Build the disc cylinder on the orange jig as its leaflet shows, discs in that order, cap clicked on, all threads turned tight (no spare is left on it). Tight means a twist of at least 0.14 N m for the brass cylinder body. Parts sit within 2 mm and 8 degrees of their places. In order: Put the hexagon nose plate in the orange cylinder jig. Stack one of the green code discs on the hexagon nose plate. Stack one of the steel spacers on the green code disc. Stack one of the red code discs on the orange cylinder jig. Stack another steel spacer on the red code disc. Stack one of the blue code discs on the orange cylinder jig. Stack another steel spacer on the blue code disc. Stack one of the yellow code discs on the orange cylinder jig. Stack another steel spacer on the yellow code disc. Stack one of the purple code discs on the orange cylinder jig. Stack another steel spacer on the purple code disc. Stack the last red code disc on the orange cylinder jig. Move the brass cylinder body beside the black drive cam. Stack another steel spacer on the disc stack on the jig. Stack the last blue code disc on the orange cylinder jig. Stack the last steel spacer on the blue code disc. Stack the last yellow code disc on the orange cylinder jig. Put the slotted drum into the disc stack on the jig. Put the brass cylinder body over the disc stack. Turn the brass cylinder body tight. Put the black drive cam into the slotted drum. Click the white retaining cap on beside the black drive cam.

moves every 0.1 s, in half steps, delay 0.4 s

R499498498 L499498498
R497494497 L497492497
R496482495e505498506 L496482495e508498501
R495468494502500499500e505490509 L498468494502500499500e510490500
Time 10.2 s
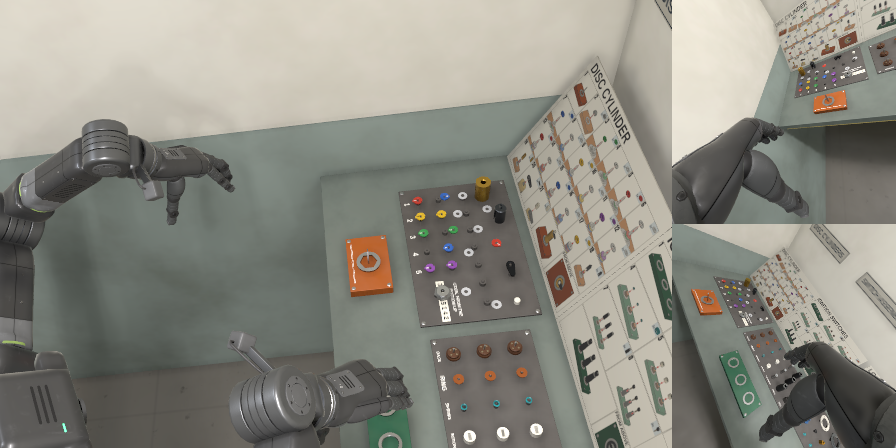C551 R485722348500600500579500561096t515488623i521606624m504606625r487607622l472604602e482707263 L417734452500600500421500439096t515512623i521394624m504394625r487393622l472396602e333730443

R496458495e501476507 L496456495e510476497
R496452495e497468505 L496448495e511466494
R497442497e493462508 L497442497e515462493
R500450497e495466507 L499450498e512466493
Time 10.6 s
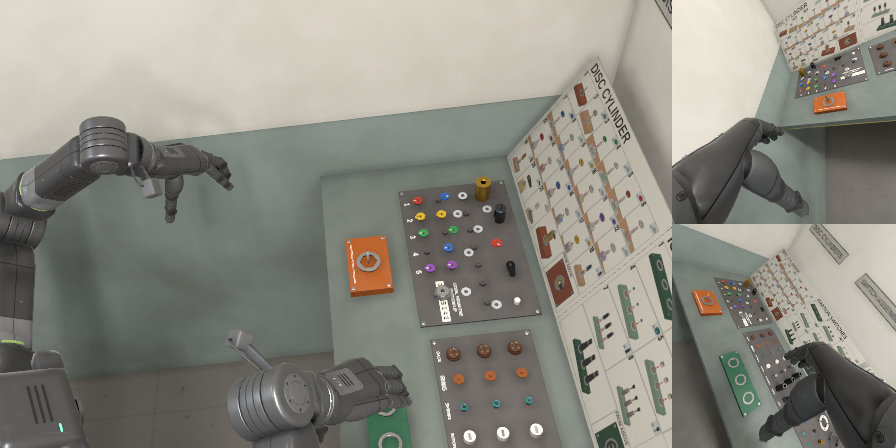C551 R484720348500600500579500561096t515488623i521606624m504606625r487607622l472604602e482707263 L416731452500600500421500439096t515512623i521394624m504394625r487393622l472396602e334730443

R502454499e494464505 L502454499e508464494
R499460498e493464501 L502458499e504464492
R499460498e494464499 L500460497502500499500e502466493
R500458497e494464499 L497458497e502464493
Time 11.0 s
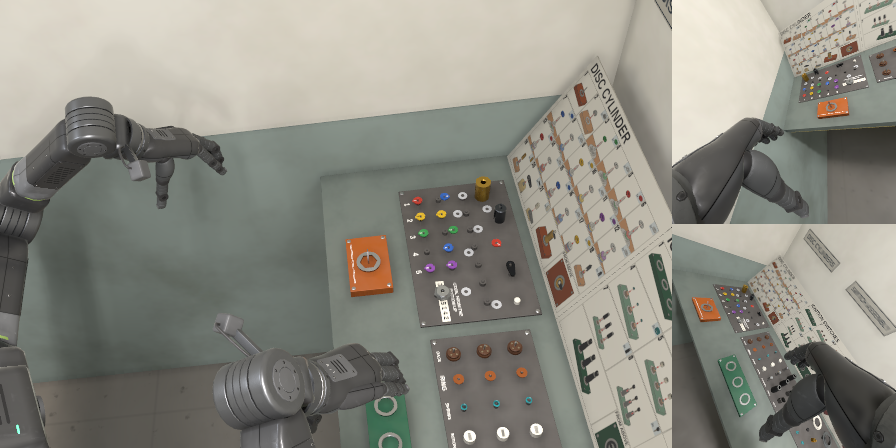C551 R484709347500600500579500561096t515488623i521606624m504606625r487607622l472604602e482700265 L416720451500600500421501439096t515512623i521394624m504394625r487393622l472396602e336723442

R500456497e494462499 L499456498e504462492
R499454498e493460501 L500454497e507460492
R502458499e493462501 L502458499e507462492
R502464499e494466499 L502462499e505466493
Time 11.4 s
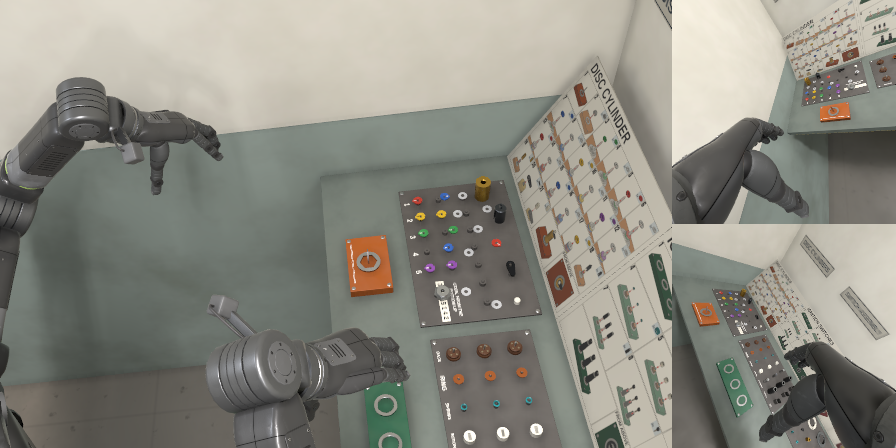C551 R484702347500600500579500561096t515488623i521606624m504606625r487607622l472604602e480693265 L416712452500600500421501439096t515512623i521394624m504394625r487393622l472396602e337715440

R499464498e496466501 L500464500e506468495
R499460498e496464501 L499460498500500500500e506466495
R500460497e496464501 L500458497e508466494
R502462499e497466503 L500462497e509468495
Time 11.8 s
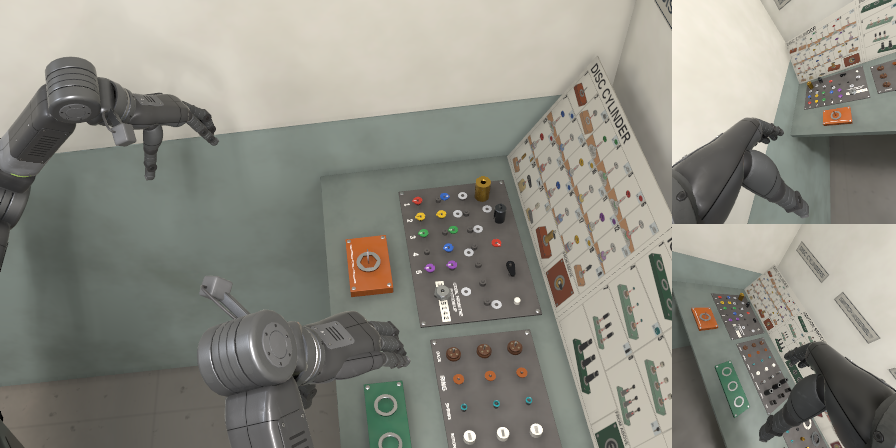C551 R484692347500600500579500561096t515488623i521606624m504606625r487607622l472604602e479684265 L416703452501600501421501439096t515512623i521394624m504394625r487393622l472396602e338707439

R502460499e498466504 L500462497e509468495
R500462500e500464503 L502462499498500501500e509468495
R499470498e500468500 L500468500e507472497
R500482497e501482502 L499480498e509488498
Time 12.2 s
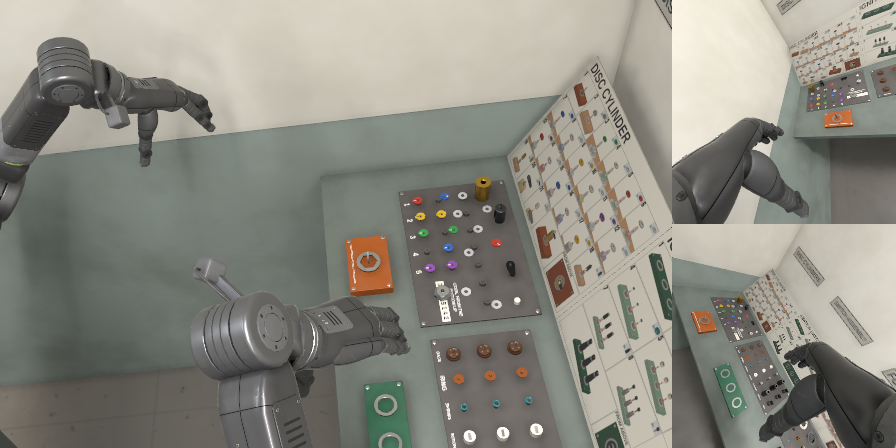C551 R484684347500600500579500561096t515488623i521606624m504606625r487607622l472604602e478677265 L416695452501600500421501439096t515512623i521394624m504394625r487393622l472396602e339700438

Le507500499
R500498497 L500498497
hold
R497494497500500500500
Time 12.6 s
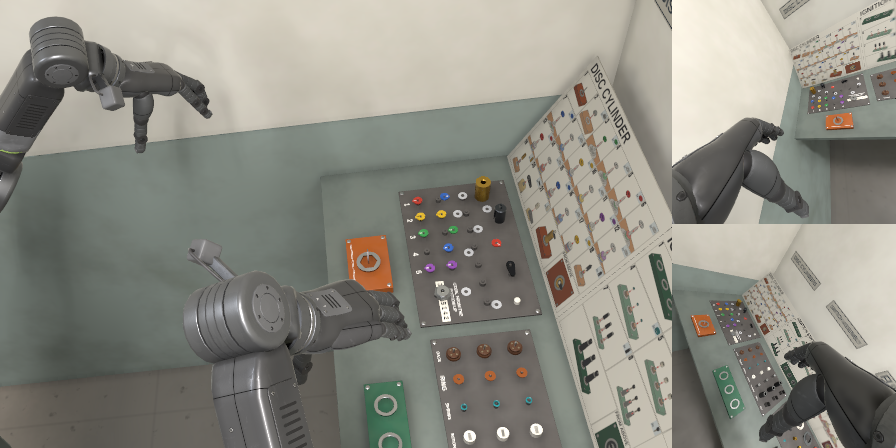C551 R484677348500600500579500561096t515488623i521606624m504606625r487607622l472604602e478670266 L417688452500600500421500438096t515512623i521394624m504394625r487393622l472396602e341694437

R497496497
hold
B502501499
B509502495
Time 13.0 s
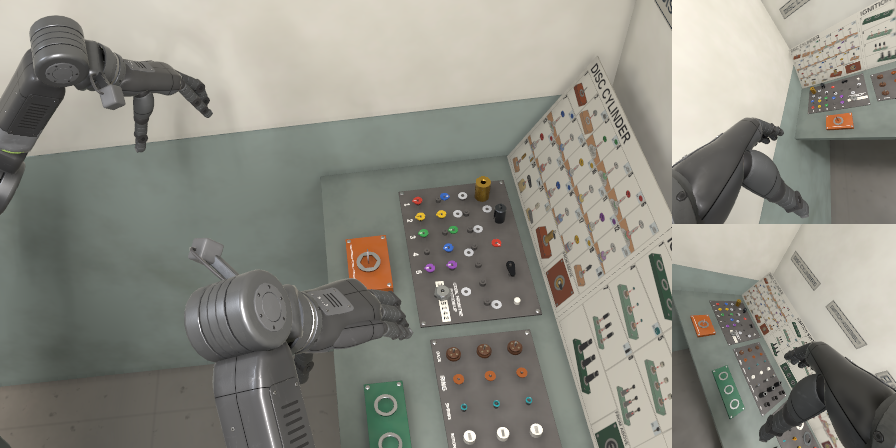C551 R485677348500600500579500561096t515488623i521606624m504606625r487607622l472604602e478669266 L417688452500600500421500438096t515512623i521394624m504394625r487393622l472396602e342694437

B518504489
B527506484
B536507479
B542508475
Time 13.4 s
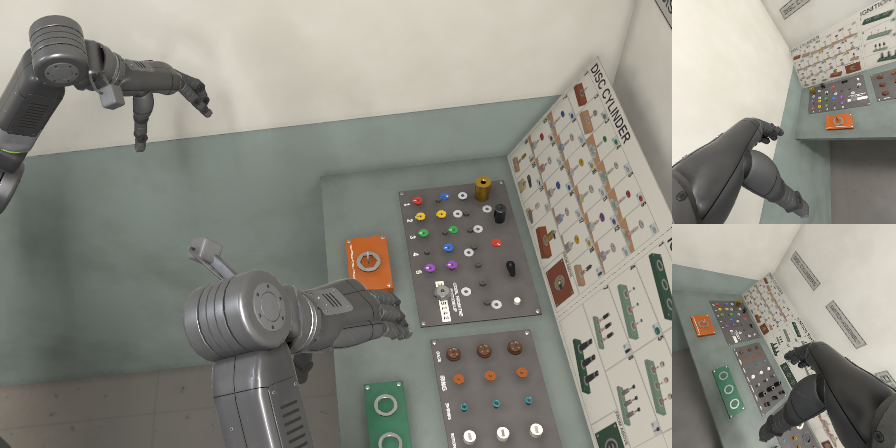C551 R485677348500600500579500561096t515488623i521606624m504606625r487607622l472604602e478669266 L417688452500600500421500439096t515512623i521394624m504394625r487393622l472396602e342694437

B548510472
B553511469
B556511467
B557511466
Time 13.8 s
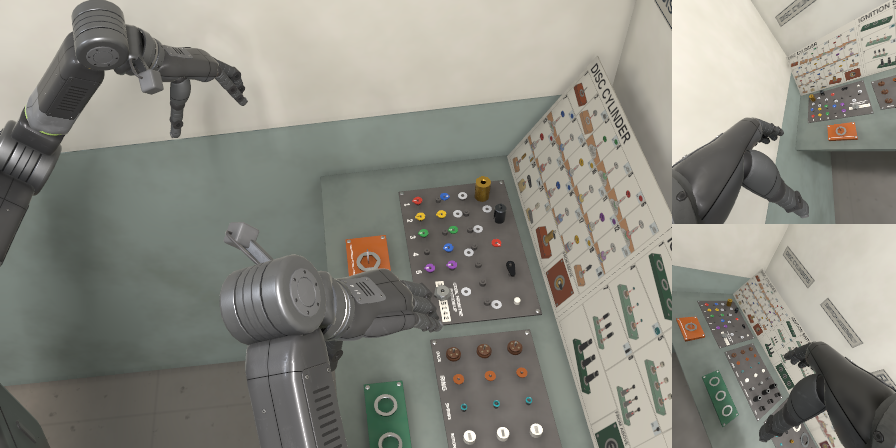C551 R495677351500600500583500556096t515488623i521606624m504606625r487607622l472604602e483669270 L434688459500600500418500443096t515512623i521394624m504394625r487393622l472396602e356694446

B558511466
B558511466
B556511467
B552510469
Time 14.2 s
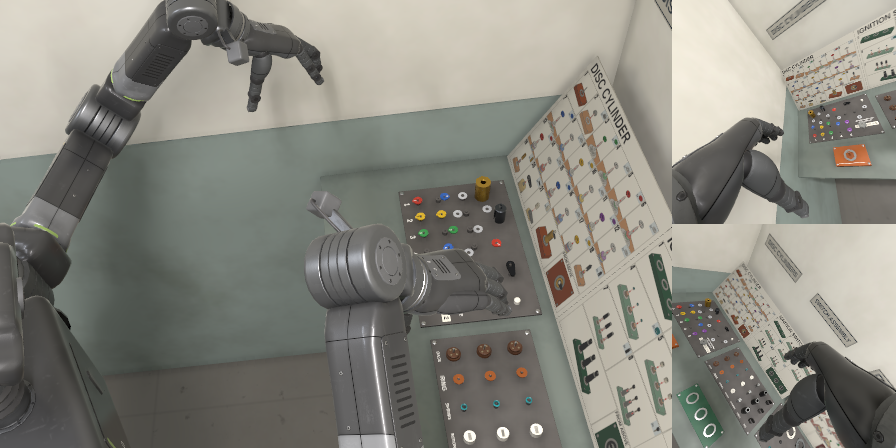C551 R513677356500600500587500549096t515488623i521606624m504606625r487607622l472604602e495669276 L460688469500600500413500450096t515512623i521394624m504394625r487393622l472396602e384694464

B547509473
B540508477
B532507481
B524506485
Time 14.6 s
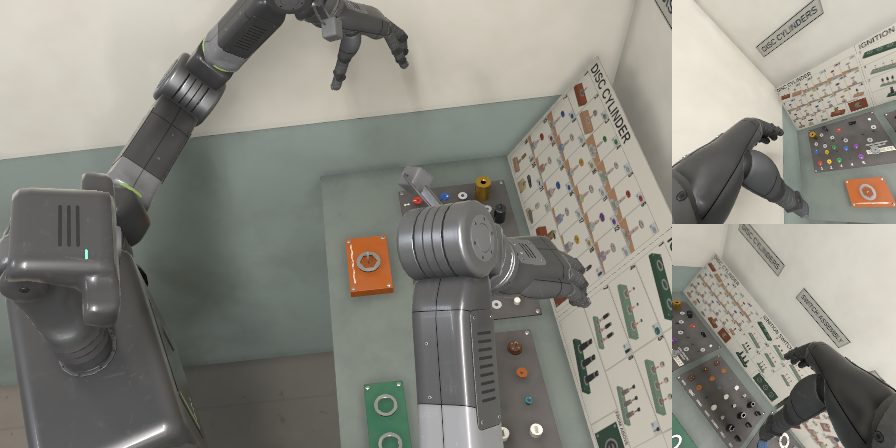C551 R537677360500600500592500539096t515488623i521606624m504606625r487607622l472604602e508669282 L498688478500600500408500461096t515512623i521394624m504394625r487393622l472396602e418694480

B516504490
B508501495
hold
hold
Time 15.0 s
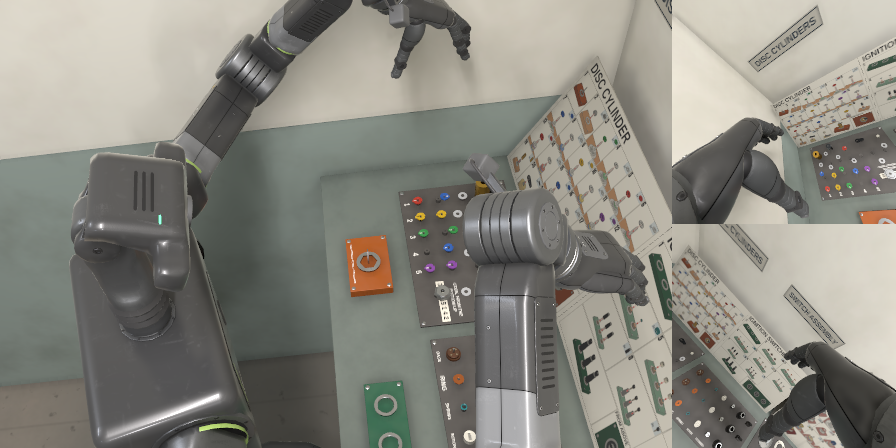C551 R551677361500600500594500533096t515488623i521606624m504606625r487607622l472604602e518669285 L519688481500600500406499466096t515512623i521394624m504394625r487393622l472396602e442694490

hold
hold
hold
hold
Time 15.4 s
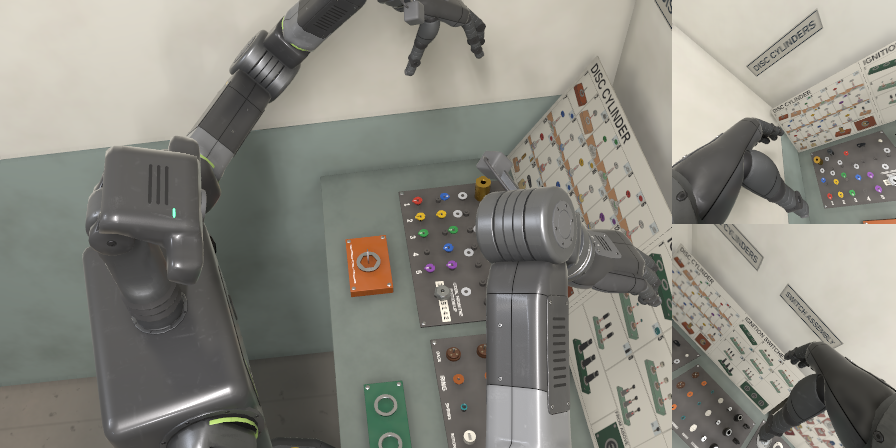C551 R554677360500600500595500531096t515488623i521606624m504606625r487607622l472604602e520669285 L524688481500600500405500468096t515512623i521394624m504394625r487393622l472396602e448694492

Li499500500m500513500r500505501
Li497500500m500539491r500528499l501515506
Li495500500m501556468r501560478l505546502
Li495500500m502545454r502558452l507563477
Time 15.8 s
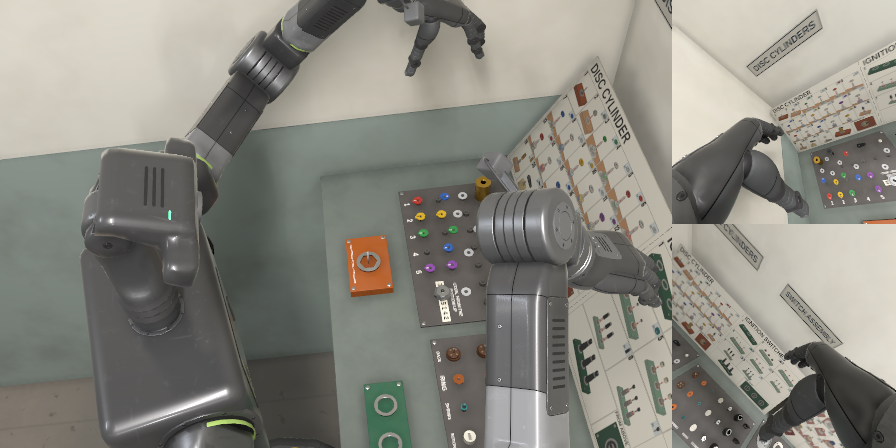C551 R554677360500600500595500531096t515488623i521606624m504606625r487607622l472604602e520669286 L525688481500600500405500468096t515512623i521394624m504394625r487393622l472396602e449694492

Lm502521461r504532448l506546454
Lr502507468l503516461
Ll501500482
Lr500500498l500498495
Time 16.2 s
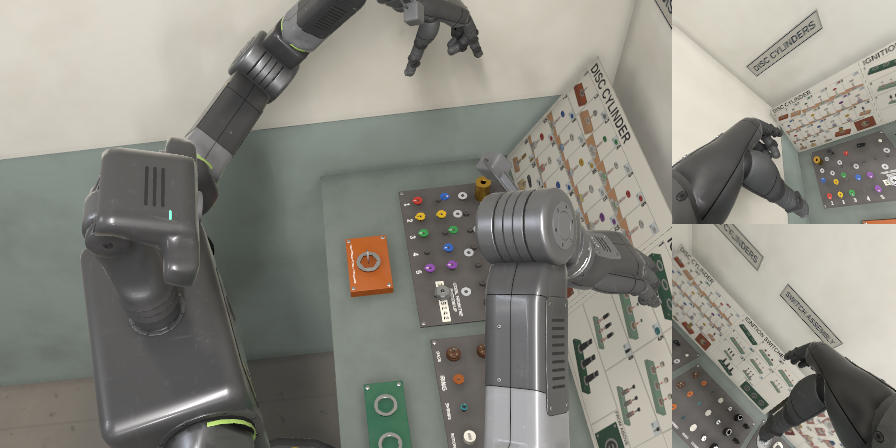C551 R554677360500600500595500531096t515488623i521606624m504606625r487607622l472604602e520669286 L524688481500600500405500468077t515512623i517395624m505445604r486443610l474430608e449694492

Lr500500499l500499497
hold
Ll500500498
Ll501501498
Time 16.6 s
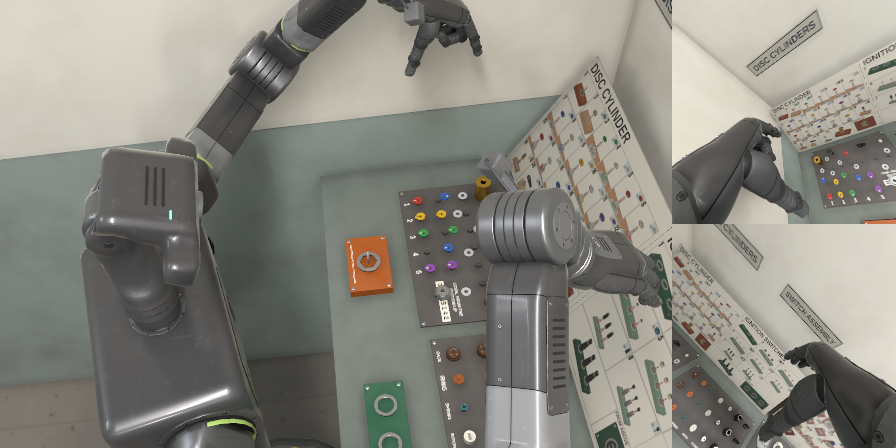C551 R554677360500600500595500531096t515488623i521606624m504606625r487607622l472604602e520669286 L525688481500600500405500468072t515512623i515395624m506456575r490460567l479461563e449694492

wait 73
L497486493t500497501i500509502e500486500
L496478483t500491502i500514502e496474498
R497498497 L498488456t500489501i500516497e490470500
L496512431t500488500i500512492e497488500
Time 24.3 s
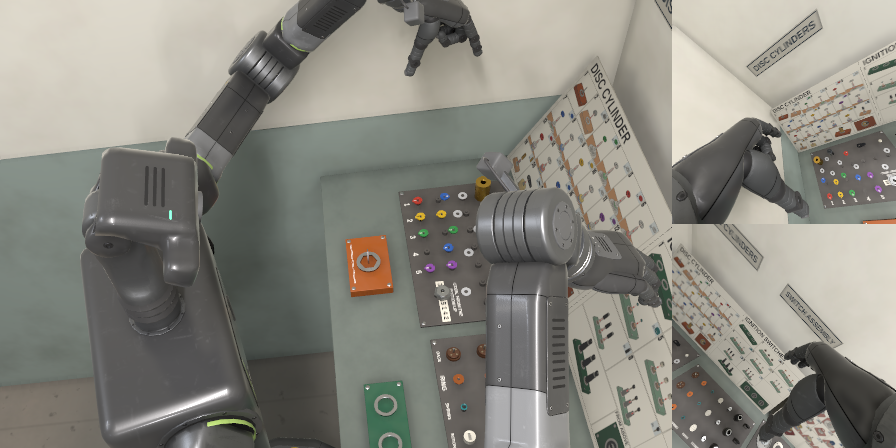C551 R554677360500600500595500531096t515488623i521606624m504606625r487607622l472604602e520669286 L525688481500600500405500468072t515512623i515395624m506456575r490460566l479461559e449694492

L496534418500498500500t500491497i500511485e504506499
L498554417t500491492i501510486e512522498
L499572426t500488484i501510491
L499584434t500490485i501510497
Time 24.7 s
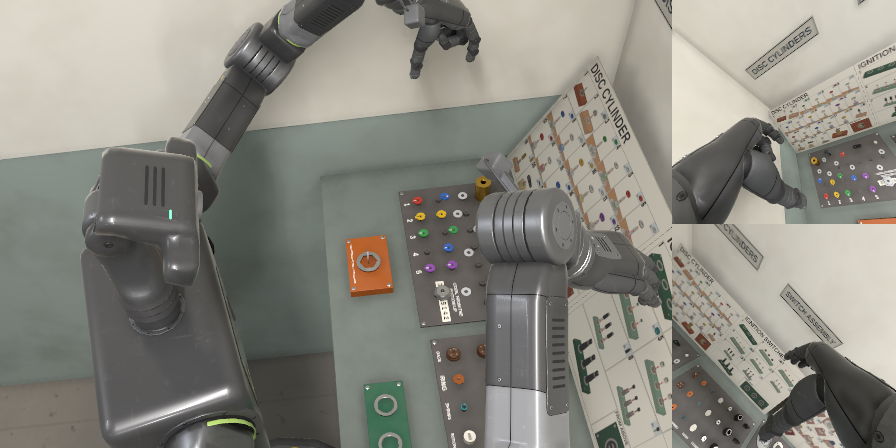C551 R554677360500600500595500531096t515488623i521606624m504606625r487607622l472604602e520669286 L524686477500600500405500468056t515504625i515409625m506456575r490460566l479461559e448690492

L496586444500500500500t501489490i501506499
L497592451t501490496i501505500
L497594458t500497499i500503499m500500499
L498598463t500496499i501508498m500500497r500499498l500500499
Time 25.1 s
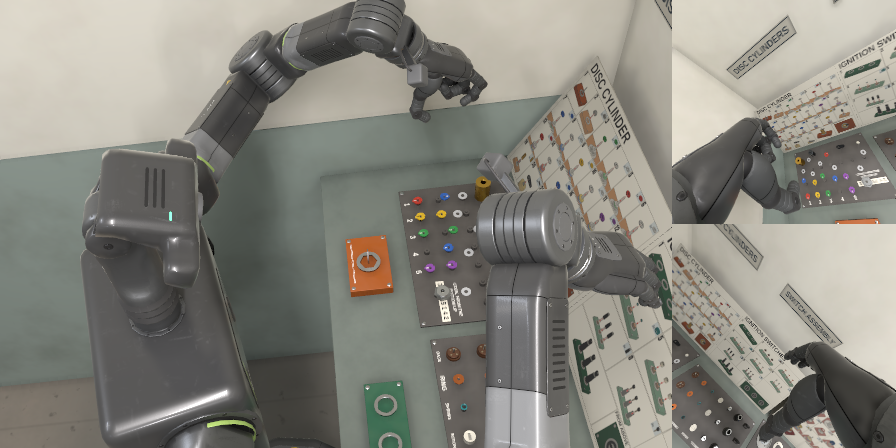C551 R554677360500600500595500531096t515488623i521606624m504606625r487607622l472604602e520669286 L524699459500600500406500467031t516487613i516426608m506456575r490460566l479461559e449694491

L498598468t500499500i500500501m500501500r500499500l500500501e493542501
L496600473500498500500t501497500i500498501m500500501l500500501e490540500
L497600477t501498500
L498602478
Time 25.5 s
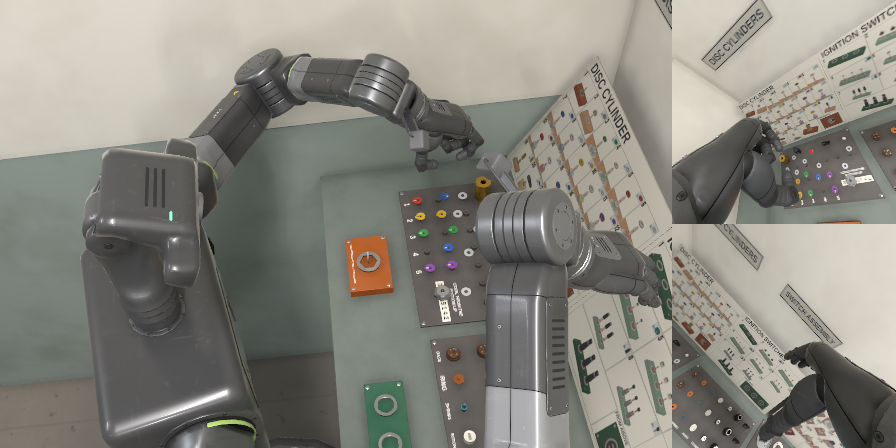C551 R554677360500600500595500531096t515488623i521606624m504606625r487607622l472604602e520669286 L524716450500600500406500467019t516478606i517432608m506456575r490460566l479461559e450703492

L499604483t500499500
L499602486
L498602488
L497604490
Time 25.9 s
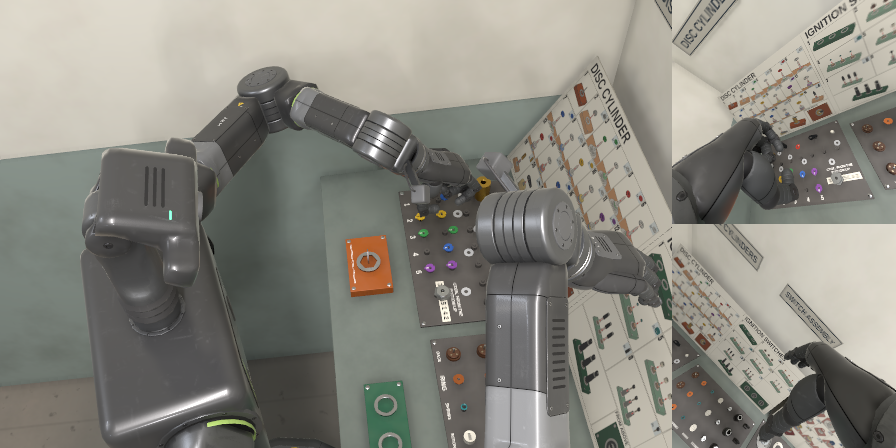C551 R554677360500600500595500531096t515488623i521606624m504606625r487607622l472604602e520669286 L524738445500600500406500466016t517475606i517432608m506456574r490459566l479461560e448712491

L497604493
L498602494
L497590497
L497578497
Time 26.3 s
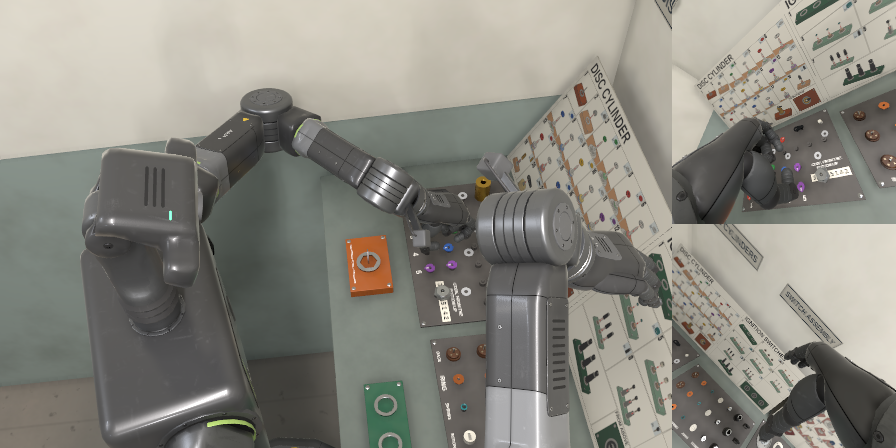C551 R554677360500600500595500531096t515488623i521606624m504606625r487607622l472604602e520669286 L524763441500600500406500467015t517474606i517432608m506456574r490459566l479461560e446723490

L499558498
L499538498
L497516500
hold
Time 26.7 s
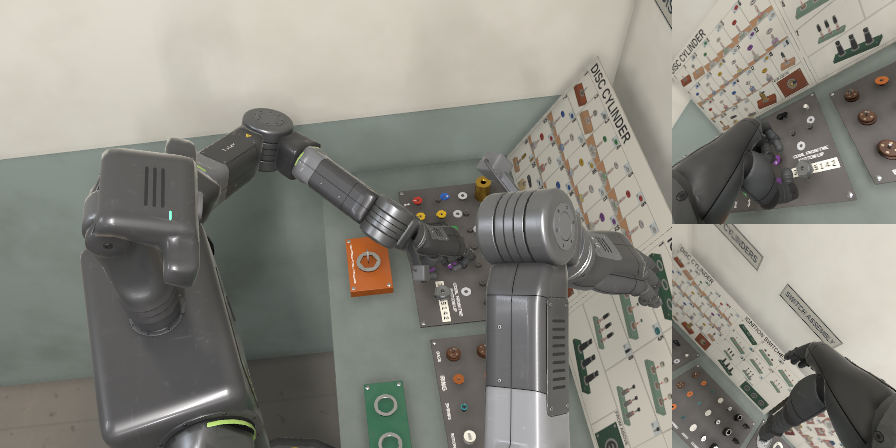C551 R554677360500600500595500531096t515488623i521606624m504606625r487607622l472604602e520669286 L523784440500600500406500466015t517474606i517432608m506456574r490459566l479461560e443733487

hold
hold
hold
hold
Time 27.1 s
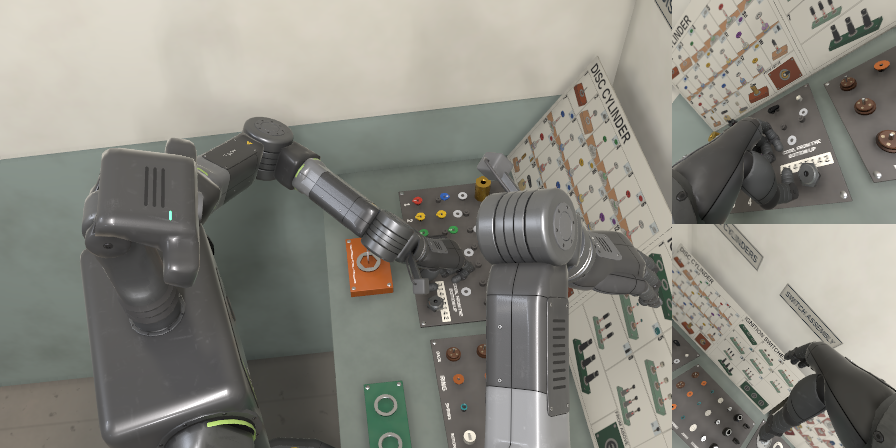C551 R554677360500600500595500531096t515488623i521606624m504606625r487607622l472604602e520669286 L523791440500600500406500467015t517474606i517432608m506456574r490459566l479461560e442737486

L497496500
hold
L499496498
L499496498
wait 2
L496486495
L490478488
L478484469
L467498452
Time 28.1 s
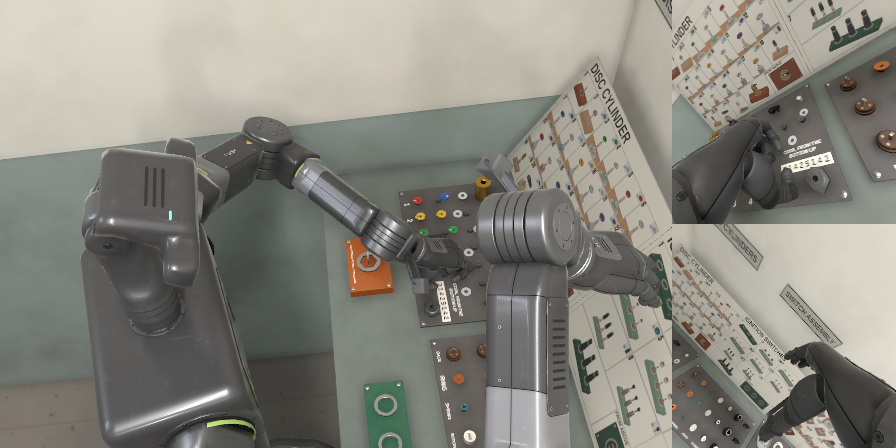C551 R554677360500600500595500531096t515488623i521606624m504606625r487607622l472604602e520669286 L523791440500600500406500466015t517474606i517432608m506456574r490459566l479461560e442737486

L470510457
L481516474e505508493
L491510489e503502497
L497502497
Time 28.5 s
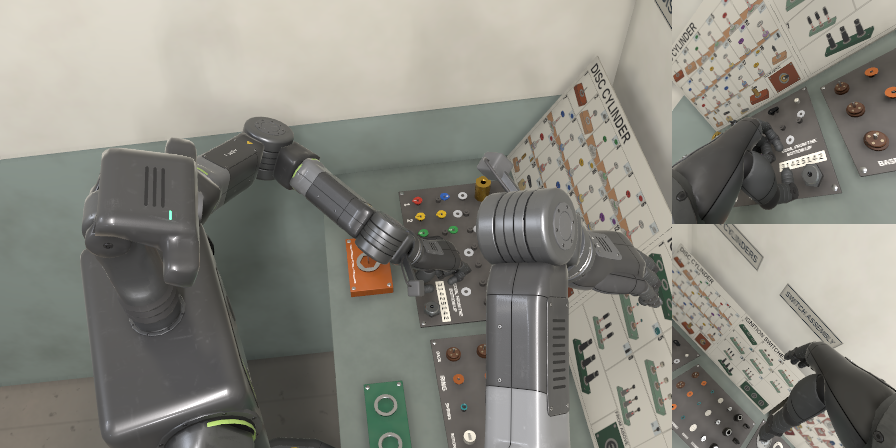C551 R554677360500600500595500531096t515488623i521606624m504606625r487607622l472604602e520669286 L520788436500600500406500466015t517474606i517432608m506456574r490459566l479461560e442737486

hold
hold
hold
L497514500
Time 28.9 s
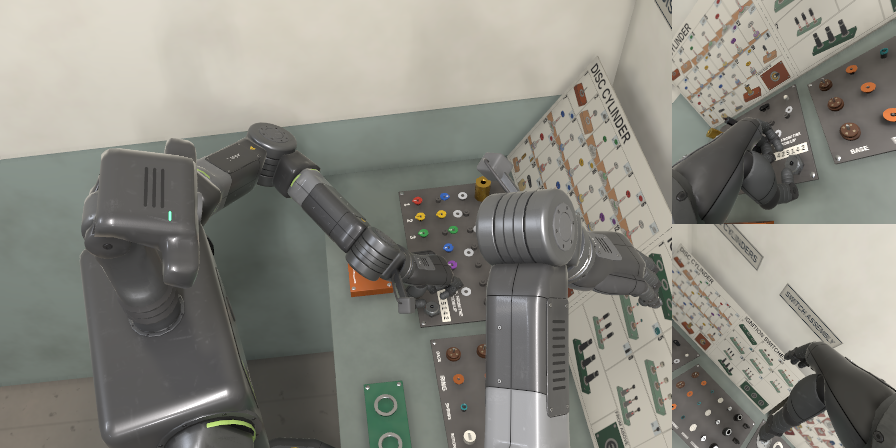C551 R554677360500600500595500531096t515488623i521606624m504606625r487607622l472604602e520669286 L517791431500600500406500466015t517474606i517432608m506456574r490459566l479461560e443739484

L497528500
L496528498
L499516498499502498500
L499506498
L497502500500500500500
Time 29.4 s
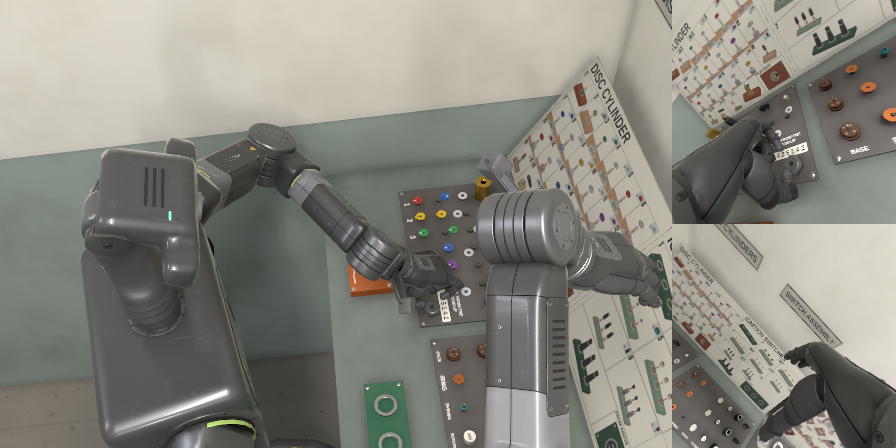C551 R554677360500600500595500531096t515488623i521606624m504606625r487607622l472604602e520669286 L517792431500600500406500466015t517474606i517432608m506456574r490459566l479461560e443740484

hold
hold
hold
Lt500495500i500505500
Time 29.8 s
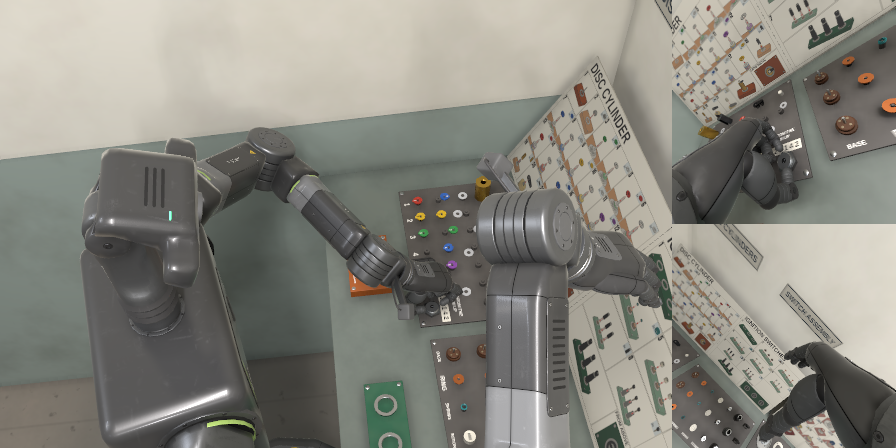C551 R554677360500600500595500531096t515488623i521606624m504606625r487607622l472604602e520669286 L517796431500600500406500467015t517474606i517432608m506456574r490459566l479461560e442741483

hold
Lt500497500i500500499
Lt500499499i500503498m500500499l500500499
Lt501497498i501505497m500500497r500500497l500500498
Lt501495498i502508497l501500497
L500494500i501507497m500500497r500500497
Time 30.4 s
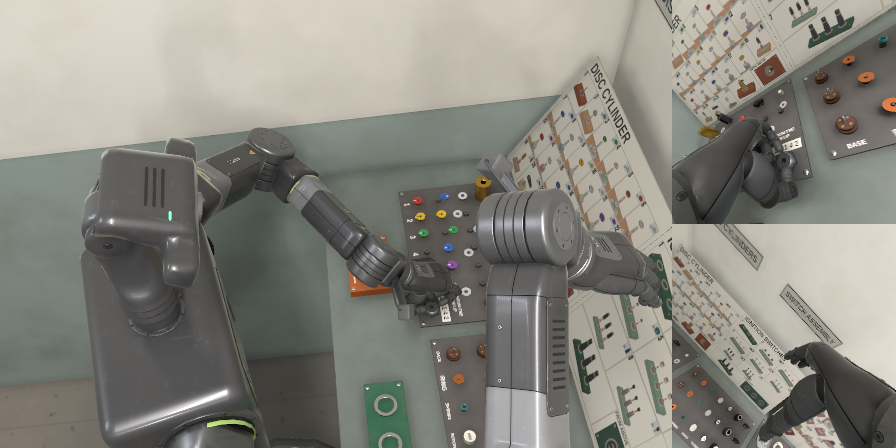C551 R554677360500600500595500531096t515488623i521606624m504606625r487607622l472604602e520669286 L517796431500600500406500467013t517473607i517433609m506456574r490459566l479461560e442741483

L499486498i501507497m500500497r499500497l501499497
L494470502500498500500t500494498m500500497
L489454509500494500500m500500497r500500497l500500498
L476442522500484500500m500500497r500499497l500500498
L459440535500470500500e482474522
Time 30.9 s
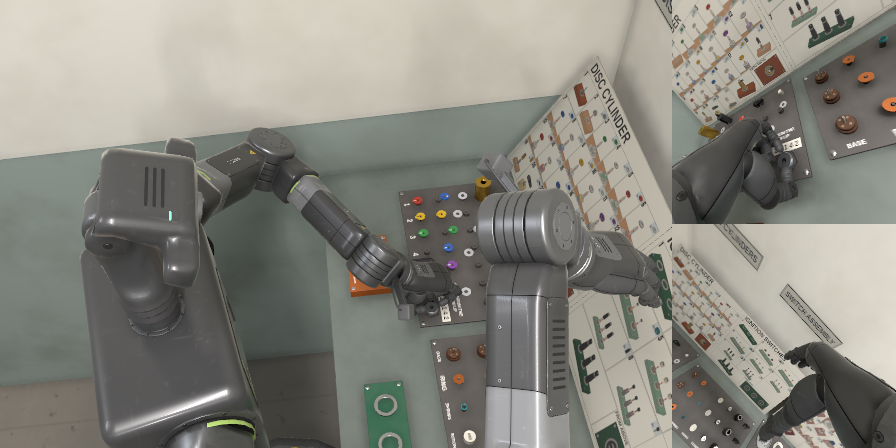C551 R554677360500600500595500531096t515488623i521606624m504606625r487607622l472604602e520669286 L517796431500600500406500467013t517473606i518433608m506456571r491459563l479461557e442741483

L444448548500460500500m500500497r500499497l500499498
L434458556500454500500
L430470559500452500500
L428482561501450502500m500499498r500499498l500499498
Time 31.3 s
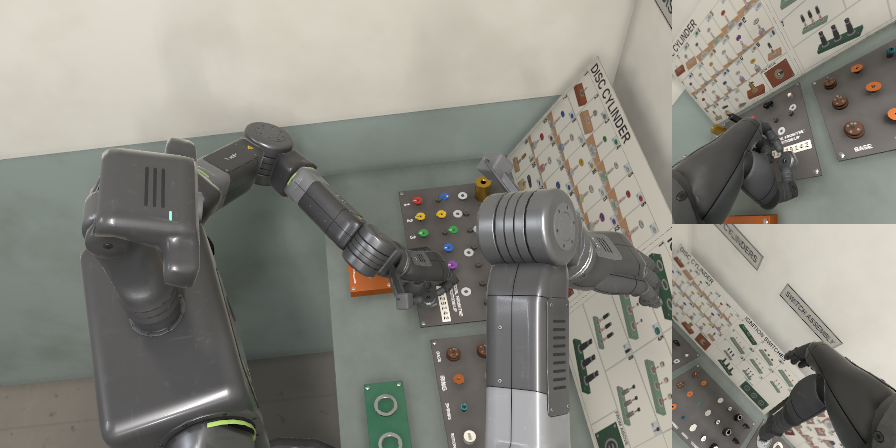C551 R554677360500600500595500531096t515488623i521606624m504606625r487607622l472604602e520669286 L515788433500600500408500462013t517473606i517433608m506456567r490459560l479460554e441739485

L430490559501452502500
L437496553501456502500
L450502543501464502500e466484512
L467506526501476502500
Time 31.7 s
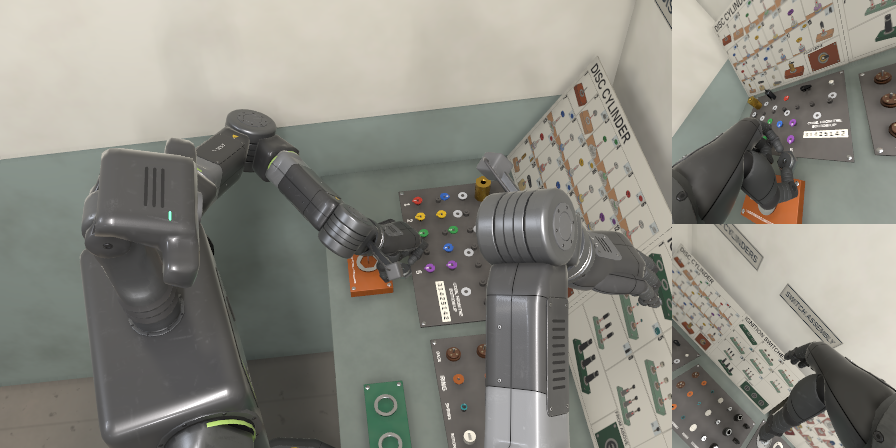C551 R554677360500600500595500531096t515488623i521606624m504606625r487607622l472604602e520669286 L502779444501600499424500435013t517473606i517433608m507456565r490458557l479459552e433734490

L481506515501488502500
hold
L498498501500498500500
hold
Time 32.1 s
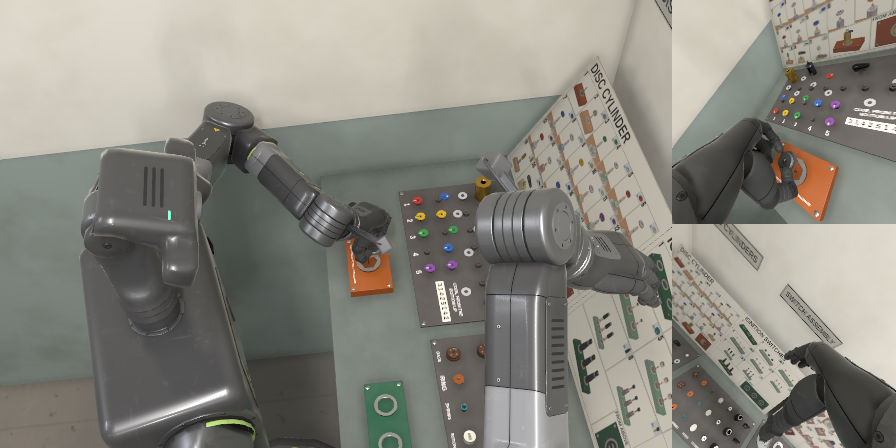C551 R554677360500600500595500531096t515488623i521606624m504606625r487607622l472604602e520669286 L489778456501600500448500415014t517473606i517433608m507455563r490458556l478459551e423731493

hold
hold
hold
L500498497
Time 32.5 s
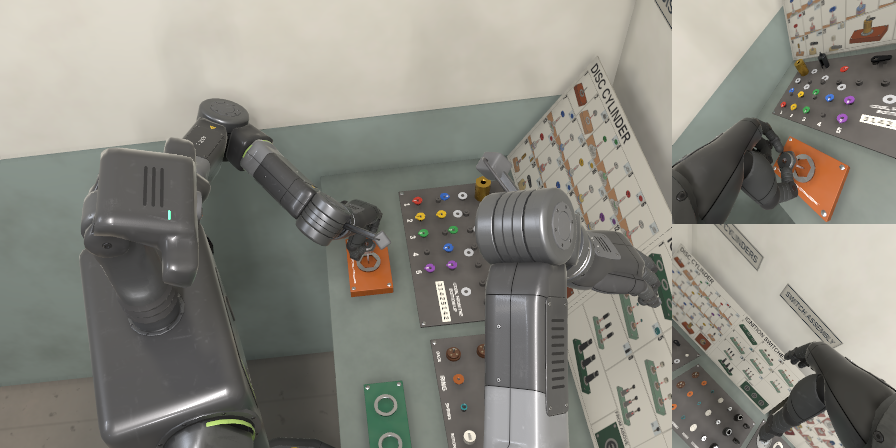C551 R554677360500600500595500531096t515488623i521606624m504606625r487607622l472604602e520669286 L487779458500600500453500412014t517473606i517433608m507455563r490458556l478459551e422731494

L500500497
hold
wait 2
L500500500496504501500
L500504503494506502500
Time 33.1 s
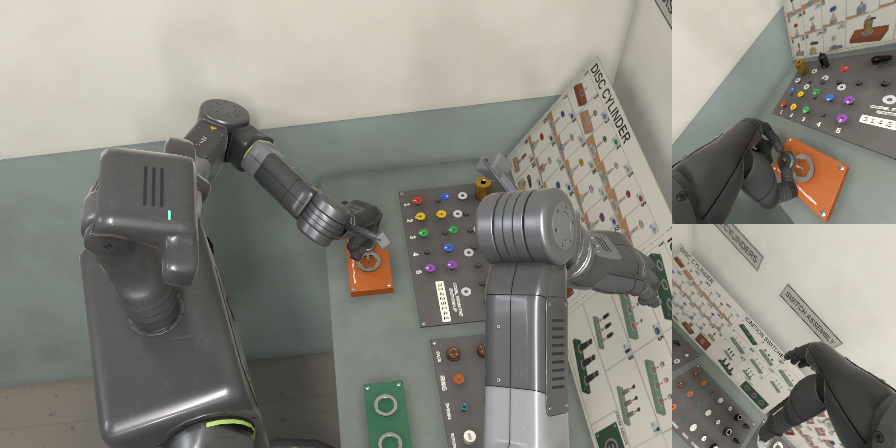C551 R554677360500600500595500531096t515488623i521606624m504606625r487607622l472604602e520669286 L487779458500600500453500412014t517473606i517433608m507455563r490458556l478459551e422731493

L500508503
L500512500
L499518498
L499524498499500498500
L499528498499500496500
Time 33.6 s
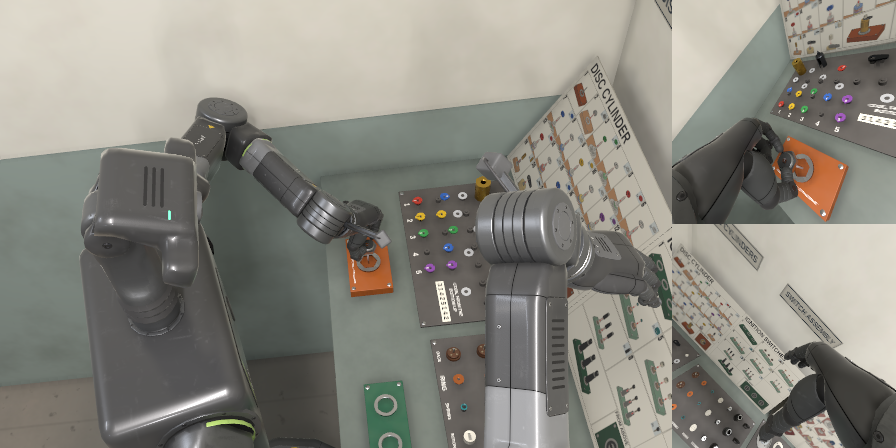C551 R554677360500600500595500531096t515488623i521606624m504606625r487607622l472604602e520669286 L487780458499600498451498413014t517473606i517433608m507455563r490458556l478459551e421730494

L500528500501500494500
R499498498 L500528500501500494500
L502524499501500494500
L502518499501500494500
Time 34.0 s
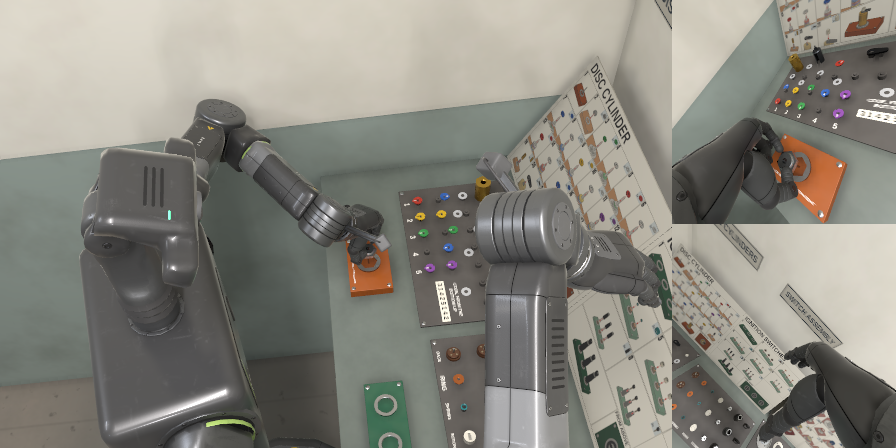C551 R554677360500600500595500531096t515488623i521606624m504606625r487607622l472604602e520669286 L487784458499600497451497413014t517473606i517433608m507455563r490458556l478459551e420731494

L502510499
L497504500
hold
L496502498499494506500
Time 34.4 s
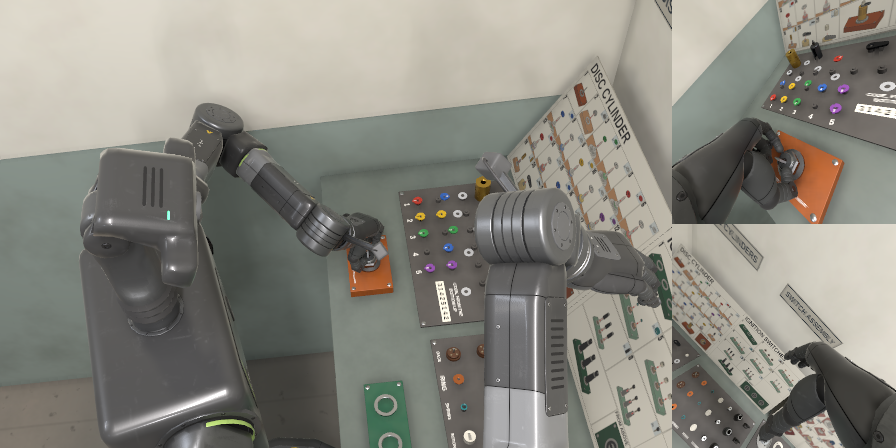C551 R554677360500600500595500531096t515488623i521606624m504606625r487607622l472604602e520669286 L487790458503600497451499413014t517473606i517434608m507455563r490458556l478459551e418733493

L497502500499492508500
L502502499499502508500
L502500499499514506500
L500500500500508503500
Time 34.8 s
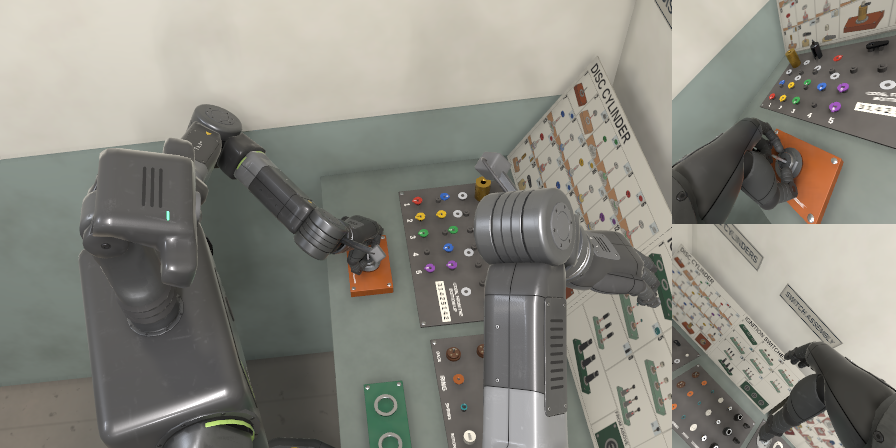C551 R554677360500600500595500531096t515488623i521606624m504606625r487607622l472604602e520669286 L487792458505600497451500413014t517473606i517433608m507455563r490458556l478459551e417733493

L502502499500498500500
L502502499500494500500
hold
hold
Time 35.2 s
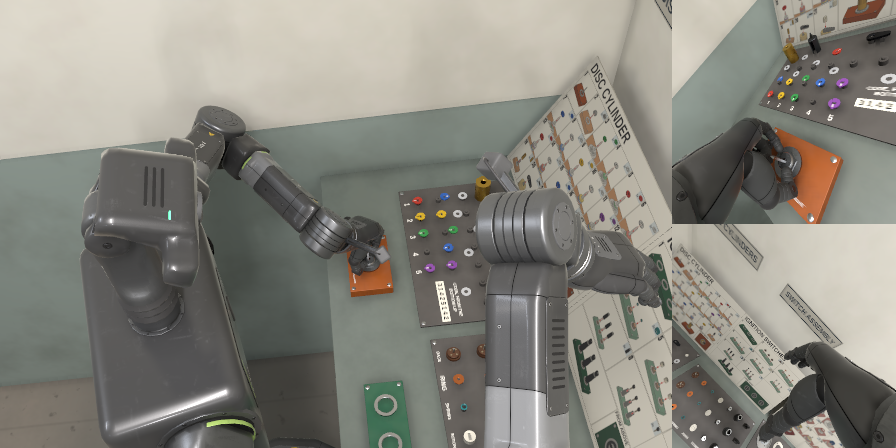C551 R554677360500600500595500531096t515488623i521606624m504606625r487607622l472604602e520669286 L487792458499600497449497414014t517473606i517433608m507455563r490458556l478459551e418734493

Lt501495498i501505498
Lt500498500i500502500
Lt500501500i500499500
Lt500502500
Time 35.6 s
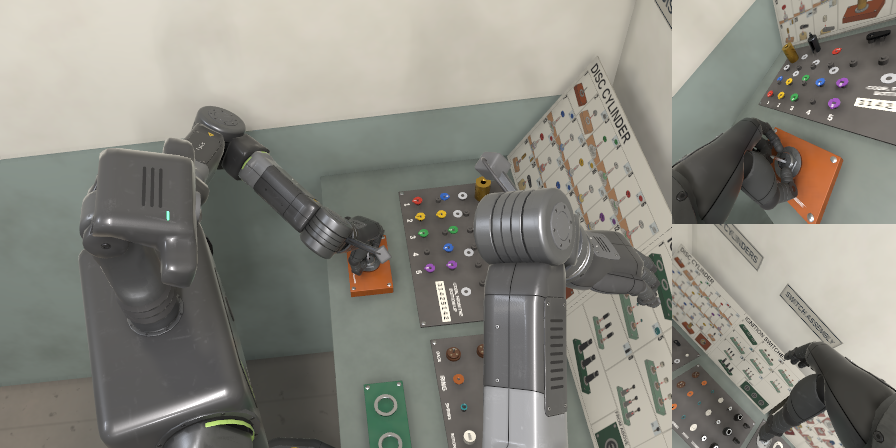C551 R553677360500600500595500531096t515488623i521606624m504606625r487607622l472604602e520669286 L487792458499600497451497413014t517473606i517433608m507455563r490458556l478459551e419734492

Li500498500
hold
L500496500
L499484498
L500466500
L509450505500502500500m500501504r500500503l500501503e509478508
L523442512m500500506r500501504e516474510
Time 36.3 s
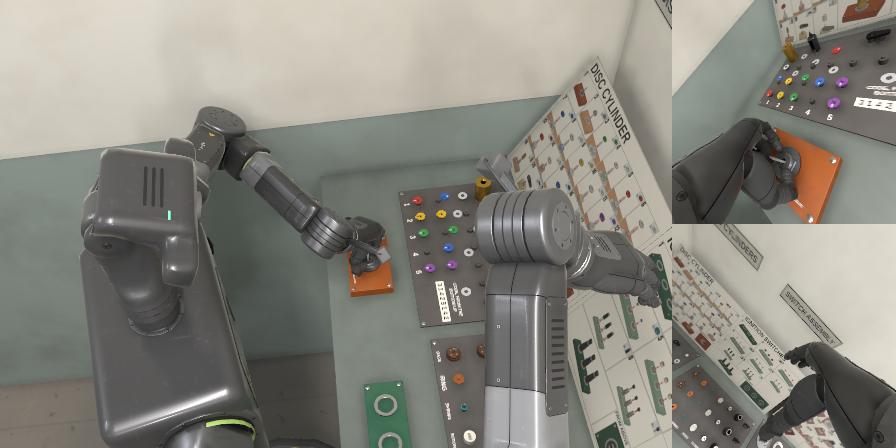C551 R554677360500600500595500531096t515488623i521606624m504606625r487607622l472604602e520669286 L487793458499600497451497413016t517474606i517432608m507455563r490458556l478459551e419734492

L549460529502506499500m500500506r500502507l501502506e521480506
L575484545504508499500m500500506r500500504l500501504
L587502553504510499500m500501505r499500504l500500503
L585512552502510499500m500501504l500500502
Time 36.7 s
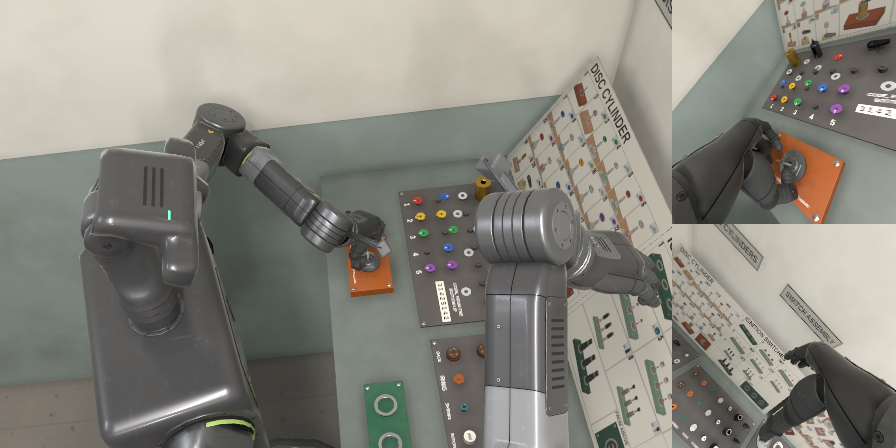C551 R554677360500600500595500531096t515488623i521606624m504606625r487607622l472604602e520669286 L488787458499600497451497413016t517475606i517431608m507455564r490458556l478459551e420732493

L576522547502508499500r500500502
L561528538503506497500r500500502l501500501
L538530521503504497500l501500501
L518528509r500501501
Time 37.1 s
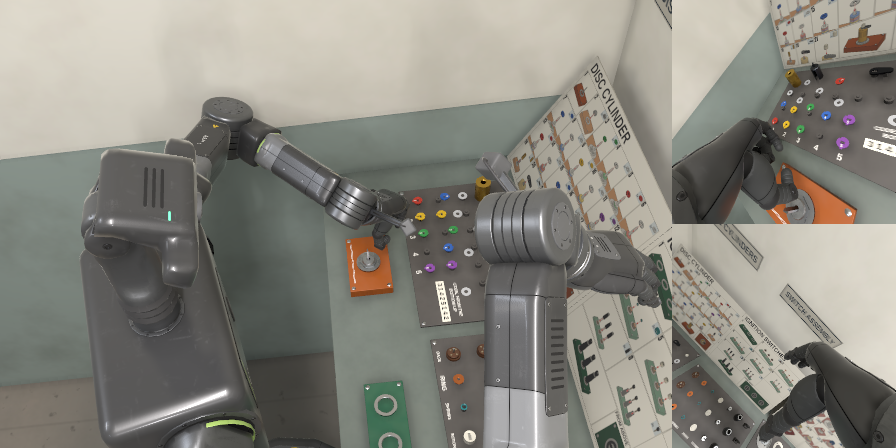C551 R554677360500600500595500531096t515488623i521606624m504606625r487607622l472604602e520669286 L502782467499600499446498416016t517475606i517431608m507456572r490459563l478460557e425730494

L504518502500502497500r500501501
hold
hold
hold
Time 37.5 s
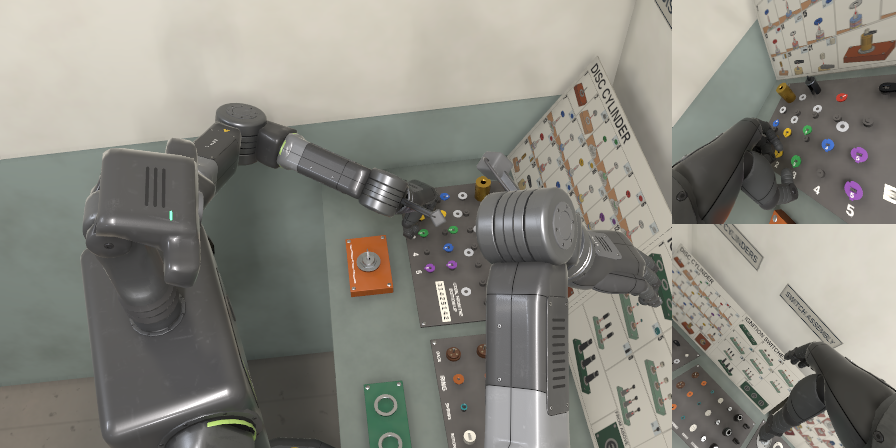C551 R554677360500600500595500531096t515488623i521606624m504606625r487607622l472604602e520669286 L515788475499600500442499418016t517475606i517431608m506457574r490459565l479461559e431732491

hold
L499508498t501499500i500501499
L496518498501498502500t500497500i500503499m500500499r500500499e503502497
L496520498t500498500i500502500m499500500r501500500
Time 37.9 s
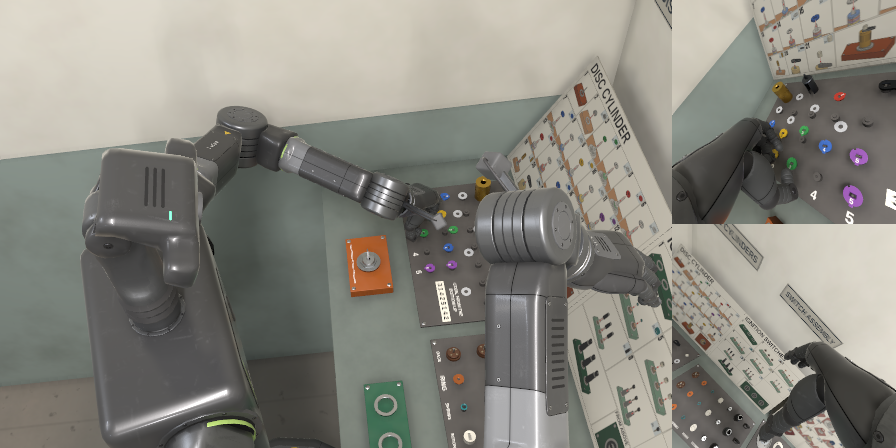C551 R554677360500600500595500531096t515488623i521606624m504606625r487607622l472604602e520669286 L516791475500600500442500419016t517475606i517431608m506457574r490460566l479461559e430733491

L499514498i500501500r501500500
L499512498t500497499i500503499m500500499r500500499l500500499
L499508498t500501500i500501500m500500501r499500500l500500501
L499504498t500499500i500502500m501500500r499500500l500501500
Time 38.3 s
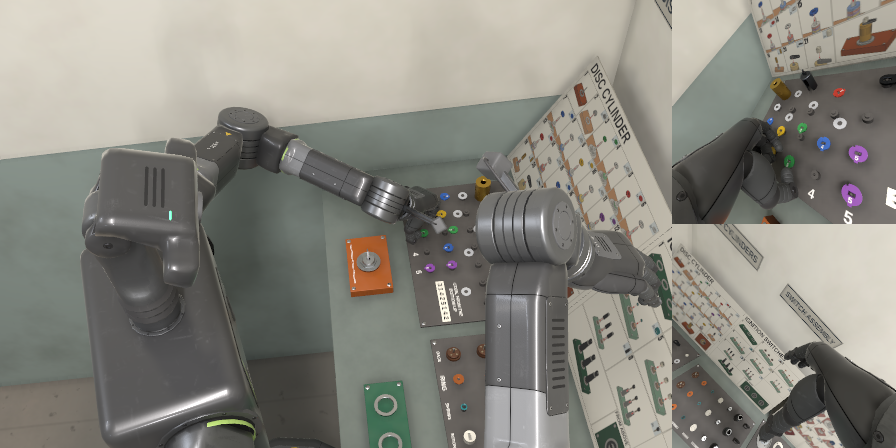C551 R554677360500600500595500531096t515488623i521606624m504606625r487607622l472604602e520669286 L516793475500600500442500419014t517474606i517432607m506457574r490460566l479461559e431734491

Li500500501m500500501r500500501l500500501
Li500501500
hold
hold
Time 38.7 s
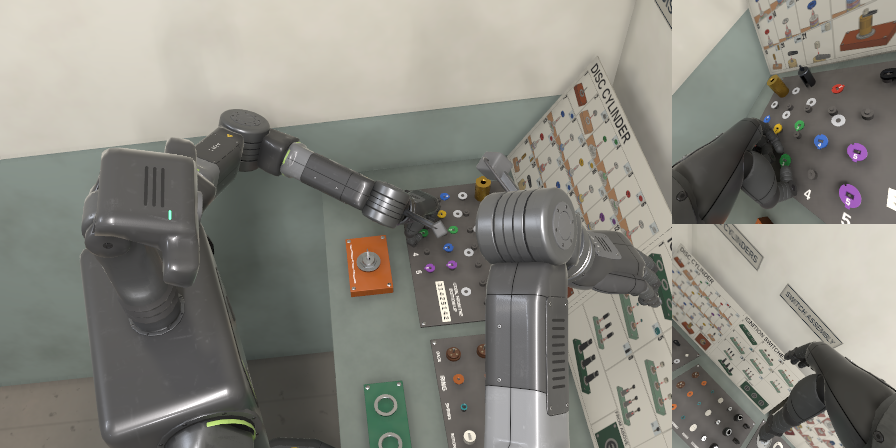C551 R554677360500600500595500531096t515488623i521606624m504606625r487607622l472604602e520669286 L516796475500600500442500418011t517472606i517435607m506457574r490460565l479461559e431735490

Lt501496500i501505500
hold
Li500505500
Lt500502500i500501500
Lt500499499i500502498m500500499r500500499l500500499
Lt500498499i500503498m500500497r500500497l501500497
L499494498t500497499i500504499
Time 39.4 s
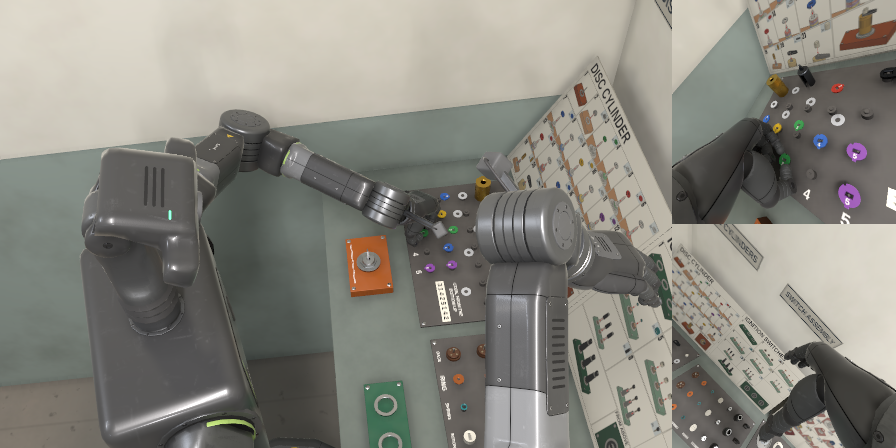C551 R554677360500600500595500531096t515488623i521606624m504606625r487607622l472604602e520669286 L516796475500600500442500418006t517468606i518438608m506457574r490460566l479461560e431735490

L499486498t500497499m500500497r500500497l501500497
L493470495i501504499m500500497r500500497l500500498
L484452490t500496498i501505498m500500497r500500497l500500498
L468442479m500500497r500500497l500500498
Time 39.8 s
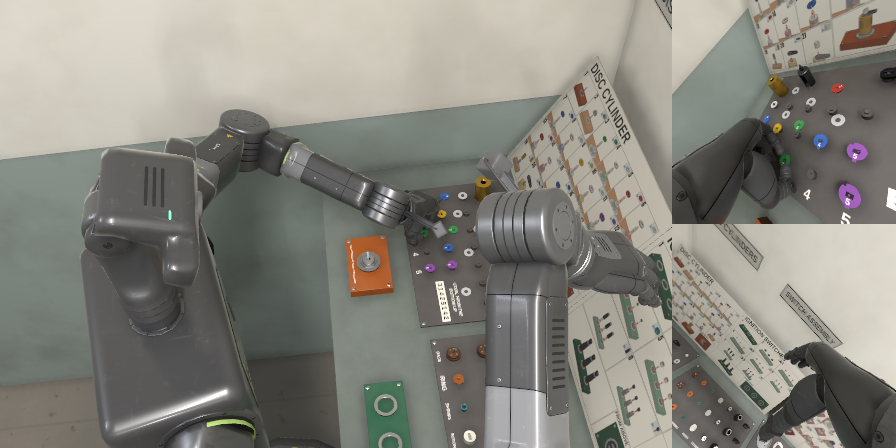C551 R554677360500600500595500531096t515488623i521606624m504606625r487607622l472604602e520669286 L516796475500600500442500418006t517469606i518439607m506457573r490460566l479461559e431735490

L445442467
L427452454m500500497r500499498l500499498
L417466448500498500500e466482512
L420480449e471488508
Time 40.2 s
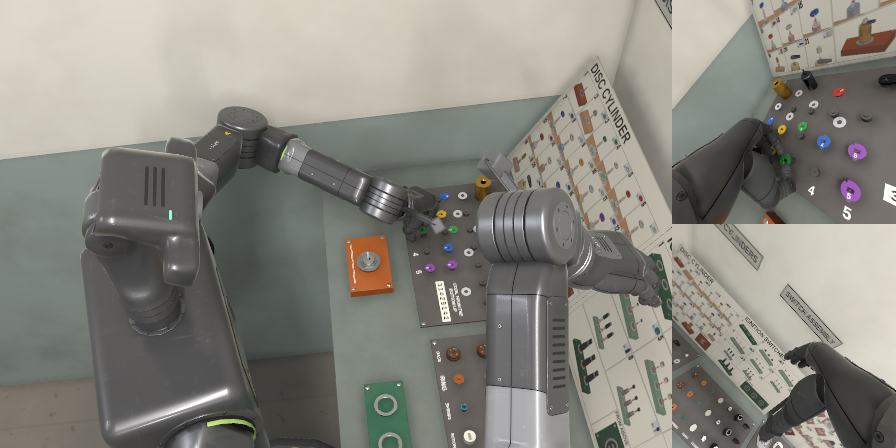C551 R554677360500600500595500531096t515488623i521606624m504606625r487607622l472604602e520669286 L514791474500600500442500418005t517468606i518439608m506457569r490460561l479461555e430733491

L425492452500498500500m500499499r499499499l500499499e475494504
L440502461
L460506473
L477508485
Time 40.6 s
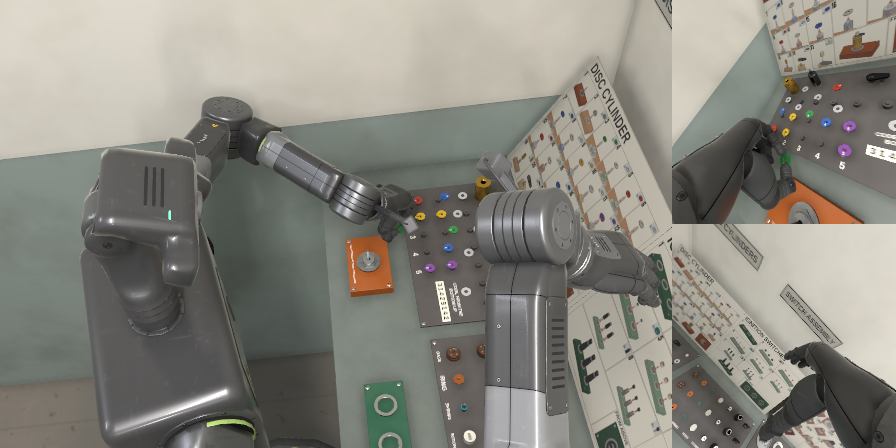C551 R554677360500600500595500531096t515488623i521606624m504606625r487607622l472604602e520669286 L501781466500600500443500418005t517468606i518439608m506457565r491459559l479460553e423729494

L491504495
hold
hold
L502502499498498501500
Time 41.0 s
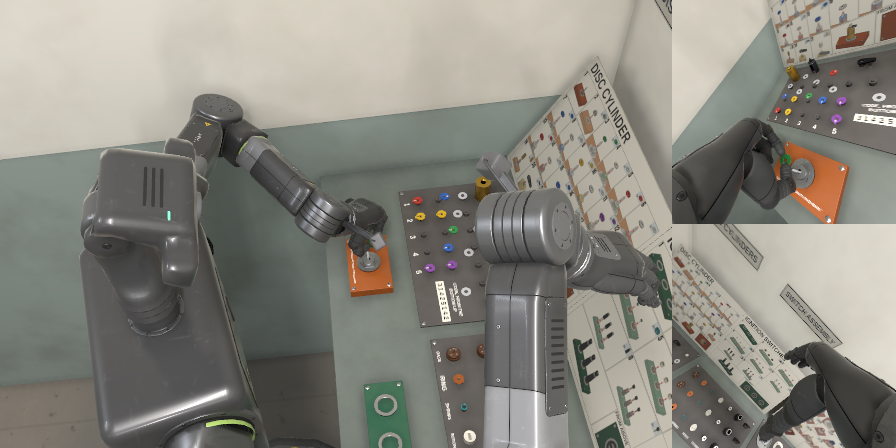C551 R554677360500600500595500531096t515488623i521606624m504606625r487607622l472604602e520669286 L488780458501600500443501418006t517468606i518439608m506456564r490459558l478459552e419729495

L502506499
L499508498500498500500
L499512498
L499518498
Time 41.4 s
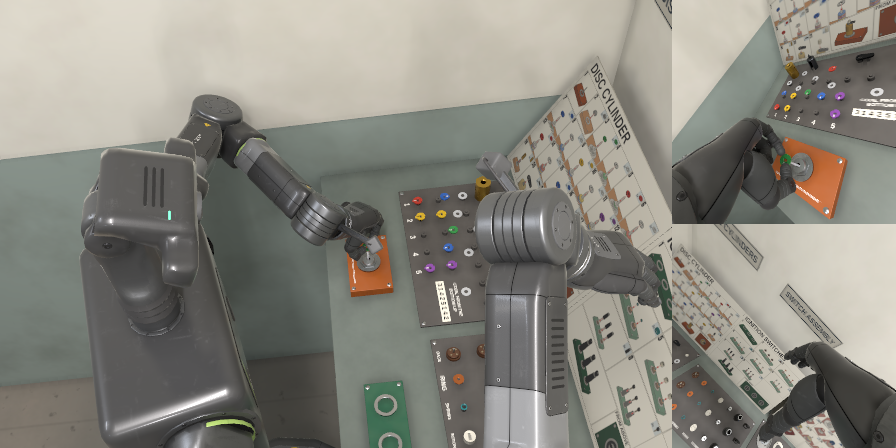C551 R554677360500600500595500531096t515488623i521606624m504606625r487607622l472604602e520669286 L487781458500600500443500418006t517468606i518439608m506456564r490459558l478459552e418729495

L499524498
L500526500
L500526500
L500522500
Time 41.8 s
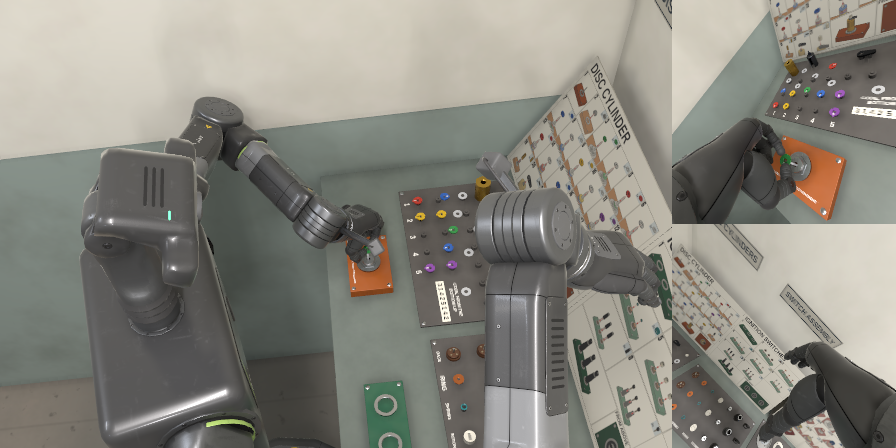C551 R554677360500600500595500531096t515488623i521606624m504606625r487607622l472604602e520669286 L487784458500600500445500417006t517468606i518439608m506456564r490459558l478459552e419730494

L499514498
L499506498
L502502499
hold
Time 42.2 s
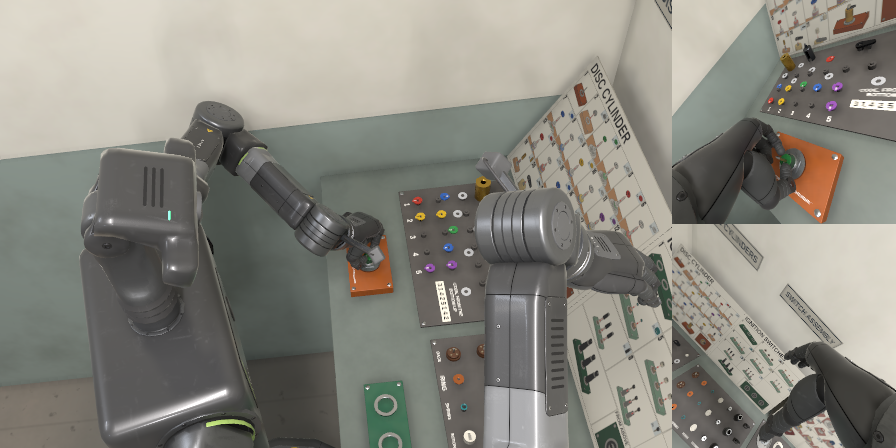C551 R554677360500600500595500531096t515488623i521606624m504606625r487607622l472604602e520669286 L487789458500600500444500417006t517468606i518439608m506456564r490459558l478459552e418732493

hold
hold
Lt500498499i500502499
Lt500500499i500501500
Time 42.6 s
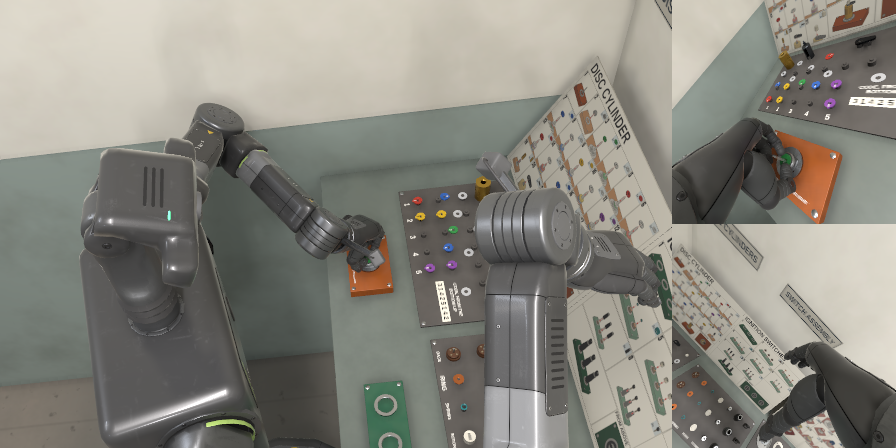C551 R554677360500600500595500531096t515488623i521606624m504606625r487607622l472604602e520669286 L487791458500600500445500417006t517468607i518439608m506456564r490459558l478459552e418733493

Lt500501500i500499500
Lt500502500i500498500
Lt500503501i500497500
L499498498t500502500i500496500
hold
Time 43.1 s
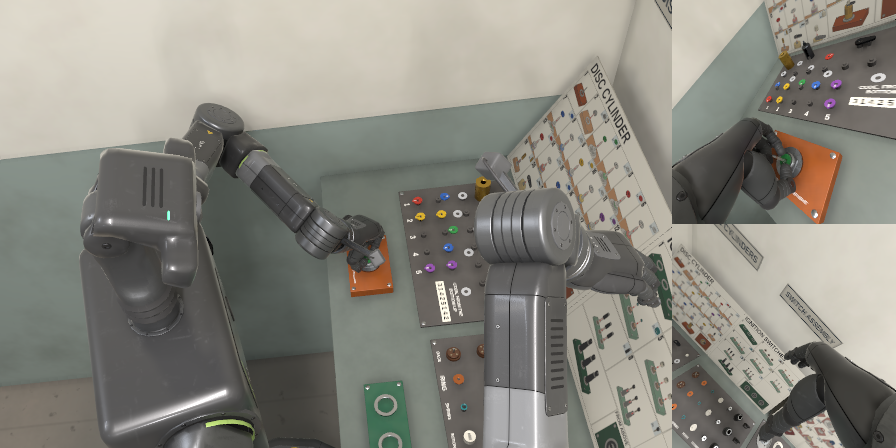C551 R554677360500600500595500531096t515488623i521606624m504606625r487607622l472604602e520669286 L487791458500600500445500417006t517468607i518439608m506456564r490459558l478459552e418733493

Lt500501500m500500501r500500501l500500501
L500490500m500501505r500500503l501502503
L500476500i499500500m500500506r500500504
L501456502m500500506r500501503l500501502
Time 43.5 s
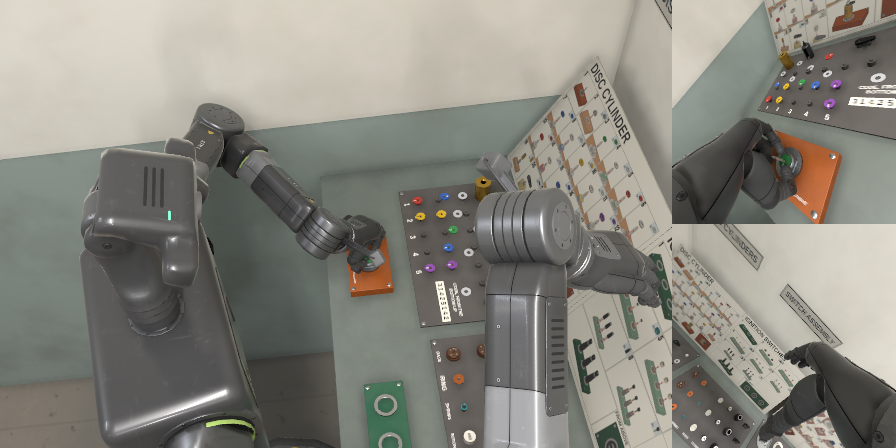C551 R554677360500600500595500531096t515488623i521606624m504606625r487607622l472604602e520669286 L487791458500600500444500417010t517471607i518436608m506456564r490459558l478459552e418733493

L503436503m500500505r500500502l500500502
L523438520r500500502l500500502
L552464543m500500502r500500502e518476506
L575486561r500500502l500500502
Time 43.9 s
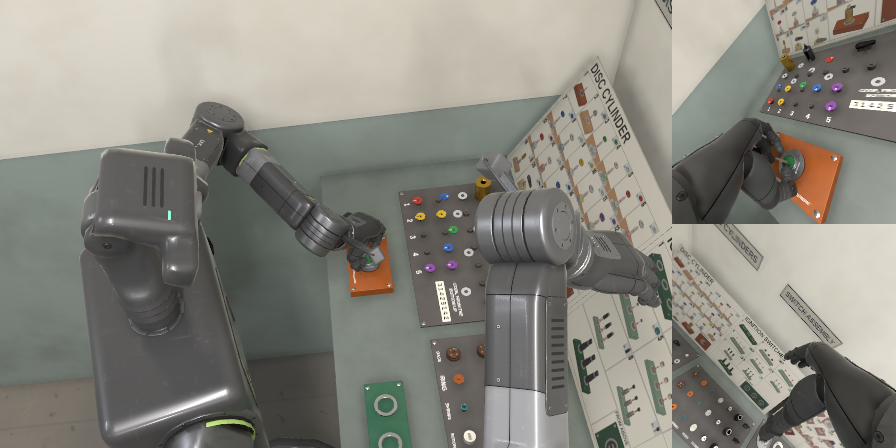C551 R554677360500600500595500531096t515488623i521606624m504606625r487607622l472604602e520669286 L487788458500600500445500417011t517472607i518435608m506456570r490459561l479461555e418732493

L582496567500502500500r500500502
L582500567r500500502l500500502
L581502568502502499500l501500501
L581504566502502499500
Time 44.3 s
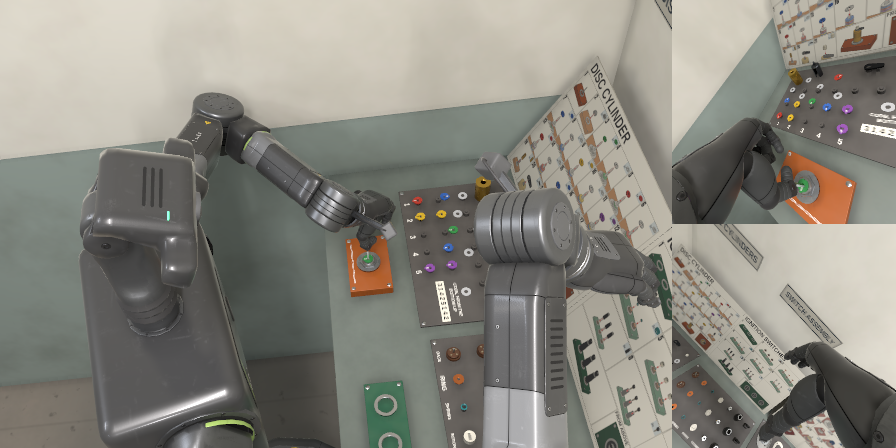C551 R553677360500600500595500531096t515488623i521606624m504606625r487607622l472604602e520669286 L495778464500600500445500417011t517472607i517435608m506457574r490459564l478461557e420728495

L580508567
L578514565500502497500e547504488
L577522564e550504485
L572526560502502499500
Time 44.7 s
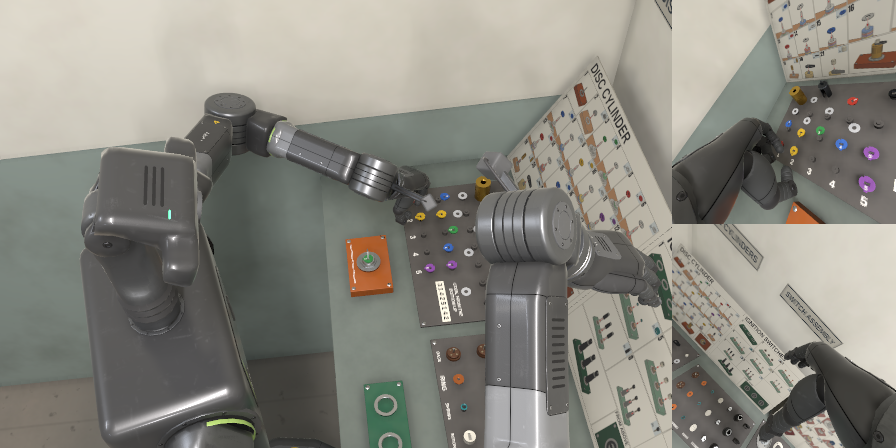C551 R554677360500600500595500531096t515488623i521606624m504606625r487607622l472604602e520669286 L512779479499600500444500417011t517472607i517435608m506457574r490459566l479461559e427728494

L561534551
L543536535
L523532520
L509522508
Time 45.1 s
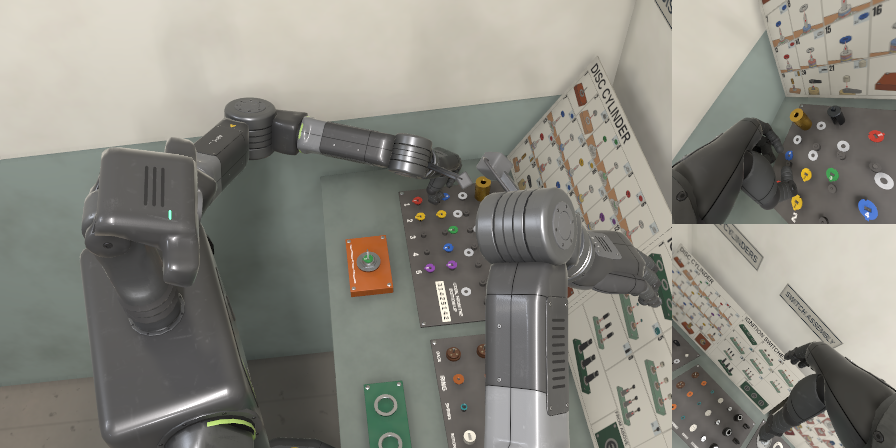C551 R554677360500600500595500531096t515488623i521606624m504606625r487607622l472604602e520669286 L530783493499600499443499418011t517472607i517435608m506457574r490459566l479461559e436729491

hold
L499502498
hold
hold
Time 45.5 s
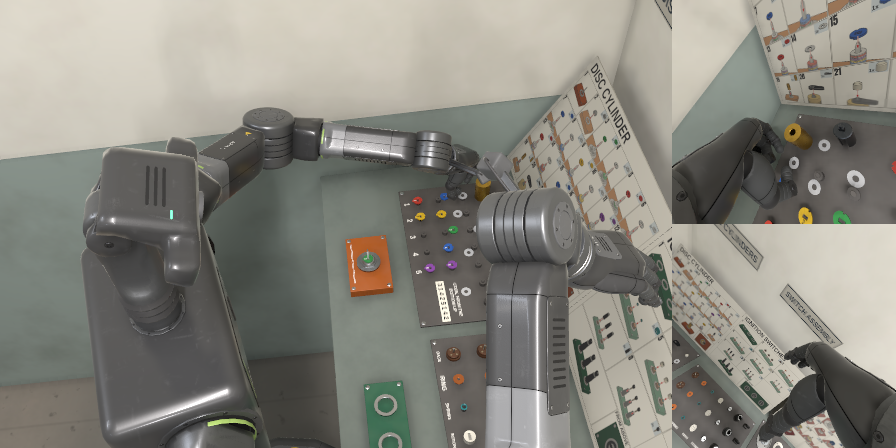C551 R554677360500600500595500531096t515488623i521606624m504606625r487607622l472604602e520669286 L538790499499600499442499418011t517472607i517435608m506457574r490459566l479461559e444731487

L499512498
L497526497
L497526497
L497516497
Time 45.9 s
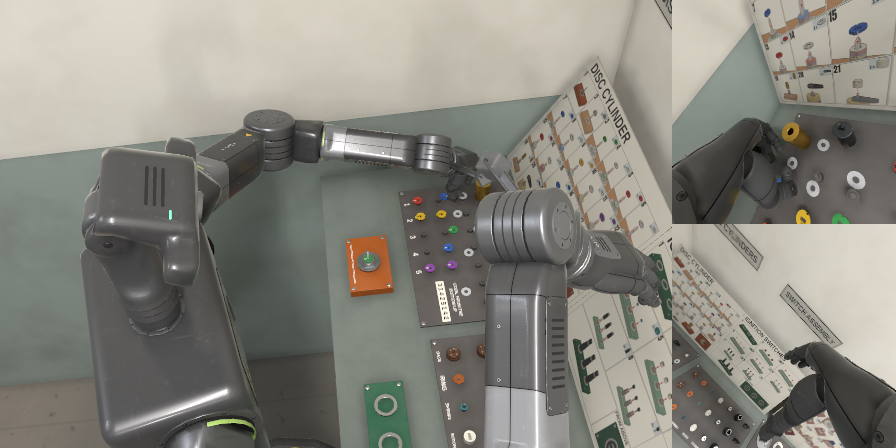C551 R554677360500600500595500531096t515488623i521606624m504606625r487607622l472604602e520669286 L538791499500600500442500418011t517472607i517435608m506457574r490459566l479461559e445732487

L497506500
hold
hold
hold
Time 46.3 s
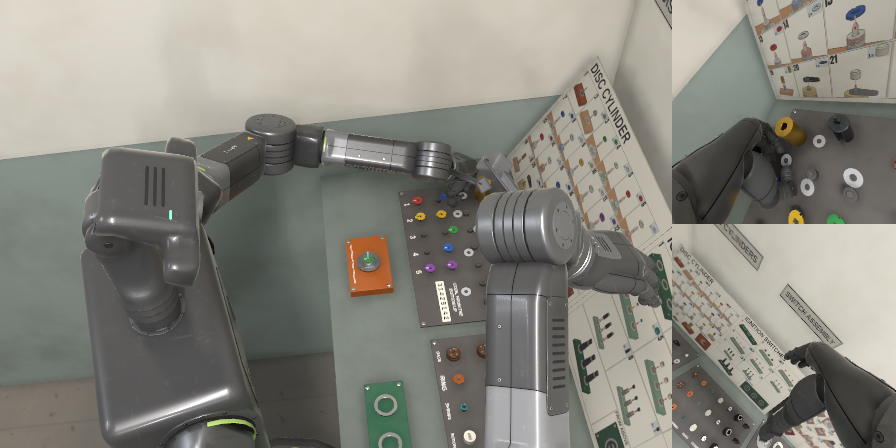C551 R554677360500600500595500531096t515488623i521606624m504606625r487607622l472604602e520669286 L538796499500600500442500418011t517472607i517435608m506457574r490459566l479461559e445734486

hold
hold
L499496498
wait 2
Lt500495500i500505500
hold
Li500505500
Lt500499500i500503500
Lt500500499i500502499
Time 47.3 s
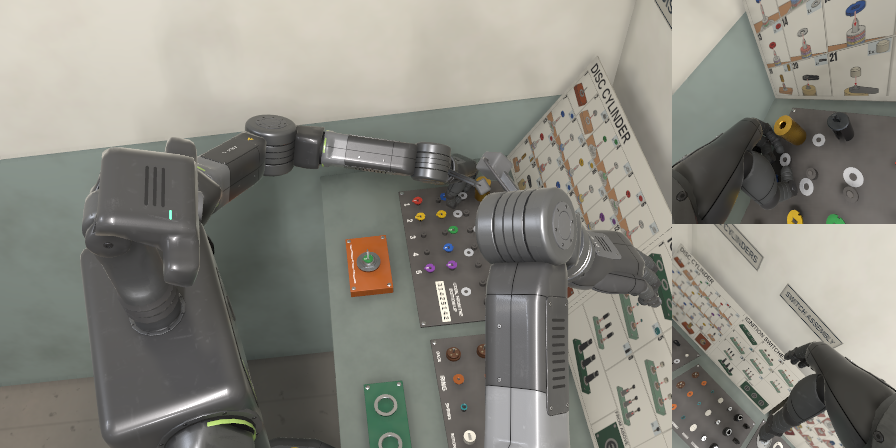C551 R554677360500600500595500531096t515488623i521606624m504606625r487607622l472604602e520669286 L538796499500600500442500418011t517472607i517435608m506457574r490459566l479461559e445735485

Lt501499498i501504498m500500497r500500497l500500497
L499494498i501503498
L499486498t501496499i501504499m500500497r500500497
L494472492m500500497r500500497l501499498
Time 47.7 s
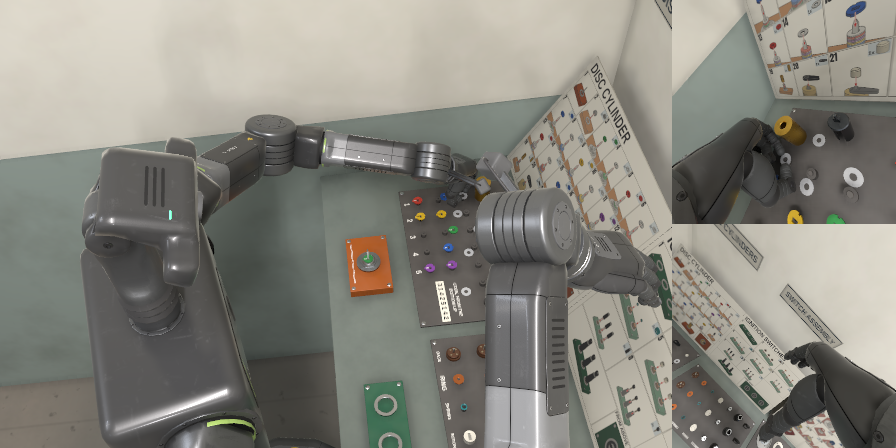C551 R554677360500600500595500531096t515488623i521606624m504606625r487607622l472604602e520669286 L538796499500600500442500418005t517468607i518439608m506457574r490459566l479461559e445734486

L482456484t500497499m500500497l501499498
L465450469t500496498i500504498m500500497r500500497l500499498
L444452456m500500497l500500498e456478525
L432462444e449480526
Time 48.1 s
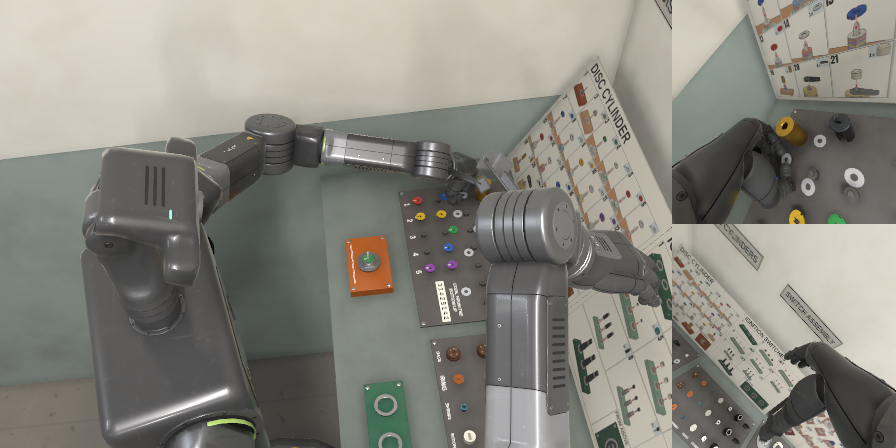C551 R554677360500600500595500531096t515488623i521606624m504606625r487607622l472604602e520669286 L538795499500600500442500418004t518468606i519441608m506457570r490459562l479461556e445734486

L425470439i501505498m500499498r500499498l500499498e448486521
L423478436e451490516
L424482435e457488514
L424486435
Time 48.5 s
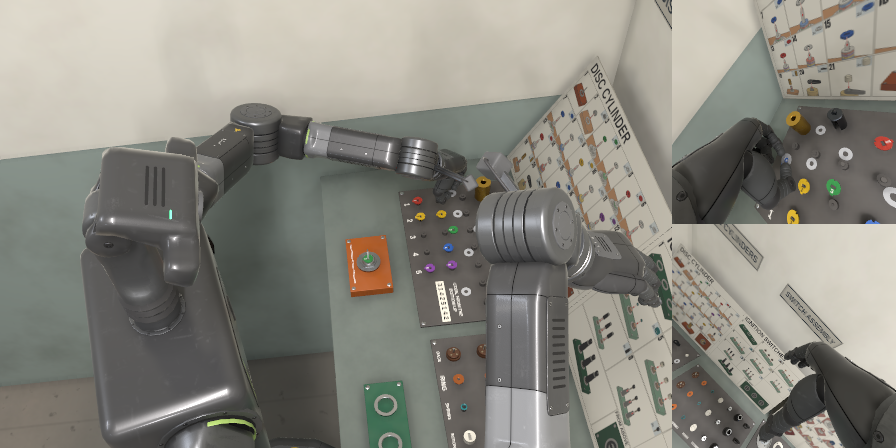C551 R554677360500600500595500531096t515488623i521606624m504606625r487607622l472604602e520669285 L529785492500600500442501418004t518467606i518440608m506457566r490459559l479460554e438731490

L423492436
L422494435
L422496435
L427500438
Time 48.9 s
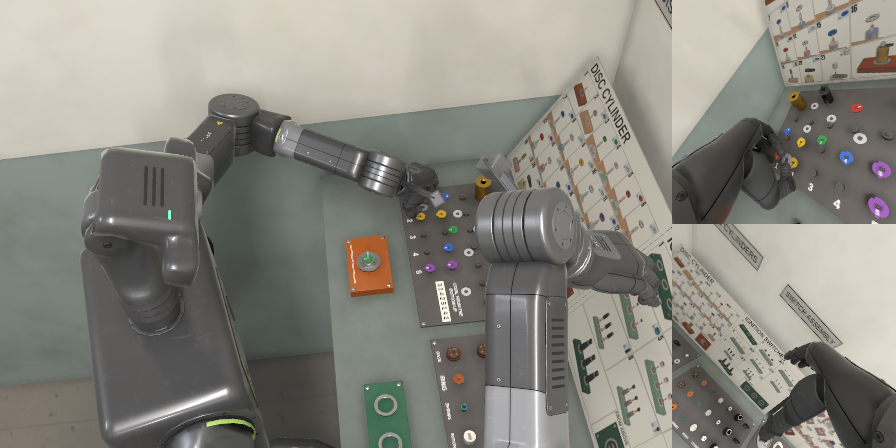C551 R554677360500600500595500531096t515488623i521606624m504606625r487607622l472604602e520669286 L513781479501600500442501418004t518467606i518440609m506456565r490458558l478459552e428728494

L435502445500500500500
L448506455
L462508469t500497499r500499500
L479506484t500498499i500504497l500500501
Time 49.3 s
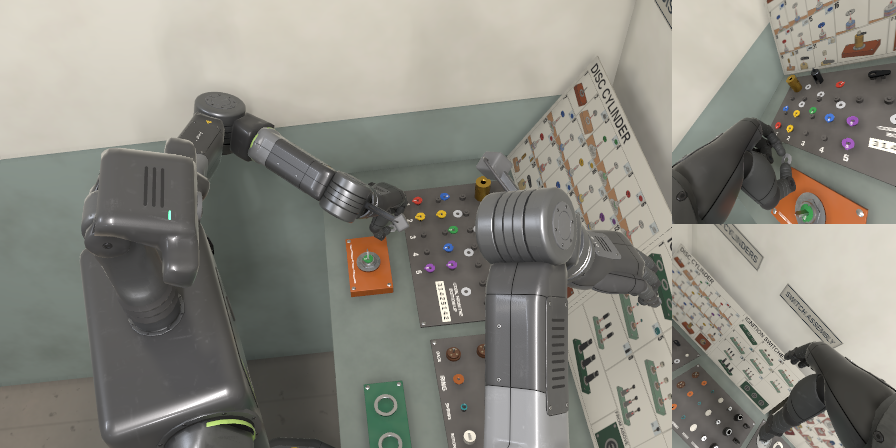C551 R554677360500600500595500531096t515488623i521606624m504606625r487607622l472604602e520669286 L497779466501600500442501418004t518467606i518440609m506456565r490458558l478458552e421727495

L492502493i500503498m500500501r500500501l501501501
Lm500500502r500501502l501501502
hold
Lm500500502
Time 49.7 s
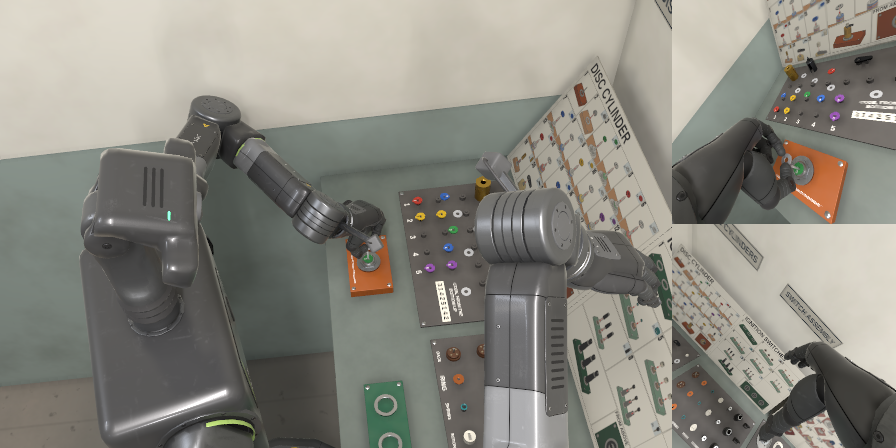C551 R554677360500600500595500531096t515488623i521606624m504606625r487607622l472604602e520669286 L487781458501600501442501418004t517467607i518441609m506456565r490458558l478458552e418729494

hold
hold
hold
hold
L500500497
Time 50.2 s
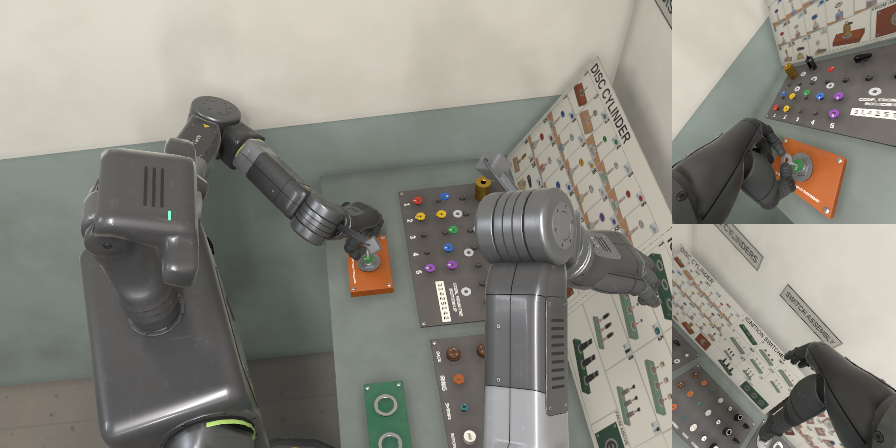C551 R554677360500600500595500531096t515488623i521606624m504606625r487607622l472604602e520669286 L487781458501600500442501418004t517467607i518440608m506456568r490459560l479459554e418730494

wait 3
L497500503
L495504504498500501500
L497508503
L500512500
L500518500
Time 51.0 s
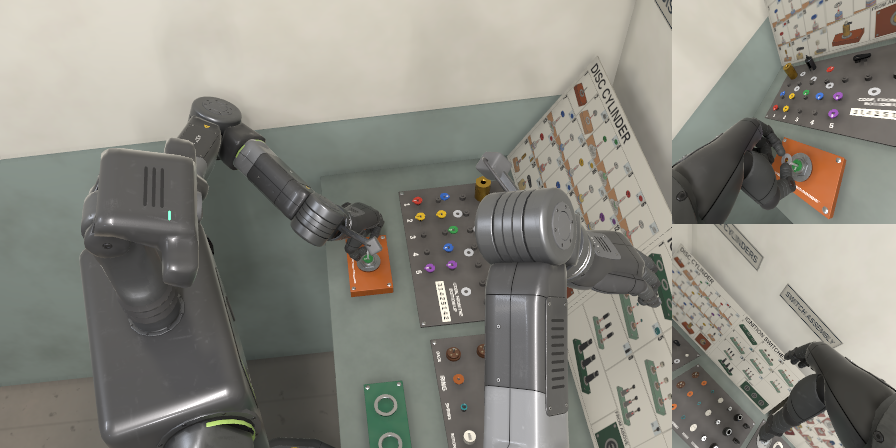C551 R554677360500600500595500531096t515488623i521606624m504606625r487607622l472604602e520669286 L487782457501600500442501418004t517467607i518440608m506456568r490459560l479459554e418730494

L499522498e502502499
L499524498
L499524498
L499520498
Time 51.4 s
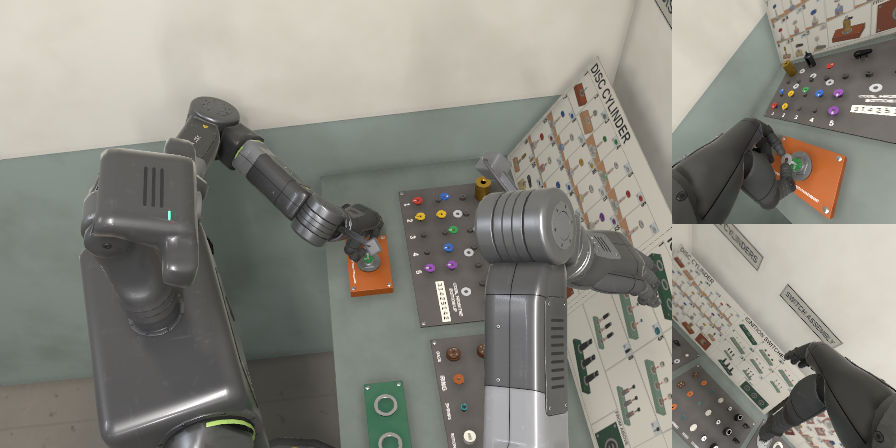C551 R554677360500600500595500531096t515488623i521606624m504606625r487607622l472604602e520669286 L487784458500600499442499418004t517467607i518440608m506456568r490459560l479459554e417730494

L500514500
hold
hold
Lt500499499r500500501
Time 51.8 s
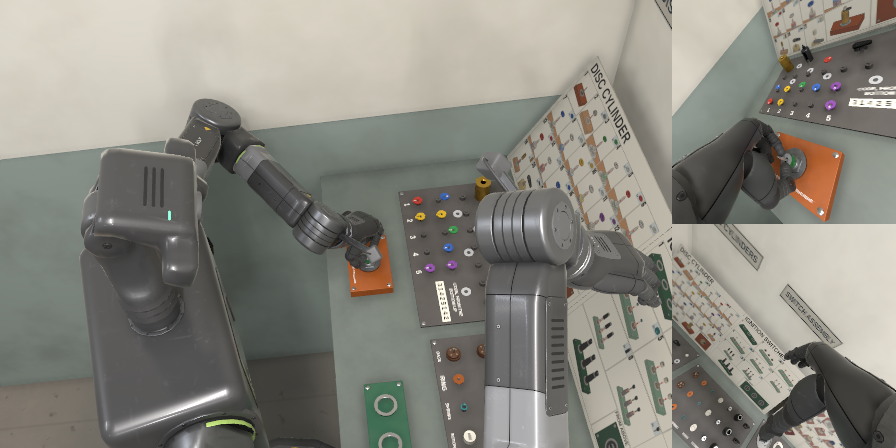C551 R554677360500600500595500531096t515488623i521606624m504606625r487607622l472604602e520669286 L487789458500600500442500418004t517467607i518440608m506456568r490459560l479459554e417731494

Lt500499500i500501500r500500501
Lt500501500i500499500r500500499
Lt500502500r500500499
Lt500503501i500497500
Lt500503501i500497500
Lt500503500
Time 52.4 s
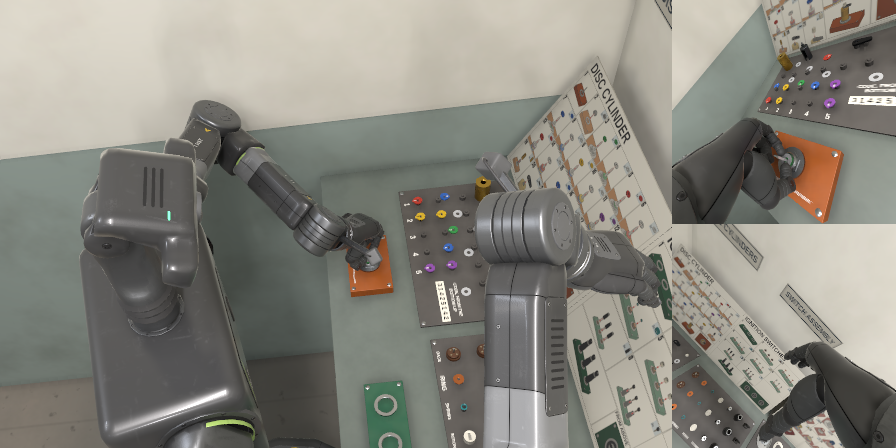C551 R554677360500600500595500531096t515488623i521606624m504606625r487607622l472604602e520669286 L487791458500600500442500418004t517468607i518441608m506456568r490459560l479460554e417732494

Li499498500
L499496498t500500499m500501503r500500502l500500502
L499484498t500499500m500501505r500502503l500500503
L502466499m500500505r500502503
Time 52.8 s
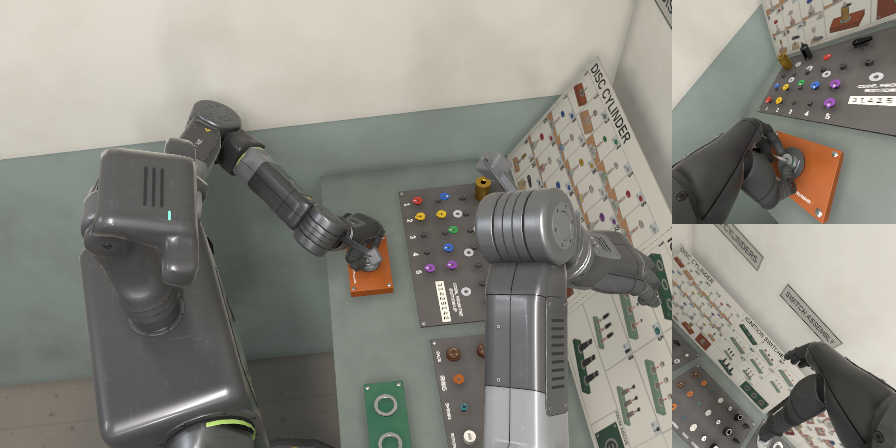C551 R554677360500600500595500531096t515488623i521606624m504606625r487607622l472604602e520669286 L487791458500600500442500418007t517469607i518439608m506456568r490459560l479460554e417732494

L506444501r500501503
L517434502m500500502l500500502
L552450507r500500502
L587476512l500501501e564510490
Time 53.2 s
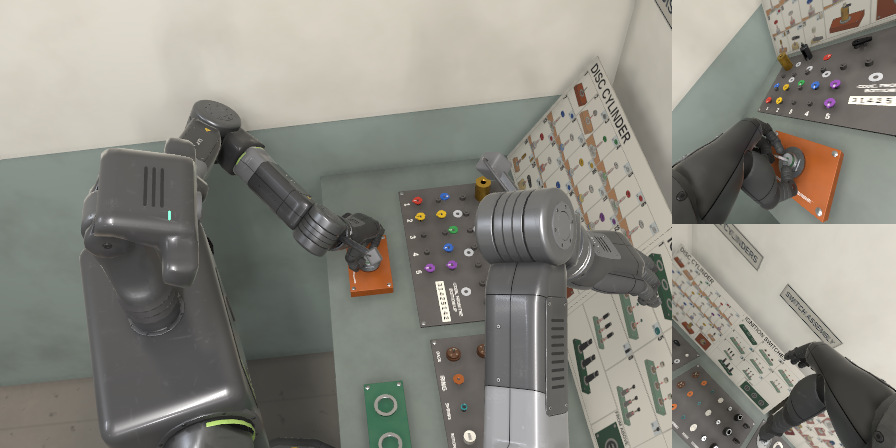C551 R554677360500600500595500531096t515488623i521606624m504606625r487607622l472604602e520669286 L487790458500600500442500418010t518471606i518436608m506457571r490459561l479460556e417731494

L606492517r500499501l500501501e574514484
L608500519e573514479
L606504517
L605506516
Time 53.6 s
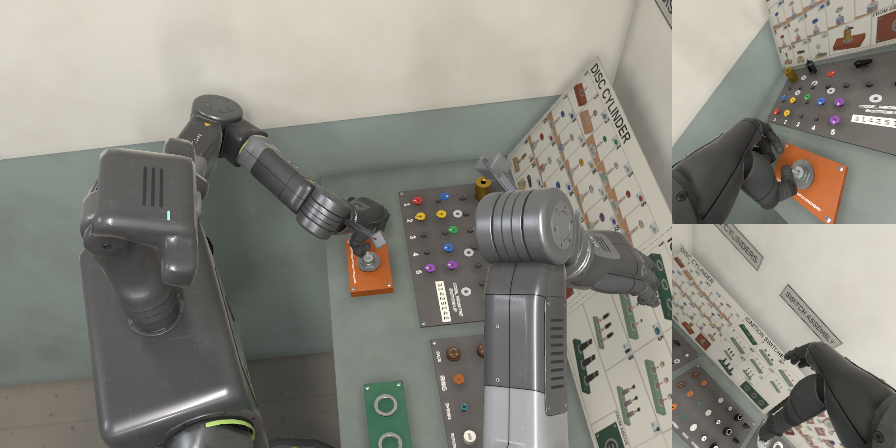C551 R553677360500600500595500531096t515488623i521606624m504606625r487607622l472604602e520669286 L492779459500600500442500418010t518471607i518436608m506457574r490461565l479460558e421729494

L605510516
L606514517
L602520518e570504462
L598528516e567502459
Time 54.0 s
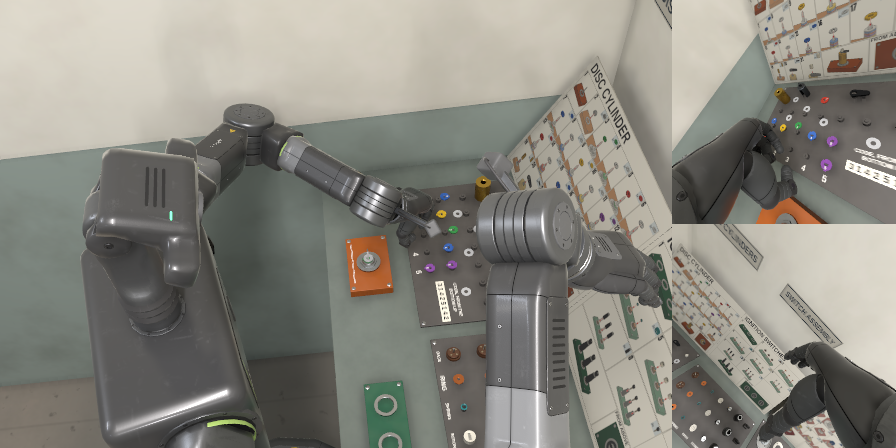C551 R554677360500600500595500531096t515488623i521606624m504606625r487607622l472604602e520669286 L514779463499600499442499418009t518471607i518436608m506457574r491460565l478461559e436732490

L583536513
L564544510
L539542507
L518532503
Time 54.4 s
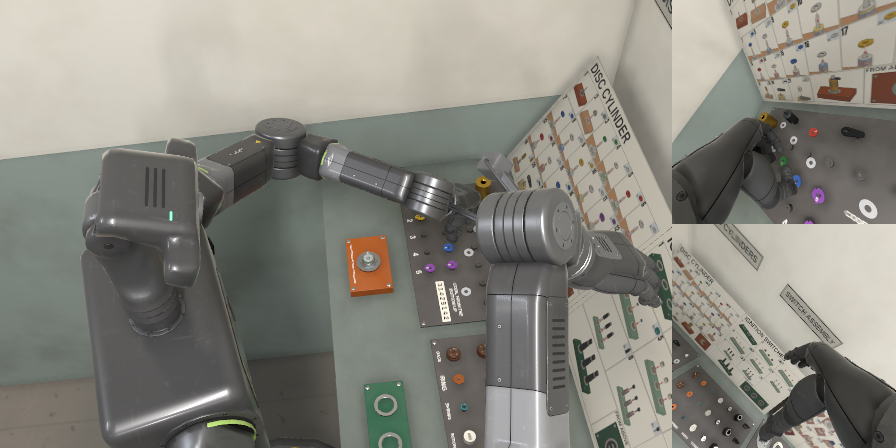C551 R554677360500600500595500531096t515488623i521606624m504606625r487607622l472604602e520669286 L537782466499600499442499418009t518471607i518436608m506457574r491460566l478461559e452734482

L503518503
hold
L497500500
hold
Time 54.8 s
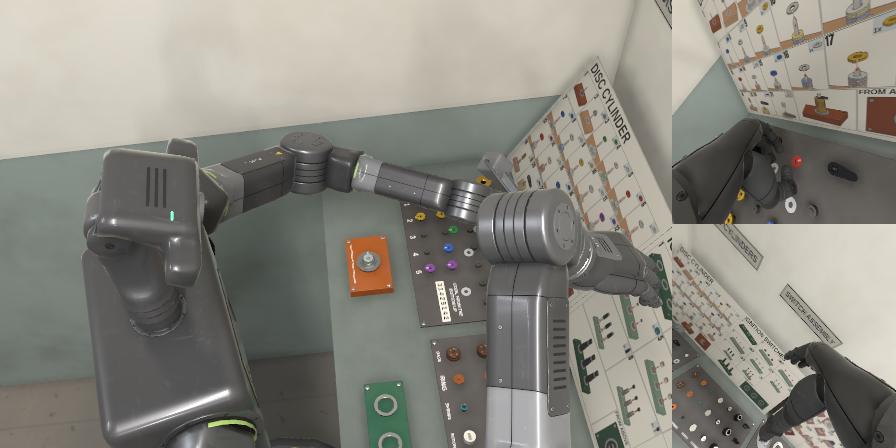C551 R554677360500600500595500531096t515488623i521606624m504606625r487607622l472604602e520669286 L551789468499600499442499418009t518471607i518436608m506457574r491460566l478461559e462736474

hold
L499514498
L499528498502502499500
L496528498
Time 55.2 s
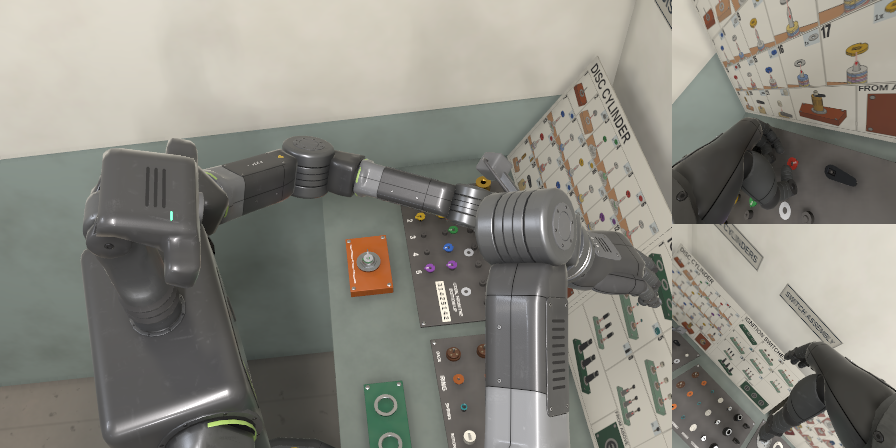C551 R554677360500600500595500531096t515488623i521606624m504606625r487607622l472604602e520669286 L552793469500600500442500418009t518471607i518436608m506457574r491460566l478461559e462737473

L497516500
L497506500
hold
hold
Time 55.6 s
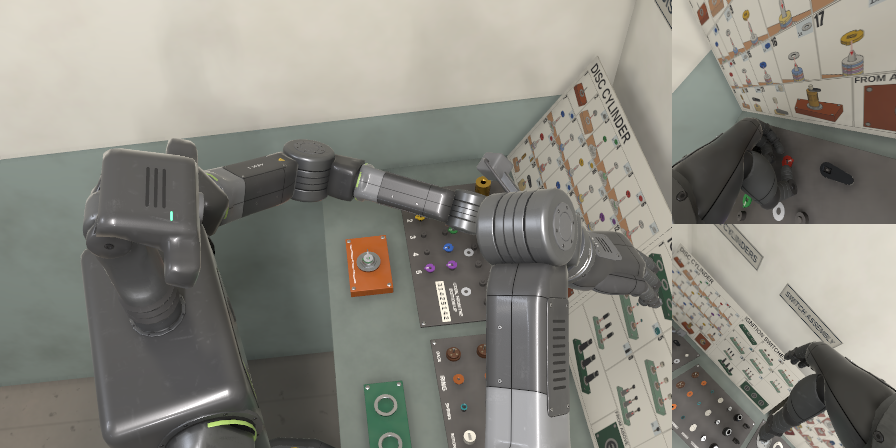C551 R554677360500600500595500531096t515488623i521606624m504606625r487607622l472604602e520669286 L552797468500600500441500419009t518471607i518436608m506457574r491460566l478461559e462739472

Lt500497500i500502500
Lt500495500i501505500
hold
Li500504501
Lt500500499i500501499
Lt500498498i500503498m500500497r499500497l501500498
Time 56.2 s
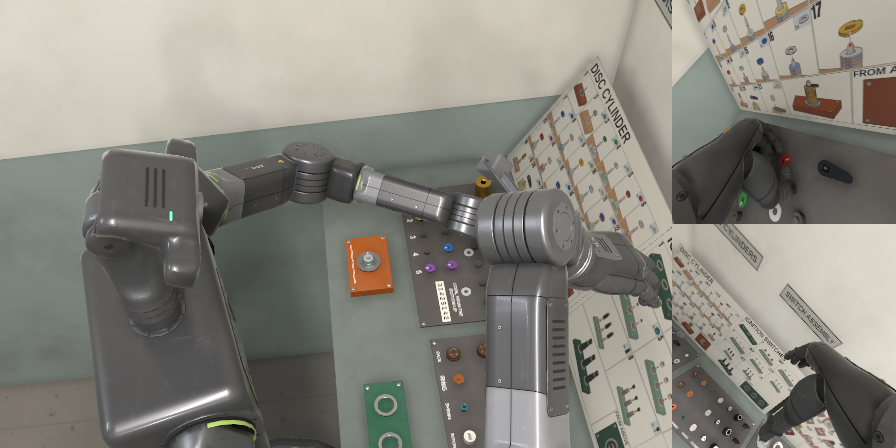C551 R554677360500600500595500531096t515488623i521606624m504606625r487607622l472604602e520669286 L552798468500600500441501419009t518470606i518436607m506457574r491460566l478461559e462740472

hold
L497492500t501496499i501504499m500500497r500500497l501500497
L494480499500502500500m500500497r500500497
L485460497500514500500t500496498m500500497l500500498
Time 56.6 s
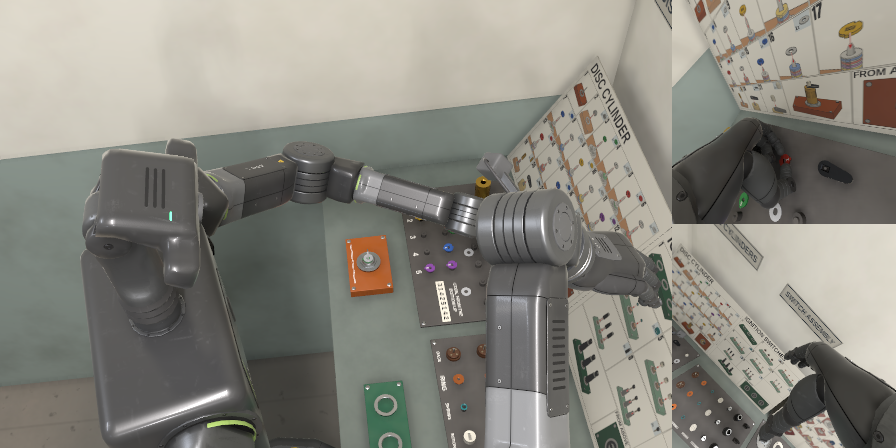C551 R554677360500600500595500531096t515488623i521606624m504606625r487607622l472604602e520669286 L552798468501600500441501419005t517468607i518439608m506457574r490460565l478461559e462740472

L469448494500528500500m500500497r500500497l500500498e464474544
L450446492500546500500
L434454489500562500500m500500497r500499498l500499498
L426464488498568501500
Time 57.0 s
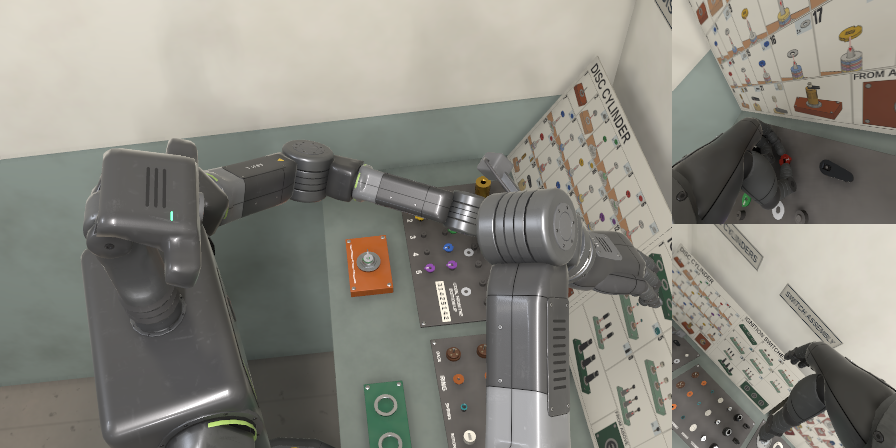C551 R554677360500600500595500531096t515488623i521606624m504606625r487607622l472604602e520669286 L552796468500600500440500420005t518468607i518439608m506457570r490460561l479461556e461739472

L427472487498570501500
L430478487500570500500m500499499r500499499l500499499
L429482485500570500500
L427486487498570501500e425452532
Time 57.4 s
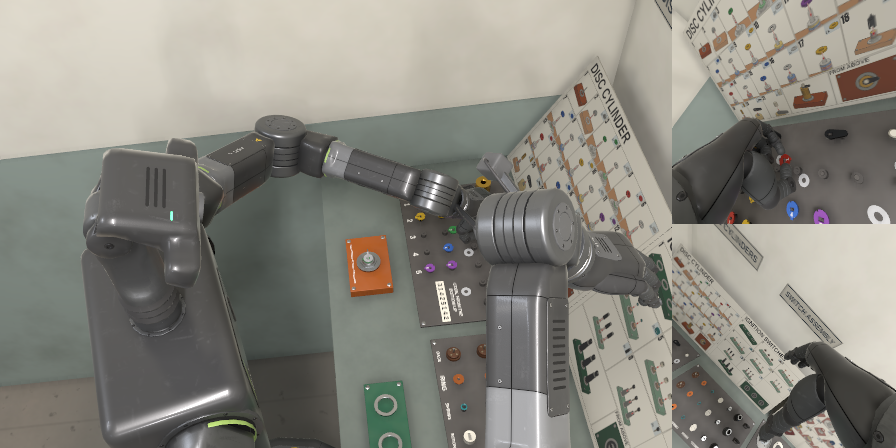C551 R554677360500600500595500531096t515488623i521606624m504606625r487607622l472604602e520669286 L541786466500600501416501446005t518468606i518439608m507457566r490459559l478460554e449734484

L427488487498570501500
L427488487498570501500
L429492485498570501500
L430492487497568500500
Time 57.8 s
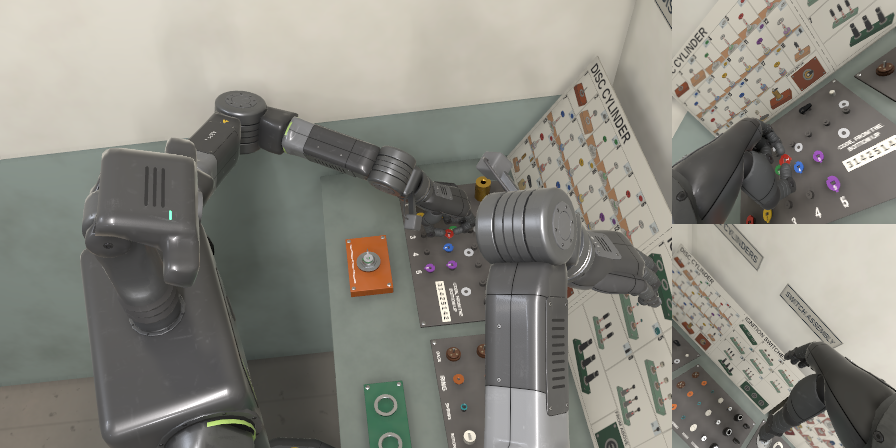C551 R554677360500600500595500531096t515488623i521606624m504606625r487607622l472604602e520669286 L526782464500600501400500494006t518468606i518439608m506456565r490458558l478459552e432726493

L429494485497568500500
L429496485500570500500
L430498487500568500500
L436500487498562501500
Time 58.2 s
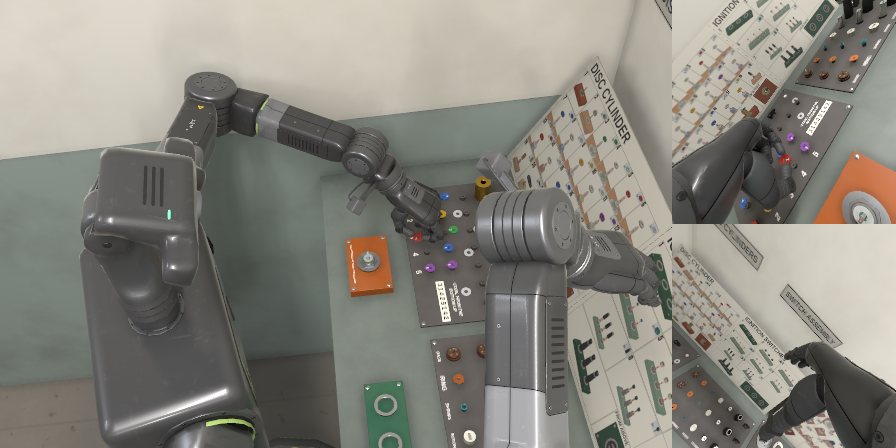C551 R554677360500600500595500531096t515488623i521606624m504606625r487607622l472604602e520669286 L511780461500600501410499543006t518468606i518439608m506456565r490458558l478459552e419718498

L446504490498554501500
L460504491498542501500
L475506494500526503500
L486504496501512502500
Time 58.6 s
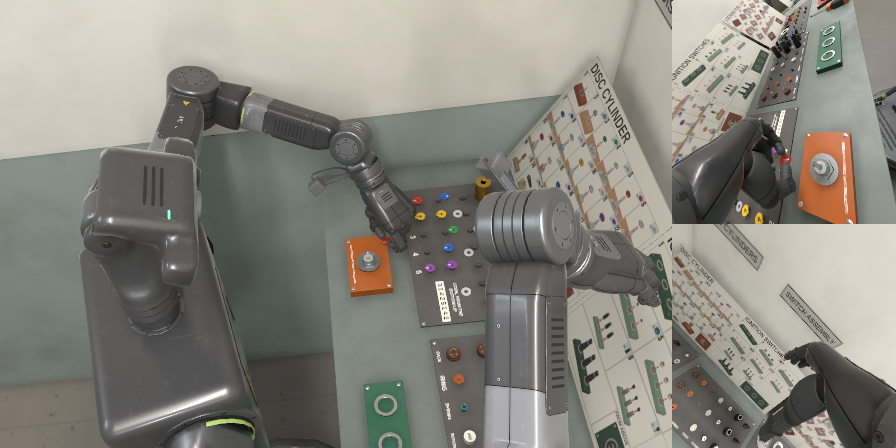C551 R554677360500600500595500531096t515488623i521606624m504606625r487607622l472604602e520669286 L496780459501600501440500580006t518468606i518439608m506456565r490458558l478459552e412715498

L495500497500504500500
hold
hold
hold
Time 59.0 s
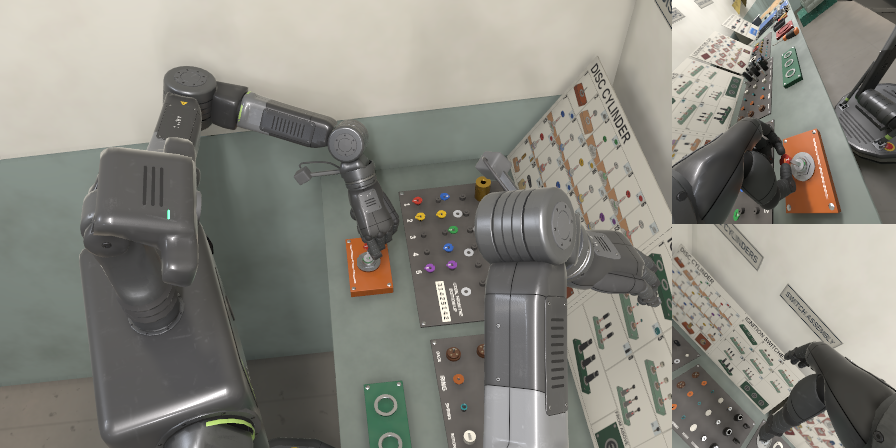C551 R554677360500600500595500531096t515488623i521606624m504606625r487607622l472604602e520669286 L488781457500600500463500593006t518468606i518439608m506456565r490458558l478459552e410715498

L499502498
L499506498
L499508498
L500510497
L500516497
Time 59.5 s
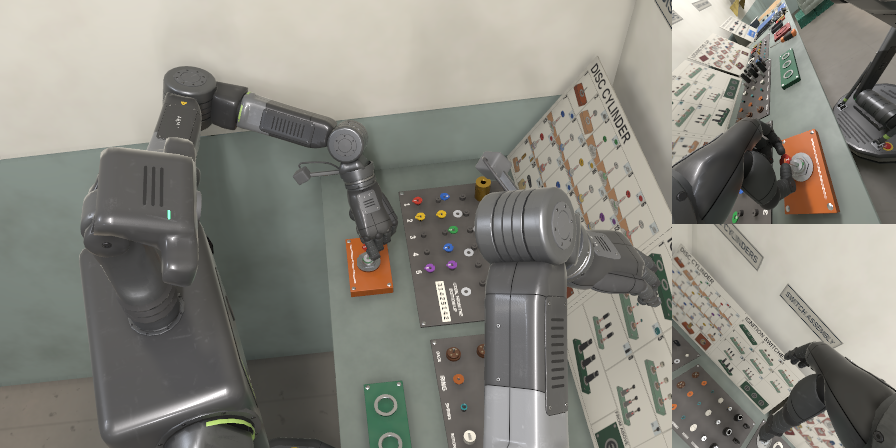C551 R554677360500600500595500531096t515488623i521606624m504606625r487607622l472604602e520669286 L488781457500600500464500593006t518468606i518439608m506456565r490458558l478459552e410715498

L499522498
L499524498t501497499i500504498r500499500
L500524497t501498499i500503498m500500501l501501501
L500518497m500500502r500500502
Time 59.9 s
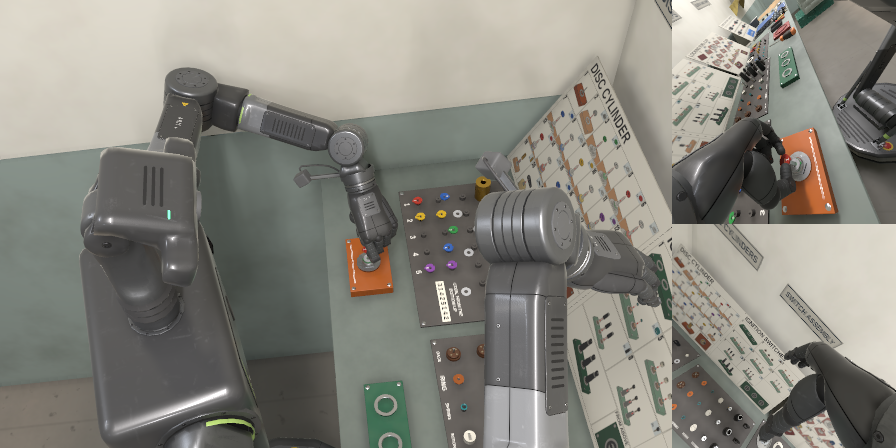C551 R554677360500600500595500531096t515488623i521606624m504606625r487607622l472604602e520669286 L488784457500600500464500593006t518468606i518439608m506456565r490458558l478459552e410715498

L499512498t500498499l501501502
L499506498m500500502
hold
hold
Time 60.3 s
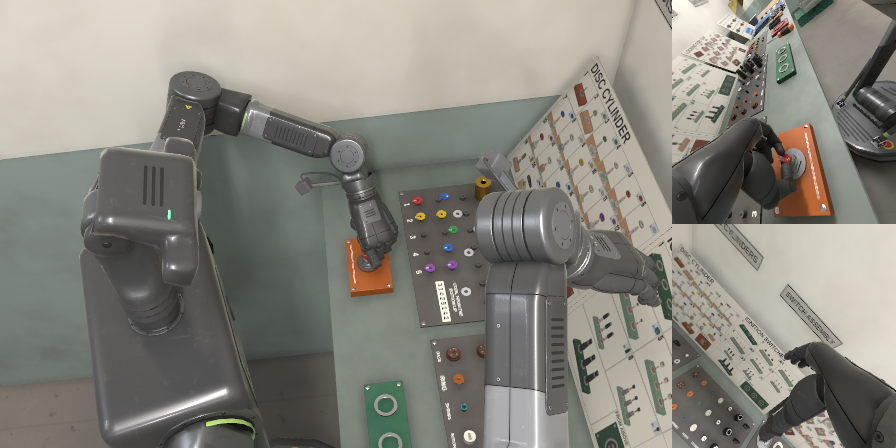C551 R554677360500600500595500531096t515488623i521606624m504606625r487607622l472604602e520669286 L488788457500600500464500593006t518468607i518439608m506456565r490458558l478459553e411717498

Lt500499500i500501500
Lt501500500i500501500m500500499
Lt500501500i500499500
Lt500502500i500498500
hold
Li500498500m500500502r500501501l500500501
L499490498m500501505r500500502l500501502
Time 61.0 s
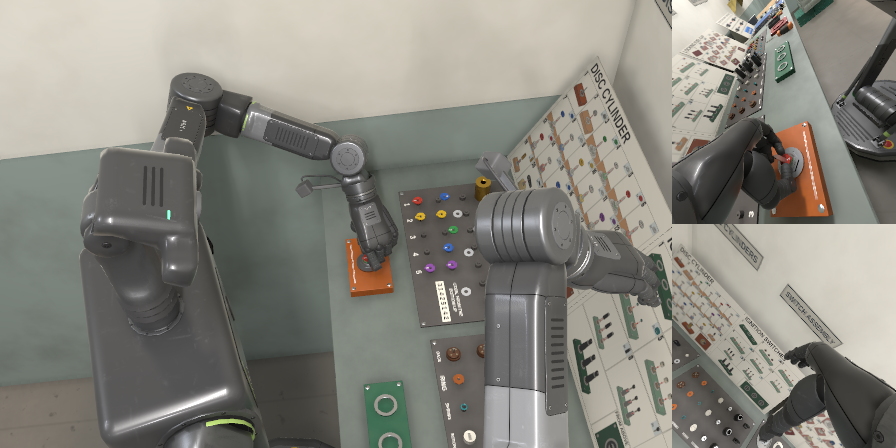C551 R554677360500600500595500531096t515488623i521606624m504606625r487607622l472604602e520669286 L488790457500600500464500593006t518468607i518439608m506456567r490458560l479460554e411718498

L499476498t499500500m500500505r500500502l500501504
L505458496m500500505r500500502
L512444493501502502500r499500502
L533450486501508502500l500500502e537496501
L564470474500516500500r500500502
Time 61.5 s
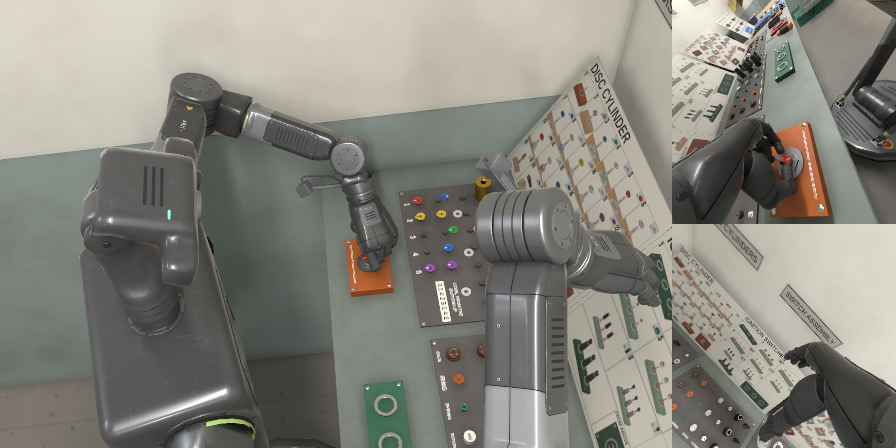C551 R554677360500600500595500531096t515488623i521606624m504606625r487607622l472604602e520669286 L488790457500600500464500593009t518470607i518437607m506456569r490459561l479460555e411718498

L586490467500520500500m500500501
L594500463500522500500
L595504465500522500500r500501501
L592508464500522500500
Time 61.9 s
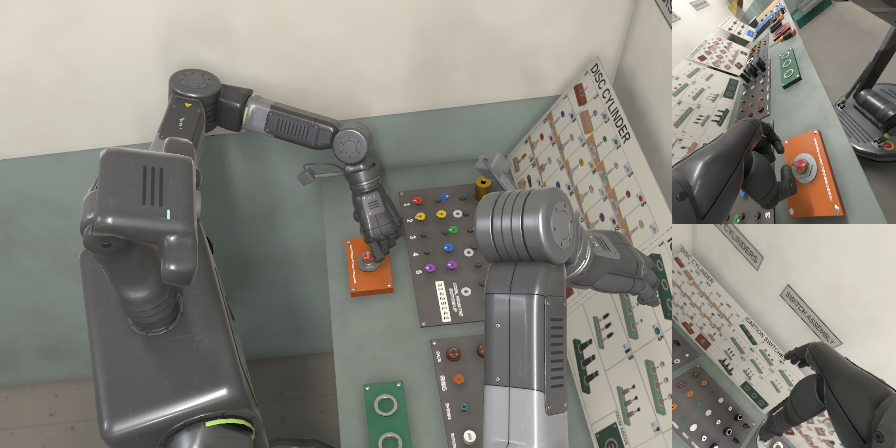C551 R553677360500600500595500531096t515488623i521606624m504606625r487607622l472604602e520669286 L491781456500600501466499594009t518470607i518436608m507456574r490459563l479461559e414716498

L588514465500522500500r500501501
L586522464502520499500e604514444
L579532467502518499500
L564538474502516499500
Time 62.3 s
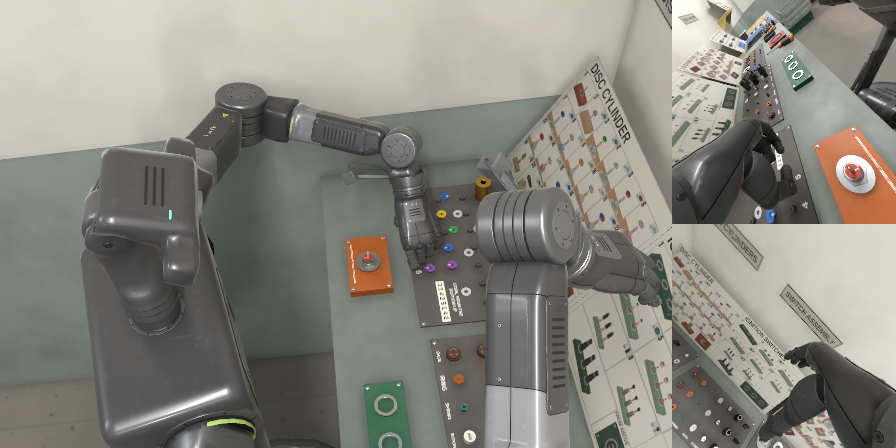C551 R554677360500600500595500531096t515488623i521606624m504606625r487607622l472604602e520669286 L511780449500600500481500598009t518470607i518436608m507456574r490459565l478461560e436723493

L543540483502510499500
L522534492500506497500
L506522498
L500508500
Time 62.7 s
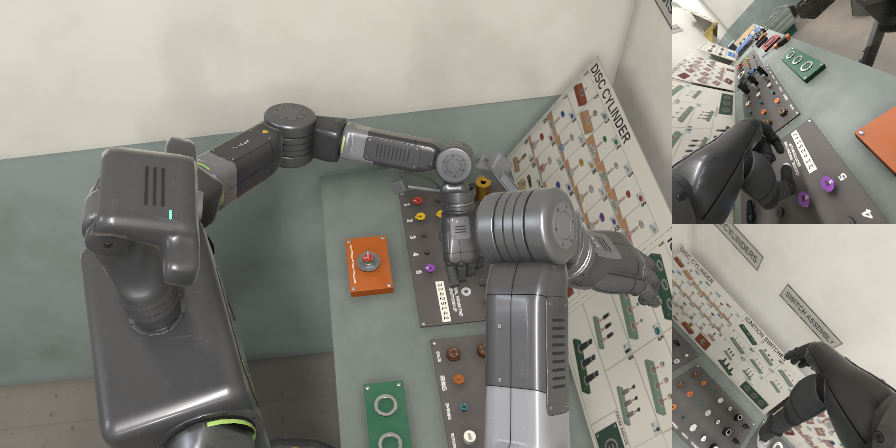C551 R554677360500600500595500531096t515488623i521606624m504606625r487607622l472604602e520669286 L529785442499600500496500600009t518470607i518436608m507456574r490460566l478461560e458727482

hold
hold
hold
L497514500
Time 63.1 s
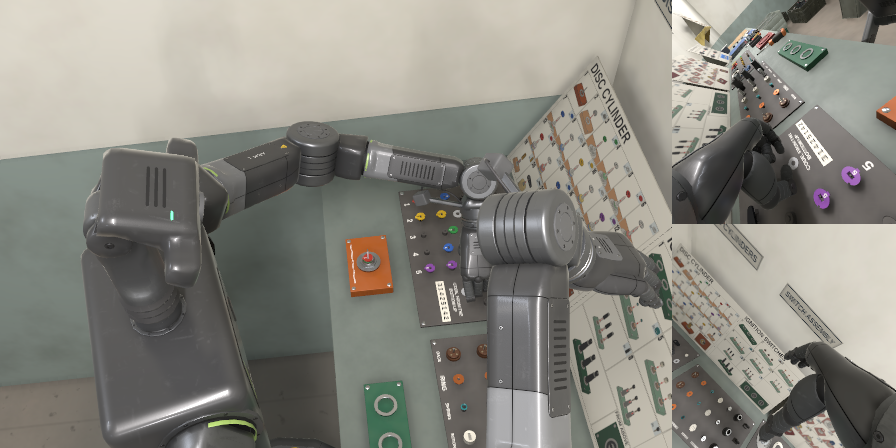C551 R554677360500600500595500531096t515488623i521606624m504606625r487607622l472604602e520669285 L535793440500600500501500600009t518470607i518436608m507456574r490460566l478461560e465730474

L496530501501498502500
L496528501
L498516501500500500500
hold
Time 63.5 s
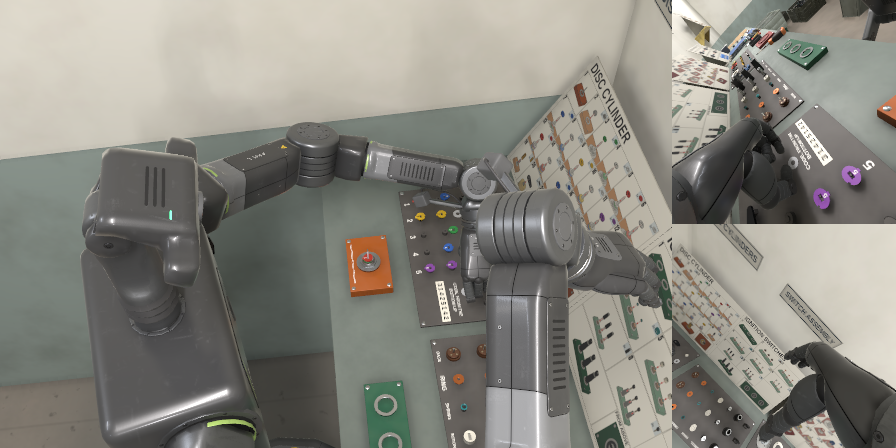C551 R554677360500600500595500531096t515488623i521606624m504606625r487607622l472604602e520669285 L535793440500600500501500600009t518470607i518436608m507456574r490460566l478461560e465731474

L497502500
Li499499501
hold
hold
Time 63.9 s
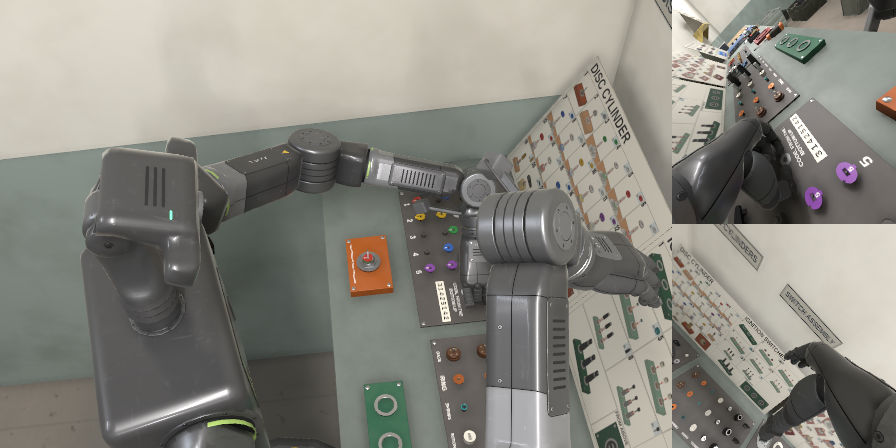C551 R554677360500600500595500531096t515488623i521606624m504606625r487607622l472604602e520669285 L535798440500600500501500600009t518470606i518437607m507456574r490460566l478461560e465733473

Lt500495500i500504501
hold
Li500504501
Lt500501500i500501500
Lt500499498i500502498m500500498r500500499l501500499
Lt501498498i501503498m500500497r500500497l501500497
L497498500t501497498i501504499m500500497
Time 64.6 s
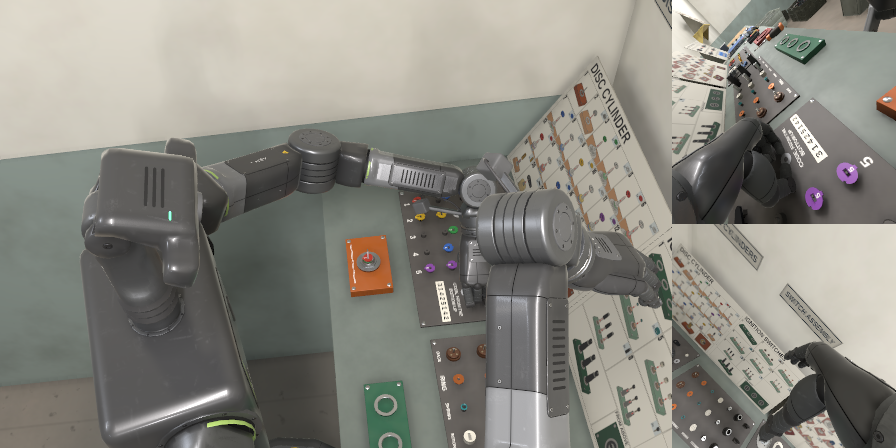C551 R554677360500600500595500531096t515488623i521606624m504606625r487607622l472604602e520669286 L535798440500600500501500600005t517467607i518439608m507456574r490460566l478461560e465733472

L496488501t500497499m500500497r500500497l501500497
L490470503500498500500m500500497r500500497l500500497
L479448506500494500500m500500497r500500497
L456438515500488500500e450468556
L429438526500482500500t500498499i500503499m500500497r500499498l500499498e418468571
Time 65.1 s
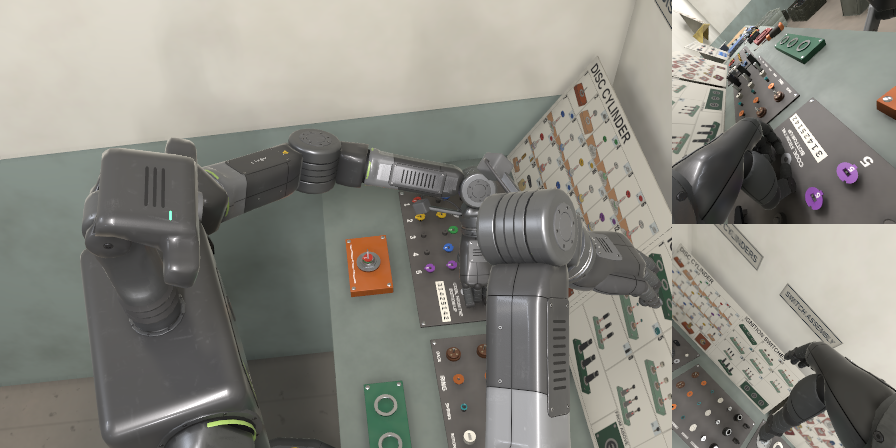C551 R554677360500600500595500531096t515488623i521606624m504606625r487607622l472604602e520669286 L535798440500600500501500600005t518468606i518439607m507456572r490460564l479461558e465733472

L408450533500476500500i500502499m500500498l500499499e396474571
L398462536499474498500m500500499r499498500e382474564
L395474538498472501500t500497499i501504499
L395482538498472501500t500496499i501504498r500499500
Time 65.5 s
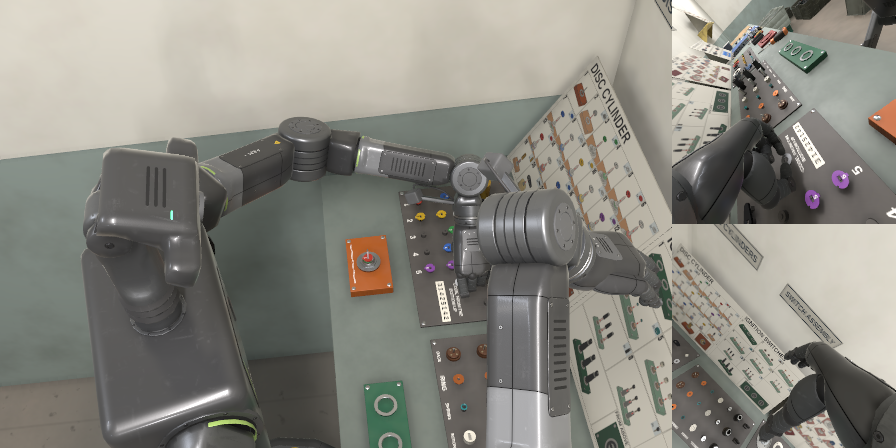C551 R554677360500600500595500531096t515488623i521606624m504606625r487607622l472604602e520669285 L531789441500600501496499600005t518468606i518439608m507456568r490460560l479461555e459729480

L400490535498474501500m500499499r500499499l500499499
L409496530500476500500t500495498i501505498
L429502524500482500500r500500498
L451506516498488501500m500500499
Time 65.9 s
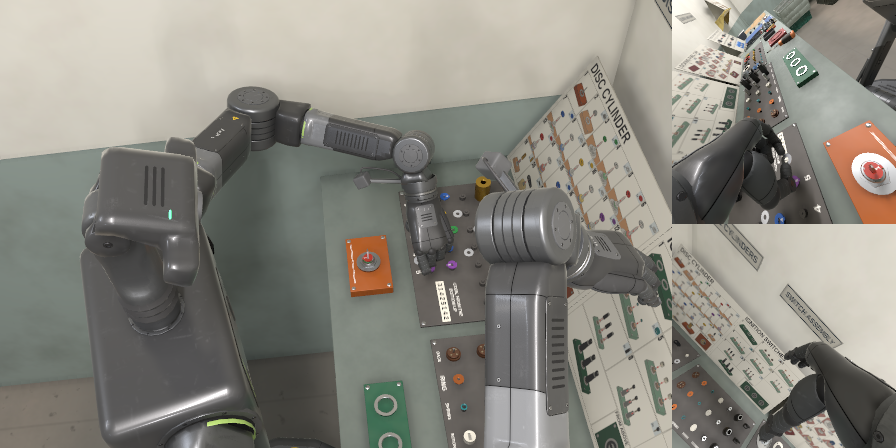C551 R554677360500600500595500531096t515488623i521606624m504606625r487607622l472604602e520669285 L513782448500600501481499598005t518468606i518439608m507456566r490459559l479460554e435723494

L473506509498492501500t500496498i500504498
L490504503
Lm500500501r500500501
Lt500497498i501503498l501500501
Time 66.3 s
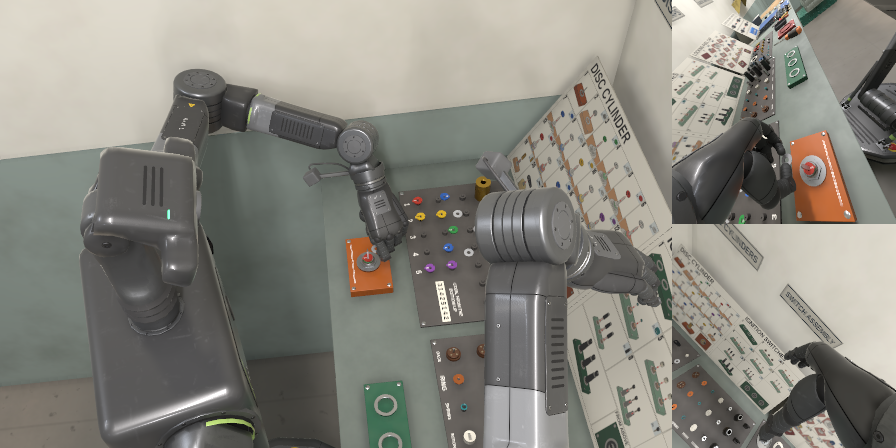C551 R554677360500600500595500531096t515488623i521606624m504606625r487607622l472604602e520669286 L492780456500600501461500592005t518468607i519440608m507455565r490458558l478459553e413716498

Lt500497499m500501502r500500502
Lm500501502l501501501
L502500499l500501501
L503504497
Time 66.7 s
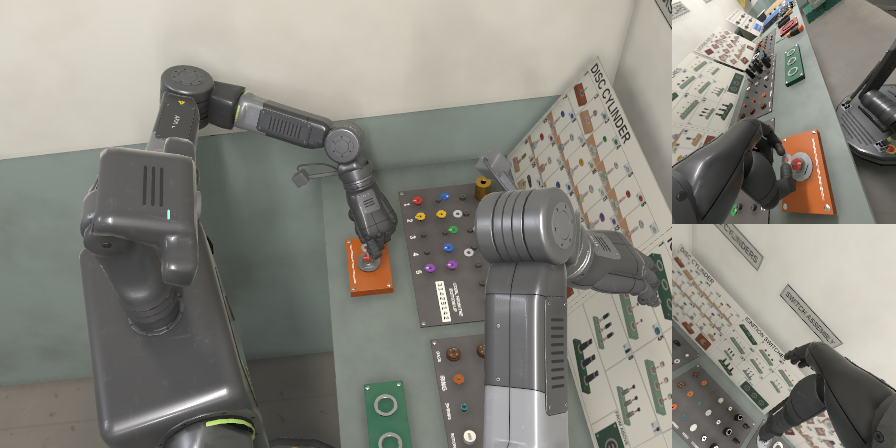C551 R554677360500600500595500531096t515488623i521606624m504606625r487607622l472604602e520669286 L488781457500600500458500591005t518468607i518440608m507455565r490458557l478459553e409714498

L503508497
L502510499
L499514498
L499520498
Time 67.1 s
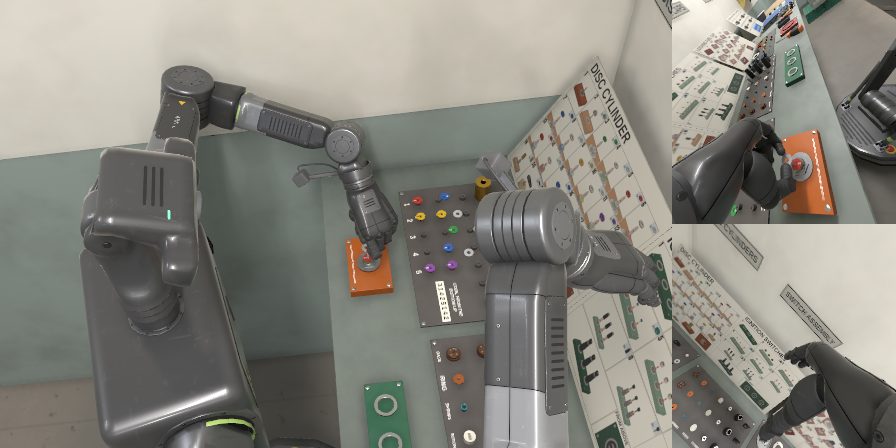C551 R554677360500600500595500531096t515488623i521606624m504606625r487607622l472604602e520669286 L488782457500600500458500591005t518468607i518440608m507456567r490458559l479460554e409714498

L499522498
L499520498
L499516498502500499500
L499512498
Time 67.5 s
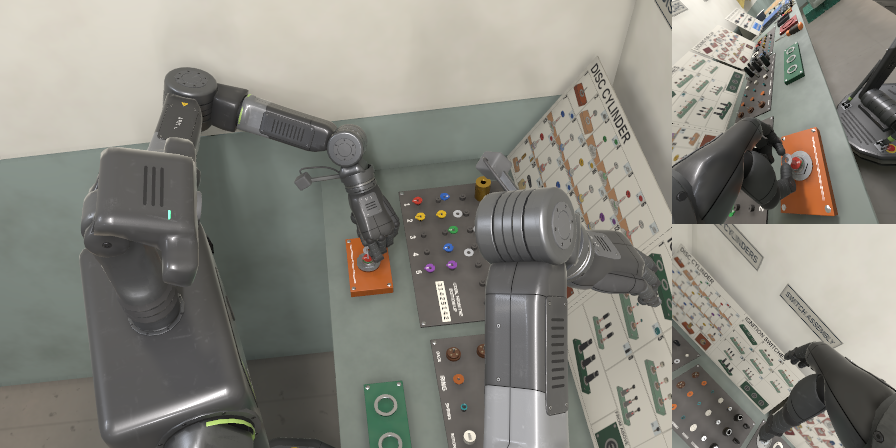C551 R554677360500600500595500531096t515488623i521606624m504606625r487607622l472604602e520669286 L489784457500600500458500591005t518468607i518440608m507456567r490458560l478460554e410715498

hold
hold
hold
Lt500498499i500501499
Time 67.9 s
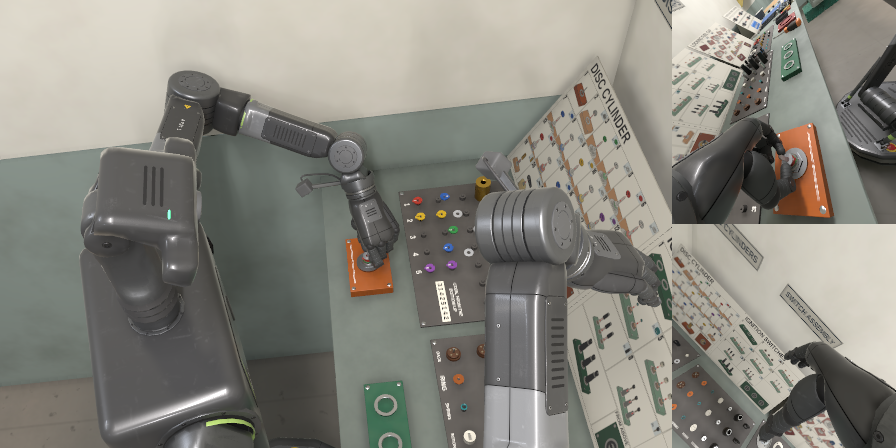C551 R554677360500600500595500531096t515488623i521606624m504606625r487607622l472604602e520669286 L489789457500600500458500591004t518468607i519440608m507456567r490458560l478460554e411717498

Lt500500499i500501500
Lt500501500i500499500
Lt500502500i500498500
Lt500503500i500497500
Lt500503500i499496500m500500502r500500502l500500502
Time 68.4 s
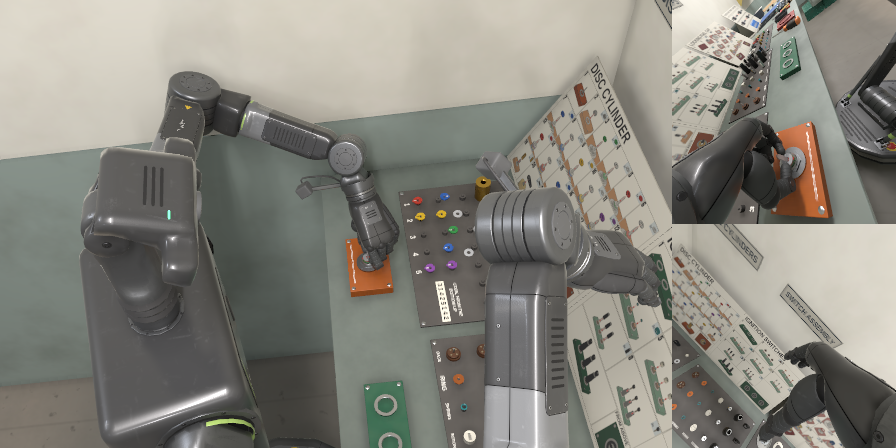C551 R554677360500600500595500531096t515488623i521606624m504606625r487607622l472604602e520669286 L489790457500600500458500591004t518468607i518440608m507456567r490458560l478460554e411717498

Lm500500504r500502503l501501502
Lm500500505r500501504l501501503
L502492499m500500504r500501503
L507482499500498500500l500500502
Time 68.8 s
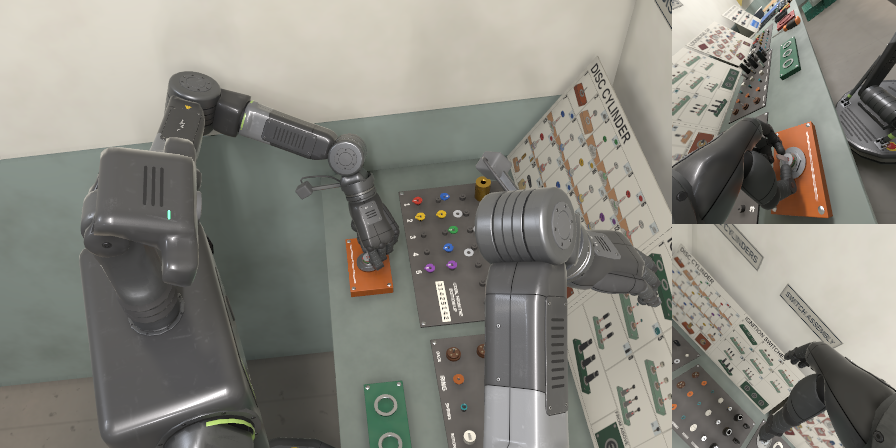C551 R554677360500600500595500531096t515488623i521606624m504606625r487607622l472604602e520669286 L489790457500600500458500591007t518470607i518438608m507456567r490458560l478460554e411717498

L525476503500492500500m500500502r500500502l500500502
L550480508500484500500
L575488514500476500500e549512497
L591494517500472500500r500500501
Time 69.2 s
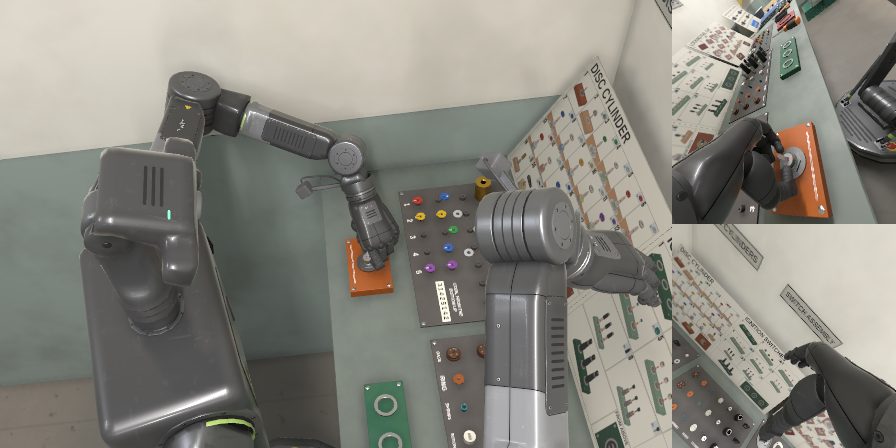C551 R554677360500600500595500531096t515488623i521606624m504606625r487607622l472604602e520669286 L489789457500600500458500591011t518472607i518435608m507457572r490459564l479461557e411717498

L598498519500470500500
L598502519500470500500
L591506517502472499500
L581512514502474499500
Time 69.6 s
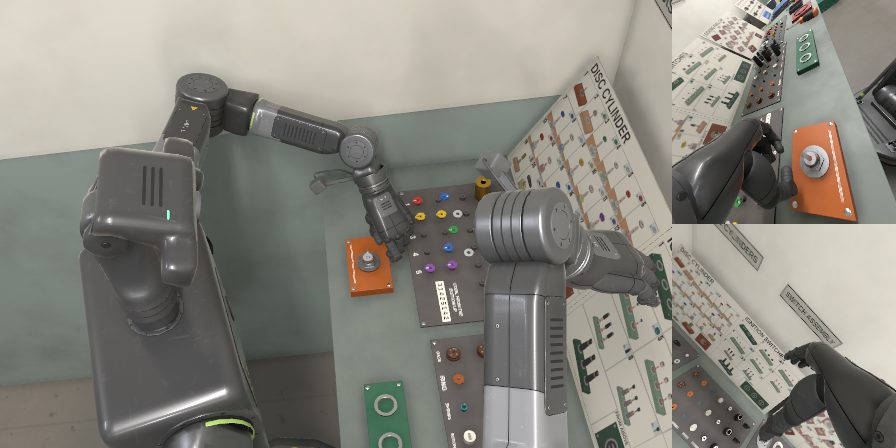C551 R553677360500600500595500531096t515488623i521606624m504606625r487607622l472604602e520669286 L499786459500600500448500586011t518472607i517435608m507457574r490460565l479461559e416719498

L560514511502480499500
L536516507502486499500
L518514503
hold
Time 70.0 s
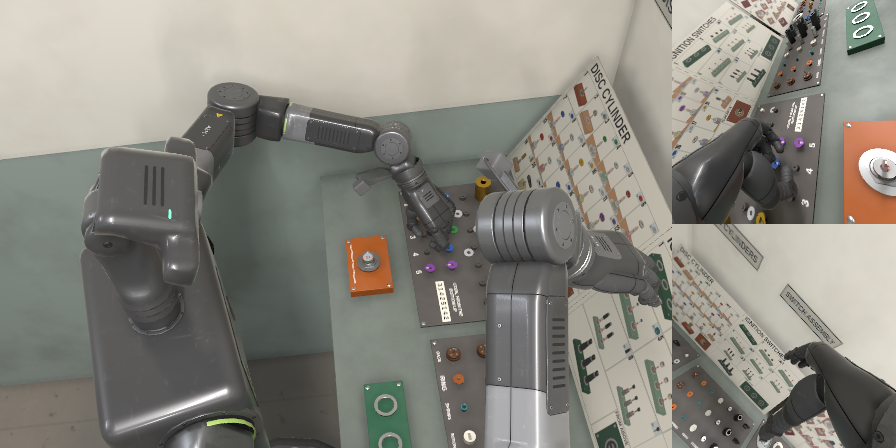C551 R554677360500600500595500531096t515488623i521606624m504606625r487607622l472604602e520669286 L519787464499600500432500573011t518472607i517435608m507457574r490460566l479461559e430723495

hold
hold
hold
L497514500500500497500e498500501
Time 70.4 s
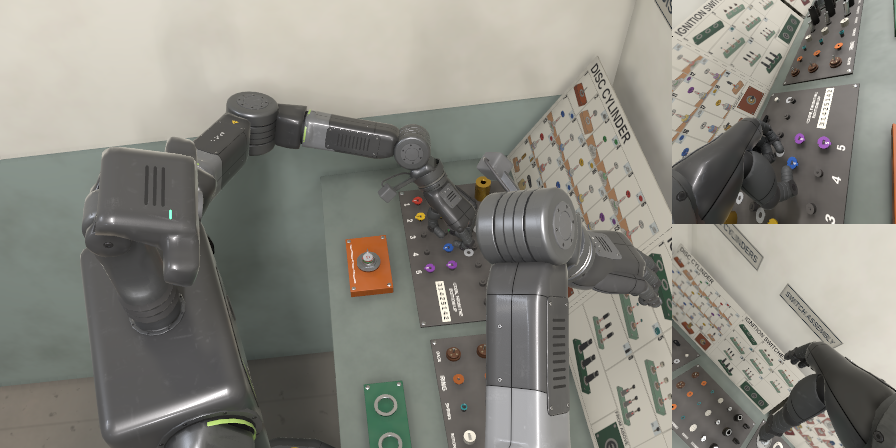C551 R554677360500600500595500531096t515488623i521606624m504606625r487607622l472604602e520669285 L528790465499600500424499565011t518472607i517435608m507457574r490460566l479461559e437726492

L497526500
L497526500
L499516498
L499506498500498500500
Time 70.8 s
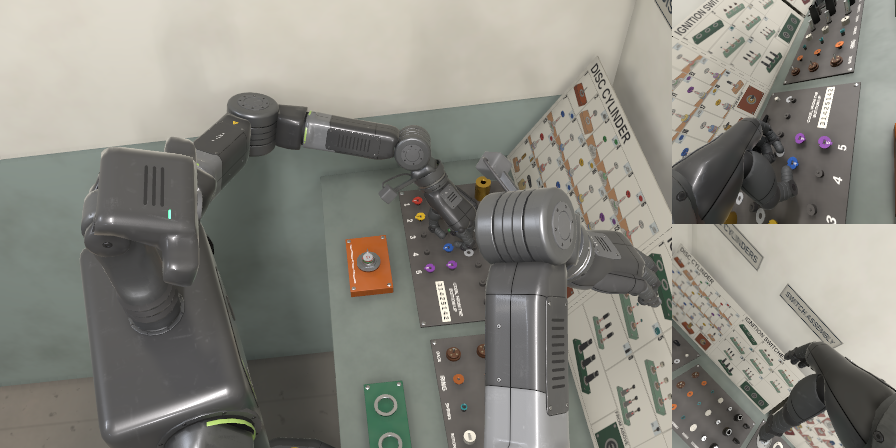C551 R554677360500600500595500531096t515488623i521606624m504606625r487607622l472604602e520669285 L529791465499600500424499565011t518472607i517435608m507457574r490460566l479461559e437726492

L499500498
hold
hold
Lt500495500i501505500
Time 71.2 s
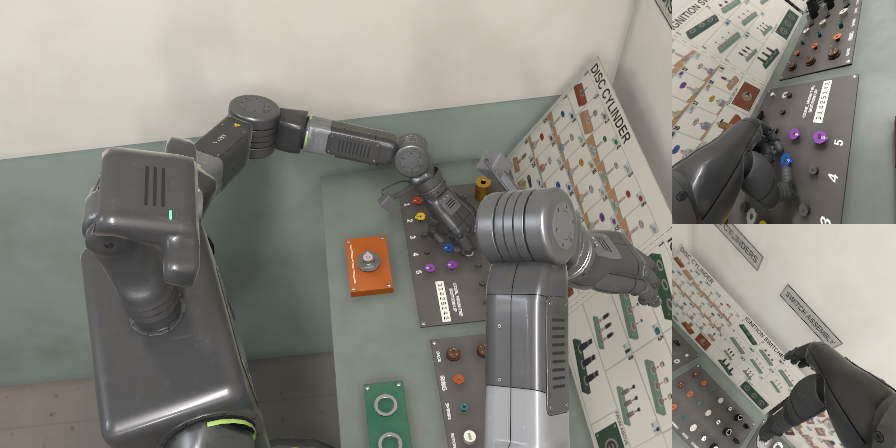C551 R554677360500600500595500531096t515488623i521606624m504606625r487607622l472604602e520669286 L528795466500600500424500565011t518472607i517435608m507457574r490460566l479461559e438728491

hold
Li501505500
Lt500501499i500501499
Lt500499498i500503498m500500498r500500498l500500499
Lt500498498m500500497r500500497l501500497
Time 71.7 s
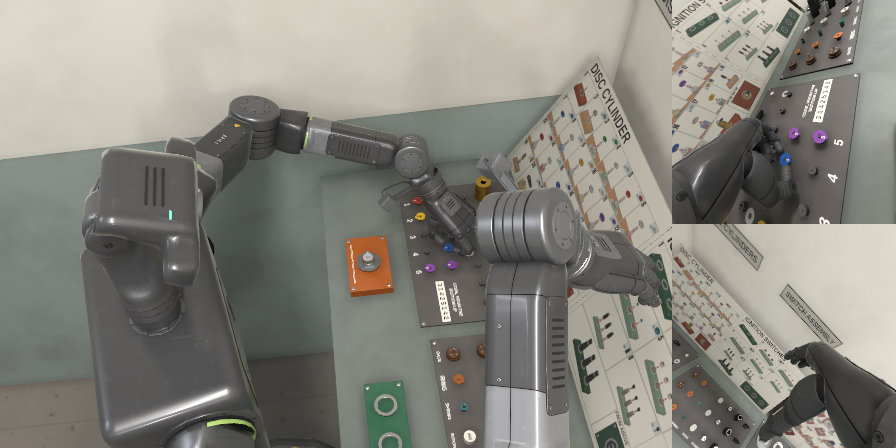C551 R554677360500600500595500531096t515488623i521606624m504606625r487607622l472604602e520669286 L528796466500600500424500564007t518469607i518438608m507457574r490460566l479461559e438728491

L499494498t500497499i500504499m500500497
L499486498m500500497r500500497l501500497
L493472498m500500497r500500497
L483456495t501497498m500500497l500500498
L464446490500502500500i501504498m500500497r500500497l500499498
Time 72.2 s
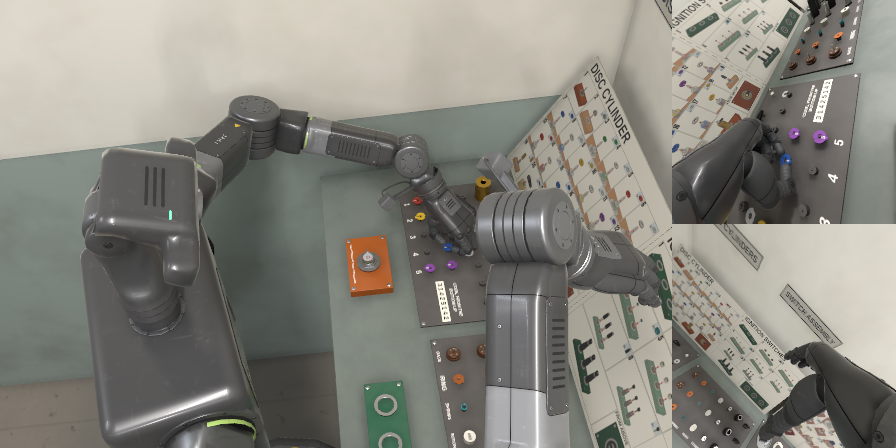C551 R554677360500600500595500531096t515488623i521606624m504606625r487607622l472604602e520669286 L528796466500600500424500564006t517469606i518439607m507457573r490460564l479461558e438728491

L440446486500504500500
L422454483500504500500t500497499m500500497r500499498l500499498
L412466481500504500500
L410476480500504500500
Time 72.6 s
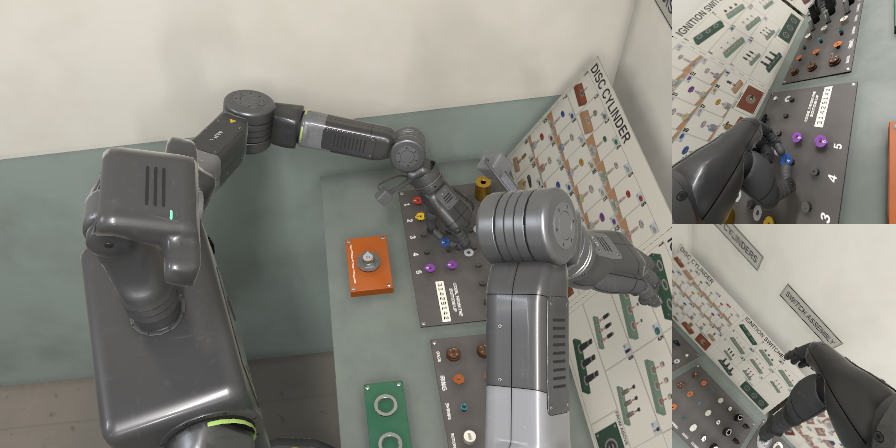C551 R554677360500600500595500531096t515488623i521606624m504606625r487607622l472604602e520669286 L526790465500600500424500565005t518468606i518439608m507457568r490460561l479461555e435726493

L407484480498504501500t499497498m500499499r499499499l500499499
L412492481498504501500
L421498482498504501500
L437504486500504503500
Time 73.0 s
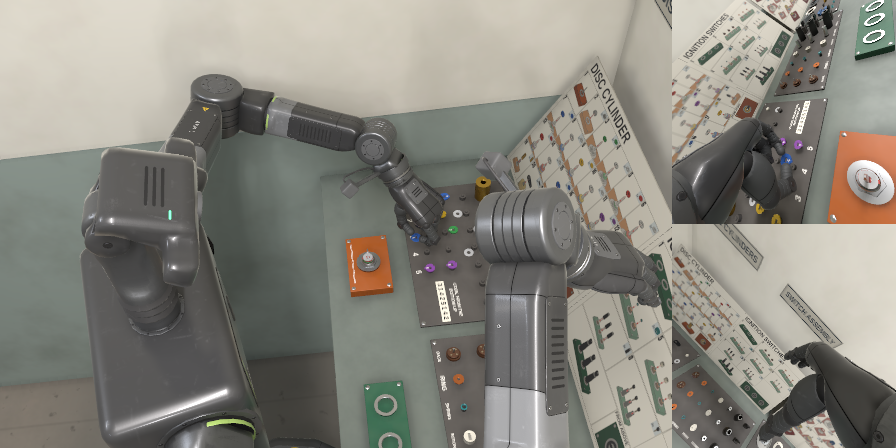C551 R554677360500600500595500531096t515488623i521606624m504606625r487607622l472604602e520669286 L510781462501600501426500567005t518468607i518439608m507456565r491459558l479460553e422719497

L458506490
L477506493500502500500t500498499m500500501l500500501
Lt500499499i500503499m500500502r500500501
Lm500500503r500500502l500501502
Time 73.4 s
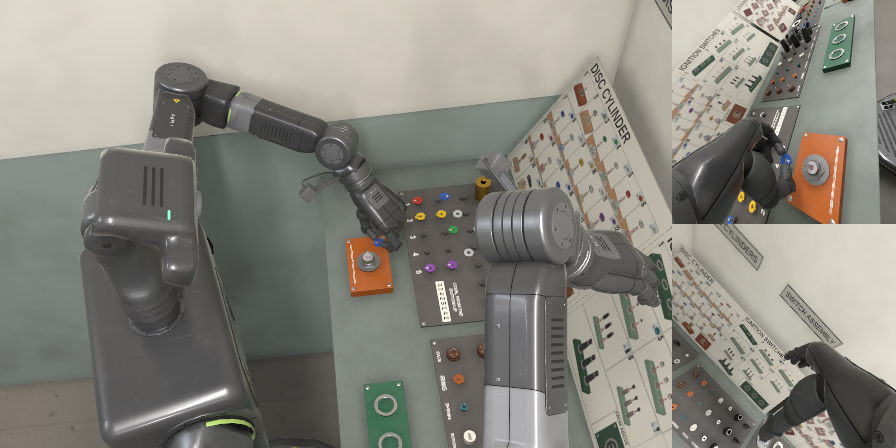C551 R554677360500600500595500531096t515488623i521606624m504606625r487607622l472604602e520669286 L492780458501600500427500569006t517468607i518439608m507456564r490458558l478459552e406712499

Ll501501502
hold
hold
L500500497500498500500
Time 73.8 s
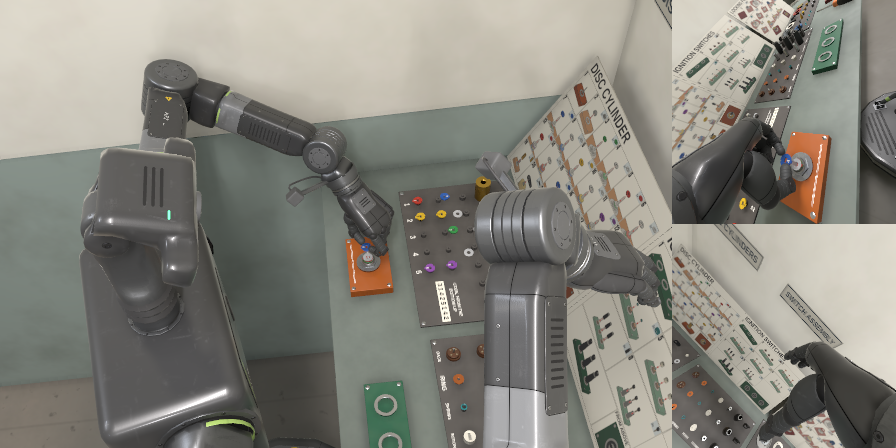C551 R554677360500600500595500531096t515488623i521606624m504606625r487607622l472604602e520669286 L488781458501600500428500570006t517468607i518439608m507456566r490458558l478459553e402710498

L502504499498496501500
L500508497498496501500
L500512497
L499516498
L500518500
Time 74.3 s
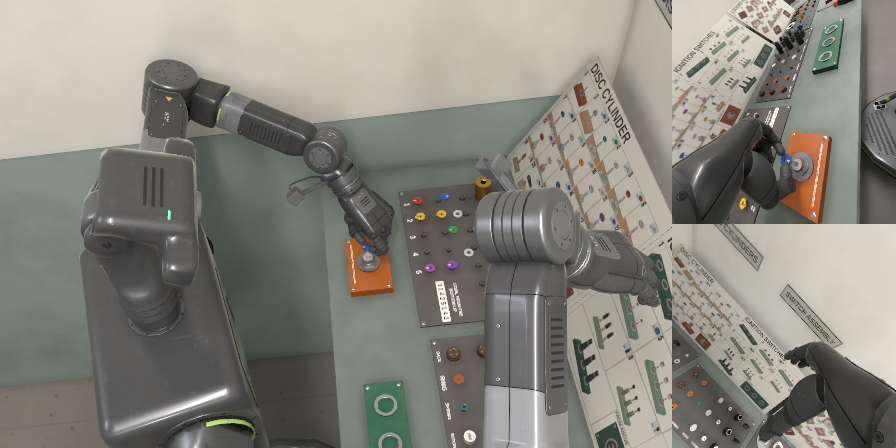C551 R554677360500600500595500531096t515488623i521606624m504606625r487607622l472604602e520669286 L488781458500600500428500569006t517468607i518439608m507456567r490458560l479460554e402710498

L499520498
L499520498502500499500
L500516497
L500512497
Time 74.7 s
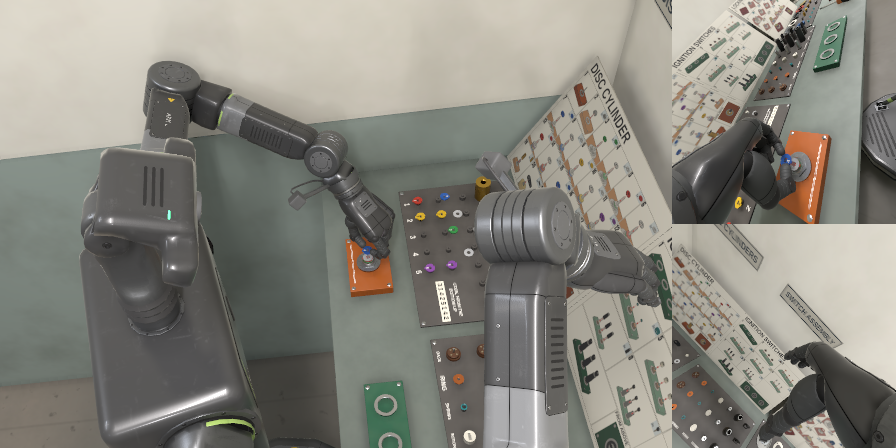C551 R554677360500600500595500531096t515488623i521606624m504606625r487607622l472604602e520669286 L488784457500600499427500568006t517468607i518439608m507456567r490458560l479460554e403711498

hold
hold
hold
Li500501499
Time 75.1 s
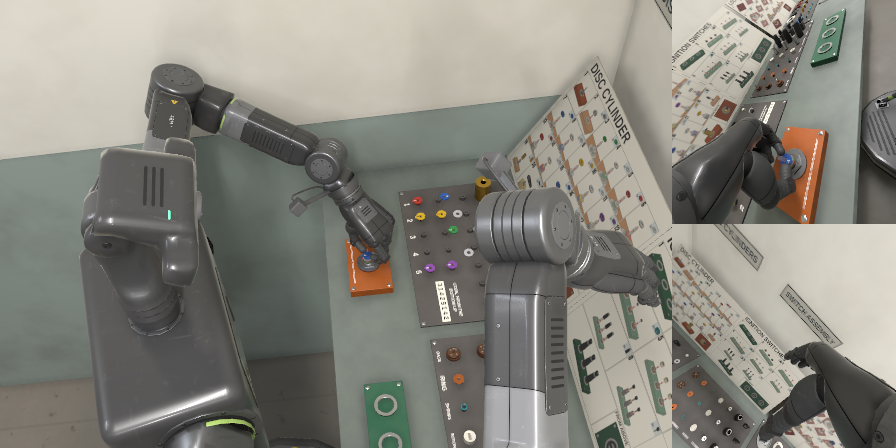C551 R554677360500600500595500531096t515488623i521606624m504606625r487607622l472604602e520669286 L488789458500600500427500568006t517468607i518440608m507456567r490458560l479460554e404713498

Lt501500500i500501500
Lt500501500i500499500
Lt500502500i500498500
Lt500503501i500497500
Lt500501500i500497500m500501503r500500502l500500502
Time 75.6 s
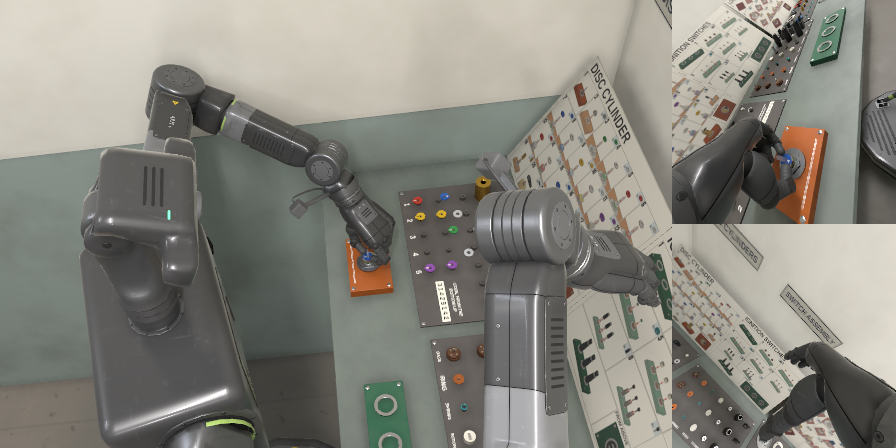C551 R554677360500600500595500531096t515488623i521606624m504606625r487607622l472604602e520669286 L488789458500600500427500568006t517468607i518439608m507456567r490458560l479460554e404713498

Lm500501505
Lm500501505r500500503
L500490500l500500502
L500476500m499500502r500500502
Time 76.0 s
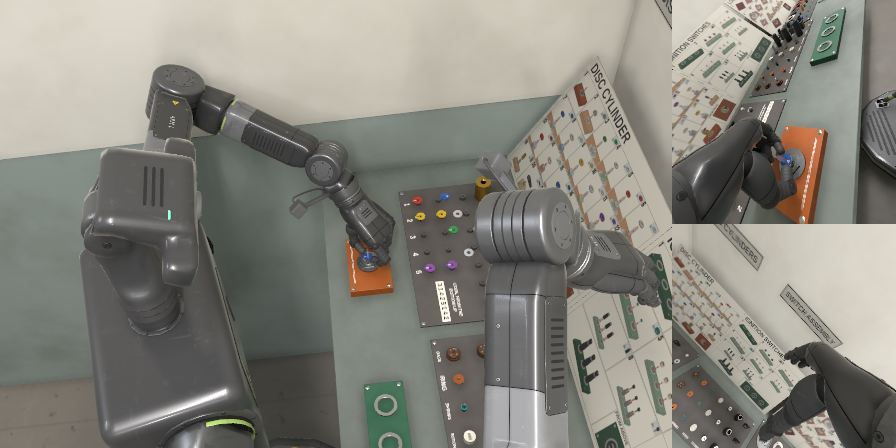C551 R554677360500600500595500531096t515488623i521606624m504606625r487607622l472604602e520669286 L488789457500600500427500568009t518471607i518437608m507456567r490458560l479460554e404713498

L502456499r500500502l500500502
L506436498
L530438502500498500500r500501501e515488503
L567464507500494500500r500501501l501501501
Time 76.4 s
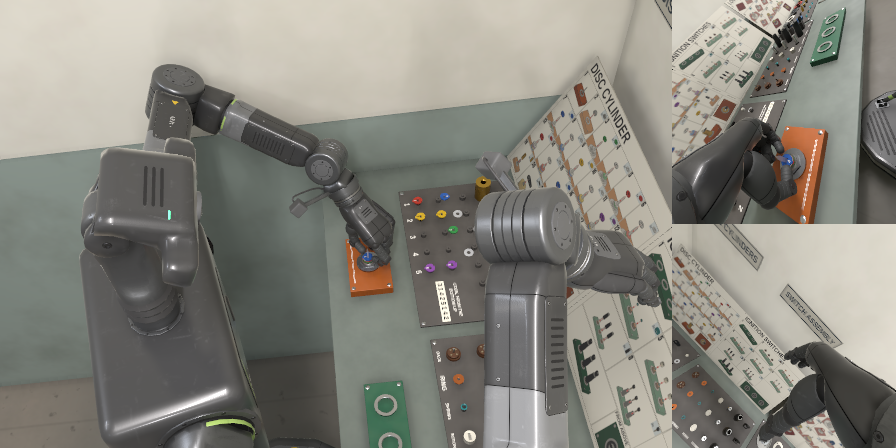C551 R554677360500600500595500531096t515488623i521606624m504606625r487607622l472604602e520669286 L488789458500600500427500568009t518470607i518436608m507457573r490458563l478460557e404713498

L596488510500492500500
L604502511500492503500
L604506511500492500500
L604510511502492499500
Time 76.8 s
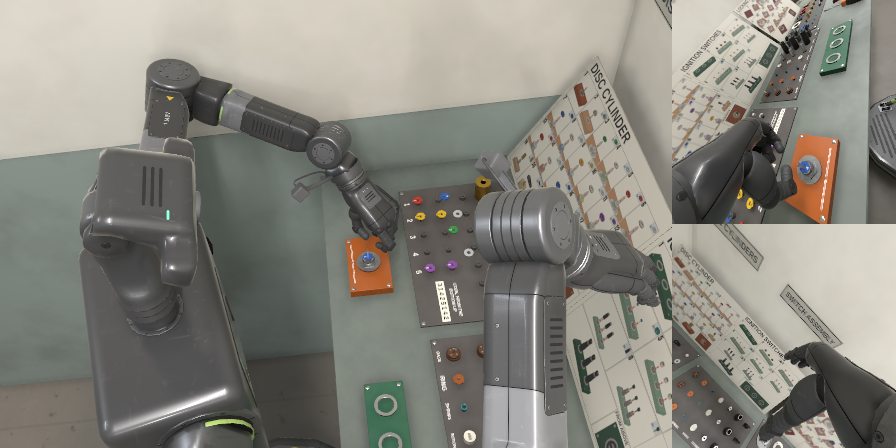C551 R553676360500600500595500531096t515488623i521606624m504606625r487607622l472604602e520669286 L493777458501600500426500567009t518470607i518436608m506457574r490459565l478460559e403710499

L598520511502492499500
L596528510502494499500e587526474
L586540508502494499500e577524471
L567548507502494499500
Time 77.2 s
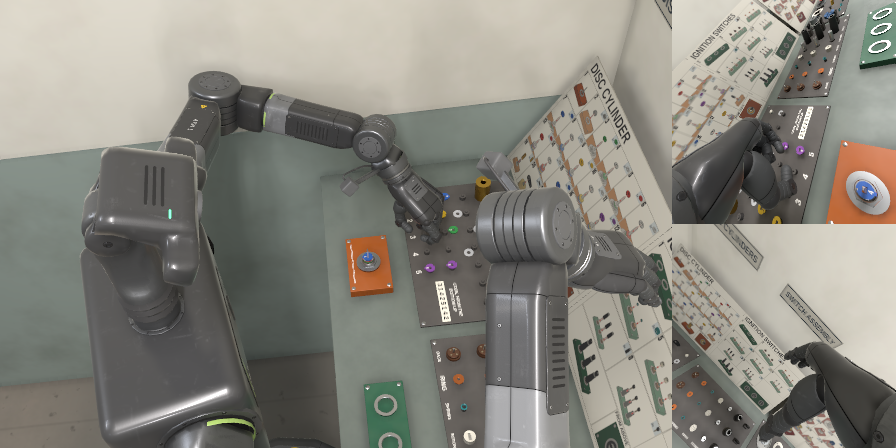C551 R554677361500600500595500531096t515488623i521606624m504606625r487607622l472604602e520669286 L515778461500600499422500563009t518470607i518436608m506457574r490459566l479461559e421718498

L543548506
L521540504
L506526501
hold
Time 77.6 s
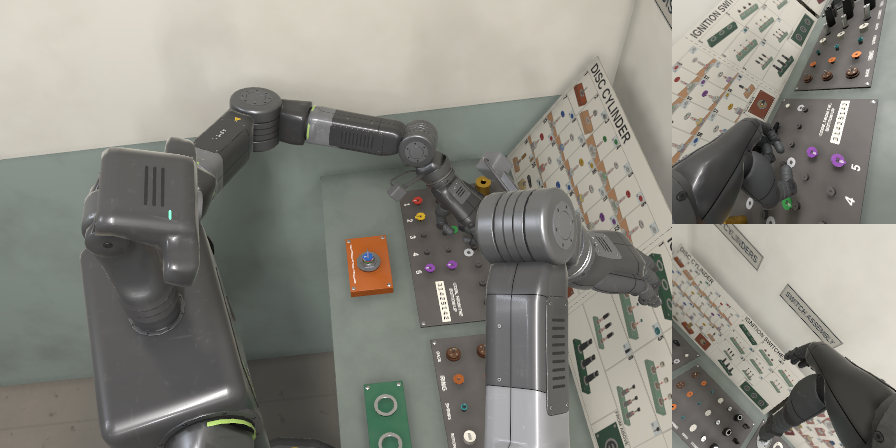C551 R554677360500600500595500531096t515488623i521606624m504606625r487607622l472604602e520669286 L534785463499600500419500559009t518470607i518436608m506457574r490459566l479461559e440724492

L499500498
hold
hold
L497514500
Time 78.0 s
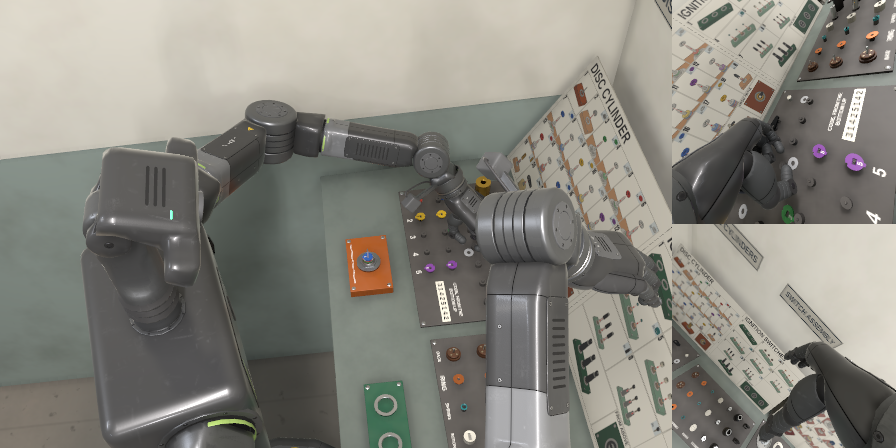C551 R554677360500600500595500531096t515488623i521606624m504606625r487607622l472604602e520669286 L539793464499600500419500558009t518470607i518436608m506457574r490459566l479461559e446728488

L497530500
L496528498500498500500
L499516498
hold
L497502500i499500500
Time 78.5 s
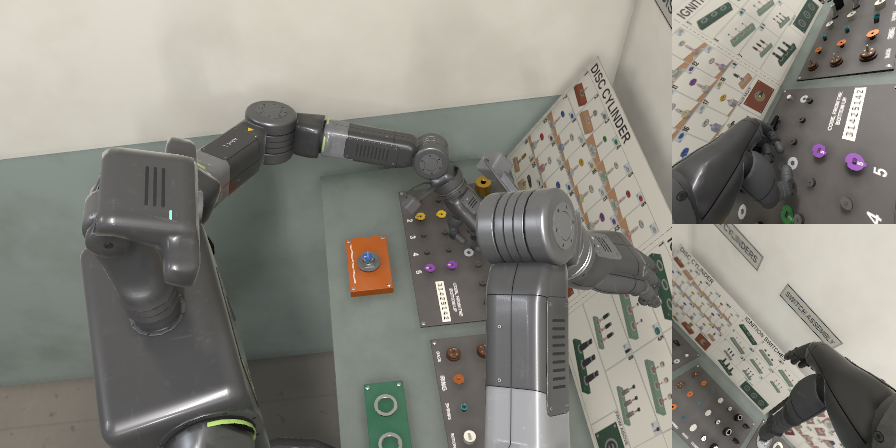C551 R554677360500600500595500531096t515488623i521606624m504606625r487607622l472604602e520669286 L539793464500600500419500558009t518470607i518436608m506457574r490459566l479461559e446729488

hold
Li499500501
hold
Lt500495500i500504501
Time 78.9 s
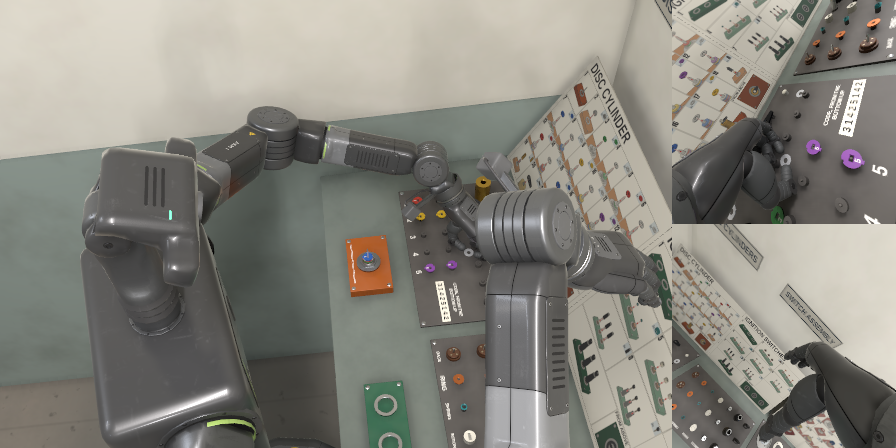C551 R554677360500600500595500531096t515488623i521606624m504606625r487607622l472604602e520669286 L539798463500600500418500557009t518470606i518436607m506457574r490459566l479461559e446731487

hold
Li501505500
Lt500501500i500501500
Lt500500499i500502499m500500499r500500499l500500499
Lt500498498i500503498m501500497r500500497l500500497
L496498501
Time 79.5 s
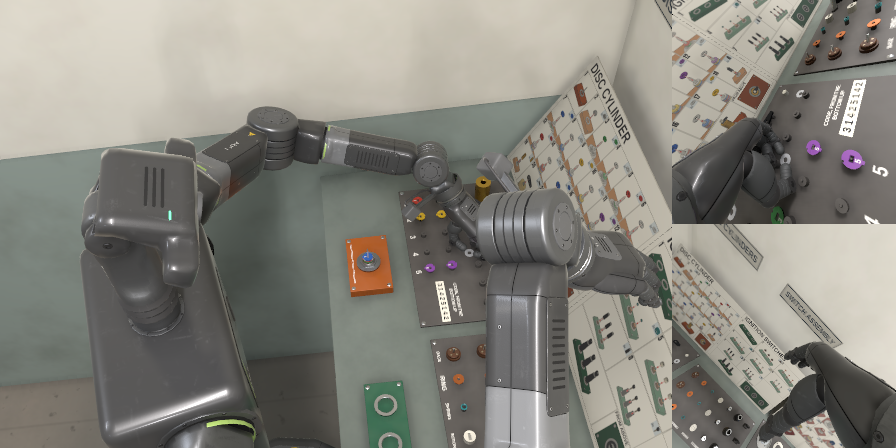C551 R554677360500600500595500531096t515488623i521606624m504606625r487607622l472604602e520669286 L539798463500600500418500557006t518468606i518438608m506457574r490459566l479461559e446731487

L496490501i500504499m500500497r500500497l501500497
L492474499500498500500t501497499m500500497r500500497
L485454497502494499500i500503499m500500497l501499498
L465444495502486499500t500498499i500502499m500500497r500499498l500499498
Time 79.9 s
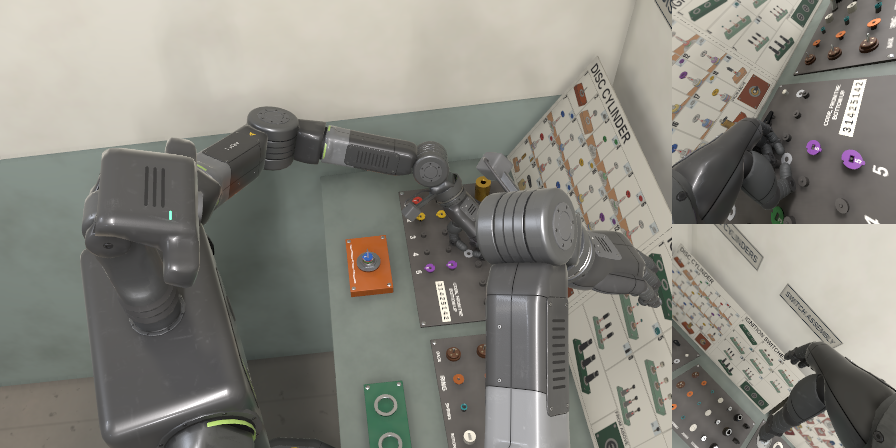C551 R554677360500600500595500531096t515488623i521606624m504606625r487607622l472604602e520669286 L539798463500600500418500557004t517467606i518439607m506457572r490459564l479461557e446731487

L440444492500474500500m500499499
L423450490498466501500
L413460488500462500500l500500501
L407472487500460500500i500503499
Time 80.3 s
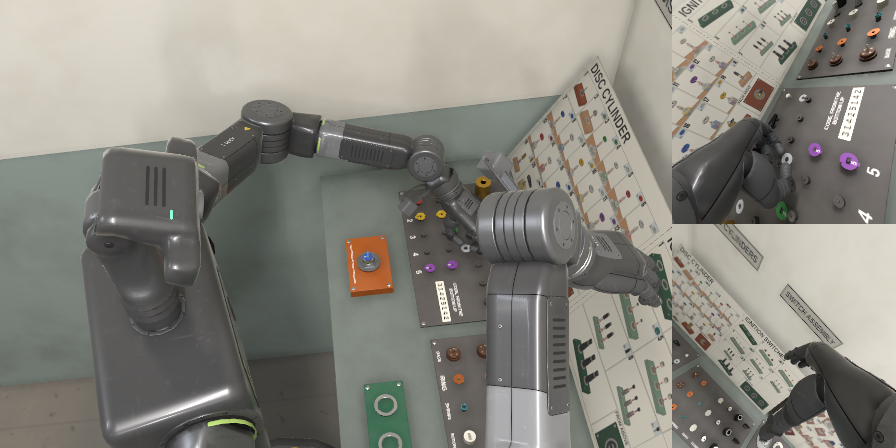C551 R554677360500600500595500531096t515488623i521606624m504606625r487607622l472604602e520669286 L537794463500600500417500556004t518467606i518440608m507457568r490460561l479460555e443729489

L405478487498458501500t500497499
L405484487498458501500m500500499l500500499
L406490486498458501500t500496498i501504498r500499499
L410494488498460501500m500500498r500499498l500499498
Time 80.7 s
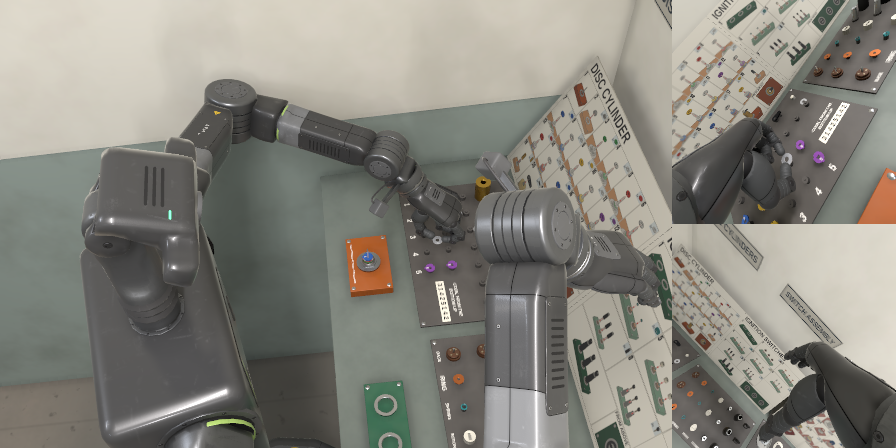C551 R554677360500600500595500531096t515488623i521606624m504606625r487607622l472604602e520669286 L520783462501600501405500533005t518467606i518439608m507456567r490459560l479460554e428721496

L420498490500464500500
L437504492500472500500
L458508493498480501500
L478508495498488501500t500497499
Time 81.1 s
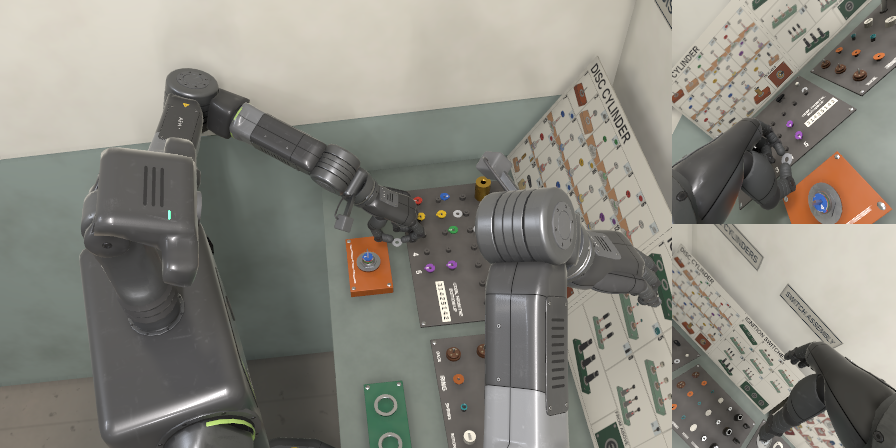C551 R554677360500600500595500531096t515488623i521606624m504606625r487607622l472604602e520669286 L502780460500600500400500506004t518467606i518440608m507456567r490458559l478460554e410716498

L490502498t500498499i500503499m500500501l501500501
Lr500500501l501501501
Lm500500502r500501502l501501502
hold
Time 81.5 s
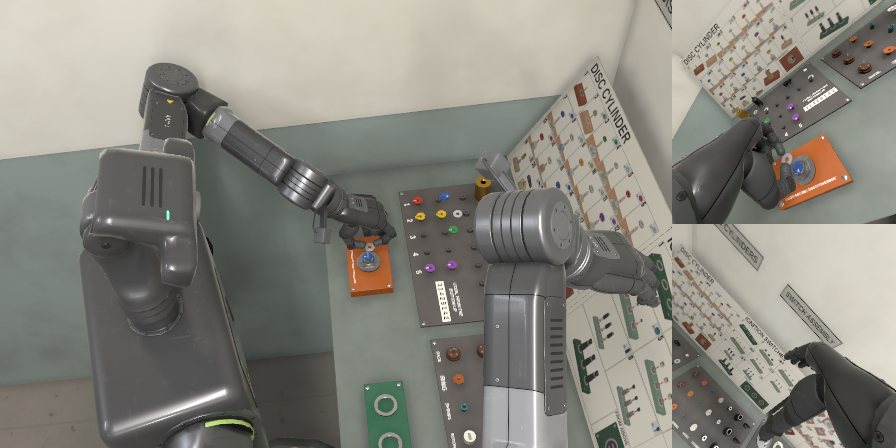C551 R553677360500600500595500531096t515488623i521606624m504606625r487607622l472604602e520669286 L489781458501600500401501485004t518467606i518440608m507456565r490458558l478459552e401712498

L500500497
L500502500
L500506503501500502500
L500508503
L500512500
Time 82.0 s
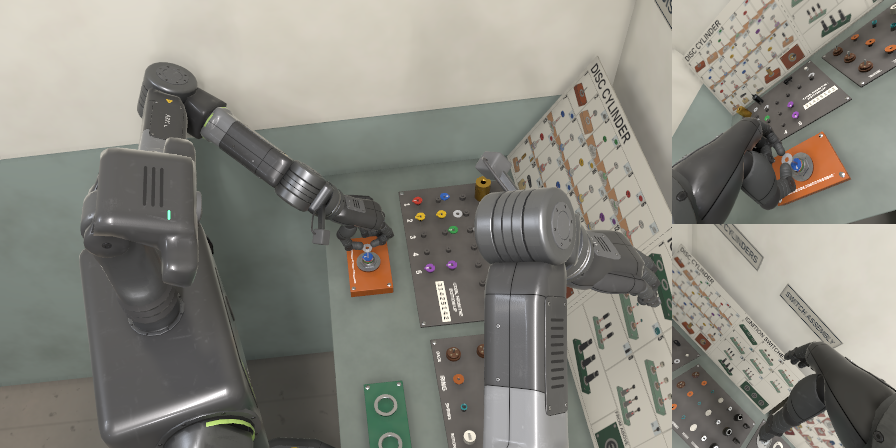C551 R554677360500600500595500531096t515488623i521606624m504606625r487607622l472604602e520669286 L487781458500600500401500483004t518467606i518440608m507456567r490458559l479460554e401711498

L500520497
L500526497
L499524498
L500518500
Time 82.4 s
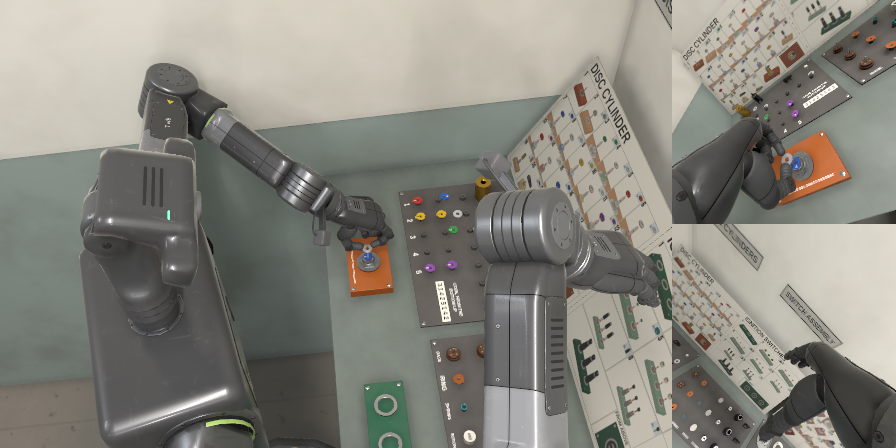C551 R554677360500600500595500531096t515488623i521606624m504606625r487607622l472604602e520669286 L487782458500600500401500483004t518467606i518440608m507456567r490459560l479460554e401712498

hold
L500502497
hold
hold
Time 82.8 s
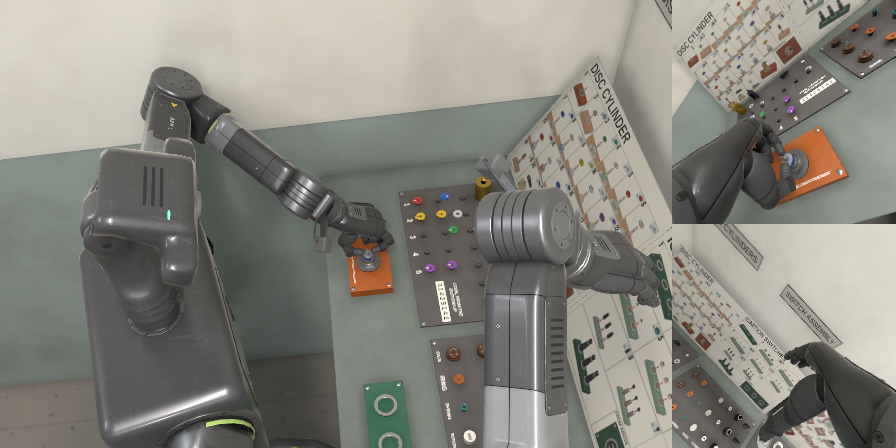C551 R554677360500600500595500531096t515488623i521606624m504606625r487607622l472604602e520669286 L487788458500600500401500483004t517467606i518440608m507456567r490459560l479460554e402714498

Lt500498500i500502499m500500501
Lt500499500i500501500m500500501
Lt500501500i500499500m500500499
Lt500502500i500498500m500500499
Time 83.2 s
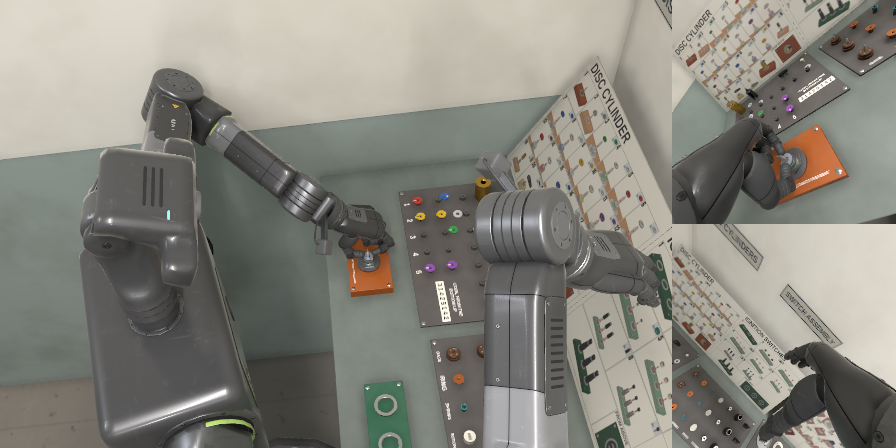C551 R554677360500600500595500531096t515488623i521606624m504606625r487607622l472604602e520669286 L488789458500600500401500483004t517467606i518440608m507456567r490459560l479460554e402715498

Lt500503500i500497500
Lt500503500i499497500
Lt500503500i499497500
hold
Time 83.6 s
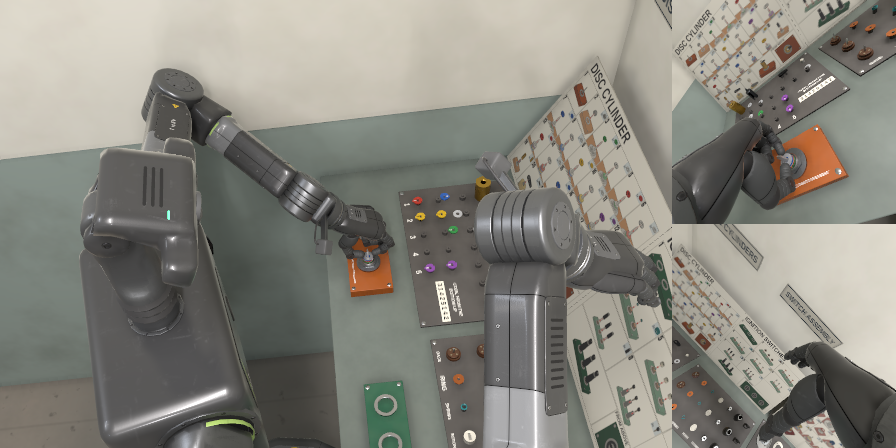C551 R554677360500600500595500531096t515488623i521606624m504606625r487607622l472604602e520669286 L487789458500600500401500483005t517468606i518439608m507456567r490459560l479460554e402715498

L500496500i500499500
L500484500m500500501r500500501l500500501
L500470500t500499500m500500504r500501503l500500502
L504452502500498500500m500500505r500502503l500500503
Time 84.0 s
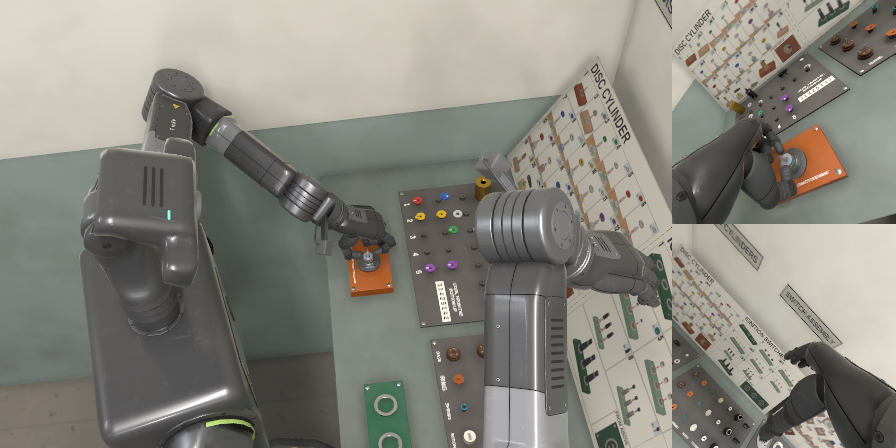C551 R554677360500600500595500531096t515488623i521606624m504606625r487607622l472604602e520669286 L488789458500600500401500483011t517471606i517435608m507456567r490459560l479460554e402715498

L515442509500492500500m500500505r500501503l500500502
L538458528500476500500l500500502e524500504
L563480547500462500500m500500502r500500502e549518504
L575496555500458500500
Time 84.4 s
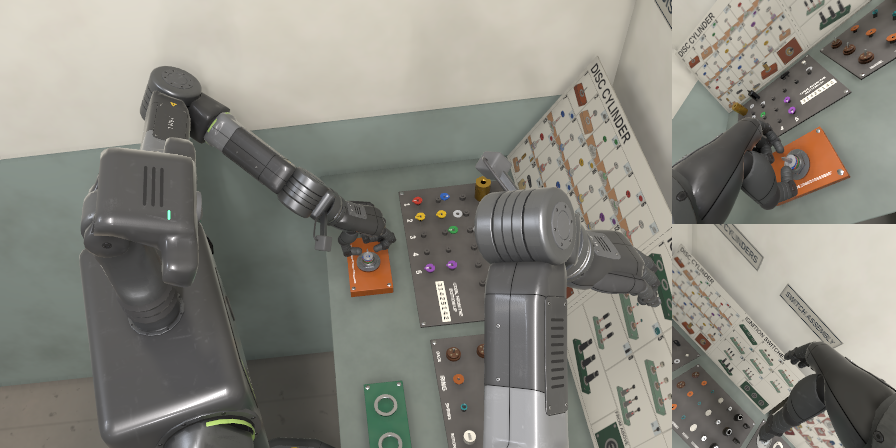C551 R554677360500600500595500531096t515488623i521606624m504606625r487607622l472604602e520669286 L487785459500600500402500483011t517471606i517435608m507456569r490459562l479460556e402714498

L578502555500456500500r500500502l500501501
L576506557502454499500
L574510556502454499500
L572516555502456499500
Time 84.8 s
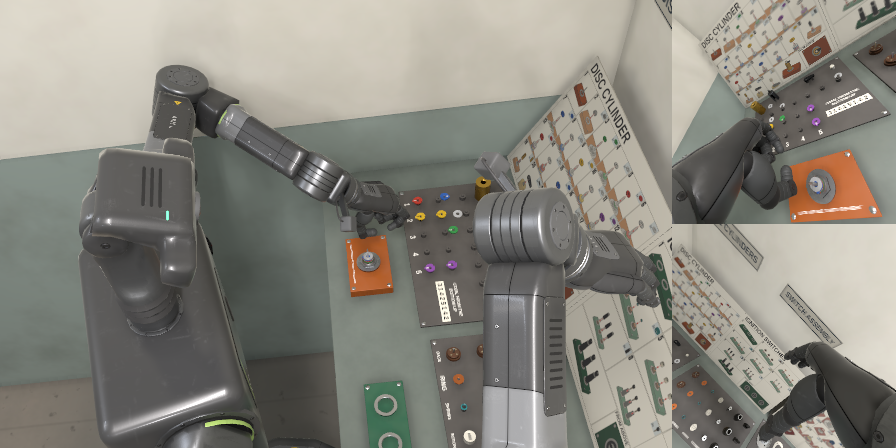C551 R553677360500600500595500531096t515488623i521606624m504606625r487607622l472604602e520669286 L497778466500600500407500464010t517471606i518435608m507456573r490460565l478460558e406714498

L570524552502458499500
L559534545502464499500
L545538533503472500500e553524480
L526534520503484500500
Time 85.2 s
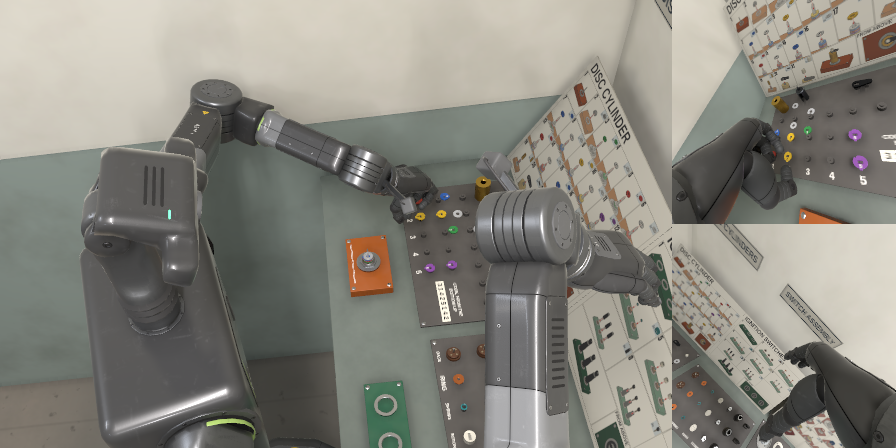C551 R554677360500600500595500531096t515488623i521606624m504606625r487607622l472604602e520669286 L511780476500600499421499439010t517471606i518435608m507456574r490460566l478461559e421722497

L512526508502492499500
L500516503
hold
hold
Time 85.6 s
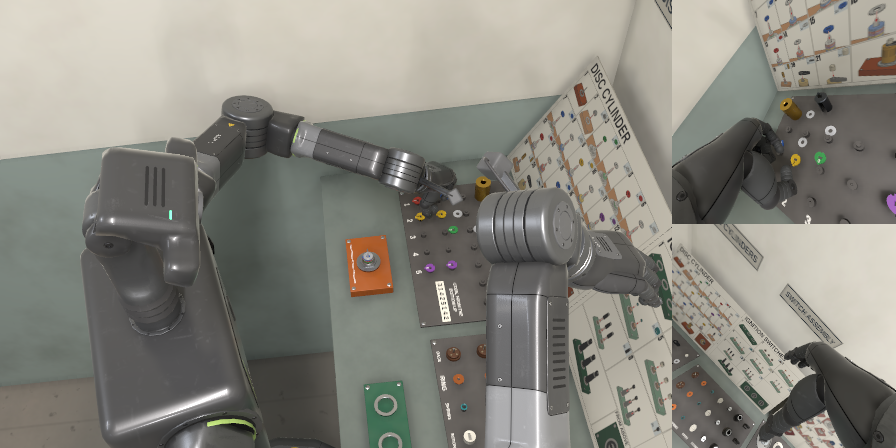C551 R554677360500600500595500531096t515488623i521606624m504606625r487607622l472604602e520669286 L525788487499600500441500420010t517471606i518435608m507456574r490460566l478461559e434728492

hold
L500512497
L500526497500502500500
L499524496
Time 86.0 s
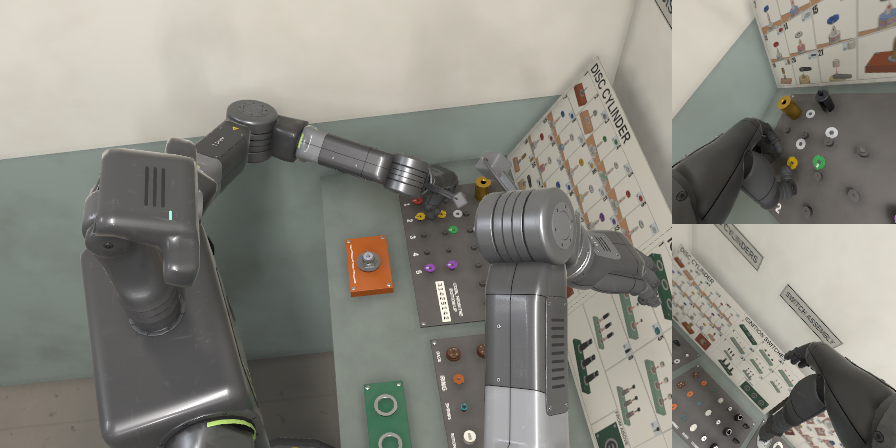C551 R554677360500600500595500531096t515488623i521606624m504606625r487607622l472604602e520669286 L526791487500600500442500418010t517471606i518435608m507456574r490460566l478461559e436730491

L497516497
hold
hold
hold
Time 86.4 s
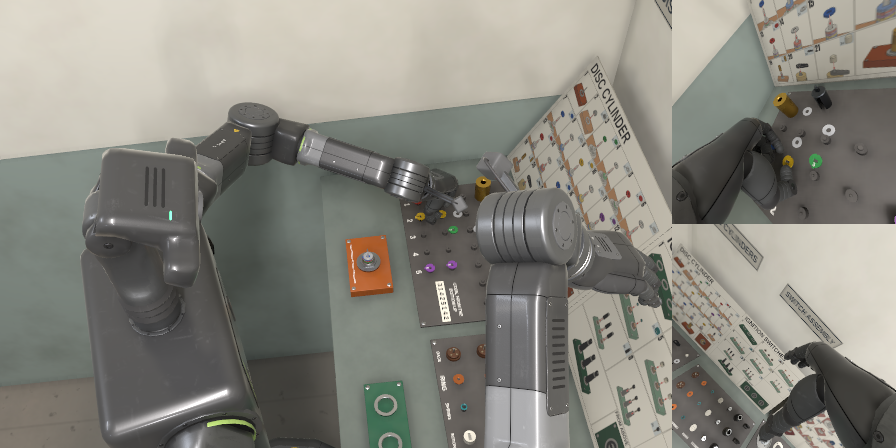C551 R554677360500600500595500531096t515488623i521606624m504606625r487607622l472604602e520669286 L526794487500600500442500419010t517471606i518435608m507456574r490460566l478461559e436731490

hold
hold
L498496501
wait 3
Lt500495500i500505499
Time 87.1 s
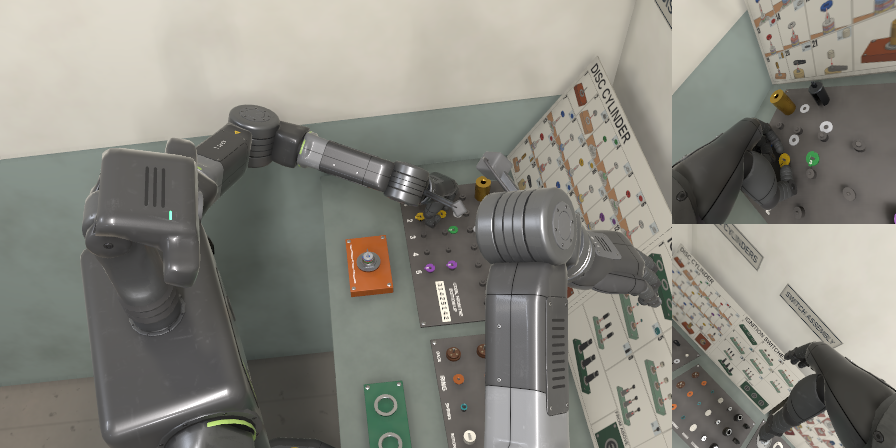C551 R554677360500600500595500531096t515488623i521606624m504606625r487607622l472604602e520669286 L526796487500600500442500419010t517471606i518435608m507456574r490460566l478461559e436732490

hold
Li501505500
Lt500502500i500501500
L499498498t501500499i501502499m500500499r500499499l501500499
Lt501498498i501503498m500500497r500500497l501500497
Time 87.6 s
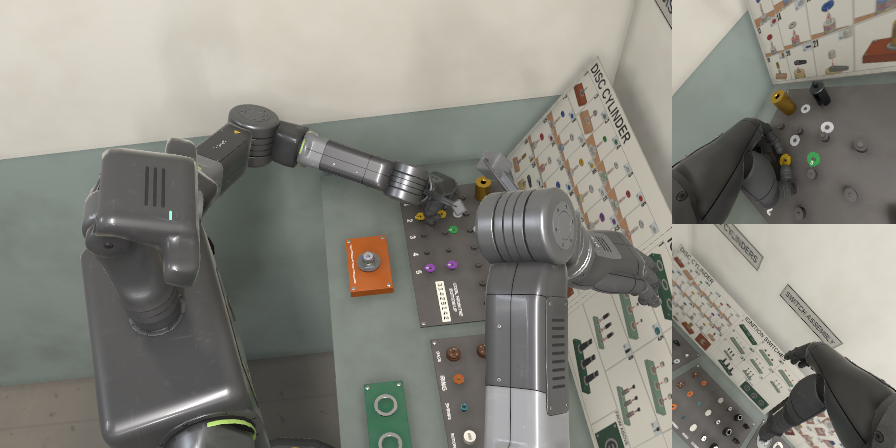C551 R554677360500600500595500531096t515488623i521606624m504606625r487607622l472604602e520669286 L526796487500600500442500419009t517470606i518436608m507456574r490460566l478461559e436732490

L499492498t500496498i500504498
L497484497i500504499m500500497r500500497l501500497
L492470493m500500497r500500497l500500498
L480454485m500500497r500500497l500500498
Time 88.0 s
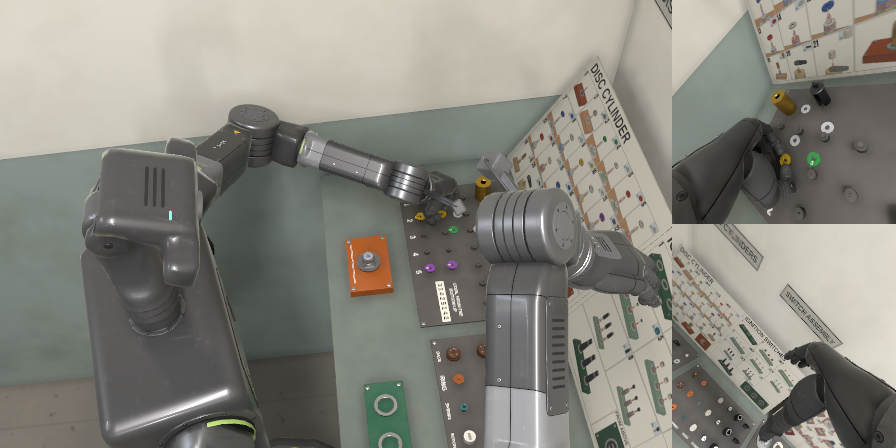C551 R554677360500600500595500531096t515488623i521606624m504606625r487607622l472604602e520669286 L526796487500600500442500419006t518469606i518439607m507456573r490460566l479461559e436732490

L462444469m500500497r500500497l500499498
L440448454500498500500e465474518
L424458441t500497499m500500497r499499498l500499498
L417468436
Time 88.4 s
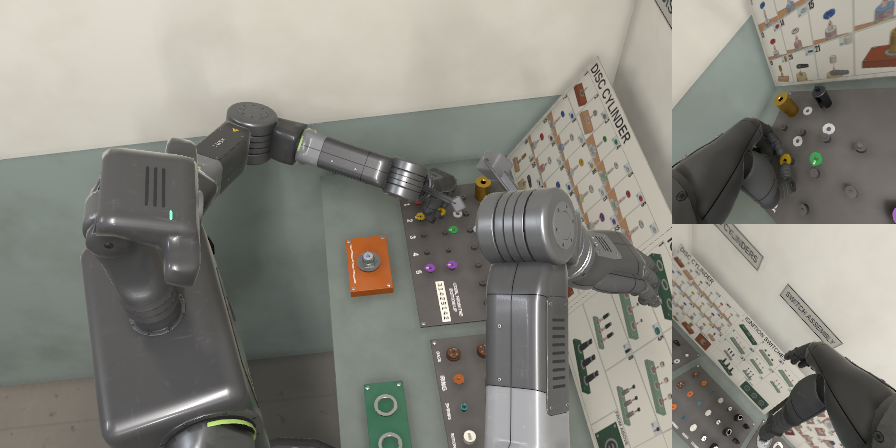C551 R554677360500600500595500531096t515488623i521606624m504606625r487607622l472604602e520669286 L525792486500600500442500419005t518468606i518439608m507456569r491460562l479461555e436731491

L415480433
L412488432m500499499r500499499l500499500
L417494436500498503500
L425498442
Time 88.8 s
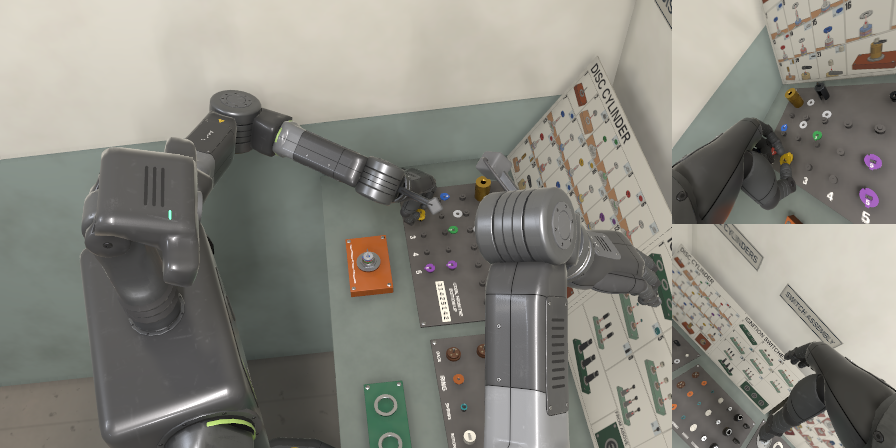C551 R554677360500600500595500531096t515488623i521606624m504606625r487607622l472604602e520669286 L512782477501600500442501418005t518468606i518439608m507456566r490460559l479460553e429726494

L441504452e490502500
L459508469
L478506482
L491504492
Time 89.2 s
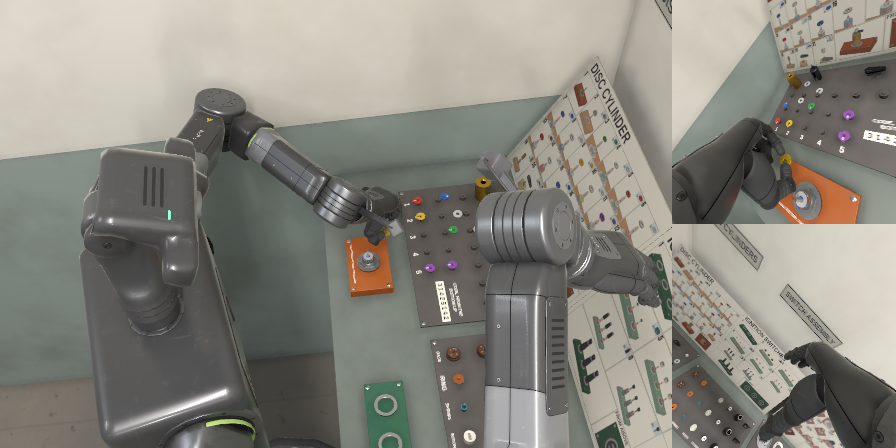C551 R554677360500600500595500531096t515488623i521606624m504606625r487607622l472604602e520669286 L496780465500600501443501418006t518468607i518439608m507455564r490459558l478459552e421726495

hold
hold
L499498498
hold
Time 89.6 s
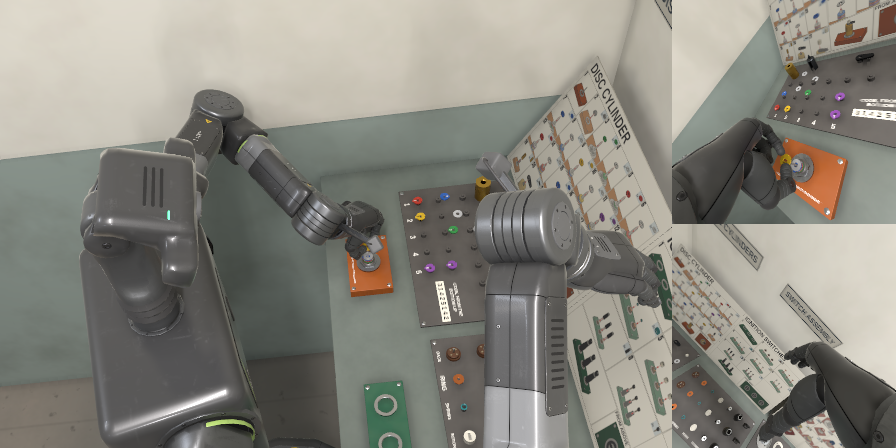C551 R554677360500600500595500531096t515488623i521606624m504606625r487607622l472604602e520669286 L487781458500600501443500418006t518468607i518439608m507455564r490459558l478459552e420727495

hold
L500502500
L500506500499502498500
L500508500
L500512500
L499520498
L499526498
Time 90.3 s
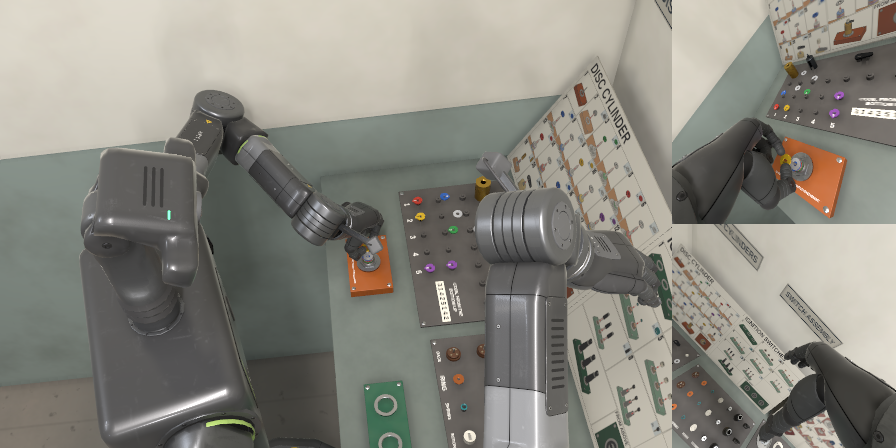C551 R554677360500600500595500531096t515488623i521606624m504606625r487607622l472604602e520669286 L487781458500600500443500418006t518468607i518439608m507455564r490459558l478459552e420727495

L499522498
L500516500
L500508500
hold
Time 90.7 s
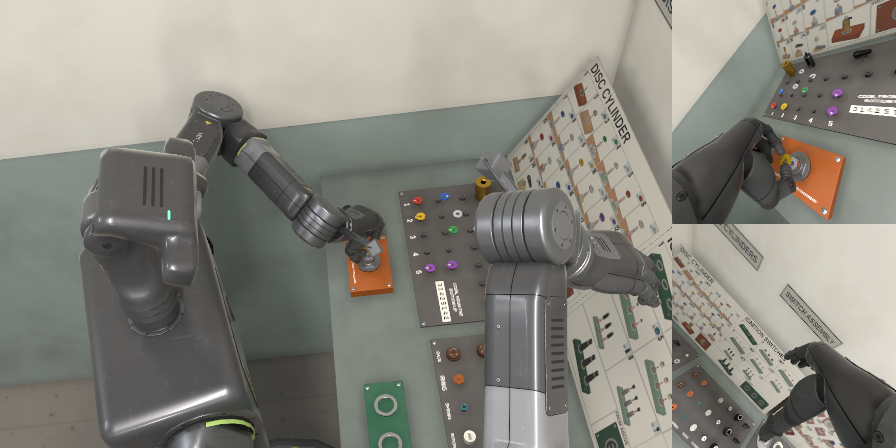C551 R554677360500600500595500531096t515488623i521606624m504606625r487607622l472604602e520669286 L487784458500600500442500418006t517468607i518439608m507455564r490459558l478459552e419728495

hold
Lt500498499i500502499
Lt500501500i500501500
Li500499500
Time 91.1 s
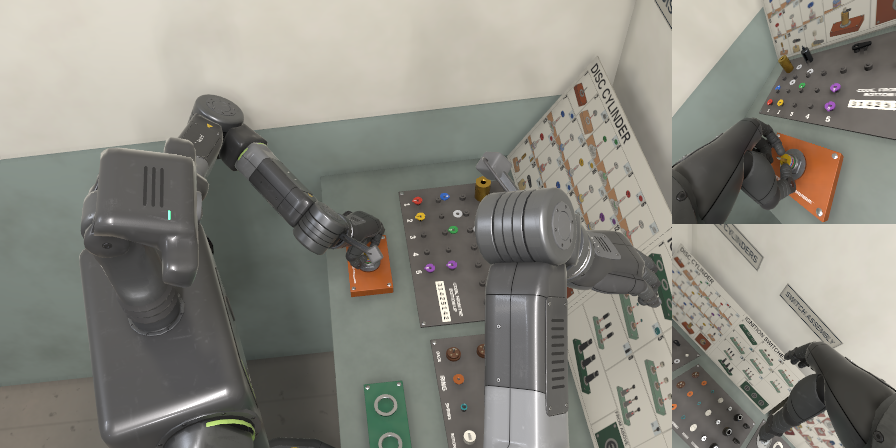C551 R554677360500600500595500531096t515488623i521606624m504606625r487607622l472604602e520669286 L487788458500600500442500418006t517468607i518439608m507455564r490459558l478459552e419729494

Lt500502500i500498500
Lt500502500i500497500
Li500497500m500501502r500500502l500501501
L500490497m500501505r500501504l500501504
L502474496m500501507r500500504
L521470491t500499500m500500506r500500504l500500503
L551478480m500500505r500500503
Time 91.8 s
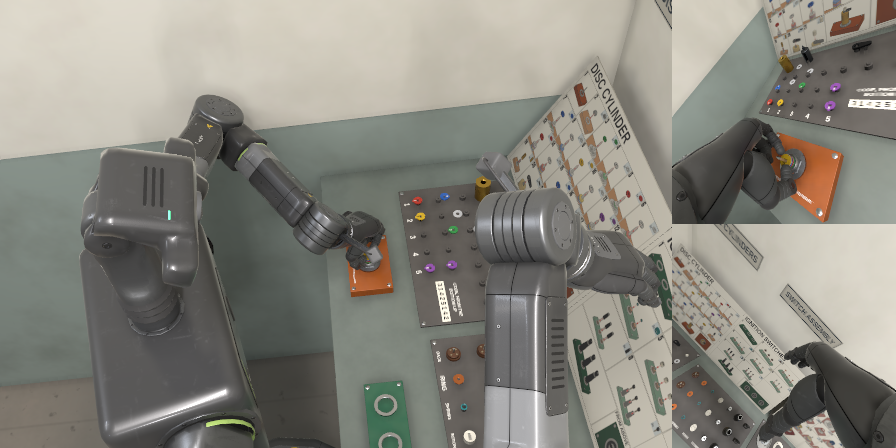C551 R554677360500600500595500531096t515488623i521606624m504606625r487607622l472604602e520669286 L487789458500600500442500418009t517470607i518438608m507455564r490459558l478459552e418729494

L576488467l500500502
L594492460r500500502e598532465
L600496458e601526460
L600498455l501501501e598522452
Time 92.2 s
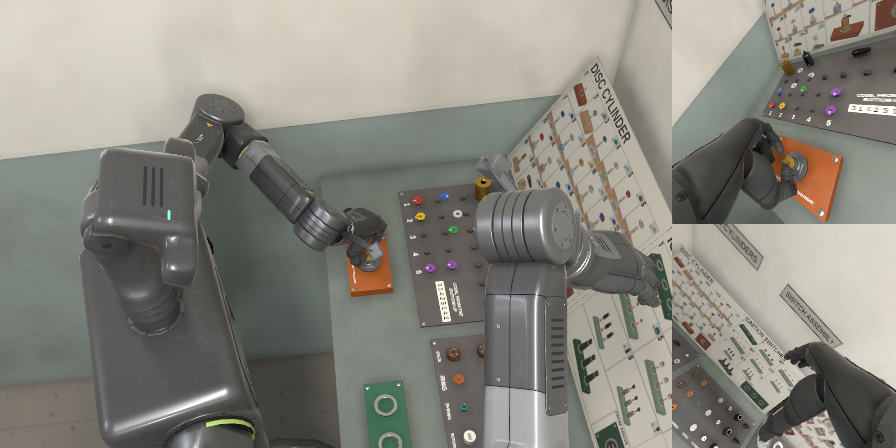C551 R554677360500600500595500531096t515488623i521606624m504606625r487607622l472604602e520669286 L488786457500600500442500418010t517471607i518436608m507457570r490459562l478460556e420729494

L599502457r500501501e591520447
L599504457e586514444
L599510457l500501501e580510440
L599512457
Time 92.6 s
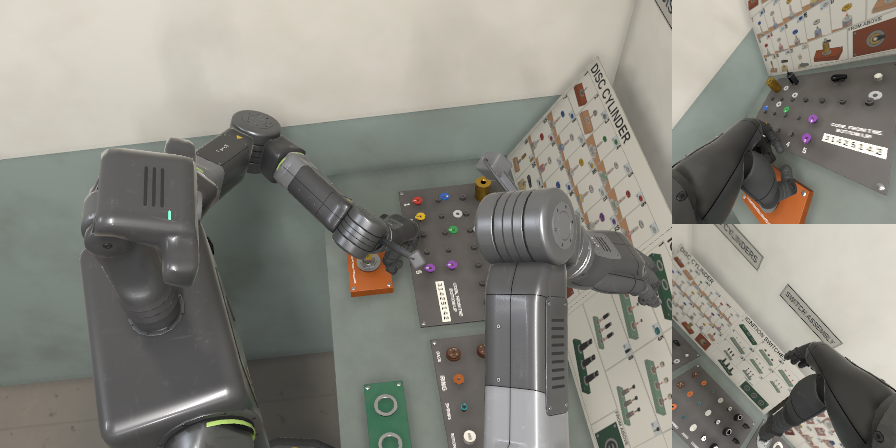C551 R554677360500600500595500531096t515488623i521606624m504606625r487607622l472604602e520669286 L507784449500600500442500418009t517470607i518436608m507456574r490459565l478460558e439735487

L591518463
L579524467
L558526476
L533526486
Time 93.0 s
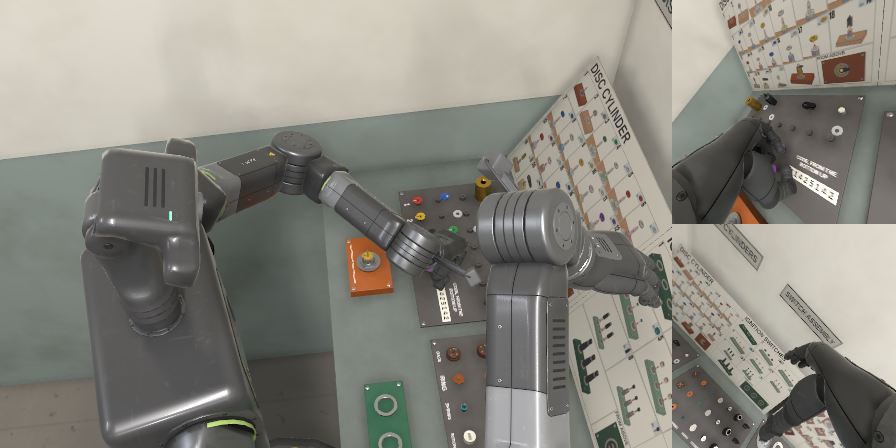C551 R554677360500600500595500531096t515488623i521606624m504606625r487607622l472604602e520669286 L529785440499600500442499418009t517470607i518436608m507456574r490460566l479461559e458739475

L513520494
L502510499
hold
hold
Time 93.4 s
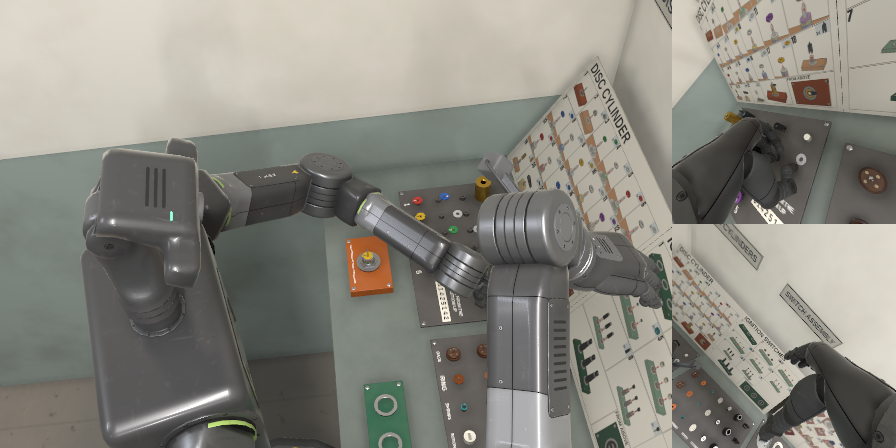C551 R554677360500600500595500531096t515488623i521606624m504606625r487607622l472604602e520669286 L546790433499600500442499418009t517470607i518436608m507456574r490460566l478461560e470740463

L498498501
hold
hold
hold
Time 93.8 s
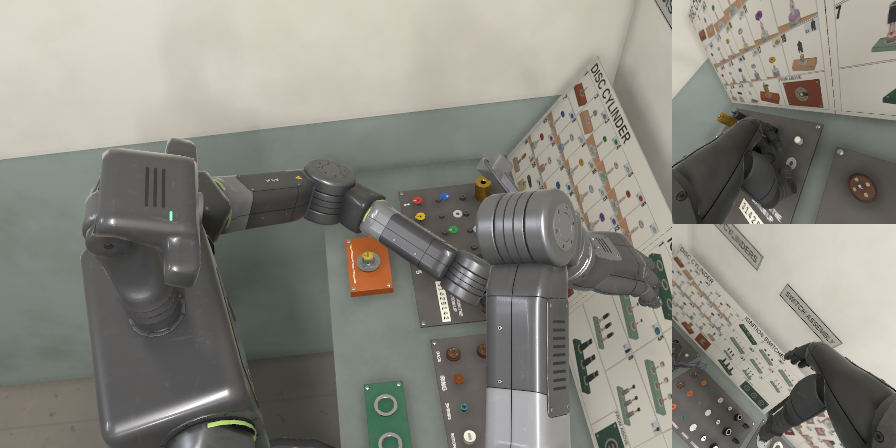C551 R554677360500600500595500531096t515488623i521606624m504606625r487607622l472604602e520669286 L548793432500600500442500418009t517470607i518436608m507456574r490460566l478461560e470741461

L497498503
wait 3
L499514498
L497530497
L496528498
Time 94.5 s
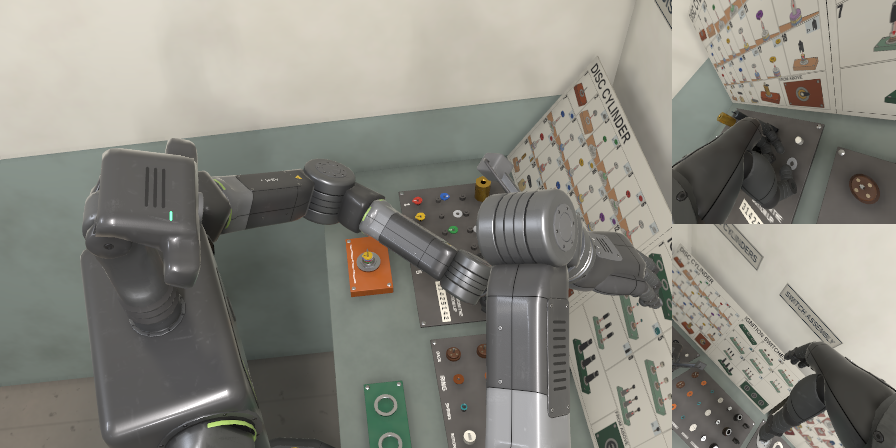C551 R554677360500600500595500531096t515488623i521606624m504606625r487607622l472604602e520669286 L548793432500600500442500418009t517470607i518436608m507456574r490460566l478461560e470741461

L497516500
L498506501e503496500
hold
Lt500501500
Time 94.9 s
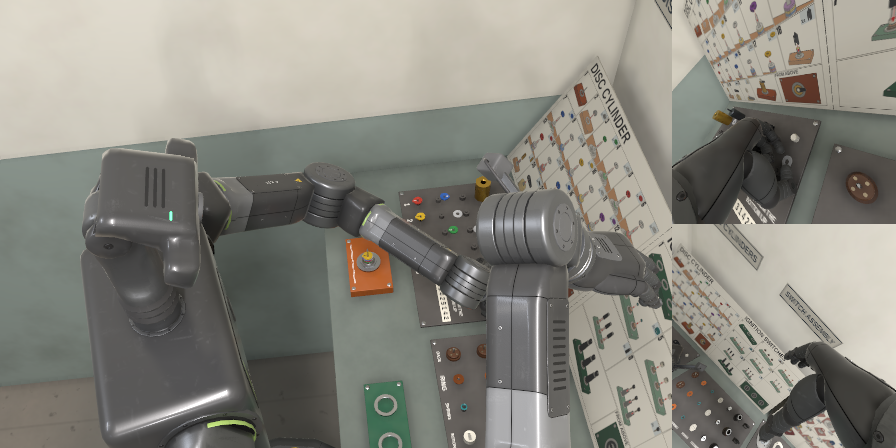C551 R554677360500600500595500531096t515488623i521606624m504606625r487607622l472604602e520669286 L548796432500600500442500418009t517470607i518436608m507456574r490460566l478461560e470742460

Li499500501
hold
Lt500496500i500504501
hold
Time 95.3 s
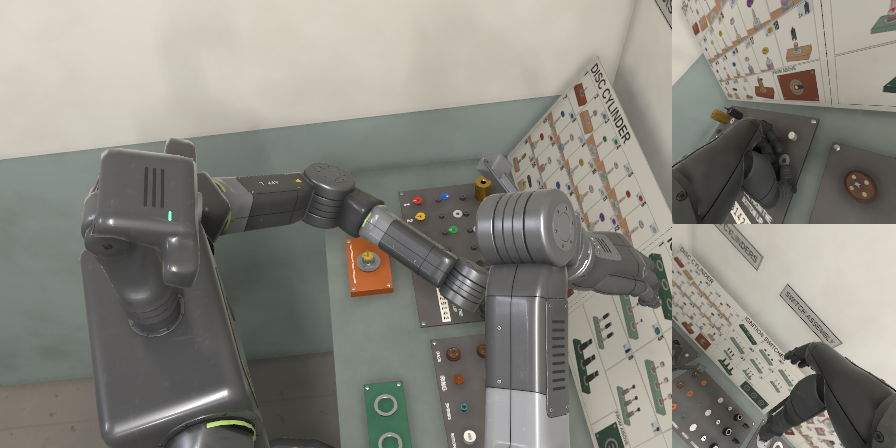C551 R554677360500600500595500531096t515488623i521606624m504606625r487607622l472604602e520669286 L548798432500600500442500418009t517470606i518436607m507456574r490460566l478461560e470742460

Lt500496500i500505500
Lt500499500i500501500
Lt500499499i500502499r500499499l501499499
Lt501498498i501504498m500500497r500500497l501500497
L496498501l501500497
L496490501t501497499m500500497r500500497l501500497
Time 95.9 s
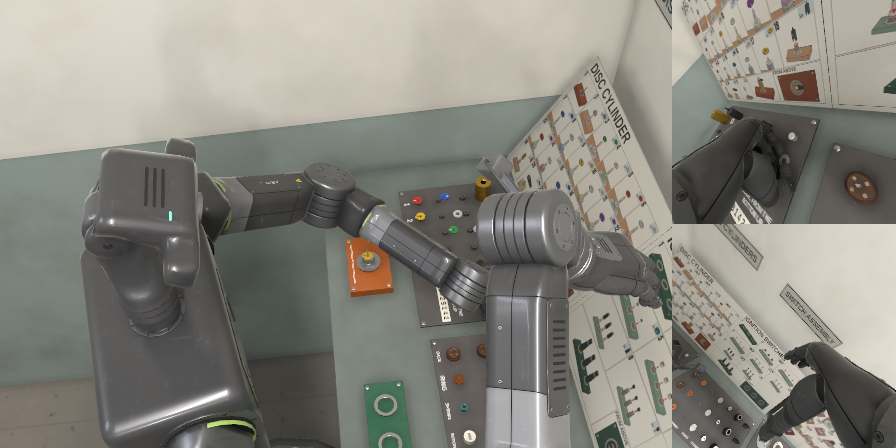C551 R554677360500600500595500531096t515488623i521606624m504606625r487607622l472604602e520669286 L548798432501600500442500418005t517468607i518439608m507456574r490460566l478461560e470742460

L494472502m500500497r500500497l500500497
L490450503m500500497r500500497
L472440510t500496498m500500497r500500497l500499498
L444442522
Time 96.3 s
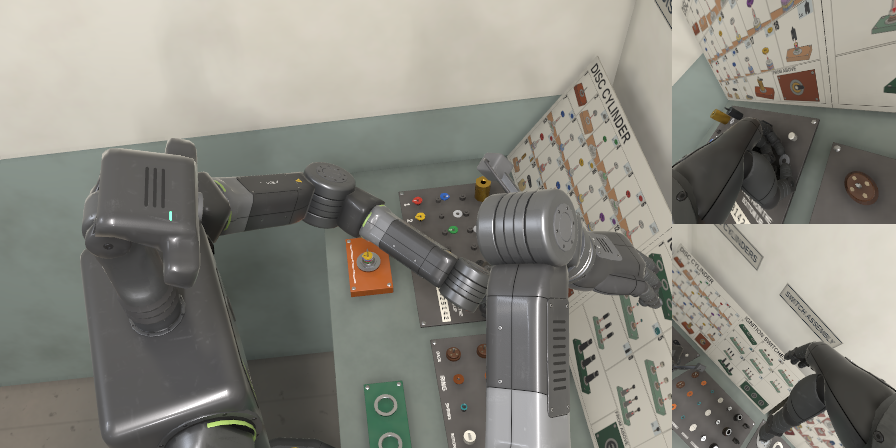C551 R554677360500600500595500531096t515488623i521606624m504606625r487607622l472604602e520669286 L548798432500600500442500418005t518468606i518439607m507456572r490460564l479461558e470742460

L420452534500498500500m500500497r500499498l500499499
L406466540e441488563
L403476542m500499498l500499499e435488563
L403484539500498503500r499499499e430490556
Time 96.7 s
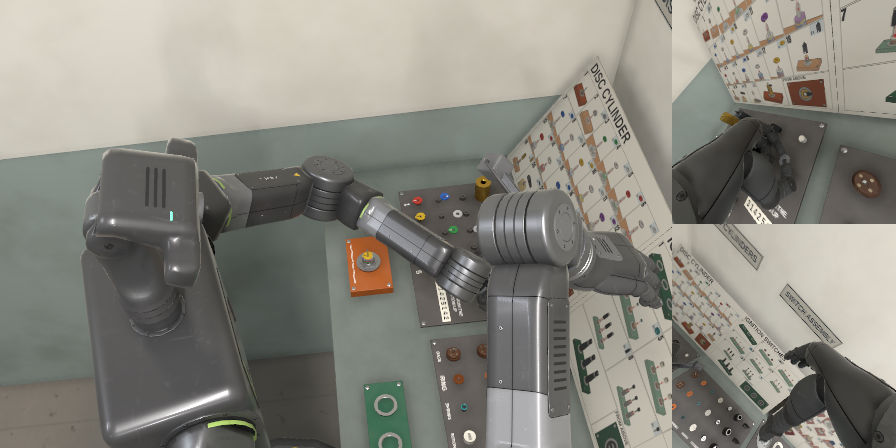C551 R554677360500600500595500531096t515488623i521606624m504606625r487607622l472604602e520669285 L545790433500600500442500418005t518468607i518440607m507456568r490460560l479461554e469740463

L403488539e426490552
L403490539501498502500e421484551
L402494538501498502500
L400496539
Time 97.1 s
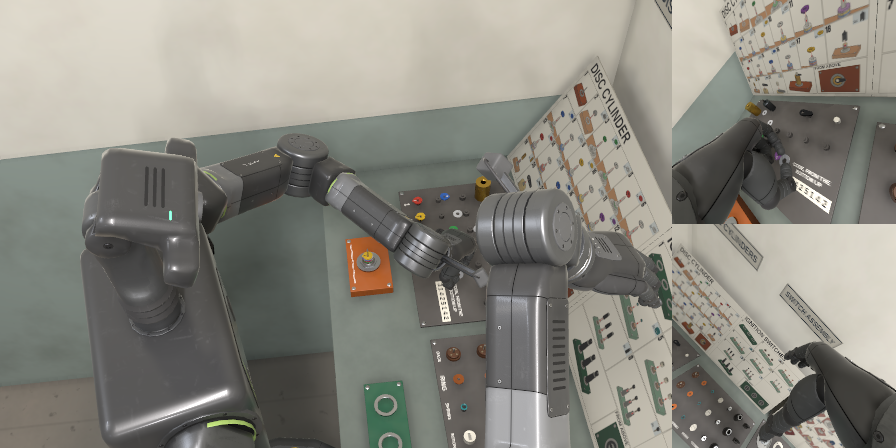C551 R554677360500600500595500531096t515488623i521606624m504606625r487607622l472604602e520669286 L527782441501600500443501418005t518468607i518439607m507456565r490459559l479460553e457738477

L406500537498498501500
L418502532
L436504526500498500500
L455506518
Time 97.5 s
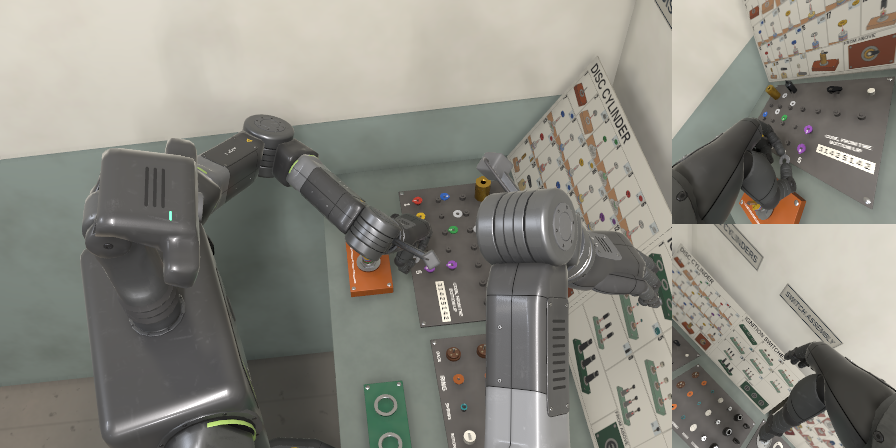C551 R554677360500600500595500531096t515488623i521606624m504606625r487607622l472604602e520669286 L507780449501600500444501417005t518468606i518439607m507455565r490459558l478459553e440735487

L475506510
hold
hold
hold
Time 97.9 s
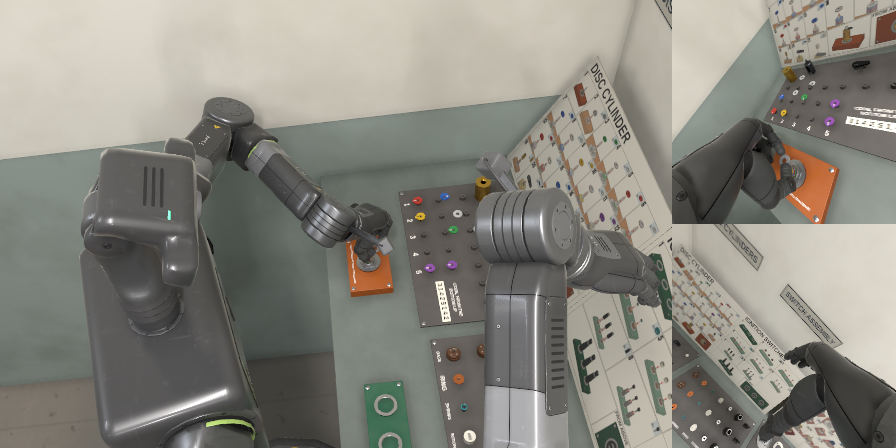C551 R554677360500600500595500531096t515488623i521606624m504606625r487607622l472604602e520669286 L491780456500600500445500417005t518468606i518439607m507455565r490459558l478459553e423729494

hold
hold
L500498497
hold
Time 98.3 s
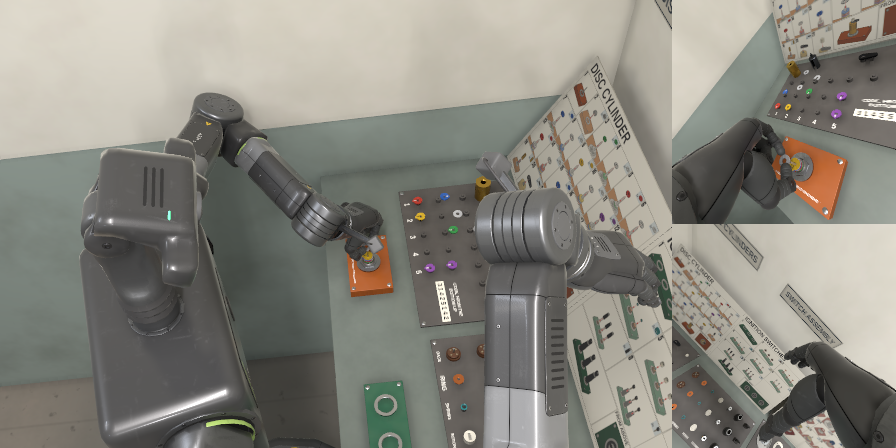C551 R554677360500600500595500531096t515488623i521606624m504606625r487607622l472604602e520669286 L487781458501600500445500416005t518468606i518439607m507455565r490459558l478459553e419728495

hold
hold
L500502497
L502504499
L502508499
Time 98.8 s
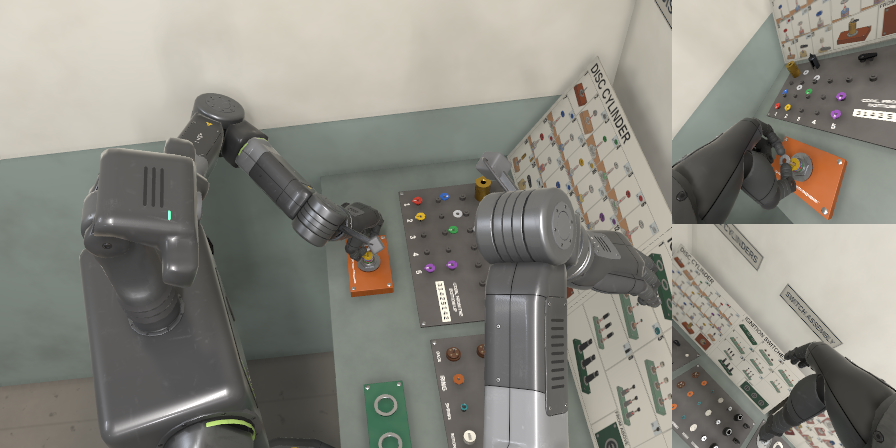C551 R554677360500600500595500531096t515488623i521606624m504606625r487607622l472604602e520669286 L487781458500600500445500416005t518468606i518439607m507455565r490459558l478459553e420728495

L499512498
L499518498
L499522498
L499520498
L499516498
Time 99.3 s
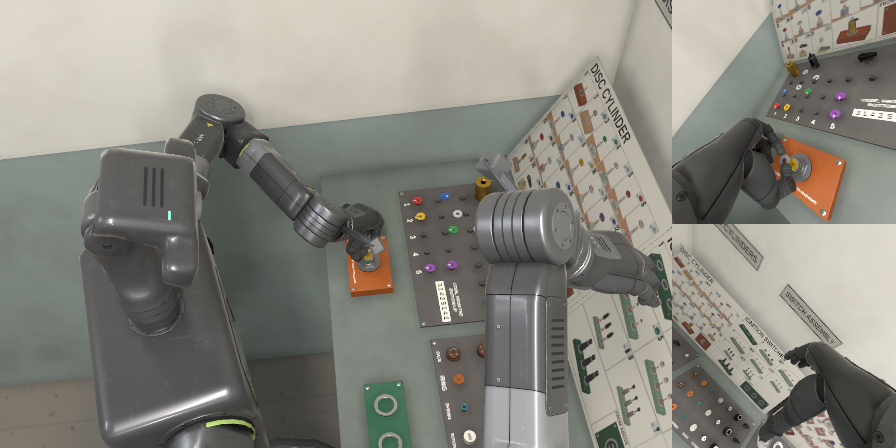C551 R554677360500600500595500531096t515488623i521606624m504606625r487607622l472604602e520669286 L487783458500600500445500416005t518468606i518439607m507455565r490459558l478459553e420729494

hold
hold
hold
hold
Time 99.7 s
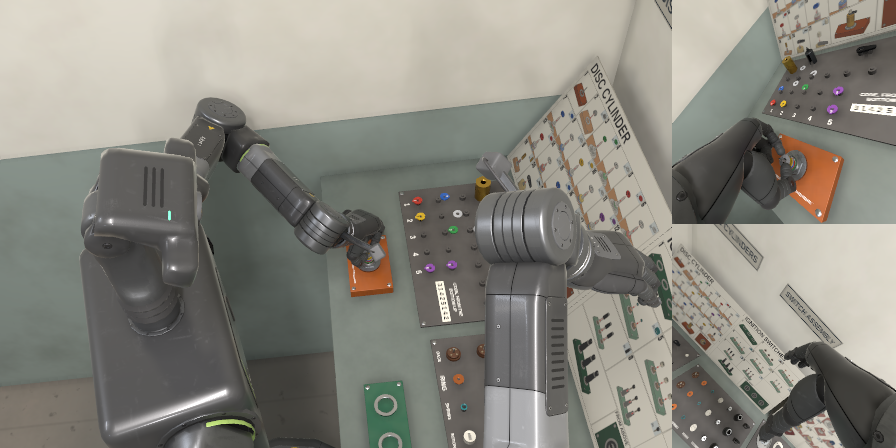C551 R554677360500600500595500531096t515488623i521606624m504606625r487607622l472604602e520669286 L487787457500600500445500416005t518468606i518439607m507455565r490459558l478459553e419731494

Lt499498499i500502499
Lt500499500i500501500
Lt500501500i500499500
Lt500502500i500498500
Lt500503500i500497500
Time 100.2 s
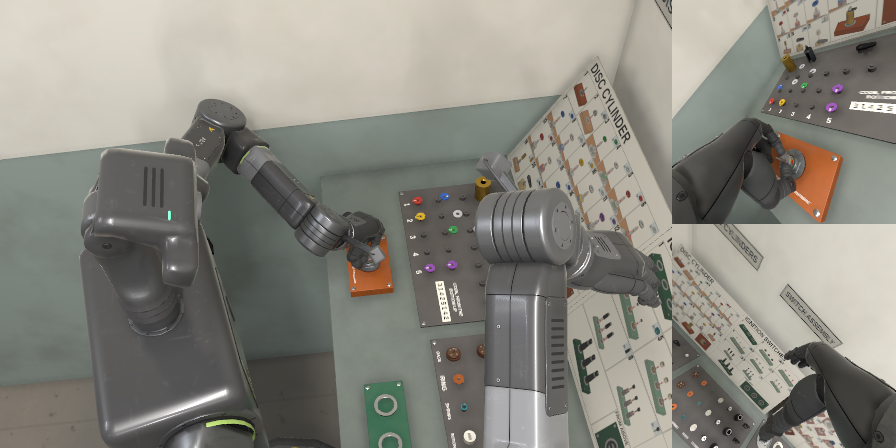C551 R554677360500600500595500531096t515488623i521606624m504606625r487607622l472604602e520669286 L487788457500600500445500416005t518468606i518439608m507455565r490459558l478459553e419731494

Lt500503500i499497500m500501503r500500502l500500502
Lm500501506r500502503l500501504
Lm500500506r501502504
L500490500m499500506r500502503e506492501
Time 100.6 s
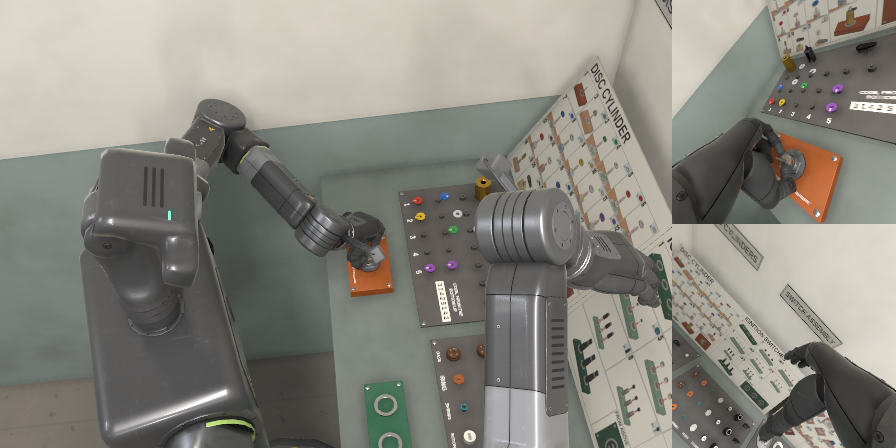C551 R554677360500600500595500531096t515488623i521606624m504606625r487607622l472604602e520669286 L487788457500600500445500416007t518469606i518438608m507455565r490459558l478459553e419731494

L502476499r500500502l500500502e508488504
L520470496501498502500r500500502e526496500
L552476491501496502500m500500501r500500502
L582488488500496500500r500500502l501500501
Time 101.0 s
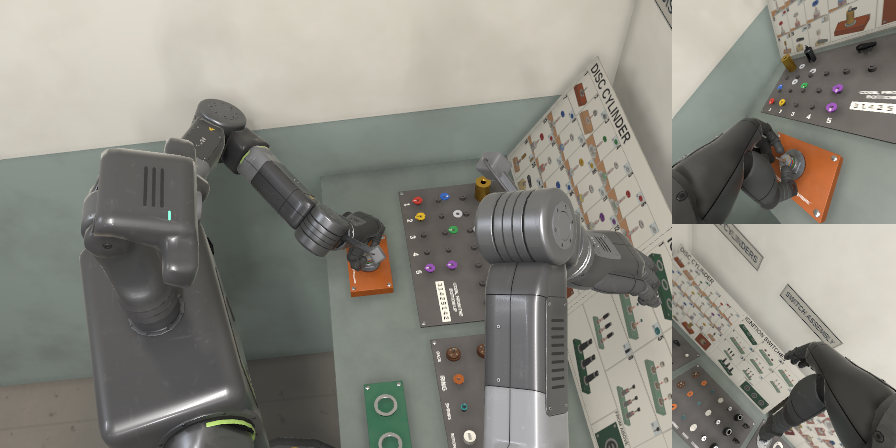C551 R554677360500600500595500531096t515488623i521606624m504606625r487607622l472604602e520669286 L487788457500600500445500416010t518471606i518435608m507456570r490460561l478460556e419731494

L600500487500496500500r500499502l501501502
L597512486500496500500l501501501
L585522488500496500500l500501501
L562528491e550516473
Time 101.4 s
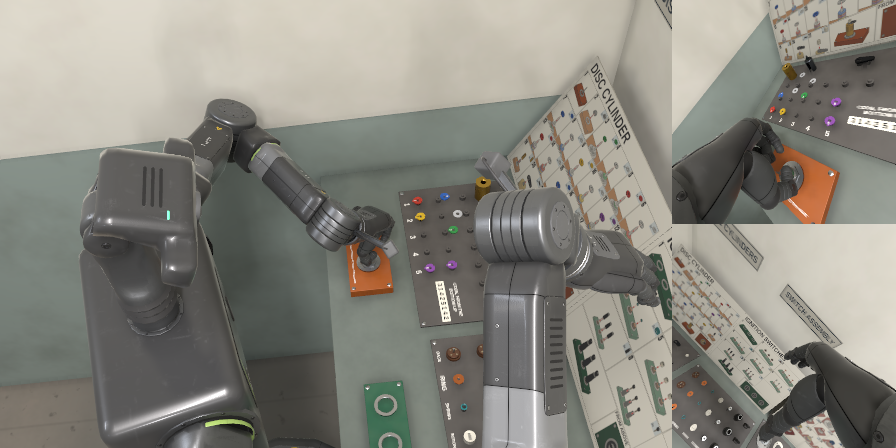C551 R553677360500600500595500531096t515488623i521606624m504606625r487607622l472604602e520669286 L492783457500600501446500416011t518471606i517435608m506457573r490461564l478460558e425731493

L535526495500498497500
L513520497
L502510499
hold
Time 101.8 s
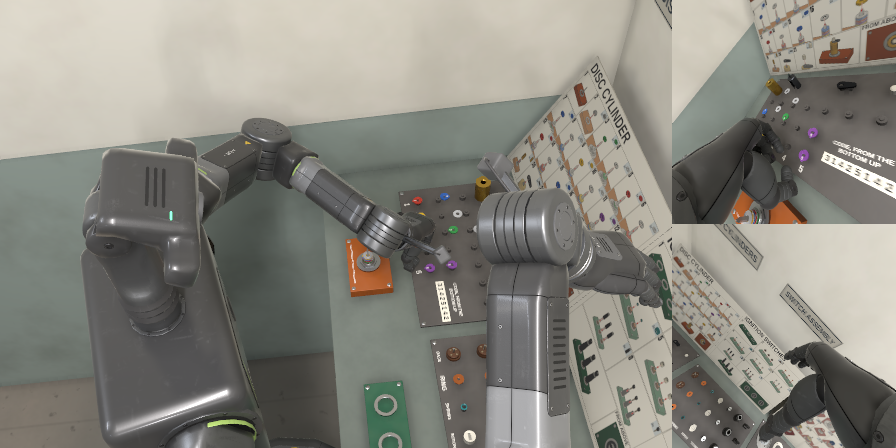C551 R554677360500600500595500531096t515488623i521606624m504606625r487607622l472604602e520669286 L512786454499600500449500414011t518471606i517435608m506457574r490460566l479461559e441737486

L500498500500500500500
hold
L499500498
L496512498
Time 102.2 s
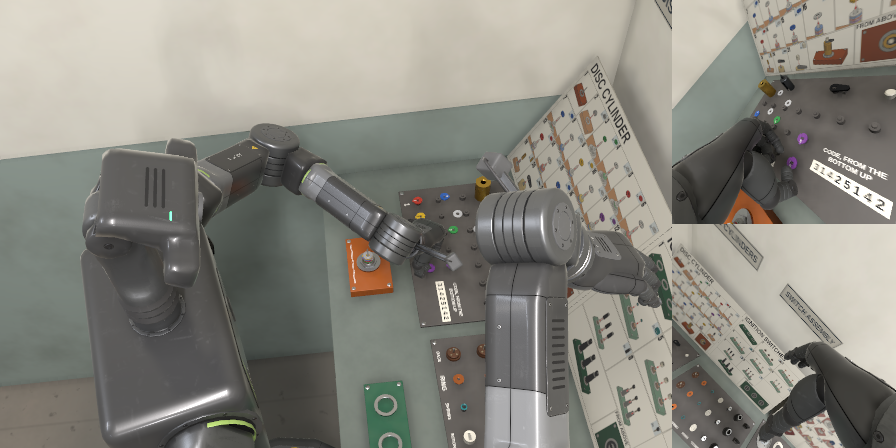C551 R554677360500600500595500531096t515488623i521606624m504606625r487607622l472604602e520669286 L517791453500600500450500414011t518471606i517435608m506457574r490460566l478461560e445739483

L496524498
L497524500
L499516498
L499508498
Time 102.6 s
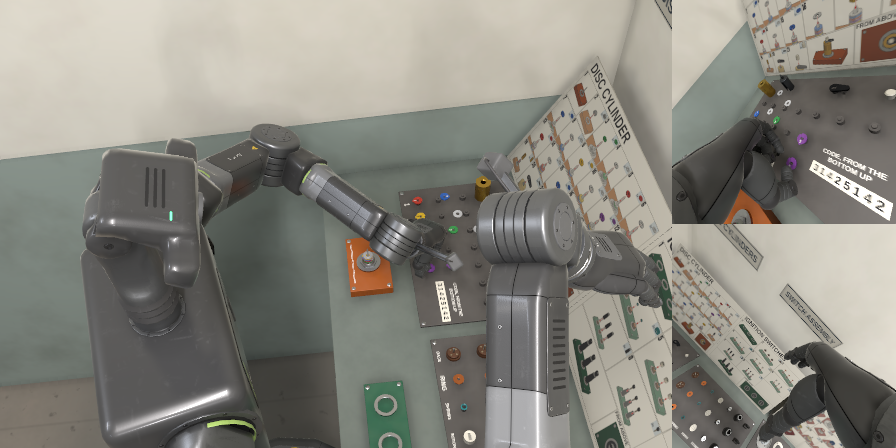C551 R554677360500600500595500531096t515488623i521606624m504606625r487607622l472604602e520669286 L518791453500600500450500414011t518471606i517435608m506457574r490460566l478461560e445739483

hold
L497498500
hold
hold
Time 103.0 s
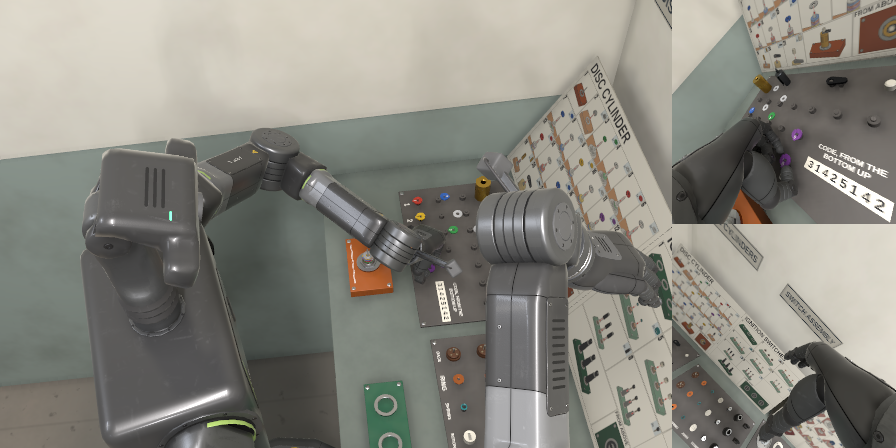C551 R554677360500600500595500531096t515488623i521606624m504606625r487607622l472604602e520669286 L517796453500600500450500414011t518471606i517435608m506457574r490460566l478461560e444741482

hold
Lt500497500i500503500
Lt500495500i501505500
hold
Lt500497500i501505500
Lt500501499i500502499
Lt500499498i500504498m500500498r500499498l501499498
L497498500t500498498i500503498m500500497r500500497
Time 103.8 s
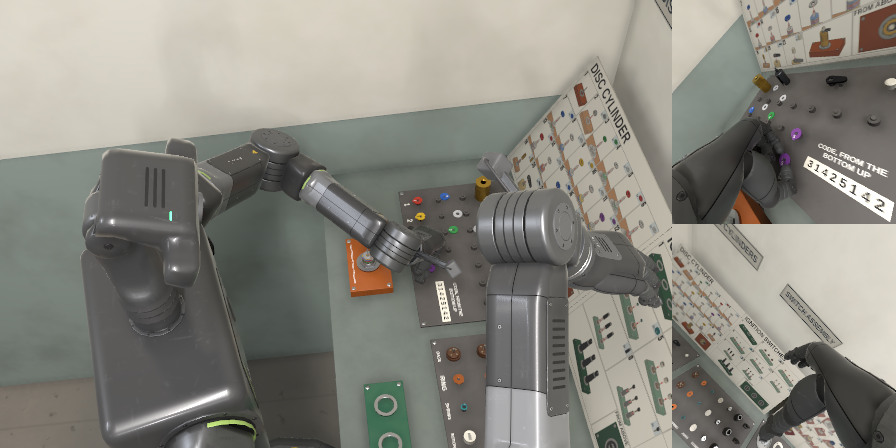C551 R554677360500600500595500531096t515488623i521606624m504606625r487607622l472604602e520669286 L517796453500600500450500414007t518469606i518437608m506457574r490460566l478461560e444741482

L497490500t500496499i500503499m500500497r500500497l501500497
L497480500m500500497r500500497l500500498
L490462500i501504498m500500497r500500497l500500498
L478448502t501496498i501505498m500500497r500500497l500500498
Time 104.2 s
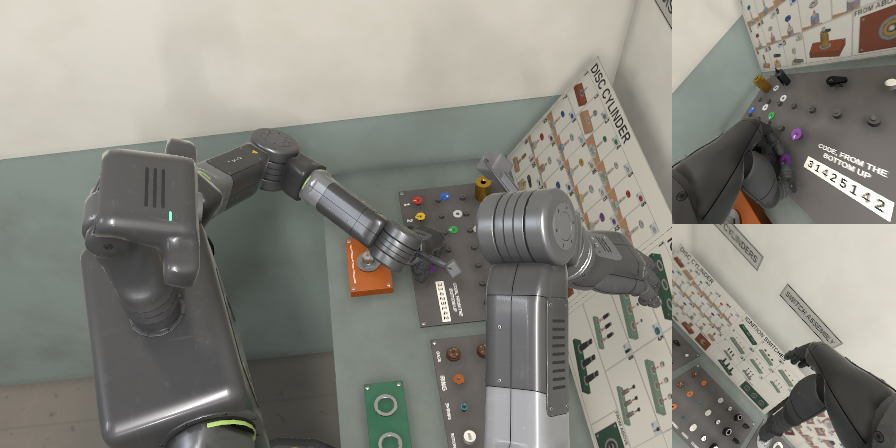C551 R554677360500600500595500531096t515488623i521606624m504606625r487607622l472604602e520669286 L517796453500600500450500414006t518469606i518439608m506457574r490460566l478461560e444741482

L455442505e474470526
L432446508m500500497r500499498l500499498
L416458511
L409474512
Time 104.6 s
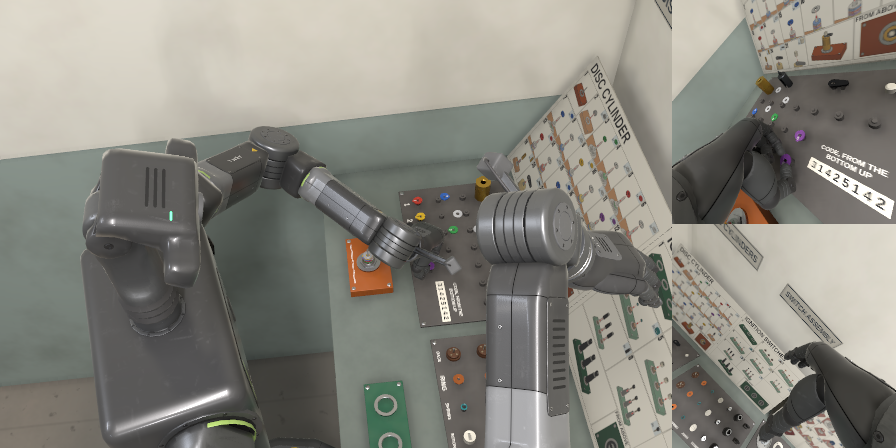C551 R554677360500600500595500531096t515488623i521606624m504606625r487607622l472604602e520669286 L516792453500600500450500414005t517468606i518439608m506457569r490460562l479460556e444740483

L415486512500498500500t500496498m500499499r499499499l500499498
L425496509
L445504506
L467508504
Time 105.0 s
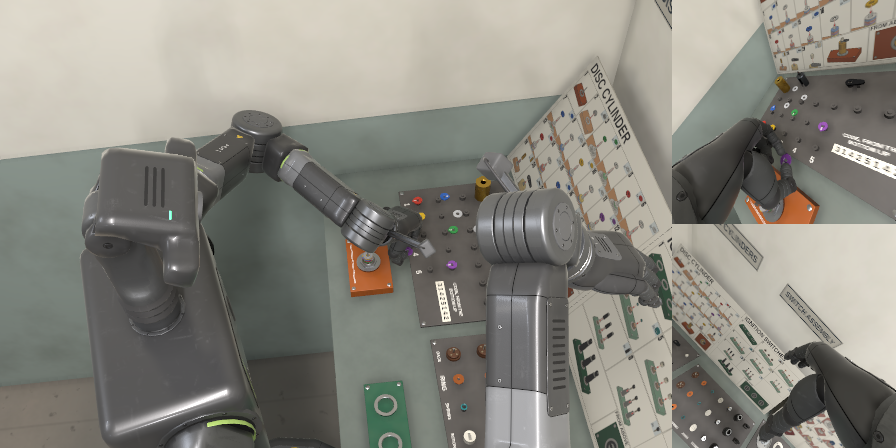C551 R554677360500600500595500531096t515488623i521606624m504606625r487607622l472604602e520669286 L504781455500600500450500414005t518468607i518439608m506457566r490459559l479460554e435734489

L486506501
L494502499
hold
hold
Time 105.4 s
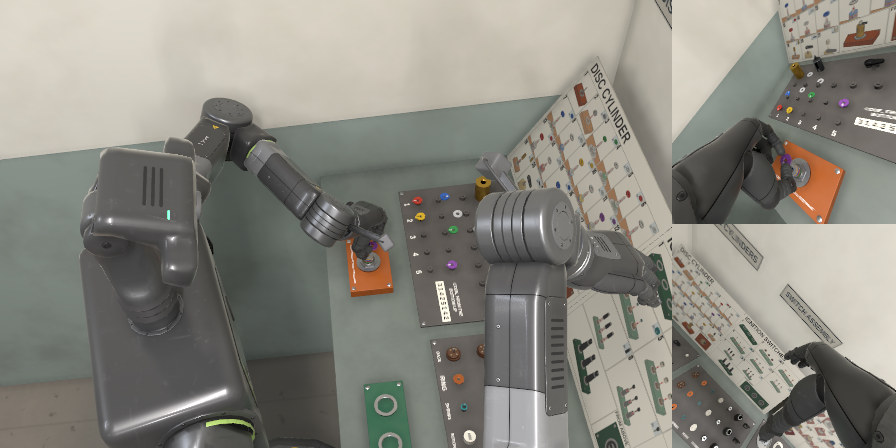C551 R554677360500600500595500531096t515488623i521606624m504606625r487607622l472604602e520669286 L490780457501600500450500413006t518468607i518439608m506456565r490458558l478459552e423730494

L500502500500498500500
L500504500500496500500
L500508500
L499512498
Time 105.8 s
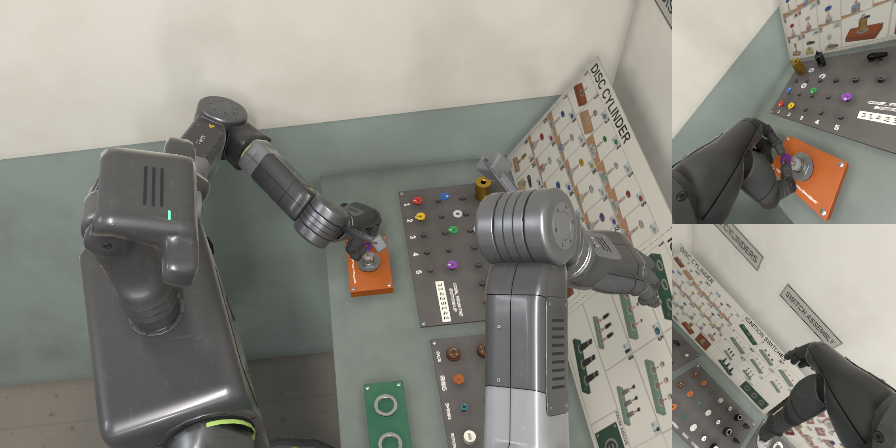C551 R554677360500600500595500531096t515488623i521606624m504606625r487607622l472604602e520669286 L487781458500600500450500413006t518468607i518439608m506456565r490458558l478459552e421730494

L499518498e503500500
L500520497
L500518500t500497498i501504498r500499499
L499514498t500498499i501503499m500500501r500499500l501501501
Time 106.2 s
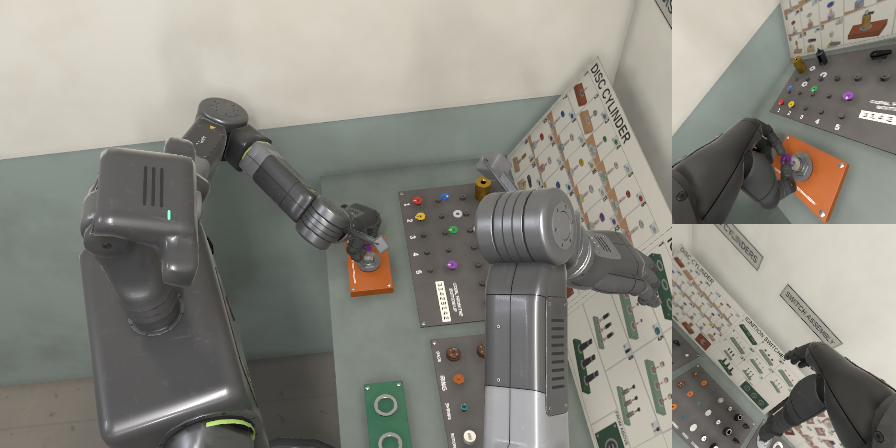C551 R554677360500600500595500531096t515488623i521606624m504606625r487607622l472604602e520669286 L487783458500600500452500412006t518468607i518439608m506456565r490458558l478459552e421730494

Lm500500502r500500501l501501502
Lr500501502
L500500500i500503499m500500502l500500502
hold
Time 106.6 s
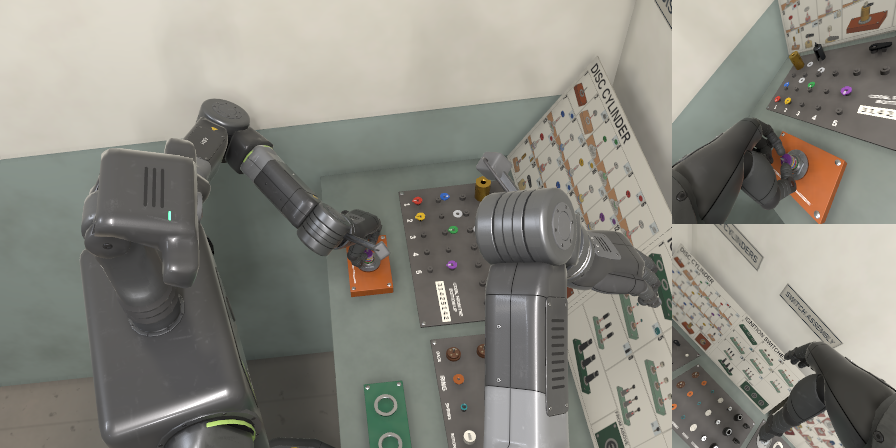C551 R554677360500600500595500531096t515488623i521606624m504606625r487607622l472604602e520669286 L487787458500600500452500412006t518468607i518439608m506456565r490458558l478459552e421731494

hold
hold
Lt500497498
Lt500498499i500502499
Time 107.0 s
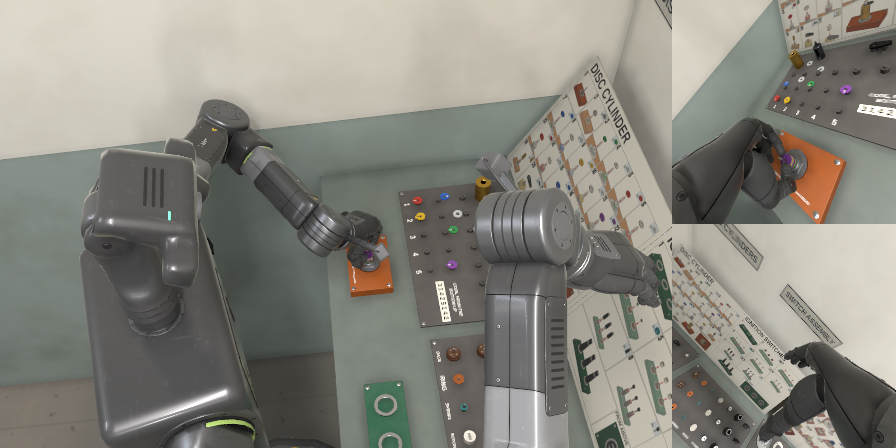C551 R554677360500600500595500531096t515488623i521606624m504606625r487607622l472604602e520669286 L487788458500600500452500412006t518468607i518440608m506456567r490459560l478460554e421731493

Lt500499500i500501500
Lt500501500i500499500
Lt500502500i500498500
Lt500503500i500497500
Li500497500m500500501r500500501
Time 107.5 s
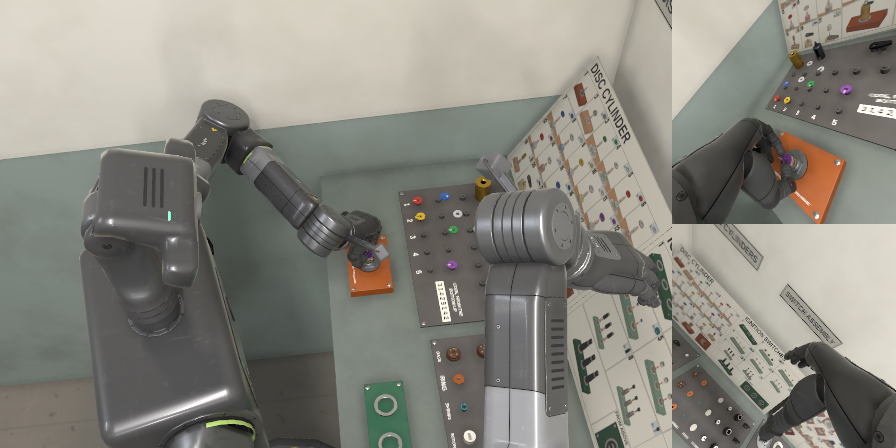C551 R554677360500600500595500531096t515488623i521606624m504606625r487607622l472604602e520669286 L487788458500600500452500412006t518468607i518440608m506456567r490459560l478459555e421731493

L499494498t500501500m500501503r500501503l500500502
L499482498t500499500m500501505r500501504
L502466499m500500505r500501504
L510450502500498500500m500500503r500500502l500500502
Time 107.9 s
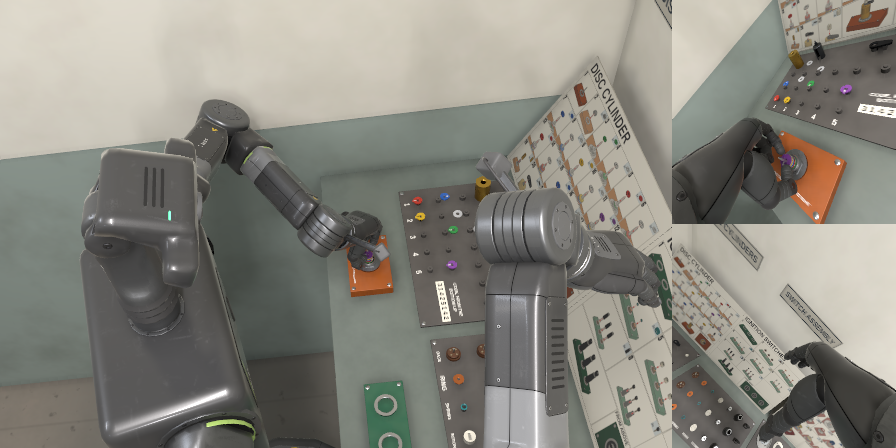C551 R554677360500600500595500531096t515488623i521606624m504606625r487607622l472604602e520669286 L487788458500600500452500412009t518471607i518437608m506456567r490459560l478459555e421731493

L523444507500492500500m500500502r500500502
L552460517500480500500
L581484527501472502500
L593498533501468502500l501501501e580516474
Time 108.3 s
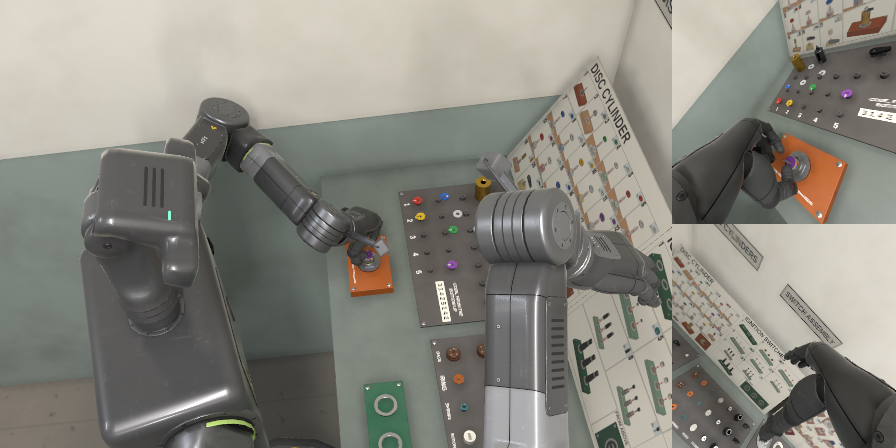C551 R554677360500600500595500531096t515488623i521606624m504606625r487607622l472604602e520669286 L487783458500600500452500412009t518470607i518436608m506456573r490460564l478459557e421730494

L593500533500468500500
L592504531500468500500
L592508531500468500500l500501501
L590512532502468499500
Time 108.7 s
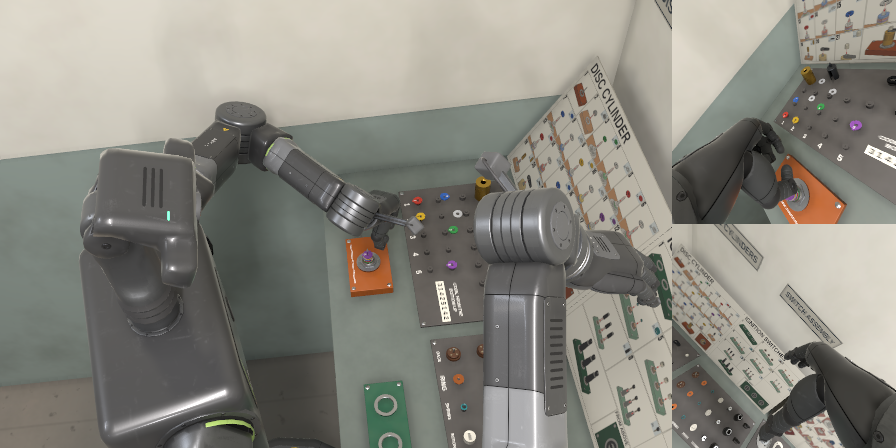C551 R553677360500600500595500531096t515488623i521606624m504606625r487607622l472604602e520669286 L497777462500600500463500407009t518470607i518436608m506457574r490460566l478459558e431731492

L590518532502468499500
L588526532503468497500e577498449
L582532529503470497500
L568540524500476497500
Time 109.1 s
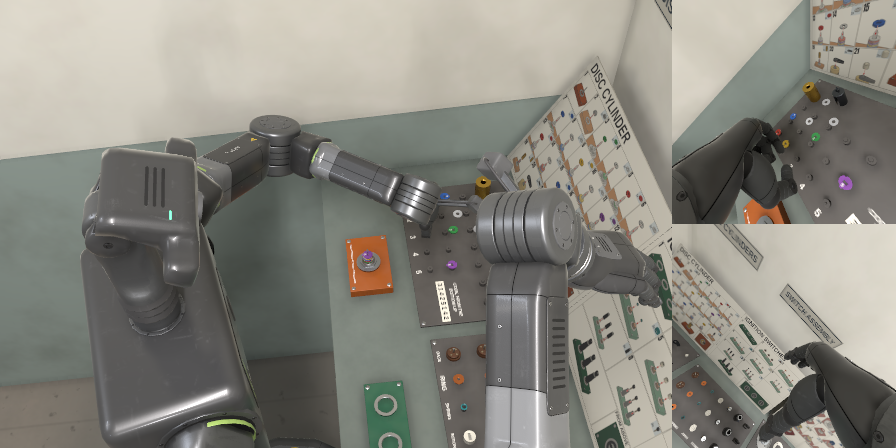C551 R554677360500600500595500531096t515488623i521606624m504606625r487607622l472604602e520669286 L520779469499600499489499401009t518470607i518436608m506457574r490460566l478461559e447734485

L551546518500482497500
L527540511503490497500
L512528506
L503514503502500499500
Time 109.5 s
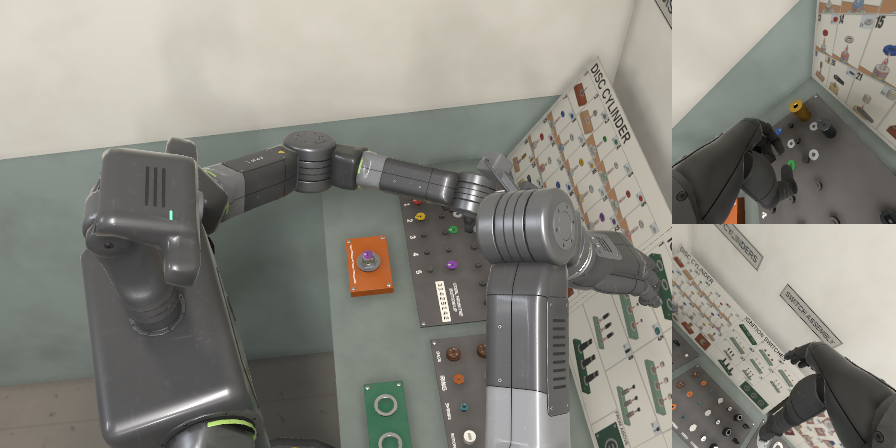C551 R554677360500600500595500531096t515488623i521606624m504606625r487607622l472604602e520669286 L538785476499600500512500401009t518470607i518436608m506457574r490460566l478461560e463734473

hold
L497500500
hold
hold
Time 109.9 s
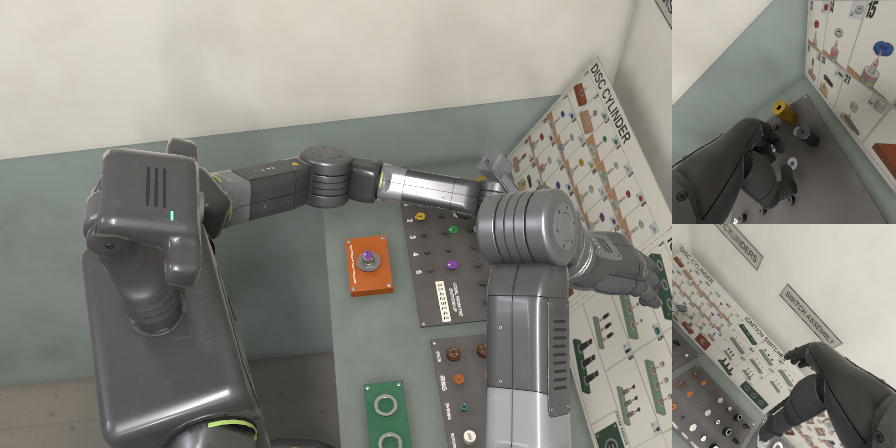C551 R554677360500600500595500531096t515488623i521606624m504606625r487607622l472604602e520669285 L544793478499600500518500402009t518470607i518436608m506457574r490460566l478461560e471736465

hold
L497514500499500498500
L497528500
L497528497
L499516498
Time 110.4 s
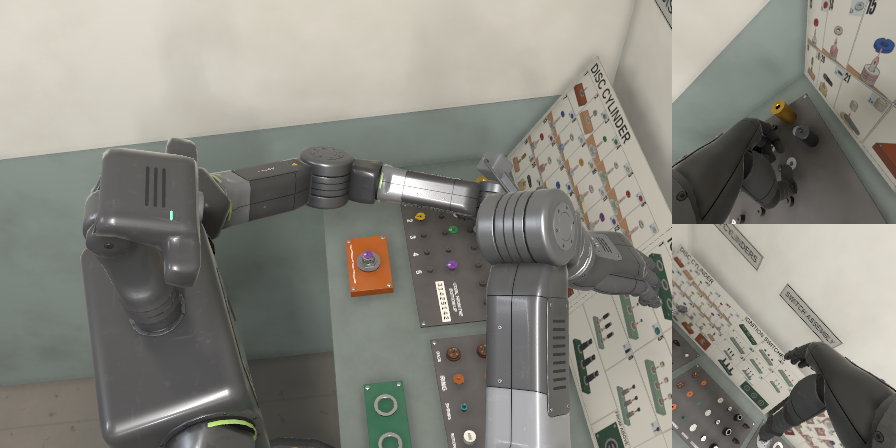C551 R554677360500600500595500531096t515488623i521606624m504606625r487607622l472604602e520669285 L544793478500600500518500402009t518470607i518436608m506457574r490460566l478461560e471736465

hold
L497502500i499500500
Lt499500500
hold
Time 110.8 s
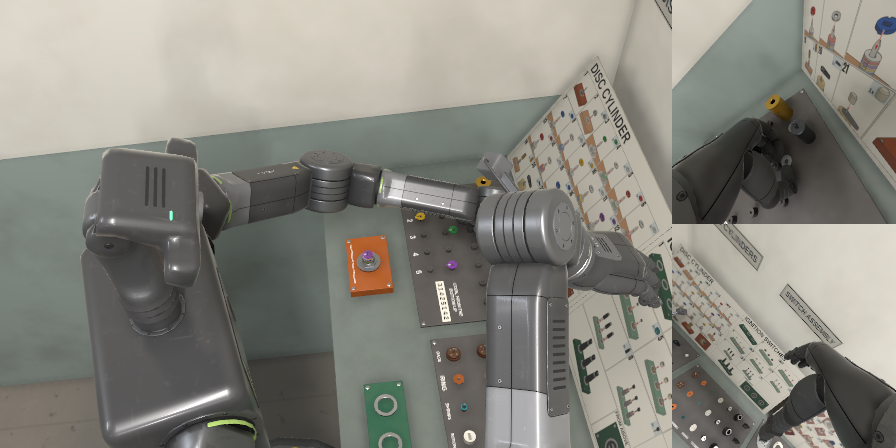C551 R554677360500600500595500531096t515488623i521606624m504606625r487607622l472604602e520669285 L544798478500600500518500402009t518470607i518436608m506457574r490460566l478461560e470738464

hold
Lt500495500i500504501
hold
Li500504501
Lt500502500i500501500
Lt500499499i500502499m500500499r500500499l501500499
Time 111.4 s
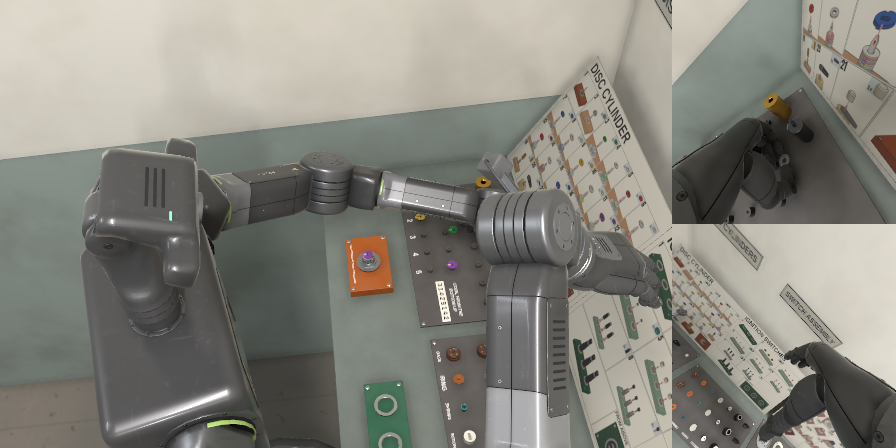C551 R554677360500600500595500531096t515488623i521606624m504606625r487607622l472604602e520669286 L544798478500600500518500402008t517470606i518436607m506457574r490460566l478461560e471738463

Lt501498498i501503498m500500497r500500497l501499497
L499498498i501504499
L499490498m500500497r500500497l501500497
L496472498t500497498m500500497r500500497l500500498
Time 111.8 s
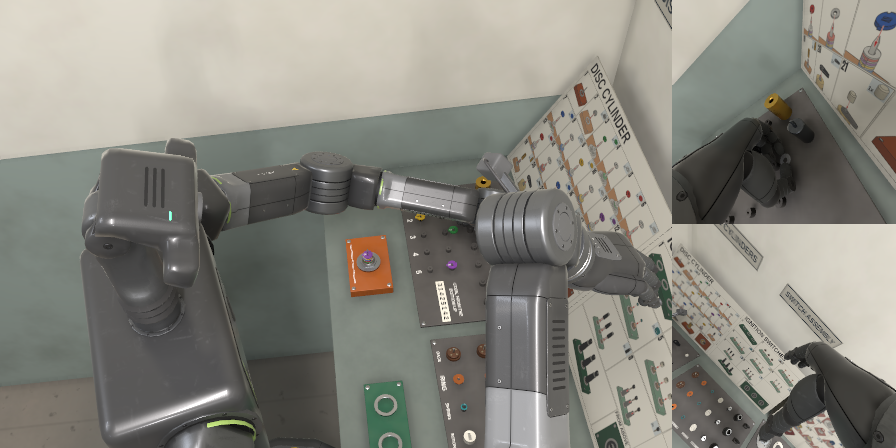C551 R554677360500600500595500531096t515488623i521606624m504606625r487607622l472604602e520669286 L544798478500600500518500402005t517467607i518439607m506457574r490460566l478461560e471738463

L492450499t499496499m500500497l500500498
L475440492500504500500m500500497r500500497l500499498
L448442483500510500500e457490552
L425454473500514500500t500496498i500504498m500500497r500499498l500499498e440496559
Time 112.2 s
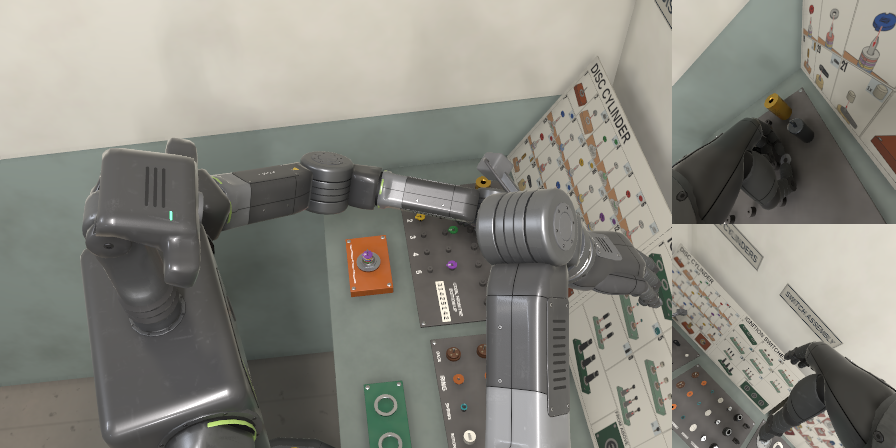C551 R554677360500600500595500531096t515488623i521606624m504606625r487607622l472604602e520669286 L544797477500600500518500402005t518468606i519439608m506457570r490460562l479461556e471738463

L412464471500516500500e433502554
L411476469498518501500e432504547
L408484469498518501500t501496498m500499499r500499499e433504541
L407488467500518503500e436498539
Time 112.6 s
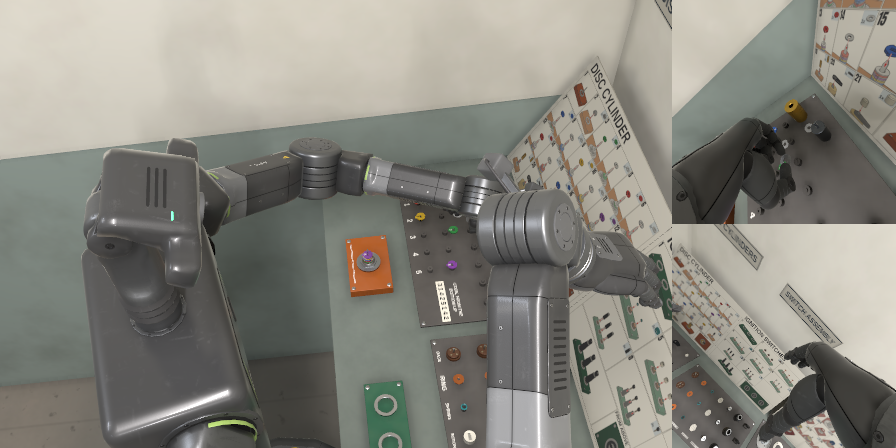C551 R554677360500600500595500531096t515488623i521606624m504606625r487607622l472604602e520669285 L537786475501600500513500401004t517467607i518439608m506457567r490460559l479460554e466736471

L408490466500518503500e440486538
L406492466498518501500e442480536
L406496466498518501500e442478534
L410500468498518501500e446484525
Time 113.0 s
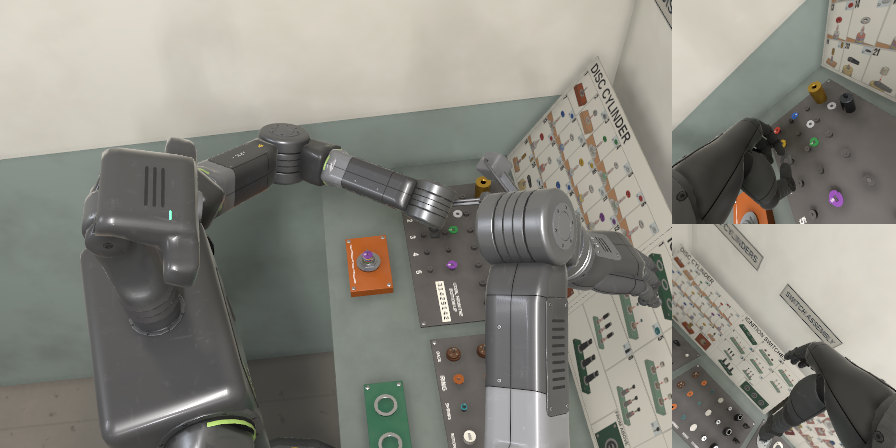C551 R554677360500600500595500531096t515488623i521606624m504606625r487607622l472604602e520669285 L518781469501600500501500400005t517468607i518439608m506456565r490459558l478459553e451736481

L419502470498516501500e453490518
L437506476500512500500e463496512
L458508483501508502500
L477506490500506503500
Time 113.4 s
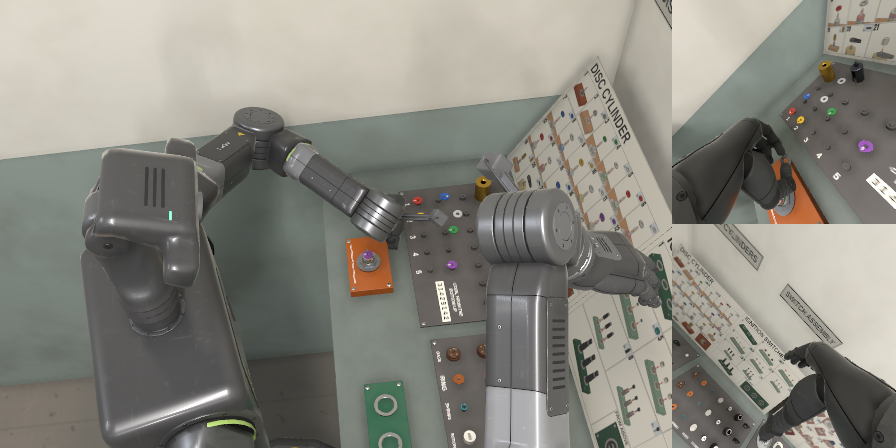C551 R554677360500600500595500531096t515488623i521606624m504606625r487607622l472604602e520669286 L499780462501600500487500401005t518468607i518439608m506456564r490458558l478459553e439733489

L489502496498502501500
L496500498
hold
hold
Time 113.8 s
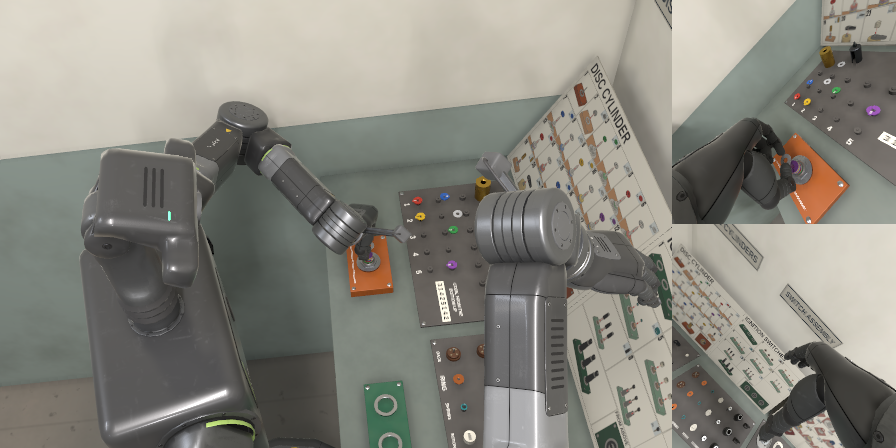C551 R554677360500600500595500531096t515488623i521606624m504606625r487607622l472604602e520669286 L487781458501600500479501402005t518467607i518439608m506456564r490458558l478459553e431732492

L500502500
L500506500501500502500
L500510500
L499512498
L499514498
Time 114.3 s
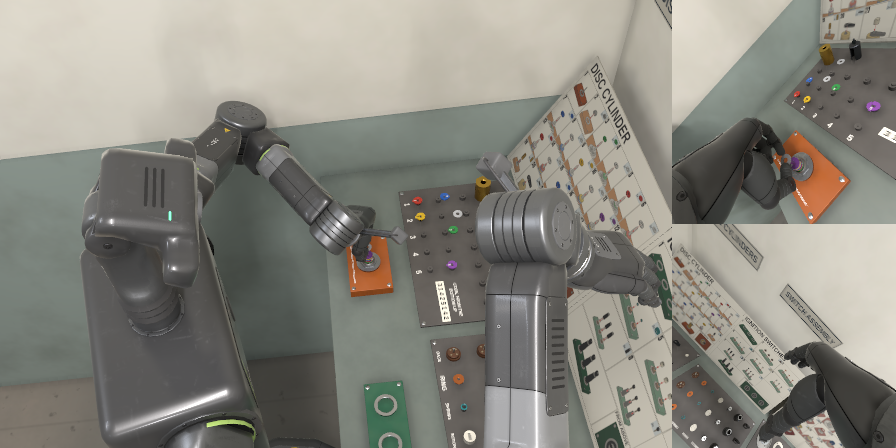C551 R554677360500600500595500531096t515488623i521606624m504606625r487607622l472604602e520669286 L486781457501600500479500402005t518467607i518439608m506456564r490458558l478459553e430732492

L499518498
L500516500
L500512500
hold
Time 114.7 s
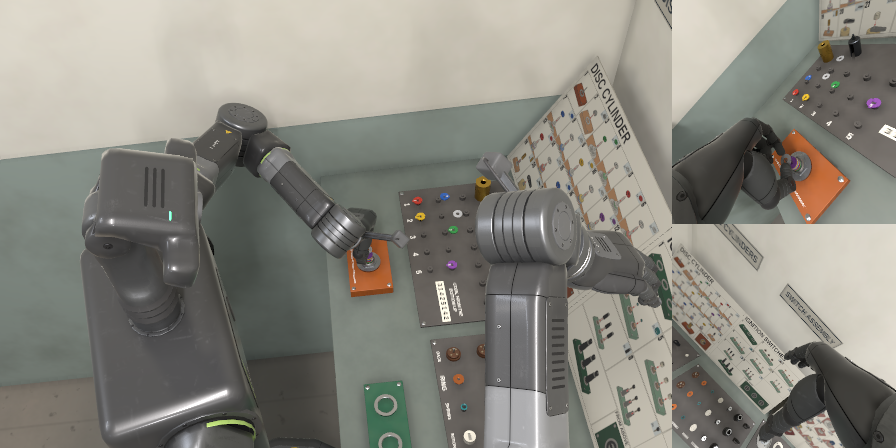C551 R554677360500600500595500531096t515488623i521606624m504606625r487607622l472604602e520669286 L487783458500600500479500402005t518467607i518439608m506456564r490458558l478459553e430732492

hold
hold
hold
Lt500497499r500499500
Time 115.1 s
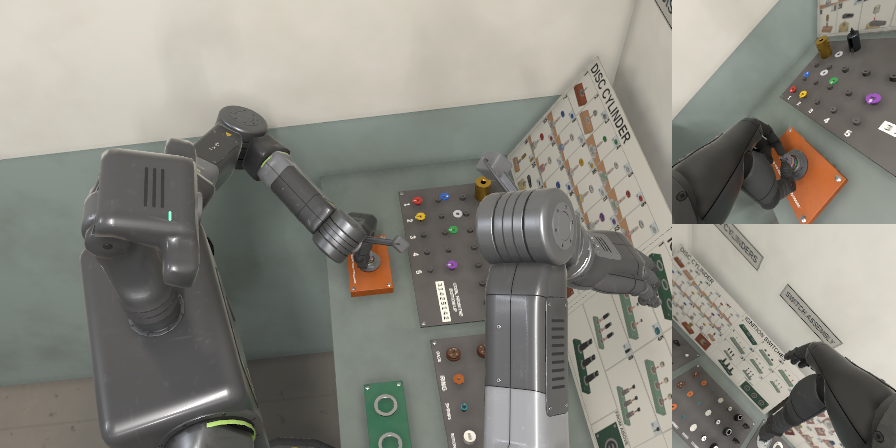C551 R554677360500600500595500531096t515488623i521606624m504606625r487607622l472604602e520669286 L487787458500600500479500402005t518468606i518440608m506456564r490458558l478459553e429734491

Lt500499500i500501500r500499500
Lt500501500i500499500r500501500
L499500498t500502500i500498500r500501500
Lt500503500i500497500
Lt500503500i500496500m500501504r500500502l500501502
Lm500500506r500502503l500501504
Lm500501507r500501506l500501503
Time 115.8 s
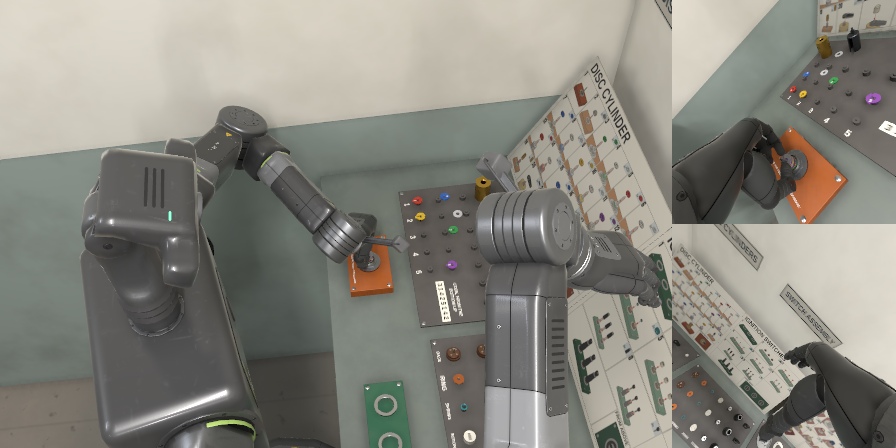C551 R554677360500600500595500531096t515488623i521606624m504606625r487607622l472604602e520669286 L487787458500600500479500402005t518468607i518440608m506456564r490458558l478459553e429734491

L499494498m500500505
L499484498m500500504l501500502
L500470500r500500502
L503452507500502500500r500500502
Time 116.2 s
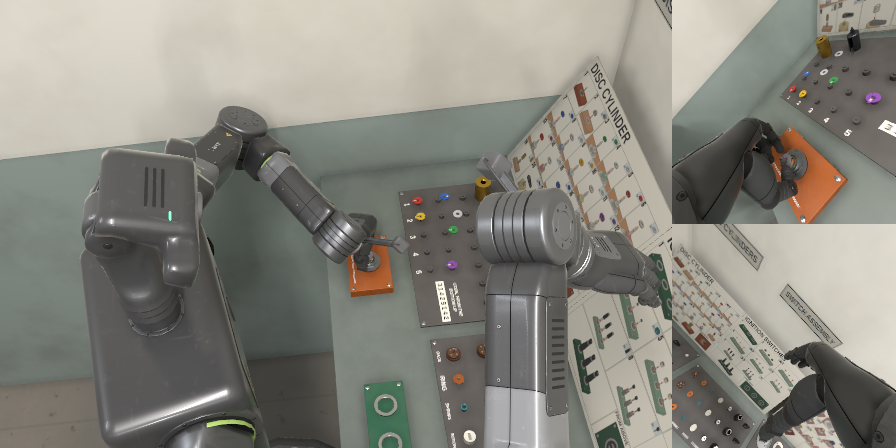C551 R554677360500600500595500531096t515488623i521606624m504606625r487607622l472604602e520669286 L487787458500600500479500402011t518471606i518435608m506456569r490460560l478460555e429734491

L511444517500506500500l500500502
L527458540500512500500
L543480566500518500500
L551496579500522500500e467460519
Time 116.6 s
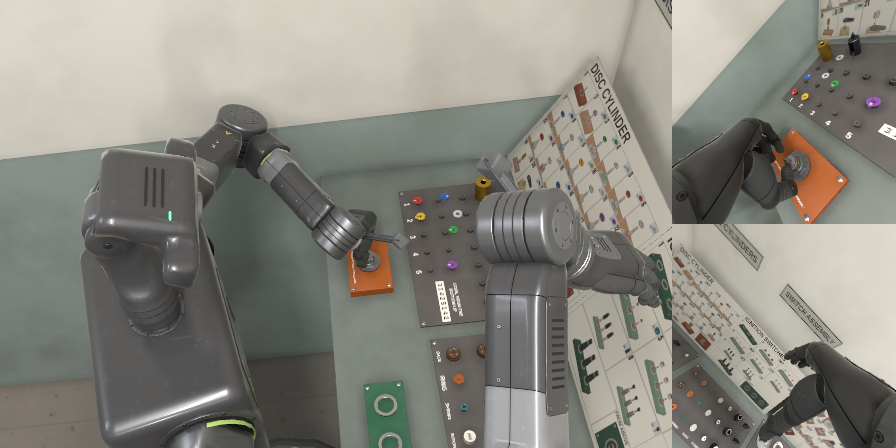C551 R554677360500600500595500531096t515488623i521606624m504606625r487607622l472604602e520669286 L487783458500600500479500402011t518471606i518435608m506456574r490460565l479460558e430733491

L552502581500524500500e473464514
L554508580500524497500
L553514578500524497500
L551522577502522499500
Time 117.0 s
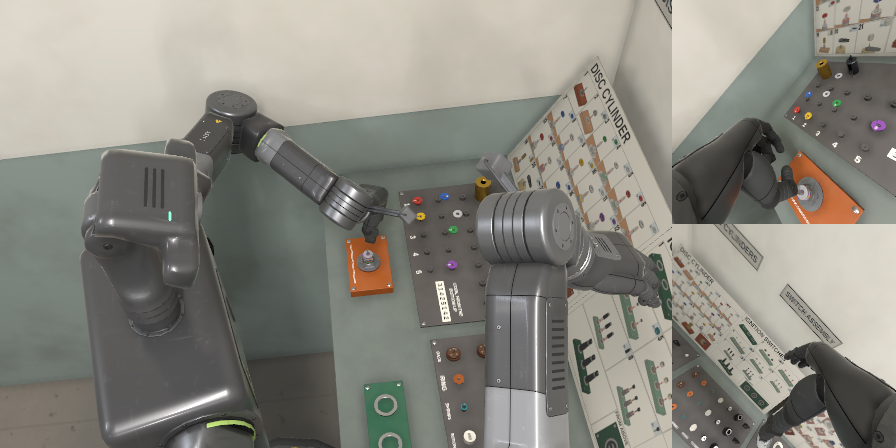C551 R554677360500600500595500531096t515488623i521606624m504606625r487607622l472604602e520669286 L494776468499600500469500405011t518471606i518435608m506456574r490460566l479461559e427727494

L549530574502522499500
L541538560500518497500
L529544546500514497500
L516540526502508499500
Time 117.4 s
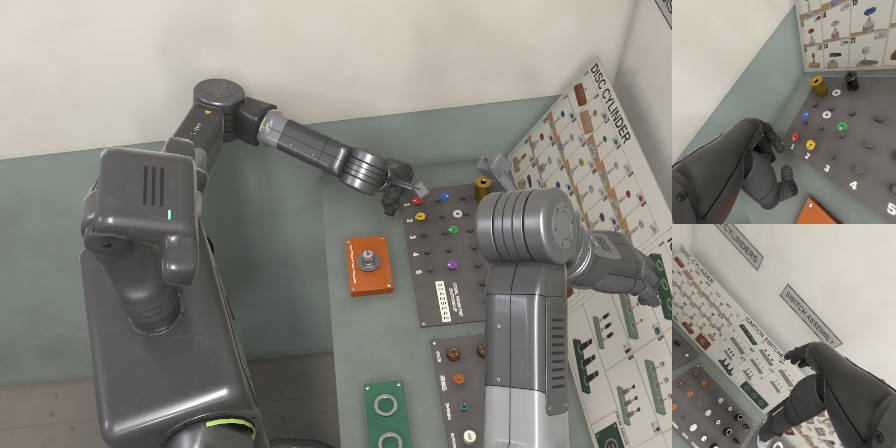C551 R554677360500600500595500531096t515488623i521606624m504606625r487607622l472604602e520669286 L504778483499600500455500411011t518471606i518435608m506456574r490460566l479460559e422721497

L506532511502504499500
L503516500
L500504497
hold
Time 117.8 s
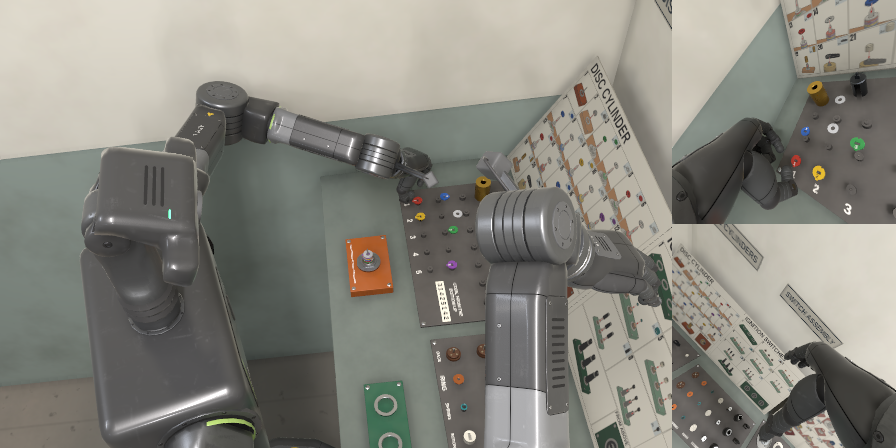C551 R554677360500600500595500531096t515488623i521606624m504606625r487607622l472604602e520669286 L513786496500600500444499417011t518471606i518435608m506456574r490460566l479460559e423722496

hold
hold
L497512497
L497526497
L497526497
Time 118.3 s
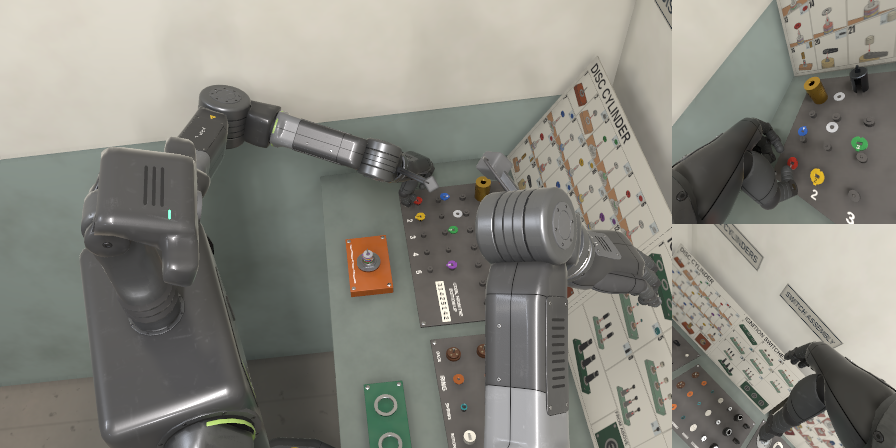C551 R554677360500600500595500531096t515488623i521606624m504606625r487607622l472604602e520669286 L514791498500600500442500418011t518471606i518435608m506456574r490460566l479460559e424724495

L499516498
L500506497500502500500
hold
L499498498500500500500
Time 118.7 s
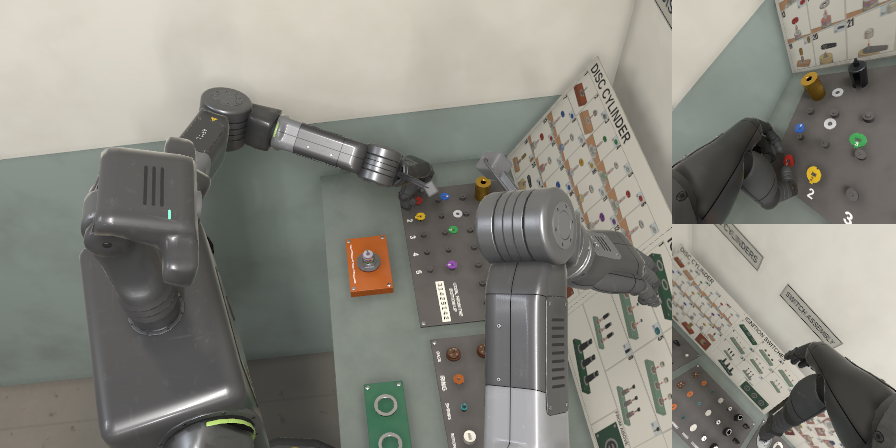C551 R554677360500600500595500531096t515488623i521606624m504606625r487607622l472604602e520669286 L514794497500600500442500418011t518471606i518435608m506456574r490460566l479460559e424725495

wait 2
Lt500495500i500505500
hold
Li500505500
Lt500502499i500501499
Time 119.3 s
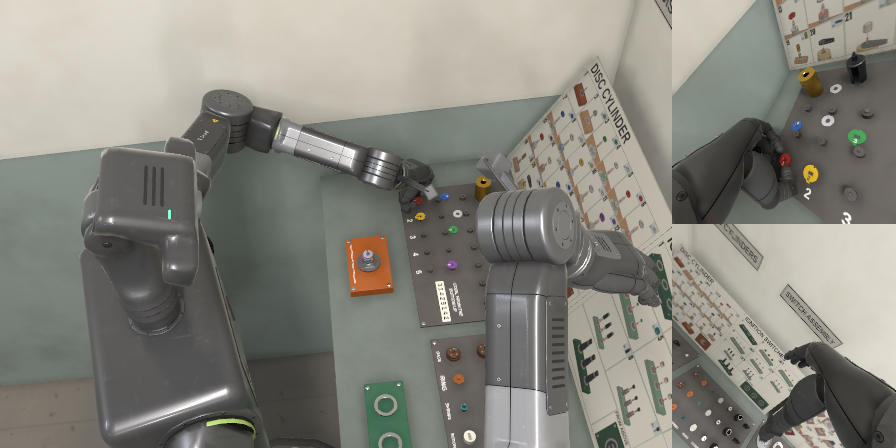C551 R554677360500600500595500531096t515488623i521606624m504606625r487607622l472604602e520669286 L514796497500600500442500419011t518471606i518435608m506456574r490460566l479460559e424726495

Lt500499498i501503498m500500498r500500499l500500499
Lt500498498m500500497r500500497l500500497
L497492497t500497499i500503499m500500497
L497484497t500497499i500504499m500500497r500500497l501499498
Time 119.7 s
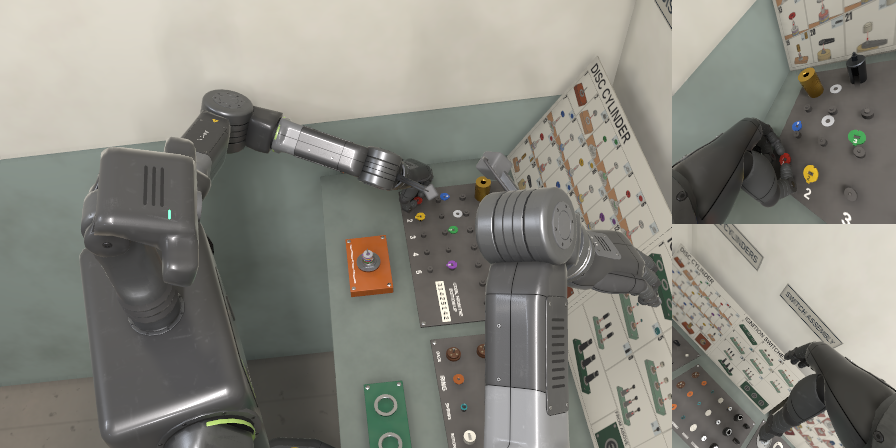C551 R554677360500600500595500531096t515488623i521606624m504606625r487607622l472604602e520669286 L514796497500600500442500419006t518468607i518438608m506456574r490460566l479460559e424726495

L494470492m500500497r500500497l501499498e495482507
L486452480t500497499m500500497l500499498
L473444460m500500497r500500497l500500498
L460446437500498500500
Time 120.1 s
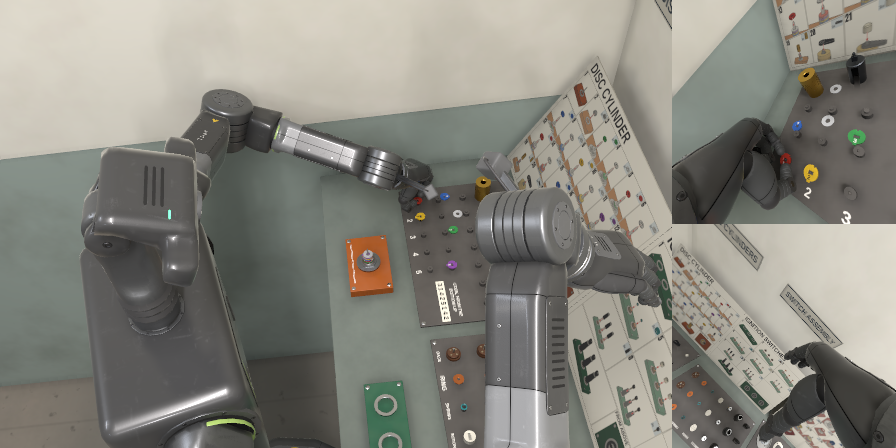C551 R554677360500600500595500531096t515488623i521606624m504606625r487607622l472604602e520669286 L514795497500600500442500419005t518468606i518439607m506456571r490460563l478460557e424726495

L447458422m500500497r500499498l500499498
L442470416
L441478411
L440486410498498501500m500499499r499499499
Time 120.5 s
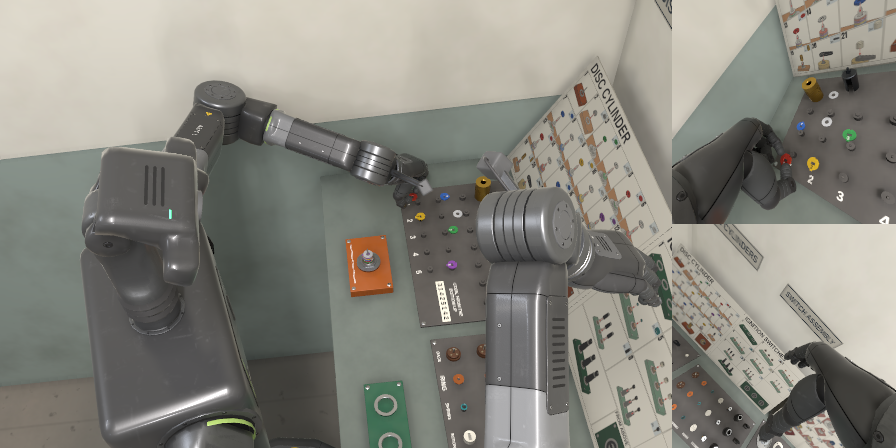C551 R554677360500600500595500531096t515488623i521606624m504606625r487607622l472604602e520669286 L510786492500600500442500419005t518468606i518439608m506456567r491460560l479459554e422722496

L443494413
L447500422e512514496
L460504437
L473506457
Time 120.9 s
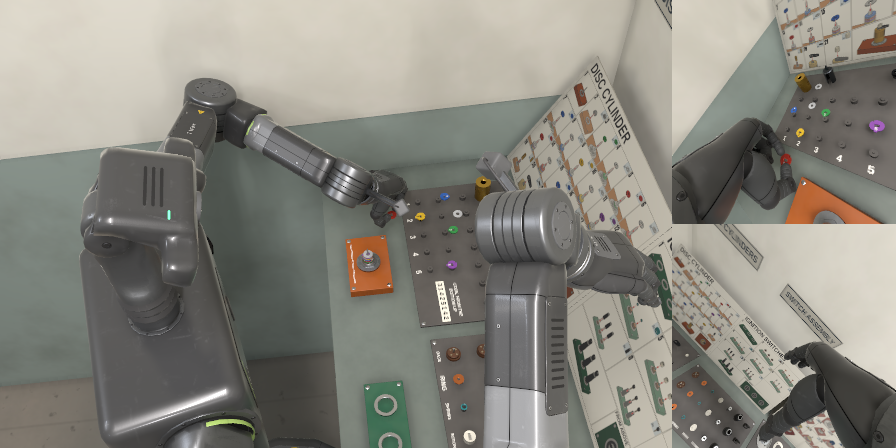C551 R554677360500600500595500531096t515488623i521606624m504606625r487607622l472604602e520669286 L498780474501600500443501418005t518468607i518439608m506456565r491459558l478458552e418721497

L486506476
hold
L497500497
hold
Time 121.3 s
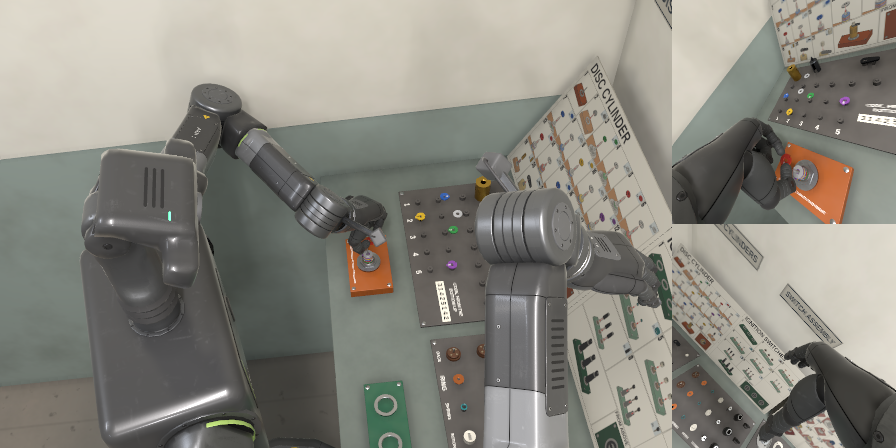C551 R554677360500600500595500531096t515488623i521606624m504606625r487607622l472604602e520669286 L488780459501600500443500418006t518468607i518439608m506455564r490458558l478458552e419724496

hold
L499502498500496500500
L500506500502494499500
L500508500
L499510498501498502500
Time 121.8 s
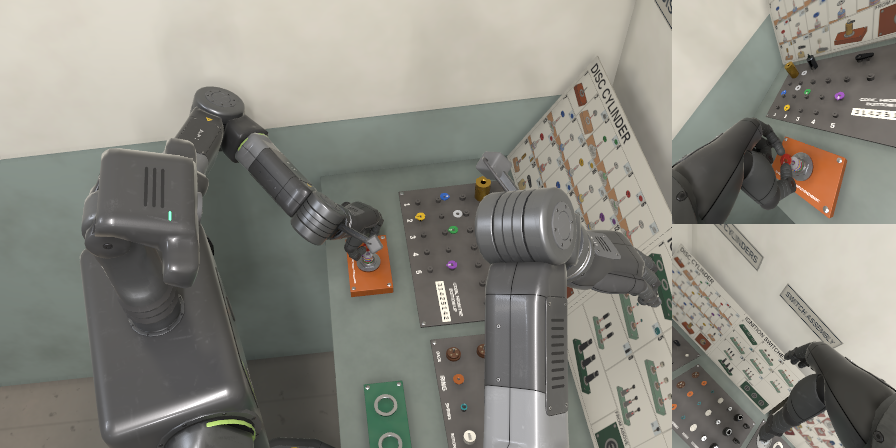C551 R554677360500600500595500531096t515488623i521606624m504606625r487607622l472604602e520669286 L487781458500600500443500418006t518468607i518439608m506455564r490458558l478458552e420725496

L499516498
L499518498
L499514498
L499510498
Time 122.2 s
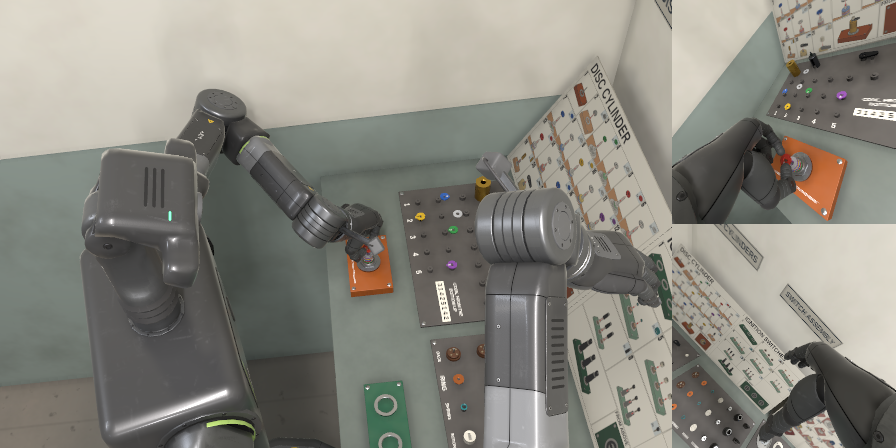C551 R554677360500600500595500531096t515488623i521606624m504606625r487607622l472604602e520669286 L487783458500600500446500416006t518468607i518439608m506455564r490458558l478458552e421726495

hold
hold
hold
Lt500498499i500502499
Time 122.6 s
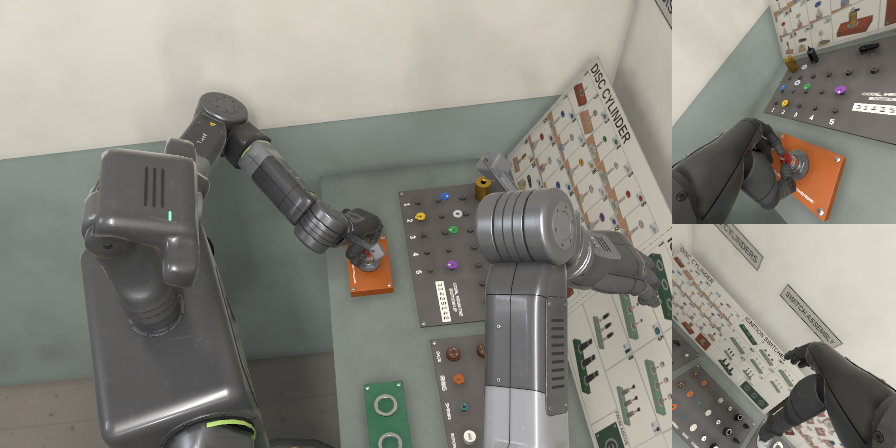C551 R554677360500600500595500531096t515488623i521606624m504606625r487607622l472604602e520669286 L487786458500600500446500416006t518468607i518439608m506455564r490458558l478458552e421728495

Lt500501500i500501500
Li500499500
Lt500502500i500498500
Lt500503500i500497500
Lt499506500i499493500m500501504r500500502l500501502
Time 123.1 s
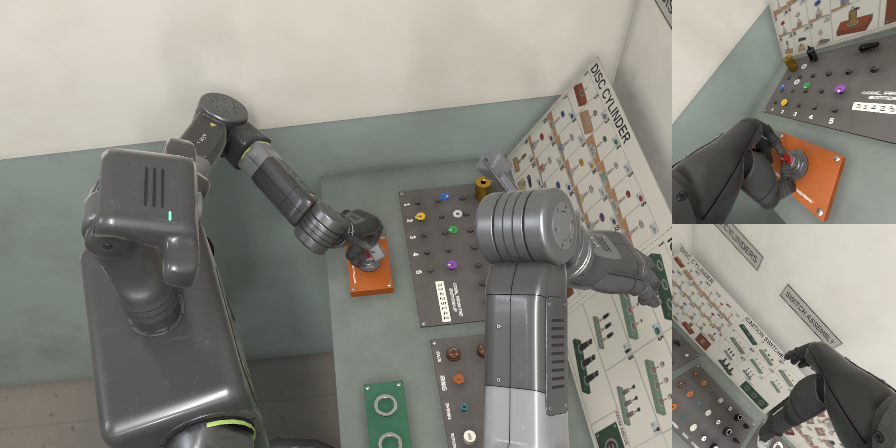C551 R554677360500600500595500531096t515488623i521606624m504606625r487607622l472604602e520669286 L487787458500600500446500416006t518468607i518439608m506455564r490458558l478458552e421728495

Lt499508500i499491500m500501507l500502505
Lm500501507r500501506
Lm500500505l500500503
Lm500500503r500501505l501500502
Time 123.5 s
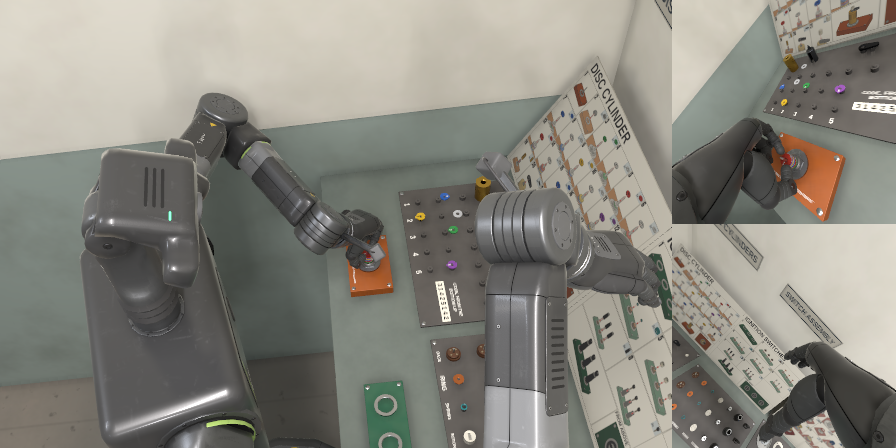C551 R554677360500600500595500531096t515488623i521606624m504606625r487607622l472604602e520669286 L487787458500600500446500416010t518471606i518437608m506455564r490458558l478458552e421728495

L500490500m500500502r500500502
L500476500r500500502
L509462505l500501501
L527454517
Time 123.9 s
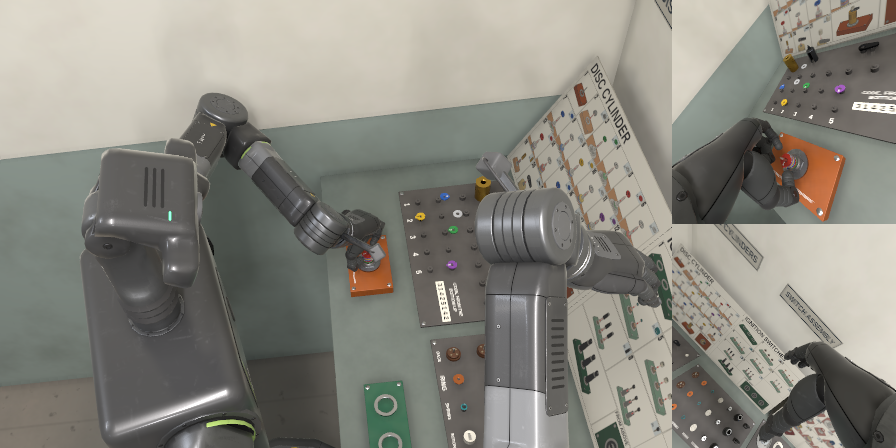C551 R554677360500600500595500531096t515488623i521606624m504606625r487607622l472604602e520669286 L487787458500600500446500416021t517478606i517429608m506457572r490460564l478460557e421728495

L549462532
L570478549499502498500e520482502
L586490559e527488499
L590496564500502500500e533494496
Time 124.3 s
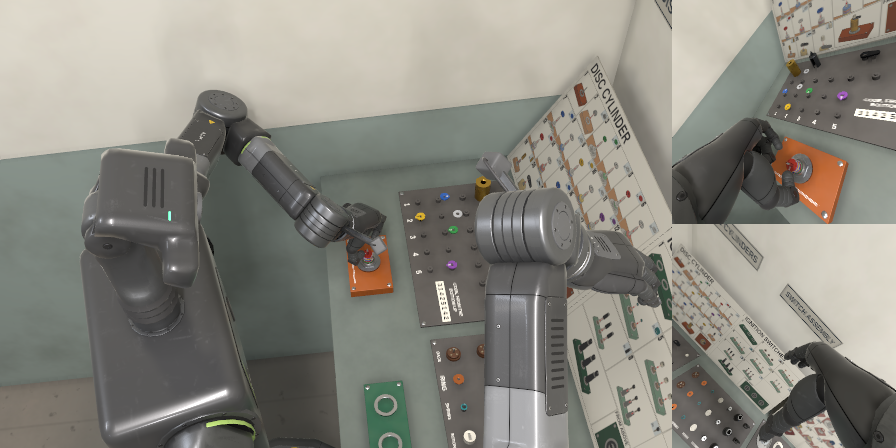C551 R554677360500600500595500531096t515488623i521606624m504606625r487607622l472604602e520669286 L487783458500600500446500416021t517478606i517428608m506457574r490460566l479461559e421727495

L589498562
L589498562502502499500
L589500562
L589502562500502497500
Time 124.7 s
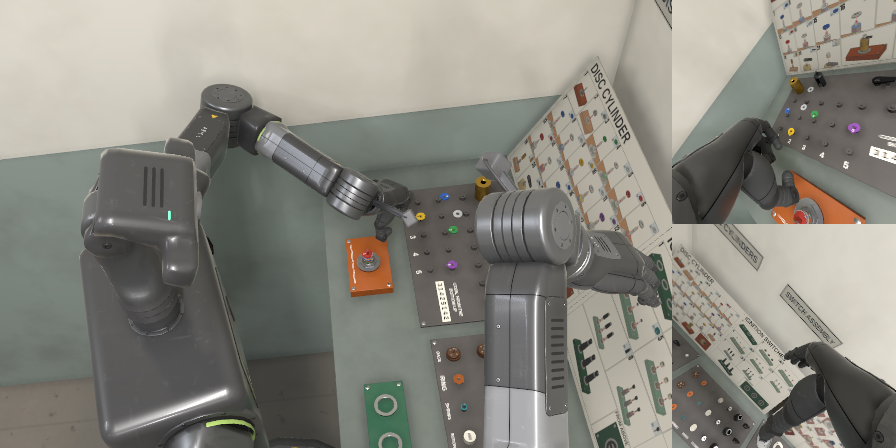C551 R554677360500600500595500531096t515488623i521606624m504606625r487607622l472604602e520669286 L504778469500600500445500416021t517478606i517428608m506457574r490460566l478461559e425724496

L587504561
L587506561502502499500e562500478
L584508556e562498475
L574510551503502497500e557502472
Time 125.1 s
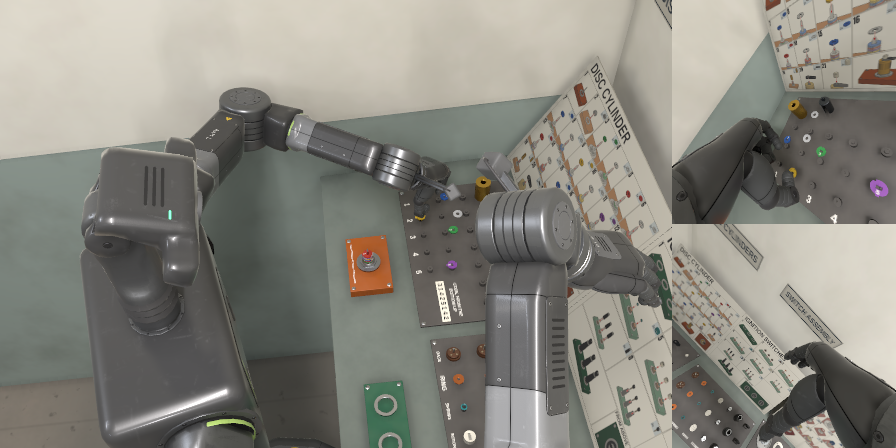C551 R554677360500600500595500531096t515488623i521606624m504606625r487607622l472604602e520669286 L523778483499600500444499417021t517478606i517428608m506457574r490460566l478461559e434725493

L555514540e548504474
L536516525502502499500
L518514513
hold
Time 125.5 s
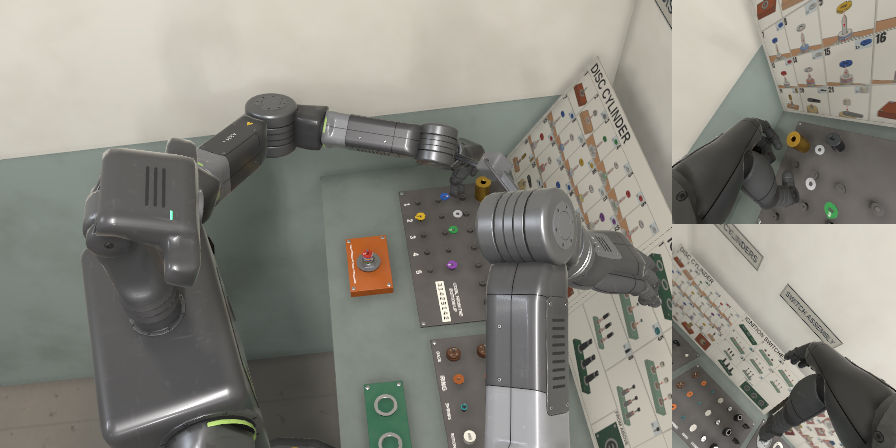C551 R554677360500600500595500531096t515488623i521606624m504606625r487607622l472604602e520669286 L539780494499600499443499418021t517478606i517428608m506457574r490460566l478461559e447725489

hold
hold
L499510498
L499522498
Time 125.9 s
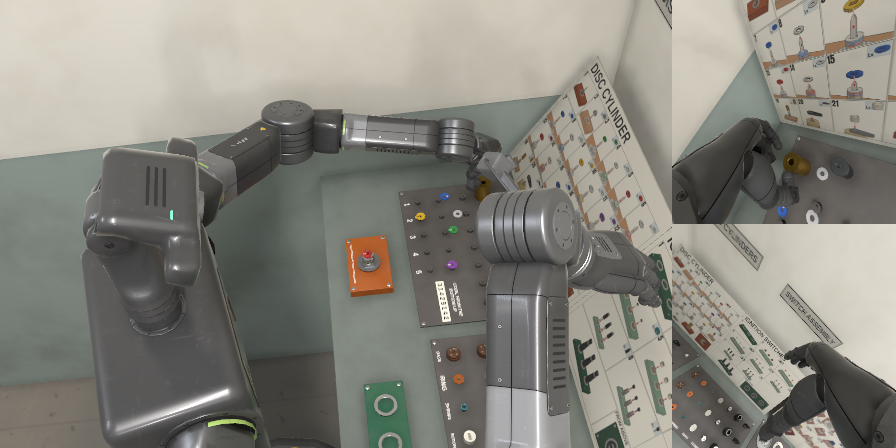C551 R554677360500600500595500531096t515488623i521606624m504606625r487607622l472604602e520669286 L548783500499600500442500418021t517478606i517428608m506457574r490460566l478461559e455726484

L497526497
L499520498500500497500
L499514498
L499508498
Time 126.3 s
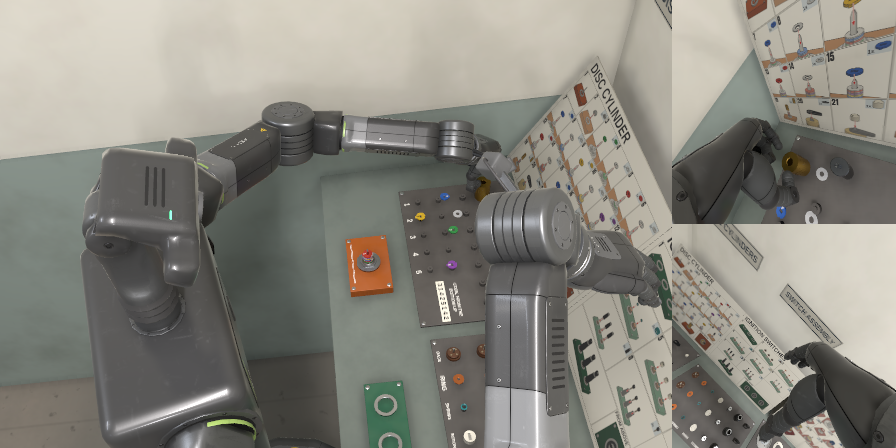C551 R554677360500600500595500531096t515488623i521606624m504606625r487607622l472604602e520669286 L548785500500600500442500418021t517478606i517428608m506457574r490460566l478461559e455726484

hold
hold
hold
hold
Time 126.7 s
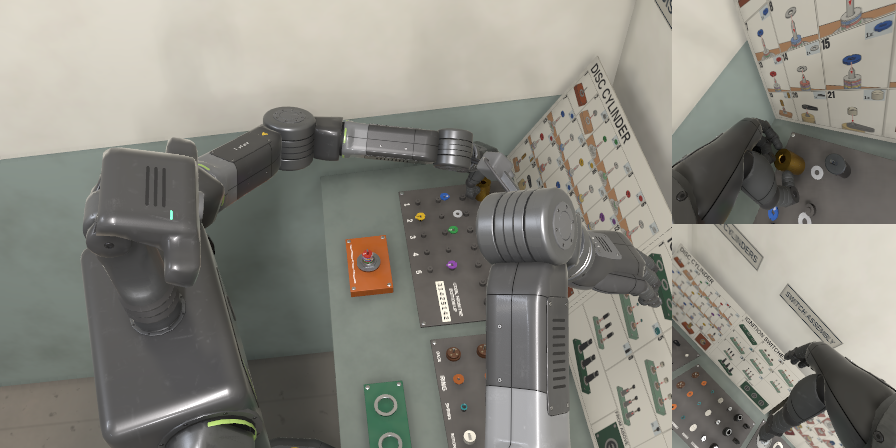C551 R554677360500600500595500531096t515488623i521606624m504606625r487607622l472604602e520669286 L548789500501600500442501418021t517478606i517428608m506457574r490460566l478461559e455729483

hold
hold
L497496497
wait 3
Lt500495500i500505500
hold
Li501505500
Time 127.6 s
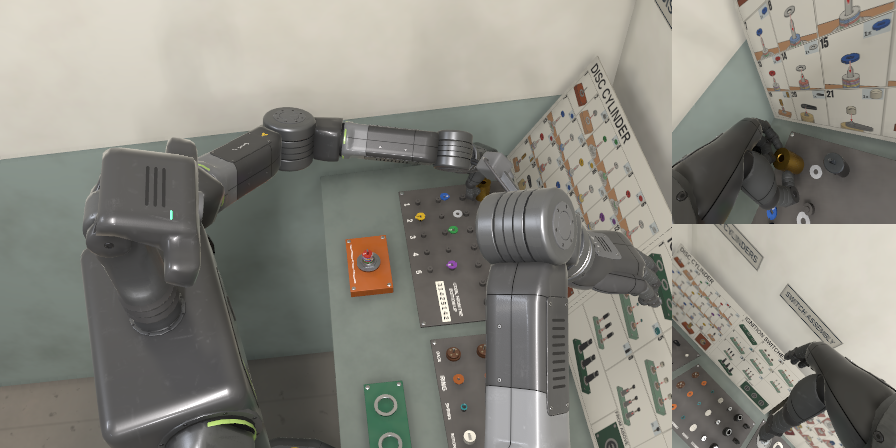C551 R554677360500600500595500531096t515488623i521606624m504606625r487607622l472604602e520669286 L548789500501600500442501418021t517478606i517428608m506457574r490460566l478461559e454729483

Lt500502500i500501500
Lt500498499i501505498m500500499r500500499l501500499
Lt501492497i502509496m500500497r500500497l501500497
Lt501489496i502511495
Lm500500497r500500497l501500497
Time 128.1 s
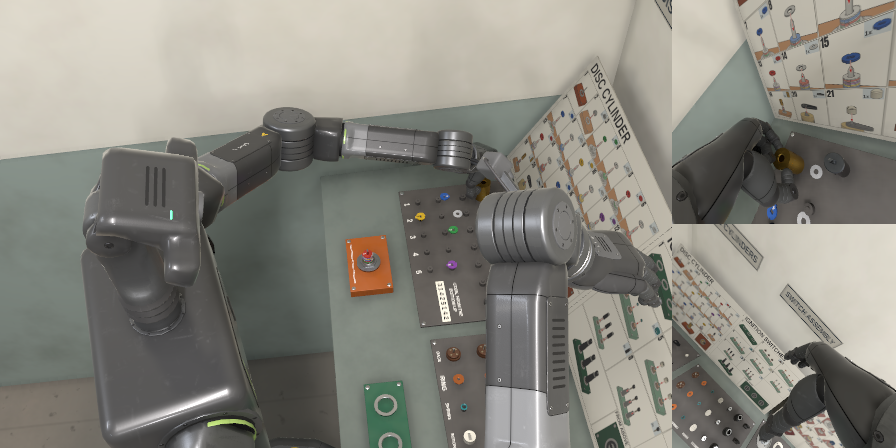C551 R554677360500600500595500531096t515488623i521606624m504606625r487607622l472604602e520669286 L548789500501600500442501418015t517475607i517432608m506457574r490460566l478461559e454729483

L499492498t501488496i501512495m500500497r500500497l501499497
L499484498i502512495m500500497
L498466501m500500497r500500497l500500498
L499446498m500500497l500500498
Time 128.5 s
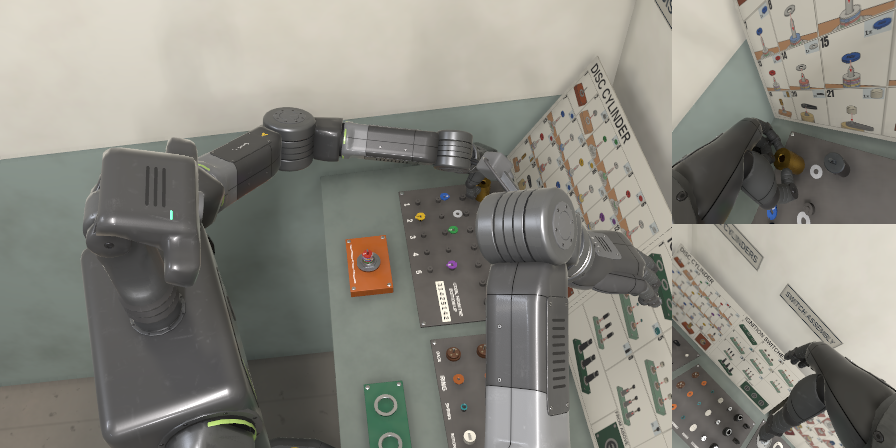C551 R554677360500600500595500531096t515488623i521606624m504606625r487607622l472604602e520669286 L548790500501600500442501418014t517474606i518434607m506457571r490460563l479461557e454729483

L499434483m500500497r500499497
L501438453
L504454425m500499498r500499498l500499499
L506480405500500503500e524496486
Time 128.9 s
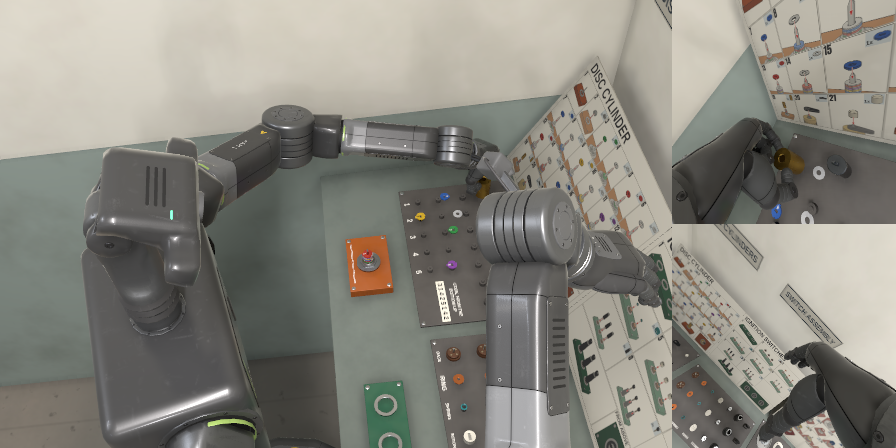C551 R554677360500600500595500531096t515488623i521606624m504606625r487607622l472604602e520669286 L548785500501600500442501418014t517474607i518434608m506456567r490460560l479460554e454728484

L507502397
L506514395m500499499r500499499l500499499
L503528408
L502540426
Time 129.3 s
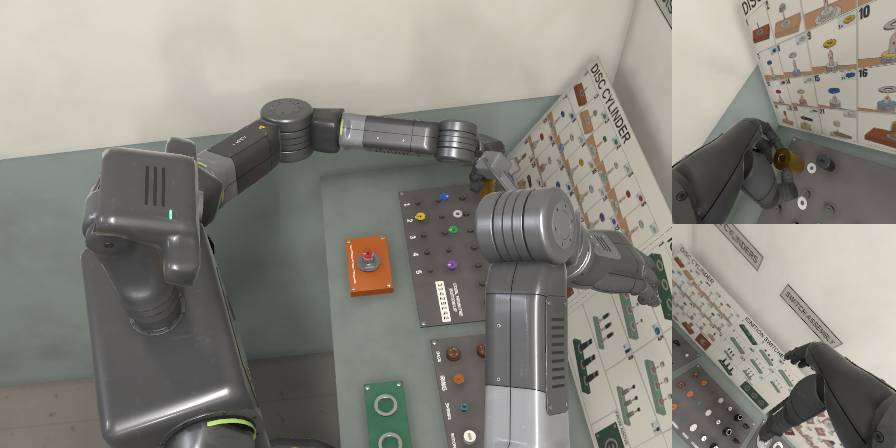C551 R554677360500600500595500531096t515488623i521606624m504606625r487607622l472604602e520669286 L549775489501600500442501418014t517474607i518433608m506456564r490459557l479460552e455725484

L500544449r499499499
L499536473
L498522491
L499508498
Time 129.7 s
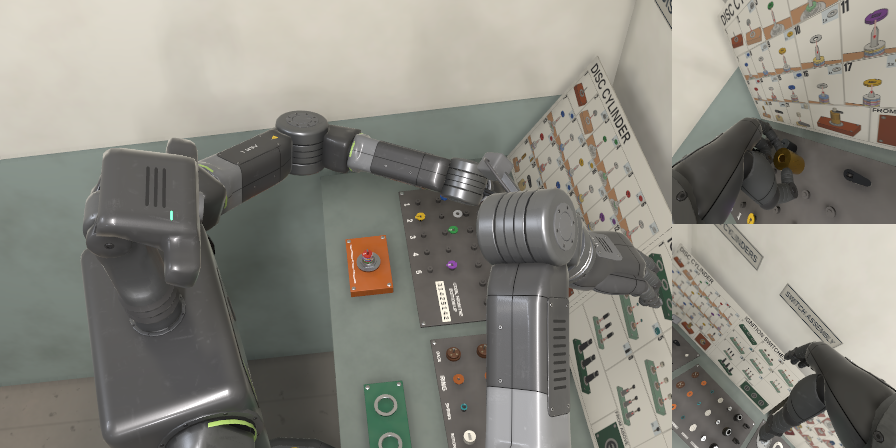C551 R554677360500600500595500531096t515488623i521606624m504606625r487607622l472604602e520669286 L550779469500600500442500418015t517474607i518433608m506455563r490458557l478459551e461728479

hold
hold
hold
hold
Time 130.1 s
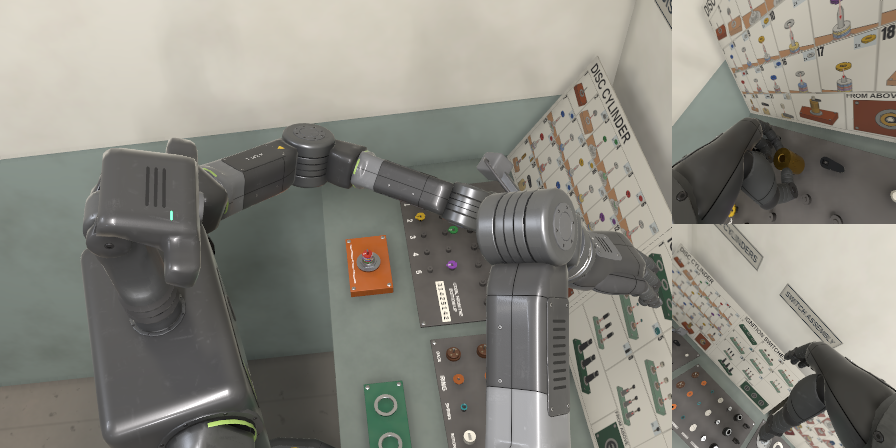C551 R554677360500600500595500531096t515488623i521606624m504606625r487607622l472604602e520669286 L550786464500600500442500418015t517474607i518433608m506455563r490458556l478458551e463732475

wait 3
L497506503
L496512501e498500501
L496514501
L500506500
L499504498
hold
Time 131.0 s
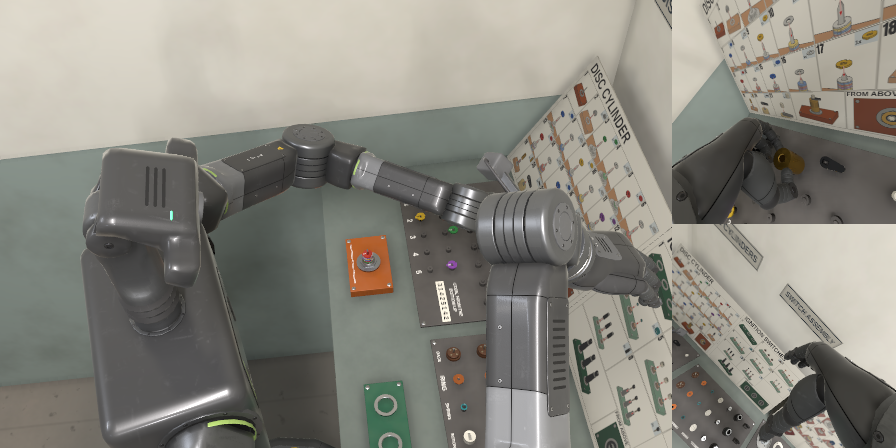C551 R554677360500600500595500531096t515488623i521606624m504606625r487607622l472604602e520669286 L550788464500600500442500418015t517474607i518433608m506455563r490458556l478458551e462733475

hold
Lt501494498i501506498
Lt500501500i500501500
Li500499500
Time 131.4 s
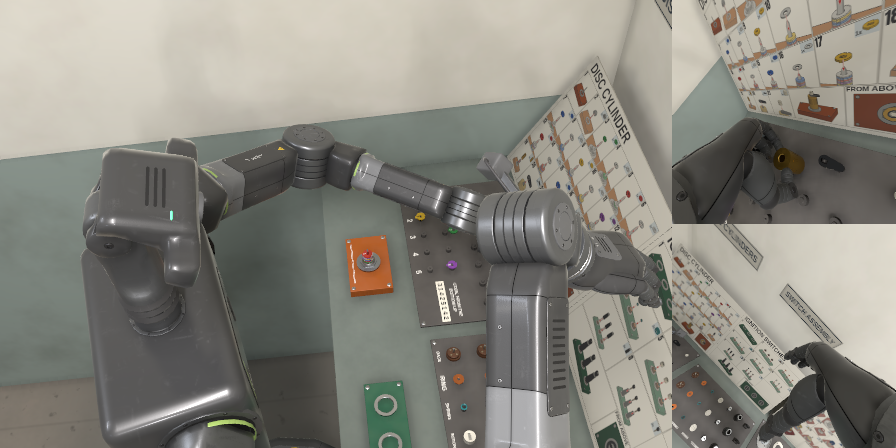C551 R554677360500600500595500531096t515488623i521606624m504606625r487607622l472604602e520669286 L550789464500600500442500418015t517474607i518433608m506455563r490458556l478458551e462733475

Lt500502500i500498500
Lt500502500i500498500
Lt500502500
Li500499500
hold
L498490501m500501505r500502503l500501501
L498478501m500500506r500502506l501502505
L498462507m500500506r500502506l500501504
L497452518500502500500m500500505r500500503l500501503
L497460541500504500500m500501505r500500502l500500502
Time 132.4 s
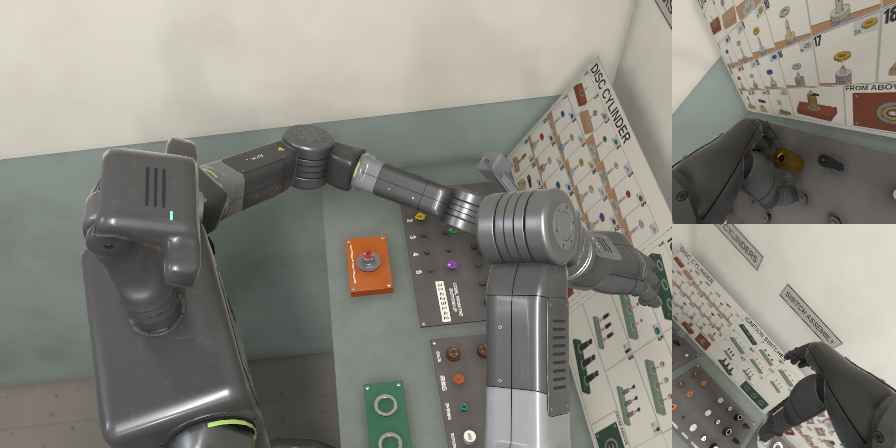C551 R554677360500600500595500531096t515488623i521606624m504606625r487607622l472604602e520669286 L550790464500600500442500418020t517477607i517430608m506455563r490458556l478458551e462733475

L500480570500506500500r500500502
L499504585500508500500l501500502e476486524
L499518591500510500500r500500502e476490522
L499530578500508500500m500500501r500500502l500500502e482500512
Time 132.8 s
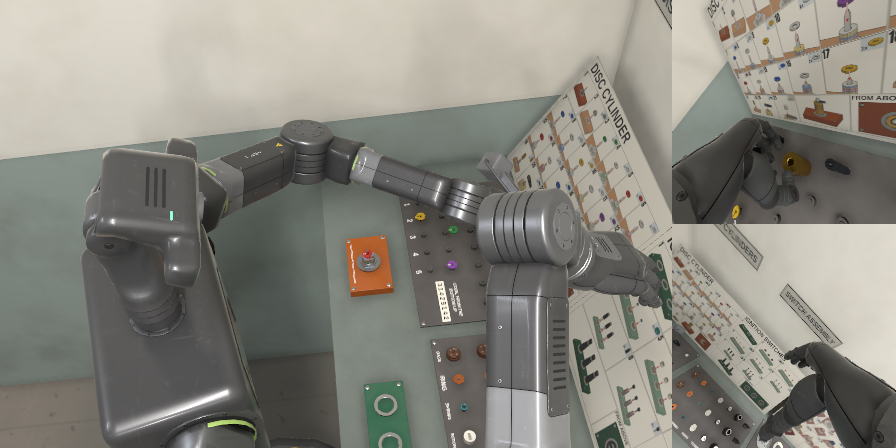C551 R554677360500600500595500531096t515488623i521606624m504606625r487607622l472604602e520669286 L550783466500600500442500419020t517477607i517430608m506455570r490460562l478460555e462730477

L498540558502506499500r500500502l500500502e488510502
L498542535
L497536518
L499522506
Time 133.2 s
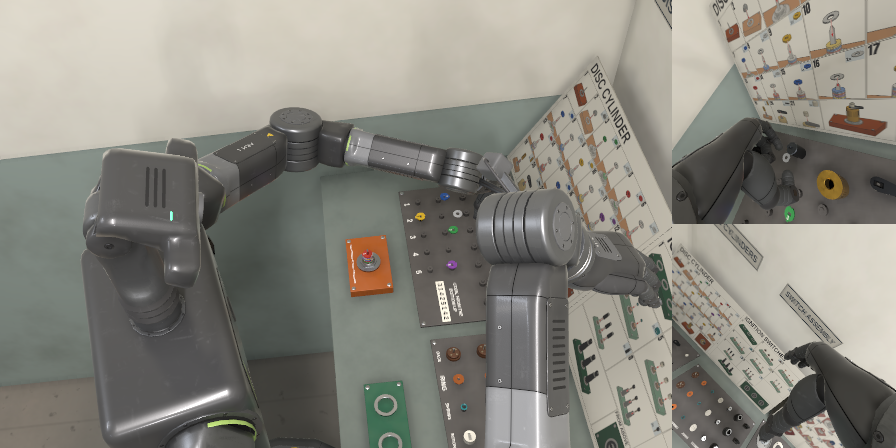C551 R554677360500600500595500531096t515488623i521606624m504606625r487607622l472604602e520669286 L550783482499600500437500422019t517477607i517430608m506456574r490460564l479460557e457728482

hold
L499500498
hold
hold
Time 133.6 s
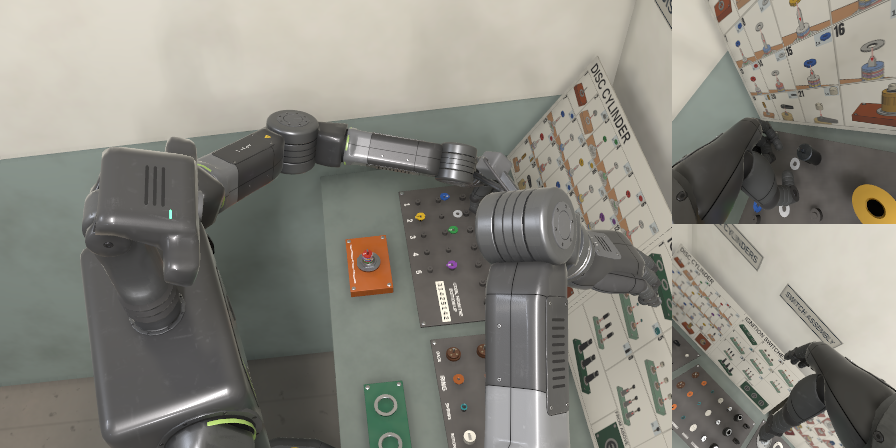C551 R554677360500600500595500531096t515488623i521606624m504606625r487607622l472604602e520669285 L550791491499600500435500424019t517477607i517430608m506456574r490460566l478461559e456730482

hold
hold
L500496497
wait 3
L497508497499500498500t500495500i500506500
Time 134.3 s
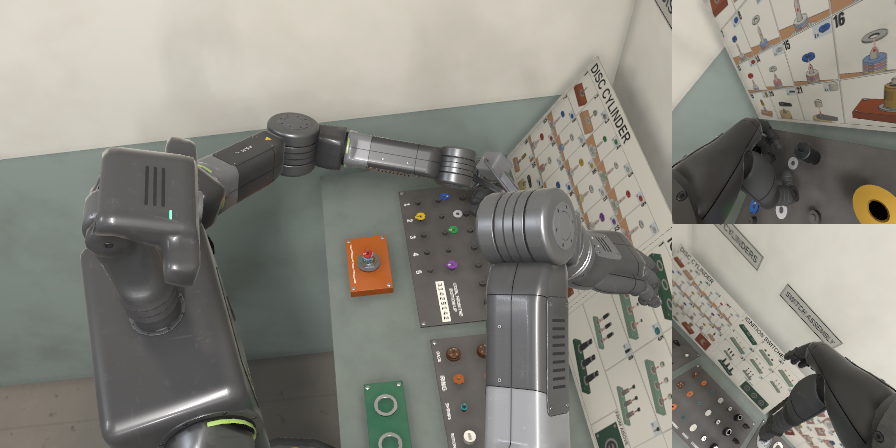C551 R554677360500600500595500531096t515488623i521606624m504606625r487607622l472604602e520669285 L550793492500600501435500424019t517477607i517430608m506456574r490460566l478461559e456731481

L497520497
L497522497
L499516498t500498500
L499512498t500498500
L497508500t500500499i500501499
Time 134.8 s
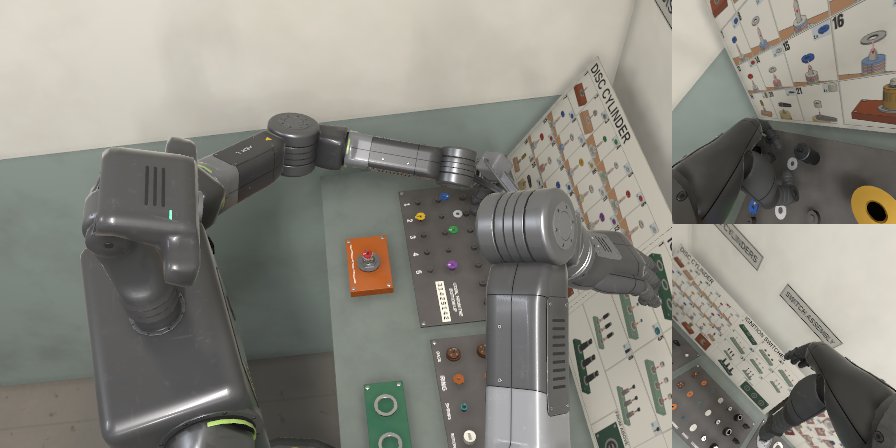C551 R554677360500600500595500531096t515488623i521606624m504606625r487607622l472604602e520669285 L550794491500600500435500424018t517476607i517431608m506456574r490460566l478461559e456731481

Lt500500499i500503499m500500499r500500499l501500499
L497502500498502501500t501498499i501504499m500500497r500500497l501500497
hold
L499500498500500500500m500500497r500500497l500500497
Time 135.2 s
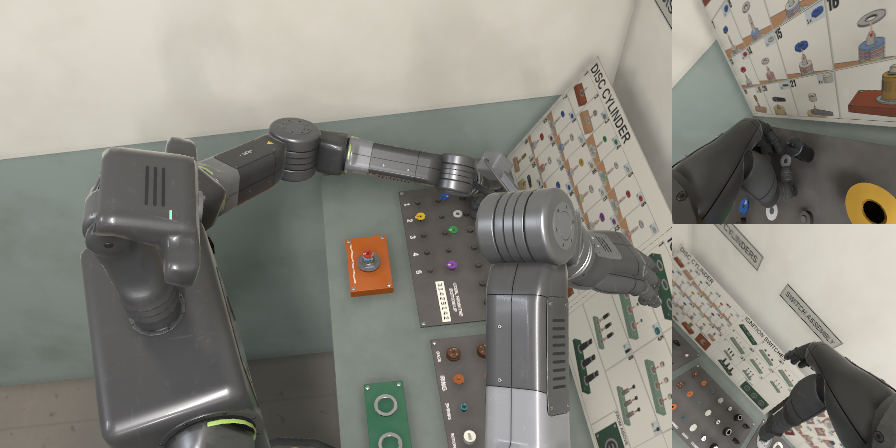C551 R554677360500600500595500531096t515488623i521606624m504606625r487607622l472604602e520669285 L550798491500600500435500424011t517472607i518436608m506456574r490460566l478461559e456733480

L497500497i499500500m500500497r500500497l500500498
Lt500502501i500500501m500500497l500499498
Li500500501m500500499r500499500l501500500
Lt499500500i500502500m500500501r500499501l500500502
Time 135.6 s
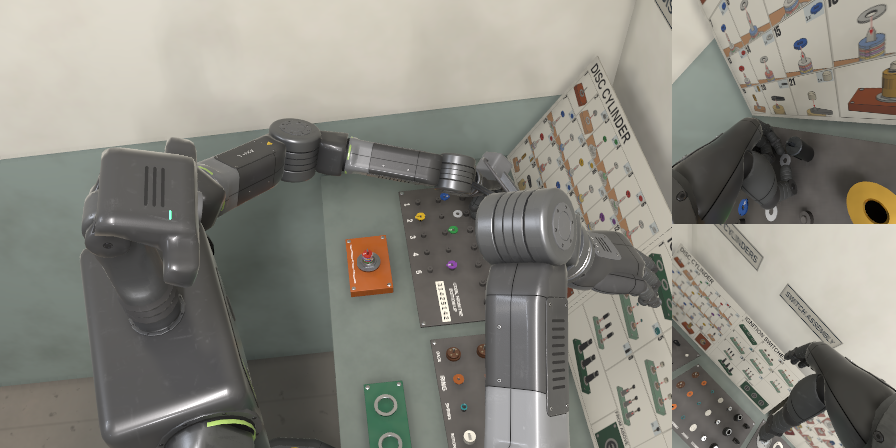C551 R554677360500600500595500531096t515488623i521606624m504606625r487607622l472604602e520669285 L550798491500600500435500424007t518470606i518439606m507456572r490460564l479460557e456733480

Lt500497499i500504499m500500499r500499500l500500501
L497496500m500500498r500499498l500499498
L497486500m500500497r500500497
L491470495500498500500i501504499m500500497r500500497
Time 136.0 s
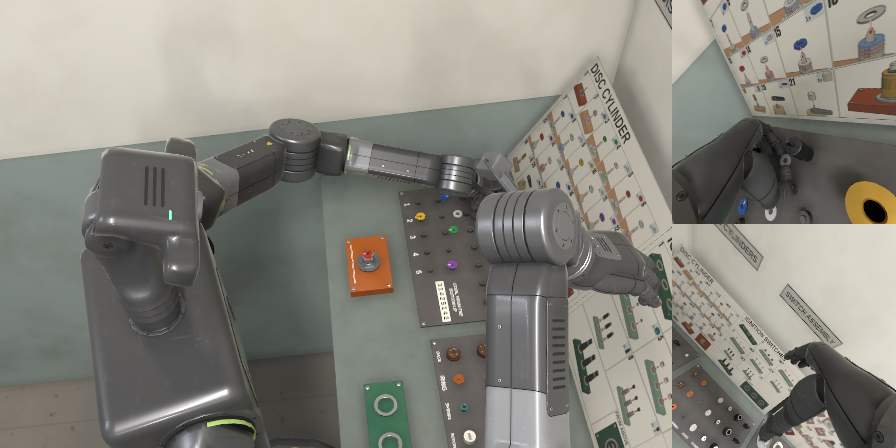C551 R554677360500600500595500531096t515488623i521606624m504606625r487607622l472604602e520669286 L550798491500600500435500424008t518470606i518439607m507456569r490460561l479460555e456733480

L477452488500494500500r500499498l500500498
L457444475500490500500t500500499i501503499l500500499e470478529
L433446464500484500500i500503499m500500501r500499500
L415456455498480501500r500500501l501500501
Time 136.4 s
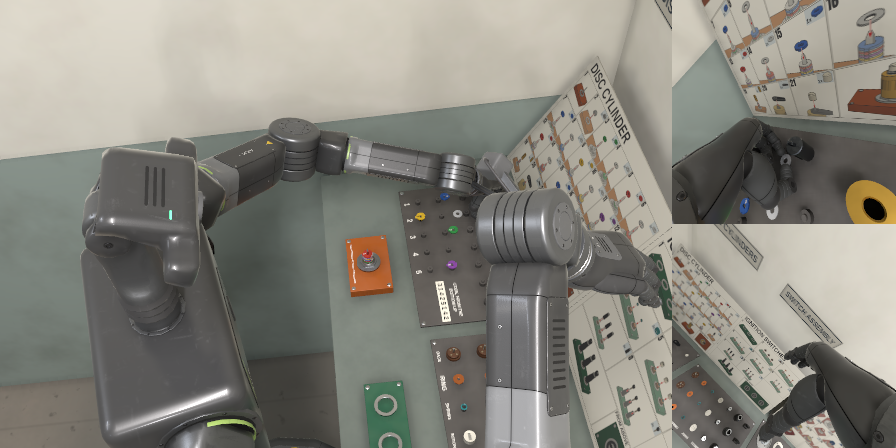C551 R554677360500600500595500531096t515488623i521606624m504606625r487607622l472604602e520669286 L550798491500600500435500424006t518469606i518440607m507456567r490459560l478459554e456733480

L409464450498478501500t500498499i501504498
L405474448500478503500t500497499
L403478447500478503500i501505498m500500499r500500499e461494516
L403484447498478501500l500500499e464496513
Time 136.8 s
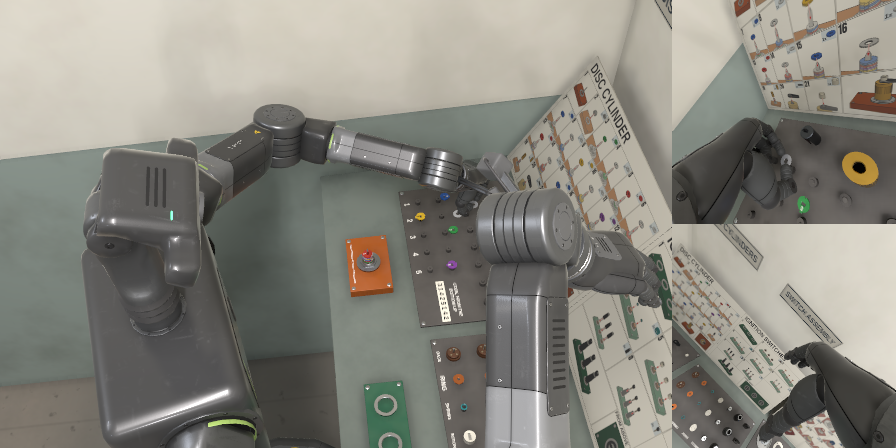C551 R554677360500600500595500531096t515488623i521606624m504606625r487607622l472604602e520669286 L539786485501600500442500418006t518470606i518440608m507456566r490458558l478459553e449729486

L403488447498476501500r500499498e469502509
L403494447500476503500e474508506
L403494447500478503500
L407498449500478503500
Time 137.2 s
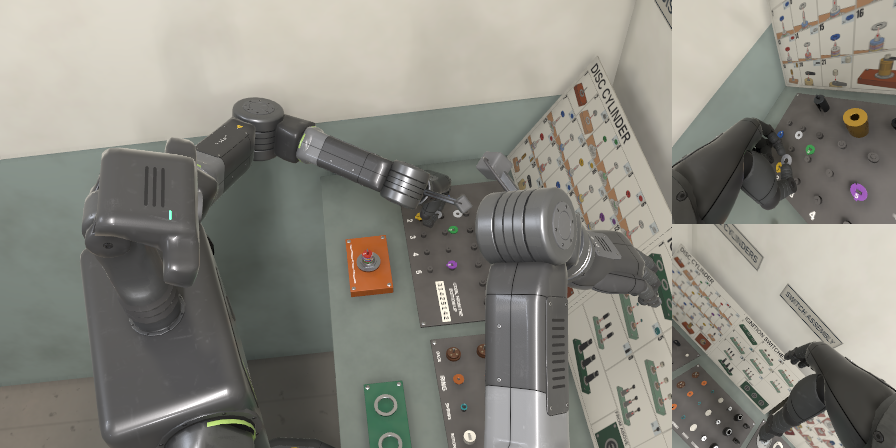C551 R554677360500600500595500531096t515488623i521606624m504606625r487607622l472604602e520669286 L520781475501600500456500410006t518469607i519440608m507456566r490458559l479459554e440728490

L417500454498480501500
L434504463498484501500e490510498
L454506475501488502500e501496502
L473506486e505490503
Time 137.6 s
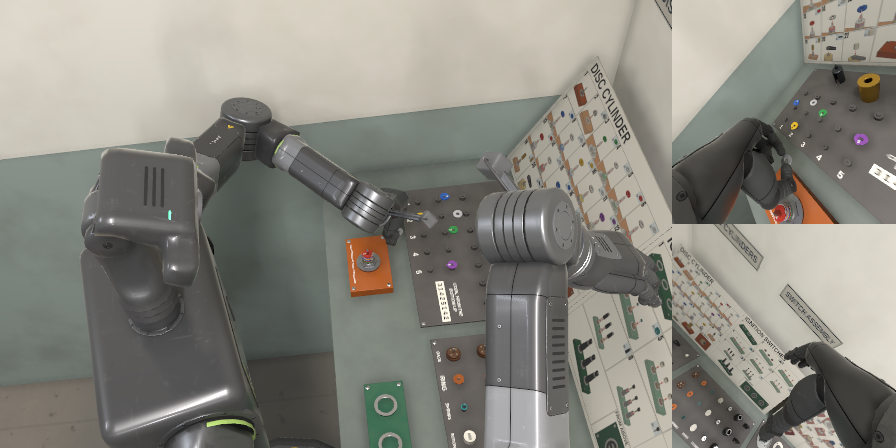C551 R554677360500600500595500531096t515488623i521606624m504606625r487607622l472604602e520669286 L500780464501600500471500404006t518469607i518440608m507456565r490457557l479459553e433729492

L488502494t499499499i500504498
L496500498498500501500t499500499m500500501r500501501l500500501
Lm500500502r500501502
Li501504498l500500502
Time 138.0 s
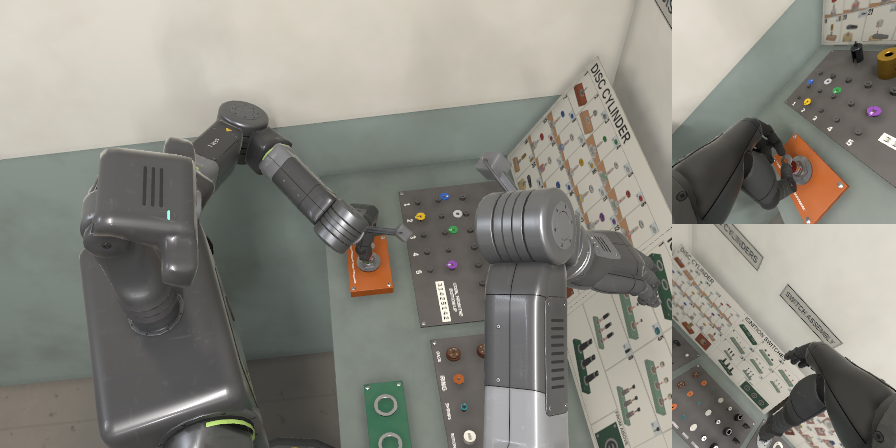C551 R554677360500600500595500531096t515488623i521606624m504606625r487607622l472604602e520669286 L487781458501600500481500402006t518469607i518440608m507456565r490457557l479459553e431731492

Lt500499499
hold
hold
L500502500
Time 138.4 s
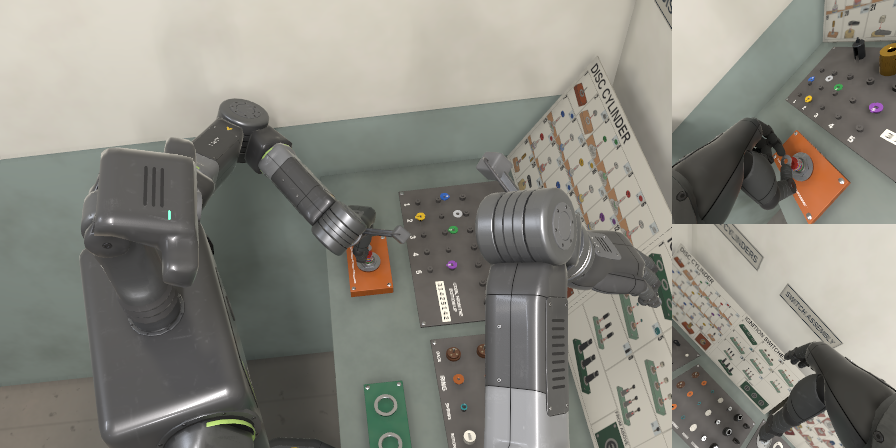C551 R554677360500600500595500531096t515488623i521606624m504606625r487607622l472604602e520669286 L487781457500600500481500402006t517469607i518441608m507456566r490458558l478459553e431730492

L500506500
L500510500
L499512498
L499514498
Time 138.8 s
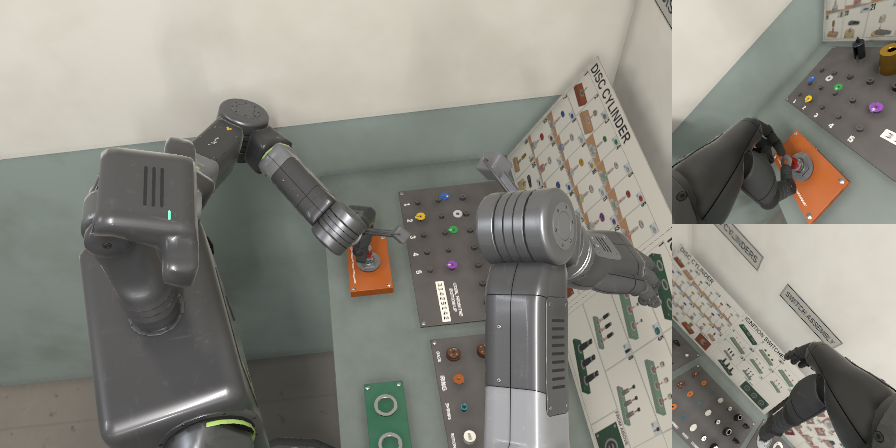C551 R554677360500600500595500531096t515488623i521606624m504606625r487607622l472604602e520669286 L487781457500600500481500402006t517470607i518441608m507456567r490458559l478459554e431730492

L499514498
L499510498
L499506498
hold
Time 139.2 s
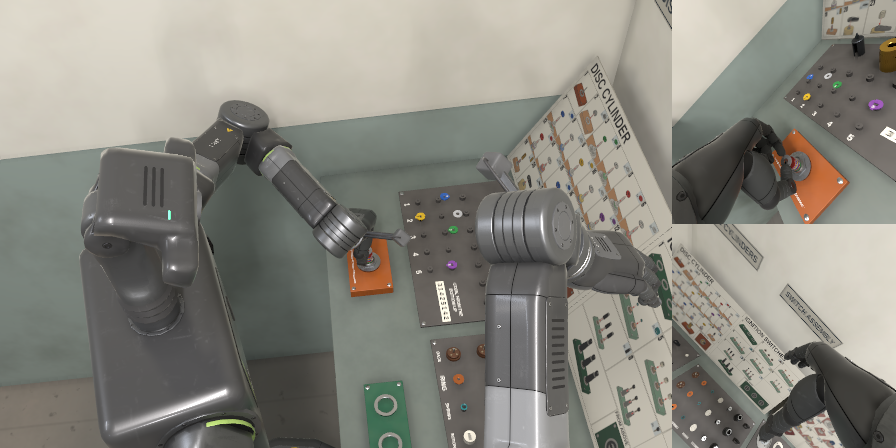C551 R554677360500600500595500531096t515488623i521606624m504606625r487607622l472604602e520669286 L487784458500600500481500402006t517469607i518441608m507456567r490458559l478459554e431731492

hold
hold
hold
Lt500499500i500502499
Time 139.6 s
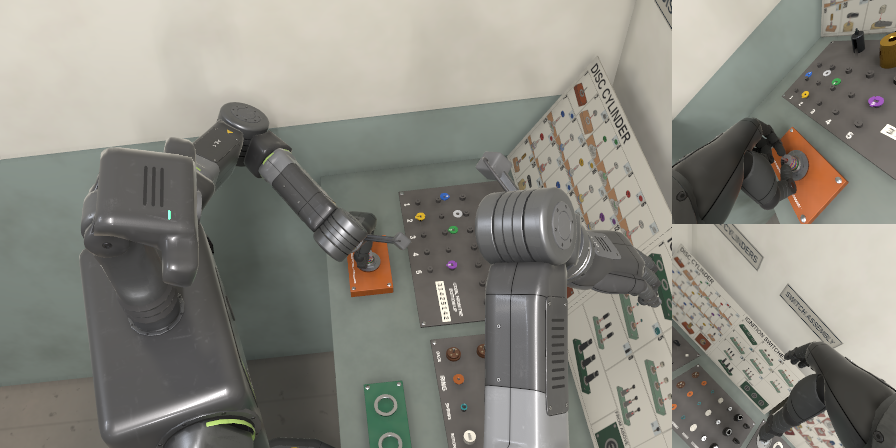C551 R554677360500600500595500531096t515488623i521606624m504606625r487607622l472604602e520669286 L487786458500600500481500402006t517469607i518441608m507456567r490458559l478459554e430732491

Lt499500500i500501500
Lt500501500i500499500
Lt500503500i500498500
Li500497500
Lt501500500i499496500m500500503r500500502l500500502
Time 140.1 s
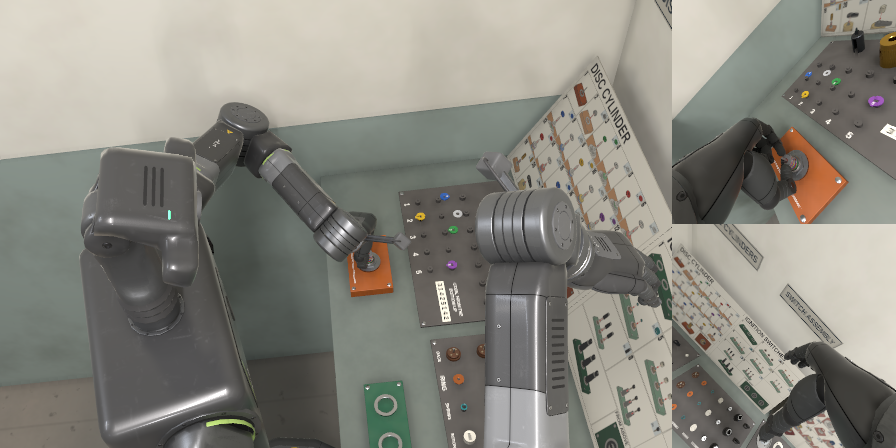C551 R554677360500600500595500531096t515488623i521606624m504606625r487607622l472604602e520669286 L487786458500600500481500402006t517469607i518441608m507456567r490458559l478459554e430732491

L500490500m500500505r500502503
L500474500m500500505r500502503
L506460508500496500500m500500504r500501503l500500502
L522456524500490500500e513476507
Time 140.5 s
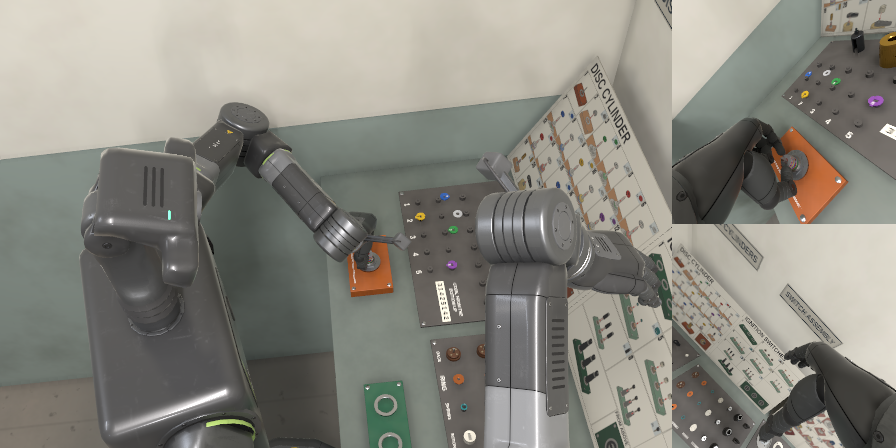C551 R554677360500600500595500531096t515488623i521606624m504606625r487607622l472604602e520669286 L487786457500600500481500402009t517472607i518439608m507456567r490458559l478459554e431732491

L544464545500484500500r500500502e521472506
L561480564500478500500r500500502l501502502e524480501
L573494575500474500500e529490495
L577502579500472500500e534498491
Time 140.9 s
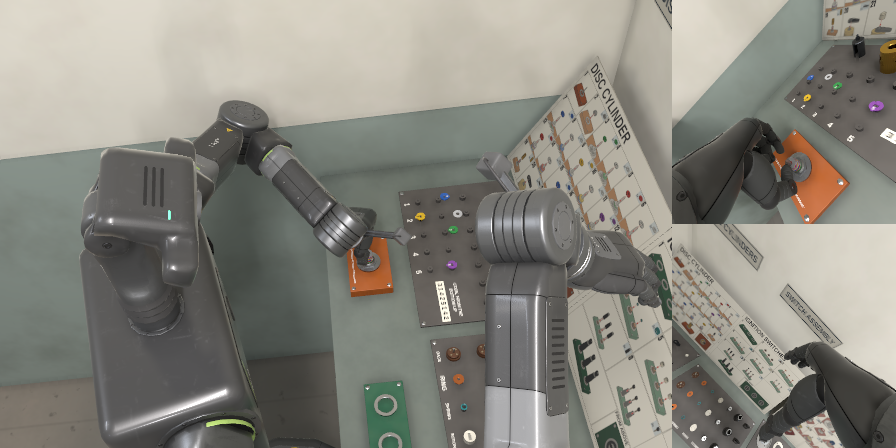C551 R554677360500600500595500531096t515488623i521606624m504606625r487607622l472604602e520669286 L487783458500600500482500402010t518471607i518436608m507456572r490460563l478459556e431731492

L576508578502472499500e543500486
L574512579502472499500
L574518579502472499500
L571526576502472499500
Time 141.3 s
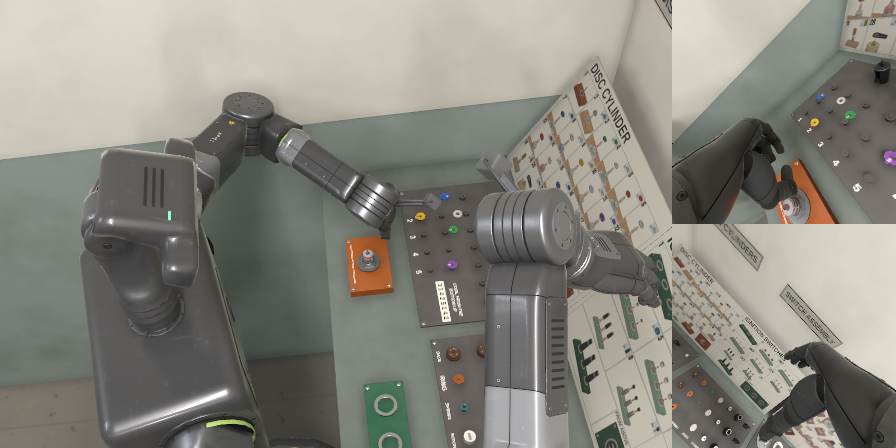C551 R554677360500600500595500531096t515488623i521606624m504606625r487607622l472604602e520669286 L499777471500600499497499400010t518471607i517436608m507456574r490460566l479461559e436727492

L565534568502476499500
L554544554502482499500
L536544538503486497500
L518538519
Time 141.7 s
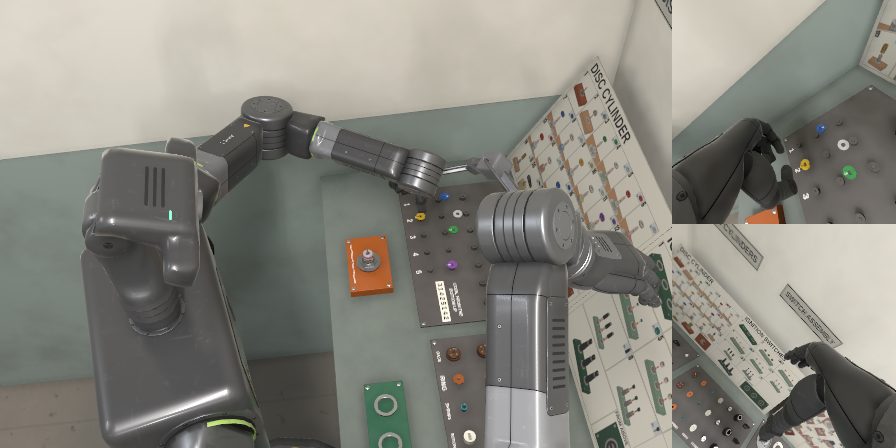C551 R554677360500600500595500531096t515488623i521606624m504606625r487607622l472604602e520669286 L515780487499600499518499402010t518471607i517436608m507456574r490460566l479461560e446727488

L506526508
hold
L499502498
hold
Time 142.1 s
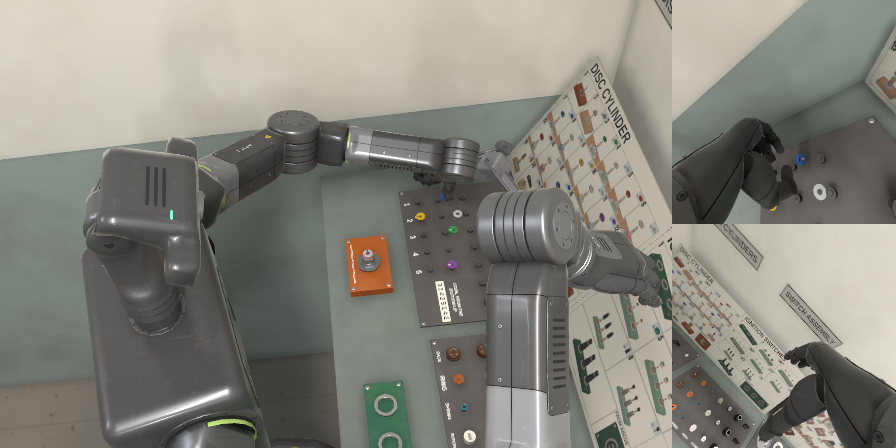C551 R554677360500600500595500531096t515488623i521606624m504606625r487607622l472604602e520669286 L527789499499600499532499405010t518471607i517436608m507456574r490460566l479461560e457730481

hold
L499514498500498500500
L499528498
L499526498
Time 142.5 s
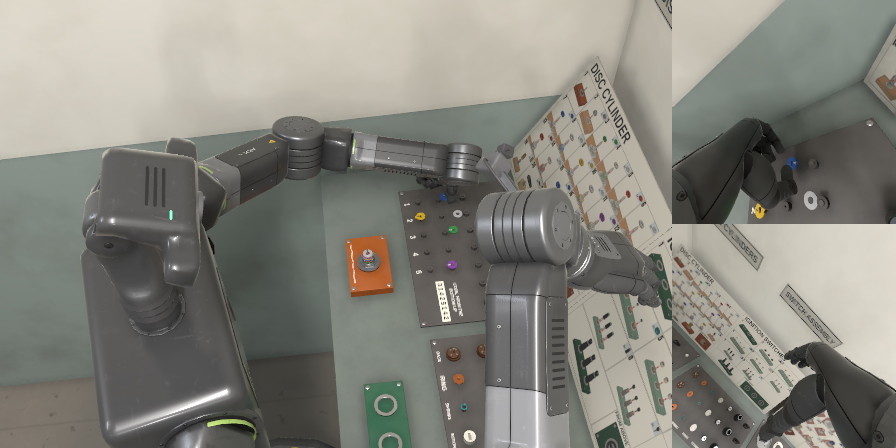C551 R554677360500600500595500531096t515488623i521606624m504606625r487607622l472604602e520669286 L528793501500600500533500406010t518471607i517436608m507456574r490460566l479461560e458731479

L499514498
L499506498
hold
hold
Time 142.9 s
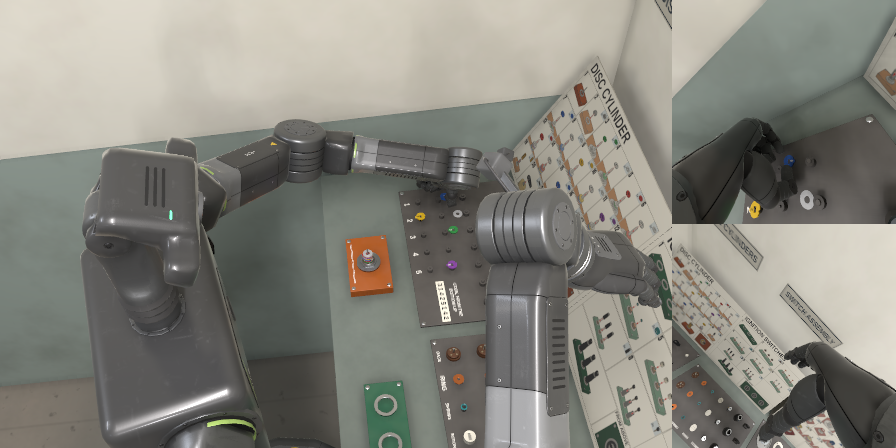C551 R554677360500600500595500531096t515488623i521606624m504606625r487607622l472604602e520669286 L528795500500600500534500406010t518471607i517436608m507456574r490460566l479461560e459733478

hold
Lt499497500i500502501
Lt500495500i501505501
hold
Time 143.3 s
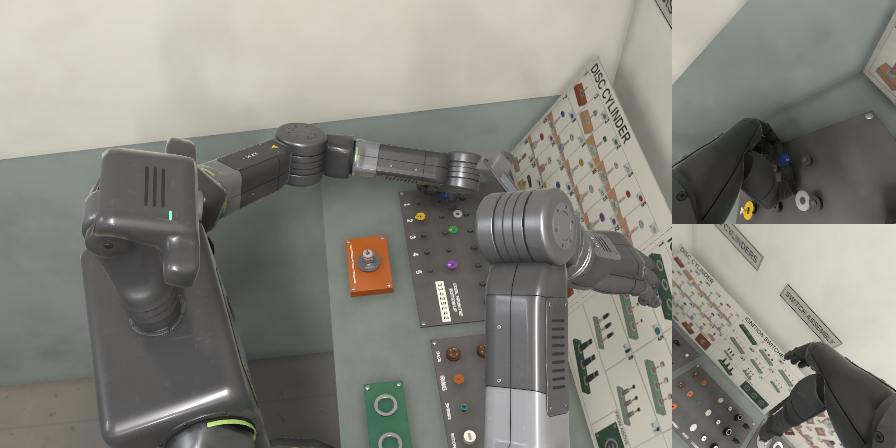C551 R554677360500600500595500531096t515488623i521606624m504606625r487607622l472604602e520669286 L528798500500600500534500406009t518471607i518436607m507456574r490460566l479461560e459733477

Li500505500
Lt500500499i500502499
Lt500498497i500504497m500500497r500499498l500500498
L497500497i501503498r500500497l501500497e504494502
L497492497t501496498i501504499m500500497
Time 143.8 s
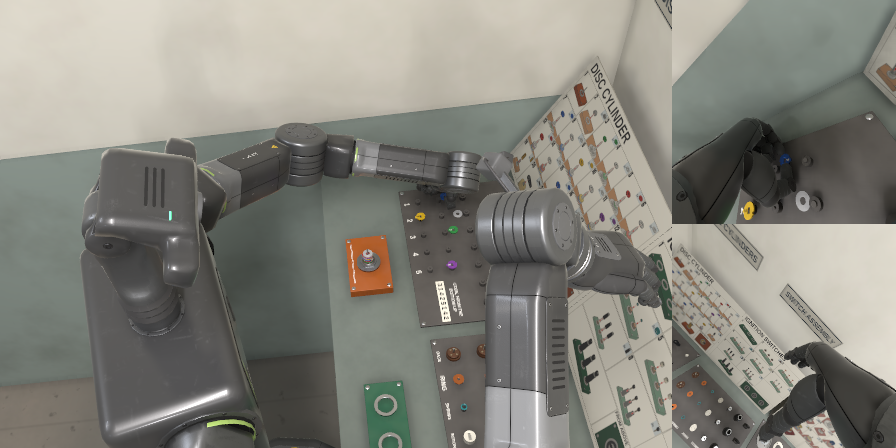C551 R554677360500600500595500531096t515488623i521606624m504606625r487607622l472604602e520669286 L528798501500600500534500406005t517468607i518439608m507456574r490460566l479461560e459733477

L497480497500502500500m500500497r500500497l501500497
L493456495500508500500m500500497r500500497
L490440490500520500500m500500497l500500498
L479446481500540500500t500496499m500500497r499500497l500499498
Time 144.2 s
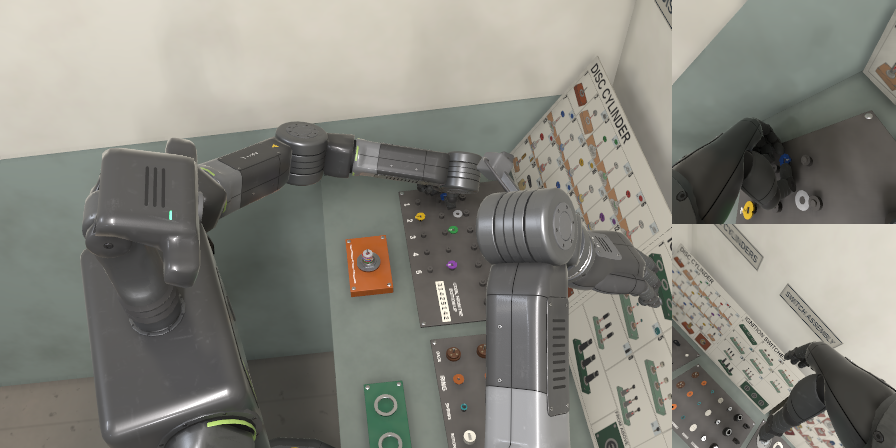C551 R554677360500600500595500531096t515488623i521606624m504606625r487607622l472604602e520669286 L528798500500600500534500406006t517468606i518439607m507456572r490460564l479461558e459733478

L469458468500560500500
L466470464500568500500m500499498r500499498
L464478462500570500500t500496498m500499498l500499499e426472542
L466482464500570500500
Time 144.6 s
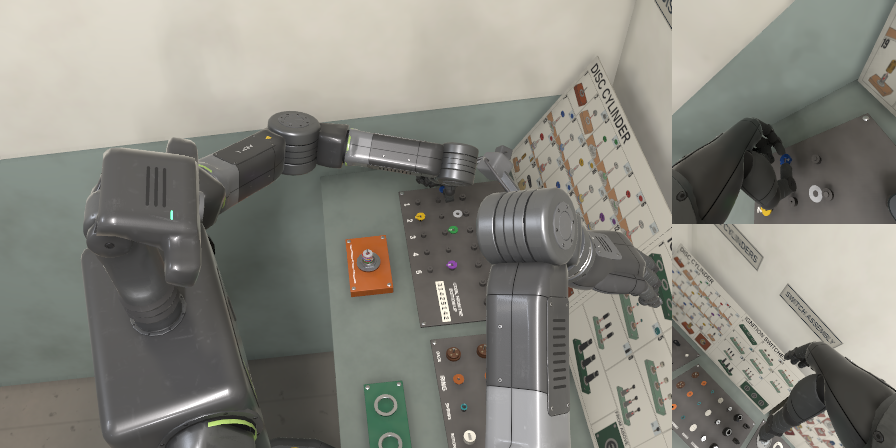C551 R554677360500600500595500531096t515488623i521606624m504606625r487607622l472604602e520669286 L527789499500600500524500403005t518468606i518439608m507456568r491460561l479461555e456730481

L466484464498570501500i500504498r499499499l500499499
L467488462498572501500t500497498r499498499
L467490462500572500500t500496498
L466490464499570498500
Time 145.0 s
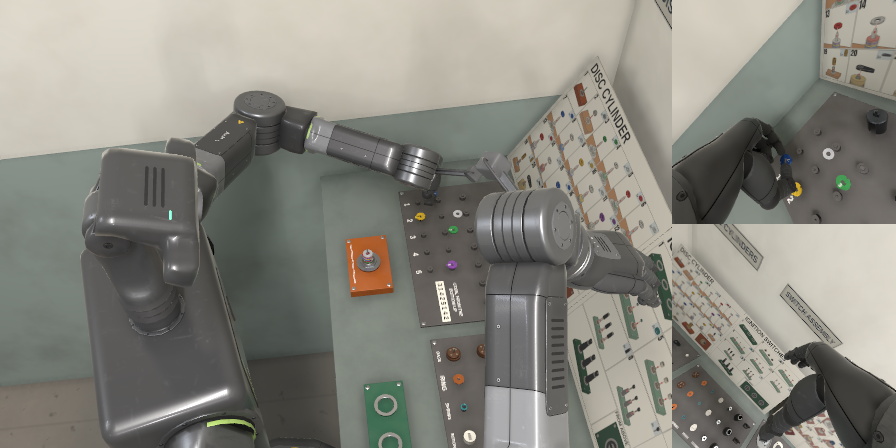C551 R554677360500600500595500531096t515488623i521606624m504606625r487607622l472604602e520669286 L520784491500600501475501403006t518468607i518439608m507455565r491459558l479460553e441725491

L466490464499570498500
L466490464500570500500
L466492464500570500500
L466494464497570500500
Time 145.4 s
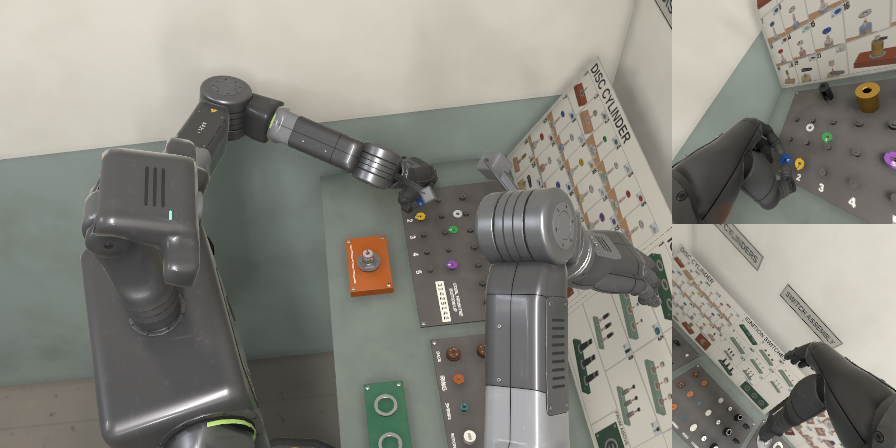C551 R554677360500600500595500531096t515488623i521606624m504606625r487607622l472604602e520669286 L513782484500600501430500429006t517468607i518439608m507455564r490458557l478459552e426720497

L466496464497570500500
L467496462498570501500
L468496464500570500500
L468498464500572500500
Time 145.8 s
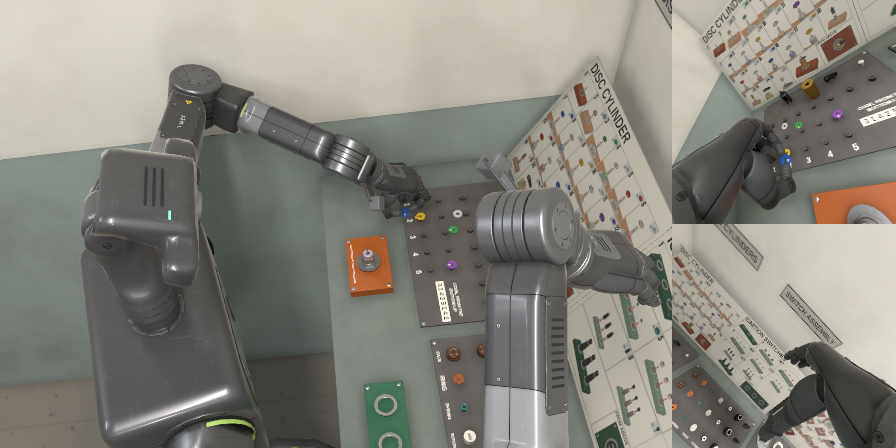C551 R554677360500600500595500531096t515488623i521606624m504606625r487607622l472604602e520669286 L506780476500600501404500473006t517468607i518439608m507455564r490458557l478459552e412714499

L468498464498572501500
L468498464498570501500
L468500464498568501500e507494502
L471502467498564501500
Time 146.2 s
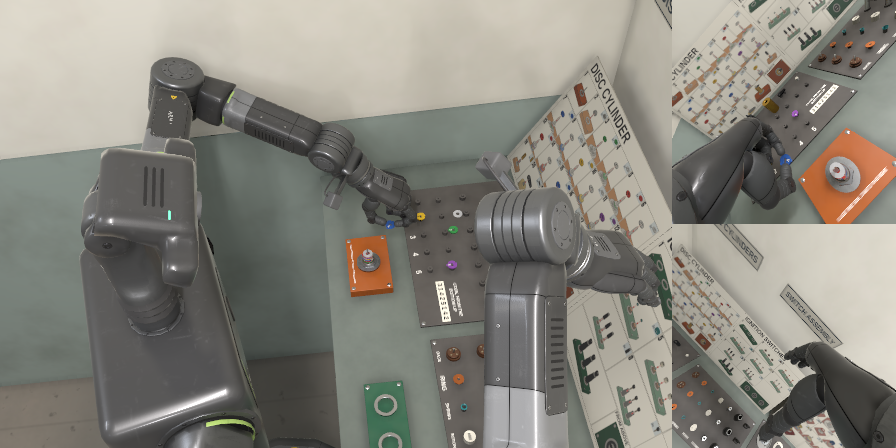C551 R554677360500600500595500531096t515488623i521606624m504606625r487607622l472604602e520669286 L499780469500600501403500524006t517468607i518439608m507455564r490458557l478459552e405710499

L476502470498556501500
L481506477498542501500
L487504484500528500500t500498499m500500501
L494502492500514500500i500503498m500501502r500500501l500500501
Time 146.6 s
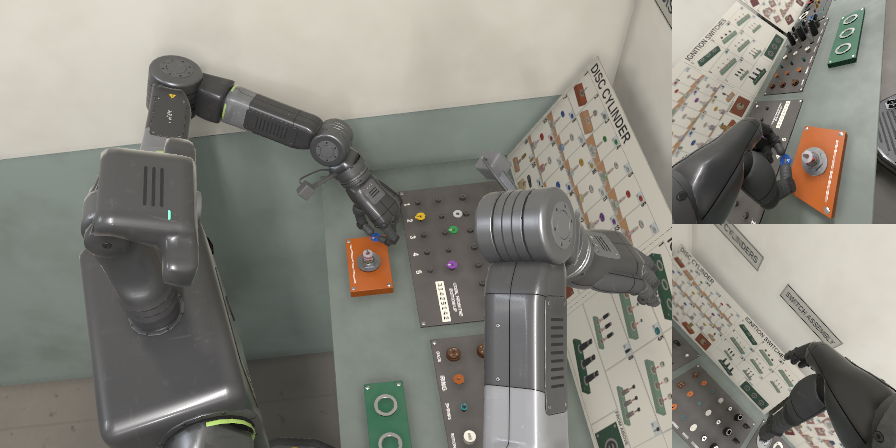C551 R554677360500600500595500531096t515488623i521606624m504606625r487607622l472604602e520669286 L492780461500600501427500568006t517468607i518439608m507455564r490458557l478459552e405709499

L497500497r500501502l500501502
Lm500501502r500501502
hold
hold
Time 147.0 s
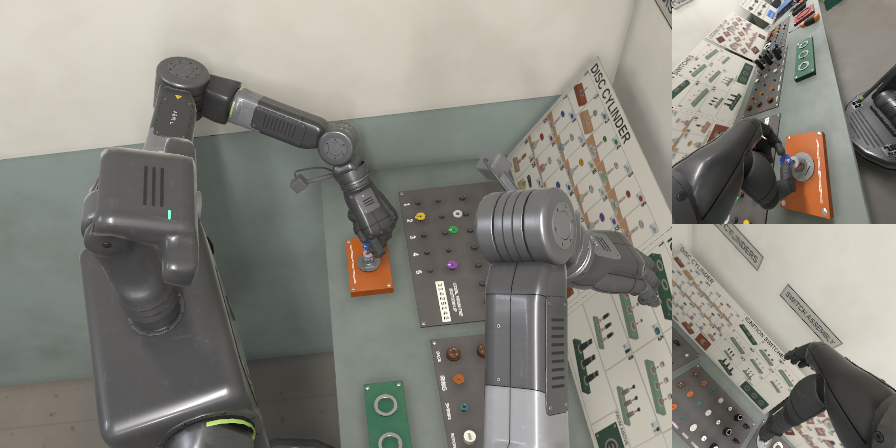C551 R554677360500600500595500531096t515488623i521606624m504606625r487607622l472604602e520669286 L488781458500600500447500585006t517468607i518439608m507455564r490458557l478459552e407710499

L499502498500498500500
L499504496500496500500
L497508497500496500500
L499510498
L500512500
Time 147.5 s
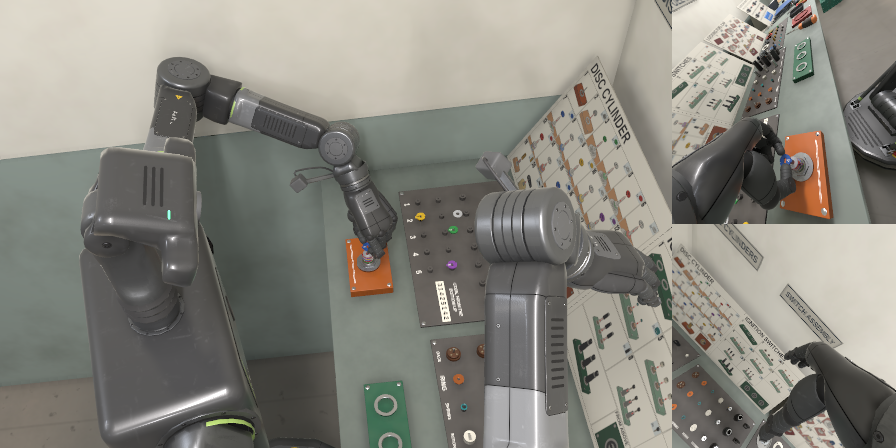C551 R554677360500600500595500531096t515488623i521606624m504606625r487607622l472604602e520669286 L488781457500600500448500586005t517468607i518439608m507457567r490459560l478460554e408710499

L500512497
L500510497
L499508498
hold
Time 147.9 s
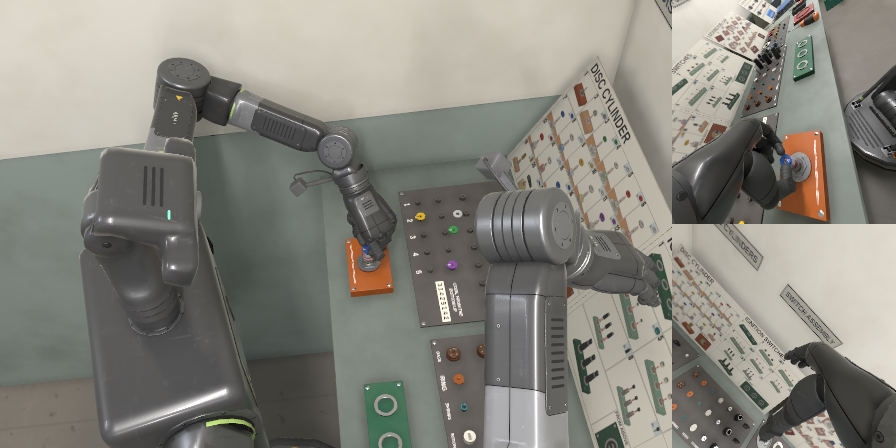C551 R554677360500600500595500531096t515488623i521606624m504606625r487607622l472604602e520669286 L488783457500600500447500584005t517468607i518439608m507457567r490459560l478460554e408710499

hold
hold
Lt500499499i500501499
Lt500501500i500501500
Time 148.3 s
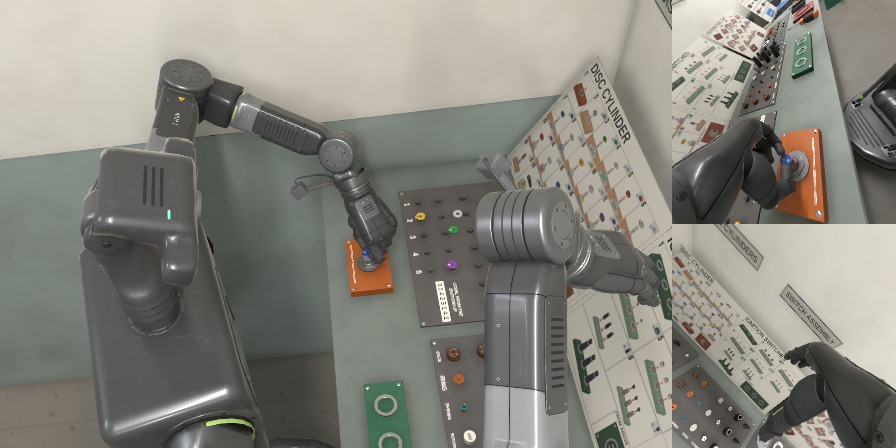C551 R554677360500600500595500531096t515488623i521606624m504606625r487607622l472604602e520669286 L488786457500600500446500584005t517468607i518439608m507457567r490459560l478460554e408711499

Li500499500
Lt500502500i500498500
Lt500502500i500497500m500500501r500500501
Lt500501500m500500504r500500502l501501502
L502492499m500500505l501502503
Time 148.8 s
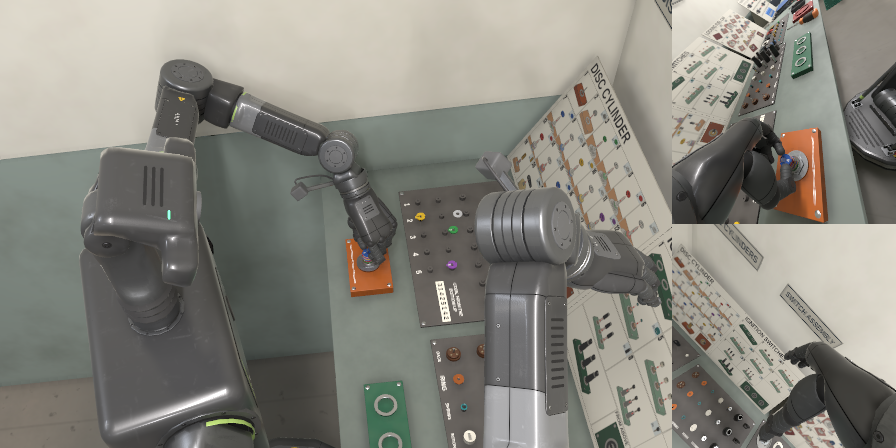C551 R554677360500600500595500531096t515488623i521606624m504606625r487607622l472604602e520669286 L488786457500600500446500584005t517468607i518439608m507457567r490459560l478460554e408711499

L506482501m500500505r500500502
L520476512r500500502l500500502
L541482526500504500500r500500502
L561490541500506500500r500500502l500500502
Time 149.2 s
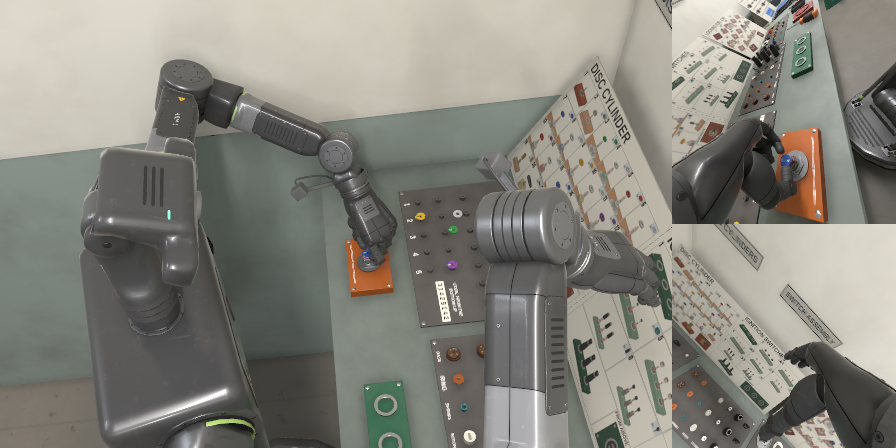C551 R554677360500600500595500531096t515488623i521606624m504606625r487607622l472604602e520669286 L488786457500600500446500584009t517471607i518437608m507457568r490459560l478460554e408711499

L573494546500506500500r500500502
L577498551500506500500m499500501l501500501
L580500551502506499500r500501501e576516490
L580504551502506499500r500501501
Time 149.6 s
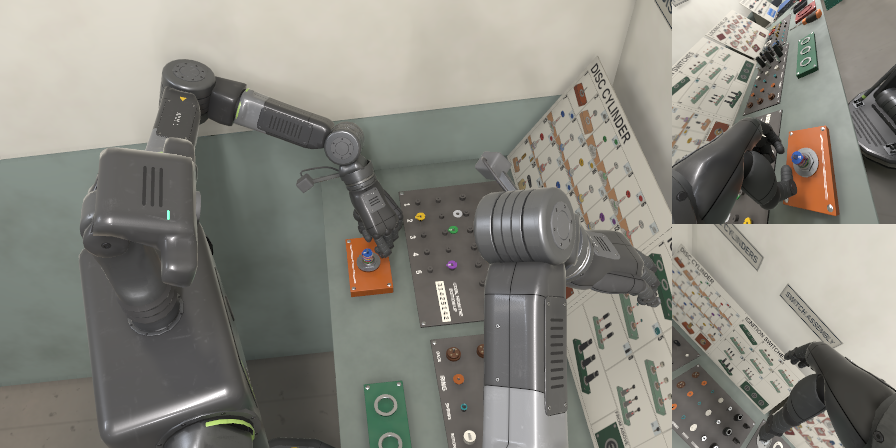C551 R553677360500600500595500531096t515488623i521606624m504606625r487607622l472604602e520669286 L492783460500600500447500585009t517471607i518436608m507457573r490459563l478461558e411712499

L577506551503506500500
L576510549503506500500
L576516549502506499500
L570522546502506499500
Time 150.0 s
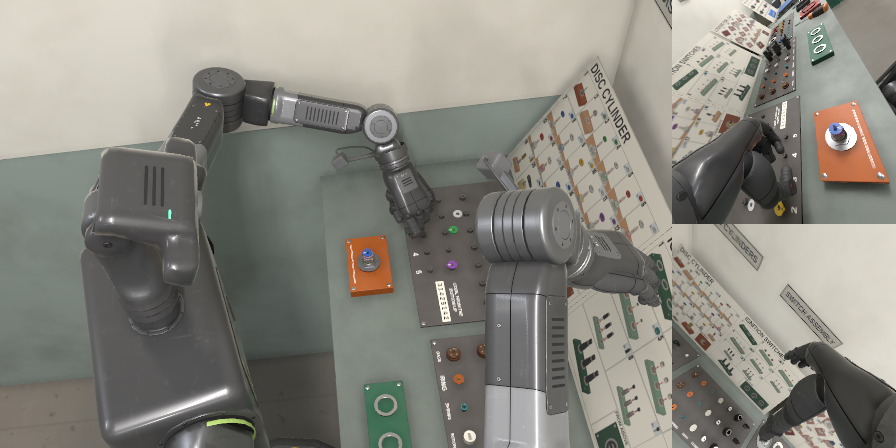C551 R554677361500600500595500531096t515488623i521606624m504606625r487607622l472604602e520669286 L509783471500600499451501587009t517471607i518436608m506457574r490459565l479461559e425716497

L557528539502506499500
L543528527
L524526517503502500500
L509520508
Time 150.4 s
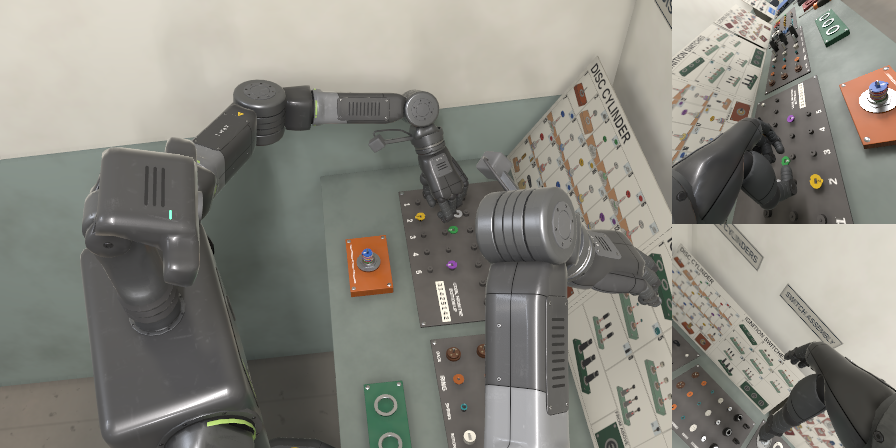C551 R554677360500600500595500531096t515488623i521606624m504606625r487607622l472604602e520669286 L523785481500600500455500589009t517471607i518436608m506457574r490460566l479461559e445721491

hold
hold
L497498500
hold
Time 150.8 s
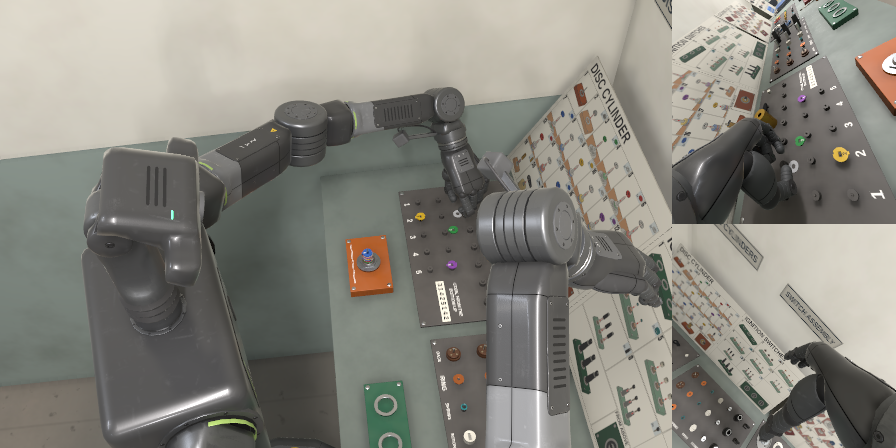C551 R554677360500600500595500531096t515488623i521606624m504606625r487607622l472604602e520669286 L535791488500600499458501591009t517471607i518436608m506457574r490460566l479461559e462724480

L499500498
L499512498
L496526498
L496526498
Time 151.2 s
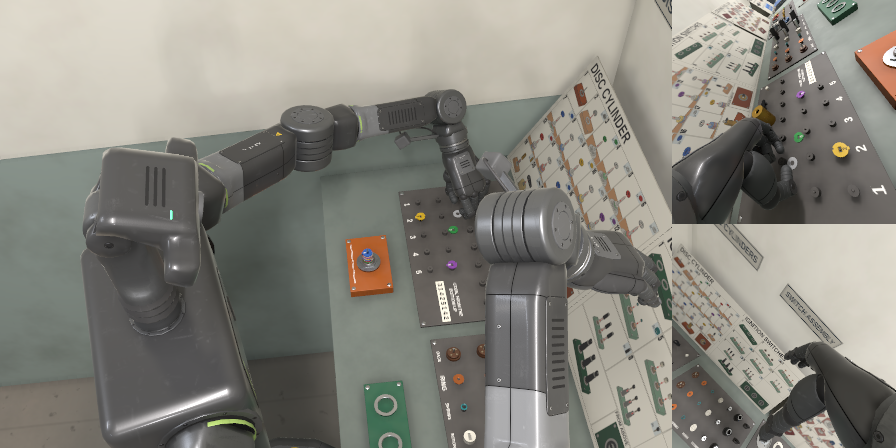C551 R554677360500600500595500531096t515488623i521606624m504606625r487607622l472604602e520669286 L536793489500600500459500591009t517471607i518436608m506457574r490460566l479461559e464724478

L499518498
L499508498
L497502497500500500500
Li499499501
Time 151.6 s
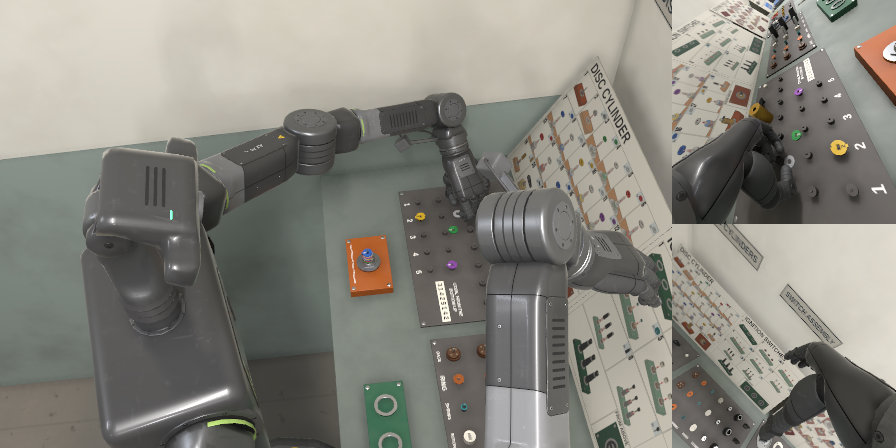C551 R554677360500600500595500531096t515488623i521606624m504606625r487607622l472604602e520669286 L536795489500600500458500591009t517471607i518436608m506457574r490460566l479461559e465726476

hold
Li499498501
Lt500495500i500504501
hold
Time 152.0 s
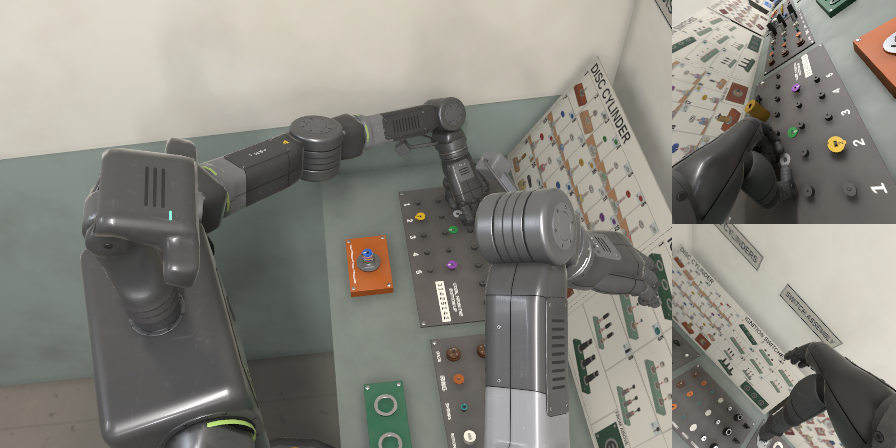C551 R554677360500600500595500531096t515488623i521606624m504606625r487607622l472604602e520669286 L535798489500600500458500591008t517470606i518437607m506457574r490460566l479461559e467727474

L497502500
Lt501500500i500500501
Lt500500499i500502499m500500499r500500499
Lt501498498i501504498m501500497r500500497l500500498
L496498501
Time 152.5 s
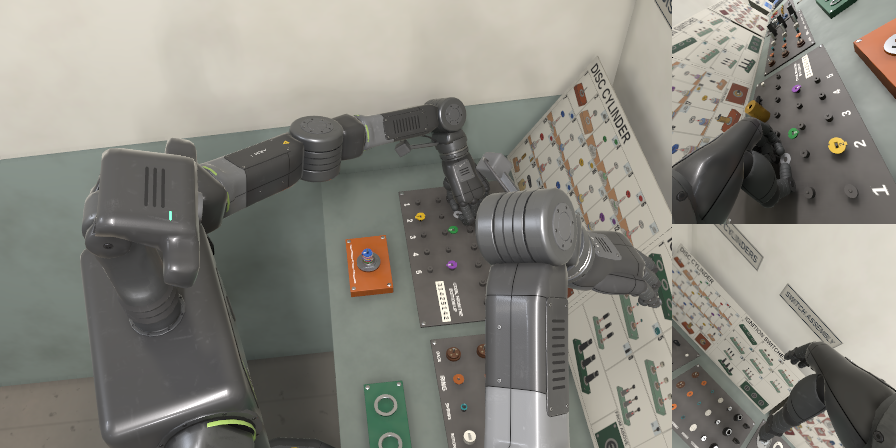C551 R554677360500600500595500531096t515488623i521606624m504606625r487607622l472604602e520669286 L536798488500600500459500591004t517467607i518439608m506457574r490460566l479461559e468727474

L496490501t500497499m500500497r500500497l501500497
L493478498500496500500m500500497r500500497
L487462490500492500500i500504499m500500497l501499497e441482555
L479454486500488500500t500496498m500500497r500500497
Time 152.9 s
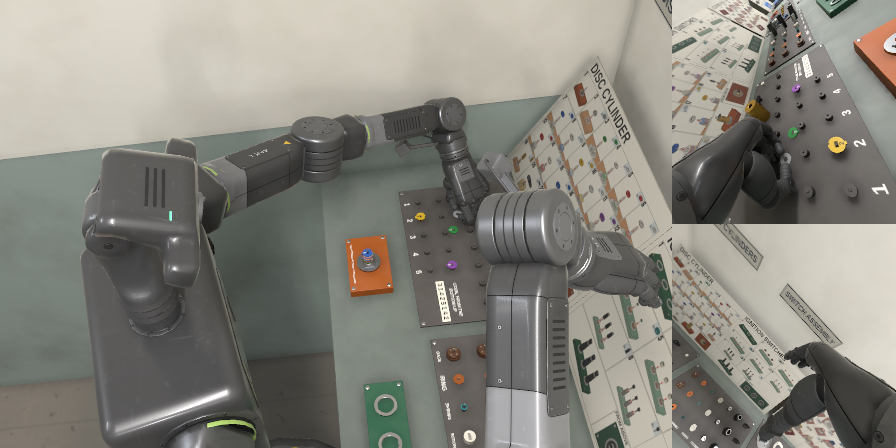C551 R554677360500600500595500531096t515488623i521606624m504606625r487607622l472604602e520669286 L536798489500600500458500591004t518467606i518439607m506457572r490460564l479461558e468727473

L467454481500482500500
L457458473499474498500m500500497r500499498l500499498
L450464466499470498500
L441468458500464500500t500497499m500499498
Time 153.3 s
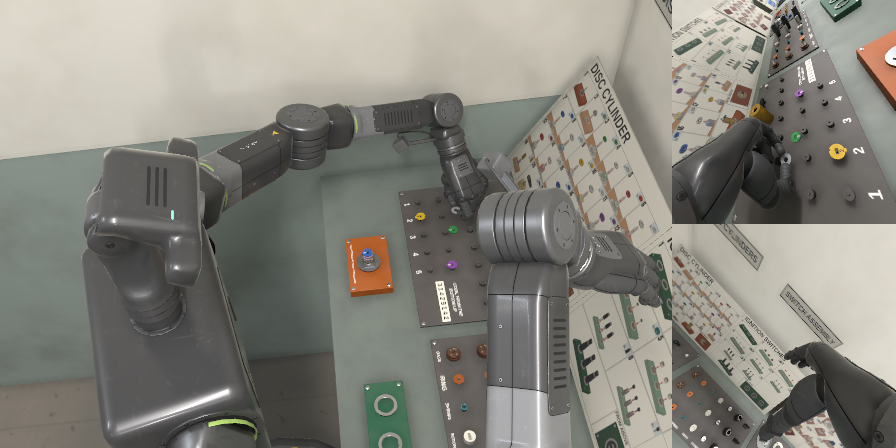C551 R554677360500600500595500531096t515488623i521606624m504606625r487607622l472604602e520669286 L534793488499600500455499589004t518468606i518440608m507457568r490460561l479461555e461725480

L429470450500456500500r499499499l500499500
L418474443499450498500
L414480441497448500500t500496498i501505498r500499499
L414486438497446500500
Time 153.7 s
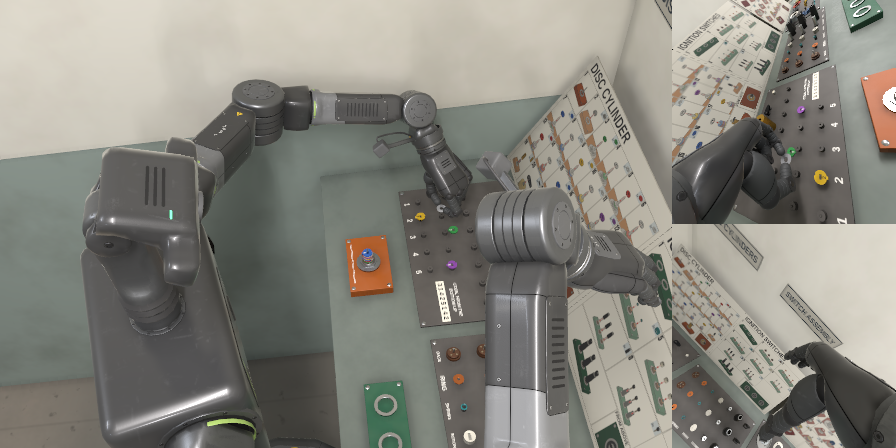C551 R554677360500600500595500531096t515488623i521606624m504606625r487607622l472604602e520669286 L525785483500600501439499579004t517467606i518439608m507457565r490459558l479460553e441720492

L418490440498448501500
L421494443498452501500
L427498448497454500500
L441502458497460500500
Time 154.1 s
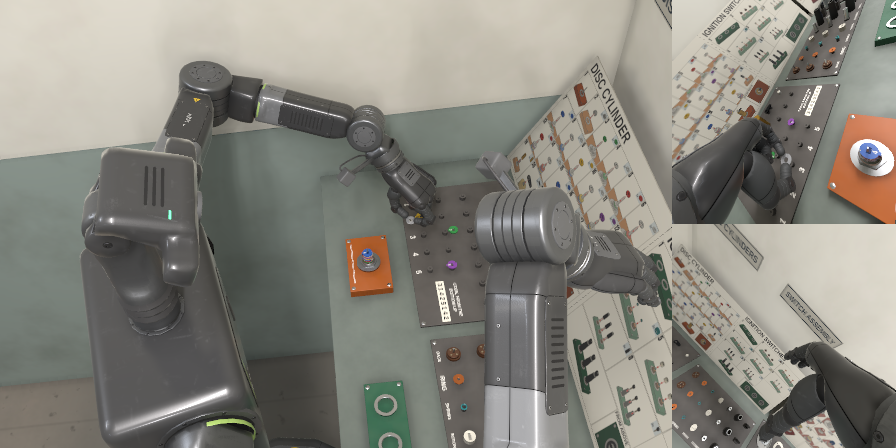C551 R554677360500600500595500531096t515488623i521606624m504606625r487607622l472604602e520669286 L510781473500600501417499556005t517468607i518440608m506456565r490458558l478459553e418713499

L461504470500472500500
L479504484500484500500
L492502493
L499500498t500497499i500503498
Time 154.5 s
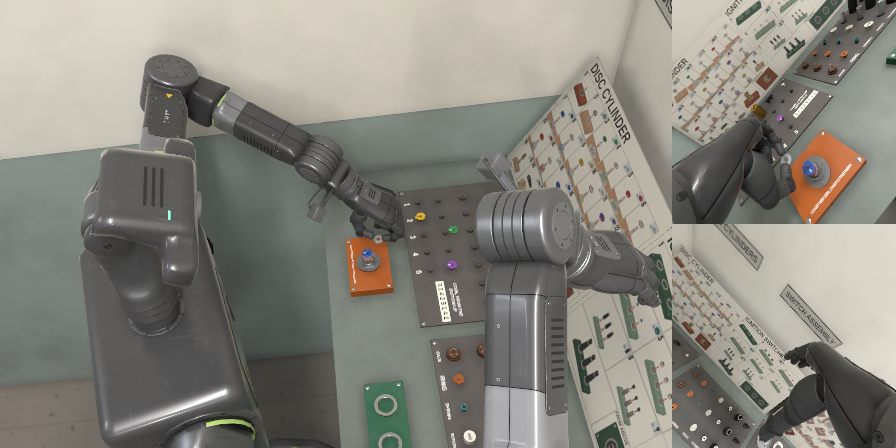C551 R554677360500600500595500531096t515488623i521606624m504606625r487607622l472604602e520669286 L492780461500600500402500520005t517468607i518440608m506456565r490458558l479459553e402708499

Lm500500502r500500501l500501501
Lr500500502
Lm500500502l500501502
Lm500500502
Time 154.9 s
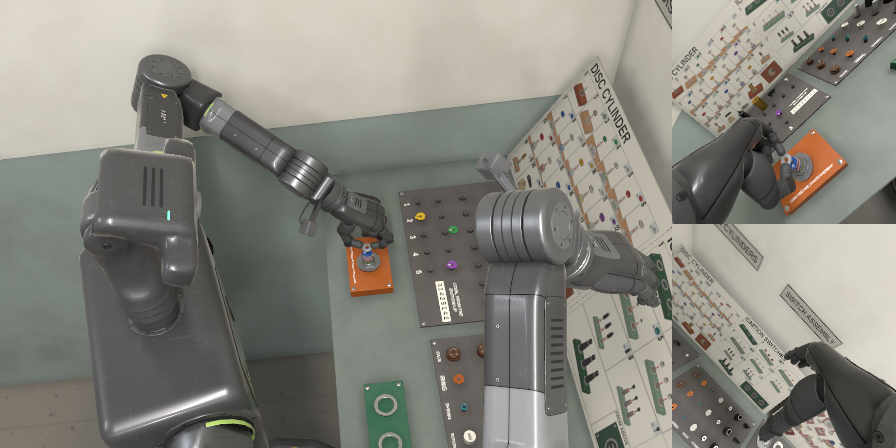C551 R554677360500600500595500531096t515488623i521606624m504606625r487607622l472604602e520669286 L488781458500600500400500509005t517468607i518440608m506456565r490458558l479459553e399707498

hold
L500500500
hold
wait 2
L500500497
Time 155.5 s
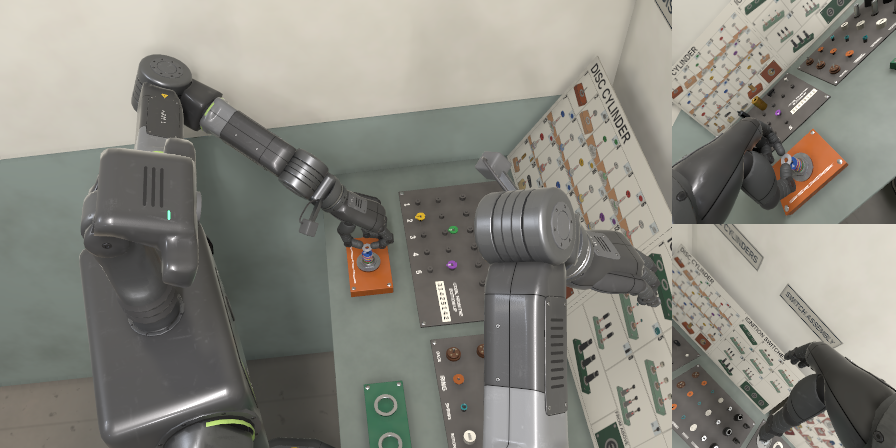C551 R554677360500600500595500531096t515488623i521606624m504606625r487607622l472604602e520669286 L488781458500600500400500510005t517468607i518440608m506456567r490458560l478460555e399707498

L502504499
L500508500
L499510498
L500514497
L500514497
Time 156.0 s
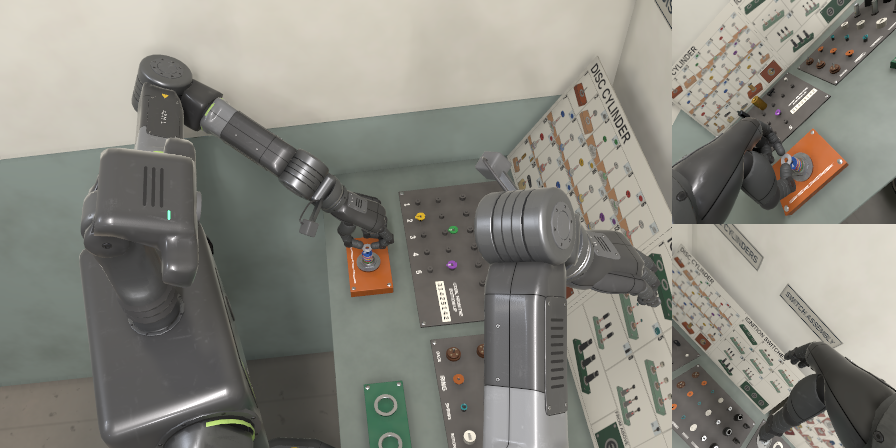C551 R554677360500600500595500531096t515488623i521606624m504606625r487607622l472604602e520669286 L488782458500600500400500510005t517468607i518440608m506456568r490458560l478460555e399707498

L499510498
hold
hold
Lt500498499i500502499r500500501
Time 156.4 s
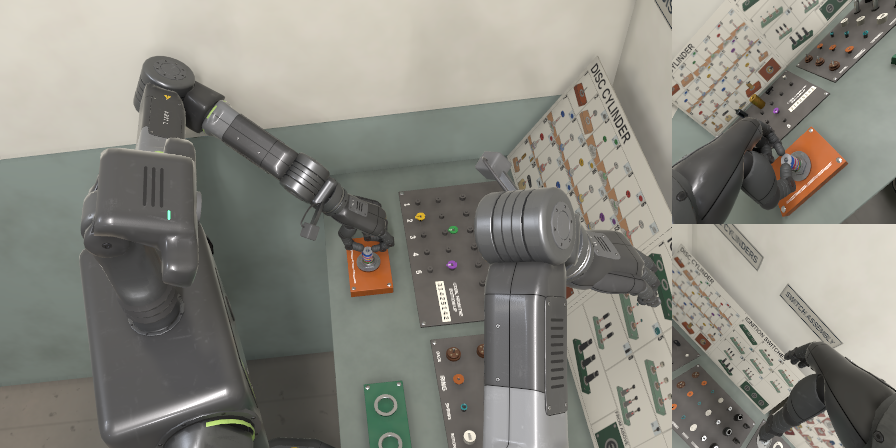C551 R554677360500600500595500531096t515488623i521606624m504606625r487607622l472604602e520669286 L488784458500600500400500510005t517468607i518440608m506456568r490458560l478460555e400708498

Lt500499500i500501500r500500501
Lt500501500i500499500r500500499
Lt500502500r500500499
Lt500503500i500498500
Lt500503500i500497500
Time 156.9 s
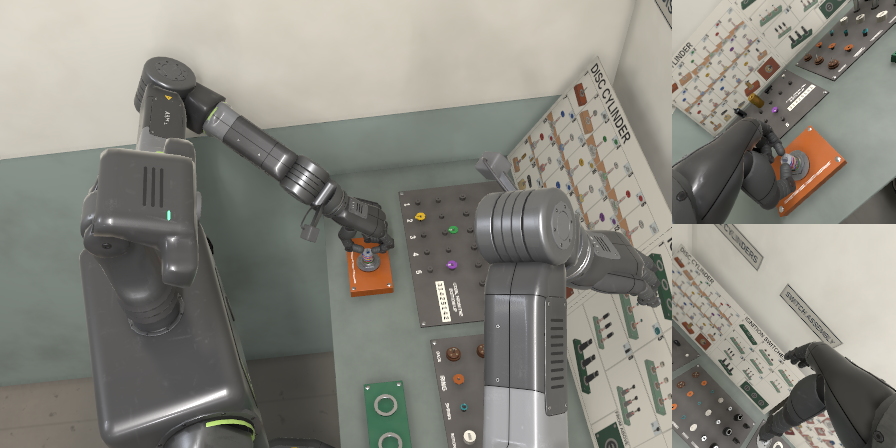C551 R554677360500600500595500531096t515488623i521606624m504606625r487607622l472604602e520669286 L488785458500600500400500510005t517468607i518440608m506456568r490458560l478460555e400709498

Li499496500m500500502r500500502l500500501
Lm500500503l500500502
L500496497
L500484497m500500502r500501503
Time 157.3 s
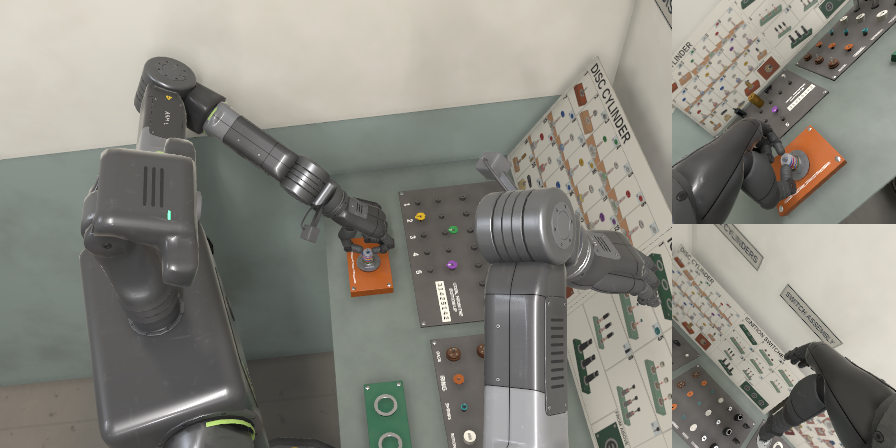C551 R554677360500600500595500531096t515488623i521606624m504606625r487607622l472604602e520669286 L488786458500600500400500510008t517470606i518438608m506456568r490458560l478460555e400709498

L504472502501496502500m500500503l500500502
L518472519503480500500r500501503
L534480536500462500500
L546490548500448500500m500500501r500500502e539508504
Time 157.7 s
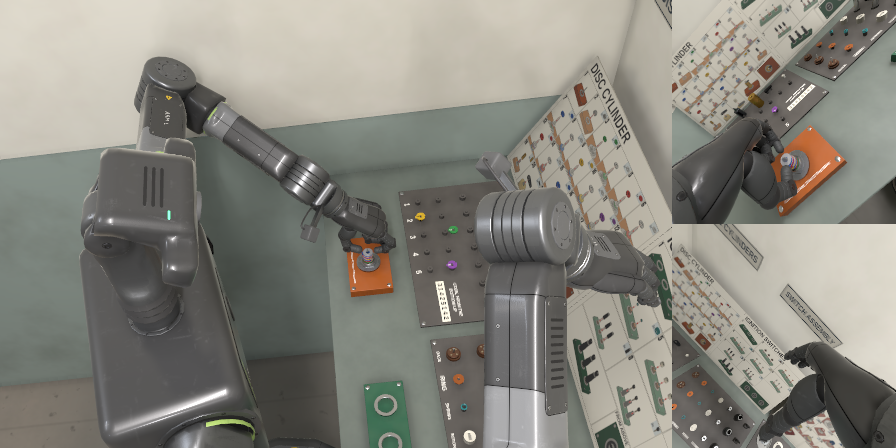C551 R554677360500600500595500531096t515488623i521606624m504606625r487607622l472604602e520669286 L488785458500600500400500510011t517471606i517435608m506456571r490458562l478460556e400709498

L554494554500440500500l501501501
L556500557502438499500
L555506556502438499500
L555512556502438499500
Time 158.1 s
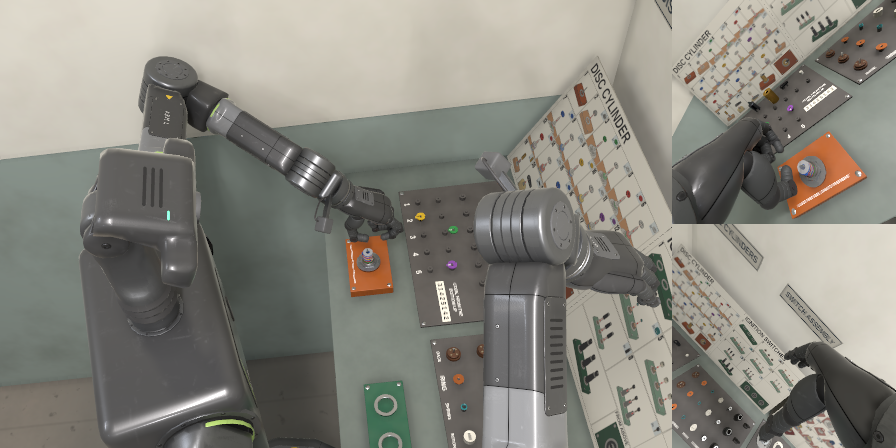C551 R553677360500600500595500531096t515488623i521606624m504606625r487607622l472604602e520669286 L492781463500600500400500491011t517471606i517434608m506456573r490460565l478460558e402709498

L552518555500438500500
L546526550501444502500
L538532541503454500500
L526532526502472499500
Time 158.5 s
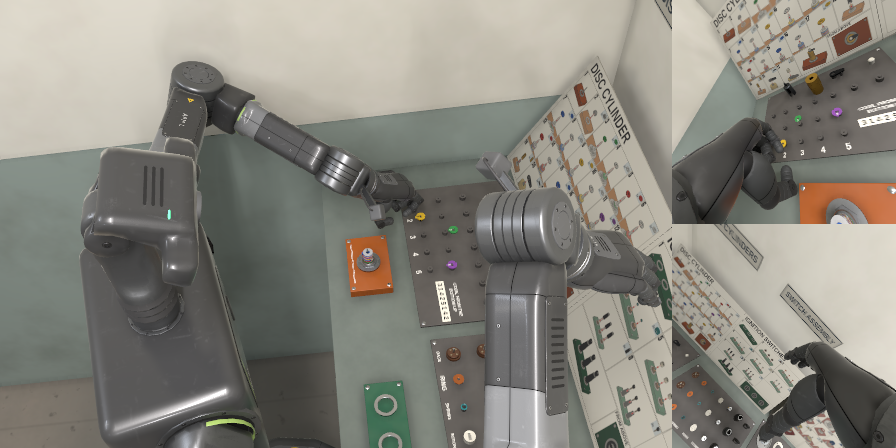C551 R554677360500600500595500531096t515488623i521606624m504606625r487607622l472604602e520669286 L504782475500600500414500448011t517471606i517434608m506456574r490459566l479461559e413713499

L512526511502486499500
L503514503
hold
L499498498500500500500
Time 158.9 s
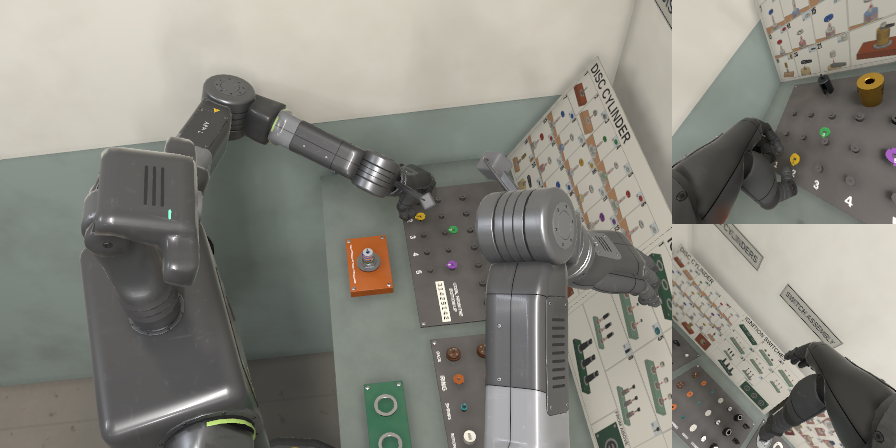C551 R554677360500600500595500531096t515488623i521606624m504606625r487607622l472604602e520669286 L513787485500600500437500422011t517471606i517434608m506456574r490459566l479461559e426719496

hold
hold
hold
hold
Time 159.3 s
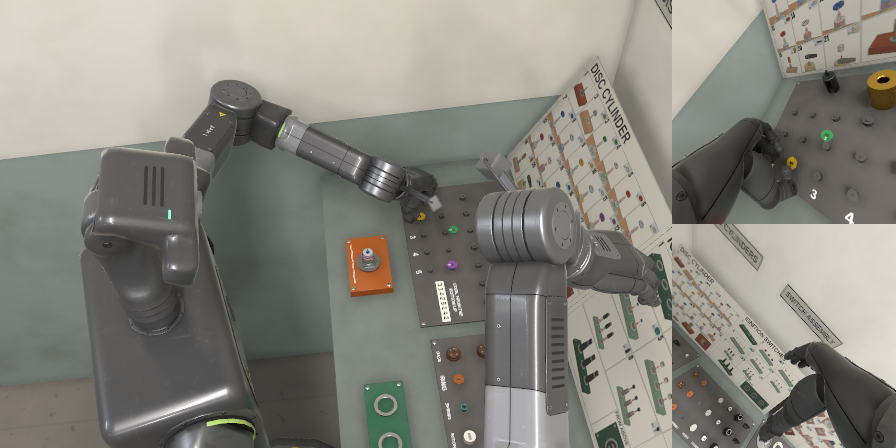C551 R554677360500600500595500531096t515488623i521606624m504606625r487607622l472604602e520669286 L515791486500600500442500419011t517471606i517434608m506456574r490459566l479461559e429722495

L497496500
hold
L499496498
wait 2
L497512497
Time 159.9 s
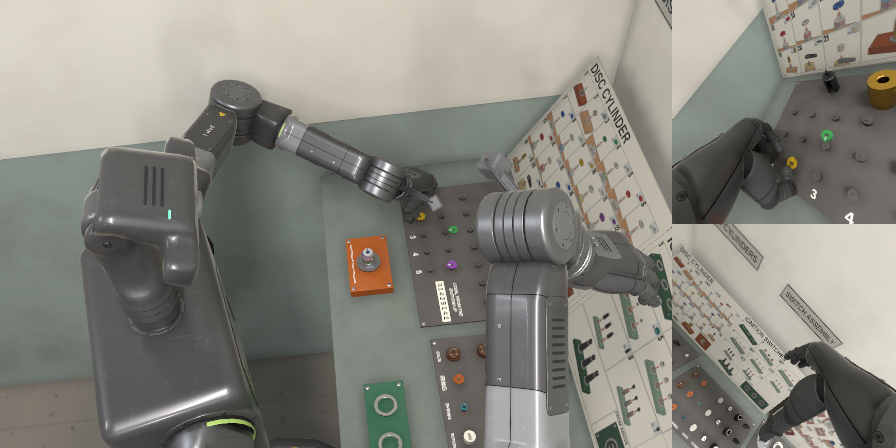C551 R554677360500600500595500531096t515488623i521606624m504606625r487607622l472604602e520669286 L515791486500600500442500419011t517471606i517434608m506456574r490459566l479461559e429722495

L497526497
L496526498e506504498
L499516498
hold
hold
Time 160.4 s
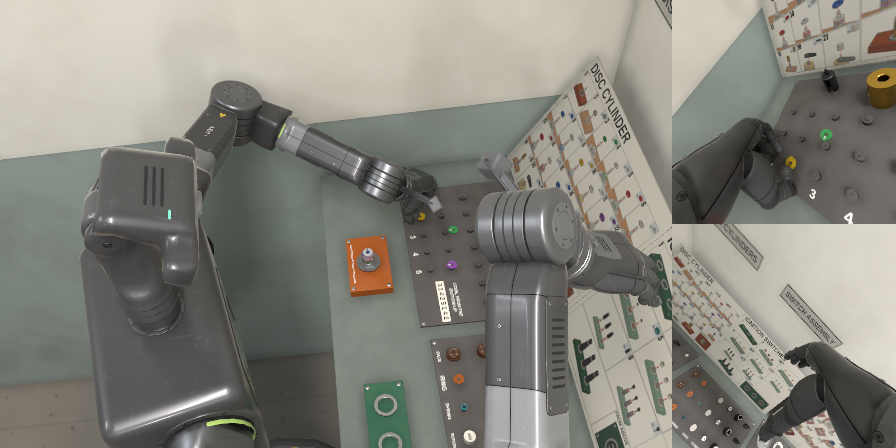C551 R554677360500600500595500531096t515488623i521606624m504606625r487607622l472604602e520669286 L515793486500600500442500419011t517471606i517434608m506456574r490459566l479461559e429722495

hold
Lt500495500i501505500
hold
Li501505500
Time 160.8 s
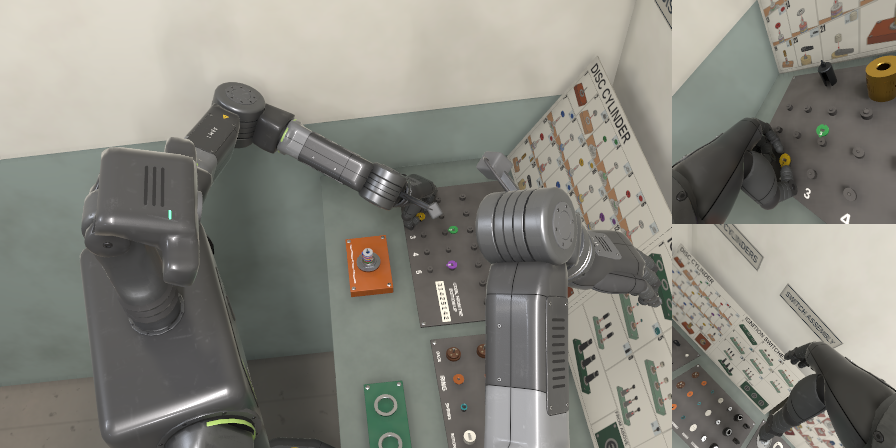C551 R554677360500600500595500531096t515488623i521606624m504606625r487607622l472604602e520669286 L515796486500600500442500419011t517471606i517434608m506456574r490459566l479461559e430723495

Lt500501500i500501500
Lt500500499i500503499r500500499
Lt500498498i500504498m500500497r500500497l500500497
L499494498
L499488498t501496498i501505498m500500497r500500497l501500497
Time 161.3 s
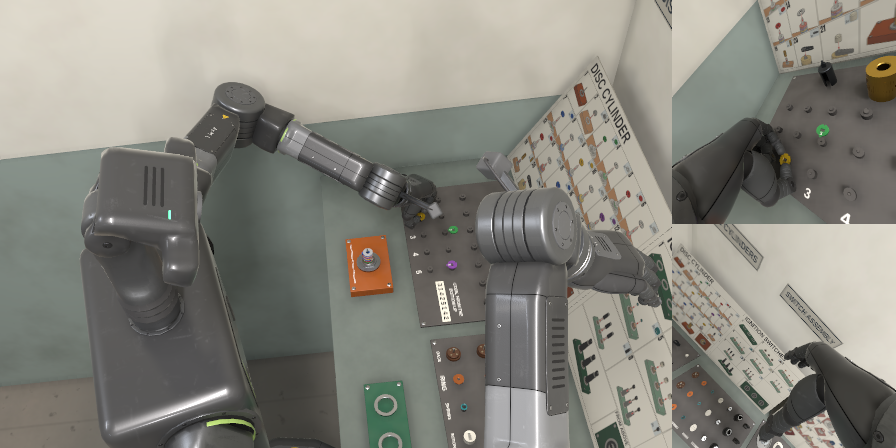C551 R554677360500600500595500531096t515488623i521606624m504606625r487607622l472604602e520669286 L515796486500600500442500419006t517468607i518438608m506456574r490459566l479461559e430723495

L493472495m500500497r500500497l501499498
L487456487m500500497l501499498
L476448473500498500500m500500497r499500497l500500498
L459448459
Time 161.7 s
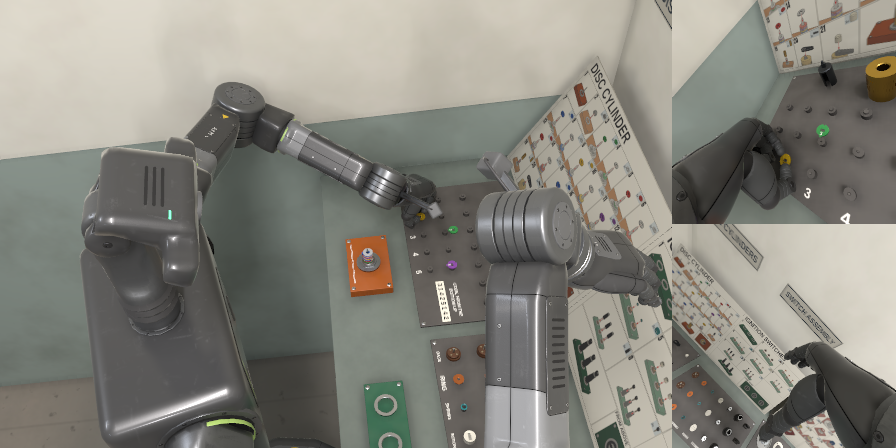C551 R554677360500600500595500531096t515488623i521606624m504606625r487607622l472604602e520669286 L515795486500600500442500419006t517468606i518439608m507456571r491459563l479461557e430723495

L448454445m500500497r500499498l500499498
L440464438
L437476435
L435486432t499497499m500499499r499499499e488498502
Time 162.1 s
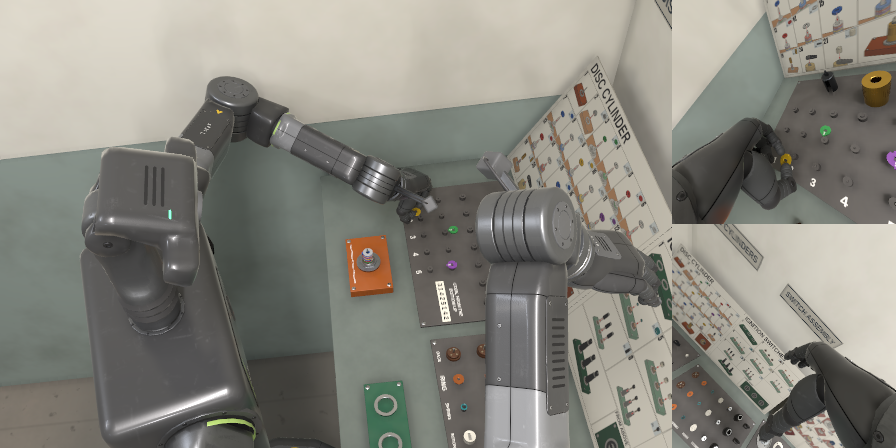C551 R554677360500600500595500531096t515488623i521606624m504606625r487607622l472604602e520669286 L511787483500600500443500418005t518468606i518439608m507456567r490460560l479460554e428720496

L439494434500498500500e497502500
L445498441
L457504453
L471506470
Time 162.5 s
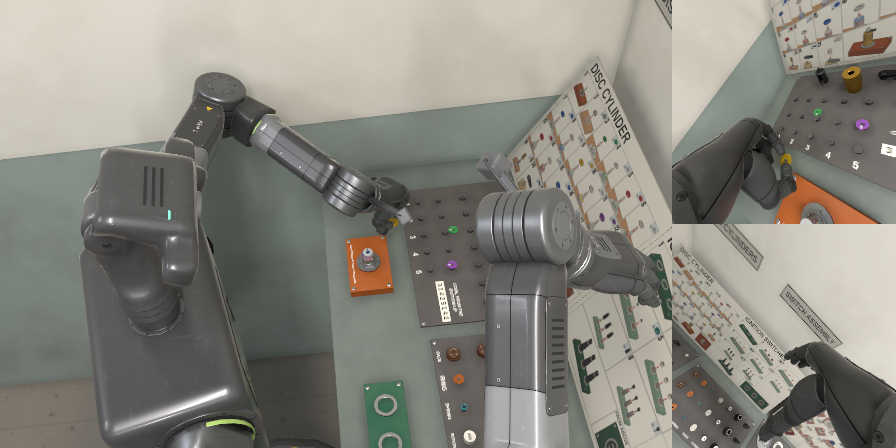C551 R554677360500600500595500531096t515488623i521606624m504606625r487607622l472604602e520669286 L499780470500600500443500418005t518468606i518439608m507456565r490459559l479459552e423718497

L483506483
L494502492
hold
hold
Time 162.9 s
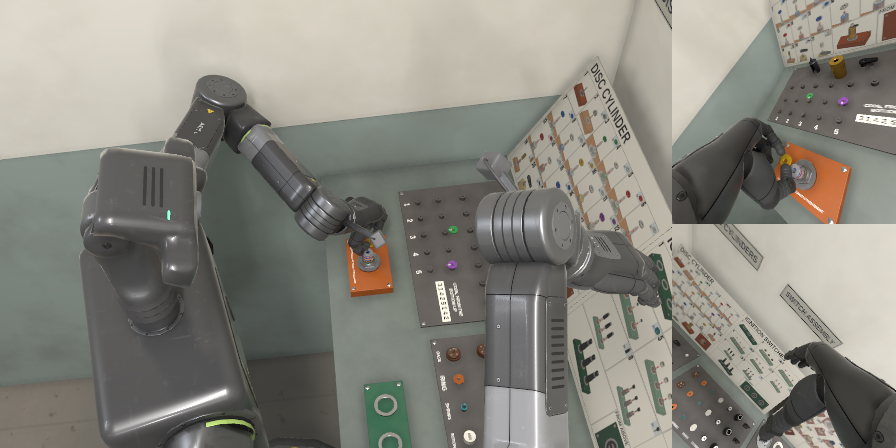C551 R554677360500600500595500531096t515488623i521606624m504606625r487607622l472604602e520669286 L488780459501600500443501418006t517468607i518440608m507455564r490458558l479459552e422720497

hold
hold
L499500498
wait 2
Lt500496497
hold
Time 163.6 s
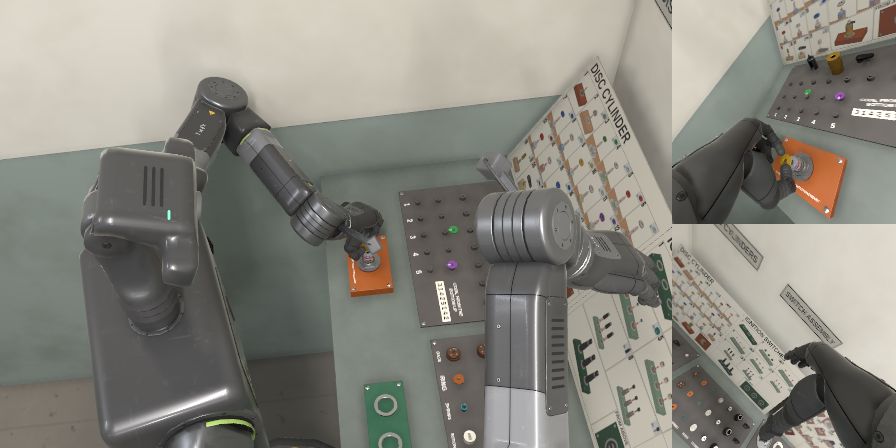C551 R554677360500600500595500531096t515488623i521606624m504606625r487607622l472604602e520669286 L487781458500600500443500418006t517468607i518440608m507455564r490458558l479459552e422721497

hold
L500502500500496500500
L503504500498492501500
L503508500
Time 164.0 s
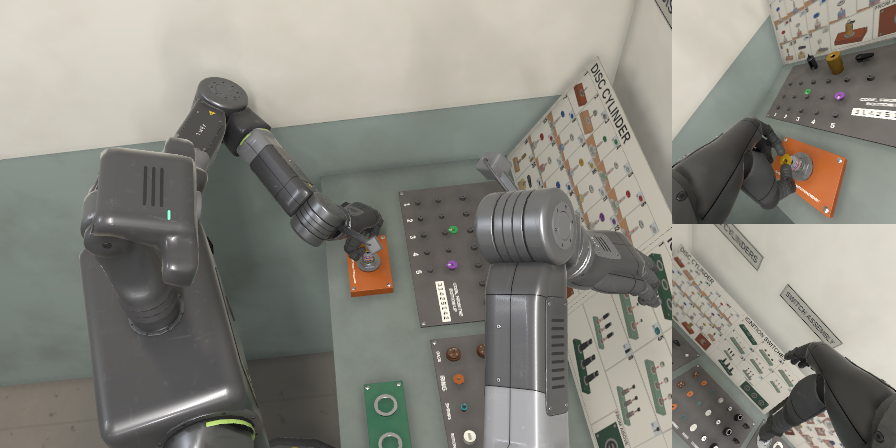C551 R554677360500600500595500531096t515488623i521606624m504606625r487607622l472604602e520669286 L487781458500600500443500418006t517468607i518440608m507455564r490458558l479459552e422721497

L500510500
L497512500
L499512498
hold
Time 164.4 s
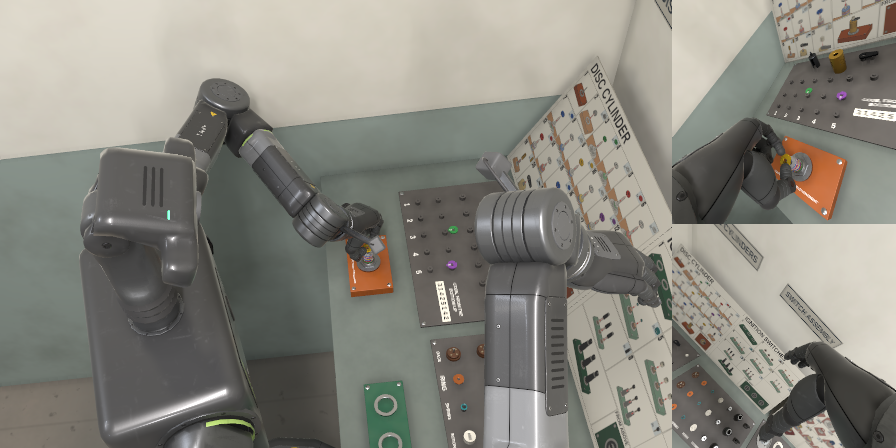C551 R554677360500600500595500531096t515488623i521606624m504606625r487607622l472604602e520669286 L487782458500600500446500416006t517468607i518439608m507455564r490458558l479459552e423722496

L500502500
hold
hold
hold
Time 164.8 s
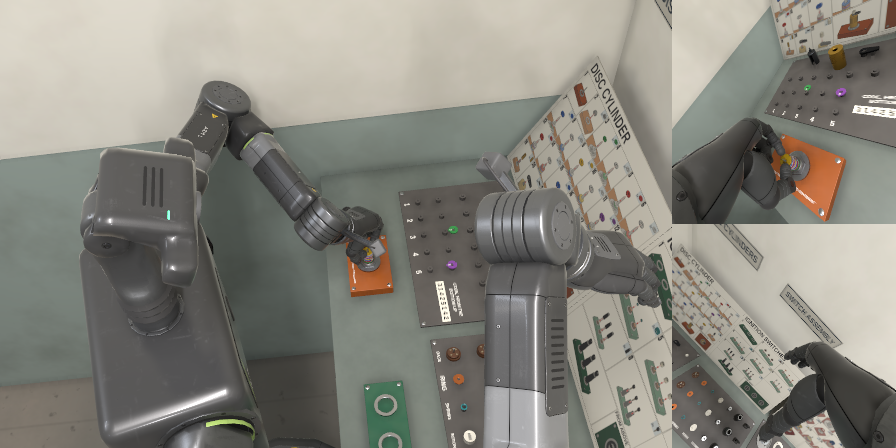C551 R554677360500600500595500531096t515488623i521606624m504606625r487607622l472604602e520669286 L487785458500600499446499416006t517468606i518439608m507455564r490458558l479459552e423723496

Lt500498499i500502499
Lt500499500i500501500
Lt500501500i500499500
Lt500502500i500498500
Lt500503500i500497500
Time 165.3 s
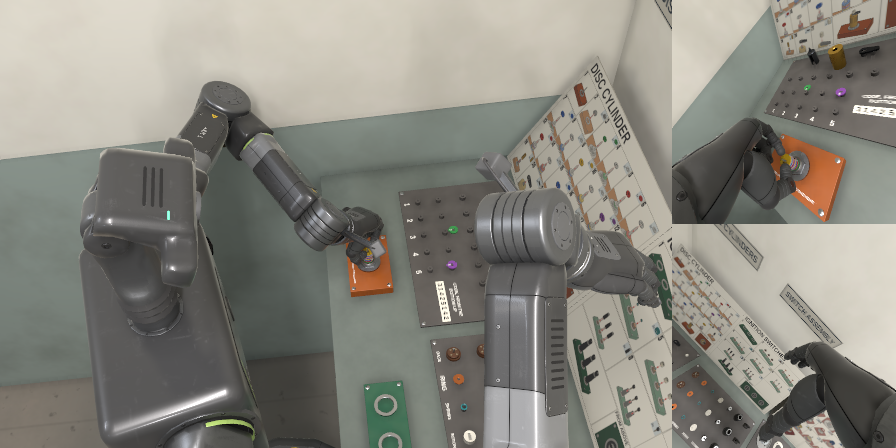C551 R554677360500600500595500531096t515488623i521606624m504606625r487607622l472604602e520669286 L487785458500600499446499416006t517468607i518439608m507455564r490458558l479459552e423723496

Lt500505501i499494500m500501502r500501502l500501501
Lt500505500i499494500m500501505r500500503
Lm500500506r500500504l501502503
Lt500501499m500500506r500500504l501501505
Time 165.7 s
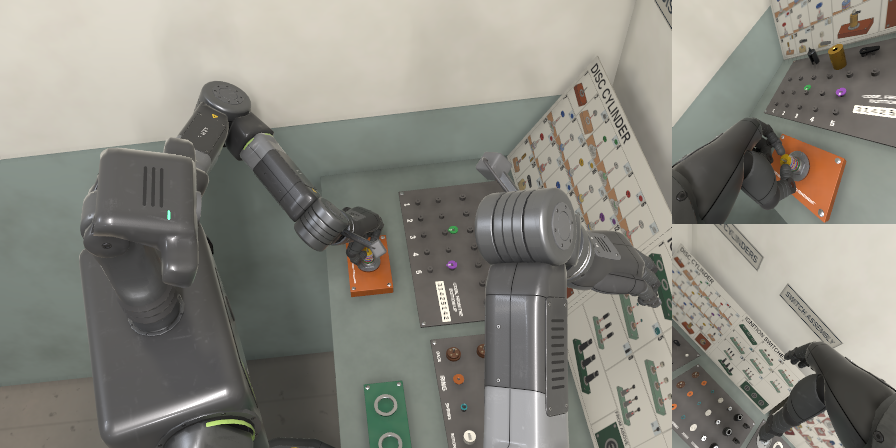C551 R554677360500600500595500531096t515488623i521606624m504606625r487607622l472604602e520669286 L487785458500600500446499416007t517469607i518439608m507455564r490458558l479459552e423723496

Lm500500505r500500502
L499490498r500500502l500500503
L499476498r500500502
L518470506l500500501
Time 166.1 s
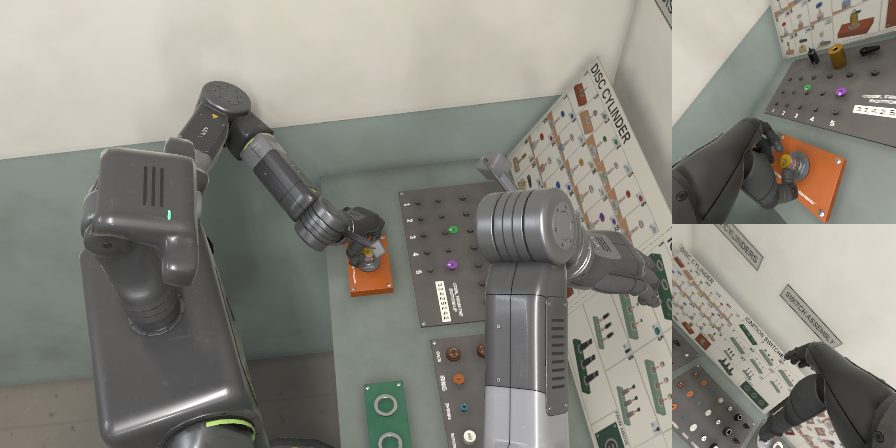C551 R554677360500600500595500531096t515488623i521606624m504606625r487607622l472604602e520669286 L487785458500600499446499416016t517475607i517432608m507456569r490458561l479460554e423723496

L547476516r500501501l500500501
L573486526r500501501e537494495
L588490532500502500500e545494495
L593494536e547498491
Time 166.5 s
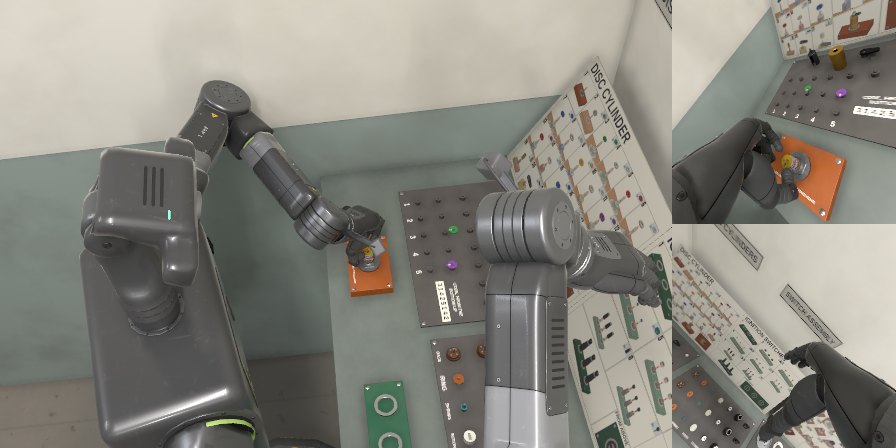C551 R554677360500600500595500531096t515488623i521606624m504606625r487607622l472604602e520669286 L487784458500600499446499416016t517475606i517432608m507456574r490459564l479461558e423722496

L592494534502502499500e547502488
L592494534502502499500e550502485
L593496536502504499500e553504483
L594498537e553504480
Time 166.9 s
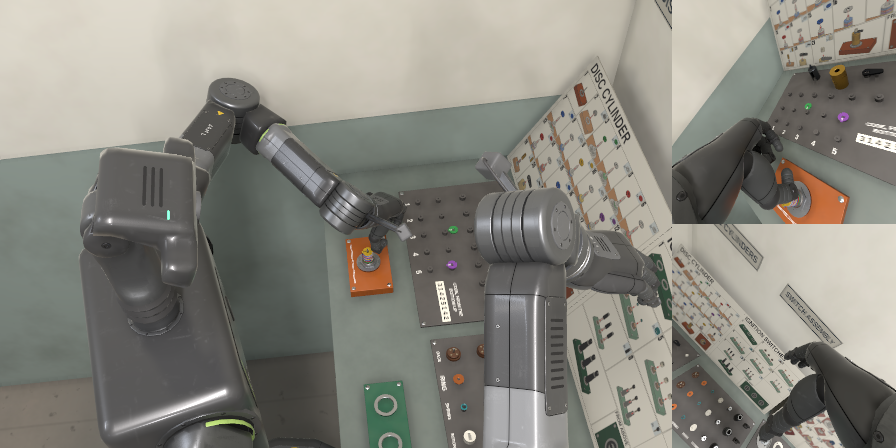C551 R554677360500600500595500531096t515488623i521606624m504606625r487607622l472604602e520669286 L501780463499600499446499416016t517475606i517432608m507456574r490460566l478461559e430721496

L593500536e555504476
L592500534500502497500e556504473
L592502534e560502469
L586504533502502499500
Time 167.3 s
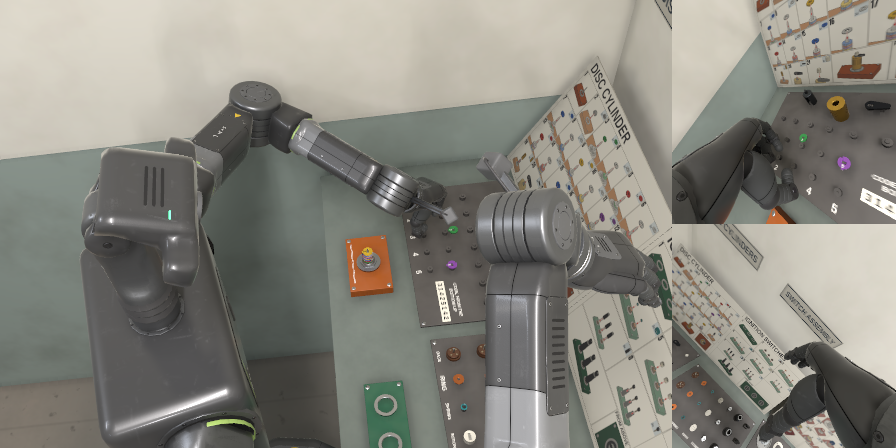C551 R554677360500600500595500531096t515488623i521606624m504606625r487607622l472604602e520669286 L518780470499600500445499417016t517475606i517432608m507456574r490460566l478461559e441721492

L576504531502502499500
L560506524
L541508516
L522506508
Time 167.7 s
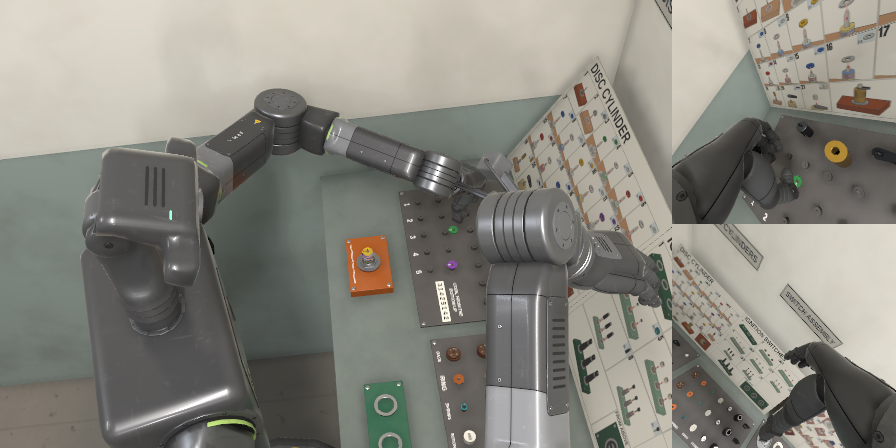C551 R554677360500600500595500531096t515488623i521606624m504606625r487607622l472604602e520669286 L541780478499600499443499418016t517475606i517432608m507456574r490460566l478461559e453722487

hold
hold
hold
hold
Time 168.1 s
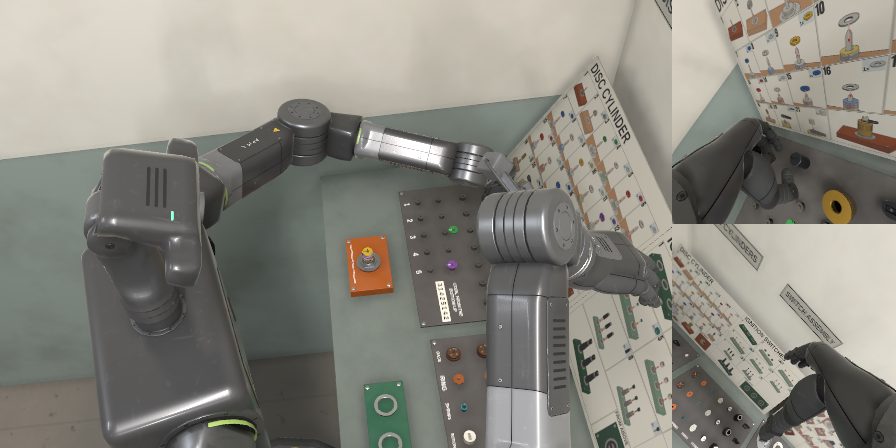C551 R554677360500600500595500531096t515488623i521606624m504606625r487607622l472604602e520669286 L553782483499600500442499418016t517475606i517432608m507456574r490460566l478461559e463723480

L499514498500502500500
L499530498
L499536498
L497530500
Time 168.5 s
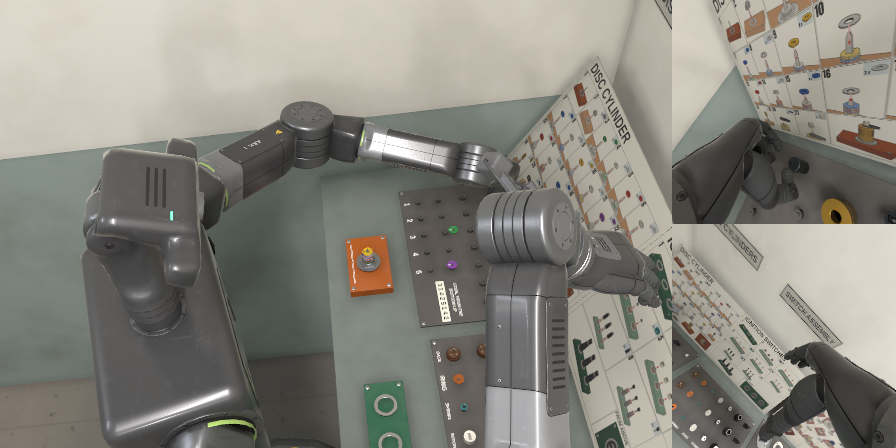C551 R554677360500600500595500531096t515488623i521606624m504606625r487607622l472604602e520669286 L555782484500600500443500418016t517475606i517432608m507456574r490460566l478461559e463723479

L497518500
L497510500
hold
hold
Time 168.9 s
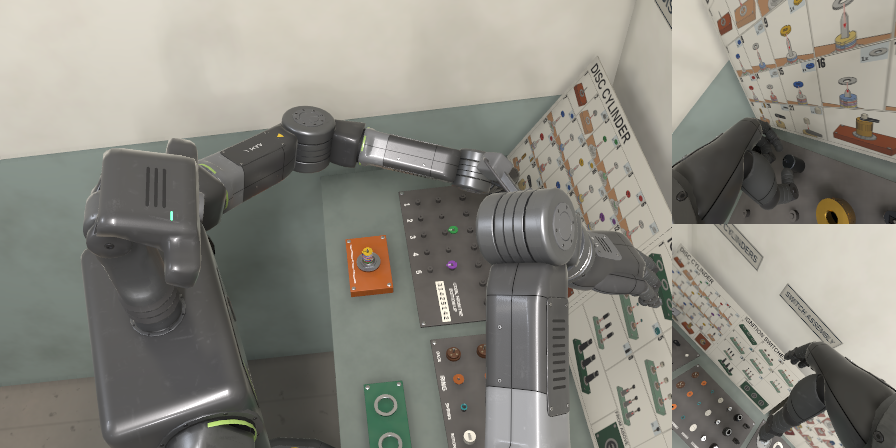C551 R554677360500600500595500531096t515488623i521606624m504606625r487607622l472604602e520669286 L555788484499600500442500419016t517475606i517432608m507456574r490460566l478461559e464725478

hold
hold
hold
hold
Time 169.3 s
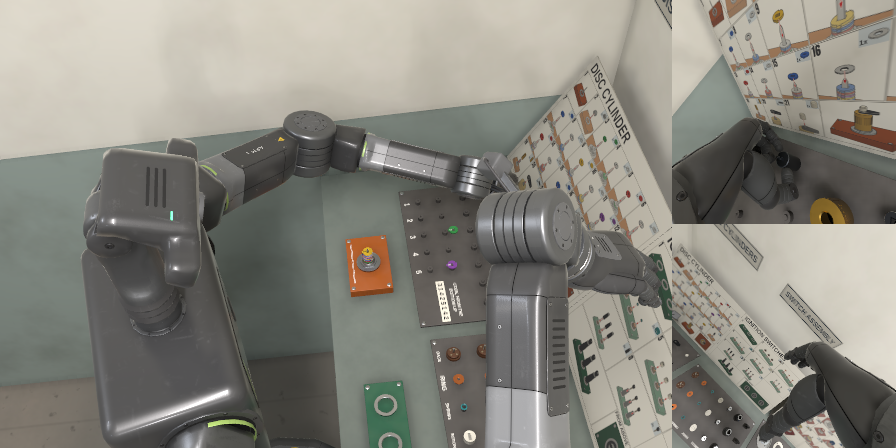C551 R554677360500600500595500531096t515488623i521606624m504606625r487607622l472604602e520669286 L555791484500600500442500419016t517475606i517432608m507456574r490460566l478461559e464727477

hold
L497496500
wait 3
Lt501495500i501506499
hold
Lt500496500i501505500
Lt499502500i500501500
Lt499499499i500503499m500500499r500500499l501500499
Lt500495498i501506497m500500497r500500497l501500497
Lt501493497i501507496
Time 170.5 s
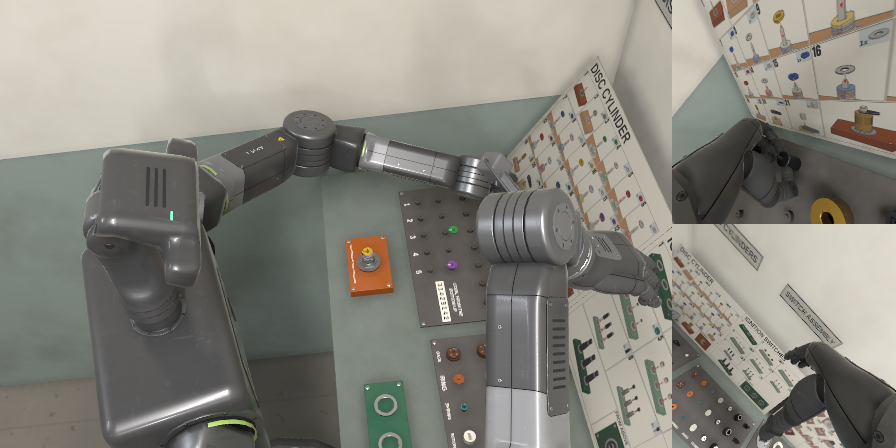C551 R554677360500600500595500531096t515488623i521606624m504606625r487607622l472604602e520669286 L555791484500600500442500419011t518472606i518436608m507456574r490460566l478461559e464727477

Li501506497m500500497r500500497l501500497
L499492498t501492497i501508497m500500497r500500497l501499497
L499484498m500500497
L489470496m500500497r500500497l500500498e494480512
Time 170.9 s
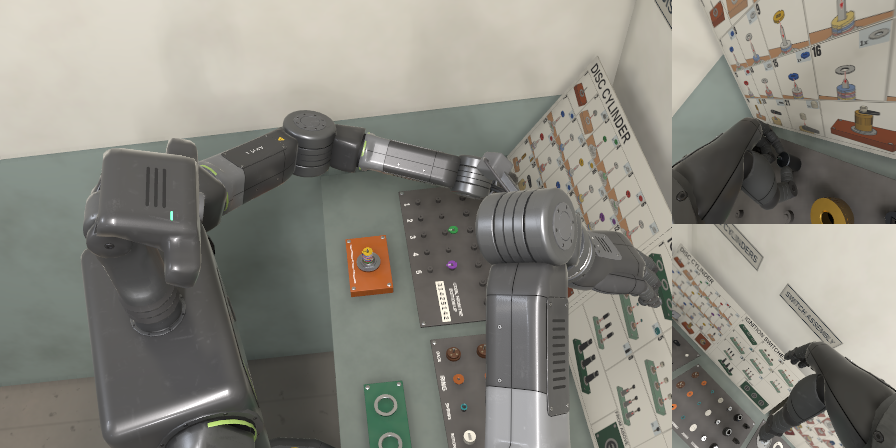C551 R554677360500600500595500531096t515488623i521606624m504606625r487607622l472604602e520669286 L555791484500600500442500419010t517472606i518437608m507456573r490460565l479461558e464727477

L474454490m500500497l500500498
L452444482502502499500m500500497r500499497
L426448472
L407456464500502500500m500500497r500499498l500499499
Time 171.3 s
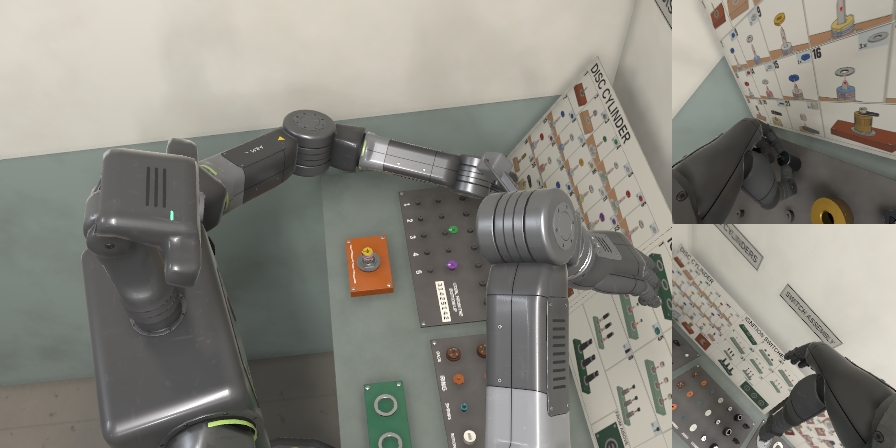C551 R554677360500600500595500531096t515488623i521606624m504606625r487607622l472604602e520669286 L555790484500600500442500419009t518470606i518437608m507456569r490460561l479460555e463726478

L399466461498502501500
L398474459498504501500e434484536
L398480459m500499499r500499499l500499499
L398484459
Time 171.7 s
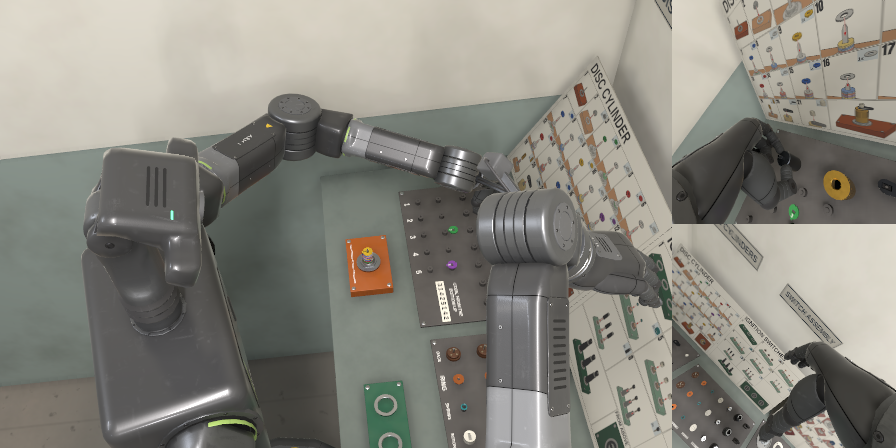C551 R554677360500600500595500531096t515488623i521606624m504606625r487607622l472604602e520669285 L546780480501600501441501419009t518470606i518437608m507456565r490459558l479460553e456722485

L396490458498502501500
L395492459498504501500
L395494459e442490514
L401498459500502503500e450488512
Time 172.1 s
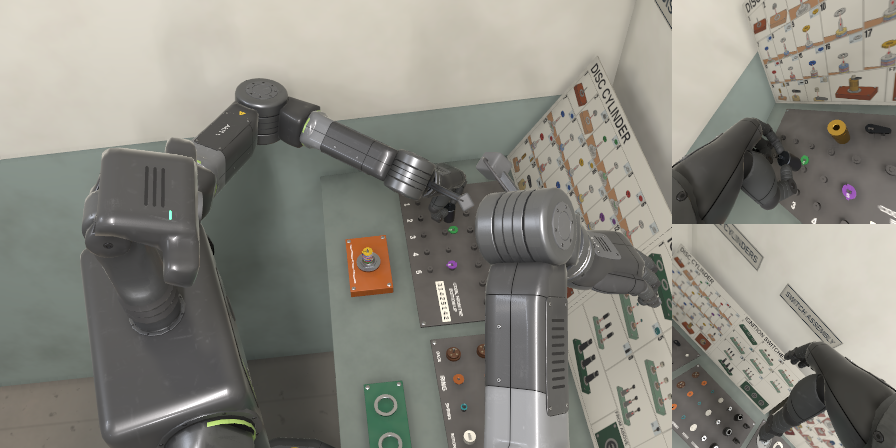C551 R554677360500600500595500531096t515488623i521606624m504606625r487607622l472604602e520669286 L525774472501600501439501420009t518470606i518437608m507456563r490459557l478459552e441719493

L411502463
L429506472500502503500
L451506480
L472506487
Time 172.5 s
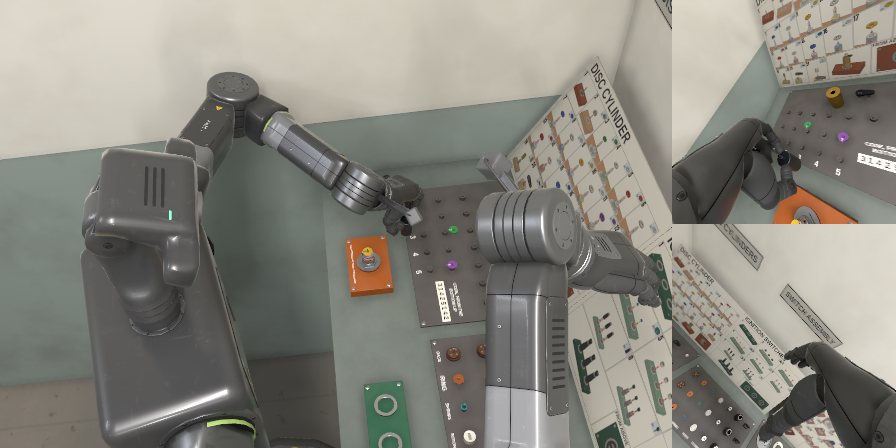C551 R554677360500600500595500531096t515488623i521606624m504606625r487607622l472604602e520669286 L503772464501600500438501421009t518470606i518437608m507455562r490458556l478459551e428718497

L489502493500500500500
hold
hold
hold
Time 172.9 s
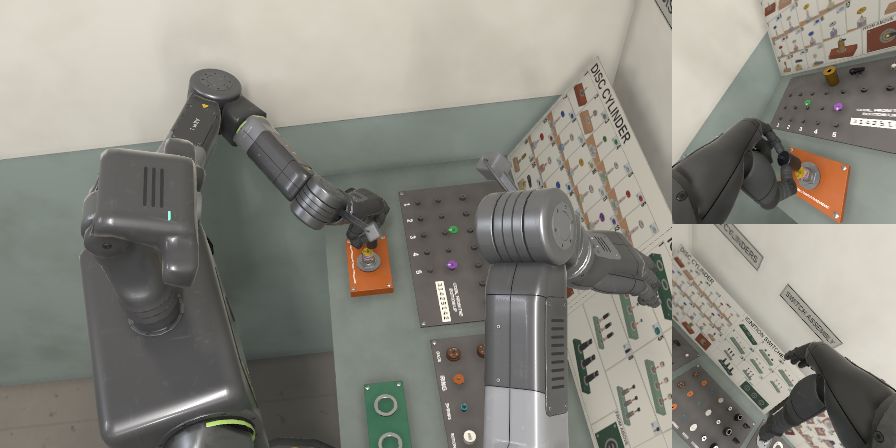C551 R554677360500600500595500531096t515488623i521606624m504606625r487607622l472604602e520669286 L488773458500600500437501422009t518470606i518437608m507455562r490458556l478459551e420717498

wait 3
L502500499
hold
L499498498
hold
hold
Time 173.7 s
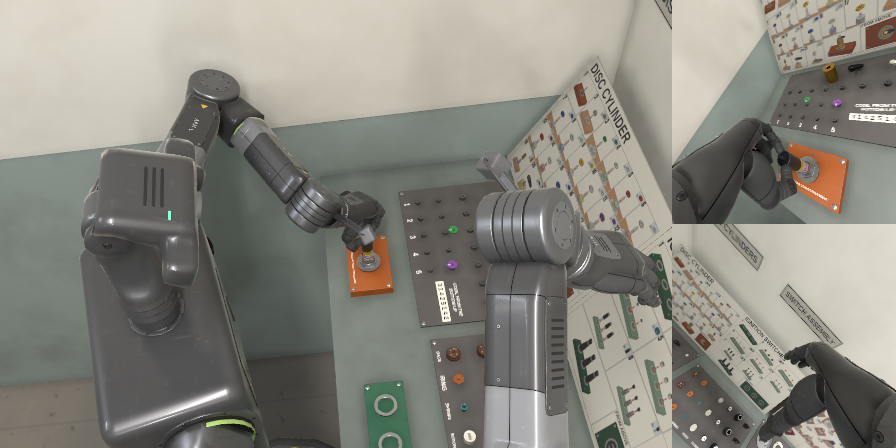C551 R554677360500600500595500531096t515488623i521606624m504606625r487607622l472604602e520669286 L487774458500600500437500422009t518470606i518437608m507455562r490458556l478459551e420717498

L497506500497498497500
L496512501496498495500
L496514501496498495500
L499508498
L499506498
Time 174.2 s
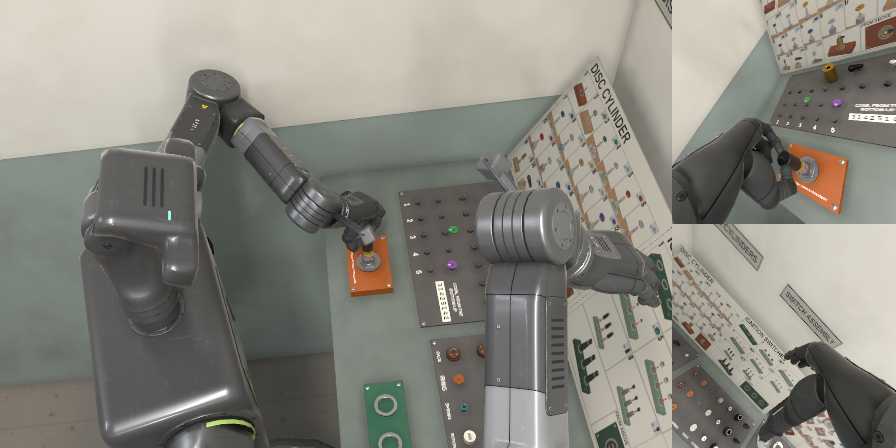C551 R554677360500600500595500531096t515488623i521606624m504606625r487607622l472604602e520669286 L487774458501600500437501422009t518470606i518437608m507455562r490458556l478459551e420717498

L499506498
L500506500
L500506500
hold
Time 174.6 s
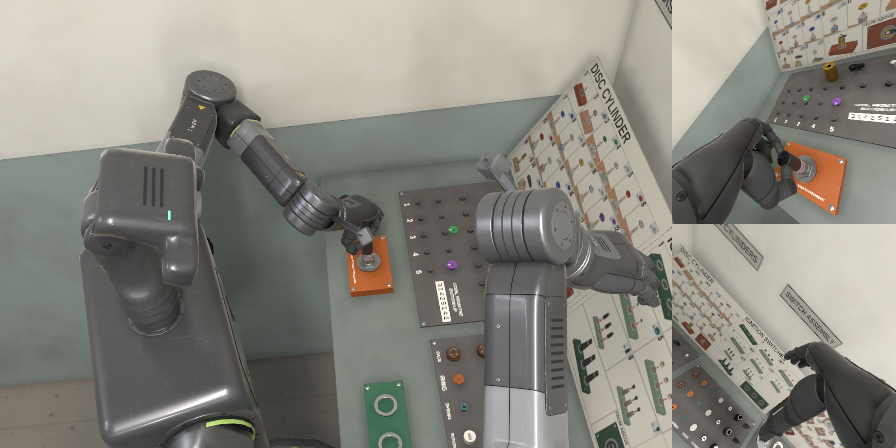C551 R554677360500600500595500531096t515488623i521606624m504606625r487607622l472604602e520669286 L487777458503600498438500421009t518470606i518437608m507455562r490458556l478459551e418718498

hold
hold
L500506497500498500500
L499514498500494500500
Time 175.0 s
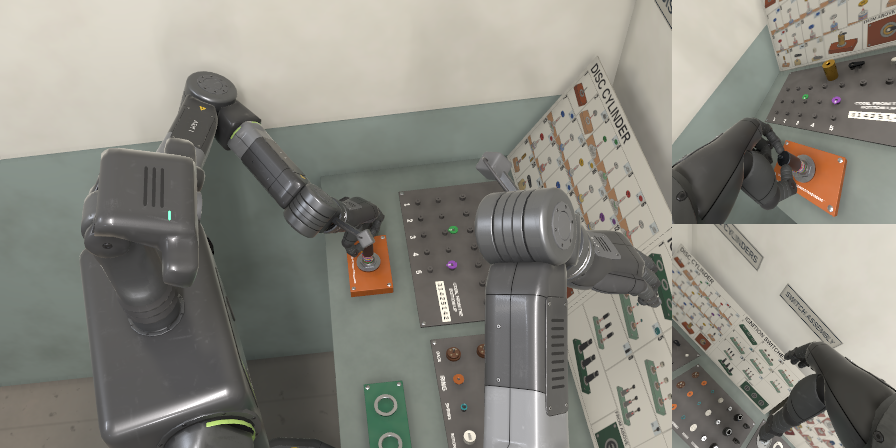C551 R554677360500600500595500531096t515488623i521606624m504606625r487607622l472604602e520669286 L487779458503600498438500421009t518470606i518437608m507455562r490458556l478459551e418718498

L499518498
L499518498
L499514498
L499508498
L499504498
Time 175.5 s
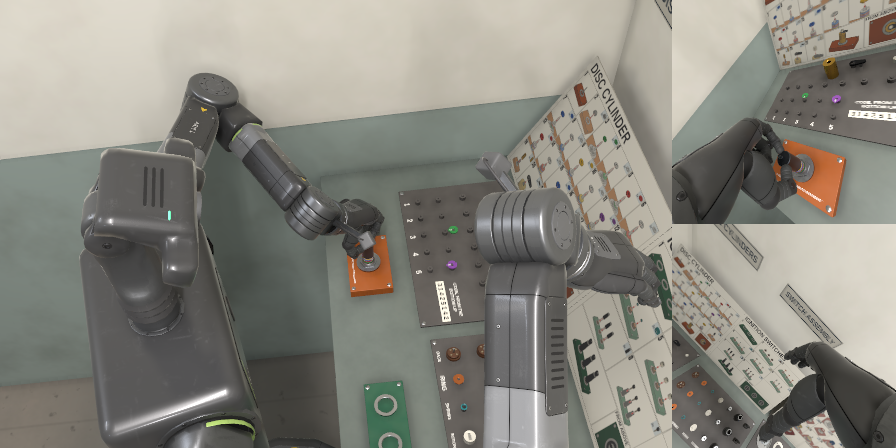C551 R554677360500600500595500531096t515488623i521606624m504606625r487607622l472604602e520669286 L487780458503600498439500421009t518470606i518437608m507455562r490458556l478459551e418719497

hold
hold
hold
hold
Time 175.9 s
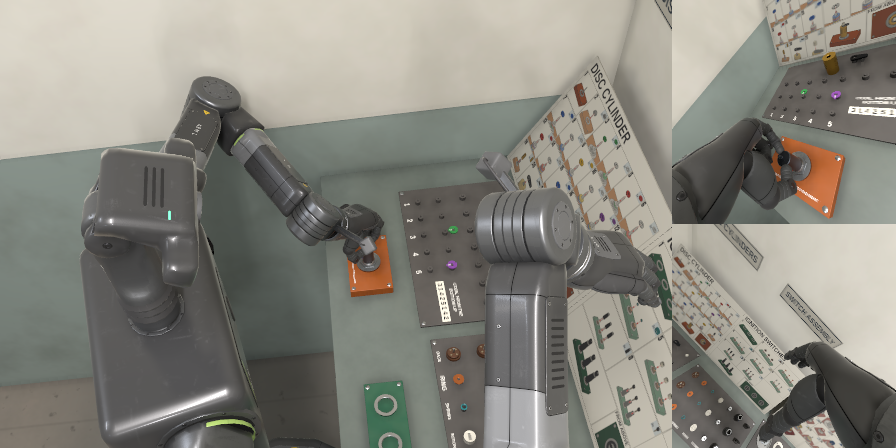C551 R554677360500600500595500531096t515488623i521606624m504606625r487607622l472604602e520669286 L487784458503600498440500420009t518470606i518437608m507455562r490458556l478459551e419721497

Lt500495498i501507497r500499500
Lt500498499i500502499
Lt500501500i500499500r500501500
Lt500502500i500499500r500501500
Lt500503501i500498500
Lt500503500i500498500
Lt499506501i499494500m500501502r500500501l500501501
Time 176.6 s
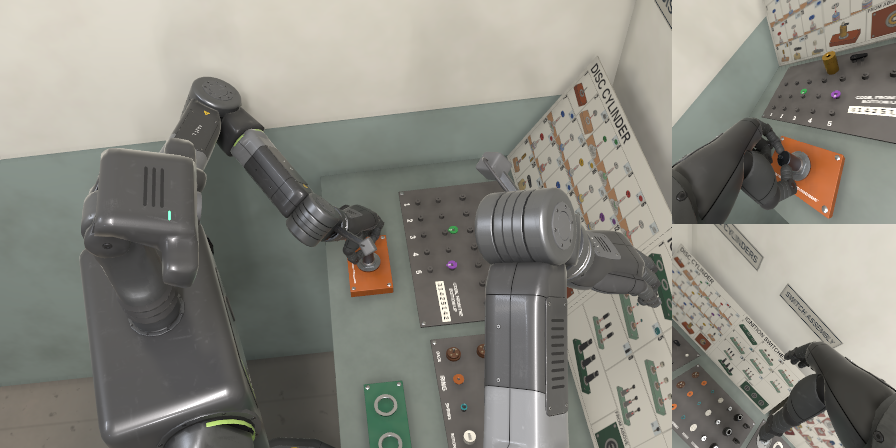C551 R554677360500600500595500531096t515488623i521606624m504606625r487607622l472604602e520669286 L487784458503600498440500420009t518470606i518437608m507455562r490457556l478459551e419721497

Li499494499m500501506r500502503l501502503
Lt499504500m500500507r500501506l501502505
Li500498500m500500506
L500496500m500500506r500500503
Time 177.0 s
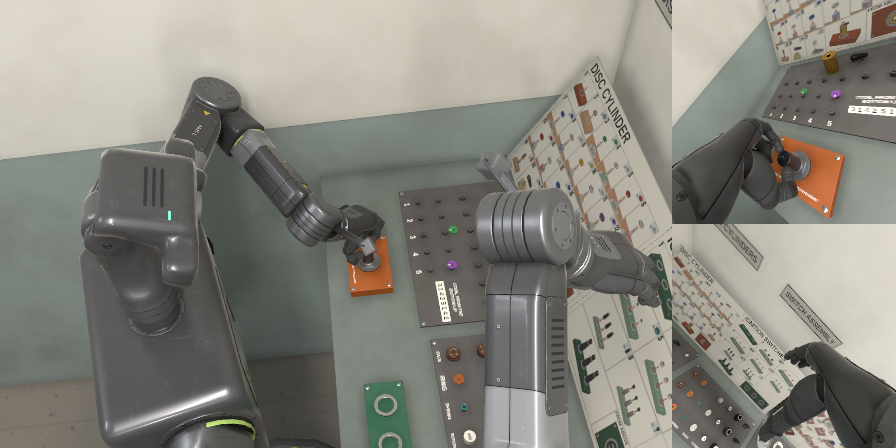C551 R554677360500600500595500531096t515488623i521606624m504606625r487607622l472604602e520669286 L487784458503600498440500420013t518473607i518434608m507455562r490458556l478459551e419721497

L500482500r500500502l500500502
L504468499502502499500r500500502
L528464500503512500500l500500502
L558470505501522502500m499500501r499500502l500500502e524484501
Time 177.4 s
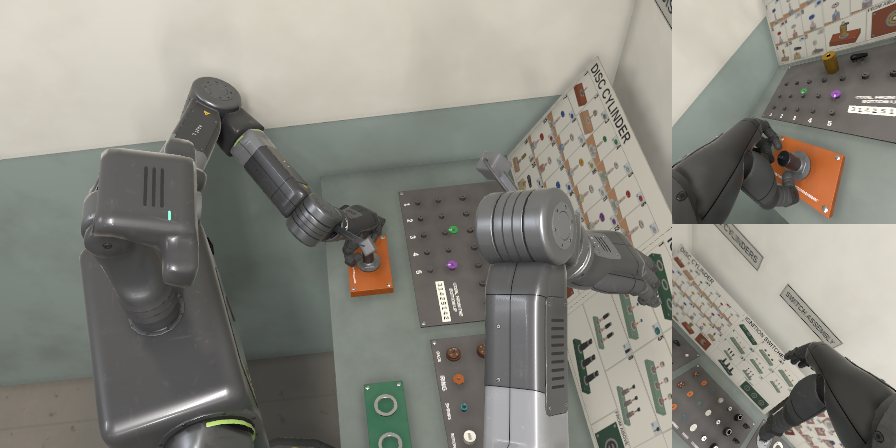C551 R554677360500600500595500531096t515488623i521606624m504606625r487607622l472604602e520669286 L487784458503600498440500420021t517478607i517428607m507456569r491460561l479461555e419721497

L586480508501532502500e534486501
L602488508501538502500r500500502e540492499
L606496510503540500500e542502495
L608498510502542499500e545500492
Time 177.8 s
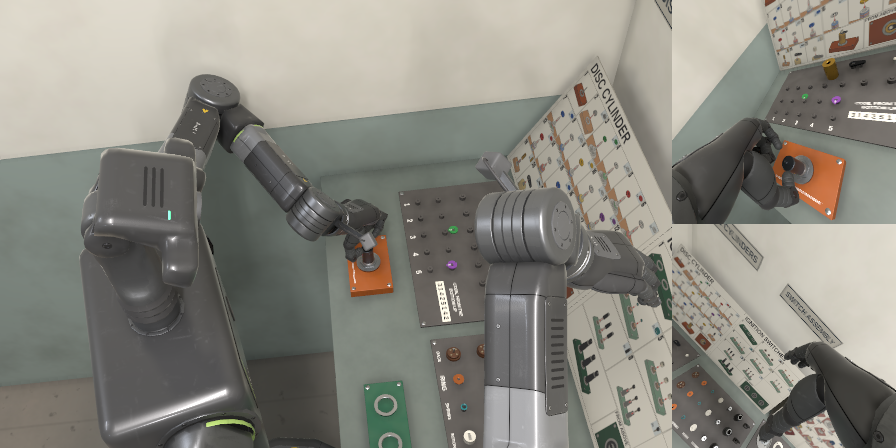C551 R554677360500600500595500531096t515488623i521606624m504606625r487607622l472604602e520669286 L489779458503600499437501422022t516479607i517428608m507456573r491460564l479461558e419719497

L608500510502542499500e551498490
L608500510502542499500
L607506509500542500500
L604510508500542500500
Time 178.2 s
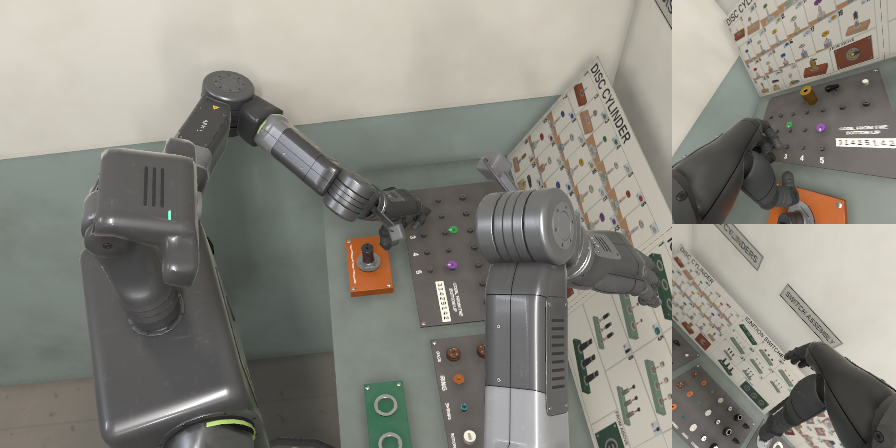C551 R554677360500600500595500531096t515488623i521606624m504606625r487607622l472604602e520669286 L506777460501600499422500438022t516479607i517428608m506456574r490460566l478461559e428718497

L594514509502538499500
L580516507502532499500
L553518506502522499500
L530518502500512497500
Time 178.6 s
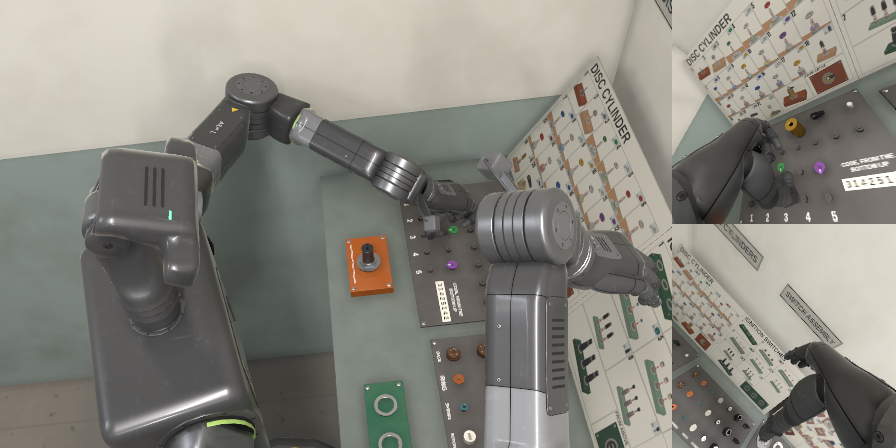C551 R554677360500600500595500531096t515488623i521606624m504606625r487607622l472604602e520669286 L532778462500600499405500468022t516479607i517428608m506456574r490460566l479461559e440718494

L510514500
hold
L498498501500500500500
hold
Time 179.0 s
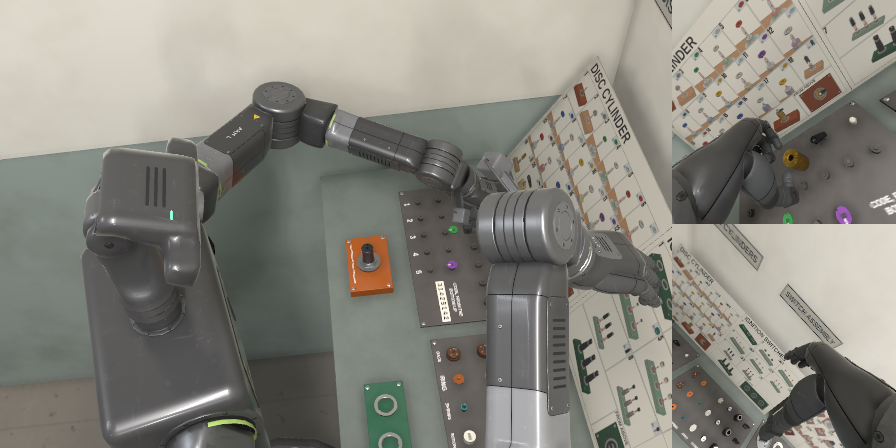C551 R554677360500600500595500531096t515488623i521606624m504606625r487607622l472604602e520669286 L548781464499600500401499489022t516479607i517428608m506456574r490460566l479461559e451719488

L499498498
L499506498
L498516501
L497522503e505504496
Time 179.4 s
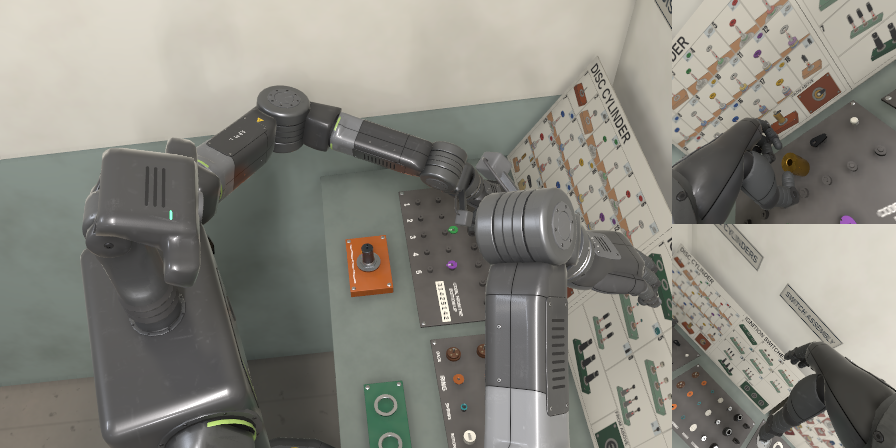C551 R554677360500600500595500531096t515488623i521606624m504606625r487607622l472604602e520669286 L550783464500600500400500492022t516479607i517428608m506456574r490460566l479461559e452720487

L498522501
L499516498
L497512497
L499506498
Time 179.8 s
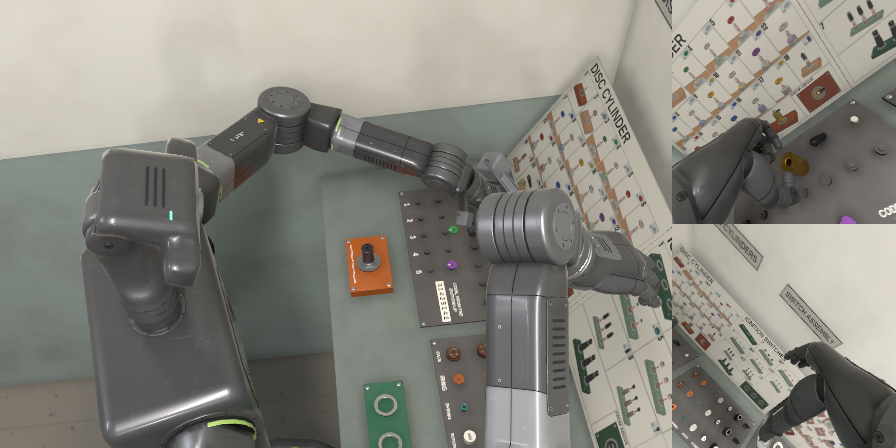C551 R554677360500600500595500531096t515488623i521606624m504606625r487607622l472604602e520669286 L551785464500600500400500492022t516479607i517428608m506456574r490460566l479461559e453721487

hold
hold
hold
Lt501495500i501505500
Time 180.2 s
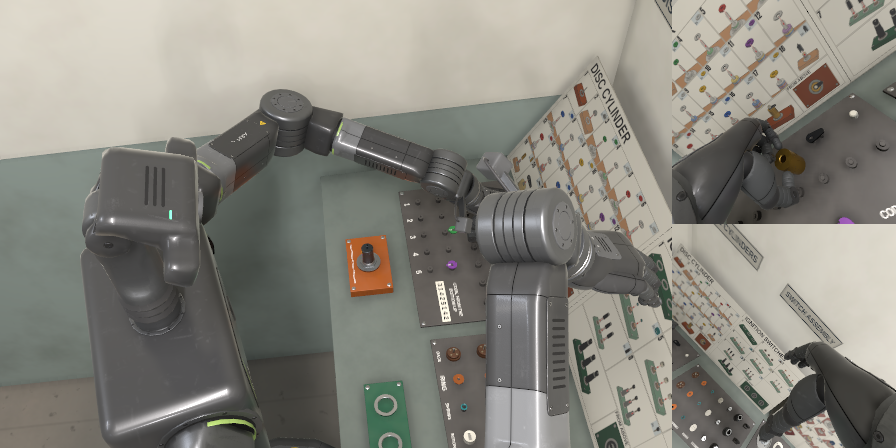C551 R554677360500600500595500531096t515488623i521606624m504606625r487607622l472604602e520669286 L550789464500600500400500492022t516479607i517428608m506456574r490460566l479461559e453722486

hold
Li500505500
Lt500502500
Lt500498498i501504498m500500499r500500499
Lt500493497i501508496m501500497r500500497l501499498
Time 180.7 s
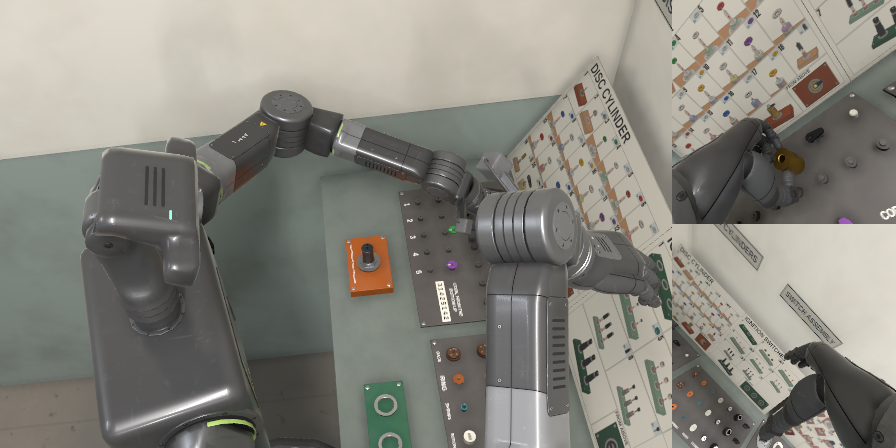C551 R554677360500600500595500531096t515488623i521606624m504606625r487607622l472604602e520669285 L551789464500600500400500492020t517478607i517429608m506456574r490460566l479461559e453722486

Lt501489496i502511495
Lm500500497r500500497l501500497
L499494498t501488496i502511496m500500497r500500497l500500498
L499486498m500500497r500500497l500500498
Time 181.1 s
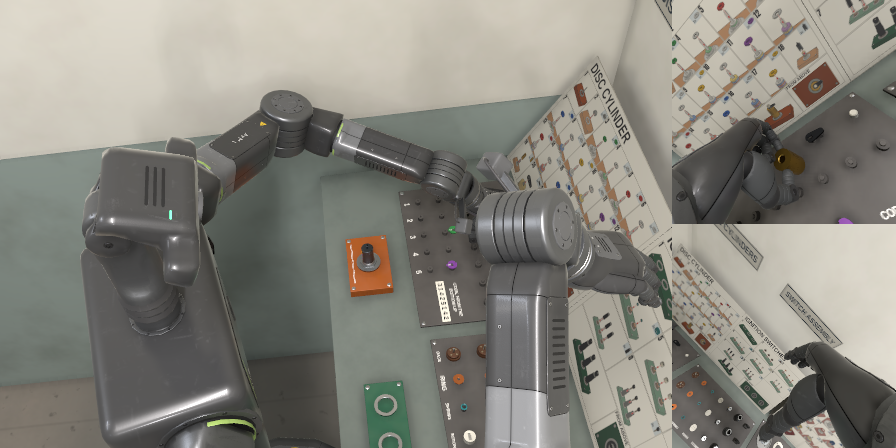C551 R554677360500600500595500531096t515488623i521606624m504606625r487607622l472604602e520669285 L551789464500600500400500492016t517476606i518433608m506456574r490460566l479461559e453722486

L493468498500498500500i502512495m500500497r500500497l500500498
L483450498500492500500m500500497r500500497l500499498
L463438496500478500500
L440436492500464500500m500500497r500499497l500499498
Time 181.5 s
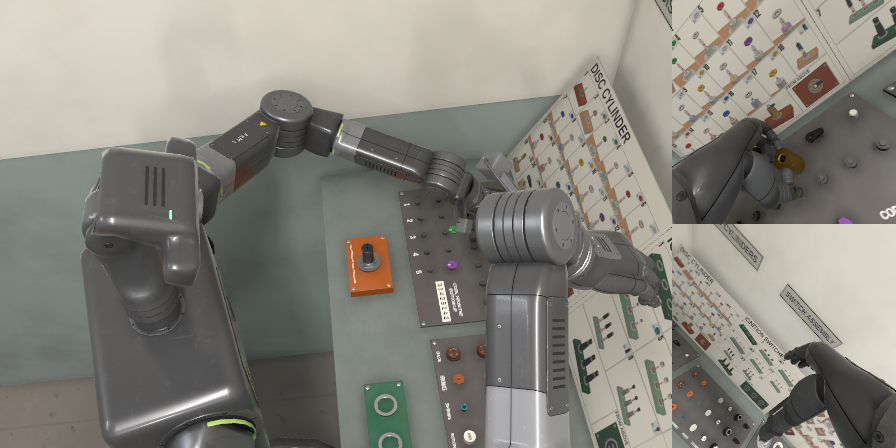C551 R554677360500600500595500531096t515488623i521606624m504606625r487607622l472604602e520669285 L551789464500600500400500492014t517474606i517434608m506456569r490460562l479460556e453722486

L419442488500452500500
L409454489500444500500e462482520
L403464488501440502500m500499498r499499499l500499499
L402472487501440502500
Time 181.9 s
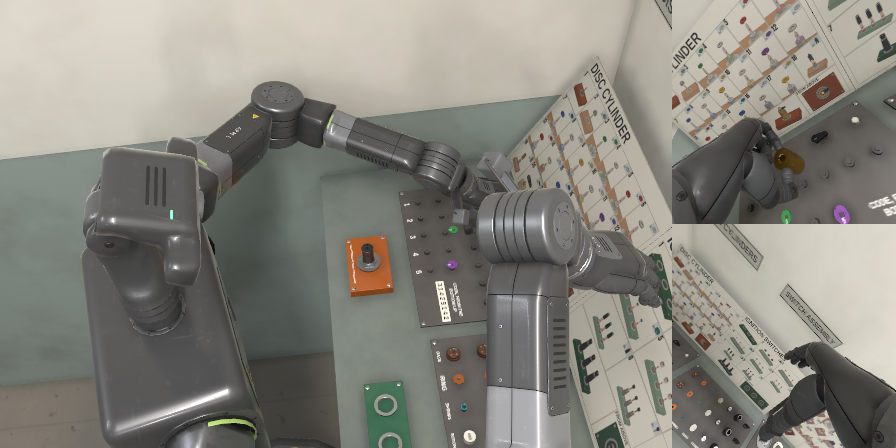C551 R554677360500600500595500531096t515488623i521606624m504606625r487607622l472604602e520669285 L545779464500600500402500481014t517474607i517434608m506456566r490460559l479459553e450719489

L402478487500440503500
L399484486500438503500r500498499l500500499
L396490486500436503500
L396492486501436502500e497508500
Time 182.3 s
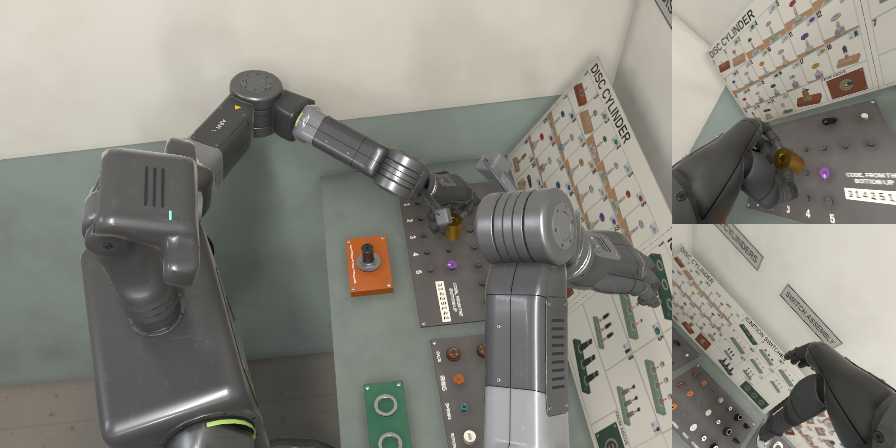C551 R554677360500600500595500531096t515488623i521606624m504606625r487607622l472604602e520669286 L526770462501600500417501444015t517474607i517434608m506455563r490458557l478458552e441716494

L402496487501442502500e500502500
L412500489500448503500e503490500
L428504491500456503500e508480501
L452506495500470503500e508472504
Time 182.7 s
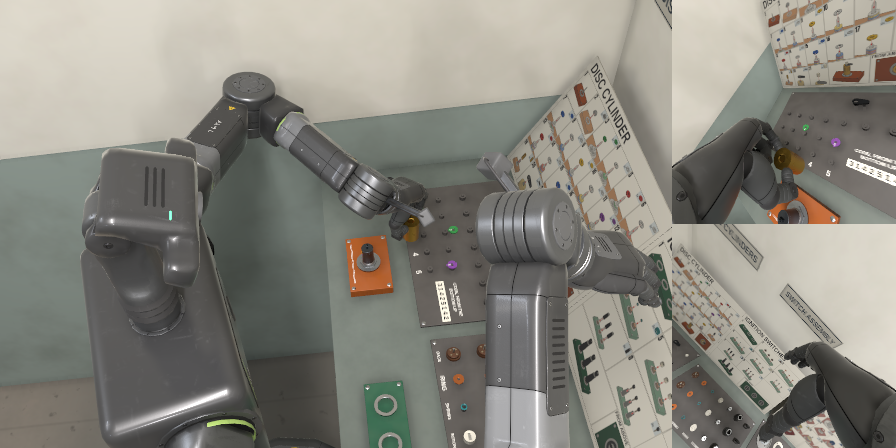C551 R554677360500600500595500531096t515488623i521606624m504606625r487607622l472604602e520669286 L506767459501600500449500414015t517474607i517434608m506455563r490457556l478458551e438717494

L471506495500482503500e508480501
hold
hold
hold
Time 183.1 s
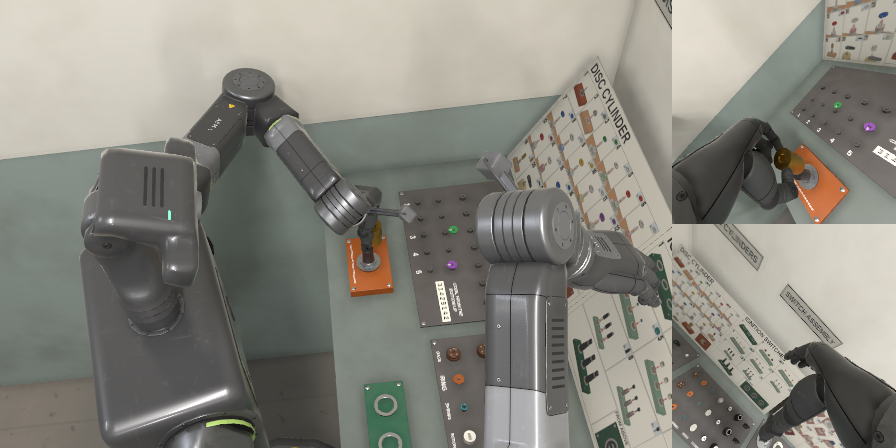C551 R554677360500600500595500531096t515488623i521606624m504606625r487607622l472604602e520669286 L489768458501600500482500402015t517474607i517434608m506455563r490456556l478458551e437715495

L499504498500500500500
L497512500500500497500e498496501
L497516500e501492502
L497514500e503494500
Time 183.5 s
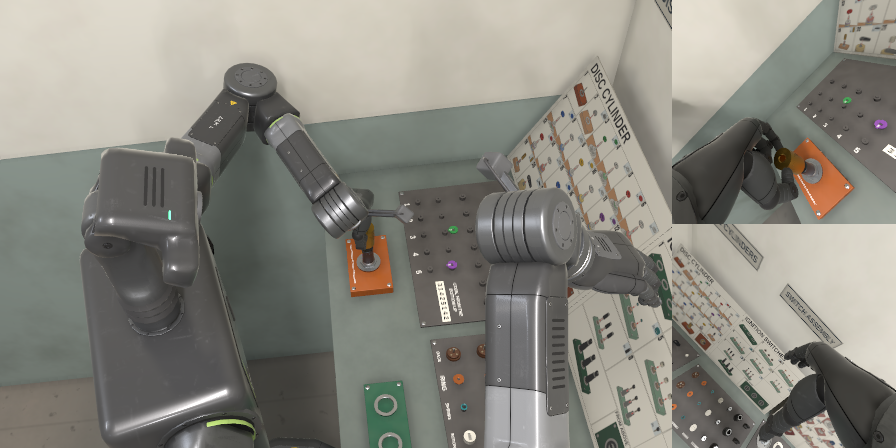C551 R554677360500600500595500531096t515488623i521606624m504606625r487607622l472604602e520669286 L487768457500600500487500401015t517474607i517434608m506455563r490456556l478458551e438713495

L499514498e503502497
L499514498e502504499
L499522498
L499526498
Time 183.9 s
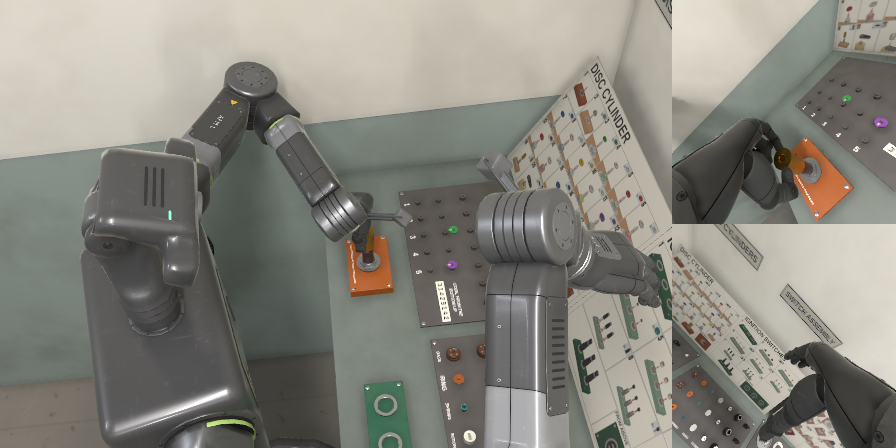C551 R554677360500600500595500531096t515488623i521606624m504606625r487607622l472604602e520669286 L486771457501600500487500401015t517474607i517434608m506455563r490456556l478458551e438712495

L499528498
L499526498
L499522498
L497516500
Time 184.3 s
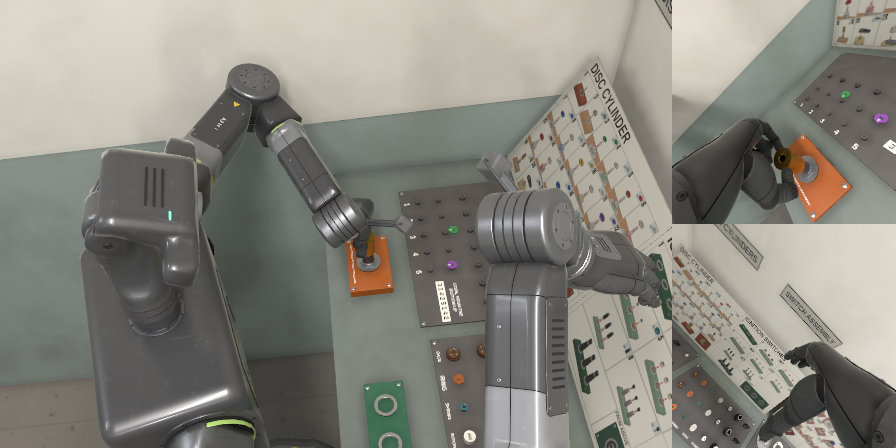C551 R554677360500600500595500531096t515488623i521606624m504606625r487607622l472604602e520669286 L487776457501600500487500401015t517474607i517434608m506455563r490456556l478458551e439713495

L497510500
L499506498
L499502498
hold
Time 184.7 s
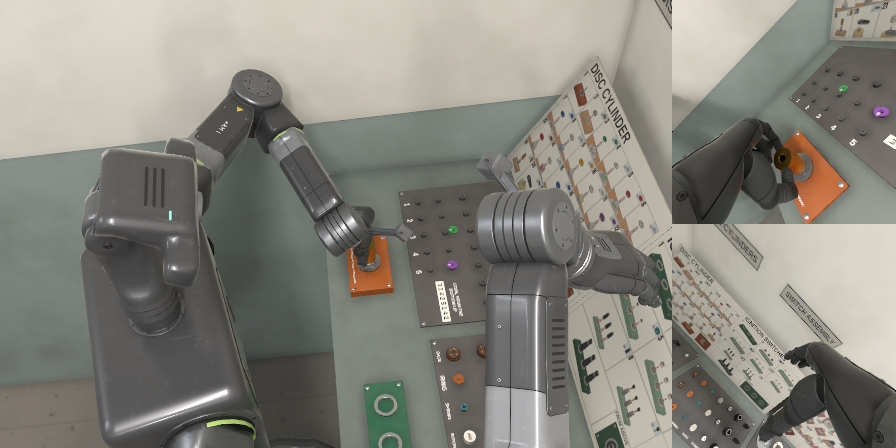C551 R554677360500600500595500531096t515488623i521606624m504606625r487607622l472604602e520669286 L487781457501600500487500401015t517474607i517434608m506455563r490456556l478458551e439716494

hold
L502502499500544503500
L503502500500586503500t500490496i502512495e435464524
L501502502501606502500i502511495
L501502502500608500500t500491497
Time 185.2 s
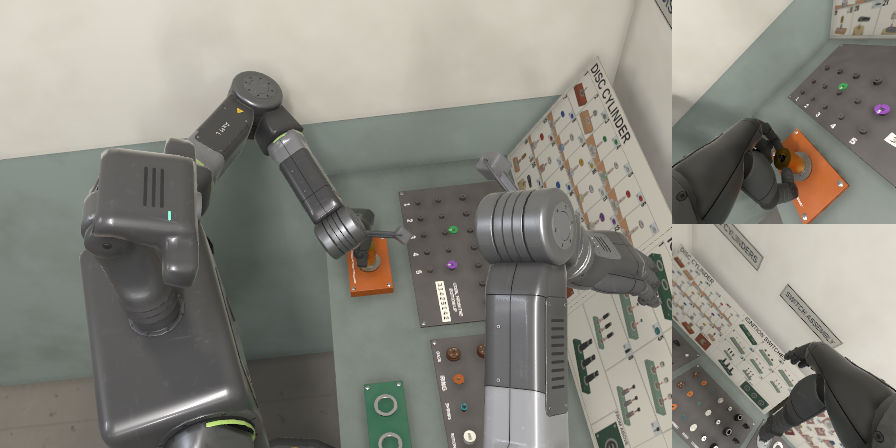C551 R554677360500600500595500531096t515488623i521606624m504606625r487607622l472604602e520669286 L486783457501600500487500401015t517474607i517433608m506455563r490456556l478458551e439717494

L503502500500608500500
L502502499500608500500i502511496
L502502499500600500500
L500502497500586500500e446478497
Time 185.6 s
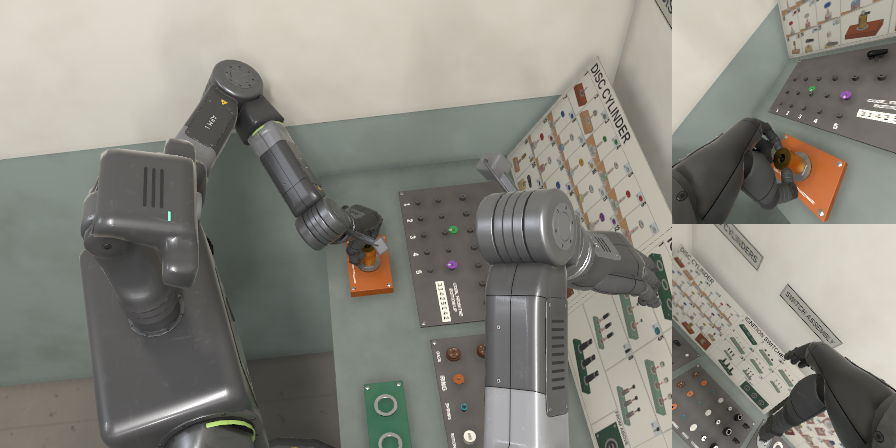C551 R554677360500600500595500531096t515488623i521606624m504606625r487607622l472604602e520669286 L487783458500600500451500413015t517474606i517433608m506455563r490456556l478458551e428711498

L500502497499578498500
L500502497497570500500
L500502497497562500500
L500502497500558500500
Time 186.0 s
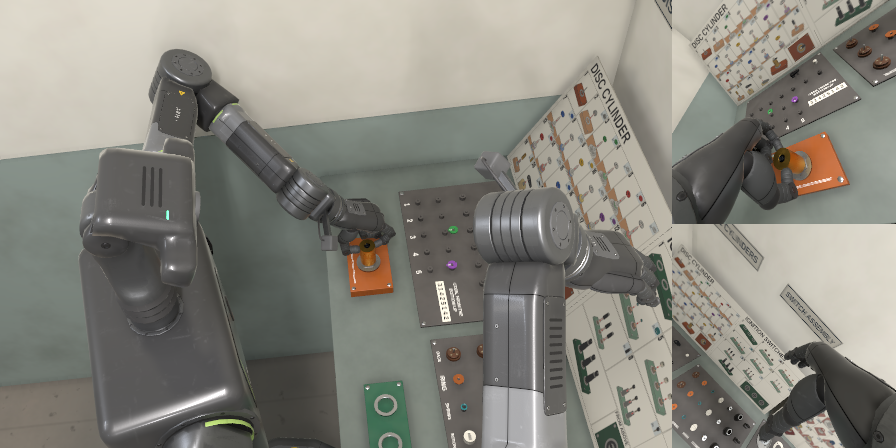C551 R553677360500600500595500531096t515488623i521606624m504606625r487607622l472604602e520669286 L487783458499600501402499479015t517474606i517433608m506455563r490456556l478458551e407706499

L500502497500558500500
L500502497500560500500
L500500497500560500500
L499500496500564500500
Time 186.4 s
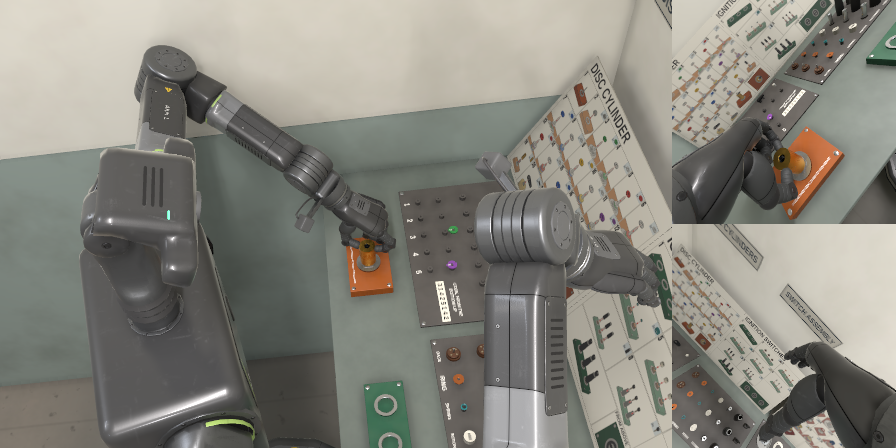C551 R554677360500600500595500531096t515488623i521606624m504606625r487607622l472604602e520669286 L488783458499600500405499530015t517474606i517433608m506455563r490456556l478458551e402703499

L499500496500578500500e542518502
L499502496498594501500
L498502494498602501500
L498500494498606501500
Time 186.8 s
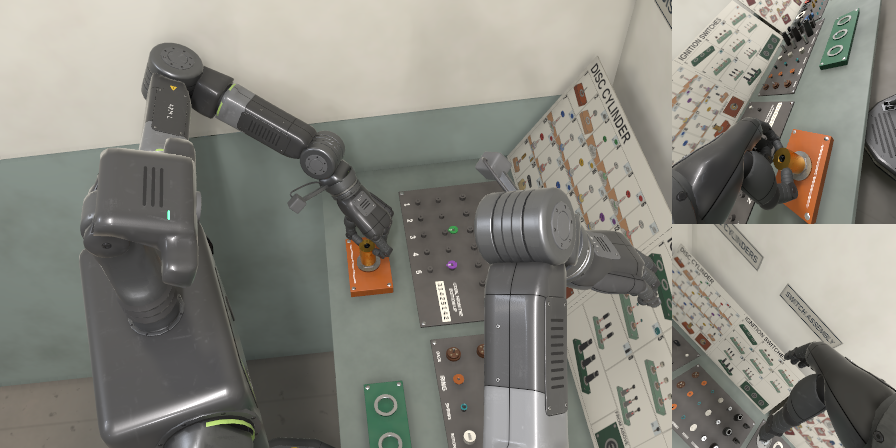C551 R554677360500600500595500531096t515488623i521606624m504606625r487607622l472604602e520669286 L488783458499600501425499566015t517474607i517433608m506455563r490456556l478458551e406702499

L498500494500608500500e598506488
L496500495500608500500
L496500495501608502500
L496500495501604502500
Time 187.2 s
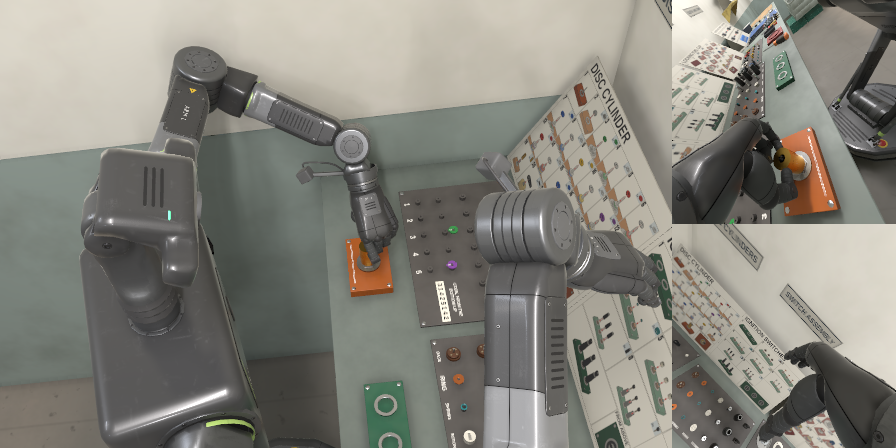C551 R554677360500600500595500531096t515488623i521606624m504606625r487607622l472604602e520669286 L488783457500600500479500598015t517474606i517433608m506455563r490456556l478458551e418706499

L496500498501570502500e555498482
hold
L497500500501506502500
hold
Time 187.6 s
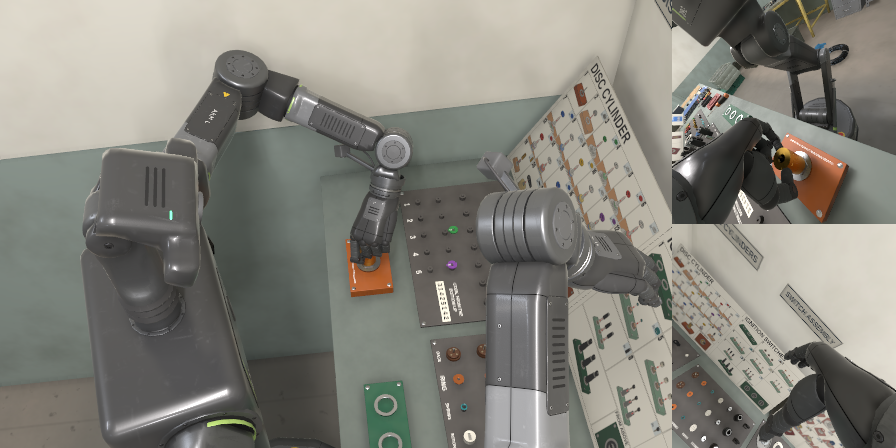C551 R554677360500600500595500531096t515488623i521606624m504606625r487607622l472604602e520669286 L488783457501600500545500589015t517474606i517433608m506455563r490456556l478458551e437707496

hold
Lt500495499i501506498
Lt500499500i500501500
Lt500501500i500499500
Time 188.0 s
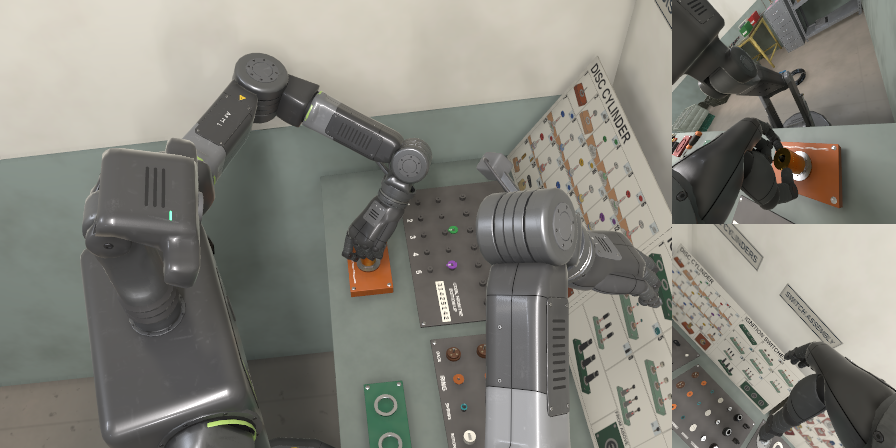C551 R554677360500600500595500531096t515488623i521606624m504606625r487607622l472604602e520669286 L488783456500600500576500564015t517474607i517434608m506455563r490456556l478458551e443707494

Lt500502500i500498500
Lt500503500i500498500
Li500498500
Lt500502500
Lt500500499m500501504r500501502l500501501
L499498498502480499500t500499500m500502507r500502506l501502505
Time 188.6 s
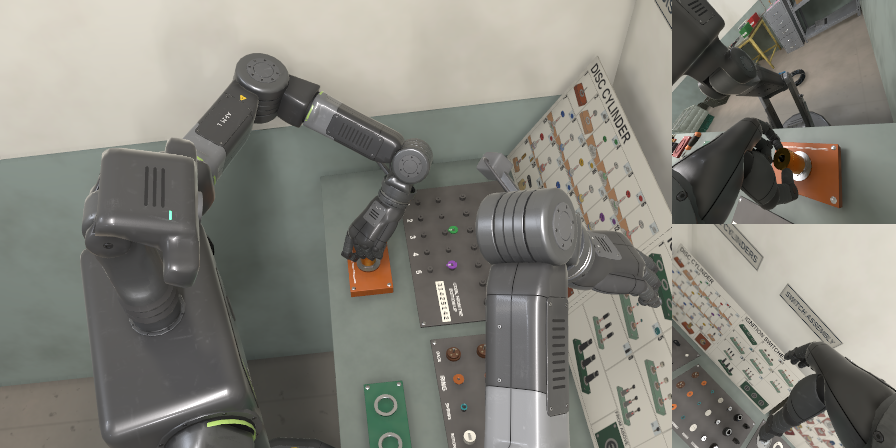C551 R554677360500600500595500531096t515488623i521606624m504606625r487607622l472604602e520669286 L488783456499600500577501564017t517475607i517432608m506455563r490456556l478458551e444707494

L499498498502440499500t500499500m500502508r500502504l501501504
L498498501500408500500m500500506r500502506l501502504
L500498503499394498500m500499504r500501505l501502503e415494522
L500498503499392498500
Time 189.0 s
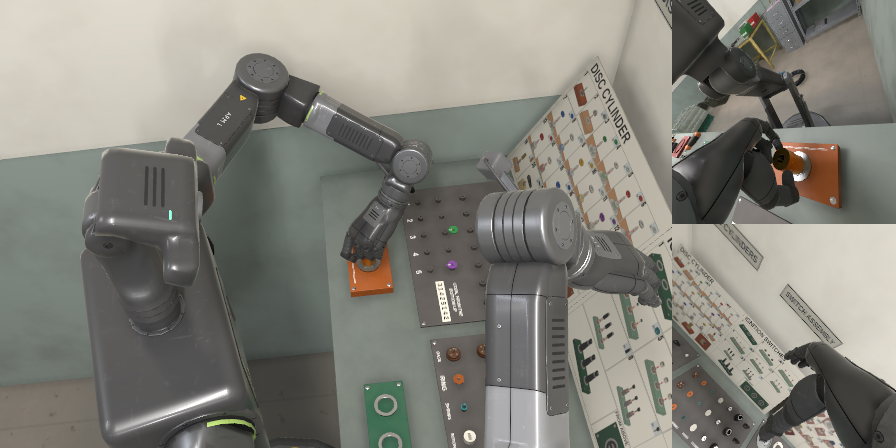C551 R554677360500600500595500531096t515488623i521606624m504606625r487607622l472604602e520669286 L488783456499600500577501564020t517478607i517430608m506455563r490457556l478458551e444707494

L501496502500392500500m500500501l500500502
L500496500500396500500m500500501r500500501
L498498501500398497500
L497498500500406497500l500499501
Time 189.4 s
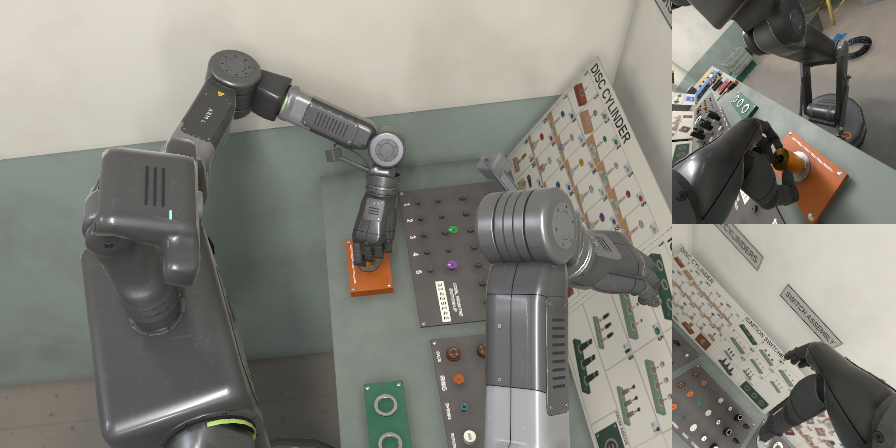C551 R554677360500600500595500531096t515488623i521606624m504606625r487607622l472604602e520669286 L488784457499600501520500598019t517477607i517430608m506456573r490460564l479462557e431707498

L499496498500420497500
L499496498502434499500
L499498498500438500500
L499498498499440498500
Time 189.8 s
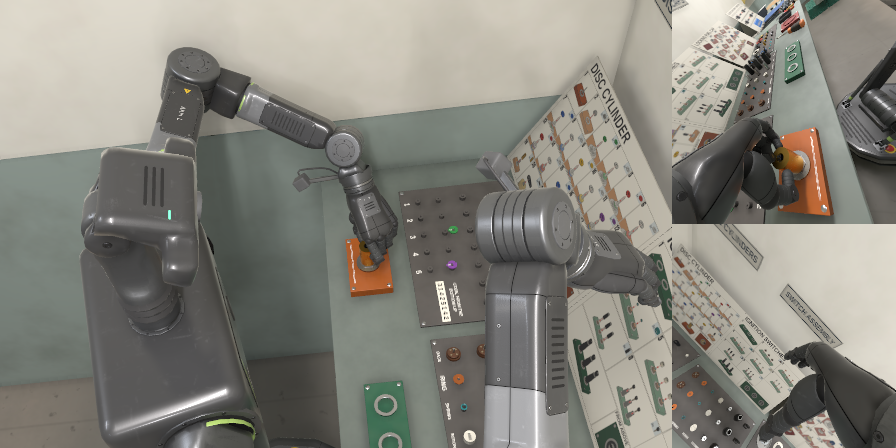C551 R554677360500600500595500531096t515488623i521606624m504606625r487607622l472604602e520669286 L488784458499600501456499590019t517477607i517430608m506456574r490460565l479462558e413706500

L499498498499440498500
L499496498500440500500
L499498498500438500500
L500498500502432499500
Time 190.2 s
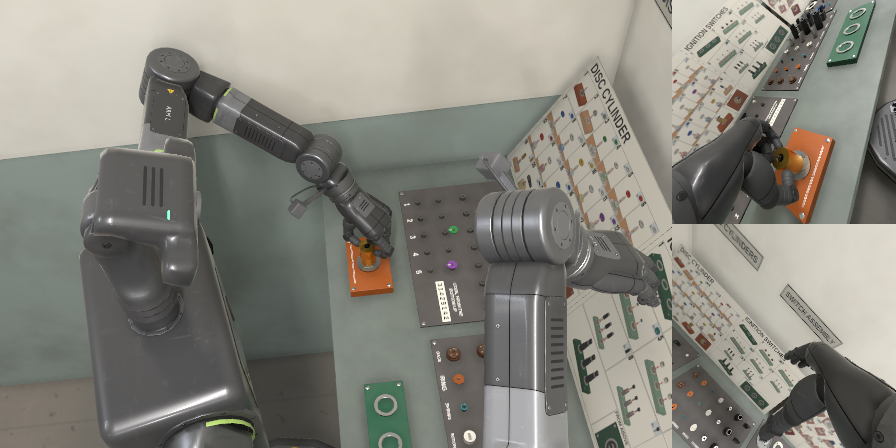C551 R554677360500600500595500531096t515488623i521606624m504606625r487607622l472604602e520669286 L488784458499600500414499551019t517477607i517430608m506456574r490460566l478461559e403705499

L500496500502426499500
L500496500502416499500e552516504
L500498500502404499500
L502498499502396499500
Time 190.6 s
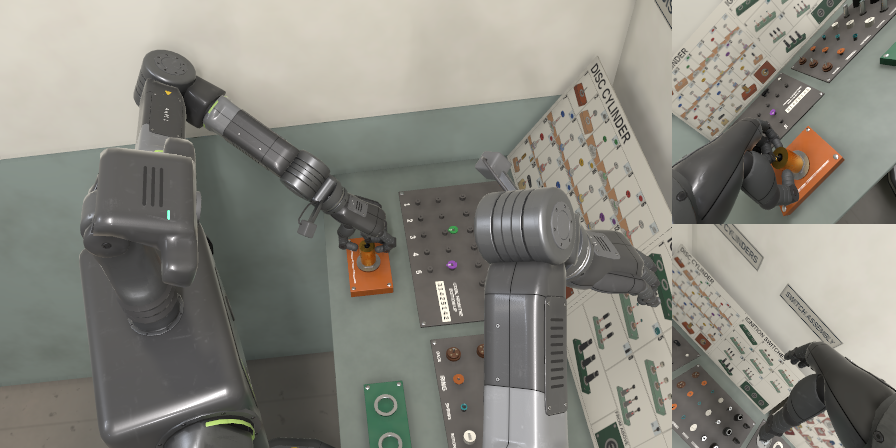C551 R554677360500600500595500531096t515488623i521606624m504606625r487607622l472604602e520669286 L487784458499600500400499509019t517477607i517430608m506456574r490460566l478461559e401705499

L499500496501392502500
L497500497501392502500e617542480
L497498497501394502500
L497496497503412503500
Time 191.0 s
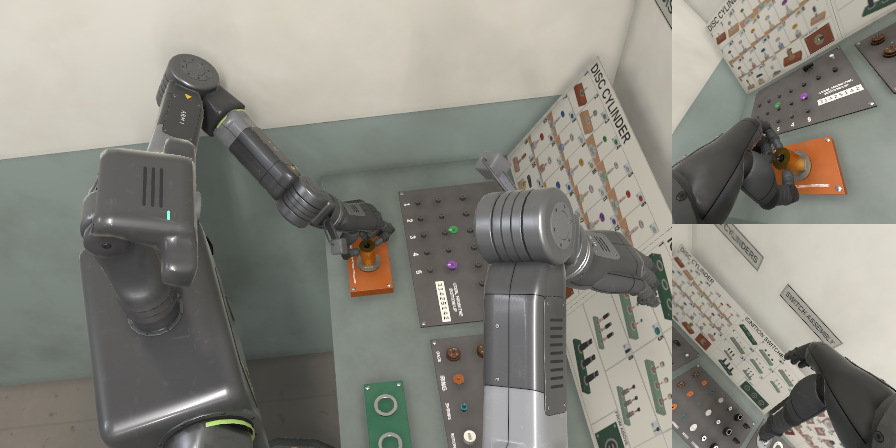C551 R553677360500600500595500531096t515488623i521606624m504606625r487607622l472604602e520669286 L487783458500600500410500456019t517477607i517430608m506456574r490460566l478461559e411709499

L496498495501452504500
hold
hold
hold
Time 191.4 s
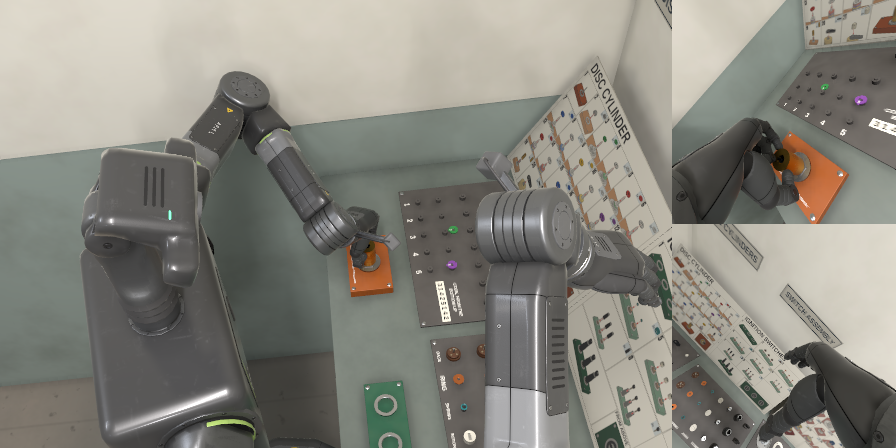C551 R554677360500600500595500531096t515488623i521606624m504606625r487607622l472604602e520669286 L487783458501600500467500406019t517477607i517430608m506456574r490460566l478461559e433718496

hold
Lt500495500i500505500
hold
Li500505500
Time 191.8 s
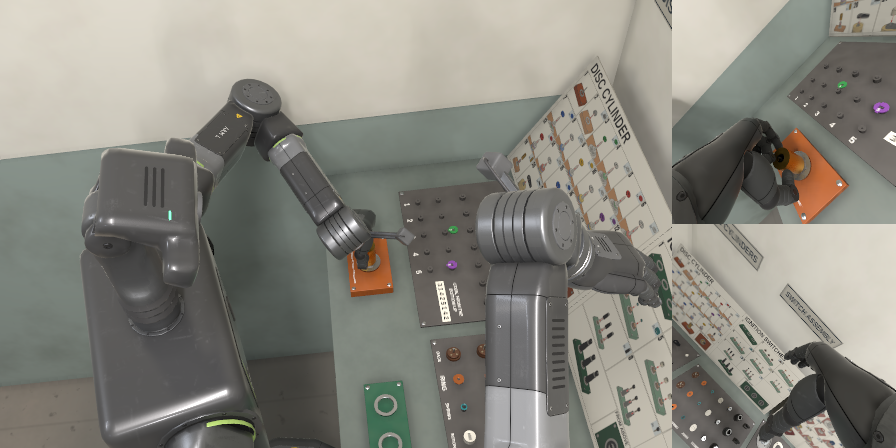C551 R554677360500600500595500531096t515488623i521606624m504606625r487607622l472604602e520669286 L487783457500600500487500401019t517477607i517430608m506456574r490460566l478461559e438721493

Lt500499499i500503498
Lt500495497i501506496m500500497r500500498l501500498
Lt501491496i502510495r500500497
L500498500500520500500i502509496m500500497l501500497
L501498502499560498500t501491497m500500497r500500497e453474518
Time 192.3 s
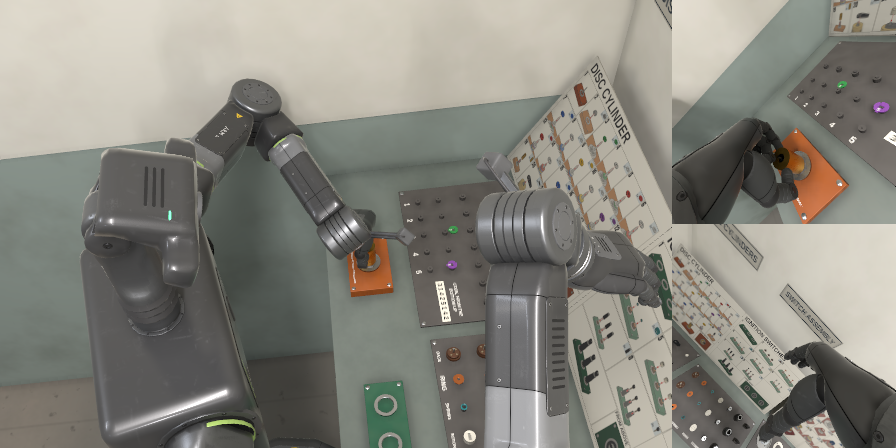C551 R554677360500600500595500531096t515488623i521606624m504606625r487607622l472604602e520669286 L487783457499600500487500401015t517474607i517432609m506456574r490460566l478461559e438721493

L501498502499592498500i502510496m500500497r500500497l500500498
L500498503502606499500m500500497r500500497l500500498
L501498502502606499500m500500497r500500497l500500498
L501500502499608498500
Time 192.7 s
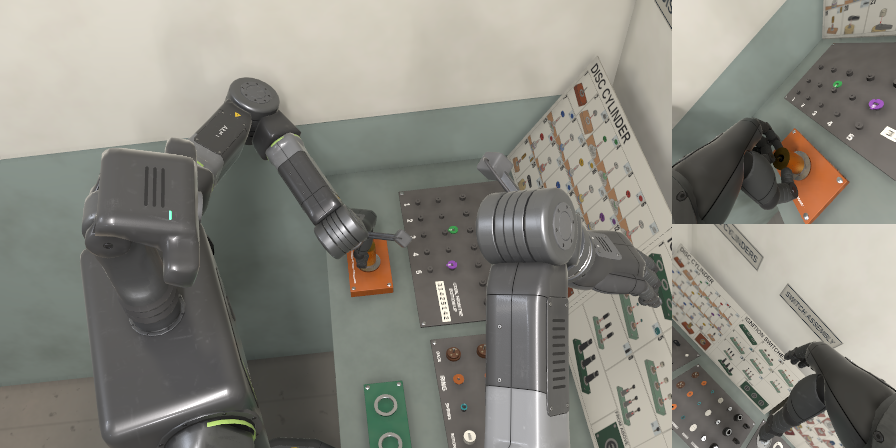C551 R554677360500600500595500531096t515488623i521606624m504606625r487607622l472604602e520669286 L487784457499600500482500402014t517474606i517433607m506456571r490460563l479461557e437720494

L503498500499604498500m500500497r500499497l500499498
L502498499499592498500e435462499
L502500499500582500500
L502498499499574498500i501510496m500499498r499499499l500499499
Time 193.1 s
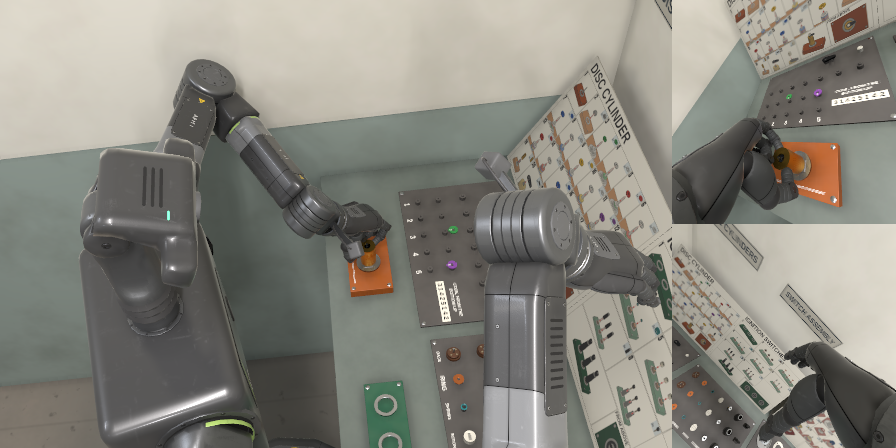C551 R553677360500600500595500531096t515488623i521606624m504606625r487607622l472604602e520669286 L487784458499600500417499445014t517474606i518433608m506456566r490460559l479461554e418712499

L500498497499566498500
L502498499499562498500
L502498499500560500500r500498499l500499499
L502498499500558500500
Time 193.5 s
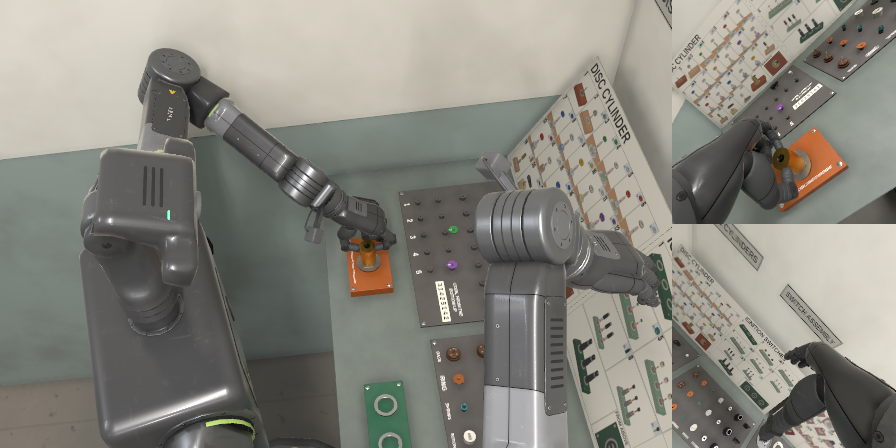C551 R554677360500600500595500531096t515488623i521606624m504606625r487607622l472604602e520669286 L487784458499600501400499507014t518474606i518433607m506456564r490459557l479460552e403705499

L500498497500560500500
L500498497500560500500
L500498497500568500500
L499498496500582500500
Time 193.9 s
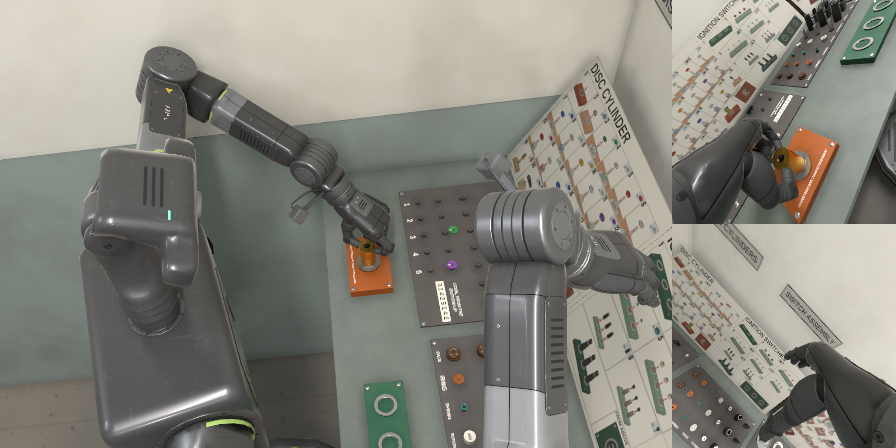C551 R554677360500600500595500531096t515488623i521606624m504606625r487607622l472604602e520669286 L488784458500600500413500549015t518474606i517433608m506455563r490457556l478458551e402704499

L501498494500594500500e575502501
L501498494500604500500
L499498496500606500500
L498498494500608500500
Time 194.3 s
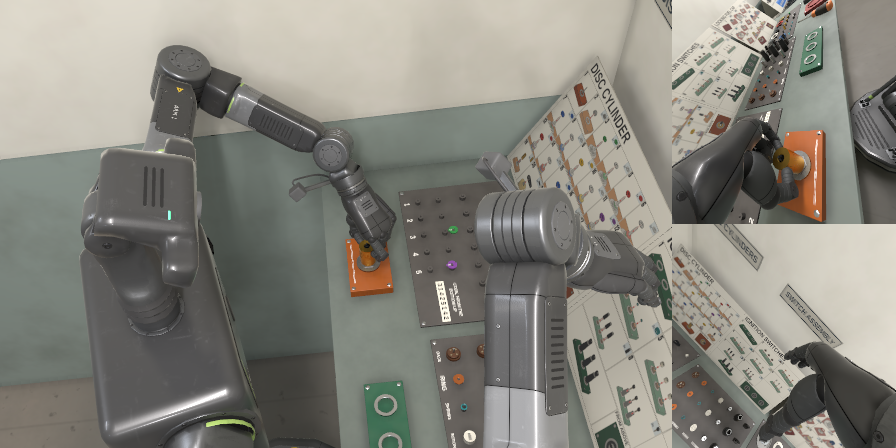C551 R554677360500600500595500531096t515488623i521606624m504606625r487607622l472604602e520669286 L488784458500600500439500579015t518474606i517433608m506455563r490457556l478458551e408704500

L496498495501608502500e596506479
L496498495501606502500
L497498497501590502500
L497498497500552500500e538494487
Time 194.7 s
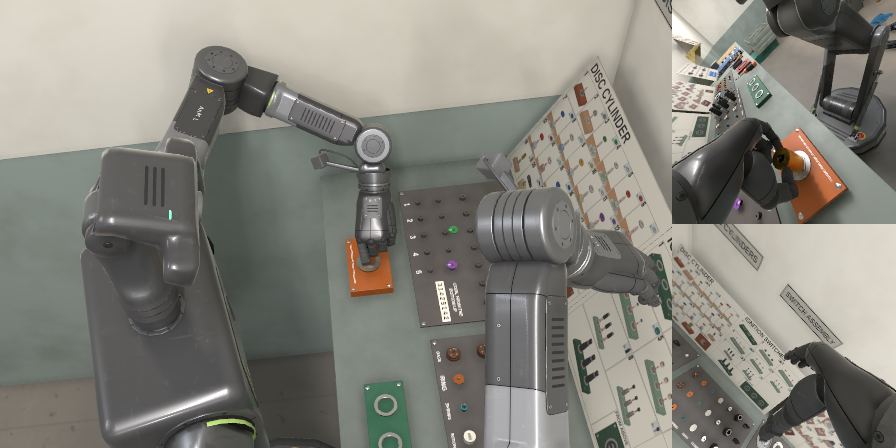C551 R554677361500600500595500531096t515488623i521606624m504606625r487607622l472604602e520669286 L488784457500600500516500599015t518474606i517433608m506455562r490457556l478458551e425705499

hold
hold
hold
Lt500492497i502508497
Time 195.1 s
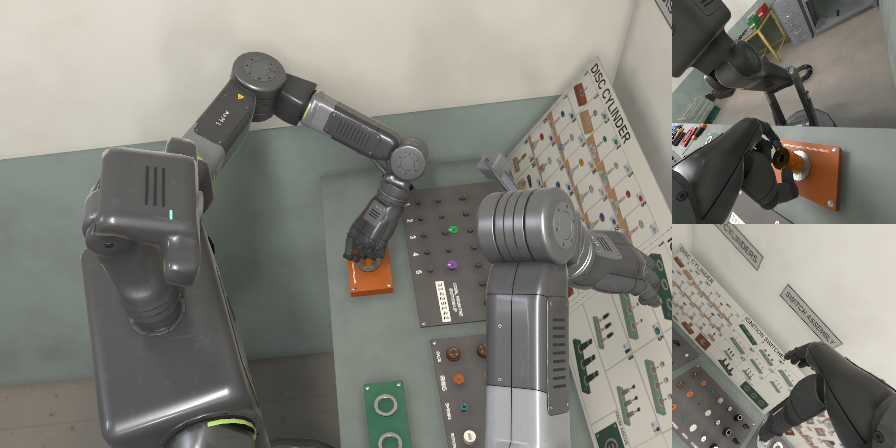C551 R554677360500600500595500531096t515488623i521606624m504606625r487607622l472604602e520669286 L488784457500600499571501570015t518474606i517433608m506455562r490457556l478458551e442707494

Lt500497499i501504499
Lt500501500i500499500
hold
Lt499502500i499498500
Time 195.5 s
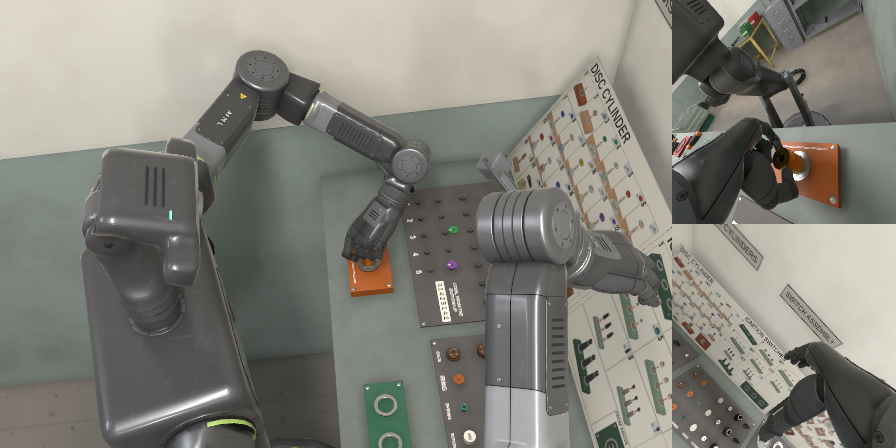C551 R554677360500600500595500531096t515488623i521606624m504606625r487607622l472604602e520669286 L488784456500600499577500564015t518474606i517433608m506455562r490457556l478458551e444706494

Lt500502500i500498500
Lt500502500
hold
L499498498502498499500m500501503r500501502l500501501
L500498500502466499500t499500500m500501507r500504504l501503503
L500498500500424500500m500502507r500501505l501502506
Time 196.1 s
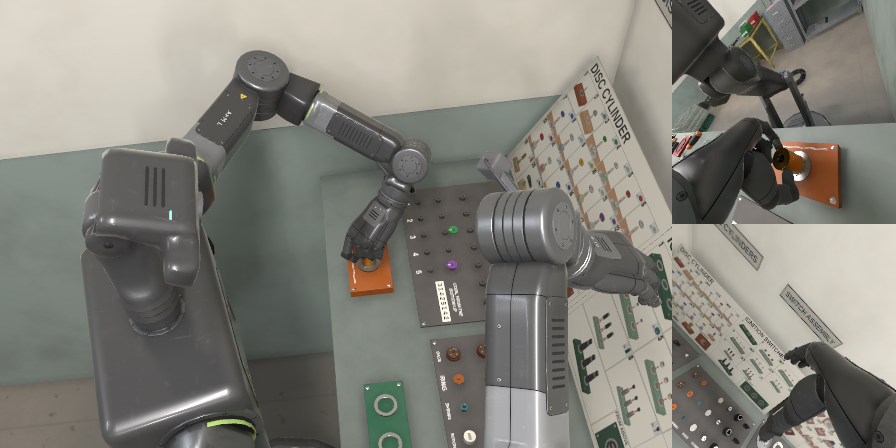C551 R554677360500600500595500531096t515488623i521606624m504606625r487607622l472604602e520669286 L488784456500600499576501564019t518477607i517430608m506455562r490457556l478458551e444706494

L498498501500400500500m500500506r500501503l501501503
L500498503500394500500m500500505r500499504l500500502e409494522
L500498503500392500500r500499503l500500502
L498498501499394498500r500499503
L498498501499398498500m500500501r500500502
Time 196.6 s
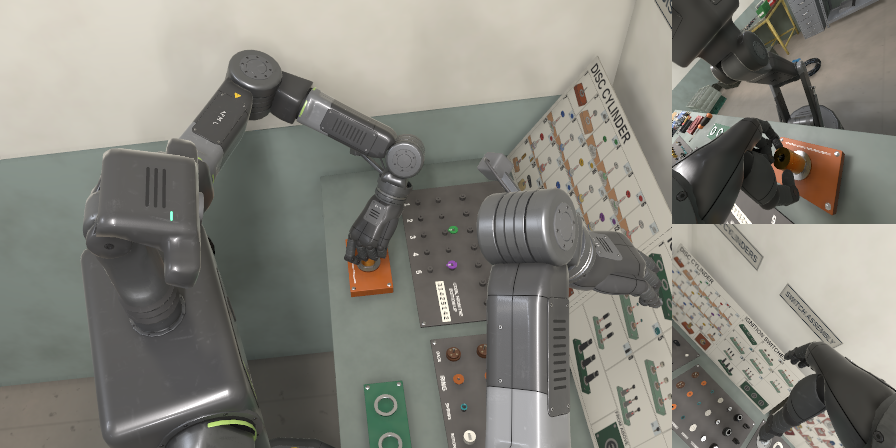C551 R554677360500600500595500531096t515488623i521606624m504606625r487607622l472604602e520669286 L488784456500600500557500582019t517477606i517430608m506457569r490459560l478460554e438706496

L498496501500402497500l500500502
L500496500502412499500r500501501
L499496498499428498500r500501501
L499498498499438498500l501500501
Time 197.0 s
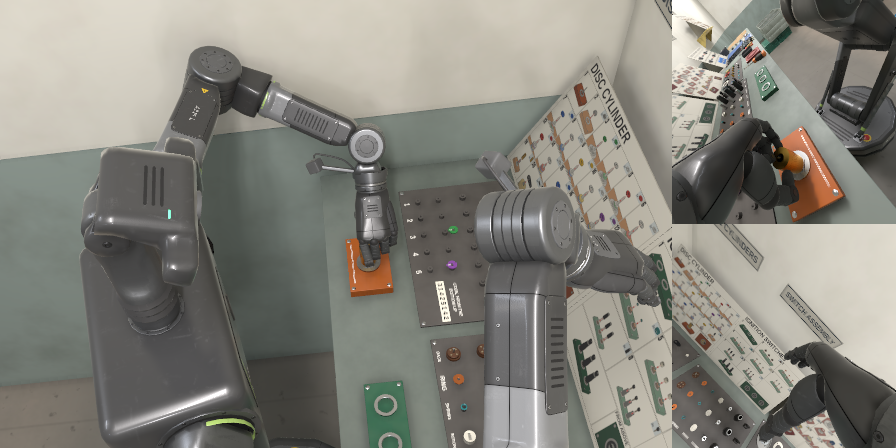C551 R554677360500600500595500531096t515488623i521606624m504606625r487607622l472604602e520669286 L488784457499600500484499599019t517477606i517430608m506457573r490458564l478460557e420706499

L499498498500442500500r500501501
L497498497500442500500
L499498498500442500500
L499498498502442499500
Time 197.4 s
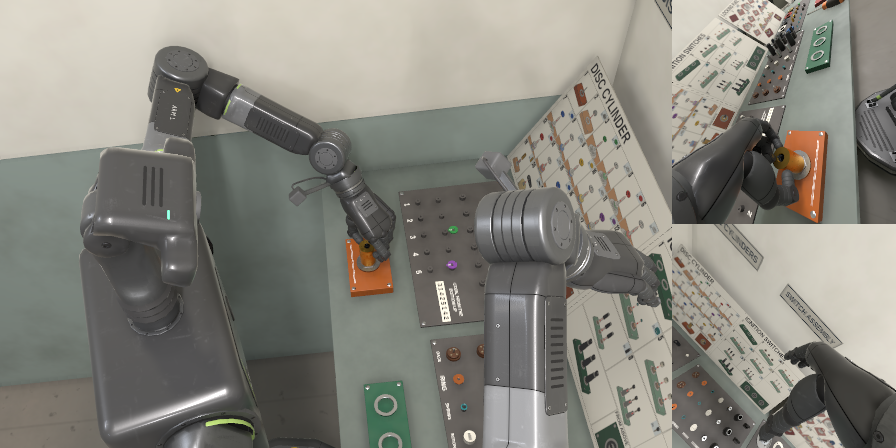C551 R554677360500600500595500531096t515488623i521606624m504606625r487607622l472604602e520669286 L488784458499600500429499570019t517477606i517430608m506457574r490459565l478460559e406704499

L499498498502438499500
L500498500502430499500
L500496500500424500500e535510502
L500496500500414500500
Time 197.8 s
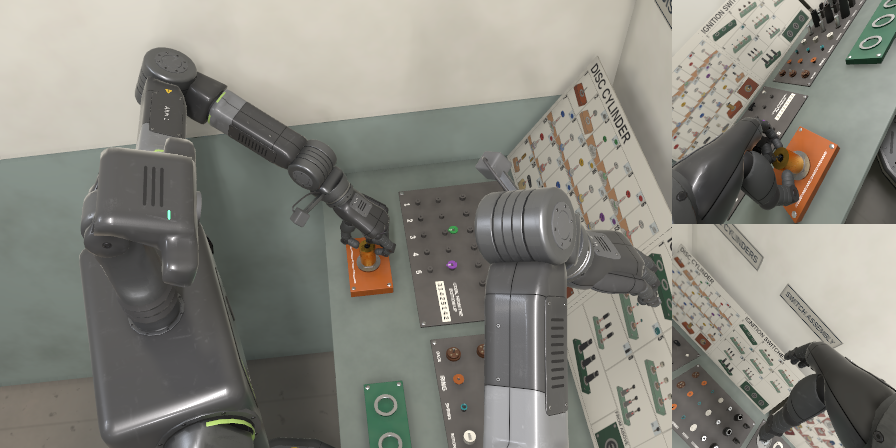C551 R554677360500600500595500531096t515488623i521606624m504606625r487607622l472604602e520669286 L488784458499600500406499535019t517477606i517430608m506457574r490460566l479461560e402704499

L500498500502404499500
L499500498502396499500e603536497
L500498497500392500500
L499498496501392502500
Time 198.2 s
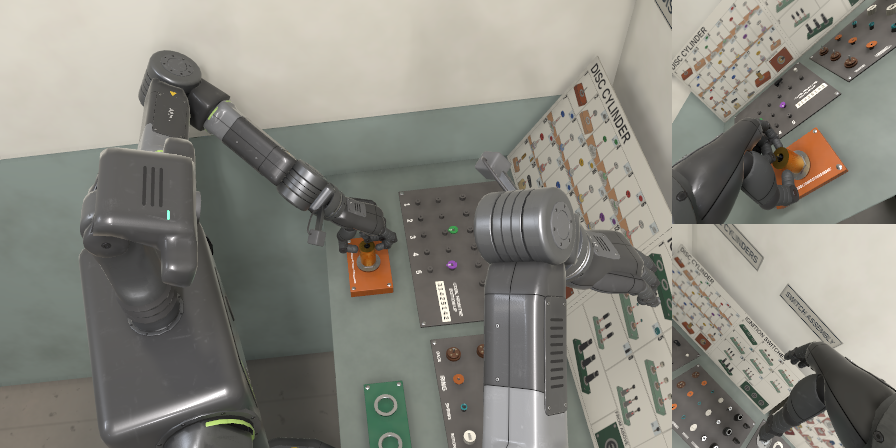C551 R553677360500600500595500531096t515488623i521606624m504606625r487607622l472604602e520669286 L487784458499600500401499486019t517477606i517430608m506457574r490460566l479461560e404706499

L496498495503392503500e608540472
L496498495503416503500
L497498497501458502500
hold
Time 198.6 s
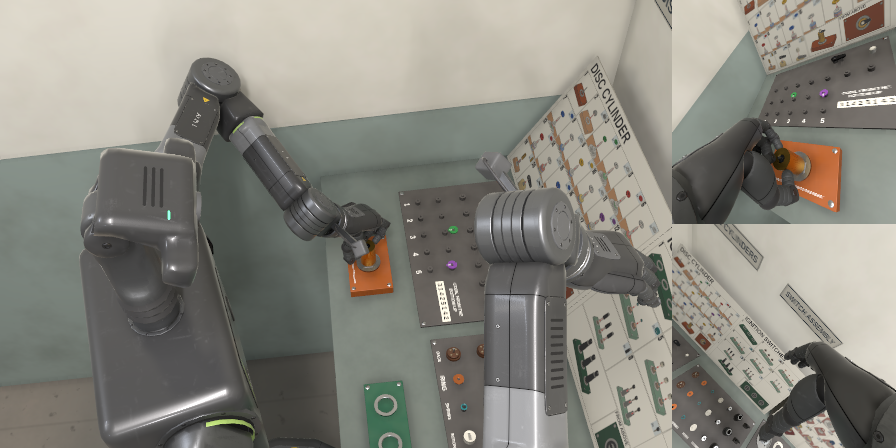C551 R554677360500600500595500531096t515488623i521606624m504606625r487607622l472604602e520669286 L487784458501600499435500424019t517477607i517430608m506457574r490460566l479461560e423713498

hold
hold
hold
hold
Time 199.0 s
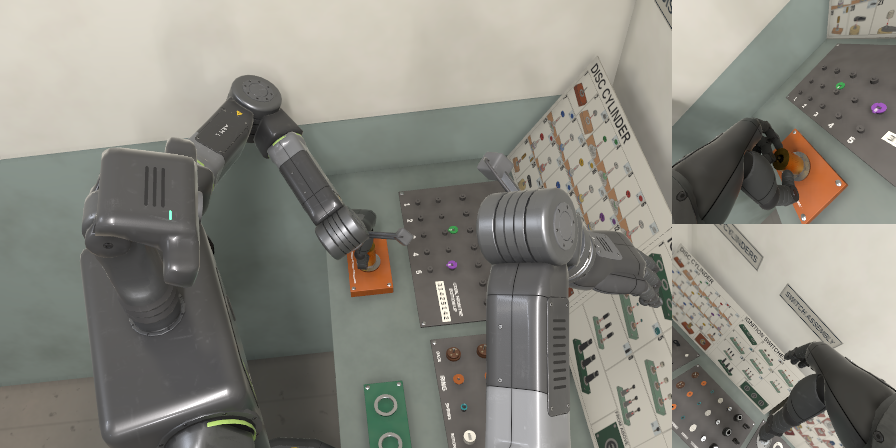C551 R554677360500600500595500531096t515488623i521606624m504606625r487607622l472604602e520669286 L487784457501600500487500401019t517477607i517430608m506457574r490460566l479461560e438719494

Lt500495500i500506500
hold
Lt501496500i501506500
Lt500499499i500502498
Lt501495498i501505497m500500498r500500498l500500498
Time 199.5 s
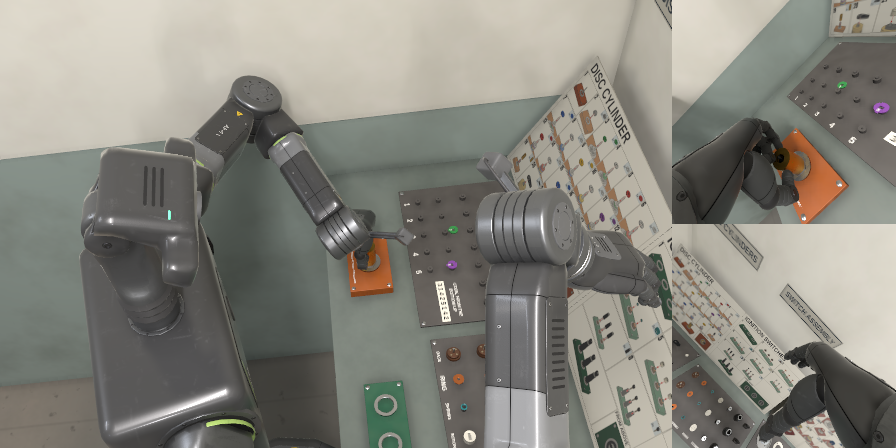C551 R554677360500600500595500531096t515488623i521606624m504606625r487607622l472604602e520669286 L487784457500600500487500401019t517477607i517430608m506457574r490460566l479461560e438719494

Lt501491496i502509495m500500497r500500497
L500498500500522500500m500500497r500500497l501500497
L501498502501564502500t501490497i502510496m500500497r500500497
L501498502500594500500m500500497r500500497l501500498
L501498502500606500500i501510496m500500497r500500497l500500498e398456526
L501498502500608500500m500500497r500500497l500500498
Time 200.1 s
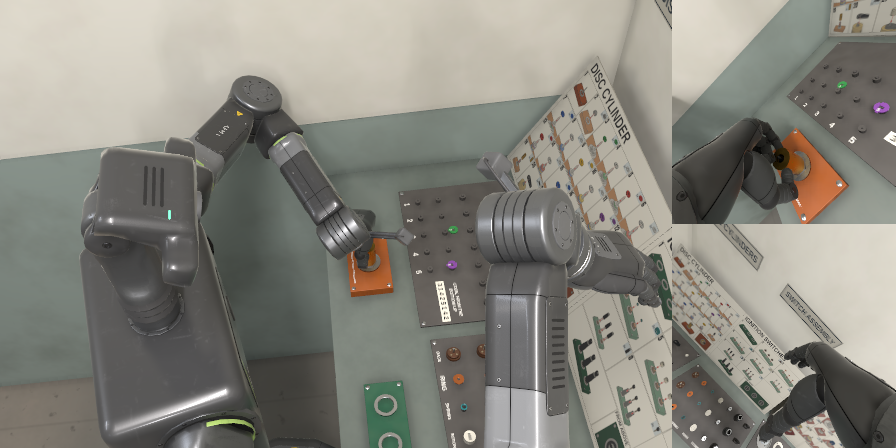C551 R554677360500600500595500531096t515488623i521606624m504606625r487607622l472604602e520669286 L487784457500600500487500401014t517474606i517433608m506457572r490460564l479460558e438719494

L503498500500608500500
L503498500499602498500m500500497r500499497l500499498
L502498499497592500500
L502500499497582500500
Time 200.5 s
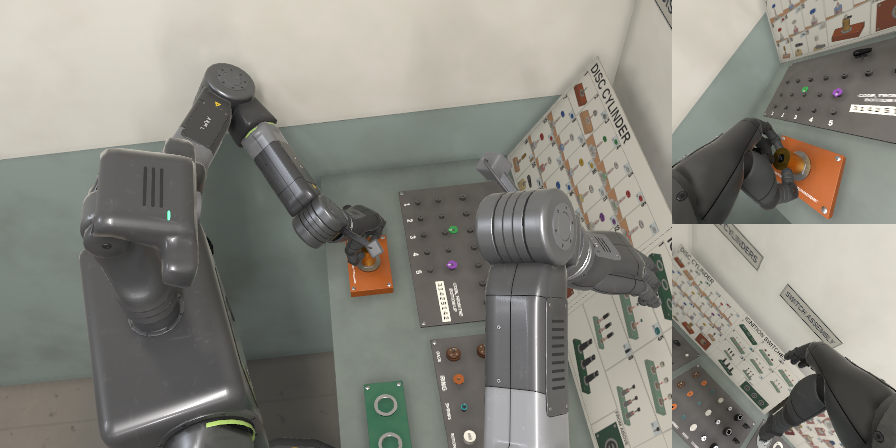C551 R554677360500600500595500531096t515488623i521606624m504606625r487607622l472604602e520669286 L487784458499600500434499425014t517474606i518433608m506457568r490460561l479460555e424713498

L502500499499572498500t500491496m500499498r499499499l500499498e479482499
L500498497499562498500
L502498499497558500500
L502498499498558501500m500499499r500498499
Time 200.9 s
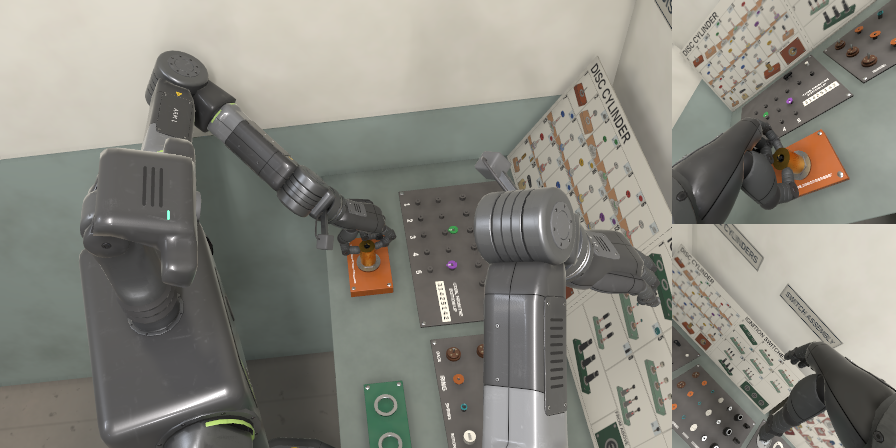C551 R553677360500600500595500531096t515488623i521606624m504606625r487607622l472604602e520669286 L487784458498600501401498487014t518474607i517433608m506457565r491460558l479459553e405706499

L500498497500558500500
L500498497502558499500
L500498497500560500500
L500498497500570500500
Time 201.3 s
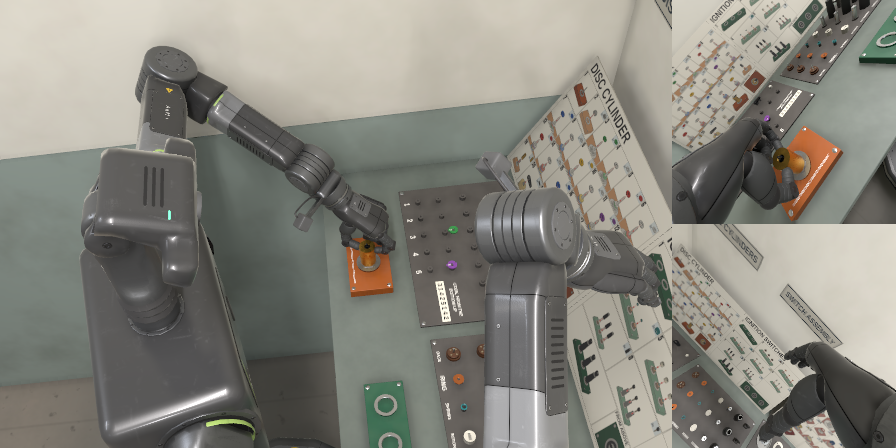C551 R554677360500600500595500531096t515488623i521606624m504606625r487607622l472604602e520669286 L488784458499600500406499535015t518474607i517433608m506456563r490459557l478459551e402703499

L500498497499586498500e552516501
L499498496497600500500
L501498494498606501500
L501498494500608500500
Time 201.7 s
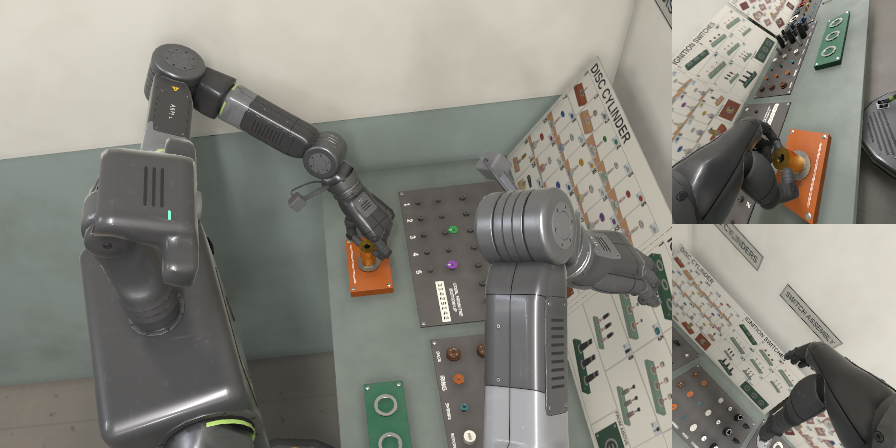C551 R554677360500600500595500531096t515488623i521606624m504606625r487607622l472604602e520669286 L488784458499600501429499570015t518474607i517433608m506455562r490457556l478458551e407703499

L499498496500606500500e591506486
L496498495500606500500
L496498495501606502500
L497498497503588500500e569500478
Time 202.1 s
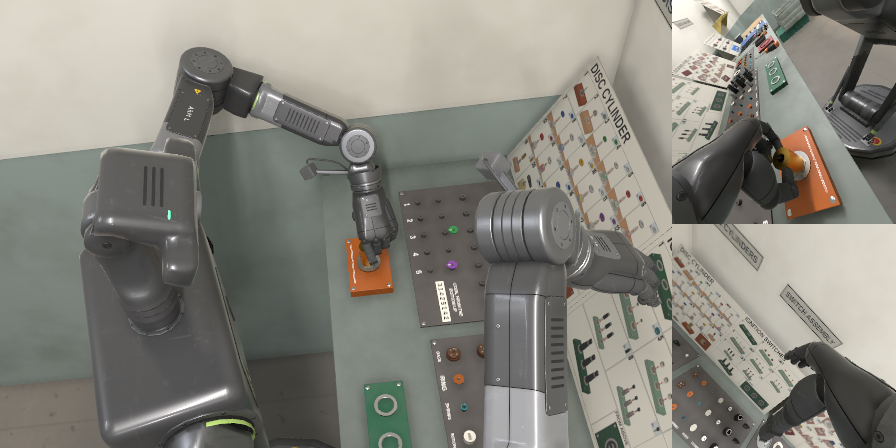C551 R554677360500600500595500531096t515488623i521606624m504606625r487607622l472604602e520669286 L488784457500600500479500598015t518474606i517433608m506455562r490457556l478458551e421706499

L499498498503548500500t499491496
hold
L497498500500502500500
hold
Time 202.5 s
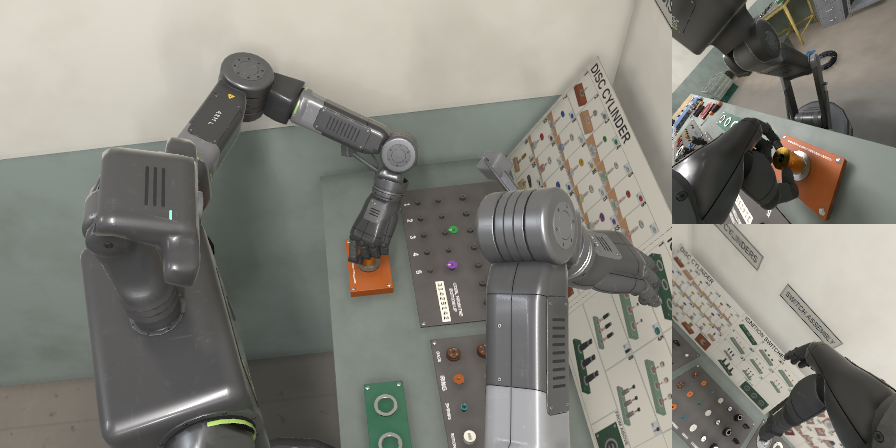C551 R554677360500600500595500531096t515488623i521606624m504606625r487607622l472604602e520669286 L488784457500600499553501585015t518474606i517433608m506455562r490457556l478458551e439708495

L499498498
Lt499493497i501509496
Lt500497499i501503499
Lt500501500i500499500
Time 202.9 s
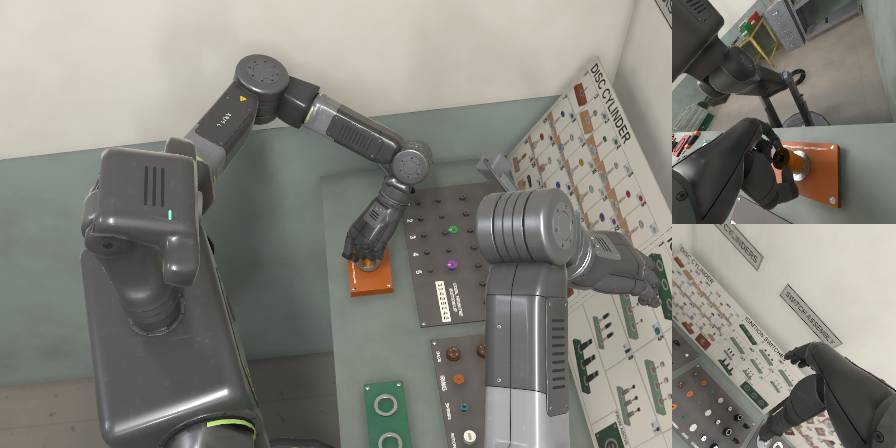C551 R554677360500600500595500531096t515488623i521606624m504606625r487607622l472604602e520669286 L488784457499600500577500564015t518474606i517433608m506455562r490457556l478458551e444708494

hold
Lt500502500i500498500
Lt500503500i500498500
hold
Li499498500m500500501r500500501l500500501
L499498498500496500500t499500500i500499500m500501505r500501502l500501503
L500498500502462499500m500502507r500502506
L500498500502420499500i500500499m500502508r500501504l501502505
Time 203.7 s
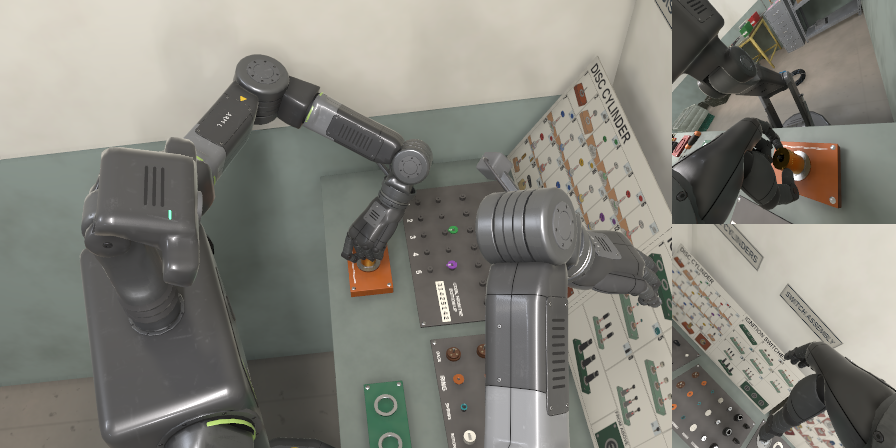C551 R554677360500600500595500531096t515488623i521606624m504606625r487607622l472604602e520669286 L488784456499600500577501564019t517476607i517431608m506455562r490457556l478458551e444708494

L498498501500398500500m500500506l500500503e419492524
L497498503500394500500m500500504r500500502l500500503
L500496503500394500500l500500502
L498498501499392498500m500500501r500500502
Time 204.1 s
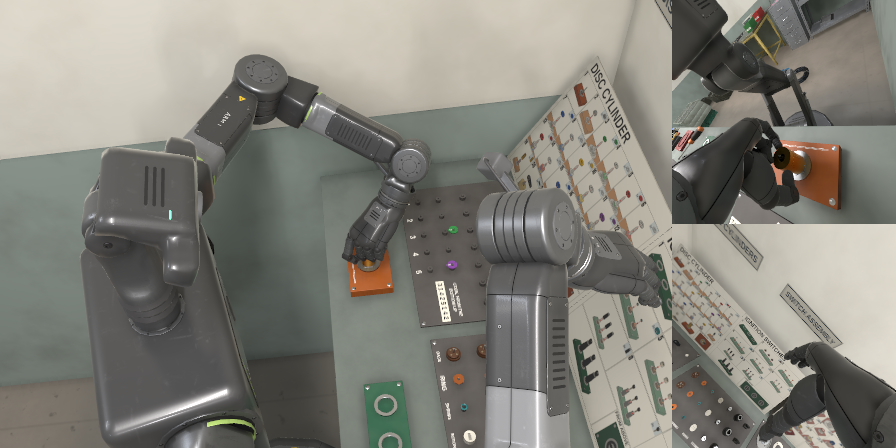C551 R554677360500600500595500531096t515488623i521606624m504606625r487607622l472604602e520669286 L488784456499600500574500567020t517477607i517429608m506456566r490458558l478459553e442708495

L498498501500396497500r500500502l500500501
L497498500500402497500m500500501r500500502l501500501
L497498500500412500500
L499498498500428500500r500501501
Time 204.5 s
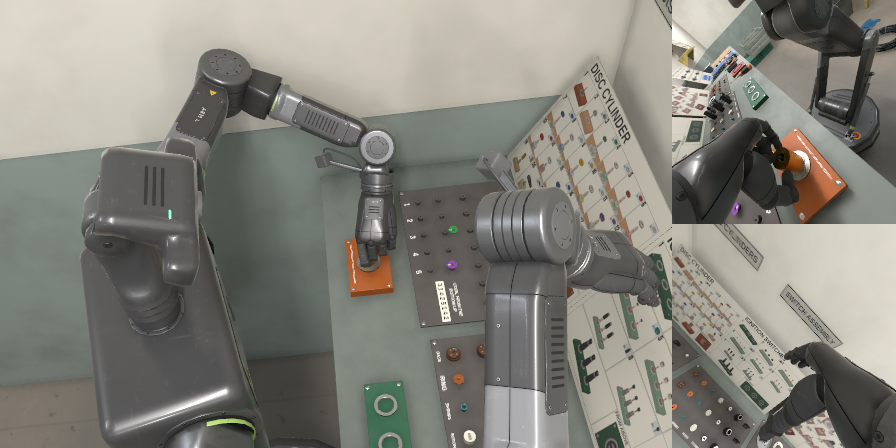C551 R554677360500600500595500531096t515488623i521606624m504606625r487607622l472604602e520669286 L488784457499600501511499599020t517477607i517429607m506457573r490459562l478460557e424707499

L499496498500436497500r500501501l500501501
L499498498500438497500
L497498497500440500500
L499498498500442500500
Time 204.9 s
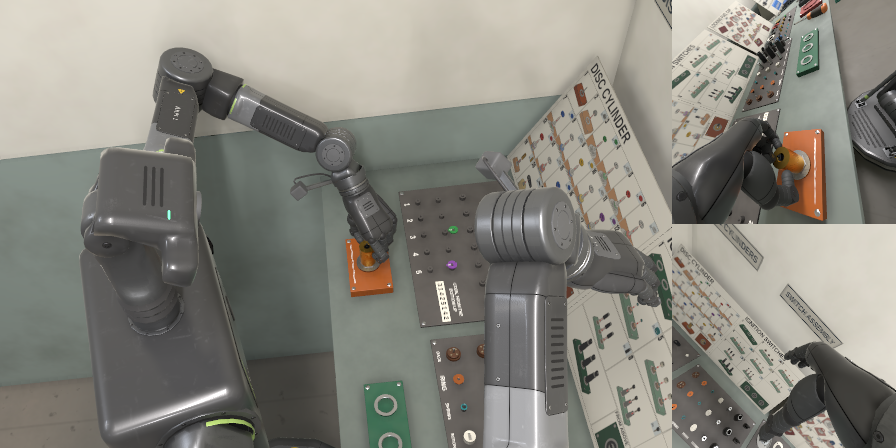C551 R554677360500600500595500531096t515488623i521606624m504606625r487607622l472604602e520669286 L488784458499600501441499581020t517477607i517429607m506457574r490459565l479460558e408705499

L499498498500440500500
L499498498502434499500
L500496500502426499500
L500496500502420499500e538512505
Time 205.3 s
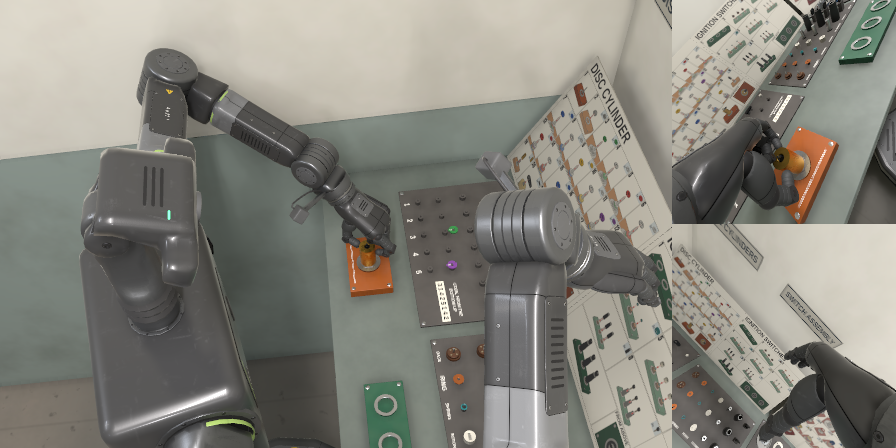C551 R554677360500600500595500531096t515488623i521606624m504606625r487607622l472604602e520669286 L488784458499600500409499541019t517477607i517429607m506457574r490460566l479461559e402705499

L500498500502412499500
L502498499502402499500
L500498497500394500500
L497498497501392502500e617544483
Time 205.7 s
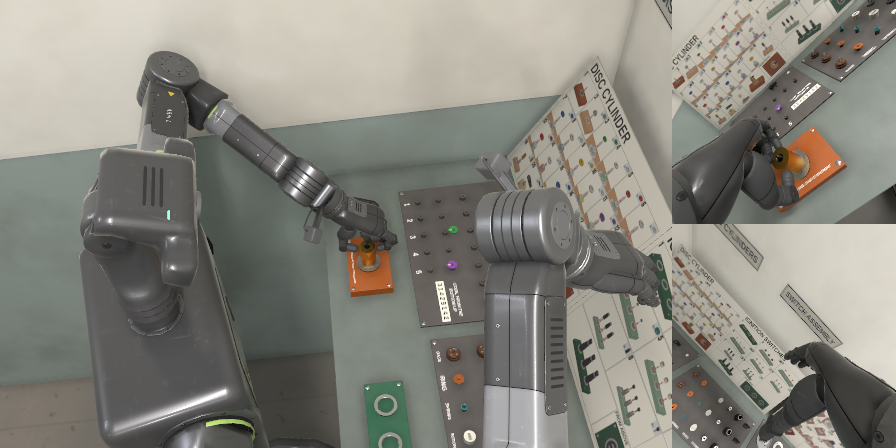C551 R554677360500600500595500531096t515488623i521606624m504606625r487607622l472604602e520669286 L487784458499600500400499495019t517477607i517429607m506457574r490460566l479461560e403707499

L497500497503392503500
L497498497503398503500
L496498495501430502500
Lt500499500
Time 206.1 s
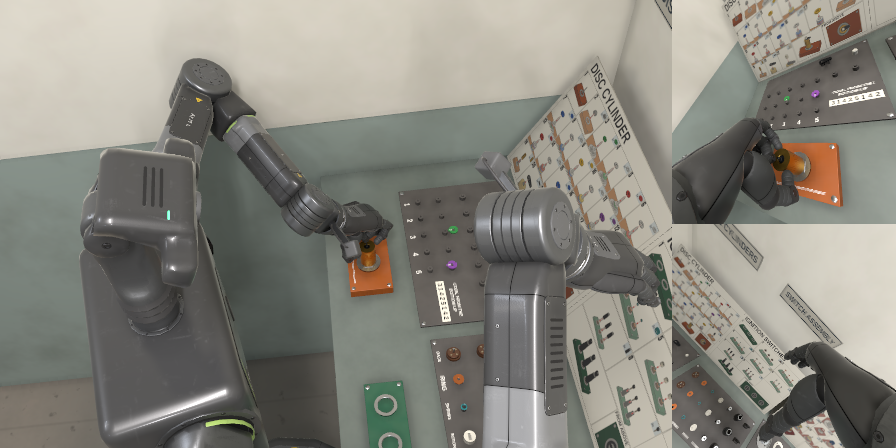C551 R554677360500600500595500531096t515488623i521606624m504606625r487607622l472604602e520669286 L487784458500600499426500432020t517477607i517429607m506457574r490460566l479461560e419713499

L497500500
hold
hold
hold
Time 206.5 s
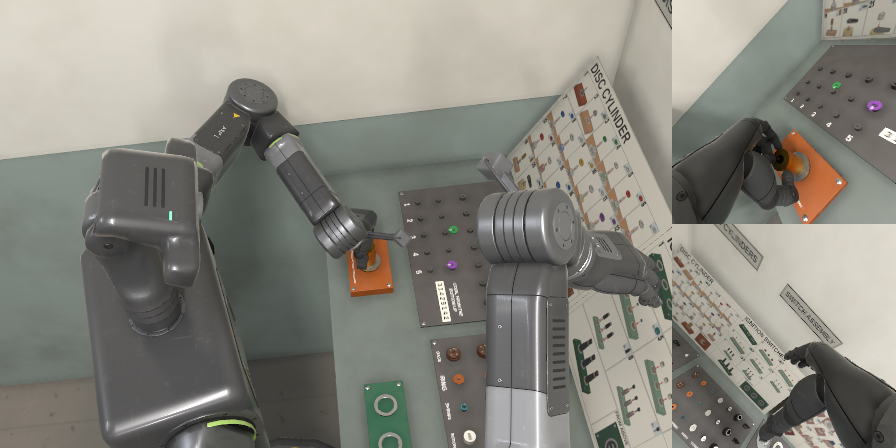C551 R554677360500600500595500531096t515488623i521606624m504606625r487607622l472604602e520669286 L487784457501600500481500402019t516477607i517429607m506457574r490460566l479461560e437721494

Lt500498500i500502500
Lt501496500i501505500
Lt501496500
Lt500501500i500505501
Lt500499499i500502499m500500499
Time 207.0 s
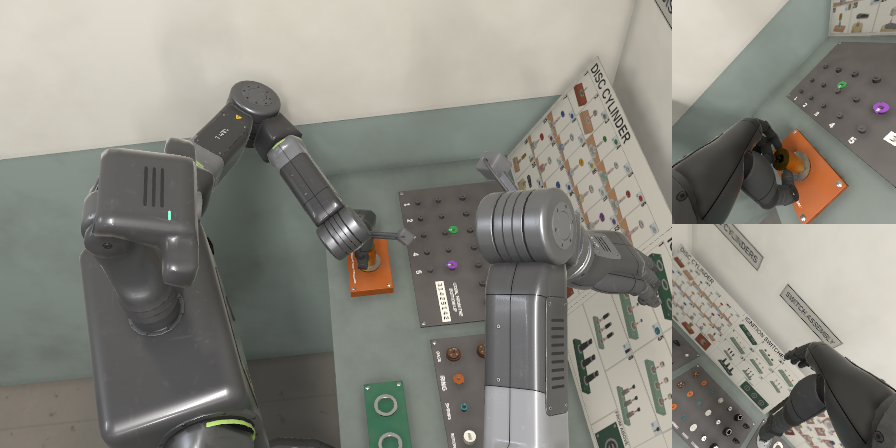C551 R554677360500600500595500531096t515488623i521606624m504606625r487607622l472604602e520669286 L487784457500600500487500401019t517477607i517429607m506457574r490460566l479461560e437722493

Lt500495497i501505497m500500497r500499498l501499498
L499498498500504500500t501490497i502508496r500500497
L500498500500538500500m500500497r500500497l501500497e476478512
L500498500498578501500t501490497i502509497m500500497r500500497l500500497
L500498503498602501500i501509497m500500497r500500497
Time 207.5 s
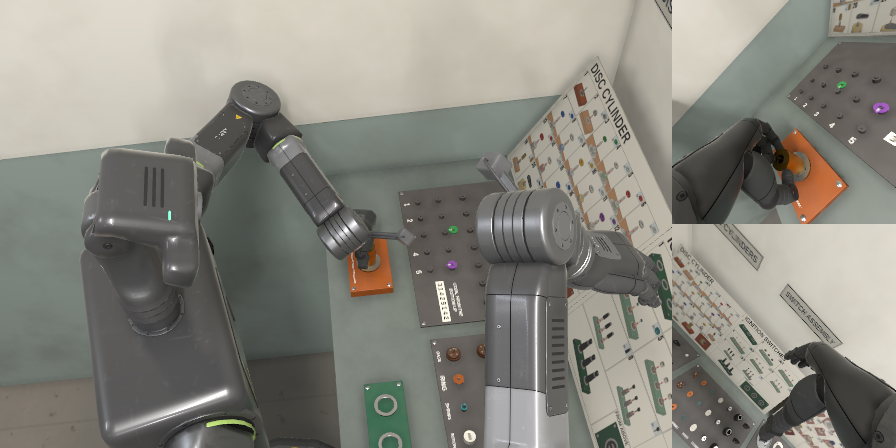C551 R554677360500600500595500531096t515488623i521606624m504606625r487607622l472604602e520669286 L487784457500600500487500401016t517476607i517433608m506457574r490460566l479461559e437722493

L500500503500606500500m500500497r500500497l500500498
L500500500499608498500i501509496m500500497r500500497l500499498
L502500499499606498500
L503500500499598498500m500500497r500499497l500499498
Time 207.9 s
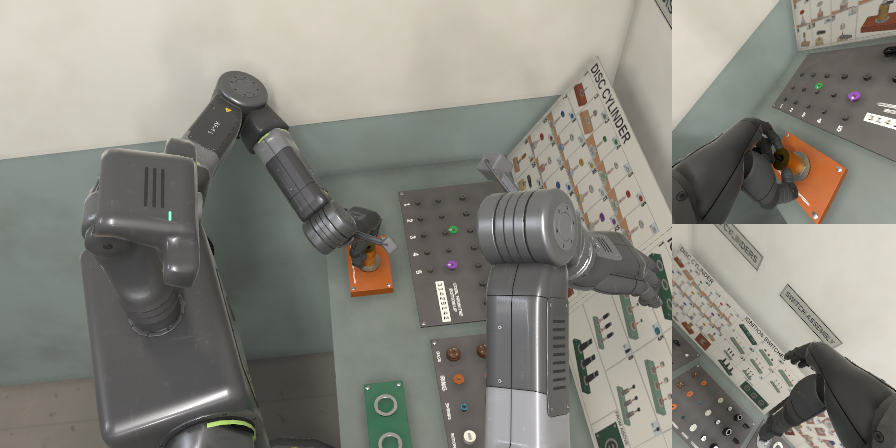C551 R554677360500600500595500531096t515488623i521606624m504606625r487607622l472604602e520669286 L487784457499600500452499412014t517474606i518433607m506457570r490460562l479461556e432718496

L502500499499586498500e448468499
L502500499497578500500
L502500499497570500500m500499498r499499499l500499499
L502498499499562498500
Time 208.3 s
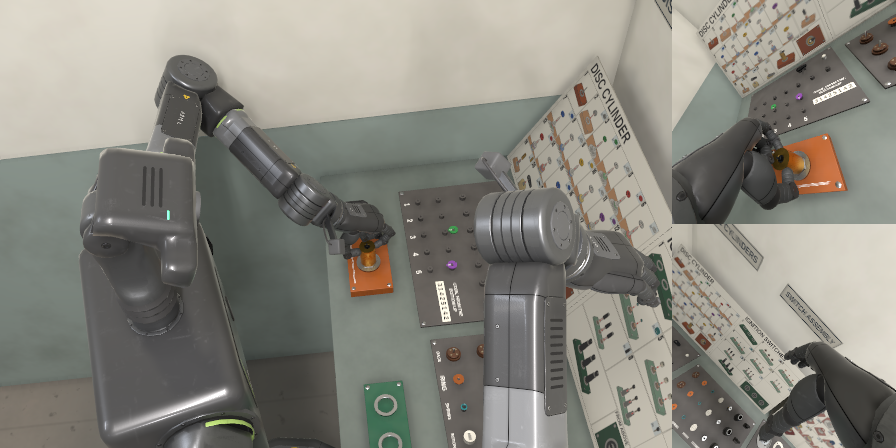C551 R553677360500600500595500531096t515488623i521606624m504606625r487607622l472604602e520669286 L487784458499600500404499470014t518474607i517433607m506457566r490460559l479460553e410709499

L502498499500560500500
L502500499500560500500m500499499r500498499
L502498499500560500500
L502498499500560500500
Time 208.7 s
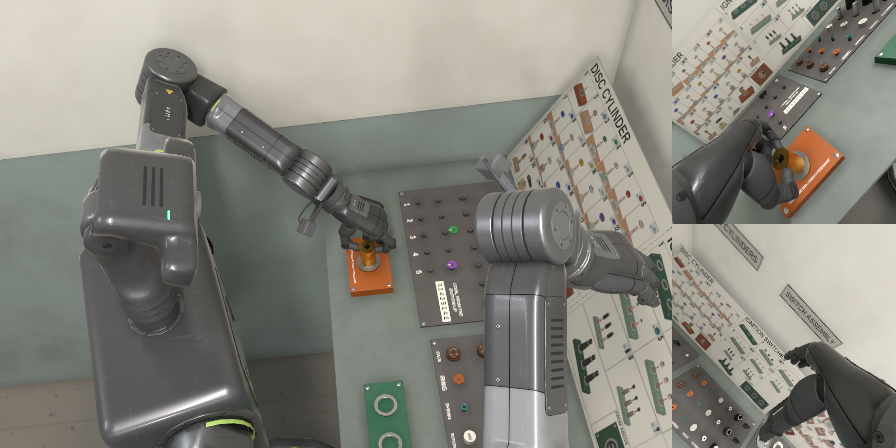C551 R554677360500600500595500531096t515488623i521606624m504606625r487607622l472604602e520669286 L488784458499600500403499524014t518474607i517433607m506456563r490458557l478459552e402705499

L500500497500564500500
L500498497500578500500
L500498497498592501500
L501498494498600501500
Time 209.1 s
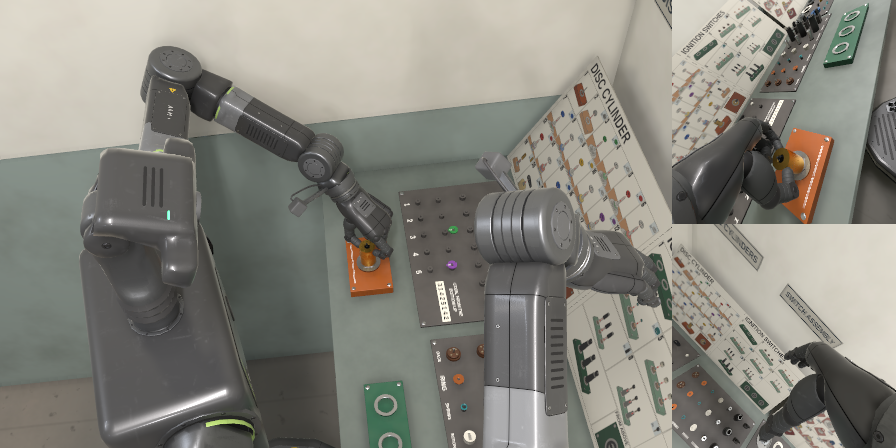C551 R554677360500600500595500531096t515488623i521606624m504606625r487607622l472604602e520669286 L488784458499600500419499558015t518474607i517433607m506455562r490457556l478458551e404704499

L501498494498606501500e592510493
L499498496500608500500
L499498496500608500500
L496498495501608502500e592504477
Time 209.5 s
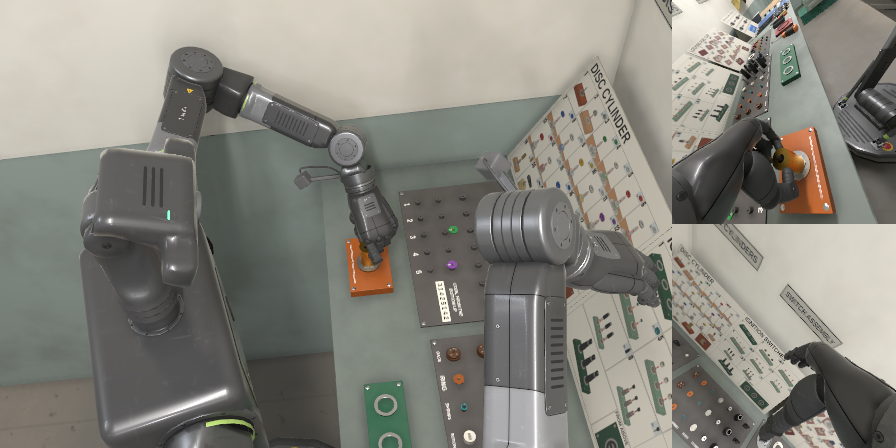C551 R554677360500600500595500531096t515488623i521606624m504606625r487607622l472604602e520669286 L488784457499600500470499595015t518474607i517433607m506455562r490457556l478458551e414705500

L496498495501602502500
L497498497501570502500t499491496
L497498497501530502500
hold
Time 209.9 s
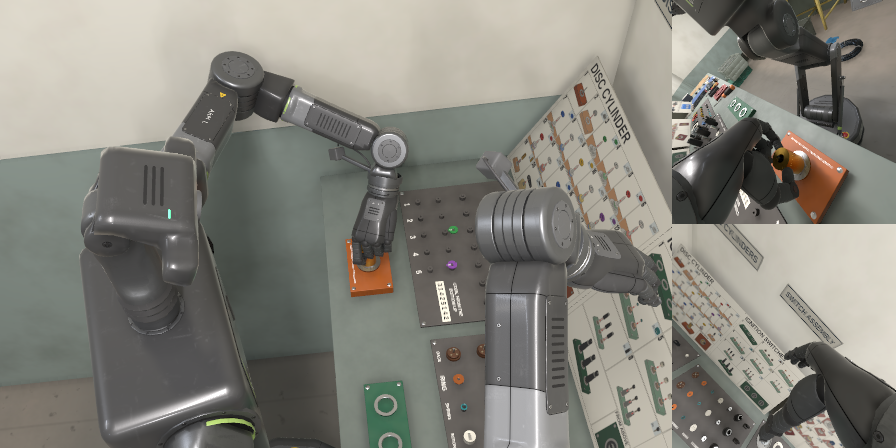C551 R554677361500600500595500531096t515488623i521606624m504606625r487607622l472604602e520669286 L488784457500600500536500593015t518474607i517433607m506455562r490457556l478458551e432708497

hold
hold
L499498498
Lt499495498i501506498
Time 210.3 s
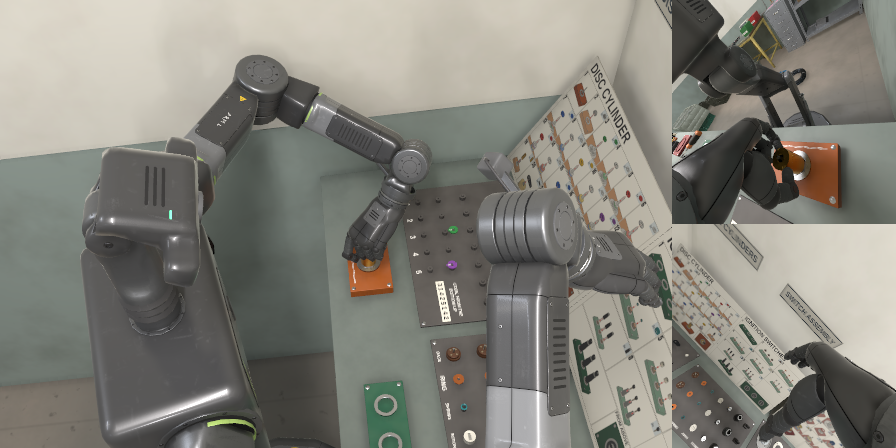C551 R554677360500600500595500531096t515488623i521606624m504606625r487607622l472604602e520669286 L488784456500600499576501565015t518474606i517433608m506455562r490457556l478458551e443708494

Lt500499500i500501500
Lt500501500i500499500
Lt500502500i500498500
Lt500503500i500498499
Li500498500
L499498498500480500500
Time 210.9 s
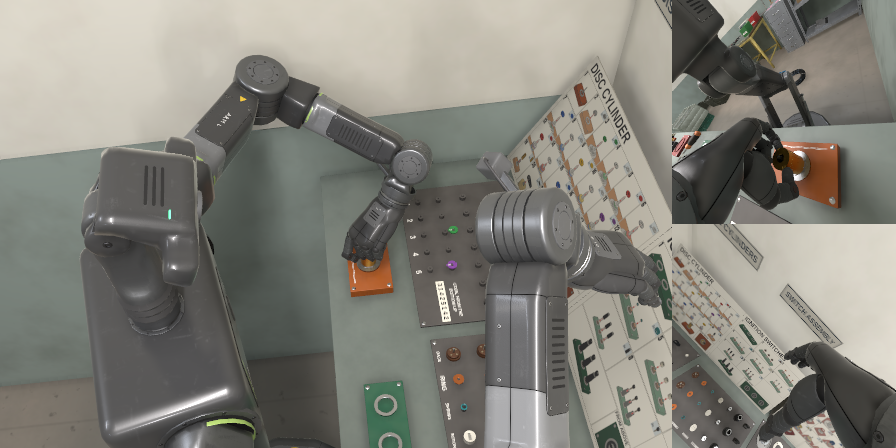C551 R554677360500600500595500531096t515488623i521606624m504606625r487607622l472604602e520669285 L488784456499600500576501564016t518474607i517432608m506455562r490457556l478458551e444708494

L500498500500440500500t499500499m500501505r500502504l501502502e459496515
L498498501500408500500t499500500m500502507r500501503l500501503
L498498501502396499500m500501508r500502507l500502506
L500496503502394499500m500500506r500501504e410490519
L500498503500392500500i499500500m500500505l500500503
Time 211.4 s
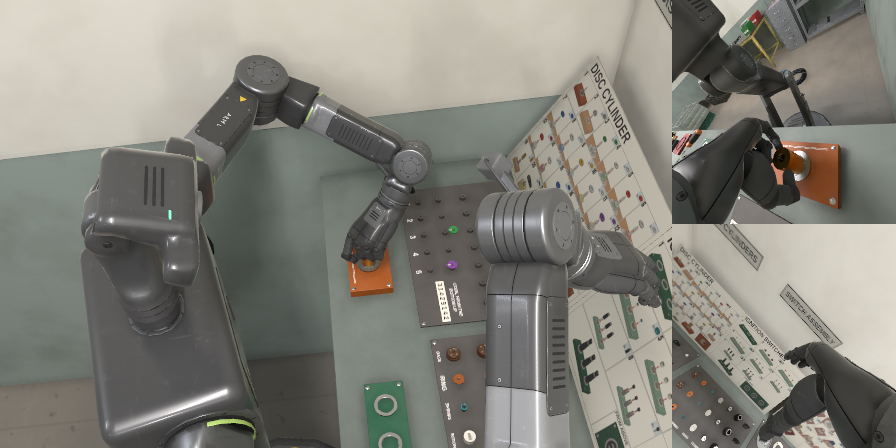C551 R554677360500600500595500531096t515488623i521606624m504606625r487607622l472604602e520669286 L488784456499600500573501568020t518477607i517430608m506455562r490457556l478458551e443708494

L498496501499396498500r500500502l501500502
L498498501500400497500
L498498501502408499500r500500502
L499496498502422499500r500500502l500500501
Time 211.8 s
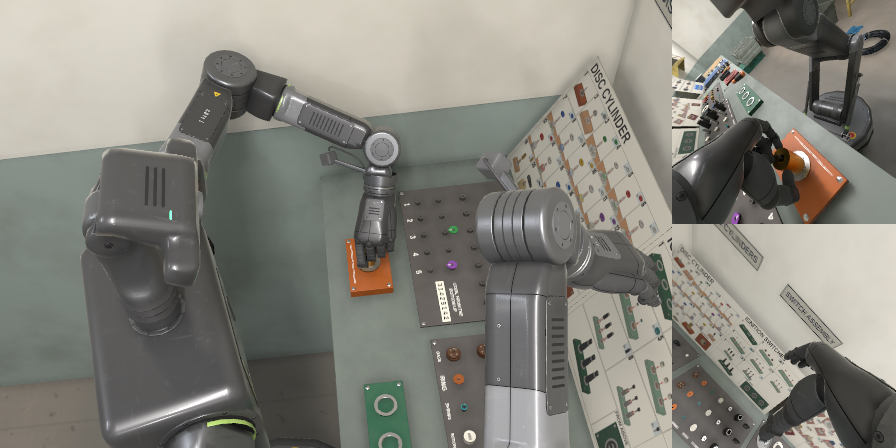C551 R554677360500600500595500531096t515488623i521606624m504606625r487607622l472604602e520669286 L488784457499600501511499599019t517477607i517430608m506456571r490459562l478461557e427707499

L499496498500432497500
L499496498499438498500r500501501
L497498497500440500500
L497498497500440500500
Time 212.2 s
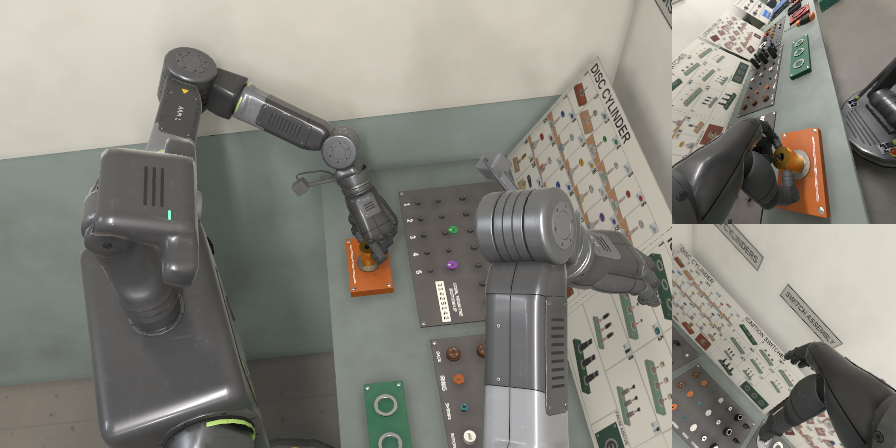C551 R554677360500600500595500531096t515488623i521606624m504606625r487607622l472604602e520669286 L488784458499600501449499586019t517477607i517430608m506457574r490459564l479461559e410705500

L499498498500440500500
L500498500502440499500
L500498500502434499500
L500498500502424499500
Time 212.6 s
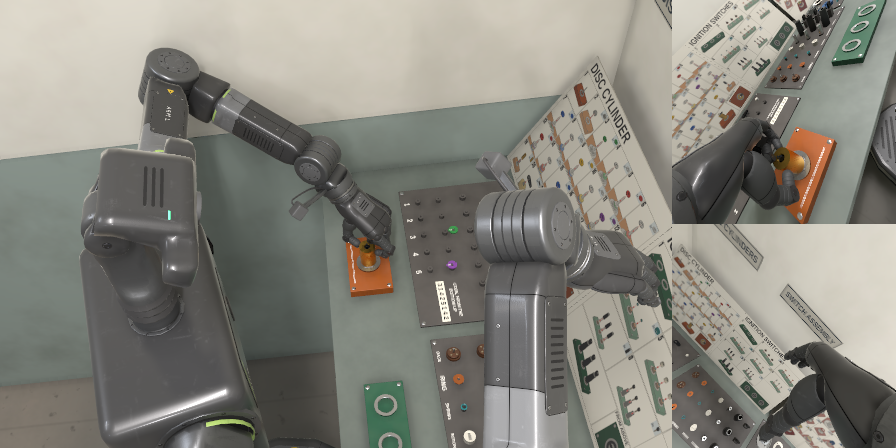C551 R554677360500600500595500531096t515488623i521606624m504606625r487607622l472604602e520669286 L488784458499600500412499547019t517477607i517430608m506457574r490460566l478461560e403705499

L500496500502416499500e549516504
L499498498502406499500
L499498498500396500500
L500498497501392502500
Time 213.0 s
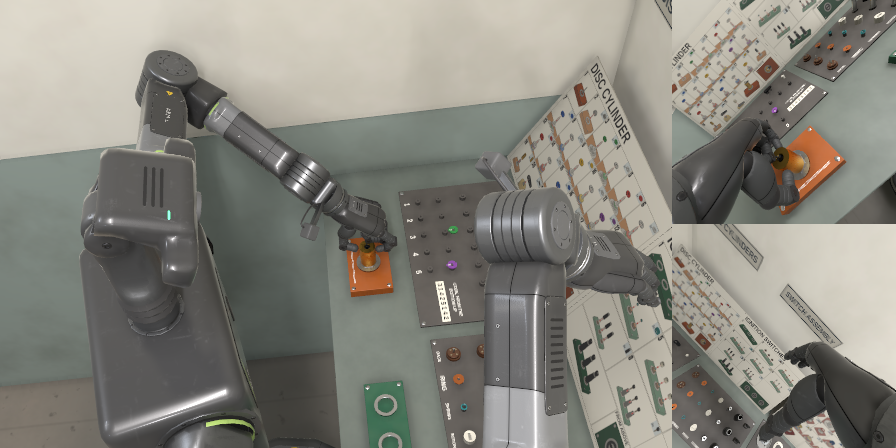C551 R554677360500600500595500531096t515488623i521606624m504606625r487607622l472604602e520669286 L487784458499600500400499504019t517477607i517430608m506457574r490460566l478461560e402706499

L499498496501392502500e617544480
L497500497503394503500
L497498497503408503500
L497498497503450503500
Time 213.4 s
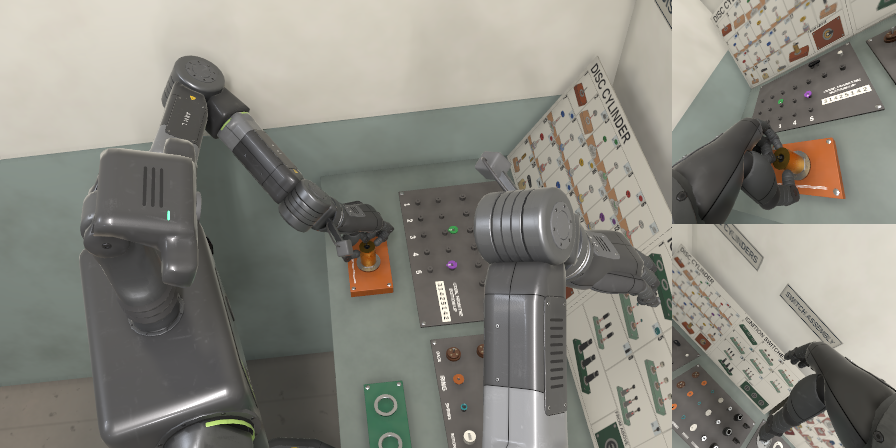C551 R553677360500600500595500531096t515488623i521606624m504606625r487607622l472604602e520669286 L487784458500600499414499449019t517477607i517430608m506457574r490460566l478461560e416711499

L497498497501484502500
L496500498
hold
hold
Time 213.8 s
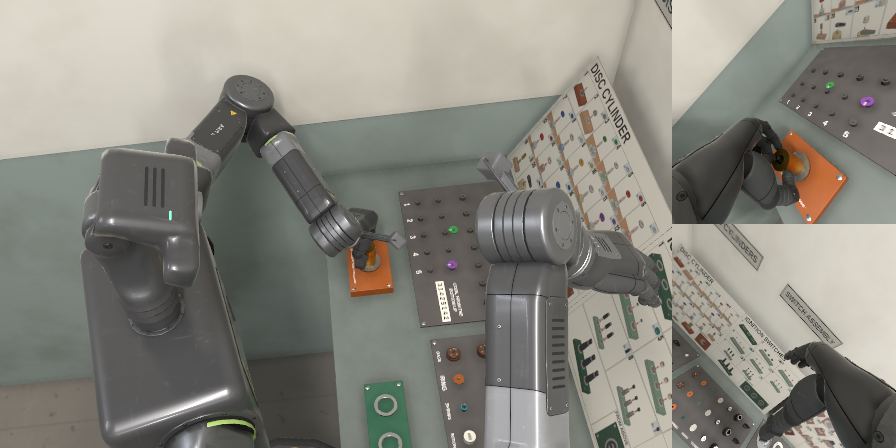C551 R554677360500600500595500531096t515488623i521606624m504606625r487607622l472604602e520669286 L487784457500600500480500402019t517477607i517430608m506457574r490460566l478461560e436720494

hold
Lt500495500i501505500
hold
Li501505500
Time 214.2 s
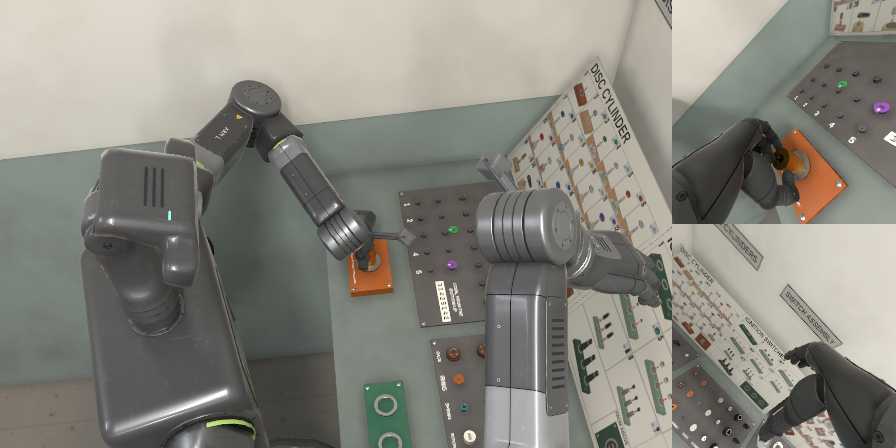C551 R554677360500600500595500531096t515488623i521606624m504606625r487607622l472604602e520669286 L487784457500600500488500401019t517477607i517430608m506457574r490460566l478461560e438721493

Lt500497498i501504498
Lt500491496i501509495m500500497r500500498l501500498
Lt501486494i502514493r500500497
L500498500500516500500t501485494m500500497r500500497l501500497
L501498502500556500500t501484494i503515493m500500497r500500497e458472518
L500498503500590500500m500500497r500500497l501500498
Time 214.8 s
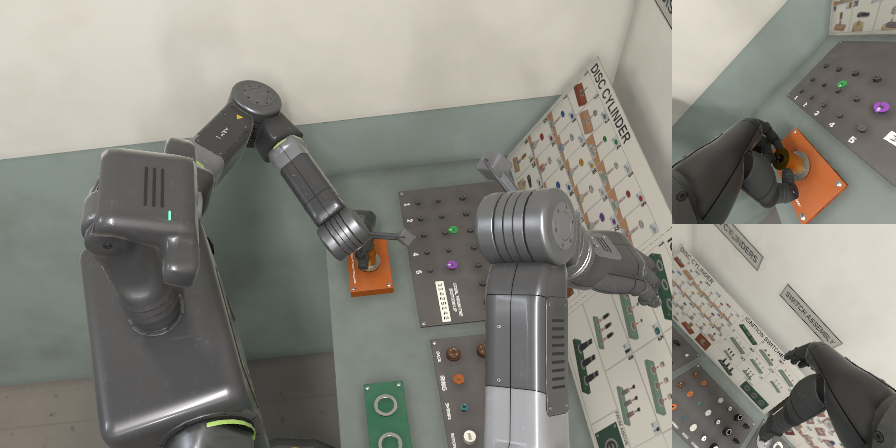C551 R554677360500600500595500531096t515488623i521606624m504606625r487607622l472604602e520669286 L487784457500600500487500401015t517474607i518433608m506457574r490460566l478461559e438721493

L500498503500604500500m500500497r500500497l500500498
L501498502499608498500m500500497r500500497l500500498
L503498500499608498500
L503498500499602498500m500500497r500499498l500499498
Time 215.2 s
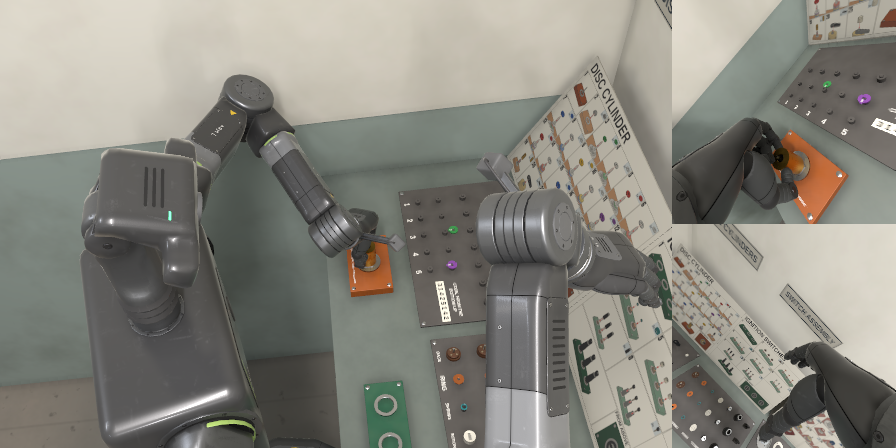C551 R554677360500600500595500531096t515488623i521606624m504606625r487607622l472604602e520669286 L487784457499600500471500404014t517474606i517433607m506457570r490460562l479461557e434719495

L503498500499594498500
L502500499499584498500
L502500499499574498500t502484493m500499498r500499498l500499498
L502498499499566498500e490486500
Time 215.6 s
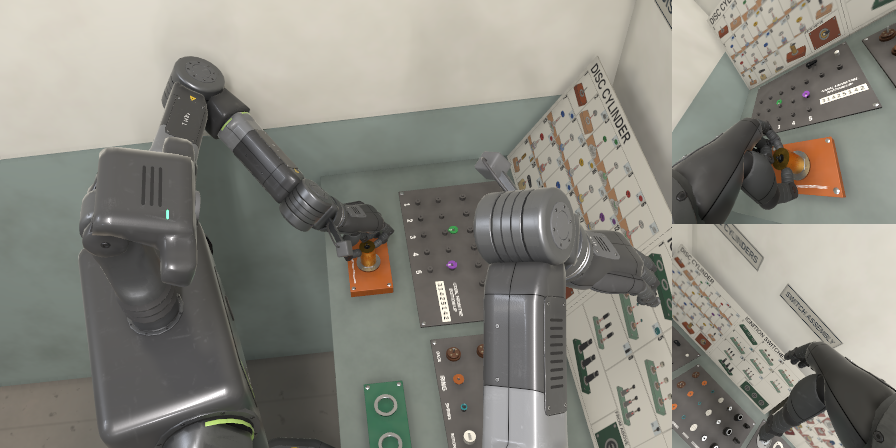C551 R553677360500600500595500531096t515488623i521606624m504606625r487607622l472604602e520669286 L487784458499600500408499460014t517474607i518433608m506457566r490460559l479461554e413710499

L502498499499560498500
L502498499500558500500m500499500r499498499l500499499
L502498499500558500500
L502498499500560500500
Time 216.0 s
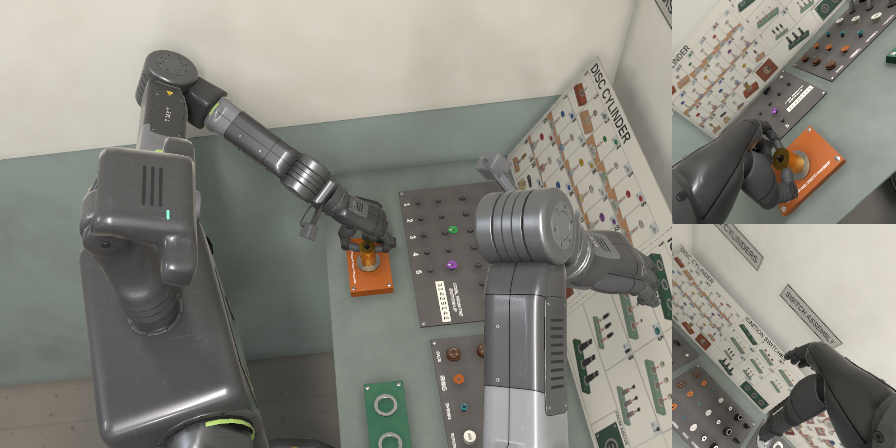C551 R554677360500600500595500531096t515488623i521606624m504606625r487607622l472604602e520669286 L487784458499600500402499517014t517474607i518433608m506456563r490459557l478459552e402706499

L502498499500558500500
L500498497500564500500
L500498497500580500500
L501498494498594501500
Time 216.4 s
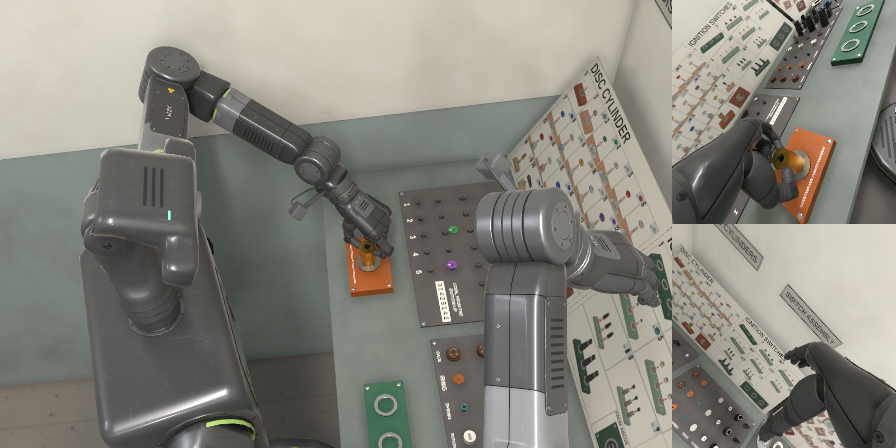C551 R554677360500600500595500531096t515488623i521606624m504606625r487607622l472604602e520669286 L488784458499600500417499556015t518474607i518433608m506455563r490457556l478458550e403704499

L501498494498602501500e583510498
L499498496500606500500
L499498496500610500500e597506486
L498498494501610502500
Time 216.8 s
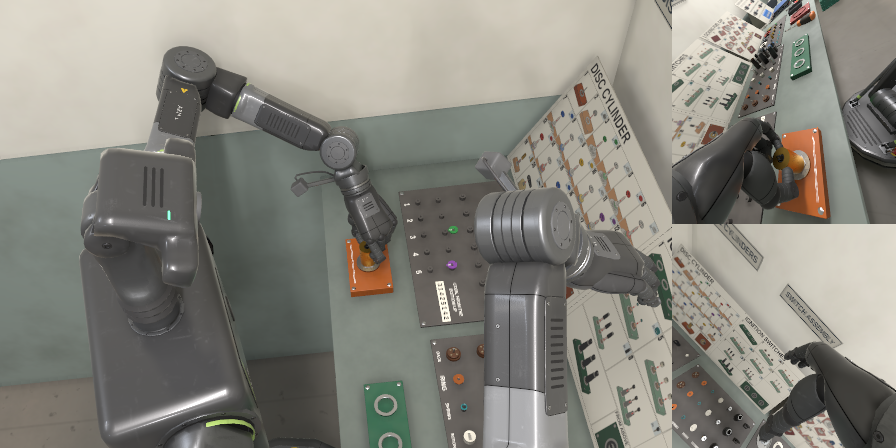C551 R554677360500600500595500531096t515488623i521606624m504606625r487607622l472604602e520669286 L488784458500600501456499590015t518474607i518433608m506455563r490457556l478458550e411705500

L496498495501608502500
L495498497501598502500e578500476
L496498498501560502500
L497498500501524502500t496485493i503516492
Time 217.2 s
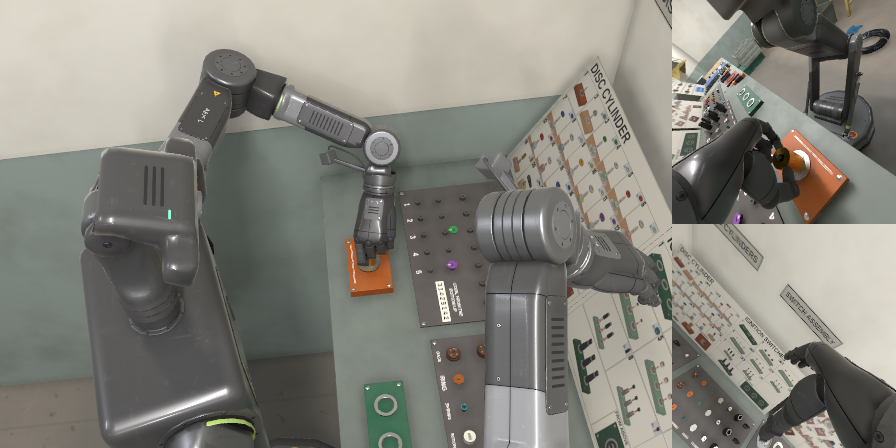C551 R554677360500600500595500531096t515488623i521606624m504606625r487607622l472604602e520669286 L488784457500600500531500595015t520474607i517433608m506455563r490457556l478458550e429707498

L497498500
hold
L497498500500500500500
hold
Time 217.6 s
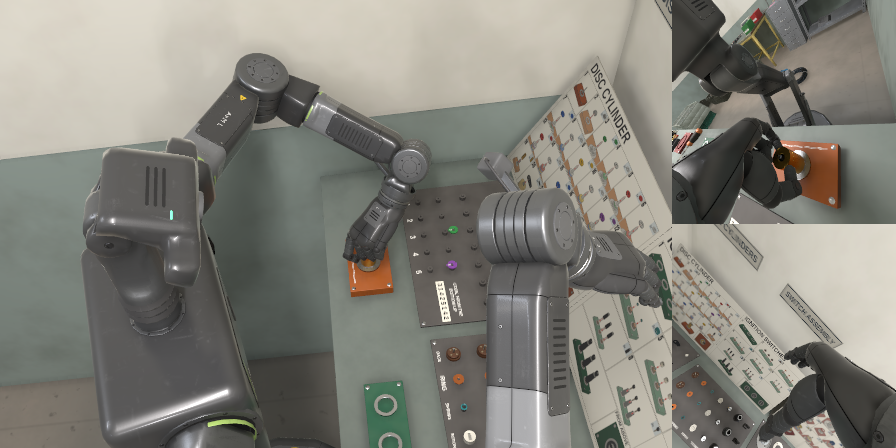C551 R554677360500600500595500531096t515488623i521606624m504606625r487607622l472604602e520669286 L488784456500600500576500565015t522473607i517433608m506455563r490457556l478458550e443707494

hold
Lt495485493
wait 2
L499498498500514500500
L497498497500524500500
L497498497500518500500
Lt493485493
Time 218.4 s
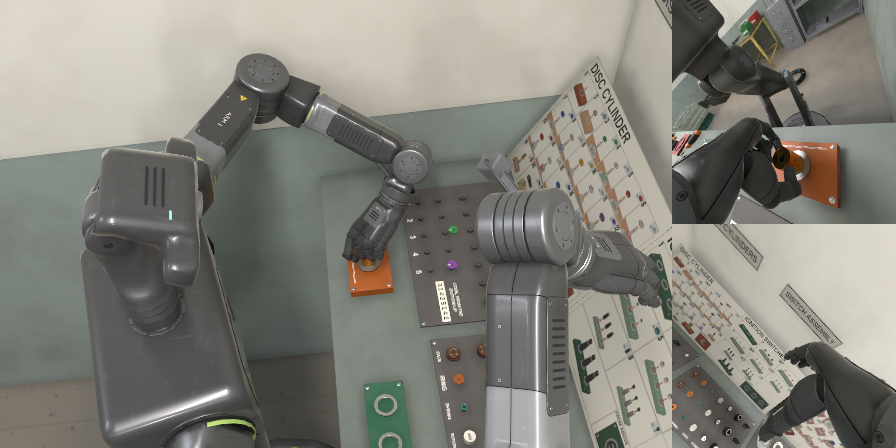C551 R554677360500600500595500531096t515488623i521606624m504606625r487607622l472604602e520669286 L488784457499600500576500565015t522473607i517433608m506455563r490457556l478458550e444707494

hold
hold
L499498498500514500500
L499498496500524500500
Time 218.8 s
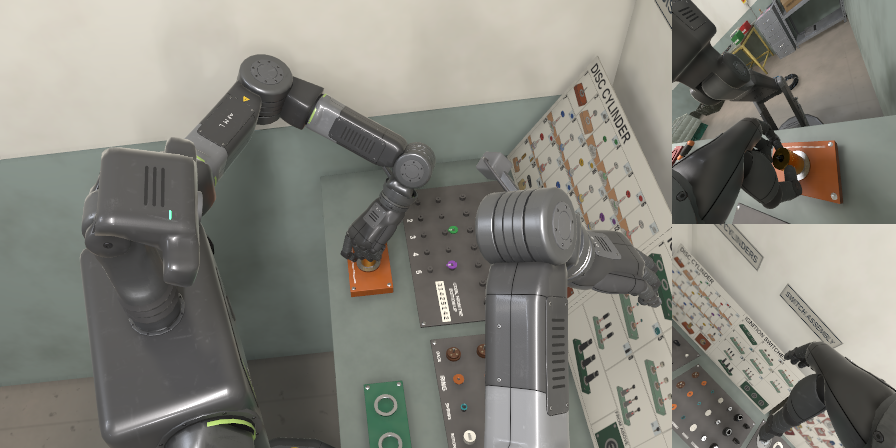C551 R554677360500600500595500531096t515488623i521606624m504606625r487607622l472604602e520669286 L488784457499600500582500557015t522474607i517433608m506455563r490457556l478458550e445707493

L501498494500520500500
hold
hold
Lt495488495i503513494
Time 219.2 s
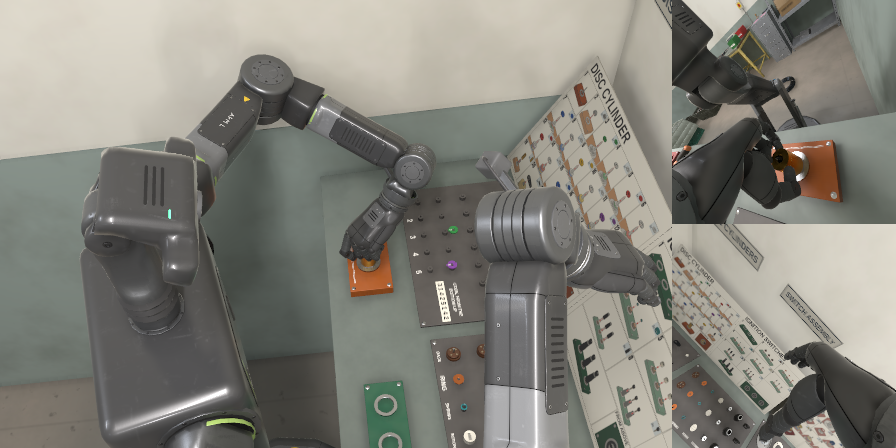C551 R554677361500600500595500531096t515488623i521606624m504606625r487607622l472604602e520669286 L487784457499600500585500552015t521474607i517433608m506455563r490457556l478458550e446707493

Lt498496498i501505498
Lt500501500i500499500
hold
Lt499502500i499498500
L499498498t499503501i499497500
Lt499503500
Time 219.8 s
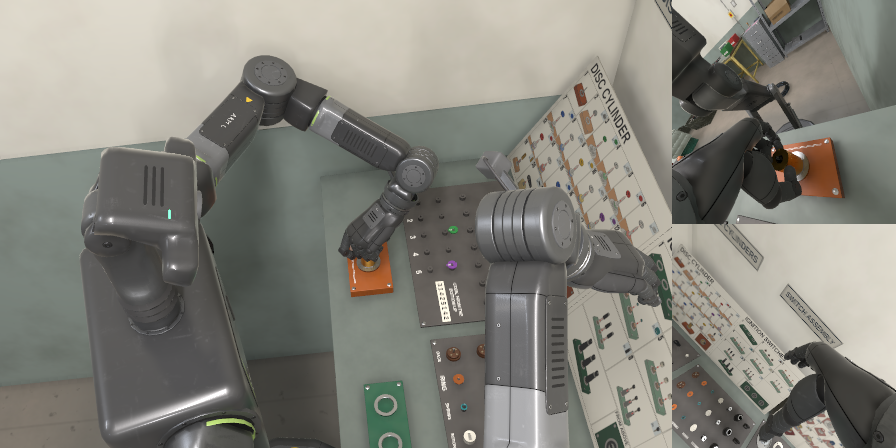C551 R554677361500600500595500531096t515488623i521606624m504606625r487607622l472604602e520669286 L487784457499600500588501548015t522474607i518433608m506455563r490457556l478458550e447707492

Lt500501500m500500501
L499496498t498500499m500501505r500501502l500501501
L499482498t497499500m500502507r500502506l500501504
L502468499500496500500t496499500m500502508r500501505l501502507
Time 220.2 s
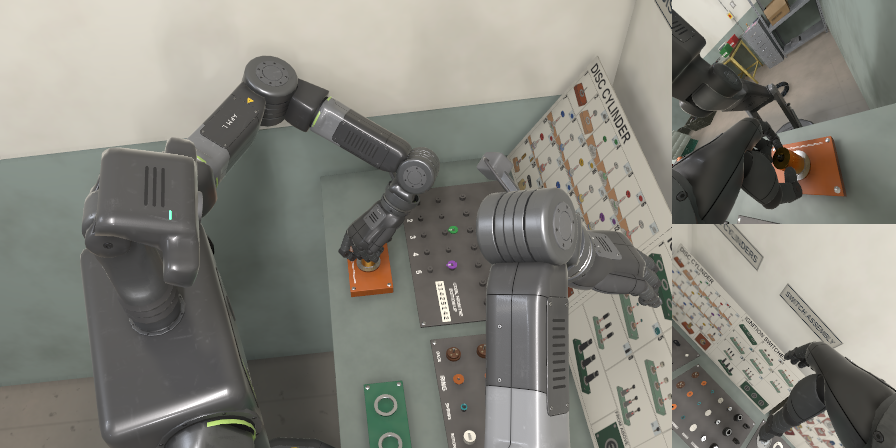C551 R554677360500600500595500531096t515488623i521606624m504606625r487607622l472604602e520669286 L488784456499600500588501547019t522476607i517430608m506455563r490457556l478458550e448708492

L516466497500480500500m500500506r500501503
L533472496500462500500r500502504l500500502e504486499
L549482497500446500500l500500502
L557490495500434500500m500500501
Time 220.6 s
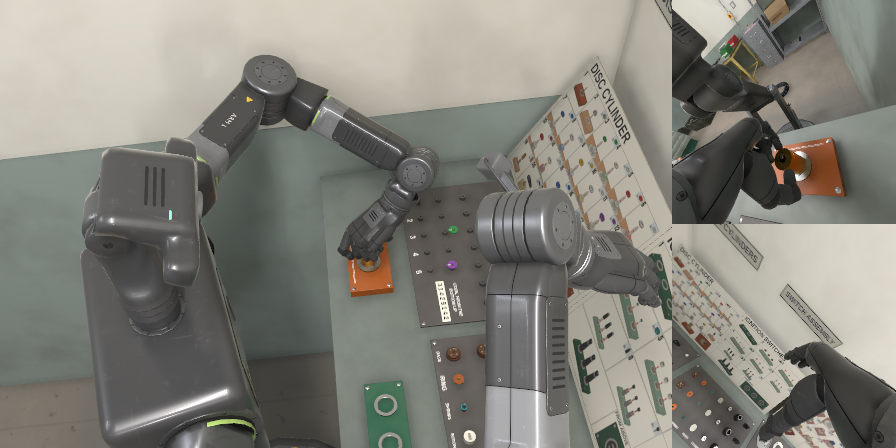C551 R554677360500600500595500531096t515488623i521606624m504606625r487607622l472604602e520669286 L488783456499600500588501547020t520477607i517429608m506456568r490459558l478459552e447707492

L560496495500430500500r500500502
L559496496502430499500r500499501
L560498495500430497500r500499501l501501501e498500501
L559498494500430497500r500499501e498498501
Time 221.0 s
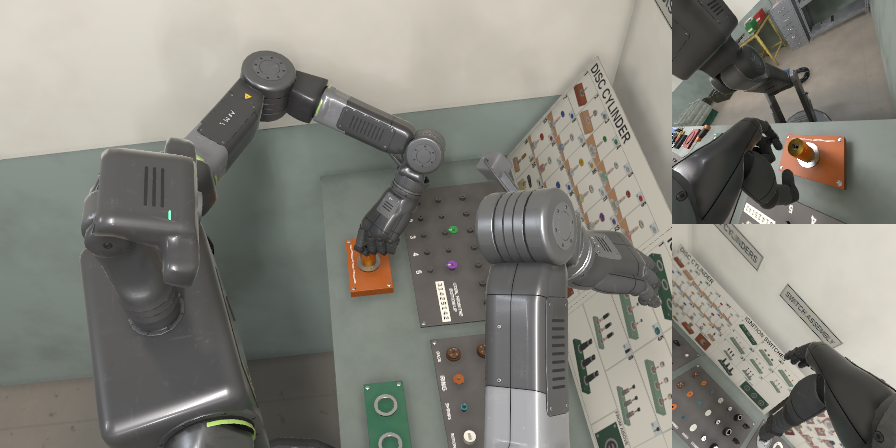C551 R554677360500600500595500531096t515488623i521606624m504606625r487607622l472604602e520669286 L496777456499600500570501572019t517476607i517429608m506456573r490461564l478460558e448705492

L560500495500430497500e494500502
L560500495502430499500e496502501
L560504495500430500500e500502500
L562502494500430497500e500496500
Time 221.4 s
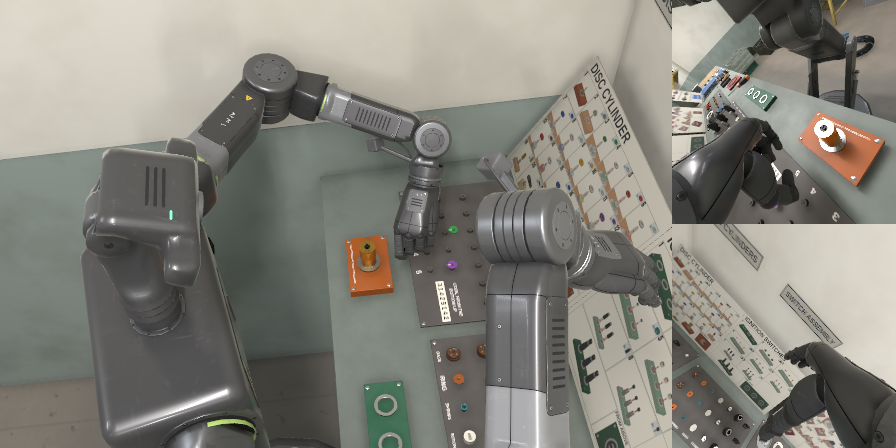C551 R554677360500600500595500531096t515488623i521606624m504606625r487607622l472604602e520669286 L509777455499600500526500597019t517476607i517429608m506456574r490460565l479461559e448706492

L560504495500428497500e504492499
L560502495500428497500e510486497
L559506494502430499500
L559508494502430499500
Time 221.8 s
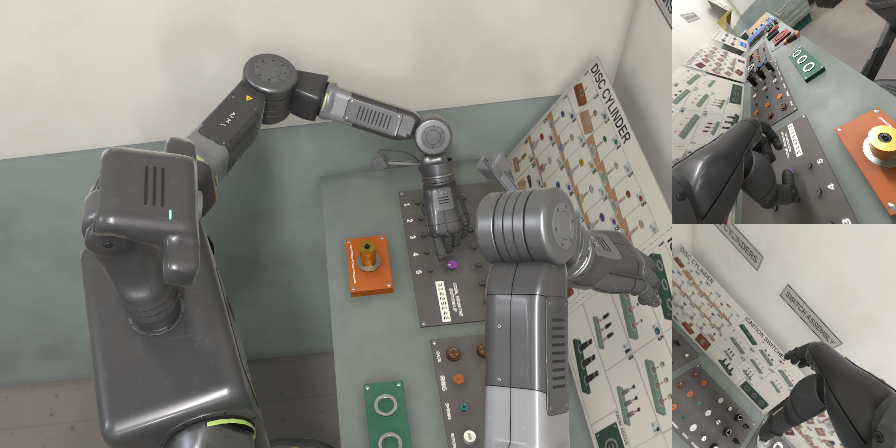C551 R554677360500600500595500531096t515488623i521606624m504606625r487607622l472604602e520669286 L522778454498600500475500597019t517476607i517429608m506456574r490460566l479461560e448706492

L558510492502432499500
L556510493502434499500e550450470
L552510494503442497500e560442459
L546510496503448497500e559450455
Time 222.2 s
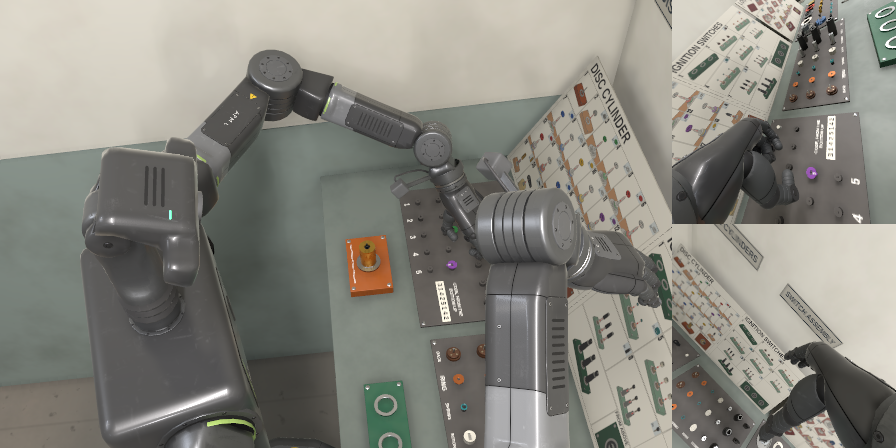C551 R554677360500600500595500531096t515488623i521606624m504606625r487607622l472604602e520669286 L533779454499600500435499576019t517476607i517429608m506456574r490460566l479461560e450704491

L540514496502450499500e550480460
L540518496502450499500e539510469
L542526497502452499500e531546478
L534528498500462497500e519552485
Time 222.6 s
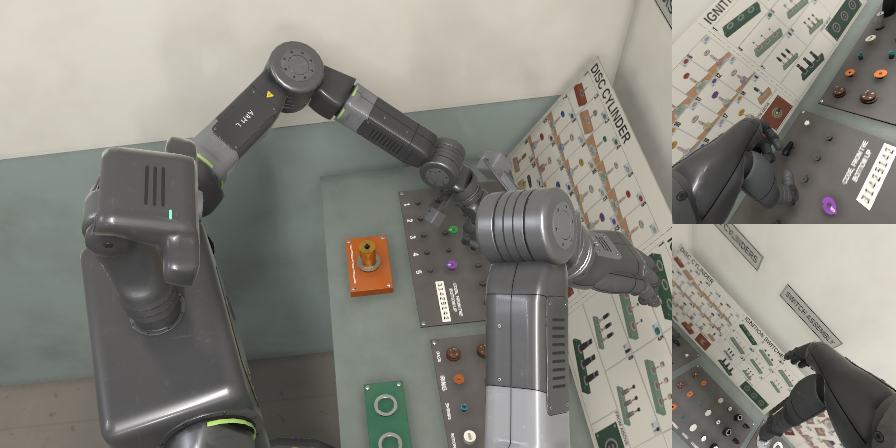C551 R554677360500600500595500531096t515488623i521606624m504606625r487607622l472604602e520669286 L547782452499600500406499534019t517476607i517429608m506456574r490460566l479461560e460695485

L517530499502476499500e514546489
L507516499502488499500
hold
hold
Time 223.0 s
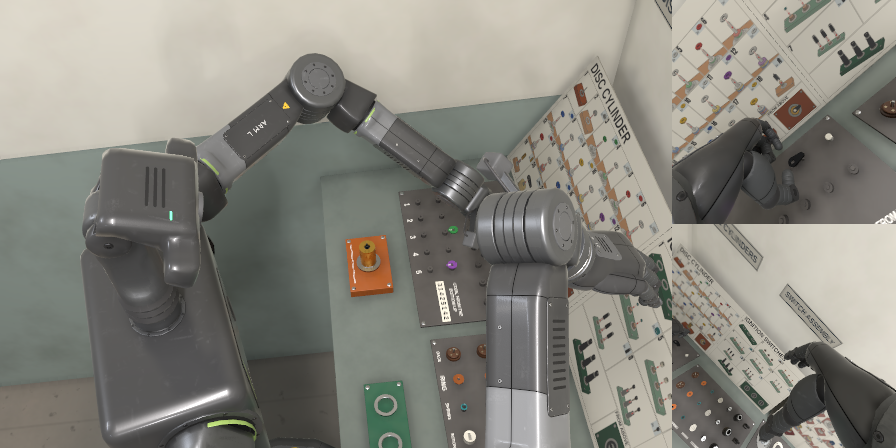C551 R554677360500600500595500531096t515488623i521606624m504606625r487607622l472604602e520669286 L556787451499600500400499500019t517476607i517429608m506456574r490460566l479461560e469696478

hold
hold
hold
hold
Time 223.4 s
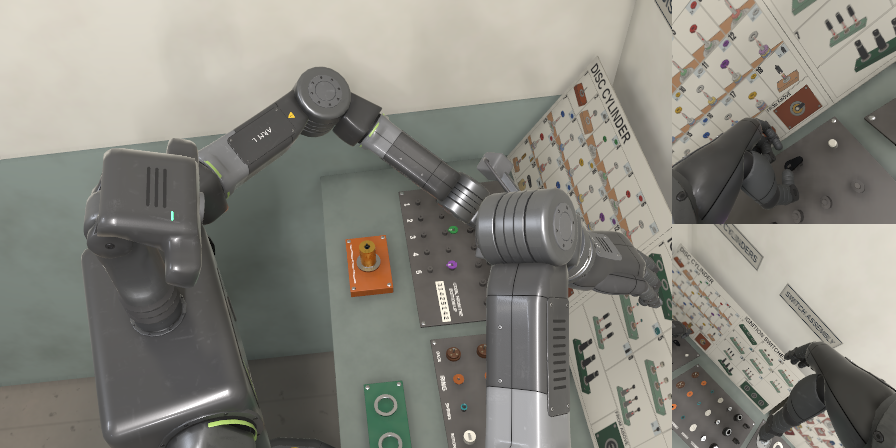C551 R554677360500600500595500531096t515488623i521606624m504606625r487607622l472604602e520669286 L558790451499600500400499492019t517476607i517429608m506456574r490460566l479461560e471702477

L496498501
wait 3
L497506500t501495500i501505500
L496516498
L497520497t500496500i501505500
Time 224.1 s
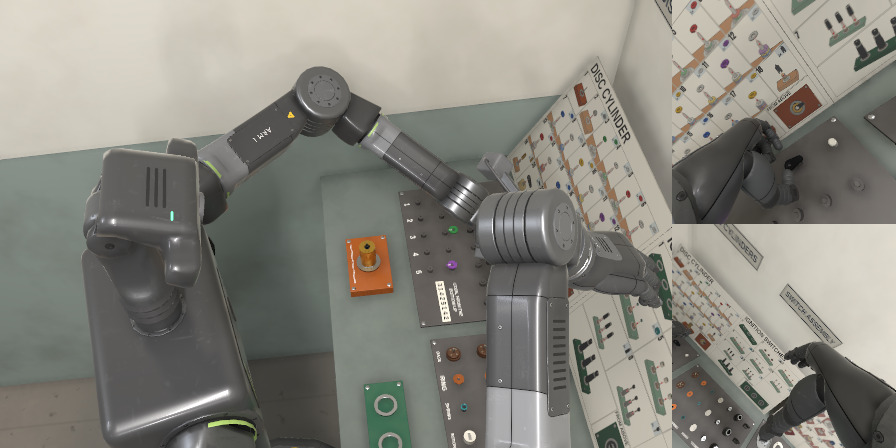C551 R554677360500600500595500531096t515488623i521606624m504606625r487607622l472604602e520669286 L557790452499600500400499492019t517476607i517429608m506456574r490460566l479461560e470702477

L499514498
L498512501
L498508501t500502499i500502499
Lt500499498i500505498m500500498r500500498l500500498
Lt500501500i500501500m499500500r500499500l500499500
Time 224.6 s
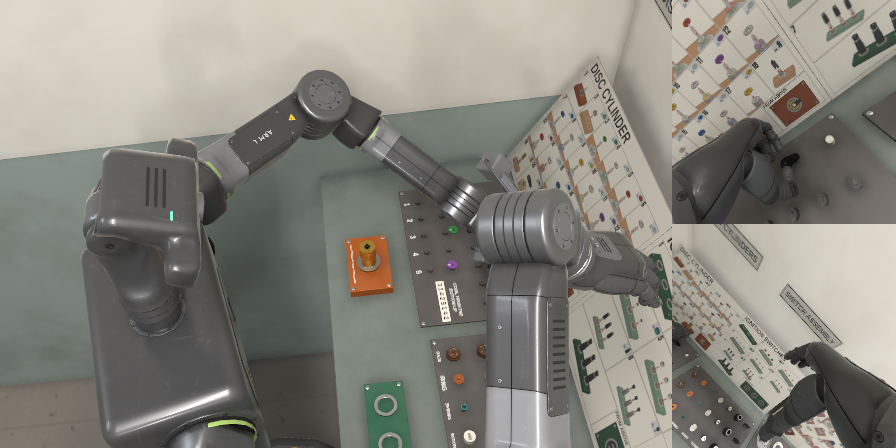C551 R554677360500600500595500531096t515488623i521606624m504606625r487607622l472604602e520669286 L557793451499600500400499492012t518472607i518434608m506456574r490460566l479461560e471704477

L497498500t500498499i500502499m500500499r500500499l500500499
Lt500499501i499498501m500500501r500500501l500500501
Lm500500501
Lt500496501i500504501
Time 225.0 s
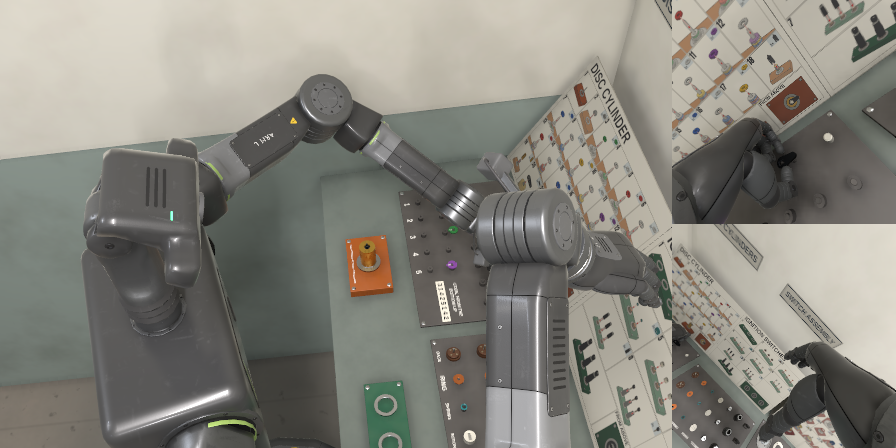C551 R554677360500600500595500531096t515488623i521606624m504606625r487607622l472604602e520669286 L557795452499600500400499492011t517472606i518436608m506456574r490460566l479461559e471706476

Lt500495500
Li501505500
Lt500497500i501506500
Lt500501499i500503498
Lt501498498i501504497m500500498r500500498l500500498
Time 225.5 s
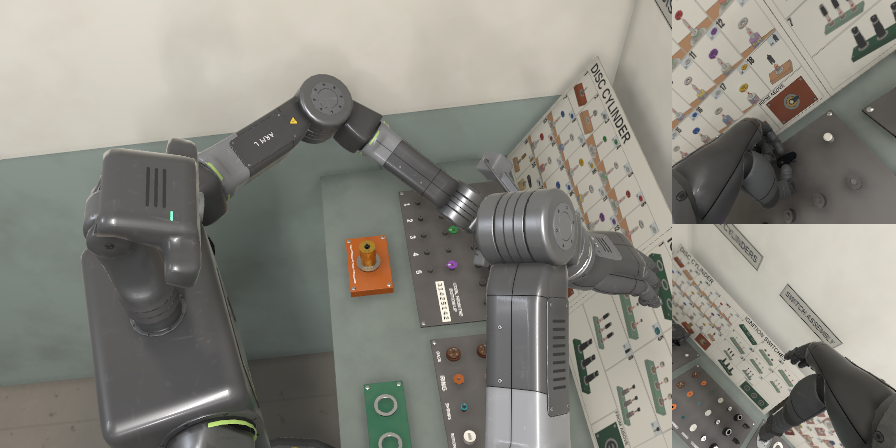C551 R554677360500600500595500531096t515488623i521606624m504606625r487607622l472604602e520669286 L557796452499600500400499492006t517469607i518438608m506457574r490460566l478461559e471706476

L497494500t501496497i501504496m500500497r500500497l501500497
L497486500t501495498i501505498m500500497r500500497
L489468499m500500497r500500497l501499497
L477452500m500500497r500500497
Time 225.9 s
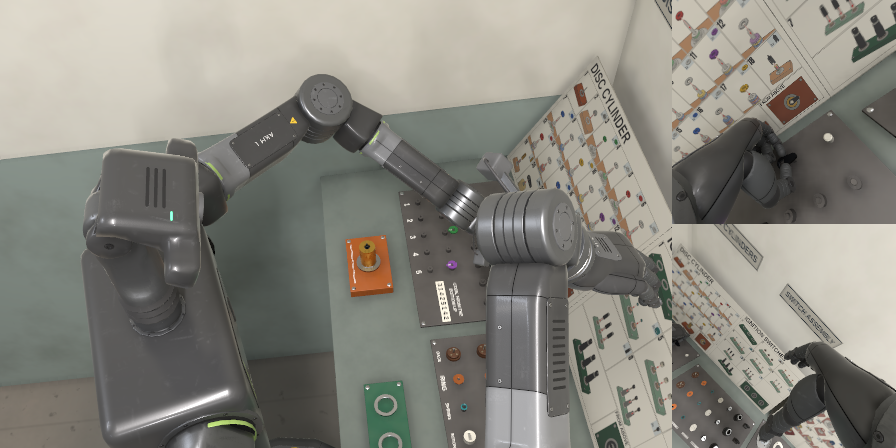C551 R554677360500600500595500531096t515488623i521606624m504606625r487607622l472604602e520669286 L557795452500600500400500492004t517468607i518441609m506457574r490460566l478461559e471706476

L456442502499502498500i501505497m500500497r500500497l500500498e462458533
L428444504m500500497r500500497l500500498e441456545
L408450504500502500500e429468549
L399462505t500495497m500500497r500499497l500499498e419478550
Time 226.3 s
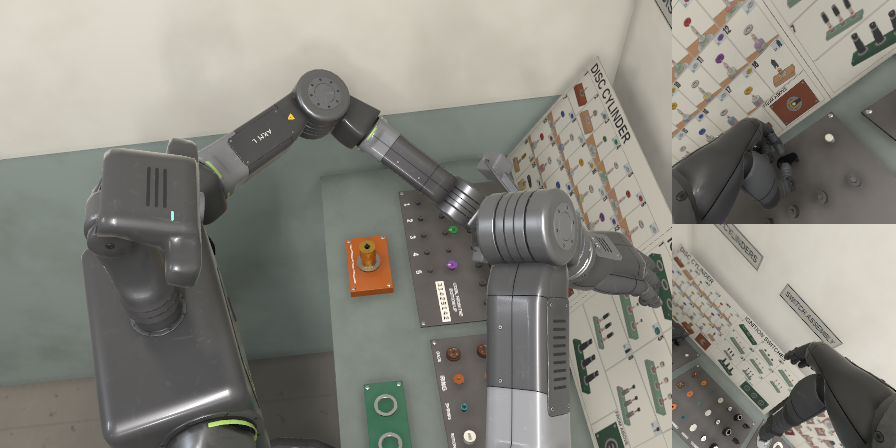C551 R554677360500600500595500531096t515488623i521606624m504606625r487607622l472604602e520669286 L556791451500600500400500492004t518467607i518441608m506456570r490460562l479460556e470704477

L394472506e416486545
L394478506498502501500e412490540
L394484506498504501500m500499498r500499499l500499499e406498537
L393488504e397518532
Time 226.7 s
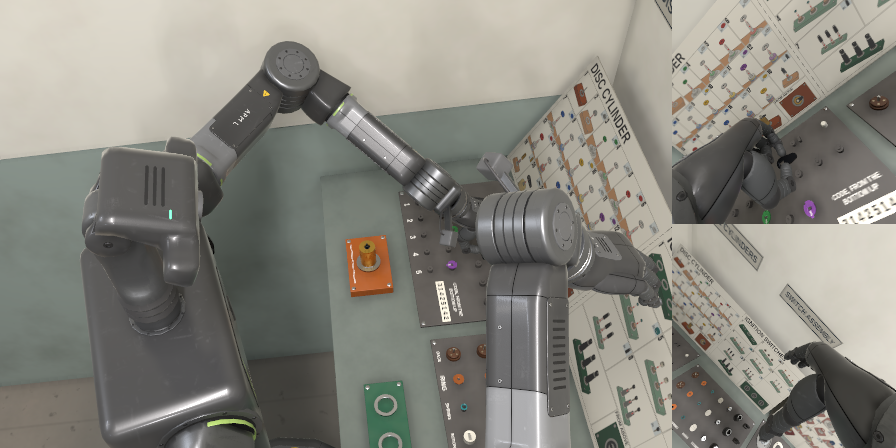C551 R554677360500600500595500531096t515488623i521606624m504606625r487607622l472604602e520669285 L541781452501600500400501493004t518468607i519441608m506456566r490460559l479460553e458696487

L390492504501502502500
L390494507501502502500r499499499
L397498506
L410500503500502500500
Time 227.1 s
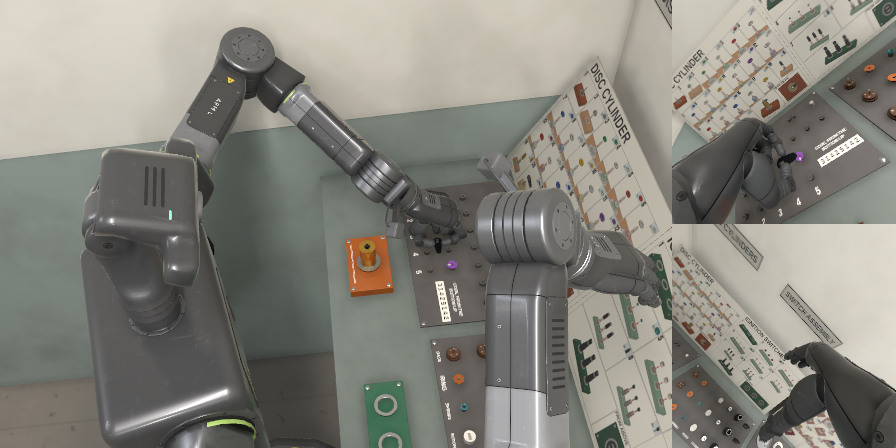C551 R554677360500600500595500531096t515488623i521606624m504606625r487607622l472604602e520669286 L519776454501600499400501495004t518467607i519441608m506456564r490459557l478459552e439694495

L427504502
L450508502500502503500
L473506501
L489502499
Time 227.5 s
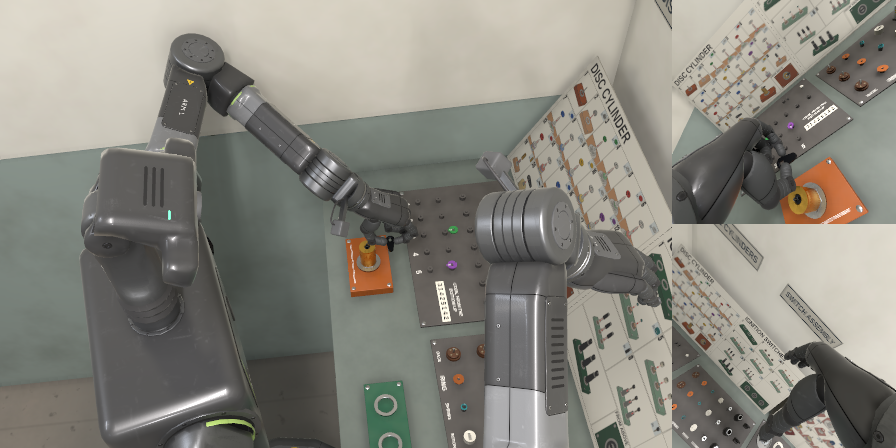C551 R554677360500600500595500531096t515488623i521606624m504606625r487607622l472604602e520669286 L497775455501600500400501496004t518467607i519441608m506455563r490458556l478458551e416699500

hold
hold
hold
hold
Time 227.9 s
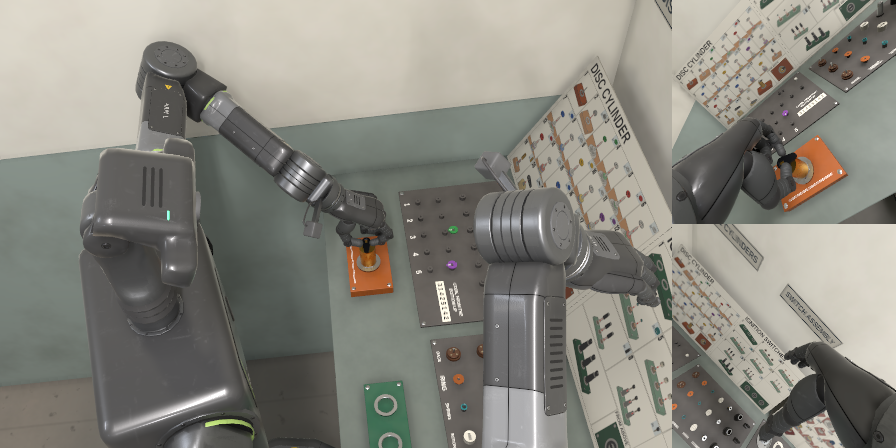C551 R553677360500600500595500531096t515488623i521606624m504606625r487607622l472604602e520669286 L487777456500600500400500497004t518467607i519441608m506455563r490458556l478458551e403701499

hold
L502498499
hold
L502498499
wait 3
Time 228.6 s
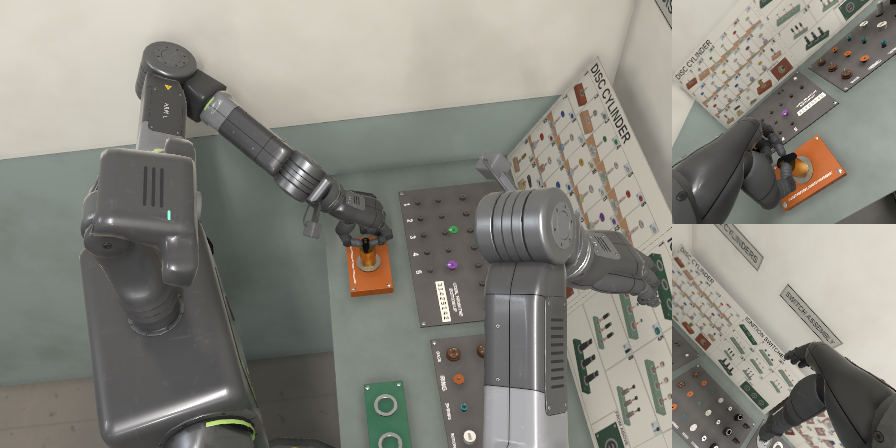C551 R554677360500600500595500531096t515488623i521606624m504606625r487607622l472604602e520669286 L487777456500600500400500497004t518467607i519441608m506455563r490458556l478458551e403701499

L500504497502496499500
L502508499502494499500
L502510499
L502510499500498500500
L500508497
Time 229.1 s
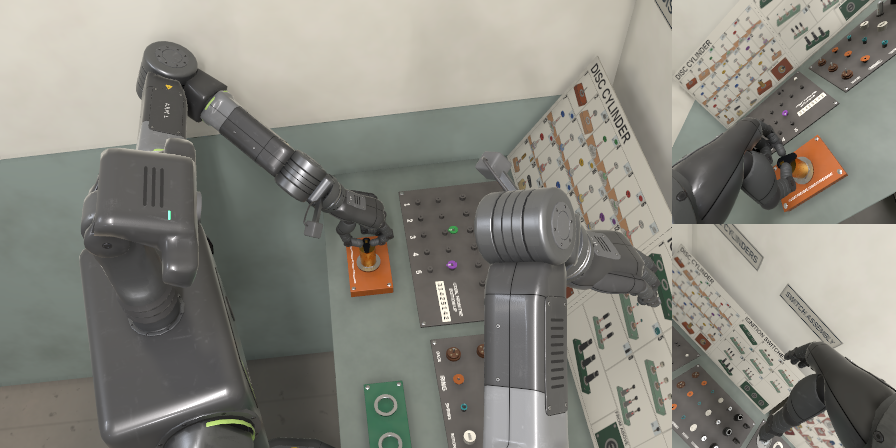C551 R554677360500600500595500531096t515488623i521606624m504606625r487607622l472604602e520669286 L488777456500600500400500496004t518467607i519441608m506455563r490458556l478458551e403701499

L499506498
L499504498
L499504498
hold
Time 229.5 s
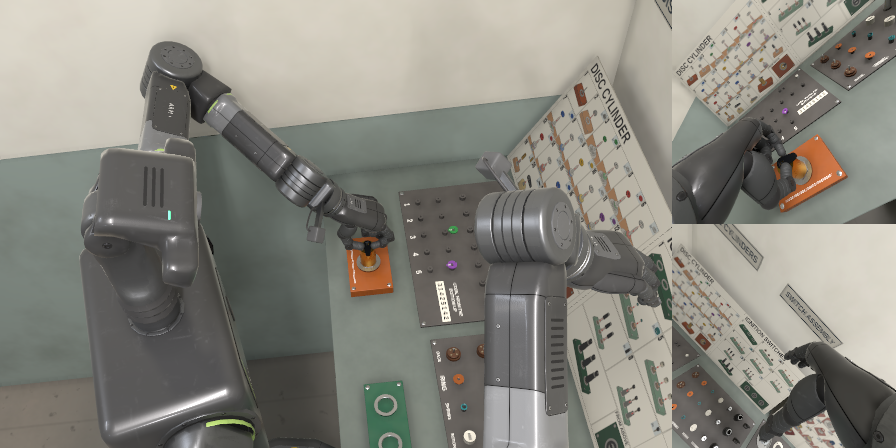C551 R554677360500600500595500531096t515488623i521606624m504606625r487607622l472604602e520669286 L488779456500600500400500494004t518467607i519441608m506455563r490458556l478458551e405702499

hold
hold
L500500500500494500500
L500500500500490500500
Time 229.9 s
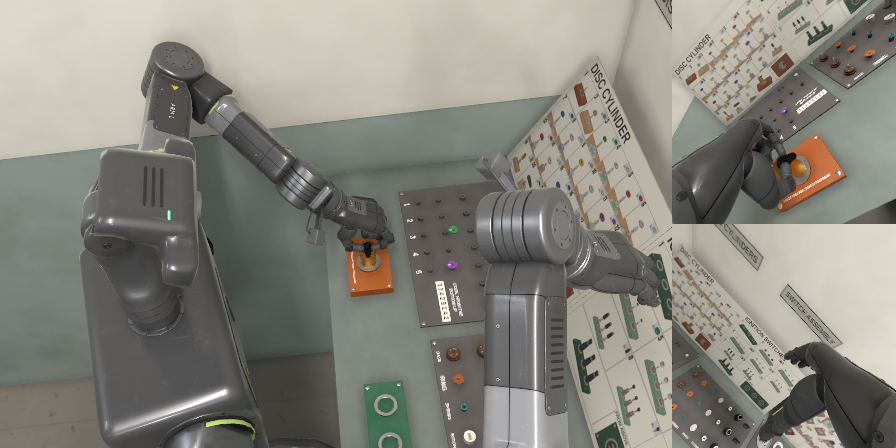C551 R554677360500600500595500531096t515488623i521606624m504606625r487607622l472604602e520669286 L488781456501600500400501494004t518467606i519441608m506455563r490458556l478458551e406702499

hold
hold
hold
Lt500498499i500503499
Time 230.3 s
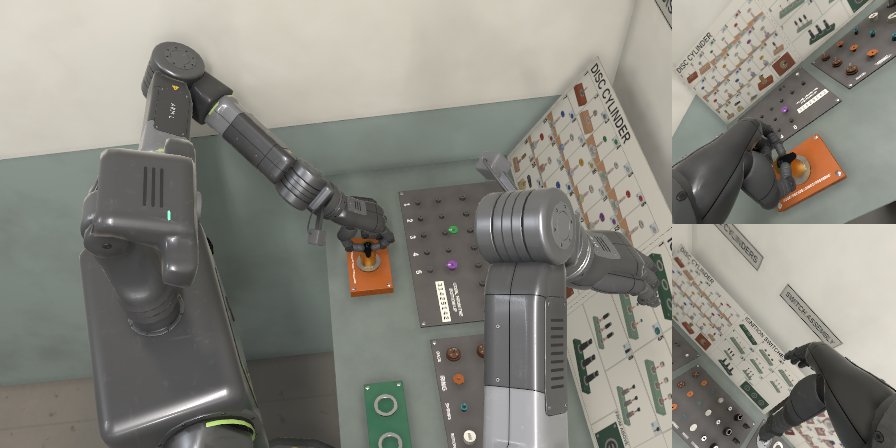C551 R554677360500600500595500531096t515488623i521606624m504606625r487607622l472604602e520669286 L488781456500600500400501491004t518467606i519441608m506455563r490458556l478458551e406702499

Lt500501500i500501500
Li500499500
Lt500502500i500498500
Lt500503500i500497500
Li500497500
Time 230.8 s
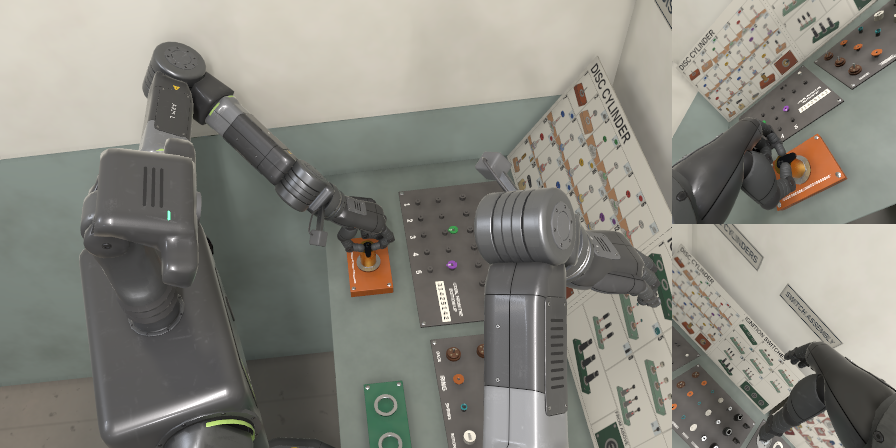C551 R554677360500600500595500531096t515488623i521606624m504606625r487607622l472604602e520669286 L488781456500600500401501489004t518467606i518441608m506455563r490458556l478458551e406702499

Lt500501500i500497500
Li500497500
L502490499t500499500i500499500
L503476497i499499500m500501505r500500503l501502502
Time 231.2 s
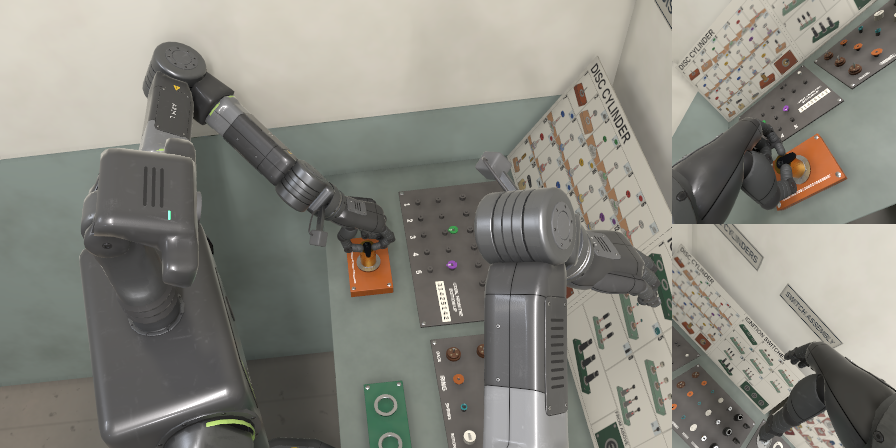C551 R554677360500600500595500531096t515488623i521606624m504606625r487607622l472604602e520669286 L488781456500600500401500489007t518469606i519440608m506455563r490458556l478458551e406702499

L521470491500502500500i499500500m500502507r500501504l500501503
L550476483500508500500m500501507r500502507l501502506
L580486474500512500500m500500506
L597494468500516500500r500500504l500500503
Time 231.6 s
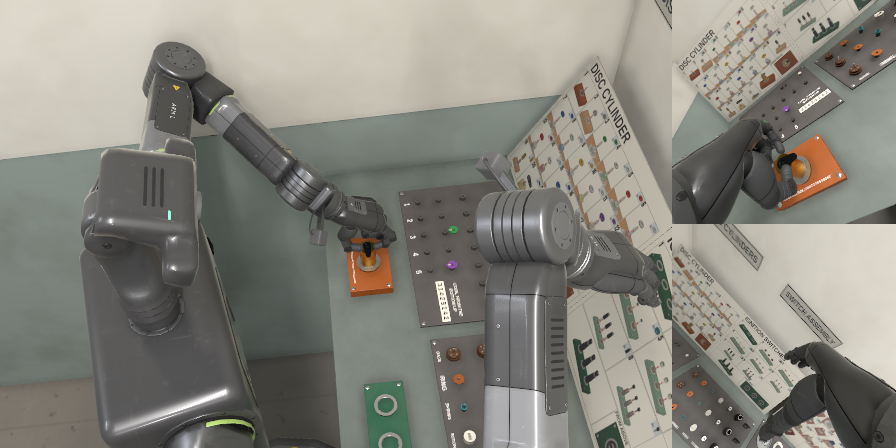C551 R554677360500600500595500531096t515488623i521606624m504606625r487607622l472604602e520669286 L488780456500600500401500489009t518470606i519436608m506455563r490458556l478458551e406702499

L605498464500516500500r500500502l500500502
L605502464500516500500m500499501r500500502
L602504464502516499500
L599506467500516497500m500500501r500500501l501500501e600490465
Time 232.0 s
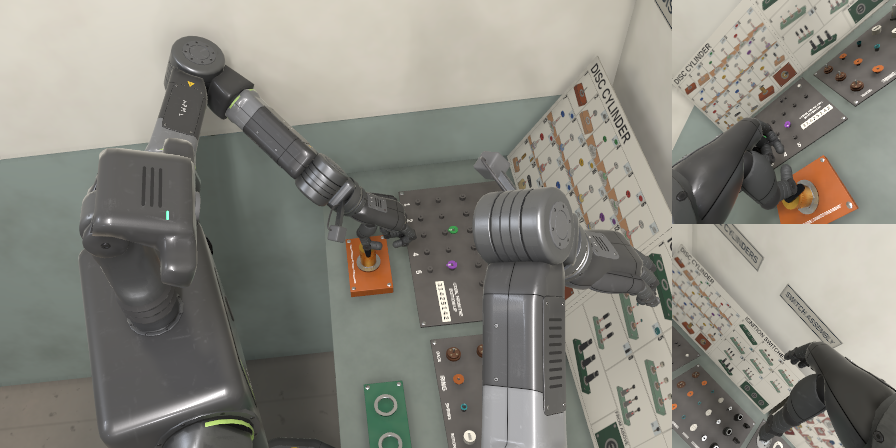C551 R553677360500600500595500531096t515488623i521606624m504606625r487607622l472604602e520669286 L500776452500600500400500495008t518470606i518436608m506457572r490460563l479461557e416700500

L599508467499516498500e594494460
L599512467499516498500e593500453
L597518468502516499500
L596526469502514499500
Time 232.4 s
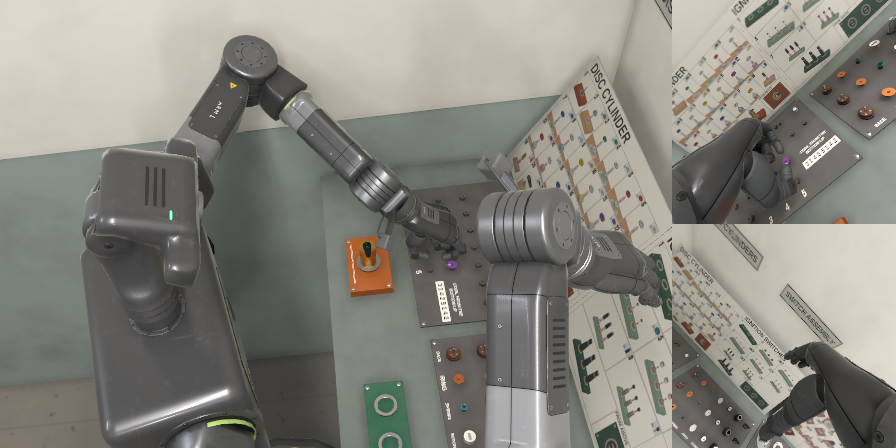C551 R554677360500600500595500531096t515488623i521606624m504606625r487607622l472604602e520669286 L522777445500600500400500508009t518470606i518436608m506456573r490460565l478461559e440698496

L588532473500512497500
L572542475500512497500
L549542484500508497500
L525536493499504498500
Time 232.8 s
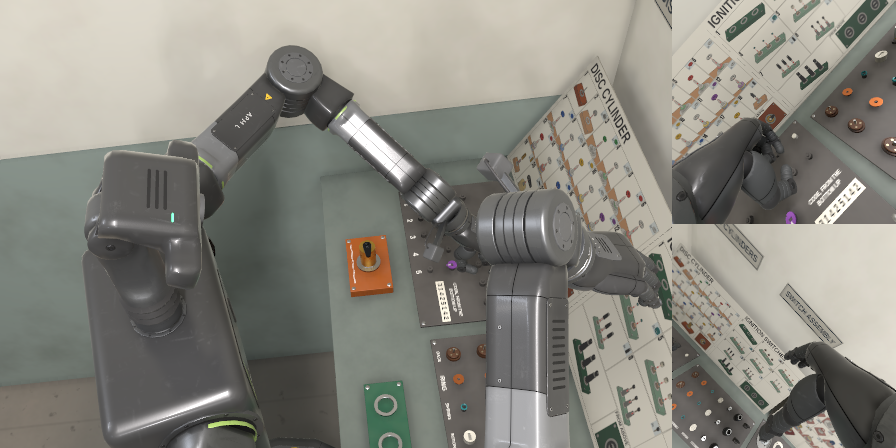C551 R554677360500600500595500531096t515488623i521606624m504606625r487607622l472604602e520670286 L544781438500600500402499519008t518470606i518436608m506457574r490460566l479461559e460698486

L507526499e513514484
Le508504491
L498500501502500499500
hold
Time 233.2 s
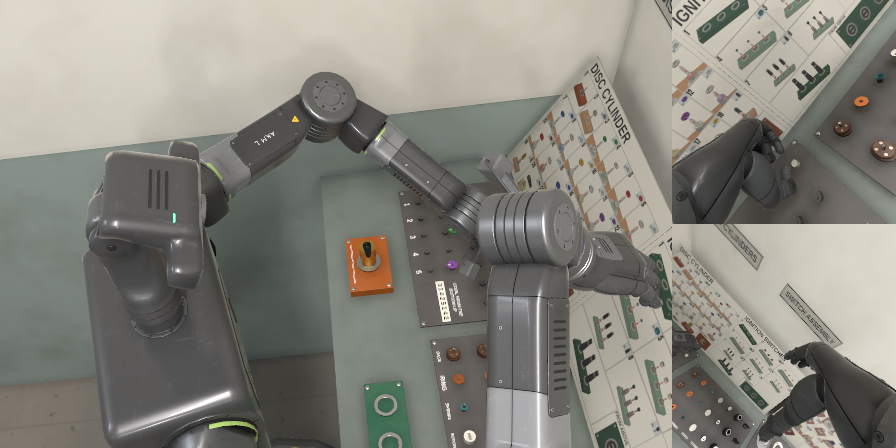C551 R554677360500600500595500531096t515488623i521606624m504606625r487607622l472604602e520669286 L558789433500600500404500526008t518470606i518436608m506457574r490460566l479461559e473703475

hold
hold
L497498500
L496506501t500499500i500502500
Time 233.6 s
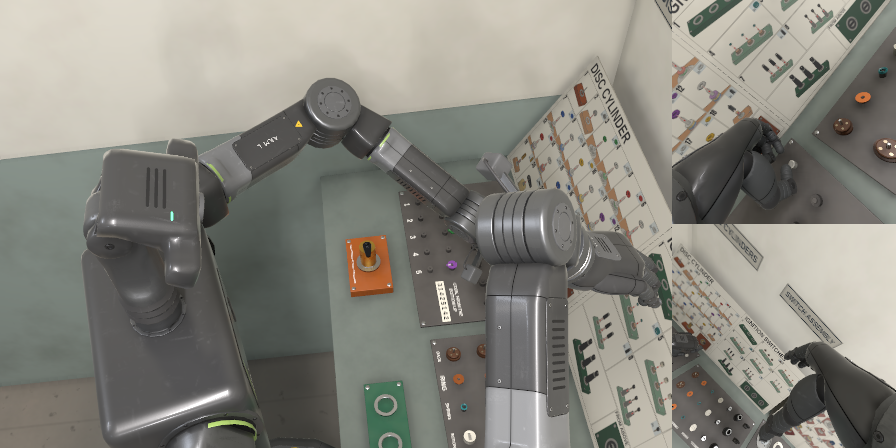C551 R554677360500600500595500531096t515488623i521606624m504606625r487607622l472604602e520669286 L558792433500600500404500527008t518470606i518436608m506457574r490460566l479461559e475705473

L494520502t500496499i501504499m500500498r500500498l500500498
L494526502t500499500i500501500m500499500r500500501l500501500
L497522500t500497499i500503499m500500499r500500499l500500499
L499512498t500501500i500499500m500500501r500500501l500500501
Lm500500501
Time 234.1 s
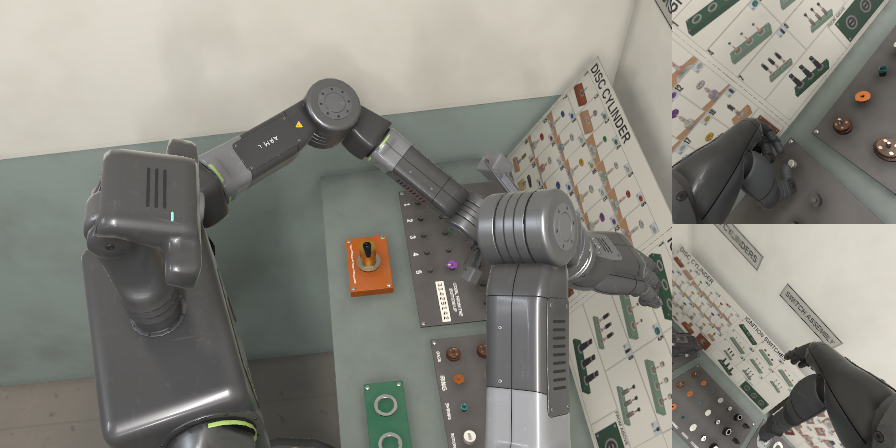C551 R554677360500600500595500531096t515488623i521606624m504606625r487607622l472604602e520669286 L558792433500600500404500527008t518470606i518436608m506457574r490460566l479461559e475705473

hold
Lt500501501
hold
hold
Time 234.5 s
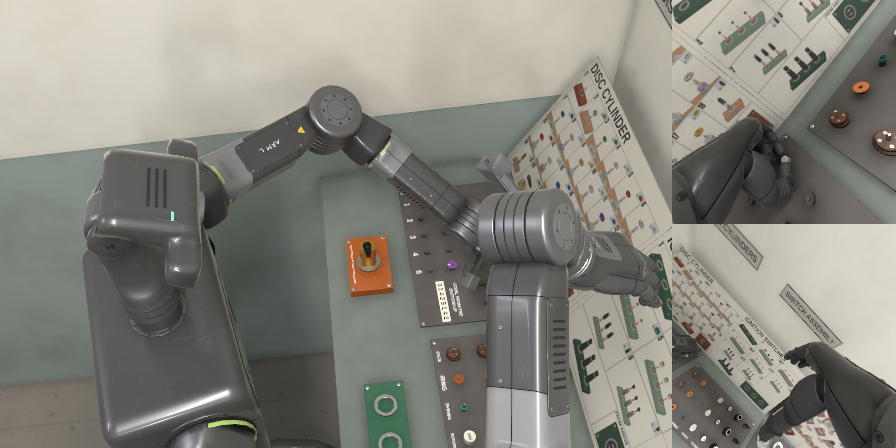C551 R554677360500600500595500531096t515488623i521606624m504606625r487607622l472604602e520669286 L558797433500600500404500527005t518467606i518438607m506457573r490460565l479461559e475708472

hold
L496498501
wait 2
L497498500498500501500
hold
L497498500500500500500
Lt500497500i500502500
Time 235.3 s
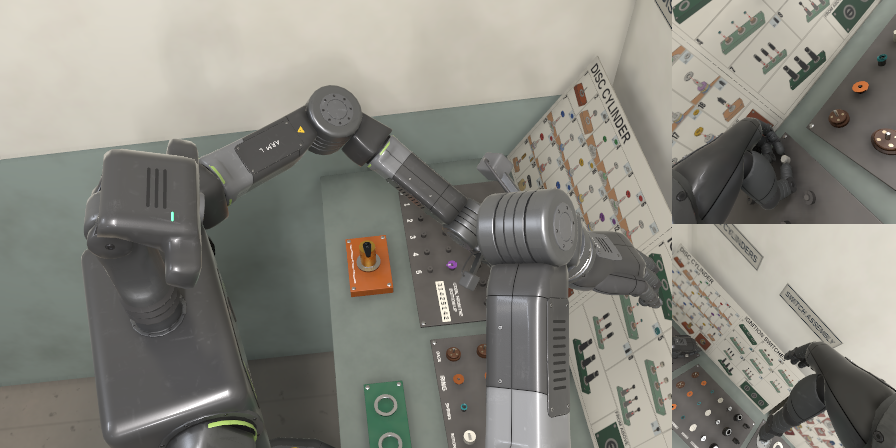C551 R554677360500600500595500531096t515488623i521606624m504606625r487607622l472604602e520669286 L558797434500600500404500527006t518468607i518438608m506456574r490460566l478461559e475708472

Lt500495500i500505500
hold
Li501505500
Lt500501499i500502499
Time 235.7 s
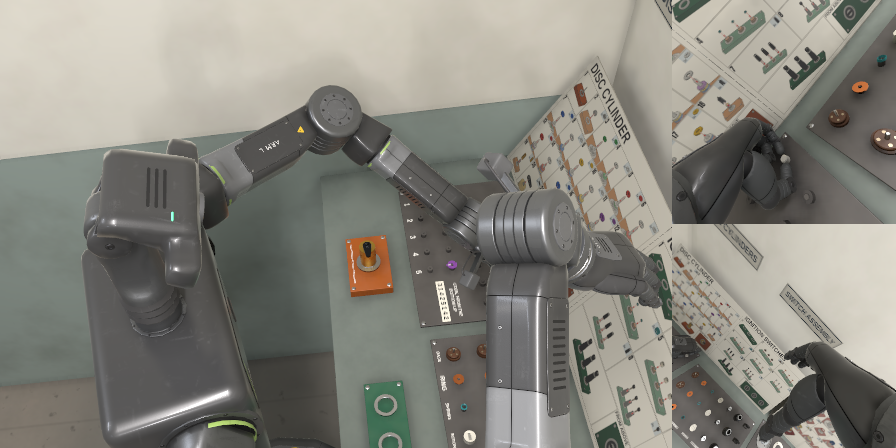C551 R554677360500600500595500531096t515488623i521606624m504606625r487607622l472604602e520669286 L557797433500600500404500527006t518468607i518438608m506456574r490460566l478461559e475708472

Lt500495496i501507496m500500498r500500498l501500498
Lt501489493i502511493m500500497r500500497
Lt502487493i503512493m500500497r500500497l501500497
L498496501t502486493i503513493m500500497r500500497
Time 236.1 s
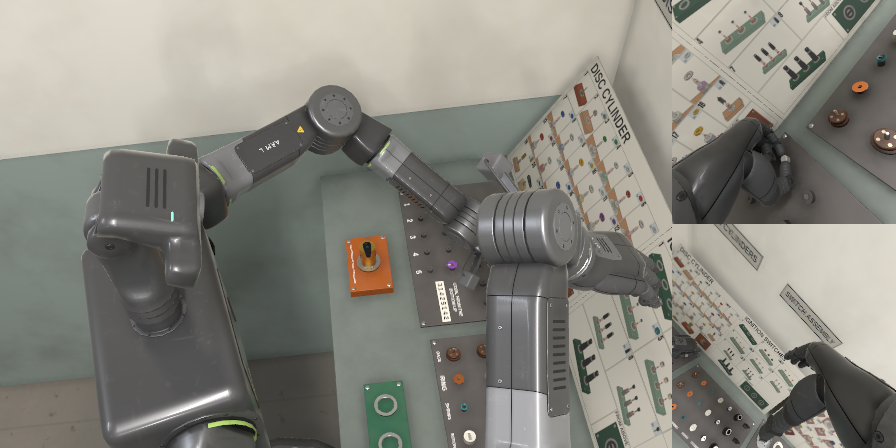C551 R554677360500600500595500531096t515488623i521606624m504606625r487607622l472604602e520669286 L557797433500600500404500527001t518465607i518441608m506456574r490460566l478461559e475708472

L497490500m500500497r500500497l501500497
L496480501i503513492m500500497r500500497
L488462502m500500497r500500497l500500498
L477446506t501489494i502511494m500500497r500499497l500500498
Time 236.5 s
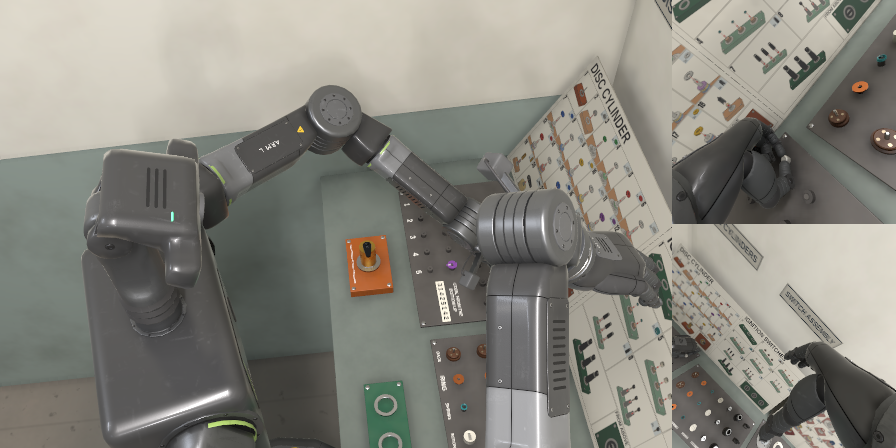C551 R554677360500600500595500531096t515488623i521606624m504606625r487607622l472604602e520669286 L557797434500600500404500527000t518464605i518443607m506456571r490460563l479461557e475708472

L453440515t500492496i501508496m500500497l500499498
L431440522t500495497i501505497m500499499r500498499l500499499e443456551
L417452528t500497498i501503498m500500501r500499501l500499501e430460554
L411462530m500500503r500500503l500500502
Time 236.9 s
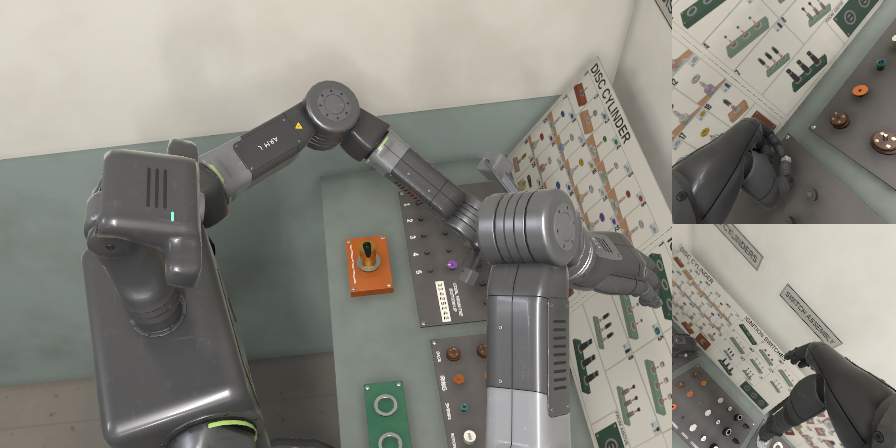C551 R554677360500600500595500531096t515488623i521606624m504606625r487607622l472604602e520669286 L557793434500600500404500527000t518464606i518443607m507456568r490460560l479461554e473706474

L407470531
L406478530m500500503r500500502l500500502
L404482531t500495498i500504498
L404486531i500505498m500500501
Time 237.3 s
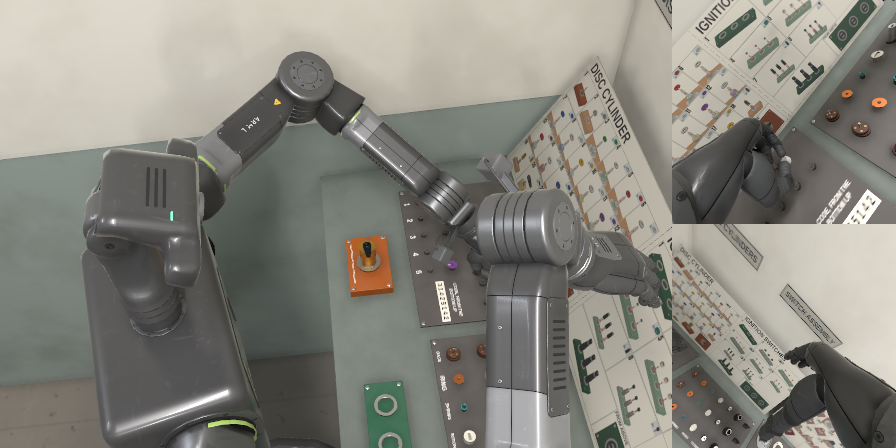C551 R554677360500600500595500531096t515488623i521606624m504606625r487607622l472604602e520669285 L544782438501600500404501527000t518465606i519443608m507456566r490458558l479460553e462698484

L404488531t501494497m500500499e403496529
L403490529t501493497i501506497r500500499l501500499e394508524
L403494529i502507496e390516517
L406498530t501492496i502508496m500500499e388520508
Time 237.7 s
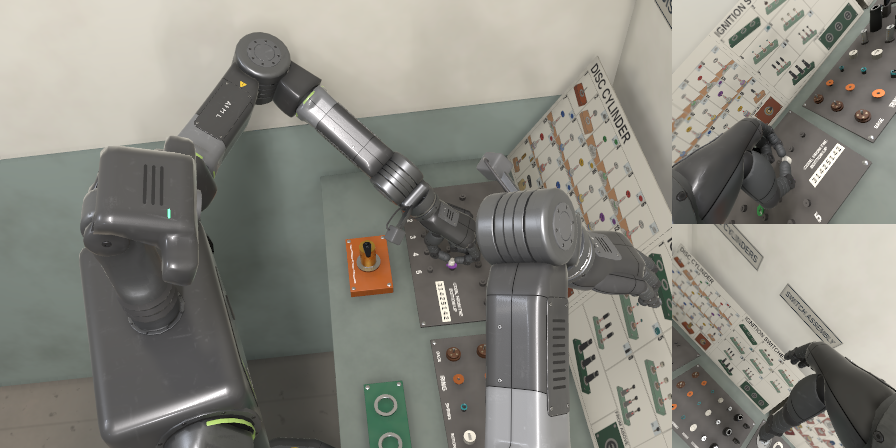C551 R554677360500600500595500531096t515488623i521606624m504606625r487607622l472604602e520669285 L525776445501600500404501526000t518465606i519443607m507456569r490459561l478460555e443696494

L416498527e395518500
L426502523t500491495i501509495m500500499r499500499l500500499e405520494
L447506517
L466506509t500489494i501510494m500500498r500499498
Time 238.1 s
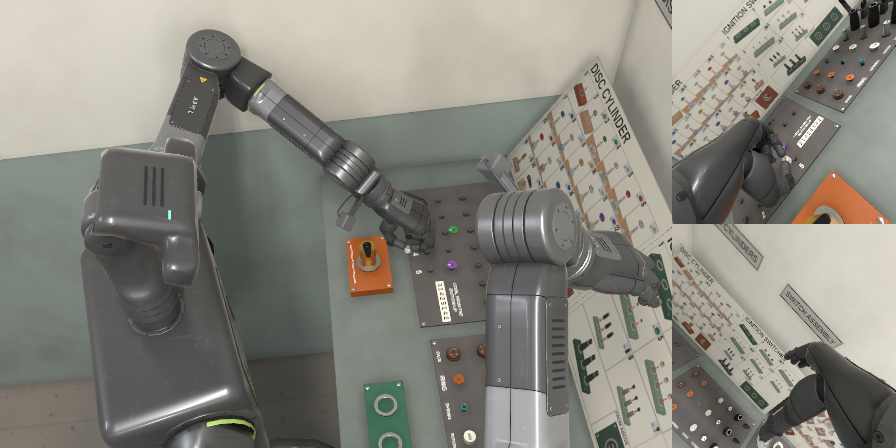C551 R554677360500600500595500531096t515488623i521606624m504606625r487607622l472604602e520669286 L505775452501600500404501527000t518464606i519443608m507456568r490459561l479460555e421697499

L485502504
Lt501488493i502511493l500499499
hold
Lt501487493i503513493m500499499r499500499l500499499
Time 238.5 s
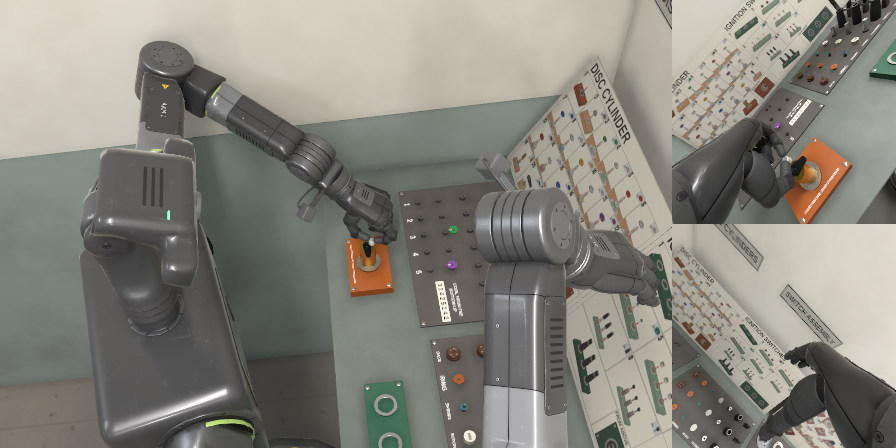C551 R553677360500600500595500531096t515488623i521606624m504606625r487607622l472604602e520669286 L489775457501600500404501527000t518464606i519443608m507456567r490459560l479460554e401701499

hold
Lt501486492i503514492m500499498r500499498l500500499
hold
L500498497t501485491i503514490l500500499
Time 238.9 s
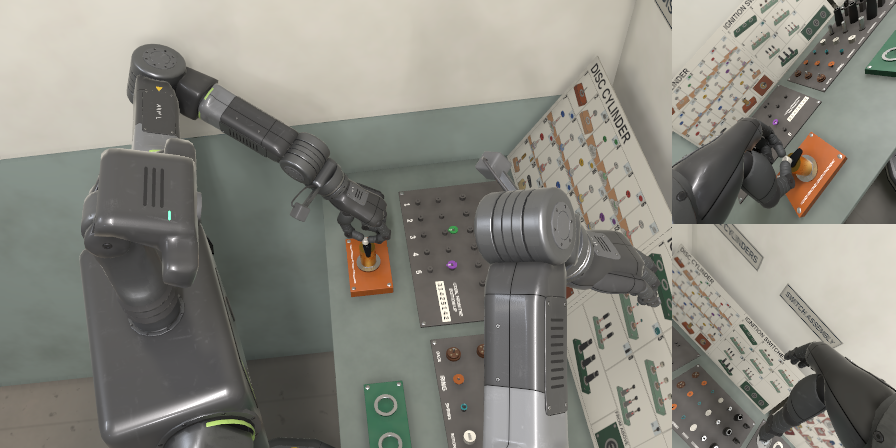C551 R554677360500600500595500531096t515488623i521606624m504606625r487607622l472604602e520669286 L487776458500600500404500527000t518464606i518443608m507456566r490458558l478459553e398702498

hold
hold
hold
L504502499
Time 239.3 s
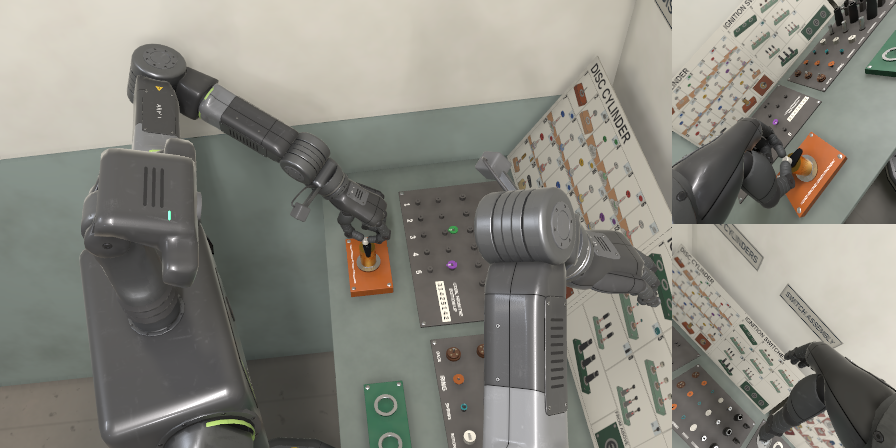C551 R554677360500600500595500531096t515488623i521606624m504606625r487607622l472604602e520669286 L487776458500600500404500527000t518464607i518443609m507455564r490457557l478459552e399701498

L506506501503500500500
L504508499
L502508499
L500506500
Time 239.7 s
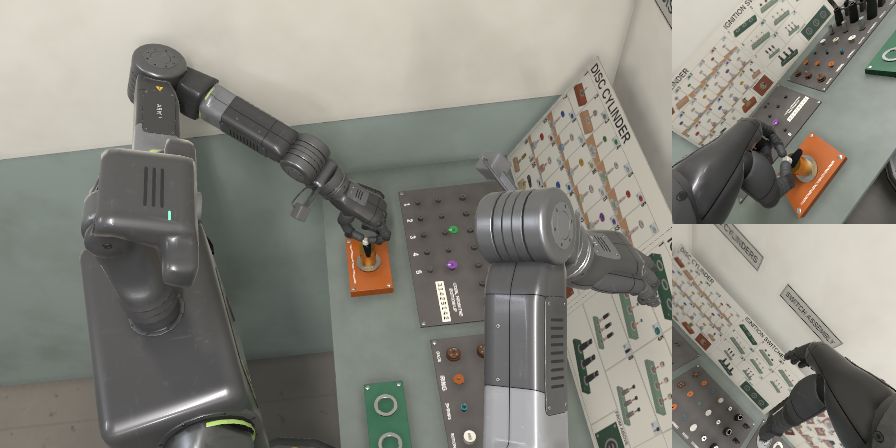C551 R554677360500600500595500531096t515488623i521606624m504606625r487607622l472604602e520669286 L488776458500600500404500527000t518464607i519443608m507455563r490457556l478459551e399701498

L497508500500500500500
L499508498
L499512498
L500512500
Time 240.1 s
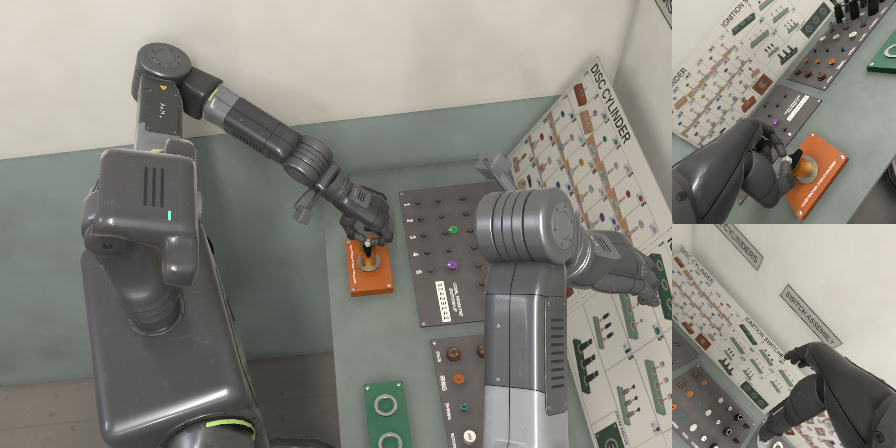C551 R554677360500600500595500531096t515488623i521606624m504606625r487607622l472604602e520669286 L489777458500600501404500527000t518464607i519443608m507455563r490457556l478459551e401701499

L500514500
hold
L498516501
hold
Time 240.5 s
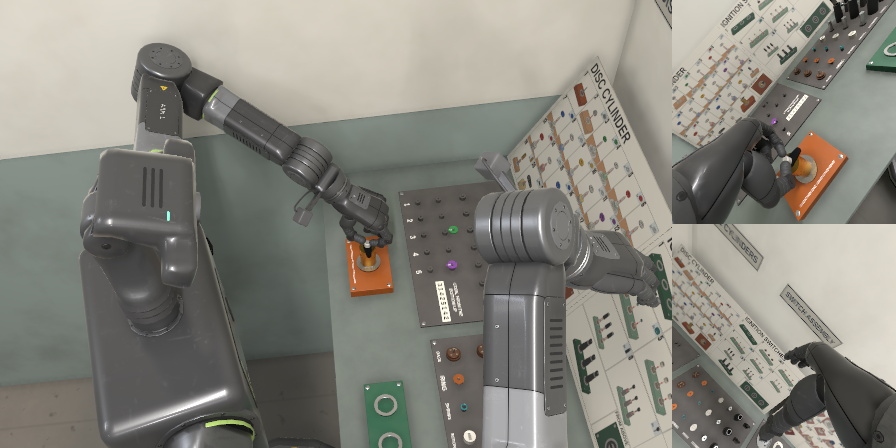C551 R553677360500600500595500531096t515488623i521606624m504606625r487607622l472604602e520669286 L488778458501600501404500527001t518465606i519444607m507455563r490457556l478459551e401702499

hold
hold
hold
L498508501
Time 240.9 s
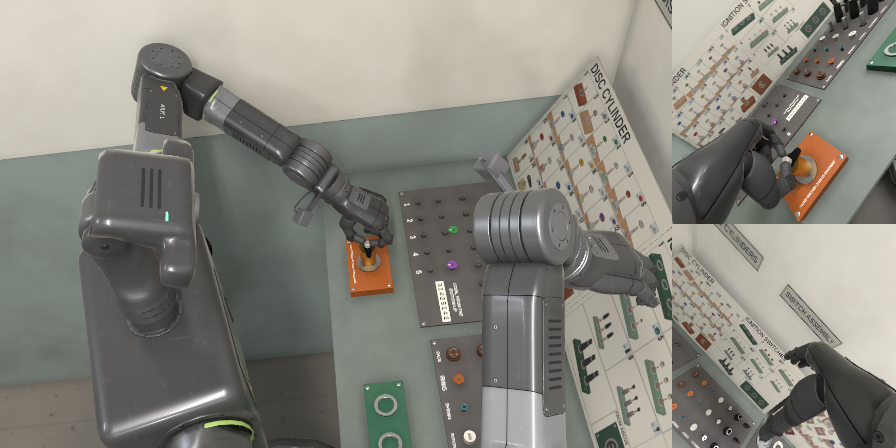C551 R553677360500600500595500531096t515488623i521606624m504606625r487607622l472604602e520669286 L489779458501600501404501527001t518466606i519444607m507455563r490457556l478459551e401702499

L498502501
L500498500
L500496500
L500496500
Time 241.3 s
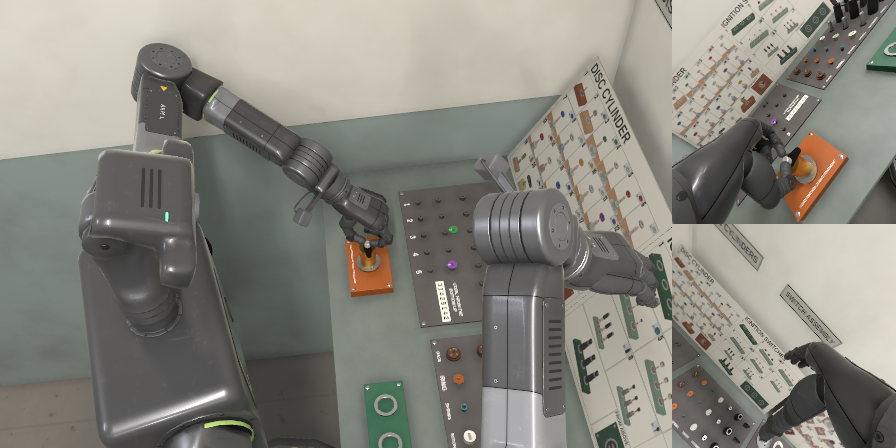C551 R553677360500600500595500531096t515488623i521606624m504606625r487607622l472604602e520669286 L488779458501600501404501527001t518466606i519444607m507455563r490457556l478459551e401702499

L499496498
hold
hold
hold
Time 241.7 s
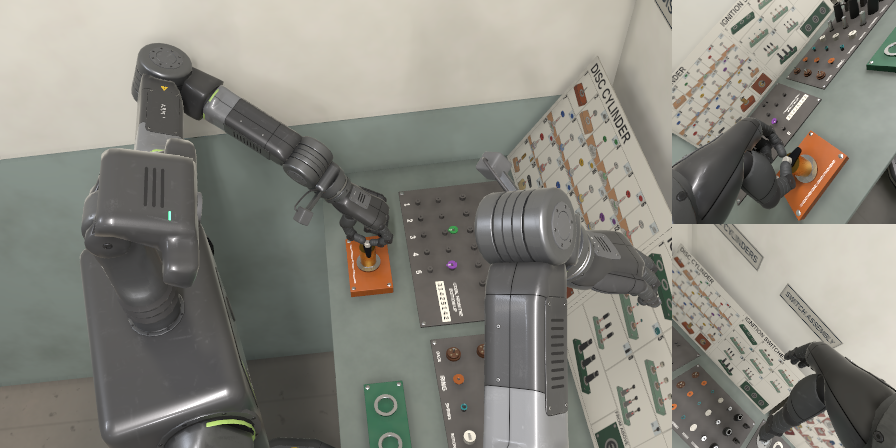C551 R554677360500600500595500531096t515488623i521606624m504606625r487607622l472604602e520669286 L488778458500600501404500527001t518465607i519444607m507455563r490457556l478459551e401702499

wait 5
L500492497
L500486497
hold
L499496498
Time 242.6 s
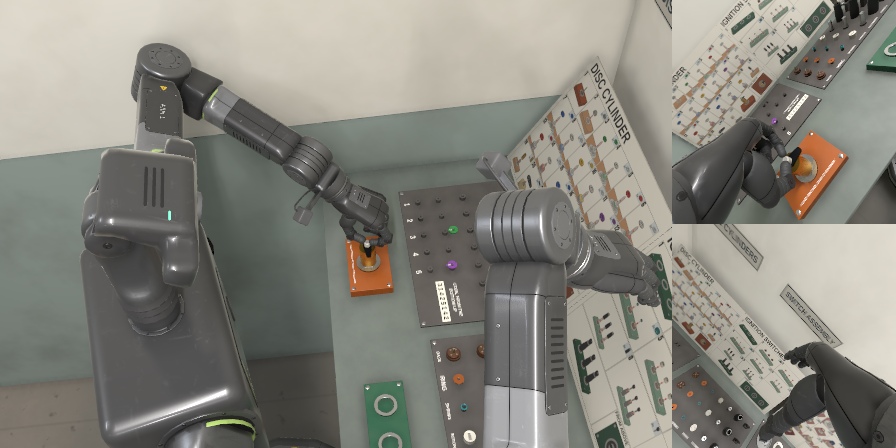C551 R554677360500600500595500531096t515488623i521606624m504606625r487607622l472604602e520669286 L488778458500600501404500527001t518465607i519443608m507455563r490457556l478459551e400702499

L499502498
L500506497
L500506497
L499504498
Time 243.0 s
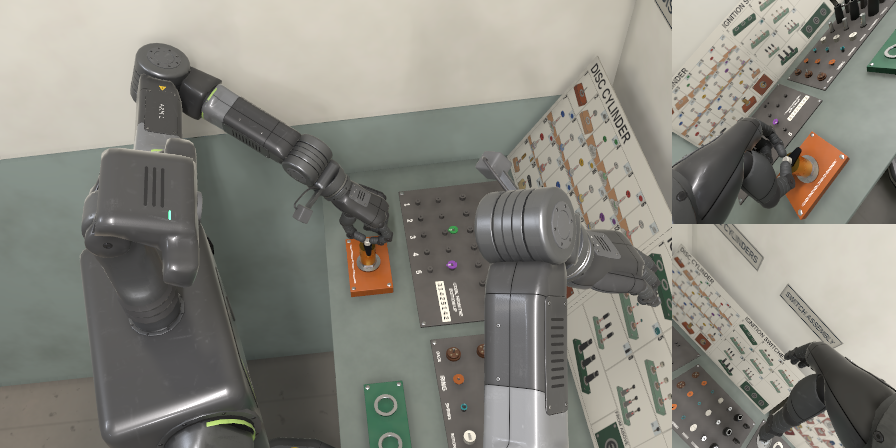C551 R554677360500600500595500531096t515488623i521606624m504606625r487607622l472604602e520669286 L488777458500600501404500527001t518465607i519443608m507455563r490457556l478459551e400702499

L499506498
L500510500
L500512500
L500514500
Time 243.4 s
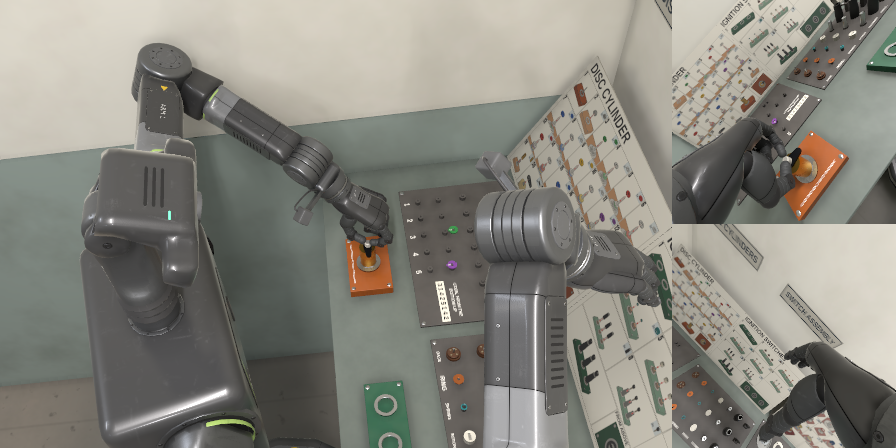C551 R554677360500600500595500531096t515488623i521606624m504606625r487607622l472604602e520669286 L488778458500600501404500527001t518465607i519443608m507455563r490457556l478459551e401702499

L498516501
L498518501
L498518501
hold
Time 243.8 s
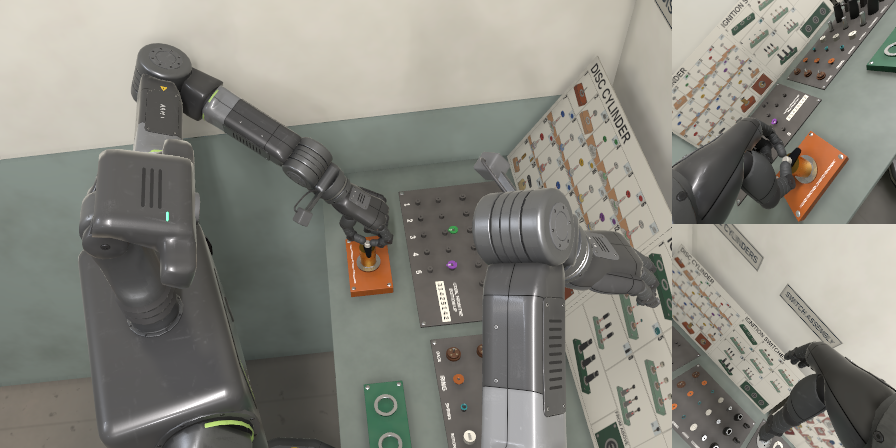C551 R553677360500600500595500531096t515488623i521606624m504606625r487607622l472604602e520669286 L489778458501600501404501527001t518465606i519444607m507455563r490457556l478459551e401702499

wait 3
L498510501
L498502501
L500498500
L500496500
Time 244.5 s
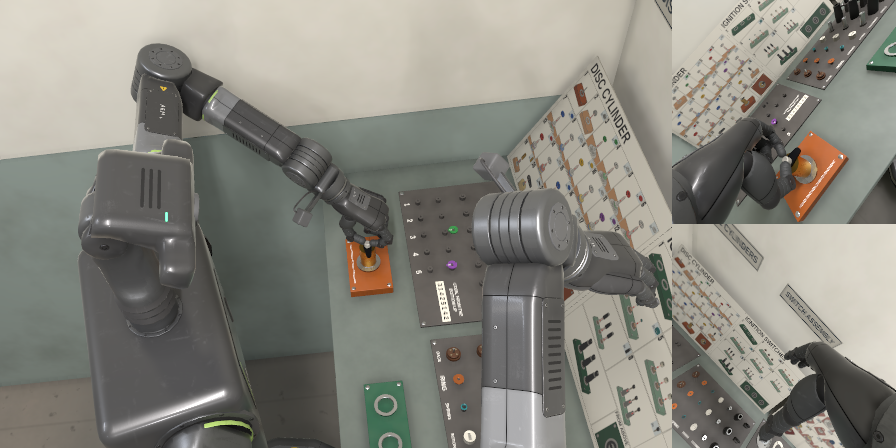C551 R553677360500600500595500531096t515488623i521606624m504606625r487607622l472604602e520669286 L488779458501600501404501527001t518466606i519444606m507455563r490457556l478459551e401702499

L499496498
hold
hold
hold
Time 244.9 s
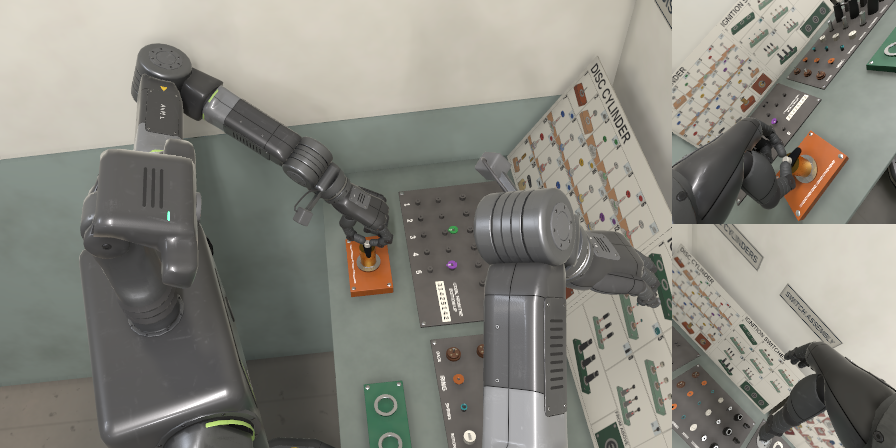C551 R554677360500600500595500531096t515488623i521606624m504606625r487607622l472604602e520669286 L488778458500600501404500527001t518465606i519444607m507455563r490457556l478459551e401702499

hold
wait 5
L500492500
L499486498
L500488497
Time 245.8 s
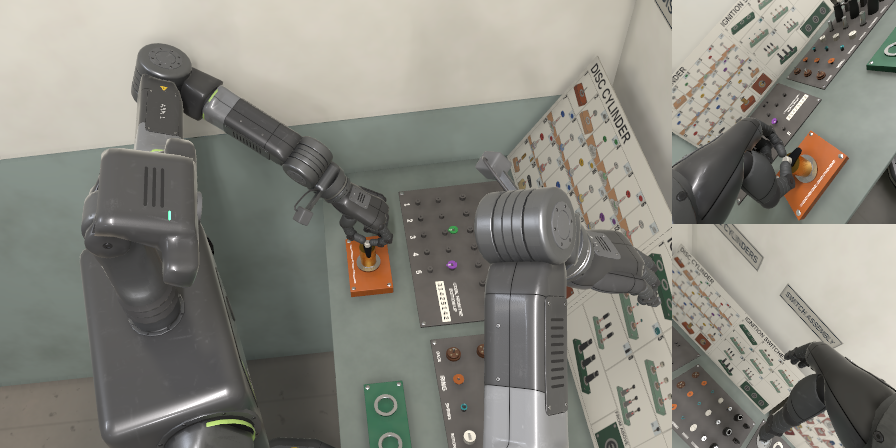C551 R554677360500600500595500531096t515488623i521606624m504606625r487607622l472604602e520669286 L488778458500600501404500527001t518465607i519443608m507455563r490457556l478459551e400702499

L500496497
L500502497
L500504497
L499504498
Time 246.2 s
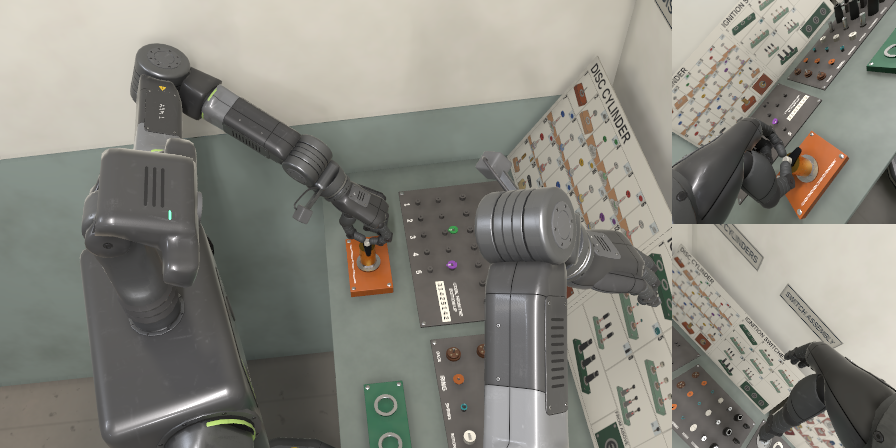C551 R554677360500600500595500531096t515488623i521606624m504606625r487607622l472604602e520669286 L488777458500600501404500527001t518465607i519443608m507455563r490457556l478459551e400702499

L500504500
L500506500
L499510498
L499512498
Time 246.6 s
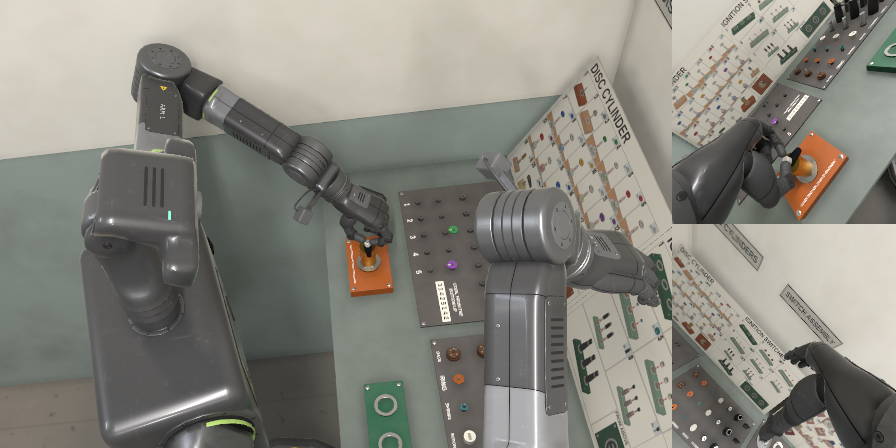C551 R554677360500600500595500531096t515488623i521606624m504606625r487607622l472604602e520669286 L488778458500600501404500527001t518465607i519443608m507455563r490457556l478459551e400702499

L500514500
L500518500
L498520501
L498520501
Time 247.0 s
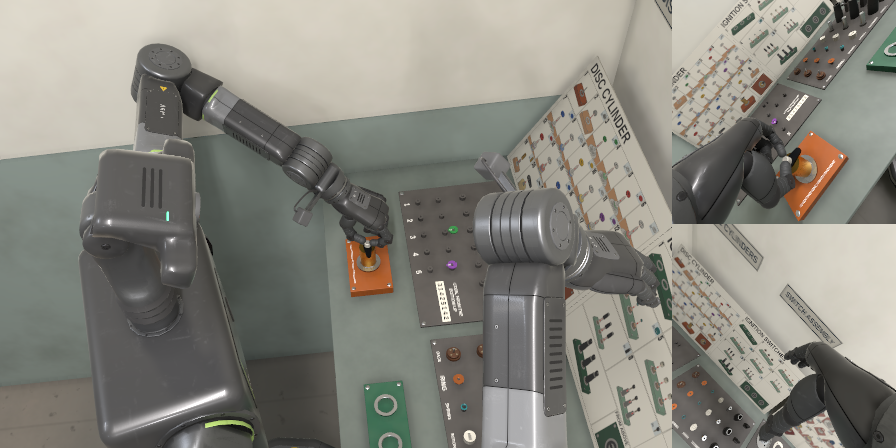C551 R553677360500600500595500531096t515488623i521606624m504606625r487607622l472604602e520669286 L488778458501600501404501527001t518465606i519443607m507455563r490457556l478459551e401702499

hold
hold
L498510501
L498502501
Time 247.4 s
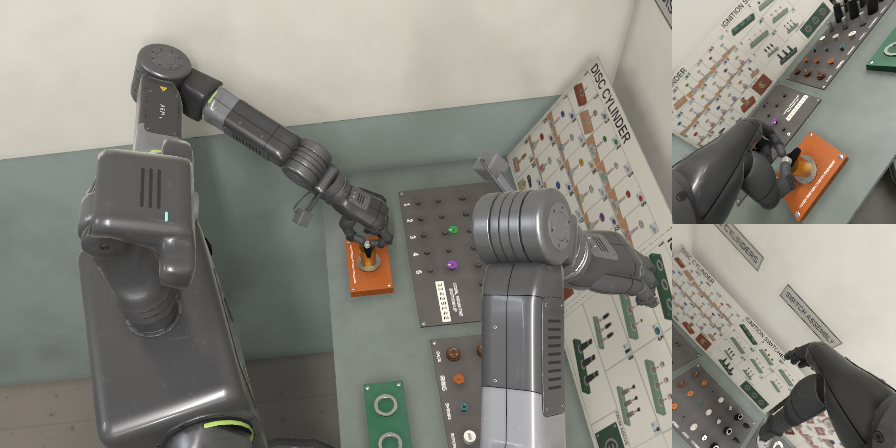C551 R553676360500600500595500531096t515488623i521606624m504606625r487607622l472604602e520669286 L488779458501600501404501527001t518466605i519444606m507455563r490457556l478459551e401702499

L500498500
L500494500
hold
hold
hold
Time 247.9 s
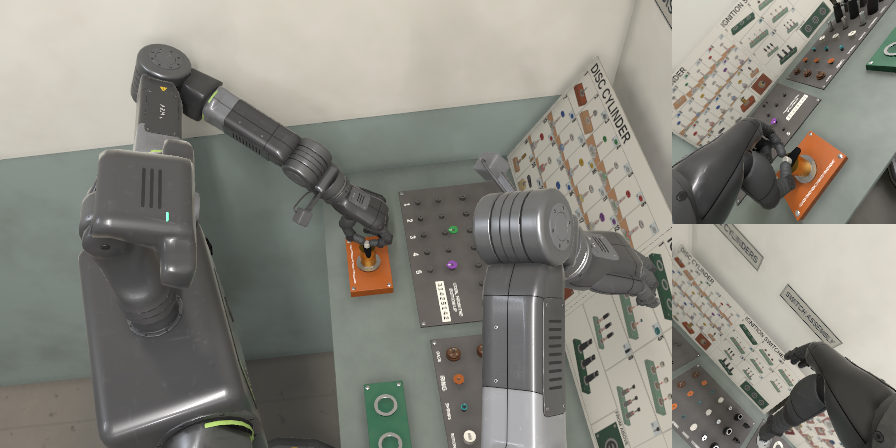C551 R553677360500600500595500531096t515488623i521606624m504606625r487607622l472604602e520669286 L488779458501600501404500527001t518465606i519444607m507455563r490457556l478459551e401702499

hold
hold
hold
hold
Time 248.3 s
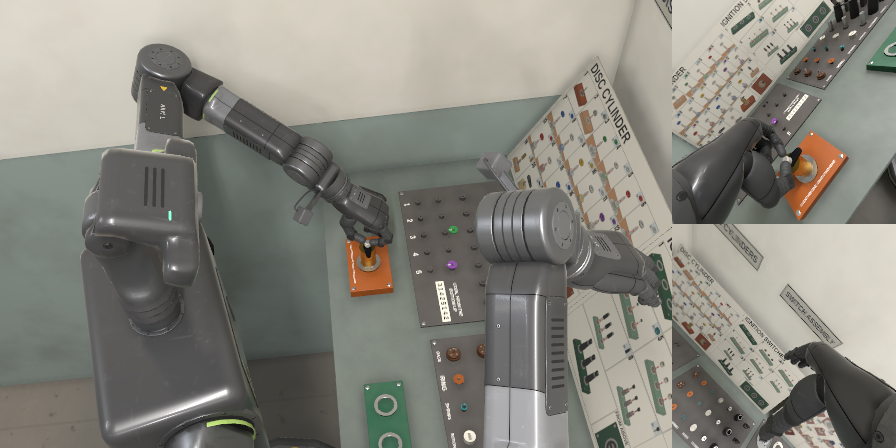C551 R554677360500600500595500531096t515488623i521606624m504606625r487607622l472604602e520669286 L488778458500600501404500527001t518465607i519443608m507455563r490457556l478459551e400702499

hold
L500496497
L500494497
hold
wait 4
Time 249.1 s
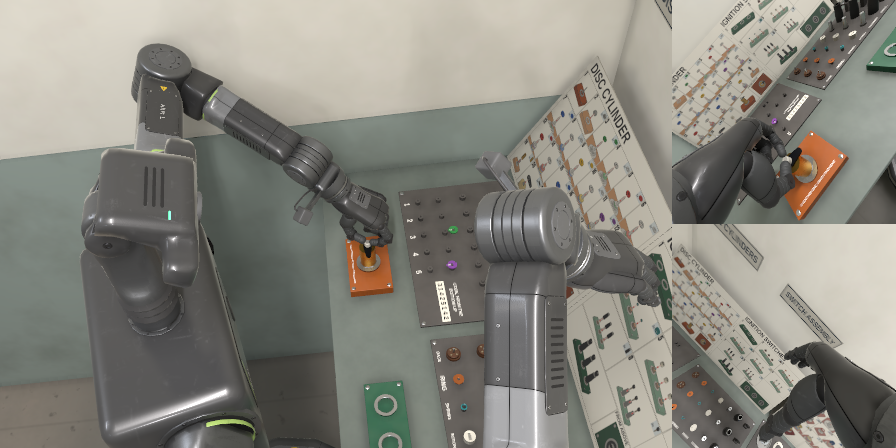C551 R554677360500600500595500531096t515488623i521606624m504606625r487607622l472604602e520669286 L488778458500600501404500527000t518465607i519443608m507455563r490457556l478459551e400702499

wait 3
L499500498
L499504498
L499504498
hold
hold
Lt501488494i502511494m500500499
Lt500496498i500504498m500500499
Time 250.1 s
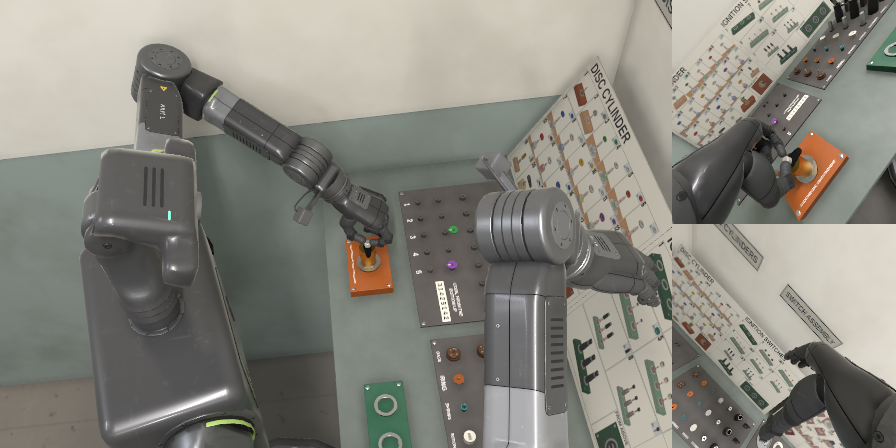C551 R554677360500600500595500531096t515488623i521606624m504606625r487607622l472604602e520669286 L488778458500600501404500527001t518465607i519443608m507455563r490457556l478459551e400702499

Lt500501500i499500500m500500501
Lt500501500i496498500m500500501
Lt501502500i499497500
Lt500503500i499496500
Lt500506501i499494500m500500501r500501501l500501501
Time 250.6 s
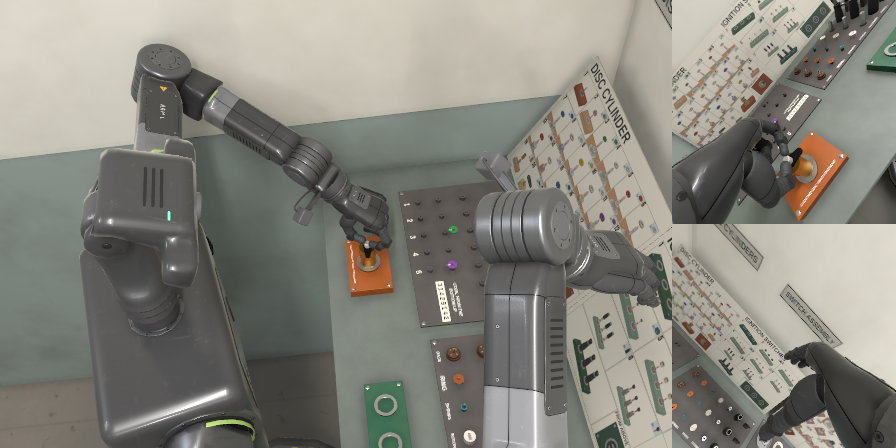C551 R553677360500600500595500531096t515488623i521606624m504606625r487607622l472604602e520669286 L488778458500600501404500527001t518465607i524444608m507455563r490457556l478459551e400702499

Lt500507501i499494500m500501505r500500503l501501504
Lt500503500i499496500m500502507r500502506l501501503
Li499498500m500501507r500501503l501502503
L500496497i499499500m500500505r500503504l500501504
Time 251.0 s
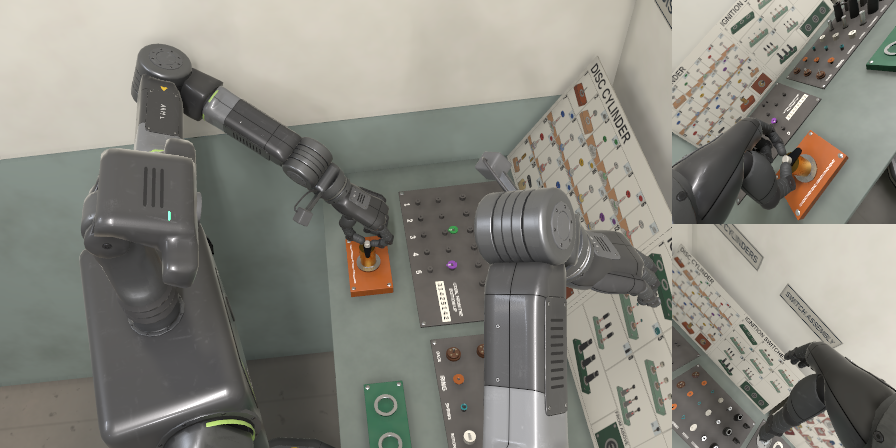C551 R554677360500600500595500531096t515488623i521606624m504606625r487607622l472604602e520669286 L488779458500600501404500527004t518467607i520441608m507455564r490457556l478459551e401702499

L502486499r500502503
L500472500m499500502r500501503l500499503
L493452503500502500500r500500502l501500502
L482436507m500500501
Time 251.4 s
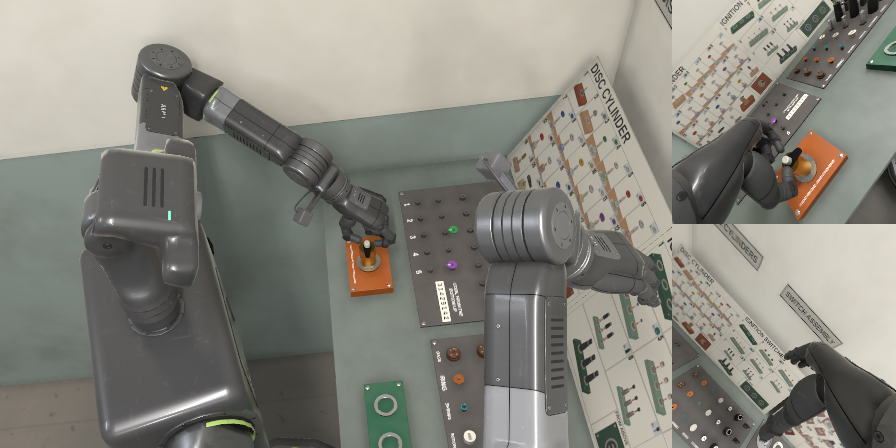C551 R554677360500600500595500531096t515488623i521606624m504606625r487607622l472604602e520669286 L488779458500600501404500527011t518472607i518435608m507457571r490459561l479460555e401702499

L467430516500506500500r500499501
L452430526500508500500
L444446530500510500500
L447462527500508500500
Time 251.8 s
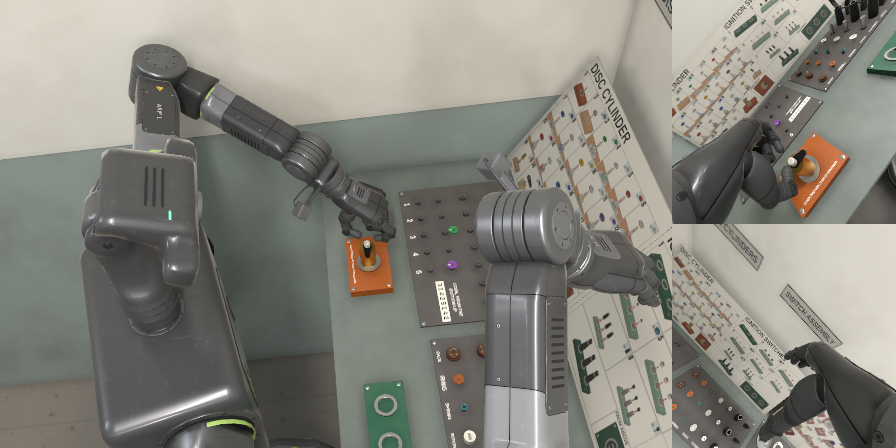C551 R554677360500600500595500531096t515488623i521606624m504606625r487607622l472604602e520669286 L488773459500600501404500527012t518472607i518434608m506457574r490461565l478461559e398702498

L469482515498506501500
hold
hold
L503498500501500502500
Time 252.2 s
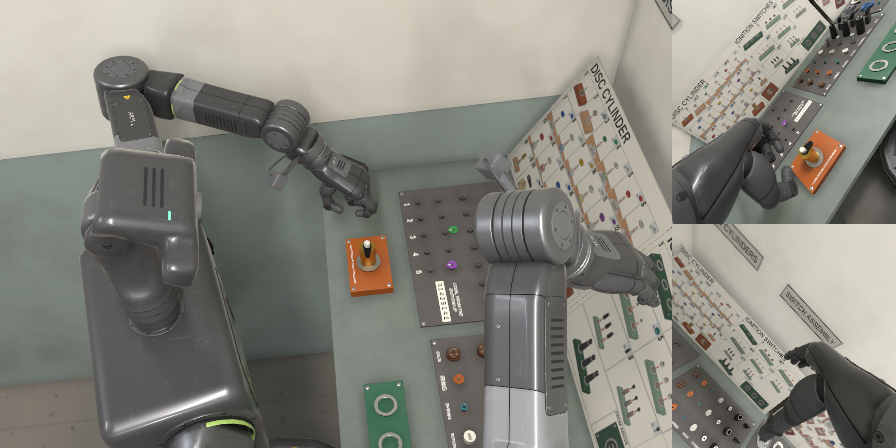C551 R553677360500600500595500531096t515488623i521606624m504606625r487607622l472604602e520669286 L479760464501600501405501532012t518472607i518434608m506456574r490460566l479461560e382704493

L502498499
hold
hold
L507506492500494500500t500497500i500502500
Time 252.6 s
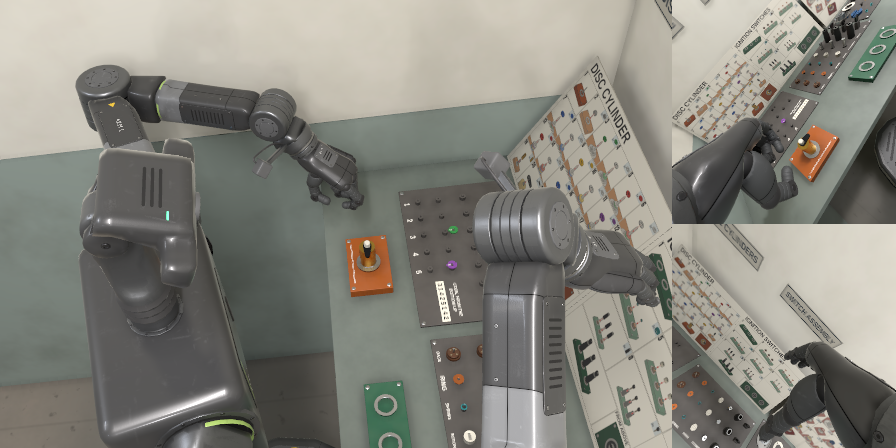C551 R553677360500600500595500531096t515488623i521606624m504606625r487607622l472604602e520669286 L475758466501600500406501535012t518472607i518434608m506456574r490460566l479461560e377705491

L516516485500486500500t500496498i500504498m500500499l500500499
L526528474500480500500t500498500i500502500m499500500l499500500
L533536468500474500500t500499499i500502499l499500500
L538542461500468500500t500494498i501506498m500500498r500500498l500500498
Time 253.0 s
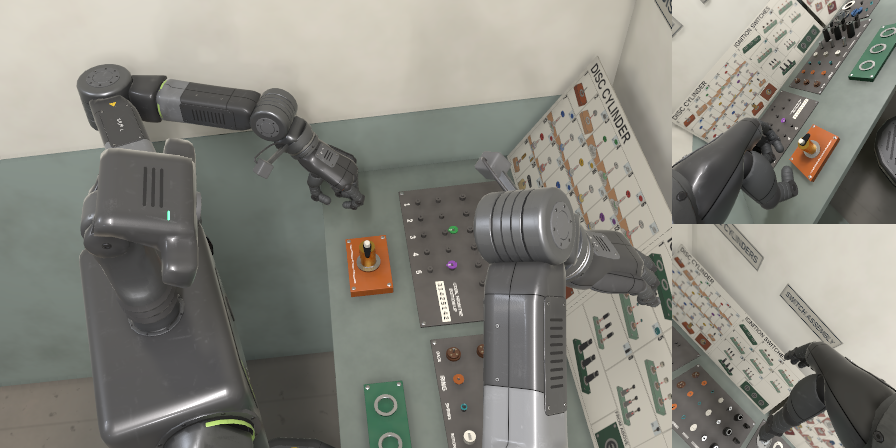C551 R553677360500600500595500531096t515488623i521606624m504606625r487607622l472604602e520669286 L475758466500600500406500534012t518472607i518434608m506456574r490460566l479461560e377705491

L541542459500466500500t500499500i500500501m500500501r500500501l501500500
L537538463500470500500t500497499i500503499m500500499r500500499l501500500
L527532470500476500500t500502502i500499502m500500502r500500501l500500501e575492517
L515534483t500502501l500500501e550496508
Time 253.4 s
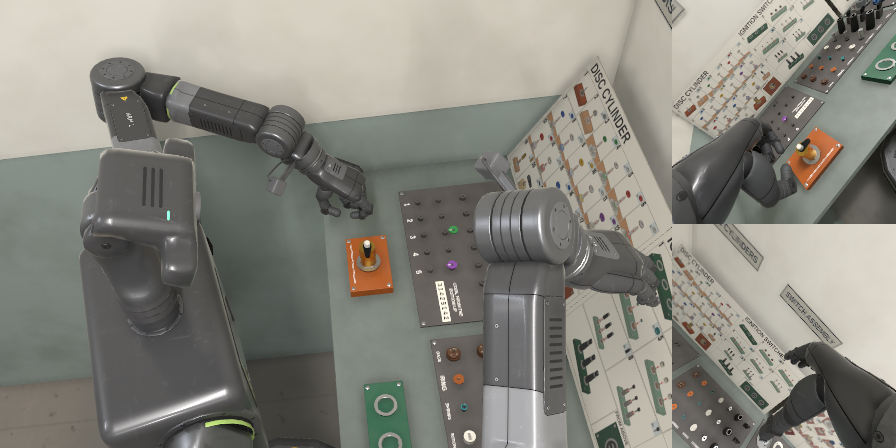C551 R553677360500600500595500531096t515488623i521606624m504606625r487607622l472604602e520669286 L480763461500600500402500521007t518469606i518437607m506457574r490460566l478461559e384703494

L505538493500496497500i500499501e527500504
L499536498
L497526500
L498516501
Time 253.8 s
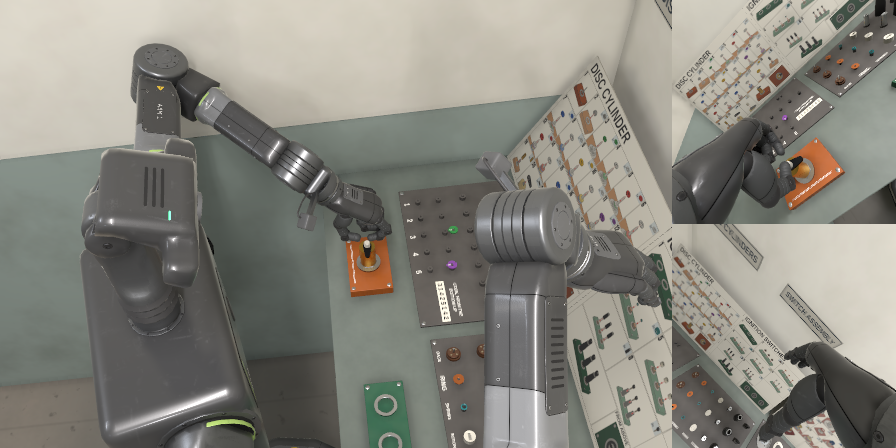C551 R554677360500600500595500531096t515488623i521606624m504606625r487607622l472604602e520669286 L486771455499600500400499502003t518466605i518439607m506457573r490460565l479461559e401701499

L500510500
hold
hold
hold
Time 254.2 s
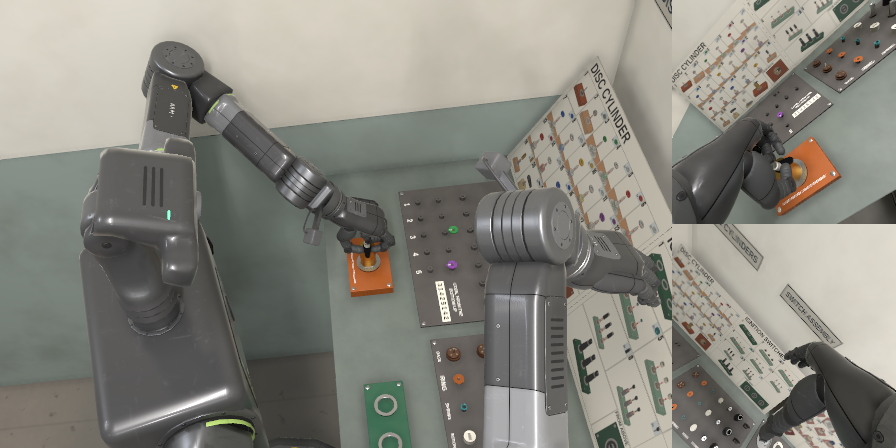C551 R554677360500600500595500531096t515488623i521606624m504606625r487607622l472604602e520669286 L488779453500600500400500499005t518468606i518438608m506457575r490460566l479461560e406702499

Lt499495500i500505500
hold
Lt500496500i501505500
Lt500501499i500501499
Lt500499498i500503498m500500498r500500499l500500499
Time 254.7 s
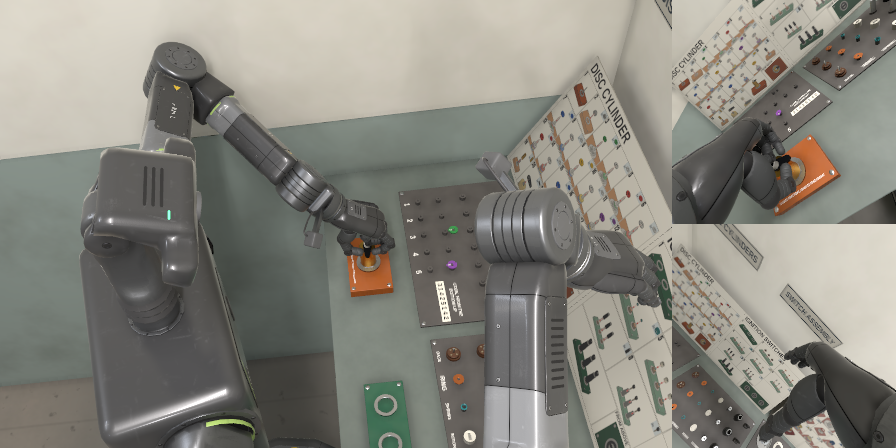C551 R554677360500600500595500531096t515488623i521606624m504606625r487607622l472604602e520669286 L488781454500600500400500499005t518468606i518438608m506457575r490460566l479461560e406702499

Lt500497497i500504497m500500497r500500497l501500497
Li501503498m500500497
Lt500498499i500503499m500500497r500500497l501500497
Li500502499m500500497r500500497l500500498
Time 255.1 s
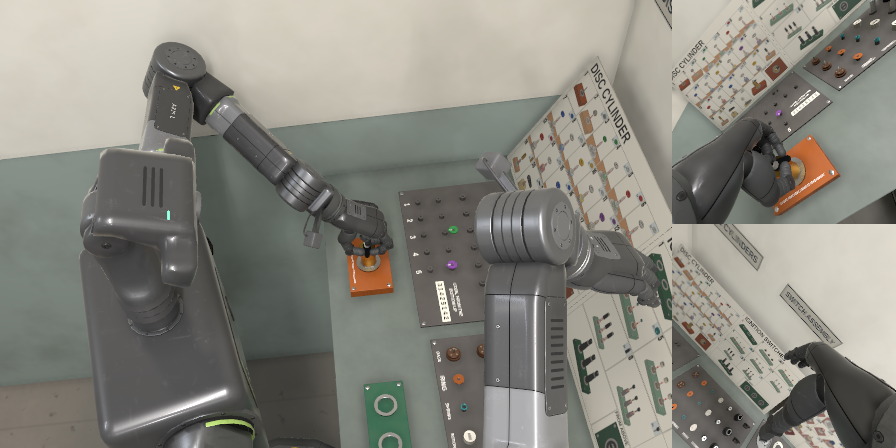C551 R554677360500600500595500531096t515488623i521606624m504606625r487607622l472604602e520669286 L488781453500600500400500499001t518465607i519442609m506457575r490460566l479461560e406702499

Lm500500497l500499498
Lm500499498r499499499
L500498497500494500500
L503498497500472500500
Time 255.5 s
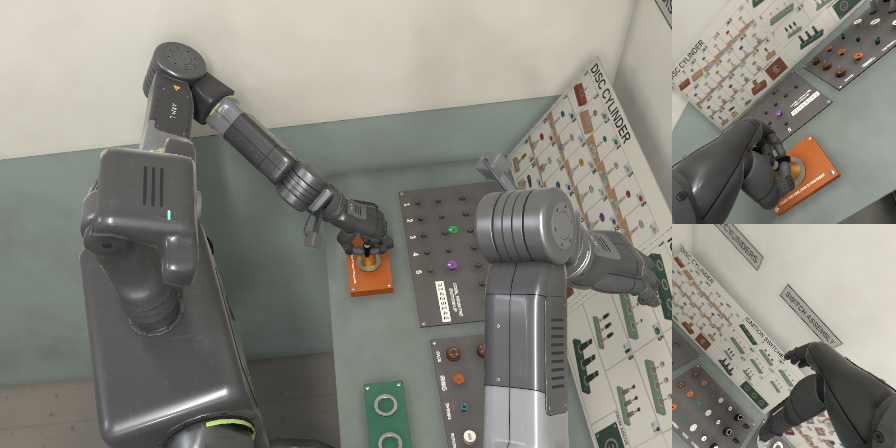C551 R554677360500600500595500531096t515488623i521606624m504606625r487607622l472604602e520669286 L488781454500600500400500499001t517466606i518442608m506457571r491460563l479461557e406702499

L506498498500454500500
L504498499500464500500
hold
L500498500r500499499
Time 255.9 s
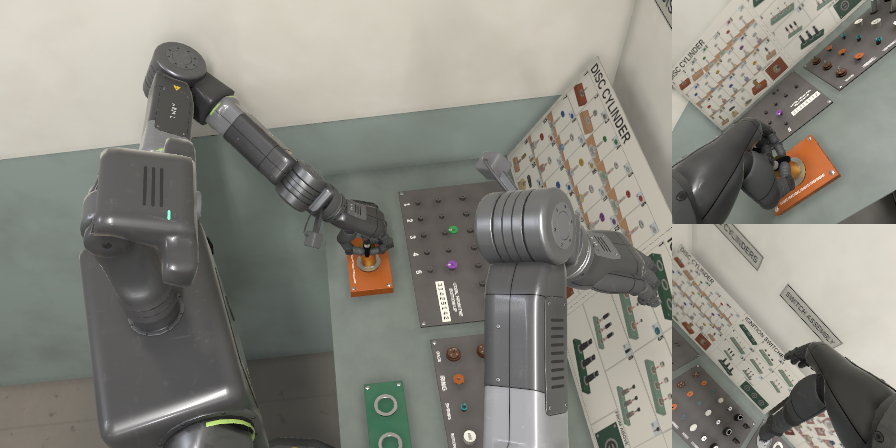C551 R554677360500600500595500531096t515488623i521606624m504606625r487607622l472604602e520669286 L488781454500600500400500497002t517466606i518442608m506456568r490459561l479460555e407702499

hold
hold
hold
L497498497500514500500
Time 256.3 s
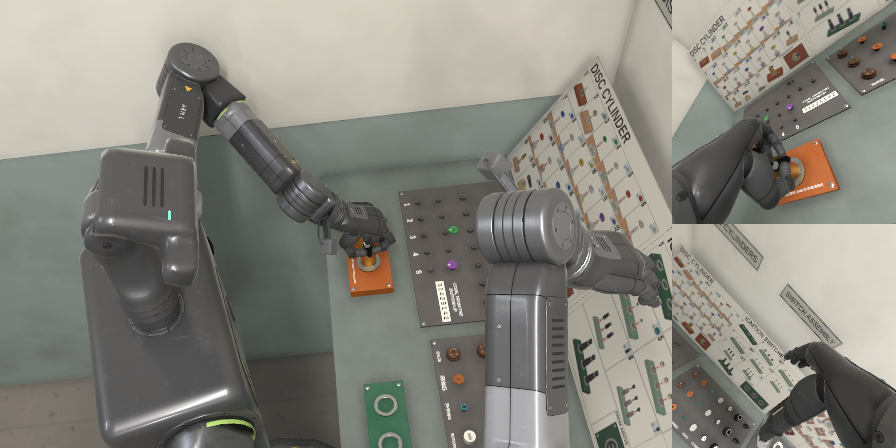C551 R554677360500600500595500531096t515488623i521606624m504606625r487607622l472604602e520669286 L489781454500600500403500475002t517466606i518442608m506456568r490459561l479460555e412703500

L496498498500526500500
L497498500502520499500
hold
L499498498500502500500
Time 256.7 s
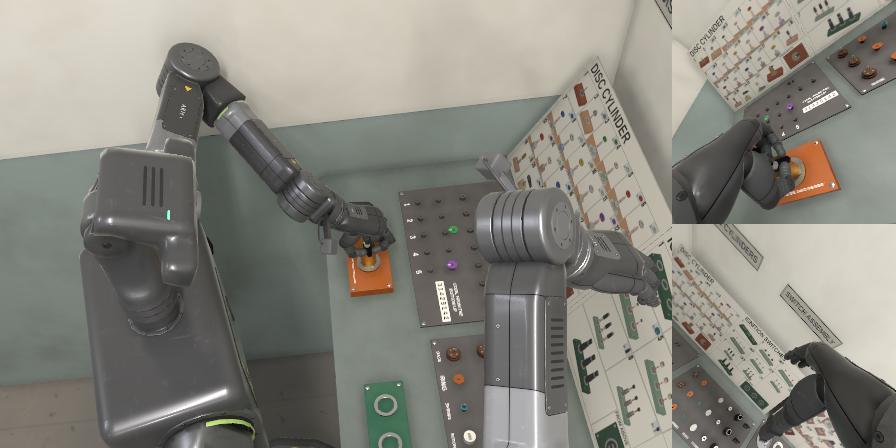C551 R554677360500600500595500531096t515488623i521606624m504606625r487607622l472604602e520669286 L488781454500600500403500475002t517466606i518442608m506456568r490458560l479460555e412703500

hold
hold
Lt500499500i500501500
Lt500499500i500501500
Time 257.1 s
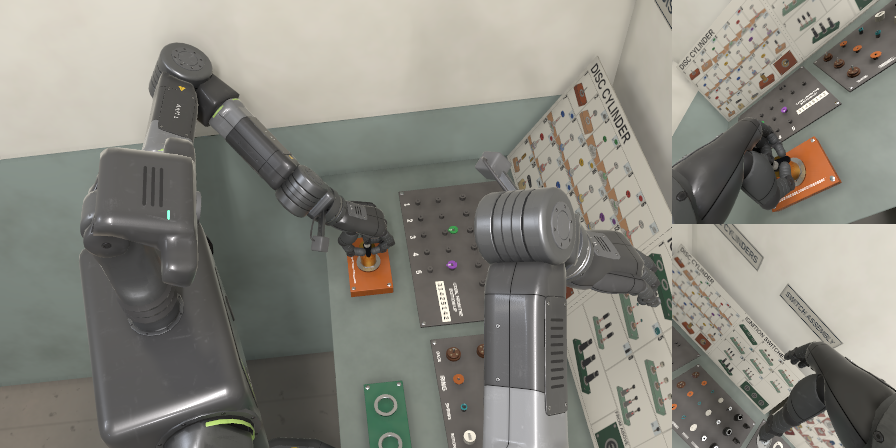C551 R554677360500600500595500531096t515488623i521606624m504606625r487607622l472604602e520669286 L488781454500600500401500487002t517466606i518442608m506456568r490458560l479460555e409703500

Lt500501500i500499500
Lt500502500i500498500
Lt500503500i500497500
Lt500506501i499493500m500500502r500500502l500500502
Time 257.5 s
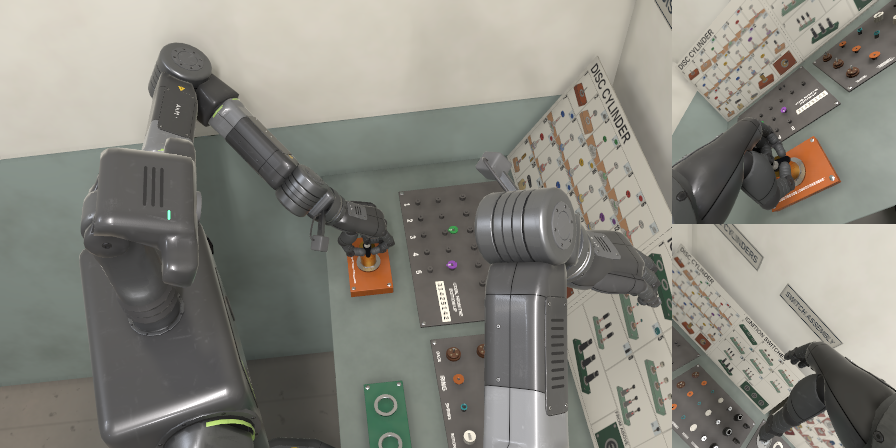C551 R554677360500600500595500531096t515488623i521606624m504606625r487607622l472604602e520669286 L488781454500600500401500488002t517466606i518442608m506456568r490458560l479460555e409703500

Lt500504501m500501504l500501502
Lt500502500m500501505l500501503
Lr500500502
Lm500500502r500500502
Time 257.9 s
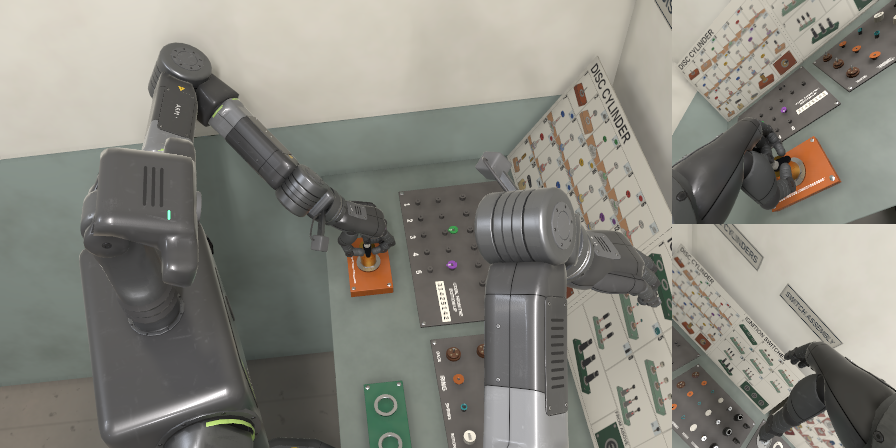C551 R554677360500600500595500531096t515488623i521606624m504606625r487607622l472604602e520669286 L488781454500600500401500488006t517468606i518440608m506456568r490458560l479460555e409703500

L500490497r500500502l501500502
L499480498r500500502
L496462501500502500500
L488444504500506500500m500500501r500501501
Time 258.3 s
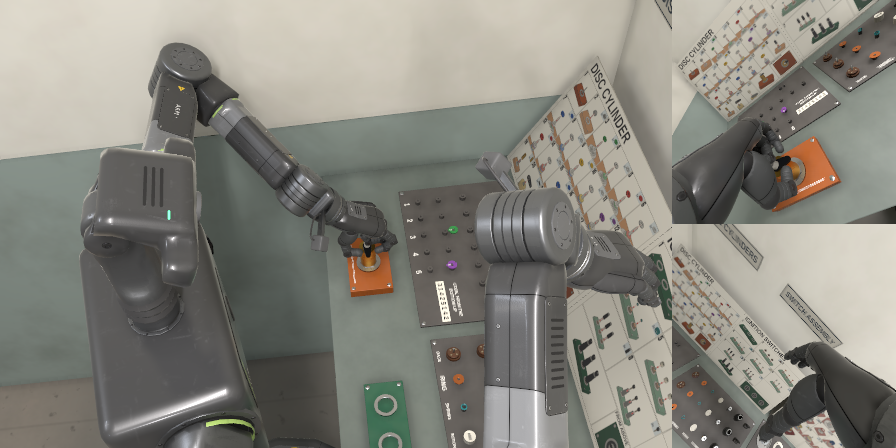C551 R554677360500600500595500531096t515488623i521606624m504606625r487607622l472604602e520669286 L488781454500600500401500488011t517471606i517434608m506457573r490459563l478461558e409703500

L474432513501516502500r500501501
L458428524501528502500
L447436530500536500500
L444454530500538500500e393526460
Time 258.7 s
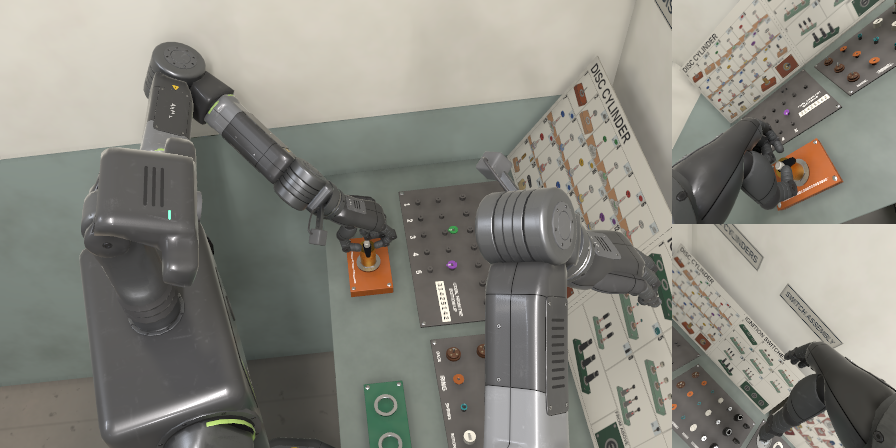C551 R554677360500600500595500531096t515488623i521606624m504606625r487607622l472604602e520669286 L488777454500600500401500488011t517471606i517434608m506457574r490459565l479461559e406702499

L458472521500530500500
L481488508
hold
hold
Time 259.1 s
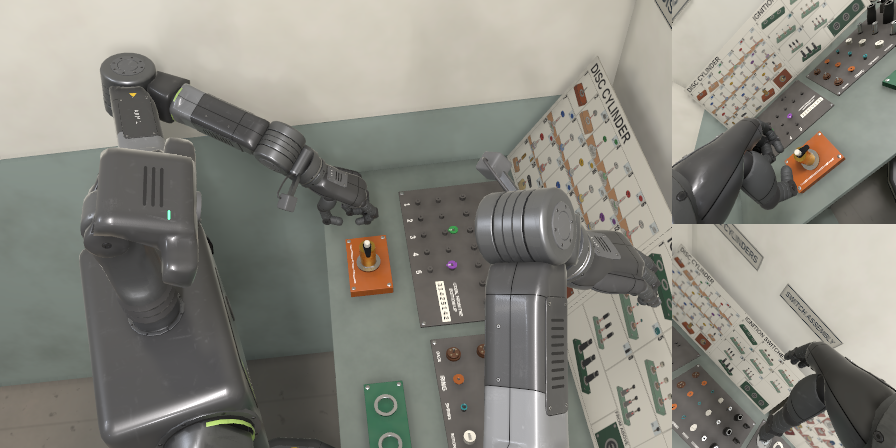C551 R554677360500600500595500531096t515488623i521606624m504606625r487607622l472604602e520669286 L479762459500600500400500509011t517471606i517434608m506457574r490460566l479461560e387703495

hold
hold
hold
hold
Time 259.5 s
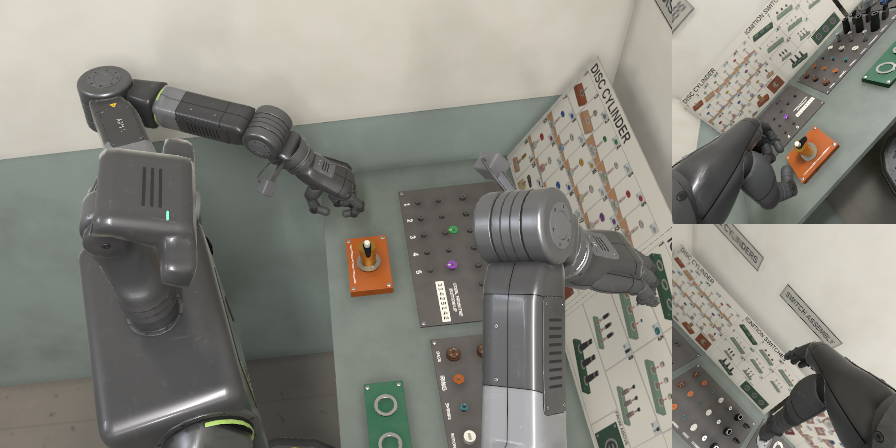C551 R553677360500600500595500531096t515488623i521606624m504606625r487607622l472604602e520669286 L474760461500600500402500518011t517471606i517434608m506457574r490460566l479461560e377706491

hold
hold
hold
hold
hold
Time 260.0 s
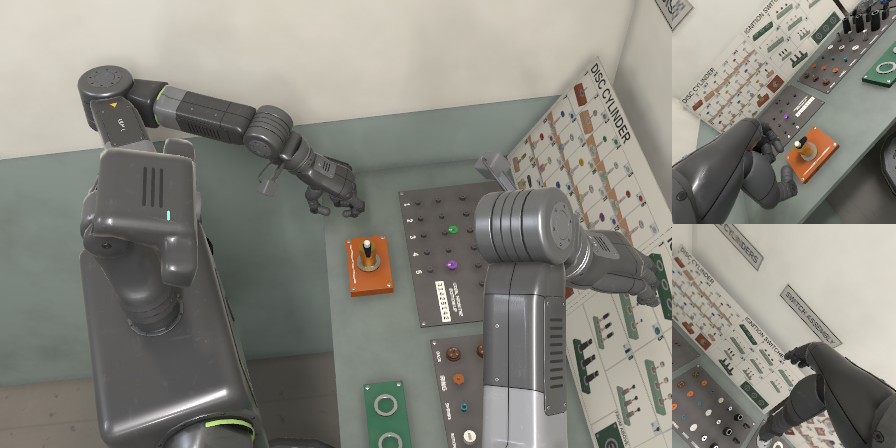C551 R553677360500600500595500531096t515488623i521606624m504606625r487607622l472604602e520669286 L474760461500600500402500518011t517471606i517434608m506457574r490460566l479461560e377706491

hold
hold
hold
hold
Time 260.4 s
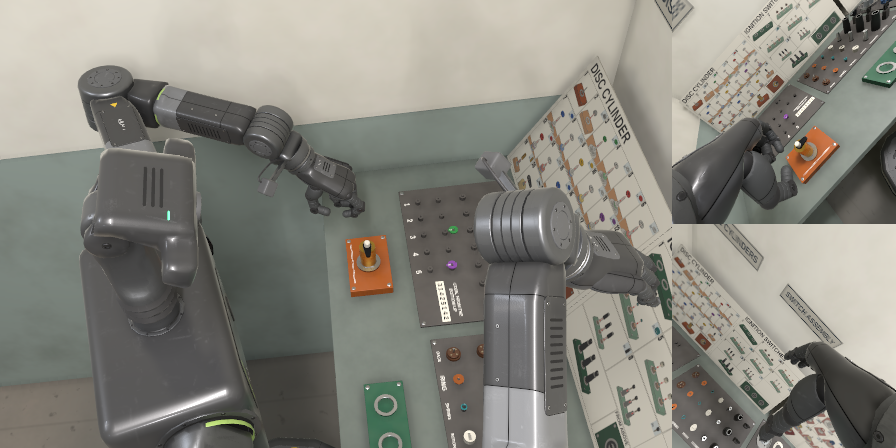C551 R553677360500600500595500531096t515488623i521606624m504606625r487607622l472604602e520669286 L475760461500600500402500518011t517471606i517434608m506457574r490460566l479461560e377705491

hold
hold
hold
hold
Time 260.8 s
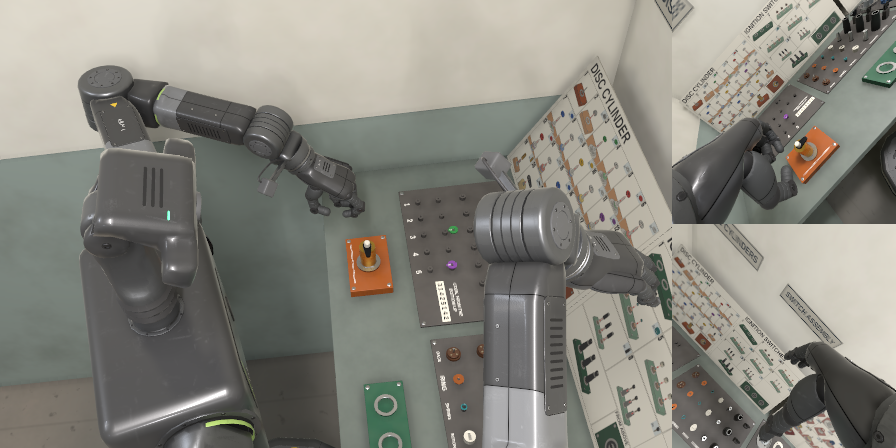C551 R553677360500600500595500531096t515488623i521606624m504606625r487607622l472604602e520669286 L475760461500600500402500518011t517471606i517434608m506457574r490460566l479461560e377705491

done
